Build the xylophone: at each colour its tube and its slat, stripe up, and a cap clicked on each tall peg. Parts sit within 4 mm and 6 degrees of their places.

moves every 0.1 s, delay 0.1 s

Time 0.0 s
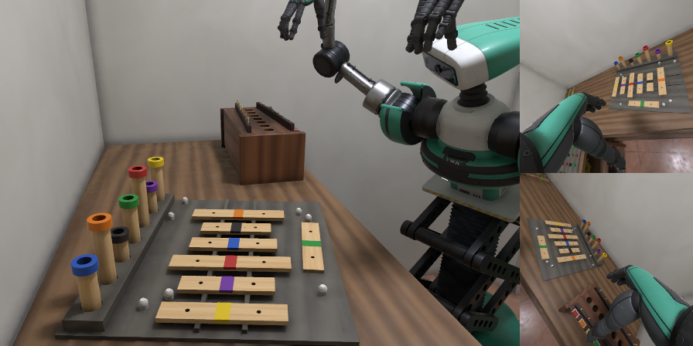C520 R529504533500600500418500443096t515488623i521606624m504606625r487607622l472604602e557524596 L574506437500600500582500557096t515512623i521394624m504394625r487393622l472396602e655511426

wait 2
Li501500500r500511501l500502501
Li502500500m501500500r500542494l502524507
Lm502500500r502564467l506554496
Li502500500r503552448l507562468
Lr502524453l504539454
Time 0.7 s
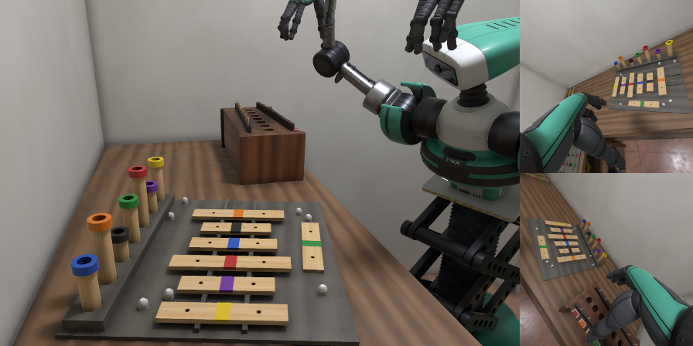C520 R529504533500600500418500443096t515488623i521606624m504606625r487607622l472604602e557524596 L574506437500600500582500557096t515512623i523395624m505394625r488436614l474422609e655511426

Ll502512462
hold
Lr500500498
R505502502499499501500 Lr500500498l500500498
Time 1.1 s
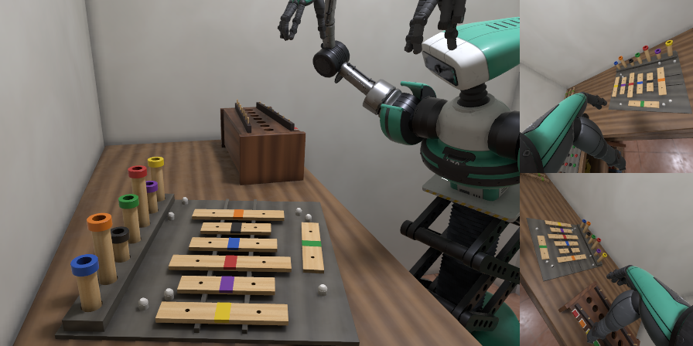C520 R529504533500600500418500443096t515488623i521606624m504606625r487607622l472604602e557524596 L574506437500600500582500557096t515512623i524395624m506394625r490460568l479461562e655511426

R512505505496496502500
R521508510493493503500
R529512514491491504500e501527525 L501499501
R534514516490489505500e502534528
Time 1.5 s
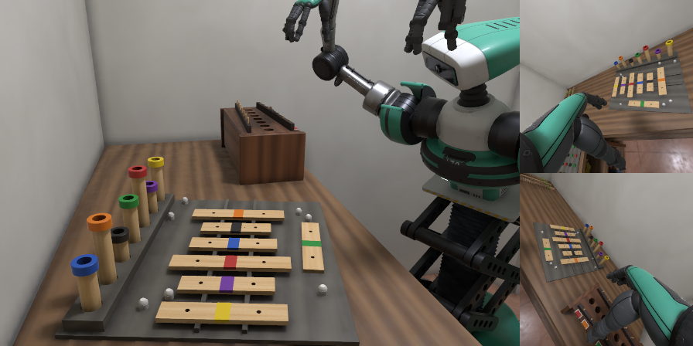C520 R534506535497600494422494438096t515488623i521606624m504606625r487607622l472604602e558529601 L574506437500600501582500557096t515512623i524395624m506394625r490460566l478461560e655511426

R536515517489488506500e507534529
R537515517489488506500e512535531
R537516517490489507500e517535531
R537516517490489508500
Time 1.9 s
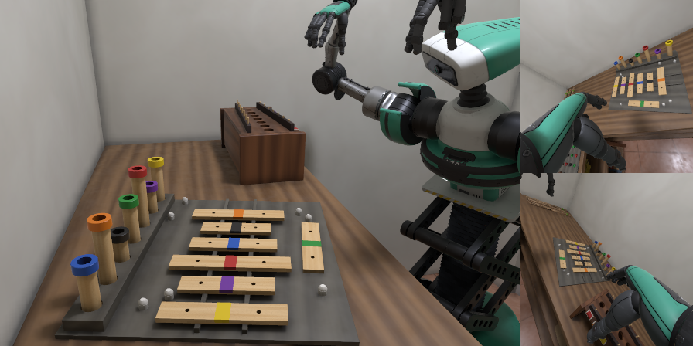C520 R549513541490597477434477428096t515488623i521606624m504606625r487607622l472604602e561544614 L574506437500600501582499557096t515512623i524395624m506394625r490460566l478461560e655511426

R537516517490488508500
R537516517490488508500
R537516516490489508500e542539525
R534514515491490508500
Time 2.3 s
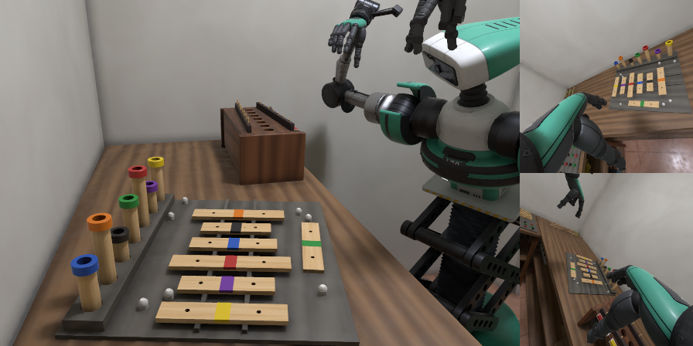C520 R565520548483590461451458424096t515488623i521606624m504606625r487607622l472604602e573560627 L574506437500600501582500557096t515512623i524395624m506394625r490460566l478461560e655511426

R529512513493491507500
R521509509495493506500
R513506506496496504500
R507503503e511509502
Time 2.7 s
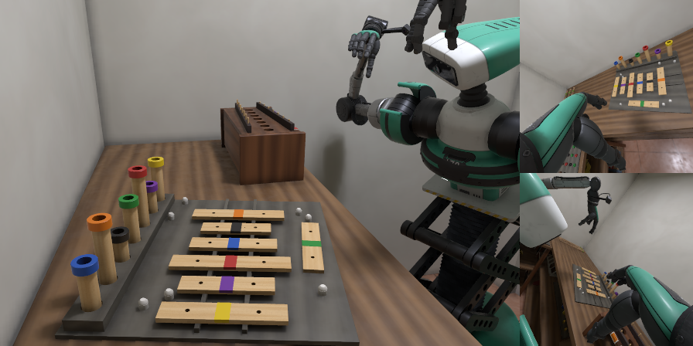C520 R577525553478583449466445424096t515488623i521606624m504606625r487607622l472604602e588574633 L574506437500600500582500557096t515512623i524395624m506394625r490460566l478461560e655511426

R503501501499499500500
hold
hold
hold
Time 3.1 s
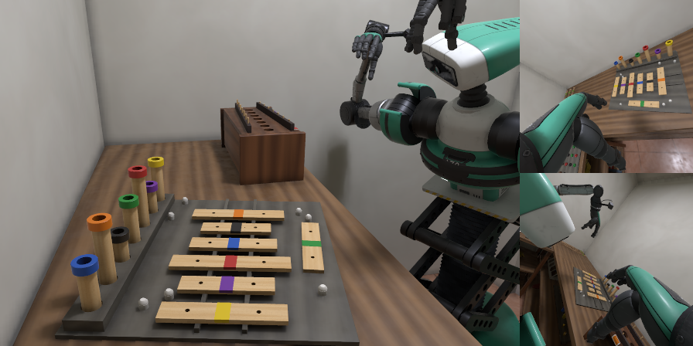C520 R579526554478582447469442425096t515488623i521606624m504606625r487607622l472604602e591577634 L574506437500600500582500557096t515512623i524395624m506394625r490460566l478461560e655511426

R501497501e503496501 L501497501
R502491502e510491504 L502490502e493498498
R503484502500500501500e516484506 L503482502499500501500e490495498
R503479502e517478508 L503477502e491489500
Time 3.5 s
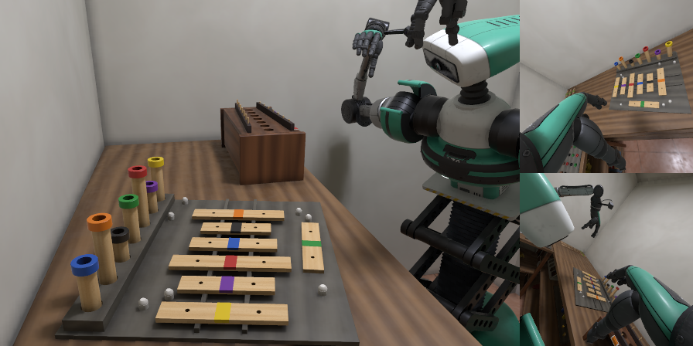C520 R579523554478582446469442425096t515488623i521606624m504606625r487607622l472604602e592575634 L574503438500600500582500557096t515512623i524395624m506394625r490460566l478461560e654511426

R502475501e515473508 L503474502e492485504
R501474501e513471507 L501473501e493482506
R500476500e512474507 L499477499e495483505
R500478500e513476506 L499479500e498482504
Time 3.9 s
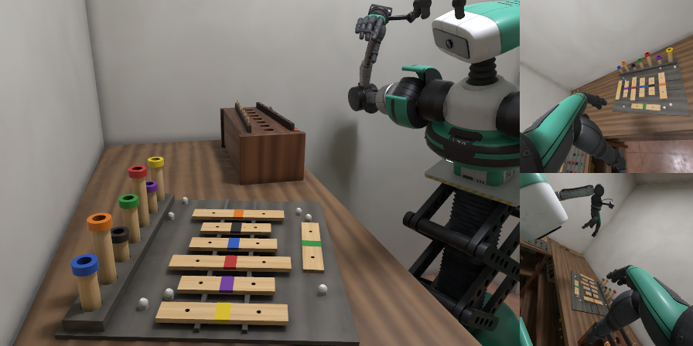C520 R580512555478582447469442425096t515488623i521606624m504606625r487607622l472604602e598563638 L575491438499600500582501557096t515512623i524395624m506394625r490460566l478461560e650504427

R500479500e512476506 L500479500e499482504
R500477500e508475505 L500478500e499481505
R500479500e506476505 L499480499e499482505
R499481499e505479504 L499482499e499484504
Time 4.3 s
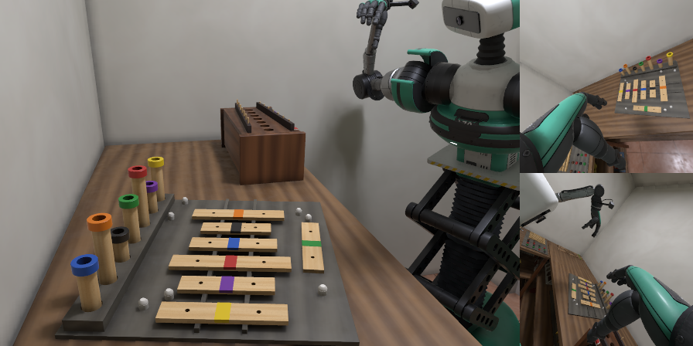C520 R580502555478582447469442425096t515488623i521606624m504606625r487607622l472604602e603551640 L575481438499600500582501557096t515512623i524395624m506394625r490460566l478461560e649496430

R499480499e503478503 L499481499e497484505
R499478499e502476503 L498479499e497483506
R499479499e503476504 L498480499e496483506
R499482499e506478504 L498483499e497485505
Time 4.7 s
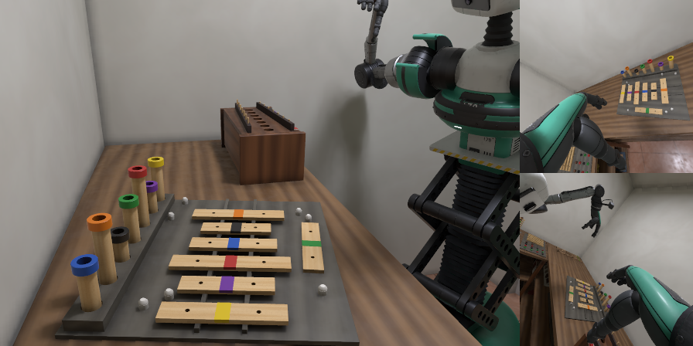C520 R579493554478582447469442424096t515488623i521606624m504606625r487607622l472604602e604541642 L575473438499600500582501557096t515512623i524395624m506394625r490460566l478461560e648488432

R498487499500500500500e508483504 L498489499501500499500e499489502
R498494499500500499500e505491502 L498496498
R499499499
L499502499
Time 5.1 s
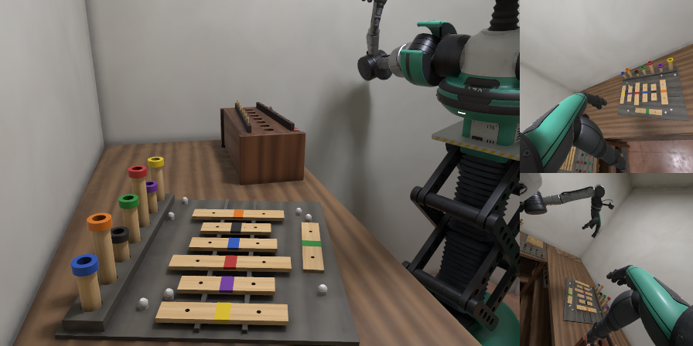C520 R579489554478582447469443424096t515488623i521606624m504606625r487607622l472604602e607534643 L574469437500600501582499557096t515512623i524395624m506394625r490460566l478461560e648483433

hold
hold
hold
B500501498
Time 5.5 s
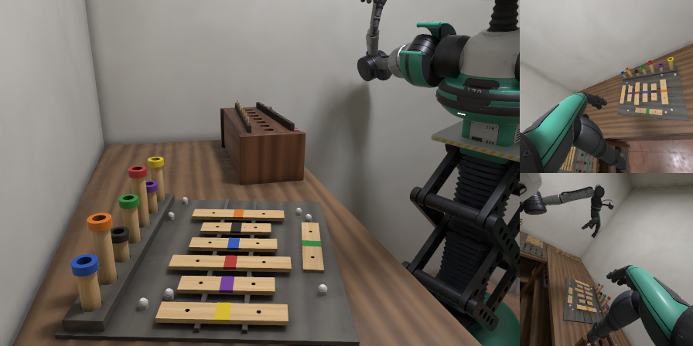C520 R579489554478582447468443424096t515488623i521606624m504606625r487607622l472604602e607534643 L574469437500600501582499557096t515512623i524395624m506394625r490460566l478461560e647483433

B501502492
B503504484
R500499499 B505506476
B507507468
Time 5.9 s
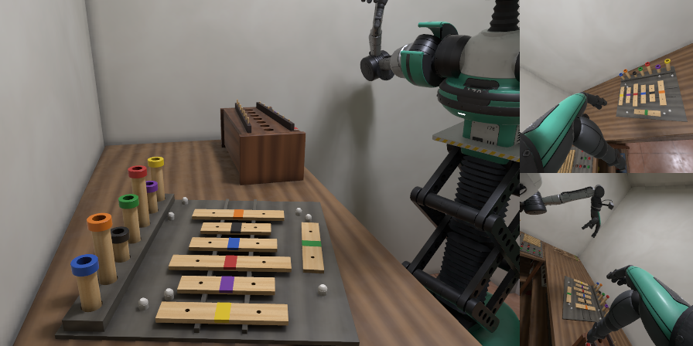C520 R580489556476582447466442426096t515488623i521606624m504606625r487607622l472604602e609534644 L571469439500600501584500554096t515512623i524395624m506394625r490460566l478461560e645483433

B508509460
B510511453
B511513447
B512514441
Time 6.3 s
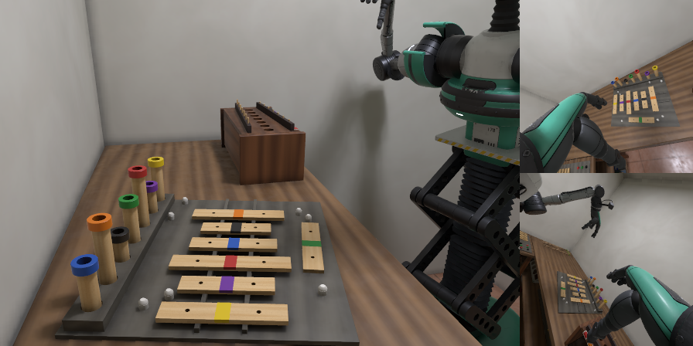C520 R582489561470582451457442431096t515488623i521606624m504606625r487607622l472604602e622534644 L558469447500600501590499543096t515512623i524395624m506394625r490460566l478461560e632483431

B513515436
B515516431
B516516427
B516517423
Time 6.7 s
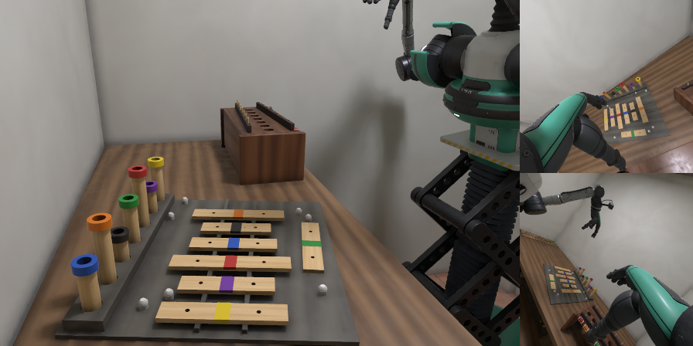C520 R587489568461582458444442441096t515488623i521606624m504606625r487607622l472604602e642534643 L541469461500600500597499524096t515512623i524395624m506394625r490460566l478461560e611483431

B517518420
B517519419
B517519418
B517519418
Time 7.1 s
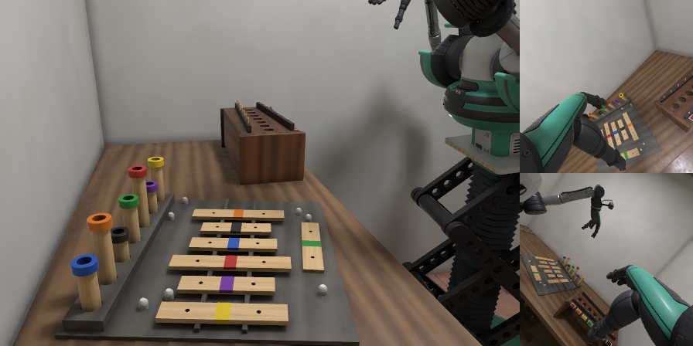C520 R595489576452582469431442456096t515488623i521606624m504606625r487607622l472604602e666534635 L525469483501600500600499500096t515512623i524395624m506394625r490460566l478461560e586483437

B518518418
B518518419
B517518422
B515517425
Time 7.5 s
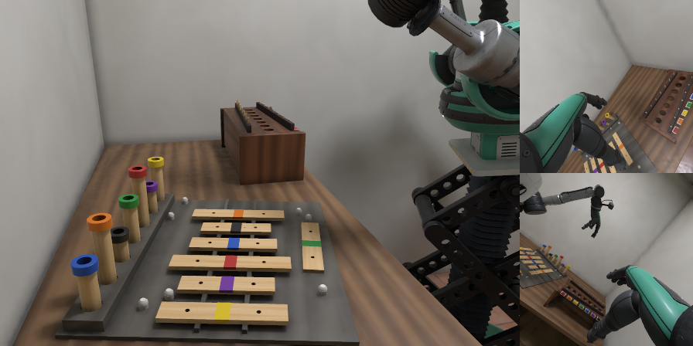C520 R605489582445582482422442475096t515488623i521606624m504606625r487607622l472604602e689534621 L514469509501600500597499475096t515512623i524395624m506394625r490460566l478461560e561483449

B515516429
B514515433
B513514438
B511513444
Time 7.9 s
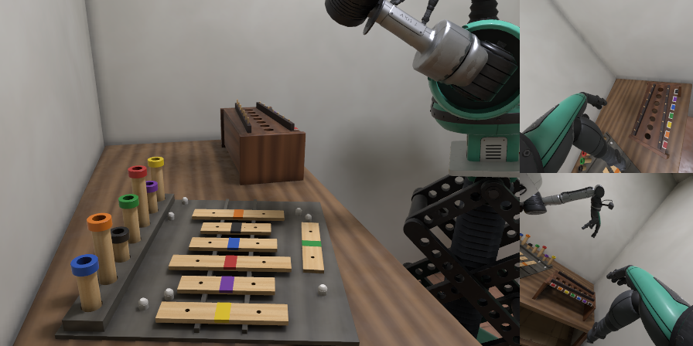C520 R615489584443582494419442492096t515488623i521606624m504606625r487607622l472604602e705534605 L510469533501600500589499455096t515512623i524395624m506394625r490460566l478461560e543483465

B510512450
B509510457
B507509464
B505507472
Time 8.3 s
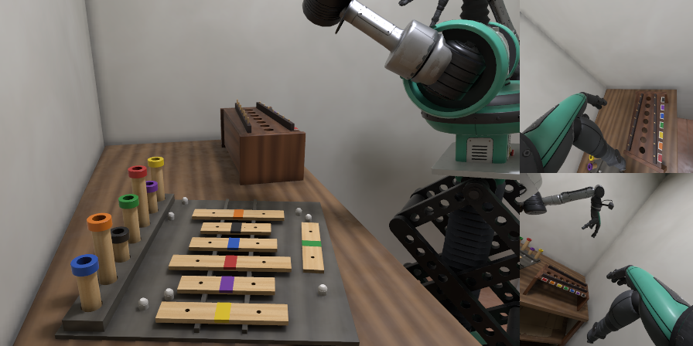C520 R622489585443582502418442504096t515488623i521606624m504606625r487607622l472604602e714534591 L510469549501600500582499443096t515512623i524395624m506394625r490460566l478461560e533483478

B504505480
B503503488
hold
hold
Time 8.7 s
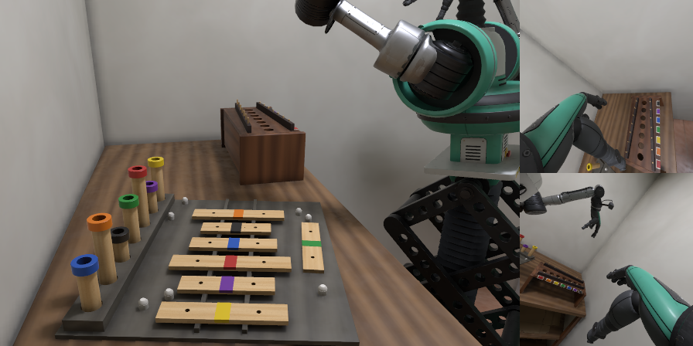C520 R624489585443582505419442508096t515488623i521606624m504606625r487607622l472604602e718534585 L511469555501600500579499438096t515512623i524395624m506394625r490460566l478461560e529483484

hold
hold
hold
L499501499
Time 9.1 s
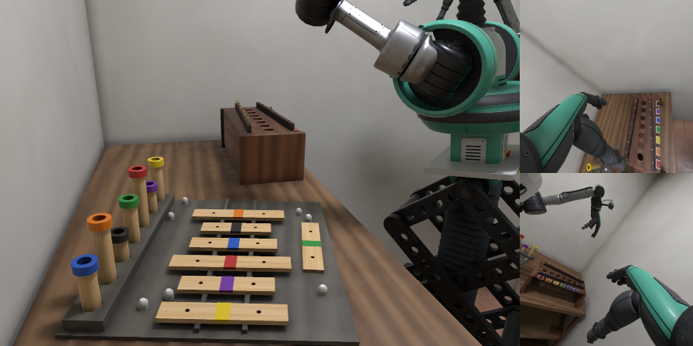C520 R624489585443582505419442508096t515488623i521606624m504606625r487607622l472604602e718534585 L511469555501600500579499438096t515512623i524395624m506394625r490460566l478461560e529483484

L495506492500498500500
L489512483500495500500e489508482
L481520472500492500500e485509466
L476526464500490500500e484511455
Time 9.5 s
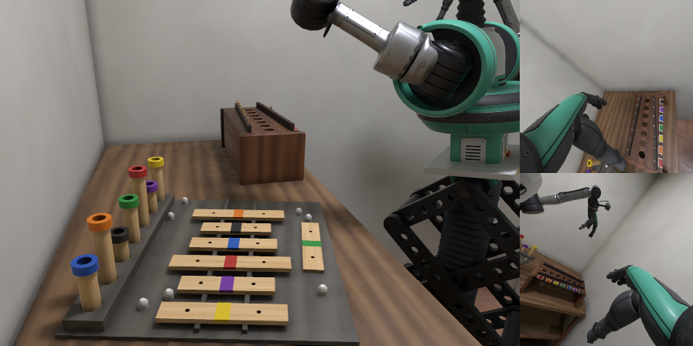C520 R624489585443582505419442508096t515488623i521606624m504606625r487607622l472604602e718534585 L508473551500600500582500442096t515512623i524395624m506394625r490460566l478461560e526485480

L474529461500490500500e488509450
L474529461500491500500e494506447
L474530462500491499500e497510451
L475529462500491499500
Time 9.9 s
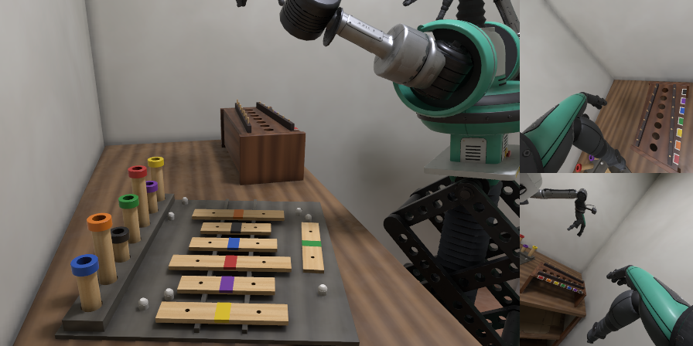C520 R624489585443582505419442508096t515488623i521606624m504606625r487607622l472604602e718534584 L497486534500600500589500455096t515512623i524395624m506394625r490460566l478461560e521490458

L474530462500491500500
L474530462500492500500
L474529461500492500500
L474529461499493500500
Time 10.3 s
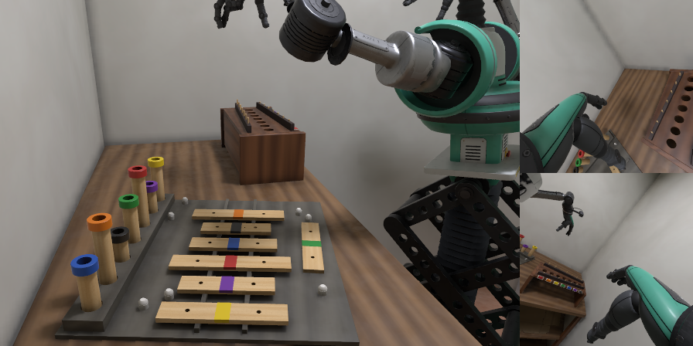C520 R624489585443582505419442508096t515488623i521606624m504606625r487607622l472604602e718534585 L485499517500600501594500467096t515512623i524395624m506394625r490460566l478461560e520498441

L475529462499493500500
L475530462500493500500
L474530462500493500500
L474530462500494500500
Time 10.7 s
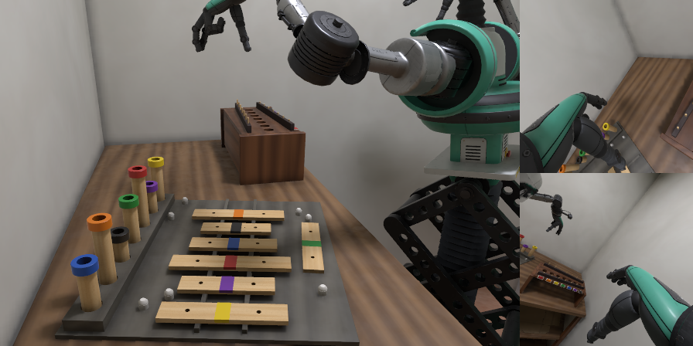C520 R624489585443582505419442508096t515488623i521606624m504606625r487607622l472604602e718534585 L474513500500600500597500477096t515512623i524395624m506394625r490460566l478461560e524507427

L475529462500495500500
L475530462500495500500
L474530462500495500500
L474530462500495501500
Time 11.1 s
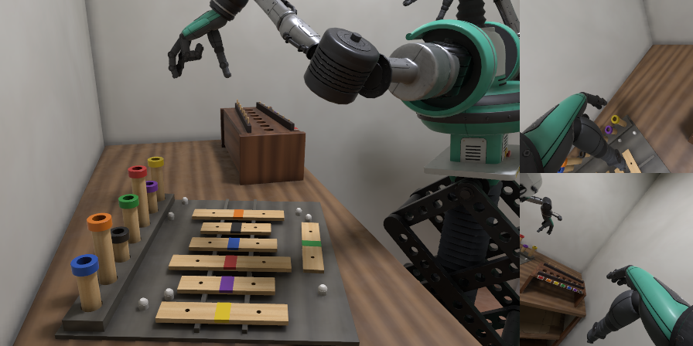C520 R624489585443582505419442508096t515488623i521606624m504606625r487607622l472604602e718534585 L463526483501600500599499485096t515512623i524395624m506394625r490460566l478461560e529513416

L475530462500495501500
L475530462500495500500
L475530462500496500500
L475530462500497501500
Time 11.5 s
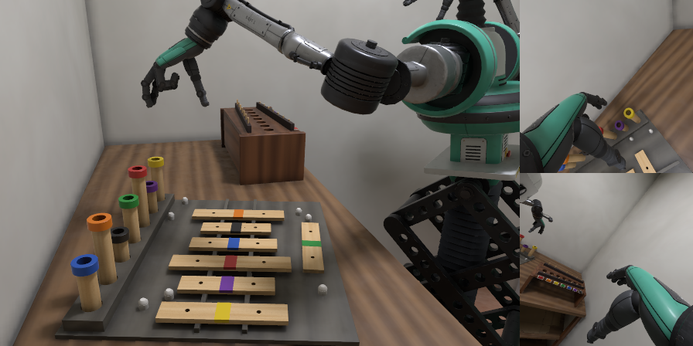C520 R624489585443582505419442508096t515488623i521606624m504606625r487607622l472604602e718534585 L452539466501600500600499492096t515512623i524395624m506394625r490460566l478461560e535516409

L475531462500497501500
L475531463500497500500
L477529467
L481525472500499501500t500497501i500506501m500503500
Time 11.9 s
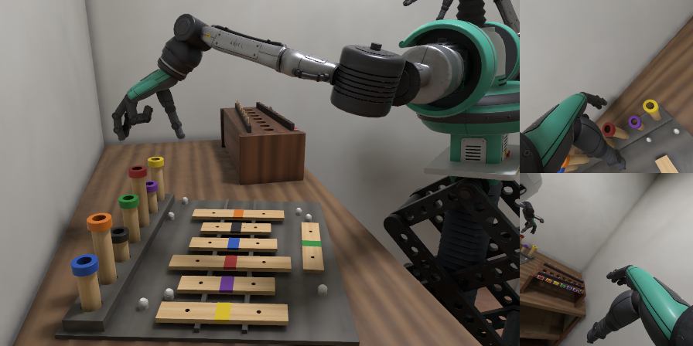C520 R624489585443582505419442508096t515488623i521606624m504606625r487607622l472604602e718534585 L441553450501600500600499496096t515512623i524395624m506394625r490460566l478461560e538517406

L487518481t500492501i500511501m500508500
L493511489t500488501i500514501m500512500
L497505496t500489500i500512500m500512500
Lt500489500i500511500m500512500
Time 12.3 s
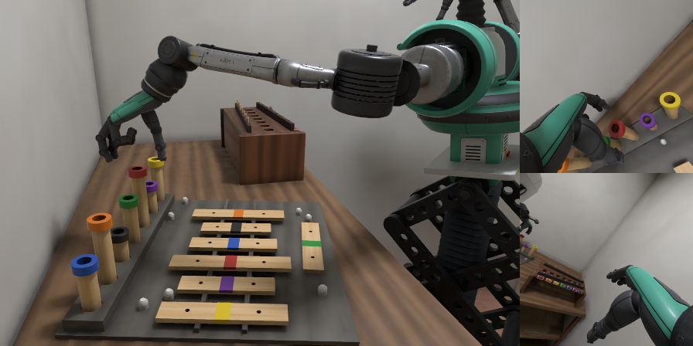C520 R624489585443582505419442508096t515488623i521606624m504606625r487607622l472604602e718534585 L436560442500600500600500497082t515502624i524408626m506403625r490460566l478461560e538518407

Lt500488500i500510500m500512500
Lt500493500i500504500m500511500
Lt500495500i500504500m500505500
Lt500496500m500503500
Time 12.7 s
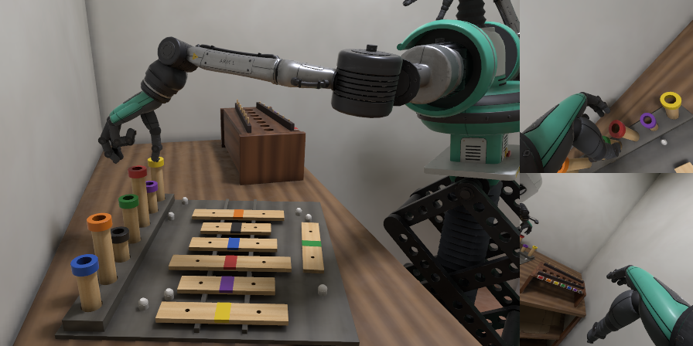C520 R624489585443582505419442508096t515488623i521606624m504606625r487607622l472604602e718534585 L435560442500600500600500497058t515491624i524418626m506418625r490460566l478461560e538518407

Lt500496500
Lt500487499i499506499m500507499r500500498l501500498
Lt500499500i500501500m500501500r501500500l501500500
Lt500501500i500499500r500500501
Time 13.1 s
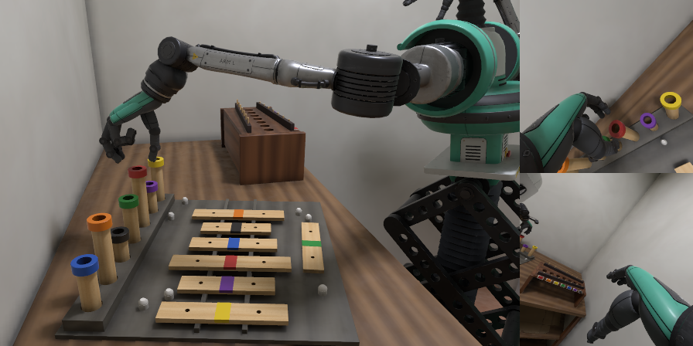C520 R624489585443582505419442508096t515488623i521606624m504606625r487607622l472604602e718534585 L435560442500600500600500497046t515483624i523422625m506422625r490460565l479461559e538518407

Ll500500501
hold
hold
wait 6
L501509500499500500500t500497500i500501500m500501500
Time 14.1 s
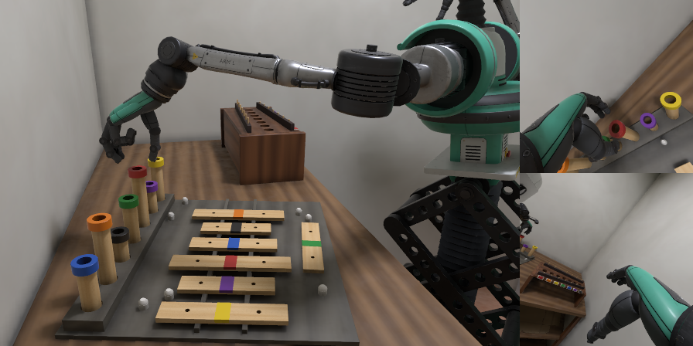C520 R624489585443582505419442508096t515488623i521606624m504606625r487607622l472604602e718534585 L435560442500600500600500497052t515487624i524420625m506420625r490460566l479461560e538518407

L501517500498500499500t500491499i500504499m500504499r500500498l500500499
L501516500t500498500i500501500m500501500r500499500
L500511500t500490499i500505500m500505499r500500499
L500506500t500502501i500501501m500501501r500500501l501500500
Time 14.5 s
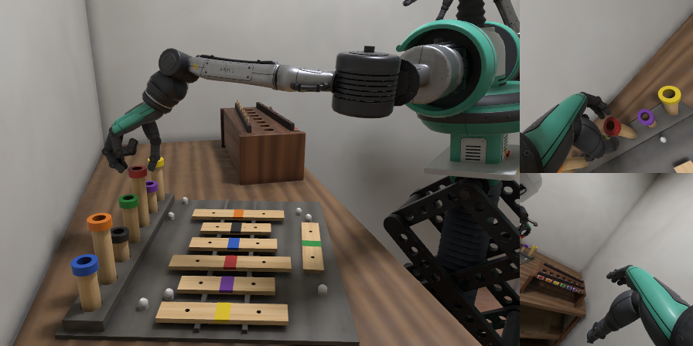C520 R624489585443582505419443508096t515488623i521606624m504606625r487607622l472604602e718534585 L436566442501600498600499497044t515481624i524422625m506422625r490460565l478461559e537519407

Li500501500
L501500500
Lt500497500i500503500m500503500
Lt500491500i500509500m500509500
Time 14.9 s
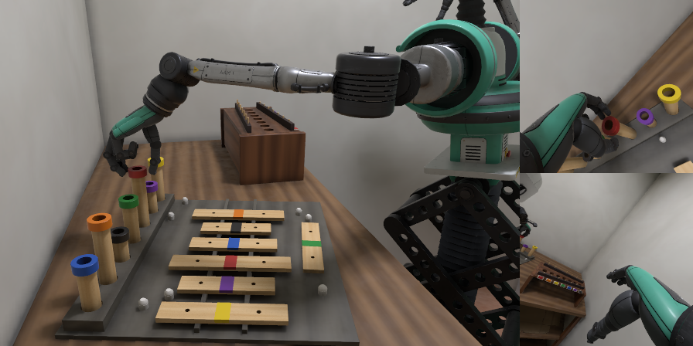C520 R624489585443582505419442508096t515488623i521606624m504606625r487607622l472604602e718534585 L436567442501600499600499497044t515482625i524424625m506423626r490460566l479461559e538519407

Lt500488500i500512500m500513500
Lt500496499i500502499m500502499
Lt501483495i499507498m500506497r500500498l500500499
Lt503468488i498513496m500512494r500500497l500500497
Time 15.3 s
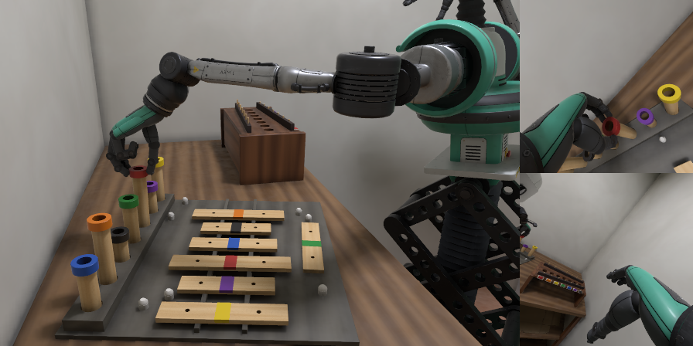C520 R624489585443582505419442508096t515488623i521606624m504606625r487607622l472604602e718534585 L436567442501600499600499497032t515477625i524430625m506431626r490460566l479461559e538519407

Lt504461483i498520494m500518492
Lt504464485r500500497
Lt504464484i497522493m499519492r500500497l501499498
Lt504471489i496519495m499515495l501499498
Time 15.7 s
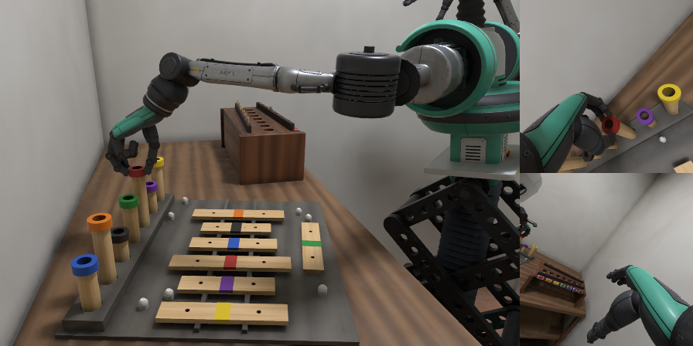C520 R624489585443582505419442508096t515488623i521606624m504606625r487607622l472604602e718534585 L436567442501600499600499497027t515472624i525429625m506431625r490460562l479461556e538519407

Lt504475492i497517496m500513496r500500497l501499498
L500498500l500500498
L500488500t503474491r500499497l500500498
L500477500
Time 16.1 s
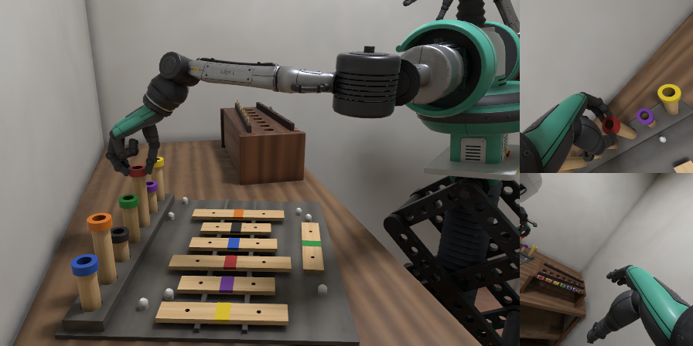C520 R624489585443582505419443508096t515488623i521606624m504606625r487607622l472604602e718534585 L436566442501600498600499497028t515474624i525430626m506432625r490460559l479460554e538519407

L502469502i497515496m500511496r500499498l500499498
L504464506
L510460514500501500500t503472490i497517495m499512495r500499499
L517458522t503473491i497516496m500511496l500499499
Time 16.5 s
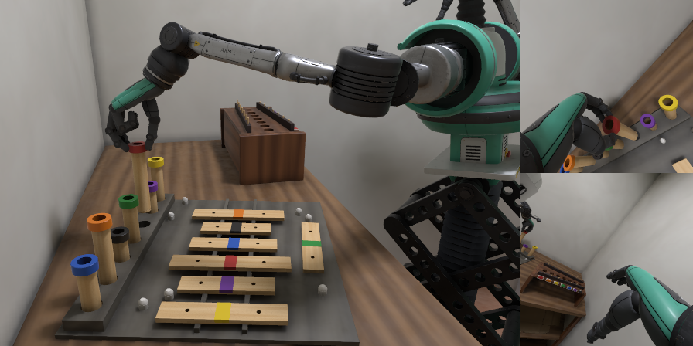C520 R624489585443582505419442508096t515488623i521606624m504606625r487607622l472604602e718534585 L437552444501600499600499497028t515474624i525430626m506432625r490459557l478459552e537518407

L523462529500502500500t503471490i497517495m500512495r499499499
L527469535500503500500t504468487i497519494m500514494r499499499
L529475540500505500500t504464485i496521493m500516494
L531479542500506499500t505462483i496522492m500517493r500499499
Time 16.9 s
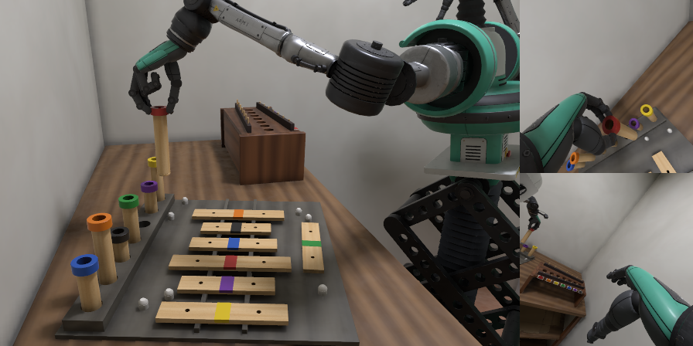C520 R624489585443582505419443508096t515488623i521606624m504606625r487607622l472604602e718534585 L448537458500600499600500493027t515474624i525430625m506432625r490458556l478458551e537516408

L531483542500506499500
L532485542500507499500i497522493e493496507
Re502499498 L533487543501508499500e493494508
L532487543501509500500t504463484m499516493e490495510
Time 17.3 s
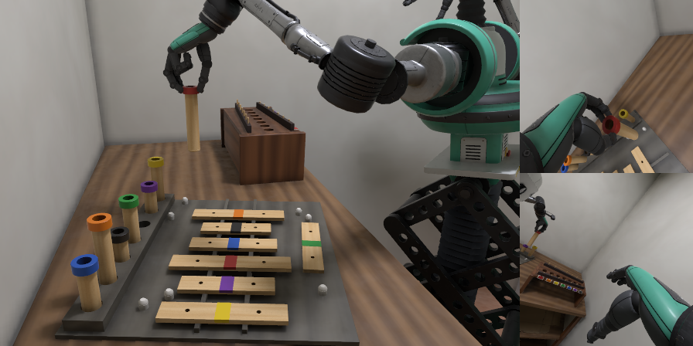C520 R624489585443582505419442508096t515488623i521606624m504606625r487607622l472604602e718534584 L461530476500600499599500483027t516473624i524430625m506432625r490457556l478458551e534515410

L532489544500510500500e488496513
L532490544500510499500t504465485i497521493e487495515
L532491544500511499500t504466486m500515494e487494517
L533492543500512499500e487494519
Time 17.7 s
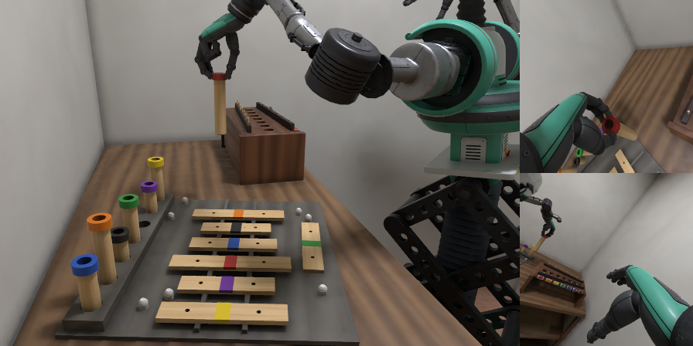C520 R624489585443582505419443508096t515488623i521606624m504606625r487607622l472604602e718534584 L476525495500600499595500469027t516473624i524430625m505433625r490457556l478458551e530513416

L533492543501512500500t503469488i498519494m501513495e487493520
L533493544501513500500t502476492i498515496m501509497e488492522
L533493544500514500500
L532494543500515499500
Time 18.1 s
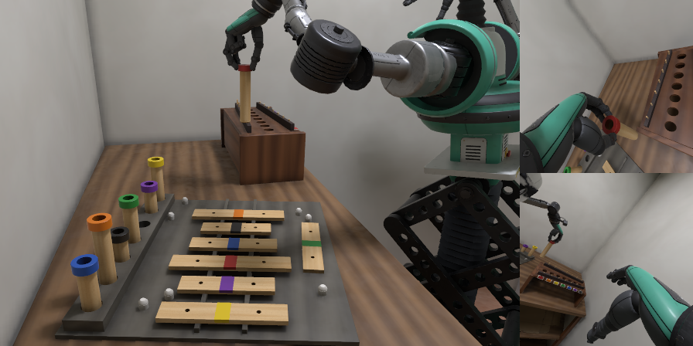C520 R624489585443582505419442508096t515488623i521606624m504606625r487607622l472604602e718534584 L490522515500600499587500451028t516473624i524430625m506432625r490457556l478458551e524510425

L529497539501514499500
L525499534501513500500t503473491i497517495m500511496
L518500524501510500500
L511500514501506500500
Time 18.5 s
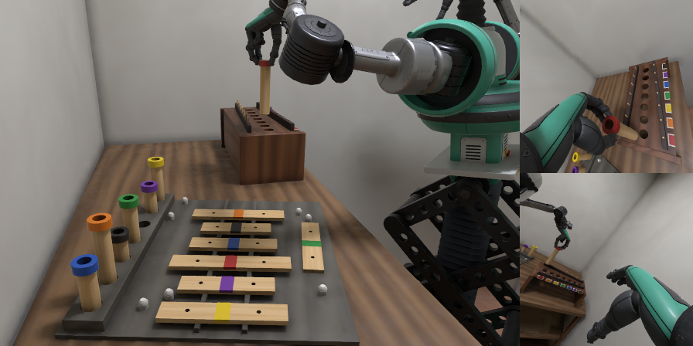C520 R624489585443582505419443508096t515488623i521606624m504606625r487607622l472604602e718534584 L502521531500600499575500434028t516474624i524430625m506432625r490457556l478458551e520508436

L505500506e500496501
L501500501500501500500e501496498
L500500499t502473491e500500500
Le500501499
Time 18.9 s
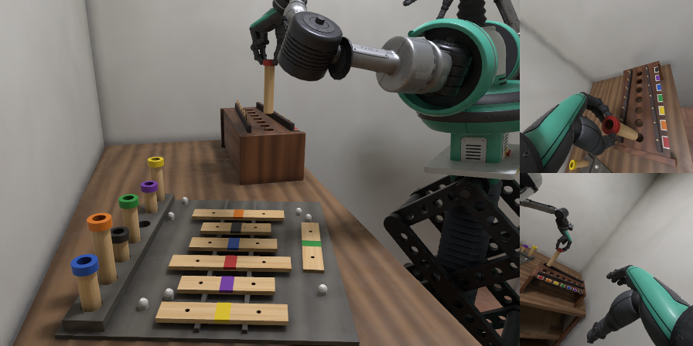C520 R624489585443582505419442508096t515488623i521606624m504606625r487607622l472604602e718534584 L504521533500600500573500432028t516474624i524430625m506432625r490457556l478458551e519507438

hold
hold
hold
hold
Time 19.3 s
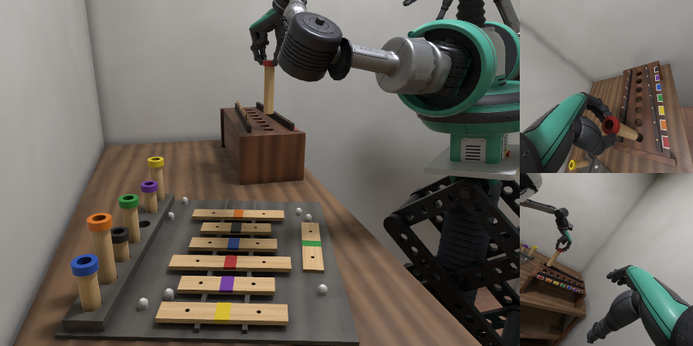C520 R624489585443582505419442508096t515488623i521606624m504606625r487607622l472604602e718534584 L504521533500600500573500432028t515474624i524430625m506432625r490457556l478458551e519507438

L500509500
L499518499501500499500
L499523498
L500523498
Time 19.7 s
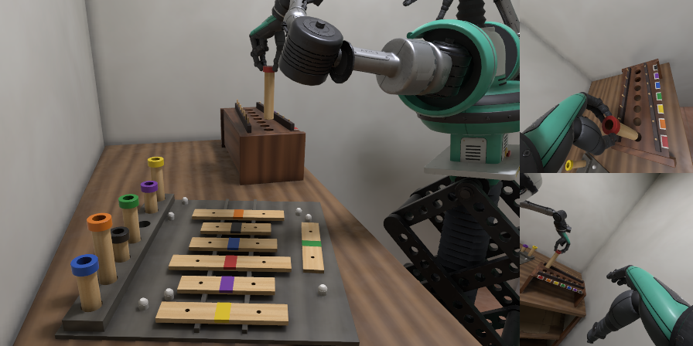C520 R624489585443582505419442508096t515488623i521606624m504606625r487607622l472604602e718534584 L504526533501600501573500432028t515474624i524430625m506432625r490457556l478458551e519509437

L500520499
L500515500
L500518500
L500526500
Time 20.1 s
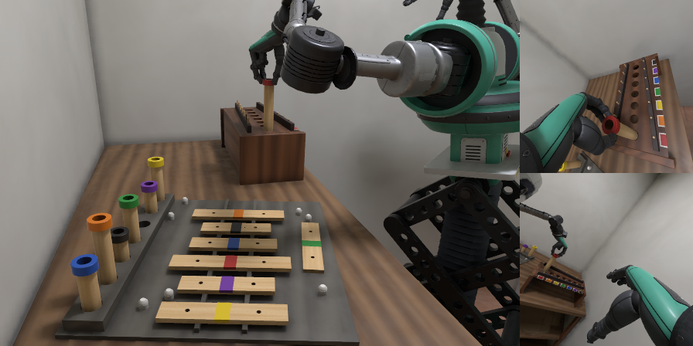C520 R624489585443582505419442508096t515488623i521606624m504606625r487607622l472604602e718534584 L504535533501600501573500431028t515474624i524430625m506432625r490457556l478458551e520512434

L499535499
L499541499
L500543500
L500540500
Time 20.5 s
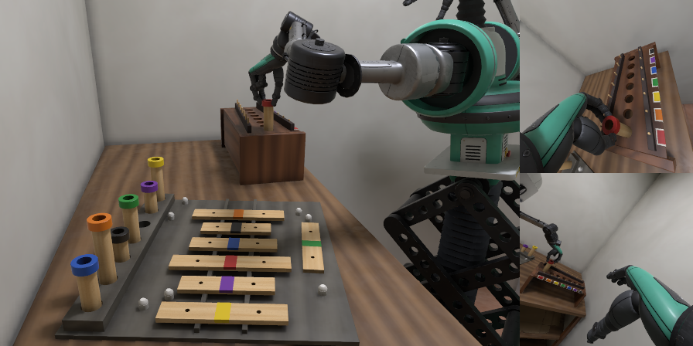C520 R624489585443582505419442508096t515488623i521606624m504606625r487607622l472604602e718534584 L504551532501600501573500431028t515474624i524430625m506432625r490457556l478458551e521517431

L500531500
L500522500e501502497
L500514499
L499509499
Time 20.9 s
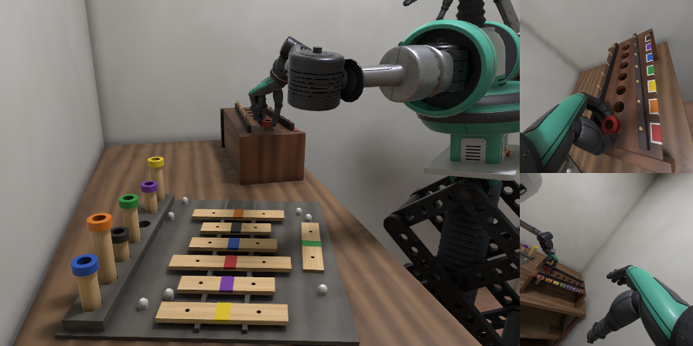C520 R624489585443582505419443508096t515488623i521606624m504606625r487607622l472604602e718534584 L504564533501600501573500431028t515474624i524430625m506432625r490457556l478458551e521520430

hold
L499502500
Lt503471490i498518495
Lt503467487i498520494m500513495
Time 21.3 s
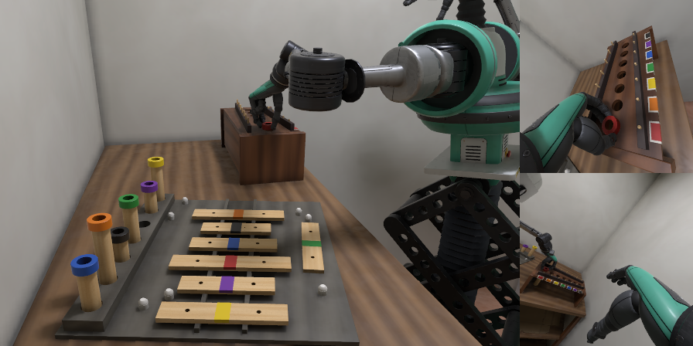C520 R624489585443582505419442508096t515488623i521606624m504606625r487607622l472604602e718534584 L504565532501600501573500431028t515474624i524430625m506433625r490457556l478458551e522521429

Lt502473491i498516496m500510496
Lt501491498i499505499m500504499
Lt500501500i499499500m500499500
Lt500501500i499498500m500498500
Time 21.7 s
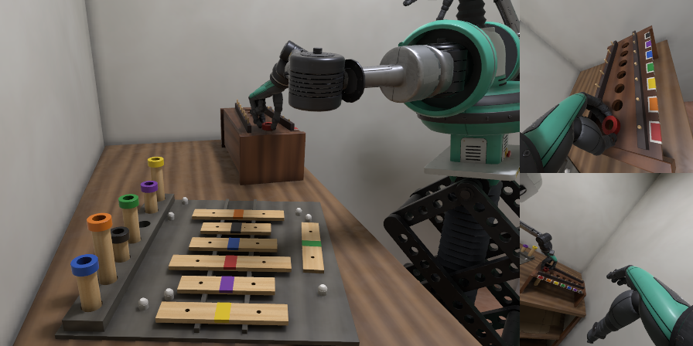C520 R624489585443582505419442508096t515488623i521606624m504606625r487607622l472604602e718534584 L504565532501600501573500431029t515475624i524430625m505432625r490457556l478458551e522521429

Lt500501500i499498500m500498500
Lt500502500i500498500m500497500
Lt500506500i500495500m500495500r500501501l500501501
Lt500505500i500496500r500501502
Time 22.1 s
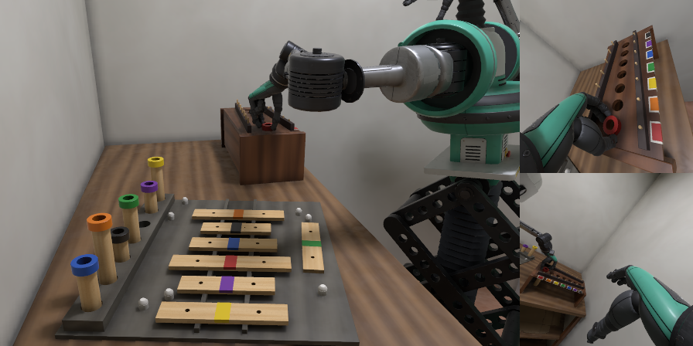C520 R624489585443582505419442508096t515488623i521606624m504606625r487607622l472604602e718534584 L504565532501600501573500431034t515477624i524427626m505429625r490457556l478458551e522521429

Lt500503500i500498500m501497500r500500505l501502505
Li500502500r500501504l501501504
L501498500r500501507l501502504
L501489500l500501505
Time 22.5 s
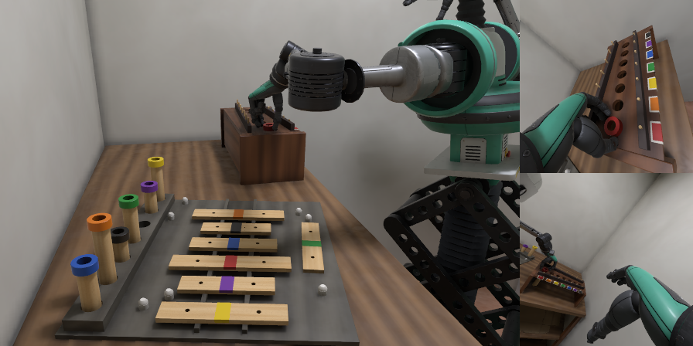C520 R624489585443582505419442508096t515488623i521606624m504606625r487607622l472604602e718534584 L504565532501600501573500431041t515481624i524424626m506426625r490459560l478460555e522521429

L500480500t500503500i500498500m500497500r500501505
L496475497t500506500i500494500m500494500r500500502
L491473493t500505500
L482472484500499500500
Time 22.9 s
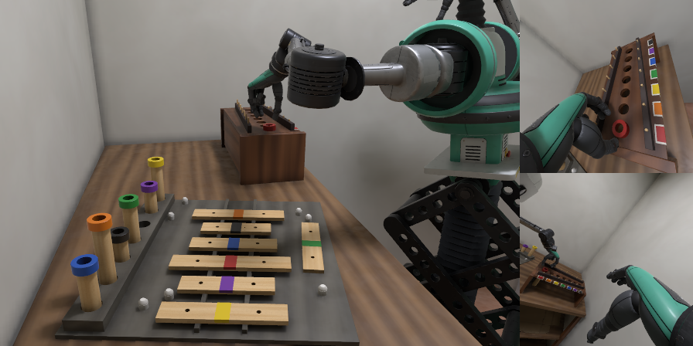C520 R624489585443582505419442508096t515488623i521606624m504606625r487607622l472604602e718534584 L503557532501600501573500431048t515485624i524422626m506422625r490460566l478461559e522519429

L473472475500498500500
L467479468500497500500
L465487464500497500500
L465493461500496500500
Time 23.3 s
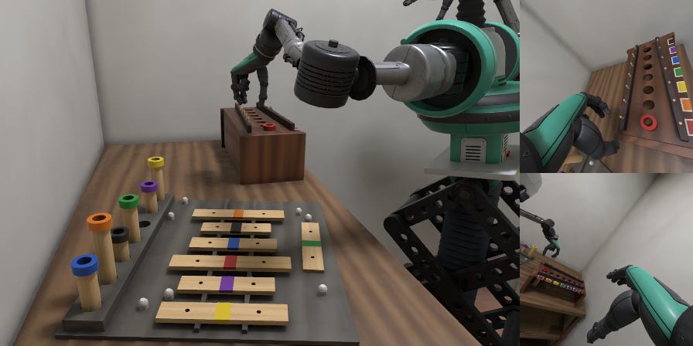C520 R624489585443582505419442508096t515488623i521606624m504606625r487607622l472604602e718534584 L491547520501600501575500434052t515486624i524420626m506420625r490459566l478461559e525517423

L466496460500496500500
L467499459500495500500
L468501458500494500500
L469502457500493500500
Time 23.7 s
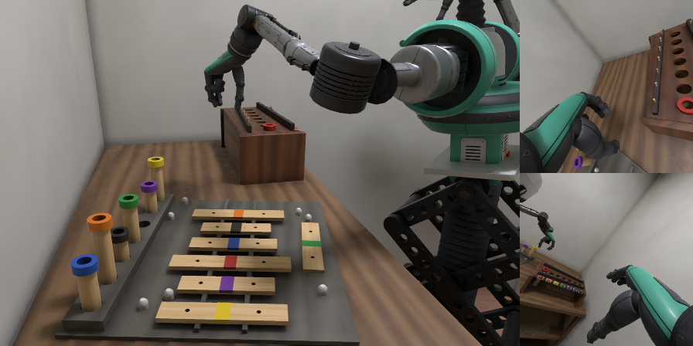C520 R624489585443582505419442508096t515488623i521606624m504606625r487607622l472604602e718534584 L476545502501600501579500439052t515486624i524420626m506420625r490459566l478461559e531517414

L470503456499493500500
L472504456499493500500
L473504456500492500500
L474505454500491501500
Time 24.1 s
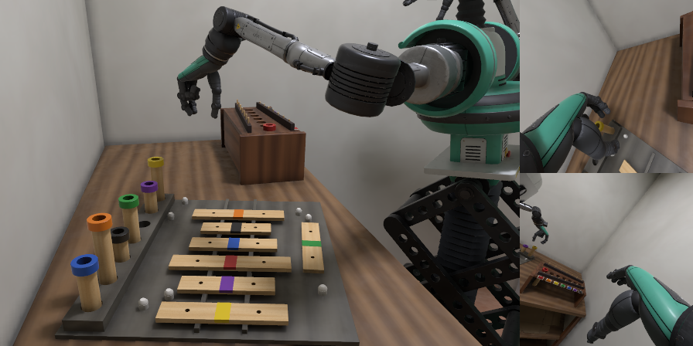C520 R624489585443582505419442508096t515488623i521606624m504606625r487607622l472604602e718534584 L463547483501600501586499448052t515486624i524420626m506420625r490459566l478461559e536517408

L476506453500491501500
L477506453500491500500
L478507453500490500500
L480507452499489501500
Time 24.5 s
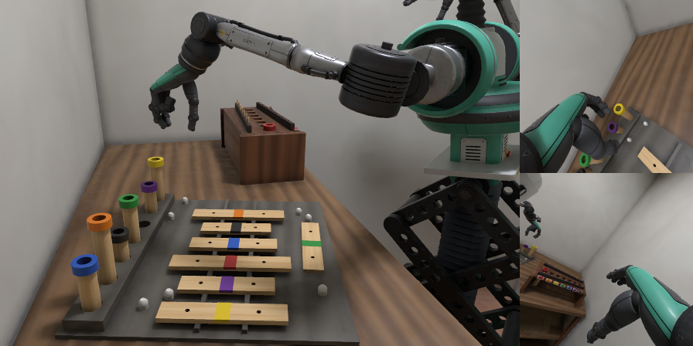C520 R624489585443582505419442508096t515488623i521606624m504606625r487607622l472604602e718534584 L452549463501600501592499461052t515486624i524420626m506420625r490459566l478461559e541517404

L481508452499489500500
L482508451500489500500e504502495
L483508451500488500500e504502496
L485509450499487501500e503502496
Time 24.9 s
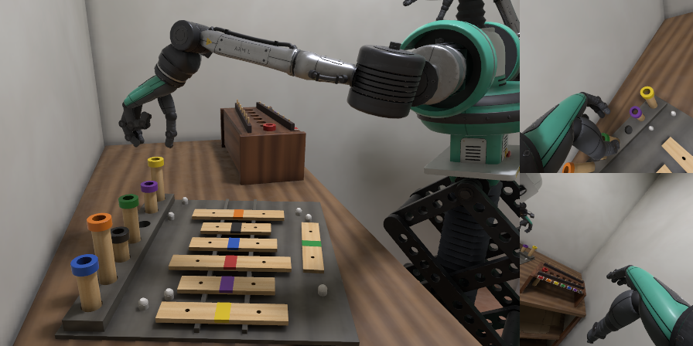C520 R624489585443582505419442508096t515488623i521606624m504606625r487607622l472604602e718534585 L444553441501600501597499477052t515486624i524420626m506420625r490459566l478461559e543517402

L487509450499487501500
L488510450500487500500
L489510450500487500500
L491510450499486500500
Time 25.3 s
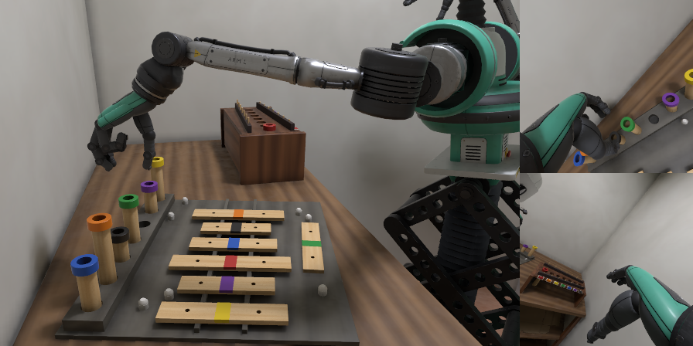C520 R624489585443582505419442508096t515488623i521606624m504606625r487607622l472604602e718534584 L438557419501600501600499496052t515486624i524420626m506420625r490459566l478461559e544517401

L493510450499486500500
L495510455499487501500
L497509462499488501500
L499507473500491500500
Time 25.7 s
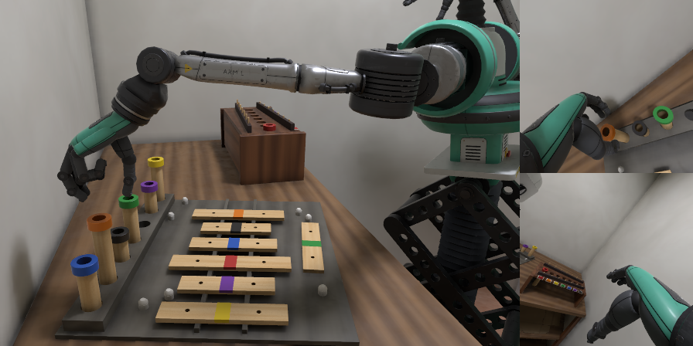C520 R624489585443582505419442508096t515488623i521606624m504606625r487607622l472604602e718534584 L435562398500600500599500516052t515486624i524420626m506420625r490459566l478461559e543517402

L499505484500495500500
L500502493
hold
hold
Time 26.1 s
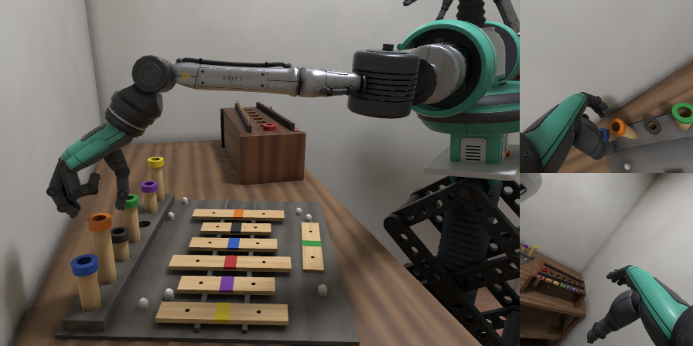C520 R624489585443582505419442508096t515488623i521606624m504606625r487607622l472604602e718534584 L435564392500600500597500523052t515486624i524420626m506420625r490459566l478461559e543518402

hold
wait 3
L499507502498500500500t500497500i500501500m500501500
L499514504t500491499i500504499m500504499r500500499l501500499
L499515504498500500500t500498500i500501500m500501500r500500501l501500500
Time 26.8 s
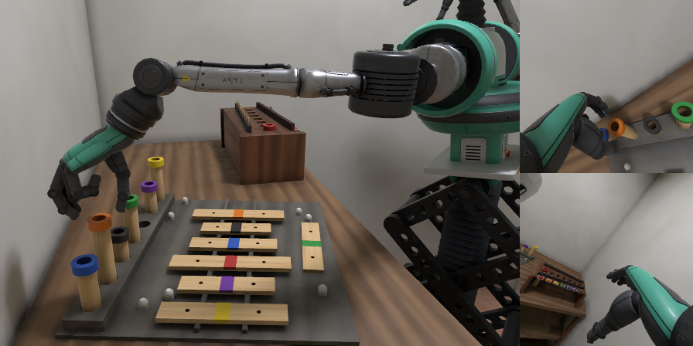C520 R624489585443582505419442508096t515488623i521606624m504606625r487607622l472604602e718534584 L434566392500600499597500523050t515485624i524420626m506420625r490459566l478461559e543518402

L500511501t500491499i500504500m500504500r500500499l501500499
L500505500t500503500i500501500m500501500r500500501l500500501
Lm500501500
hold
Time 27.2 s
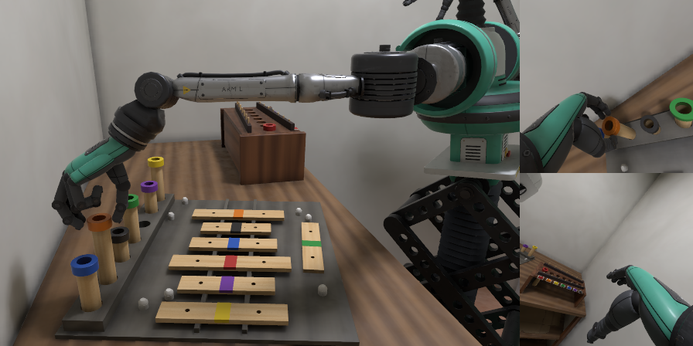C520 R624489585443582505419442508096t515488623i521606624m504606625r487607622l472604602e718534584 L434570393500600497597500523041t515480624i524424625m506423625r490460566l479461559e543518402

Lt500498500i500502500m500502500
Lt500491500i500508500m500508500
Lt500489500i500511500m500511500
Lt500490500i500511500m500511500
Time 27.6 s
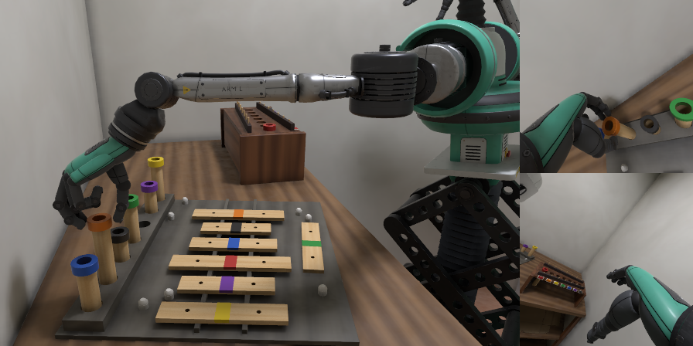C520 R624489585443582505419442508096t515488623i521606624m504606625r487607622l472604602e718534584 L434569393500600497597500523035t515478624i524428625m506428625r490459566l479461560e543518402

Lt501492498i499503499m500502499r500500499l500500499
Lt503476492i498509497m499507496r500500497l501500497
Lt504462484i498515494m499513493
Li498519494m499516493r500500497l501499497
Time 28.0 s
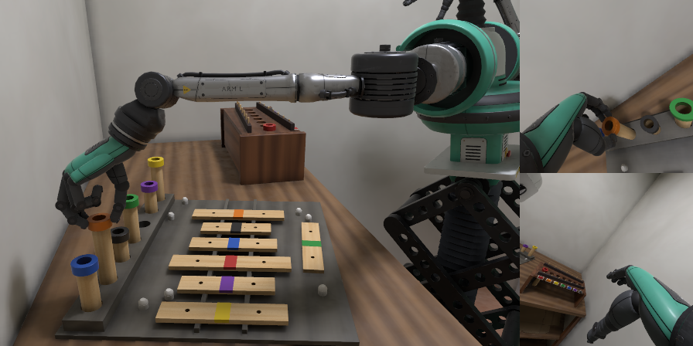C520 R624489585443582505419442508096t515488623i521606624m504606625r487607622l472604602e718534584 L434569393500600497597500523029t515474624i523429625m506431625r490459564l479461558e543518402

Lt504465485i498522493m500519492r500500497l501500497
Lr500500497
Li497522493r500500497l500500498
Lr500500497l500500498
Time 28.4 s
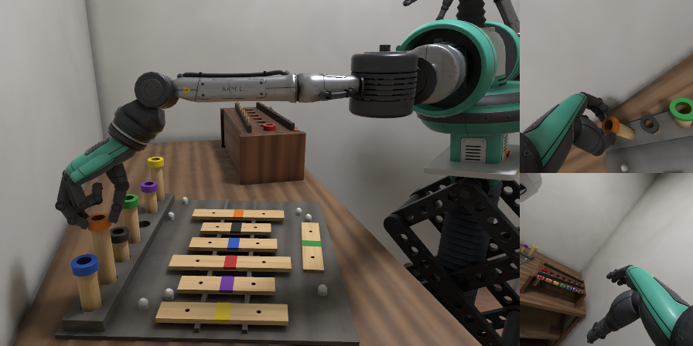C520 R624489585443582505419442508096t515488623i521606624m504606625r487607622l472604602e718534584 L434569393500600497597500523027t515473624i525430625m506431624r490460561l479461555e543518402

hold
L500498500t504464485m499518493r500499497l500499498
L500489500
L501479501
L501472502
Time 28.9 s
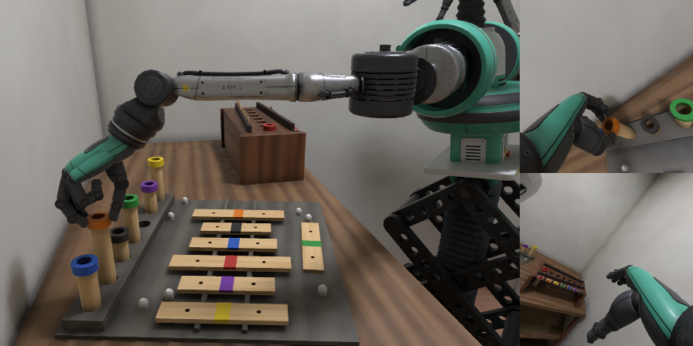C520 R624489585443582505419443508096t515488623i521606624m504606625r487607622l472604602e718534584 L434568393500600497597501523027t515473624i525430625m505431625r490459557l479460552e543518402

L503468505500501500500r499499499l500499499
L506464514500504500500
L510461523500507500500
L514463531500509499500
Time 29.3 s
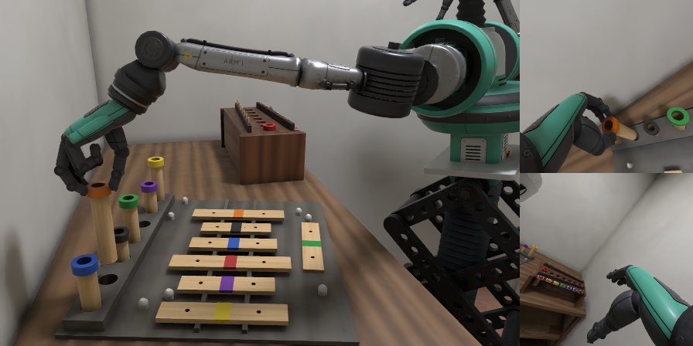C520 R624489585443582505419443508096t515488623i521606624m504606625r487607622l472604602e718534584 L436554396500600497598501520027t515473624i524430625m505432625r490458557l478459551e544517401

L517468537501511499500e506501495
L519473542501512499500e506503496
L520477544500512499500
L520481545500511499500
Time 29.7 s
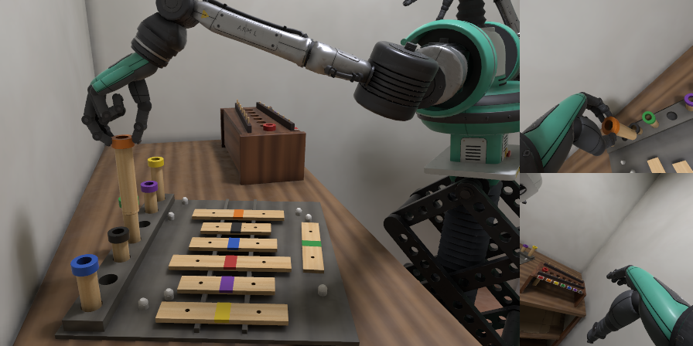C520 R624489585443582505419443508096t515488623i521606624m504606625r487607622l472604602e718534584 L443540412500600498600500505027t515473624i524430625m505432625r490458556l478459551e546517399

L520483547501511500500
L521484548501511499500
L521486548501511499500
L521488548501510499500
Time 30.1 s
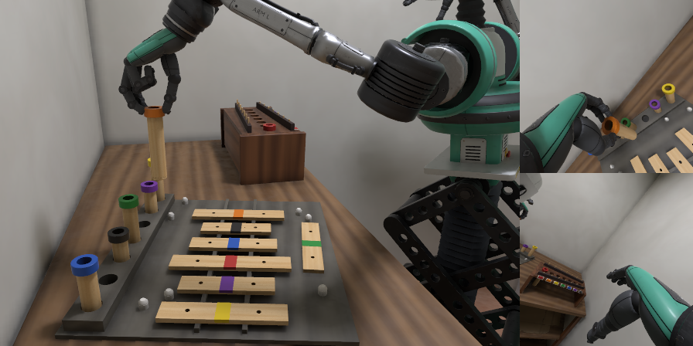C520 R624489585443582505419443508096t515488623i521606624m504606625r487607622l472604602e718534585 L452532431500600497599500488027t515473624i524430625m505432625r490458556l478459551e547516399

L521489548501510499500
L521490548501510500500
L521491548500509500500
L521492548500509499500
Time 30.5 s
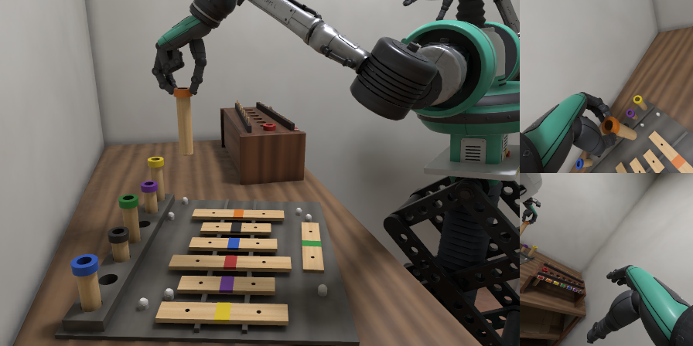C520 R624489585443582505419443508096t515488623i521606624m504606625r487607622l472604602e718534585 L461527453500600498596500474027t515473624i524430625m505432625r490458556l478459551e545516400

L521493548500508499500
L521493548501508499500
L521494549501508500500
L521495549500507500500
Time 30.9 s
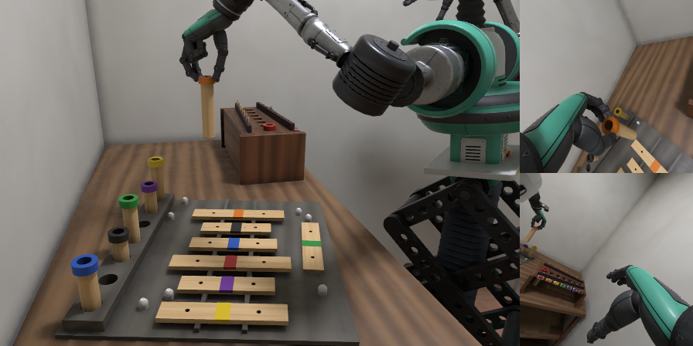C520 R624489585443582505419443508096t515488623i521606624m504606625r487607622l472604602e718534585 L470524474500600498592499462027t515473624i524430625m505432625r490458556l478459551e539515406

L521496548500507500500e481496520
L521497548501506500500e482494521
L521497548501506500500e482493524
Re498502503 L522499549500506499500e480494528
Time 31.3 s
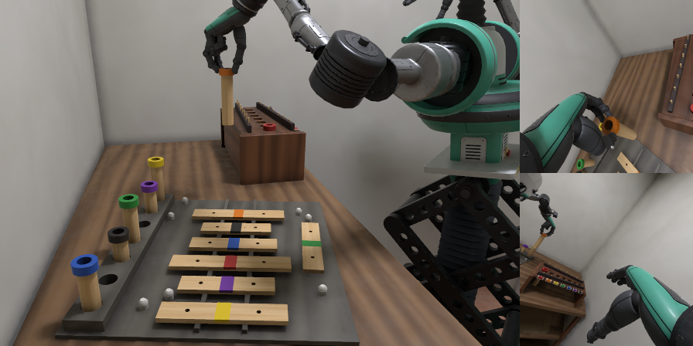C520 R624489585443582505419442508096t515488623i521606624m504606625r487607622l472604602e718533584 L479522495500600499588500452027t515473624i524430625m505432625r490458556l478459551e531514415

L522499549500505499500
L521500549501504500500
L521500548501504500500
L521502547500504500500
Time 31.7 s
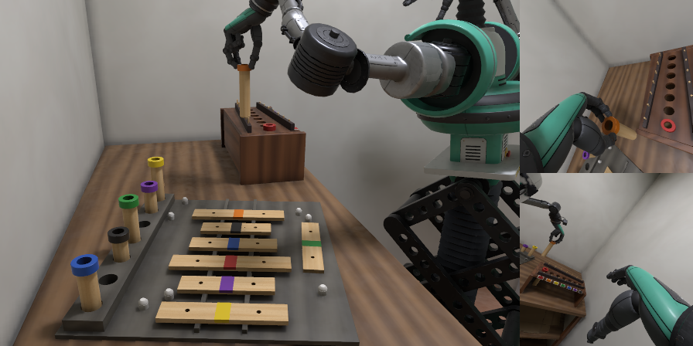C520 R624489585443582505419443508096t515488623i521606624m504606625r487607622l472604602e717534585 L489522517500600499584499446027t515473624i524430625m505432625r490458556l478459551e522511428

L521503547500503500500e488495537
L519505543501502500500e492494533
L516505536501502500500
L511503525
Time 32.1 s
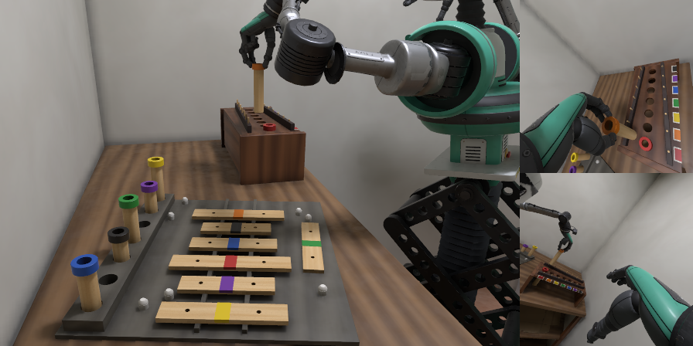C520 R624489585443582505419443508096t515488623i521606624m504606625r487607622l472604602e717534585 L498524537501600499581499442027t515473624i524430625m505432625r490458556l478459551e517509445

L507505514
L503502506
hold
hold
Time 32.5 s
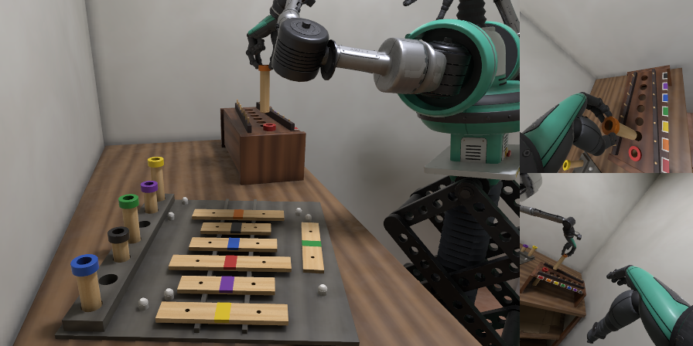C520 R624489585443582505419443508096t515488623i521606624m504606625r487607622l472604602e718534585 L502525545500600500581499441027t515473624i524430625m505432625r490458556l478459551e516509451

hold
Li496522492r500499499l500499500
hold
hold
L501510500500500501500
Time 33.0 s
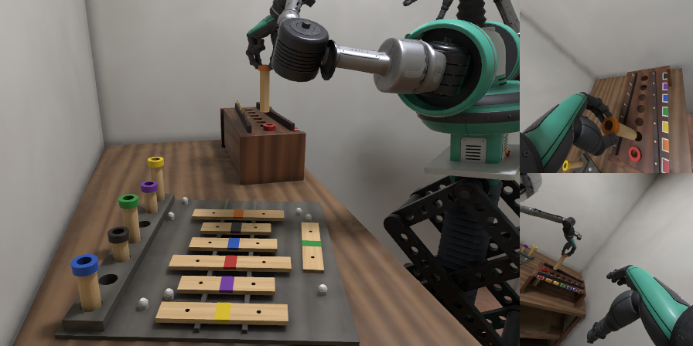C520 R624489585443582505419442508096t515488623i521606624m504606625r487607622l472604602e718534585 L502525545500600500581500441028t515473624i523430625m505432625r490457556l478458551e516509451

L501519500
L501522500
L501521500501500500500
L500519500
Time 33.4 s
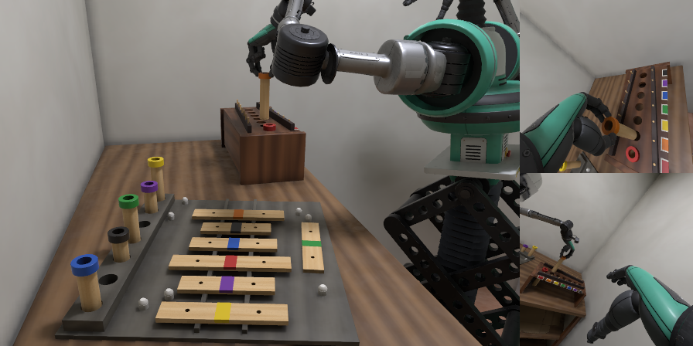C520 R624489585443582505419442508096t515488623i521606624m504606625r487607622l472604602e718534585 L502532545500600500581500441028t515473624i522430625m505432624r490457556l478458551e516512449

L500518500t503464484i498522493m501517493
L500527500
L500537500e501510492
L499543499
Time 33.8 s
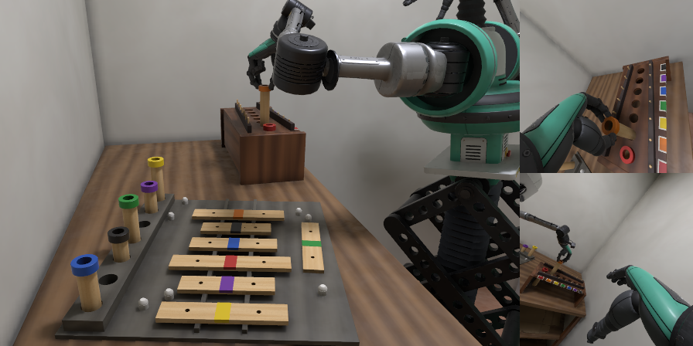C520 R624489585443582505419442508096t515488623i521606624m504606625r487607622l472604602e718534585 L502542545499600501581501441028t515473624i523430625m506432625r490457556l478458551e516516447

L499543499
L499536499
L500527500
L500518500
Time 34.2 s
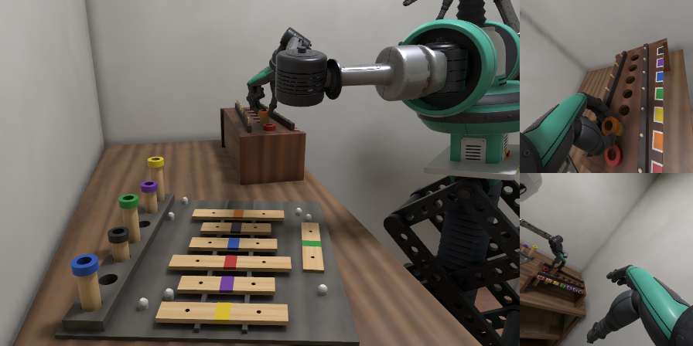C520 R624489585443582505419442508096t515488623i521606624m504606625r487607622l472604602e718534585 L502559545500600501580500441028t515474624i523430625m506431625r490457556l478458551e517522444

L499511500500500501500
L499505499
L499502499
hold
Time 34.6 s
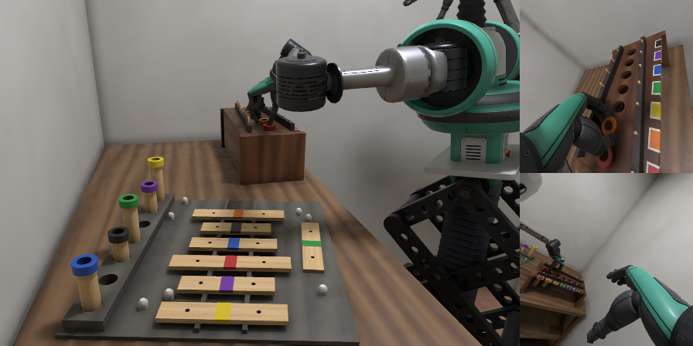C520 R624489585443582505419442508096t515488623i521606624m504606625r487607622l472604602e718534585 L502565545499600501580501440028t515474624i523430625m506432625r490457556l478458551e517524444

hold
Lt502471490i498517496m500513496
Lt500490498i499506499m500504499
Lt500501500i500499500m500499500
Lt500501500i500499500
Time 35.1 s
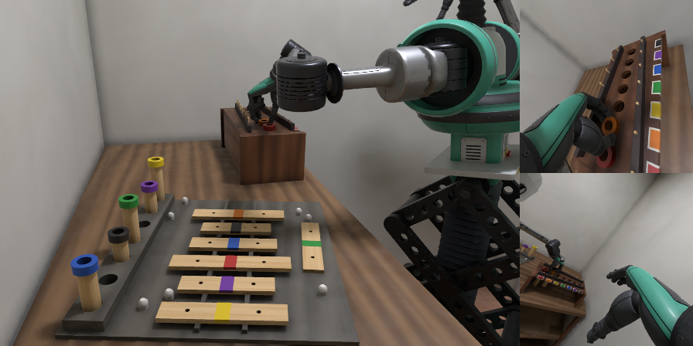C520 R624489585443582505419442508096t515488623i521606624m504606625r487607622l472604602e718534585 L502565545499600501580501440029t515474624i523430625m506431625r490457556l478458551e517524444

Lt500501500i500498500m500498500
Lt500501500i500498500m500498500
Lt500505500i500495500m500495500r500501501l500501501
Lt500506500m500497500r500501502l500500503
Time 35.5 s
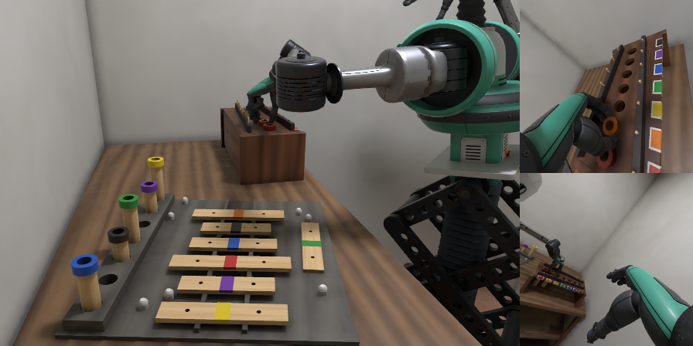C520 R624489585443582505419442508096t515488623i521606624m504606625r487607622l472604602e718534585 L502565544499600500580501441034t514477624i523428625m506429625r490457556l478458551e517524444

Lt501504500i500498500r500502506l500501504
Lt501501500i500501500r500501504l501502506
L501498500i500502500
L501489500t500499500r500502503l501501502
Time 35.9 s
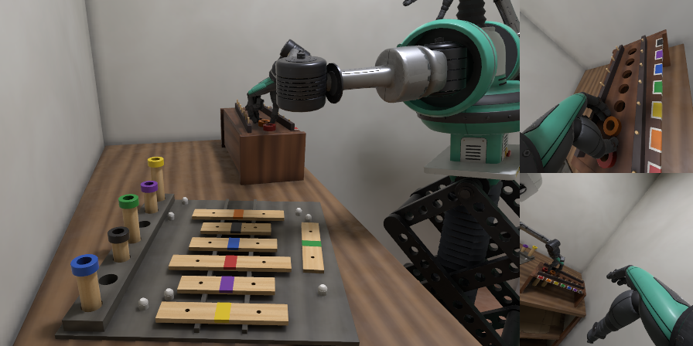C520 R624489585443582505419442508096t515488623i521606624m504606625r487607622l472604602e718534585 L502565544499600500580501441042t515482624i523424625m506426625r490459561l478459555e517524444

L500479500t500503500i500497500m500496500r500502503l500500502
L497475496t500505500i500494500m500494500r500501503
L492475491m500494500e501488493
L482476480500499500500r500499501l501500501
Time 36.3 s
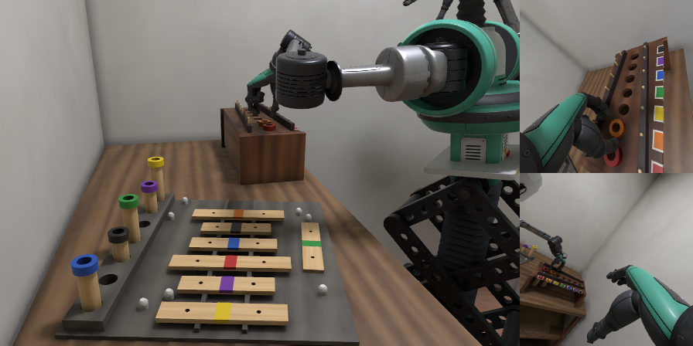C520 R624489585443582505419442508096t515488623i521606624m504606625r487607622l472604602e718534585 L501558544499600501580501441046t515484624i523423625m506423625r490461564l478460558e517522444

L472478469r500499501
L466484462500499499500r500499501
L463491459r500499501
L462497459500499500500r500500501
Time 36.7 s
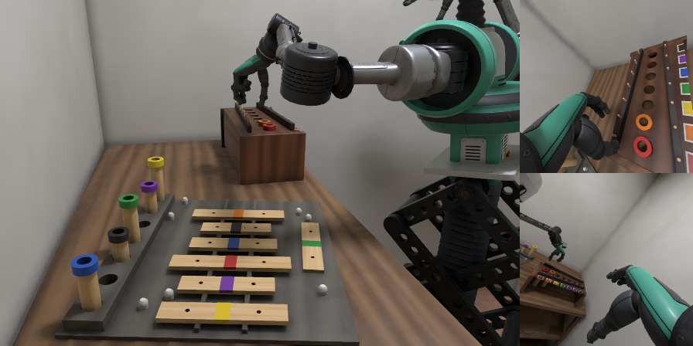C520 R624489585443582505419442508096t515488623i521606624m504606625r487607622l472604602e717534585 L490549532499600500581501442052t515486624i523420625m506420625r490460565l479460559e520518434

L462501459500498500500
L463503460500498500500
L463506460
L463508460500499500500
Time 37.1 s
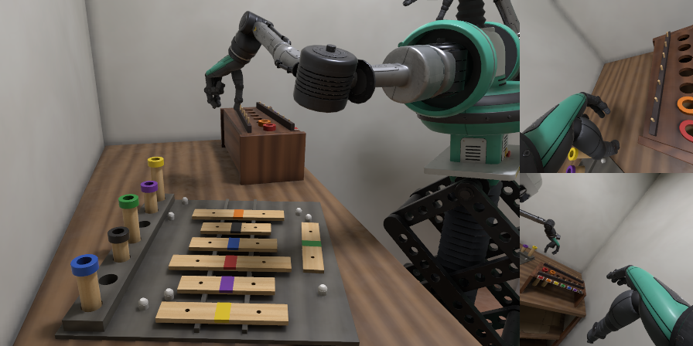C520 R624489585443582505419442508096t515488623i521606624m504606625r487607622l472604602e717534585 L474549514500600500582501443052t515486624i523420625m506420625r490460566l479460559e525519422

L463510460500498500500
L463512460
L464515460500499501500
L464517461500499501500e504498494
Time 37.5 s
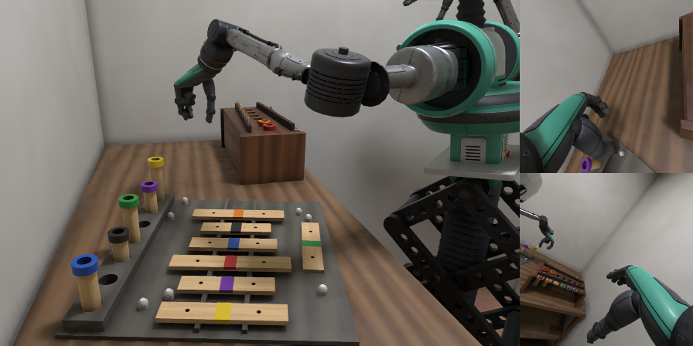C520 R624489585443582505419442508096t515488623i521606624m504606625r487607622l472604602e717534585 L457553496500600500583500445052t515486624i523420625m506420625r490460566l479460559e529520417

L465518462500498500500
L469517467
L475519472
L482515481499499501500
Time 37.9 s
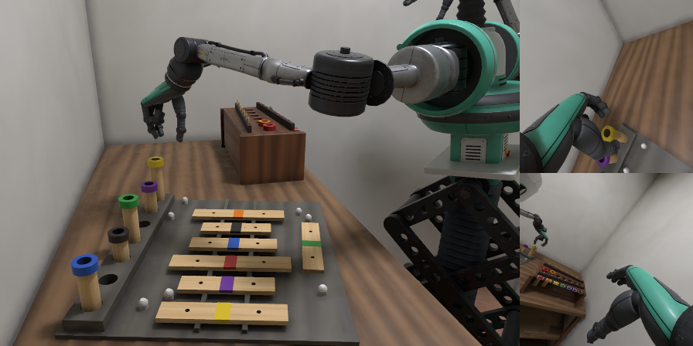C520 R624489585443582505419442508096t515488623i521606624m504606625r487607622l472604602e718534585 L442561480500600500584500446052t515486624i523420625m506420625r490460566l479460559e529520416

L489510489
L496504495
L499501499
hold
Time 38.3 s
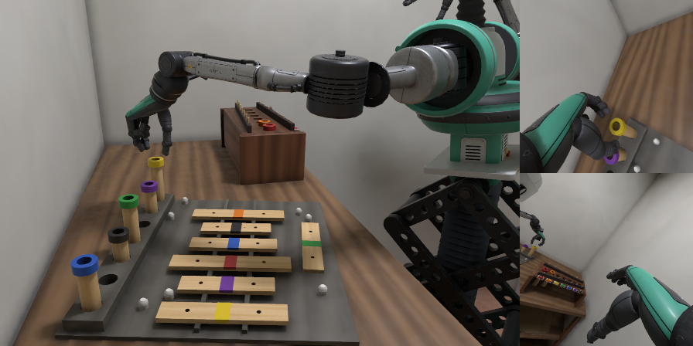C520 R624489585443582505419442508096t515488623i521606624m504606625r487607622l472604602e717534585 L437566474500600500585500447052t515486624i523420625m506420625r490460566l479460559e529521417

hold
hold
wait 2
L500508501t500498500i500501500m500501500
L500516503t500490499i500505499m500505499r500500498l500500499
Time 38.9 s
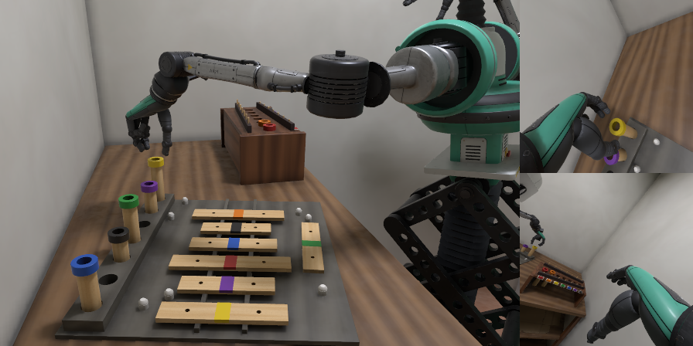C520 R624489585443582505419442508096t515488623i521606624m504606625r487607622l472604602e717534585 L437566474499600500585500447052t515486624i523420625m506420625r490460566l479460559e529521417

L501517503499500500500t500499500i500501500m500501500r500499500l500501500
L500512501t501489499i500506500m500506499r500500499l500500499
L500506500t500502501i500500501m500501501r500500501l500500501
Li500501500
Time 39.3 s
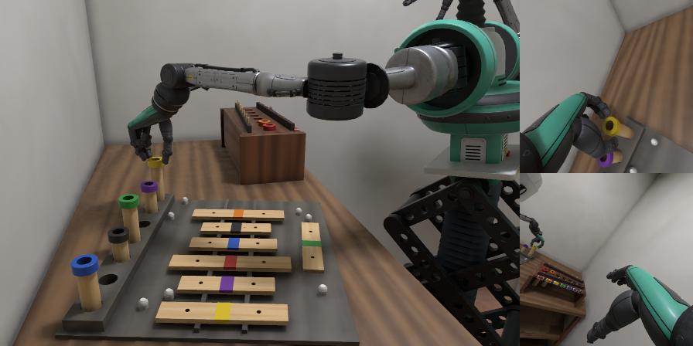C520 R624489585443582505419443508096t515488623i521606624m504606625r487607622l472604602e717534585 L437572475499600499585500447044t515481624i523423625m506423625r490460565l479461559e529522417

hold
Lt500498500i500503500m500503500
Lt500491500i500509500m500509500
Lt500488500i500512500m500513500
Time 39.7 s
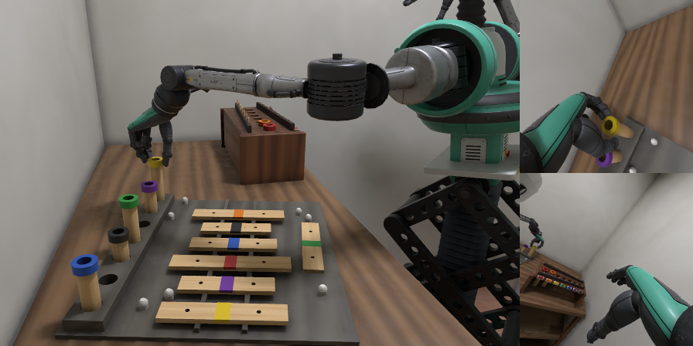C520 R624489585443582505419442508096t515488623i521606624m504606625r487607622l472604602e718534585 L437573475499600499585500447041t515481625i523425625m506425626r490460566l478461560e528522417

Lt500496499i500502499m500502499
Lt501483495i499506498m500506497r500500498l500500498
Lt503467488i498512496m499512494r500500497
Lt504461483i498519494m499518492l501500497
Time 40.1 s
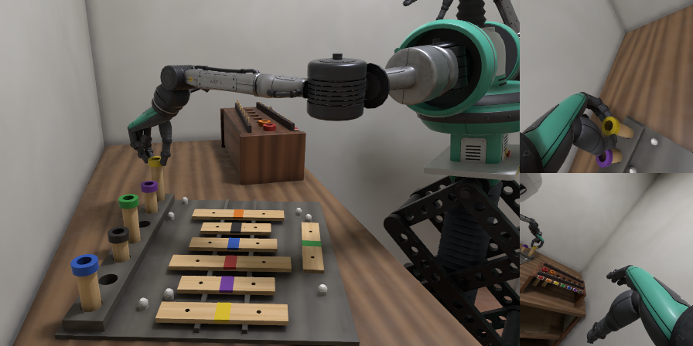C520 R624489585443582505419442508096t515488623i521606624m504606625r487607622l472604602e718534585 L437573475499600499585500447030t515475624i523429625m507430625r490460565l478461559e528522417

Lt503470489i498516496m499515494r500500497
Lt502476492i499514497m500513496r500500497l501499497
hold
Li499515496r500500497l500500498
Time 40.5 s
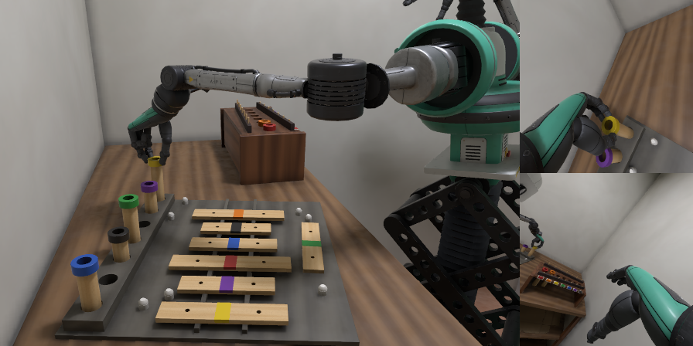C520 R624489585443582505419442508096t515488623i521606624m504606625r487607622l472604602e718534585 L437573475499600499585500447029t515473624i524429625m506430625r490460561l479460556e529522417

L500498500m499513495l500500498
L500489500r500499497l500500498
L500479500
L501475500l500499498
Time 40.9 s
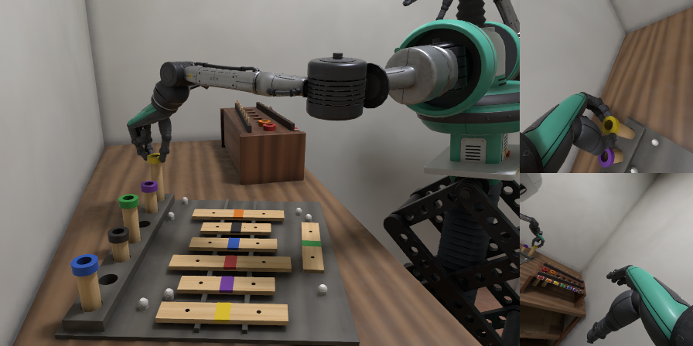C520 R624489585443582505419443508096t515488623i521606624m504606625r487607622l472604602e718534585 L437570475499600499585500447029t515474624i524430625m506431625r490460558l479460553e529522417

L501475504r499499498
L501476515
L503477527
L506477539r500498499l500499499
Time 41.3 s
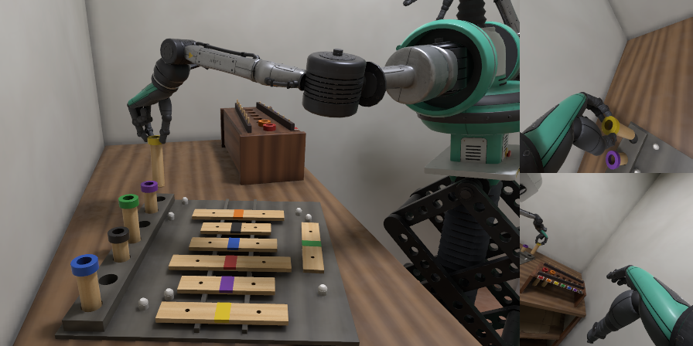C520 R624489585443582505419442508096t515488623i521606624m504606625r487607622l472604602e718534585 L437559479499600499585500447029t515474624i524430625m506431625r490459556l478459552e527520419

L509476546e488494521
L513477548500501500500e488493522
L516477547e490493521
L519479546
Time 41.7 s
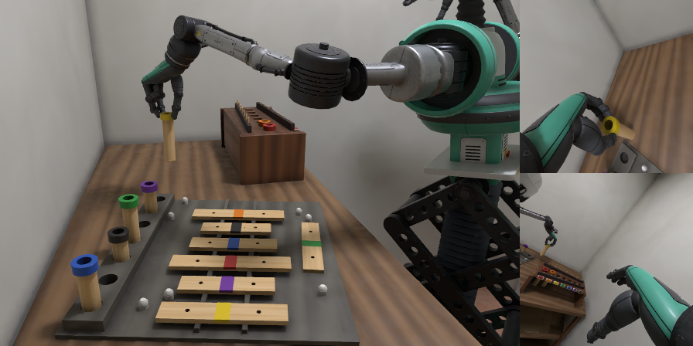C520 R624489585443582505419443508096t515488623i521606624m504606625r487607622l472604602e717534585 L442549499499600499585500447029t515474624i524430625m506431625r490457556l478458551e522518427

L521478545
L524479544
L527479543501501500500
L530480542
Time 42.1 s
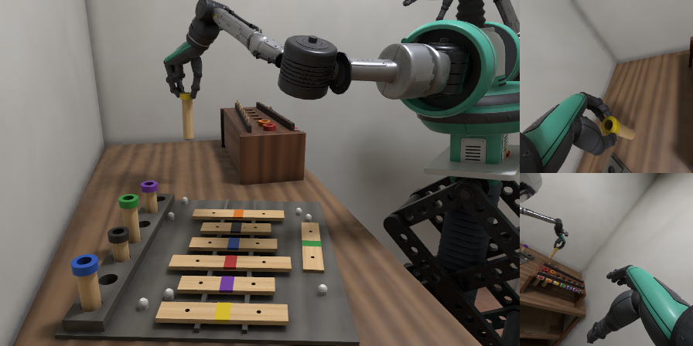C520 R624489585443582505419443508096t515488623i521606624m504606625r487607622l472604602e717534585 L451540519499600499584500446029t515474624i524430625m506431625r490457556l478458551e519516437

L532481540e495490523
L535482537t503473490i497515495m500513495e496489522
L537482535t503469488i497517495m500515494e497490521
L539485533500501499500t504466486i497519494m500517493e498491520
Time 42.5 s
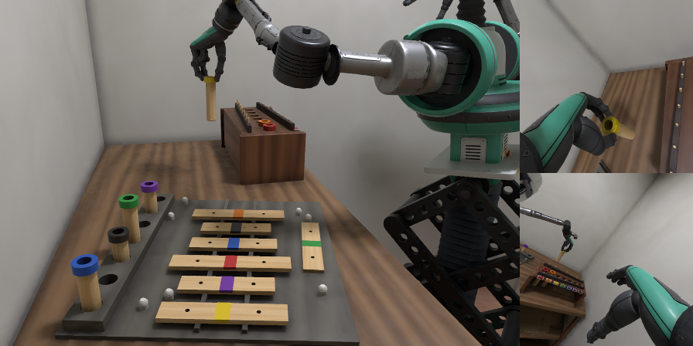C520 R624489585443582505419443508096t515488623i521606624m504606625r487607622l472604602e718534585 L466532536499600500584501446028t515474624i523430625m506431625r490457556l478458551e517512447

L541484532t504464485i498520494
L544486529
L546490526t503468487i499518495m500515494
L543495521t504464485i498520494m499517493
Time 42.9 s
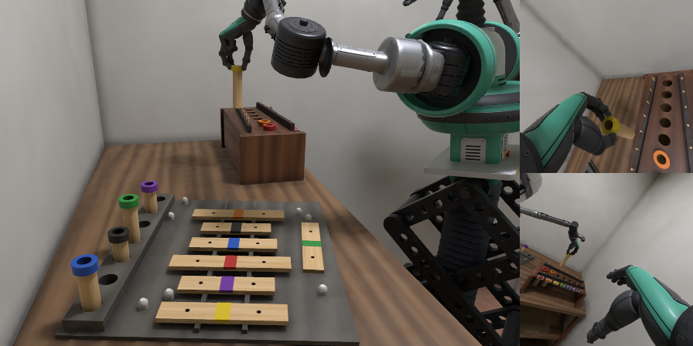C520 R624489585443582505419443508096t515488623i521606624m504606625r487607622l472604602e717534585 L485526550500600500584500445028t515473624i523430625m506431625r490457556l478458551e516508456

L538501516
L526505510e501496506
L515506505m500517493e500499503
L507503501t503467487i498519495m501516494
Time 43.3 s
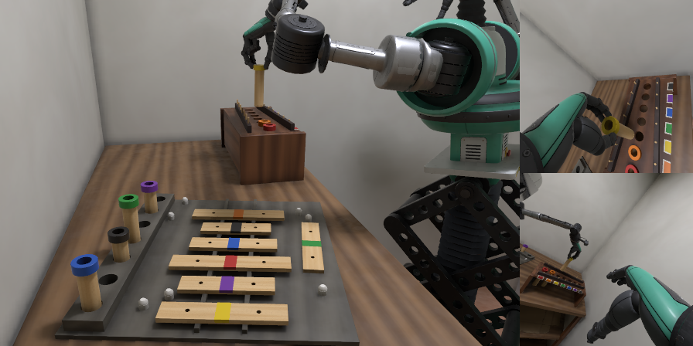C520 R624489585443582505419442508096t515488623i521606624m504606625r487607622l472604602e718534584 L499526556500600500584500445028t515473624i523430625m505431625r490457556l478458551e516507461

Lt502475491i499515496m501512496
hold
L500500500m499512496
hold
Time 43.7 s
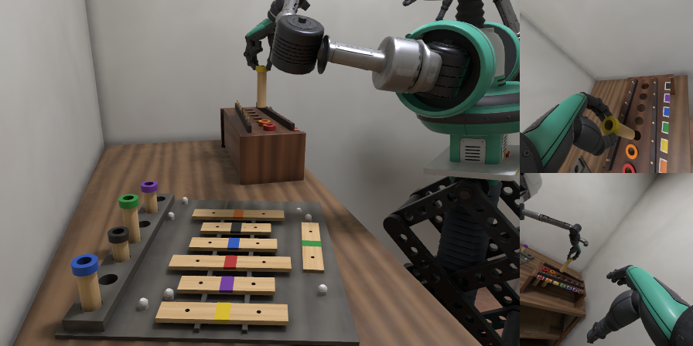C520 R624489585443582505419443508096t515488623i521606624m504606625r487607622l472604602e717534585 L500527556500600500584500445029t515474624i524430625m507431625r490457556l478458551e516507461

hold
hold
L499510501
L498520501501500500500
L498524501
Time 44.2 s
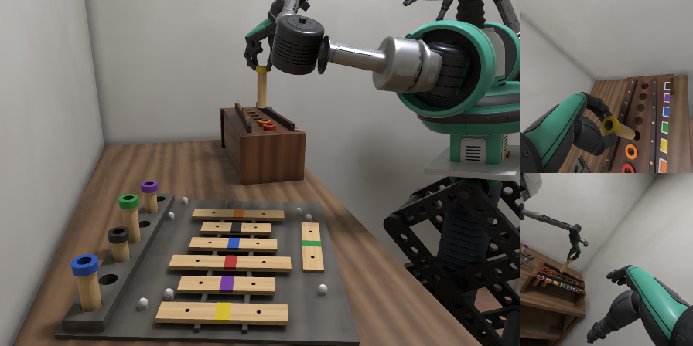C520 R624489585443582505419442508096t515488623i521606624m504606625r487607622l472604602e717534585 L500529556500600500584500445029t515474624i524430625m506431625r490457556l478458551e516508461

L498524500
L499520500
L500517500
L500522500e500506495
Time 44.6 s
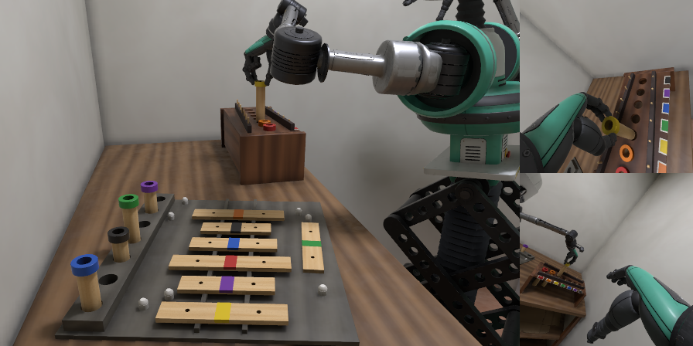C520 R624489585443582505419443508096t515488623i521606624m504606625r487607622l472604602e717534585 L499539556500600501584500445029t515474624i524430625m506431625r490457556l478458551e515512459

L500531500500500499500e500508494
L499538500
L499542500
L500535500
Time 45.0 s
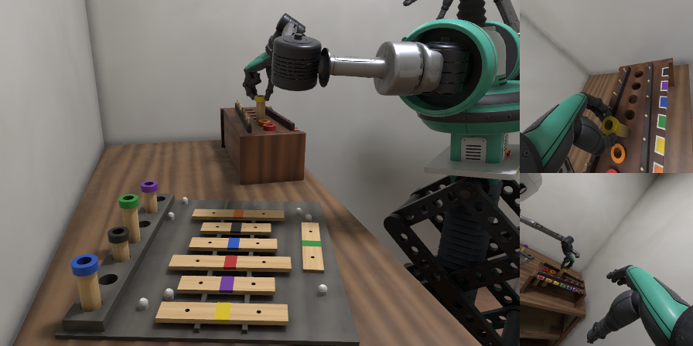C520 R624489585443582505419442508096t515488623i521606624m504606625r487607622l472604602e718534584 L499552556501600501584500445029t515474624i524430625m506431625r490457556l478458551e515517457

L500526499
L500517499
L499510500
L499505500
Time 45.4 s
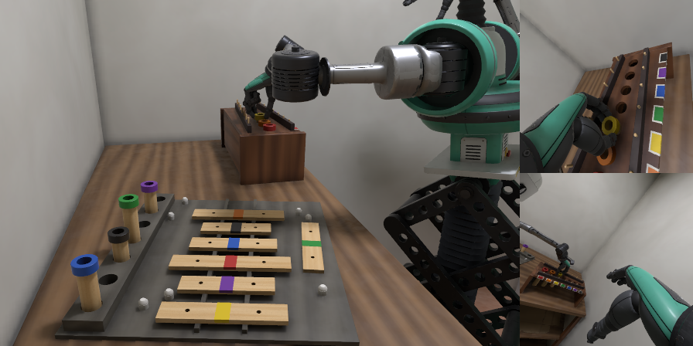C520 R624489585443582505419442508096t515488623i521606624m504606625r487607622l472604602e718534585 L499564556501600501583500445029t515474624i524430625m506431625r490457556l478458551e515522456

hold
Lt502471490i498516496m500513495
Lt503467487i498518494m500515494
Lt502473491i498515496m500512495
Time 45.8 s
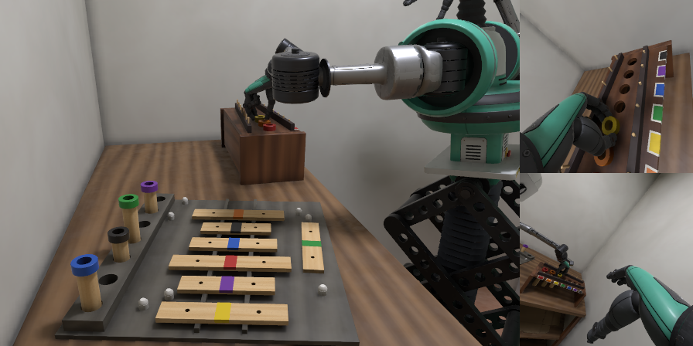C520 R624489585443582505419442508096t515488623i521606624m504606625r487607622l472604602e718534585 L499565557501600501583500445029t515474624i524430625m506431625r490457556l478458551e515522456

Lt500491498i499505499m500504499
Lt500501500i500499500m499500500
Lt500501500i500498500m499498500
Lt500501500i500498500m500498500
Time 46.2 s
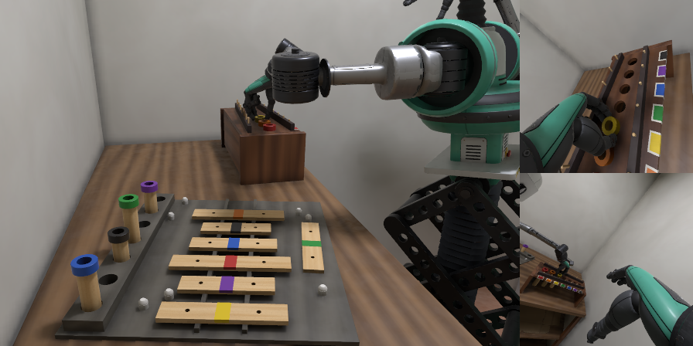C520 R624489585443582505419442508096t515488623i521606624m504606625r487607622l472604602e718534585 L499565556501600501583500445031t515476624i524430625m506431625r490457556l478458551e515522456

Lt500501500i500497500m500497500
L500500500t500503500i500496500m500496500
Li500497500m500498500
Lt500504500i500499500r500501501l500501501
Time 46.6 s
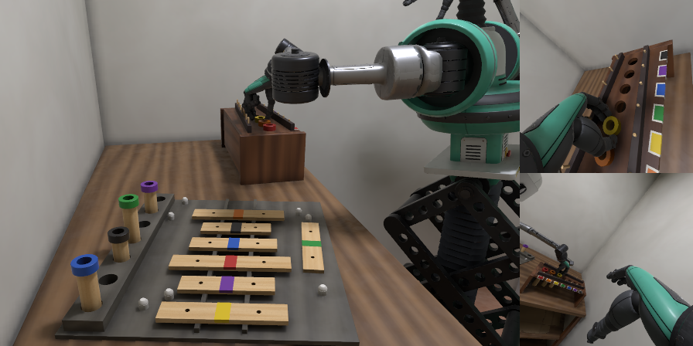C520 R624489585443582505419442508096t515488623i521606624m504606625r487607622l472604602e718534584 L499565556501600501584500445036t515478624i524426625m506427625r490457556l478458551e515522456

Lt500502500i500502500r500501502
L501498500i500502500
L501490500i500501500r500501506l501502505
L500480499t500503500i500497500m500497500r500501504l501501504
L498474496t500506500i500494500m500493500
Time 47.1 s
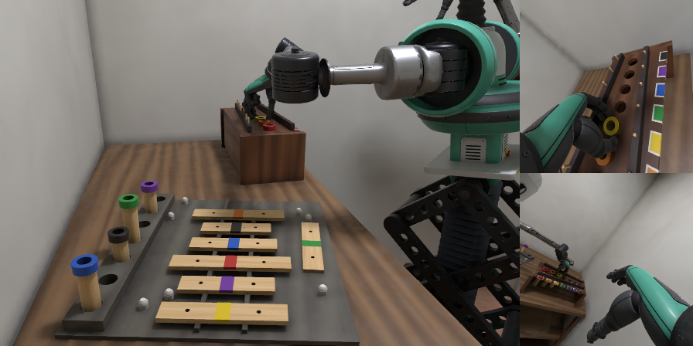C520 R624489585443582505419443508096t515488623i521606624m504606625r487607622l472604602e718534584 L499564556501600501584500445039t515481624i524426625m506426625r490458558l478459553e515522456

L496473490i500494500r500502503l500500502e500487492
L490472479m500496500r500502503
L484474468r500501503l500500502
L480480459r500500502
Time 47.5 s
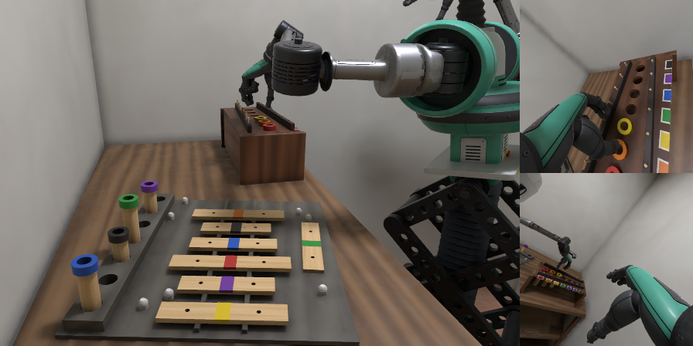C520 R624489585443582505419442508096t515488623i521606624m504606625r487607622l472604602e717534585 L497552552501600501584500445051t515486624i524420625m506420625r490461563l478460557e515517452

L478489454l500500502
L478496453r500499501
L478500453r500499501l501500501
L477503453l501501501
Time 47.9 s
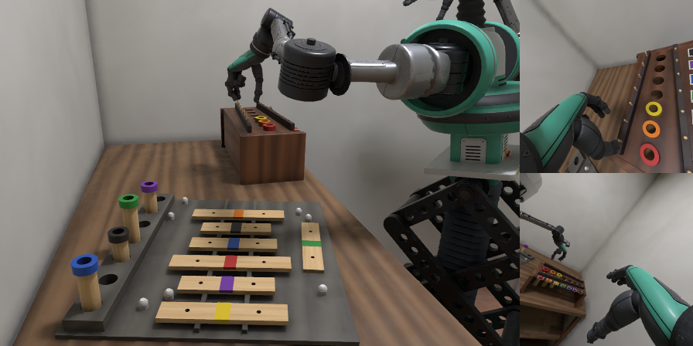C520 R624489585443582505419442508096t515488623i521606624m504606625r487607622l472604602e717534585 L487547533501600501584500445052t515487624i524420625m506420625r490460565l478460559e519517435

L477504454500499500500
L477505454
L477506453
L477507453
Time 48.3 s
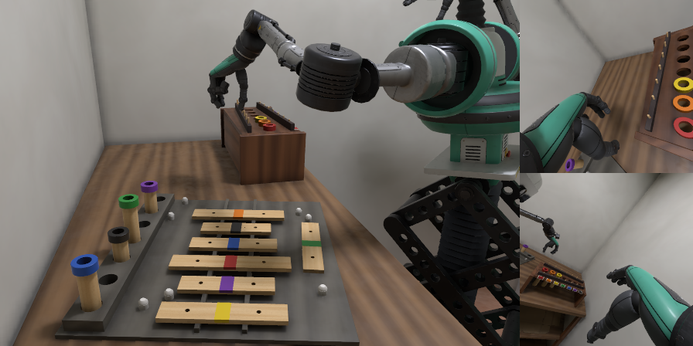C520 R624489585443582505419442508096t515488623i521606624m504606625r487607622l472604602e717534585 L477548512501600501584500446052t515487624i524420625m506420625r490460566l479461560e527518420

L478508454
L478509454
L477510454
L477510454
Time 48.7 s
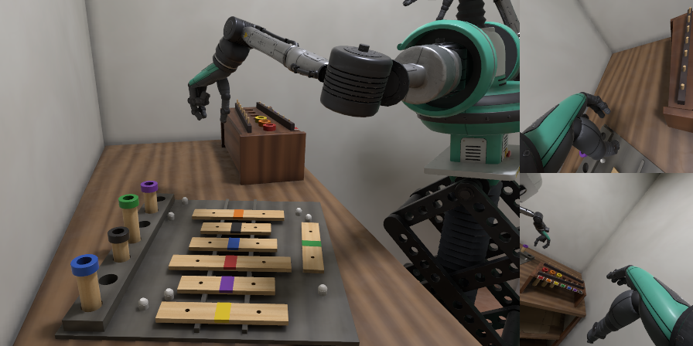C520 R624489585443582505419442508096t515488623i521606624m504606625r487607622l472604602e717534585 L467552492501600501584500446052t515487624i524420625m506420625r490460566l479461560e535518409

L478510454
L478510454
L478511455500499501500
L477511455
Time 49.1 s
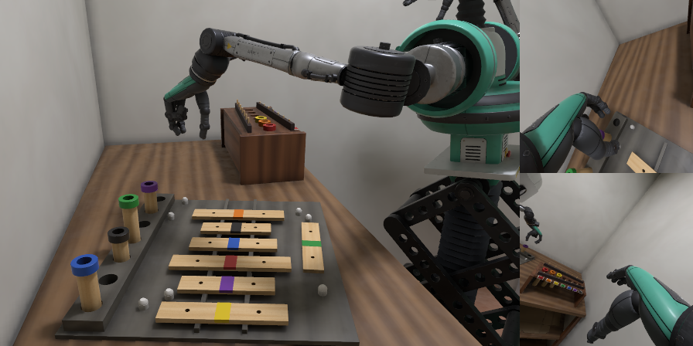C520 R624489585443582505419442508096t515488623i521606624m504606625r487607622l472604602e717534585 L457556471501600501584500446052t515487624i524420625m506420625r490460566l479461560e541517403

L477511454
L478512455
L478513455
L478513455
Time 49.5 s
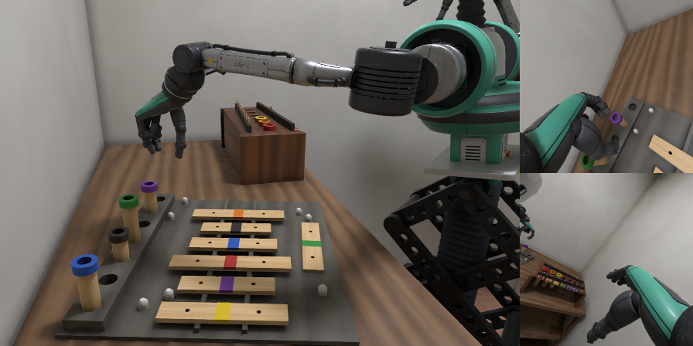C520 R624489585443582505419442508096t515488623i521606624m504606625r487607622l472604602e717534585 L447561451500600501584500446052t515487624i524420625m506420625r490460566l479461560e543517402

L478513457
L480513461
L484512467
L489508477499499501500
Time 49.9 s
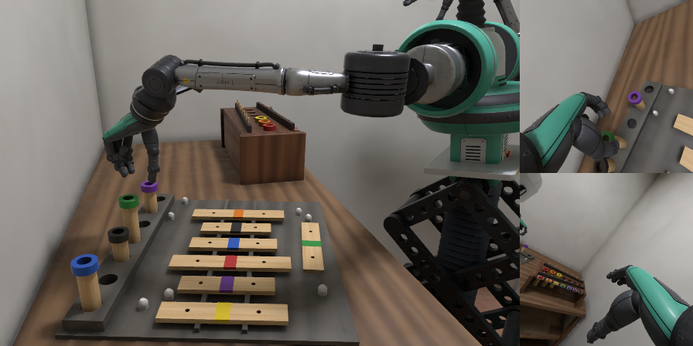C520 R624489585443582505419442508096t515488623i521606624m504606625r487607622l472604602e717534585 L438567433500600501584500446052t515487624i524420625m506420625r490460566l479461560e539518405

L494505487
L497502494
hold
hold
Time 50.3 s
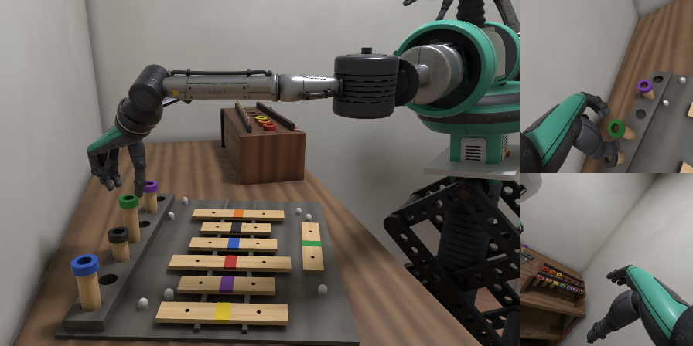C520 R624489585443582505419442508096t515488623i521606624m504606625r487607622l472604602e717534585 L435570425500600500585500447052t515487624i524420625m506420625r490460566l479461560e537519407

hold
hold
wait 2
L502507500499500500500t500497500i500501500m500501500
L504514501498500500500t501490499i499505500m500505499r500500498l500500498
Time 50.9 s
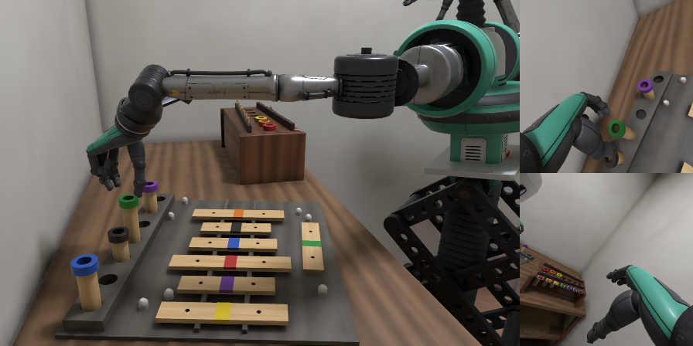C520 R624489585443582505419442508096t515488623i521606624m504606625r487607622l472604602e717534585 L434570425499600500585501447052t515487624i524420625m506420625r490460566l479461560e537519407

L503514501t500499500i500501500m500501500r499500500l500499500
L501510500t501489499i500506500m500506499r500500499l500500499
L500505499t499503500i500501500m500500501r500500501l500500501
hold
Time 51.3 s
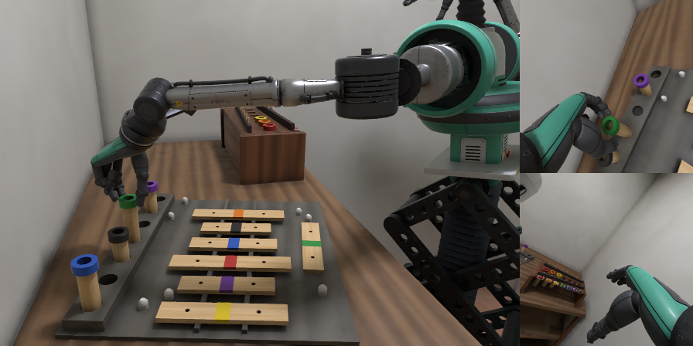C520 R624489585443582505419442508096t515488623i521606624m504606625r487607622l472604602e717534585 L436576425500600498585499447040t516479624i524424625m506424625r490460565l479461559e538519406

L500500500t499505501
Lt500498501i500502500m500503500
Lt500491500i500508500m500509499
Lt500488500i500511500m500513500
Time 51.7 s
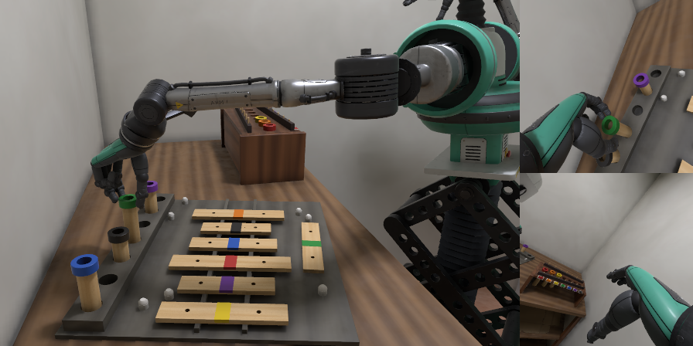C520 R624489585443582505419442508096t515488623i521606624m504606625r487607622l472604602e717534585 L435576425500600498585500447041t515481625i523425625m506425626r490460566l478461560e538520406

Lt500498500i500502500m500502500
Lt501489497i500504499m500503498r500500499l501500499
Lt503472491i499510497m500509495r500500497l501500497
Lt505461483i498519494m499517492
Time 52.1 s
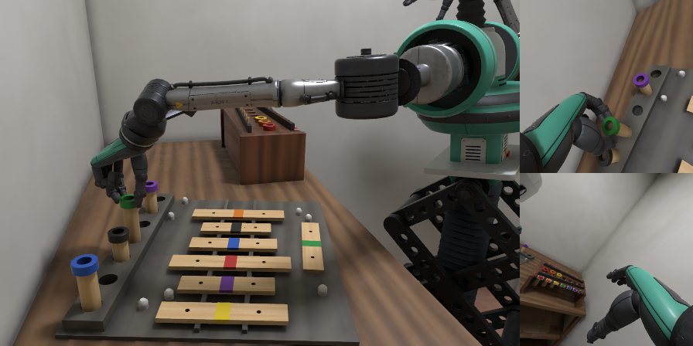C520 R624489585443582505419442508096t515488623i521606624m504606625r487607622l472604602e717534585 L435576425500600498585500447031t515475624i524429625m506430625r490460565l479461559e538520406

Lt504464485m499517493r500500497
Lt504464485i497522493m499519493r500500497l501500498
Ll501500498
Lt503471489i497519495m501514495r500500497l500500498
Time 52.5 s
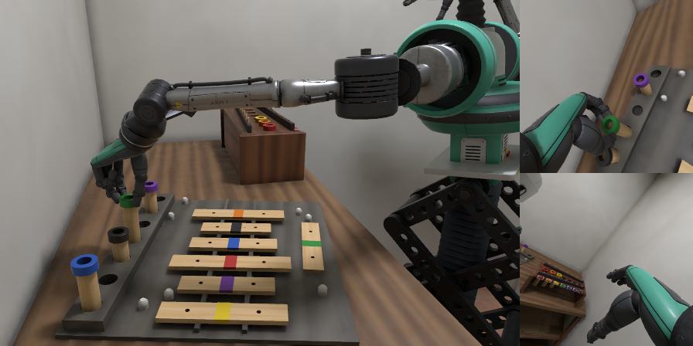C520 R624489585443582505419442508096t515488623i521606624m504606625r487607622l472604602e717534585 L435576425500600498585500447027t515473624i524429625m505432624r490460562l479461556e538520406

Lt502474491i497516496m501511496r500500497l500500498
Ll500500498
L500498500r500499497l500499498
L500489500
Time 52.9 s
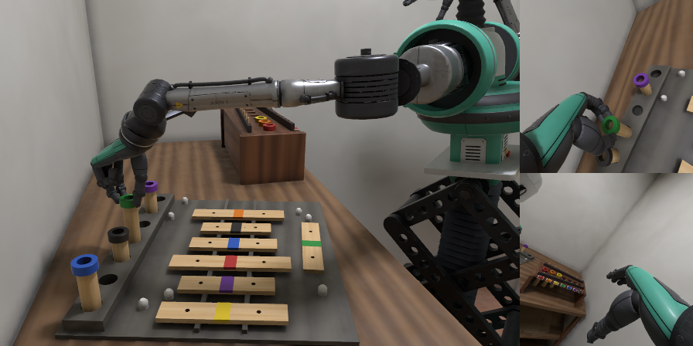C520 R624489585443582505419442508096t515488623i521606624m504606625r487607622l472604602e717534585 L435576425500600498585500447028t515473624i524429625m506432625r490460559l479461553e538520406

L500478501
L501473501r499499499l500499499
L503472504
L506471514
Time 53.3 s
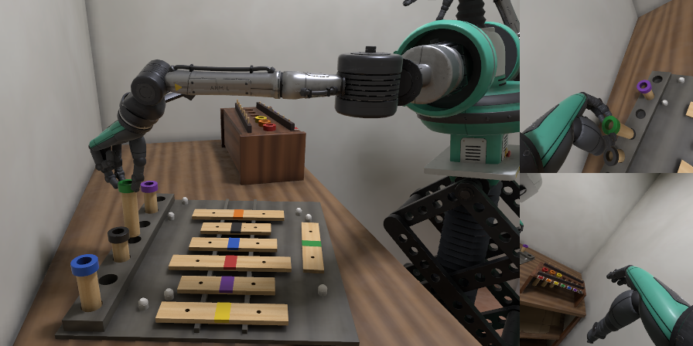C520 R624489585443582505419442508096t515488623i521606624m504606625r487607622l472604602e717534585 L436567426499600498585500447028t515474624i524429625m506432625r490459557l478459552e538519406

L510470525r500498499l500499499
L515471534
L518473540500501500500t502470489i498518495m500513495
L519475544t503466486i498520493m500515494
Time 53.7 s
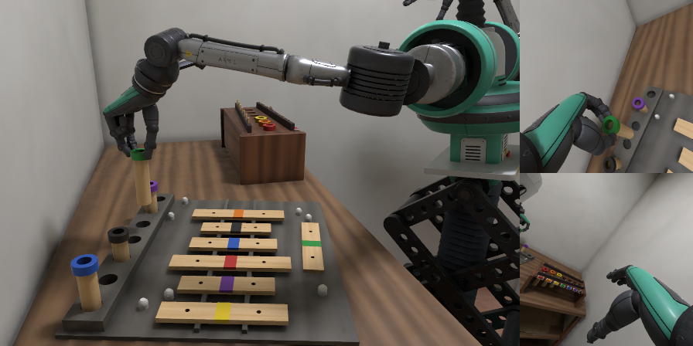C520 R624489585443582505419443508096t515488623i521606624m504606625r487607622l472604602e717534585 L441554438499600498585500447028t515474624i524429625m506432625r490457556l478458551e541517404

L520477545500501499500t504463484i497522493m500517493
L520479546
L520480546501501499500
L520482547501502500500
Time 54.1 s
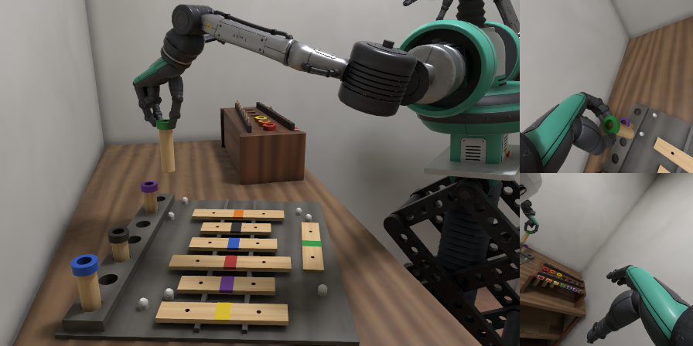C520 R624489585443582505419443508096t515488623i521606624m504606625r487607622l472604602e717534585 L449544458499600498584500446027t515473624i524430625m506432624r490457556l478458551e541516404

L520483547
L520484547500501499500
L520485547500501499500
L521485548
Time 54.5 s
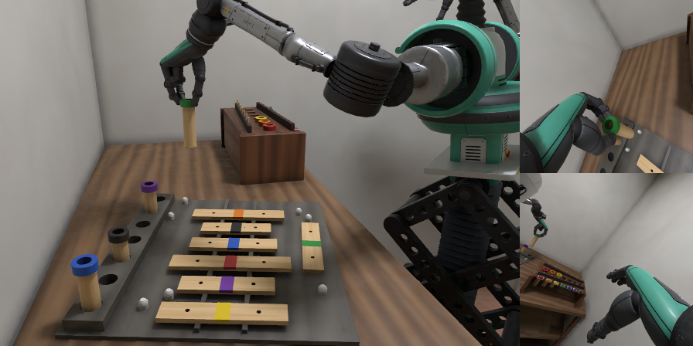C520 R624489585443582505419443508096t515488623i521606624m504606625r487607622l472604602e717534585 L458537478500600499583500445027t515473624i524430625m506432624r490457556l478458551e536517408

L521486548500501500500e482500521
L521487548e483497522
L521488548500502500500t504466486i497520493m500515494
L521490549t504472490i497517495m500512496
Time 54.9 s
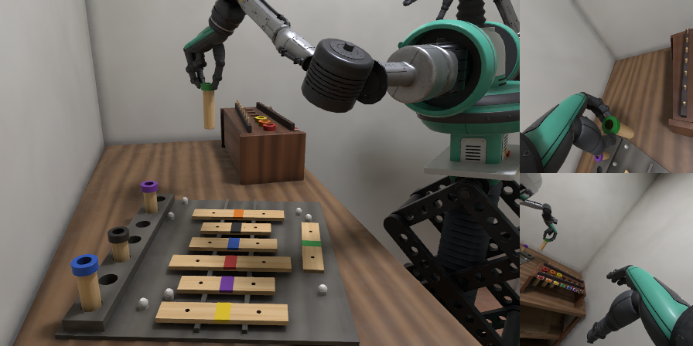C520 R624489585443582505419443508096t515488623i521606624m504606625r487607622l472604602e717534585 L468531499500600499583500444027t515473624i524430625m506432624r490457556l478458551e528517417

L521491549t503474491
L521491549501501500500i497516495m500511496
L521492549
L521493549500501500500e488492537
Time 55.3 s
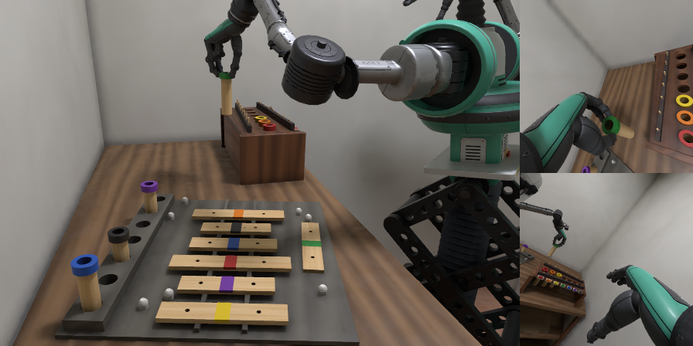C520 R624489585443582505419443508096t515488623i521606624m504606625r487607622l472604602e717534585 L477528521500600500581500442028t515474624i524430625m506432625r490457556l478458551e521516432

L521494549500501500500e490492539
L521496549e492494541
L522498549501501500500
L522499549501502500500
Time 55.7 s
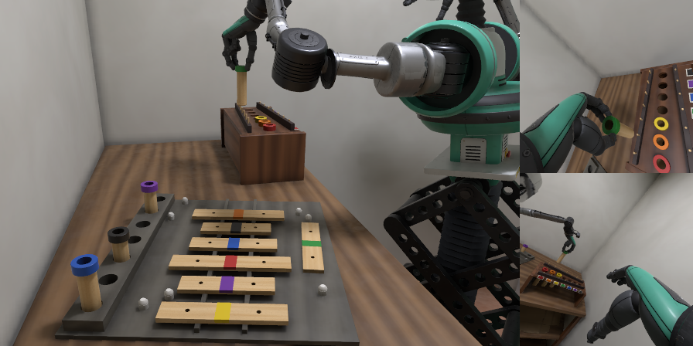C520 R624489585443582505419443508096t515488623i521606624m504606625r487607622l472604602e717534585 L486526543500600500581500441028t515474624i524430625m506432625r490457556l478458551e516513449

L521502548
L518507543t503472490i498517495m500512496
L515511535500501500500t504468488i497519494m500514495
L510511523t504469488
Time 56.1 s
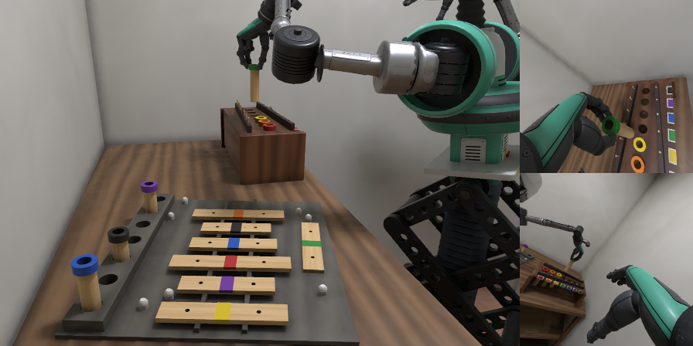C520 R624489585443582505419443508096t515488623i521606624m504606625r487607622l472604602e717534585 L495528563500600500580500440028t515474624i524430625m506432625r490457556l478458551e516512467

L506508513t503474491i497516495m500511496e502499509
L503504505
hold
hold
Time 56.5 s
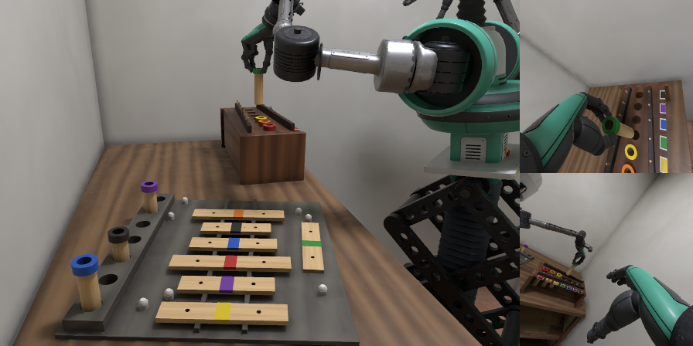C520 R624489585443582505419442508096t515488623i521606624m504606625r487607622l472604602e718534584 L497531568500600500579500439028t515474624i523430625m506432625r490457556l478458551e517512473

hold
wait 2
L500499500
hold
L500501500
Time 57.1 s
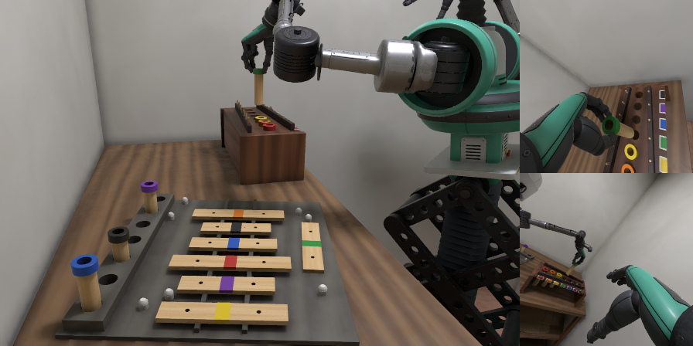C520 R624489585443582505419442508096t515488623i521606624m504606625r487607622l472604602e718534584 L497531568500600500579500439028t515474624i523430625m506432625r490457556l478458551e517512473

L499509500
L499518500
L498522500
L498523500
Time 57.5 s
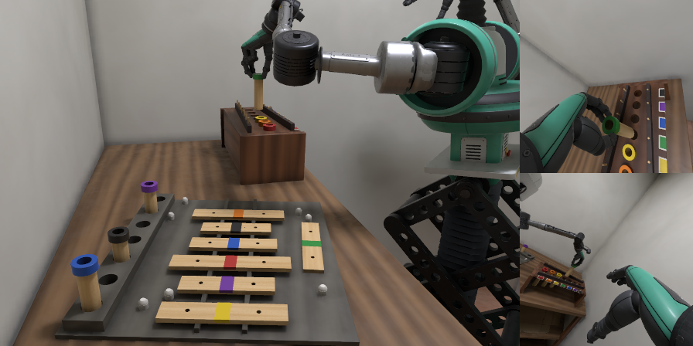C520 R624489585443582505419442508096t515488623i521606624m504606625r487607622l472604602e718534584 L497536568500600500579500439028t515474624i523430625m506432625r490457556l478458551e516514472

L499518500
L500515500
L500520500500500501500
L500528499
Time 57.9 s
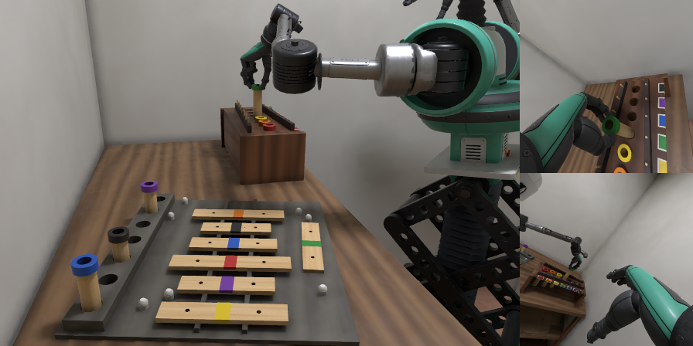C520 R624489585443582505419442508096t515488623i521606624m504606625r487607622l472604602e718534584 L496544568500600500579500439028t515474624i523430625m506432625r490457556l478458551e516518471

L500534499e499512494
L499537500e499512495
L500532500
L500523500
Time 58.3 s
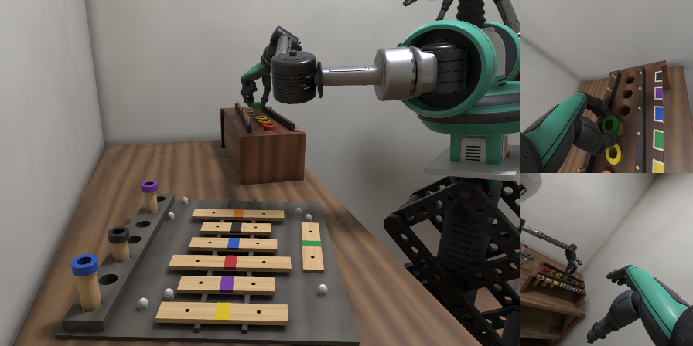C520 R624489585443582505419443508096t515488623i521606624m504606625r487607622l472604602e717534585 L496559568500600500579500439028t515474624i523430625m506432625r490457556l478458551e516524468

L500514499
L500510499
hold
L499502500
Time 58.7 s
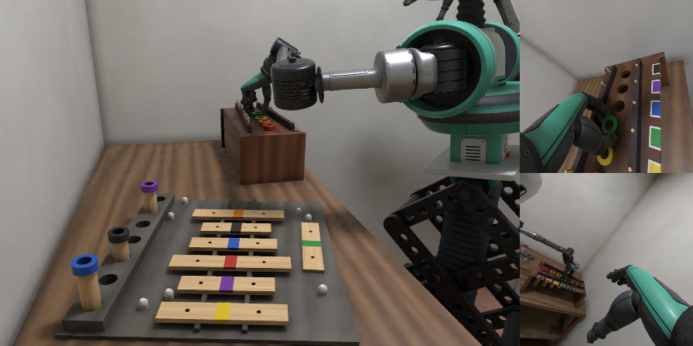C520 R624489585443582505419442508096t515488623i521606624m504606625r487607622l472604602e717534585 L497565568500600500579500439028t515474624i523430625m506432625r490457556l478458551e516527467

hold
hold
Lt500480494i498513497m500508497
Lt500493498i499504499m500503499
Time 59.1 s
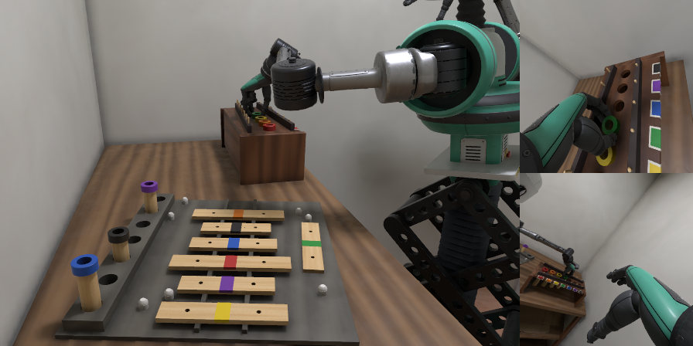C520 R624489585443582505419442508096t515488623i521606624m504606625r487607622l472604602e717534585 L497566568500600500579500439028t516474624i523430625m506432625r490457556l478458551e516527467

Lt500501500i500499500m500499500
Lt500501500
Lt500501500i500498500m500498500
Lt500501500i500498500m500498500
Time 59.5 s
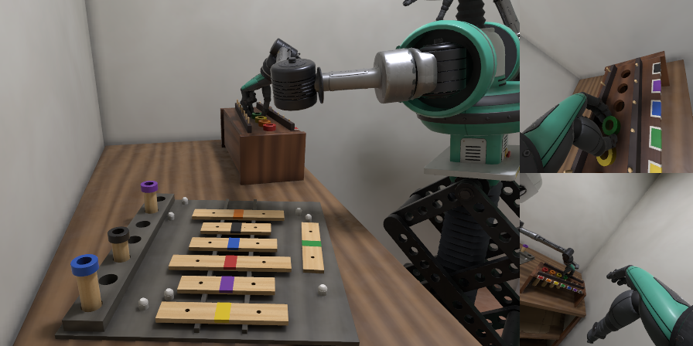C520 R624489585443582505419442508096t515488623i521606624m504606625r487607622l472604602e717534585 L496566568500600500579500439032t515477624i524428625m506430625r490457556l478458551e516527467

Lt500503500i500496500m500496500
hold
Li500499500m500498500
Li500502500m500498500
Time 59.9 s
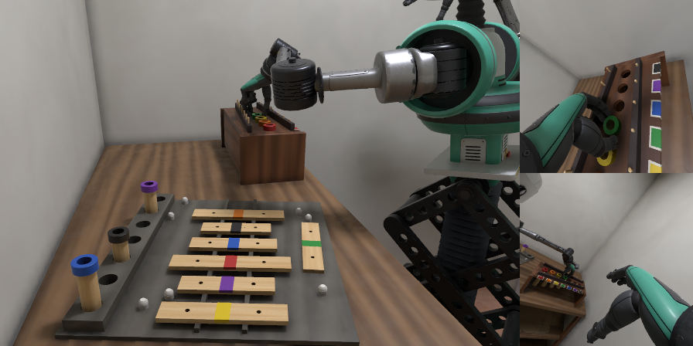C520 R624489585443582505419442508096t515488623i521606624m504606625r487607622l472604602e717534585 L496566568500600500579500439038t515479624i524424625m506428625r490457556l478458551e516527467

L500498500
L500488500
L500477499500499500500t500504500i500498500m500496501r500501502l500501501
L499469494500497500500t500508500i500494500m500493501r500502504l500502504
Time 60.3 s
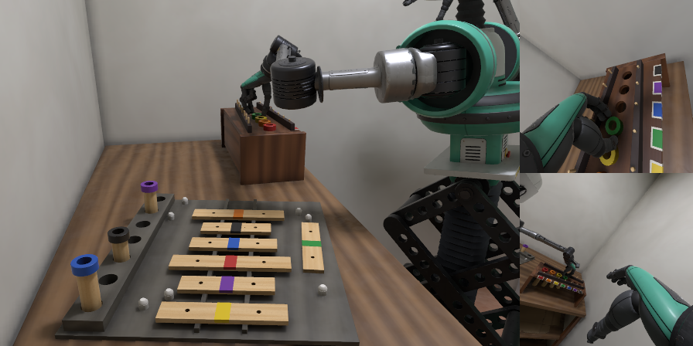C520 R624489585443582505419443508096t515488623i521606624m504606625r487607622l472604602e717534585 L496562568500600500579500439038t515479624i524426625m506426625r490457556l478458551e516527468

L496463487500495500500t500507500i500494500r500503505l501503504
L493461476500491500500r500501506l501501505e498481488
L490462466500488500500i500498500
L487470458499485499500r500500504l501500503
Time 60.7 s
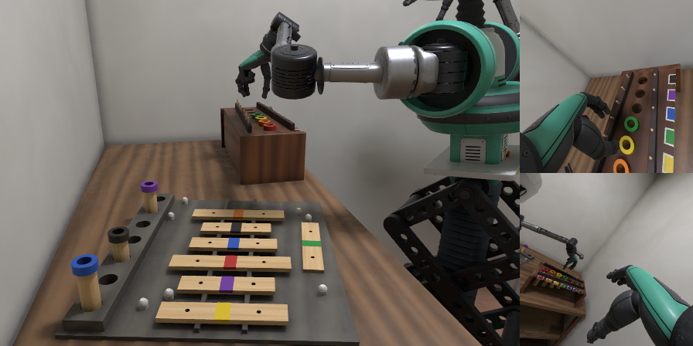C520 R624489585443582505419442508096t515488623i521606624m504606625r487607622l472604602e717534585 L494546560499600500585501448051t515487624i524420625m506420625r490460562l478461556e515521465

L485479452499483499500l501501502
L483488449500483500500r500500502l500500502
L483494447500483500500
L483498446499483500500r500500501l500500501e506499464
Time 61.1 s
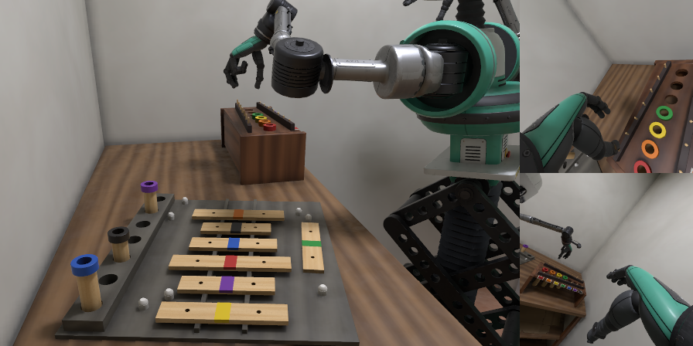C520 R624489585443582505419442508096t515488623i521606624m504606625r487607622l472604602e717534585 L487538539500600500596500471052t515487624i524420625m506420625r490460565l479461559e515517453

L483500447499484500500e508498464
L483502447500485500500e510500465
L483505447500485499500e512501465
L483506448500485499500
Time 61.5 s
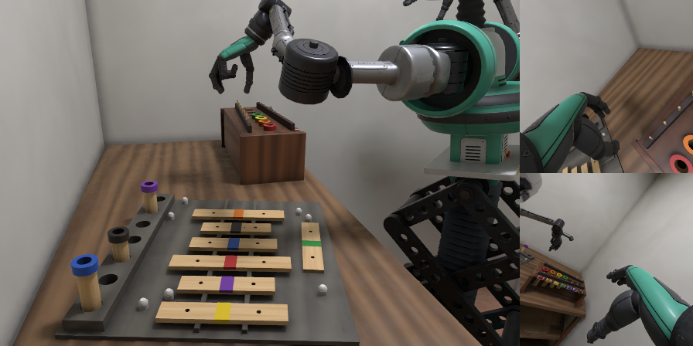C520 R624489585443582505419442508096t515488623i521606624m504606625r487607622l472604602e717534585 L480539516500600500600500494052t515487624i524420625m506420625r490460566l479461559e519517436

L483507448499486500500
L483507448499487500500
L483508448500487500500
L483509448500487500500
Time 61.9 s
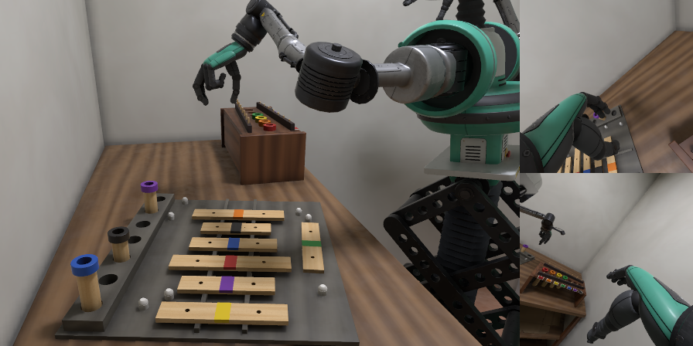C520 R624489585443582505419442508096t515488623i521606624m504606625r487607622l472604602e717534585 L472541493500600500599500515052t515487624i524420625m506420625r490460566l479461559e525518422

L483510448499488500500
L483510449499489500500
L484510449500489500500
L484511449500489500500
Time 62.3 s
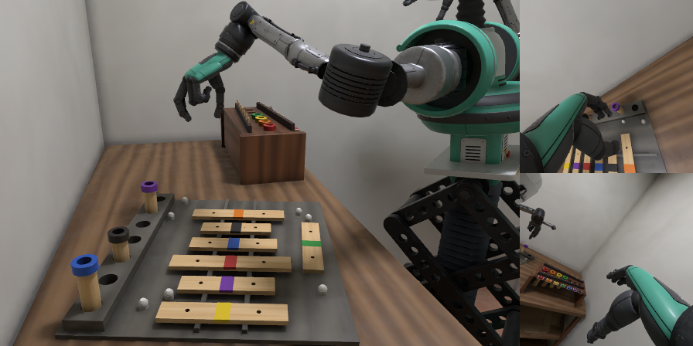C520 R624489585443582505419442508096t515488623i521606624m504606625r487607622l472604602e717534585 L465546470500600500594500533052t515487624i524420625m506420625r490460566l479461559e534518410

L483512448500490500500
L483512449500491500500
L484512449500491501500
L484513449500491501500
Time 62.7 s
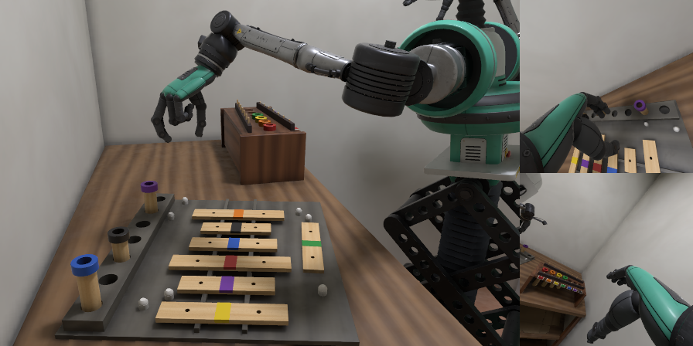C520 R624489585443582505419442508096t515488623i521606624m504606625r487607622l472604602e717534585 L457551448500600500589499546052t515487624i524420625m506420625r490460566l479461559e542516403

L484513449500492500500
L483513450500492500500e506502495
L483513449499492500500
L484513450499493501500
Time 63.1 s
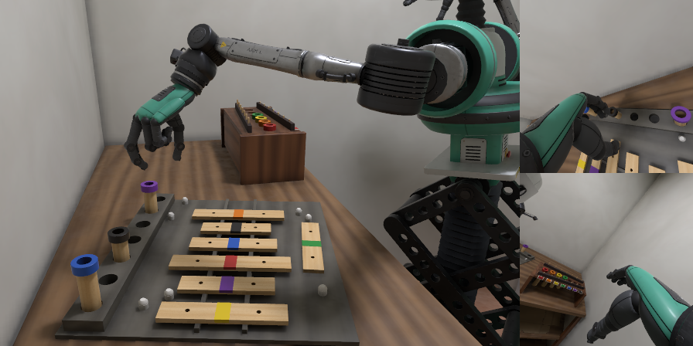C520 R624489585443582505419442508096t515488623i521606624m504606625r487607622l472604602e717534585 L450557425501600500582499557052t515487624i524420625m506420625r490460566l479461559e546516400

L484514450500494501500
L484515450500495501500
L484515450500495500500
L483515450500495500500
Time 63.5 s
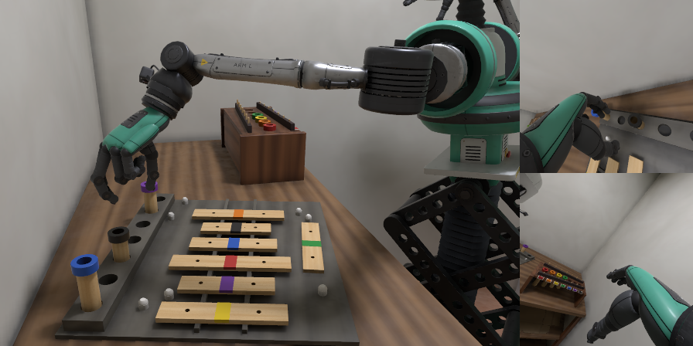C520 R624489585443582505419442508096t515488623i521606624m504606625r487607622l472604602e717534585 L443563402500600500577499564052t515487624i524420625m506420625r490460566l479461559e546516400

L483516451499496501500
L485516457499498501500
L487514463500498501500
L491510474
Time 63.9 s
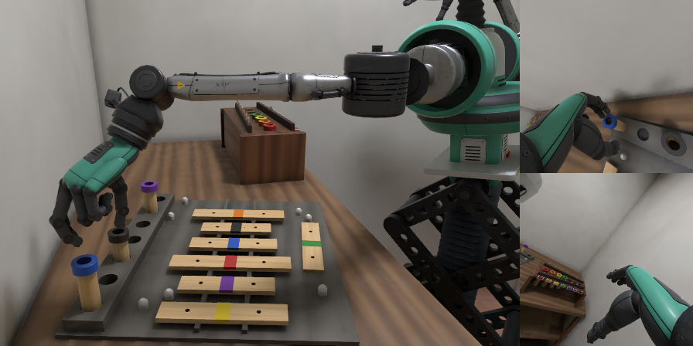C520 R624489585443582505419442508096t515488623i521606624m504606625r487607622l472604602e717534585 L436570382500600500573499568052t515487624i524420625m506420625r490460566l479461559e540518404

L494506485
L497503494
hold
hold
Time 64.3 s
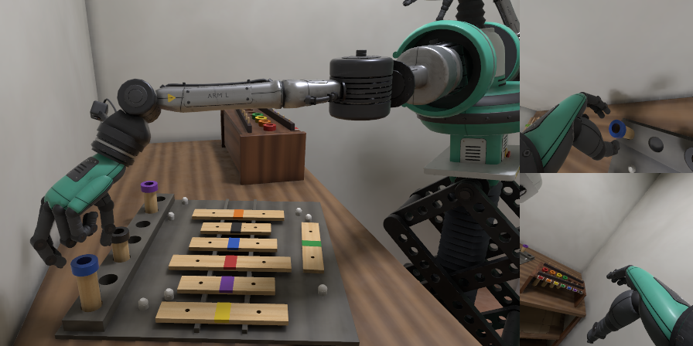C520 R624489585443582505419442508096t515488623i521606624m504606625r487607622l472604602e717534585 L434573376500600500573500569052t515487624i524420625m506420625r490460566l479461559e536520408

hold
hold
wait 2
L500507502499500499500t500497500i500501500m501501500
L500514503498501499500t500490499i500505500m500505499r500500499l500500499
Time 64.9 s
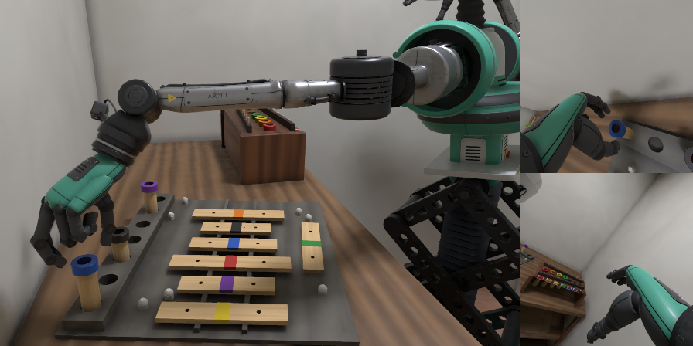C520 R624489585443582505419442508096t515488623i521606624m504606625r487607622l472604602e717534585 L434573376500600500573500569052t515487624i524420625m506420625r490460566l479461559e536520408

L500515503t500498500i500501500m500501500r500500501l501500500
L500510501499500500500t500488499i500506500m500507499r500500499l500499499
L500505500t500502500i500501500m500500501r500500501l500500501
hold
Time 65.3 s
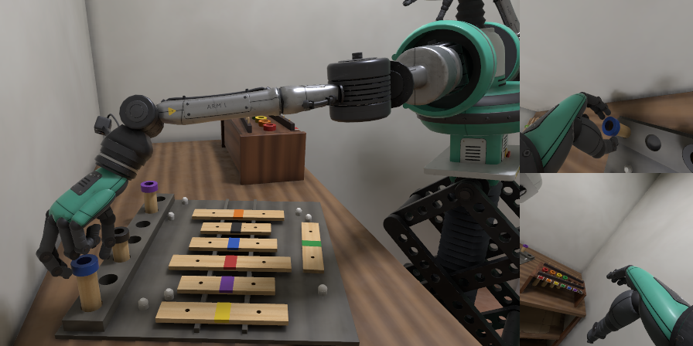C520 R624489585443582505419443508096t515488623i521606624m504606625r487607622l472604602e717534585 L434579377501600498573501568039t515478624i524424625m506425625r490460566l479461559e536521408

Lt500506501i500498500m500498500
Lt500499501i500503500m500504500
Lt500491500i500509500m500510499
Lt500488500i500512500m500512500
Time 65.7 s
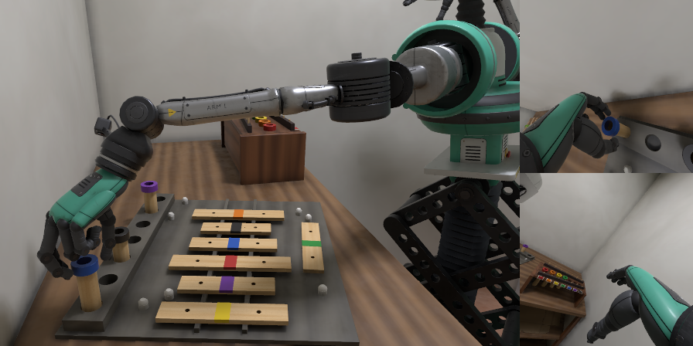C520 R624489585443582505419442508096t515488623i521606624m504606625r487607622l472604602e717534585 L434579377501600498573501568041t515481625i524425625m506426625r490460566l478461560e536521409

Lt500496499i500501499m500502499
Lt501484496i499506498m500505497r500500498l501499498
Lt503469489i498512496m500512494r500500497
Lt504462484i498519494m499518492l501500497
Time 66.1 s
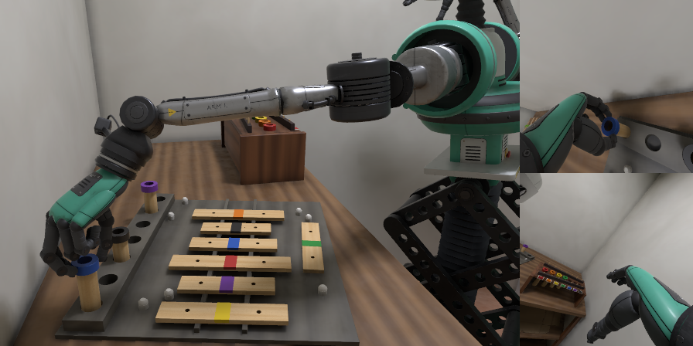C520 R624489585443582505419442508096t515488623i521606624m504606625r487607622l472604602e717534585 L434579377501600498573501568030t515475624i524430625m506431624r490460565l479461559e536521409

Lt504464485m499518493r500500497l501500497
Lt504464485i497521494m499519493r500500497
Lr500500497l500500498
Lr500500497l500500498
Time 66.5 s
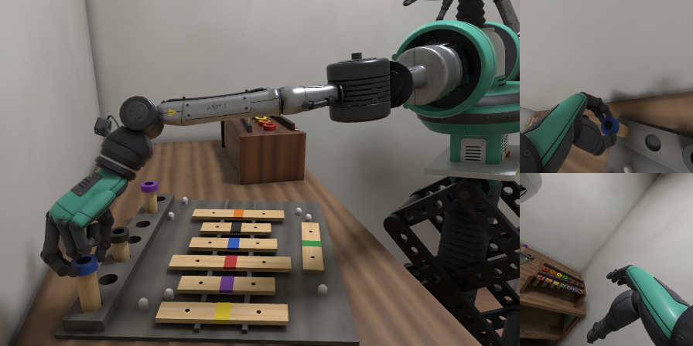C520 R624489585443582505419442508096t515488623i521606624m504606625r487607622l472604602e717534585 L434579377501600498573501568027t516473624i524430625m505432624r490460562l479460556e536521409

L500498500
L500488500r500499497l500499498
L501478500
L501474501
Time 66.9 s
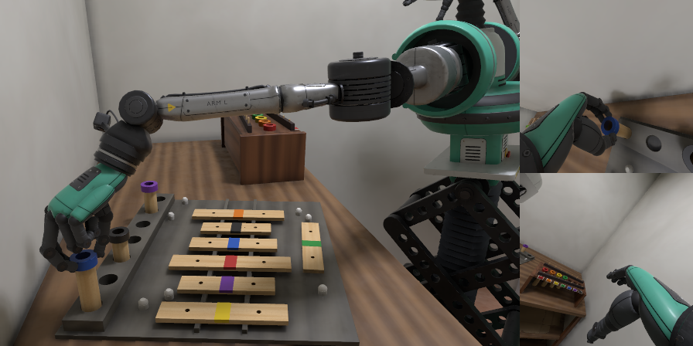C520 R624489585443582505419443508096t515488623i521606624m504606625r487607622l472604602e717534585 L434575377501600498573501568027t516474624i524431625m505432625r490459559l479460553e536521408

L502475505500502500500t503463484r499499498l500499498
L505476517500507499500
L509477529500511499500
L512478540501515500500r500499499l500499499
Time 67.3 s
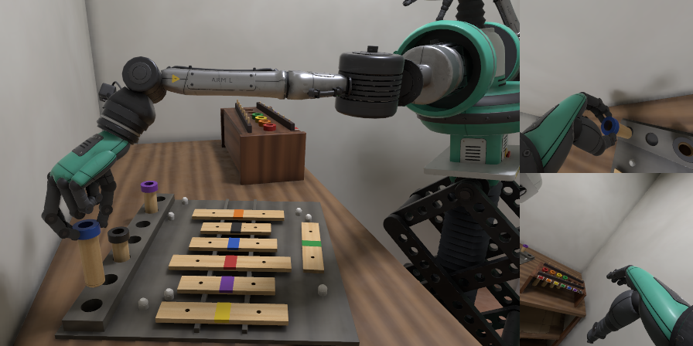C520 R624489585443582505419443508096t515488623i521606624m504606625r487607622l472604602e717534585 L435565382501600498578501563027t515474624i524431625m505432625r490458557l478459551e539518406

L514480547501517500500e519495484
L515482551501518499500e517499488
L515485552501518499500
L515487552501517499500
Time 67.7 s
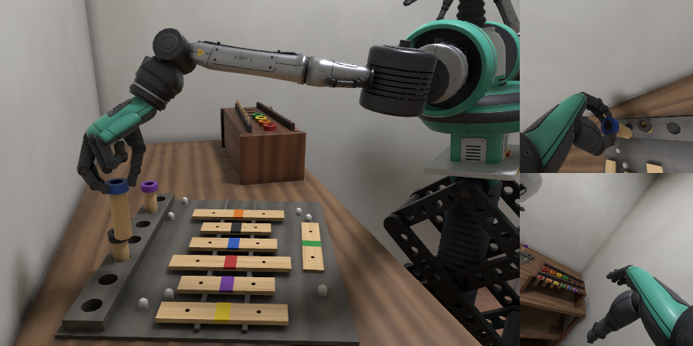C520 R624489585443582505419443508096t515488623i521606624m504606625r487607622l472604602e717534585 L442556402501600498591500542027t515474624i524431625m505432625r490458556l478458551e547516399

L516488552501517499500
L516488553501516500500
L515488553501516500500
L515489553501515499500
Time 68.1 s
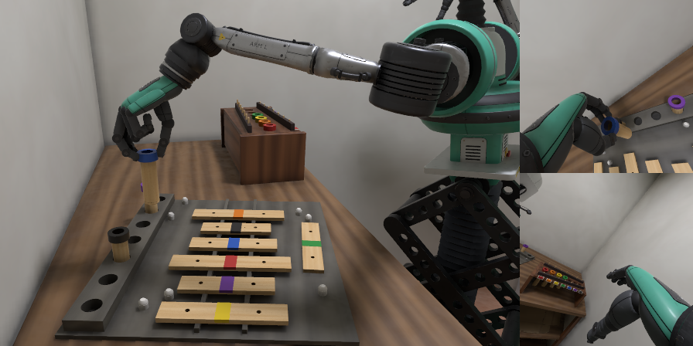C520 R624489585443582505419443508096t515488623i521606624m504606625r487607622l472604602e717534585 L448551425500600498598500519027t515474624i524431625m505432625r490458556l478458551e550515397

L515489553501515499500
L515490552500514499500
L515490552500514499500
L516490553501513500500
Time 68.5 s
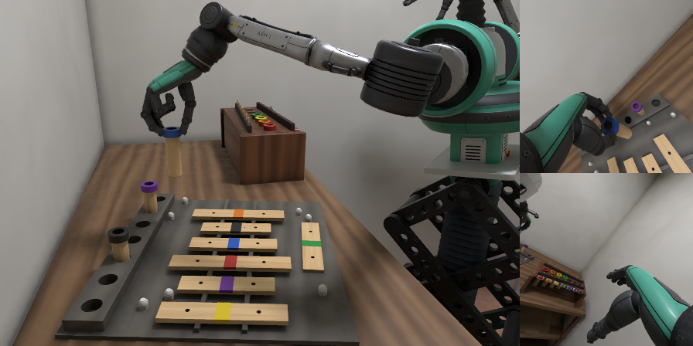C520 R624489585443582505419443508096t515488623i521606624m504606625r487607622l472604602e717534585 L455546448501600498600499497027t515474624i524431625m505432625r490458556l478458551e548515399

L516490553501513500500
L515490552500512500500
L515491552500512499500
L515491552501511499500
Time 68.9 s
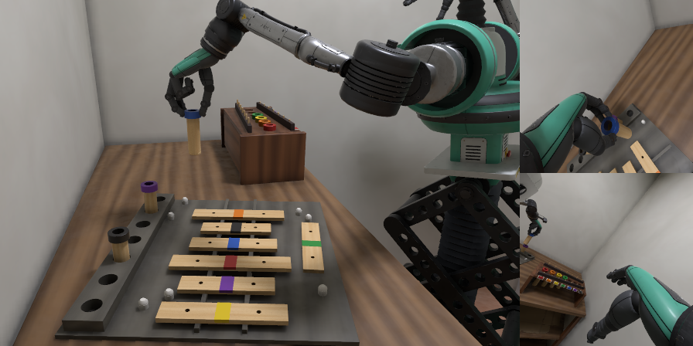C520 R624489585443582505419442508096t515488623i521606624m504606625r487607622l472604602e717534585 L462542471500600498598499478027t515474624i524431625m505432625r490458556l478458551e541516403

L515491552501511500500
L516491552501511500500
L516491552500510500500e478499526
L515491552500509500500e479497528
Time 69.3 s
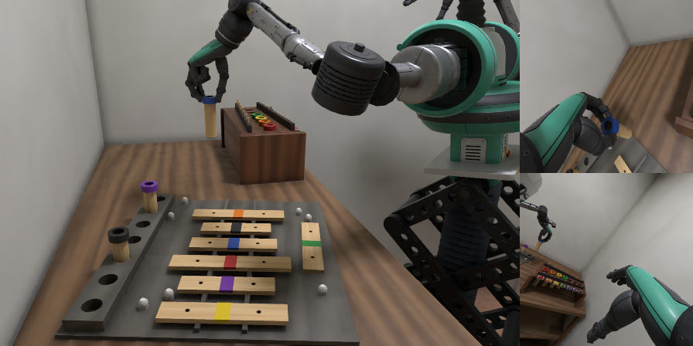C520 R624489585443582505419443508096t515488623i521606624m504606625r487607622l472604602e717534585 L469538494501600499592499462027t515474624i524431625m505432625r490458556l478458551e532517413

L515491552501509500500
L515493553501509500500
L515493553500508500500
L515493552500508500500
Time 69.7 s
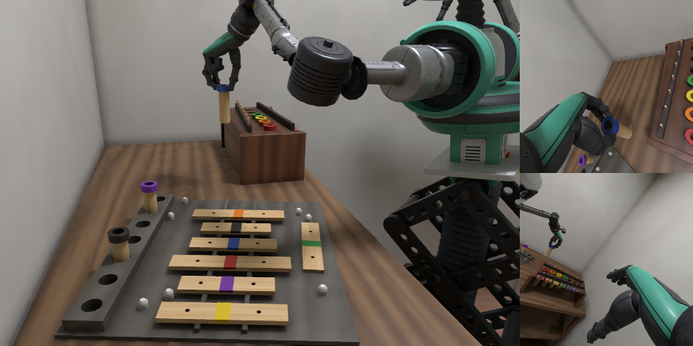C520 R624489585443582505419442508096t515488623i521606624m504606625r487607622l472604602e717534585 L475535517501600499586499450027t515474624i524431625m505432625r490458556l478458551e523516427

L516493552501508500500
L516493552501507501500
L516494553500506501500e492494544
L516495553500505500500e495492545
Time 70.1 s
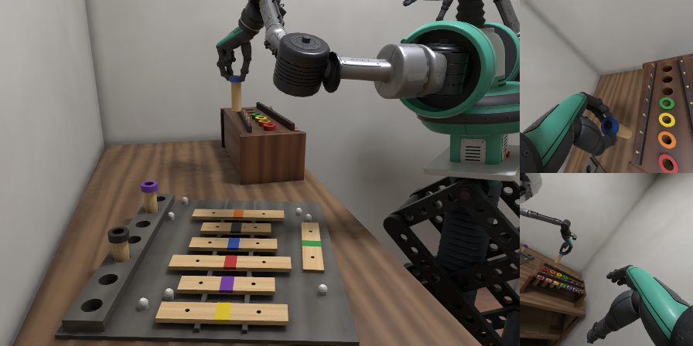C520 R624489585443582505419443508096t515488623i521606624m504606625r487607622l472604602e717534585 L482532540500600499580499440027t515474624i524431625m505432625r490458556l478458551e516515445

L516496552501505500500e498492545
L516498552501505500500e501494545
L515499552501504501500e504494546
L514503547501503501500e506496541
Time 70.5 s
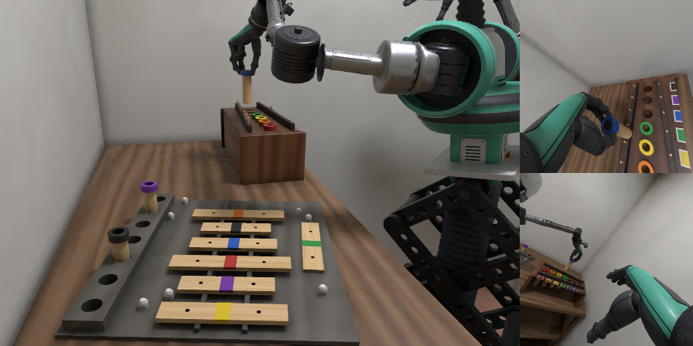C520 R624489585443582505419443508096t515488623i521606624m504606625r487607622l472604602e717534585 L489531564501600499576499435027t515474624i524431625m505432625r490458556l478458551e516512465

L512506540t502464484r500499500
L508506527501501500500
L505505516
L502503506
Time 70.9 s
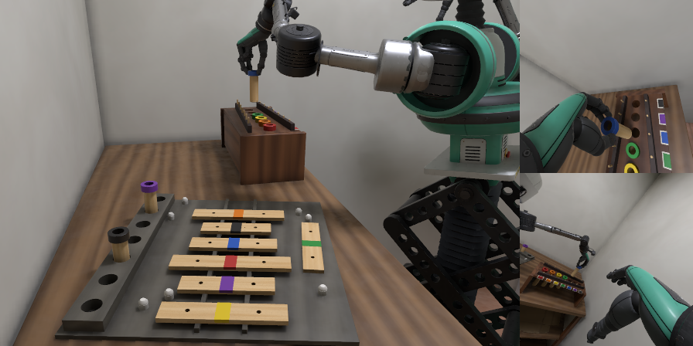C520 R624489585443582505419442508096t515488623i521606624m504606625r487607622l472604602e717534585 L494534579501600500574499433027t513473624i524431625m505432625r490457556l478458551e518511481

L500501501
hold
hold
Lt505464485m501519492
hold
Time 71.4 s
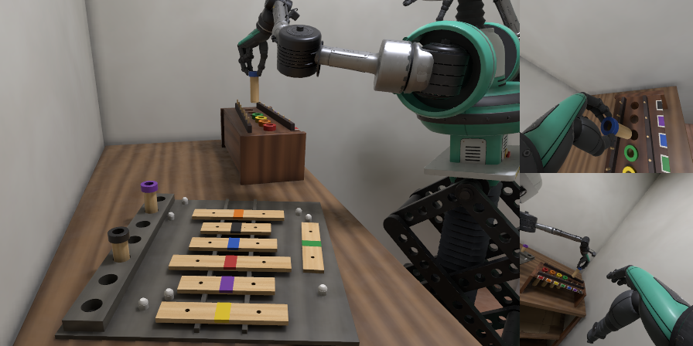C520 R624489585443582505419442508096t515488623i521606624m504606625r487607622l472604602e717534585 L494534580501600500574500433027t513473624i524431625m505431625r490457556l478458551e519511482

hold
L501510500500500501500t506465486m500518493
L501520501500500502500
L501524501
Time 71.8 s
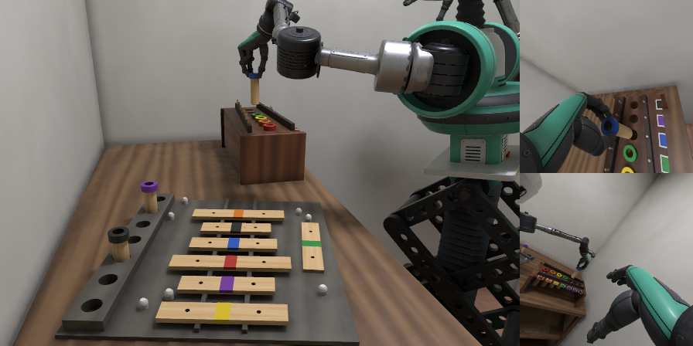C520 R624489585443582505419442508096t515488623i521606624m504606625r487607622l472604602e717534585 L495537580500600500574500433028t514474624i524431625m507431625r490457556l478458551e519512482

L500522500500500501500t505466486i497519494m499517493
L500520500
L500519500t505467487
L500527500e499509495
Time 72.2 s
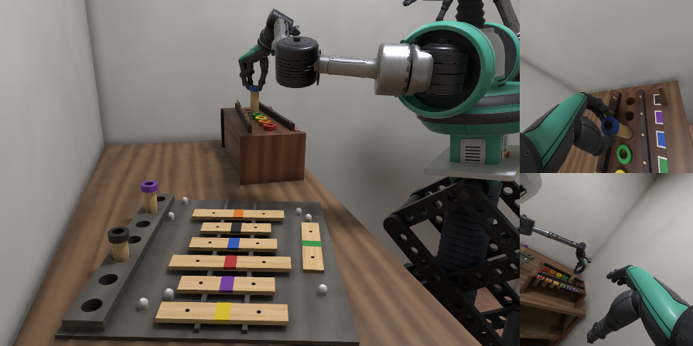C520 R624489585443582505419442508096t515488623i521606624m504606625r487607622l472604602e717534585 L495547580498600500574501433028t514474624i524431625m506431625r490457556l478458551e518517480

L500535500
L500534499
L499528499
L500518500
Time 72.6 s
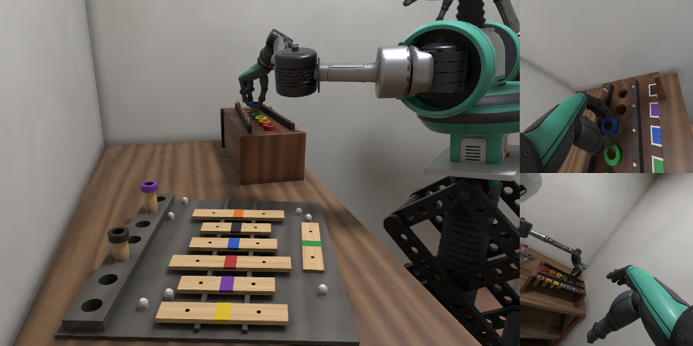C520 R624489585443582505419443508096t515488623i521606624m504606625r487607622l472604602e717534585 L495561580498600500574501433028t515474624i524431625m506432625r490457556l478458551e517522479

L500512500
hold
hold
hold
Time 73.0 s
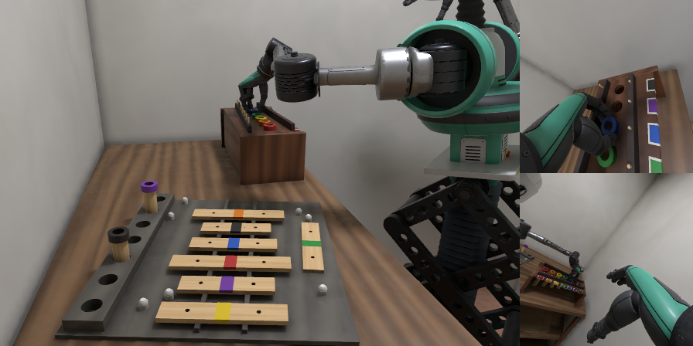C520 R624489585443582505419442508096t515488623i521606624m504606625r487607622l472604602e717534585 L494565580498600500574501433028t515474624i524431625m506432625r490457556l478458551e518525478

hold
L500500500t503474491i498514496m500513495
Lt501491498i499505499m500504499
Lt500501500i500499500m500499500
Lt500501500i500499500
Lt500501500i500498500m500498500
Lt500501500i500498500m500498500
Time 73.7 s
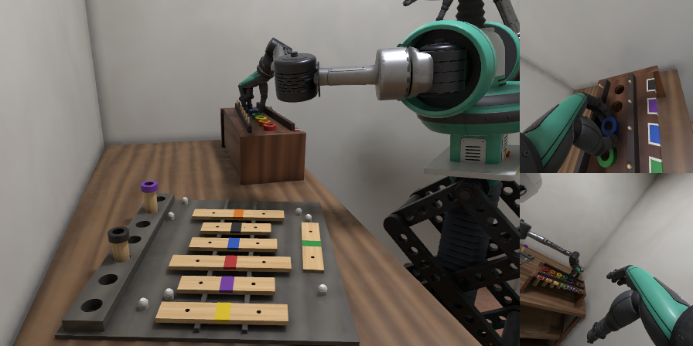C520 R624489585443582505419442508096t515488623i521606624m504606625r487607622l472604602e717534585 L494565580498600500574501433032t515477624i524429625m506430625r490457556l478458551e518525478

Lt500506500i500494500m500494500r500501501l500501501
Lr500500503
Lt500504500i500497500m500497500r500501504l501502505
Lt501500500i500501500m500501500r500503504l501501504
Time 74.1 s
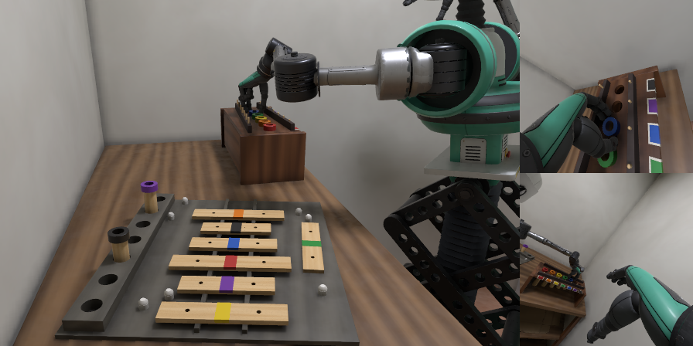C520 R624489585443582505419442508096t515488623i521606624m504606625r487607622l472604602e717534585 L494565580498600500574501433043t515482624i524423625m506424625r490457558l478459552e518525478

L501498500t500499500i500502500r500502506l501502506
L501489500m500501500r500500504
L500479499t500503500i500498500m500496500r500499504l500501504
L496473497500499500500t500506500i500495500m500494500r500500502
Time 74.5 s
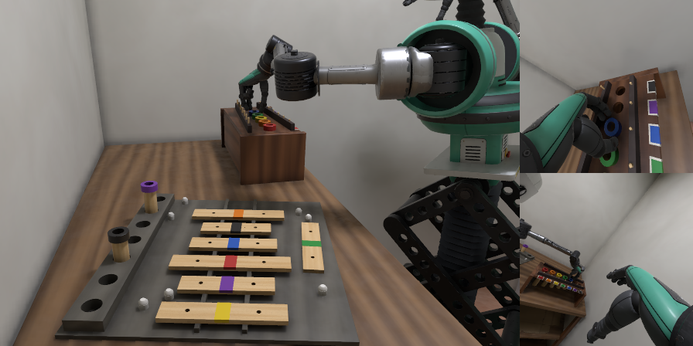C520 R624489585443582505419443508096t515488623i521606624m504606625r487607622l472604602e717534585 L495562580498600500574501433041t515481624i524425625m506426625r490459564l479461558e518524478

L491470494500497500500t500505500e499484499
L482471487501494500500r500501501
L473474479500491500500
L467483471500487500500
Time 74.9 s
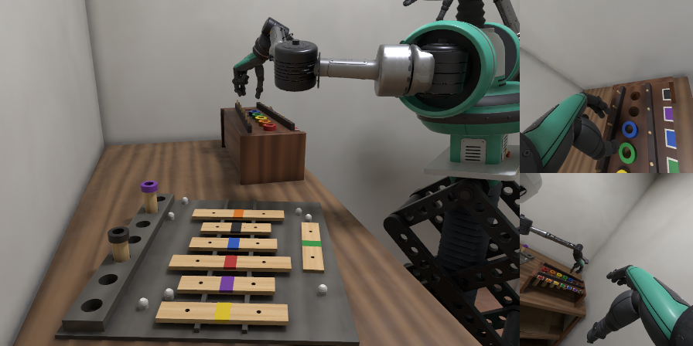C520 R624489585443582505419442508096t515488623i521606624m504606625r487607622l472604602e717534585 L489550576498600501578502438051t515486624i524420625m506420625r490460566l478461560e517519477

L465492465500485500500
L466501460500484500500
L468506458500484500500e497500474
L472509456500484500500
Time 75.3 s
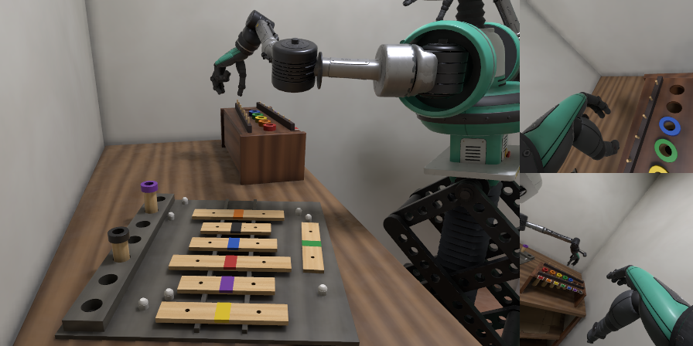C520 R624489585443582505419442508096t515488623i521606624m504606625r487607622l472604602e717534585 L474547560498600500590502457051t515486624i524420625m506420625r490460566l478461560e516518469

L476511455500484500500
L480514453500483499500
L483515452500483499500
L487516452500484500500
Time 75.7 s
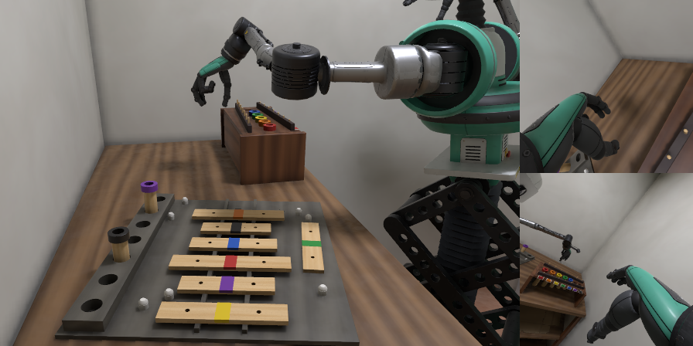C520 R624489585443582505419442508096t515488623i521606624m504606625r487607622l472604602e717534585 L464553540499600500598501481051t515486624i524420625m506420625r490460566l478461560e515520456

L490516451500484500500e505503468
L494518451500484500500e507501467
L498518451500485500500
L502519451500485499500
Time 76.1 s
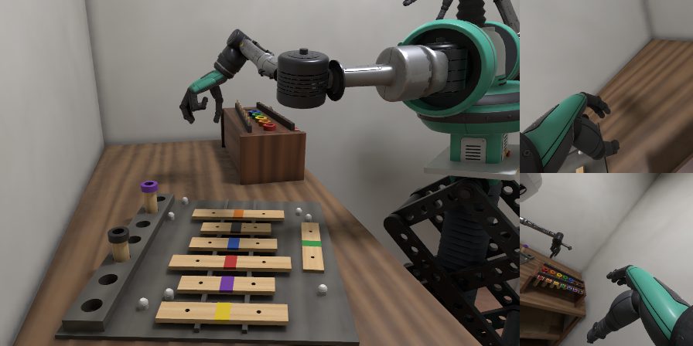C520 R624489585443582505419442508096t515488623i521606624m504606625r487607622l472604602e718534585 L460560519498600501600502505051t515486624i524420625m506420625r490460566l478461560e517521442

L505519452499485499500
L507517457499488499500
L507515465500490500500
L506511476500493500500
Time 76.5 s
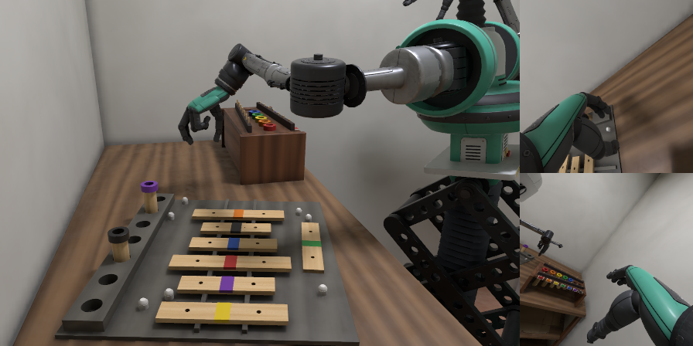C520 R624489585443582505419443508096t515488623i521606624m504606625r487607622l472604602e718534585 L462568499499600500597501525051t515486624i524420625m506420625r490460566l478461560e522523428

L505507486499496499500
L502503494
hold
L500500500500500500500
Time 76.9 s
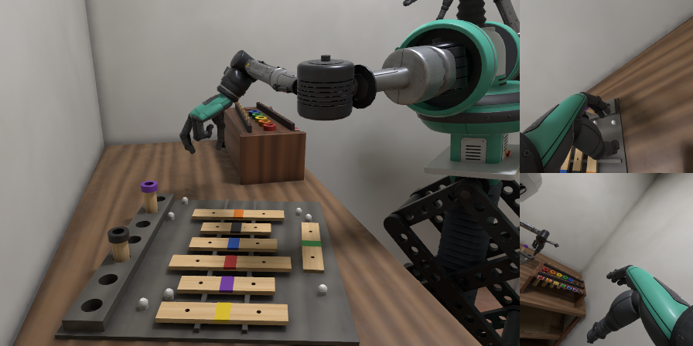C520 R624489585443582505419442508096t515488623i521606624m504606625r487607622l472604602e718534585 L464571493499600500595501530051t515486624i524420625m506420625r490460566l478461560e525523423

hold
B501499500
B506496500
L500500501 B515489501
B524482502
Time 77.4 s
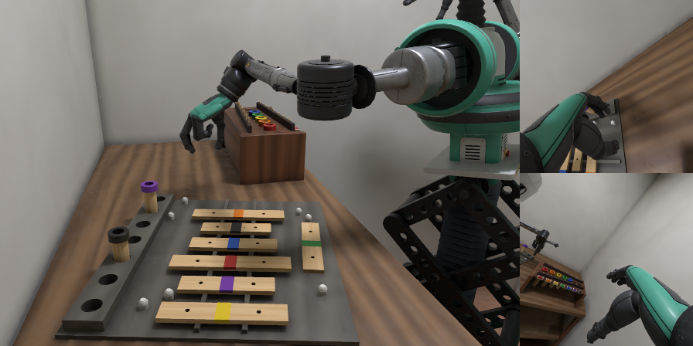C520 R624488586443582506419442508096t515488623i521606624m504606625r487607622l472604602e717534586 L463571494499600500595501530051t515486624i524420625m506420625r490460566l478461560e525523424

B531477503
B535475503
B533476502
B527481502
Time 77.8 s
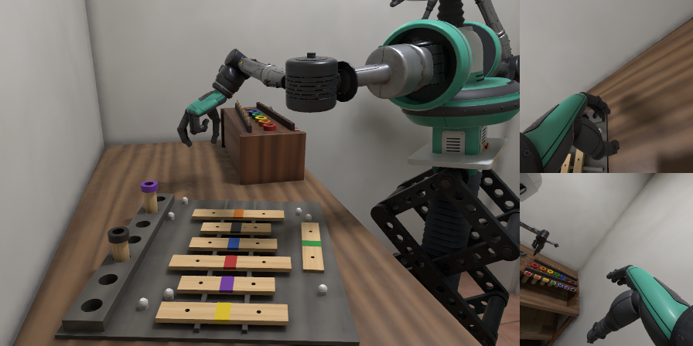C520 R618489604443582505419443507096t515488623i521606624m504606625r487607622l472604602e712534601 L458571511499600500595501531051t515486624i524420625m506420625r490460566l478461560e521523438

B518487502
B508494501
hold
hold
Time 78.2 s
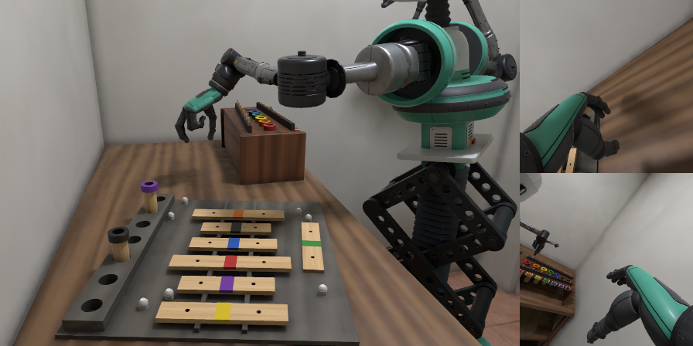C520 R615489612443582504418443507096t515488623i521606624m504606625r487607622l472604602e709534612 L456571518499600500595501531051t515486624i524420625m506420625r490460566l478461560e518523448

hold
hold
hold
hold
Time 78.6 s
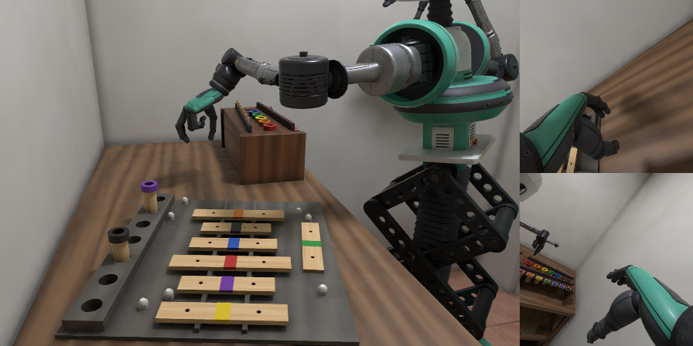C520 R615489611443582504418443507096t515488623i521606624m504606625r487607622l472604602e709534611 L456571517499600500595501531051t515486624i524420625m506420625r490460566l478461560e518523448

hold
hold
hold
L497500490500503500500
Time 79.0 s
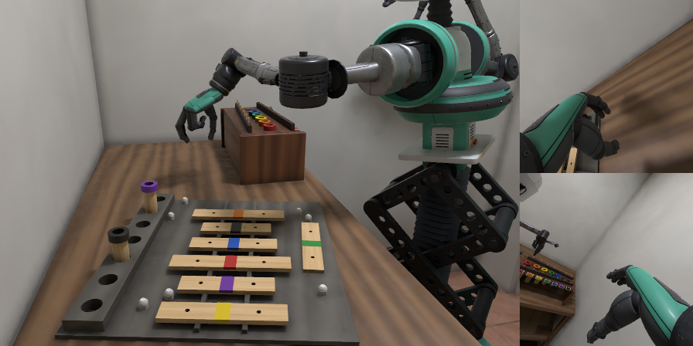C520 R616489611443582505419442507096t515488623i521606624m504606625r487607622l472604602e709534612 L456571517499600500595501531051t515486624i524420625m506420625r490460566l478461560e518523448

L493500478500506500500
L489501465500510500500
L486501456500513500500
L485501451501515500500
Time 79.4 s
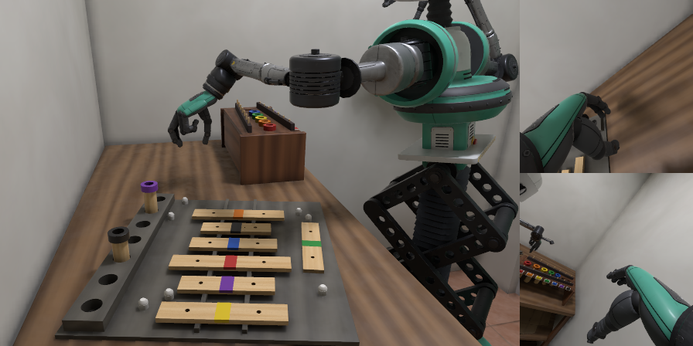C520 R615489611443582504418442507096t515488623i521606624m504606625r487607622l472604602e709534612 L453571506500600500598501520051t515486624i524420625m506420625r490460566l478461560e523522441

L484501450501515500500
L484502449500515500500
L484502450500515500500
L484503450500515500500
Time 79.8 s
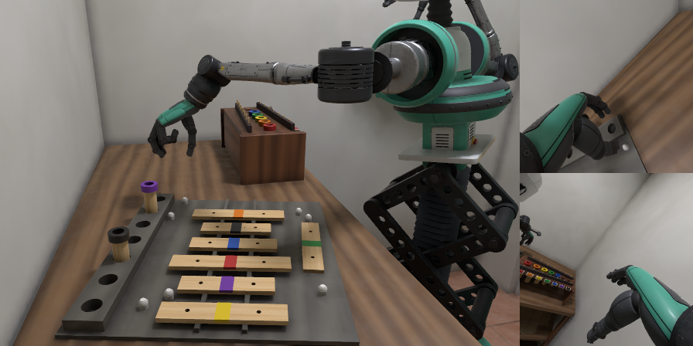C520 R616489611443582504419442507096t515488623i521606624m504606625r487607622l472604602e709534612 L446572484500600500600500497051t515486624i524420625m506420625r490460566l478461560e534518429

L484503451500514500500
L486504456500513500500
L488505463500511501500
L492505474500508501500
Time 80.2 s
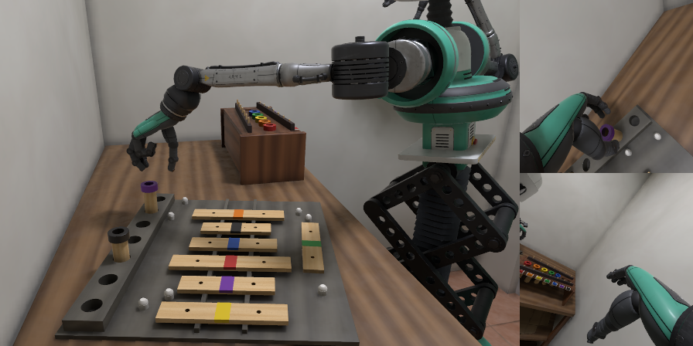C520 R615489611443582504419442507096t515488623i521606624m504606625r487607622l472604602e709534612 L439574464500600500597500477051t515486624i524420625m506420625r490460566l478461560e540516425

L496505485500505500500
L498503494
hold
hold
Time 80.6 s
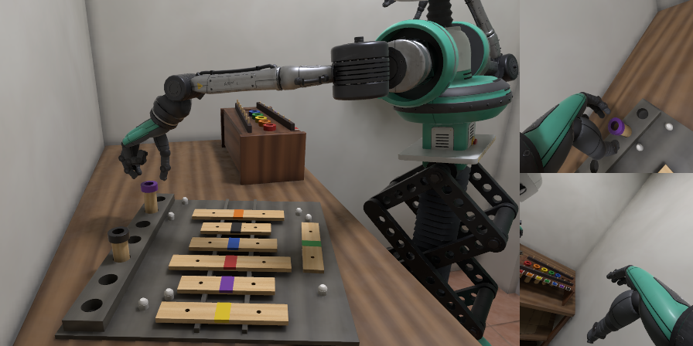C520 R615489611443582504418442507096t515488623i521606624m504606625r487607622l472604602e709534612 L437575458500600501596500471051t515486624i524420625m506420625r490460566l478461560e540516425

hold
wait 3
L499507501498501501500t500497500i500501500m500501500
L498515502497501501500t501491500i499504500m500504500r500500499l501500499
L499515502t500498500i500501500m500501500r499500500l501500500
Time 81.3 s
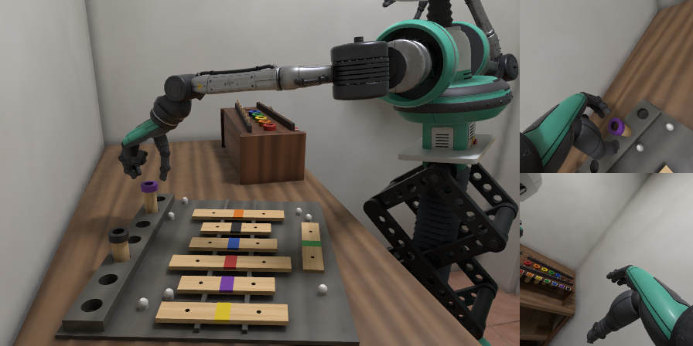C520 R616489611443582504418442507096t515488623i521606624m504606625r487607622l472604602e709534612 L437577458499600499596500471051t515486624i524420625m506420625r490460566l478461560e539516425

L500511500t500490499i499505500m500505499r500500499l500500499
L500506500t500502500i500501500m500501500r500500501l500500501
hold
hold
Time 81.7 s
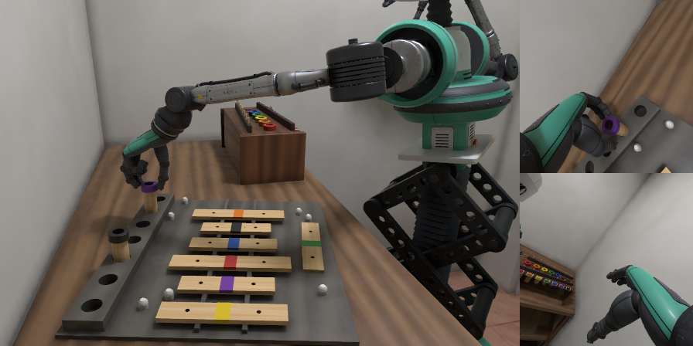C520 R615489611443582504418443507096t515488623i521606624m504606625r487607622l472604602e709534612 L437582459499600498596500470039t515478624i523424625m506424625r490460565l479461559e538517426

Lt500498500i500503500m500502500
Lt500491500i500509500m500508500
Lt500489500i500512500m500512500
Lt500499500i500502500m500502500
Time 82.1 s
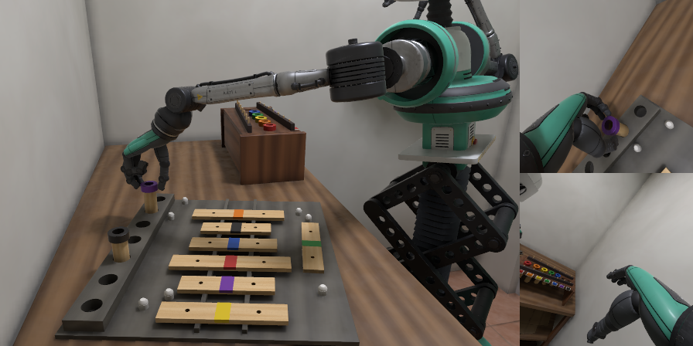C520 R615489611443582504418442507096t515488623i521606624m504606625r487607622l472604602e709534612 L437582459499600498596500470038t515479624i524427625m506426625r490460566l479461560e538517426

Lt501490497i499504498m500503498r500500498l500500498
Lt502473491i498510496m500508495r500500497l501500497
Lt504461484i498519494m500516493
Lt504464485m500517493r500500497l501499497
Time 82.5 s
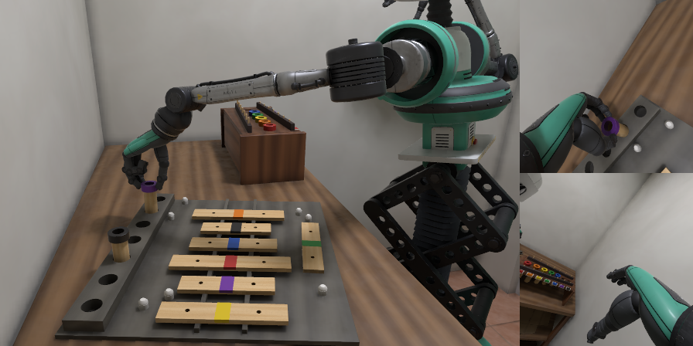C520 R615489611443582504418442507096t515488623i521606624m504606625r487607622l472604602e709534612 L437582459499600498596500470030t515475624i523430625m506430624r490460565l479461558e538517426

Lt503471489i498517495m500515495r500500497
Lt502476492i498515496m499513496l501500497
Lr500500497l500500498
Lt503475492l500500498
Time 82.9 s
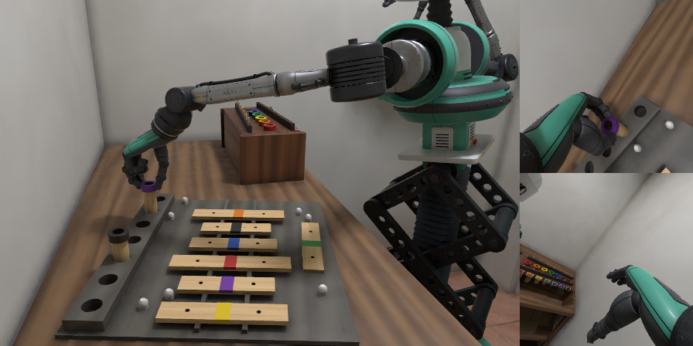C520 R615489611443582504418442507096t515488623i521606624m504606625r487607622l472604602e709534612 L437582459499600498596500470028t515474624i524430625m506430625r490460561l479461555e538517426

hold
L500498500m500512496r500499497l500499498
L500489500
L501479500
L501474501
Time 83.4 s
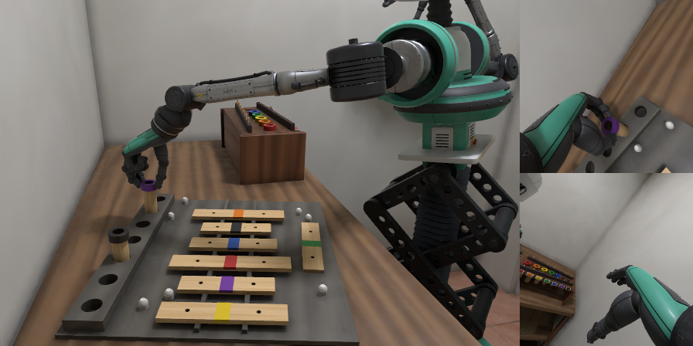C520 R615489611443582504418443507096t515488623i521606624m504606625r487607622l472604602e709534612 L436580459499600498596500470028t515474624i524431625m506431624r490459558l479460552e538516426

L502472503500502500500t503474491r499499499l500499499e501501498
L505473510500507500500e502503498
L508474518500513500500
L510476524500516499500r500498499
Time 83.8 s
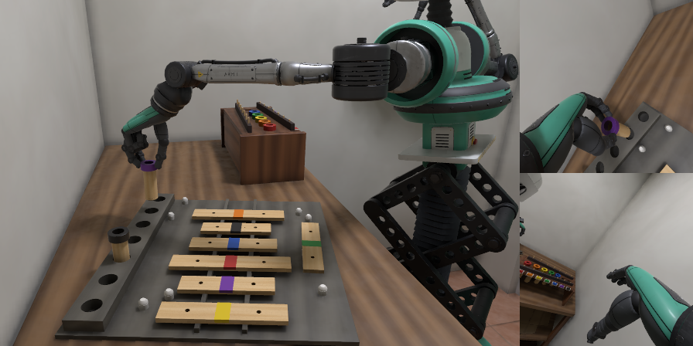C520 R615489611443582504418442507096t515488623i521606624m504606625r487607622l472604602e709534612 L437568461499600498594500466028t515474624i525431625m506431625r490459556l478459551e540516425

L511478528500518499500
L512480530500518499500
L513481531500518500500
L513482532500518500500
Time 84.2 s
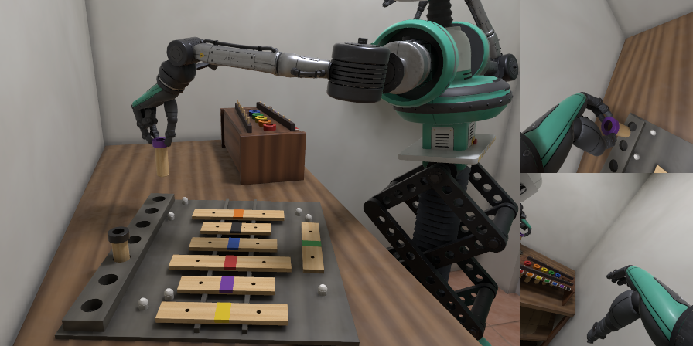C520 R615489611443582504418443507096t515488623i521606624m504606625r487607622l472604602e709534612 L442559472499600498582499443028t515474624i525431625m506431625r490457556l478459551e538516426

L514483533500518499500
L514484533500518499500
L514485535501519499500
L515485536501518499500
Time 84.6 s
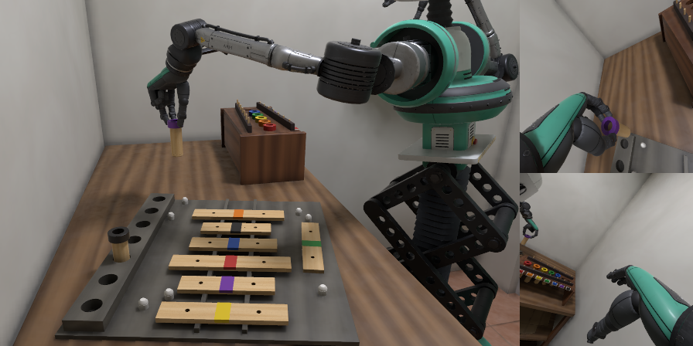C520 R615489611443582504418442507096t515488623i521606624m504606625r487607622l472604602e709534612 L448551487499600497564499423028t515474624i525431625m506431625r490457556l478459551e535517428

L516486537500518500500
L516486538500518500500
L516486540500518499500
L517486542500518499500
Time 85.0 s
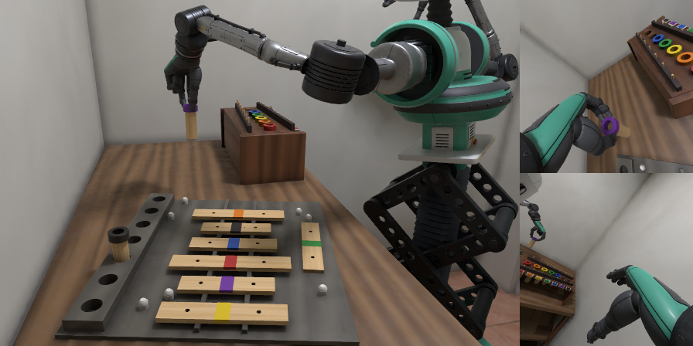C520 R615489611443582505418442507096t515488623i521606624m504606625r487607622l472604602e709534612 L455545503499600498540499408028t515474624i525431625m506431625r490457556l478459551e529517434

L518486544500518500500
L519487545501518500500
L520488546500518499500e483496526
L520489547500517499500
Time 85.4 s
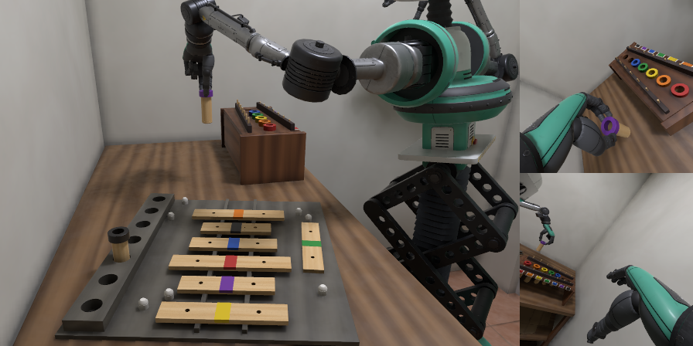C520 R615489611443582505418443507096t515488623i521606624m504606625r487607622l472604602e709534612 L463539522499600498513499401028t515474624i525431625m506431625r490457556l478459551e521518444

L520489548500516500500
L520491548501515500500
L520491548501514500500
L520492548500513500500
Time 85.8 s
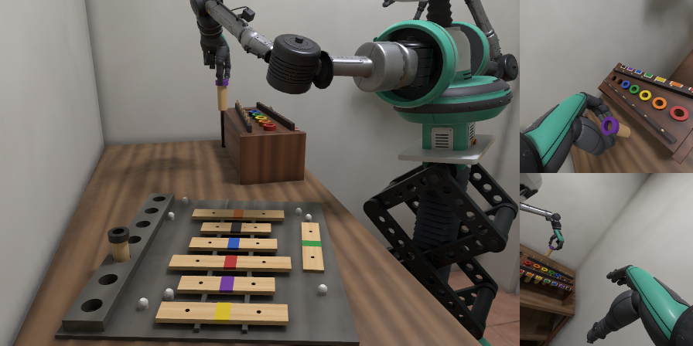C520 R615489611443582505418443507096t515488623i521606624m504606625r487607622l472604602e709534612 L472535543499600499488499401028t515474624i525431625m506431625r490457556l478459551e513516458

L520494548500512500500
L520496548501510500500e493494538
L520498548501509500500e495492539
L520500548500509500500t504472490i497516496m500512496
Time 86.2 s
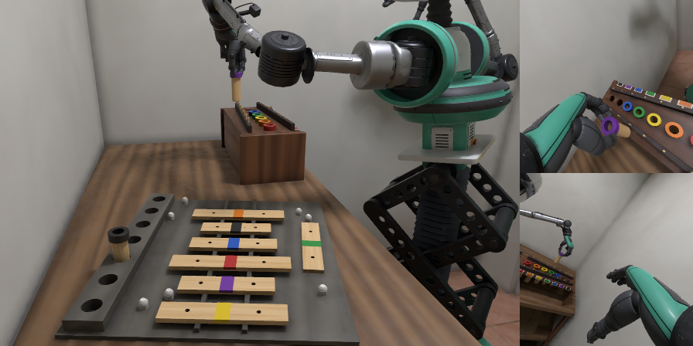C520 R615489611443582505418443507096t515488623i521606624m504606625r487607622l472604602e709534612 L481533564500600499470499405028t515474624i525431625m506431625r490457556l478459551e509514476

L520503547500507500500t505468488i497518495m500514495
L517507542501505500500t505465485i497520494m500516494
L514511534501503500500t505466486i497519494m500515494
L510511522t503474491i497515496m500511496
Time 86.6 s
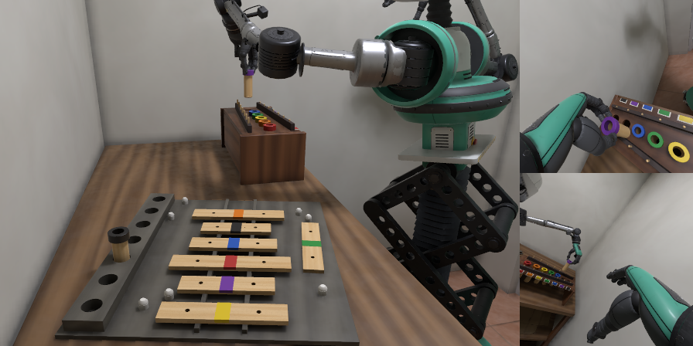C520 R615489611443582504418443507096t515488623i521606624m504606625r487607622l472604602e709534612 L489534585500600499460499408028t516474624i524431625m506431625r490457556l478459551e509513493

L505508512
L502504505
Lt502474491
L500500500500501500500
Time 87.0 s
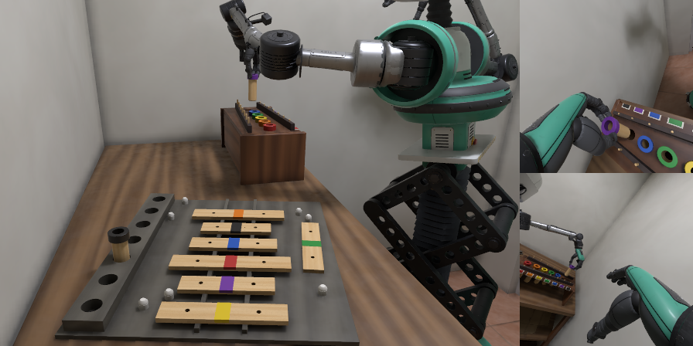C520 R615489611443582504418443507096t515488623i521606624m504606625r487607622l472604602e709534612 L492538592500600499459499409028t517474624i523430625m506431625r490457556l478459551e509515498

hold
hold
hold
L499509500
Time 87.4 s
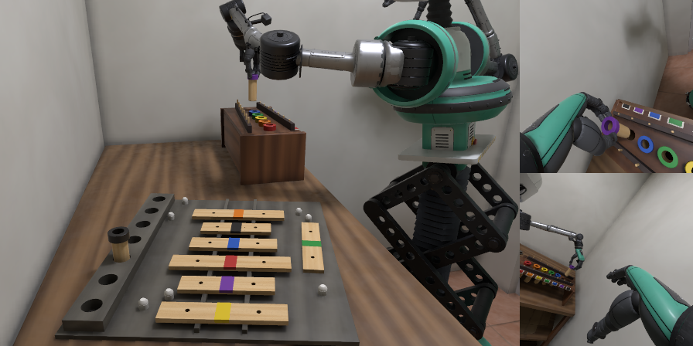C520 R615489611443582504418442507096t515488623i521606624m504606625r487607622l472604602e709534612 L492538592500600499458499409028t517474624i523430625m506431625r490457556l478459551e509515498

L498518500
L497522501501500499500
L497521501t501474491e499507497
L499518500
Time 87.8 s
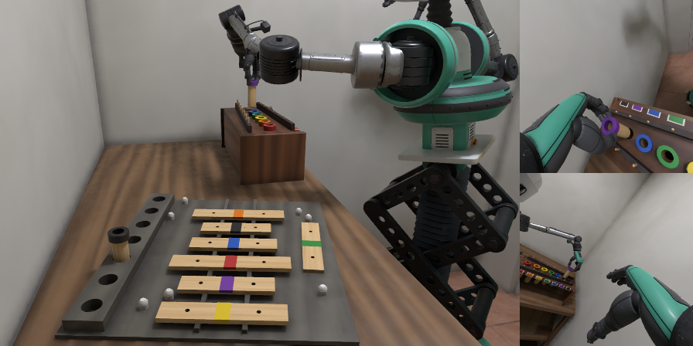C520 R615489611443582504418442507096t515488623i521606624m504606625r487607622l472604602e709534612 L491544592500600500458500409028t517474624i523430625m506431625r490457556l478459551e509518498

L500516500
L500523500
L499530500
L499530500
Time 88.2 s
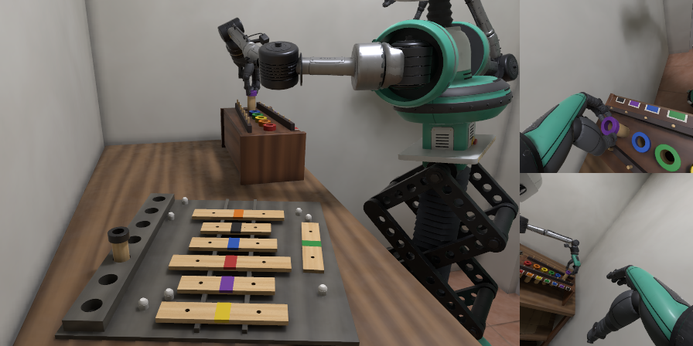C520 R616489611443582504419442507096t515488623i521606624m504606625r487607622l472604602e709534612 L491553592501600500458501409028t516474624i523430625m506431625r490457556l478459551e509521496

L500523500
L500516500
L500511500
L500505500
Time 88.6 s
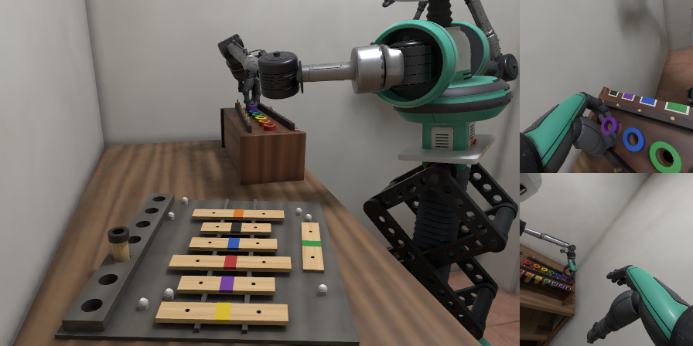C520 R615489611443582504418442507096t515488623i521606624m504606625r487607622l472604602e709534612 L491564592501600500458501409028t516474624i523430625m506431625r490457556l478459551e509526495

Lt500475491
hold
hold
Lt501487497i499508498m500506498
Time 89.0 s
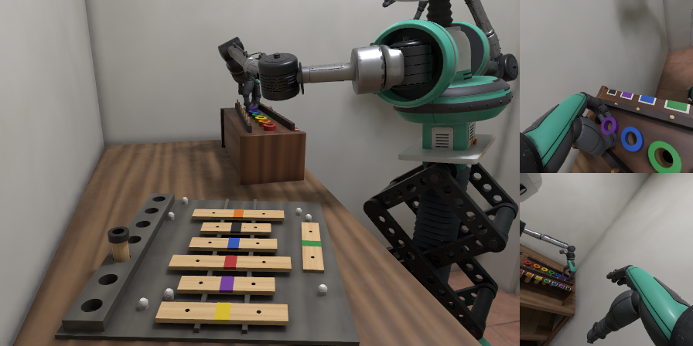C520 R616489611443582504418442507096t515488623i521606624m504606625r487607622l472604602e709534612 L491565592501600500458501409028t515474624i523430625m506431625r490457556l478459551e509527495

Lt501500500i500500501m500501500
Lt501501500i500499500m500499500
Lt500501500i500498500m500498500
Lt500501500i500498500m500498500
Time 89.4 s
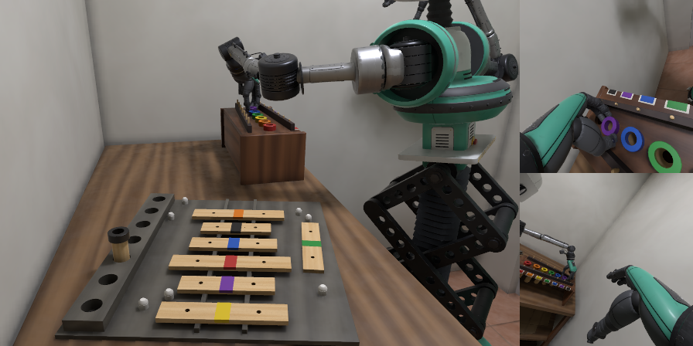C520 R616489611443582504418442507096t515488623i521606624m504606625r487607622l472604602e709534612 L491565592501600500458501409032t516476624i523429626m506430625r490457556l478459551e509527495

Lt500502500i500497500m500498500
Lt500503500i499497500m500497500
hold
Lt500503500i500500499m500499500r500502504l500500503
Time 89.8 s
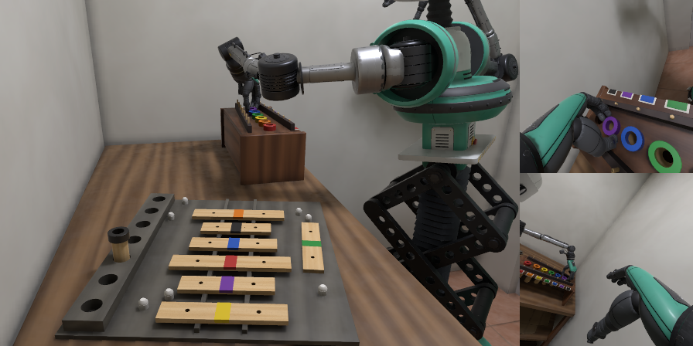C520 R615489611443582504418442507096t515488623i521606624m504606625r487607622l472604602e709534612 L491565592501600500458501409036t516478624i523426626m506427625r490457556l478459551e509527495

Lt499502500r500501504l500501503
L500494500i501501500r500502507l501502506
L500485500l500501503
L501479498500499500500t500506500i500494500m500494500r500500504l500500503e499488498
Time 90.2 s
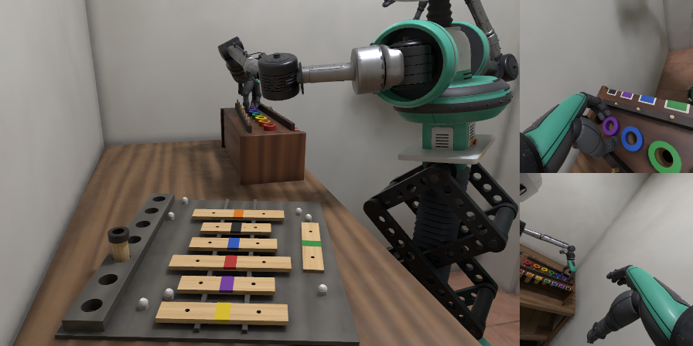C520 R615489611443582504418443507096t515488623i521606624m504606625r487607622l472604602e709534612 L491564592501600500458501409040t515480624i523426625m506426625r490459560l478460555e509527495

L501480494500497500500i500494500r500500502l500500502
L501483485500493500500r500500502
L502484474499487500500
L502486466499483500500r500500502l501500501
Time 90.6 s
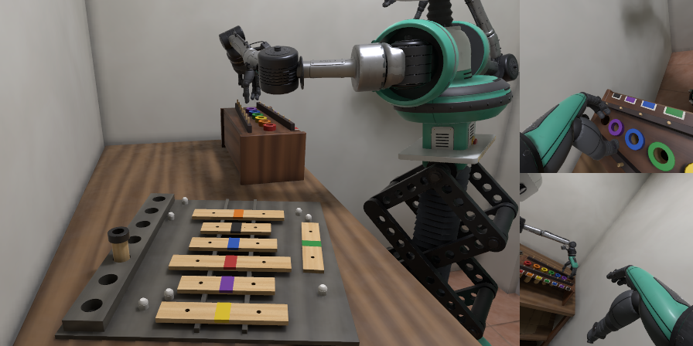C520 R616489611443582504418442507096t515488623i521606624m504606625r487607622l472604602e709534611 L491556589501600500463501407050t515486624i524420625m506420625r490459564l478460558e508523491

L501489462500482499500
L501492460500482499500
L500494460500481500500l500501501
L499496459500481500500
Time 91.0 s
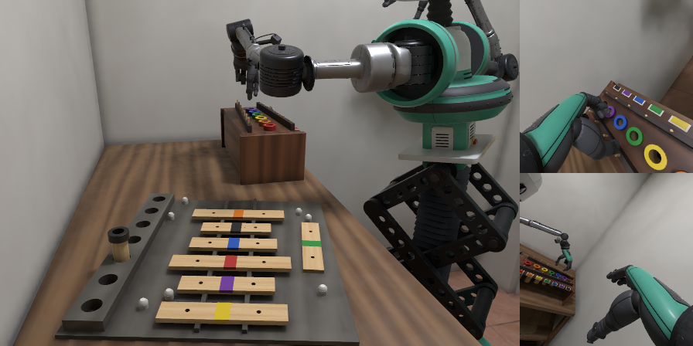C520 R615489611443582504418442507096t515488623i521606624m504606625r487607622l472604602e709534611 L492551573501600500489500401051t515486624i524420625m506420625r490459566l479460559e509521471

L498497458500482499500
L497498456499482499500
L496498455499481500500
L495499455499481500500
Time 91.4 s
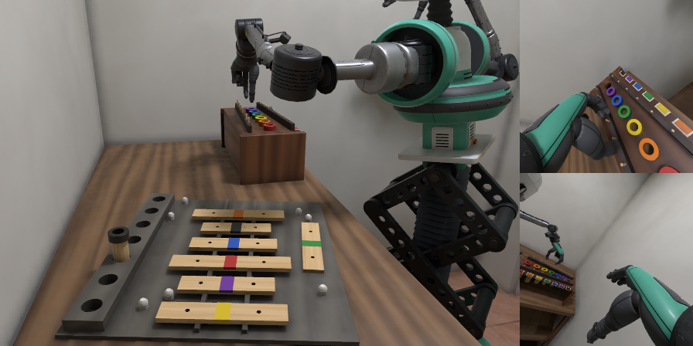C520 R615489611443582504418442507096t515488623i521606624m504606625r487607622l472604602e709534611 L491550555501600501517500402051t515486624i524420625m506420625r490459566l479461560e516520452

L495500454499481500500
L494501452500481500500
L492501451500482499500
L490502450499482499500
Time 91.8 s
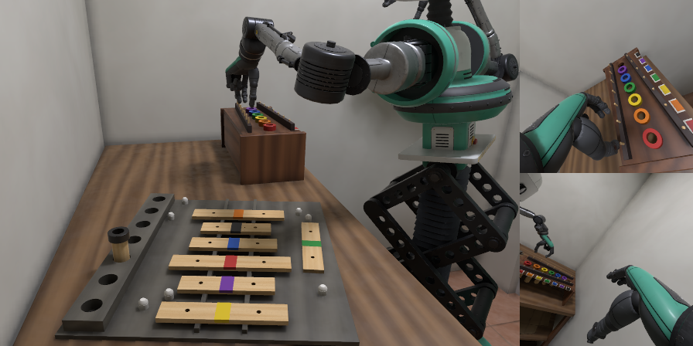C520 R615489611443582504418442507096t515488623i521606624m504606625r487607622l472604602e709534612 L488550534500600501545500411051t515486624i524420625m506420625r490459566l479461560e528517434

L489503448499482500500e535497472
L489504448500482500500e536499476
L487504448500482500500e535500479
L486505447499483500500
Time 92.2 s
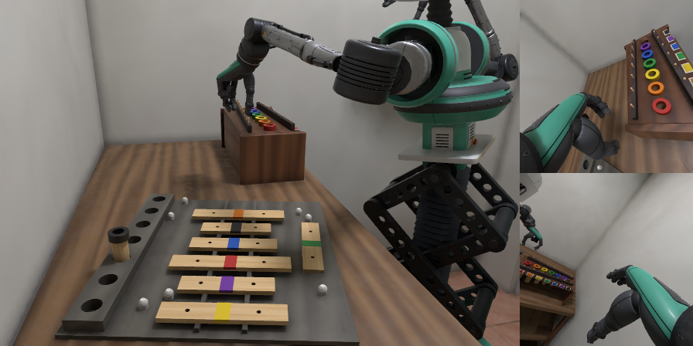C520 R615489611443582504418443507096t515488623i521606624m504606625r487607622l472604602e709534612 L484551512500600501568500427051t515486624i524420625m506420625r490459566l479461560e544516422

L485505448499484500500
L484507448499484499500
L483506449500485500500
L482507450500486500500
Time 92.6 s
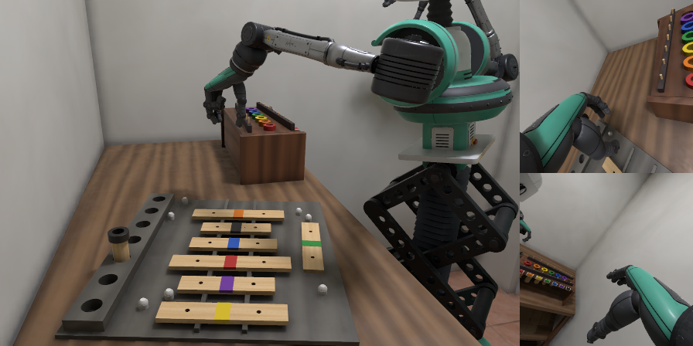C520 R616489611443582504418442507096t515488623i521606624m504606625r487607622l472604602e709534612 L477553488501600500584500446051t515486624i524420625m506420625r490459566l479461560e557514416

L481509450499486500500e514501496
L480509450499487500500e510502497
L479509451500488500500e507500498
L478510451500489501500e503501499
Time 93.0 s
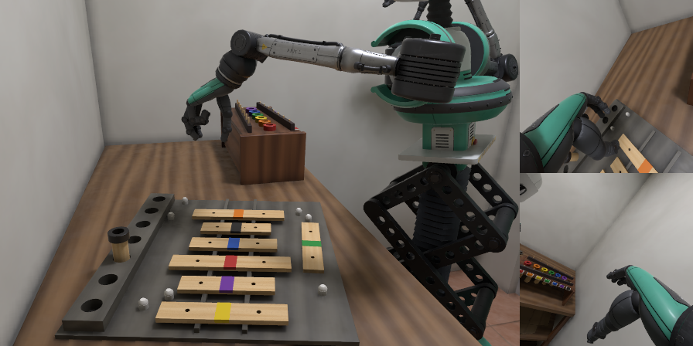C520 R616489611443582504418442507096t515488623i521606624m504606625r487607622l472604602e709534612 L469557466501600500594499465051t515486624i524420625m506420625r490459566l479461560e564514414

L477511452499489501500
L476511453499490500500
L475512454500491500500
L474513455500492500500
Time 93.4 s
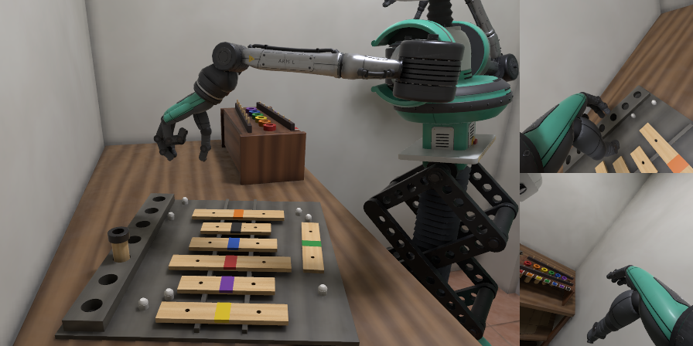C520 R616489611443582504419442507096t515488623i521606624m504606625r487607622l472604602e709534611 L459561445500600500598500481051t515486624i524420625m506420625r490459566l479461560e563514414

L473514455499493501500
L472516456499494501500
L471518458500494501500
L472519462500496501500
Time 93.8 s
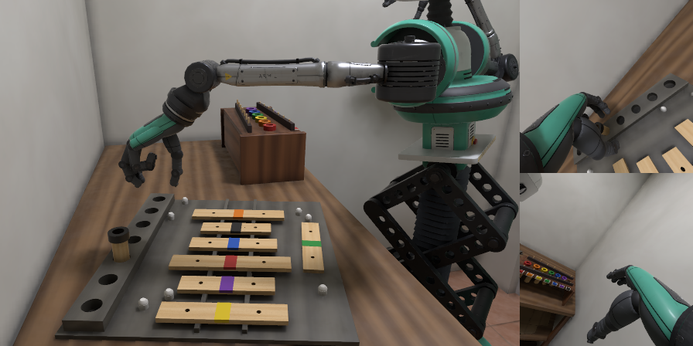C520 R616489611443582504419442507096t515488623i521606624m504606625r487607622l472604602e709534612 L447568425501600500600499492051t515486624i524420625m506420625r490459566l479461560e555515417

L475520468499497501500
L480518477
L487513487
L493507494
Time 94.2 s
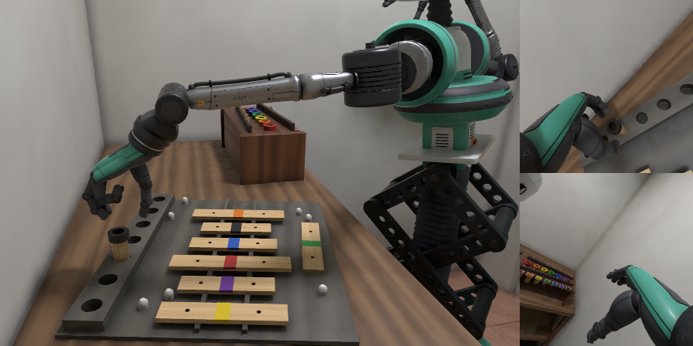C520 R615489611443582504419442507096t515488623i521606624m504606625r487607622l472604602e709534611 L437577410500600500600500497051t515486624i524420625m506420625r490459566l479461560e543518423

hold
L499500500
hold
hold
hold
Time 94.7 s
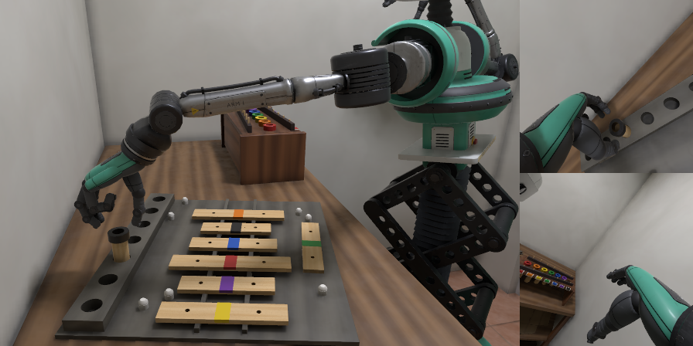C520 R616489611443582504418442507096t515488623i521606624m504606625r487607622l472604602e709534612 L435578408500600500600500497051t515486624i524420625m506420625r490459566l479461560e540519424

hold
hold
L500507501t500498500i500501500m500501500
L500515502499499499500t500490500i500505500m500504500r500500498l500499498
L500515501t500499500i500501500m500501500r500501500l501500500
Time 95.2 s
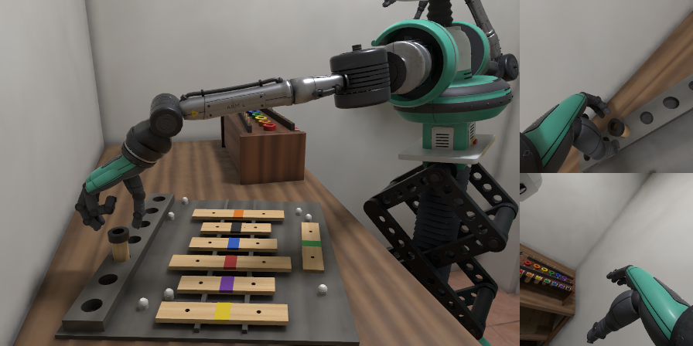C520 R616489611443582504418442507096t515488623i521606624m504606625r487607622l472604602e709534612 L435581409500600500600500497050t515485624i524420625m506420625r490459566l479461560e540519425

L500511500t500489499i500506499m500505499r500500499l500500499
L500506500t500503500i500501500m500501500r500500501l500500501
hold
hold
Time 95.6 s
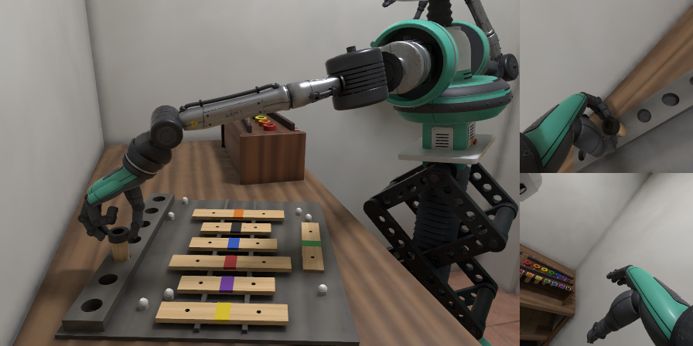C520 R615489611443582504418442507096t515488623i521606624m504606625r487607622l472604602e709534612 L435585409501600499600499497040t515479624i524425625m506424625r490460566l478461559e539519425

Lt500498500i500502500m500502500
Lt500491500i500508500m500508500
Lt500488500i500512500m500512500
Lt500493500i500508500m500508500
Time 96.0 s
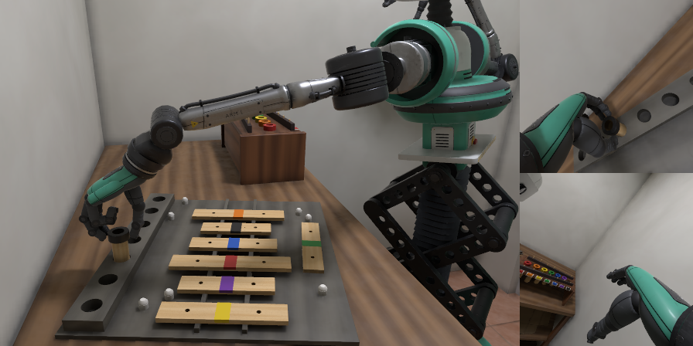C520 R615489611443582504418442507096t515488623i521606624m504606625r487607622l472604602e709534612 L435585409501600499600499497034t515478624i524428625m506428625r490459566l478461560e539519425

Lt501491498i499504499m500502499r500500499l501500499
Lt502475492i498510496m500507496r500500497l501500497
Lt503471490i498512496m500509495
Lt502475492r500500497
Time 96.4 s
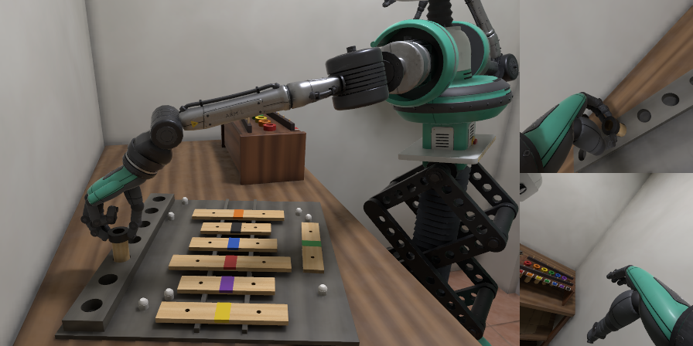C520 R615489611443582504418442507096t515488623i521606624m504606625r487607622l472604602e709534612 L435585409501600499600499497029t515474624i524430625m506431625r490459564l479461558e539519425

Lt502474491i498517495m499514495r500500497l501500498
Ll501500498
Lm500513496r500500497l500500498
L500498500r500500497l500500498
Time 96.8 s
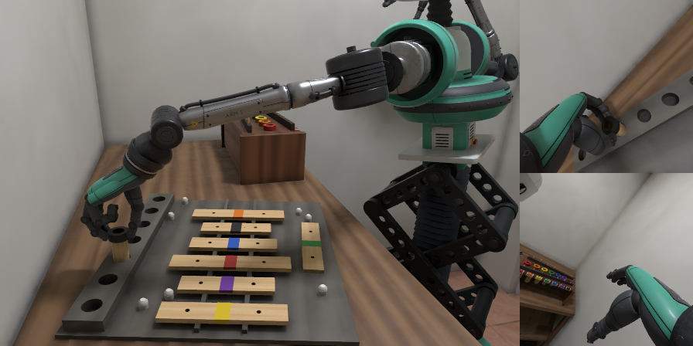C520 R615489611443582504418442507096t515488623i521606624m504606625r487607622l472604602e709534612 L435585409501600499600499497028t515474624i524430625m505432624r490460561l479461555e539519425

L500488500
L501478500i498516496r500499497l500499498
L501475501500501500500
L502476504500502500500
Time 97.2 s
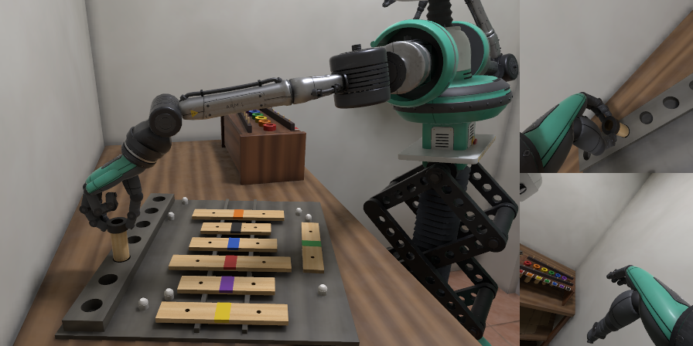C520 R615489611443582504418443507096t515488623i521606624m504606625r487607622l472604602e709534612 L435579409501600499600499497029t515474624i524430625m506431625r490459558l479460553e540519425

L504479513500507500500r499499499l500499499
L506482523500512500500e507502494
L508483531500516499500
L510482537500519499500t503471490i498517495m499513495r500499499l500499499
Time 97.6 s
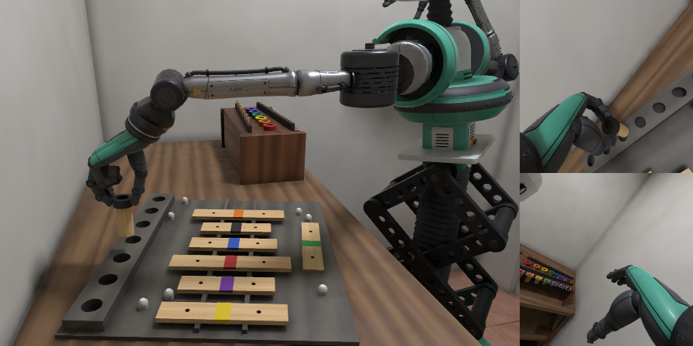C520 R615489611443582504418443507096t515488623i521606624m504606625r487607622l472604602e709534612 L437570416500600499599499484029t515474624i524430625m506431625r490458557l478459552e543518423

L511483540501519500500
L511484542501519500500t503468487i498519494m499515494r500499499
L512485543501519499500t504464485i498521493m500517493
L512485544501520499500t504463484i497522493m500518493
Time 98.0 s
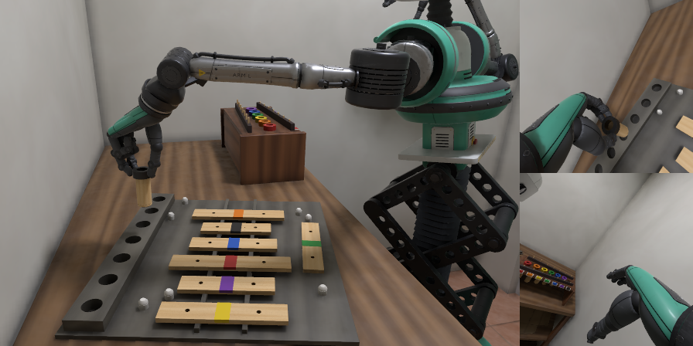C520 R616489611443582504418443507096t515488623i521606624m504606625r487607622l472604602e709534612 L442563434500600499590499457028t515474624i524430625m506432625r490457556l478458551e546518421

L512485545501520500500m500517493
L513485547501519500500
L513485548500519500500
L513485550500519500500
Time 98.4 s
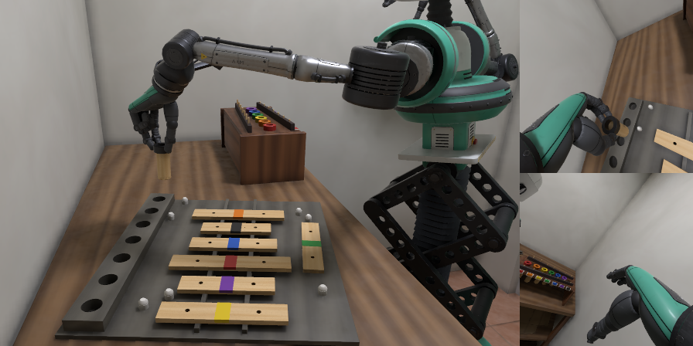C520 R615489611443582505418443507096t515488623i521606624m504606625r487607622l472604602e709534612 L447556454500600499574499432027t515473624i524430625m506432624r490457556l478458551e545518421

L514486551501519499500t504466486i497521493m500515494
L514486551501519499500t503470488i498519494m500513495
L514486552501518500500t503473491i498517495m500512496
L514487553500517500500t503474491m500511496
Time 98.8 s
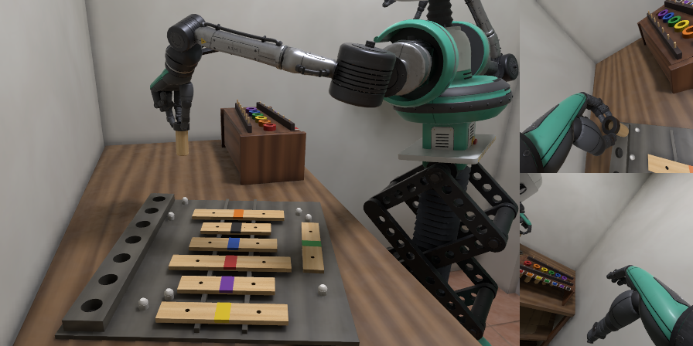C520 R615489611443582505418443507096t515488623i521606624m504606625r487607622l472604602e709534612 L453550476500600499551499414028t515474624i524430625m506432624r490457556l478458551e540517424

L514488552500517500500
L514488552501517500500
L514489552501516499500
L514489553500515499500
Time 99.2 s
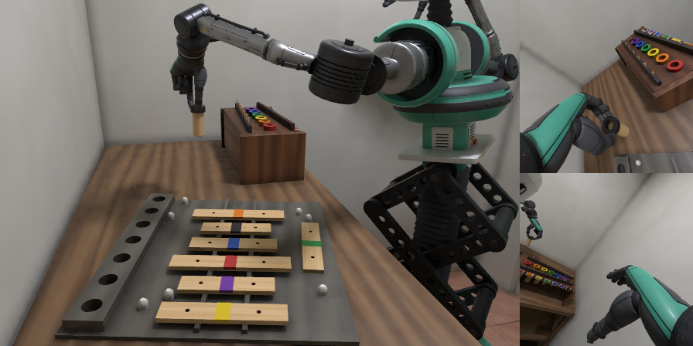C520 R615489611443582505418443507096t515488623i521606624m504606625r487607622l472604602e709534612 L460545500500600500528500404028t515474624i525430625m506432625r490457556l478458551e532517431

L514489553500514500500
L514490553501514500500e479494525
L514491552501513500500e480491527
L514490552500512501500e481493530
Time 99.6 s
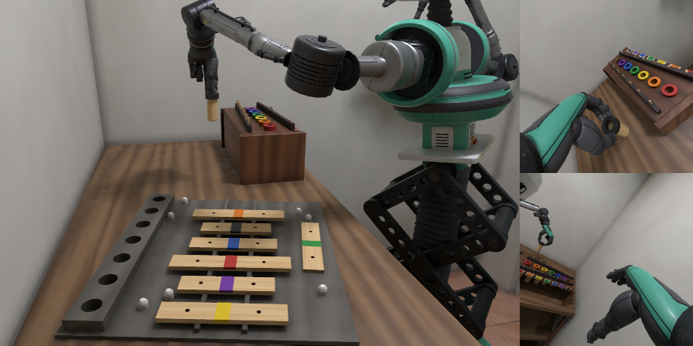C520 R615489611443582505418442507096t515488623i521606624m504606625r487607622l472604602e709534611 L466541523501600500506500400028t515474624i525430625m506432625r490457556l478458551e522515441

L515492553500512500500
L514492553501512500500
L514493553501511500500
L515494553500510500500t504470488i497519494m500513495
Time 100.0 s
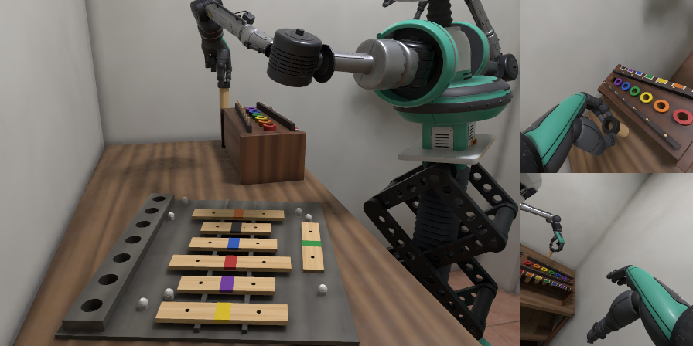C520 R615489611443582505418443507096t515488623i521606624m504606625r487607622l472604602e709534612 L472537546500600500488500401028t515474624i525430625m506432625r490457556l478458551e514513456

L515495553500509500500t504466486i497521493m500515494e489492543
L515495553501509501500t505463484i496523493m500517494e492491543
L514496553501508501500e495493545
L514498553500507500500e498496549
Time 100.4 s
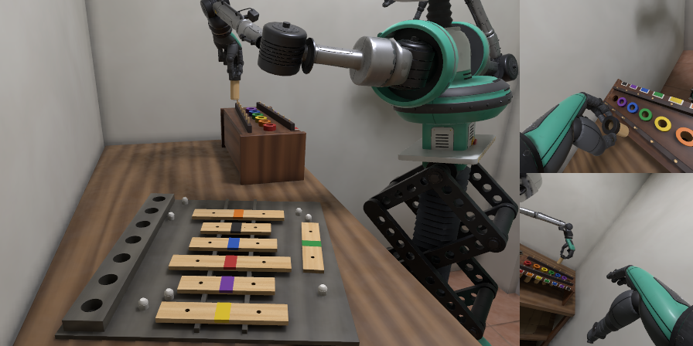C520 R615489611443582505418443507096t515488623i521606624m504606625r487607622l472604602e709534612 L479535570500600500474500404027t515473624i524430625m506432625r490457556l478458551e509510475

L515499554500506500500i497523492m500516493e503495548
L515502553501505501500
L513505547501504501500t504465485
L510509540i497522493m500515494
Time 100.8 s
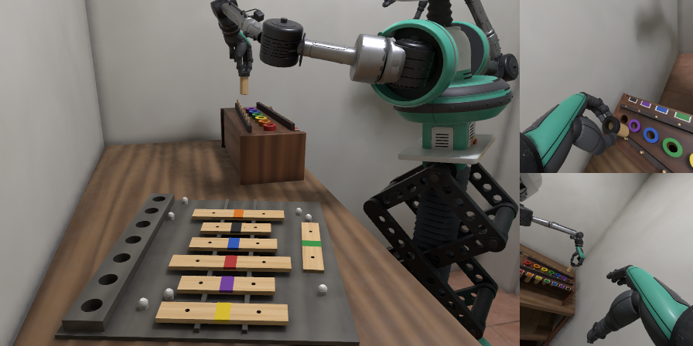C520 R615489611443582505418443507096t515488623i521606624m504606625r487607622l472604602e709534612 L485536593500600500465500406027t516474624i524430625m506432625r490457556l478458551e510508497

L507509528501501500500t504466486i497521493
L504507516
L501503506t503469488i497519494m499513495
Lt502477493i497515496m500509497
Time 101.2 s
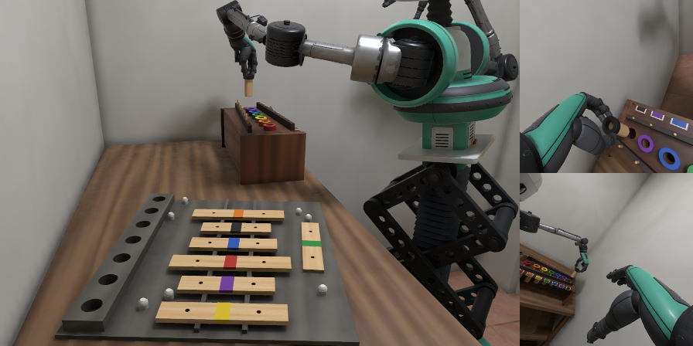C520 R615489611443582504418443507096t515488623i521606624m504606625r487607622l472604602e709534612 L488539604501600500464500407027t516474624i524430625m506432625r490457556l478458551e513509510

Lm500509497
hold
Lt503476492
Lt503474491
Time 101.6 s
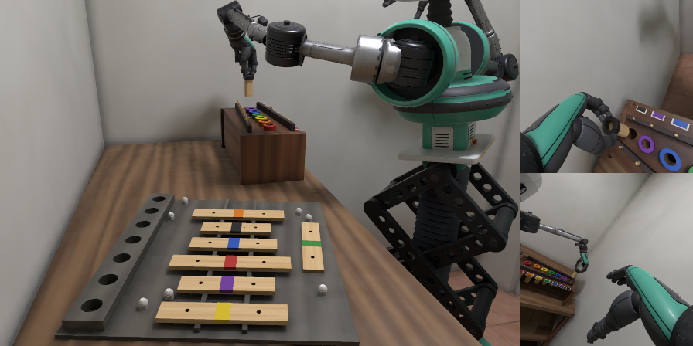C520 R615489611443582504418442507096t515488623i521606624m504606625r487607622l472604602e709534612 L488539604500600500464501407028t516475624i524430625m506432625r490457556l478458551e513509510

Lt503473491i498517495m500510496
hold
L500502500
L500509500
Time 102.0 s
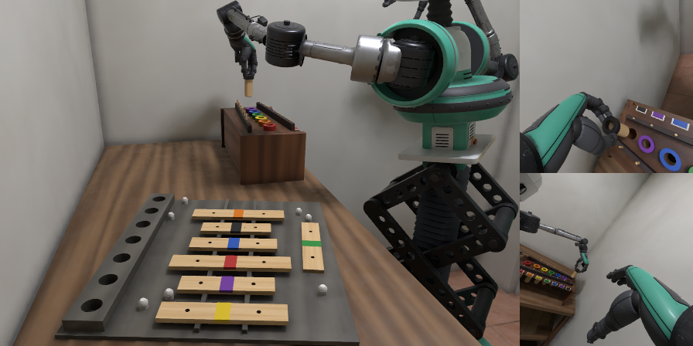C520 R615489611443582504418442507096t515488623i521606624m504606625r487607622l472604602e709534612 L488539604500600500464501407028t516474624i524430625m506432625r490457556l478458551e513509510

L500518500499500500500
L500523500
L500523501e498508497
L500519500e498505497
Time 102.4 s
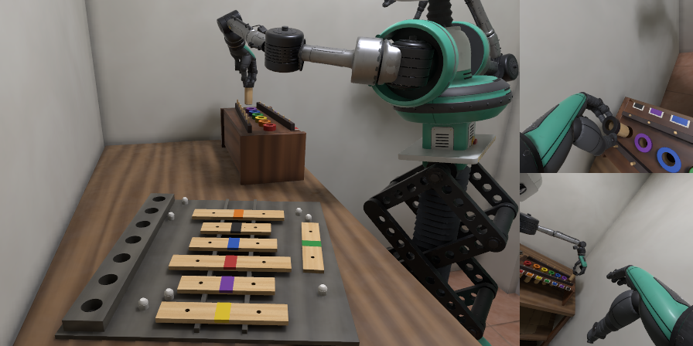C520 R615489611443582504418442507096t515488623i521606624m504606625r487607622l472604602e709534612 L488548604500600499464500407028t516474624i524430625m506432625r490457556l478458551e512512509

L500515500
L500518500
L500525500
L500525500
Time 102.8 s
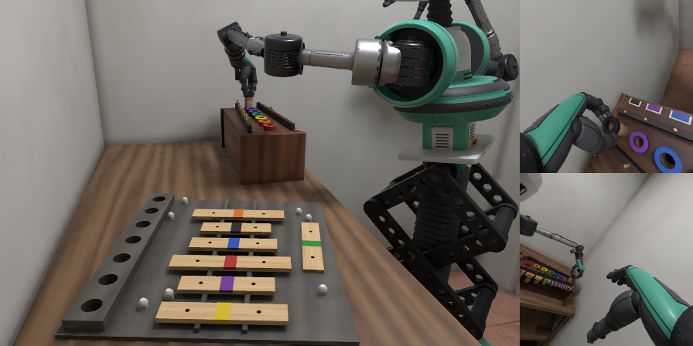C520 R616489611443582504419442507096t515488623i521606624m504606625r487607622l472604602e709534612 L488556604500600500464500407028t516474624i524430625m506432625r490457556l478458551e512515508

L500521500
L500515500
L500510500
L500504500
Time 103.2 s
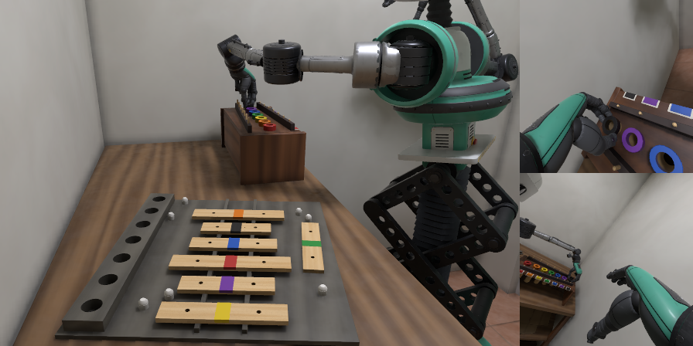C520 R615489611443582504418442507096t515488623i521606624m504606625r487607622l472604602e709534612 L488565604500600500464500407028t516474624i524430625m506432625r490457556l478458551e512520508

hold
L500500500
hold
Lt501479494i498513497m500508498
Lt500493498i499504499m500503499
Lt500501500i500499500m500499500
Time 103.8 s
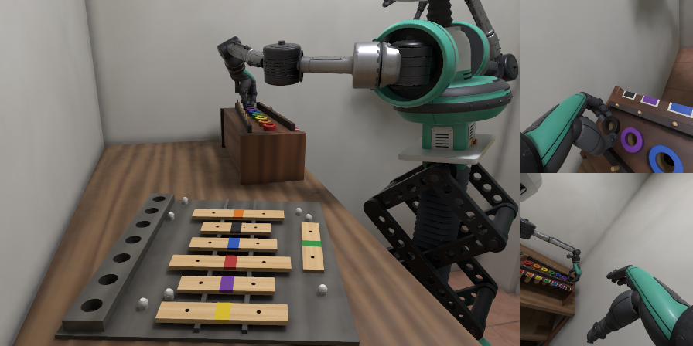C520 R615489611443582504418442507096t515488623i521606624m504606625r487607622l472604602e709534612 L488565604500600500464500407028t516474624i524430626m506432625r490457556l478458551e512521508

Lt500501500i500499500
Lt500501500i500498500m500498500
Lt500502500i500498500m500498500
Lt500505500i500496500m500495500r500501501l500501501
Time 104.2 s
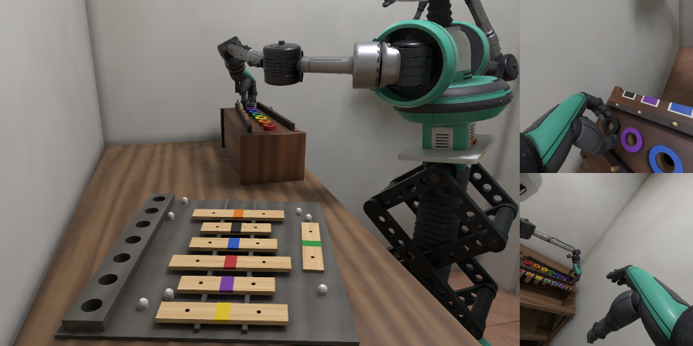C520 R615489611443582504418442507096t515488623i521606624m504606625r487607622l472604602e709534612 L488565604500600500464500407033t516477624i525428626m506430625r490457556l478458551e512521508

Lt500504500i499497500m500496500r500503503l500500503
Li499499500r500502506l500501504
Lr500501504l501503504
L500498499r500500503l501502505
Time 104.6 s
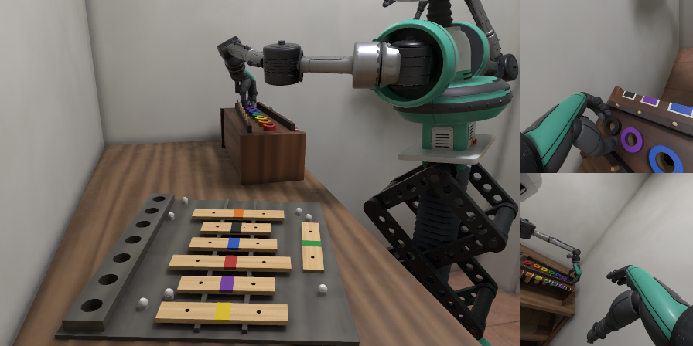C520 R615489611443582504418442507096t515488623i521606624m504606625r487607622l472604602e709534612 L488565604500600500464500407041t516481624i524425626m506426625r490460559l478459553e512521508

L500489499t499500500r500500502l500500503
L501480499t499503500i500498500m500497500r500500502l500500503
L502479496t499505500i500495500m500495500r500500502
L504481489500499500500r500500502e496489486
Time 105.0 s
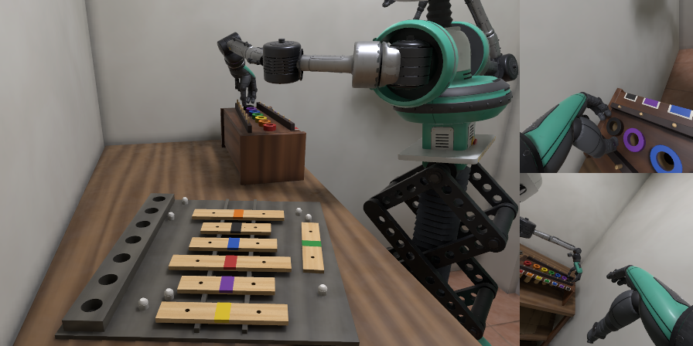C520 R615489611443582504418443507096t515488623i521606624m504606625r487607622l472604602e709534612 L488561604500600500464500407041t515481624i524425626m506425625r490460563l478460558e512519507

L508484475500498500500r500500502l501500501
L512485460500497500500r500500502
L515490450500496499500
L515494447500495499500
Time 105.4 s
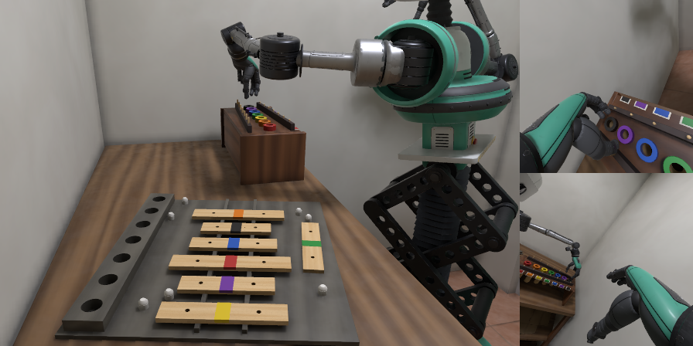C520 R615489611443582504418442507096t515488623i521606624m504606625r487607622l472604602e709534612 L491554594500600500466500406050t514486624i524421626m506421625r490460565l479461560e509516494

L514498446499496499500e504499442
L512500446499496499500e509498443
L511501445500496499500
L510503444500496499500
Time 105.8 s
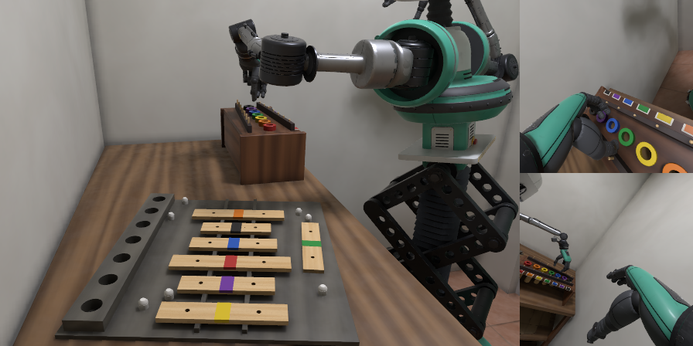C520 R615489611443582504419442507096t515488623i521606624m504606625r487607622l472604602e709534612 L497552570500600500473500404050t514486624i524420626m506421625r490460566l479461560e510515468

L508504444499497499500
L507504445499497500500
L506505445499497500500
L505507444499497499500
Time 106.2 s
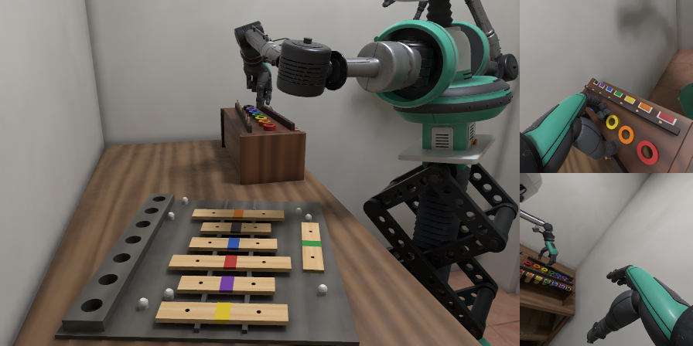C520 R615489611443582504418442507096t515488623i521606624m504606625r487607622l472604602e709534612 L501553546500600500478500402050t514486624i524420626m506421625r490460566l479461560e520517445

L503507444500497499500
L502507445500497499500
L501508445499497500500
L500509445499497500500e543501472
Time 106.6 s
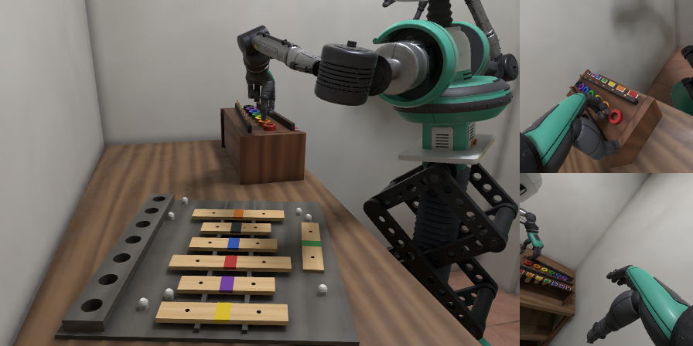C520 R615489611443582504418442507096t515488623i521606624m504606625r487607622l472604602e709534612 L502556522500600500483500401050t514486624i524420626m506421625r490460566l479461560e537517427

L499510445500497499500e542504477
L498510445500498499500
L497510445499498500500
L496511446499498500500
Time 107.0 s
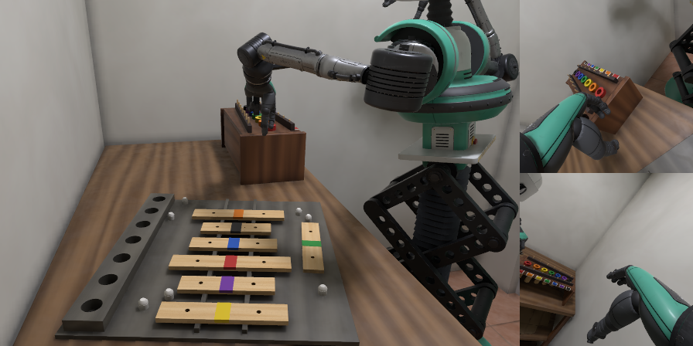C520 R616489611443582504419442507096t515488623i521606624m504606625r487607622l472604602e709534611 L502560498500600501487501401050t514486624i524420626m506421625r490460566l479461560e555518416

L495511447500498500500
L494512447500498500500
L493513447499498500500e518504497
L492514447499498499500e513505498
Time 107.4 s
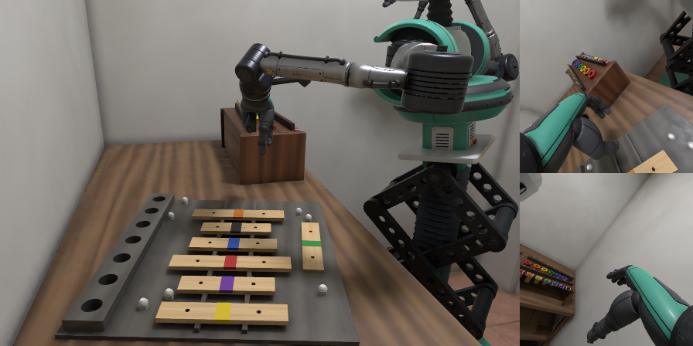C520 R616489611443582504418442507096t515488623i521606624m504606625r487607622l472604602e709534611 L500565474499600501491501400050t514486624i524420626m506421625r490460566l479461560e568519413

L491514448499498500500
L490514448499498500500
L489515448
L488516449500499500500
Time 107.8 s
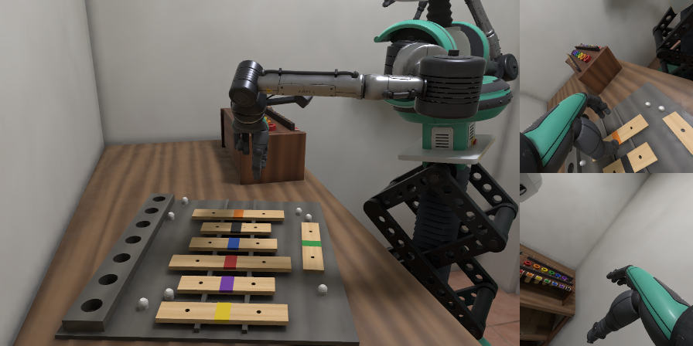C520 R615489611443582504419442507096t515488623i521606624m504606625r487607622l472604602e709534612 L496571451500600500494500400050t514486624i524420626m506421625r490460566l479461560e572520412

L486517450
L485518451499498500500
L484520452
L484521453
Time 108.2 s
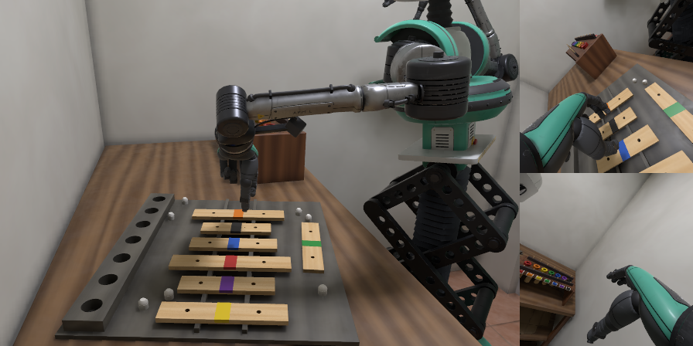C520 R615489611443582504419442507096t515488623i521606624m504606625r487607622l472604602e709534612 L491579429500600501496501400050t514486624i524420626m506421625r490460566l479461560e567521413

L484522459
L485522467499500501500
L489517478
L493511488
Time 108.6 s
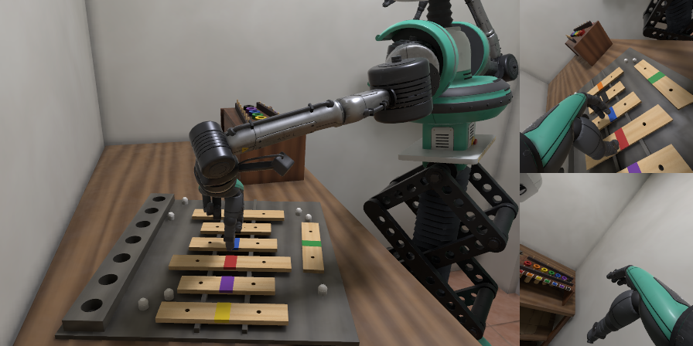C520 R615489611443582504419442507096t515488623i521606624m504606625r487607622l472604602e709534612 L485589410500600501496501400050t514486624i524420626m506421625r490460566l479461560e553523418

L497505495
hold
hold
hold
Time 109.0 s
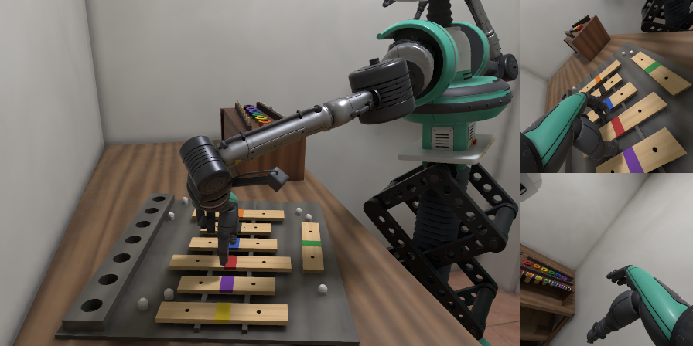C520 R616489611443582504419442507096t515488623i521606624m504606625r487607622l472604602e709534612 L483592407500600500496500400050t514486624i524420626m506421625r490460566l479461560e548524420

hold
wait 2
L500508502499499500500t501499500i500501500m500501500
L501517503499498501500t501498500i500502500m500502500
L501517502499499501500t501495500i500503500
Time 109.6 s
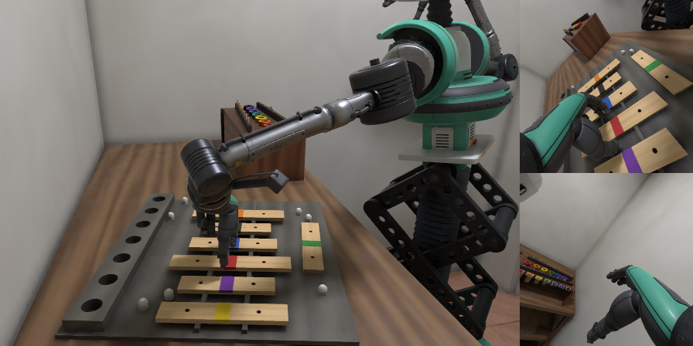C520 R616489611443582504418442507096t515488623i521606624m504606625r487607622l472604602e709534612 L483594407500600499497499400050t515486624i524421626m506421625r490460566l479461560e548524420

L500512500t500498500i500502500
hold
L500501500
Lt500501500
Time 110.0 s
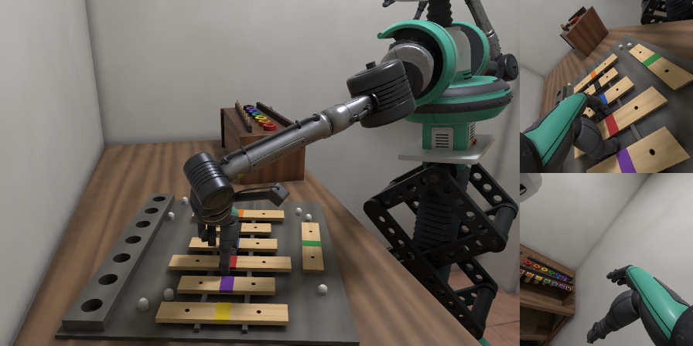C520 R615489611443582504418442507096t515488623i521606624m504606625r487607622l472604602e709534612 L483599408499600498498498400045t515483624i524423626m506423625r490460566l479461560e548525420

Lt500495500i500507500m500506500
Lt500489500i500512500m500511500
Lt500489500i500511500m500512500
Lt500498500i500502499m500502500
Lt501485496i499508497m500505497r500500499l500500499
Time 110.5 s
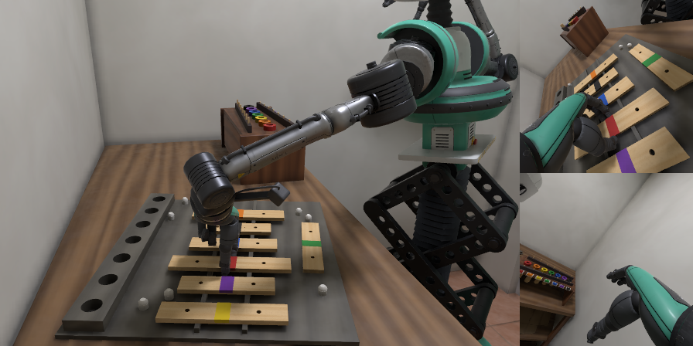C520 R615489611443582504418442507096t515488623i521606624m504606625r487607622l472604602e709534612 L483598408499600498498498400034t515480625i524431626m506430626r490460566l479461560e548525420

Lt503470490i498514495m500512494r500500497l500500497
Lt504459483i497521493m499518492
Lt504461485r500500497
Lt504461484i497522493m499519492r500500497l501499498
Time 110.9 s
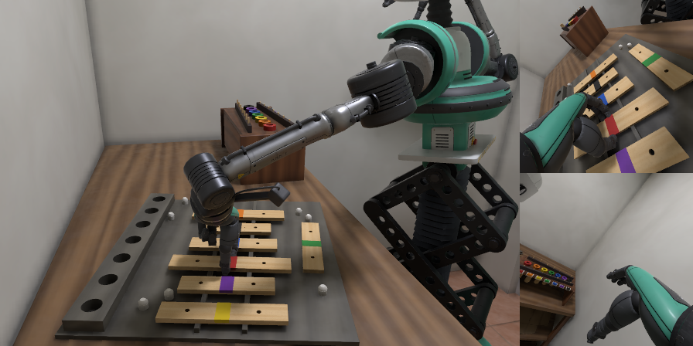C520 R615489611443582504418442507096t515488623i521606624m504606625r487607622l472604602e709534612 L483599408499600498498498400032t515477624i524430625m506430625r490460563l479461557e548525420

Ll501499498
Lr500500497l501499498
Lr500499497l500500498
hold
L500496501r500499497l500500498
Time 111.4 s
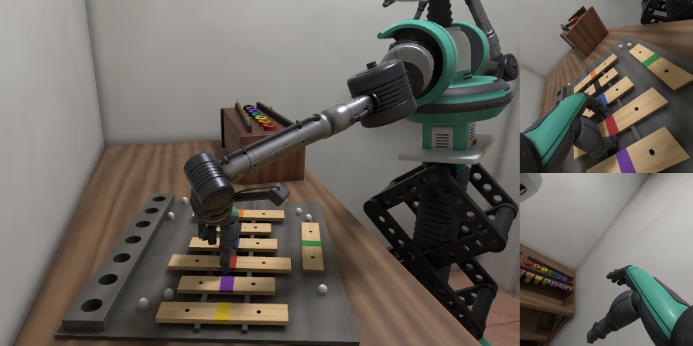C520 R615489611443582504418442507096t515488623i521606624m504606625r487607622l472604602e709534612 L483599408499600498498498400032t515477624i523430625m506430625r490460559l479460554e548525420

L499489502
L497482509500499500500
L493477521r499499499l500499499
L491474532500498500500
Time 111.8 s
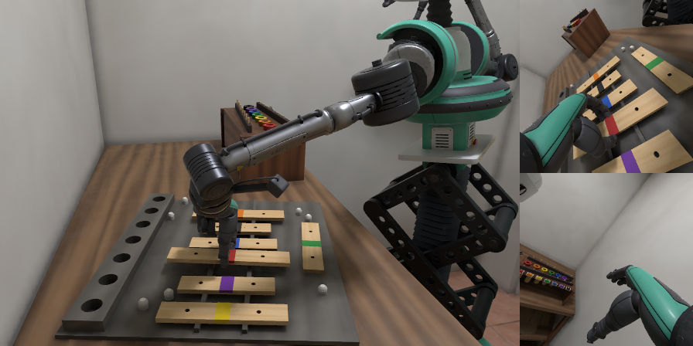C520 R615489611443582505418443507096t515488623i521606624m504606625r487607622l472604602e709534612 L482594409499600498498498400032t515477624i523430625m506430625r490459557l479460552e550524419

L489472541
L490472546501498499500r500498499l500499499
L491474548501497499500
L493475548501497500500e506501498
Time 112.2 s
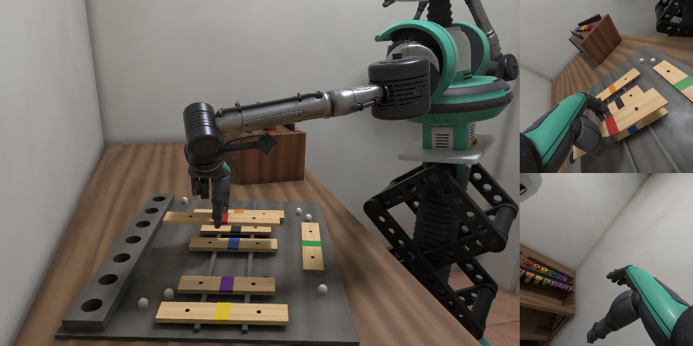C520 R616489611443582505418443507096t515488623i521606624m504606625r487607622l472604602e709534612 L478583426499600498501498400032t515477624i523430625m506430625r490458556l478458552e555521417

L495476549501497500500
L498477549501497500500
L500478550500497500500
L501478551500497500500
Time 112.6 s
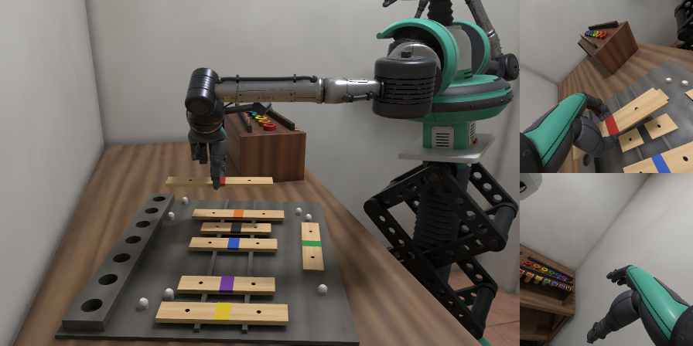C520 R616489611443582505418442507096t515488623i521606624m504606625r487607622l472604602e709534611 L476572448499600499505499400032t515477624i523430625m506430625r490457556l478458551e556521416

L503480551501497500500
L505481551501497500500
L507481551501497500500
L509482550501497500500e491501504
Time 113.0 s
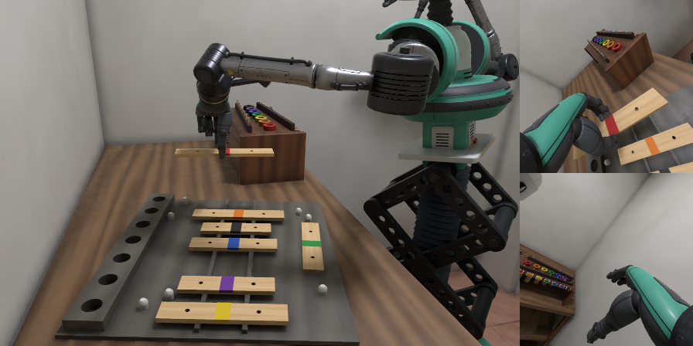C520 R615489611443582505418443507096t515488623i521606624m504606625r487607622l472604602e709534611 L477564470499600499510499401032t515477624i523430625m506430625r490457556l478458551e554519417

L512484551501497500500e489502505
L514485551500497499500
L516486550500497500500
L518489549501497500500
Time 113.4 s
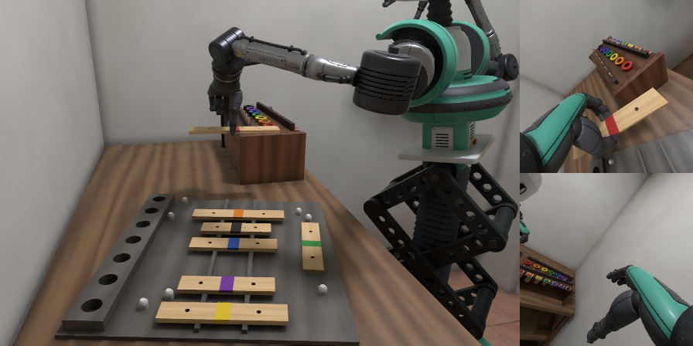C520 R615489611443582504418443507096t515488623i521606624m504606625r487607622l472604602e709534612 L482556493500600499514499401032t515477624i523430625m506430625r490457556l478458551e548519420

L520490549501497500500
L523492549501497500500
L525495548501497500500
L526500544500497500500
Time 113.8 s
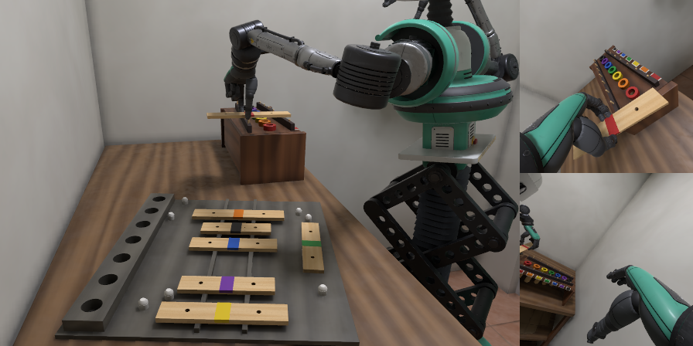C520 R615489611443582505418443507096t515488623i521606624m504606625r487607622l472604602e709534611 L491552515499600500519500402032t515477624i523430625m506430625r490457556l478458551e541518424

L524505538500497499500
L519508528
L513508517501499500500
L507506508
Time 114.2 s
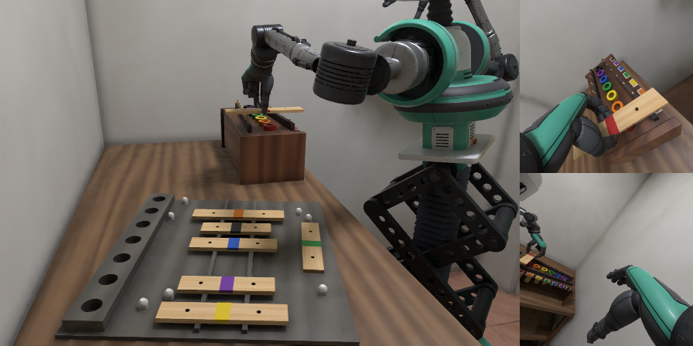C520 R615489611443582504418443507096t515488623i521606624m504606625r487607622l472604602e709534611 L501554531500600499522499403032t515477624i523430625m506430625r490457556l478458551e533517430

L503502503
hold
hold
hold
hold
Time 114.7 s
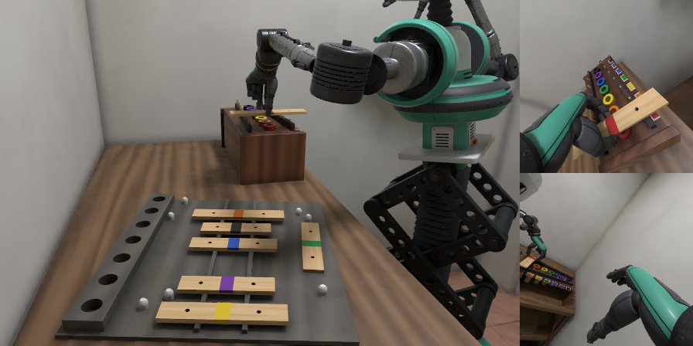C520 R615489611443582504418442507096t515488623i521606624m504606625r487607622l472604602e709534611 L503555534500600500523500403032t515477624i523430625m506430625r490457556l478458551e532517430

L501504499
L502508499499499500500
L501508499
L501506500
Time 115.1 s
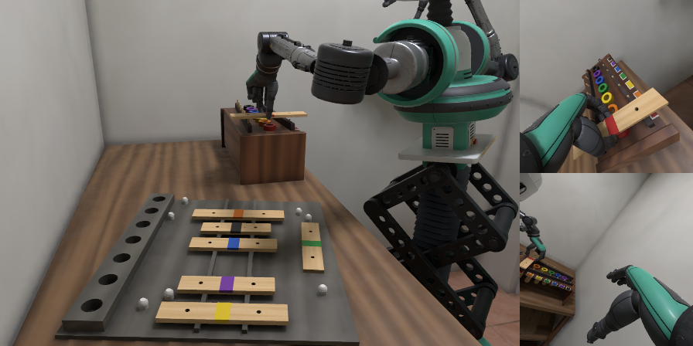C520 R615489611443582504418442507096t515488623i521606624m504606625r487607622l472604602e709534611 L503558533500600499524499403032t515477624i523430625m506430625r490457556l478458551e533517430

L500506500
L500506500
L500506500
L500504500
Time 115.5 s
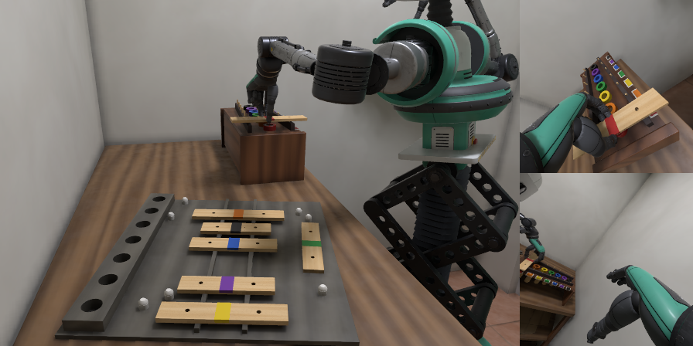C520 R616489611443582504418442507096t515488623i521606624m504606625r487607622l472604602e709534611 L503560533500600499524499403032t515477624i523430625m506430625r490457556l478458551e533518430

L500502500
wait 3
Lt502479494i499511497m500510497
Lt499500500i500501500m500501500
Lt500501500i500499500m500499500
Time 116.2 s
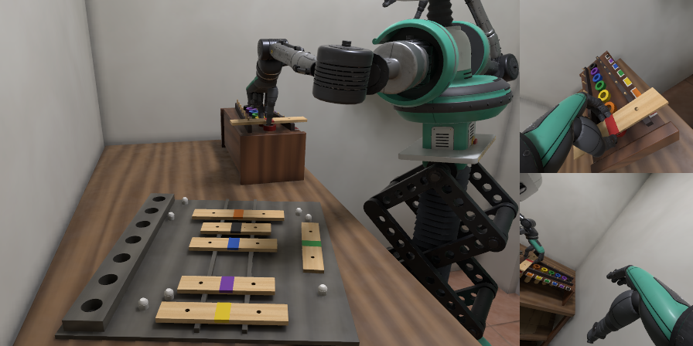C520 R615489611443582504418442507096t515488623i521606624m504606625r487607622l472604602e709534611 L503561533500600499524499403032t515477624i523430625m506430625r490457556l478458551e533518430

Lt500501500i500498500m500498500
Lt500501500i500498500m500498500
Lt500502500i500497500m500498500
Lt500505500i500496500m500496500r500502504l501502502
Lt500503500i500497500r500501503l500501503
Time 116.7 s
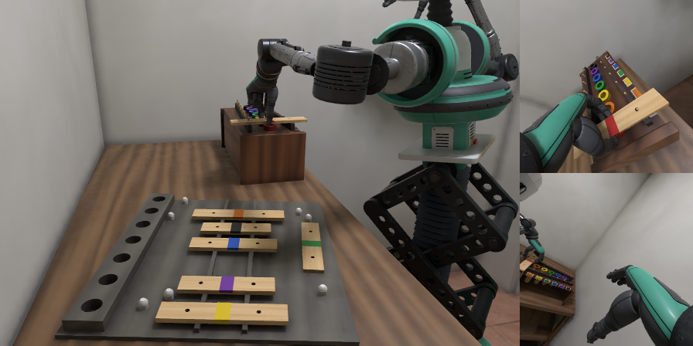C520 R615489611443582504418442507096t515488623i521606624m504606625r487607622l472604602e709534611 L503561533500600499524499403038t515480624i523427626m506427625r490457556l478458551e533518430

Lt500501500i500499500m500499500r500502507l501502505
Lr500500504l500501503
L500495500t500503500i500496500m500497500r500500504
L500486500m500496500r500500502l501501503
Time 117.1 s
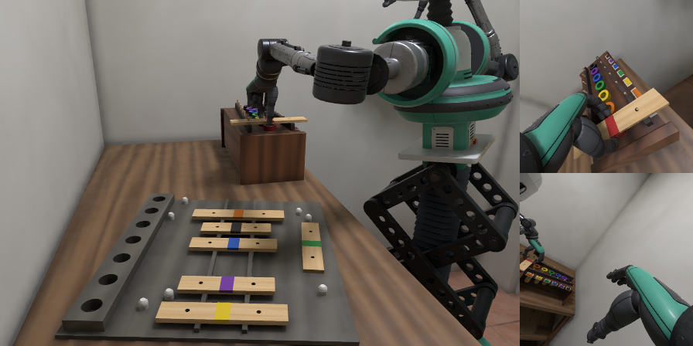C520 R615489611443582504418442507096t515488623i521606624m504606625r487607622l472604602e709534611 L503561533500600499524499403043t515483624i523425626m506425625r490459562l478460556e533518430

L499480494r500500502
L496480484r500500502
L493485471500501500500r500500502l500500502
L489495458500502500500r500501501e527505479
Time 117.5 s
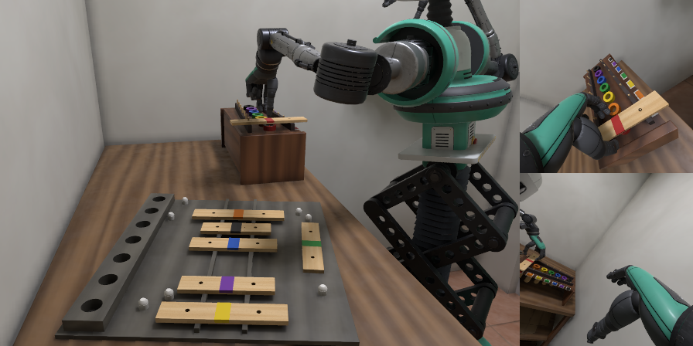C520 R615489611443582504418442507096t515488623i521606624m504606625r487607622l472604602e709534611 L502554530500600499524499403050t514486624i523421626m506421625r490458564l479461558e535517428

L487505450500503499500r500501501
L487513449501503499500
L487519450500504500500
L487521451500504500500
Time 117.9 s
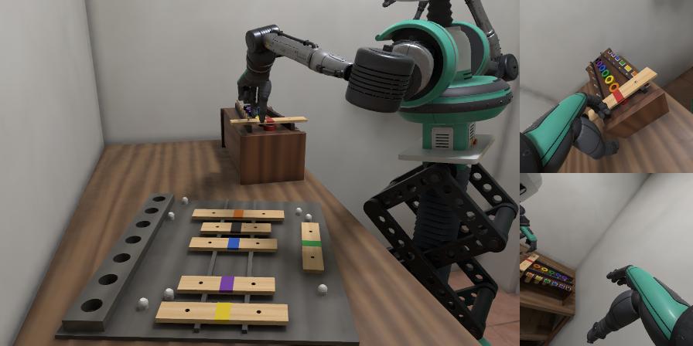C520 R615489611443582504418442507096t515488623i521606624m504606625r487607622l472604602e709534612 L497555510500600500520500402050t514486624i523421626m506421625r490459566l479461560e549519419

L488524452499505500500
L488526453499505500500e517505494
L488528454500505500500e513505496
L488530455500506500500e507503498
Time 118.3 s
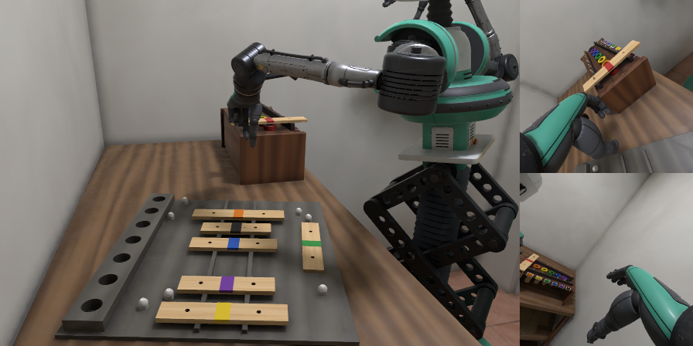C520 R616489611443582504419442507096t515488623i521606624m504606625r487607622l472604602e709534612 L492566489500600500513500401051t514486624i523421626m506421625r490459566l479461560e559520415

L488532456499506500500e503503499
L488533458499506501500e500503500
L490533462500506501500e497504501
L491531467500506500500
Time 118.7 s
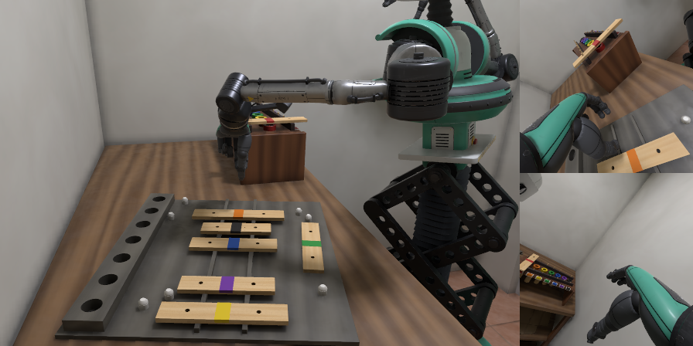C520 R616489611443582504419442507096t515488623i521606624m504606625r487607622l472604602e709534611 L487580469500600500505500400051t514486624i523421626m506421625r490459566l479461560e561521415

L492524475499504500500
L495517484499503500500
L498510492
hold
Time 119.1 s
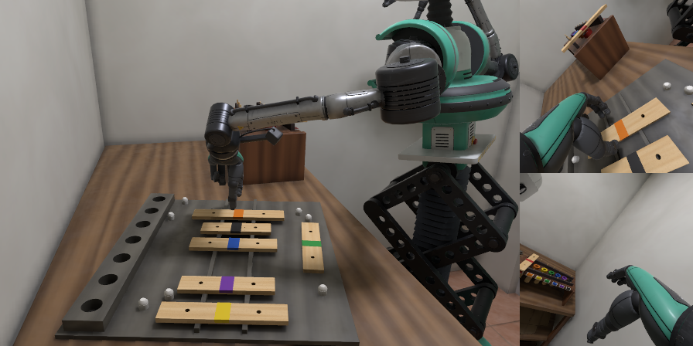C520 R615489611443582504418442507096t515488623i521606624m504606625r487607622l472604602e709534611 L484591458501600500498500400051t514486624i523421626m506421625r490459566l479461560e557523416

hold
L500499500
hold
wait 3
L500509501500500501500t501497500i500502500m500501500
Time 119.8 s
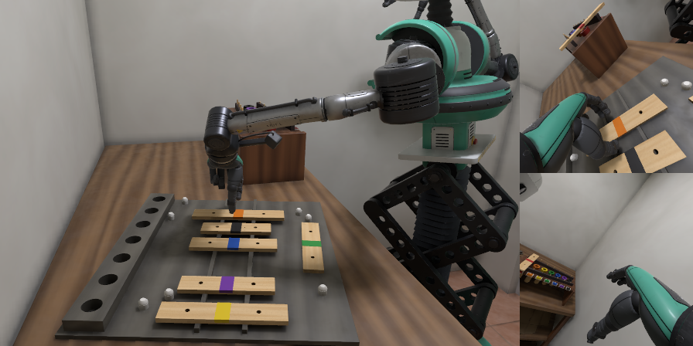C520 R615489611443582504418442507096t515488623i521606624m504606625r487607622l472604602e709534611 L483592457500600500497500400051t514486624i523421626m506421625r490459566l479461560e557523416

L500517501499500502500t501492499i500504499m500504499r500500498l500500498
L500517500t501497500i500501500m500501500r500501500l501500500
L500512500t501491499i500505499m500505499r500500499l500500499
L500506500t500503500i500499500m500500501r500500501l500500501
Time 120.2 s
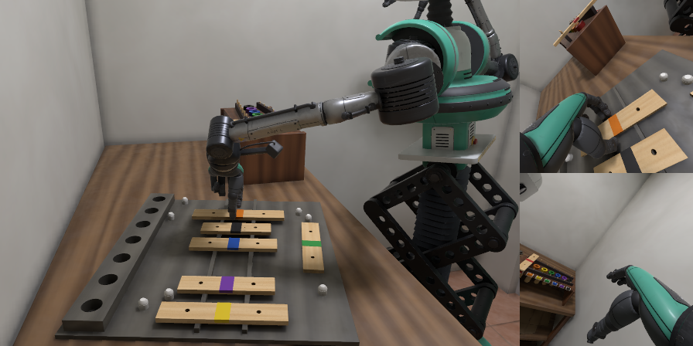C520 R615489611443582504418442507096t515488623i521606624m504606625r487607622l472604602e709534611 L483597457499600499497499400043t515481624i523423625m506423625r490460565l479461559e556523416

hold
hold
Lt500498501i500502501m500503500
Lt500491501i500509501m500509500
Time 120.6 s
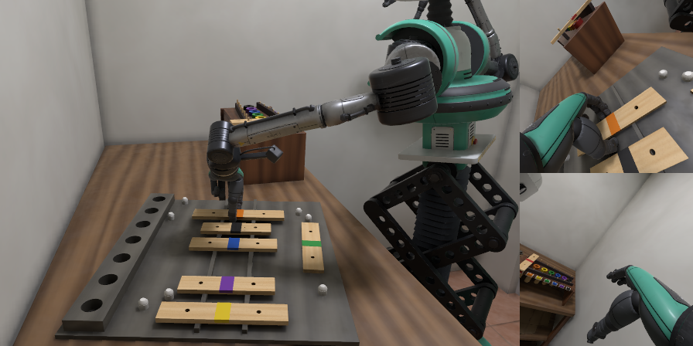C520 R616489611443582504418442507096t515488623i521606624m504606625r487607622l472604602e709534611 L483599457499600499497499400045t515483624i523423625m506423626r490460566l478461559e556523416

Lt500488500i500511500m500512499
Lt500496499i500503499m500503499
Lt501481495i499507498m500508497r500500498l501500498
Lt503466488i498513496m499514494r500500497
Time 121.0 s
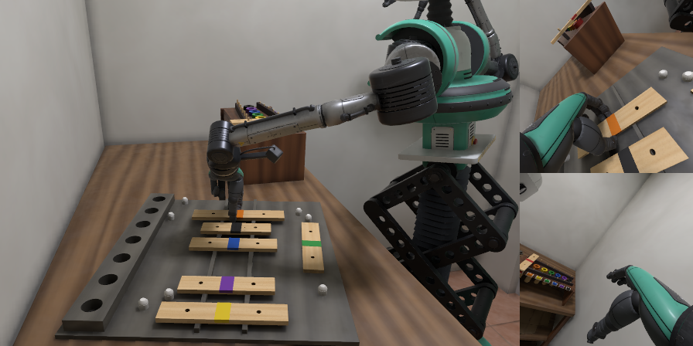C520 R615489611443582504418442507096t515488623i521606624m504606625r487607622l472604602e709534611 L483599457499600499497499400035t515479625i524429626m507430626r490460566l478461560e556523416

Lt504460484i498519494m499519492l501500497
Lt504462484r500500497l501500497
Lt504462484i498521494m499521492r500500497
Ll501500498
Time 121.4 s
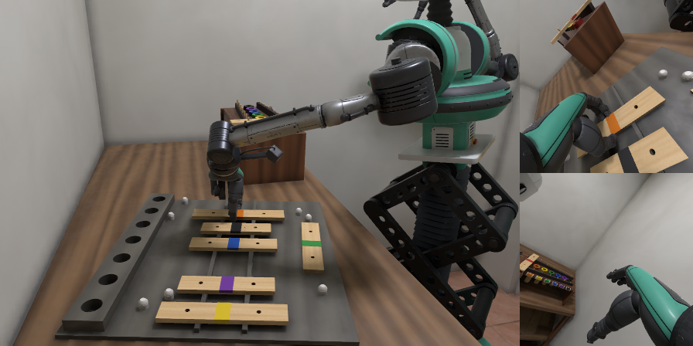C520 R615489611443582504418442507096t515488623i521606624m504606625r487607622l472604602e709534611 L483599457499600499497499400032t516476624i523429625m506429625r490460563l479461556e556523416

Lr500500497l500500498
L500498500
L500490501r500499497l500500498
L501480504
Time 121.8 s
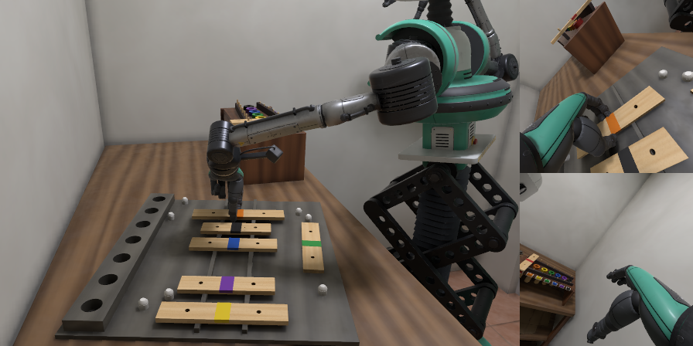C520 R615489611443582504418442507096t515488623i521606624m504606625r487607622l472604602e709534611 L483599457498600499497499400032t516476624i523429625m506429625r490460559l479461554e556523416

L503469512500499500500
L504461520t503462484r499499498l500499499
L506458527500498500500e506499498
L507459533500497499500e503499499
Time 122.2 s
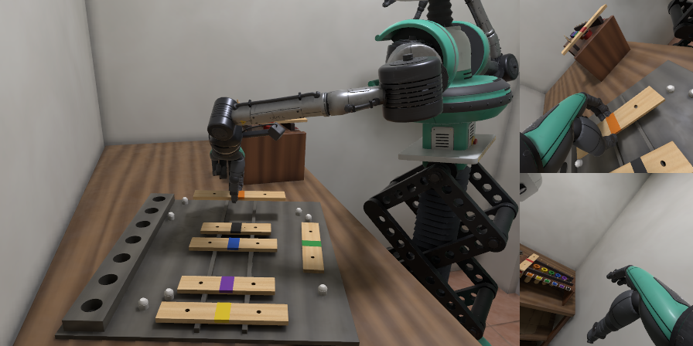C520 R615489611443582505418442507096t515488623i521606624m504606625r487607622l472604602e709534611 L484586462498600499498499400032t516476624i523429625m506429625r490459557l479461552e559521415

L507461537501497499500e497498501
L508465540501497500500r500498499l500499499e494497502
L508467542500497500500e491498503
L508469544500496500500
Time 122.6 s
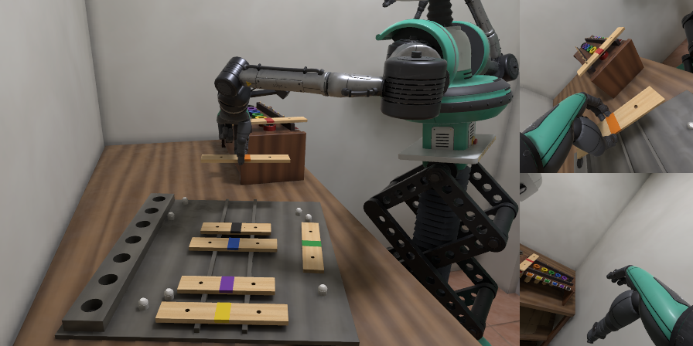C520 R615489611443582504418443507096t515488623i521606624m504606625r487607622l472604602e709534611 L487569478498600499503499400032t516476624i523429625m506429625r490458556l478460552e559521415

L509473546501496499500
L509476547501496499500
L509479548501496500500
L510482549501496500500
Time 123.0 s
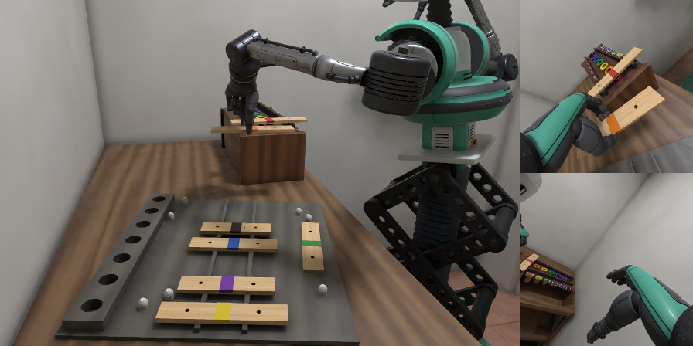C520 R615489611443582504418443507096t515488623i521606624m504606625r487607622l472604602e709534612 L491557498499600499509499400032t516476624i523429625m506429625r490457556l478459551e551519418

L510487551500496500500
L509491552500496500500
L509495552501495500500
L510500551501495500500
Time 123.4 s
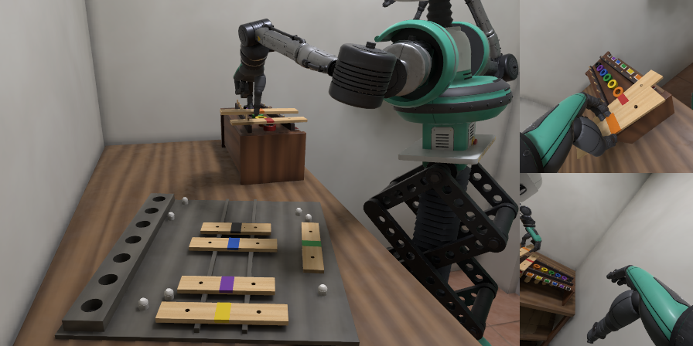C520 R616489611443582505418442507096t515488623i521606624m504606625r487607622l472604602e709534612 L495551520499600499515499401032t516476624i523429625m506429625r490457556l478459551e538517426

L509505546501496500500
L507508538501497500500
L505509526501498500500
L503508515500498500500
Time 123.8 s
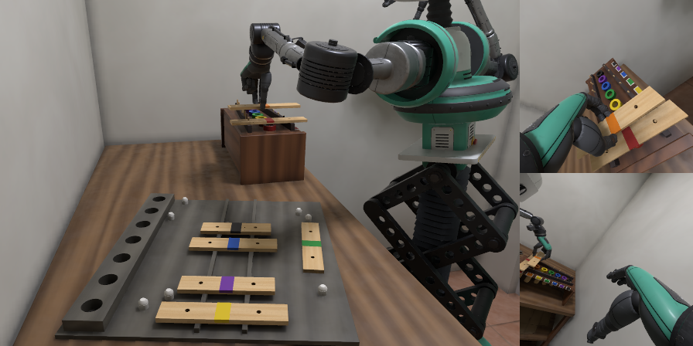C520 R615489611443582505418443507096t515488623i521606624m504606625r487607622l472604602e709534612 L499553541499600500521500402032t516476624i523429625m506429625r490457556l478459551e526517437

L501504506500499500500t502462484l500499500
hold
hold
hold
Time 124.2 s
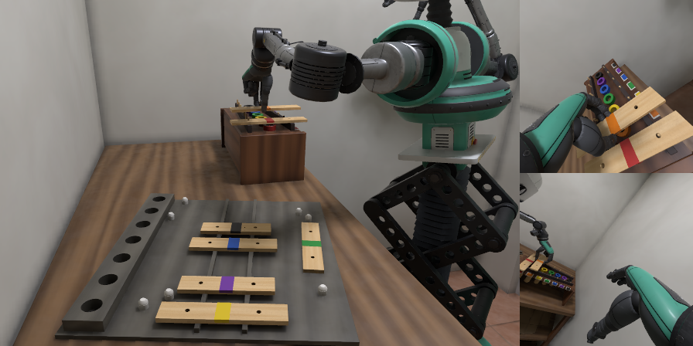C520 R615489611443582504418442507096t515488623i521606624m504606625r487607622l472604602e709534612 L500555545500600500522500402032t515476624i523429625m506429625r490457556l478458551e524518440

hold
L501500500500500502500
L501501500500501504500
L501502500499501504500
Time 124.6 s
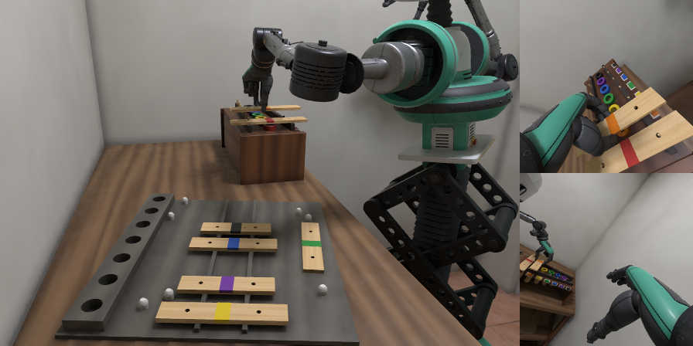C520 R615489611443582504418443507096t515488623i521606624m504606625r487607622l472604602e709534612 L500555545498600500522500402032t514476624i523429625m506429625r490457556l478458551e524518439

L501502500499501505500
L501502500499501505500
L501502500499501505500
L501504500
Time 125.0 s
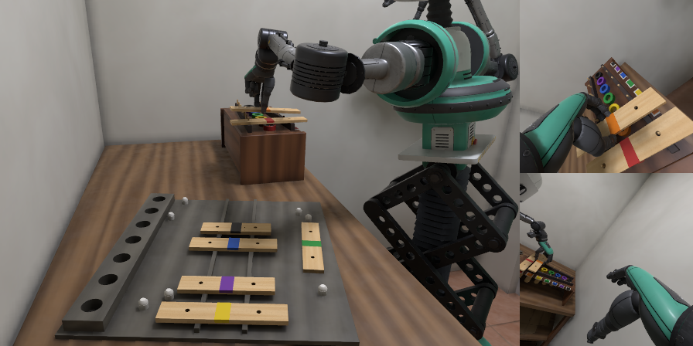C520 R615489611443582504418442507096t515488623i521606624m504606625r487607622l472604602e709534612 L500556545491600499520501402032t514476624i523429625m506429625r490457556l478458551e524518439

L500505500499500502500
L500505500
L500504500
hold
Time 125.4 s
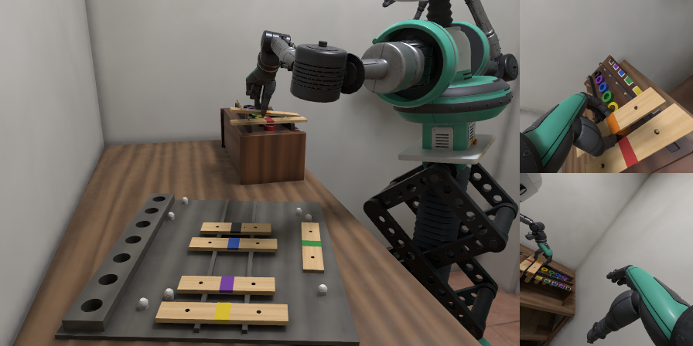C520 R615489611443582504418442507096t515488623i521606624m504606625r487607622l472604602e709534612 L500558545488599498520500402032t514476624i523429625m506429625r490457556l478458551e524518439

L500500500
hold
hold
Lt502480494i499511497m500511496
Lt499500500i500501500m500501500
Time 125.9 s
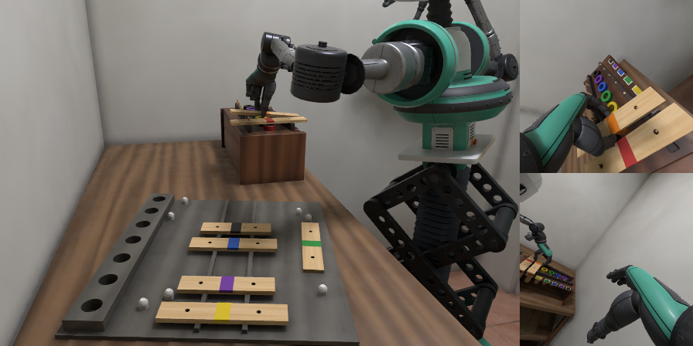C520 R615489611443582504418442507096t515488623i521606624m504606625r487607622l472604602e709534612 L500559545488599498520500402032t514476624i523429625m506429625r490457556l478458551e524518439

Lt500501500i500499500m500499500
Lt500501500i500498500m500498500
Lt500501500i500498500m500498500
Lt500502500i500497500m500497500
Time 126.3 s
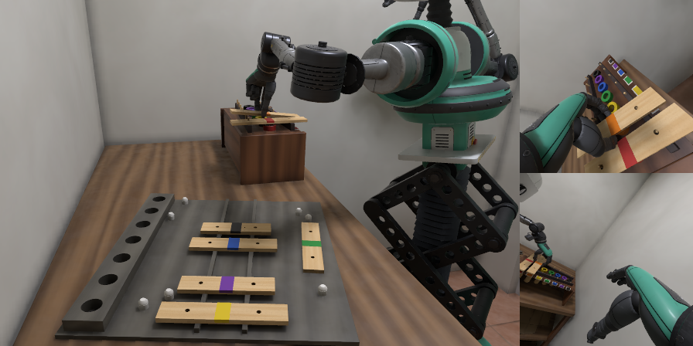C520 R615489611443582504418442507096t515488623i521606624m504606625r487607622l472604602e709534612 L500559545488599498520500402036t514478624i523427625m506427626r490457556l478458551e524518439

Lt500506500i500496500m500496500r500502504l501501503
Lt500505500m500497500l500501503
Li500499500m500500499r500502507l501502506
Lt501500500i501502500r500500504l500501503
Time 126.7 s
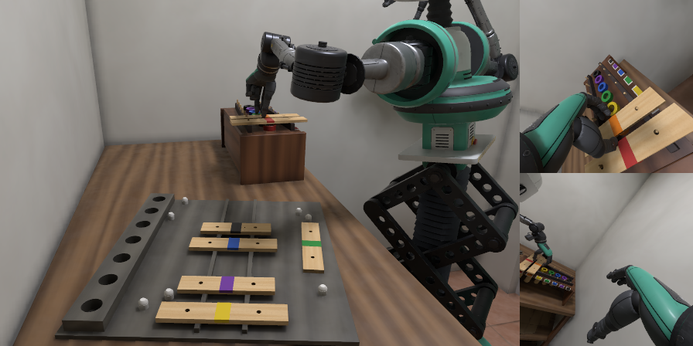C520 R615489611443582504418442507096t515488623i521606624m504606625r487607622l472604602e709534612 L500559545488599498520500402044t514482624i523423625m506423626r490458558l478459553e524518439

L500495500t501503500i501498500m500497500r500500504l500500503
L500487499r500500502l500500502e499494501
L498484495501498500500i500497500r500500502
L494486488501494500500t500501500r500500502
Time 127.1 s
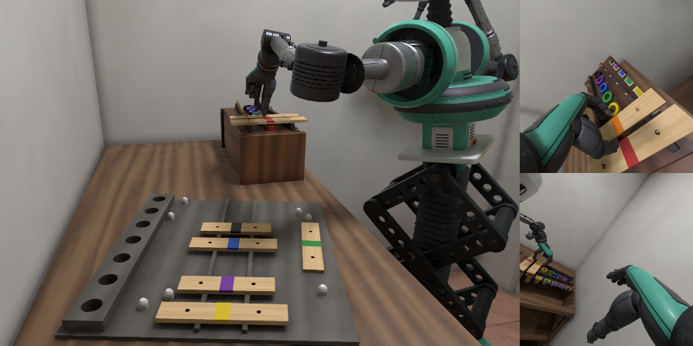C520 R615489611443582504418443507096t515488623i521606624m504606625r487607622l472604602e709534612 L500556545488599498520500402048t515485624i524422625m506422625r490459564l478460557e524517439

L490490479501489500500l501500501
L486493470502485500500r500501501
L484496465502483499500r500501501
L485499463502482499500l500501501
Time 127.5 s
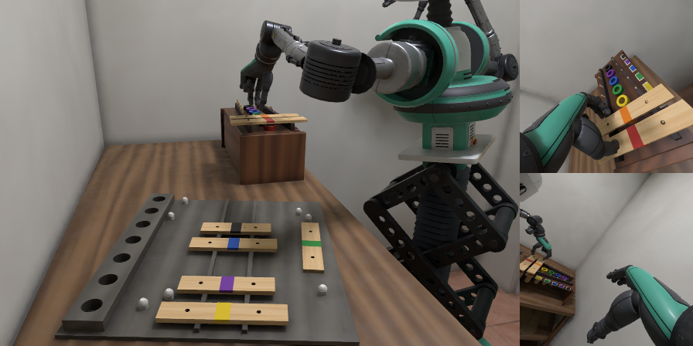C520 R615489611443582504418443507096t515488623i521606624m504606625r487607622l472604602e709534612 L496552536488599498535503406050t515486624i524421625m506421626r490459565l479460559e530517433

L486502463502481499500
L487503463502481500500
L487504463502482500500
L488505463502482499500e525504486
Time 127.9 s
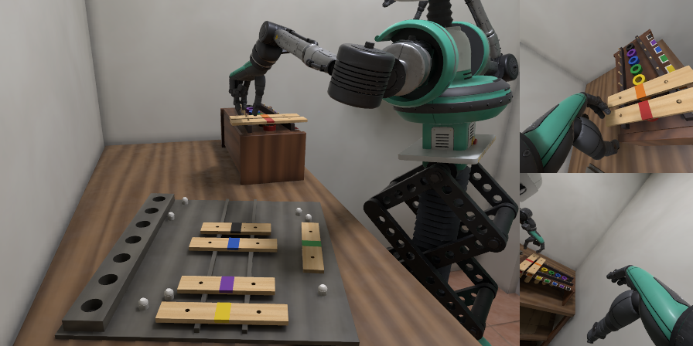C520 R615489611443582504418442507096t515488623i521606624m504606625r487607622l472604602e709534612 L489552520489599499559505420050t515486624i524421625m506421626r490460566l478461559e541518423

L489505463502482499500e525506487
L490506463501481500500
L490506463501481499500
L491507463501482499500
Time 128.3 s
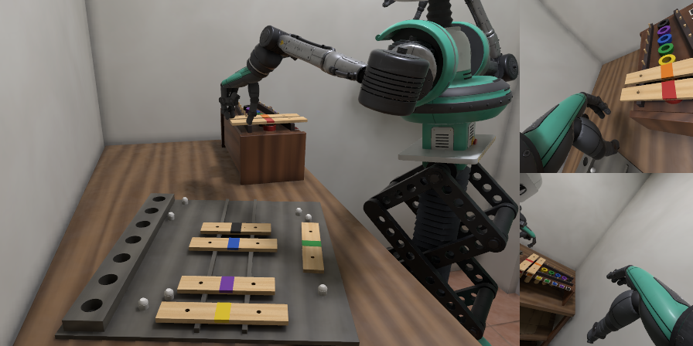C520 R615489611443582504418442507096t515488623i521606624m504606625r487607622l472604602e709534612 L484554503490600499579507440050t515486624i524421625m506421626r490460566l478461559e553519417

L492507463501482500500
L492507463501482500500e522503493
L493507462502481499500e520502495
L494507462502481499500e517502497
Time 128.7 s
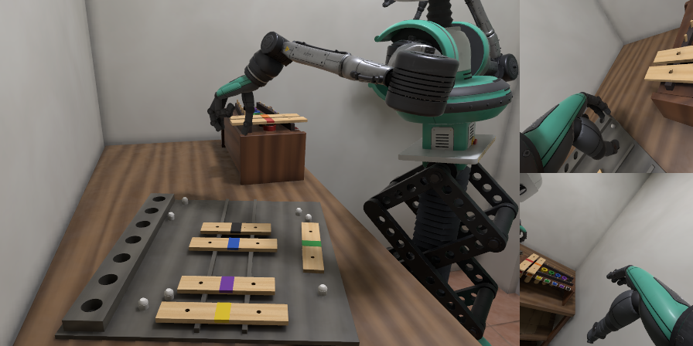C520 R616489611443582504418442507096t515488623i521606624m504606625r487607622l472604602e709534612 L481557487491600499593507464050t515486624i524421625m506421626r490460566l478461559e563520414

L494507463501482499500
L495508463501482499500
L496509462501481499500
L496508462501481500500
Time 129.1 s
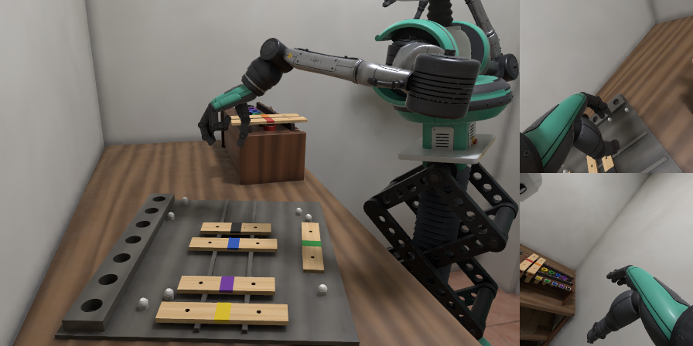C520 R616489611443582505419442507096t515488623i521606624m504606625r487607622l472604602e709534611 L478561470493600500599506492050t515486624i524421625m506421626r490460566l478461559e570520412

L496508462501481500500e511503499
L497509463501482499500e509503499
L498509463501482499500e507501500
L499509462500481499500e505500500
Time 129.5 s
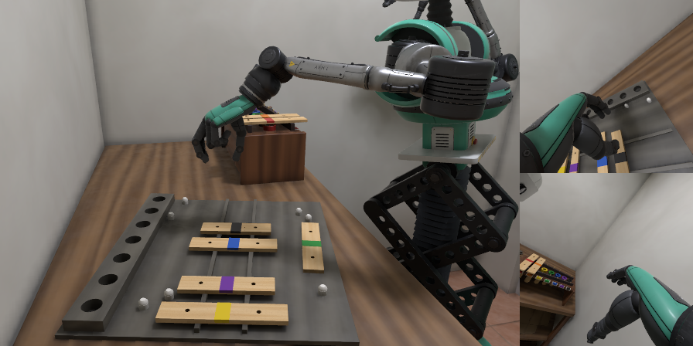C520 R616489611443582504418442507096t515488623i521606624m504606625r487607622l472604602e709534611 L477564454494600500598506520050t515486624i524421625m506421626r490460566l478461559e576520412

L499509462500481499500e506501499
L500509462501482500500
L501510462501482499500
L501509462500481499500
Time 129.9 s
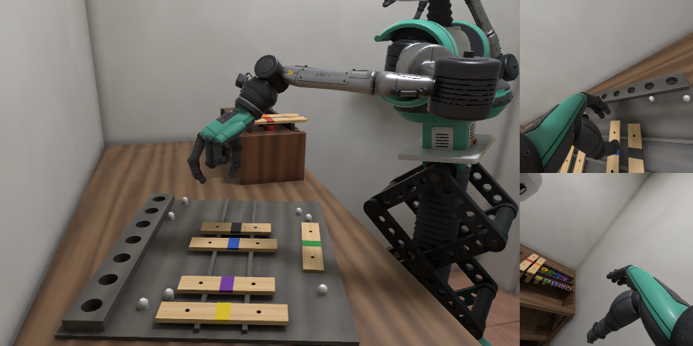C520 R615489611443582504418442507096t515488623i521606624m504606625r487607622l472604602e709534612 L476569437495600500588504547050t515486624i524421625m506421626r490460566l478461559e578520412

L501510463500481499500
L502511463500482499500
L503511462500482499500e499504500
L504510461500481499500
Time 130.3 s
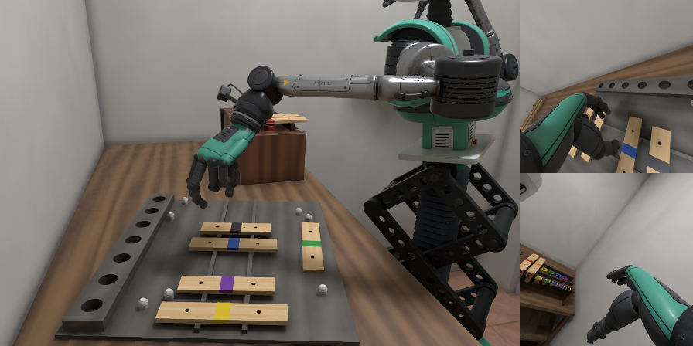C520 R615489611443582504418442507096t515488623i521606624m504606625r487607622l472604602e709534612 L477573420497600500572502570050t515486624i524421625m506421626r490460566l478461559e578520412

L505511462501481499500
L505512462501482500500
L506512462500482499500
L507512462500481499500
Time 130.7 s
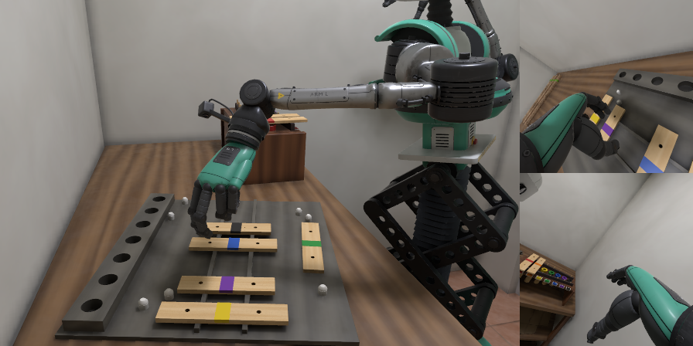C520 R615489611443582504418442507096t515488623i521606624m504606625r487607622l472604602e709534611 L479578403498600501549501587050t515486624i524421625m506421626r490460566l478461559e577521412

L507514462500481499500
L508516462500481499500e491504501
L509517464499483499500e490505501
L509518467499485499500e492505502
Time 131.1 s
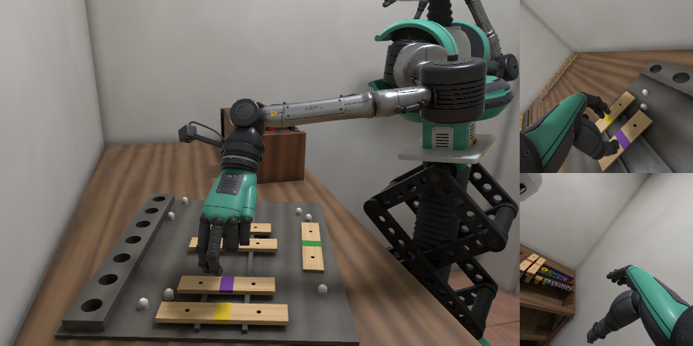C520 R615489611443582504419442507096t515488623i521606624m504606625r487607622l472604602e709534611 L482584386499600501523499597050t515486624i524421625m506421626r490460566l478461559e573522412

L507517475500488500500
L505512484500492500500
L502505492499496500500
L502503497
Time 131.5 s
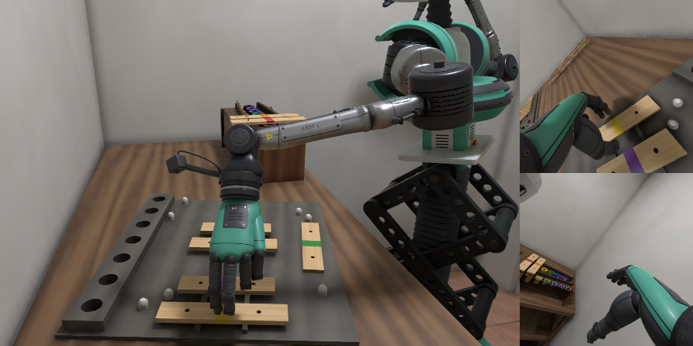C520 R615489611443582504418442507096t515488623i521606624m504606625r487607622l472604602e709534612 L485591375500600501505499600050t515486624i524421625m506421626r490460566l478461559e570524413

hold
L500500500500500500500
hold
hold
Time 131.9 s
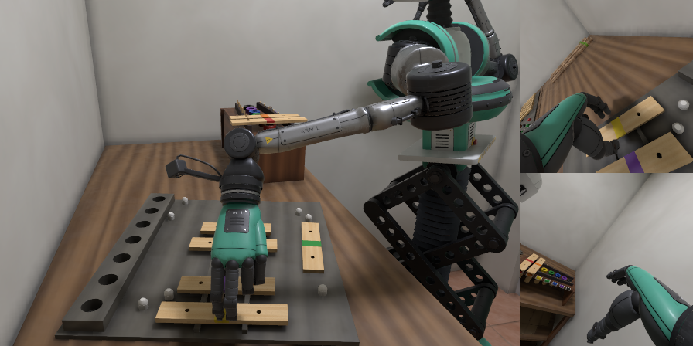C520 R616489611443582504418442507096t515488623i521606624m504606625r487607622l472604602e709534612 L486592374500600500503500600050t515486624i524421625m506421626r490460566l478461559e569524413

hold
hold
L501507501500500499500t500497500i500502500m500502500
L503513501500500498500t500492499i500504499m500504499r500500498l501500498
L502514501t500497500i500501500m500502500r500500499l501500500
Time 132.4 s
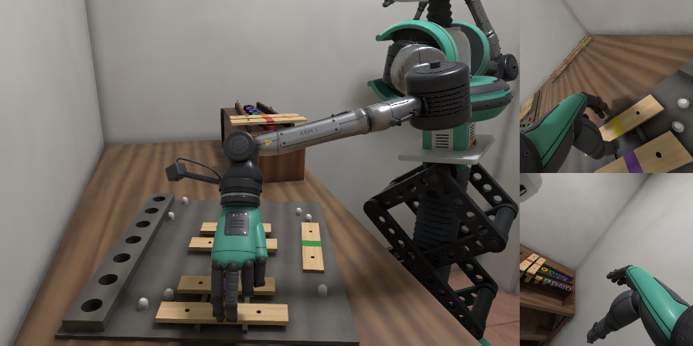C520 R616489611443582504419442507096t515488623i521606624m504606625r487607622l472604602e709534612 L486594374501600500503500600048t515485624i524422625m506422626r490460566l478461559e569524413

L501510500t500501500r500500501
L500505500r500500501l500500501
L500501500t500502500
hold
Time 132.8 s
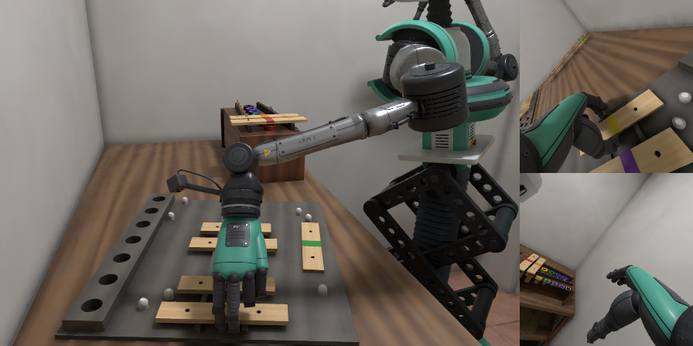C520 R616489611443582504418442507096t515488623i521606624m504606625r487607622l472604602e709534612 L487598374501600500503500600046t515484624i524422625m506423625r490460566l479461559e568525413

Lt500497500i500503500m500503500
Lt500492500i500509500m500509500
Lt500488500i500512500m500512500
Lt500495500i500505500m500501500
Lt501489498i499503499m500504498r500500499l500500499
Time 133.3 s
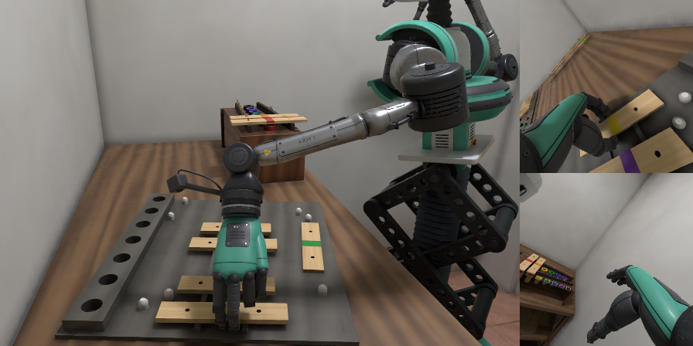C520 R615489611443582504418442507096t515488623i521606624m504606625r487607622l472604602e709534612 L487598374501600500503500600034t515479625i524430626m506430626r490460566l479461559e568525413

Lt502473492i498510497m500510495r500500497l500500498
Lt504461485i498518494m500519492l501500497
Lt504463485i498519494r500500497
Lt504462484i498522493m499522491r500500497l501499497
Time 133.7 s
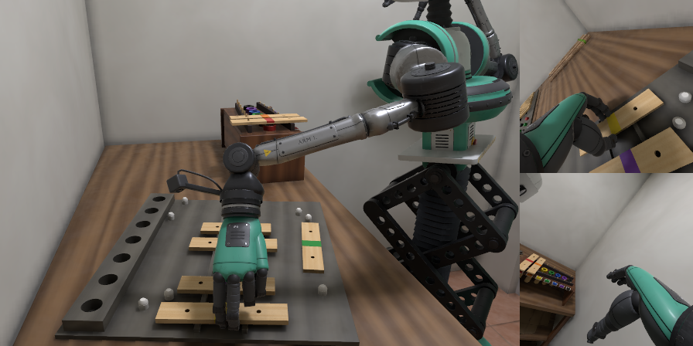C520 R615489611443582504418442507096t515488623i521606624m504606625r487607622l472604602e709534612 L487598374502600500503500600032t515476624i524429625m507429625r490460563l479461557e568525413

Lr500500497
Lr500500497l500500498
Lm499521492r500500497l500500498
hold
L500499500
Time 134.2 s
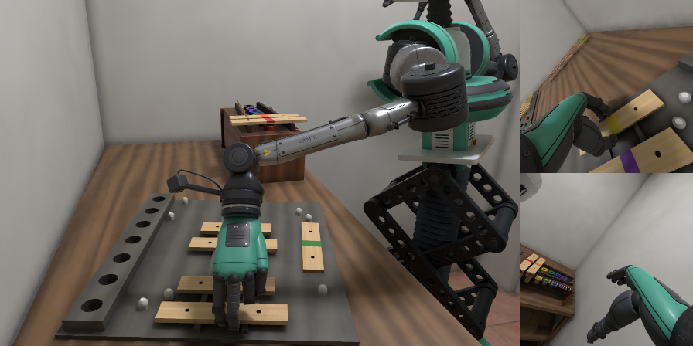C520 R615489611443582504418442507096t515488623i521606624m504606625r487607622l472604602e709534612 L487598374502600500503500600032t515476624i525430625m507429625r490460559l479460554e568525413

L499493502r500499498l500499498
L498485505500502500500
L495478515500507500500
L493475527500512500500r499499499l500499499
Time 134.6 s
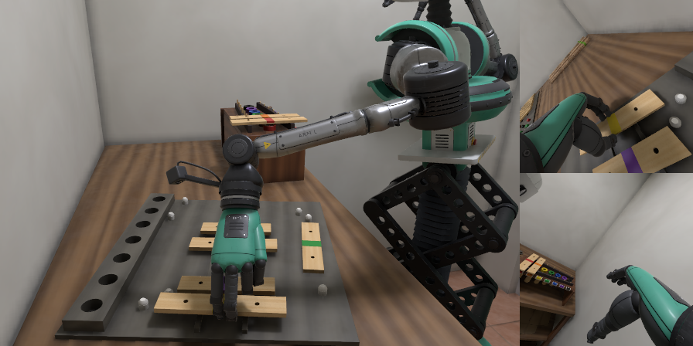C520 R615489611443582505418443507096t515488623i521606624m504606625r487607622l472604602e709534612 L486594376502600500506500600032t515476624i525430625m507429625r490459557l478459552e569524413

L490473536500516500500
L489473541500518500500e510499499
L490475542500519500500t505461484r500498499
L491477542501519500500
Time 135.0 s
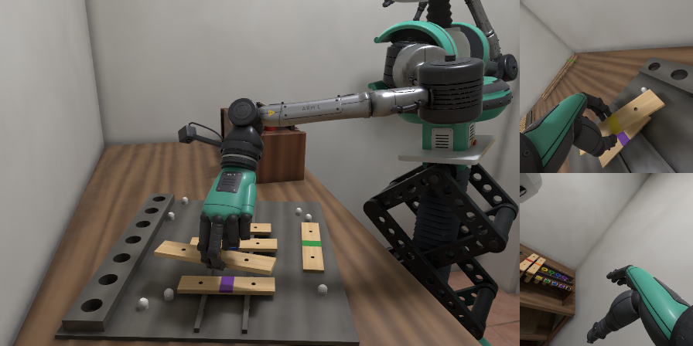C520 R616489611443582504418443507096t515488623i521606624m504606625r487607622l472604602e709534612 L482582392501600499530501595032t515476624i525430625m507429625r490459556l478459551e573522412

L492478542501519500500
L493480542501519500500
L493481542501519500500t505463485i497520494
L494482542501520500500
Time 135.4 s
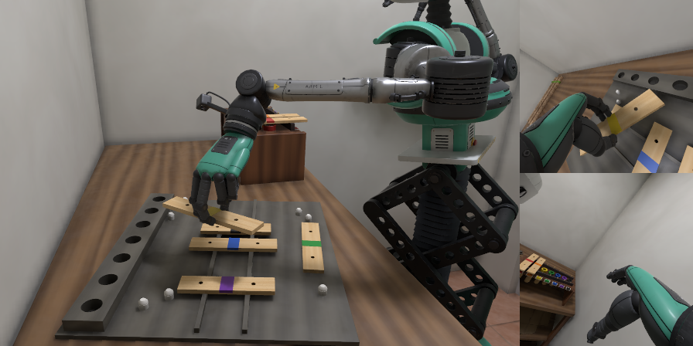C520 R616489611443582505418442507096t515488623i521606624m504606625r487607622l472604602e709534612 L478573411501600499556500583032t515476624i525430625m507429625r490457556l478459551e575520412

L495482542501520500500
L496483541501519500500e497503500
L497484541501519500500t504462484i497521494e495504500
L497484542501519500500e494501500
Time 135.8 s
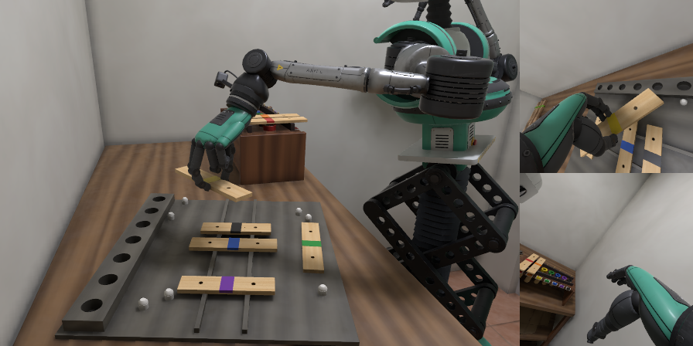C520 R615489611443582504418442507096t515488623i521606624m504606625r487607622l472604602e709534612 L476565429501600499578499563032t516476624i524430625m507430625r490457556l478459551e575520412

L498485542500519500500e491500501
L499487542500519500500
L499487542501519500500
L500488541501519500500
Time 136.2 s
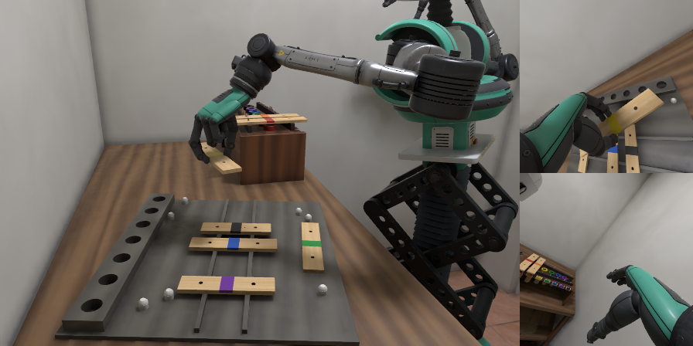C520 R615489611443582504418443507096t515488623i521606624m504606625r487607622l472604602e709534611 L475559448501600499593499538032t516476624i524430625m507430625r490457556l478459551e571520412

L500487541501519501500
L501488541501519500500t503463485i497520494m499519493
L502489542501519500500e483504504
L503490542500519500500
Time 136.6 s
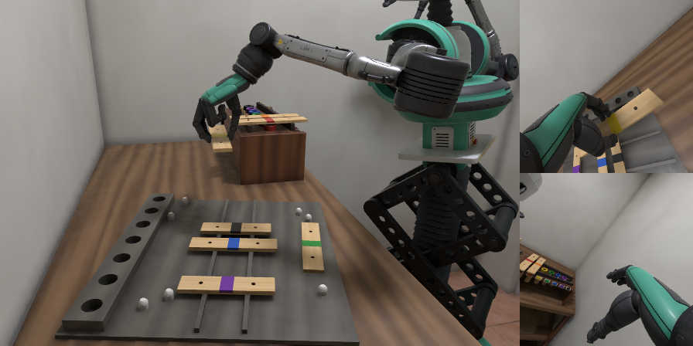C520 R616489611443582505418442507096t515488623i521606624m504606625r487607622l472604602e709534611 L476554466501600500600499510032t516476624i524429625m507430625r490457556l478459551e565520413

L503491541500519500500
L504491541501519500500
L505492541501519500500
L505493541501519501500
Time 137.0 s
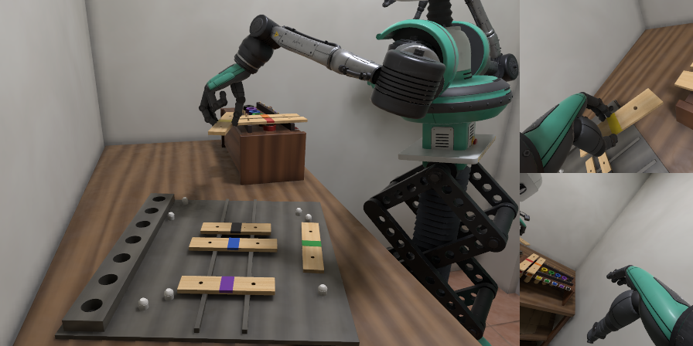C520 R615489611443582504418442507096t515488623i521606624m504606625r487607622l472604602e709534612 L477551484501600499598499481032t516476624i524429625m507430625r490457556l478459551e557520416

L506494541501519500500
L507494541500519500500
L507495541500518500500
L508496541501518500500
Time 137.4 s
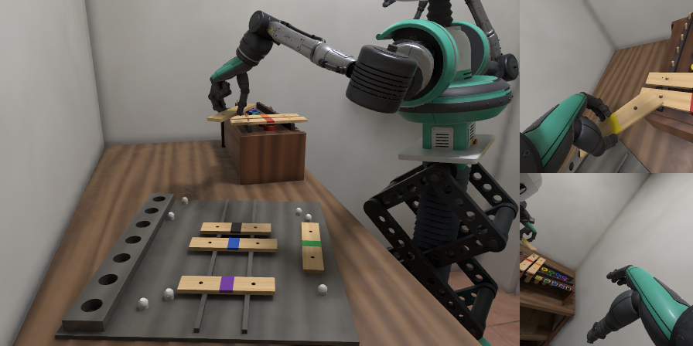C520 R615489611443582505418442507096t515488623i521606624m504606625r487607622l472604602e709534612 L480548503501600499588499453032t516476624i524429625m507430625r490457556l478459551e547518420

L509497541501519500500
L510497541501519500500
L510498541501519500500
L511499541500519501500
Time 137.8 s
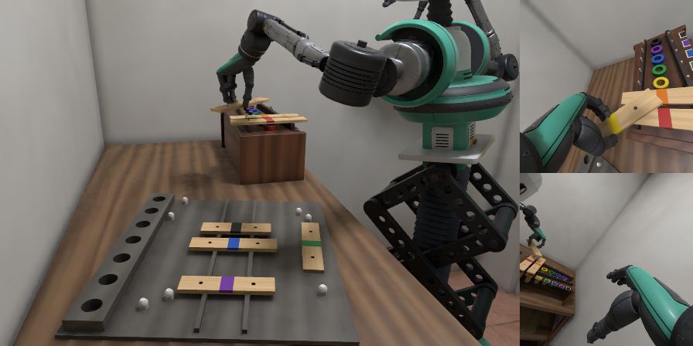C520 R615489611443582505418442507096t515488623i521606624m504606625r487607622l472604602e709534612 L484547521501600500572499430032t516476624i524429625m507430625r490457556l478459551e537517427

L512501541500519501500
L513503541501519500500
L514505541501519500500
L514507540500518500500e479497526
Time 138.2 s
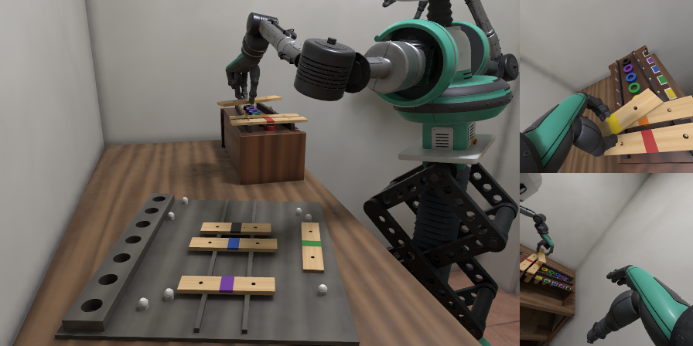C520 R615489611443582505418442507096t515488623i521606624m504606625r487607622l472604602e709534612 L490548539500600500548500412032t516476624i524429625m507430625r490457556l478459551e526516437

L514511536500517500500t502463485e483497524
L513512532501515500500e486498522
L510512522501510500500e491501515
L506508513501506501500
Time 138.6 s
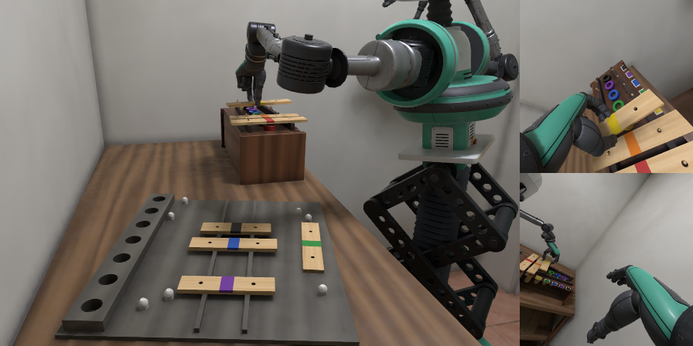C520 R615489611443582504418443507096t515488623i521606624m504606625r487607622l472604602e709534612 L496553554501600500526499403032t515476624i524430625m507429626r490457556l478459551e518515448

L503504505
L501501501500501500500
hold
hold
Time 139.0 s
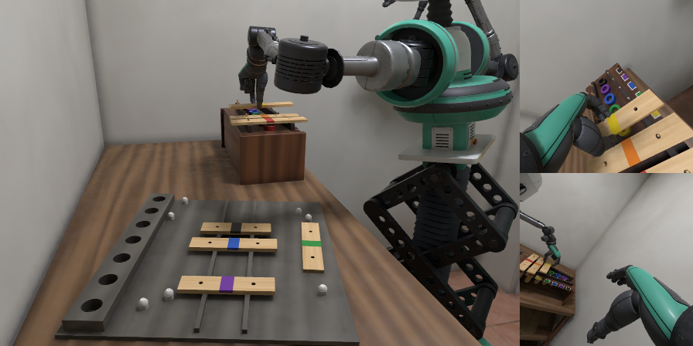C520 R615489611443582504418442507096t515488623i521606624m504606625r487607622l472604602e709534612 L497555556500600500522500402032t515476624i524430625m507429626r490457556l478459551e517516450

hold
L501501500500500502500t504464486i498519494
L501502500499500505500
L502502500499499506500
L502502500499499506500
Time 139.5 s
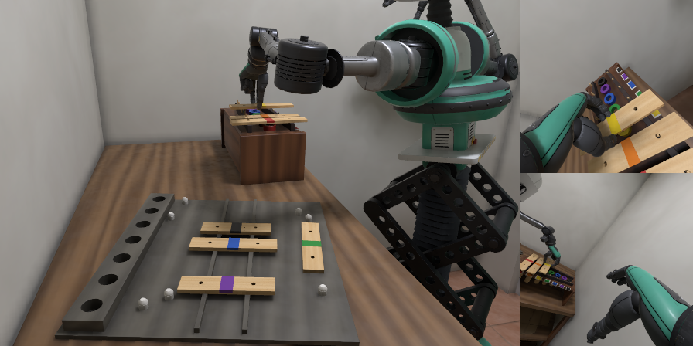C520 R615489611443582504418443507096t515488623i521606624m504606625r487607622l472604602e709534612 L497555556496600499522500402032t515476624i524430625m507429626r490457556l478459551e517516450

L501504500499500505500
L501506500499500503500
L501507500
L500506500
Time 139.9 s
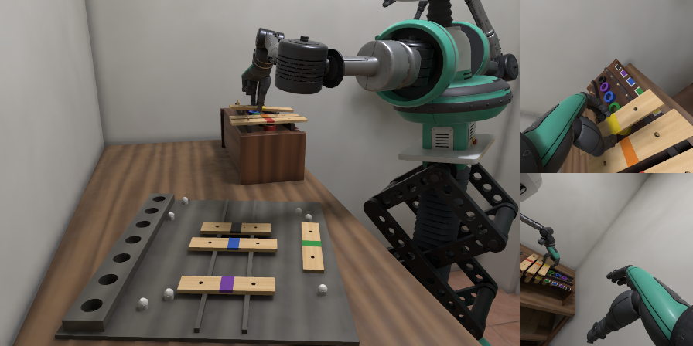C520 R616489611443582504418442507096t515488623i521606624m504606625r487607622l472604602e709534612 L497557556489599498522500403032t515476624i524430625m507429626r490457556l478459551e517516450

L500503500
hold
hold
Lt502481495i499510498m499510497
Lt499500500i500501500m500501500
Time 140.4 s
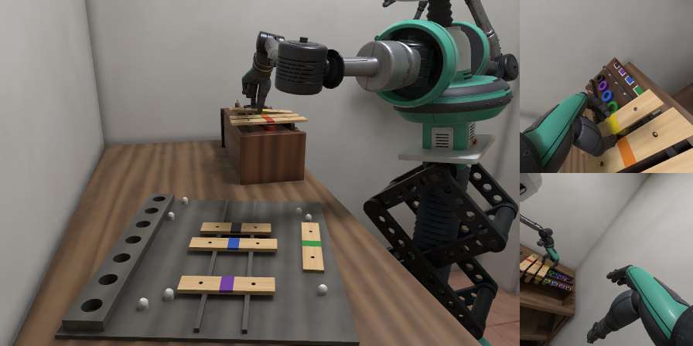C520 R615489611443582504418442507096t515488623i521606624m504606625r487607622l472604602e709534612 L497559556489599498523500403032t515476624i524430625m507429626r490457556l478459551e517517450

Lt500501500i500499500m500499500
Lt500501500i500498500m500498500
Lt500501500i500498500m500498500
Lt500502500i500497500m500498500
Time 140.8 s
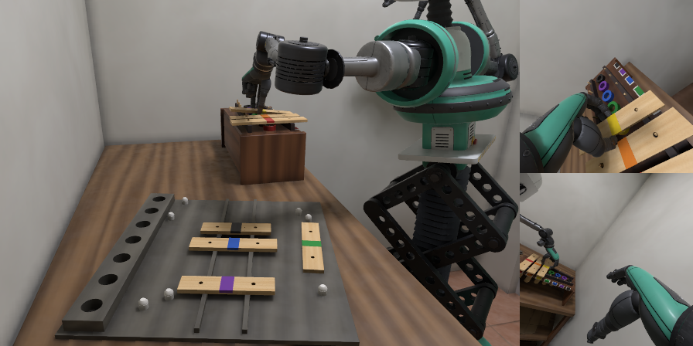C520 R615489611443582504418442507096t515488623i521606624m504606625r487607622l472604602e709534612 L497559556489599498523500403036t515479624i524427626m507427626r490457556l478459551e517517450

Lt500506500i500495500m500495500r500501504l500500502
Li500497500m500497499l500501503
Lt501506500i500499500m500499499r500502507l501502506
Li500502500l500501503
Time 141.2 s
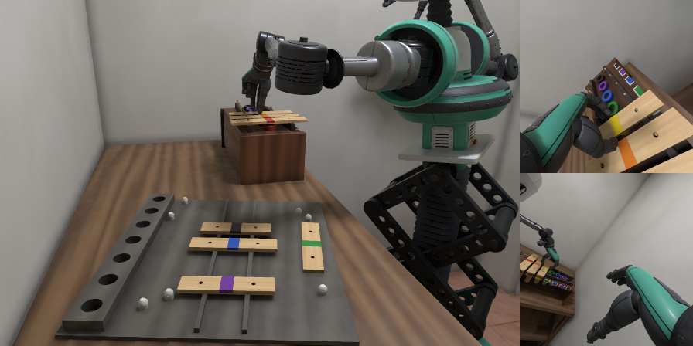C520 R615489611443582504418442507096t515488623i521606624m504606625r487607622l472604602e709534612 L497559556489599498523500403044t514482624i524423626m507423626r490458559l478459553e517517450

L500495500t501506500i500498500m500497500r500500503
L500486500r500500502l500500502
L500478493500501500500t500502500r500500502
L499475482t500499500
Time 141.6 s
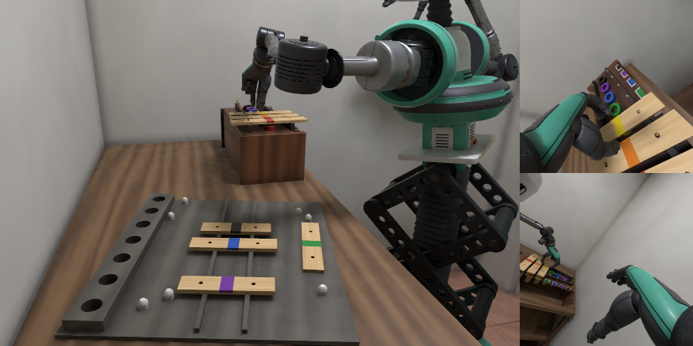C520 R615489611443582504418443507096t515488623i521606624m504606625r487607622l472604602e709534612 L497555556489599498522500403052t515488624i524422626m507421625r490459564l478460557e517516450

L497475469500502500500t500498500r500500502l501500502
L496476457500503499500r500501501
L495480450500503498500
L494486447500503498500
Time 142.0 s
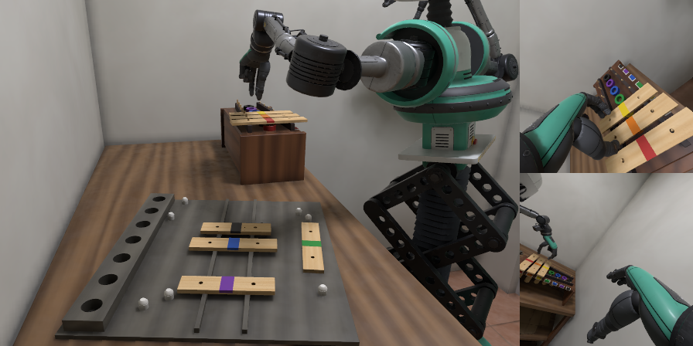C520 R615489611443582504418442507096t515488623i521606624m504606625r487607622l472604602e709534612 L496544541490599498519500402051t516487624i524421626m507421625r490460566l479460559e523515441

L494491445500503498500l500501501
L495495444499503498500
L495499444499503498500
L494502444500503498500e532508479
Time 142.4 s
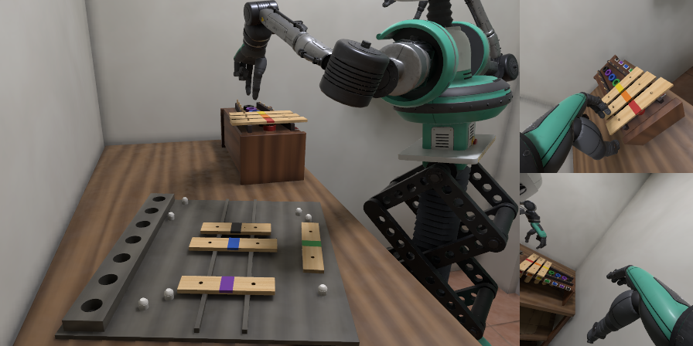C520 R615489611443582504418442507096t515488623i521606624m504606625r487607622l472604602e709534612 L493541517492600499515500401050t516486624i524421626m507421625r490460566l479461560e537517426

L493505444500504498500e530510483
L494507445500504498500e528509486
L494510446499503498500e527506488
L494513446499503499500e525506490
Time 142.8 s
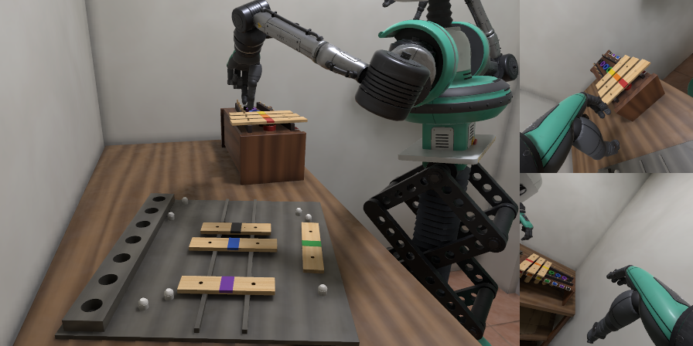C520 R615489611443582504418442507096t515488623i521606624m504606625r487607622l472604602e709534612 L491543493494600500510500400050t516486624i524421626m507421625r490460566l479461560e551521418

L494516446499503499500e521507493
L494517447500503498500
L495520449500503498500
L494522450499503499500
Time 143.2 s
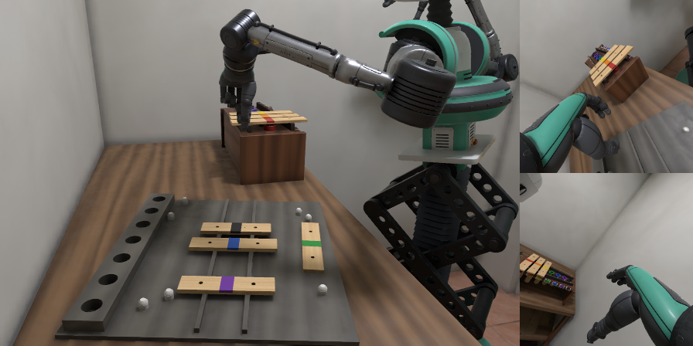C520 R616489611443582504419442507096t515488623i521606624m504606625r487607622l472604602e709534612 L488550470496600500505500400050t516486624i524421626m507421625r490460566l479461560e561523415

L494525451499502499500
L495527453500502499500
L495530454500503499500
L495533456499503499500
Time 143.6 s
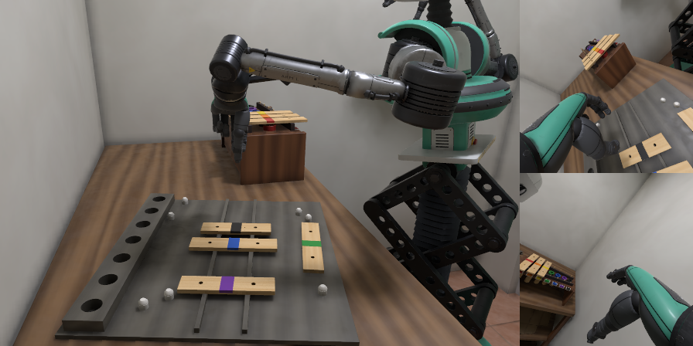C520 R616489611443582504419442507096t515488623i521606624m504606625r487607622l472604602e709534612 L486562448498600501502501400050t516486624i524421626m507421625r490460566l479461560e565524414

L495536460499502499500e494506502
L496539464500502499500e491507502
L496541470
L497540477499501500500
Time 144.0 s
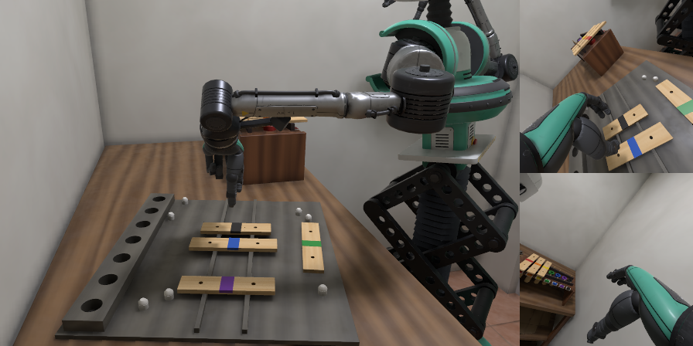C520 R615488611443582504419442507096t515488623i521606624m504606625r487607622l472604602e709534612 L484578431500600501498501400050t516486624i524421626m507421625r490460566l479461560e562526415

L498534483499501500500
L498521491
L499511496
hold
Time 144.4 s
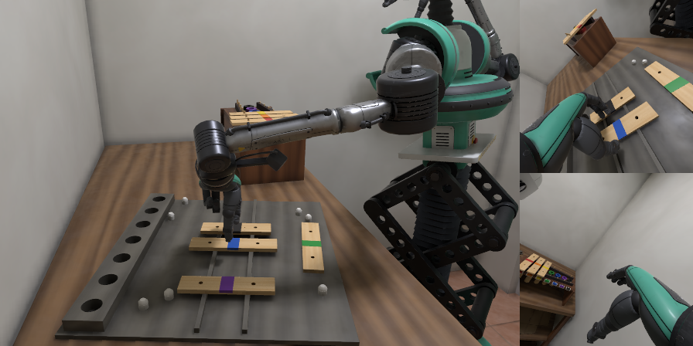C520 R615489611443582504418443507096t515488623i521606624m504606625r487607622l472604602e709534611 L484591425500600501497501400050t516486624i524421626m507421625r490460566l479461560e558527416

hold
hold
L500500500
hold
hold
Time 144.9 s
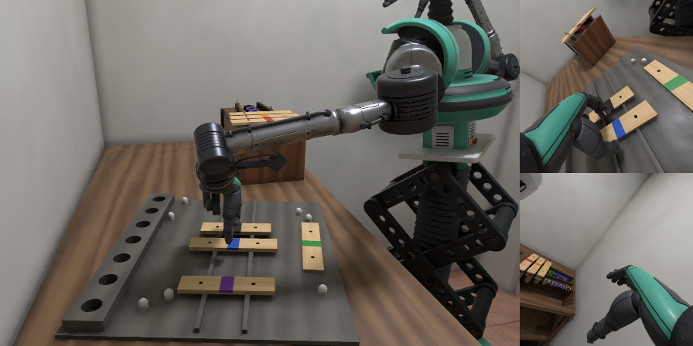C520 R615489611443582504418442507096t515488623i521606624m504606625r487607622l472604602e709534611 L484591424500600500497500400050t516486624i524421626m507421625r490460566l479461560e558527416

hold
L498509500499500500500t500497500i499502500m500501500
L496517500498500501500t500493499i499504499m500503499r500499498l500499498
L497517500t500498500i500502500m500501500r500499500l500499500
L499513500i500499500m500501500r500500501
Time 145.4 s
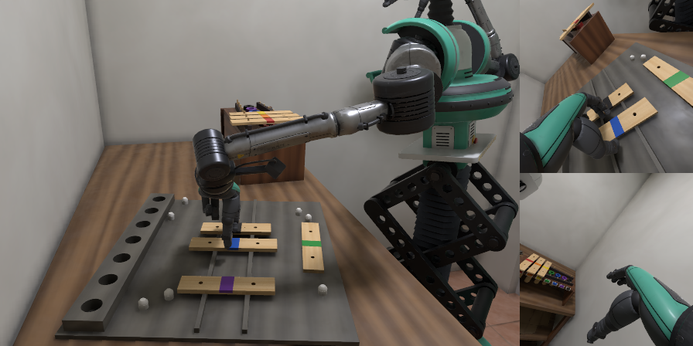C520 R616489611443582504418442507096t515488623i521606624m504606625r487607622l472604602e709534611 L483595424500600499497499400047t516484624i523423625m507422625r490460566l479461560e556527417

L500507500i500498500
Li500499500
hold
Lt500497500i500503500m500502500
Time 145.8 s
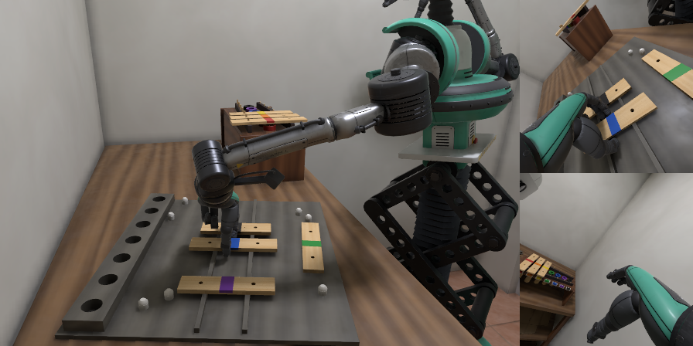C520 R616489611443582504418442507096t515488623i521606624m504606625r487607622l472604602e709534611 L482599424499600499497498400046t515484624i524422625m507422625r490460566l478460560e555527417

Lt500492500i500508500m500508500
Lt500488500i500512500m500512500
Lt500495500i500505500m500505500
Lt500489498i499504499m499503499r500500499l501500499
Lt502473492i499510497m499509496r500500497l500500497
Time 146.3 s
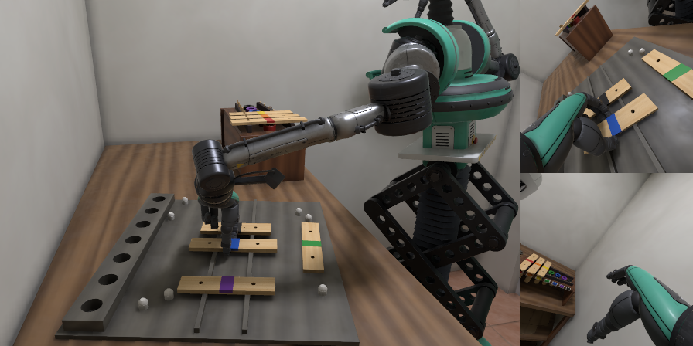C520 R616489611443582504418442507096t515488623i521606624m504606625r487607622l472604602e709534611 L482599424499600499497498400035t515479625i524430626m507430626r490460566l478460560e555527417

Lt504461484i498518494m499516493l501500497
Li498519494m499517493r500500497
Lt504461484i498522493m499521492r500500497l501499498
Lt504462484i498523493r500500497l500500498
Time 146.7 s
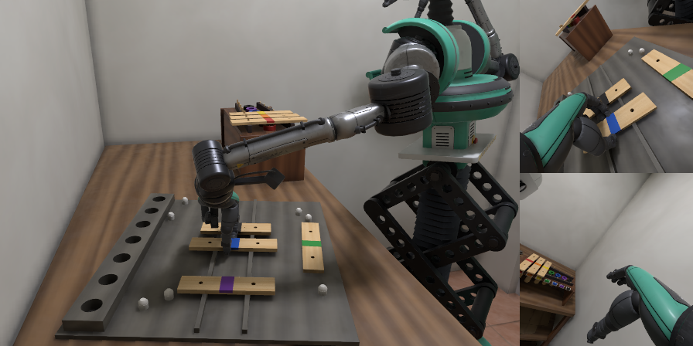C520 R615489611443582504418442507096t515488623i521606624m504606625r487607622l472604602e709534611 L482599424499600498497498400032t515475624i524429625m506429625r490460563l479460557e556527417

Lr500500497l500500498
Li497522493m500520492r500500497l500500498
hold
L500498501r500499497l500499498
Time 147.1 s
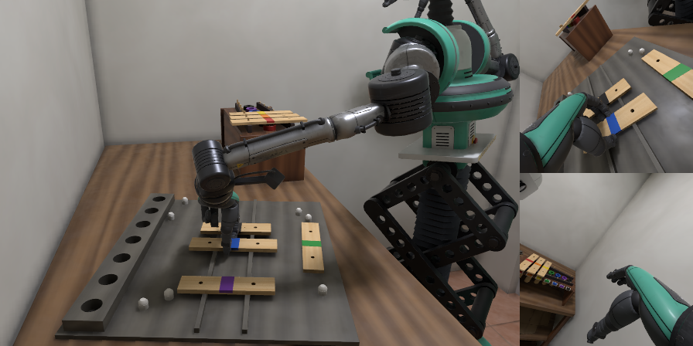C520 R615489611443582504418442507096t515488623i521606624m504606625r487607622l472604602e709534611 L482599424499600498497498400032t515476624i524429625m506429625r490460560l479460554e555527417

L500492502
L501485505
L501477516500499500500r500499499l500499498
L502471527500498500500
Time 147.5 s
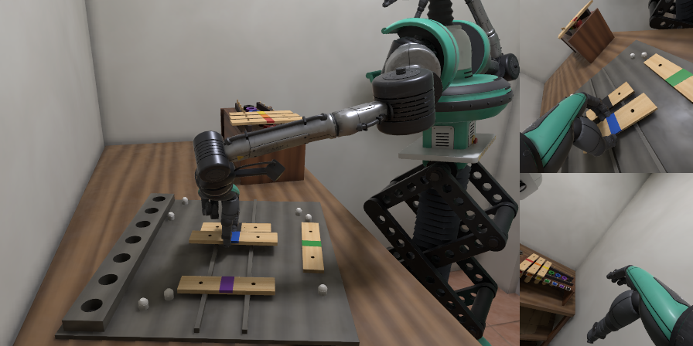C520 R615489611443582505418443507096t515488623i521606624m504606625r487607622l472604602e709534611 L482594426499600498497498400032t515476624i524429625m507429625r490459557l478459552e557527416

L503468537
L503468543500498500500r499499499
L503470546
L503471547501498499500e502501500
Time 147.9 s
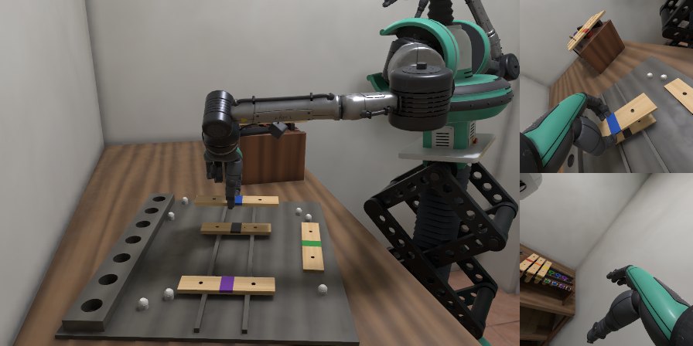C520 R616489611443582505418443507096t515488623i521606624m504606625r487607622l472604602e709534611 L484581443499600498500498400032t515476624i524429625m507429625r490458556l478458551e562525415

L503473548501498499500
L503475549501498500500
L503475550501497500500
L503477549
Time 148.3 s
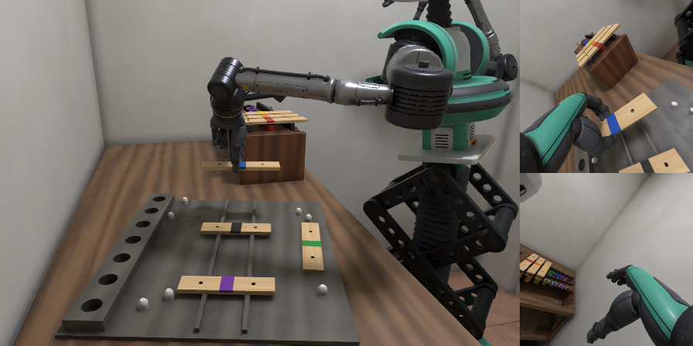C520 R615489611443582504418443507096t515488623i521606624m504606625r487607622l472604602e709534612 L485569464499600498503498400032t515476624i524429625m507429625r490458556l478458551e562524415

L503478550501498500500
L503480551501497500500
L503481552
L503482552500498500500
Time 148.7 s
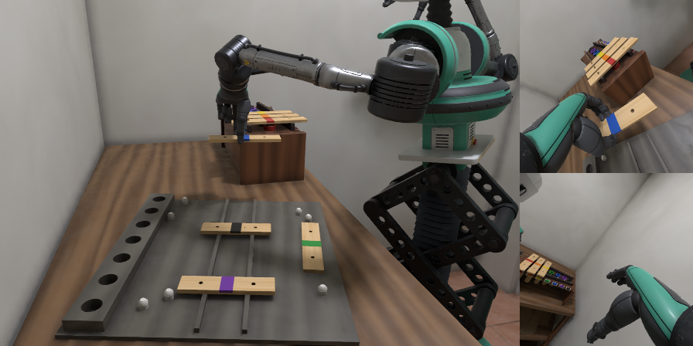C520 R615489611443582505418443507096t515488623i521606624m504606625r487607622l472604602e709534612 L486560487499600499507499400032t515476624i524429625m507429625r490458556l478458551e555522417

L504483552500497499500
L503484552501497500500
L503486553501498500500
L503488554500498500500
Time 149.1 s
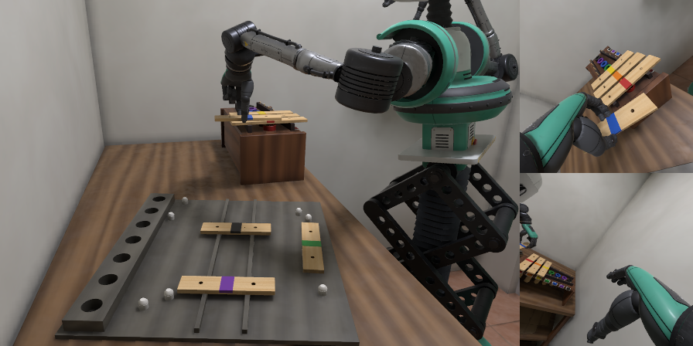C520 R615489611443582505418442507096t515488623i521606624m504606625r487607622l472604602e709534612 L488553510500600499511499401032t515476624i524429625m507429625r490458556l478458551e543519423

L503489554500497500500
L503491554501497500500
L504492554501497500500e470492532
L504494554e471488535
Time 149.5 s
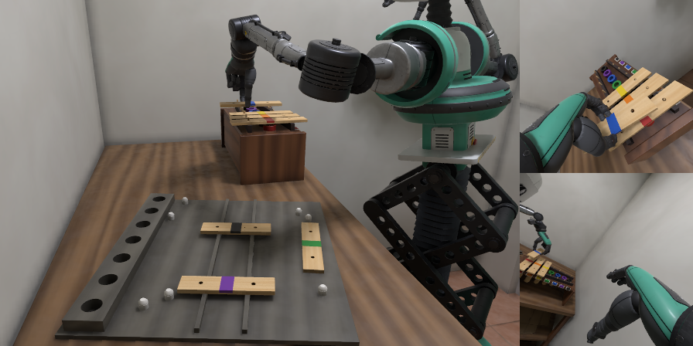C520 R615489611443582505418443507096t515488623i521606624m504606625r487607622l472604602e709534612 L489549534500600499514499401032t515476624i524429625m507429625r490458556l478458551e528517435

L503496554500498501500
L503500555500497501500
L503503555501497500500
L503506553501497500500
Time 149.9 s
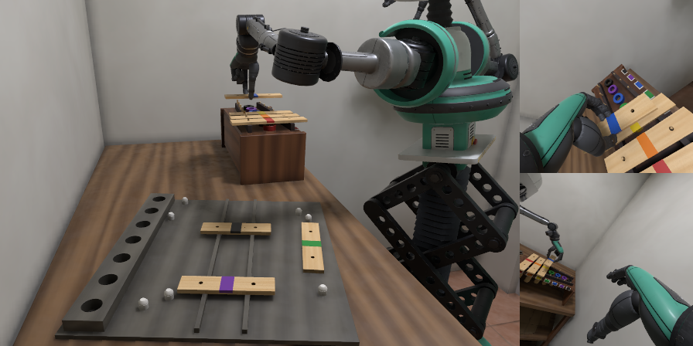C520 R615489611443582505418443507096t515488623i521606624m504606625r487607622l472604602e709534612 L491548558500600499518499402032t515476624i524429625m507429625r490458556l478458551e516512452

L502511547
L502515539501498501500
L501514525e495500522
L500511513e498499511
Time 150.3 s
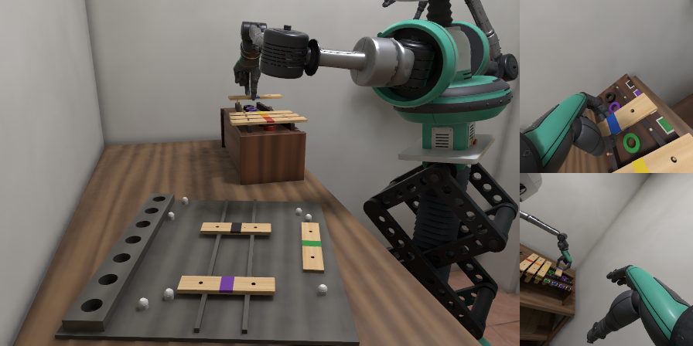C520 R615489611443582505418443507096t515488623i521606624m504606625r487607622l472604602e709534612 L492553578501600499521499402032t515476624i524429625m507429625r490458556l478458551e510512470

L499505505
hold
hold
hold
hold
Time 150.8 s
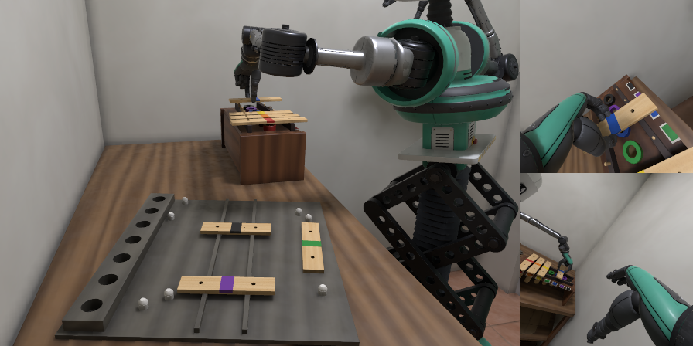C520 R615489611443582504418442507096t515488623i521606624m504606625r487607622l472604602e709534611 L492555580500600500521500402032t515476624i524429625m507429625r490458556l478458551e509511473

L499505499500499500500
L498509499
L498509499500499500500
L499507500t505461483r500499500
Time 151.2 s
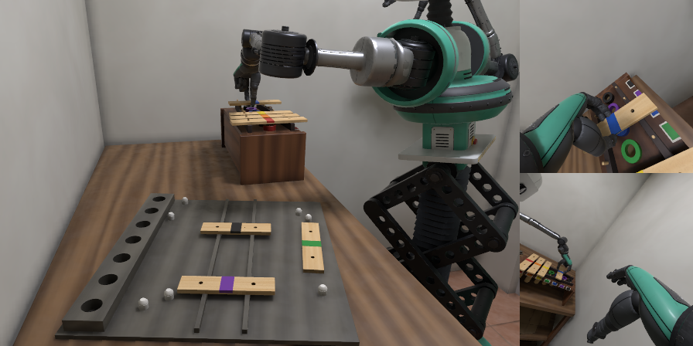C520 R615489611443582504418442507096t515488623i521606624m504606625r487607622l472604602e709534611 L492558580500600500522500402032t515476624i524429625m507429625r490458556l478458551e509512473

L500506500
L500507499
L500506499
L500504500
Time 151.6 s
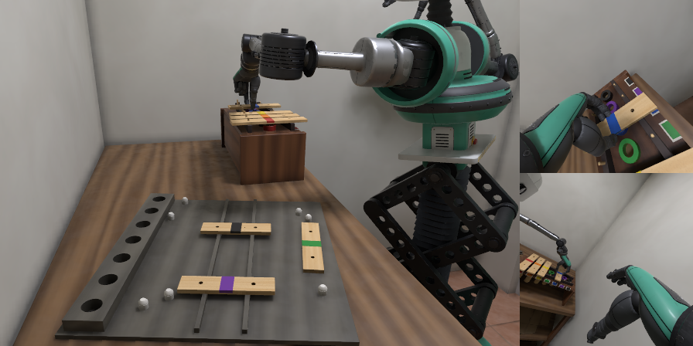C520 R615489611443582504418442507096t515488623i521606624m504606625r487607622l472604602e709534611 L492561580500600500522500403032t516476624i524429625m507429625r490457556l478458551e509513472

hold
L500500500
Lt505462484
hold
Lt503471490i498516496m499515495
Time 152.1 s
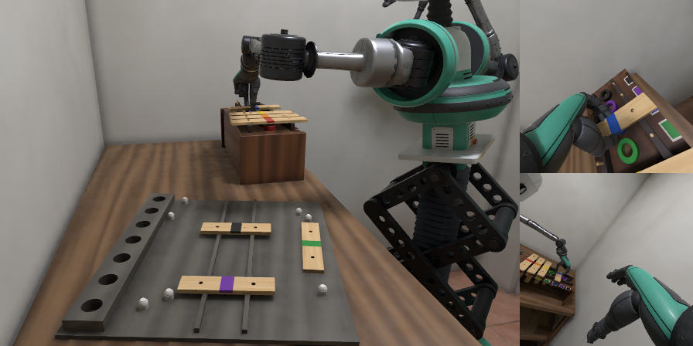C520 R615489611443582504418442507096t515488623i521606624m504606625r487607622l472604602e709534612 L492562580500600500523500403032t516476624i524429625m507429625r490457556l478458551e509514472

Lt500490498i499506499m500505499
Lt499500500i500499500m500499500
Lt500501500i500499500m500499500
Lt500501500i500498500m500498500
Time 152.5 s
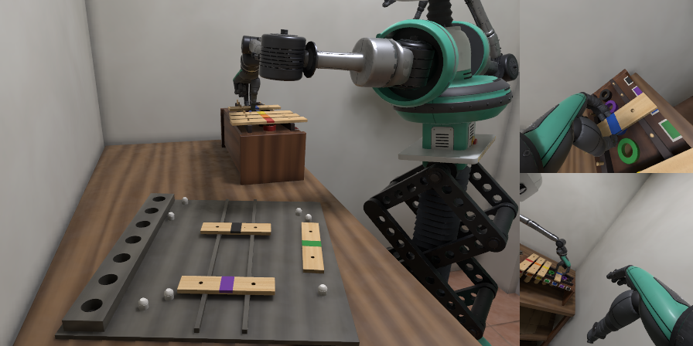C520 R615489611443582504418442507096t515488623i521606624m504606625r487607622l472604602e709534612 L492562580500600500522500403034t516477625i523428626m507429625r490457556l478458551e509514472

L500500500t500502500i500498500m500498500
Lt500506500i500495500m500495500r500501501l500501501
Lr500502504
Lt500503500i500499500m500498500l501502505
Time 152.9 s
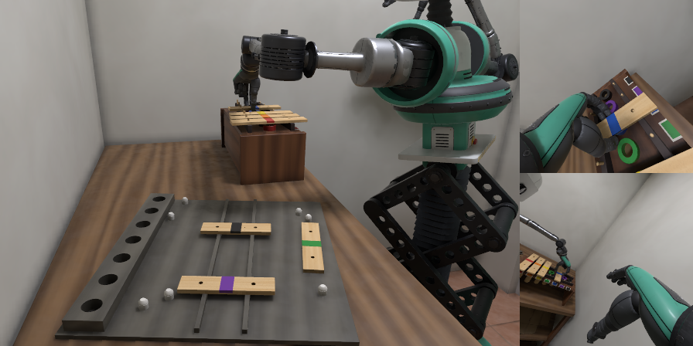C520 R615489611443582504418442507096t515488623i521606624m504606625r487607622l472604602e709534612 L491562580500600500523500403043t516482625i523424626m507424626r490458557l478459551e509514472

Lt499499500m500501500r500501507l501501503
L500498500t499502500i500498500m500498500l501501506
L500491500r500500504
L500483498500499500500r500500502l500501504
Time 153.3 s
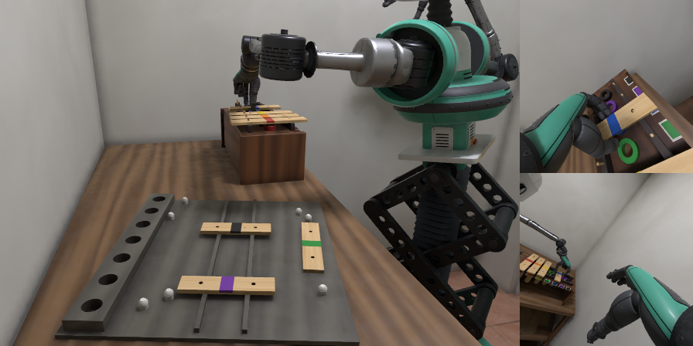C520 R615489611443582504418442507096t515488623i521606624m504606625r487607622l472604602e709534612 L491561580500600500523500403046t515484625i523423626m507422626r490459564l479460557e509514472

L497478489500495500500r500500502l500500502
L492477479500491500500l500500501
L488480469500487500500
L487485461500483499500e510494468
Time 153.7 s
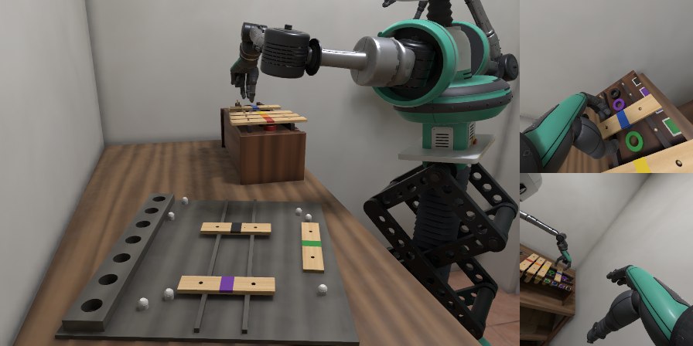C520 R616489611443582504418442507096t515488623i521606624m504606625r487607622l472604602e709534612 L489552573500600500532500405050t515485625i524421626m507421626r490459566l478461559e510511468

L487492458500482500500
L488497458500482500500
L488501459500482500500
L489503459499481499500
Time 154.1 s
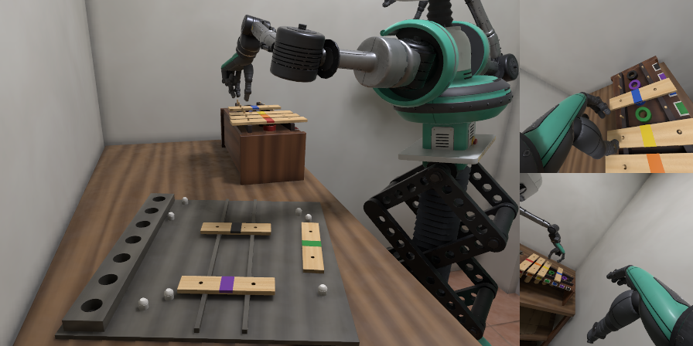C520 R615489611443582504418442507096t515488623i521606624m504606625r487607622l472604602e709534611 L483549555500600501556501417050t515485625i524421626m507421626r490459566l478461559e515511454

L490505459499481499500
L491505459500482500500
L492506459500482500500
L493507459499482500500
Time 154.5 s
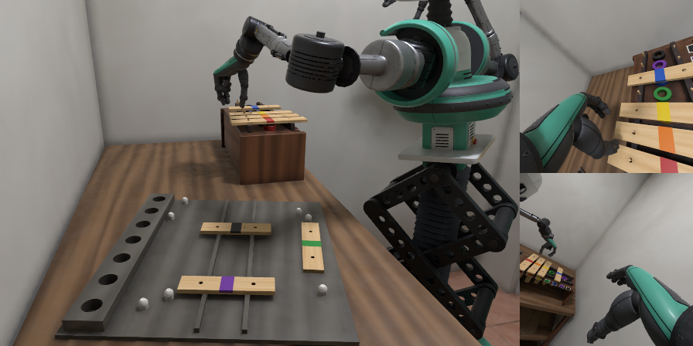C520 R615489611443582504418442507096t515488623i521606624m504606625r487607622l472604602e709534611 L479551537500600501577501437050t515485625i524421626m507421626r490459566l478461559e522514442

L493508459499482500500
L494509459499482499500
L495509458499482499500
L495508459500482500500
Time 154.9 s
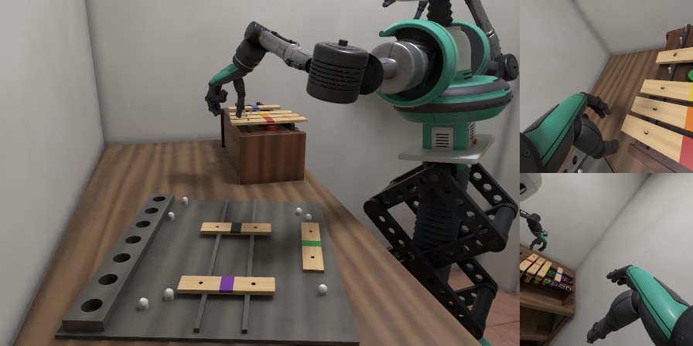C520 R615489611443582504418442507096t515488623i521606624m504606625r487607622l472604602e709534611 L476555519500600500592500460050t515485625i524421626m507421626r490459566l478461559e531517432

L495509459500482500500
L496510459499482500500e520508484
L497510458499481500500e520509486
L498510459500481500500e520507487
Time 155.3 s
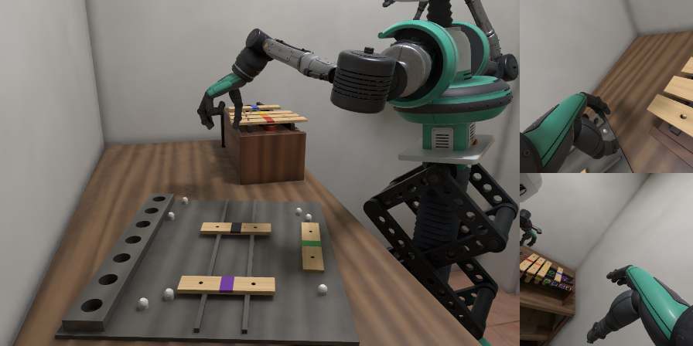C520 R616489611443582504418443507096t515488623i521606624m504606625r487607622l472604602e709534612 L474559500500600500599500487050t515485625i524421626m507421626r490459566l478461559e541520424

L498510459500482500500e520505489
L499510458499482500500e520505489
L500511458499482499500e519505491
L500511459500482499500
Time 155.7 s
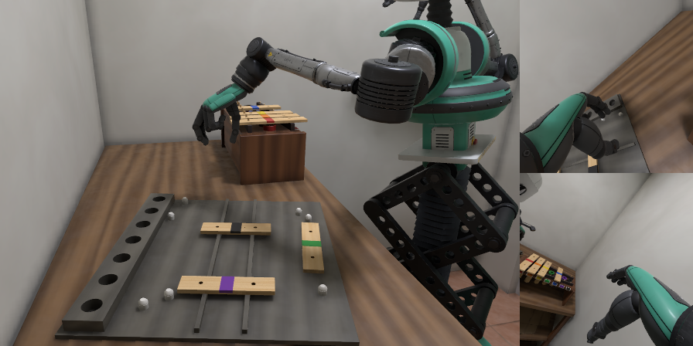C520 R616489611443582504419442507096t515488623i521606624m504606625r487607622l472604602e709534612 L473563482500600500599500515050t515485625i524421626m507421626r490459566l478461559e550523419

L500512459500481500500
L501512458499481500500
L502512458499482500500
L503512459500482500500e515503496
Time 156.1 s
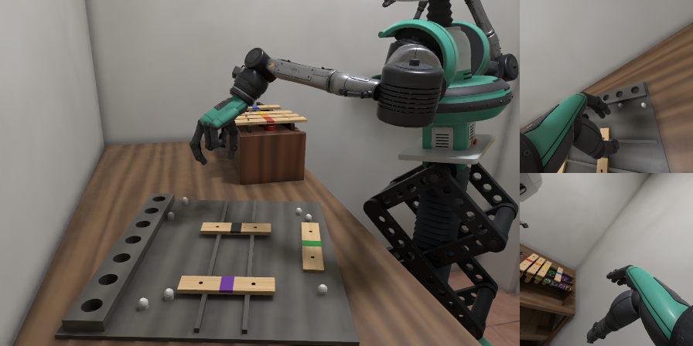C520 R615489611443582504418442507096t515488623i521606624m504606625r487607622l472604602e709534612 L474568464500600500591500542050t515485625i524421626m507421626r490459566l478461559e558524416

L503511459500482500500e514506497
L503511459500482500500
L504513459499481500500
L505512459499481500500
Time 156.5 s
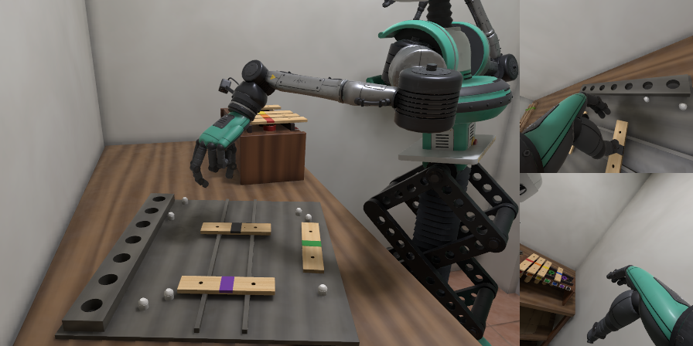C520 R615489611443582504418442507096t515488623i521606624m504606625r487607622l472604602e709534612 L475574445500600501575500566050t515485625i524421626m507421626r490459566l478461559e565526414

L506512458500482500500
L507513458500482500500
L508513458500482499500e508504499
L508513459499482499500
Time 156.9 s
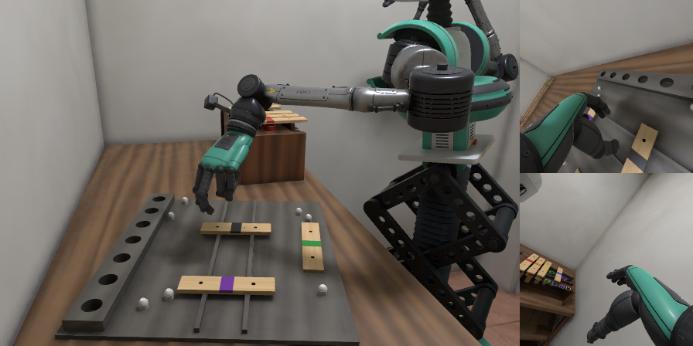C520 R616489611443582504419442507096t515488623i521606624m504606625r487607622l472604602e709534612 L478579427500600500554500584050t515485625i524421626m507421626r490459566l478461559e570525413

L508513459499481500500
L509513459500481500500
L511514458500482500500
L511514459499482500500e503505500
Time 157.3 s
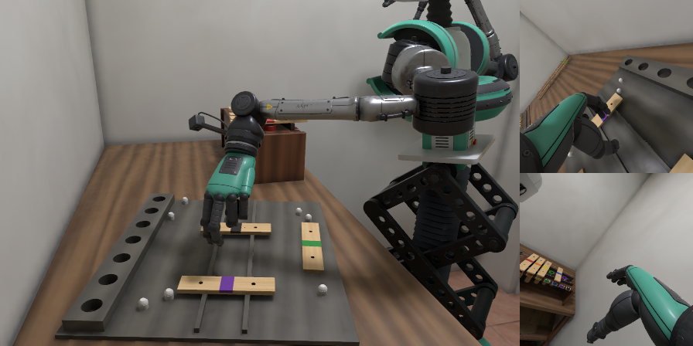C520 R615489611443582504418442507096t515488623i521606624m504606625r487607622l472604602e709534612 L482585409500600501529499596050t515485625i524421626m507421626r490459566l478461559e572526413

L511513463499484500500
L510513469500486500500
L508510478500490500500
L504505487499494500500
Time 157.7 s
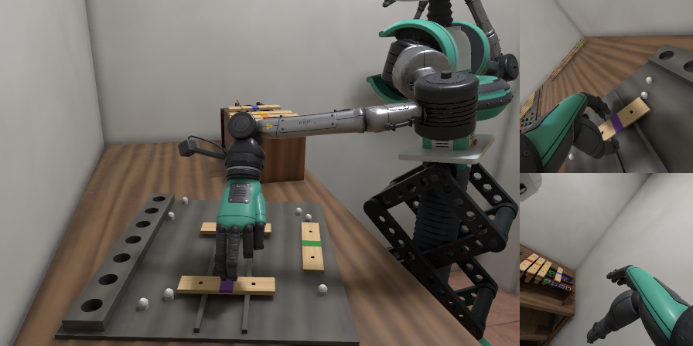C520 R615489611443582504418442507096t515488623i521606624m504606625r487607622l472604602e709534612 L486591393500600500506500600050t515485625i524421626m507421626r490459566l478461559e572528413

L502502494
hold
hold
hold
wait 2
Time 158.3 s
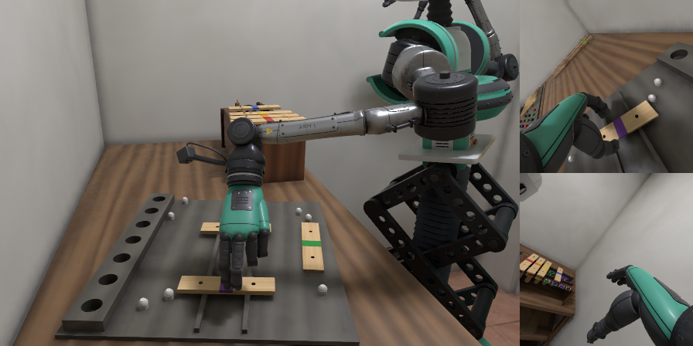C520 R615489611443582504418442507096t515488623i521606624m504606625r487607622l472604602e709534612 L487592391500600500502500600050t515485625i524421626m507421626r490459566l478461559e572528413

hold
L499507501500500499500t500499500i500501500m500501500
L499515502500501498500
L499515502t501495499i500503499m499503499r500500499
L500511501t500499500i500501500m500501500r500501500
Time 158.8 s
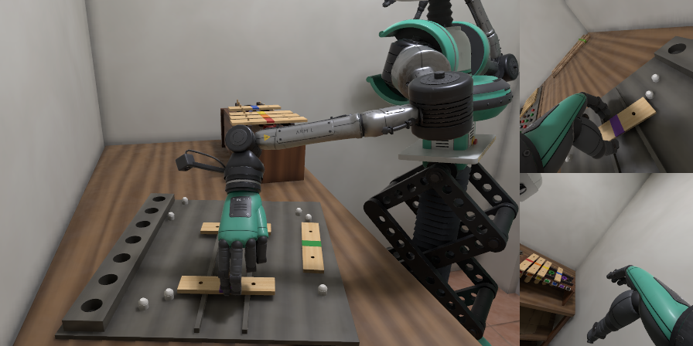C520 R616489611443582504418442507096t515488623i521606624m504606625r487607622l472604602e709534612 L487596391502600499503500600048t515485625i523422626m507421626r490459566l478461559e571528413

L500505500m500501500
hold
hold
Lt500497500i500503500m500503500r500499500
L500500500t500491500i500509500m500508500
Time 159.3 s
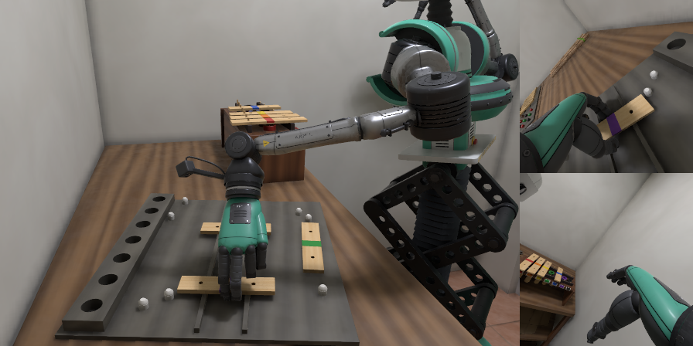C520 R616489611443582504418442507096t515488623i521606624m504606625r487607622l472604602e709534612 L487598391502600500503500600047t515484625i524422626m507423625r490460566l479461559e570528413

Lt500488500i500512500m500512500
Lt500498500i500502500m500502500
Lt501488497i499504498m499504498r500500499l500500499
Lt503472491i499511496m499510495r500500497l500500497
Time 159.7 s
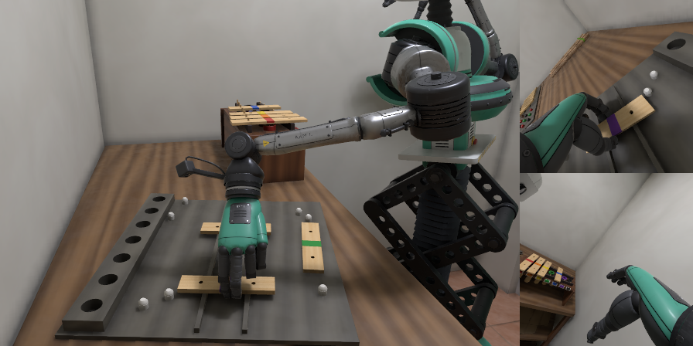C520 R616489611443582504418442507096t515488623i521606624m504606625r487607622l472604602e709534612 L487598391502600500503500600035t515479625i524430626m507430626r490460566l479461559e570528413

Lt504460484i498519494m499518492l501500497
Lt504463485i498520494m499519492r500500497
Lt504462485i498522494m499520492r500500497l501499498
Ll501499498
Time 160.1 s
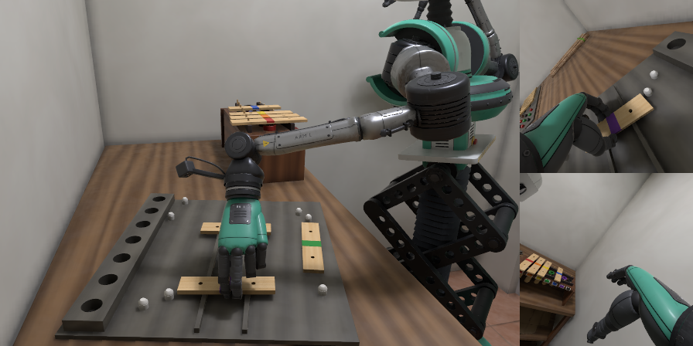C520 R615489611443582504418442507096t515488623i521606624m504606625r487607622l472604602e709534612 L487598391502600500503500600032t515476624i524429625m506429625r490460563l479461556e570528413

Lr500500497l500500498
Lt504462484r500500497l500500498
hold
L500499500r500499497l500499498
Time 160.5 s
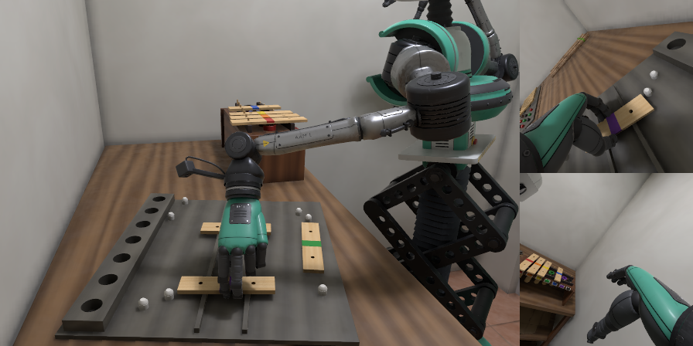C520 R615489611443582504418442507096t515488623i521606624m504606625r487607622l472604602e709534612 L487598391502600500503500600032t515476624i524430625m505430625r490460559l479460554e570528413

L499493502
L498485505500502500500
L495479516500507500500r500499499l500499499
L492476528501512500500e505498499
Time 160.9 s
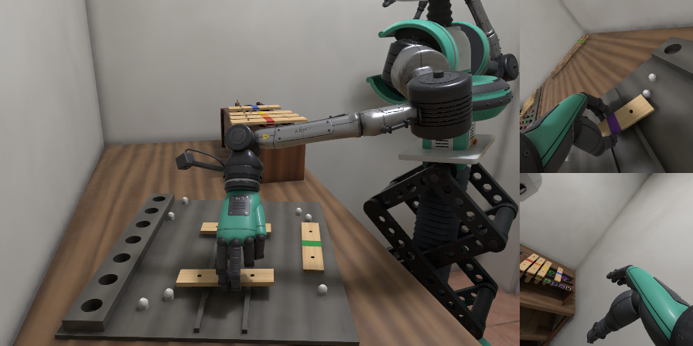C520 R615489611443582505418443507096t515488623i521606624m504606625r487607622l472604602e709534612 L486594393502600499506500600032t515476624i524429625m505430625r490459557l479459552e570528413

L489474537501516500500e502501500
L487473543500518500500t503462484i497521493r499499499
L488474546500519500500
L489476546501519500500
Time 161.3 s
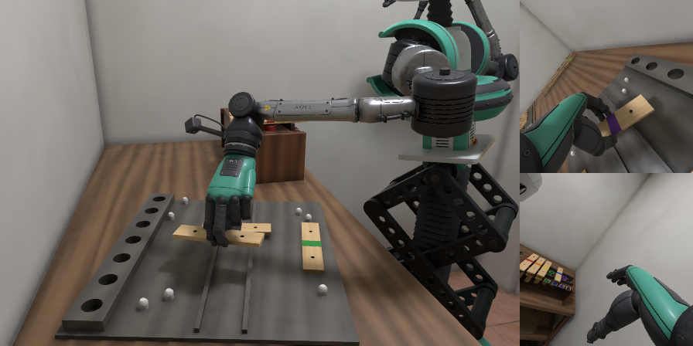C520 R616489611443582505418443507096t515488623i521606624m504606625r487607622l472604602e709534612 L481583410502600499530500595032t515476624i524429625m505429625r490458556l478458551e571527413

L490478545501519500500
L491479546501519500500
L492481546501519500500e490501502
L492482546501519500500
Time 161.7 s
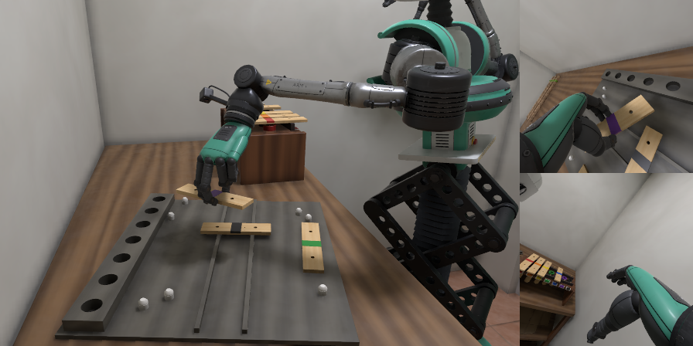C520 R616489611443582505418442507096t515488623i521606624m504606625r487607622l472604602e709534612 L477573431502600500556499583032t514476624i524430625m505429625r490458556l478458551e568525413

L492482546500519501500
L494482545500519501500
L495483545501519500500
L495484546501519500500
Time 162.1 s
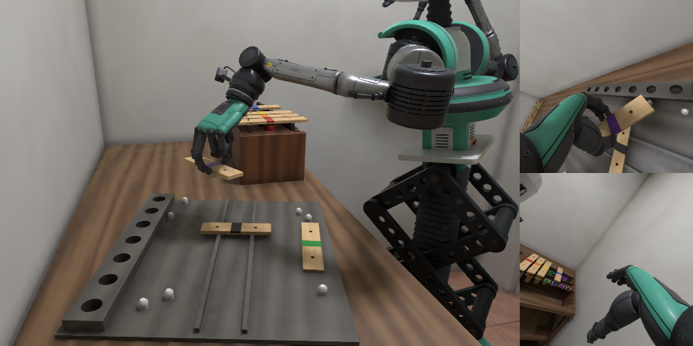C520 R615489611443582504418442507096t515488623i521606624m504606625r487607622l472604602e709534612 L474566451501600499578500563032t514476624i524430625m505429625r490458556l478458551e562524414

L496485546501519500500
L497486545501519500500e480501507
L498487545500519500500
L498487545500519500500
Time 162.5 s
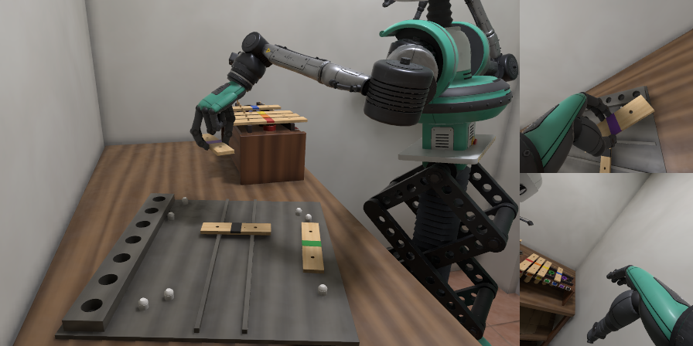C520 R615489611443582505418442507096t515488623i521606624m504606625r487607622l472604602e709534612 L472559471501600500592499538032t514476624i524430625m505429625r490458556l478458551e554523417

L499488546501519500500
L499488546501519501500
L500489545501519501500
L501490545501519500500
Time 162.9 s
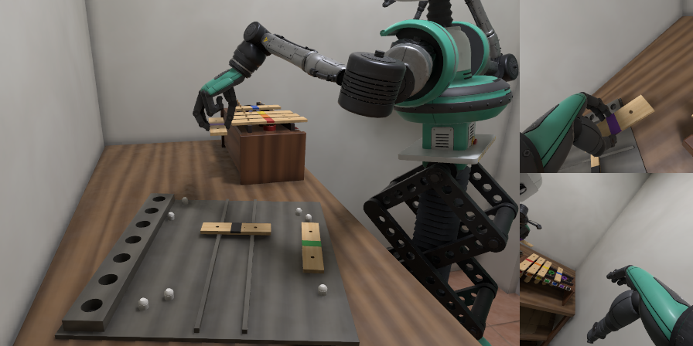C520 R615489611443582505418443507096t515488623i521606624m504606625r487607622l472604602e709534612 L472554491501600500599499510032t514476624i524430625m505429625r490458556l478458551e544521422

L502490546500519500500
L502491546500519500500
L503492545501519500500
L504493545501519500500
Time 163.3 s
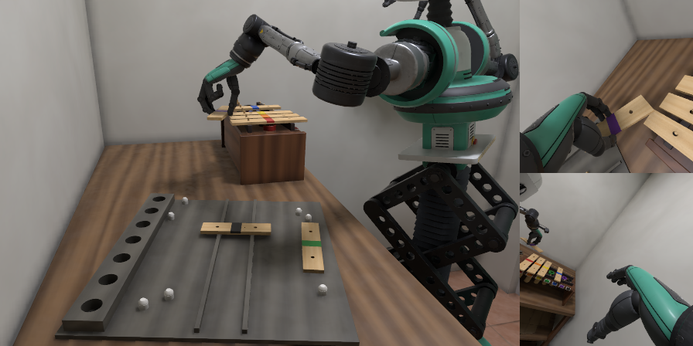C520 R615489611443582505418442507096t515488623i521606624m504606625r487607622l472604602e709534612 L473551511501600499598499481032t514476624i524430625m505429625r490458556l478458551e534518429

L504493545501519501500
L504494546501519501500
L506495546501519500500e480491523
L507495546500519500500e482490525
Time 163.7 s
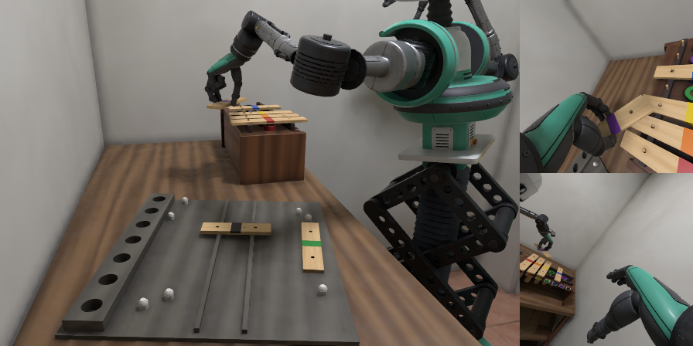C520 R615489611443582505418442507096t515488623i521606624m504606625r487607622l472604602e709534612 L475548532501600500589499454032t514476624i524430625m505429625r490458556l478458551e525515439

L507496545500519501500
L508498545501519501500
L509499545501519500500
L509500545501519500500
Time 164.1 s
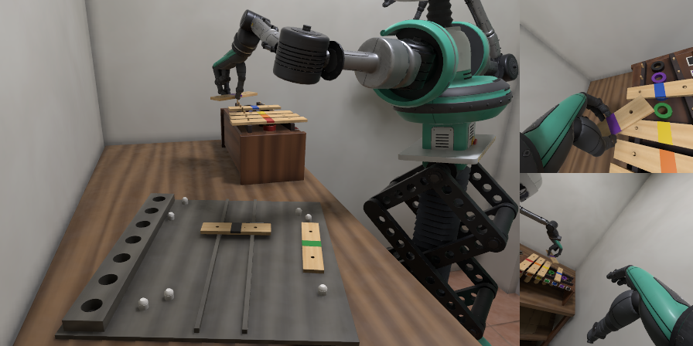C520 R615489611443582505418442507096t515488623i521606624m504606625r487607622l472604602e709534612 L478547552500600500571500430032t514476624i524430625m505429625r490458556l478458551e517511451

L510500546501519500500
L511502546500519500500e489495535
L512505545501519501500e491496535
L513507544501519501500
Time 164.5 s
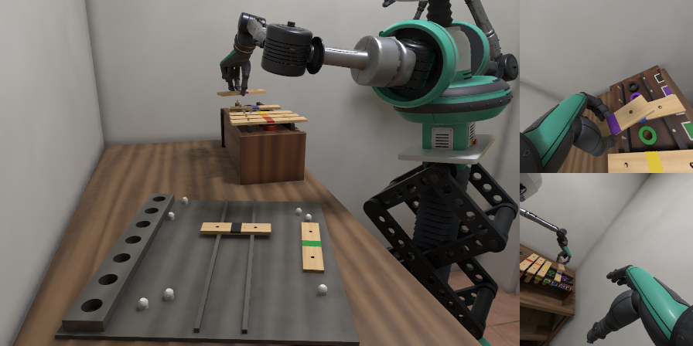C520 R615489611443582505418443507096t515488623i521606624m504606625r487607622l472604602e709534612 L483548572501600499548499412032t514476624i524430625m505429625r490458556l478458551e511510466

L513511541501517500500
L512513536501514500500
L509512524500510501500
L505508514500506501500
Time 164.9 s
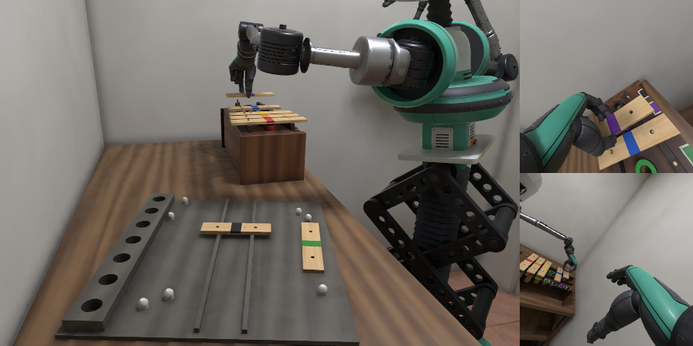C520 R615489611443582505418443507096t515488623i521606624m504606625r487607622l472604602e709534612 L489553589500600500526500403032t514476624i524430625m505429625r490458556l478458551e508511481

L502503506501503500500
hold
hold
hold
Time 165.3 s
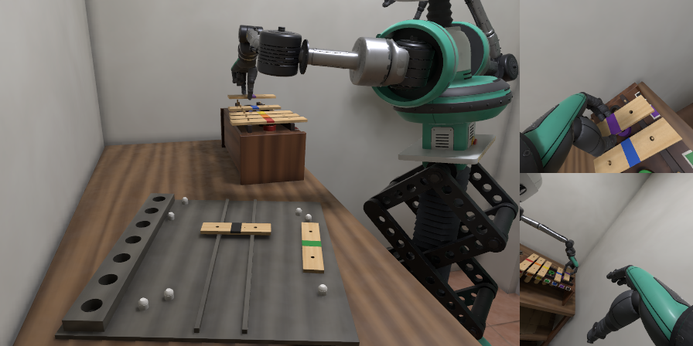C520 R615489611443582504418442507096t515488623i521606624m504606625r487607622l472604602e709534612 L489554591500600500522500402032t514476624i524430625m505429625r490458556l478458551e508513485

hold
L501501500500500502500
L501502500499500504500
L501503500499499505500
L501503500499500505500
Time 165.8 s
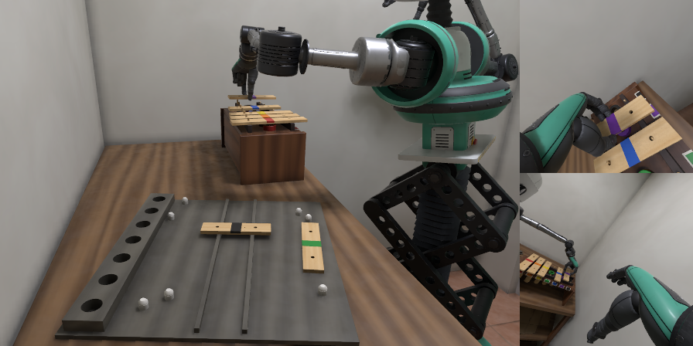C520 R615489611443582504418442507096t515488623i521606624m504606625r487607622l472604602e709534612 L489555591497600500522501402032t514476624i524430625m505429625r490458556l478458551e508512484

L501503500498500504500
L501503500498500504500
L501505501499500504500
L501506500
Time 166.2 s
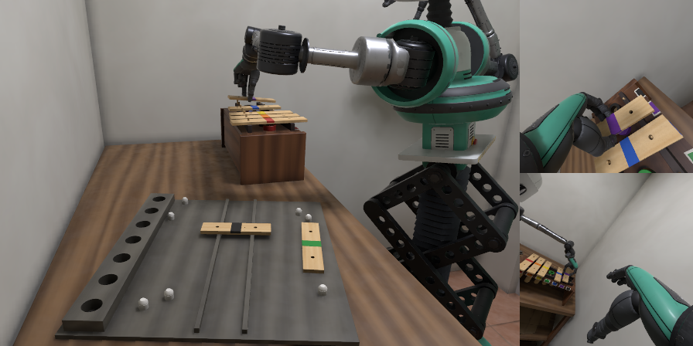C520 R615489611443582504418442507096t515488623i521606624m504606625r487607622l472604602e709534612 L489557591490599498522500402032t514476624i524430625m505429625r490458556l478458551e508512485

L500505500500500501500e500499501
L500504500e500498501
L500502500t505461484i497522493m501519493
hold
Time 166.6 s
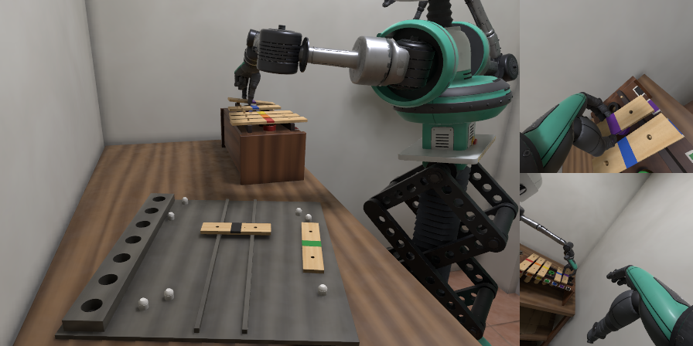C520 R615489611443582504418442507096t515488623i521606624m504606625r487607622l472604602e709534612 L490559592488599497522500402032t514476624i524430625m505429625r490458556l478458551e508512485

hold
hold
Lt502479494i499511497m499510497
Lt499500500i500501500m499500500
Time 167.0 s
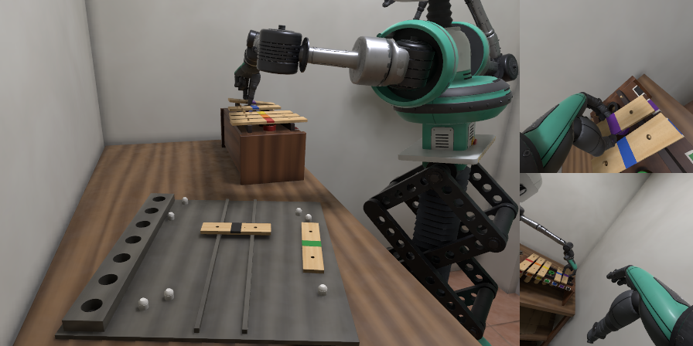C520 R615489611443582504418442507096t515488623i521606624m504606625r487607622l472604602e709534612 L490559592488599497522500402032t514476624i523430625m508429625r490458556l478458551e508512485

Lt500501500i500499500m500499500
Lt500501500i500498500m500498500
Lt500501500i500498500m500498500
Lt500502500i500498500m500498500
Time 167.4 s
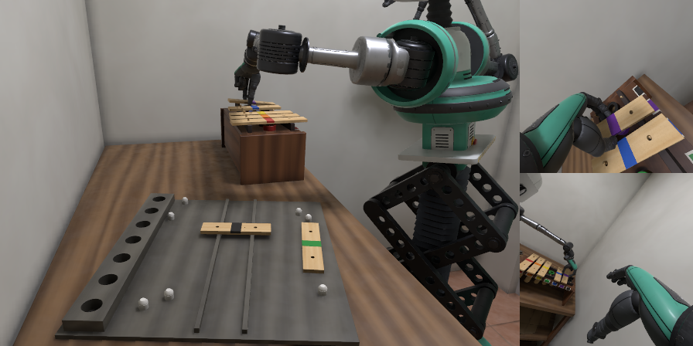C520 R615489611443582504418442507096t515488623i521606624m504606625r487607622l472604602e709534612 L489559592488599497522500402037t514479624i523427625m508427625r490458556l478458551e508512485

Lt501506500i500495500m500496500r500500503l501502502
Li500496500m499497500r500501504l501502503
Li500498500m499499500r501503504l501502506
Lt501502500i501502500m499501500r500501505
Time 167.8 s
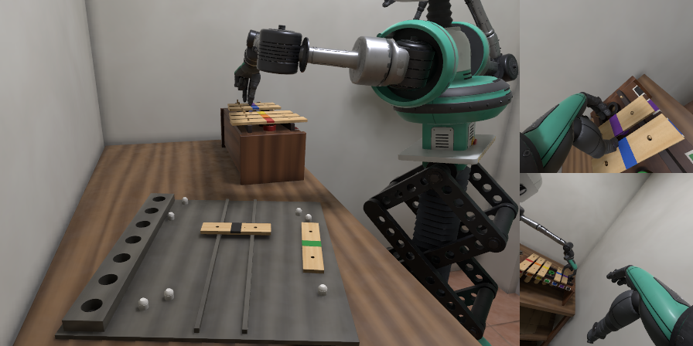C520 R615489611443582504418442507096t515488623i521606624m504606625r487607622l472604602e709534612 L489559592488599497522500402045t515483624i523423625m507423625r490458559l479460554e508512485

L500495500t500503500i501498500m500497500
L500487499t500502500m500497500r500500504l500500502
L498483494i500497500r500500502l500500502
L493484485r500500502
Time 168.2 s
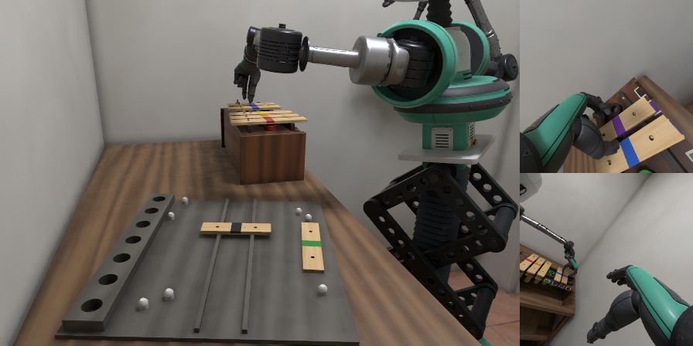C520 R615489611443582504418443507096t515488623i521606624m504606625r487607622l472604602e709534612 L489556591488599498522500402050t515486624i524422625m507421625r490460564l479461558e508511485

L487487472500501499500
L482489459500502498500r500500501
L480492451500503499500e506501460
L481496448500503499500e509502458
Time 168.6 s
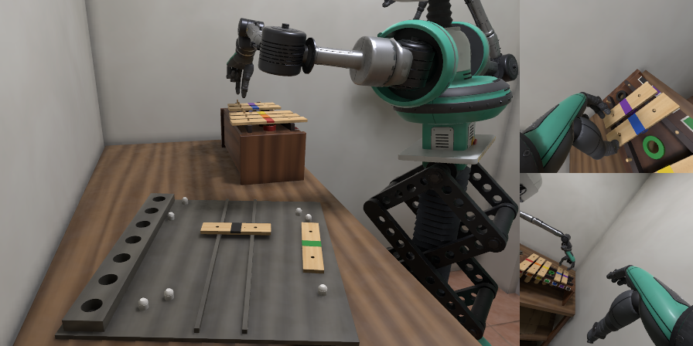C520 R615489611443582504418442507096t515488623i521606624m504606625r487607622l472604602e709534612 L483550577489599498520500402050t515486624i524421625m507421625r490459565l479461559e509511475

L484498447500503498500e511505460
L486501447499503498500e513507462
L487503447499503498500e515508464
L488505446e517507465
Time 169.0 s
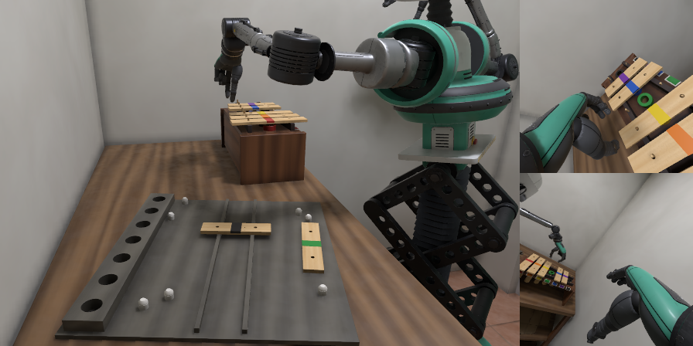C520 R616489611443582504419442507096t515488623i521606624m504606625r487607622l472604602e709534612 L476550554491600498516500401050t515486624i524421625m507421625r490459566l479461559e514513457

L490506446500502498500e520506465
L492508446500503498500
L494510446500503498500
L495511446500503499500
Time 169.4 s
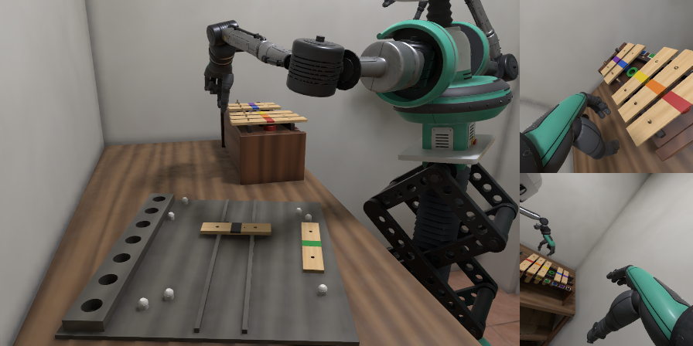C520 R615489611443582504418442507096t515488623i521606624m504606625r487607622l472604602e709534612 L472553530493600499512500401050t515486624i524421625m507421625r490459566l479461559e523516441

L497513447499503499500
L499514447499502498500
L500516447500502498500
L501517448500503498500
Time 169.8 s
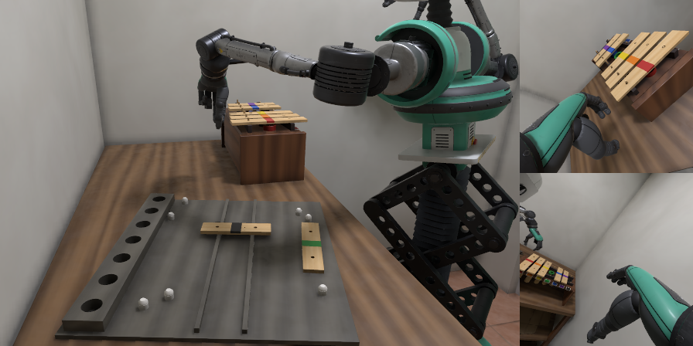C520 R615489611443582504418442507096t515488623i521606624m504606625r487607622l472604602e709534612 L471559507495600499508499400050t515486624i524421625m507421625r490459566l479461559e533518429

L503518449500503499500
L504519449500502499500
L506520449500502498500e521506487
L508521450500503498500
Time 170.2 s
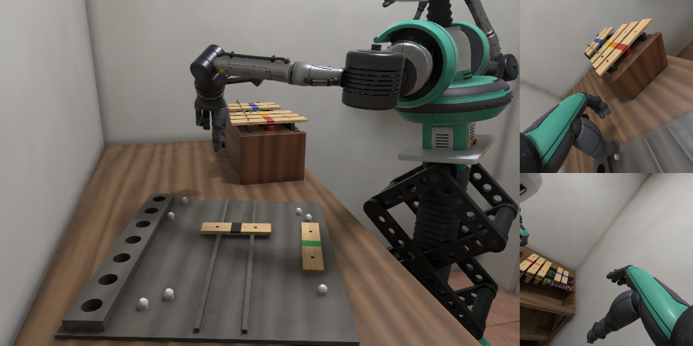C520 R615489611443582504418442507096t515488623i521606624m504606625r487607622l472604602e709534612 L473567484496600500504500400050t515486624i524421625m507421625r490459566l479461559e544519422

L509523451500503499500
L510524451499502499500
L512525453499502499500
L513526454500502499500
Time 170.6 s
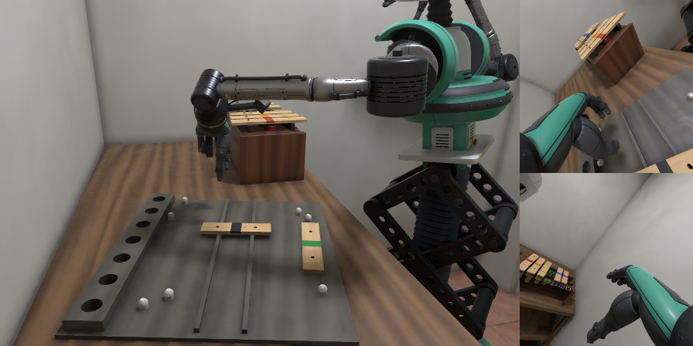C520 R615489611443582504418442507096t515488623i521606624m504606625r487607622l472604602e709534612 L477577462498600500501500400050t515486624i524421625m507421625r490459566l479461559e553521417

L513526457500502499500
L513525463500502499500
L511520472500502499500
L507514482
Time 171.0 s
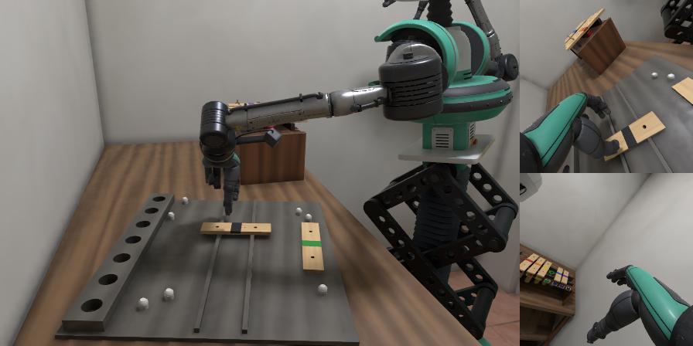C520 R616489611443582504418442507096t515488623i521606624m504606625r487607622l472604602e709534612 L483588444499600500498500400050t515486624i524421625m507421625r490459566l479461559e558521415

L504508491
hold
hold
hold
hold
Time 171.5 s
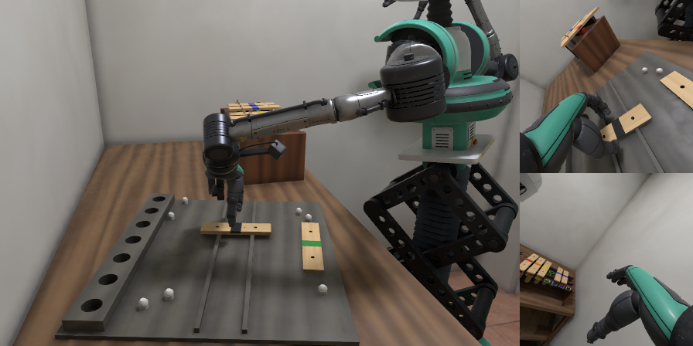C520 R615489611443582504418442507096t515488623i521606624m504606625r487607622l472604602e709534612 L484591441500600500497500400050t515486624i524421625m507421625r490459566l479461559e559522415

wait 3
L497509500499500500500t500499500i500501500m500501500
L495518500498499501500t500498500i500502500m500502500
L496518500t500495500
L499513499t500498500
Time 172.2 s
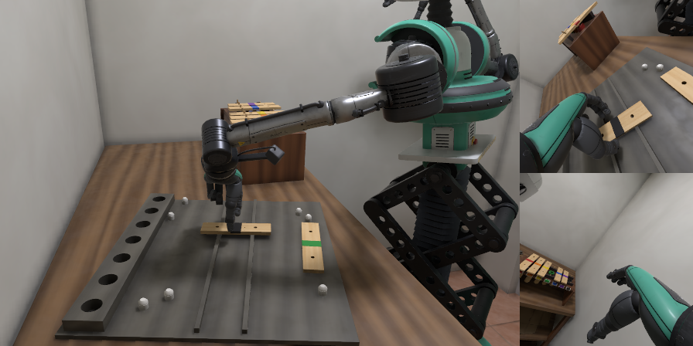C520 R616489611443582504418442507096t515488623i521606624m504606625r487607622l472604602e709534612 L483595441499600499497499400049t515485624i524422625m507422625r490459566l479461559e558522416

L500507500
hold
hold
Lt500498500i500503500m500503500
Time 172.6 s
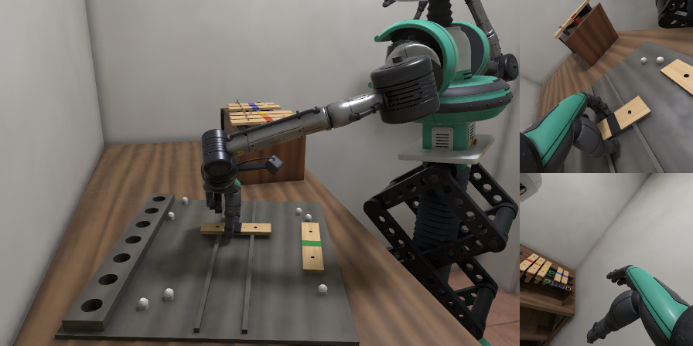C520 R616489611443582504418442507096t515488623i521606624m504606625r487607622l472604602e709534612 L483599441499600498498498400046t515483624i524423625m507423625r490459566l479461559e556522416

Lt500492500i500509500m500509500
Lt500488500i500512500m500512500
Lt500498500i500502500m500501500
Lt501488498i499504499m499504498r500500499l500500499
Lt503472491i498511496m499511495r500500497l500500497
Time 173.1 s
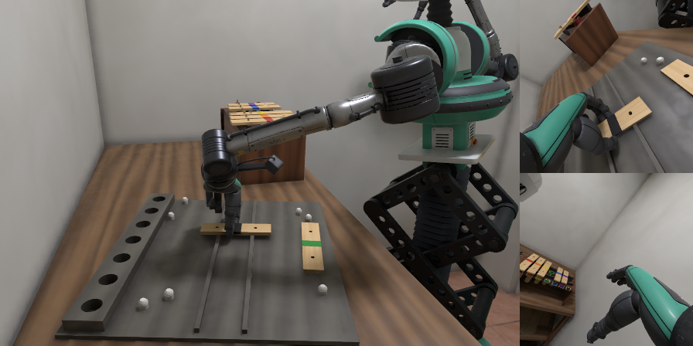C520 R616489611443582504418442507096t515488623i521606624m504606625r487607622l472604602e709534612 L483599441499600498498498400035t515480625i524430626m507430626r490459566l479461559e557522416

Lt504460484i498519494m499519492l501500497
Li498520494r500500497
Lt504462484i498522493m499521492r500500497l501499498
Ll501499498
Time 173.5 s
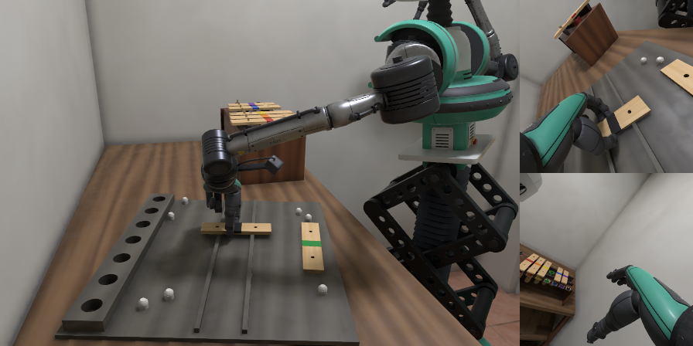C520 R615489611443582504418442507096t515488623i521606624m504606625r487607622l472604602e709534612 L483599441499600498498498400032t515476624i524429625m506429625r490460563l479461557e557522416

Lr500500497l500500498
Ll500500498
Lr500499497l500500498
L500498500
L500490501r500499498l500499498
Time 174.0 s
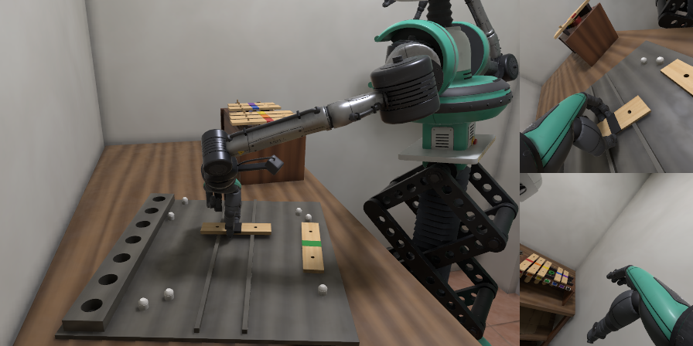C520 R615489611443582504418442507096t515488623i521606624m504606625r487607622l472604602e709534612 L483599441499600498498498400032t515476624i524429625m506429625r490459559l479460553e557522416

L500479505
L500468513e510499497
L501460522500499500500r499499499l500499499
L501458531
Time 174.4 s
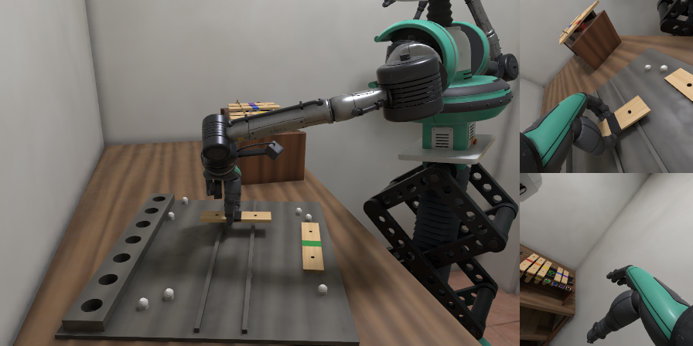C520 R615489611443582504418443507096t515488623i521606624m504606625r487607622l472604602e709534611 L483590444499600498498498400032t515476624i524429625m506429625r490459557l478459552e559522415

L502462536500499499500
L501466541500498499500
L500469544500498500500
L501472546501498500500
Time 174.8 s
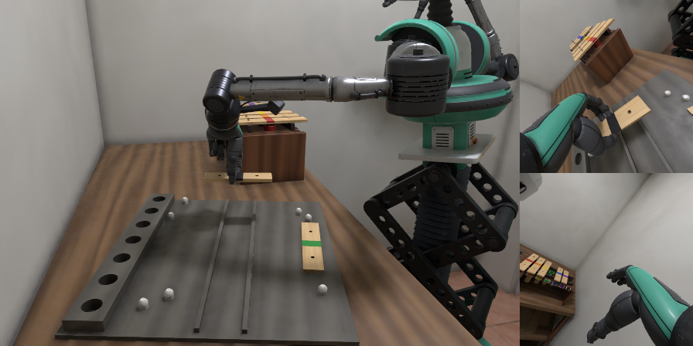C520 R616489611443582505418443507096t515488623i521606624m504606625r487607622l472604602e709534611 L483574459499600498500498400032t515476624i524429625m506429625r490458556l478458551e560520415

L501475547501498500500
L501477548500498500500
L501479550500498499500
L501481551501497500500e478500510
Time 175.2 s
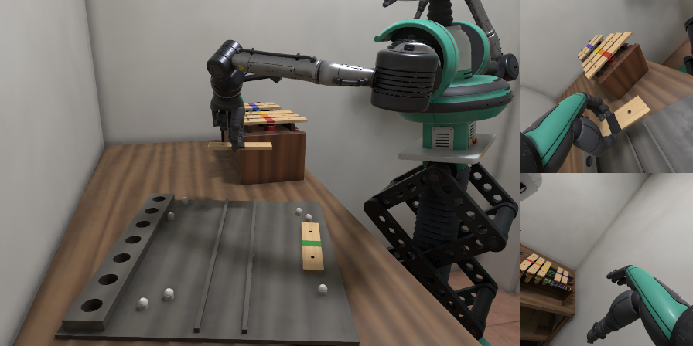C520 R616489611443582505418442507096t515488623i521606624m504606625r487607622l472604602e709534611 L483562480499600498503498400032t515476624i524429625m506429625r490458556l478458551e554518417

L501483551501497500500e476502512
L501484551
L501485551500498500500t503462484i497522493r500499499
L502488552500497500500
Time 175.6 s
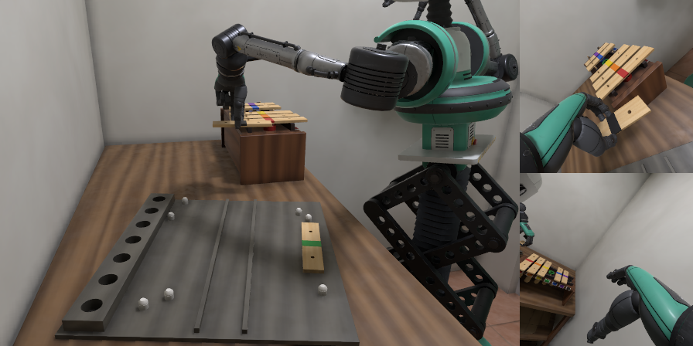C520 R615489611443582504418443507096t515488623i521606624m504606625r487607622l472604602e709534612 L484555502500600499506499400032t515476624i524429625m506429625r490458556l478458551e543518423

L502489553
L501491553501498500500
L500492553501497500500
L501493553501497501500
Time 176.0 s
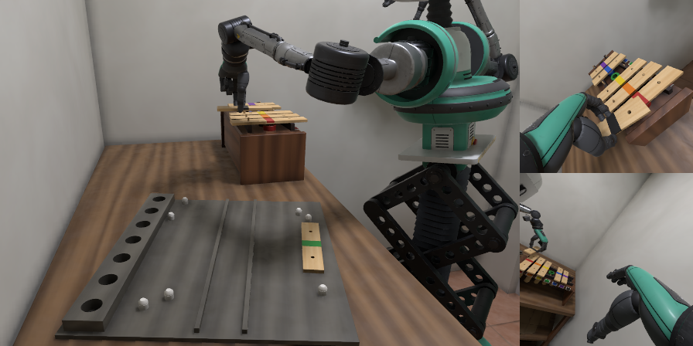C520 R616489611443582505418442507096t515488623i521606624m504606625r487607622l472604602e709534612 L485550525500600498510498401032t515476624i523429625m505429625r490457556l478458551e529517433

L502495553500498501500e474494534
L501497553500498500500
L500498553501497500500
L501500553501497500500
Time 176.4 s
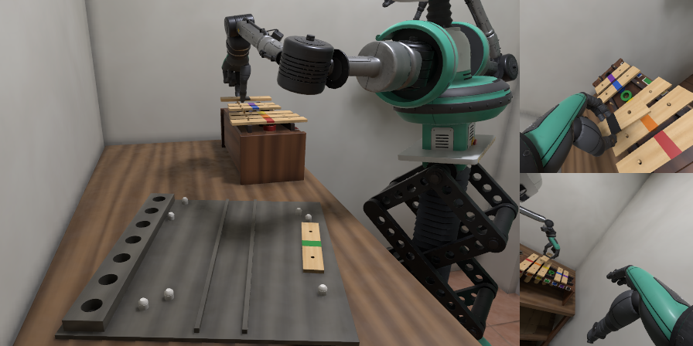C520 R615489611443582505418442507096t515488623i521606624m504606625r487607622l472604602e709534612 L485548549500600499514499401032t515476624i523429625m505429625r490457556l478458551e517515449

L501501553
L501504553500498501500
L501506553500497501500
L501507553501497501500
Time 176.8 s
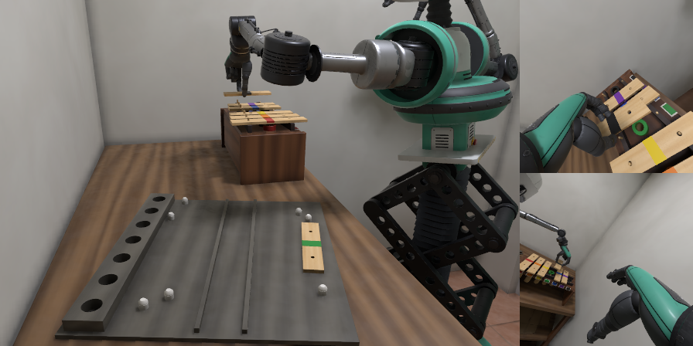C520 R615489611443582505418443507096t515488623i521606624m504606625r487607622l472604602e709534612 L486549573501600499517499401032t515476624i523429625m505429625r490457556l478458551e510514469

L501509551501498500500e497498547
L500511546501498500500e500498544
L500510539501498501500
L500509526
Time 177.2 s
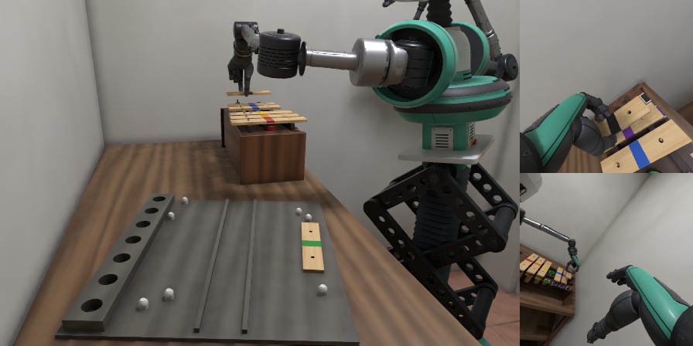C520 R615489611443582505418443507096t515488623i521606624m504606625r487607622l472604602e709534612 L486553595501600499520499402032t515476624i523429625m505429625r490457556l478458551e508514490

L499506515500499501500
L498504506
hold
L500500499
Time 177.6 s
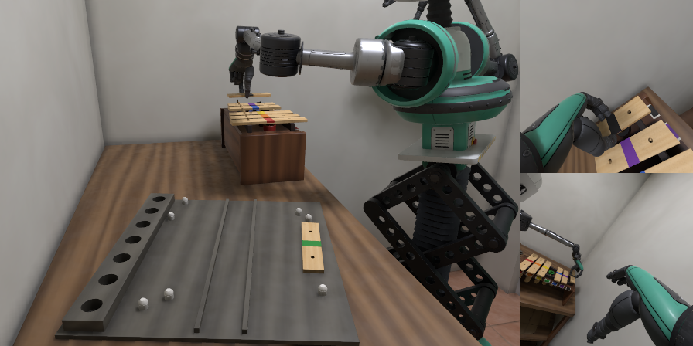C520 R615489611443582504418443507096t515488623i521606624m504606625r487607622l472604602e709534612 L486556603500600499522499402032t515476624i523429625m505429625r490457556l478458551e509514498

hold
hold
L500500500500500502500
L501501500500500504500
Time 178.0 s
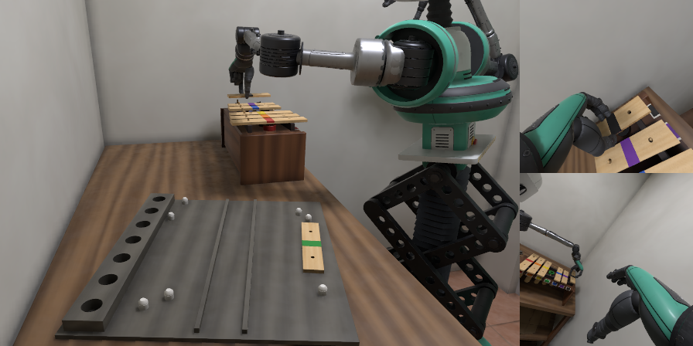C520 R615489611443582504418442507096t515488623i521606624m504606625r487607622l472604602e709534612 L486556603500600499522499402032t515476624i523429625m505429625r490457556l478458551e509515498

L501501499500501505500
L501501499500501505500
L502501500499500505500
L501501500499500505500
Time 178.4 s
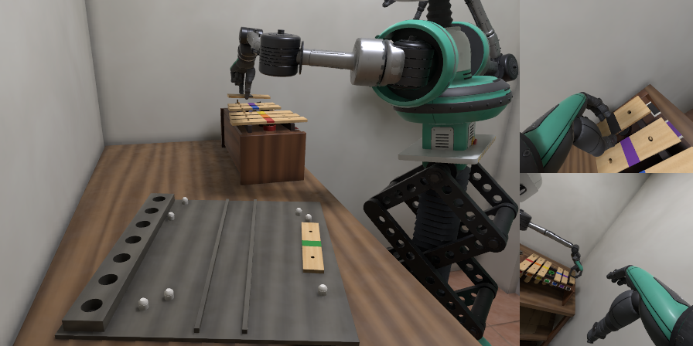C520 R615489611443582504418442507096t515488623i521606624m504606625r487607622l472604602e709534612 L487556603493600499521501402032t515476624i523429625m505429625r490457556l478458551e509514497

L501503500499501505500t502462484m500520492
L501504500500501504500
L501504500
L500504500
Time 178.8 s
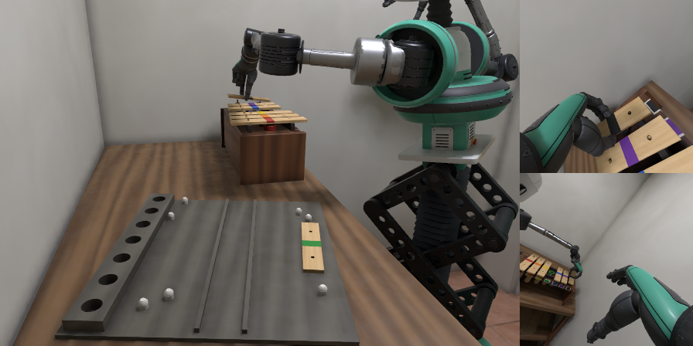C520 R615489611443582504418442507096t515488623i521606624m504606625r487607622l472604602e709534612 L487558603486599499520501402032t513476624i523430625m506429625r490457556l478458551e509514497

L500503500
Lt506462485i498520494
hold
hold
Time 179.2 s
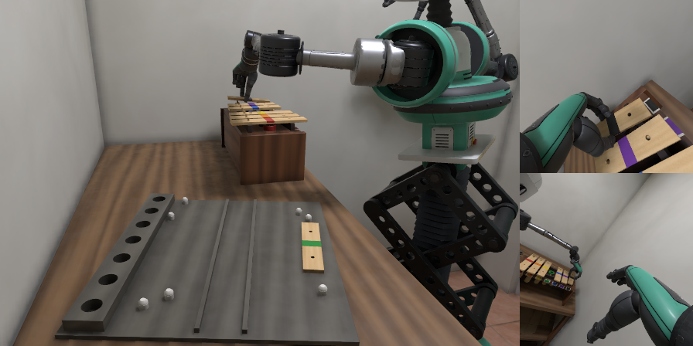C520 R615489611443582504418442507096t515488623i521606624m504606625r487607622l472604602e709534612 L487559603486599499520502402031t511476624i524430625m506429625r490457556l478458551e509514496

L500491499t507463485
L500483499
L500484500500500499500
L500492500500500497500t506464486i497519494m500519493
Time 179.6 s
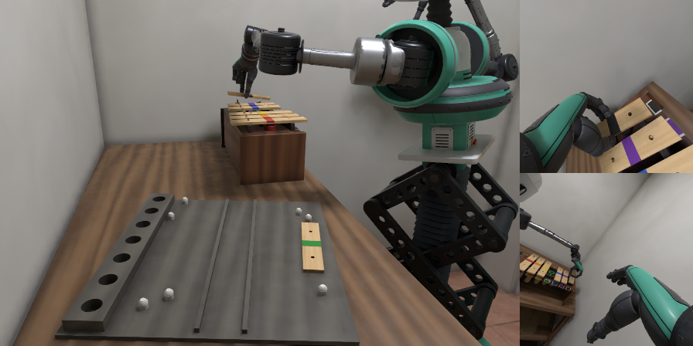C520 R615489611443582504418442507096t515488623i521606624m504606625r487607622l472604602e709534612 L487554603486599499520502402032t513476624i524430625m506429625r490457556l478458551e509513496

L499500500501500493500
L497504500502500490500
L497505499502500491500e500503500
L498503499501500494500
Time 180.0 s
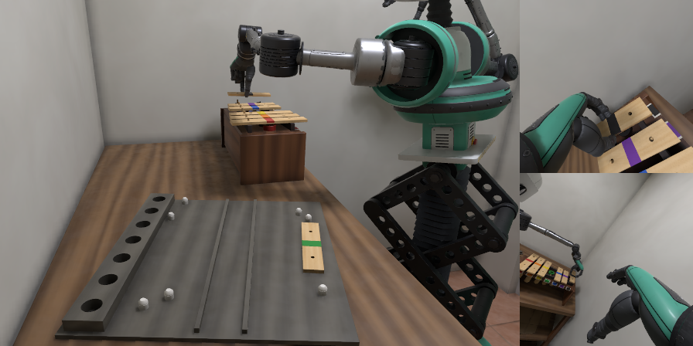C520 R615489611443582504418443507096t515488623i521606624m504606625r487607622l472604602e709534612 L486555603497600500520501402032t514476624i523430625m508429625r490457556l478458551e509514497

hold
L501501500500500499500
hold
hold
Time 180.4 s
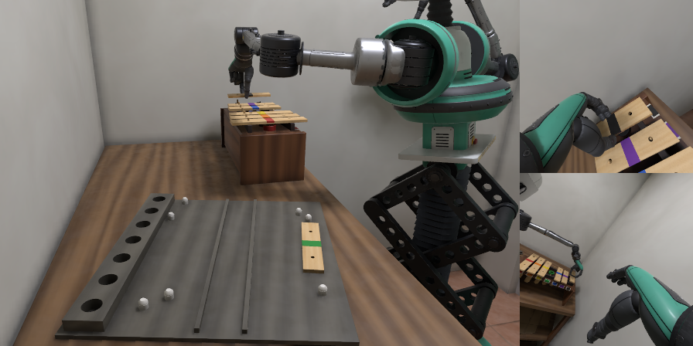C520 R616489611443582504418442507096t515488623i521606624m504606625r487607622l472604602e709534611 L486555603501600501520501402032t514476624i523430625m508429625r490457556l478458551e509515497

Lt506464486
hold
hold
L501500500500499502500
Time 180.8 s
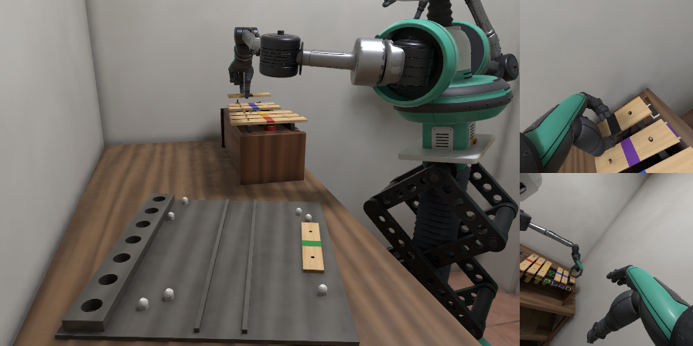C520 R615489611443582504418442507096t515488623i521606624m504606625r487607622l472604602e709534611 L486556603501600501520501402032t515477624i523430625m508430625r490457556l478458551e509515497

L501501500499498504500
L501501500499498506500
L501501501499499506500
L502501501499499506500
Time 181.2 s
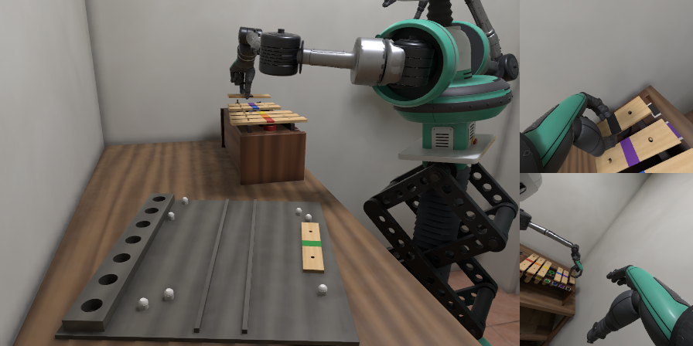C520 R615489611443582504418442507096t515488623i521606624m504606625r487607622l472604602e709534611 L487556603495600500523501403032t515477624i523430625m508430625r490457556l478458551e509514497

L502502501499498506500
L501503500499498505500
L501504500499499504500
L501505500
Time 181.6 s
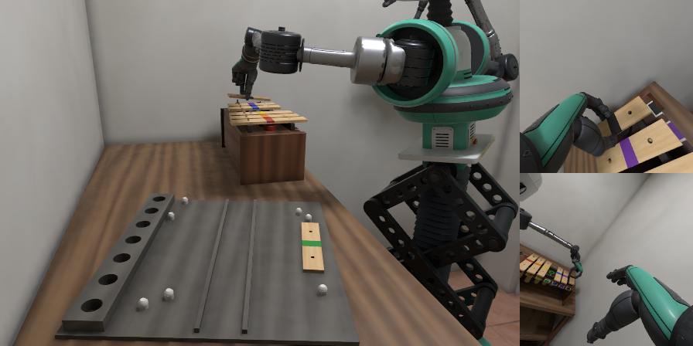C520 R615489611443582504418442507096t515488623i521606624m504606625r487607622l472604602e709534611 L487557603487599498525502403032t515477624i523430625m508430625r490457556l478458551e509513497

L500505500
hold
hold
hold
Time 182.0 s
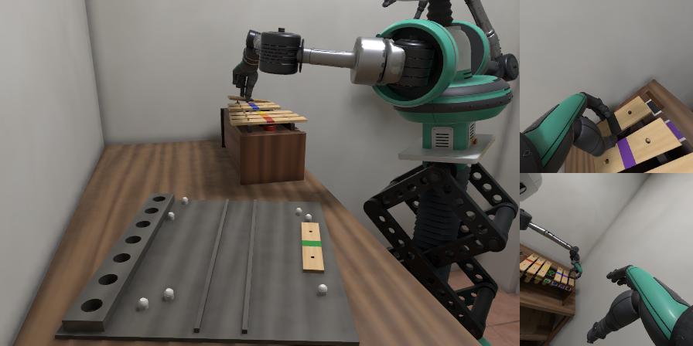C520 R615489611443582504418443507096t515488623i521606624m504606625r487607622l472604602e709534611 L487559603486599498525501403032t515477624i523430625m508430625r490457556l478458551e509513497

hold
L500500500t503472491i499514496m498514495
Lt501490498i500505499m499505499
Lt500501500i500499500m500499500
Lt500501500m501499500
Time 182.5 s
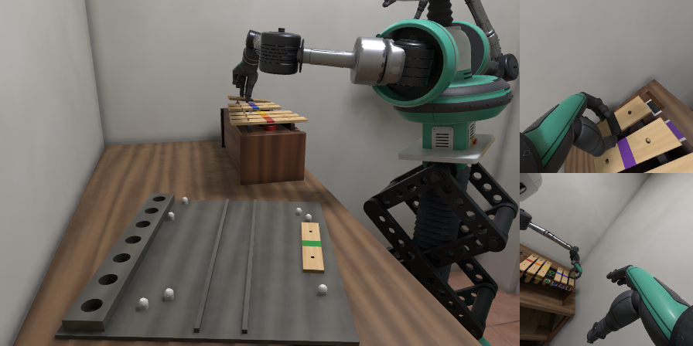C520 R615489611443582504418442507096t515488623i521606624m504606625r487607622l472604602e709534611 L487559603486599498525501403033t515477624i523430625m507430625r490457556l478458551e509513497

Lt500501500i499498500m501498500
Lt500501500i500498500m501498500
Lt500506500i500494500m500495500r500501501l500501501
Lm499495500r500501502
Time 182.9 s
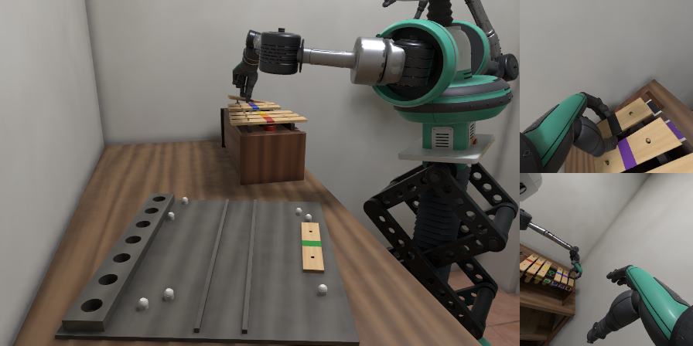C520 R615489611443582504418442507096t515488623i521606624m504606625r487607622l472604602e709534611 L487559604486599498525501403037t515480625i523427625m508427626r490457556l478458551e509513497

Lt500504500i500498500m499498500r500501505l501502505
Li500501500m499501500r500501504l501501504
L500499499t500499500r500501506l501501506
L500494499t500498500i501501500r500501505
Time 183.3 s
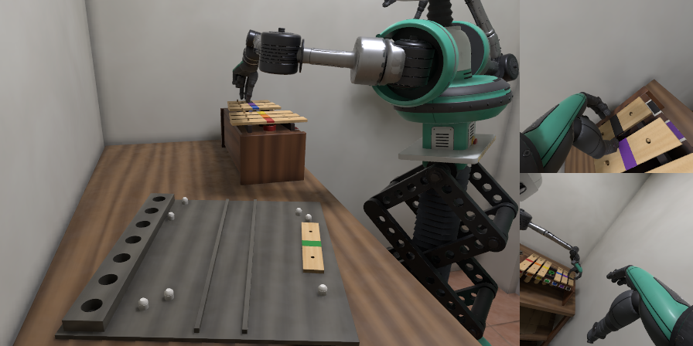C520 R615489611443582504418442507096t515488623i521606624m504606625r487607622l472604602e709534611 L487559604486599498525501403045t515484624i523423625m507424626r490459560l478460555e509513497

L500489500r500501505l500501504
L500489500r500500502l500500502
L500492500r500500501
L500495500
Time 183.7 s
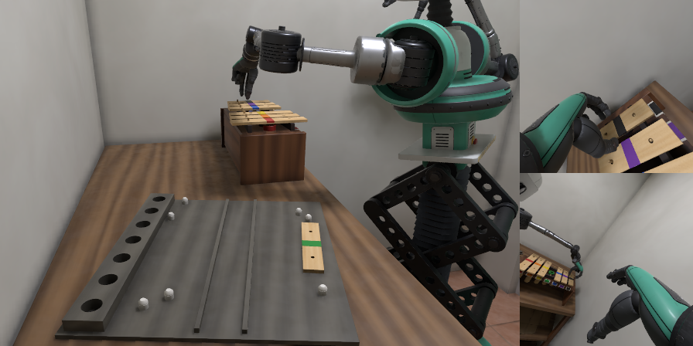C520 R615489611443582504418442507096t515488623i521606624m504606625r487607622l472604602e709534611 L487556603486599498525501403043t515482624i524424625m507425626r490460565l478461559e509512497

Lr500500501
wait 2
Lt500501500i499499500
Lt500507501i498491502m499510495
Lt500518501i495480501m498523480
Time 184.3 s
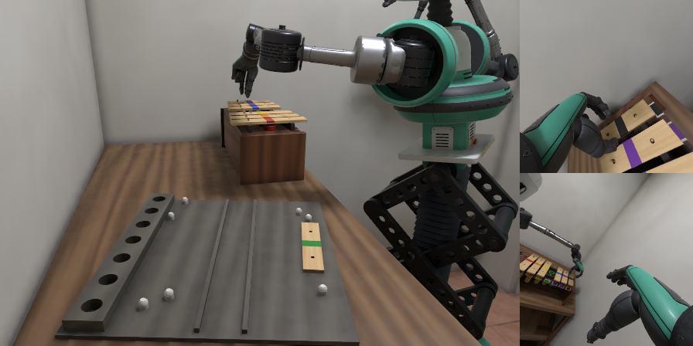C520 R615489611443582504418442507096t515488623i521606624m504606625r487607622l472604602e709534611 L487554603486599498525501403043t515482624i524424625m507425625r490460566l478461560e509512497

Lt500525499i493475498m499530461
Lt500523498i494480497m501521456
Li496489497m501508471
hold
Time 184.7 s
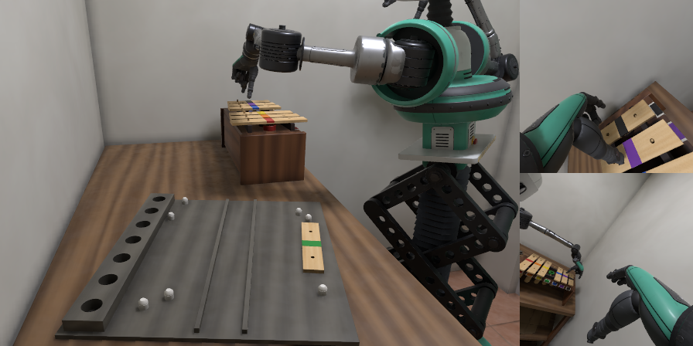C520 R615489611443582504418442507096t515488623i521606624m504606625r487607622l472604602e709534611 L487554603486599498525501403067t515509624i517397624m506456582r490460566l478461560e509512497

Lm500500496
hold
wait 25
L499500498t500497501i500502501
L494500491500499500500t500490501i499512502
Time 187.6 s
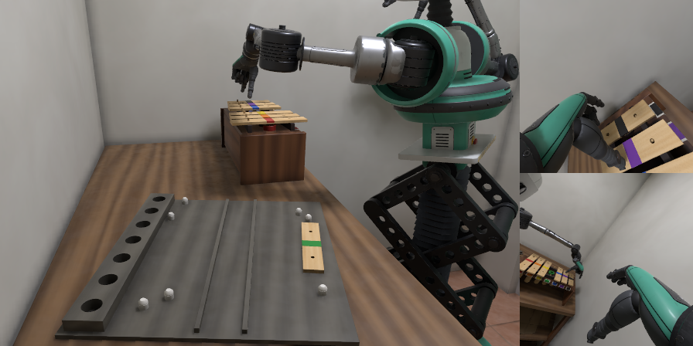C520 R615489611443582504418442507096t515488623i521606624m504606625r487607622l472604602e709534611 L487554603486599498525501403071t515512623i515395624m506456574r490460566l478461560e509512497

L487499481t500485501i499518498
L481499467501498499500t500487499i500514497e497500471
L479499456501497498500t500490494i500510490e498501461
L480499450501496498500t500490488i501510484e500503457
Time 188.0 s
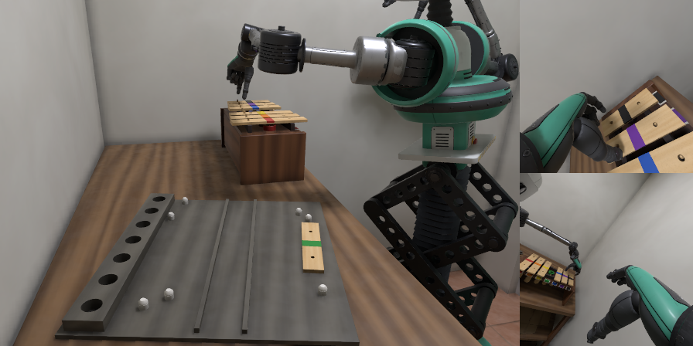C520 R616489611443582504418442507096t515488623i521606624m504606625r487607622l472604602e709534611 L482554595486599498527502404049t515498624i515412623m506456574r490460566l478461560e508512490

L484499448501494498500t501489484i500505491e503503456
L490499447501493498500t500495491i501503493e507503453
L495499447501492498500t500497495i500500499e511503452
L501500446501491498500t499497500i500505498m500500499r500500499l501500499e515504452
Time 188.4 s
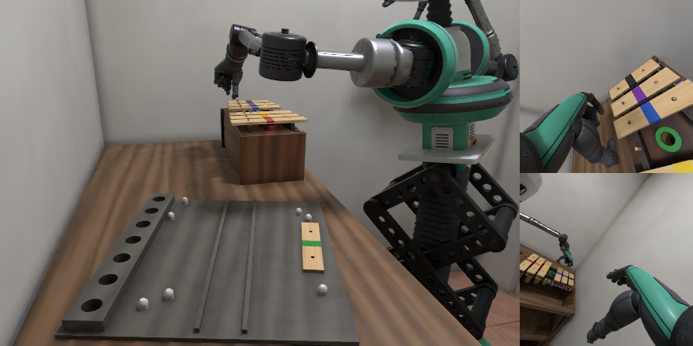C520 R615489611443582504418442507096t515488623i521606624m504606625r487607622l472604602e709534612 L475554573489599499535503406032t516485610i515420611m506456574r490460566l478461560e510513469

L506500446501490498500t500499498i500501498m501500500r500500499l501500500e519503453
L512500447500489498500t500498500i501503499m500500499
L517501449500488498500t500493499i501507498m500500497r500500498l500500498
L522502452501487498500t501500499i500499500m500500501r500500501l500500501
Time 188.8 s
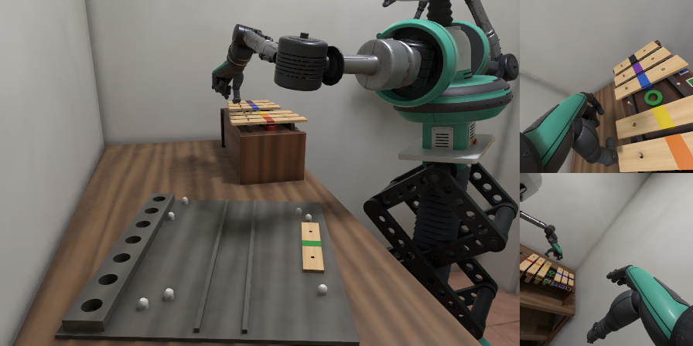C520 R615489611443582504418442507096t515488623i521606624m504606625r487607622l472604602e709534611 L477554549491600499548504413029t515484608i516423608m507456574r490460566l479461559e518515448

L525502454501486498500m500500501r500500501l500500501
L527502460500487498500m500500502
L526504468500489498500t500502499
L519504479500493499500
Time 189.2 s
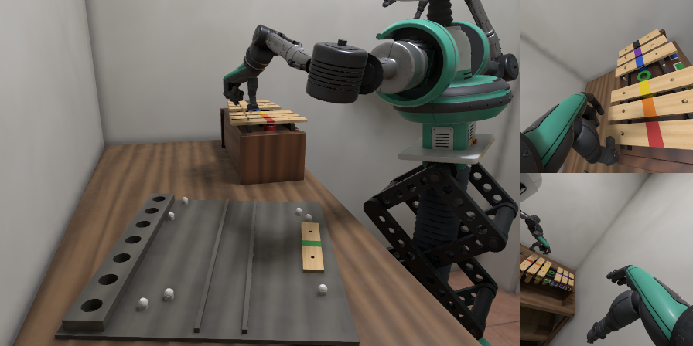C520 R615489611443582504418442507096t515488623i521606624m504606625r487607622l472604602e709534611 L487554529493600500565504424029t516483607i516423608m506456574r490460566l479461560e533517430

L512504488500496499500
L506503495
L502501499499499499500
hold
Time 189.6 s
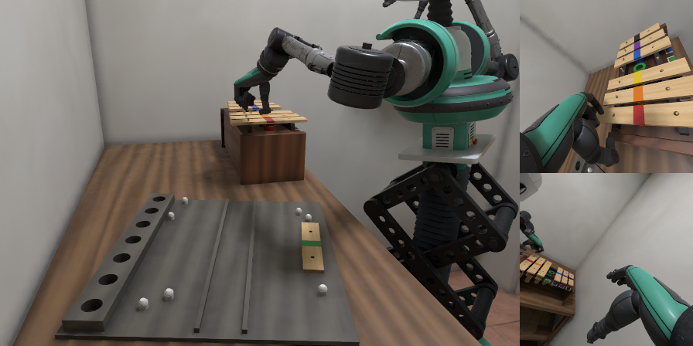C520 R616489611443582504418442507096t515488623i521606624m504606625r487607622l472604602e709534611 L494556523494600500570504429030t516484607i516422608m506456574r490460566l479461560e540518425

L499499500
B500500501
B500500509
B499500525
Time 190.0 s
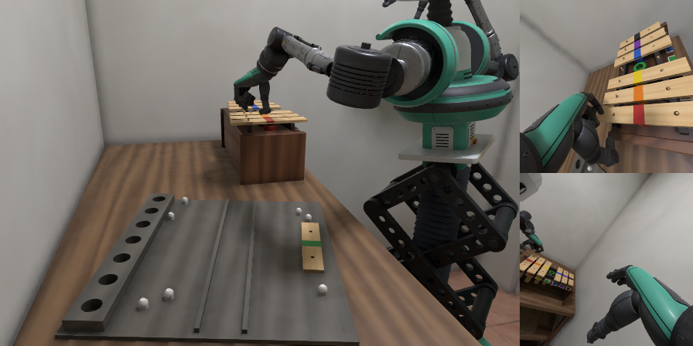C520 R615489611443582504418442507096t515488623i521606624m504606625r487607622l472604602e709534612 L493556523494600499571503430030t516484607i516422608m506456574r490460566l479461560e539518425

B499500542
B498500554
B498500562
B498500566
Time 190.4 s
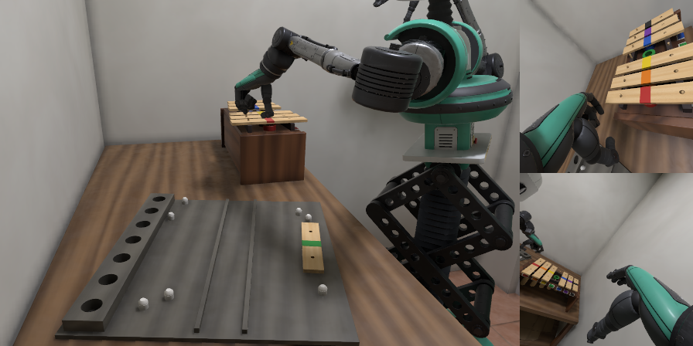C520 R606489609442582498418442498096t515488623i521606624m504606625r487607622l472604602e699534620 L494556507495600498578503438030t516484607i516422608m506456574r490460566l479461560e551518416

B498500564
B498501555
B499501543
B500500528
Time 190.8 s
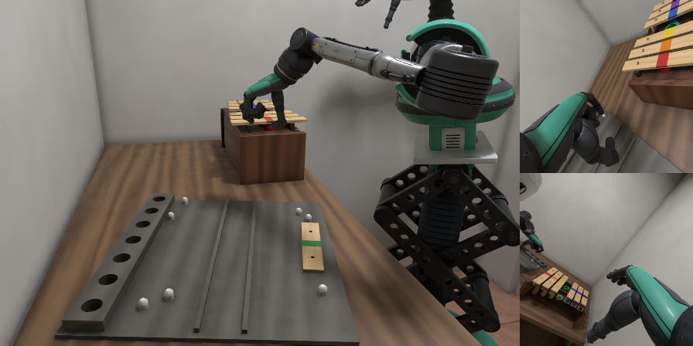C520 R590489603444582487420443482096t515488623i521606624m504606625r487607622l472604602e679534632 L500556483495600497589503454030t516484607i516422608m506456574r490460566l479461560e573518403

hold
hold
hold
hold
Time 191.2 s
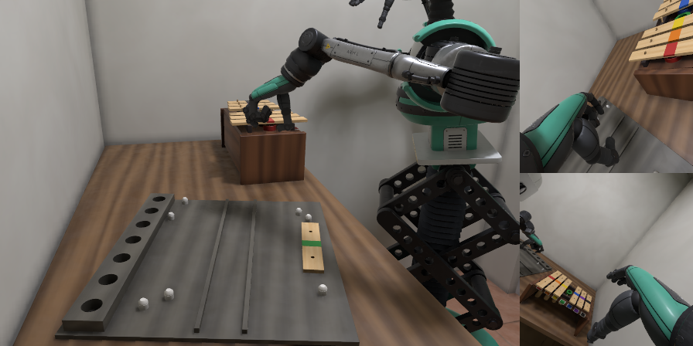C520 R586489601445582484421443478096t515488623i521606624m504606625r487607622l472604602e674534634 L502556476495600497591503458030t516484607i516422608m506456574r490460566l479461560e579518400

hold
hold
hold
L501501499
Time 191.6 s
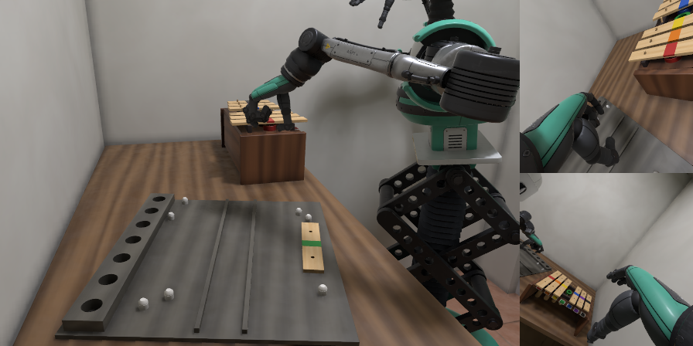C520 R586489601445582484421442478096t515488623i521606624m504606625r487607622l472604602e674534634 L502556476495600497591503458030t516484607i516422608m506456574r490460566l479461560e579518400

L504506492
L508514482500499500500
L513522470501497499500
L517529463501496499500
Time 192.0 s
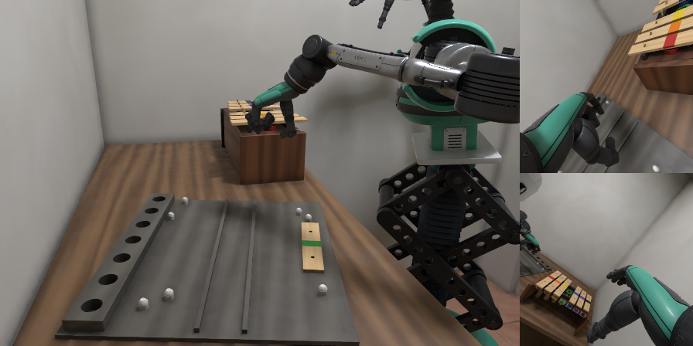C520 R586489601445582484421443478096t515488623i521606624m504606625r487607622l472604602e674534634 L504560471495600497591503459030t516484607i516422608m506456574r490460566l479461560e584518399

L519532460501495499500
L519532459501494498500e547499501
L518532459501492498500e542500504
L518533459501491499500e539497506
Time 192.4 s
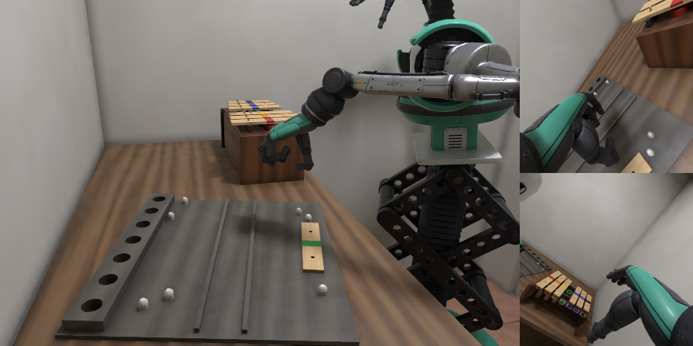C520 R586489601445582484421442478096t515488623i521606624m504606625r487607622l472604602e674534634 L513574453498600499594502467030t516484607i516422608m506456574r490460566l479461560e605518398

L518534459501490499500e534496507
L518533460500489499500e526498508
L516531465500490499500e520501507
L513528470500491499500
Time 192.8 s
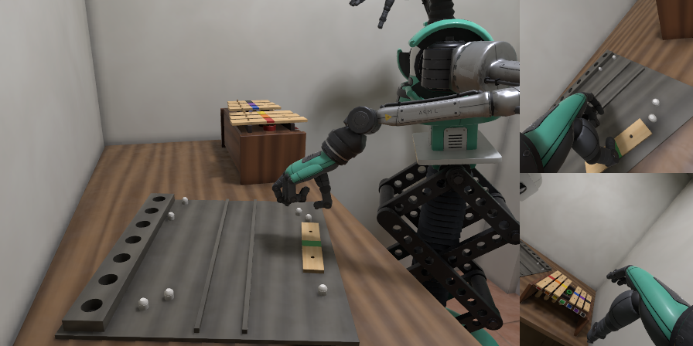C520 R586489601445582484421442478096t515488623i521606624m504606625r487607622l472604602e674534634 L521589436499600499598501482030t516484607i516422608m506456574r490460566l479461560e619517401

L509520479500493499500
L505513489500495499500
L502506495
hold
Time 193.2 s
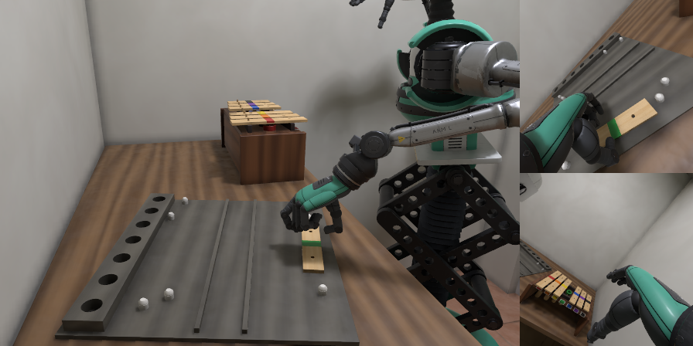C520 R586489601445582484421442478096t515488623i521606624m504606625r487607622l472604602e674534634 L524597428500600500600500491030t516484607i516422608m506456574r490460566l479461560e624518403

hold
hold
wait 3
L500507501
L501515501499500500500
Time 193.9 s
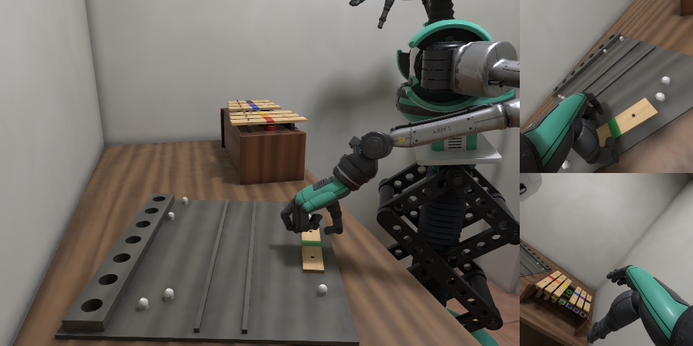C520 R586489601445582484421442478096t515488623i521606624m504606625r487607622l472604602e674534634 L524597428500600500600500491030t516484607i516422608m506456574r490460566l479461560e624518403

L501516500
L501513500499500500500
L500510500
L500506500
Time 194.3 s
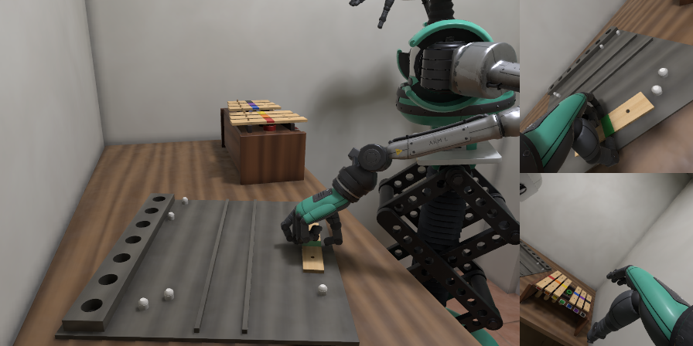C520 R586489601445582484421442478096t515488623i521606624m504606625r487607622l472604602e674534634 L525603428500600498600499491030t516484607i516422608m506456574r490460566l479461560e622520402

L500502500
hold
Lt500498500i500503500
Lt500495500i500505500
Li501505500
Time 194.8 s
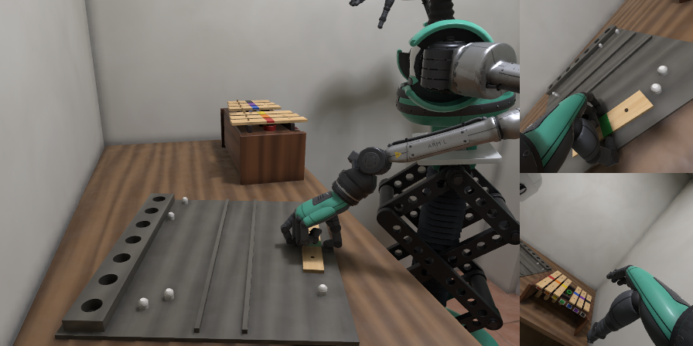C520 R586489601445582484421442478096t515488623i521606624m504606625r487607622l472604602e674534634 L524605428500600498600500491028t516483607i516424608m506456574r490460566l479461560e621520402

Lt501495500i501505500
L500500500i501505500
Li500501500
Lt500501499i500502499l500500499
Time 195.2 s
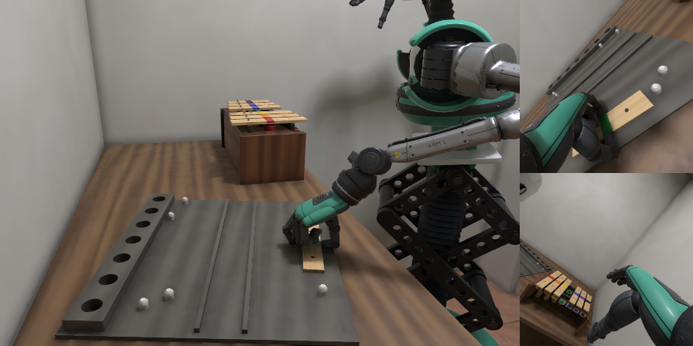C520 R586489601445582484421442478096t515488623i521606624m504606625r487607622l472604602e674534634 L524605428500600498600500491021t517479607i517429608m506456574r490460566l479461560e621520402

Lt499498498i500504498m500500498r500500498l500500498
Lt500496498i501506497m500500497r500500497l501500497
Li501505499m500500497
Lt500494499i501507499m500500497r500500497l501499497
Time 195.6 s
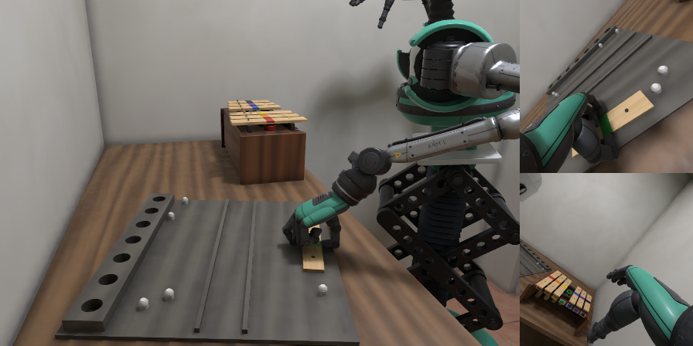C520 R586489601445582484421442478096t515488623i521606624m504606625r487607622l472604602e674534634 L524605428500600498600500491020t517478606i517430607m506456572r490460564l479461558e621520402

Lm500500497r500500497
Li501507498m500500497l500500498
L500499500m500500497r500500497l500500498
L500492501500501500500e504499501
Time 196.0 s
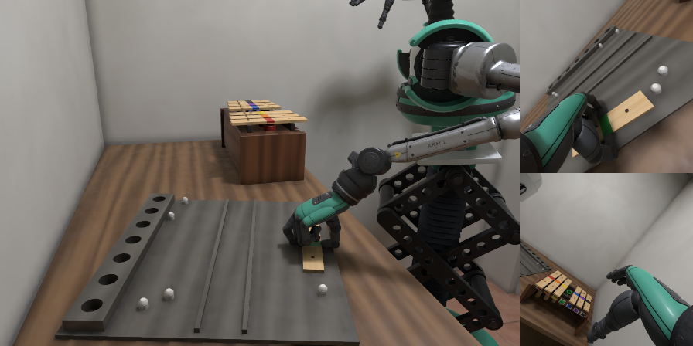C520 R586489601445582484421442478096t515488623i521606624m504606625r487607622l472604602e674534634 L524605428500600498600500491020t516478607i517430608m506456568r490460561l479460555e621520402

L499482505500503500500m500500497r500499497l500499498
L497472515500507500500
L495466525500511500500m500500497r500499498l500499498
L493464534500515500500e492492497
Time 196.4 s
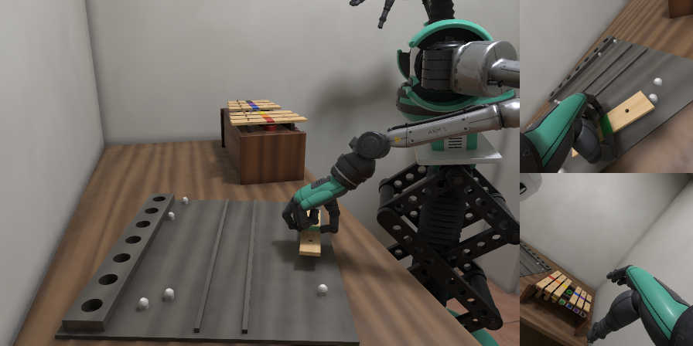C520 R586489601445582484421442478096t515488623i521606624m504606625r487607622l472604602e674534634 L524596432500600498599500484020t516478607i517430608m506456565r490459558l479459553e622518402

L492465540500518500500e486498496
L492467544500518500500m500499499r499499499l500499499e480500494
L492471546500518499500e471501493
L490472546501518499500e465504493
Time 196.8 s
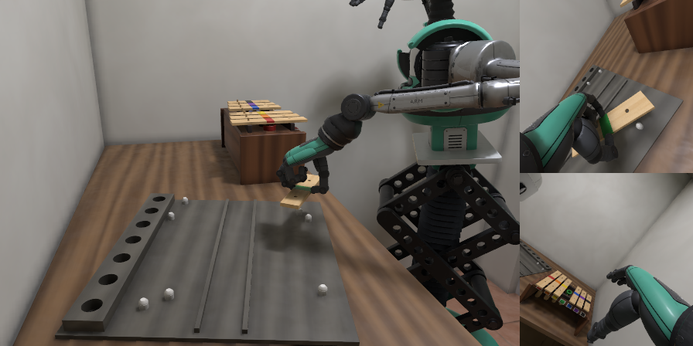C520 R586489601445582484421442478096t515488623i521606624m504606625r487607622l472604602e674534634 L520581450500600498591500459020t516478607i517430608m506456563r490458557l478458551e616515400

L490475547501518500500r500499499e460506495
L490476548501517500500e455505497
L490477549500516500500e451503499
L490479550500516500500e445503505
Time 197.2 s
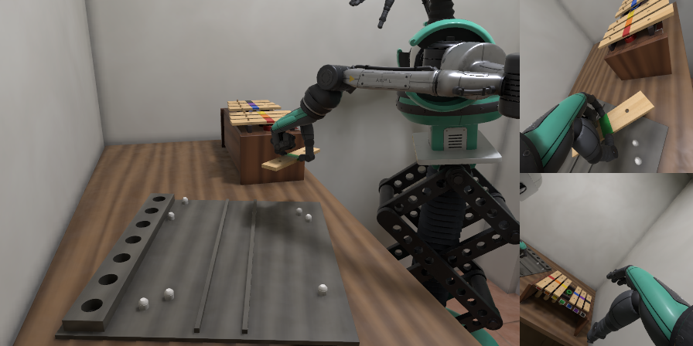C520 R586489601445582484421442478096t515488623i521606624m504606625r487607622l472604602e674534634 L516570471500600499577499436021t516478607i517430608m506455563r490457556l478458551e598517398

L490482551501515500500
L490483551501515500500
L490484551500514500500
L490485552500513500500
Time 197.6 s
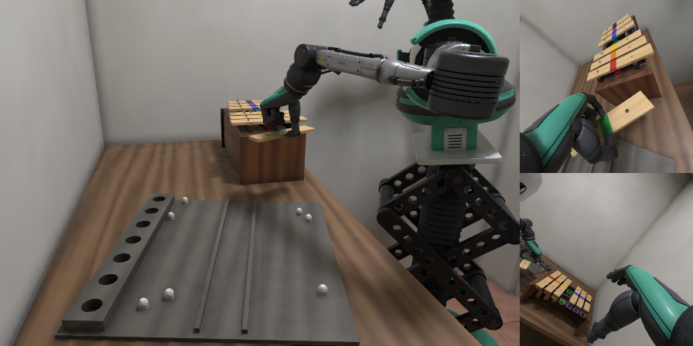C520 R586489601445582484421442478096t515488623i521606624m504606625r487607622l472604602e674534634 L512562493500600499560499420021t516478607i517430608m506455563r490457556l478458551e574518402

L489487553501513500500
L489489553501512500500
L490491553501511501500
L490493553501511501500e461495540
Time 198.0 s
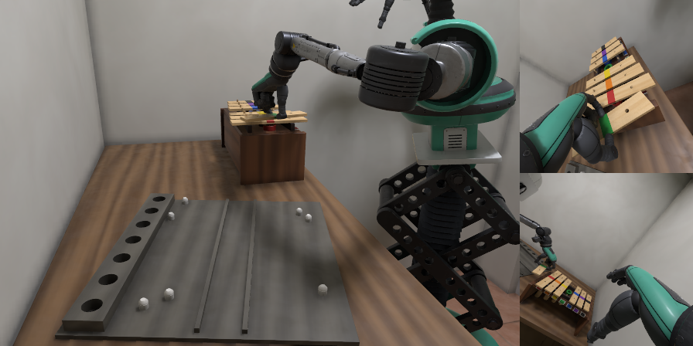C520 R586489601445582485421443478096t515488623i521606624m504606625r487607622l472604602e674534634 L507557517501600499544499410021t516478607i517430608m506455563r490457556l478458551e550517415

L489494553501510501500e465494543
L489496553500509501500e468496547
L489499553501508500500e473499547
L489501553501506500500e478500547
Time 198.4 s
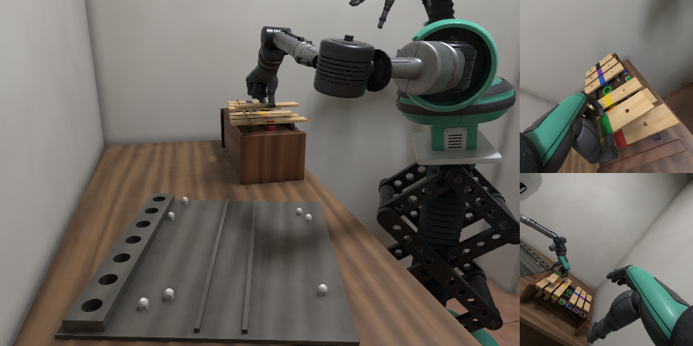C520 R586489601445582485421443478096t515488623i521606624m504606625r487607622l472604602e674534634 L503555540500600499530499405021t516478607i517430608m506455563r490457556l478458551e534515435

L489503552501505501500e482501549
L490507547501504501500e487502544
L491508540501503501500
L494507528
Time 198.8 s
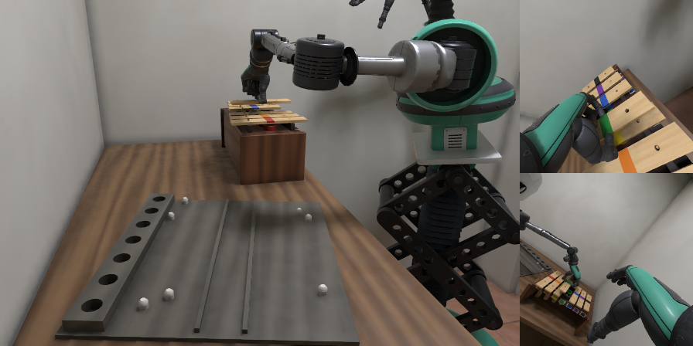C520 R586489601445582484421443478096t515488623i521606624m504606625r487607622l472604602e674534634 L498557562501600500523500403021t516478607i517430608m506455563r490457556l478458551e526516456

L496506516
L497504506
hold
hold
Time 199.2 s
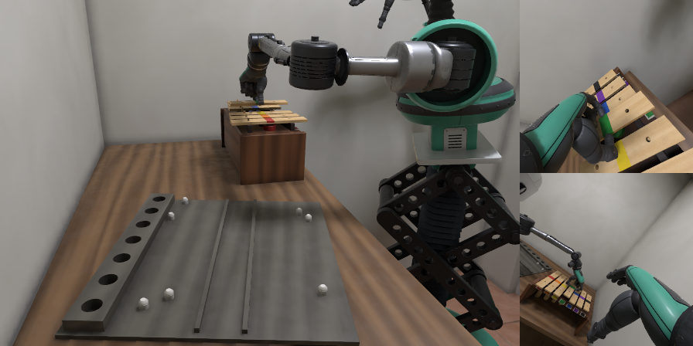C520 R586489601445582484421443478096t515488623i521606624m504606625r487607622l472604602e674534634 L497559569500600500522500402021t516478607i517430608m506455563r490457556l478458551e525517465

hold
hold
L500500499500500503500
L500501500499500505500
L500502500499500506500
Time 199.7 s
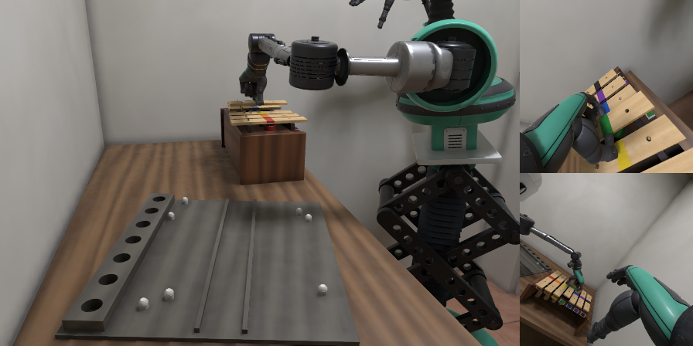C520 R586489601445582484421442478096t515488623i521606624m504606625r487607622l472604602e674534634 L497559569498600500522501402021t516478607i517430608m506455563r490457556l478458551e525517464

L501503500499500505500
L501505500499499504500
L500506500
L500506500
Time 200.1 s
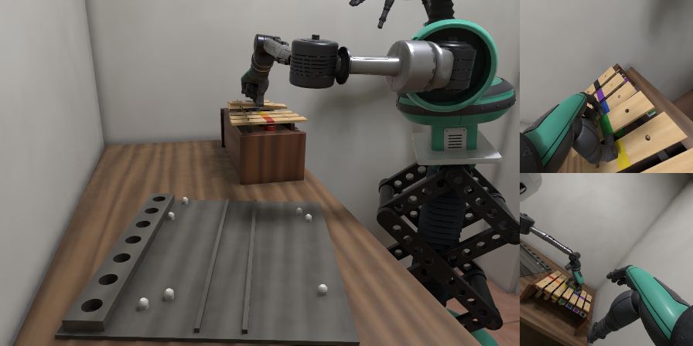C520 R586489601445582484421442478096t515488623i521606624m504606625r487607622l472604602e674534634 L497561569491600499523501403021t516478607i517430608m506455563r490457556l478458551e525516464

L500506500
hold
hold
hold
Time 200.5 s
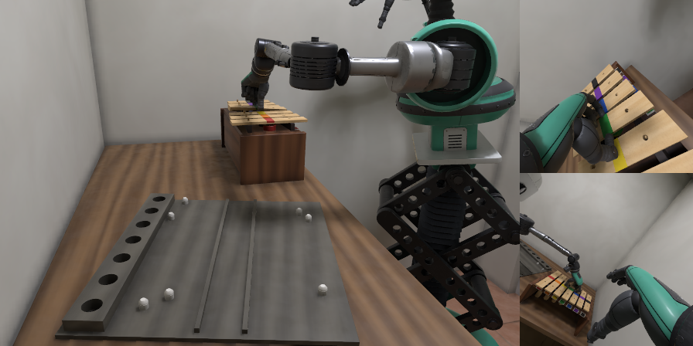C520 R586489601445582484421442478096t515488623i521606624m504606625r487607622l472604602e674534634 L496563569490600499523501403021t516478607i517430608m506455563r490457556l478458551e525517464

Lt500497499i500504499
Lt501500500i500501500
Lt500501500i500499500
Lt499502500i500498500
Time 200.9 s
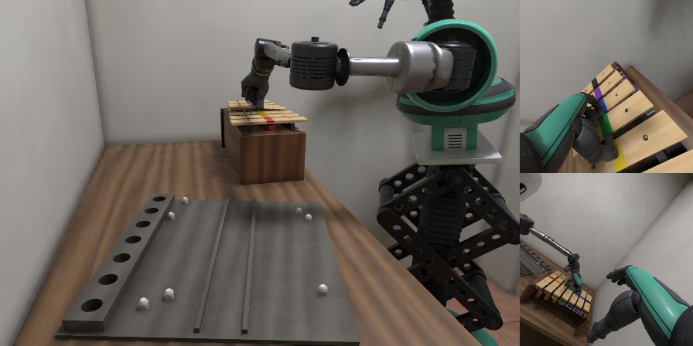C520 R586489601445582484421442478096t515488623i521606624m504606625r487607622l472604602e674534634 L496563569490600499523501403021t517478607i517429608m506455563r490457556l478458551e525517464

Lt499503500i500498500
Lt499503500i500497500
Lt500502500i500497500m500501504r500500503l501502502
Lm500501507r500501504l500501502
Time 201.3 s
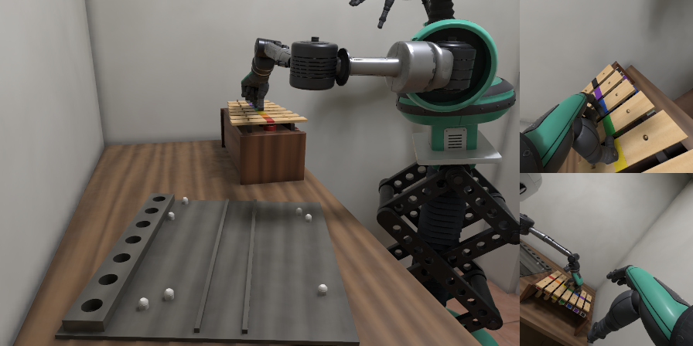C520 R586489601445582484421442478096t515488623i521606624m504606625r487607622l472604602e674534634 L496563569490600499523501403025t516481607i517427608m506455563r490457556l478458551e525517464

L500496500m500502507r500502507l500501504
L500488500m500500506l500501503
L500484500m500500505r500500504l501502504
L501486500r500500502l501502503
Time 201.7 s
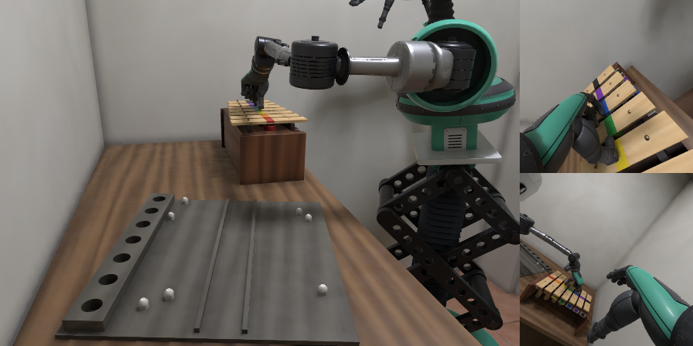C520 R586489601445582484421443478096t515488623i521606624m504606625r487607622l472604602e674534634 L496561569490600499523501403026t516482607i517425608m506457571r490459562l478459555e525516464

L500491500r500500502l501501504
L500496500r500500502l500500502
Lr500500502
Ll500500501
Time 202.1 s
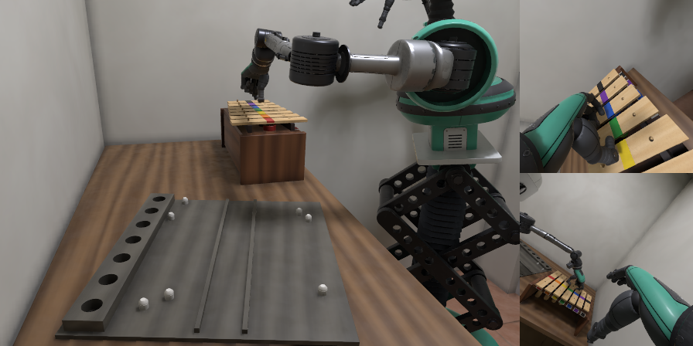C520 R586489601445582484421442478096t515488623i521606624m504606625r487607622l472604602e674534634 L497557569490600499523501403026t516482607i517425608m506457574r490459565l479461559e525515464

hold
Lt500500501i499499502m500500501
Lt501504508i500493510m499499512
Lt501514515i502481516m498487534
Lt500524515i506474513m499456547
Lt498525508i505481506m501442538
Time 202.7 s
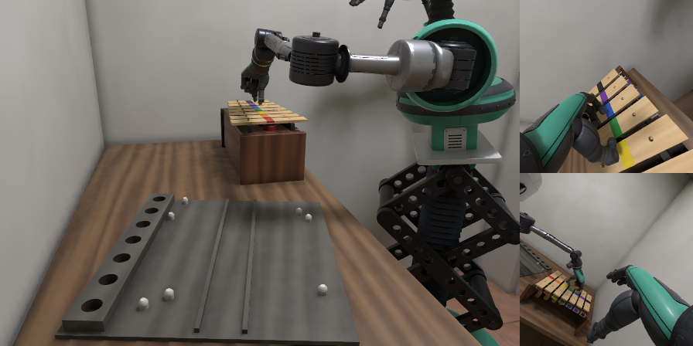C520 R586489601445582484421442478096t515488623i521606624m504606625r487607622l472604602e674534634 L496557569490600499523501403036t517487615i516416619m505456588r490459566l479461560e525515464

Lt499516502i505492501m502451517
Lt499506499i503496499m502474502
Lt500503499m500490499
hold
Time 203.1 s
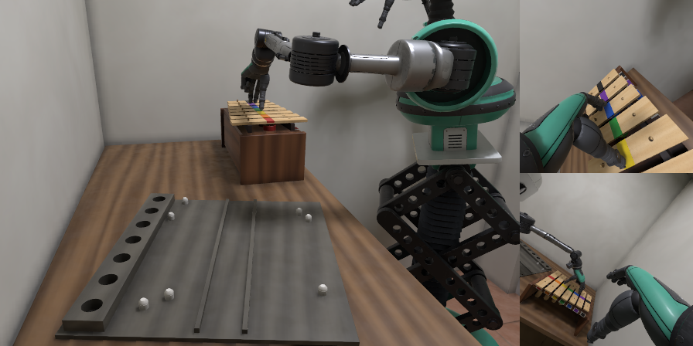C520 R586489601445582484421442478096t515488623i521606624m504606625r487607622l472604602e674534634 L496557569490600499523501403096t516511623i523396625m506397626r490459566l479461560e525515464

hold
hold
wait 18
L502494490t500491502i500508502m500503500
L504488478500499500500t500485502i500513502m500509500e503493480
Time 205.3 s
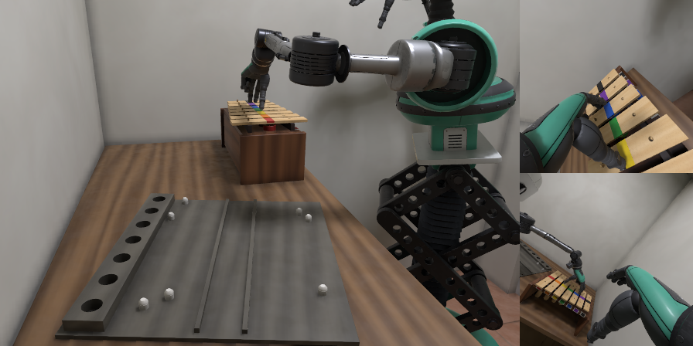C520 R586489601445582484421442478096t515488623i521606624m504606625r487607622l472604602e674534634 L496557569490600499523501403096t515513623i524394624m506394625r490459566l479461560e525515464

L506486463t499483501i500515501m500512500e507492465
L507489452500498499500t499488500i500511500m500512500e512495454
L508493446500498499500t500489500i500510500m500512500
L509497445500498499500t500488500i500511500m500512500
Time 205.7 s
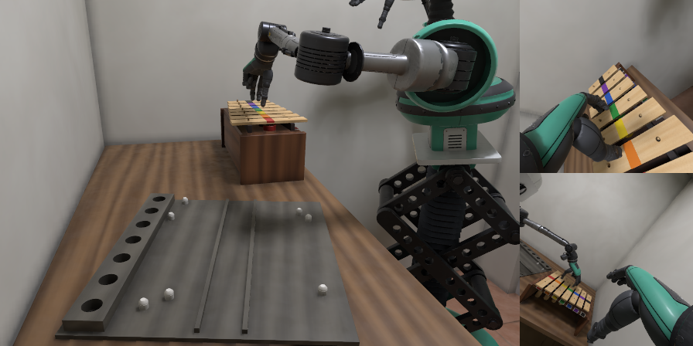C520 R586489601445582484421442478096t515488623i521606624m504606625r487607622l472604602e674534634 L499552554490600499525501403073t515495624i524410626m506405625r490459566l479461560e528512450

L509501445500498498500t500484500i500511500m500512500
L509502444500498498500i500511500m500512500
L509503444500498499500t500491500i500512500m500512500
L509505444499498499500t500498500i500506500m501512500
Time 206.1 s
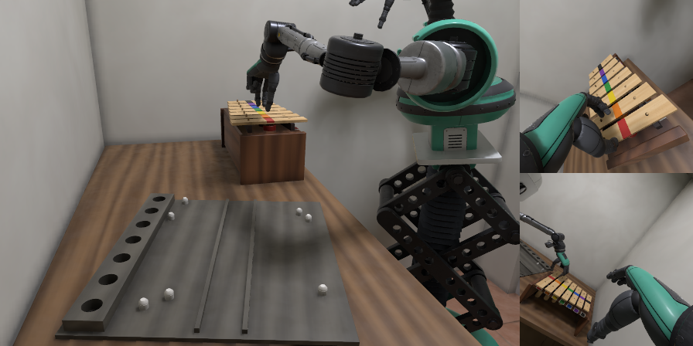C520 R586489601445582484421442478096t515488623i521606624m504606625r487607622l472604602e674534634 L502551530491600499528502404044t515480624i524423626m506420625r490459566l479461560e539515428

L509506445499498498500t500498500i500506500m501505500
L508507445500498498500t500497500m500505500
L508508445500498498500t500498499i500503499m500501499
L508508445500498499500t501494499i500505499m500504499r500500498l500499499
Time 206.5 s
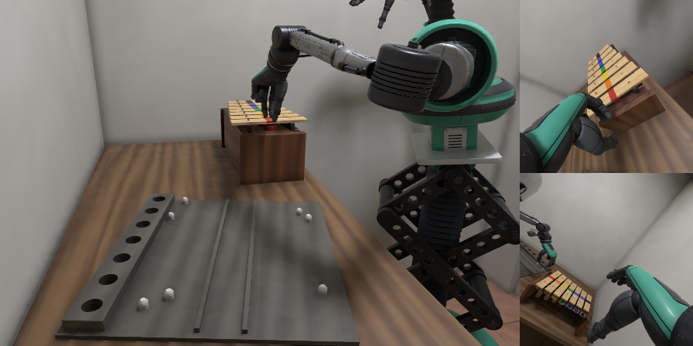C520 R586489601445582484421442478096t515488623i521606624m504606625r487607622l472604602e674534634 L506554506493600499531502405031t515476625i524431626m507430625r490459566l479461560e556517411

L509509445500498499500t500499500i500501500m500501500r500501500l500499500
L509510445500497498500t500496500i500502500m500502500r500500499l500500499
L508511446t500501501i500498501m500500501r500500501l501500501e545503487
L508512446500498499500i500499500e543505492
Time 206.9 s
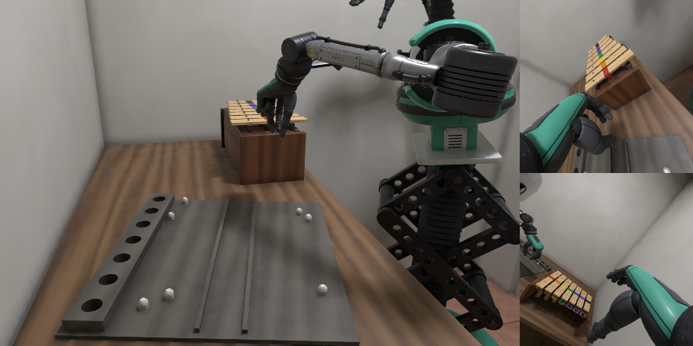C520 R586489601445582484421442478096t515488623i521606624m504606625r487607622l472604602e674534634 L510558482494600500535502406024t515473624i524434625m506433625r490460566l478461559e578517401

L508512447500498499500
L508513446499498498500t500501500
L508513447499498499500
L508513447500498499500
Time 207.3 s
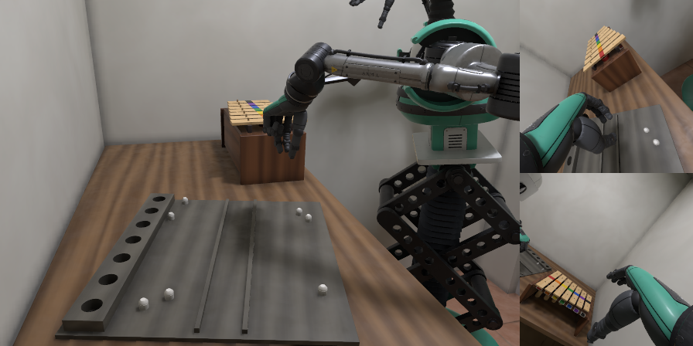C520 R586489601445582484421442478096t515488623i521606624m504606625r487607622l472604602e674534634 L514563458496600499538501407025t515473625i524433625m506433626r490460566l479461560e596518398

L508515447500498499500e523504502
L508516447500498499500e519504502
L507516448500497499500e514504502
L507517448e510503502
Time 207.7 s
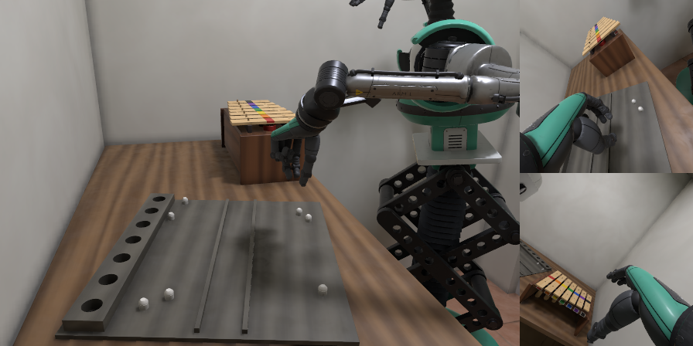C520 R586489601445582484421442478096t515488623i521606624m504606625r487607622l472604602e674534634 L517570435497600500541501409026t515474625i524433625m506433626r490459566l479461560e608519399

L508519449499498499500e505502501
L507520450500498499500e501502500
L507521450500498499500e499504500
L508524451499498499500
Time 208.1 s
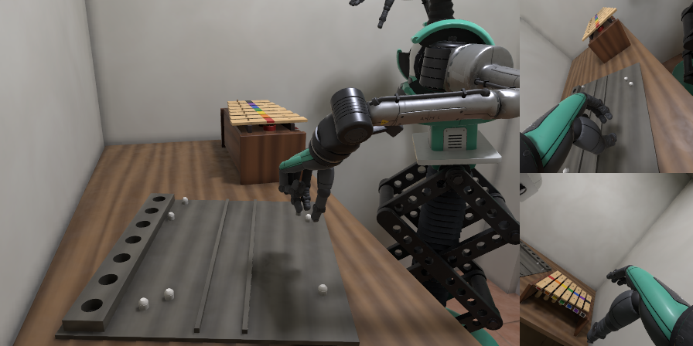C520 R586489601445582484421442478096t515488623i521606624m504606625r487607622l472604602e674534634 L520577412498600500544501410026t515474625i524433625m506433626r490460566l479461560e611521399

L506524458499498499500
L504523466
L503518477499499500500
L502512486499499500500
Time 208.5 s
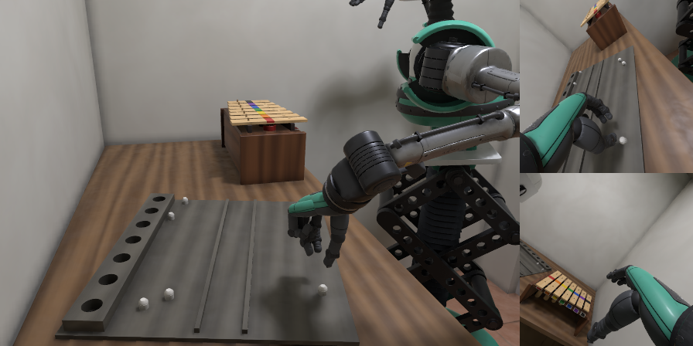C520 R586489601445582484421442478096t515488623i521606624m504606625r487607622l472604602e674534634 L523588394499600500546500411026t515474625i524433625m506433626r490460566l479461560e607523399

L501505494
L500501499
hold
hold
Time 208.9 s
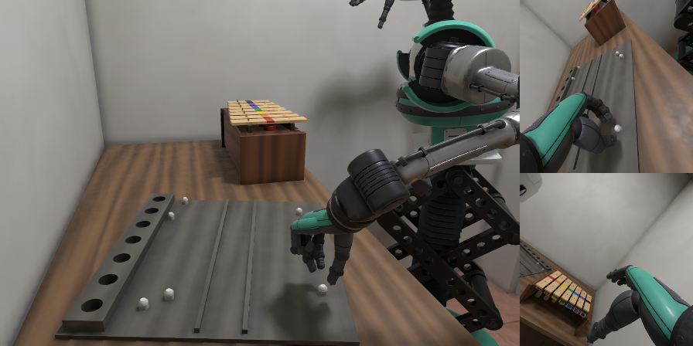C520 R586489601445582484421442478096t515488623i521606624m504606625r487607622l472604602e674534634 L524591390499600499547500412026t515474625i524433625m506433626r490460566l479461560e606523399

L500500500
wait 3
L500506500t500499500m500501500
L500512500500499500500t500498500
L500515500i500501500
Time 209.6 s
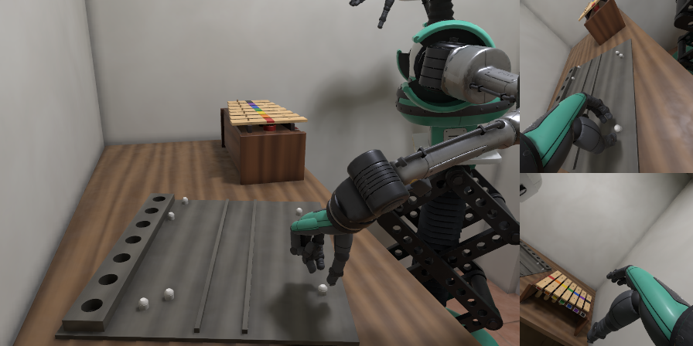C520 R586489601445582484421442478096t515488623i521606624m504606625r487607622l472604602e674534634 L524593390499600499547500412026t515474625i524433625m506433626r490460566l479461560e606523399

L500516500t500499500
L500513500
L500508500
hold
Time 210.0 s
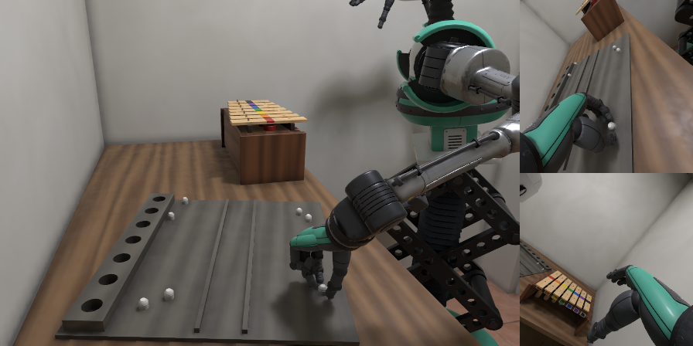C520 R586489601445582484421442478096t515488623i521606624m504606625r487607622l472604602e674534634 L524599390500600499547499412023t515472625i524434625m506434626r490460566l479461560e604524399

hold
Lt500497500i500503500m500504500
Lt500495500i500505500m500506500
Lt500495500i500505500m500506500
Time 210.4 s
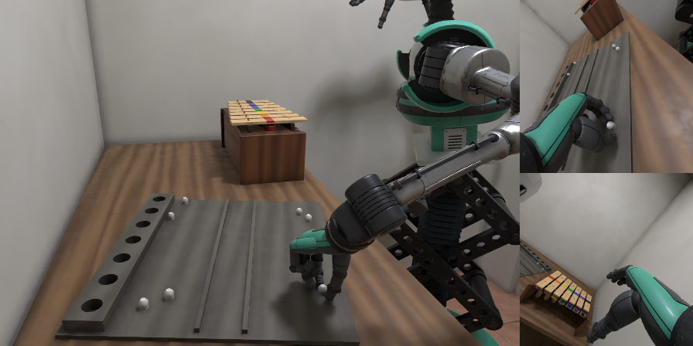C520 R586489601445582484421442478096t515488623i521606624m504606625r487607622l472604602e674534634 L524600390499600499548500412020t515471625i524436625m506436626r490460566l479461560e604525399

Lt500495500i500505500m500506500
Lt500495500i500505500m500506500
Lt500495500i500505500m500506500
Lt500500499i500500499m500506500
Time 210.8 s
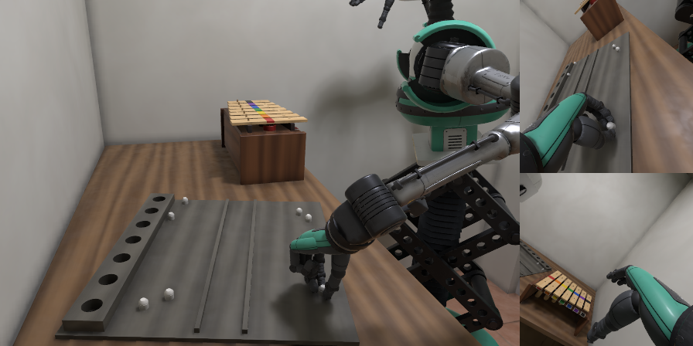C520 R586489601445582484421442478096t515488623i521606624m504606625r487607622l472604602e674534634 L524600390499600499548500412009t515466625i524441626m506443626r490460566l479461560e604525399

Lt500496499i500503499m500502499
Lt501491498i499504499m500503498r500500499l500500499
Lt501490498r500500497l500500497
Lt501490497i499505498
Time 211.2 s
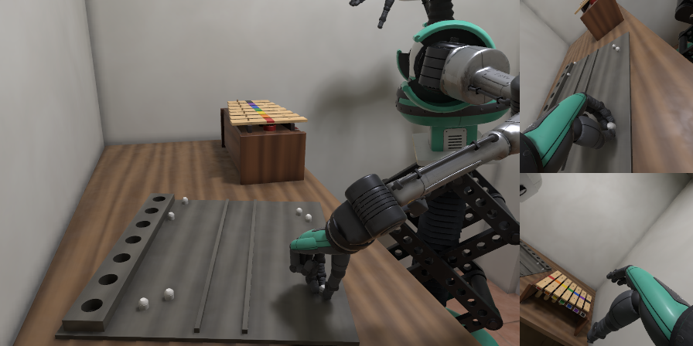C520 R586489601445582484421442478096t515488623i521606624m504606625r487607622l472604602e674534634 L524600390499600499548500412007t515465625i524441626m507445626r490459566l479461559e604525399

Li499506498m499503498r500500497
Lr500500497l501500498
Ll501500498
Li498507498r500500497l500500498
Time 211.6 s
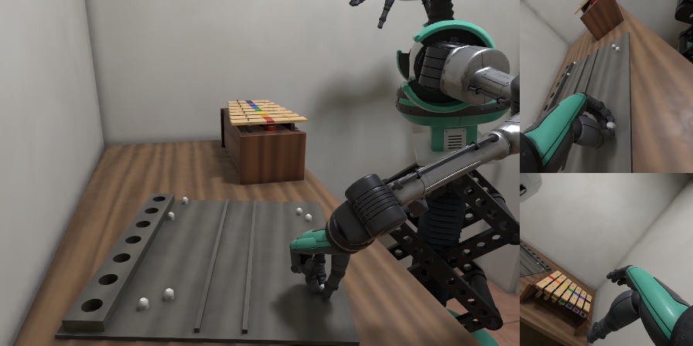C520 R586489601445582484421442478096t515488623i521606624m504606625r487607622l472604602e674534634 L524600390499600499548500412005t515464624i524441626m506446625r490460562l479461556e604525399

L500499501r500500497l500500498
L499493502
L497485504500499499500m500501500r500499497l500499498
L490477513500497499500
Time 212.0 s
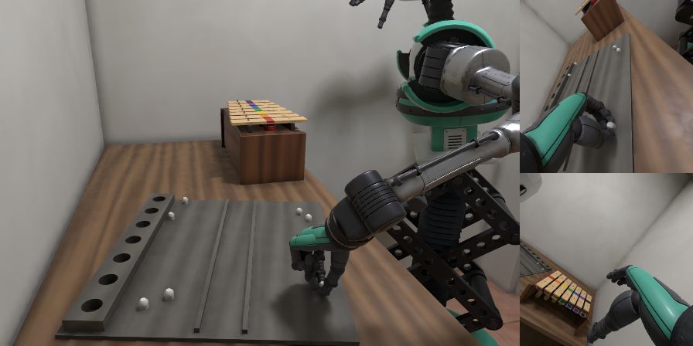C520 R586489601445582484421442478096t515488623i521606624m504606625r487607622l472604602e674534634 L524598390499600499548499412005t515464624i524440626m506446625r490460559l479460554e604524399

L482474523500496500500
L476474532500495500500r499499499l500499499
L473476539500493500500
L472478543500492500500
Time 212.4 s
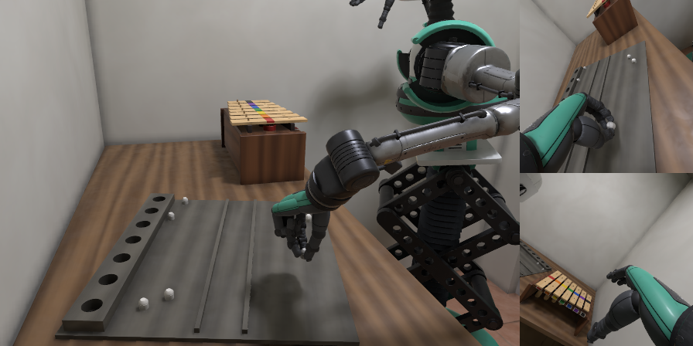C520 R586489601445582484421442478096t515488623i521606624m504606625r487607622l472604602e674534634 L515587401500600499554499416006t515464624i524440626m506446625r490459557l478459552e604522398

L474480544501492500500
L476481546501492500500
L477482547500492500500e487499499
L478483548500492500500
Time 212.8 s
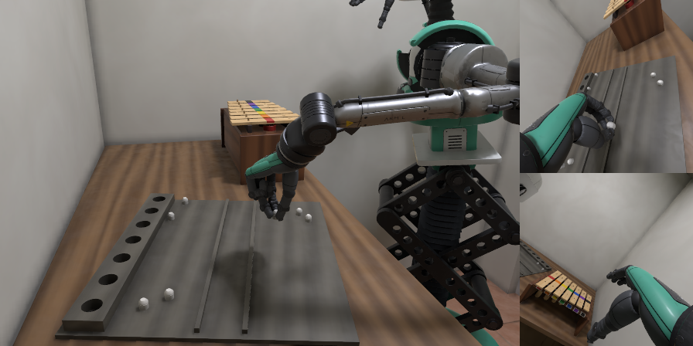C520 R586489601445582484421443478096t515488623i521606624m504606625r487607622l472604602e674534634 L504579421501600499564499423006t515464624i524440626m506446625r490458557l478459552e600519398

L480483548501492501500i499508497r500499499l500500499
L483486549501492500500
L483484550500492500500
L484484551500491500500
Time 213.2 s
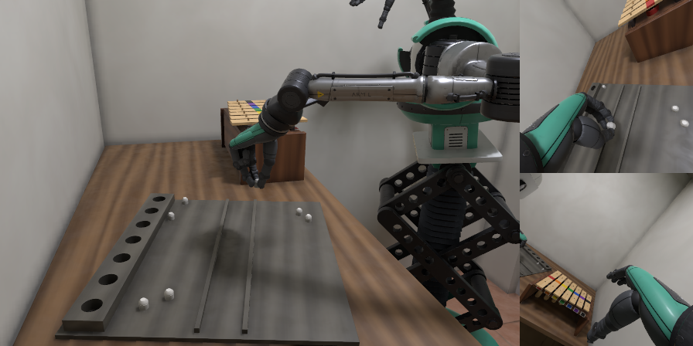C520 R586489601445582484421442478096t515488623i521606624m504606625r487607622l472604602e675534633 L495571443500600500572500431005t514464624i524441626m506446625r490458556l478459551e592518398

L486485551500491500500
L488485552500491500500
L490485552501492500500
L491486552501492500500
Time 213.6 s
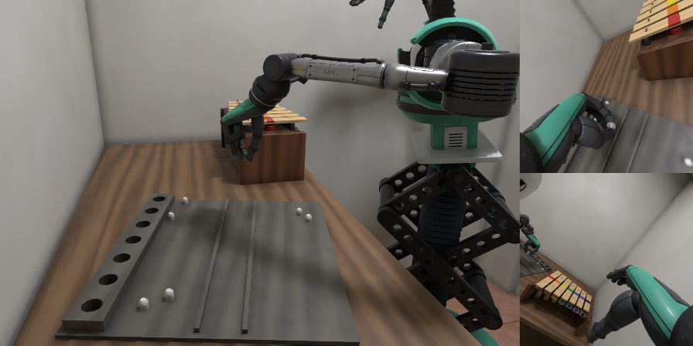C520 R586489601445582484421442478096t515488623i521606624m504606625r487607622l472604602e675533634 L490565466500600499581499441005t514464624i525441626m506446625r490457556l478459551e578517401

L493486553500491500500
L495486553500491501500
L496486553500491501500
L498487554500492500500
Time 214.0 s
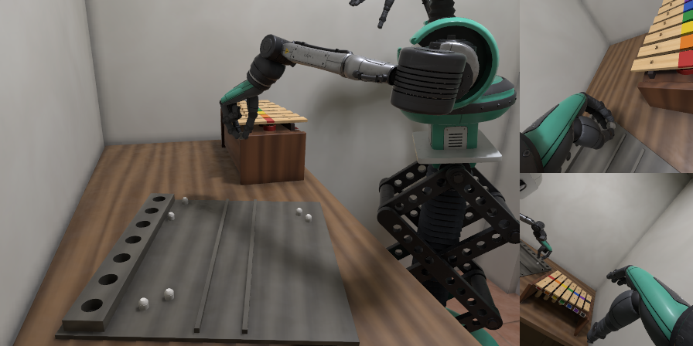C520 R586489601445582484421443478096t515488623i521606624m504606625r487607622l472604602e675533634 L487559489500600500587500451005t514464624i525441626m506446625r490457556l478459551e561517408

L500488554501492500500
L503489554501492500500e462495536
L504489553500492500500e465491538
L505491548500493500500e470492539
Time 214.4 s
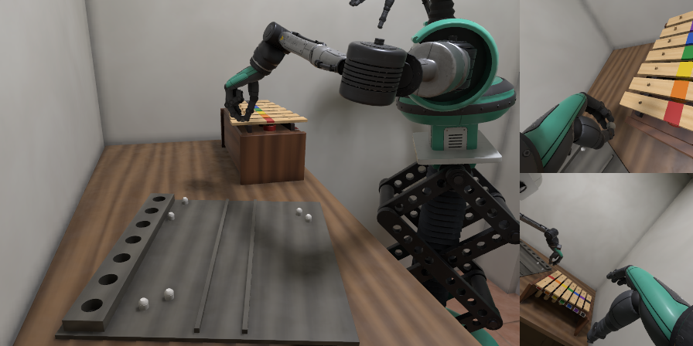C520 R586489601445582485421443478096t515488623i521606624m504606625r487607622l472604602e674534634 L487554513501600500593500462005t514464624i525441626m506446625r490457556l478459551e544516422

L507492542500494501500t503491497i498508497e477493535
L507496529500495501500
L504498517
L502500507
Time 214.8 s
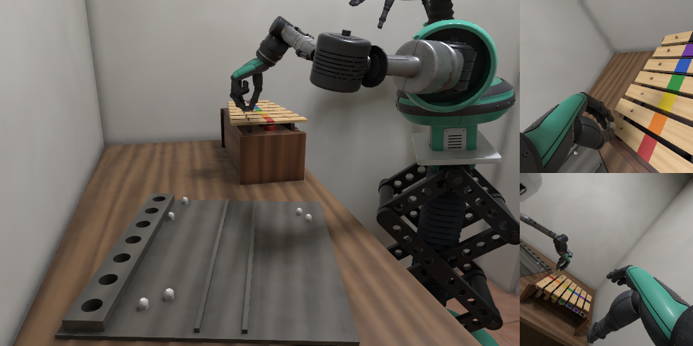C520 R586489601445582484421442478096t515488623i521606624m504606625r487607622l472604602e674534634 L490551529500600500595500470005t515464624i524441626m506446625r490457556l478459551e533513437

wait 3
L500500500
hold
hold
L501506500501499501500
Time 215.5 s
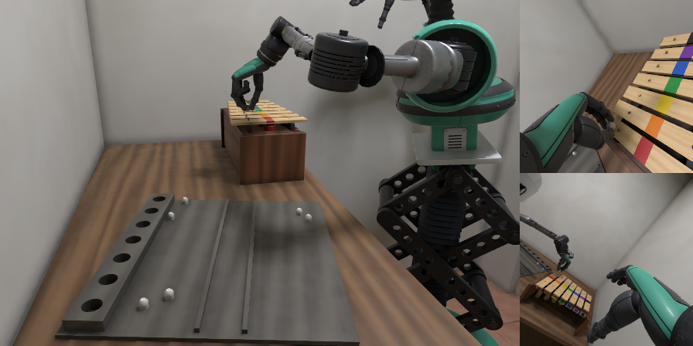C520 R586489601445582484421442478096t515488623i521606624m504606625r487607622l472604602e674534634 L490552530500600500595500470005t515464624i524441626m506446625r490457556l478459551e532513439

L502513500501499502500
L502513499500500502500
L501509499
L501507500
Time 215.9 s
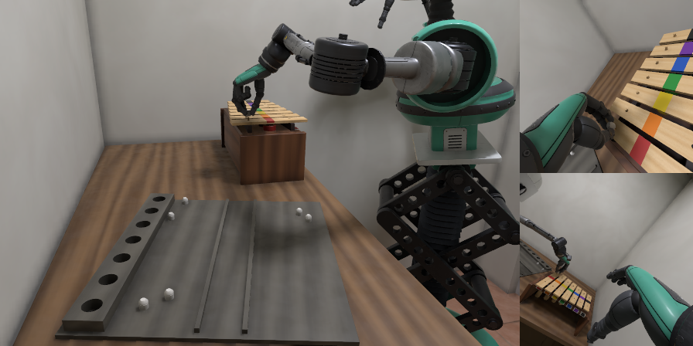C520 R586489601445582484421442478096t515488623i521606624m504606625r487607622l472604602e674534634 L490556530498600501596503471005t515464624i524441626m506446625r490457556l478459551e533515438

L500505500
L500503500
hold
hold
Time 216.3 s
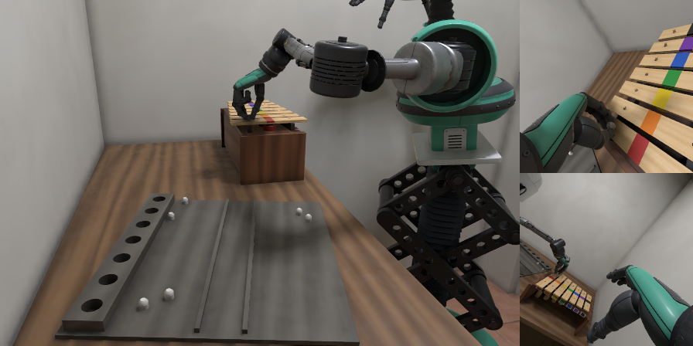C520 R586489601445582484421442478096t515488623i521606624m504606625r487607622l472604602e674534634 L490558530497600501596503471005t515464624i524441626m506446625r490457556l478459551e533516438

hold
Lt502495499i499504499m500501500
Lt500501500i500501500m500501500
Li500499500m500499500
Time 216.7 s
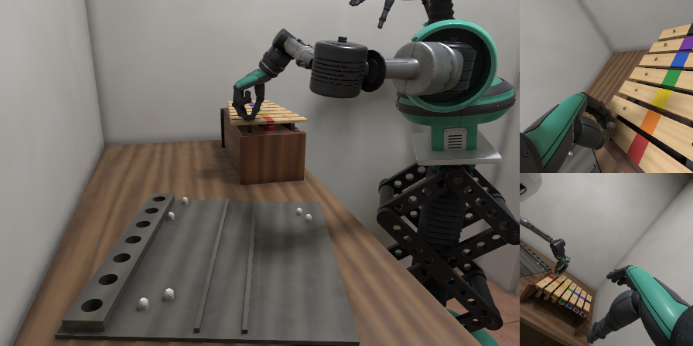C520 R586489601445582484421442478096t515488623i521606624m504606625r487607622l472604602e674534634 L491558530497600501596503471006t515464624i524441626m506446625r490457556l478459551e533516438

Lt500501500i500498500m500498500
Lt500502500i500498500m500497500
Lt500503500i500497500m500496500
Lm500496500
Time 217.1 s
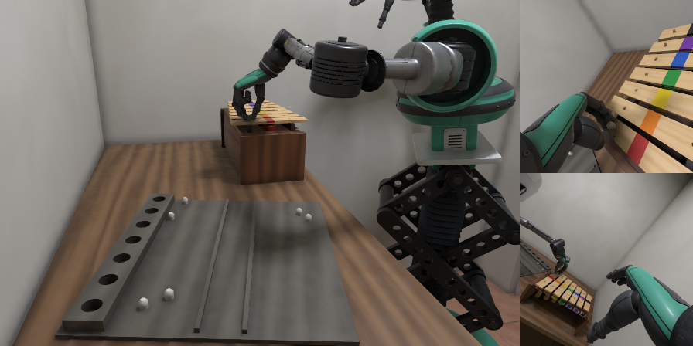C520 R586489601445582484421442478096t515488623i521606624m504606625r487607622l472604602e674534634 L491558530497600501596503471009t515466624i525439626m506445625r490457556l478459551e533516438

Li499499500m500495500r500500503l500500503
Lm500496500r500501504l500501503
Lr500502507l501502506
L500496500r500501504l501501503
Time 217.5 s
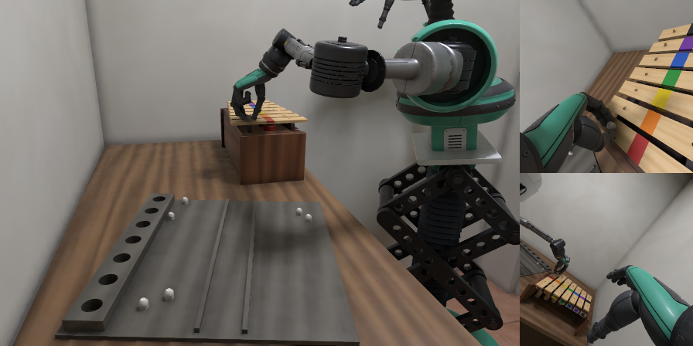C520 R586489601445582484421442478096t515488623i521606624m504606625r487607622l472604602e674534634 L491558530498600501596503471016t515469624i524437626m506439625r490458558l478459553e533516438

L500491500r500499504l500500503
L501490500t500495500i500507499m500504500r500501504l501501503
Ll501501503
Lt500495500i500506500m500505500r500501502
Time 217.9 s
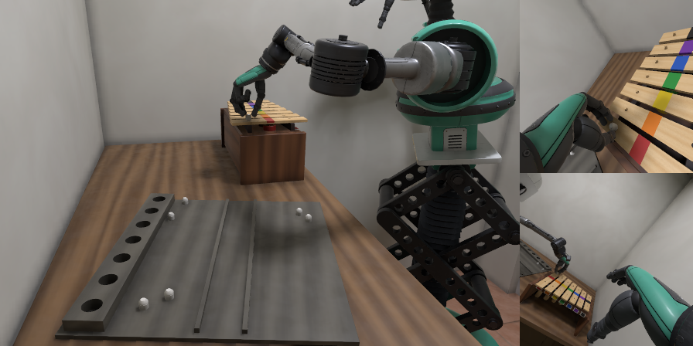C520 R586489601445582484421442478096t515488623i521606624m504606625r487607622l472604602e674534634 L491555530497600501596503471015t515468624i524438626m506439625r490459564l478460558e533515438

L500500500t501496499i500502500m500501500
Lt502487496i499506498m500506498r500499498l500499498
Lt500497499i500502499m500501499r500500499l500499500
L500502500t501492497i499505498m500504498r500500498l500500499
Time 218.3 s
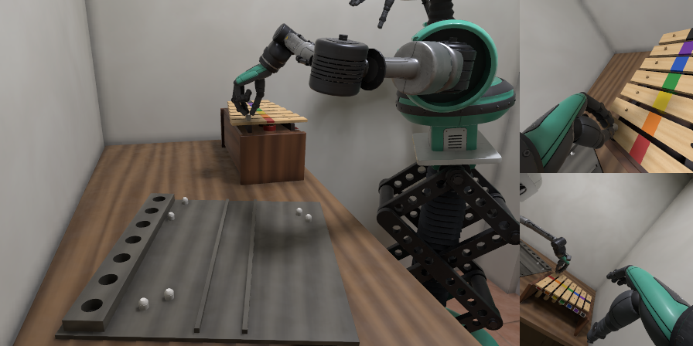C520 R586489601445582484421442478096t515488623i521606624m504606625r487607622l472604602e674534634 L491555530497600501596503471001t516460623i524445625m506443625r490460566l479461559e533515438

L500506500t499505502i500498501m500498501r500500501l500500501
L500509499t500497499i499502500m500502500r500500501
L500512499t500499500i500501500m500501500r500500499l501500499
L500515499t501498499
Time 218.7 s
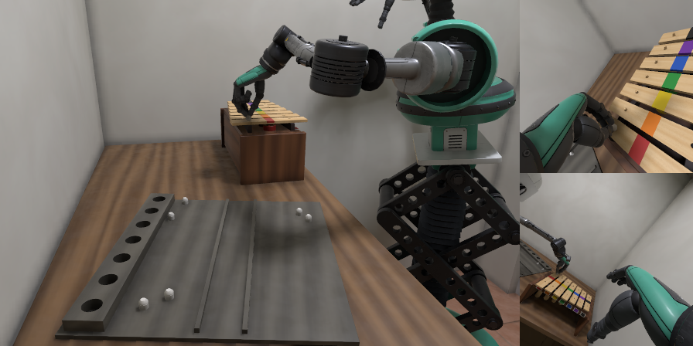C520 R587489601445582484421442478096t515488623i521606624m504606625r487607622l472604602e674534634 L491556530497600502596503471000t515457622i523446625m506445624r490460565l478461559e533516438

L499519499t501497499i499503499m500502499r500500498
L499520499t501496499m500503499r500500498l500500498
hold
Lt502494499i499504499m500504499r500499498
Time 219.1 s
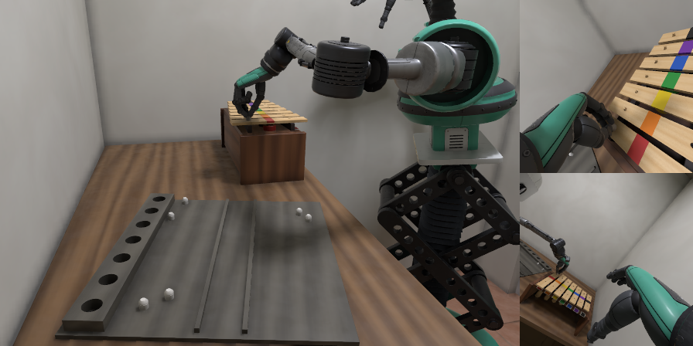C520 R587489601444582484421442478096t515488623i521606624m504606625r487607622l472604602e674534634 L491557530495600502595505471000t514457622i523446625m506446624r490460563l479461557e533517437

Lt502493498i499505498m500504498
hold
L499514499t502494498m500504498e500500500
L499504499t501500500i499502499m500501499r500500502l500500501e500496500
L498496499t501510502i500494500m500494500l500500502
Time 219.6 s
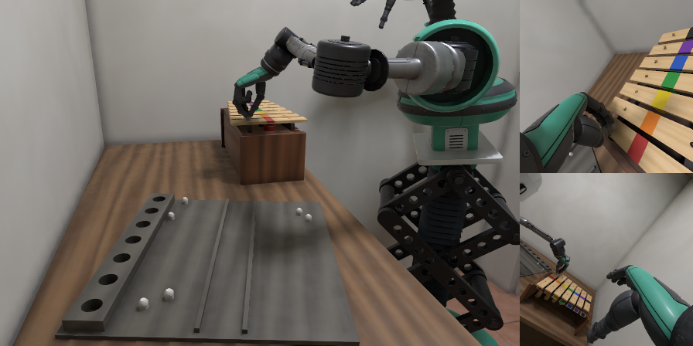C520 R587489601444582484421442478096t515488623i521606624m504606625r487607622l472604602e674534634 L491557530496600502595504471000t515456622i524445625m506445624r490459562l479461556e533516437

L497489497t500518503i501488501m501487501l500500503
L492488490500498500500t500519503i501486501r500500502
L485492479501496500500t500511501i500492500
L477499468500495500500t500503500i499498500m500498500
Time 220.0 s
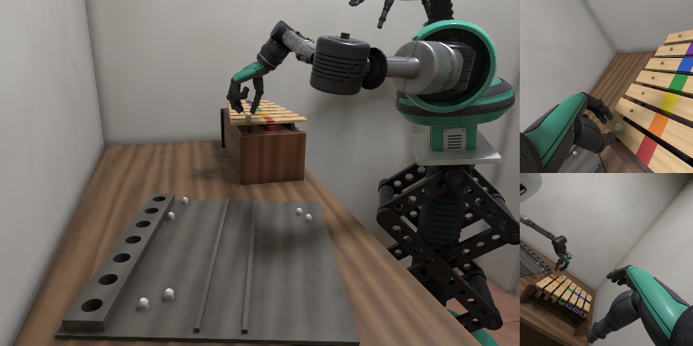C520 R586489601445582484421442478096t515488623i521606624m504606625r487607622l472604602e674534634 L488553527497600501596503472025t515473625i524433625m507433625r490459564l478461559e533514437

L472505460500493500500r500501501
L471509456500492499500e515501478
L473511454500492499500
L475511454500493500500
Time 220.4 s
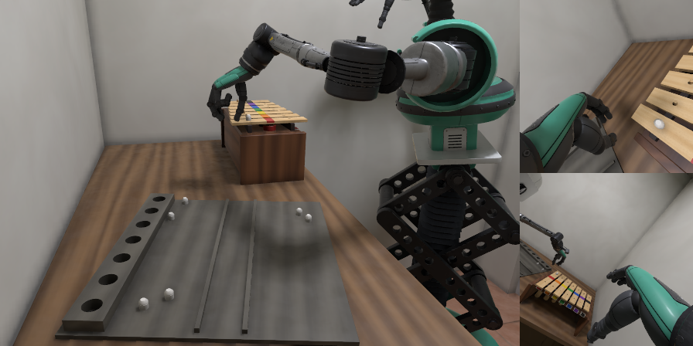C520 R586489601445582484421442478096t515488623i521606624m504606625r487607622l472604602e674534634 L476555509498600501598502483026t515474624i523433625m507433625r490460566l478461559e538516428

L477512453500493500500
L478512452500492500500
L479513452500492500500
L481513452500492500500
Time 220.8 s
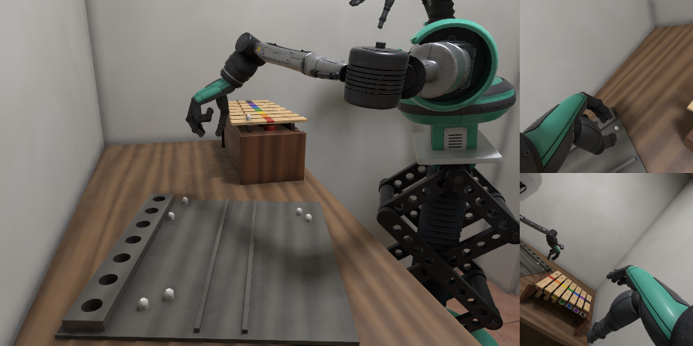C520 R586489601445582484421442478096t515488623i521606624m504606625r487607622l472604602e674534634 L466561488499600501600501494026t515474624i523433625m506433625r490460566l478461559e545518421

L482513452500492500500
L484514451500492500500
L485513450500492500500
L486513450500492500500
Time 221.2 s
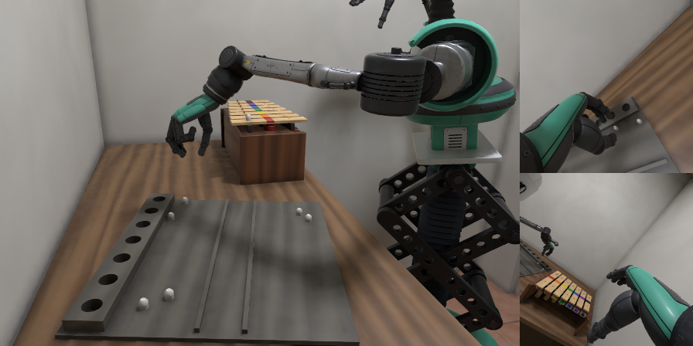C520 R586489601445582484421442478096t515488623i521606624m504606625r487607622l472604602e674534634 L458567467499600501600501506026t515474624i523433625m506433625r490460566l478461559e550520415

L488514450500492500500e510499492
L490515450499492500500e507497494
L490514450499493500500e507501495
L492514449500492500500
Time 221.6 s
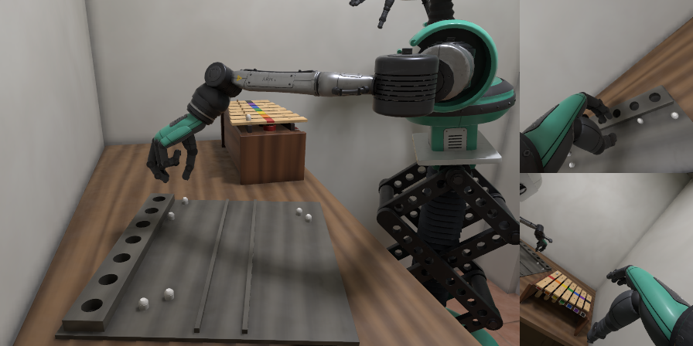C520 R586489601445582484421442478096t515488623i521606624m504606625r487607622l472604602e674534634 L453573445500600500598500518026t515474624i523433625m506433625r490460566l478461559e555520412

L494514449500492500500
L495514448500492500500
L496514448500492500500
L498515449499493500500
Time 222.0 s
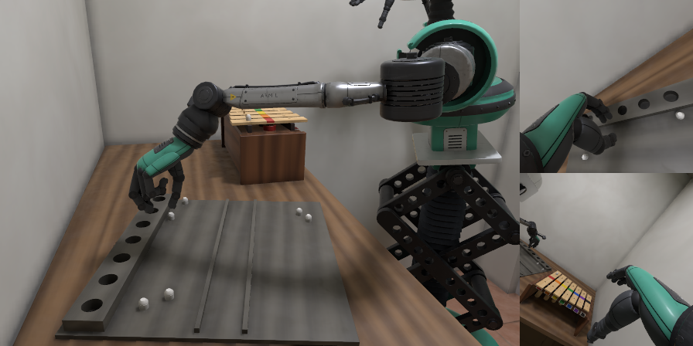C520 R586489601445582484421442478096t515488623i521606624m504606625r487607622l472604602e674534634 L451580422500600501596500529026t515474624i523433625m506433625r490460566l478461559e557521411

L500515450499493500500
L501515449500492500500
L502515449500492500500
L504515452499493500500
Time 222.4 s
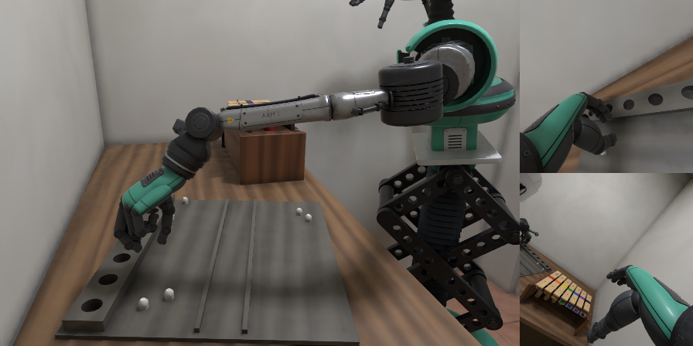C520 R586489601445582484421442478096t515488623i521606624m504606625r487607622l472604602e674534634 L450586399501600501592499540026t515474624i523433625m506433625r490460566l478461559e557523411

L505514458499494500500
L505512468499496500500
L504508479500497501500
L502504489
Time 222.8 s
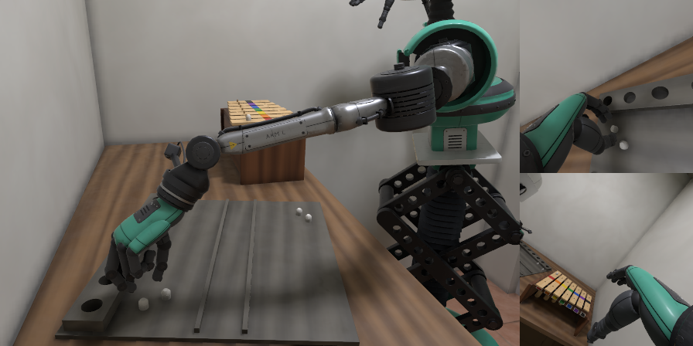C520 R586489601445582484421442478096t515488623i521606624m504606625r487607622l472604602e674534634 L453592383501600500588499547026t515474624i523433625m506433625r490460566l478461559e555525412

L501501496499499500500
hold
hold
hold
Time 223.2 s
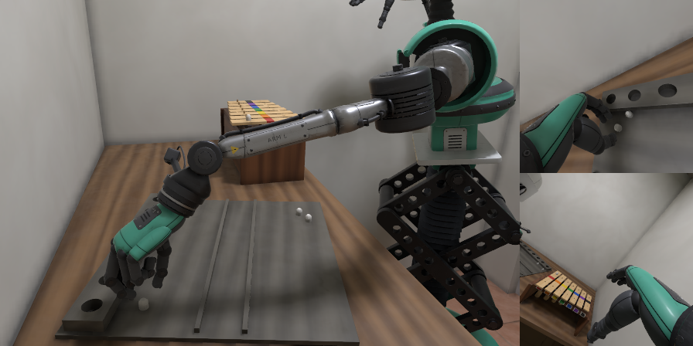C520 R586489601445582484421442478096t515488623i521606624m504606625r487607622l472604602e674534634 L453593381500600500588500548026t515474624i523433625m506433625r490460566l478461559e555526412

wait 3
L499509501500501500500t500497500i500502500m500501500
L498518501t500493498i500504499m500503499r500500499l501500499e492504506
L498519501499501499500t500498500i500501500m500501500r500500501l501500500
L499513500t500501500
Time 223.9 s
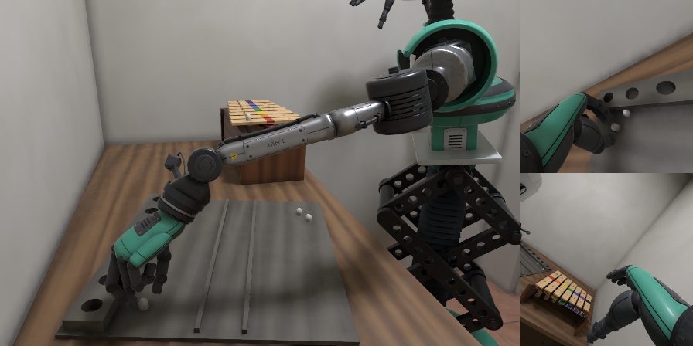C520 R586489601445582484421442478096t515488623i521606624m504606625r487607622l472604602e674534634 L453597381501600500588500547022t515471624i523435625m506434625r490460566l478461559e553527414

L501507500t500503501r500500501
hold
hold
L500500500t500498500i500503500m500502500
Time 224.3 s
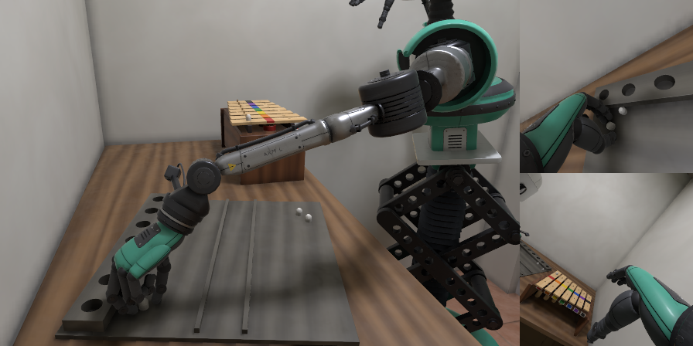C520 R586489601445582484421442478096t515488623i521606624m504606625r487607622l472604602e674534634 L452600381501600499588499547023t515472624i523434625m507434625r490460566l479461559e552528415

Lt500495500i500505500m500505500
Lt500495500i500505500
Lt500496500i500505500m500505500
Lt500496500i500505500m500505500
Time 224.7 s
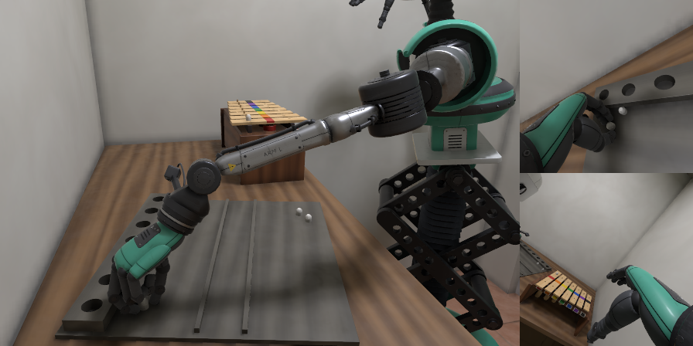C520 R586489601445582484421443478096t515488623i521606624m504606625r487607622l472604602e674534634 L452600381501600499588499547015t515468624i523438626m507438625r490460566l479461559e552528415

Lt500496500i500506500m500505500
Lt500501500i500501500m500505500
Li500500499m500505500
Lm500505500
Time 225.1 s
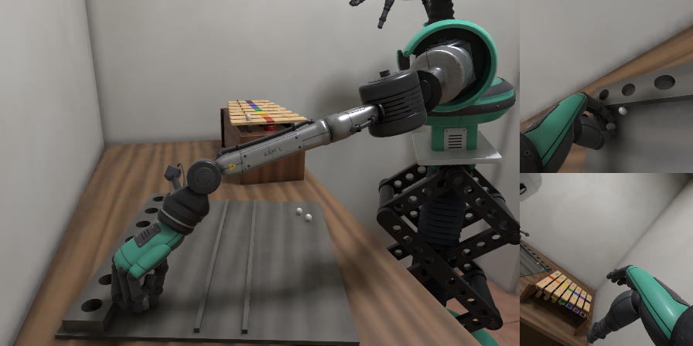C520 R586489601445582484421442478096t515488623i521606624m504606625r487607622l472604602e674534634 L452600381501600499588499547009t515467625i524442626m507443625r490460566l479461559e552528415

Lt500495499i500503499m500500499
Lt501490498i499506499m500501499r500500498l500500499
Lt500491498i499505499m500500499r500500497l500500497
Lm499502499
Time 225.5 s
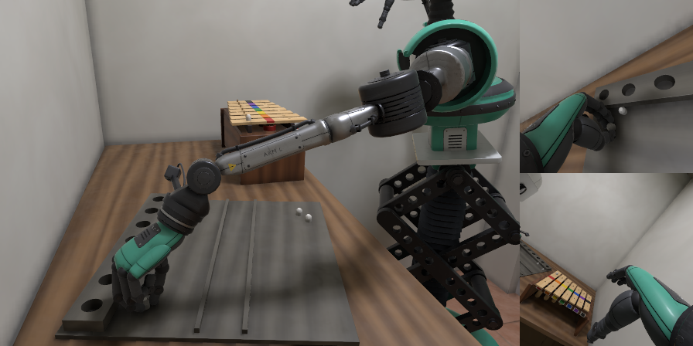C520 R586489601445582484421442478096t515488623i521606624m504606625r487607622l472604602e674534634 L452600381501600499588499547008t515467625i524442625m507445625r490460566l479461559e552528415

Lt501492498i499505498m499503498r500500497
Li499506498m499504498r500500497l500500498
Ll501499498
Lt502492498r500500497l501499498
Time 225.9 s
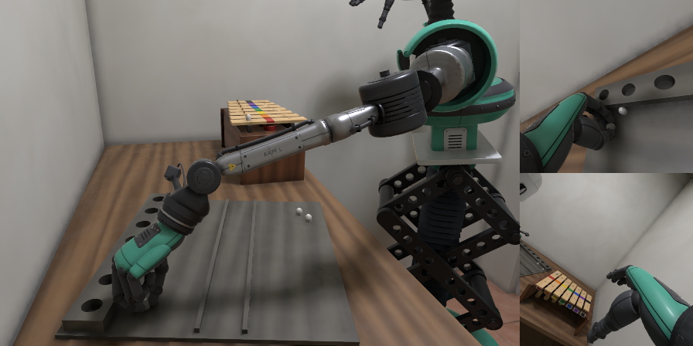C520 R586489601445582484421442478096t515488623i521606624m504606625r487607622l472604602e674534634 L452600381501600499588499547007t514466624i524443625m506445625r490460562l479461556e552528415

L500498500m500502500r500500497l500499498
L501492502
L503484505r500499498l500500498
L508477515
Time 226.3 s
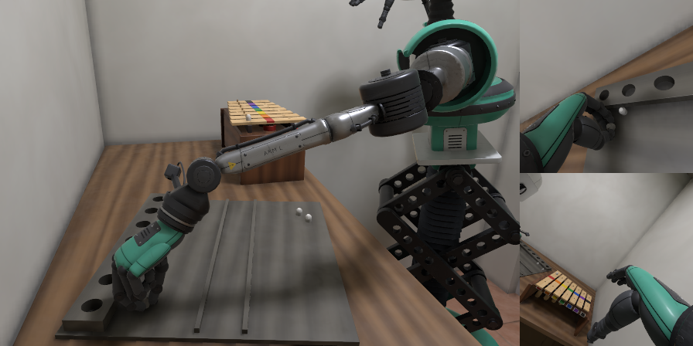C520 R586489601445582484421443478096t515488623i521606624m504606625r487607622l472604602e674534634 L453599382501600499588499547006t514466624i524443625m506446625r490460559l479459553e552527414

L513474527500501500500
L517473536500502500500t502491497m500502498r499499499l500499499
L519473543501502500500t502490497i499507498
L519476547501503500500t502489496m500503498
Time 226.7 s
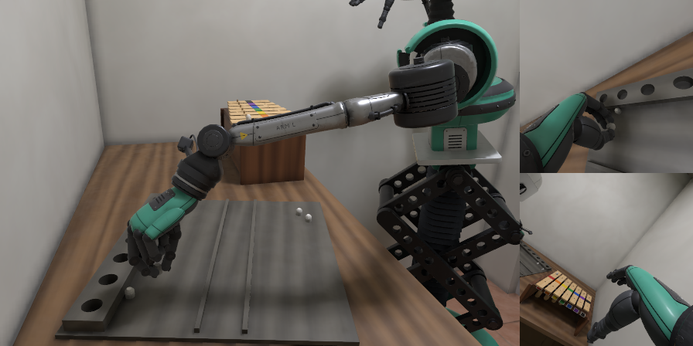C520 R586489601445582484421443478096t515488623i521606624m504606625r487607622l472604602e674534634 L458588392501600498589500546006t514466624i524443626m506446625r490459558l479459552e562522407

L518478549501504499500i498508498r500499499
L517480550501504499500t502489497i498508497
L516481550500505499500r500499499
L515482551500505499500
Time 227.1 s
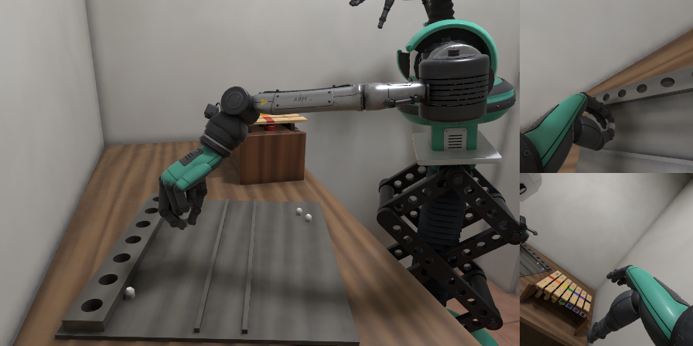C520 R586489601445582484421443478096t515488623i521606624m504606625r487607622l472604602e674534634 L465578413500600499591500541006t514465624i524443626m506446624r490458557l478459551e570519403

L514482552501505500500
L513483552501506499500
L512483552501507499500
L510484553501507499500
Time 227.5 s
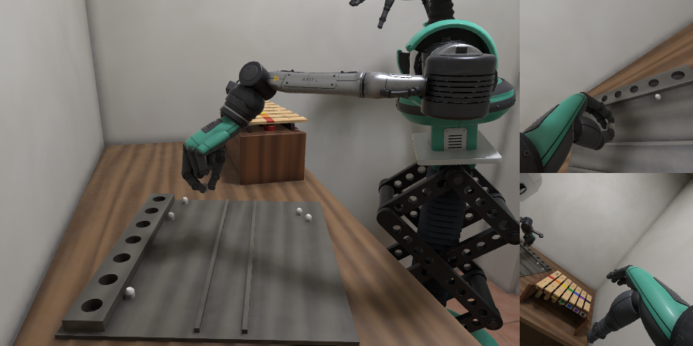C520 R586489601445582484421443478096t515488623i521606624m504606625r487607622l472604602e674534634 L472571435500600499594500534006t514465624i524443626m506446624r490458556l478459551e571519403

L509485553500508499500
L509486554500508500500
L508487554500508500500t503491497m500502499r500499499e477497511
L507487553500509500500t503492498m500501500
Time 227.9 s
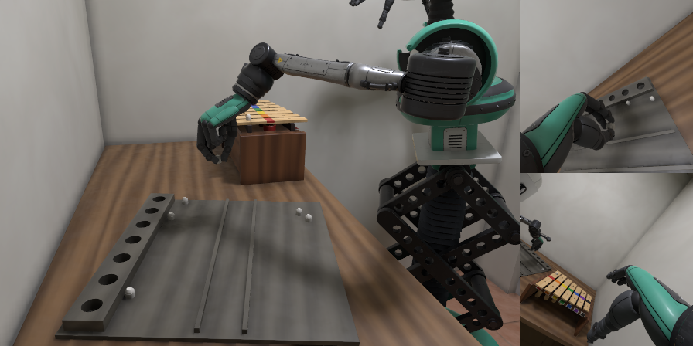C520 R586489601445582484421443478096t515488623i521606624m504606625r487607622l472604602e674534634 L476564458500600499597500523006t514465624i524443626m506446624r490458556l478459551e564519406

L505486553501509500500t503493498i498507498
L505488554501509499500
L503487554500510500500t502492498
L502488554500510500500
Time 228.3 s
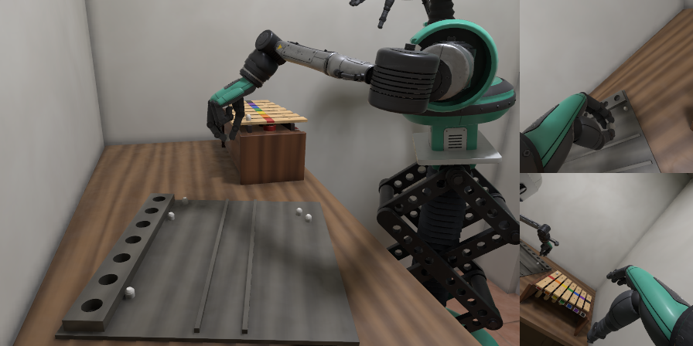C520 R586489601445582484421442478096t515488623i521606624m504606625r487607622l472604602e674534634 L479558482500600500599500510006t515466624i524443626m506446625r490457556l478459551e552518414

L501489554500510500500e472495529
L501490555501511500500e473495532
L500489554501511500500e475494534
L498490554501512500500
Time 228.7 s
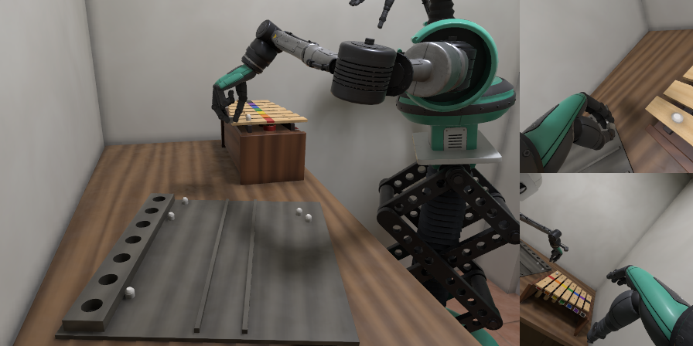C520 R586489601445582484421442478096t515488623i521606624m504606625r487607622l472604602e674534634 L479553506500600500600500494006t515466624i524443626m506446625r490457556l478459551e539516427

L497490555500512500500
L496492555500513500500
L495492554501513501500t502490497i498508497
L493493554501513501500t502489497i498509497e487494542
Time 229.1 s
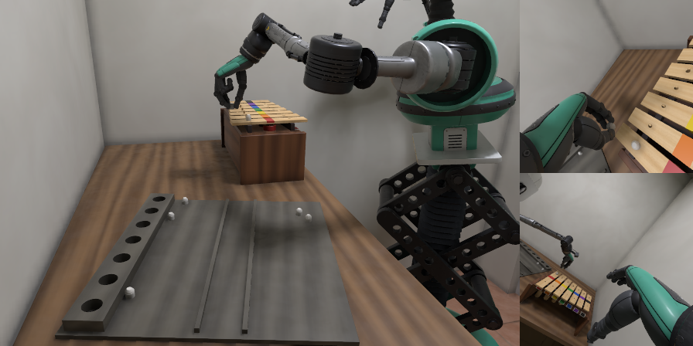C520 R586489601445582484421443478096t515488623i521606624m504606625r487607622l472604602e674534634 L478550530501600499597499476006t515466624i524443626m506446625r490457556l478459551e530515444

L492493554501514501500i498509496m500502499e490495542
L491494554501514501500e492496546
L489496553501514501500e496498545
L488497548501514501500
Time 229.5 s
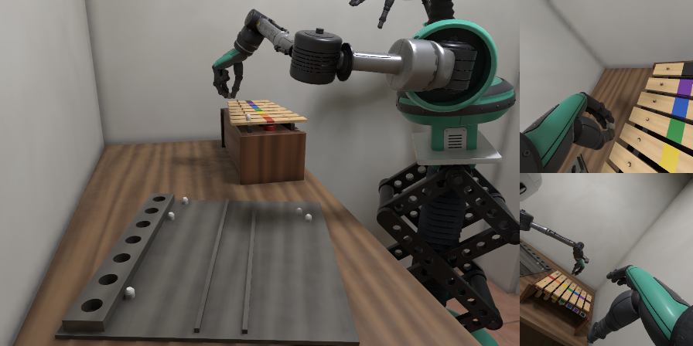C520 R586489601445582484421443478096t515488623i521606624m504606625r487607622l472604602e674534634 L475547554501600500590499456006t514465624i524443625m506446625r490457556l478459551e525513464

L489498541501512501500
L492501528501509501500
L494501516501505501500
L496500507500502500500t502491497i498508497m500501500
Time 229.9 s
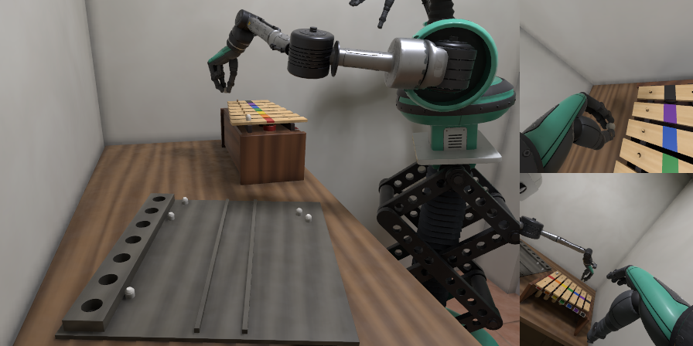C520 R586489601445582484421443478096t515488623i521606624m504606625r487607622l472604602e674534634 L471546572500600500581500441006t514465624i524443625m506446625r490457556l478459551e525513481

L498500502500501500500t502492498i498507498
L499500499
hold
hold
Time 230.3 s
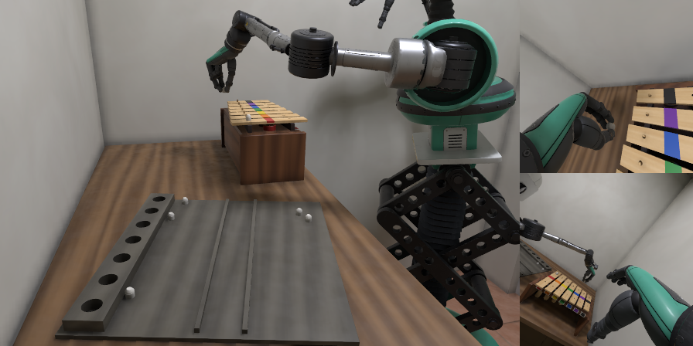C520 R586489601445582484421442478096t515488623i521606624m504606625r487607622l472604602e674534634 L470547574500600500579500439006t514466624i524443626m506446625r490457556l478459551e526513484

hold
B500500495
B501501481
B502501463
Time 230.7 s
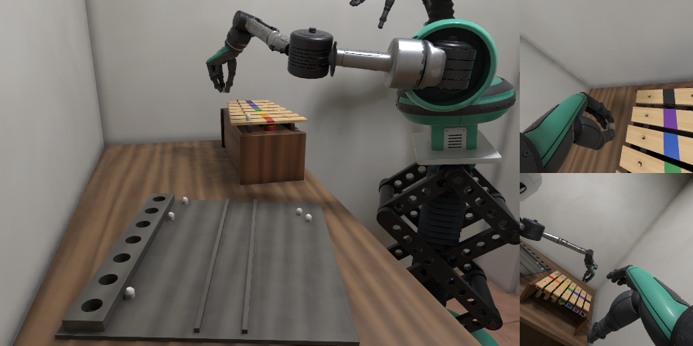C520 R587489602445582485421443479096t515488623i521606624m504606625r487607622l472604602e675534634 L470547576500600500579500438006t514466625i524443626m506446625r490457556l478459551e525513484

B503501451
B503501449
B503501457
B502501473
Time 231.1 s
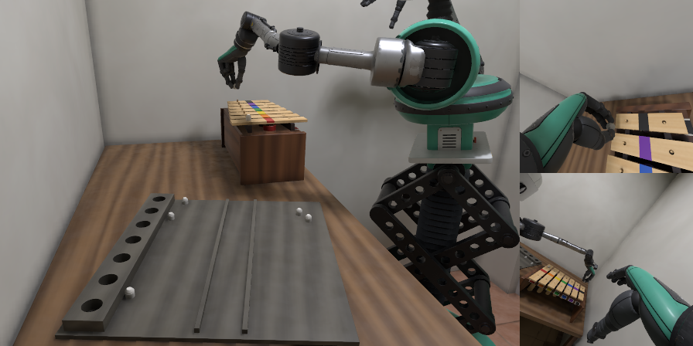C520 R598489606443582493419442491096t515488623i521606624m504606625r487607622l472604602e688534626 L479547598500600500569500428006t514466625i524443626m506446625r490457556l478459551e520513497

hold
hold
L500499499
hold
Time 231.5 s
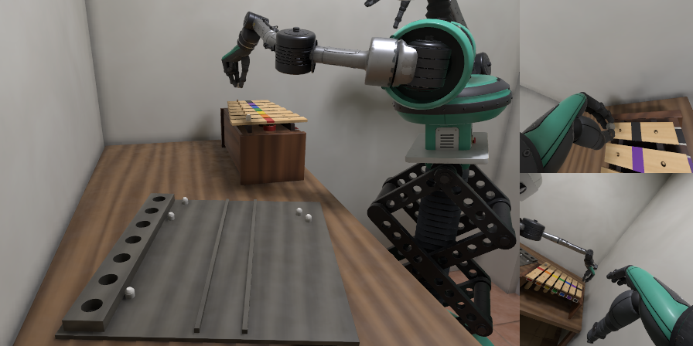C520 R600489607443582495418442493096t515488623i521606624m504606625r487607622l472604602e692534623 L480547601500600500567500426006t514466625i524443626m506446625r490457556l478459551e519513502

hold
hold
hold
L499507499
L498513499500499500500
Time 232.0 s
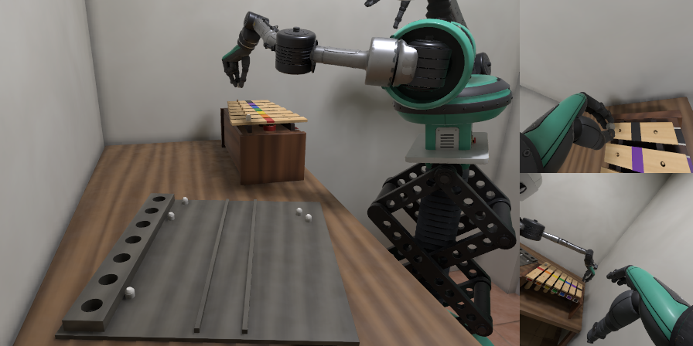C520 R600489607443582495418442493096t515488623i521606624m504606625r487607622l472604602e692534623 L481547602500600500567500426006t514466625i524443626m506446625r490457556l478459551e519513502

L498514499
L498509499
L499505499
hold
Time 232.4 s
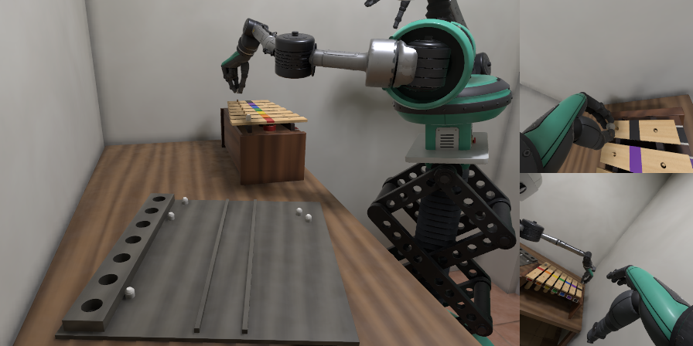C520 R600489607443582495418443493096t515488623i521606624m504606625r487607622l472604602e692534623 L480552601500600500568500426006t514466625i524443626m506446625r490457556l478459551e518515502

hold
hold
hold
L498505501499500498500
L496511501498500496500
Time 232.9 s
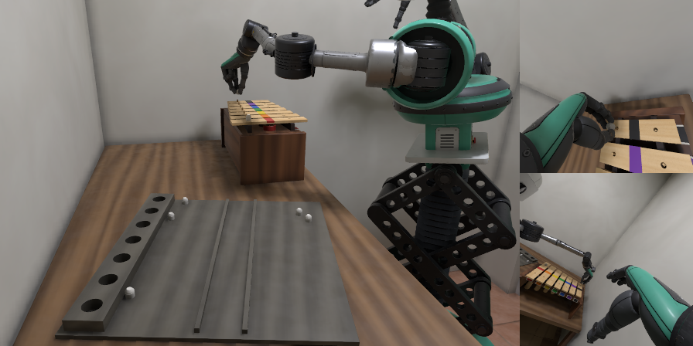C520 R600489607443582495418442493096t515488623i521606624m504606625r487607622l472604602e692534623 L480552601501600500567500426006t514466625i524443626m506446625r490457556l478459551e518516501

L497512501498500497500
L499510501
L500507500
L500505499
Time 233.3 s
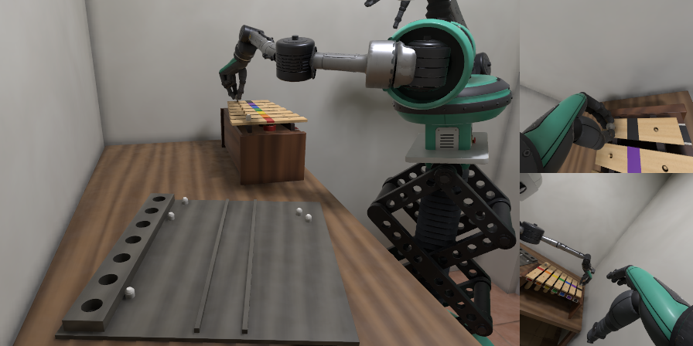C520 R600489607443582495418443493096t515488623i521606624m504606625r487607622l472604602e692534623 L479557602504600498567496426006t514466625i524443626m506446625r490457556l478459551e519517504

L500503499500500499500
hold
hold
hold
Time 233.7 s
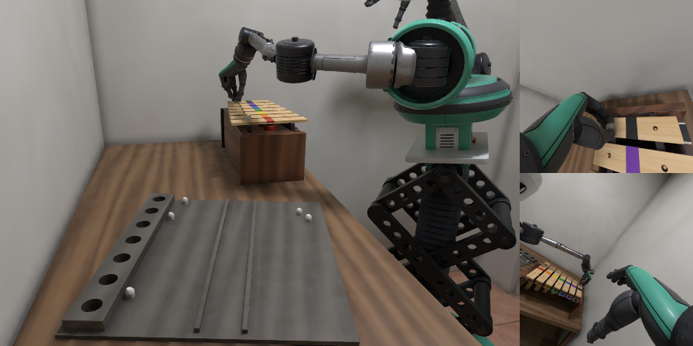C520 R600489607443582495418442493096t515488623i521606624m504606625r487607622l472604602e692534623 L479559601505600498567495426006t515465625i524443626m506446625r490457556l478459551e519518504

hold
Lt501493498r500500501
hold
L500499500
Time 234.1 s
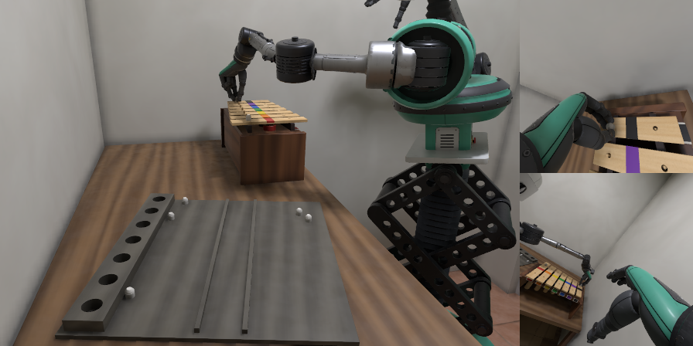C520 R600489607443582495418442493096t515488623i521606624m504606625r487607622l472604602e692534623 L479559601505600498567495426006t515466625i524443626m506446625r490457556l478459551e519518504

hold
hold
hold
Lt501496499i499503499m500501500
Lt499500500i500501500m500501500
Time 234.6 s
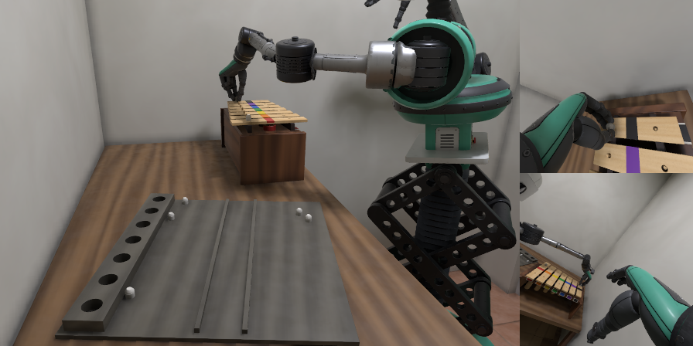C520 R600489607443582495418442493096t515488623i521606624m504606625r487607622l472604602e692534623 L479558601505600498567495426006t514466625i524443626m506446625r490457557l478459551e519518504

Lt500501500i500499500m500499500
Lt500502500i500498500m500498500
Lt500502500i500498500m500497500
Lt500503500i500497500m500496500
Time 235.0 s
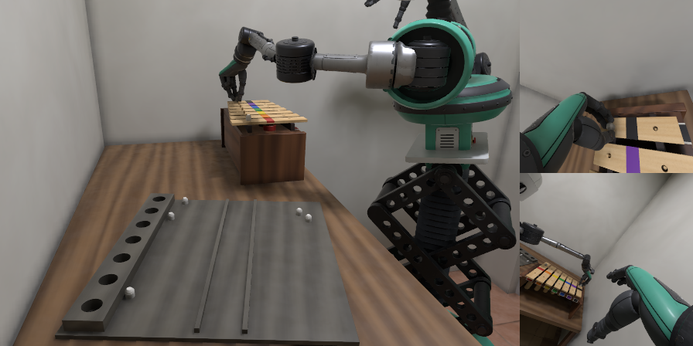C520 R600489607443582495418442493096t515488623i521606624m504606625r487607622l472604602e692534623 L479558601505600498567495426010t514468625i524441626m506445625r490457557l478459551e519518504

Lt500503500i500496500m500495500
Lt501501500m500495500r500502503l500501504
Lt501499499i500499499r500501503l500501503
Lr500502507l500502506
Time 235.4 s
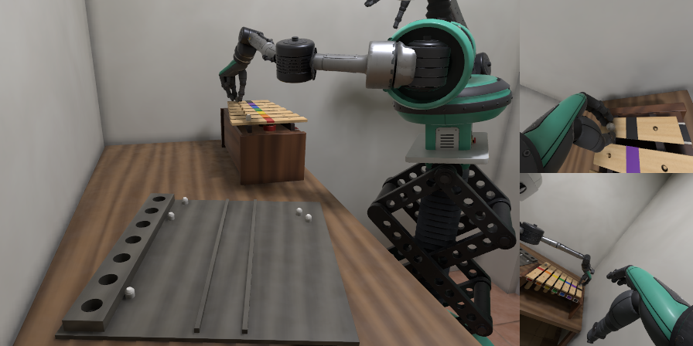C520 R600489607443582495418442493096t515488623i521606624m504606625r487607622l472604602e692534623 L479558601505600498567495426017t514470625i524437626m506439625r490458558l478459553e519518504

L500496499t500499500
L501490499r500501505l501501504
L501489500t500496500i500504500m500505500r500500503l501500503
Lt500495500r500500502
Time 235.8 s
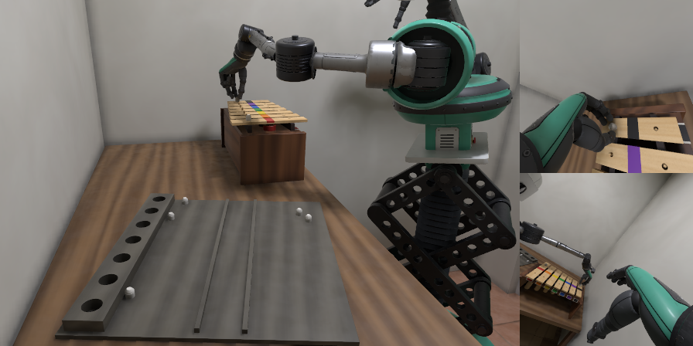C520 R600489607443582495418442493096t515488623i521606624m504606625r487607622l472604602e692534623 L479556601505600498567495426016t515469625i524438625m506438625r490460565l479461558e519517504

L500499500t500495500i500504500m500505500l500500501
Lt500499500i500500501m500501500
Lt501491497i499504499m500504498r500500499l500500499
Lt500498500i500502500m500501500r500501500
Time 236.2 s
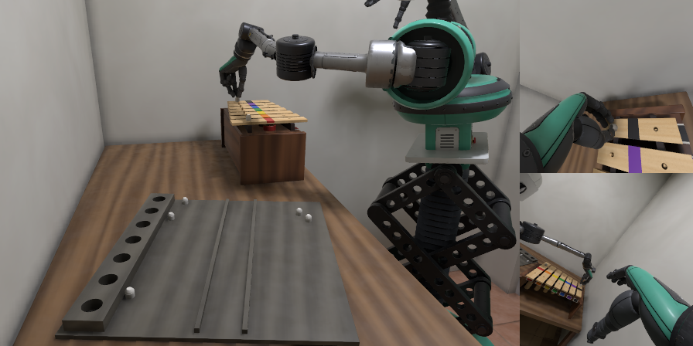C520 R600489607443582495418443493096t515488623i521606624m504606625r487607622l472604602e692534623 L479555601505600498567495426007t515464624i524441626m506443625r490460566l479461560e519517504

Lt501494499i499504499m500503499r500500499
Lt501489496i499506498m500506498r500500497l500500498
L500502500t500502501i500500501m500499501r500500501l500500501
L500506500i501498501r500500501
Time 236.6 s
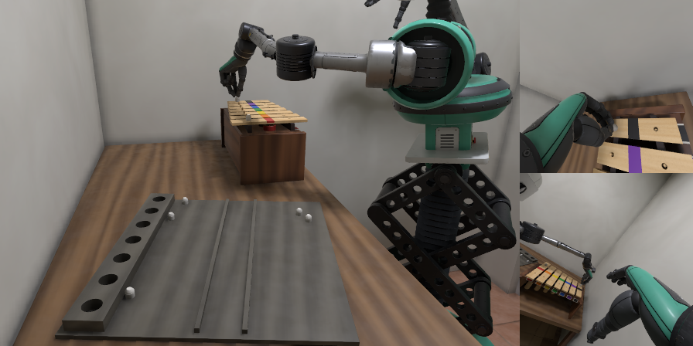C520 R600489607443582495418442493096t515488623i521606624m504606625r487607622l472604602e692534623 L479555601505600498567495426000t516456622i523446624m506448624r490460564l478461558e519517504

L500509500t499501502i501503501m500502501
L500511499i500505500
L500515499t500498501
L499519500t501489496i498507497m500507496r500500499l501500499
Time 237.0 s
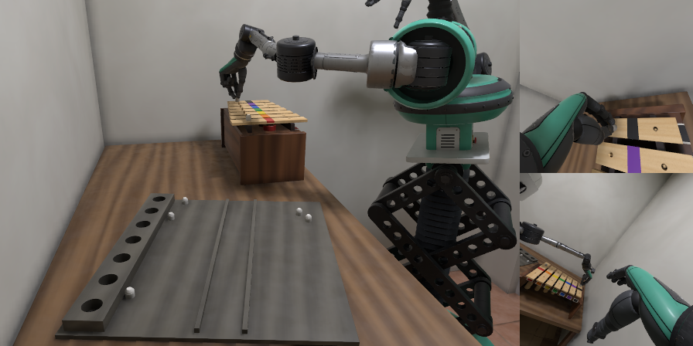C520 R601489607443582495419442493096t515488623i521606624m504606625r487607622l472604602e692534623 L479556601504600499567496426000t515457624i524447626m506446626r490460566l478461560e519518504

L499521500t503476487i496513493m499514491r500500497l501500497
L499521500t505466478i495519489m498520487
Lt505467480r500500497l501500497
Li496519490m498520488r500500497l501500497
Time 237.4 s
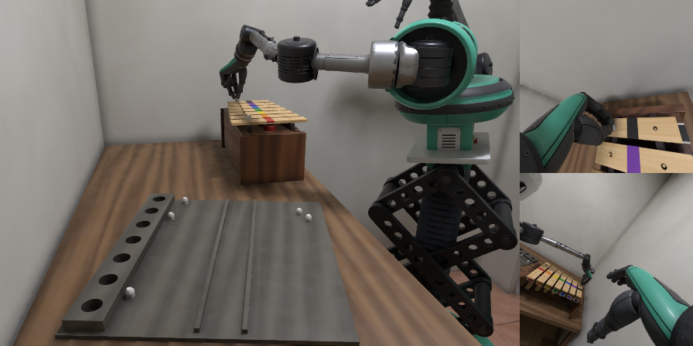C520 R601489606442582495419442493096t515488623i521606624m504606625r487607622l472604602e692534623 L479557601504600499567497426000t515456623i523447625m506445626r490460563l479461557e519518504

hold
L499515500t504471483i496517491m498518489
L499505500t502485493i498508496m499510494r500500502l500500501e500497500
L499496499t500504500i500497499m500500498r499499504l500500503e500493499
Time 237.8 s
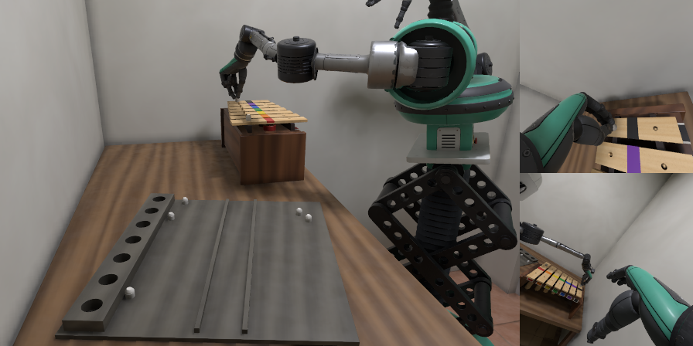C520 R601489606443582495419442493096t515488623i521606624m504606625r487607622l472604602e692534623 L479557601504600499567496426000t516455622i525447625m507444626r491460561l480461555e519518504

L499487497t499517502i499488501m500490499r500500504l500500503
L498480487500503500500t499522502i500486500m500485500r500499503l500500503
L496479473501506501500t500516502i500489501m500488501r500500502
L492486460501508500500m500496500
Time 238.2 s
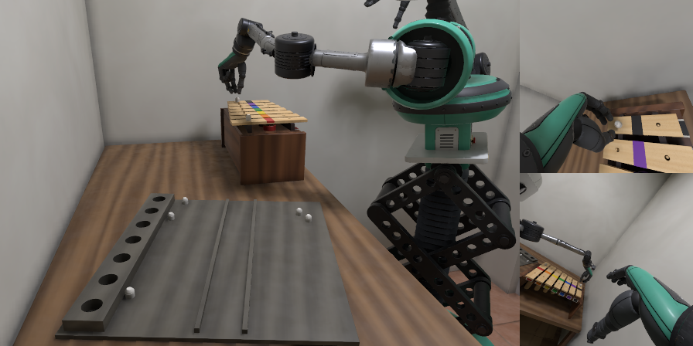C520 R600489607443582495419442493096t515488623i521606624m504606625r487607622l472604602e692534623 L478551598504600498565495424021t515471624i524436625m507434625r490460565l479461559e518515502

L490494452501509500500t500501500l500500501
L489501449500510500500e493505452
L489504449500509500500t500499500
L490507449500509500500
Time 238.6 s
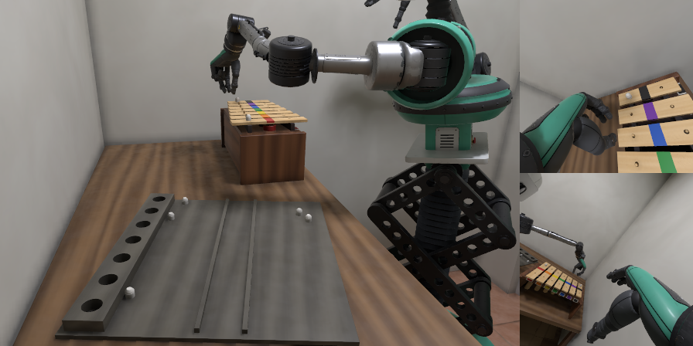C520 R600489607443582495418442493096t515488623i521606624m504606625r487607622l472604602e692534623 L473549577503600498554497416026t515474624i524433626m507433625r490460566l479461560e514517482

L490509449500509499500
L489511450500508499500
L489512450500507500500
L490514450500507500500e511505462
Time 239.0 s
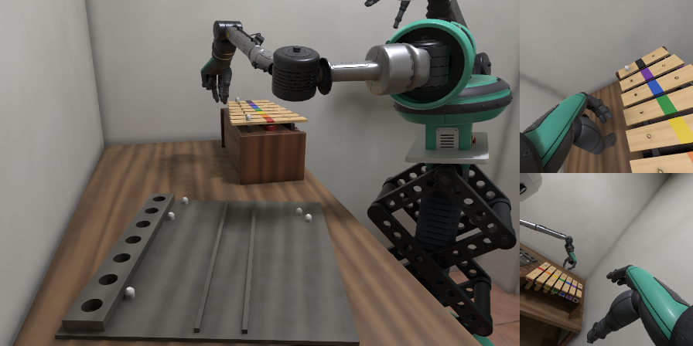C520 R600489607443582495419442493096t515488623i521606624m504606625r487607622l472604602e692534623 L469553555503600499544498410026t515474624i524433626m507433625r490460566l479461560e516521463

L490515451501506500500e512502464
L489516451500506500500e513505468
L490517452500506500500e513507472
L490518452500505500500e514505474
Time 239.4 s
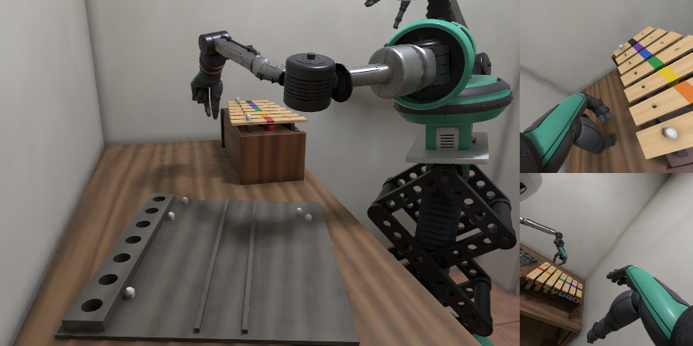C520 R600489607443582495419442493096t515488623i521606624m504606625r487607622l472604602e692534623 L464559533501600499535499406026t515474624i524433626m507433625r490460566l479461560e521524447

L489519452500504500500e514502476
L490520453500504500500
L490522454500504500500
L490523454500504500500
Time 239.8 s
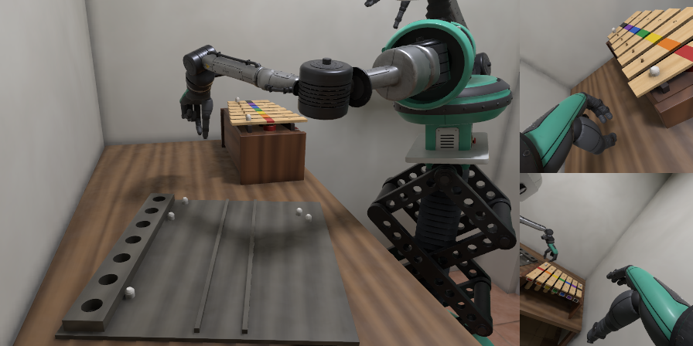C520 R600489607443582495419442493096t515488623i521606624m504606625r487607622l472604602e692534623 L460568512501600499529499404026t515474624i524433626m507433625r490460566l479461560e527525436

L490525454500503501500
L490526456500502501500
L491528457500502500500
L492529462500502500500
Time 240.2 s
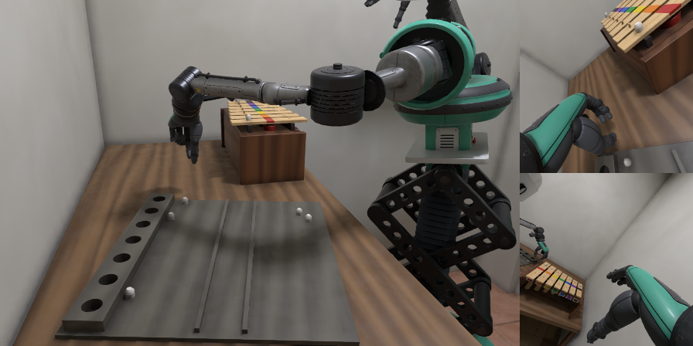C520 R600489607443582495419442493096t515488623i521606624m504606625r487607622l472604602e692534623 L455579492500600500524500403026t515474624i524433626m507433625r490460566l479461560e532527430

L493529469
L495524478
L497517487
L499509494
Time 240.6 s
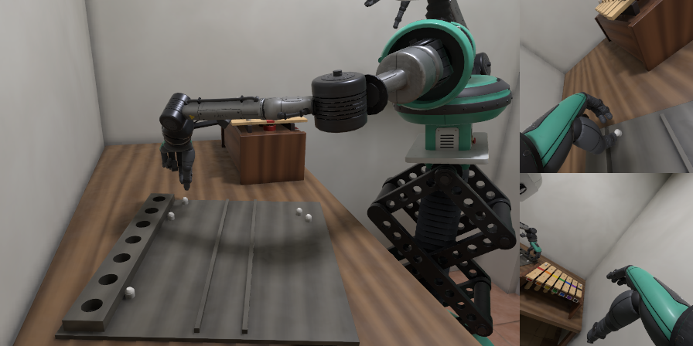C520 R600489607443582495418442493096t515488623i521606624m504606625r487607622l472604602e692534623 L453591480500600500523500403026t515474624i524433626m507433625r490460566l479461560e533530430

L500503498
hold
hold
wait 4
L498506501t500499500i500501500
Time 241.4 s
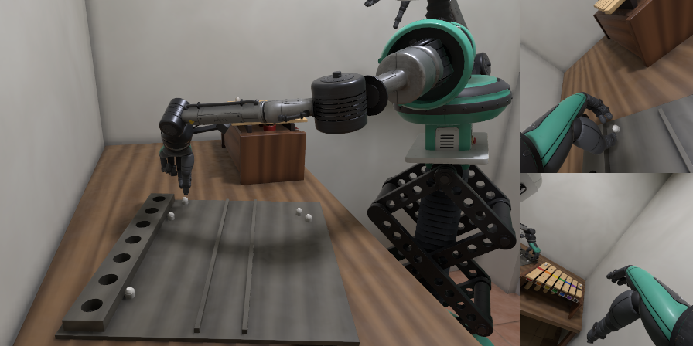C520 R600489607443582495418442493096t515488623i521606624m504606625r487607622l472604602e692534623 L453592479500600499523499403026t515474624i524433626m507433625r490460566l479461560e533530430

L497512501500501501500m500501500
L497516501t500496499i500503499l500500499
L498516500t500499500i500501500l501500500
L499512501l501500500
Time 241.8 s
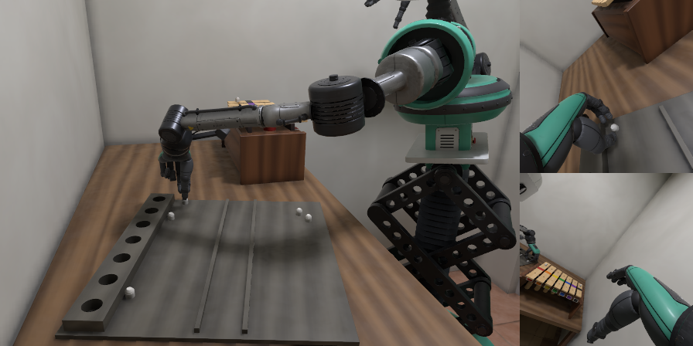C520 R600489607443582495418442493096t515488623i521606624m504606625r487607622l472604602e692534623 L452597479499600500522500403024t515472624i524434625m507433625r490460566l479461560e532532431

L499507500l500500501
L500503500
hold
hold
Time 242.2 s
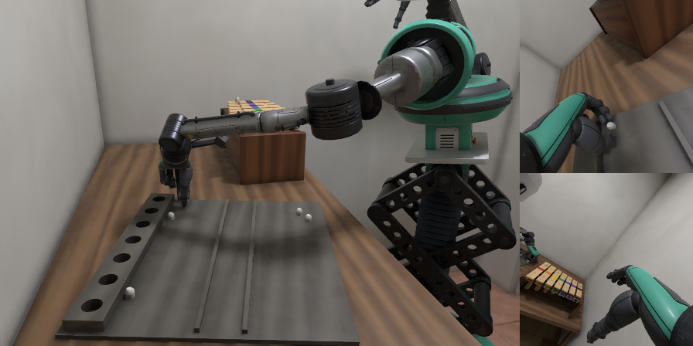C520 R600489607443582495418442493096t515488623i521606624m504606625r487607622l472604602e692534623 L451600479499600500522500402023t515472624i524434626m507434625r490460566l479461560e531534433

Lt500497500i500503500m500502500
Lt500495500i500506500m500504500l500500499
hold
Lt500496500i500506500m500504500
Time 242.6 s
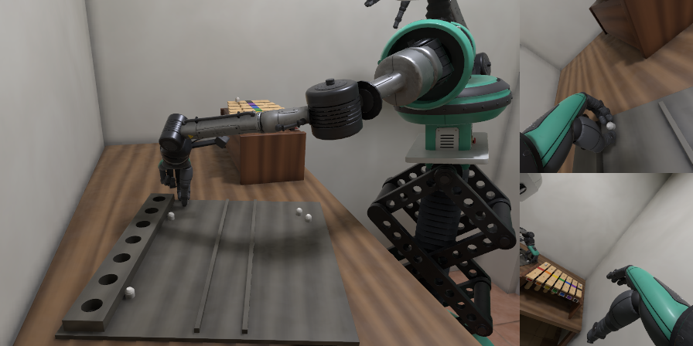C520 R600489607443582495418442493096t515488623i521606624m504606625r487607622l472604602e692534623 L451600479499600499522500403017t515469624i524438626m507436625r490460566l478461560e531534432

Lt500496500i500506500m500504501
Lt500496500i500506500m500504501
Lt500501500i500501499m500505500
Lm500506500
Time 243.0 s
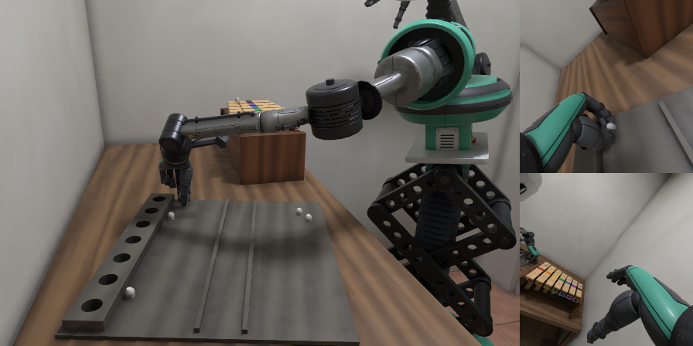C520 R600489607443582495418442493096t515488623i521606624m504606625r487607622l472604602e692534623 L451600479499600500522500403010t515466625i524443626m507441626r490460566l478461559e531534432

Lm500506499
Lm500506500
Lt500495499i499501500m500501499
Lt501490497i499503499m499501498r500500498l501500498
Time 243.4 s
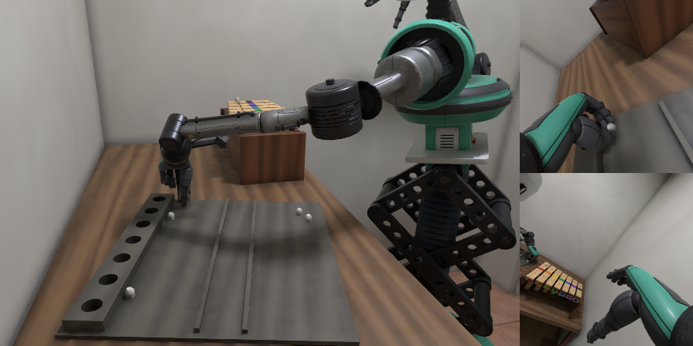C520 R600489607443582495418442493096t515488623i521606624m504606625r487607622l472604602e692534623 L451600479499600499522500403009t515469625i524442625m507447626r490460566l478461559e531534432

Lt500491498m499500499r500500497
L500500500m499502499l501500497
Li499505499m500503499r500500497
Lt501493498m500505498r500500497l500500498
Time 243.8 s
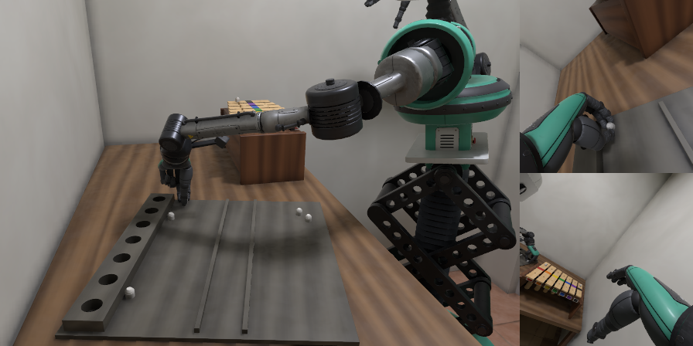C520 R600489607443582495418442493096t515488623i521606624m504606625r487607622l472604602e692534623 L451600479499600499522500403007t514466624i524442625m506445625r490460563l479461557e531534432

Lm500504498l500500498
L500499500t501492498r500500497l500499498
L500493501i499505498l501499498
L499485504
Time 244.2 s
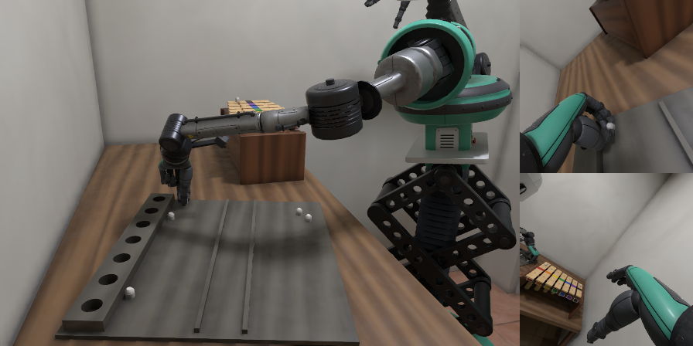C520 R600489607443582495418442493096t515488623i521606624m504606625r487607622l472604602e692534623 L451600479499600499522500403006t514466624i524443626m506446625r490460560l479460554e531534432

L496480515r500499498l500499498e496492504
L493477527
L492475538
L493476545500501500500m500503499r499499499l500499499
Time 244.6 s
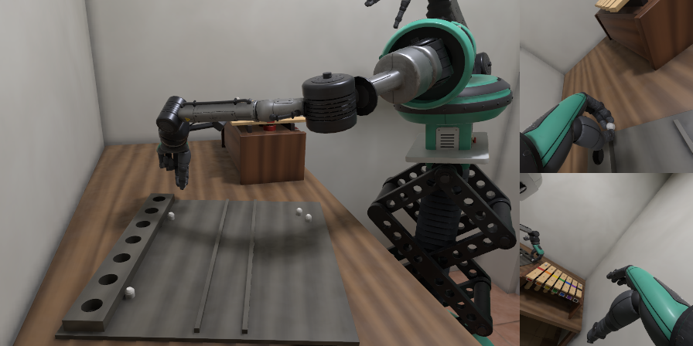C520 R600489607443582495419442493096t515488623i521606624m504606625r487607622l472604602e692534623 L449591488499600500522500403006t514466624i524443625m506446625r490459558l479459552e529531434

L495475549500502500500
L497475550500502500500
L499476549r500498499
L502476549500502500500
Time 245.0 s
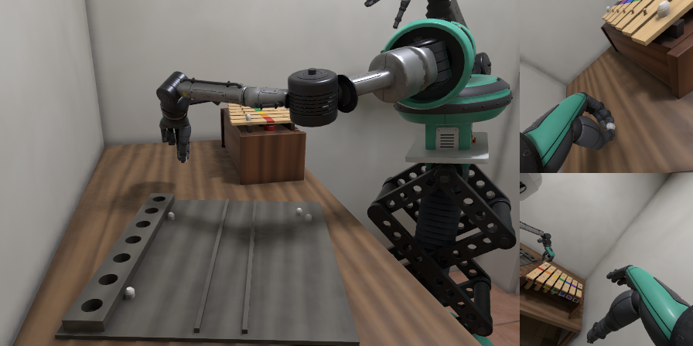C520 R600489607443582495418443493096t515488623i521606624m504606625r487607622l472604602e692534623 L447581509499600500520500402006t514466624i524443625m506446625r490458557l478458551e523530444

L505476550500503500500e488491526
L507477550501503500500e489490526
L509478549501503500500e491492526
L512478548500503501500e492492527
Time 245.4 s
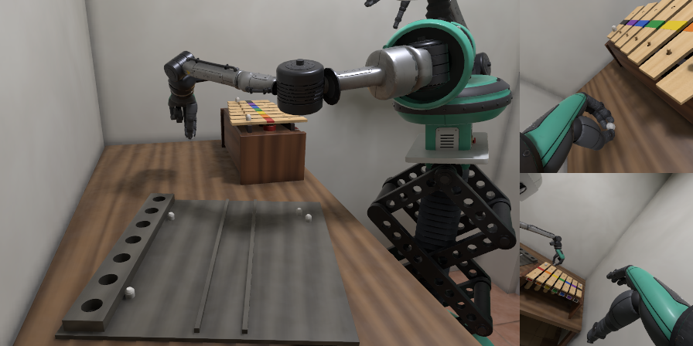C520 R600489607443582495418443493096t515488623i521606624m504606625r487607622l472604602e692534623 L449571531500600500516500401006t514466624i524443625m506446625r490457556l478458551e518527456

L514478548500504501500e494491527
L517478548501504500500
L519481547500504500500
L521480546500504500500
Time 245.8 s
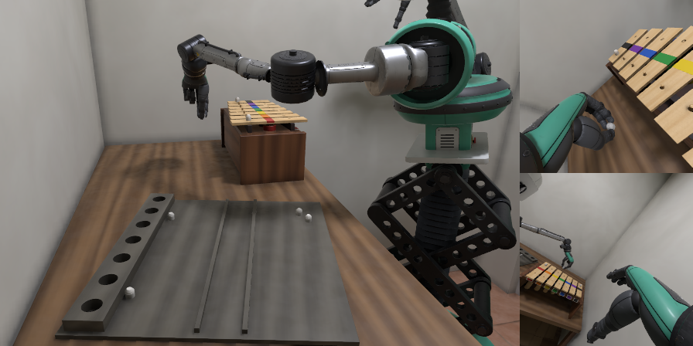C520 R600489607443582495418443493096t515488623i521606624m504606625r487607622l472604602e692534623 L456561552499600500510500401006t514466624i524443625m506446625r490457556l478458551e515523468

L524481545500504500500
L527483544500505500500
L529484544501505500500e501491526
L531487542501505500500e501489525
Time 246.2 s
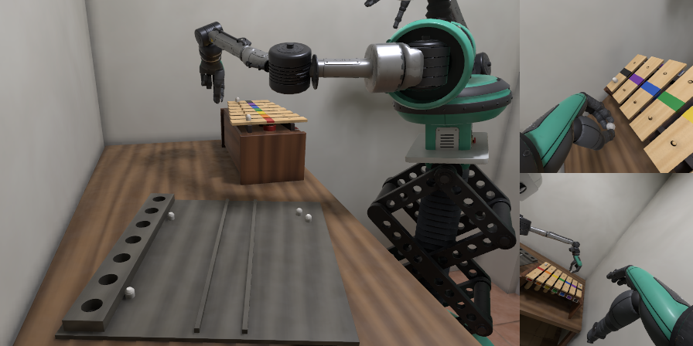C520 R600489607443582495418443493096t515488623i521606624m504606625r487607622l472604602e692534623 L467553572499600500503500400006t514466624i524443625m506446625r490457556l478458551e514520481

L530493537500505500500e503494522
L528499530500504500500
L520503520500503500500
L512505511500502500500
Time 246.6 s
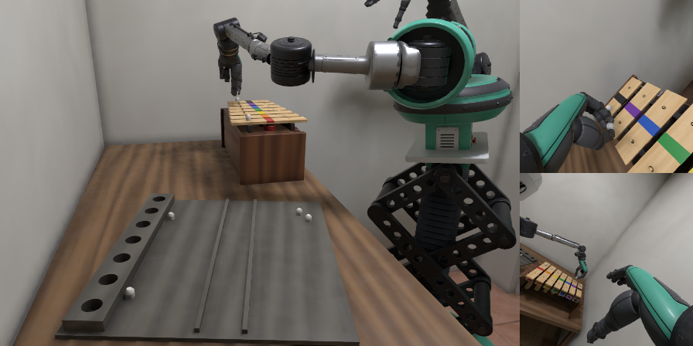C520 R600489607443582495418442493096t515488623i521606624m504606625r487607622l472604602e692534623 L480551587499600500497500400006t514466624i524443625m506446625r490457556l478458551e515518490

L505503504
hold
L500500500
hold
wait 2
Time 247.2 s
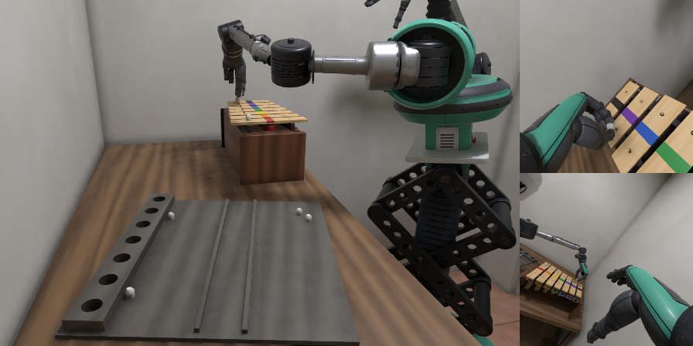C520 R600489607443582495418442493096t515488623i521606624m504606625r487607622l472604602e692534623 L481552589499600500496500400006t514466624i524443625m506446625r490457556l478458551e516518492

L499503501499500498500
L498506502497500497500
L497508503496500497500
L497508503496500498500
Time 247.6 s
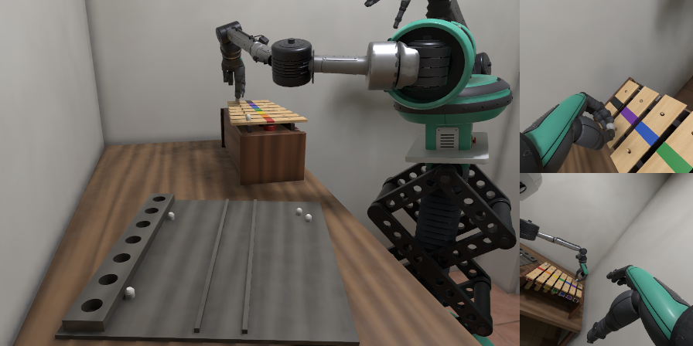C520 R600489607443582495418442493096t515488623i521606624m504606625r487607622l472604602e692534623 L481554590502600497495497400006t514466624i524443625m506446625r490457556l478458551e516519495

L499508502498500499500
L500507500
L500505499
L500504499
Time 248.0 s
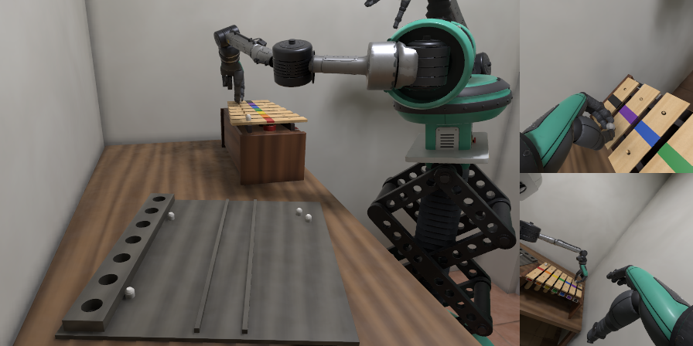C520 R600489607443582495418442493096t515488623i521606624m504606625r487607622l472604602e692534623 L481557590504600495495495400006t514466624i524443625m506446625r490457556l478458551e517519498

L500504500i499506498
Lm500502499
hold
Lt501492498
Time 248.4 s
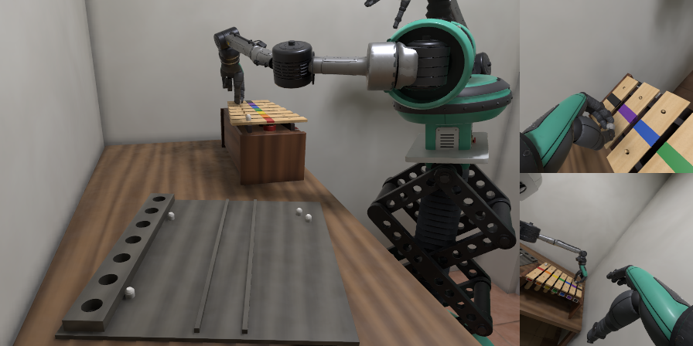C520 R600489607443582495418442493096t515488623i521606624m504606625r487607622l472604602e692534623 L481559590504600495495495400006t514466624i524443625m506446625r490457556l478458551e517520498

Lt501494498i499504498
Lt500498500i500501500m500501500
Lt500501500i500499500m500499500
Lt500501500i500498500
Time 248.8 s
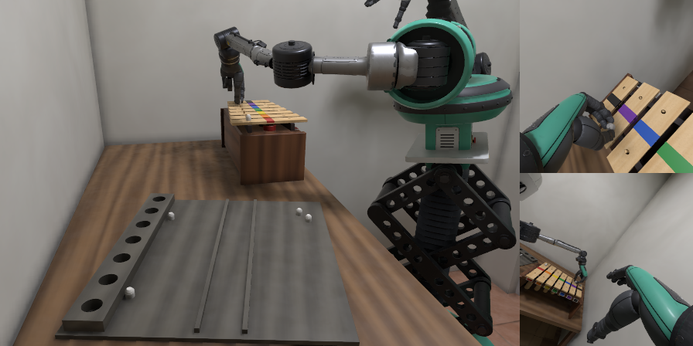C520 R600489607443582495418442493096t515488623i521606624m504606625r487607622l472604602e692534623 L480559590504600495495495400008t514467625i524443625m506446626r490457556l478458551e517520498

Lt500502500i500498500m500498500
Lt500502500i500497500m500497500
Lt500503500i500497500m500496500
Lt501501500m500494500r500501502l500501501
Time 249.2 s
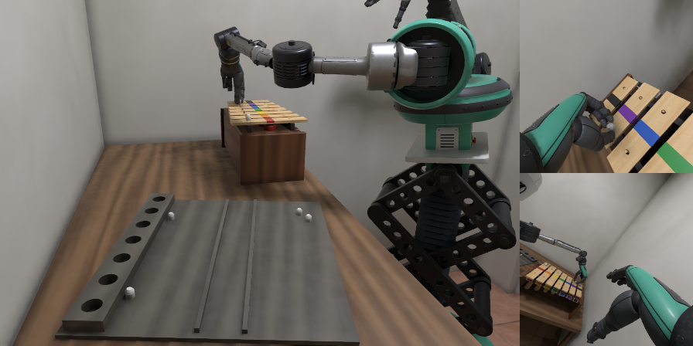C520 R600489607443582495418442493096t515488623i521606624m504606625r487607622l472604602e692534623 L481559590504600495495495400013t514469625i524440625m506443625r490457556l478458551e517520498

Lt501500500r500500504l500500503
Lt501499500r500501504l500501504
L500499500r500501503
L500494499r500503504l501503504
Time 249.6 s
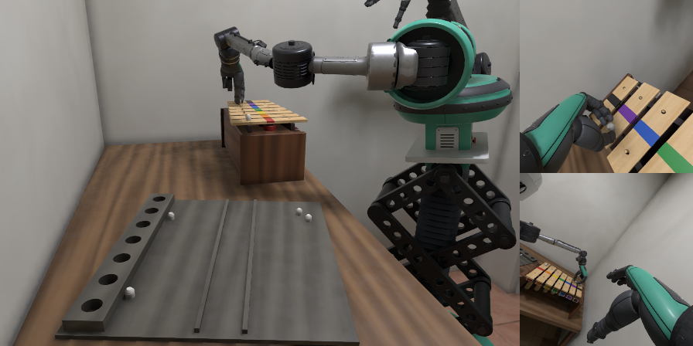C520 R600489607443582495418442493096t515488623i521606624m504606625r487607622l472604602e692534623 L481559590504600495495495400016t515469625i524438625m506438626r490458560l478459555e517520498

L500489499r500502505l501502503
L500491499i500499500r500502503l501501503
Lr500500502
Lr500500501l500500501
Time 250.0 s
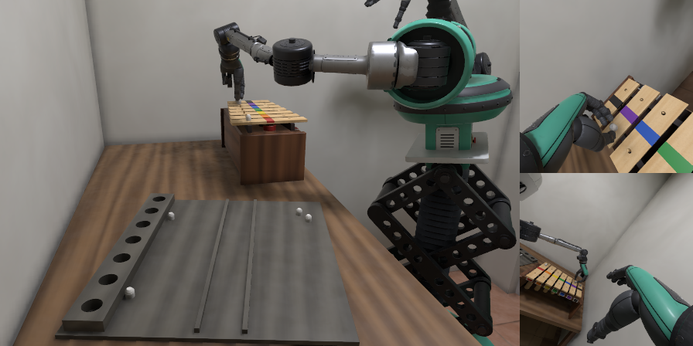C520 R600489607443582495419442493096t515488623i521606624m504606625r487607622l472604602e692534623 L480555590504600495495495400016t515469625i524438625m506438626r490460565l479461558e517519498

Lt500496500i500502500m500503500l500500501
Lt500494500i500504500m500506500
Lt500494500i500504500
Li500505500
Lt500496499i499502500m500502499
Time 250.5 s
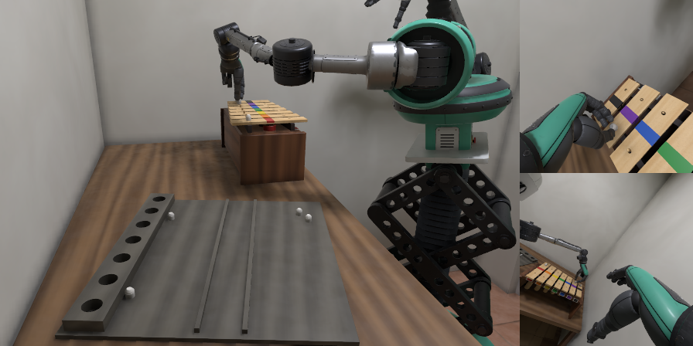C520 R600489607443582495418442493096t515488623i521606624m504606625r487607622l472604602e692534623 L480556590504600495495495400008t515464625i524441625m506442626r490460566l479461559e517519498

Lt501490497i499504499m500505498r500499498l500499498
L500500500t500499500i500501500m500501500r500500501l501500500
L500504500r500500501l500500501
L500508500t500502502i500501501m500501501
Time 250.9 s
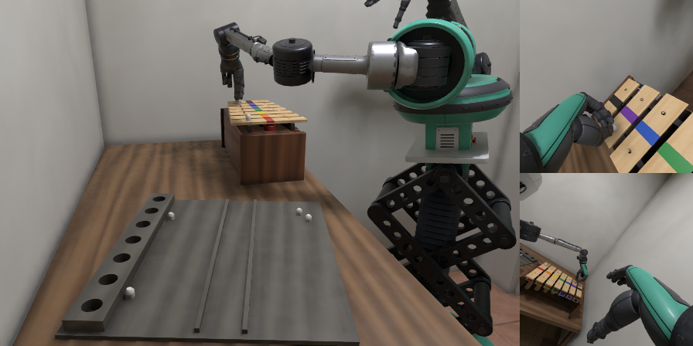C520 R600489607443582495418442493096t515488623i521606624m504606625r487607622l472604602e692534623 L480556590504600495495495400000t515457623i523445625m506446624r490460565l479461558e517519498

L500510500t500498500i500504500m500504500
L500514499i500505500
L500518500t501494498i499504499m500504498r500500499l501500499
L500521500t502481492i497509496m499510494r500500497l501500497
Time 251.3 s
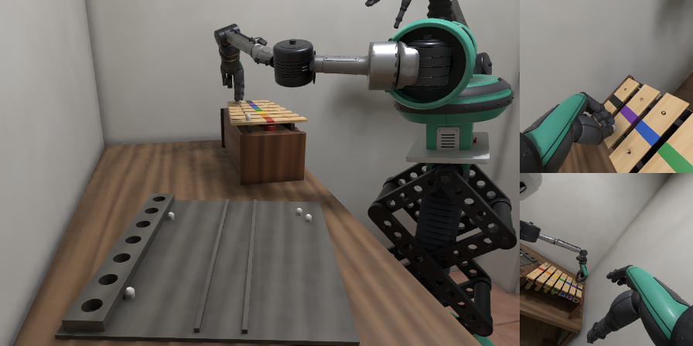C520 R600489606443582495419442493096t515488623i521606624m504606625r487607622l472604602e692534623 L480556590503600496496496400000t515458624i524446626m507446626r490460566l478461560e517519498

L500521500t502485494i498507496m499508495
Lt502491497i499504498m499505497r500500497
Lt502493498i499503498r500499498l500499498
hold
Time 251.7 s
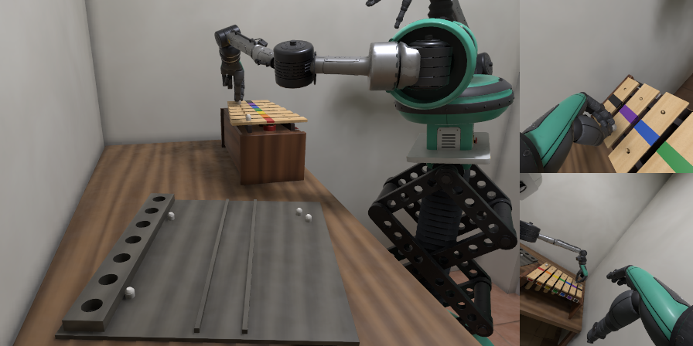C520 R601489606443582495419442493096t515488623i521606624m504606625r487607622l472604602e692534623 L481557590503600497496497400000t514457623i524447625m506445626r490460563l479461557e517520497

L499518501t503492497i499504498m500506497
L499510501t502495499i500502499m500504498l500500501
L499500501t502502500i500499500m500500499r500500502l500501502
L500493501t501507502i500496501m500497500r500501503l500501503e499492503
L500489501t501508502i500496501m500496500r500501503
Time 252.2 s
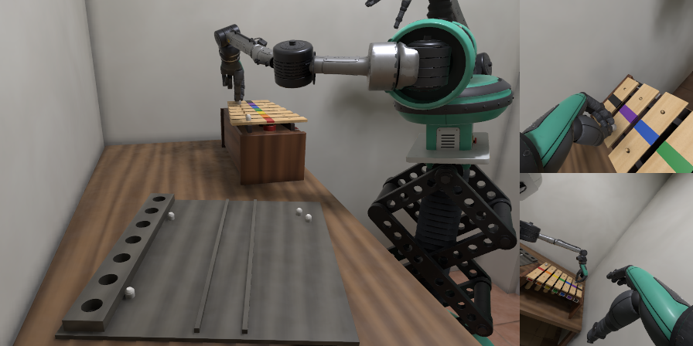C520 R600489607443582495418442493096t515488623i521606624m504606625r487607622l472604602e692534623 L480557590504600495495495400000t514457623i524446625m506445625r490459562l479460557e517520498

L500490500t500507501r500500502l500500502
L501495499t500503500
hold
hold
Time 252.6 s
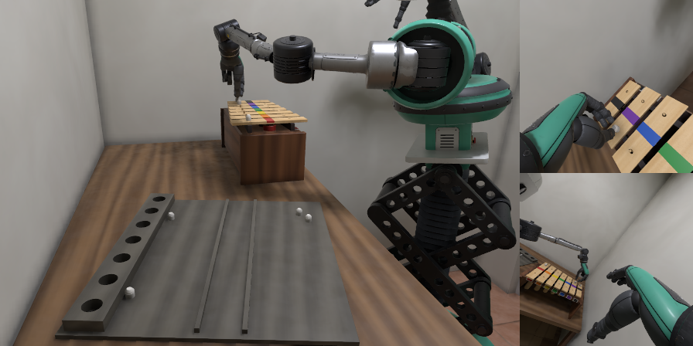C520 R600489607443582495419442493096t515488623i521606624m504606625r487607622l472604602e692534623 L480553590504600495495495400008t515465624i524442626m506441625r490460565l478461559e517517498

hold
hold
Lt500501500i500497500m500501499
Lt500511502i500486502m500507494
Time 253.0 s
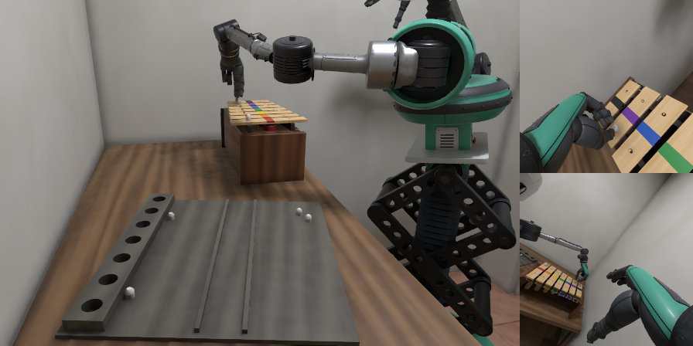C520 R600489607443582495418442493096t515488623i521606624m504606625r487607622l472604602e692534623 L480553590504600495495495400008t515465624i524442626m506441625r490460566l478461560e517517498

Lt500528503i498470503m499517476
Lt500539500i495461499m500516459
Lt500537497i495467496m500507459
Li494482495m501500475
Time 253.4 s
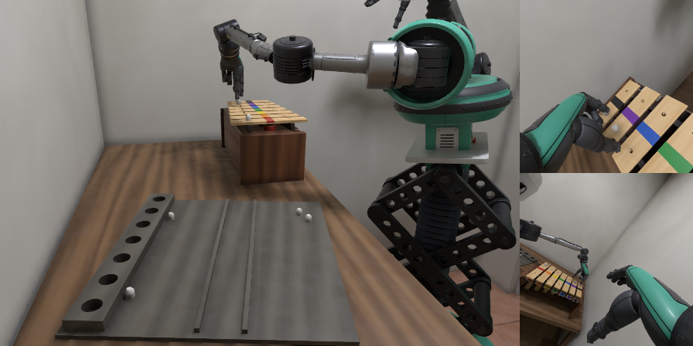C520 R600489607443582495418442493096t515488623i521606624m504606625r487607622l472604602e692534623 L480553590504600495495495400047t515496627i521408628m505460592r490460566l478461560e517517498

Li495490497
Lt500504499m501499496
hold
Li500499500
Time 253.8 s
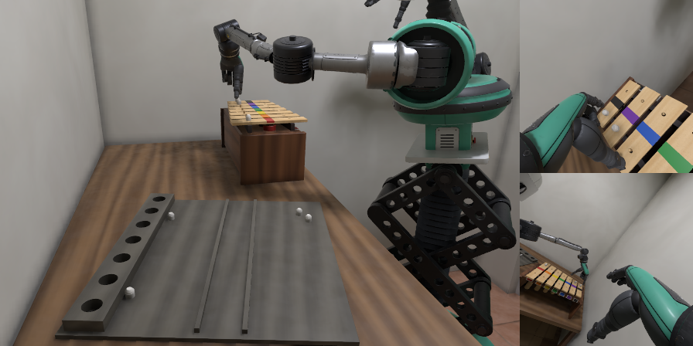C520 R600489607443582495418442493096t515488623i521606624m504606625r487607622l472604602e692534623 L480553590504600495495495400071t515512623i515395624m506457575r490460566l478461560e517517498

hold
hold
hold
L499493491t500489501i500504501
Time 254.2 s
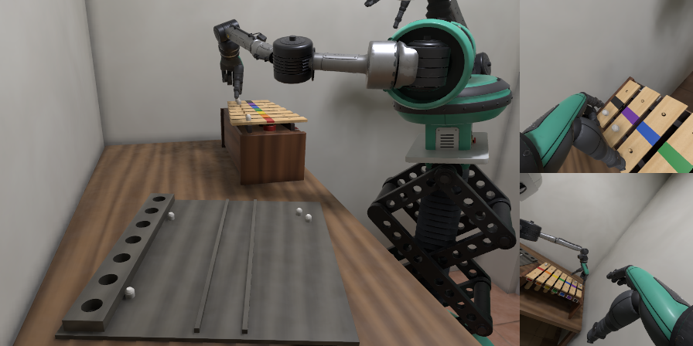C520 R600489607443582495418442493096t515488623i521606624m504606625r487607622l472604602e692534623 L480553590504600495495495400071t515513623i515395624m507457574r490460566l478461560e517517498

L496488481500500501500t500484501i500510501
L492487466500500503500t500484501i500512501
L490491454501500504500t500487500i500509499
L489497448501500504500t500487500i500510499e495502450
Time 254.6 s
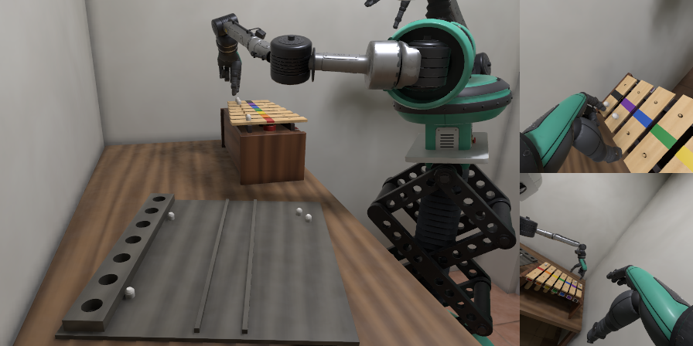C520 R600489607443582495419442493096t515488623i521606624m504606625r487607622l472604602e692534623 L478549579501600495496495400050t515497624i515407626m507457574r490460566l478461560e515517490

L488502447500500504500t500487500i500512500e500503450
L488504447500500504500t500488500i500513500e503505453
L489507448500500503500t500490500i500513500e506506455
L489509448501500503500t500491500i500512500e509506456
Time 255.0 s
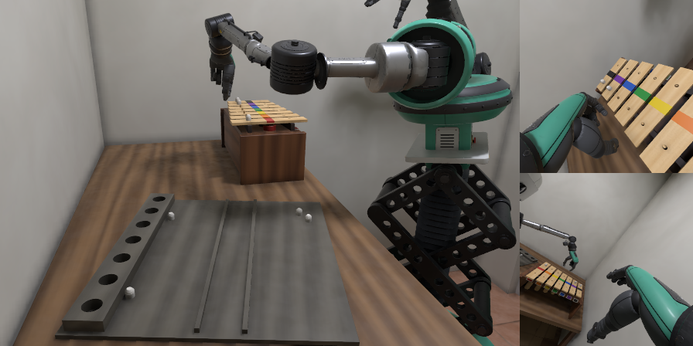C520 R600489607443582495419442493096t515488623i521606624m504606625r487607622l472604602e692534623 L472550556494600496496496400028t515482624i515421625m507457574r490460566l478461560e515519468

L489511448501500504500t500501500i500503500
L489511449500500504500t501487497i501515497m500500498r500500498l501500498
L489514449500500504500t500499500i499503500m499500500r500500501l501500500
L489515450500500504500t500497500i499502500r500500501
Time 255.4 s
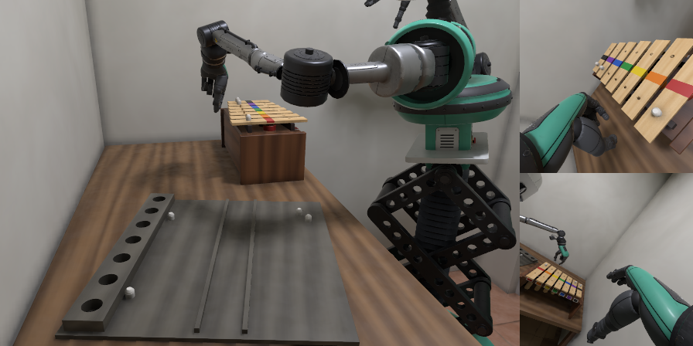C520 R600489607443582495419442493096t515488623i521606624m504606625r487607622l472604602e692534623 L467555533487599497496497400013t515473623i516434624m507457573r490460565l479461559e520521449

L489516450500500504500t501494499i501506499m500499500r499500500l500500501
L489516450501500504500t502479494i503521493m500500497r500500497l500500498
L489517450501500504500t500499500i500502500m500500501r499500500l500501500
L489518451500500504500t499508502i499491502m500500502r500500501l500500501e519497476
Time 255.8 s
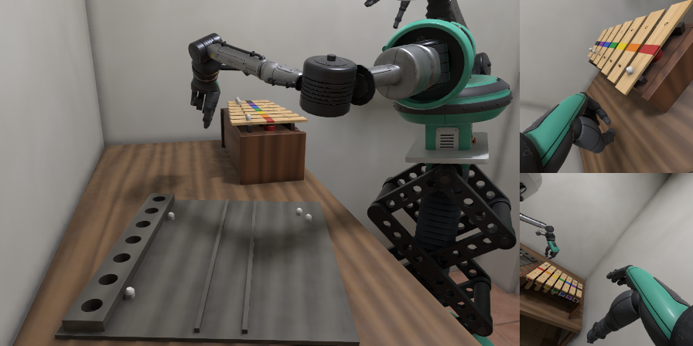C520 R600489607443582495419442493096t515488623i521606624m504606625r487607622l472604602e692534623 L462562511481598499497498400000t516461621i517447621m506457572r490460564l479461558e528523435

L489520452500500504500i498486504
L489521452501500504500
L490522452501500503500
L490523453501500504500
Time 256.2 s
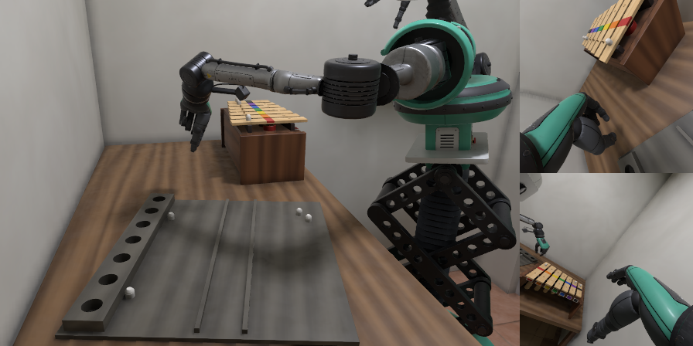C520 R600489607443582495419442493096t515488623i521606624m504606625r487607622l472604602e692534623 L457571490475597500497499400013t515473624i515433625m506456574r490460566l479461560e536523425

L489524454500500504500
L490527454500500504500
L490529457500500504500
L492529463500500503500
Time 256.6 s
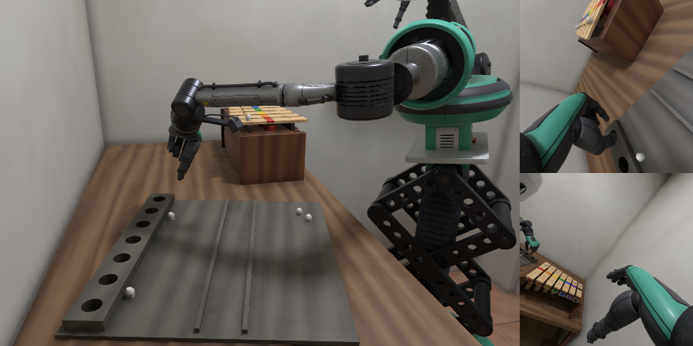C520 R600489607443582495419442493096t515488623i521606624m504606625r487607622l472604602e692534623 L453582470469595500497499400014t515474624i515433625m506456574r490460566l479461560e541523421

L494527471500500502500
L496521481500500502500
L498513490
L499506496
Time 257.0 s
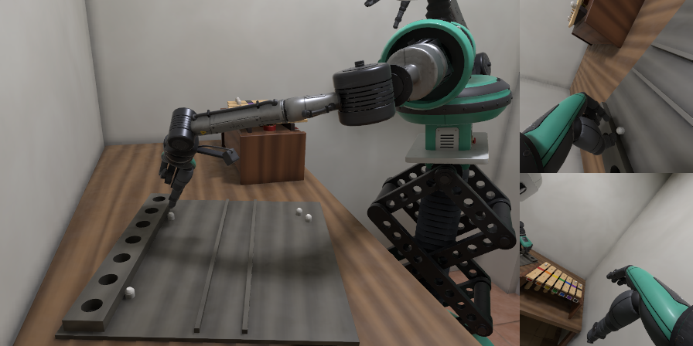C520 R600489607443582495418442493096t515488623i521606624m504606625r487607622l472604602e692534623 L450592458466594501497500400014t515474624i515433625m506456574r490460566l479461560e541525421

hold
hold
hold
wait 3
L498505500500499501500t500497500i500502500m500500499l500500499
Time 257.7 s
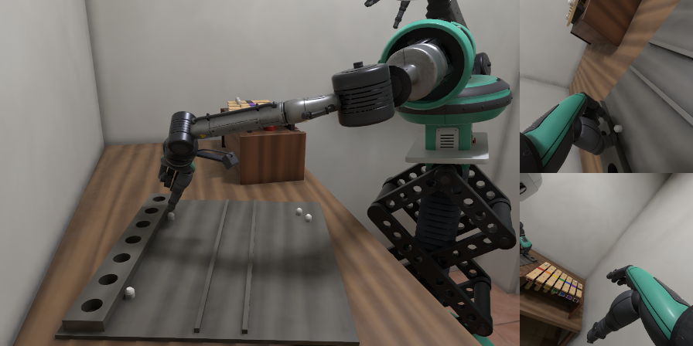C520 R600489607443582495418442493096t515488623i521606624m504606625r487607622l472604602e692534623 L450593458466594501497499400014t515474624i515433625m506456574r490460566l479461560e541525421

L496511500t500495499i500504499m500500497r500500498l500500498
L495514501t500498500i500502500m500500499r501500500l501500500
L495513501500500501500t500501500i500499500m500500501r500500501
L496510500r500500501l500500501
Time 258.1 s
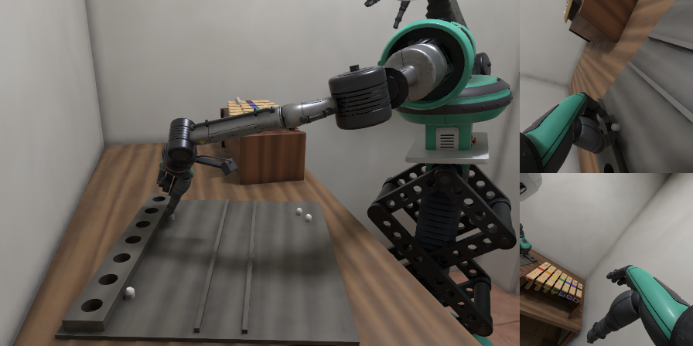C520 R600489607443582495418442493096t515488623i521606624m504606625r487607622l472604602e692534623 L448597458465594500497499400009t515470624i515436625m506456572r490460565l479461559e540527422

L498506500
hold
L500500500
Lt500498500i499502500
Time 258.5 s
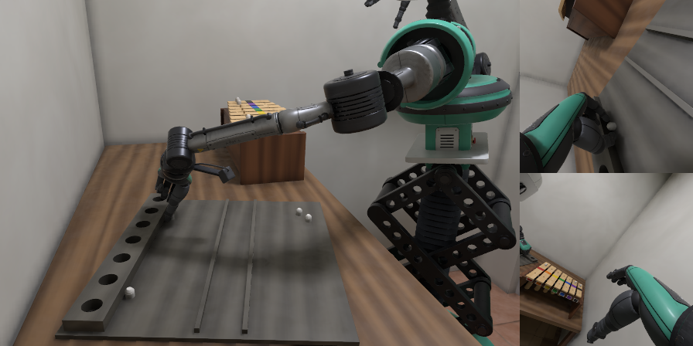C520 R600489607443582495418442493096t515488623i521606624m504606625r487607622l472604602e692534623 L447600458465594500497499400012t515472624i515434625m506456574r490460566l478461560e538529424

Lt500496500i500504500
Lt500496500
Lt500496500i500504500
Lt500497500i500504500
Lt500497500i500504500
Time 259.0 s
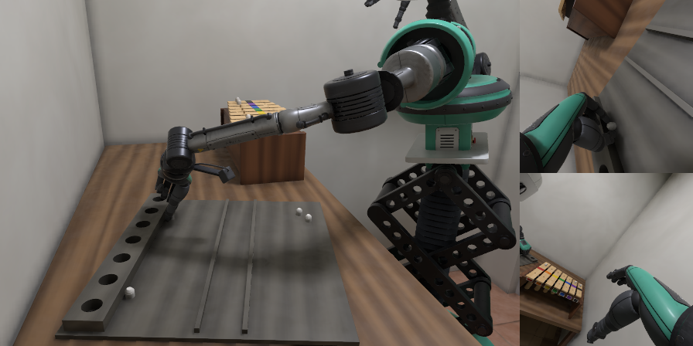C520 R600489607443582495418442493096t515488623i521606624m504606625r487607622l472604602e692534623 L447600458465594500497499400006t515468624i515438625m506456574r490460566l478461560e538529424

Lt500497500i501505500
Lt500498499i500503499
Lt500497499i500504499m500500497r500500498l501500498
Lt501494499i501505499r500500497
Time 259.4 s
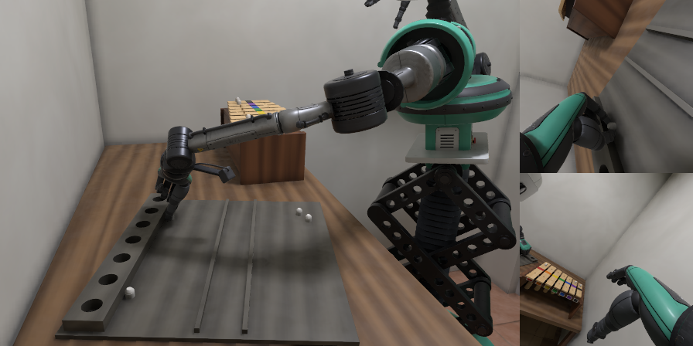C520 R600489607443582495418442493096t515488623i521606624m504606625r487607622l472604602e692534623 L447600458465594500497499400004t515467624i516441626m506456574r490460566l478461560e538529424

Li501505499m500500497r500500497l501500497
Lm500500497r500500497
Lt500495499m500500497r500499498l500499498
hold
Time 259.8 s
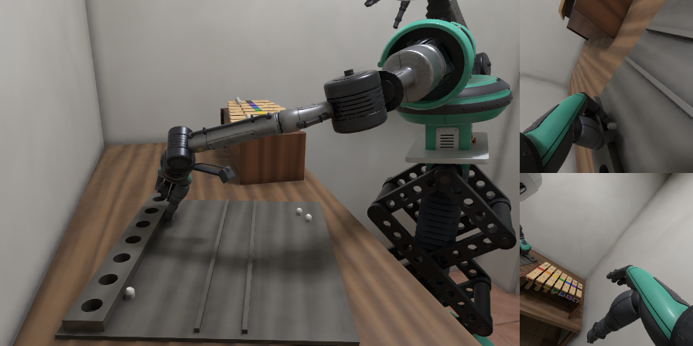C520 R600489607443582495418442493096t515488623i521606624m504606625r487607622l472604602e692534623 L447600458465594500497499400003t515467625i516441626m506456571r490460563l479461557e538529424

hold
hold
L500501501
hold
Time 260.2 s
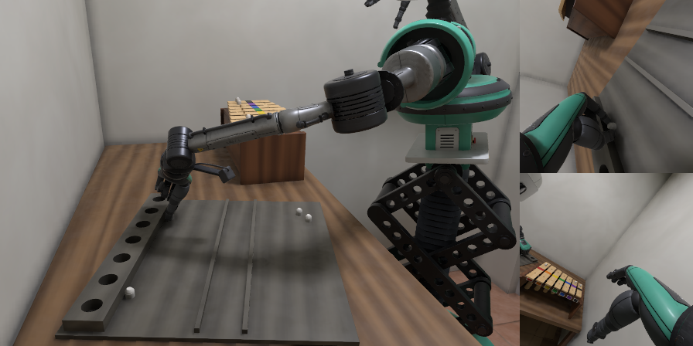C520 R600489607443582495418442493096t515488623i521606624m504606625r487607622l472604602e692534623 L447600458465594500497499400003t515467625i516441626m507456569r490459562l479460556e538529424

hold
L499492502
L499483505
L497474514500502500500
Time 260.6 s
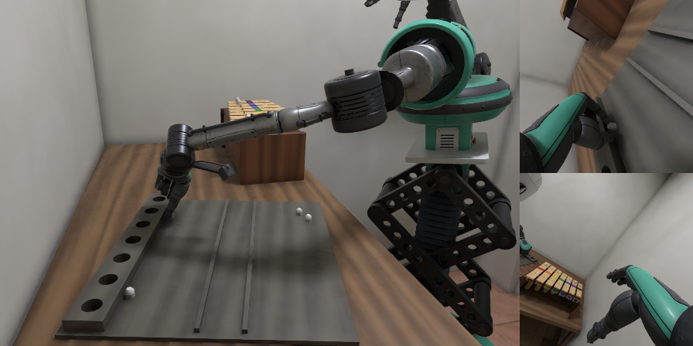C520 R600489607443582495418443493096t515488623i521606624m504606625r487607622l472604602e692534623 L447598459465594500497500400003t515467625i516441626m507456569r490459562l479460556e539528424

L496468525500503499500e493493505
L494466535500504499500
L494467542500505500500
L496471545500505500500t502495499r500500499l500500499
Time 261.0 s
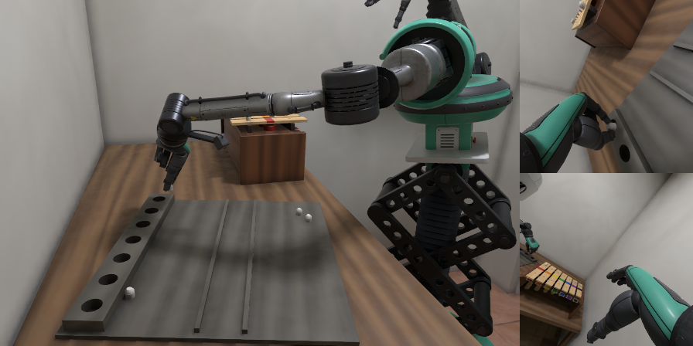C520 R600489607443582495419442493096t515488623i521606624m504606625r487607622l472604602e692534623 L445585471466594502492500400003t515467625i516441626m507456569r490459562l479460556e536526425

L498472546500505499500
L500473548500506499500
L502474548500506500500
L504475549500506500500e486495519
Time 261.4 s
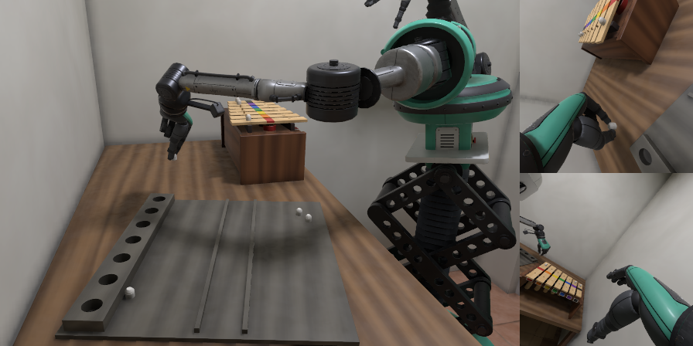C520 R600489607443582495418443493096t515488623i521606624m504606625r487607622l472604602e692534623 L444573492467594505484499401003t516467625i516441626m507456569r490459561l479460555e530526432

L506476549500506500500e486493520
L509478549500506500500e486494521
L511480549500506500500
L513481549500506500500
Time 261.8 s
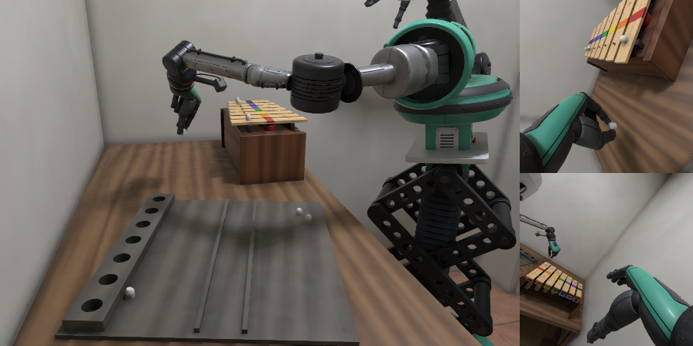C520 R600489607443582495418443493096t515488623i521606624m504606625r487607622l472604602e692534623 L448563514467594508475499403003t516467625i516441626m507456569r490459561l479460555e524523441

L515481549501506500500
L516483548501507500500
L519484548500507500500e491492524
L521486548500506500500
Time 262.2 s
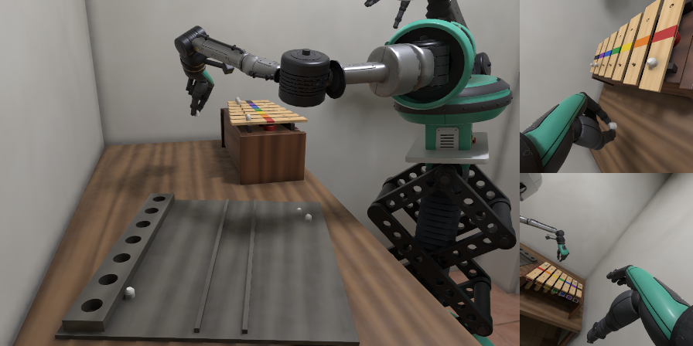C520 R600489607443582495418443493096t515488623i521606624m504606625r487607622l472604602e692534623 L454555535469594511466500406003t516467625i516441626m507456569r490459561l479460555e519522452

L523487547501506500500
L526490546501507500500
L528491545500507501500
L530494544500506501500e496494523
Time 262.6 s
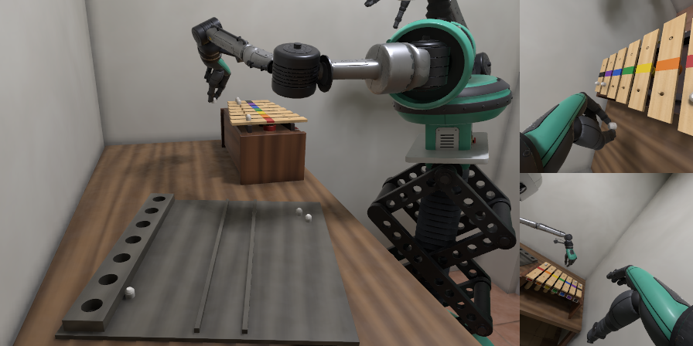C520 R600489607443582495418443493096t515488623i521606624m504606625r487607622l472604602e692534623 L465550556470594515456500410003t516467625i516441626m507456569r490459561l479460555e516520463

L532497543501506500500
L531503537501505500500
L527509529500504500500t499495498
L519510519500503500500
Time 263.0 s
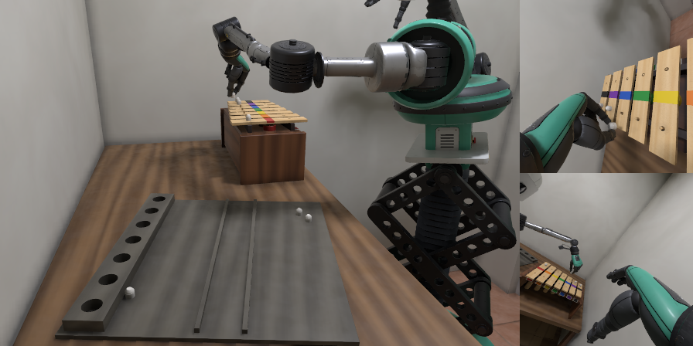C520 R600489607443582495418442493096t515488623i521606624m504606625r487607622l472604602e692534623 L478550574470594517449500414003t516467625i516441626m507456569r490459561l479460555e514519472

L511508511500502500500
L505504504
hold
hold
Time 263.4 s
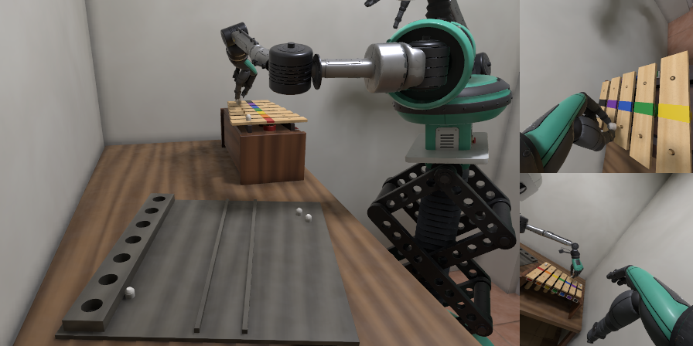C520 R600489607443582495418443493096t515488623i521606624m504606625r487607622l472604602e692534623 L483553578471594518447500415003t515467624i516441626m507456569r490459561l479460555e514520476

Lt501495499i500504499
hold
hold
L500503500503500499500
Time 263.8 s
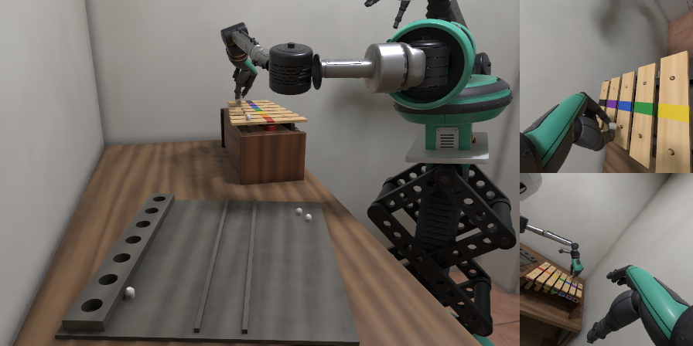C520 R600489607443582495418442493096t515488623i521606624m504606625r487607622l472604602e692534623 L483553578471594518447500415003t515467624i516441626m507456569r490459561l479460555e514520475

L500507499504500498500
L500509499503500498500
L499508500
L500507500
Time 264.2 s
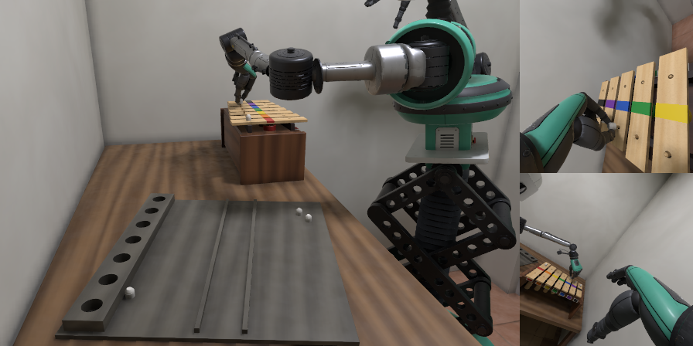C520 R600489607443582495418442493096t515488623i521606624m504606625r487607622l472604602e692534623 L483556578473594522447505415003t515466624i516441626m507456569r490459561l479460555e514523474

L500505500
hold
hold
L500500500
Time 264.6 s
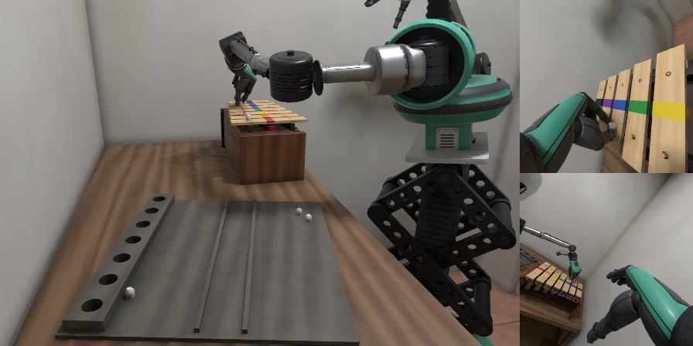C520 R600489607443582495418442493096t515488623i521606624m504606625r487607622l472604602e692534623 L483558578473594522447505415003t515466624i516441626m507456569r490459561l479460555e514524474

hold
Lt501496499i501504499
Lt500499500i500501500
Lt500501500i500499500
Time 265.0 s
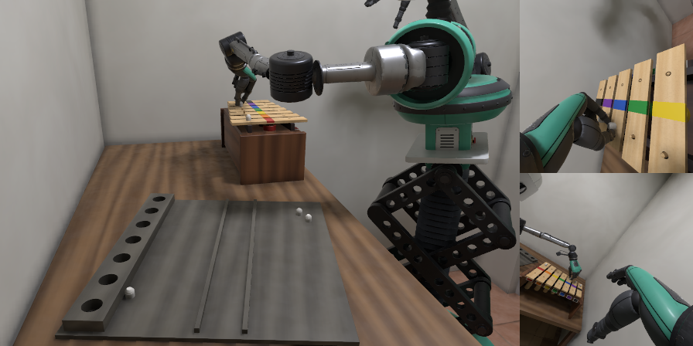C520 R600489607443582495418442493096t515488623i521606624m504606625r487607622l472604602e692534623 L483558578473594522447505415003t515466624i516441626m507456569r490459561l479460555e514524474

Lt500501500i500499500
Lt500502500i500498500
Lt500503500i500497500
Lt500504500i499496500
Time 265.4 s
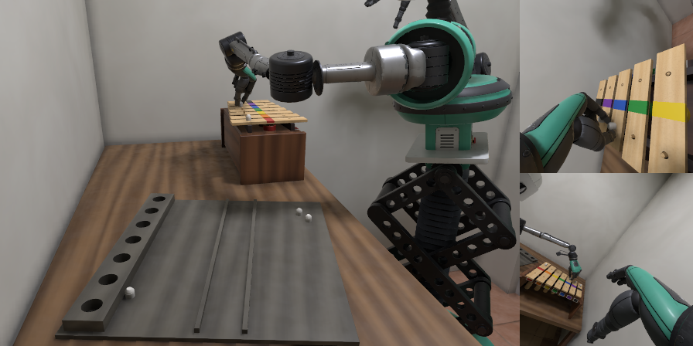C520 R600489607443582495418442493096t515488623i521606624m504606625r487607622l472604602e692534623 L483558578473594522447505415006t515468624i516439626m507456569r490459561l479460555e514524474

Lt500502500m500500502r500500502l500500502
Li499498499m500501503l500501503
Lm500501504
L501499500m500500502r500500502l501501503
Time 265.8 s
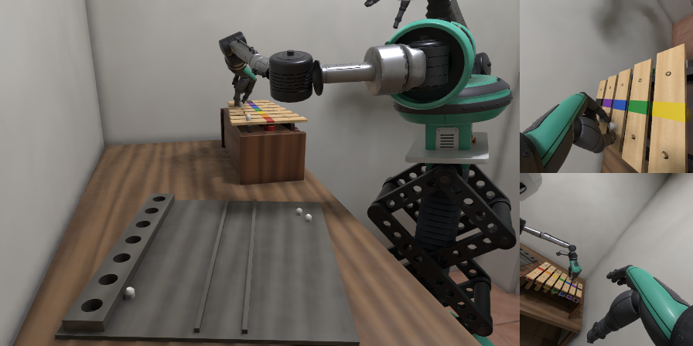C520 R600489607443582495418442493096t515488623i521606624m504606625r487607622l472604602e692534623 L483558578473594522447505415010t515471624i515436626m507457571r490459562l478460557e514524474

L502494499m500500502l500500502
L503489497r500500502
L504488497r500500502l500500501e500492496
L503491498
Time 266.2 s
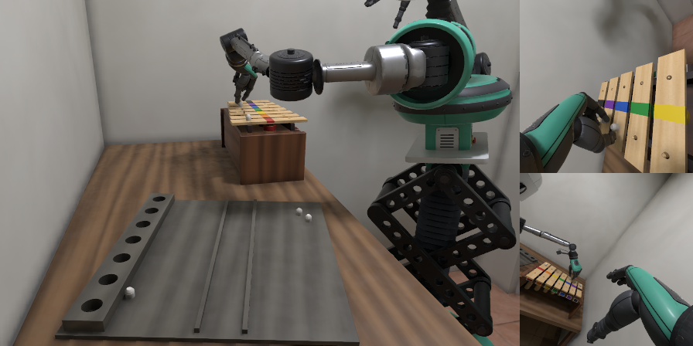C520 R600489607443582495418442493096t515488623i521606624m504606625r487607622l472604602e692534623 L484555577473594522447505415010t515471624i515435625m507457573r490459564l478461559e514523473

L501495498
L500499499
Li500501500
hold
Li500500501
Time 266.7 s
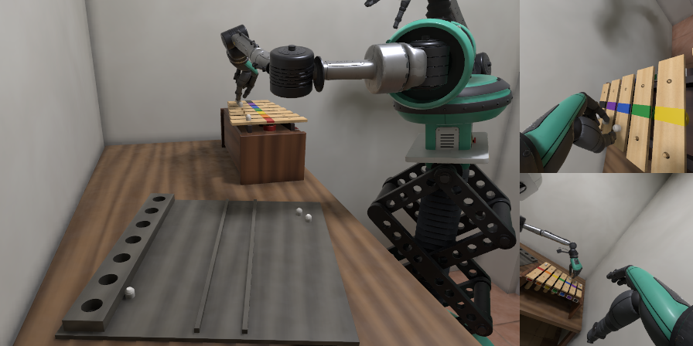C520 R600489607443582495418442493096t515488623i521606624m504606625r487607622l472604602e692534623 L484553577473594522447505415010t515471624i515436625m507457574r491459566l479461560e514521472

Lt500504501i500494502m499500505
Lt499516502i499480502m498495523
Lt500531501i505469500m497471544
Lt500535498i505469498m500448544
Lt501527497i504479497m501448528
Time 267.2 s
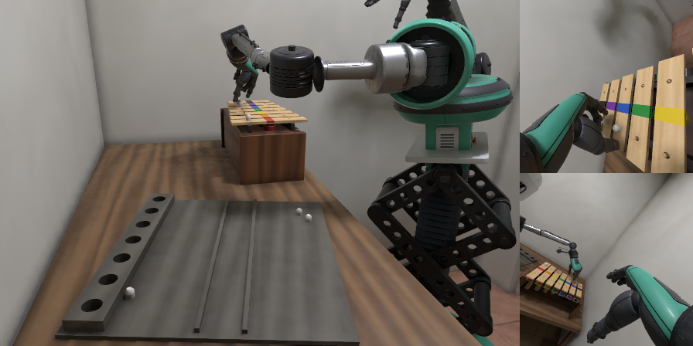C520 R600489607443582495418442493096t515488623i521606624m504606625r487607622l472604602e692534623 L484553577473594522447505415050t515492627i517411628m505444609r491459566l479461560e514521472

Lt500514497i505489497m501462508
Lm501481501
hold
hold
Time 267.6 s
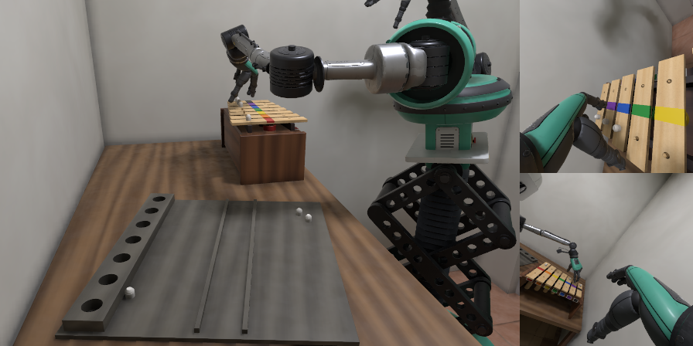C520 R600489607443582495418442493096t515488623i521606624m504606625r487607622l472604602e692534623 L484553577473594522447505415096t515512623i523398626m506395626r491459566l479461560e514521472

L503496490t500498501i501500500m500502500
L507492478499500499500t500492502i501506500m500509500
L512489465498500497500t500487501i500509499m500512499
L515488455497500496500t500487501m500511500
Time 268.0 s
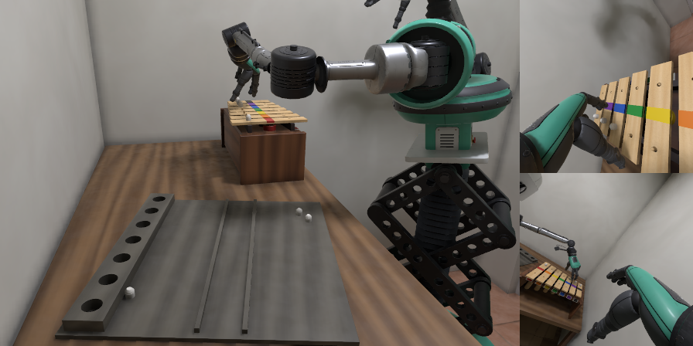C520 R600489607443582495418443493096t515488623i521606624m504606625r487607622l472604602e692534623 L486551571474594521447504415092t515508624i524403627m506399626r491459566l479461560e515521468

L516491450497500496500i500508499m500511500
L517493449497501496500i500511500m500512500e514496457
L517497448497501496500t500497498i500513500m500512500e517496458
L517499448496500496500t500492499i500513500m500512500e521498458
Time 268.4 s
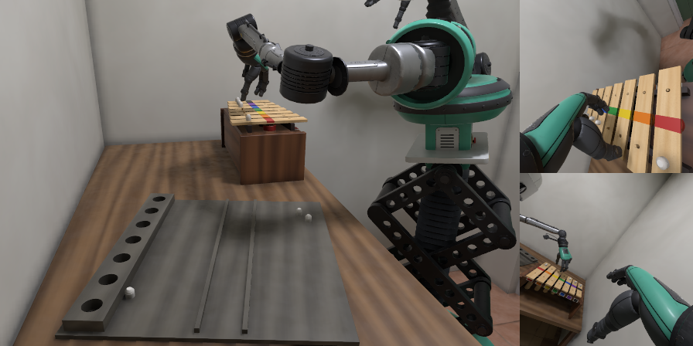C520 R600489607443582495418442493096t515488623i521606624m504606625r487607622l472604602e692534623 L493547549479596518447504415067t515497625i524415625m506414625r491459566l479461560e520520450

L517502448496500495500t500490500i500512500m500512500e523498461
L516504448497500495500t500489500i500511500m500512500
L516508449497500495500t500489500i500505500m500505500
L516509449496501496500t500490500i500504500m500505500
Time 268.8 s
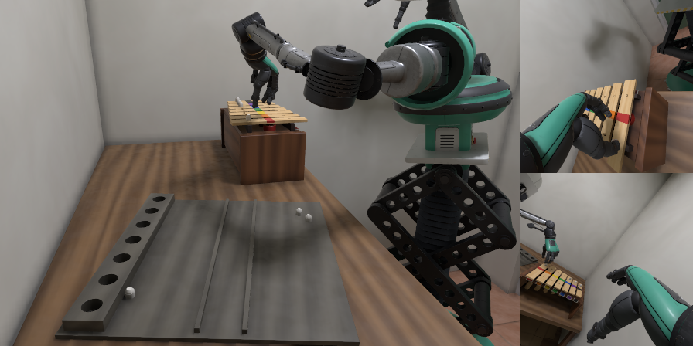C520 R600489607443582495418442493096t515488623i521606624m504606625r487607622l472604602e692534623 L501548526484598513448503415041t515486625i524430625m506429626r491459566l479461560e530519432

L516513449496501496500t500490500m501503500
L516516451497500495500t500498499i500503499m500504499r500500499l500500499
L516518452497500495500t500499500i500501500m500502500r500500501l501500500
L515521452497500496500t500499500m500501500
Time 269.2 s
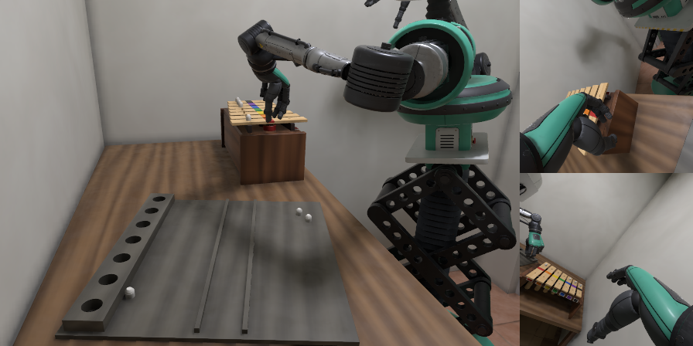C520 R600489607443582495419442493096t515488623i521606624m504606625r487607622l472604602e692534623 L508554504490599509448502415029t515477624i523433625m506433625r491459565l478461559e545518417

L515525453497500496500t500495499i500501500m500502499r500500499l500500499
L514527455497500496500t500498500i500499500m501500500r499500500l499500500
L513530458497500497500t500498500i500501500m500501500l499500500
L513534461497501497500t500498500i500501500m500501500r500500499l500500499
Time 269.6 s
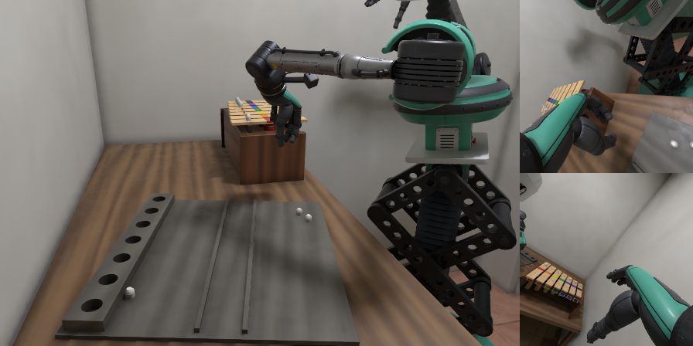C520 R600489607443582495419442493096t515488623i521606624m504606625r487607622l472604602e692534623 L514565484495600505448502415026t515474624i524433625m507434625r490460565l478461559e562514409

L511538464497501497500t500499500i500499500m499500500r500500501l501500500e518497495
L509541468497500497500i500499500m500499500
L507540476r500500501
L506537483499500499500
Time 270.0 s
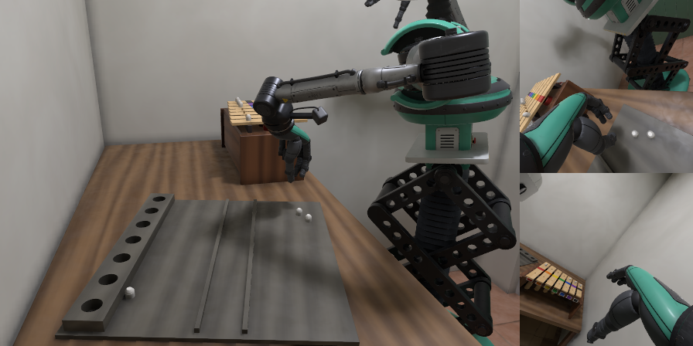C520 R600489607443582495419442493096t515488623i521606624m504606625r487607622l472604602e692534623 L519583468499600501447501415025t515473624i524433625m506433625r490460566l479461559e570512406

L504527490
L501516494499500500500
L500507497
hold
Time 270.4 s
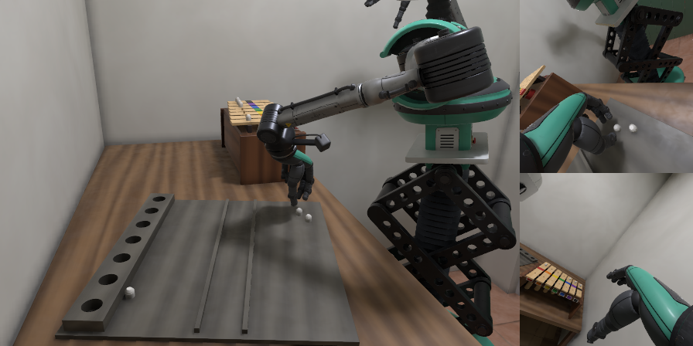C520 R600489607443582495418442493096t515488623i521606624m504606625r487607622l472604602e692534623 L521593464500600500447500415025t515473624i524433625m506433625r490460566l479461559e570512406

hold
hold
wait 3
L501508501t500499500
L502517502t500495499i500502500m500502499r500500499l500500499
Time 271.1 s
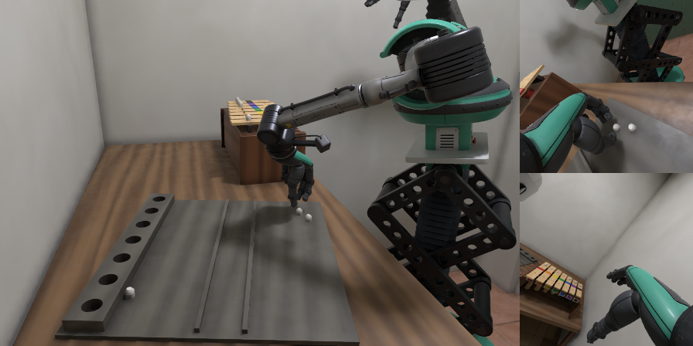C520 R600489607443582495418442493096t515488623i521606624m504606625r487607622l472604602e692534623 L521593464499600500447500415025t515473624i524433625m506433625r490460566l479461559e570512406

L501517502t500499500i500499500m500501500r500501500l500500501
L500512501t500496500i500502500m500502500r500500499l500500499
L500506500t500502501i500501501m500500501r500500501l500500501
Lt500498500i500502500m500501500r500499500l501500500
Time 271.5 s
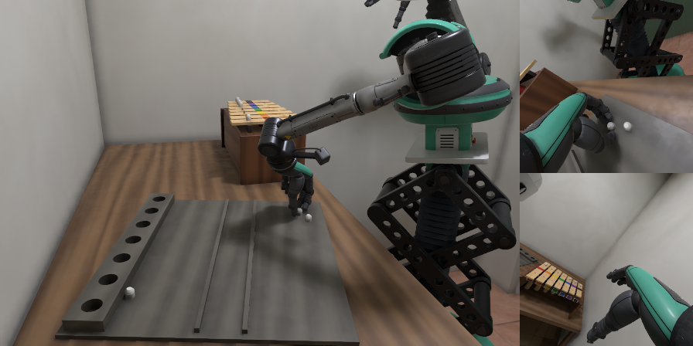C520 R600489607443582495418443493096t515488623i521606624m504606625r487607622l472604602e692534623 L521600465500600500447500415021t515470624i524434625m506435625r490460566l479461559e567513407

Lt500502500i501500500m500499500r500500501l500500501
Lt500498500i500504500m500503500
L500500500t500496500i500505500m500505500
Lt500496500
Lt500496500i500506500m500505500
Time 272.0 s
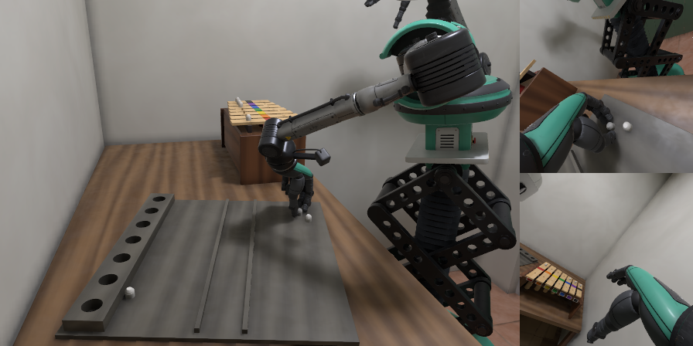C520 R600489607443582495418442493096t515488623i521606624m504606625r487607622l472604602e692534623 L521600465500600500447500415017t515469624i524437626m506437625r490460566l478461560e567513407

Lt500496500i500505500m500505500
Li500506500m500505500
Lt500501500i500500499m500505500
Lm500505500
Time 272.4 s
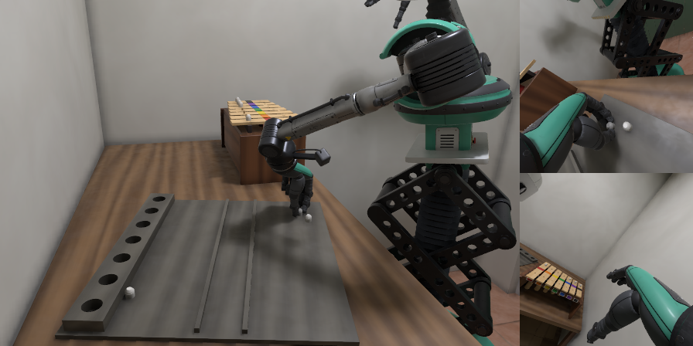C520 R600489607443582495418442493096t515488623i521606624m504606625r487607622l472604602e692534623 L521600465500600500447500415009t515466625i524442626m506443625r490460567l478461560e567513407

Lm500505500
Lt500494499i499504500m500501499r500500499l501500499
Lt500490497i499506499r500500497l501500497
Lt500492498i499505499
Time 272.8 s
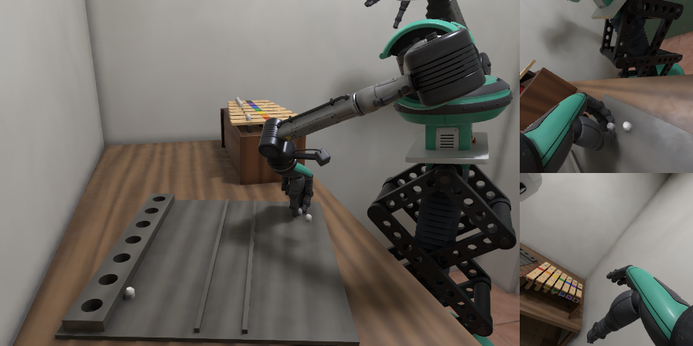C520 R600489607443582495418442493096t515488623i521606624m504606625r487607622l472604602e692534623 L521600465500600500447500415008t515468625i524442625m506447626r490460566l479461560e567513407

Lt501492498m500502499r500500497
Li499505498m500503498r500500497l500500497
Lt502492498i499506498r500500497
Lr500500497
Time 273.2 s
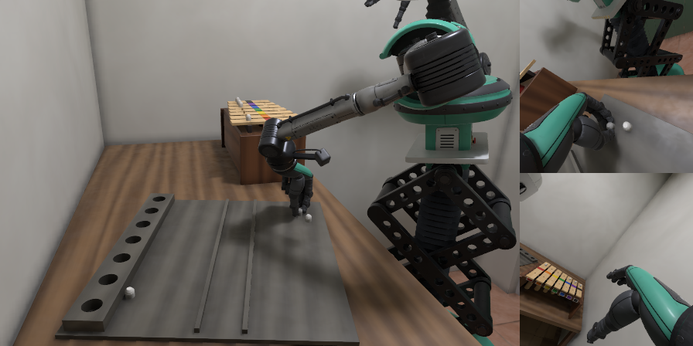C520 R600489607443582495418442493096t515488623i521606624m504606625r487607622l472604602e692534623 L521600465500600500447500415007t514465624i524442626m507445625r490460563l479461557e567513407

Lr500500497l501499498
L500498500
L499492501
L496484503r500499498l500499498
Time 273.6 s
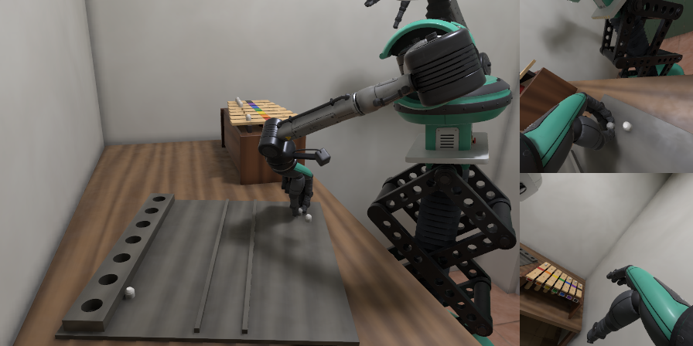C520 R600489607443582495418442493096t515488623i521606624m504606625r487607622l472604602e692534623 L521600465500600500447500415006t515466624i524443626m507446624r490460559l479460554e567513407

L489475509
L481468515
L474464522m499502500r499499499l500499499
L471464526
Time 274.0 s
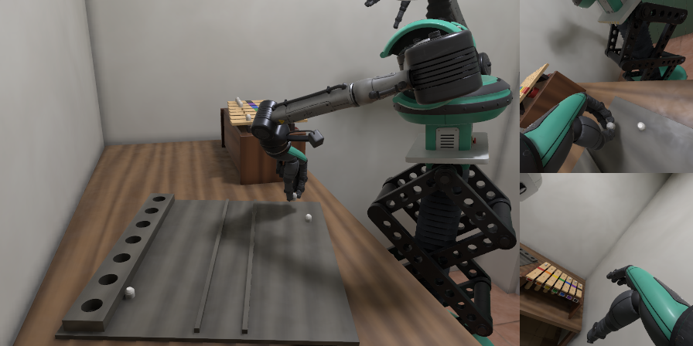C520 R600489607443582495419442493096t515488623i521606624m504606625r487607622l472604602e692534623 L517590469499600500447500415006t515466624i524443626m507446624r491459557l479459552e566513407

L471464530
L472465532t502492498i498506498r500498499
L473467534
L474469536t502491498i498507498
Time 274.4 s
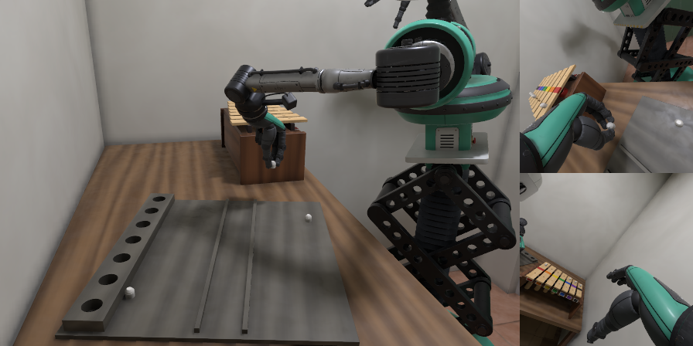C520 R600489607443582495418442493096t515488623i521606624m504606625r487607622l472604602e692534623 L504574481500600500447500415006t515465624i524443626m506446625r490458557l479458551e553517412

L475470539t502492498
L477471541e465504529
L479473542e466499532
L480475544
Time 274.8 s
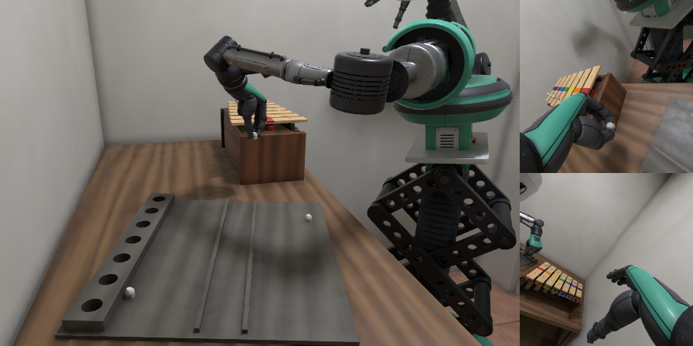C520 R600489607443582495418442493096t515488623i521606624m504606625r487607622l472604602e692534623 L493561498500600500447500415006t515465624i524442626m506446625r490457556l479458551e537520424

L482477546t502491497i499508497
L485479548
L487482550t502490497
L490485552t502489497i498508497m500502499
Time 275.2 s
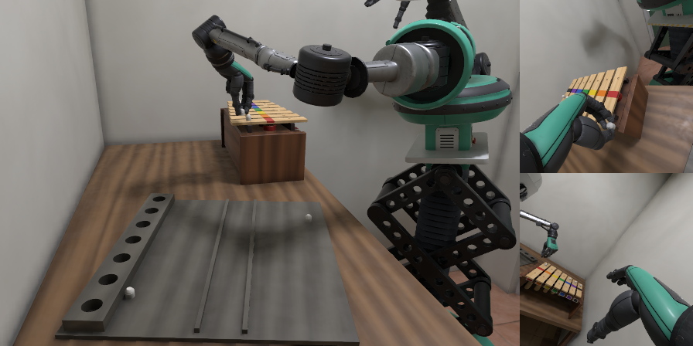C520 R600489607443582495418443493096t515488623i521606624m504606625r487607622l472604602e692534623 L485551518500600500447500415006t515465624i524443626m506446625r490457556l479458551e524519440

L493489553
L496493554500500500500e486492546
L499497554e490492545
L502503553e494496542
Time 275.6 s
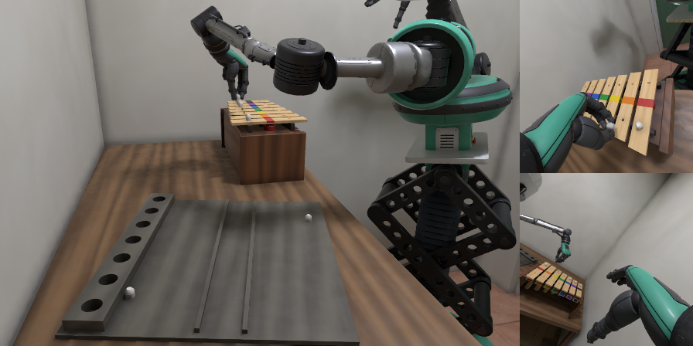C520 R600489607443582495418443493096t515488623i521606624m504606625r487607622l472604602e692534623 L482546542501600500447500415005t514465624i524443626m506446625r490457556l479458551e516517461

L504510547
L505515538
L504515525
L503511513
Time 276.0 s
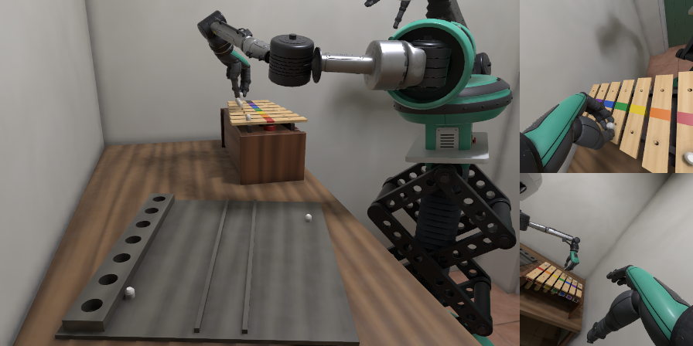C520 R600489607443582495418442493096t515488623i521606624m504606625r487607622l472604602e692534623 L483549562501600500447500415005t514465624i524443626m506446625r490457556l479458551e514516478

L502506505t503491497
Lt503493498i498507498m500501500
hold
L500500499500501500500
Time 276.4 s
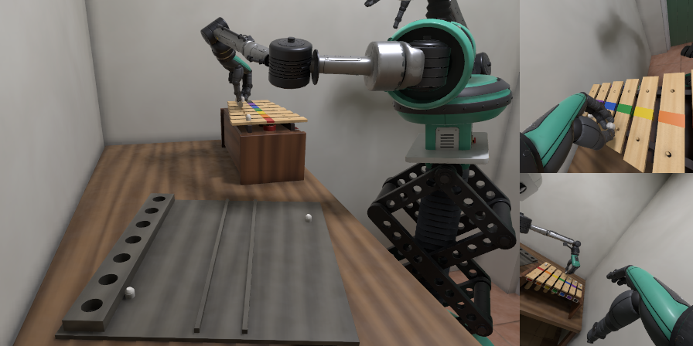C520 R600489607443582495418442493096t515488623i521606624m504606625r487607622l472604602e692534623 L484552566500600500447500415006t515465624i524443626m506446625r490457556l479458551e514518480

Lt502492498
hold
hold
L499505501499500498500
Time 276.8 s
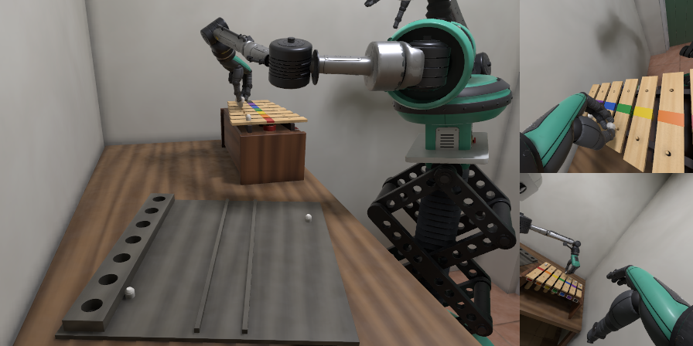C520 R600489607443582495418442493096t515488623i521606624m504606625r487607622l472604602e692534623 L484552566501600500447500415006t515466624i524442626m506446625r490457556l479458551e514518480

L499510502498500496500
L499512501498500497500
L499510500499500498500
L500508500
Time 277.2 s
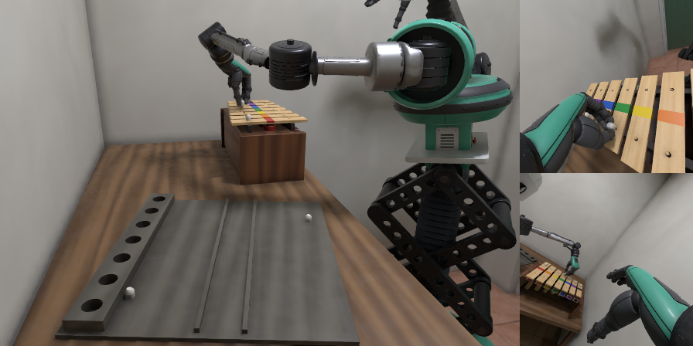C520 R600489607443582495418442493096t515488623i521606624m504606625r487607622l472604602e692534623 L484556566504600498447501415006t515466624i524442626m506446625r490457556l479458551e514519483

L500505500
L500503500
hold
Lt501493498m500500499
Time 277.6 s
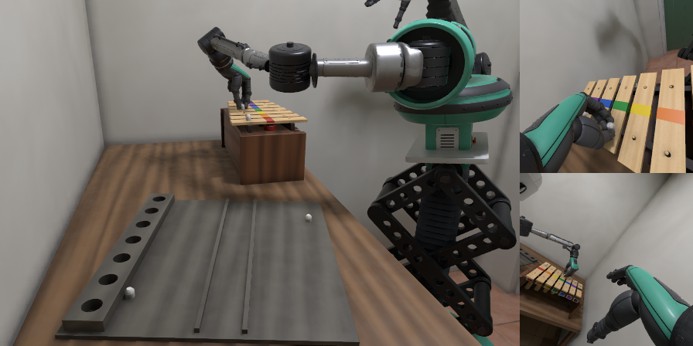C520 R600489607443582495419442493096t515488623i521606624m504606625r487607622l472604602e692534623 L484558566505600498446501416006t515465624i524442626m506446625r490457556l479458551e514520483

hold
hold
hold
Lt500496499i499504499
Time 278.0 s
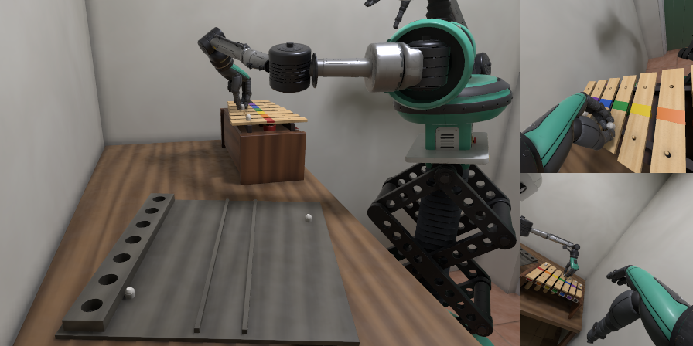C520 R600489607443582495419442493096t515488623i521606624m504606625r487607622l472604602e692534623 L484558566505600498447501415006t515465624i524442626m506446625r490457556l479458551e514520483

Lt501500500i500501500
Lt500501500i500499500m500499500
Lt500502500i500499500m500498500
L500500500t500502500i500498500m500497500
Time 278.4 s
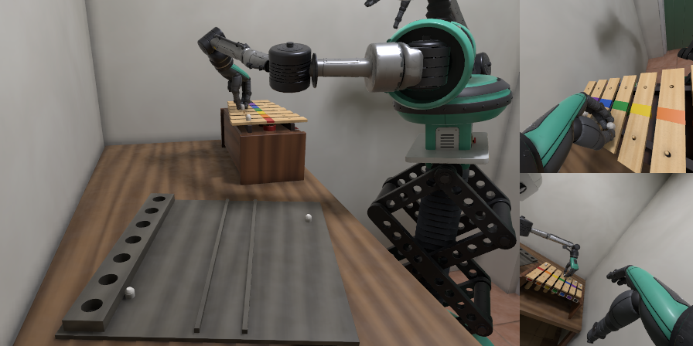C520 R600489607443582495418442493096t515488623i521606624m504606625r487607622l472604602e692534623 L484558566505600498447501415008t515466625i524441627m506446625r490457556l479458551e514520483

Lt500503500i500497500m500497500
Lt500503500i499496499m500496500
Lt500501500m500495500r500501502l500501501
Li500499500r500500504l501503503
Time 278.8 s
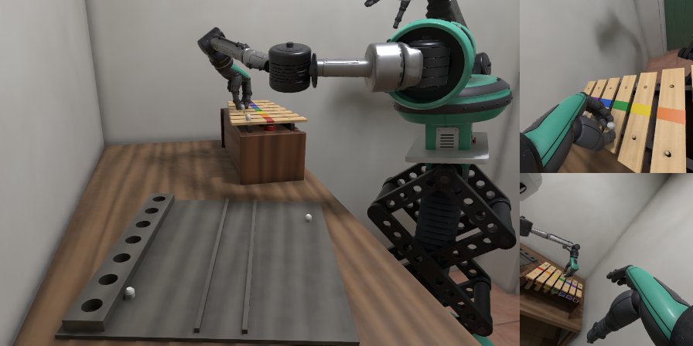C520 R600489607443582495418442493096t515488623i521606624m504606625r487607622l472604602e692534623 L484559566505600498447501415014t515469625i524438626m506442625r490457556l479458551e514520483

Lt500499500i501500500r500501504l500502505
L500497500r500503504l500501503
L500491499r500502504l500500502
L501489499t500494500i500506500m500504501r500501505l501500504
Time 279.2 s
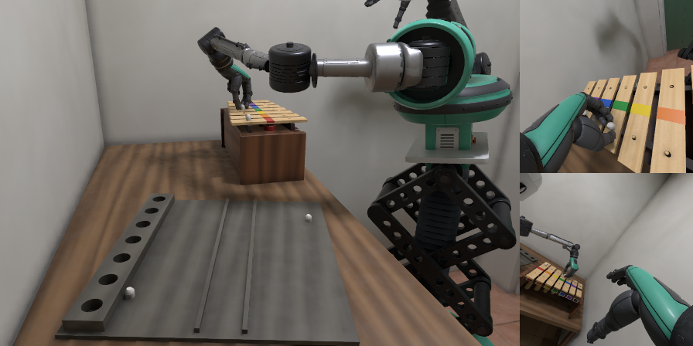C520 R600489607443582495418442493096t515488623i521606624m504606625r487607622l472604602e692534623 L484558566505600498447501415017t515469625i524437626m506438625r490459561l478461555e514520483

Lr500500504
Lt500494500i500506500m500504501
Lt500496499i499504499m500502499l500500501
Lt501490497i499506498m500505498r500500498l500500499
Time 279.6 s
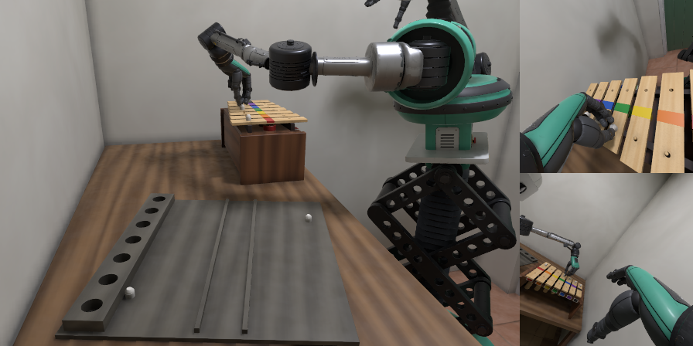C520 R600489607443582495418442493096t515488623i521606624m504606625r487607622l472604602e692534623 L484555566505600498447501415007t515464625i524443626m506442626r490460566l479461559e514519483

Lt500499500i500501500m500502500r500500501l500500501
L500502500r500500501
L500506500l500500501
L500509500t500500501i500505500m500505500
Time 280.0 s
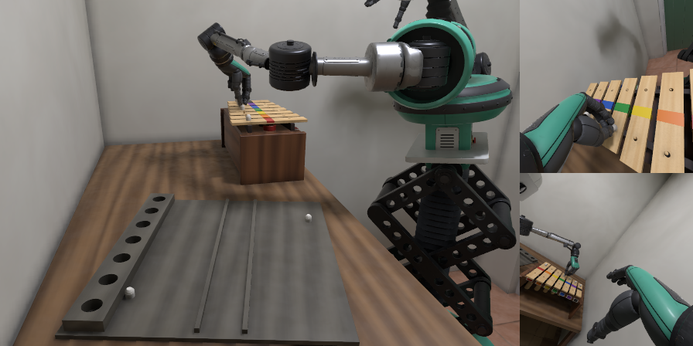C520 R600489607443582495418442493096t515488623i521606624m504606625r487607622l472604602e692534623 L484556566505600498447501415000t515460624i524445625m506445625r490460566l479461559e514519483

L499511500t501493498i499504498m500504498r500500499e500501499
L499513500r500500498l500500499
L498516500m500501498l500500498
L498517500r500500498
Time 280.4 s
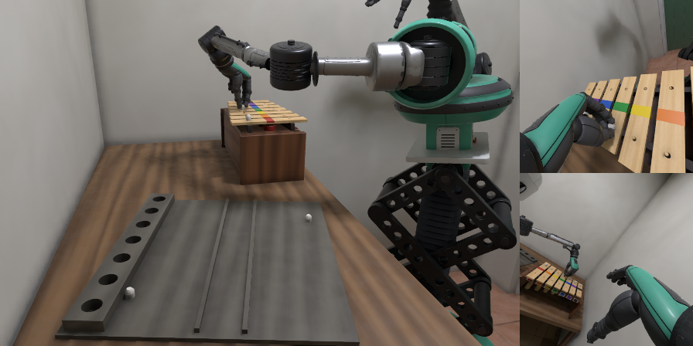C520 R601489607443582495419442493096t515488623i521606624m504606625r487607622l472604602e692534623 L484558566505600498447501415003t514464625i524445626m506447625r490460566l479461559e514519483

hold
L499511500t503488496i498507498m500502499r500499498l501499499
hold
Lt503486496i498508498m500503499l500499498
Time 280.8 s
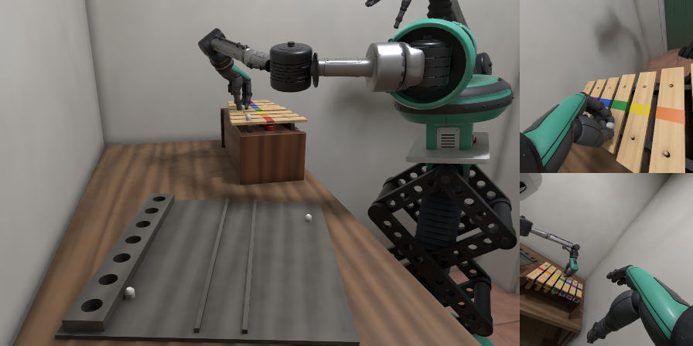C520 R600489607443582495419442493096t515488623i521606624m504606625r487607622l472604602e692534623 L484559566505600498447501415004t513464625i525443626m506447624r490459563l479460557e514520483

L499505500t501493498i499504499m500501500l500500499
L499495500t500500501i500499500m500500501r500501501l500501501
L500486499499499500500t500502500m500499500
L501480497t500502500i500499500m500498500
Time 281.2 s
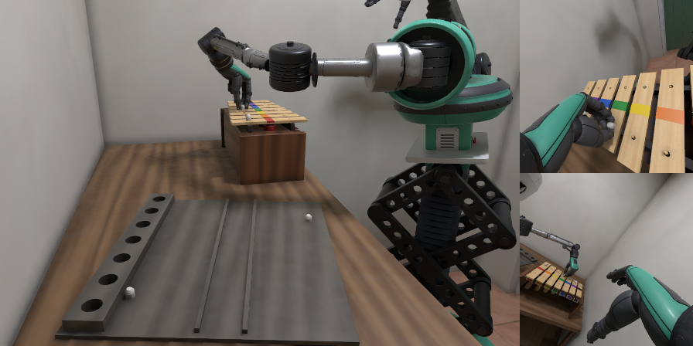C520 R600489607443582495418443493096t515488623i521606624m504606625r487607622l472604602e692534623 L484558566505600497447500415006t513465625i525441626m506446625r490460563l479461557e514520483

L506480487500497500500t500503499i500498499m500497499
L512483473500494500500t501507500i499493500m500490501r500500501l500500501
L515487461500491501500t502508500i499491500m500489501r500500502e503497446
L517493454500489501500i499493500m500491501l500500501e509498438
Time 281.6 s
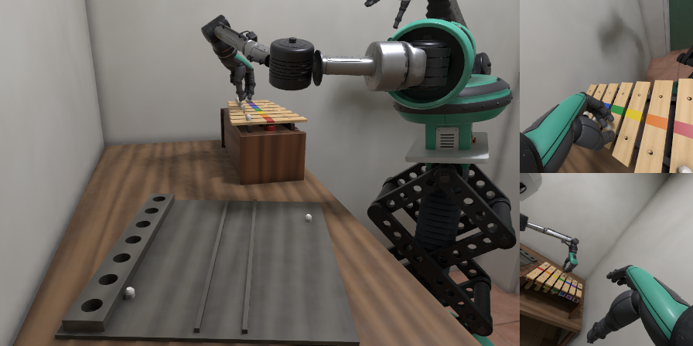C520 R600489607443582495419442493096t515488623i521606624m504606625r487607622l472604602e692534623 L487550558504600497453500412015t514469625i525437626m506440624r490460564l479461558e514518474

L519499450500489500500m500495501l500500501e515501438
L520503449500490500500e521503440
L520506449500491500500e526502443
L520509450500491500500
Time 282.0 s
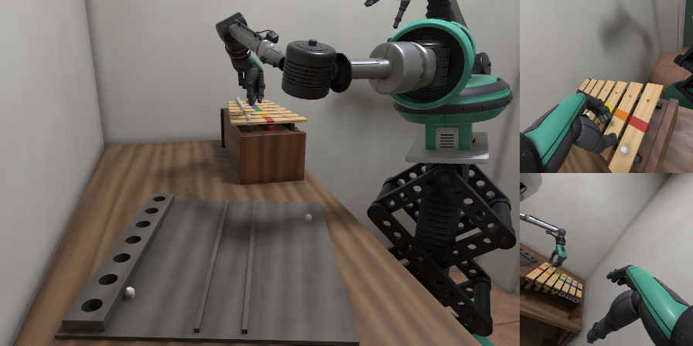C520 R600489607443582495419442493096t515488623i521606624m504606625r487607622l472604602e692534623 L495550537503600498467499406026t515474625i524432626m506433626r490460566l478461559e520518447

L520512450500491500500
L519514451500492500500
L518516451500493500500
L518518452500494500500
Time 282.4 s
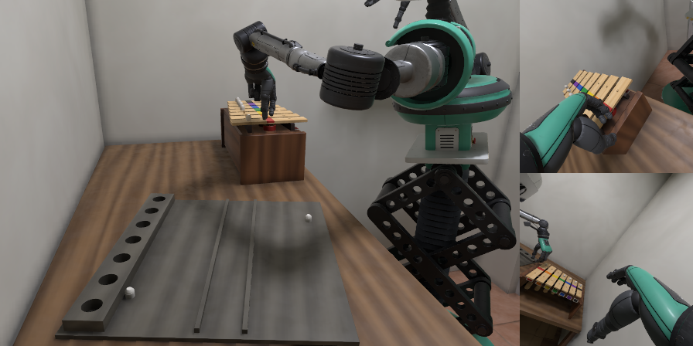C520 R600489607443582495418442493096t515488623i521606624m504606625r487607622l472604602e692534623 L504555515502600499480499402026t515474625i524432626m506433626r490460566l478461559e536518425

L518520453500494500500
L518522454500495500500
L518524455500495500500
L517525456500495500500
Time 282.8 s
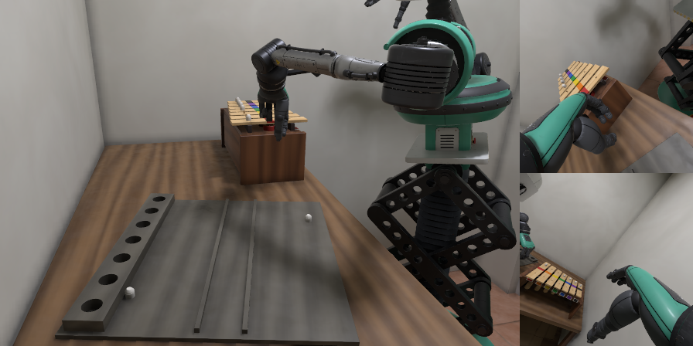C520 R600489607443582495418442493096t515488623i521606624m504606625r487607622l472604602e692534623 L512564494501600500488500401026t515474625i524432626m506433626r490460566l478461559e558516410

L516526456500496500500e547495488
L516528457500497500500
L516530458500497500500
L516532459
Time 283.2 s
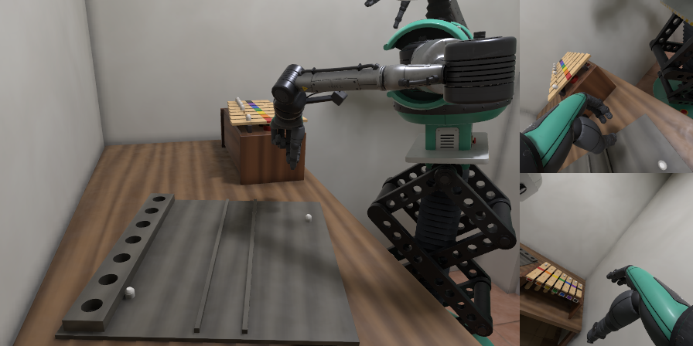C520 R600489607443582495419442493096t515488623i521606624m504606625r487607622l472604602e692534623 L519576475501600500494500400026t515474625i524432626m506433626r490460566l478461559e579513405

L514531463499498501500
L512529468
L509524476500499500500
L506516485
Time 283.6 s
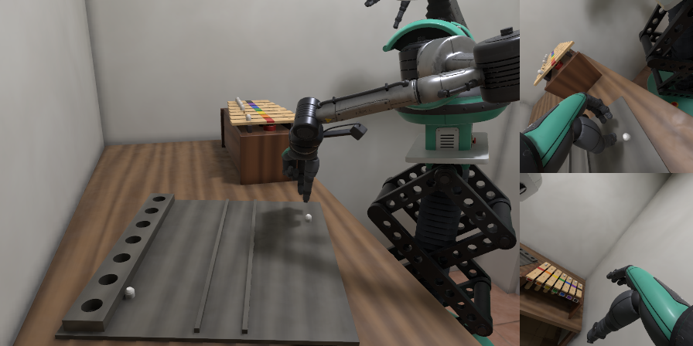C520 R600489607443582495419442493096t515488623i521606624m504606625r487607622l472604602e692534623 L525589460500600500497500400026t515474625i524432626m506433626r490460566l478461559e591511404

L503509493
L501503497
hold
hold
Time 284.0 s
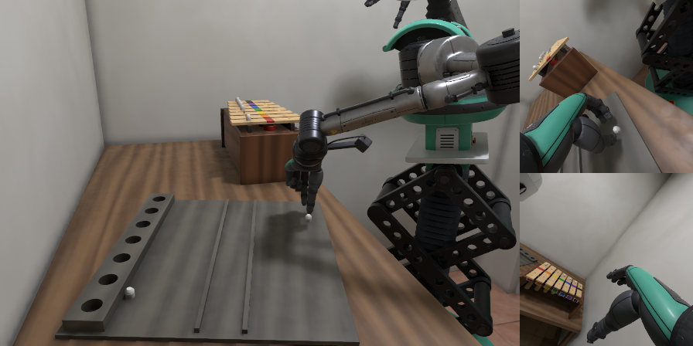C520 R600489607443582495418442493096t515488623i521606624m504606625r487607622l472604602e692534623 L526593456500600500497500400026t515474625i524432626m506433626r490460566l478461559e593511404

hold
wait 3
L499509500500500501500t500499500i500502500m501501500
L498518499
L499518499
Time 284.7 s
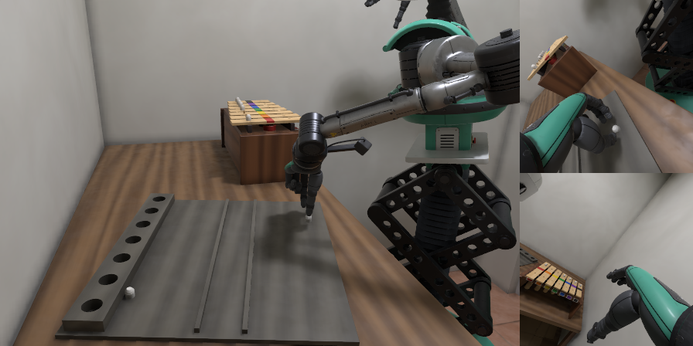C520 R600489607443582495419442493096t515488623i521606624m504606625r487607622l472604602e692534623 L526595457499600500497500400025t515473625i524433626m506433626r490460566l478461559e592512404

L500513499
L500507499499500501500
hold
hold
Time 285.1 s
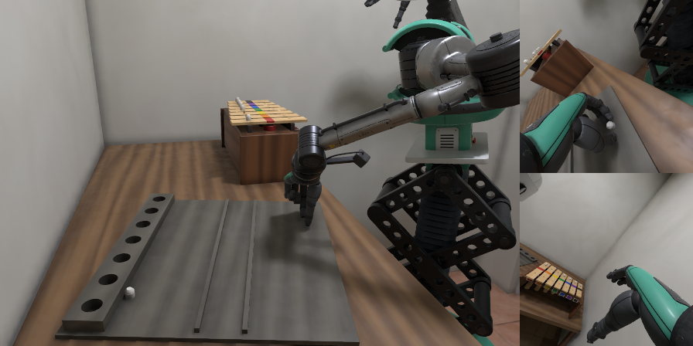C520 R600489607443582495418442493096t515488623i521606624m504606625r487607622l472604602e692534623 L526600456499600499497499400024t515473625i524434625m507434626r490460566l478461559e589512404

Lt500496500i500503500m500503500
Lt500494500i500505500m500506500
Lt500494500i500506500
Lt500494500i500506500m500506500
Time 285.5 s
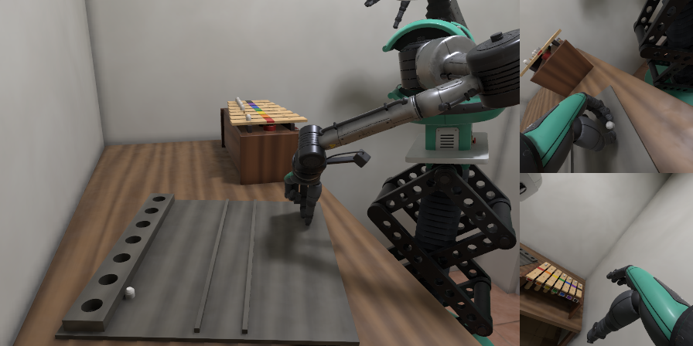C520 R600489607443582495418442493096t515488623i521606624m504606625r487607622l472604602e692534623 L526600456498600499497499400016t515469625i524438626m507438626r490460566l478461559e589512404

Lt500494500i500506500m500506500
Lt500494500i500506500m500506500
Lt500499499i500501499m500506499
L500500500t500494498i499504499m499502499
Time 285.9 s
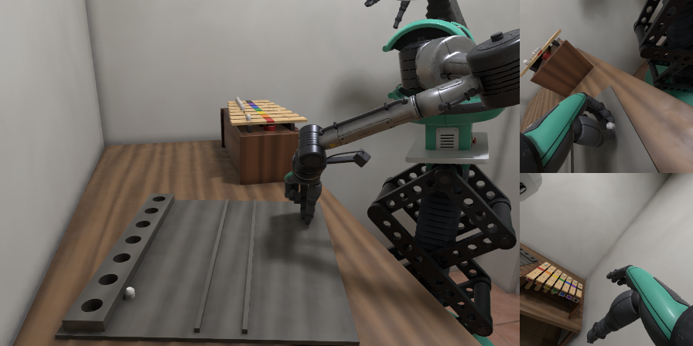C520 R600489607443582495419442493096t515488623i521606624m504606625r487607622l472604602e692534623 L526600456498600499497499400008t515466626i525442626m507443626r490460566l478461559e590512404

Lt501489496i498505498m499503498r500499498l501500499
Lt501486496i498506498m499503498r500500497l501500497
Lt502489497m500503498
Lr500500497
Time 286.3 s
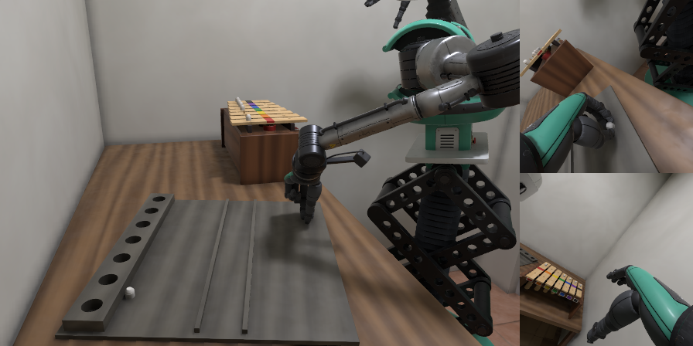C520 R600489607443582495418442493096t515488623i521606624m504606625r487607622l472604602e692534623 L526600456498600499497499400006t514464625i524442626m506445625r490460563l479461557e590512404

Lr500500497l501500498
Lt501491497l501499498
Lr500500497l500499498
L500498500m500502499l500500498
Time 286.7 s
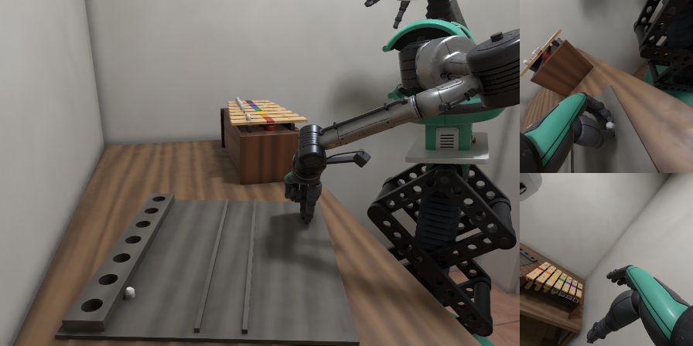C520 R600489607443582495418442493096t515488623i521606624m504606625r487607622l472604602e692534623 L526600456498600499497499400006t515464625i524442626m506445625r491460560l480460555e590512404

L499492501
L497485503r499499498l500499498e504502500
L490477508500497500500
L481471513500494500500
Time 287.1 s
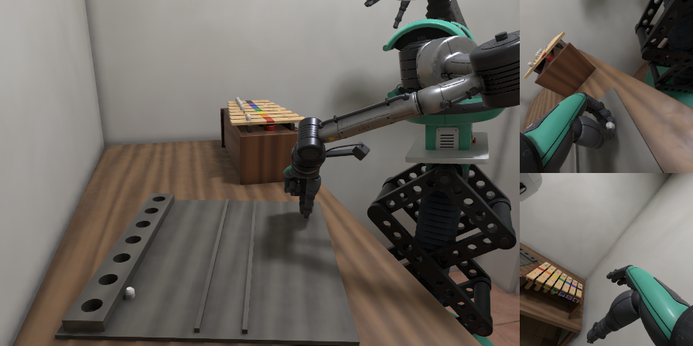C520 R600489607443582495418442493096t515488623i521606624m504606625r487607622l472604602e692534623 L524595457498600499498499400006t514464624i524442626m506444625r490459558l479460553e591512404

L475467520501492499500
L471466525501491499500r500498499l500499499
L470467528500490500500
L471468530500489500500t502489497i499508498m500503499
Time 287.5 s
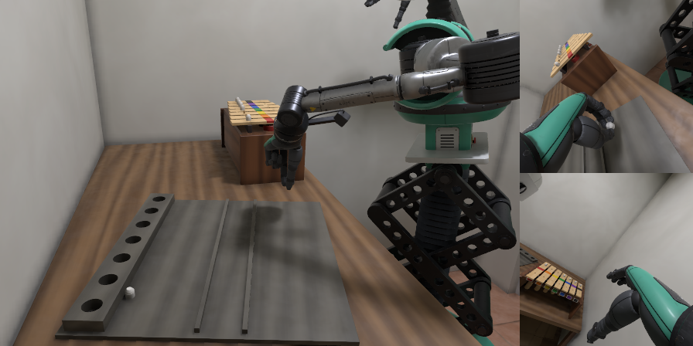C520 R600489607443582495418442493096t515488623i521606624m504606625r487607622l472604602e692534623 L513581466499600499510500401006t514464624i524442626m506444625r490458557l478459552e585512404

L472469533500488500500r500499499
L473471535500487500500i499508497
L475473537501487501500m499504498
L476474539501487501500t502488496i498508497
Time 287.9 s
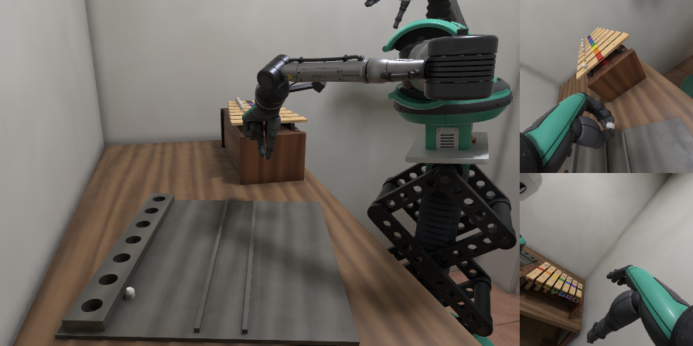C520 R600489607443582495419442493096t515488623i521606624m504606625r487607622l472604602e692534623 L501568481500600499528499404006t514464625i525442626m507444625r490457556l478458551e572512406

L477475541500487500500
L479477542500486500500t503488496
L481480544500486500500i498509497
L484482546500486500500
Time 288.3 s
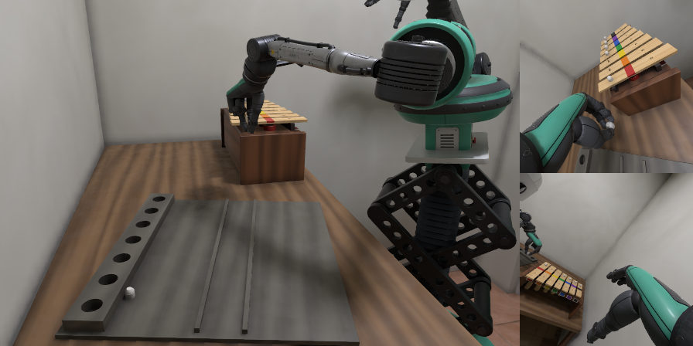C520 R600489607443582495418442493096t515488623i521606624m504606625r487607622l472604602e692534623 L491558499500600499547500412005t514463624i524442626m506445625r490457556l478458551e556515411

L486484548501485501500
L489486550501485501500e459506534
L492489551500485500500
L495492552500486500500
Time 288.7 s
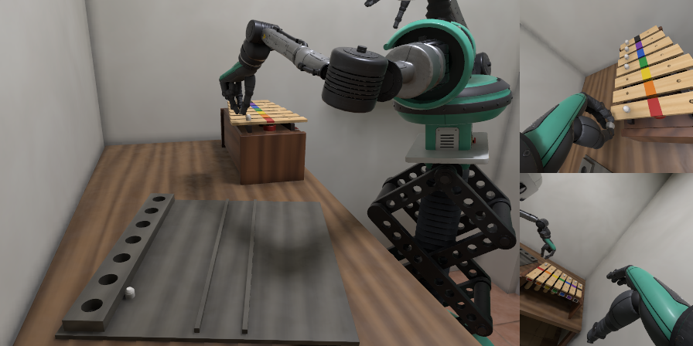C520 R600489607443582495418443493096t515488623i521606624m504606625r487607622l472604602e692534623 L485551521500600500565500424005t514463624i525442626m506445625r490457556l478458551e537519424

L498497552500486500500
L500500551500486501500
L503503546500488501500
L505505539500490501500i497510496e484499537
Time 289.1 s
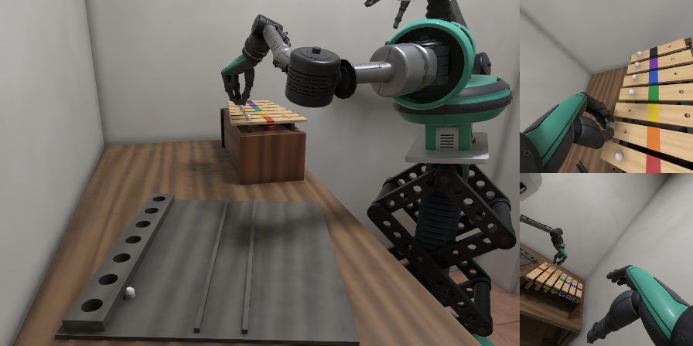C520 R600489607443582495418443493096t515488623i521606624m504606625r487607622l472604602e692534623 L485550544500600500579500439005t514463624i525442626m506445625r490457556l478458551e522521444

L505506527501493500500e491498525
L504505515501496500500
L502502506
Lm501502500
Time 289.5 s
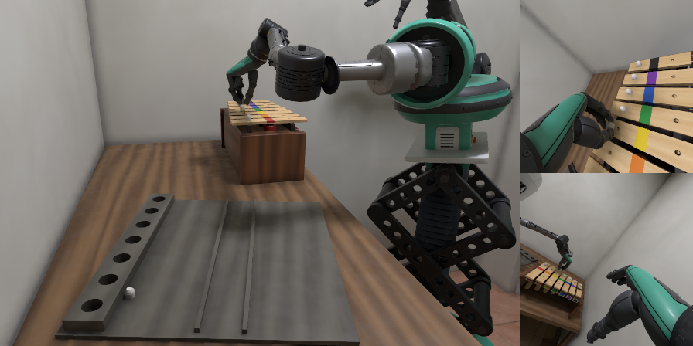C520 R600489607443582495419442493096t515488623i521606624m504606625r487607622l472604602e692534623 L487552554500600500584500446005t514464624i524442626m506446624r490457556l478458551e517520456

hold
hold
hold
L500503499501500498500
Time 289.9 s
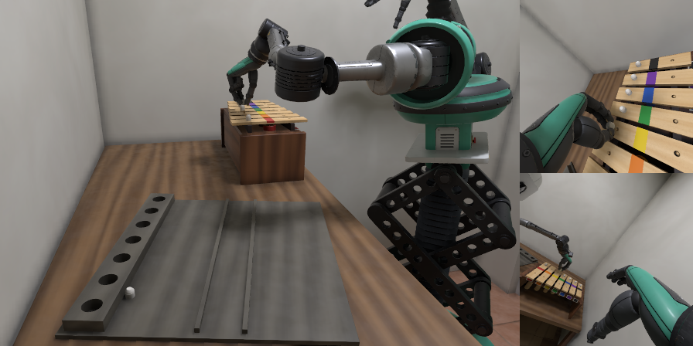C520 R600489607443582495418442493096t515488623i521606624m504606625r487607622l472604602e692534623 L486552554500600500584500446005t515464624i524442626m507445625r490457556l478458551e517521457

L500505498503500497500
L499506497504500496500
L500507498504500495500
L500508499
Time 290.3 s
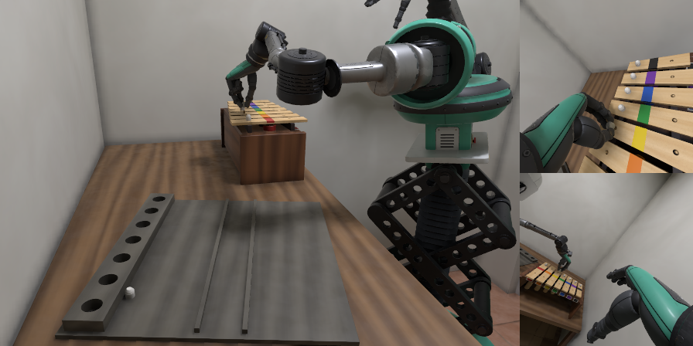C520 R600489607443582495418442493096t515488623i521606624m504606625r487607622l472604602e692534623 L486555553505600505584498446005t515464624i524442626m507445625r490457556l478458551e518522455

L500508499501500499500
L500507500
L500504500
L500502500
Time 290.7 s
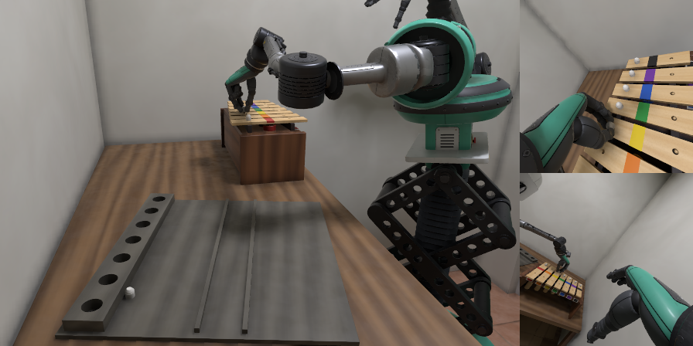C520 R600489607443582495418442493096t515488623i521606624m504606625r487607622l472604602e692534623 L487558553507600506584498446005t515464624i524442626m507445625r490457556l478458551e518524454

hold
hold
hold
Lt501494498i499505498m500501499
Lt499500500i500501500m500501500
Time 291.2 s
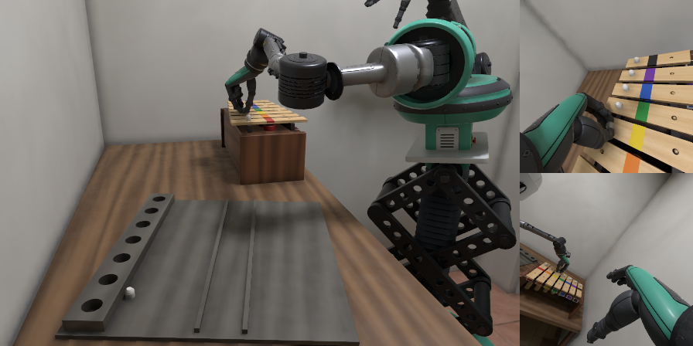C520 R600489607443582495418442493096t515488623i521606624m504606625r487607622l472604602e692534623 L487558553507600506584498446005t515464624i524442626m507445625r490457556l478458551e518524454

Lt500501500i500499500m500499500
Lt500501500i500498500m500498500
Lt500502500i500498500m500497500
Lt500502500i500497500m500496500
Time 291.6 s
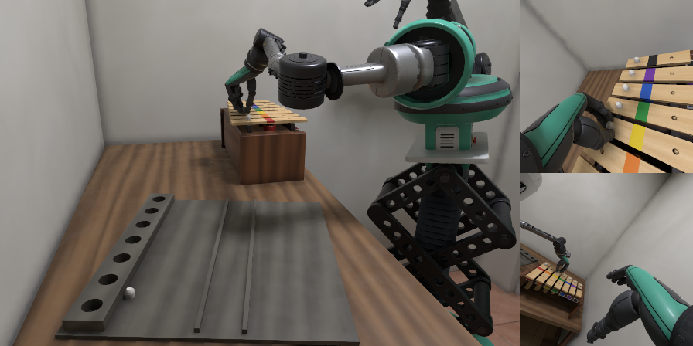C520 R600489607443582495418442493096t515488623i521606624m504606625r487607622l472604602e692534623 L486558553507600506584498446009t514466625i524439626m507444625r490457556l478458551e518524454

Lt500504500i500496500m500495500
Lt501502500i500498500m500495500r500502502l500501502
Li500500499r500503504l501502503
Lr500502507l501502506
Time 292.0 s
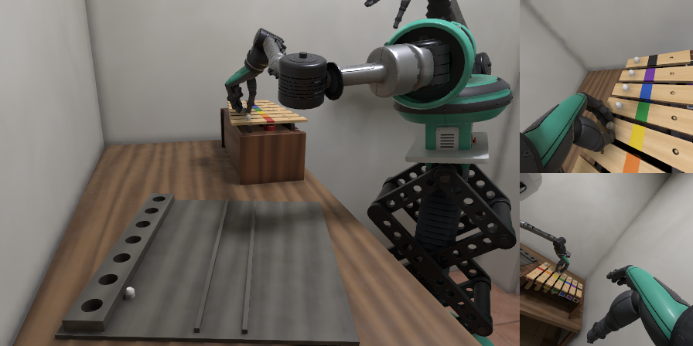C520 R600489607443582495418442493096t515488623i521606624m504606625r487607622l472604602e692534623 L487558553507600506584498446017t515469625i524436626m507438625r490458557l478459552e518524454

L501497500r500500505l500500504
L501491499r500500503l500500503
L501489499t500494500i500504501m500505500r500500504l500501503
hold
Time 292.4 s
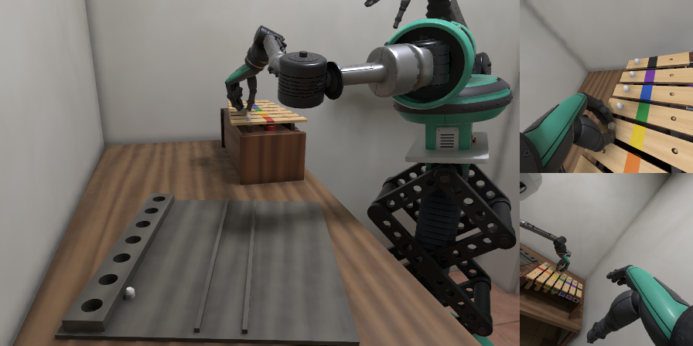C520 R600489607443582495418442493096t515488623i521606624m504606625r487607622l472604602e692534623 L487556553507600506584498446016t515469625i524437625m507437625r490459563l478460557e518523454

Li500505500m500505500
Lt500496499i499503499m499502499
Lt501489497i499506498m499506498r500500498l501499499
Lt500497499i500502499m500502499r500501500l501500500
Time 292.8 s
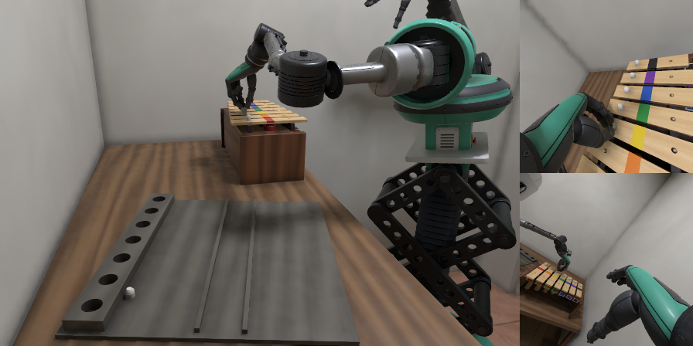C520 R600489607443582495418442493096t515488623i521606624m504606625r487607622l472604602e692534623 L487555553507600506584498446004t515462624i523443625m506443625r490459566l478461559e518523454

L500502500t501493498i500504499m500504499r500500498l500500499
L500506500t499505501i500499501m500498501r500500501l500500501
L500509500t499500501i500502501m500503501
L500512500i500497501
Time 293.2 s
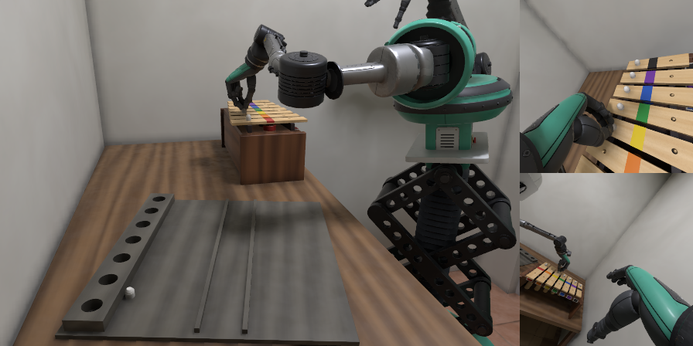C520 R600489607443582495419442493096t515488623i521606624m504606625r487607622l472604602e692534623 L487556553506600507584498446000t515458623i524445625m506447624r490460565l479461559e518523454

L500515500t500504501
L500519500t501496498i499503499m500501499
L500520500r500500499l500500499
L501519500r500500498l500500498
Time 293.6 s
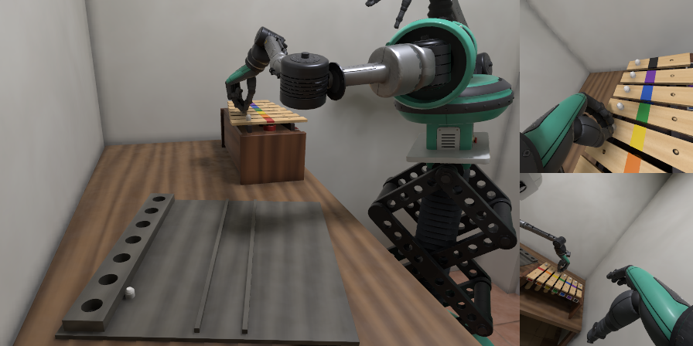C520 R601489607443582495419442493096t515488623i521606624m504606625r487607622l472604602e692534623 L486557553505600508584500446000t515459623i524445625m506449624r490460566l479461560e519524453

hold
hold
L501508500t501497499m500499500
L501499500t501500501i499500500m500497501l500500501
L500492500t500505501i500498500m501495501r500500502
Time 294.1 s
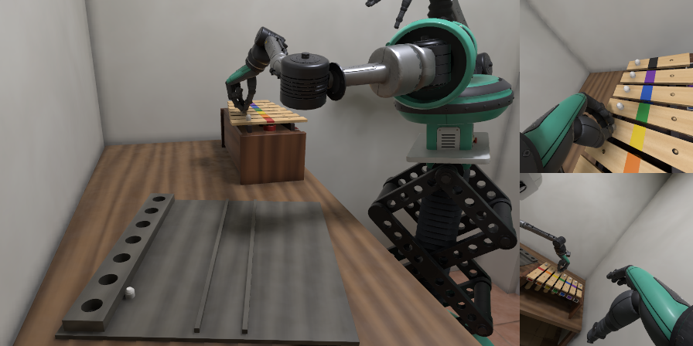C520 R601489607443582495419442493096t515488623i521606624m504606625r487607622l472604602e692534623 L487557553506600507584499446000t515458623i524445625m506448624r490460564l478461558e518524453

L501488500t500506501i500497500m501494501l500500502
L501490500
hold
hold
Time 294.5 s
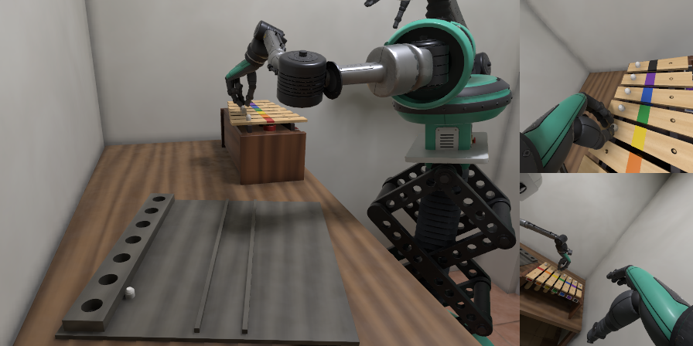C520 R600489607443582495418442493096t515488623i521606624m504606625r487607622l472604602e692534623 L487553553507600506584498446006t515464624i524442625m507442625r490460566l478461559e518523454

hold
hold
hold
Lt500502501i500497501
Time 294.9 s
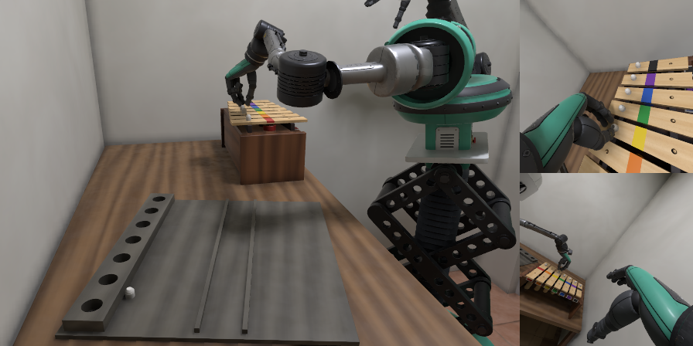C520 R600489607443582495418442493096t515488623i521606624m504606625r487607622l472604602e692534623 L487553553507600506584498446008t515464624i524442625m507442625r490460566l478461560e518523454

Lt500512503i500486503m499507494
Lt500528503i498470503m498517476
Lt500540500i495461499m499516459
Lt500536496i495467495m500507459
Lt500523496i494481495m501500475
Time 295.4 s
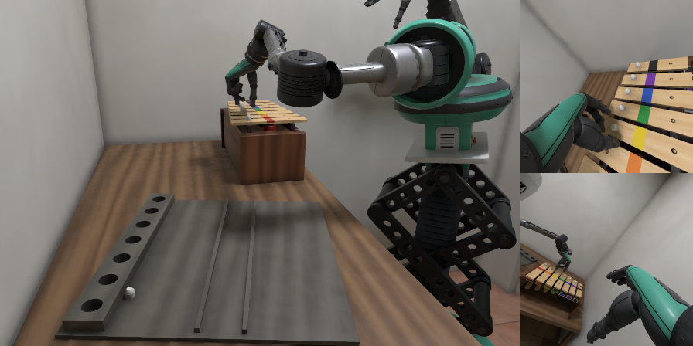C520 R600489607443582495418442493096t515488623i521606624m504606625r487607622l472604602e692534623 L487553553507600506584498446039t515489627i522413629m505458601r490460566l478461560e518523454

Li495493497
Li497496498m501498496
hold
L499496495500498500500t500495501i499505500m500499499
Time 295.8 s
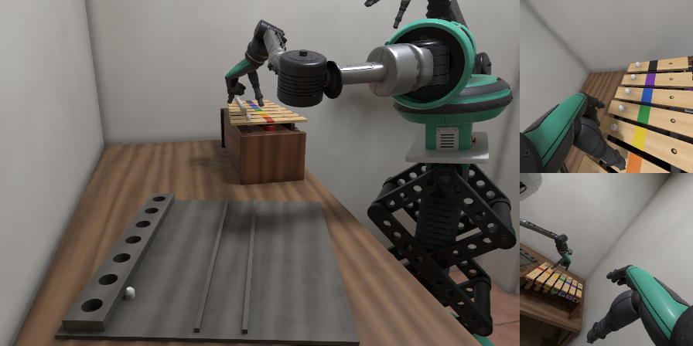C520 R600489607443582495418442493096t515488623i521606624m504606625r487607622l472604602e692534623 L487553553507600506584498446069t515512623i515398625m506458576r490460566l478461560e518523454

L497489487500495501500t500489501i499509500e503492490
L495484474499491501500t500485501i500509500
L492482461499486502500t500487500
L490484453499483502500t500488500i500507499
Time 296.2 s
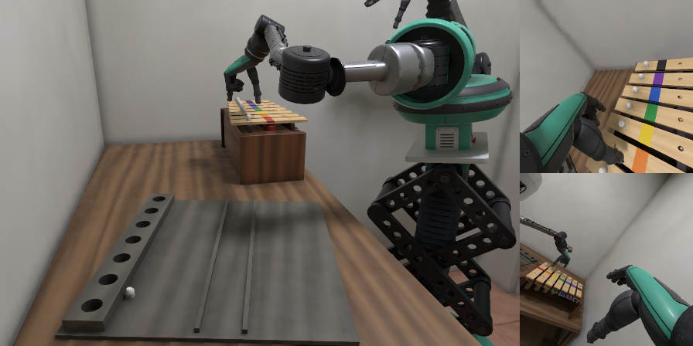C520 R600489607443582495418442493096t515488623i521606624m504606625r487607622l472604602e692534623 L485549547505600506588498453054t515502624i515408626m506457574r490460566l478461560e519520450

L489489450499482502500t500487500i500510500
L488494449499481502500t500487500i500511500
L488497449499481502500t500489500i500512500
L489499449499481503500t500491500i500512500
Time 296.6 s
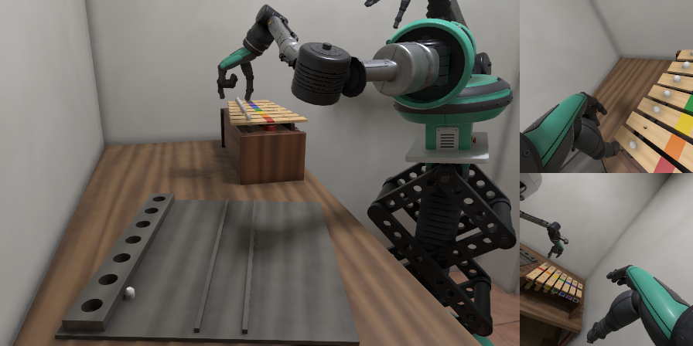C520 R600489607443582495419442493096t515488623i521606624m504606625r487607622l472604602e692534623 L480544526500600506598501478034t515486624i515418626m506457575r490460566l478461560e526519437

L489501449499481503500t500492500i500511500
L489503449500481502500t500493500i500506500
L489504450500482502500t500497500i500504500
L489506450500482503500t500501500i500503500
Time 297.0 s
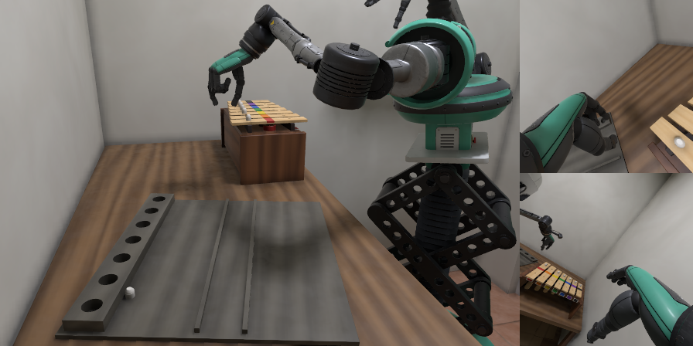C520 R600489607443582495419442493096t515488623i521606624m504606625r487607622l472604602e692534623 L475544503494600505600505507017t515476624i515431626m506457574r490460566l478461560e535518426

L488508449501481503500t501495499i501508498m500500499r500500499l501500499
L488509449502481503500t500499500i500501500m500499500r499500500l501500500
L489510450501481503500
L489512450501481503500m500500501r500500501
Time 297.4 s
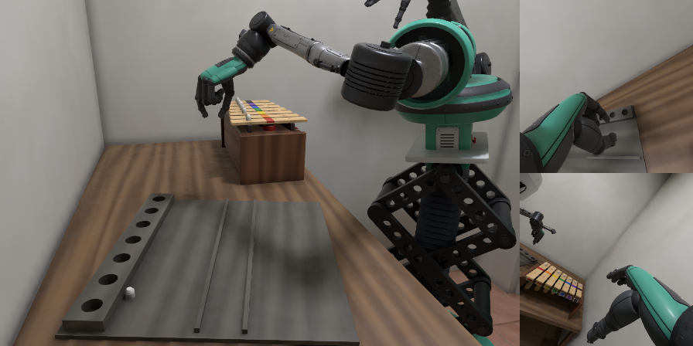C520 R600489607443582495419442493096t515488623i521606624m504606625r487607622l472604602e692534623 L469548481489599505593509535011t515473624i516436625m506457574r490460565l479461559e546517417

L488513450502482503500
L488514449502482503500e516499490
L489515449503481503500e513501493
L489516450503481503500e511501494
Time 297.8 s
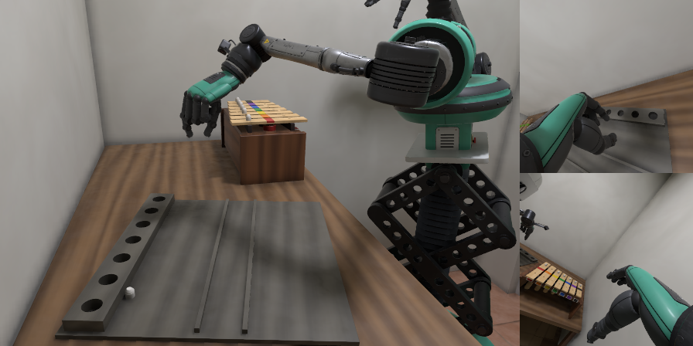C520 R600489607443582495419442493096t515488623i521606624m504606625r487607622l472604602e692534623 L464553459483599503580512559014t515474624i515433626m506457575r490460566l479461560e554516412

L488518450503482503500
L488519450503482503500
L489521451503482503500
L489522451503482504500
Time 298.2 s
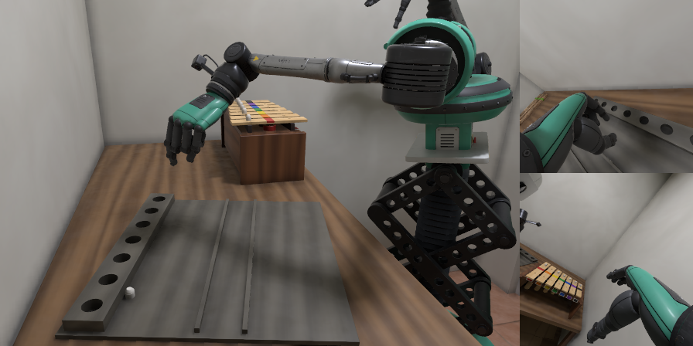C520 R600489607443582495419442493096t515488623i521606624m504606625r487607622l472604602e692534623 L459561437478598503559511580014t515474624i515433626m506457575r490460566l479461560e558516410

L489523451504482504500
L490524452504483503500
L490526454504483503500
L489528455504484503500
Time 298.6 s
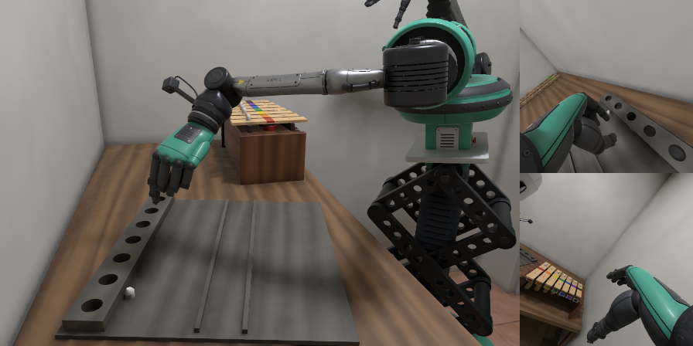C520 R600489607443582495419442493096t515488623i521606624m504606625r487607622l472604602e692534623 L454571415473596502536508593014t515474624i515433626m506457575r490460566l479461560e557516411

L489530456504484503500
L491531461504486503500
L492531468503488503500
L494526476502491502500
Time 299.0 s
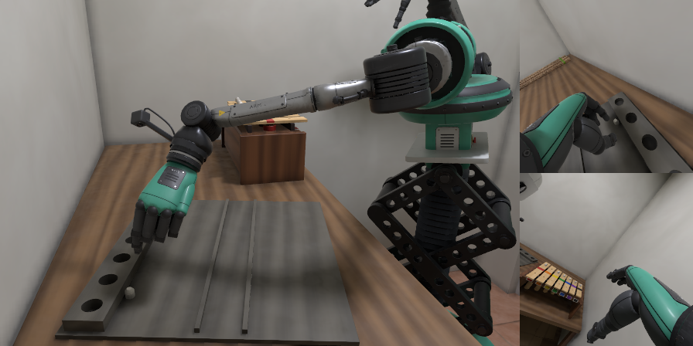C520 R600489607443582495419442493096t515488623i521606624m504606625r487607622l472604602e692534623 L449584395468595502513503599014t515474624i515433626m506457575r490460566l479461560e551519414

L496518486501495501500
L498509494501497501500
L500504498
hold
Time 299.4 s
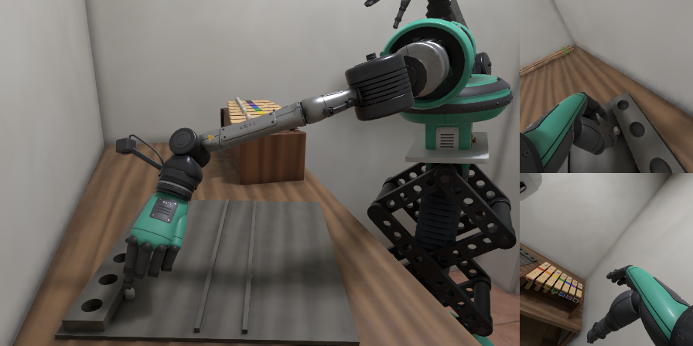C520 R600489607443582495418442493096t515488623i521606624m504606625r487607622l472604602e692534623 L447593388466594501503500600014t515474624i515433626m506457575r490460566l479461560e546521417

hold
hold
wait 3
L498505501t500499500i500501500
L496511502499501499500t500498500i500502500
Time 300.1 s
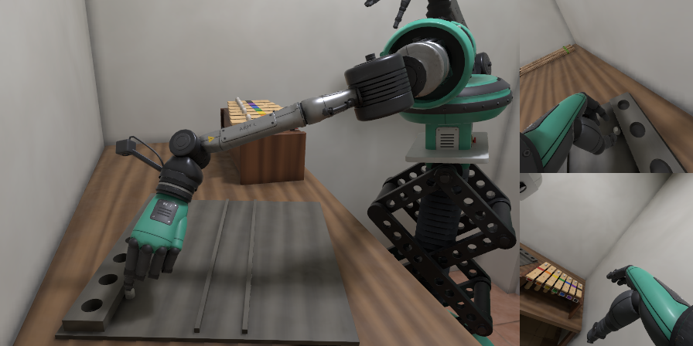C520 R600489607443582495418442493096t515488623i521606624m504606625r487607622l472604602e692534623 L447593388466594501503500600014t515474624i515433626m506457575r490460566l479461560e546522417

L495513502i500501500
L496512501
L497510500
L498506500
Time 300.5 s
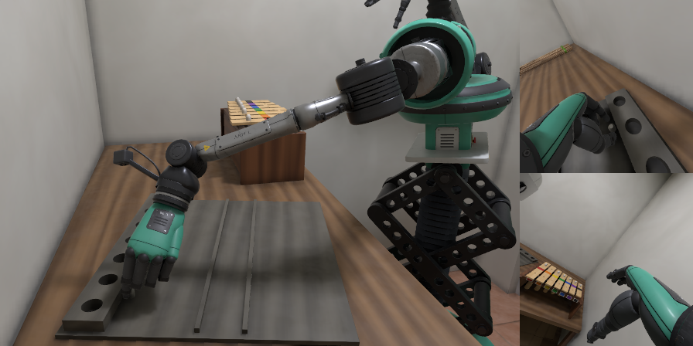C520 R600489607443582495418443493096t515488623i521606624m504606625r487607622l472604602e692534623 L446598389467594501504501600012t515472624i516434626m506457575r490460566l479461560e543524419

L499503500
hold
hold
Lt500497500i500504500
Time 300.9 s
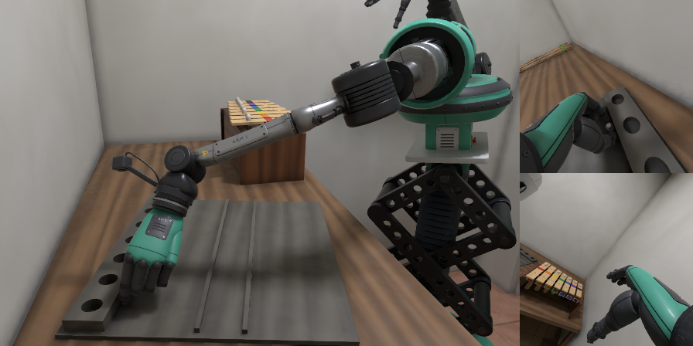C520 R600489607443582495418442493096t515488623i521606624m504606625r487607622l472604602e692534623 L445600388467594501504501600012t515472624i516434626m506457575r490460566l479461560e542525420

Lt500495500i500506500
Li500507500
Lt500495500i501507500
Lt500496500i501507500
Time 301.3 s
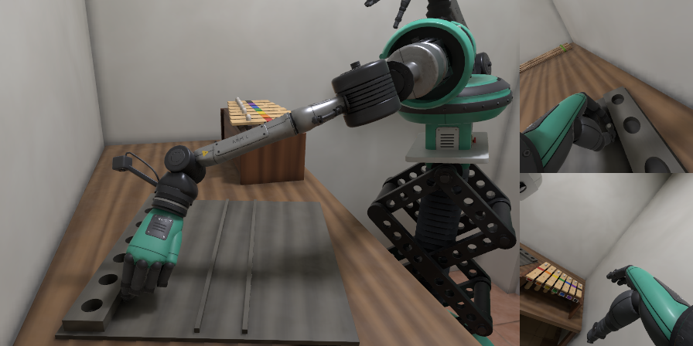C520 R600489607443582495418442493096t515488623i521606624m504606625r487607622l472604602e692534623 L445600388467594500504501600005t515468625i516440626m506457575r490460566l479461560e542525420

Lt500498499i500504499
Lt500496498i500506497m500500498r500500498l500500498
Lt500495498m500500497r500500497
Lt500492498i501506498l500500497
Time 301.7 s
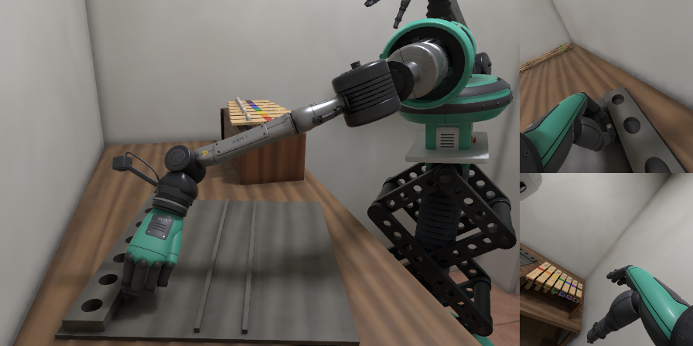C520 R600489607443582495418442493096t515488623i521606624m504606625r487607622l472604602e692534623 L445600388467594500504501600004t515468624i516442626m506457574r490460565l479461559e542525420

Lt500493499i501506499m500500497r500500497
hold
L500498500m500500497r500499498l500499498
L501492502500501499500
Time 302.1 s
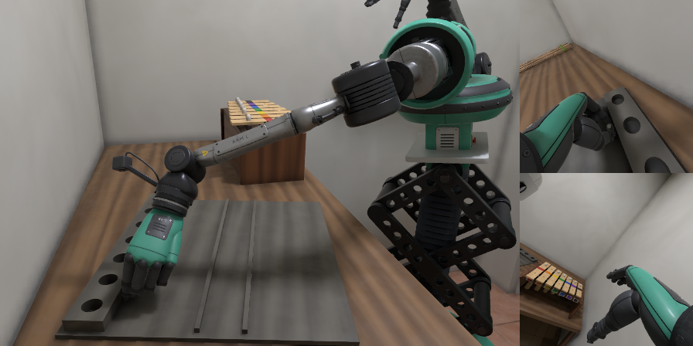C520 R600489607443582495418442493096t515488623i521606624m504606625r487607622l472604602e692534623 L445600388467594500504501600003t515467625i516442626m506456570r490460562l479461556e542525420

L502485505500502499500
L504479516499505499500
L507476528498509498500
L511474538498513497500
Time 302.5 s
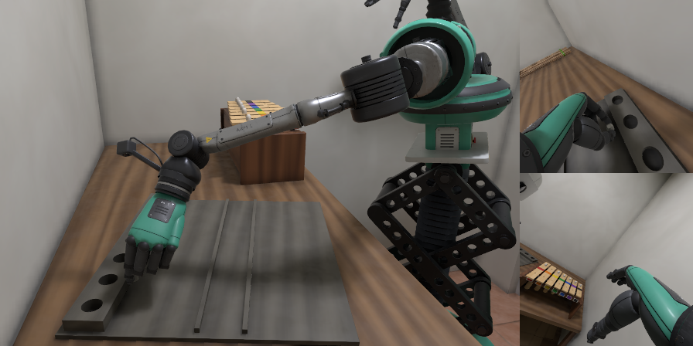C520 R600489607443582495418443493096t515488623i521606624m504606625r487607622l472604602e692534623 L446593393468595501509502600003t515468625i516442626m506456569r490459561l478460555e545522418

L512473544499515497500
L513474547499516496500
L513476548499517496500e515495491
L513478549499518497500e513498493
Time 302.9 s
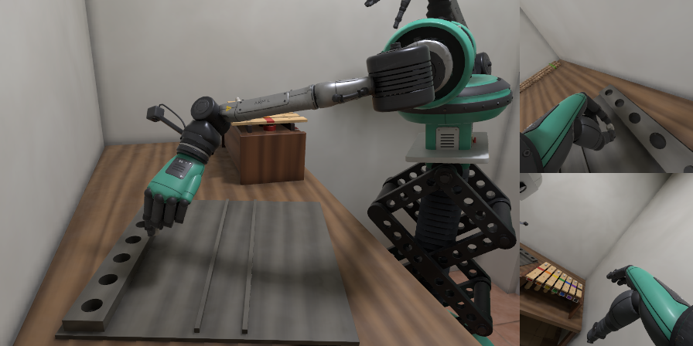C520 R600489607443582495418443493096t515488623i521606624m504606625r487607622l472604602e692534623 L452582413474596505531504595003t515468625i516442626m506456569r490459561l478460555e553517413

L513479549499518497500
L513479549500518497500
L514480550500518497500t502493498m500500499r500500499
L514481551500518497500
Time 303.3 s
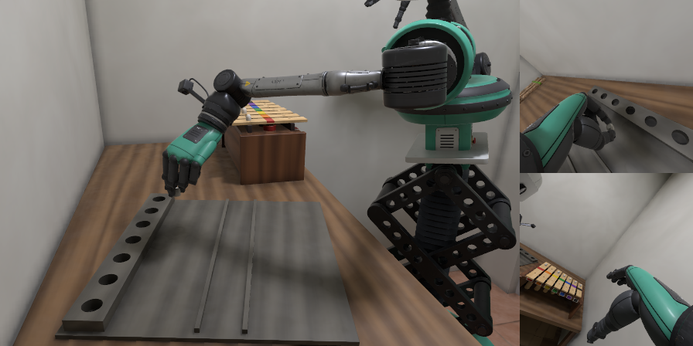C520 R600489607443582495418443493096t515488623i521606624m504606625r487607622l472604602e692534623 L458572434479597510555503583003t515468625i516442626m506456569r490459561l478460555e557516410

L513481550500518497500
L513482550501518497500
L513483551501518498500
L513483551501518499500
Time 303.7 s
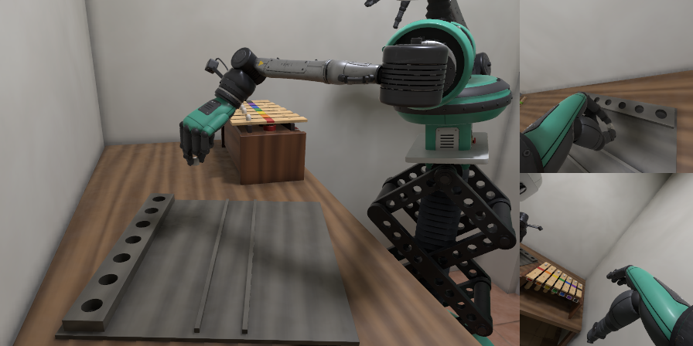C520 R600489607443582495418443493096t515488623i521606624m504606625r487607622l472604602e692534623 L464564456486598514576501565003t516467625i516442626m506456568r490459560l478460555e557516411

L514483551502518498500
L514484551502518498500
L514486551502518499500
L514487551503518500500
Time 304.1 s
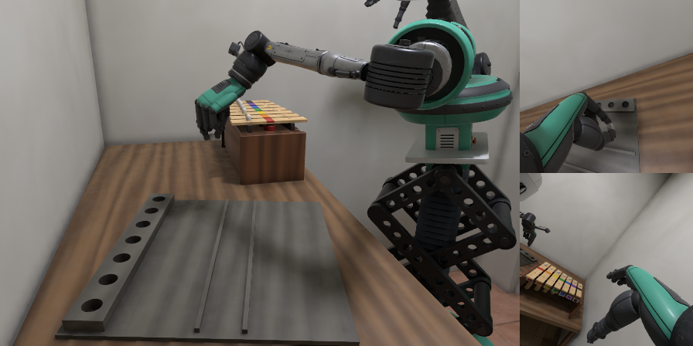C520 R600489607443582495418442493096t515488623i521606624m504606625r487607622l472604602e692534623 L471557479493598519590498543003t516467625i516442626m506456568r490459560l478460555e552517413

L513487551503518500500t500494498
L513488551503518500500
L514489552503518500500e478500515
L514490552504519500500
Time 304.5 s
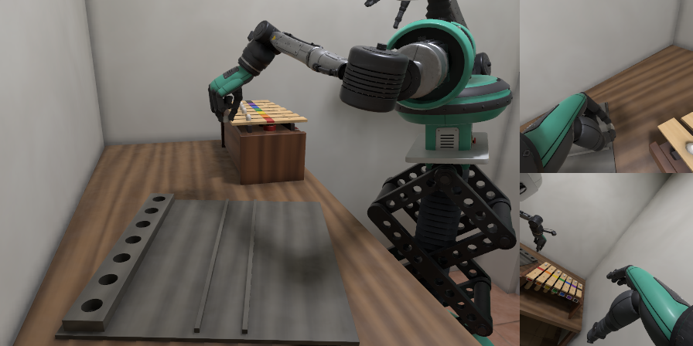C520 R600489607443582495418442493096t515488623i521606624m504606625r487607622l472604602e692534623 L477552502499597524599497517003t516467624i516442626m506456568r490459560l478460555e544518418

L514491552504519500500
L514495552504518500500
L513498551505517501500
L513503547505516501500
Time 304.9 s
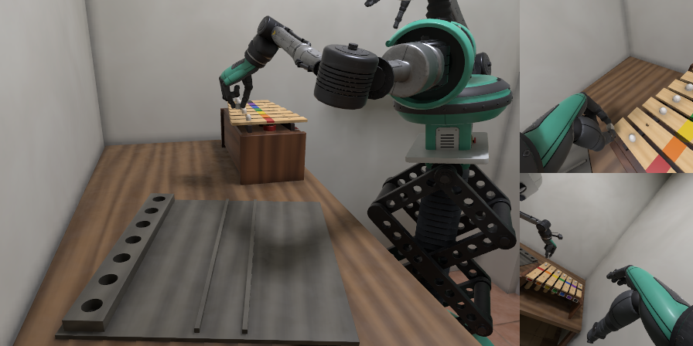C520 R600489607443582495418442493096t515488623i521606624m504606625r487607622l472604602e692534623 L484549525506596529599497488003t516467624i516442626m506456568r490459560l478460555e534518427

L511507540504514501500
L507507527503509501500e491502512
L504507515502505501500
L502504506
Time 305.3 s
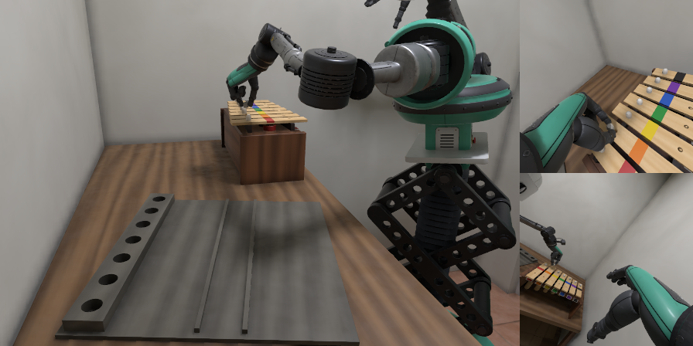C520 R600489607443582495418443493096t515488623i521606624m504606625r487607622l472604602e692534623 L488552540510594532596499471003t516467624i516442626m506456568r490459560l478460555e528520435

Lt499494499
hold
hold
hold
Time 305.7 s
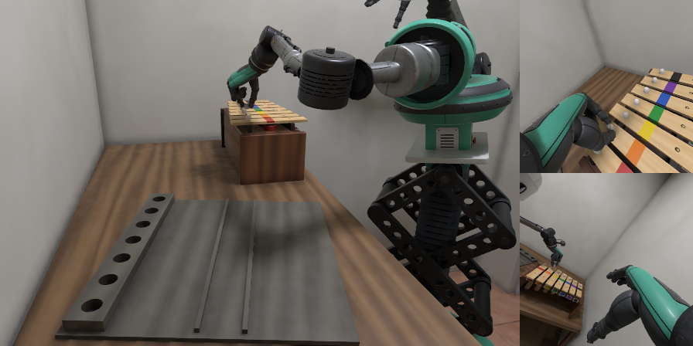C520 R600489607443582495418442493096t515488623i521606624m504606625r487607622l472604602e692534623 L488552541510594532595500470003t515468625i516442626m506456568r490459560l478460555e527521436

L500505500
L499511500
L499512500
L499508500
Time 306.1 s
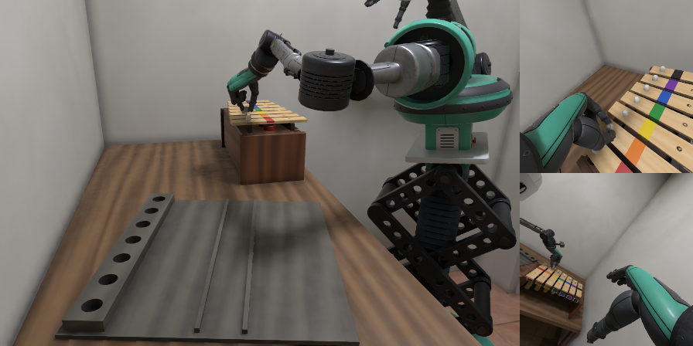C520 R600489607443582495418442493096t515488623i521606624m504606625r487607622l472604602e692534623 L488556541510594532595500470003t515468625i516442626m506456568r490459560l478460555e527521435

L500506500
L501505500
L500503500
hold
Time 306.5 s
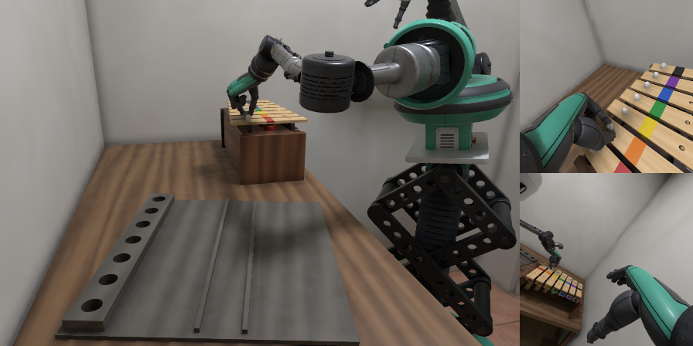C520 R600489607443582495418442493096t515488623i521606624m504606625r487607622l472604602e692534623 L488558542510594532595500470003t515467625i516442626m506456568r490459560l478460555e527522435

hold
hold
hold
Lt500497499i500503499
Lt500499500i500500501
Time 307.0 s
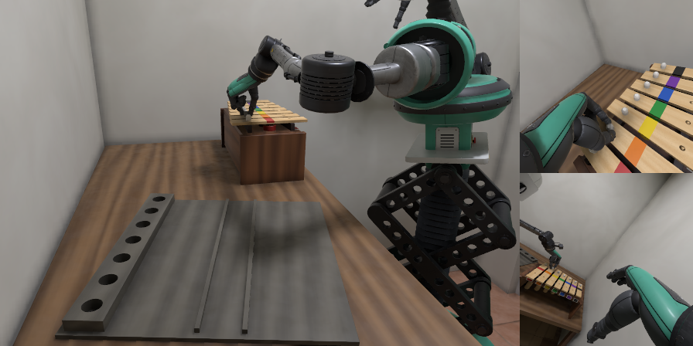C520 R600489607443582495418442493096t515488623i521606624m504606625r487607622l472604602e692534623 L488558542510594532595500470003t515468625i516442626m506456568r490459560l478460555e527522435

Lt500501500i500499500
Lt500502500i500499500
Lt500503500i500498499
Lt500503500i500497500
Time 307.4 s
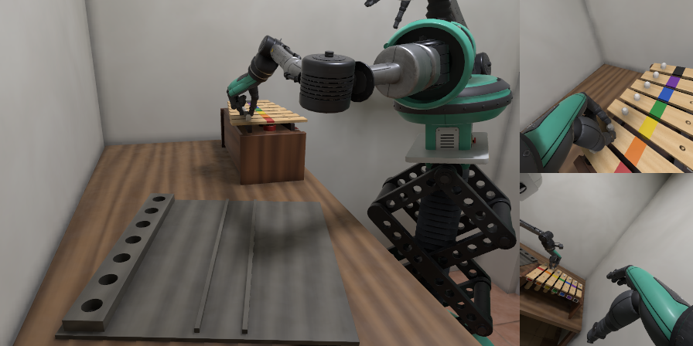C520 R600489607443582495418442493096t515488623i521606624m504606625r487607622l472604602e692534623 L488558541510594532595500470006t515470625i516441627m506456568r490459560l478460555e527522435

Lt500504499i499494499m500500502r500500502l500500502
Lt500501499r500501503
Lt500499499i499497499m500499503
Lt500498500m500500502r500501503l500500502
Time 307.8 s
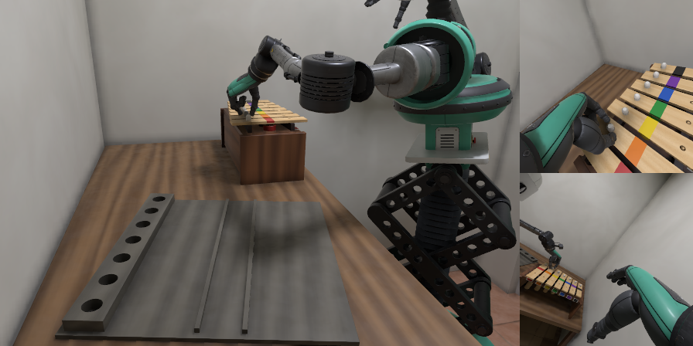C520 R600489607443582495418442493096t515488623i521606624m504606625r487607622l472604602e692534623 L488558541510594532595500470011t515472624i515436625m506456570r490460563l478460557e527522435

L500497499m500500502
L500491497m500500502r500500502
L499488496m500500502l501501502
L499489496m500500502
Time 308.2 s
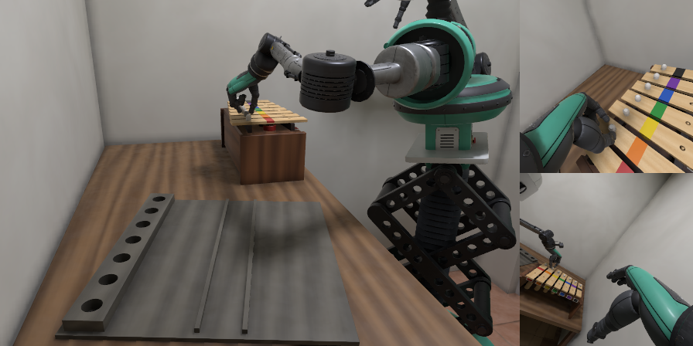C520 R600489607443582495418442493096t515488623i521606624m504606625r487607622l472604602e692534623 L488556541510594533595500470010t515471624i515435625m506456572r490460565l478460558e528522435

L499493497
hold
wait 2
Lt500501500i500498500m500500501
Lt500510502i500488502m499499510
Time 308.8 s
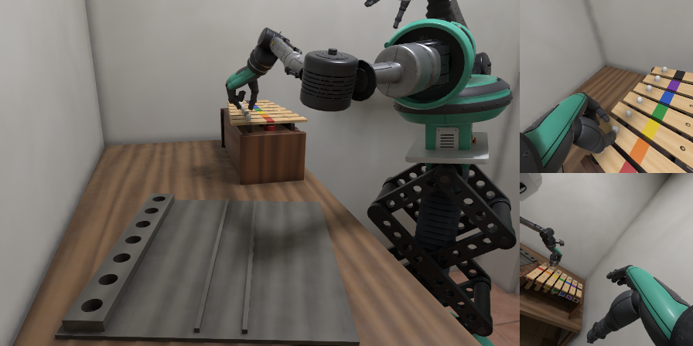C520 R600489607443582495418442493096t515488623i521606624m504606625r487607622l472604602e692534623 L487554540510594532595500470010t515471624i515435625m506456574r490460566l479461560e528521434

Lt499524502i503474502m498488533
Lt500534500i507466499m497459547
Lt500532497i506474498m499446540
Li506484497m502452519
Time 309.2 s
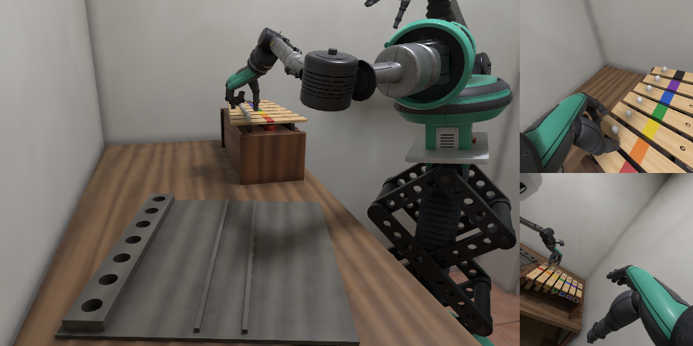C520 R600489607443582495418442493096t515488623i521606624m504606625r487607622l472604602e692534623 L487554540510594532595500470049t514492627i518411627m505445607r490460566l479461560e528521434

Lm503472503
Li502498499m502487499
Li501497499
L501499501498501500500t500495501i500504500m500507500
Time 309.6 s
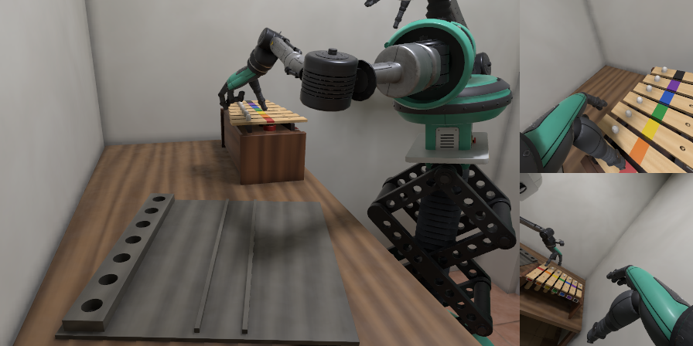C520 R600489607443582495418442493096t515488623i521606624m504606625r487607622l472604602e692534623 L487554540510594532595500470096t515512623i523398625m506396626r490460566l479461560e528521434

L501499502495501501500t500490501i500509500m500512500
L502498503490500503500t500486501i500510500m500512500
L503497504486499505500t500487501m500511500
L503497505484500505500t500488500i500507499m500512500
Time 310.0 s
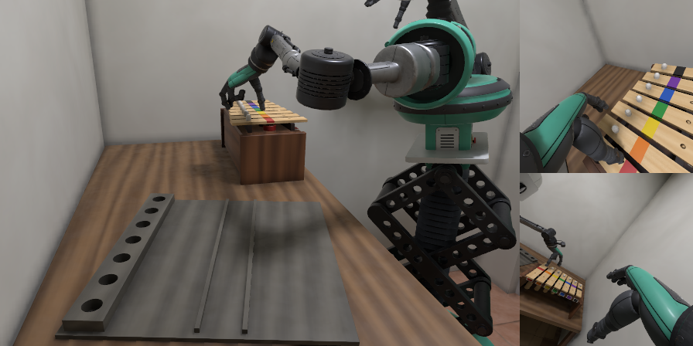C520 R600489607443582495418442493096t515488623i521606624m504606625r487607622l472604602e692534623 L488553540508597525595500469081t515502624i523407626m506405625r490460566l479461560e526521438

L503497505485500505500t500488500i500510500m500512500e487492525
L503498504488500504500t500490500i500511500m500512500e491491518
L502499502492500502500t500490500i500511500m500512500e494495513
L501499501496500501500t500491500i500511500m500512500
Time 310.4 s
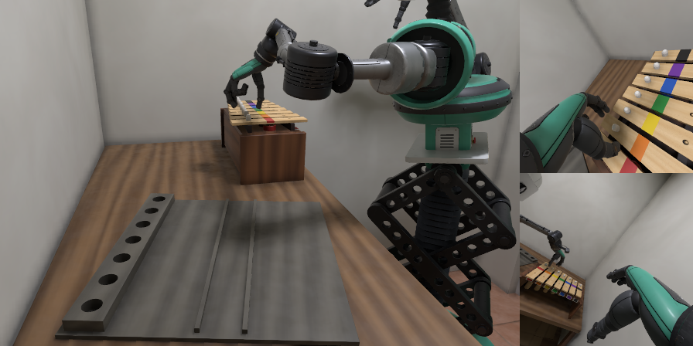C520 R600489607443582495418443493096t515488623i521606624m504606625r487607622l472604602e692534623 L489552541501600504595500470055t515488625i523417626m506419626r490460566l479461560e521518447

Lt500491500i500512500m500513500
Lt500491500i500513500m500512500
Lt500490500i500511500m500506500
Lt500490500i500506500m500504500
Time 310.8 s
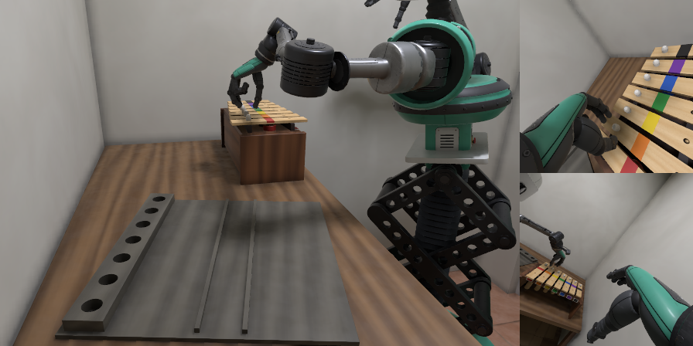C520 R600489607443582495418443493096t515488623i521606624m504606625r487607622l472604602e692534623 L489552541500600500595500470030t515477625i523431626m506434626r490460566l479461560e520517449

Lt500495500i500504500
Lt500498499i500503499m500503499
Lt500499500i500501500m500501500
hold
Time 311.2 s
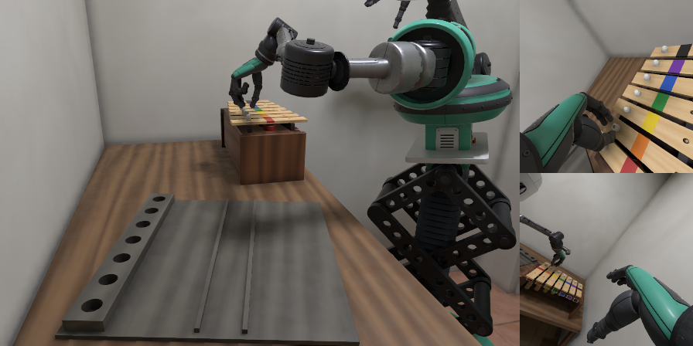C520 R600489607443582495418442493096t515488623i521606624m504606625r487607622l472604602e692534623 L489552541500600500595500470015t515469625i523439626m506439626r490460566l479461560e520517449

Lt500499500
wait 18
L499504500t500495500i500506500m500505500
L499508500499500501500
L499507500t500495500
L500504500t500493498i500505498m500504498l500500499
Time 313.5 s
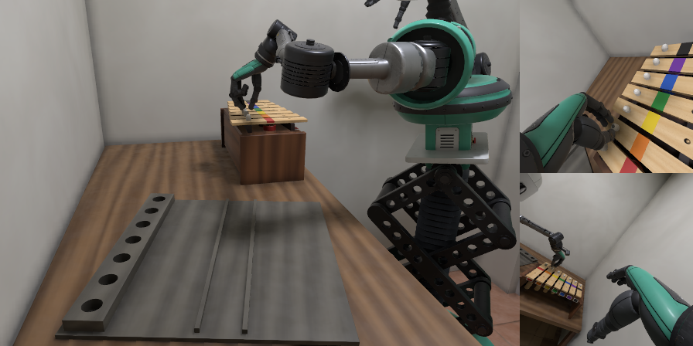C520 R600489607443582495418442493096t515488623i521606624m504606625r487607622l472604602e692534623 L489554541500600500595500470007t515465624i524442626m506442626r490460566l479461560e520518449

Lt500499500i500500499m500501500l500501500
L500501500i500499500l500501500
L500504500l500500501
L500508500t500499501i500501501m500503500l500499500
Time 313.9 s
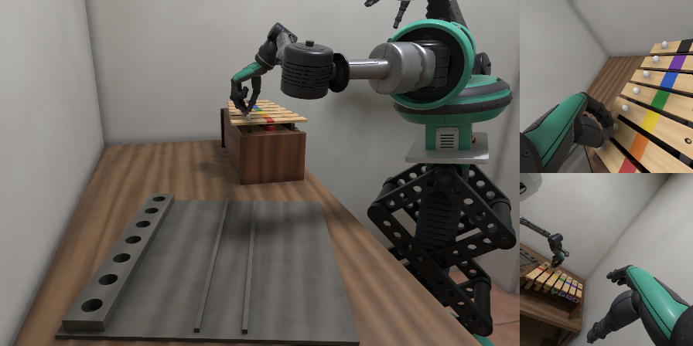C520 R600489607443582495418442493096t515488623i521606624m504606625r487607622l472604602e692534623 L489555541500600499595500470002t515461624i523445625m506445625r490460566l479462560e520518449

L500510500t500496500i500501500m500505499
L500512500t501492498i499504499m500504498l500500499
L500516499r500499499l500500498
L500518499r500499498
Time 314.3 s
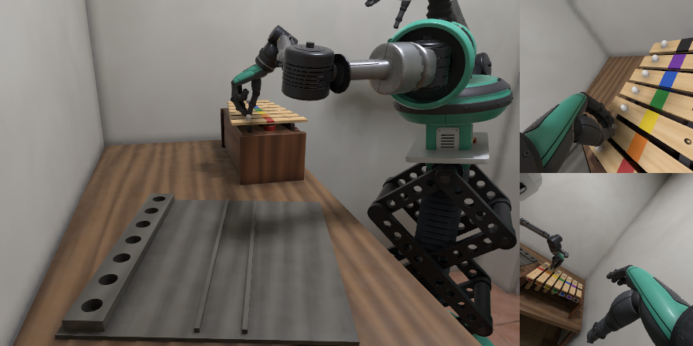C520 R600489607443582495419442493096t515488623i521606624m504606625r487607622l472604602e692534623 L489557542499600500595501470002t514462625i524444626m506447626r490460566l479461559e520519449

L500518499
hold
hold
L500508499t501496499i500502500m500501500
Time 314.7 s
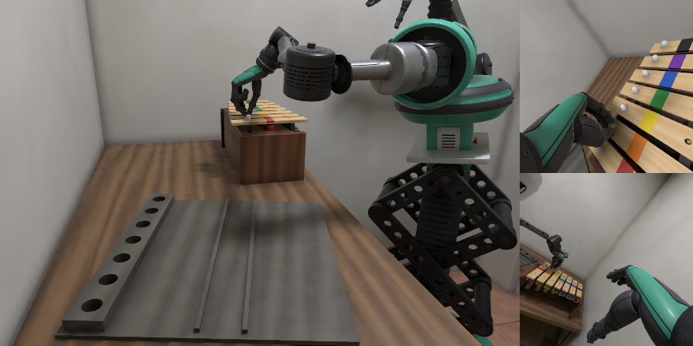C520 R601489607443582495419442493096t515488623i521606624m504606625r487607622l472604602e692534623 L489557542498600501595502470002t514462625i524444626m506446625r490459564l478461558e520520449

L500497500t500499500i500499500m500499500
L499484502499501498500t500502500
L499473506500503500500t500503500i500499500m500498500
L499473516500507500500t500505500i500496500m500495500r500500501l500500501e495489514
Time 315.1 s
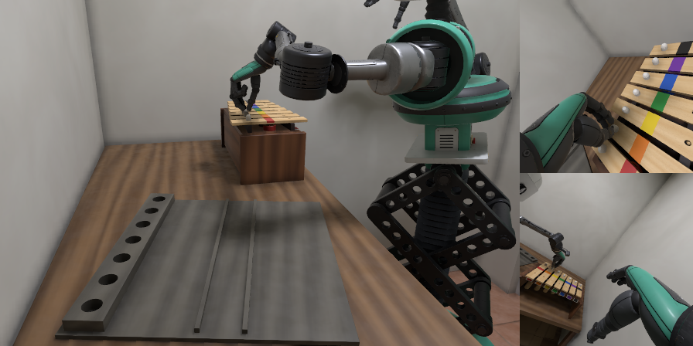C520 R599489607443582495418443493096t515488623i521606624m504606625r487607622l472604602e692534623 L488553542500600500595500469003t514462625i524443626m506446625r490459564l478461558e519519450

L498480526500511500500t501505500i500495500m500494500e494489519
L495490536500515500500m500495500r500500502
L493498541500517500500i500498500l500500501
L493506542500518500500r500501501
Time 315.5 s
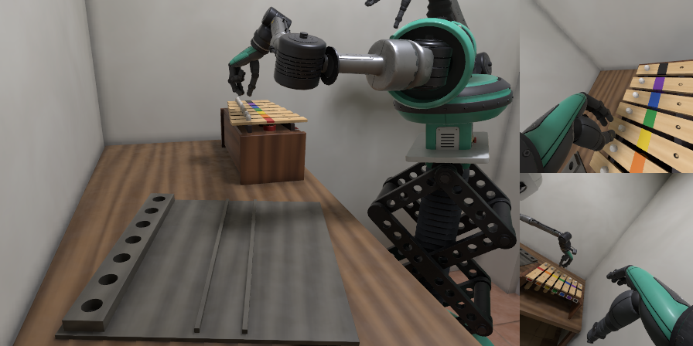C520 R600489607443582495419442493096t515488623i521606624m504606625r487607622l472604602e692533623 L487546555500600499588500452014t515468625i524439626m506439625r490459565l478461559e517515458

L493509542500518500500
L494510538501516500500
L496511532501513501500
L497511521501509501500
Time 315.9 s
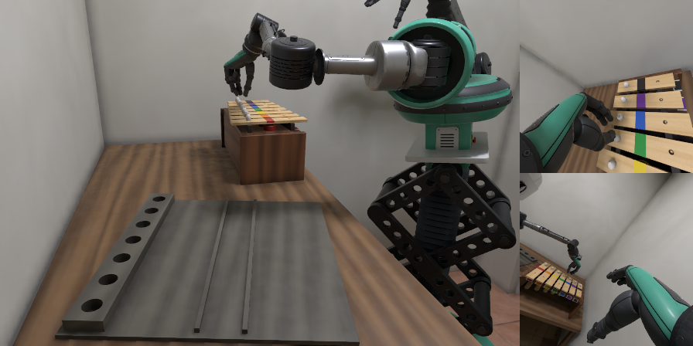C520 R600489607443582495418442493096t515488623i521606624m504606625r487607622l472604602e692534623 L484549572500600499573499431014t515468624i524438626m506439625r490460566l478461559e515517471

L498509512501505500500
L499505505501502500500
hold
hold
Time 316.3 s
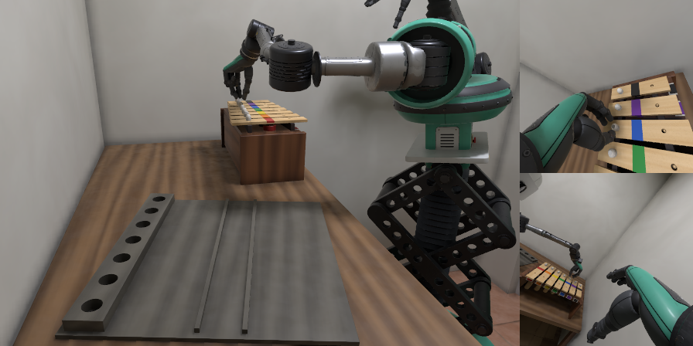C520 R600489607443582495418442493096t515488623i521606624m504606625r487607622l472604602e692534623 L483553577500600500568500427014t515468624i524438626m506439625r490460566l478461559e514519476

hold
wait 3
L499503500t500494500i500506500m500505500
L498507500
L499507500
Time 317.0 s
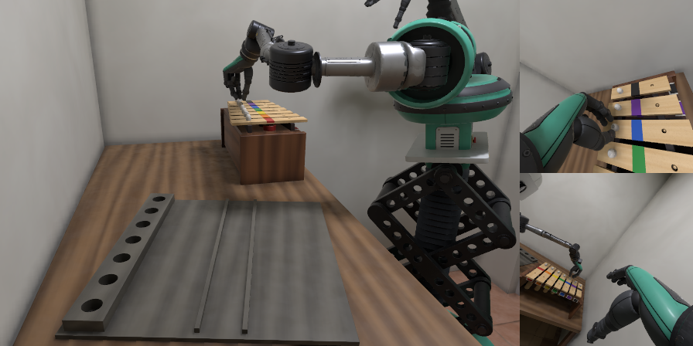C520 R600489607443582495419442493096t515488623i521606624m504606625r487607622l472604602e692534623 L483554577500600500568500427010t515466625i524441626m506441625r490460566l478461559e514519476

L500504500t501492498i499505499m500503499r500500499l501500500
Lt500499500i500501500m500501500r499500500
L500501500t500501500
L500504500r500500501
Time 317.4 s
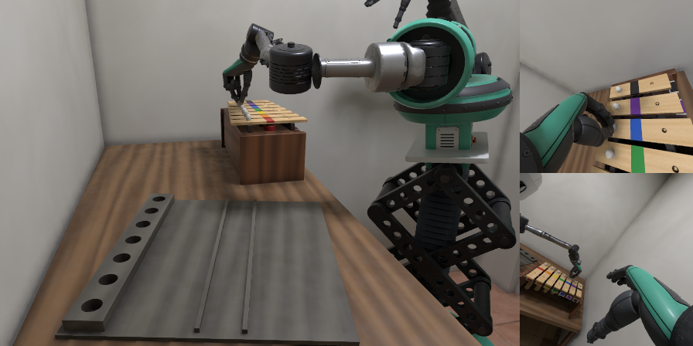C520 R600489607443582495418442493096t515488623i521606624m504606625r487607622l472604602e692534623 L483555577500600500568500427000t515460624i523446626m506445625r490460566l479461559e514520476

L500508500t500499500i500503500m500502500e500499498
L500510500t500496500i500501500m500505500
L500512499499500500500t501493498i499503499m500503499
L500517499r500499498l500500499
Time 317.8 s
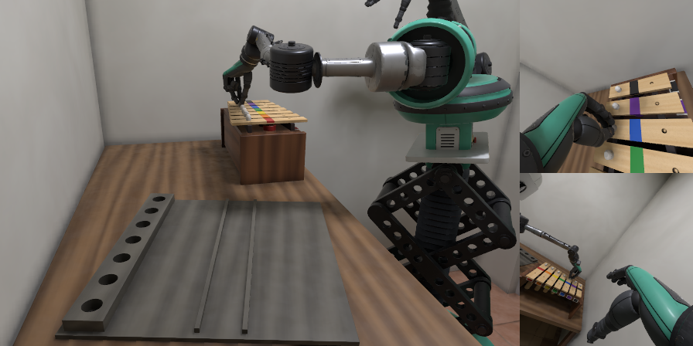C520 R600489607443582495419442493096t515488623i521606624m504606625r487607622l472604602e692534623 L483556578499600501568501427001t515462625i524447626m507445626r490460566l479461559e514520476

L500520499i499503498
L500519499r500500498l500500498
Lr500500498
hold
hold
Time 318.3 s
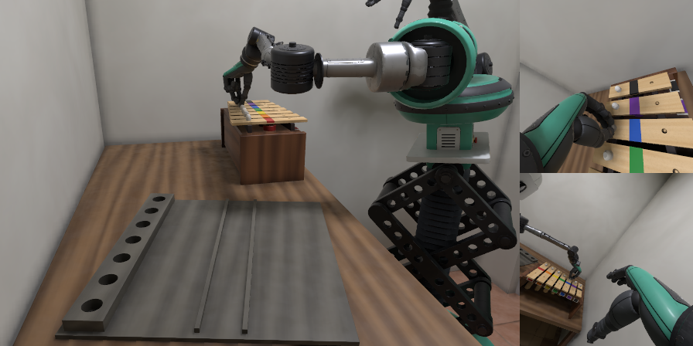C520 R601489607443582495419442493096t515488623i521606624m504606625r487607622l472604602e692534623 L483557578498600501568502427001t515462624i523447625m506445624r490460564l479461557e514520476

L500508498t501496499i500501500m500501500
L500495498t501500500i500500501m500500501r500500501
L500476498t500502500i500500499m500500499
L502456496t500503500i500499499m500499499
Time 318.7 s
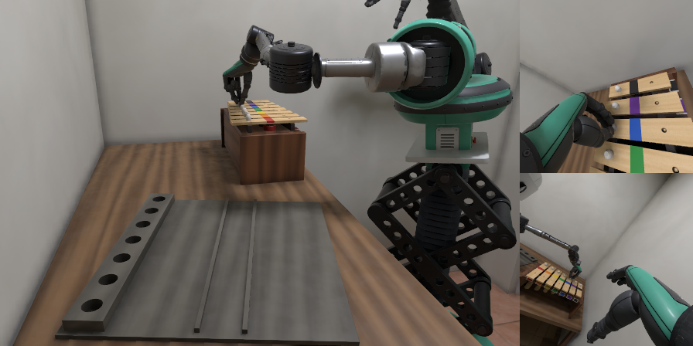C520 R600489607443582495418443493096t515488623i521606624m504606625r487607622l472604602e692534623 L483555577500600499568500427001t515461624i524445626m507445625r490460563l479461557e514520476

L507449489t500507500i500493500m500494500r500500501l500500501
L512453480t500511500i500487501m500488501r500500501l500500502e502478485
L516464469t500515500i500483501m500484501r500500502e503484474
L518475461t500518500i500482500m500482500e504494467
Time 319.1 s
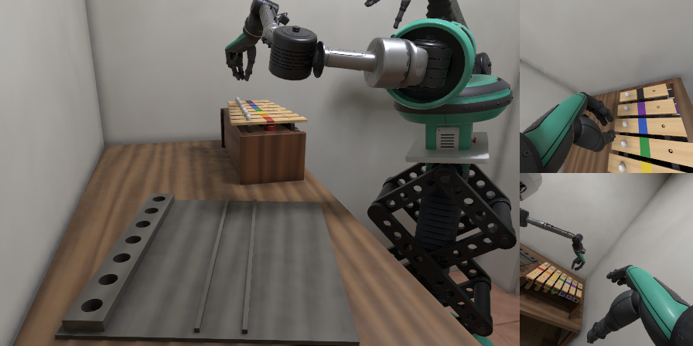C520 R600489607443582495419442493096t515488623i521606624m504606625r487607622l472604602e692534623 L486535571499600500568501427018t515470624i524437625m507437625r490460565l479461559e515512473

L517485460t500519500i500482500m500481500e506498464
L516491465t500519500i500482500m500481500
L512494475t500518500i500482500m500482500
L508498485t500518500i500483500m500482500
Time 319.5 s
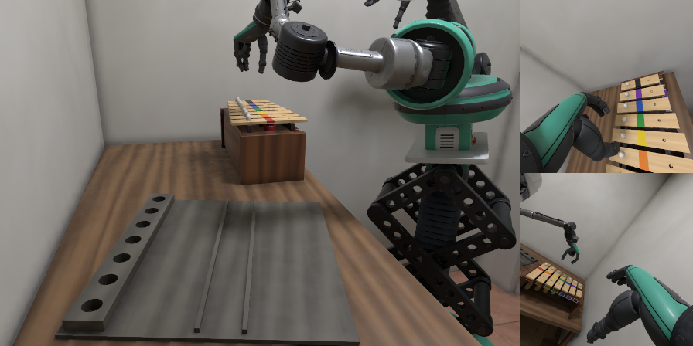C520 R600489607443582495419442493096t515488623i521606624m504606625r487607622l472604602e692534623 L493528555499600500568501427064t515492624i524414626m507413625r490460566l479461559e517510459

L503499494t500517499i500487500m500483500
hold
Li500494499
hold
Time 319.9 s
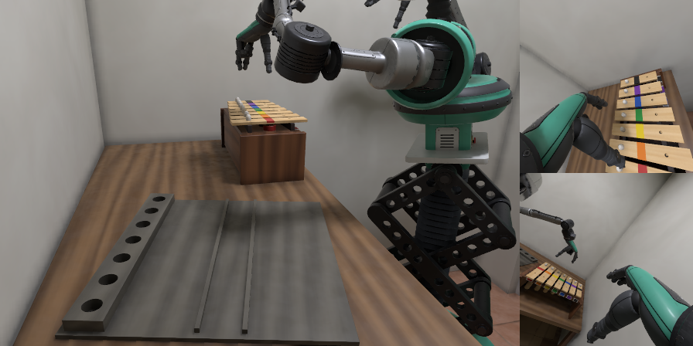C520 R600489607443582495418442493096t515488623i521606624m504606625r487607622l472604602e692534623 L495528553499600500568500427096t515511623i524398625m507394625r490460566l479461559e518510455

hold
hold
hold
hold
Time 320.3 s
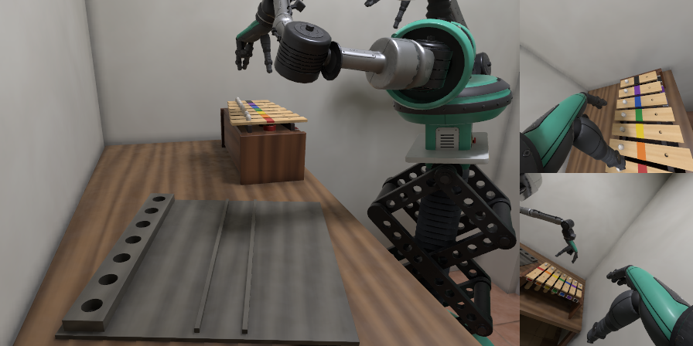C520 R600489607443582495419442493096t515488623i521606624m504606625r487607622l472604602e692534623 L495528553500600500568500427096t515512623i524395625m507393625r490460566l479461559e518510455

hold
hold
hold
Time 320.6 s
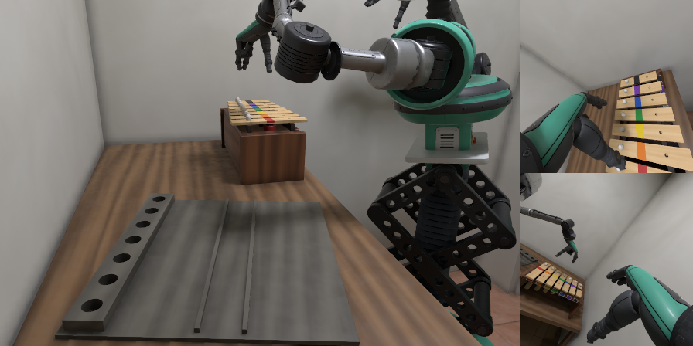C520 R600489607443582495418442493096t515488623i521606624m504606625r487607622l472604602e692534623 L495528553500600500568500427096t515512623i524395625m507393625r490460566l479461559e518510455

hold
hold
hold
hold
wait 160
done
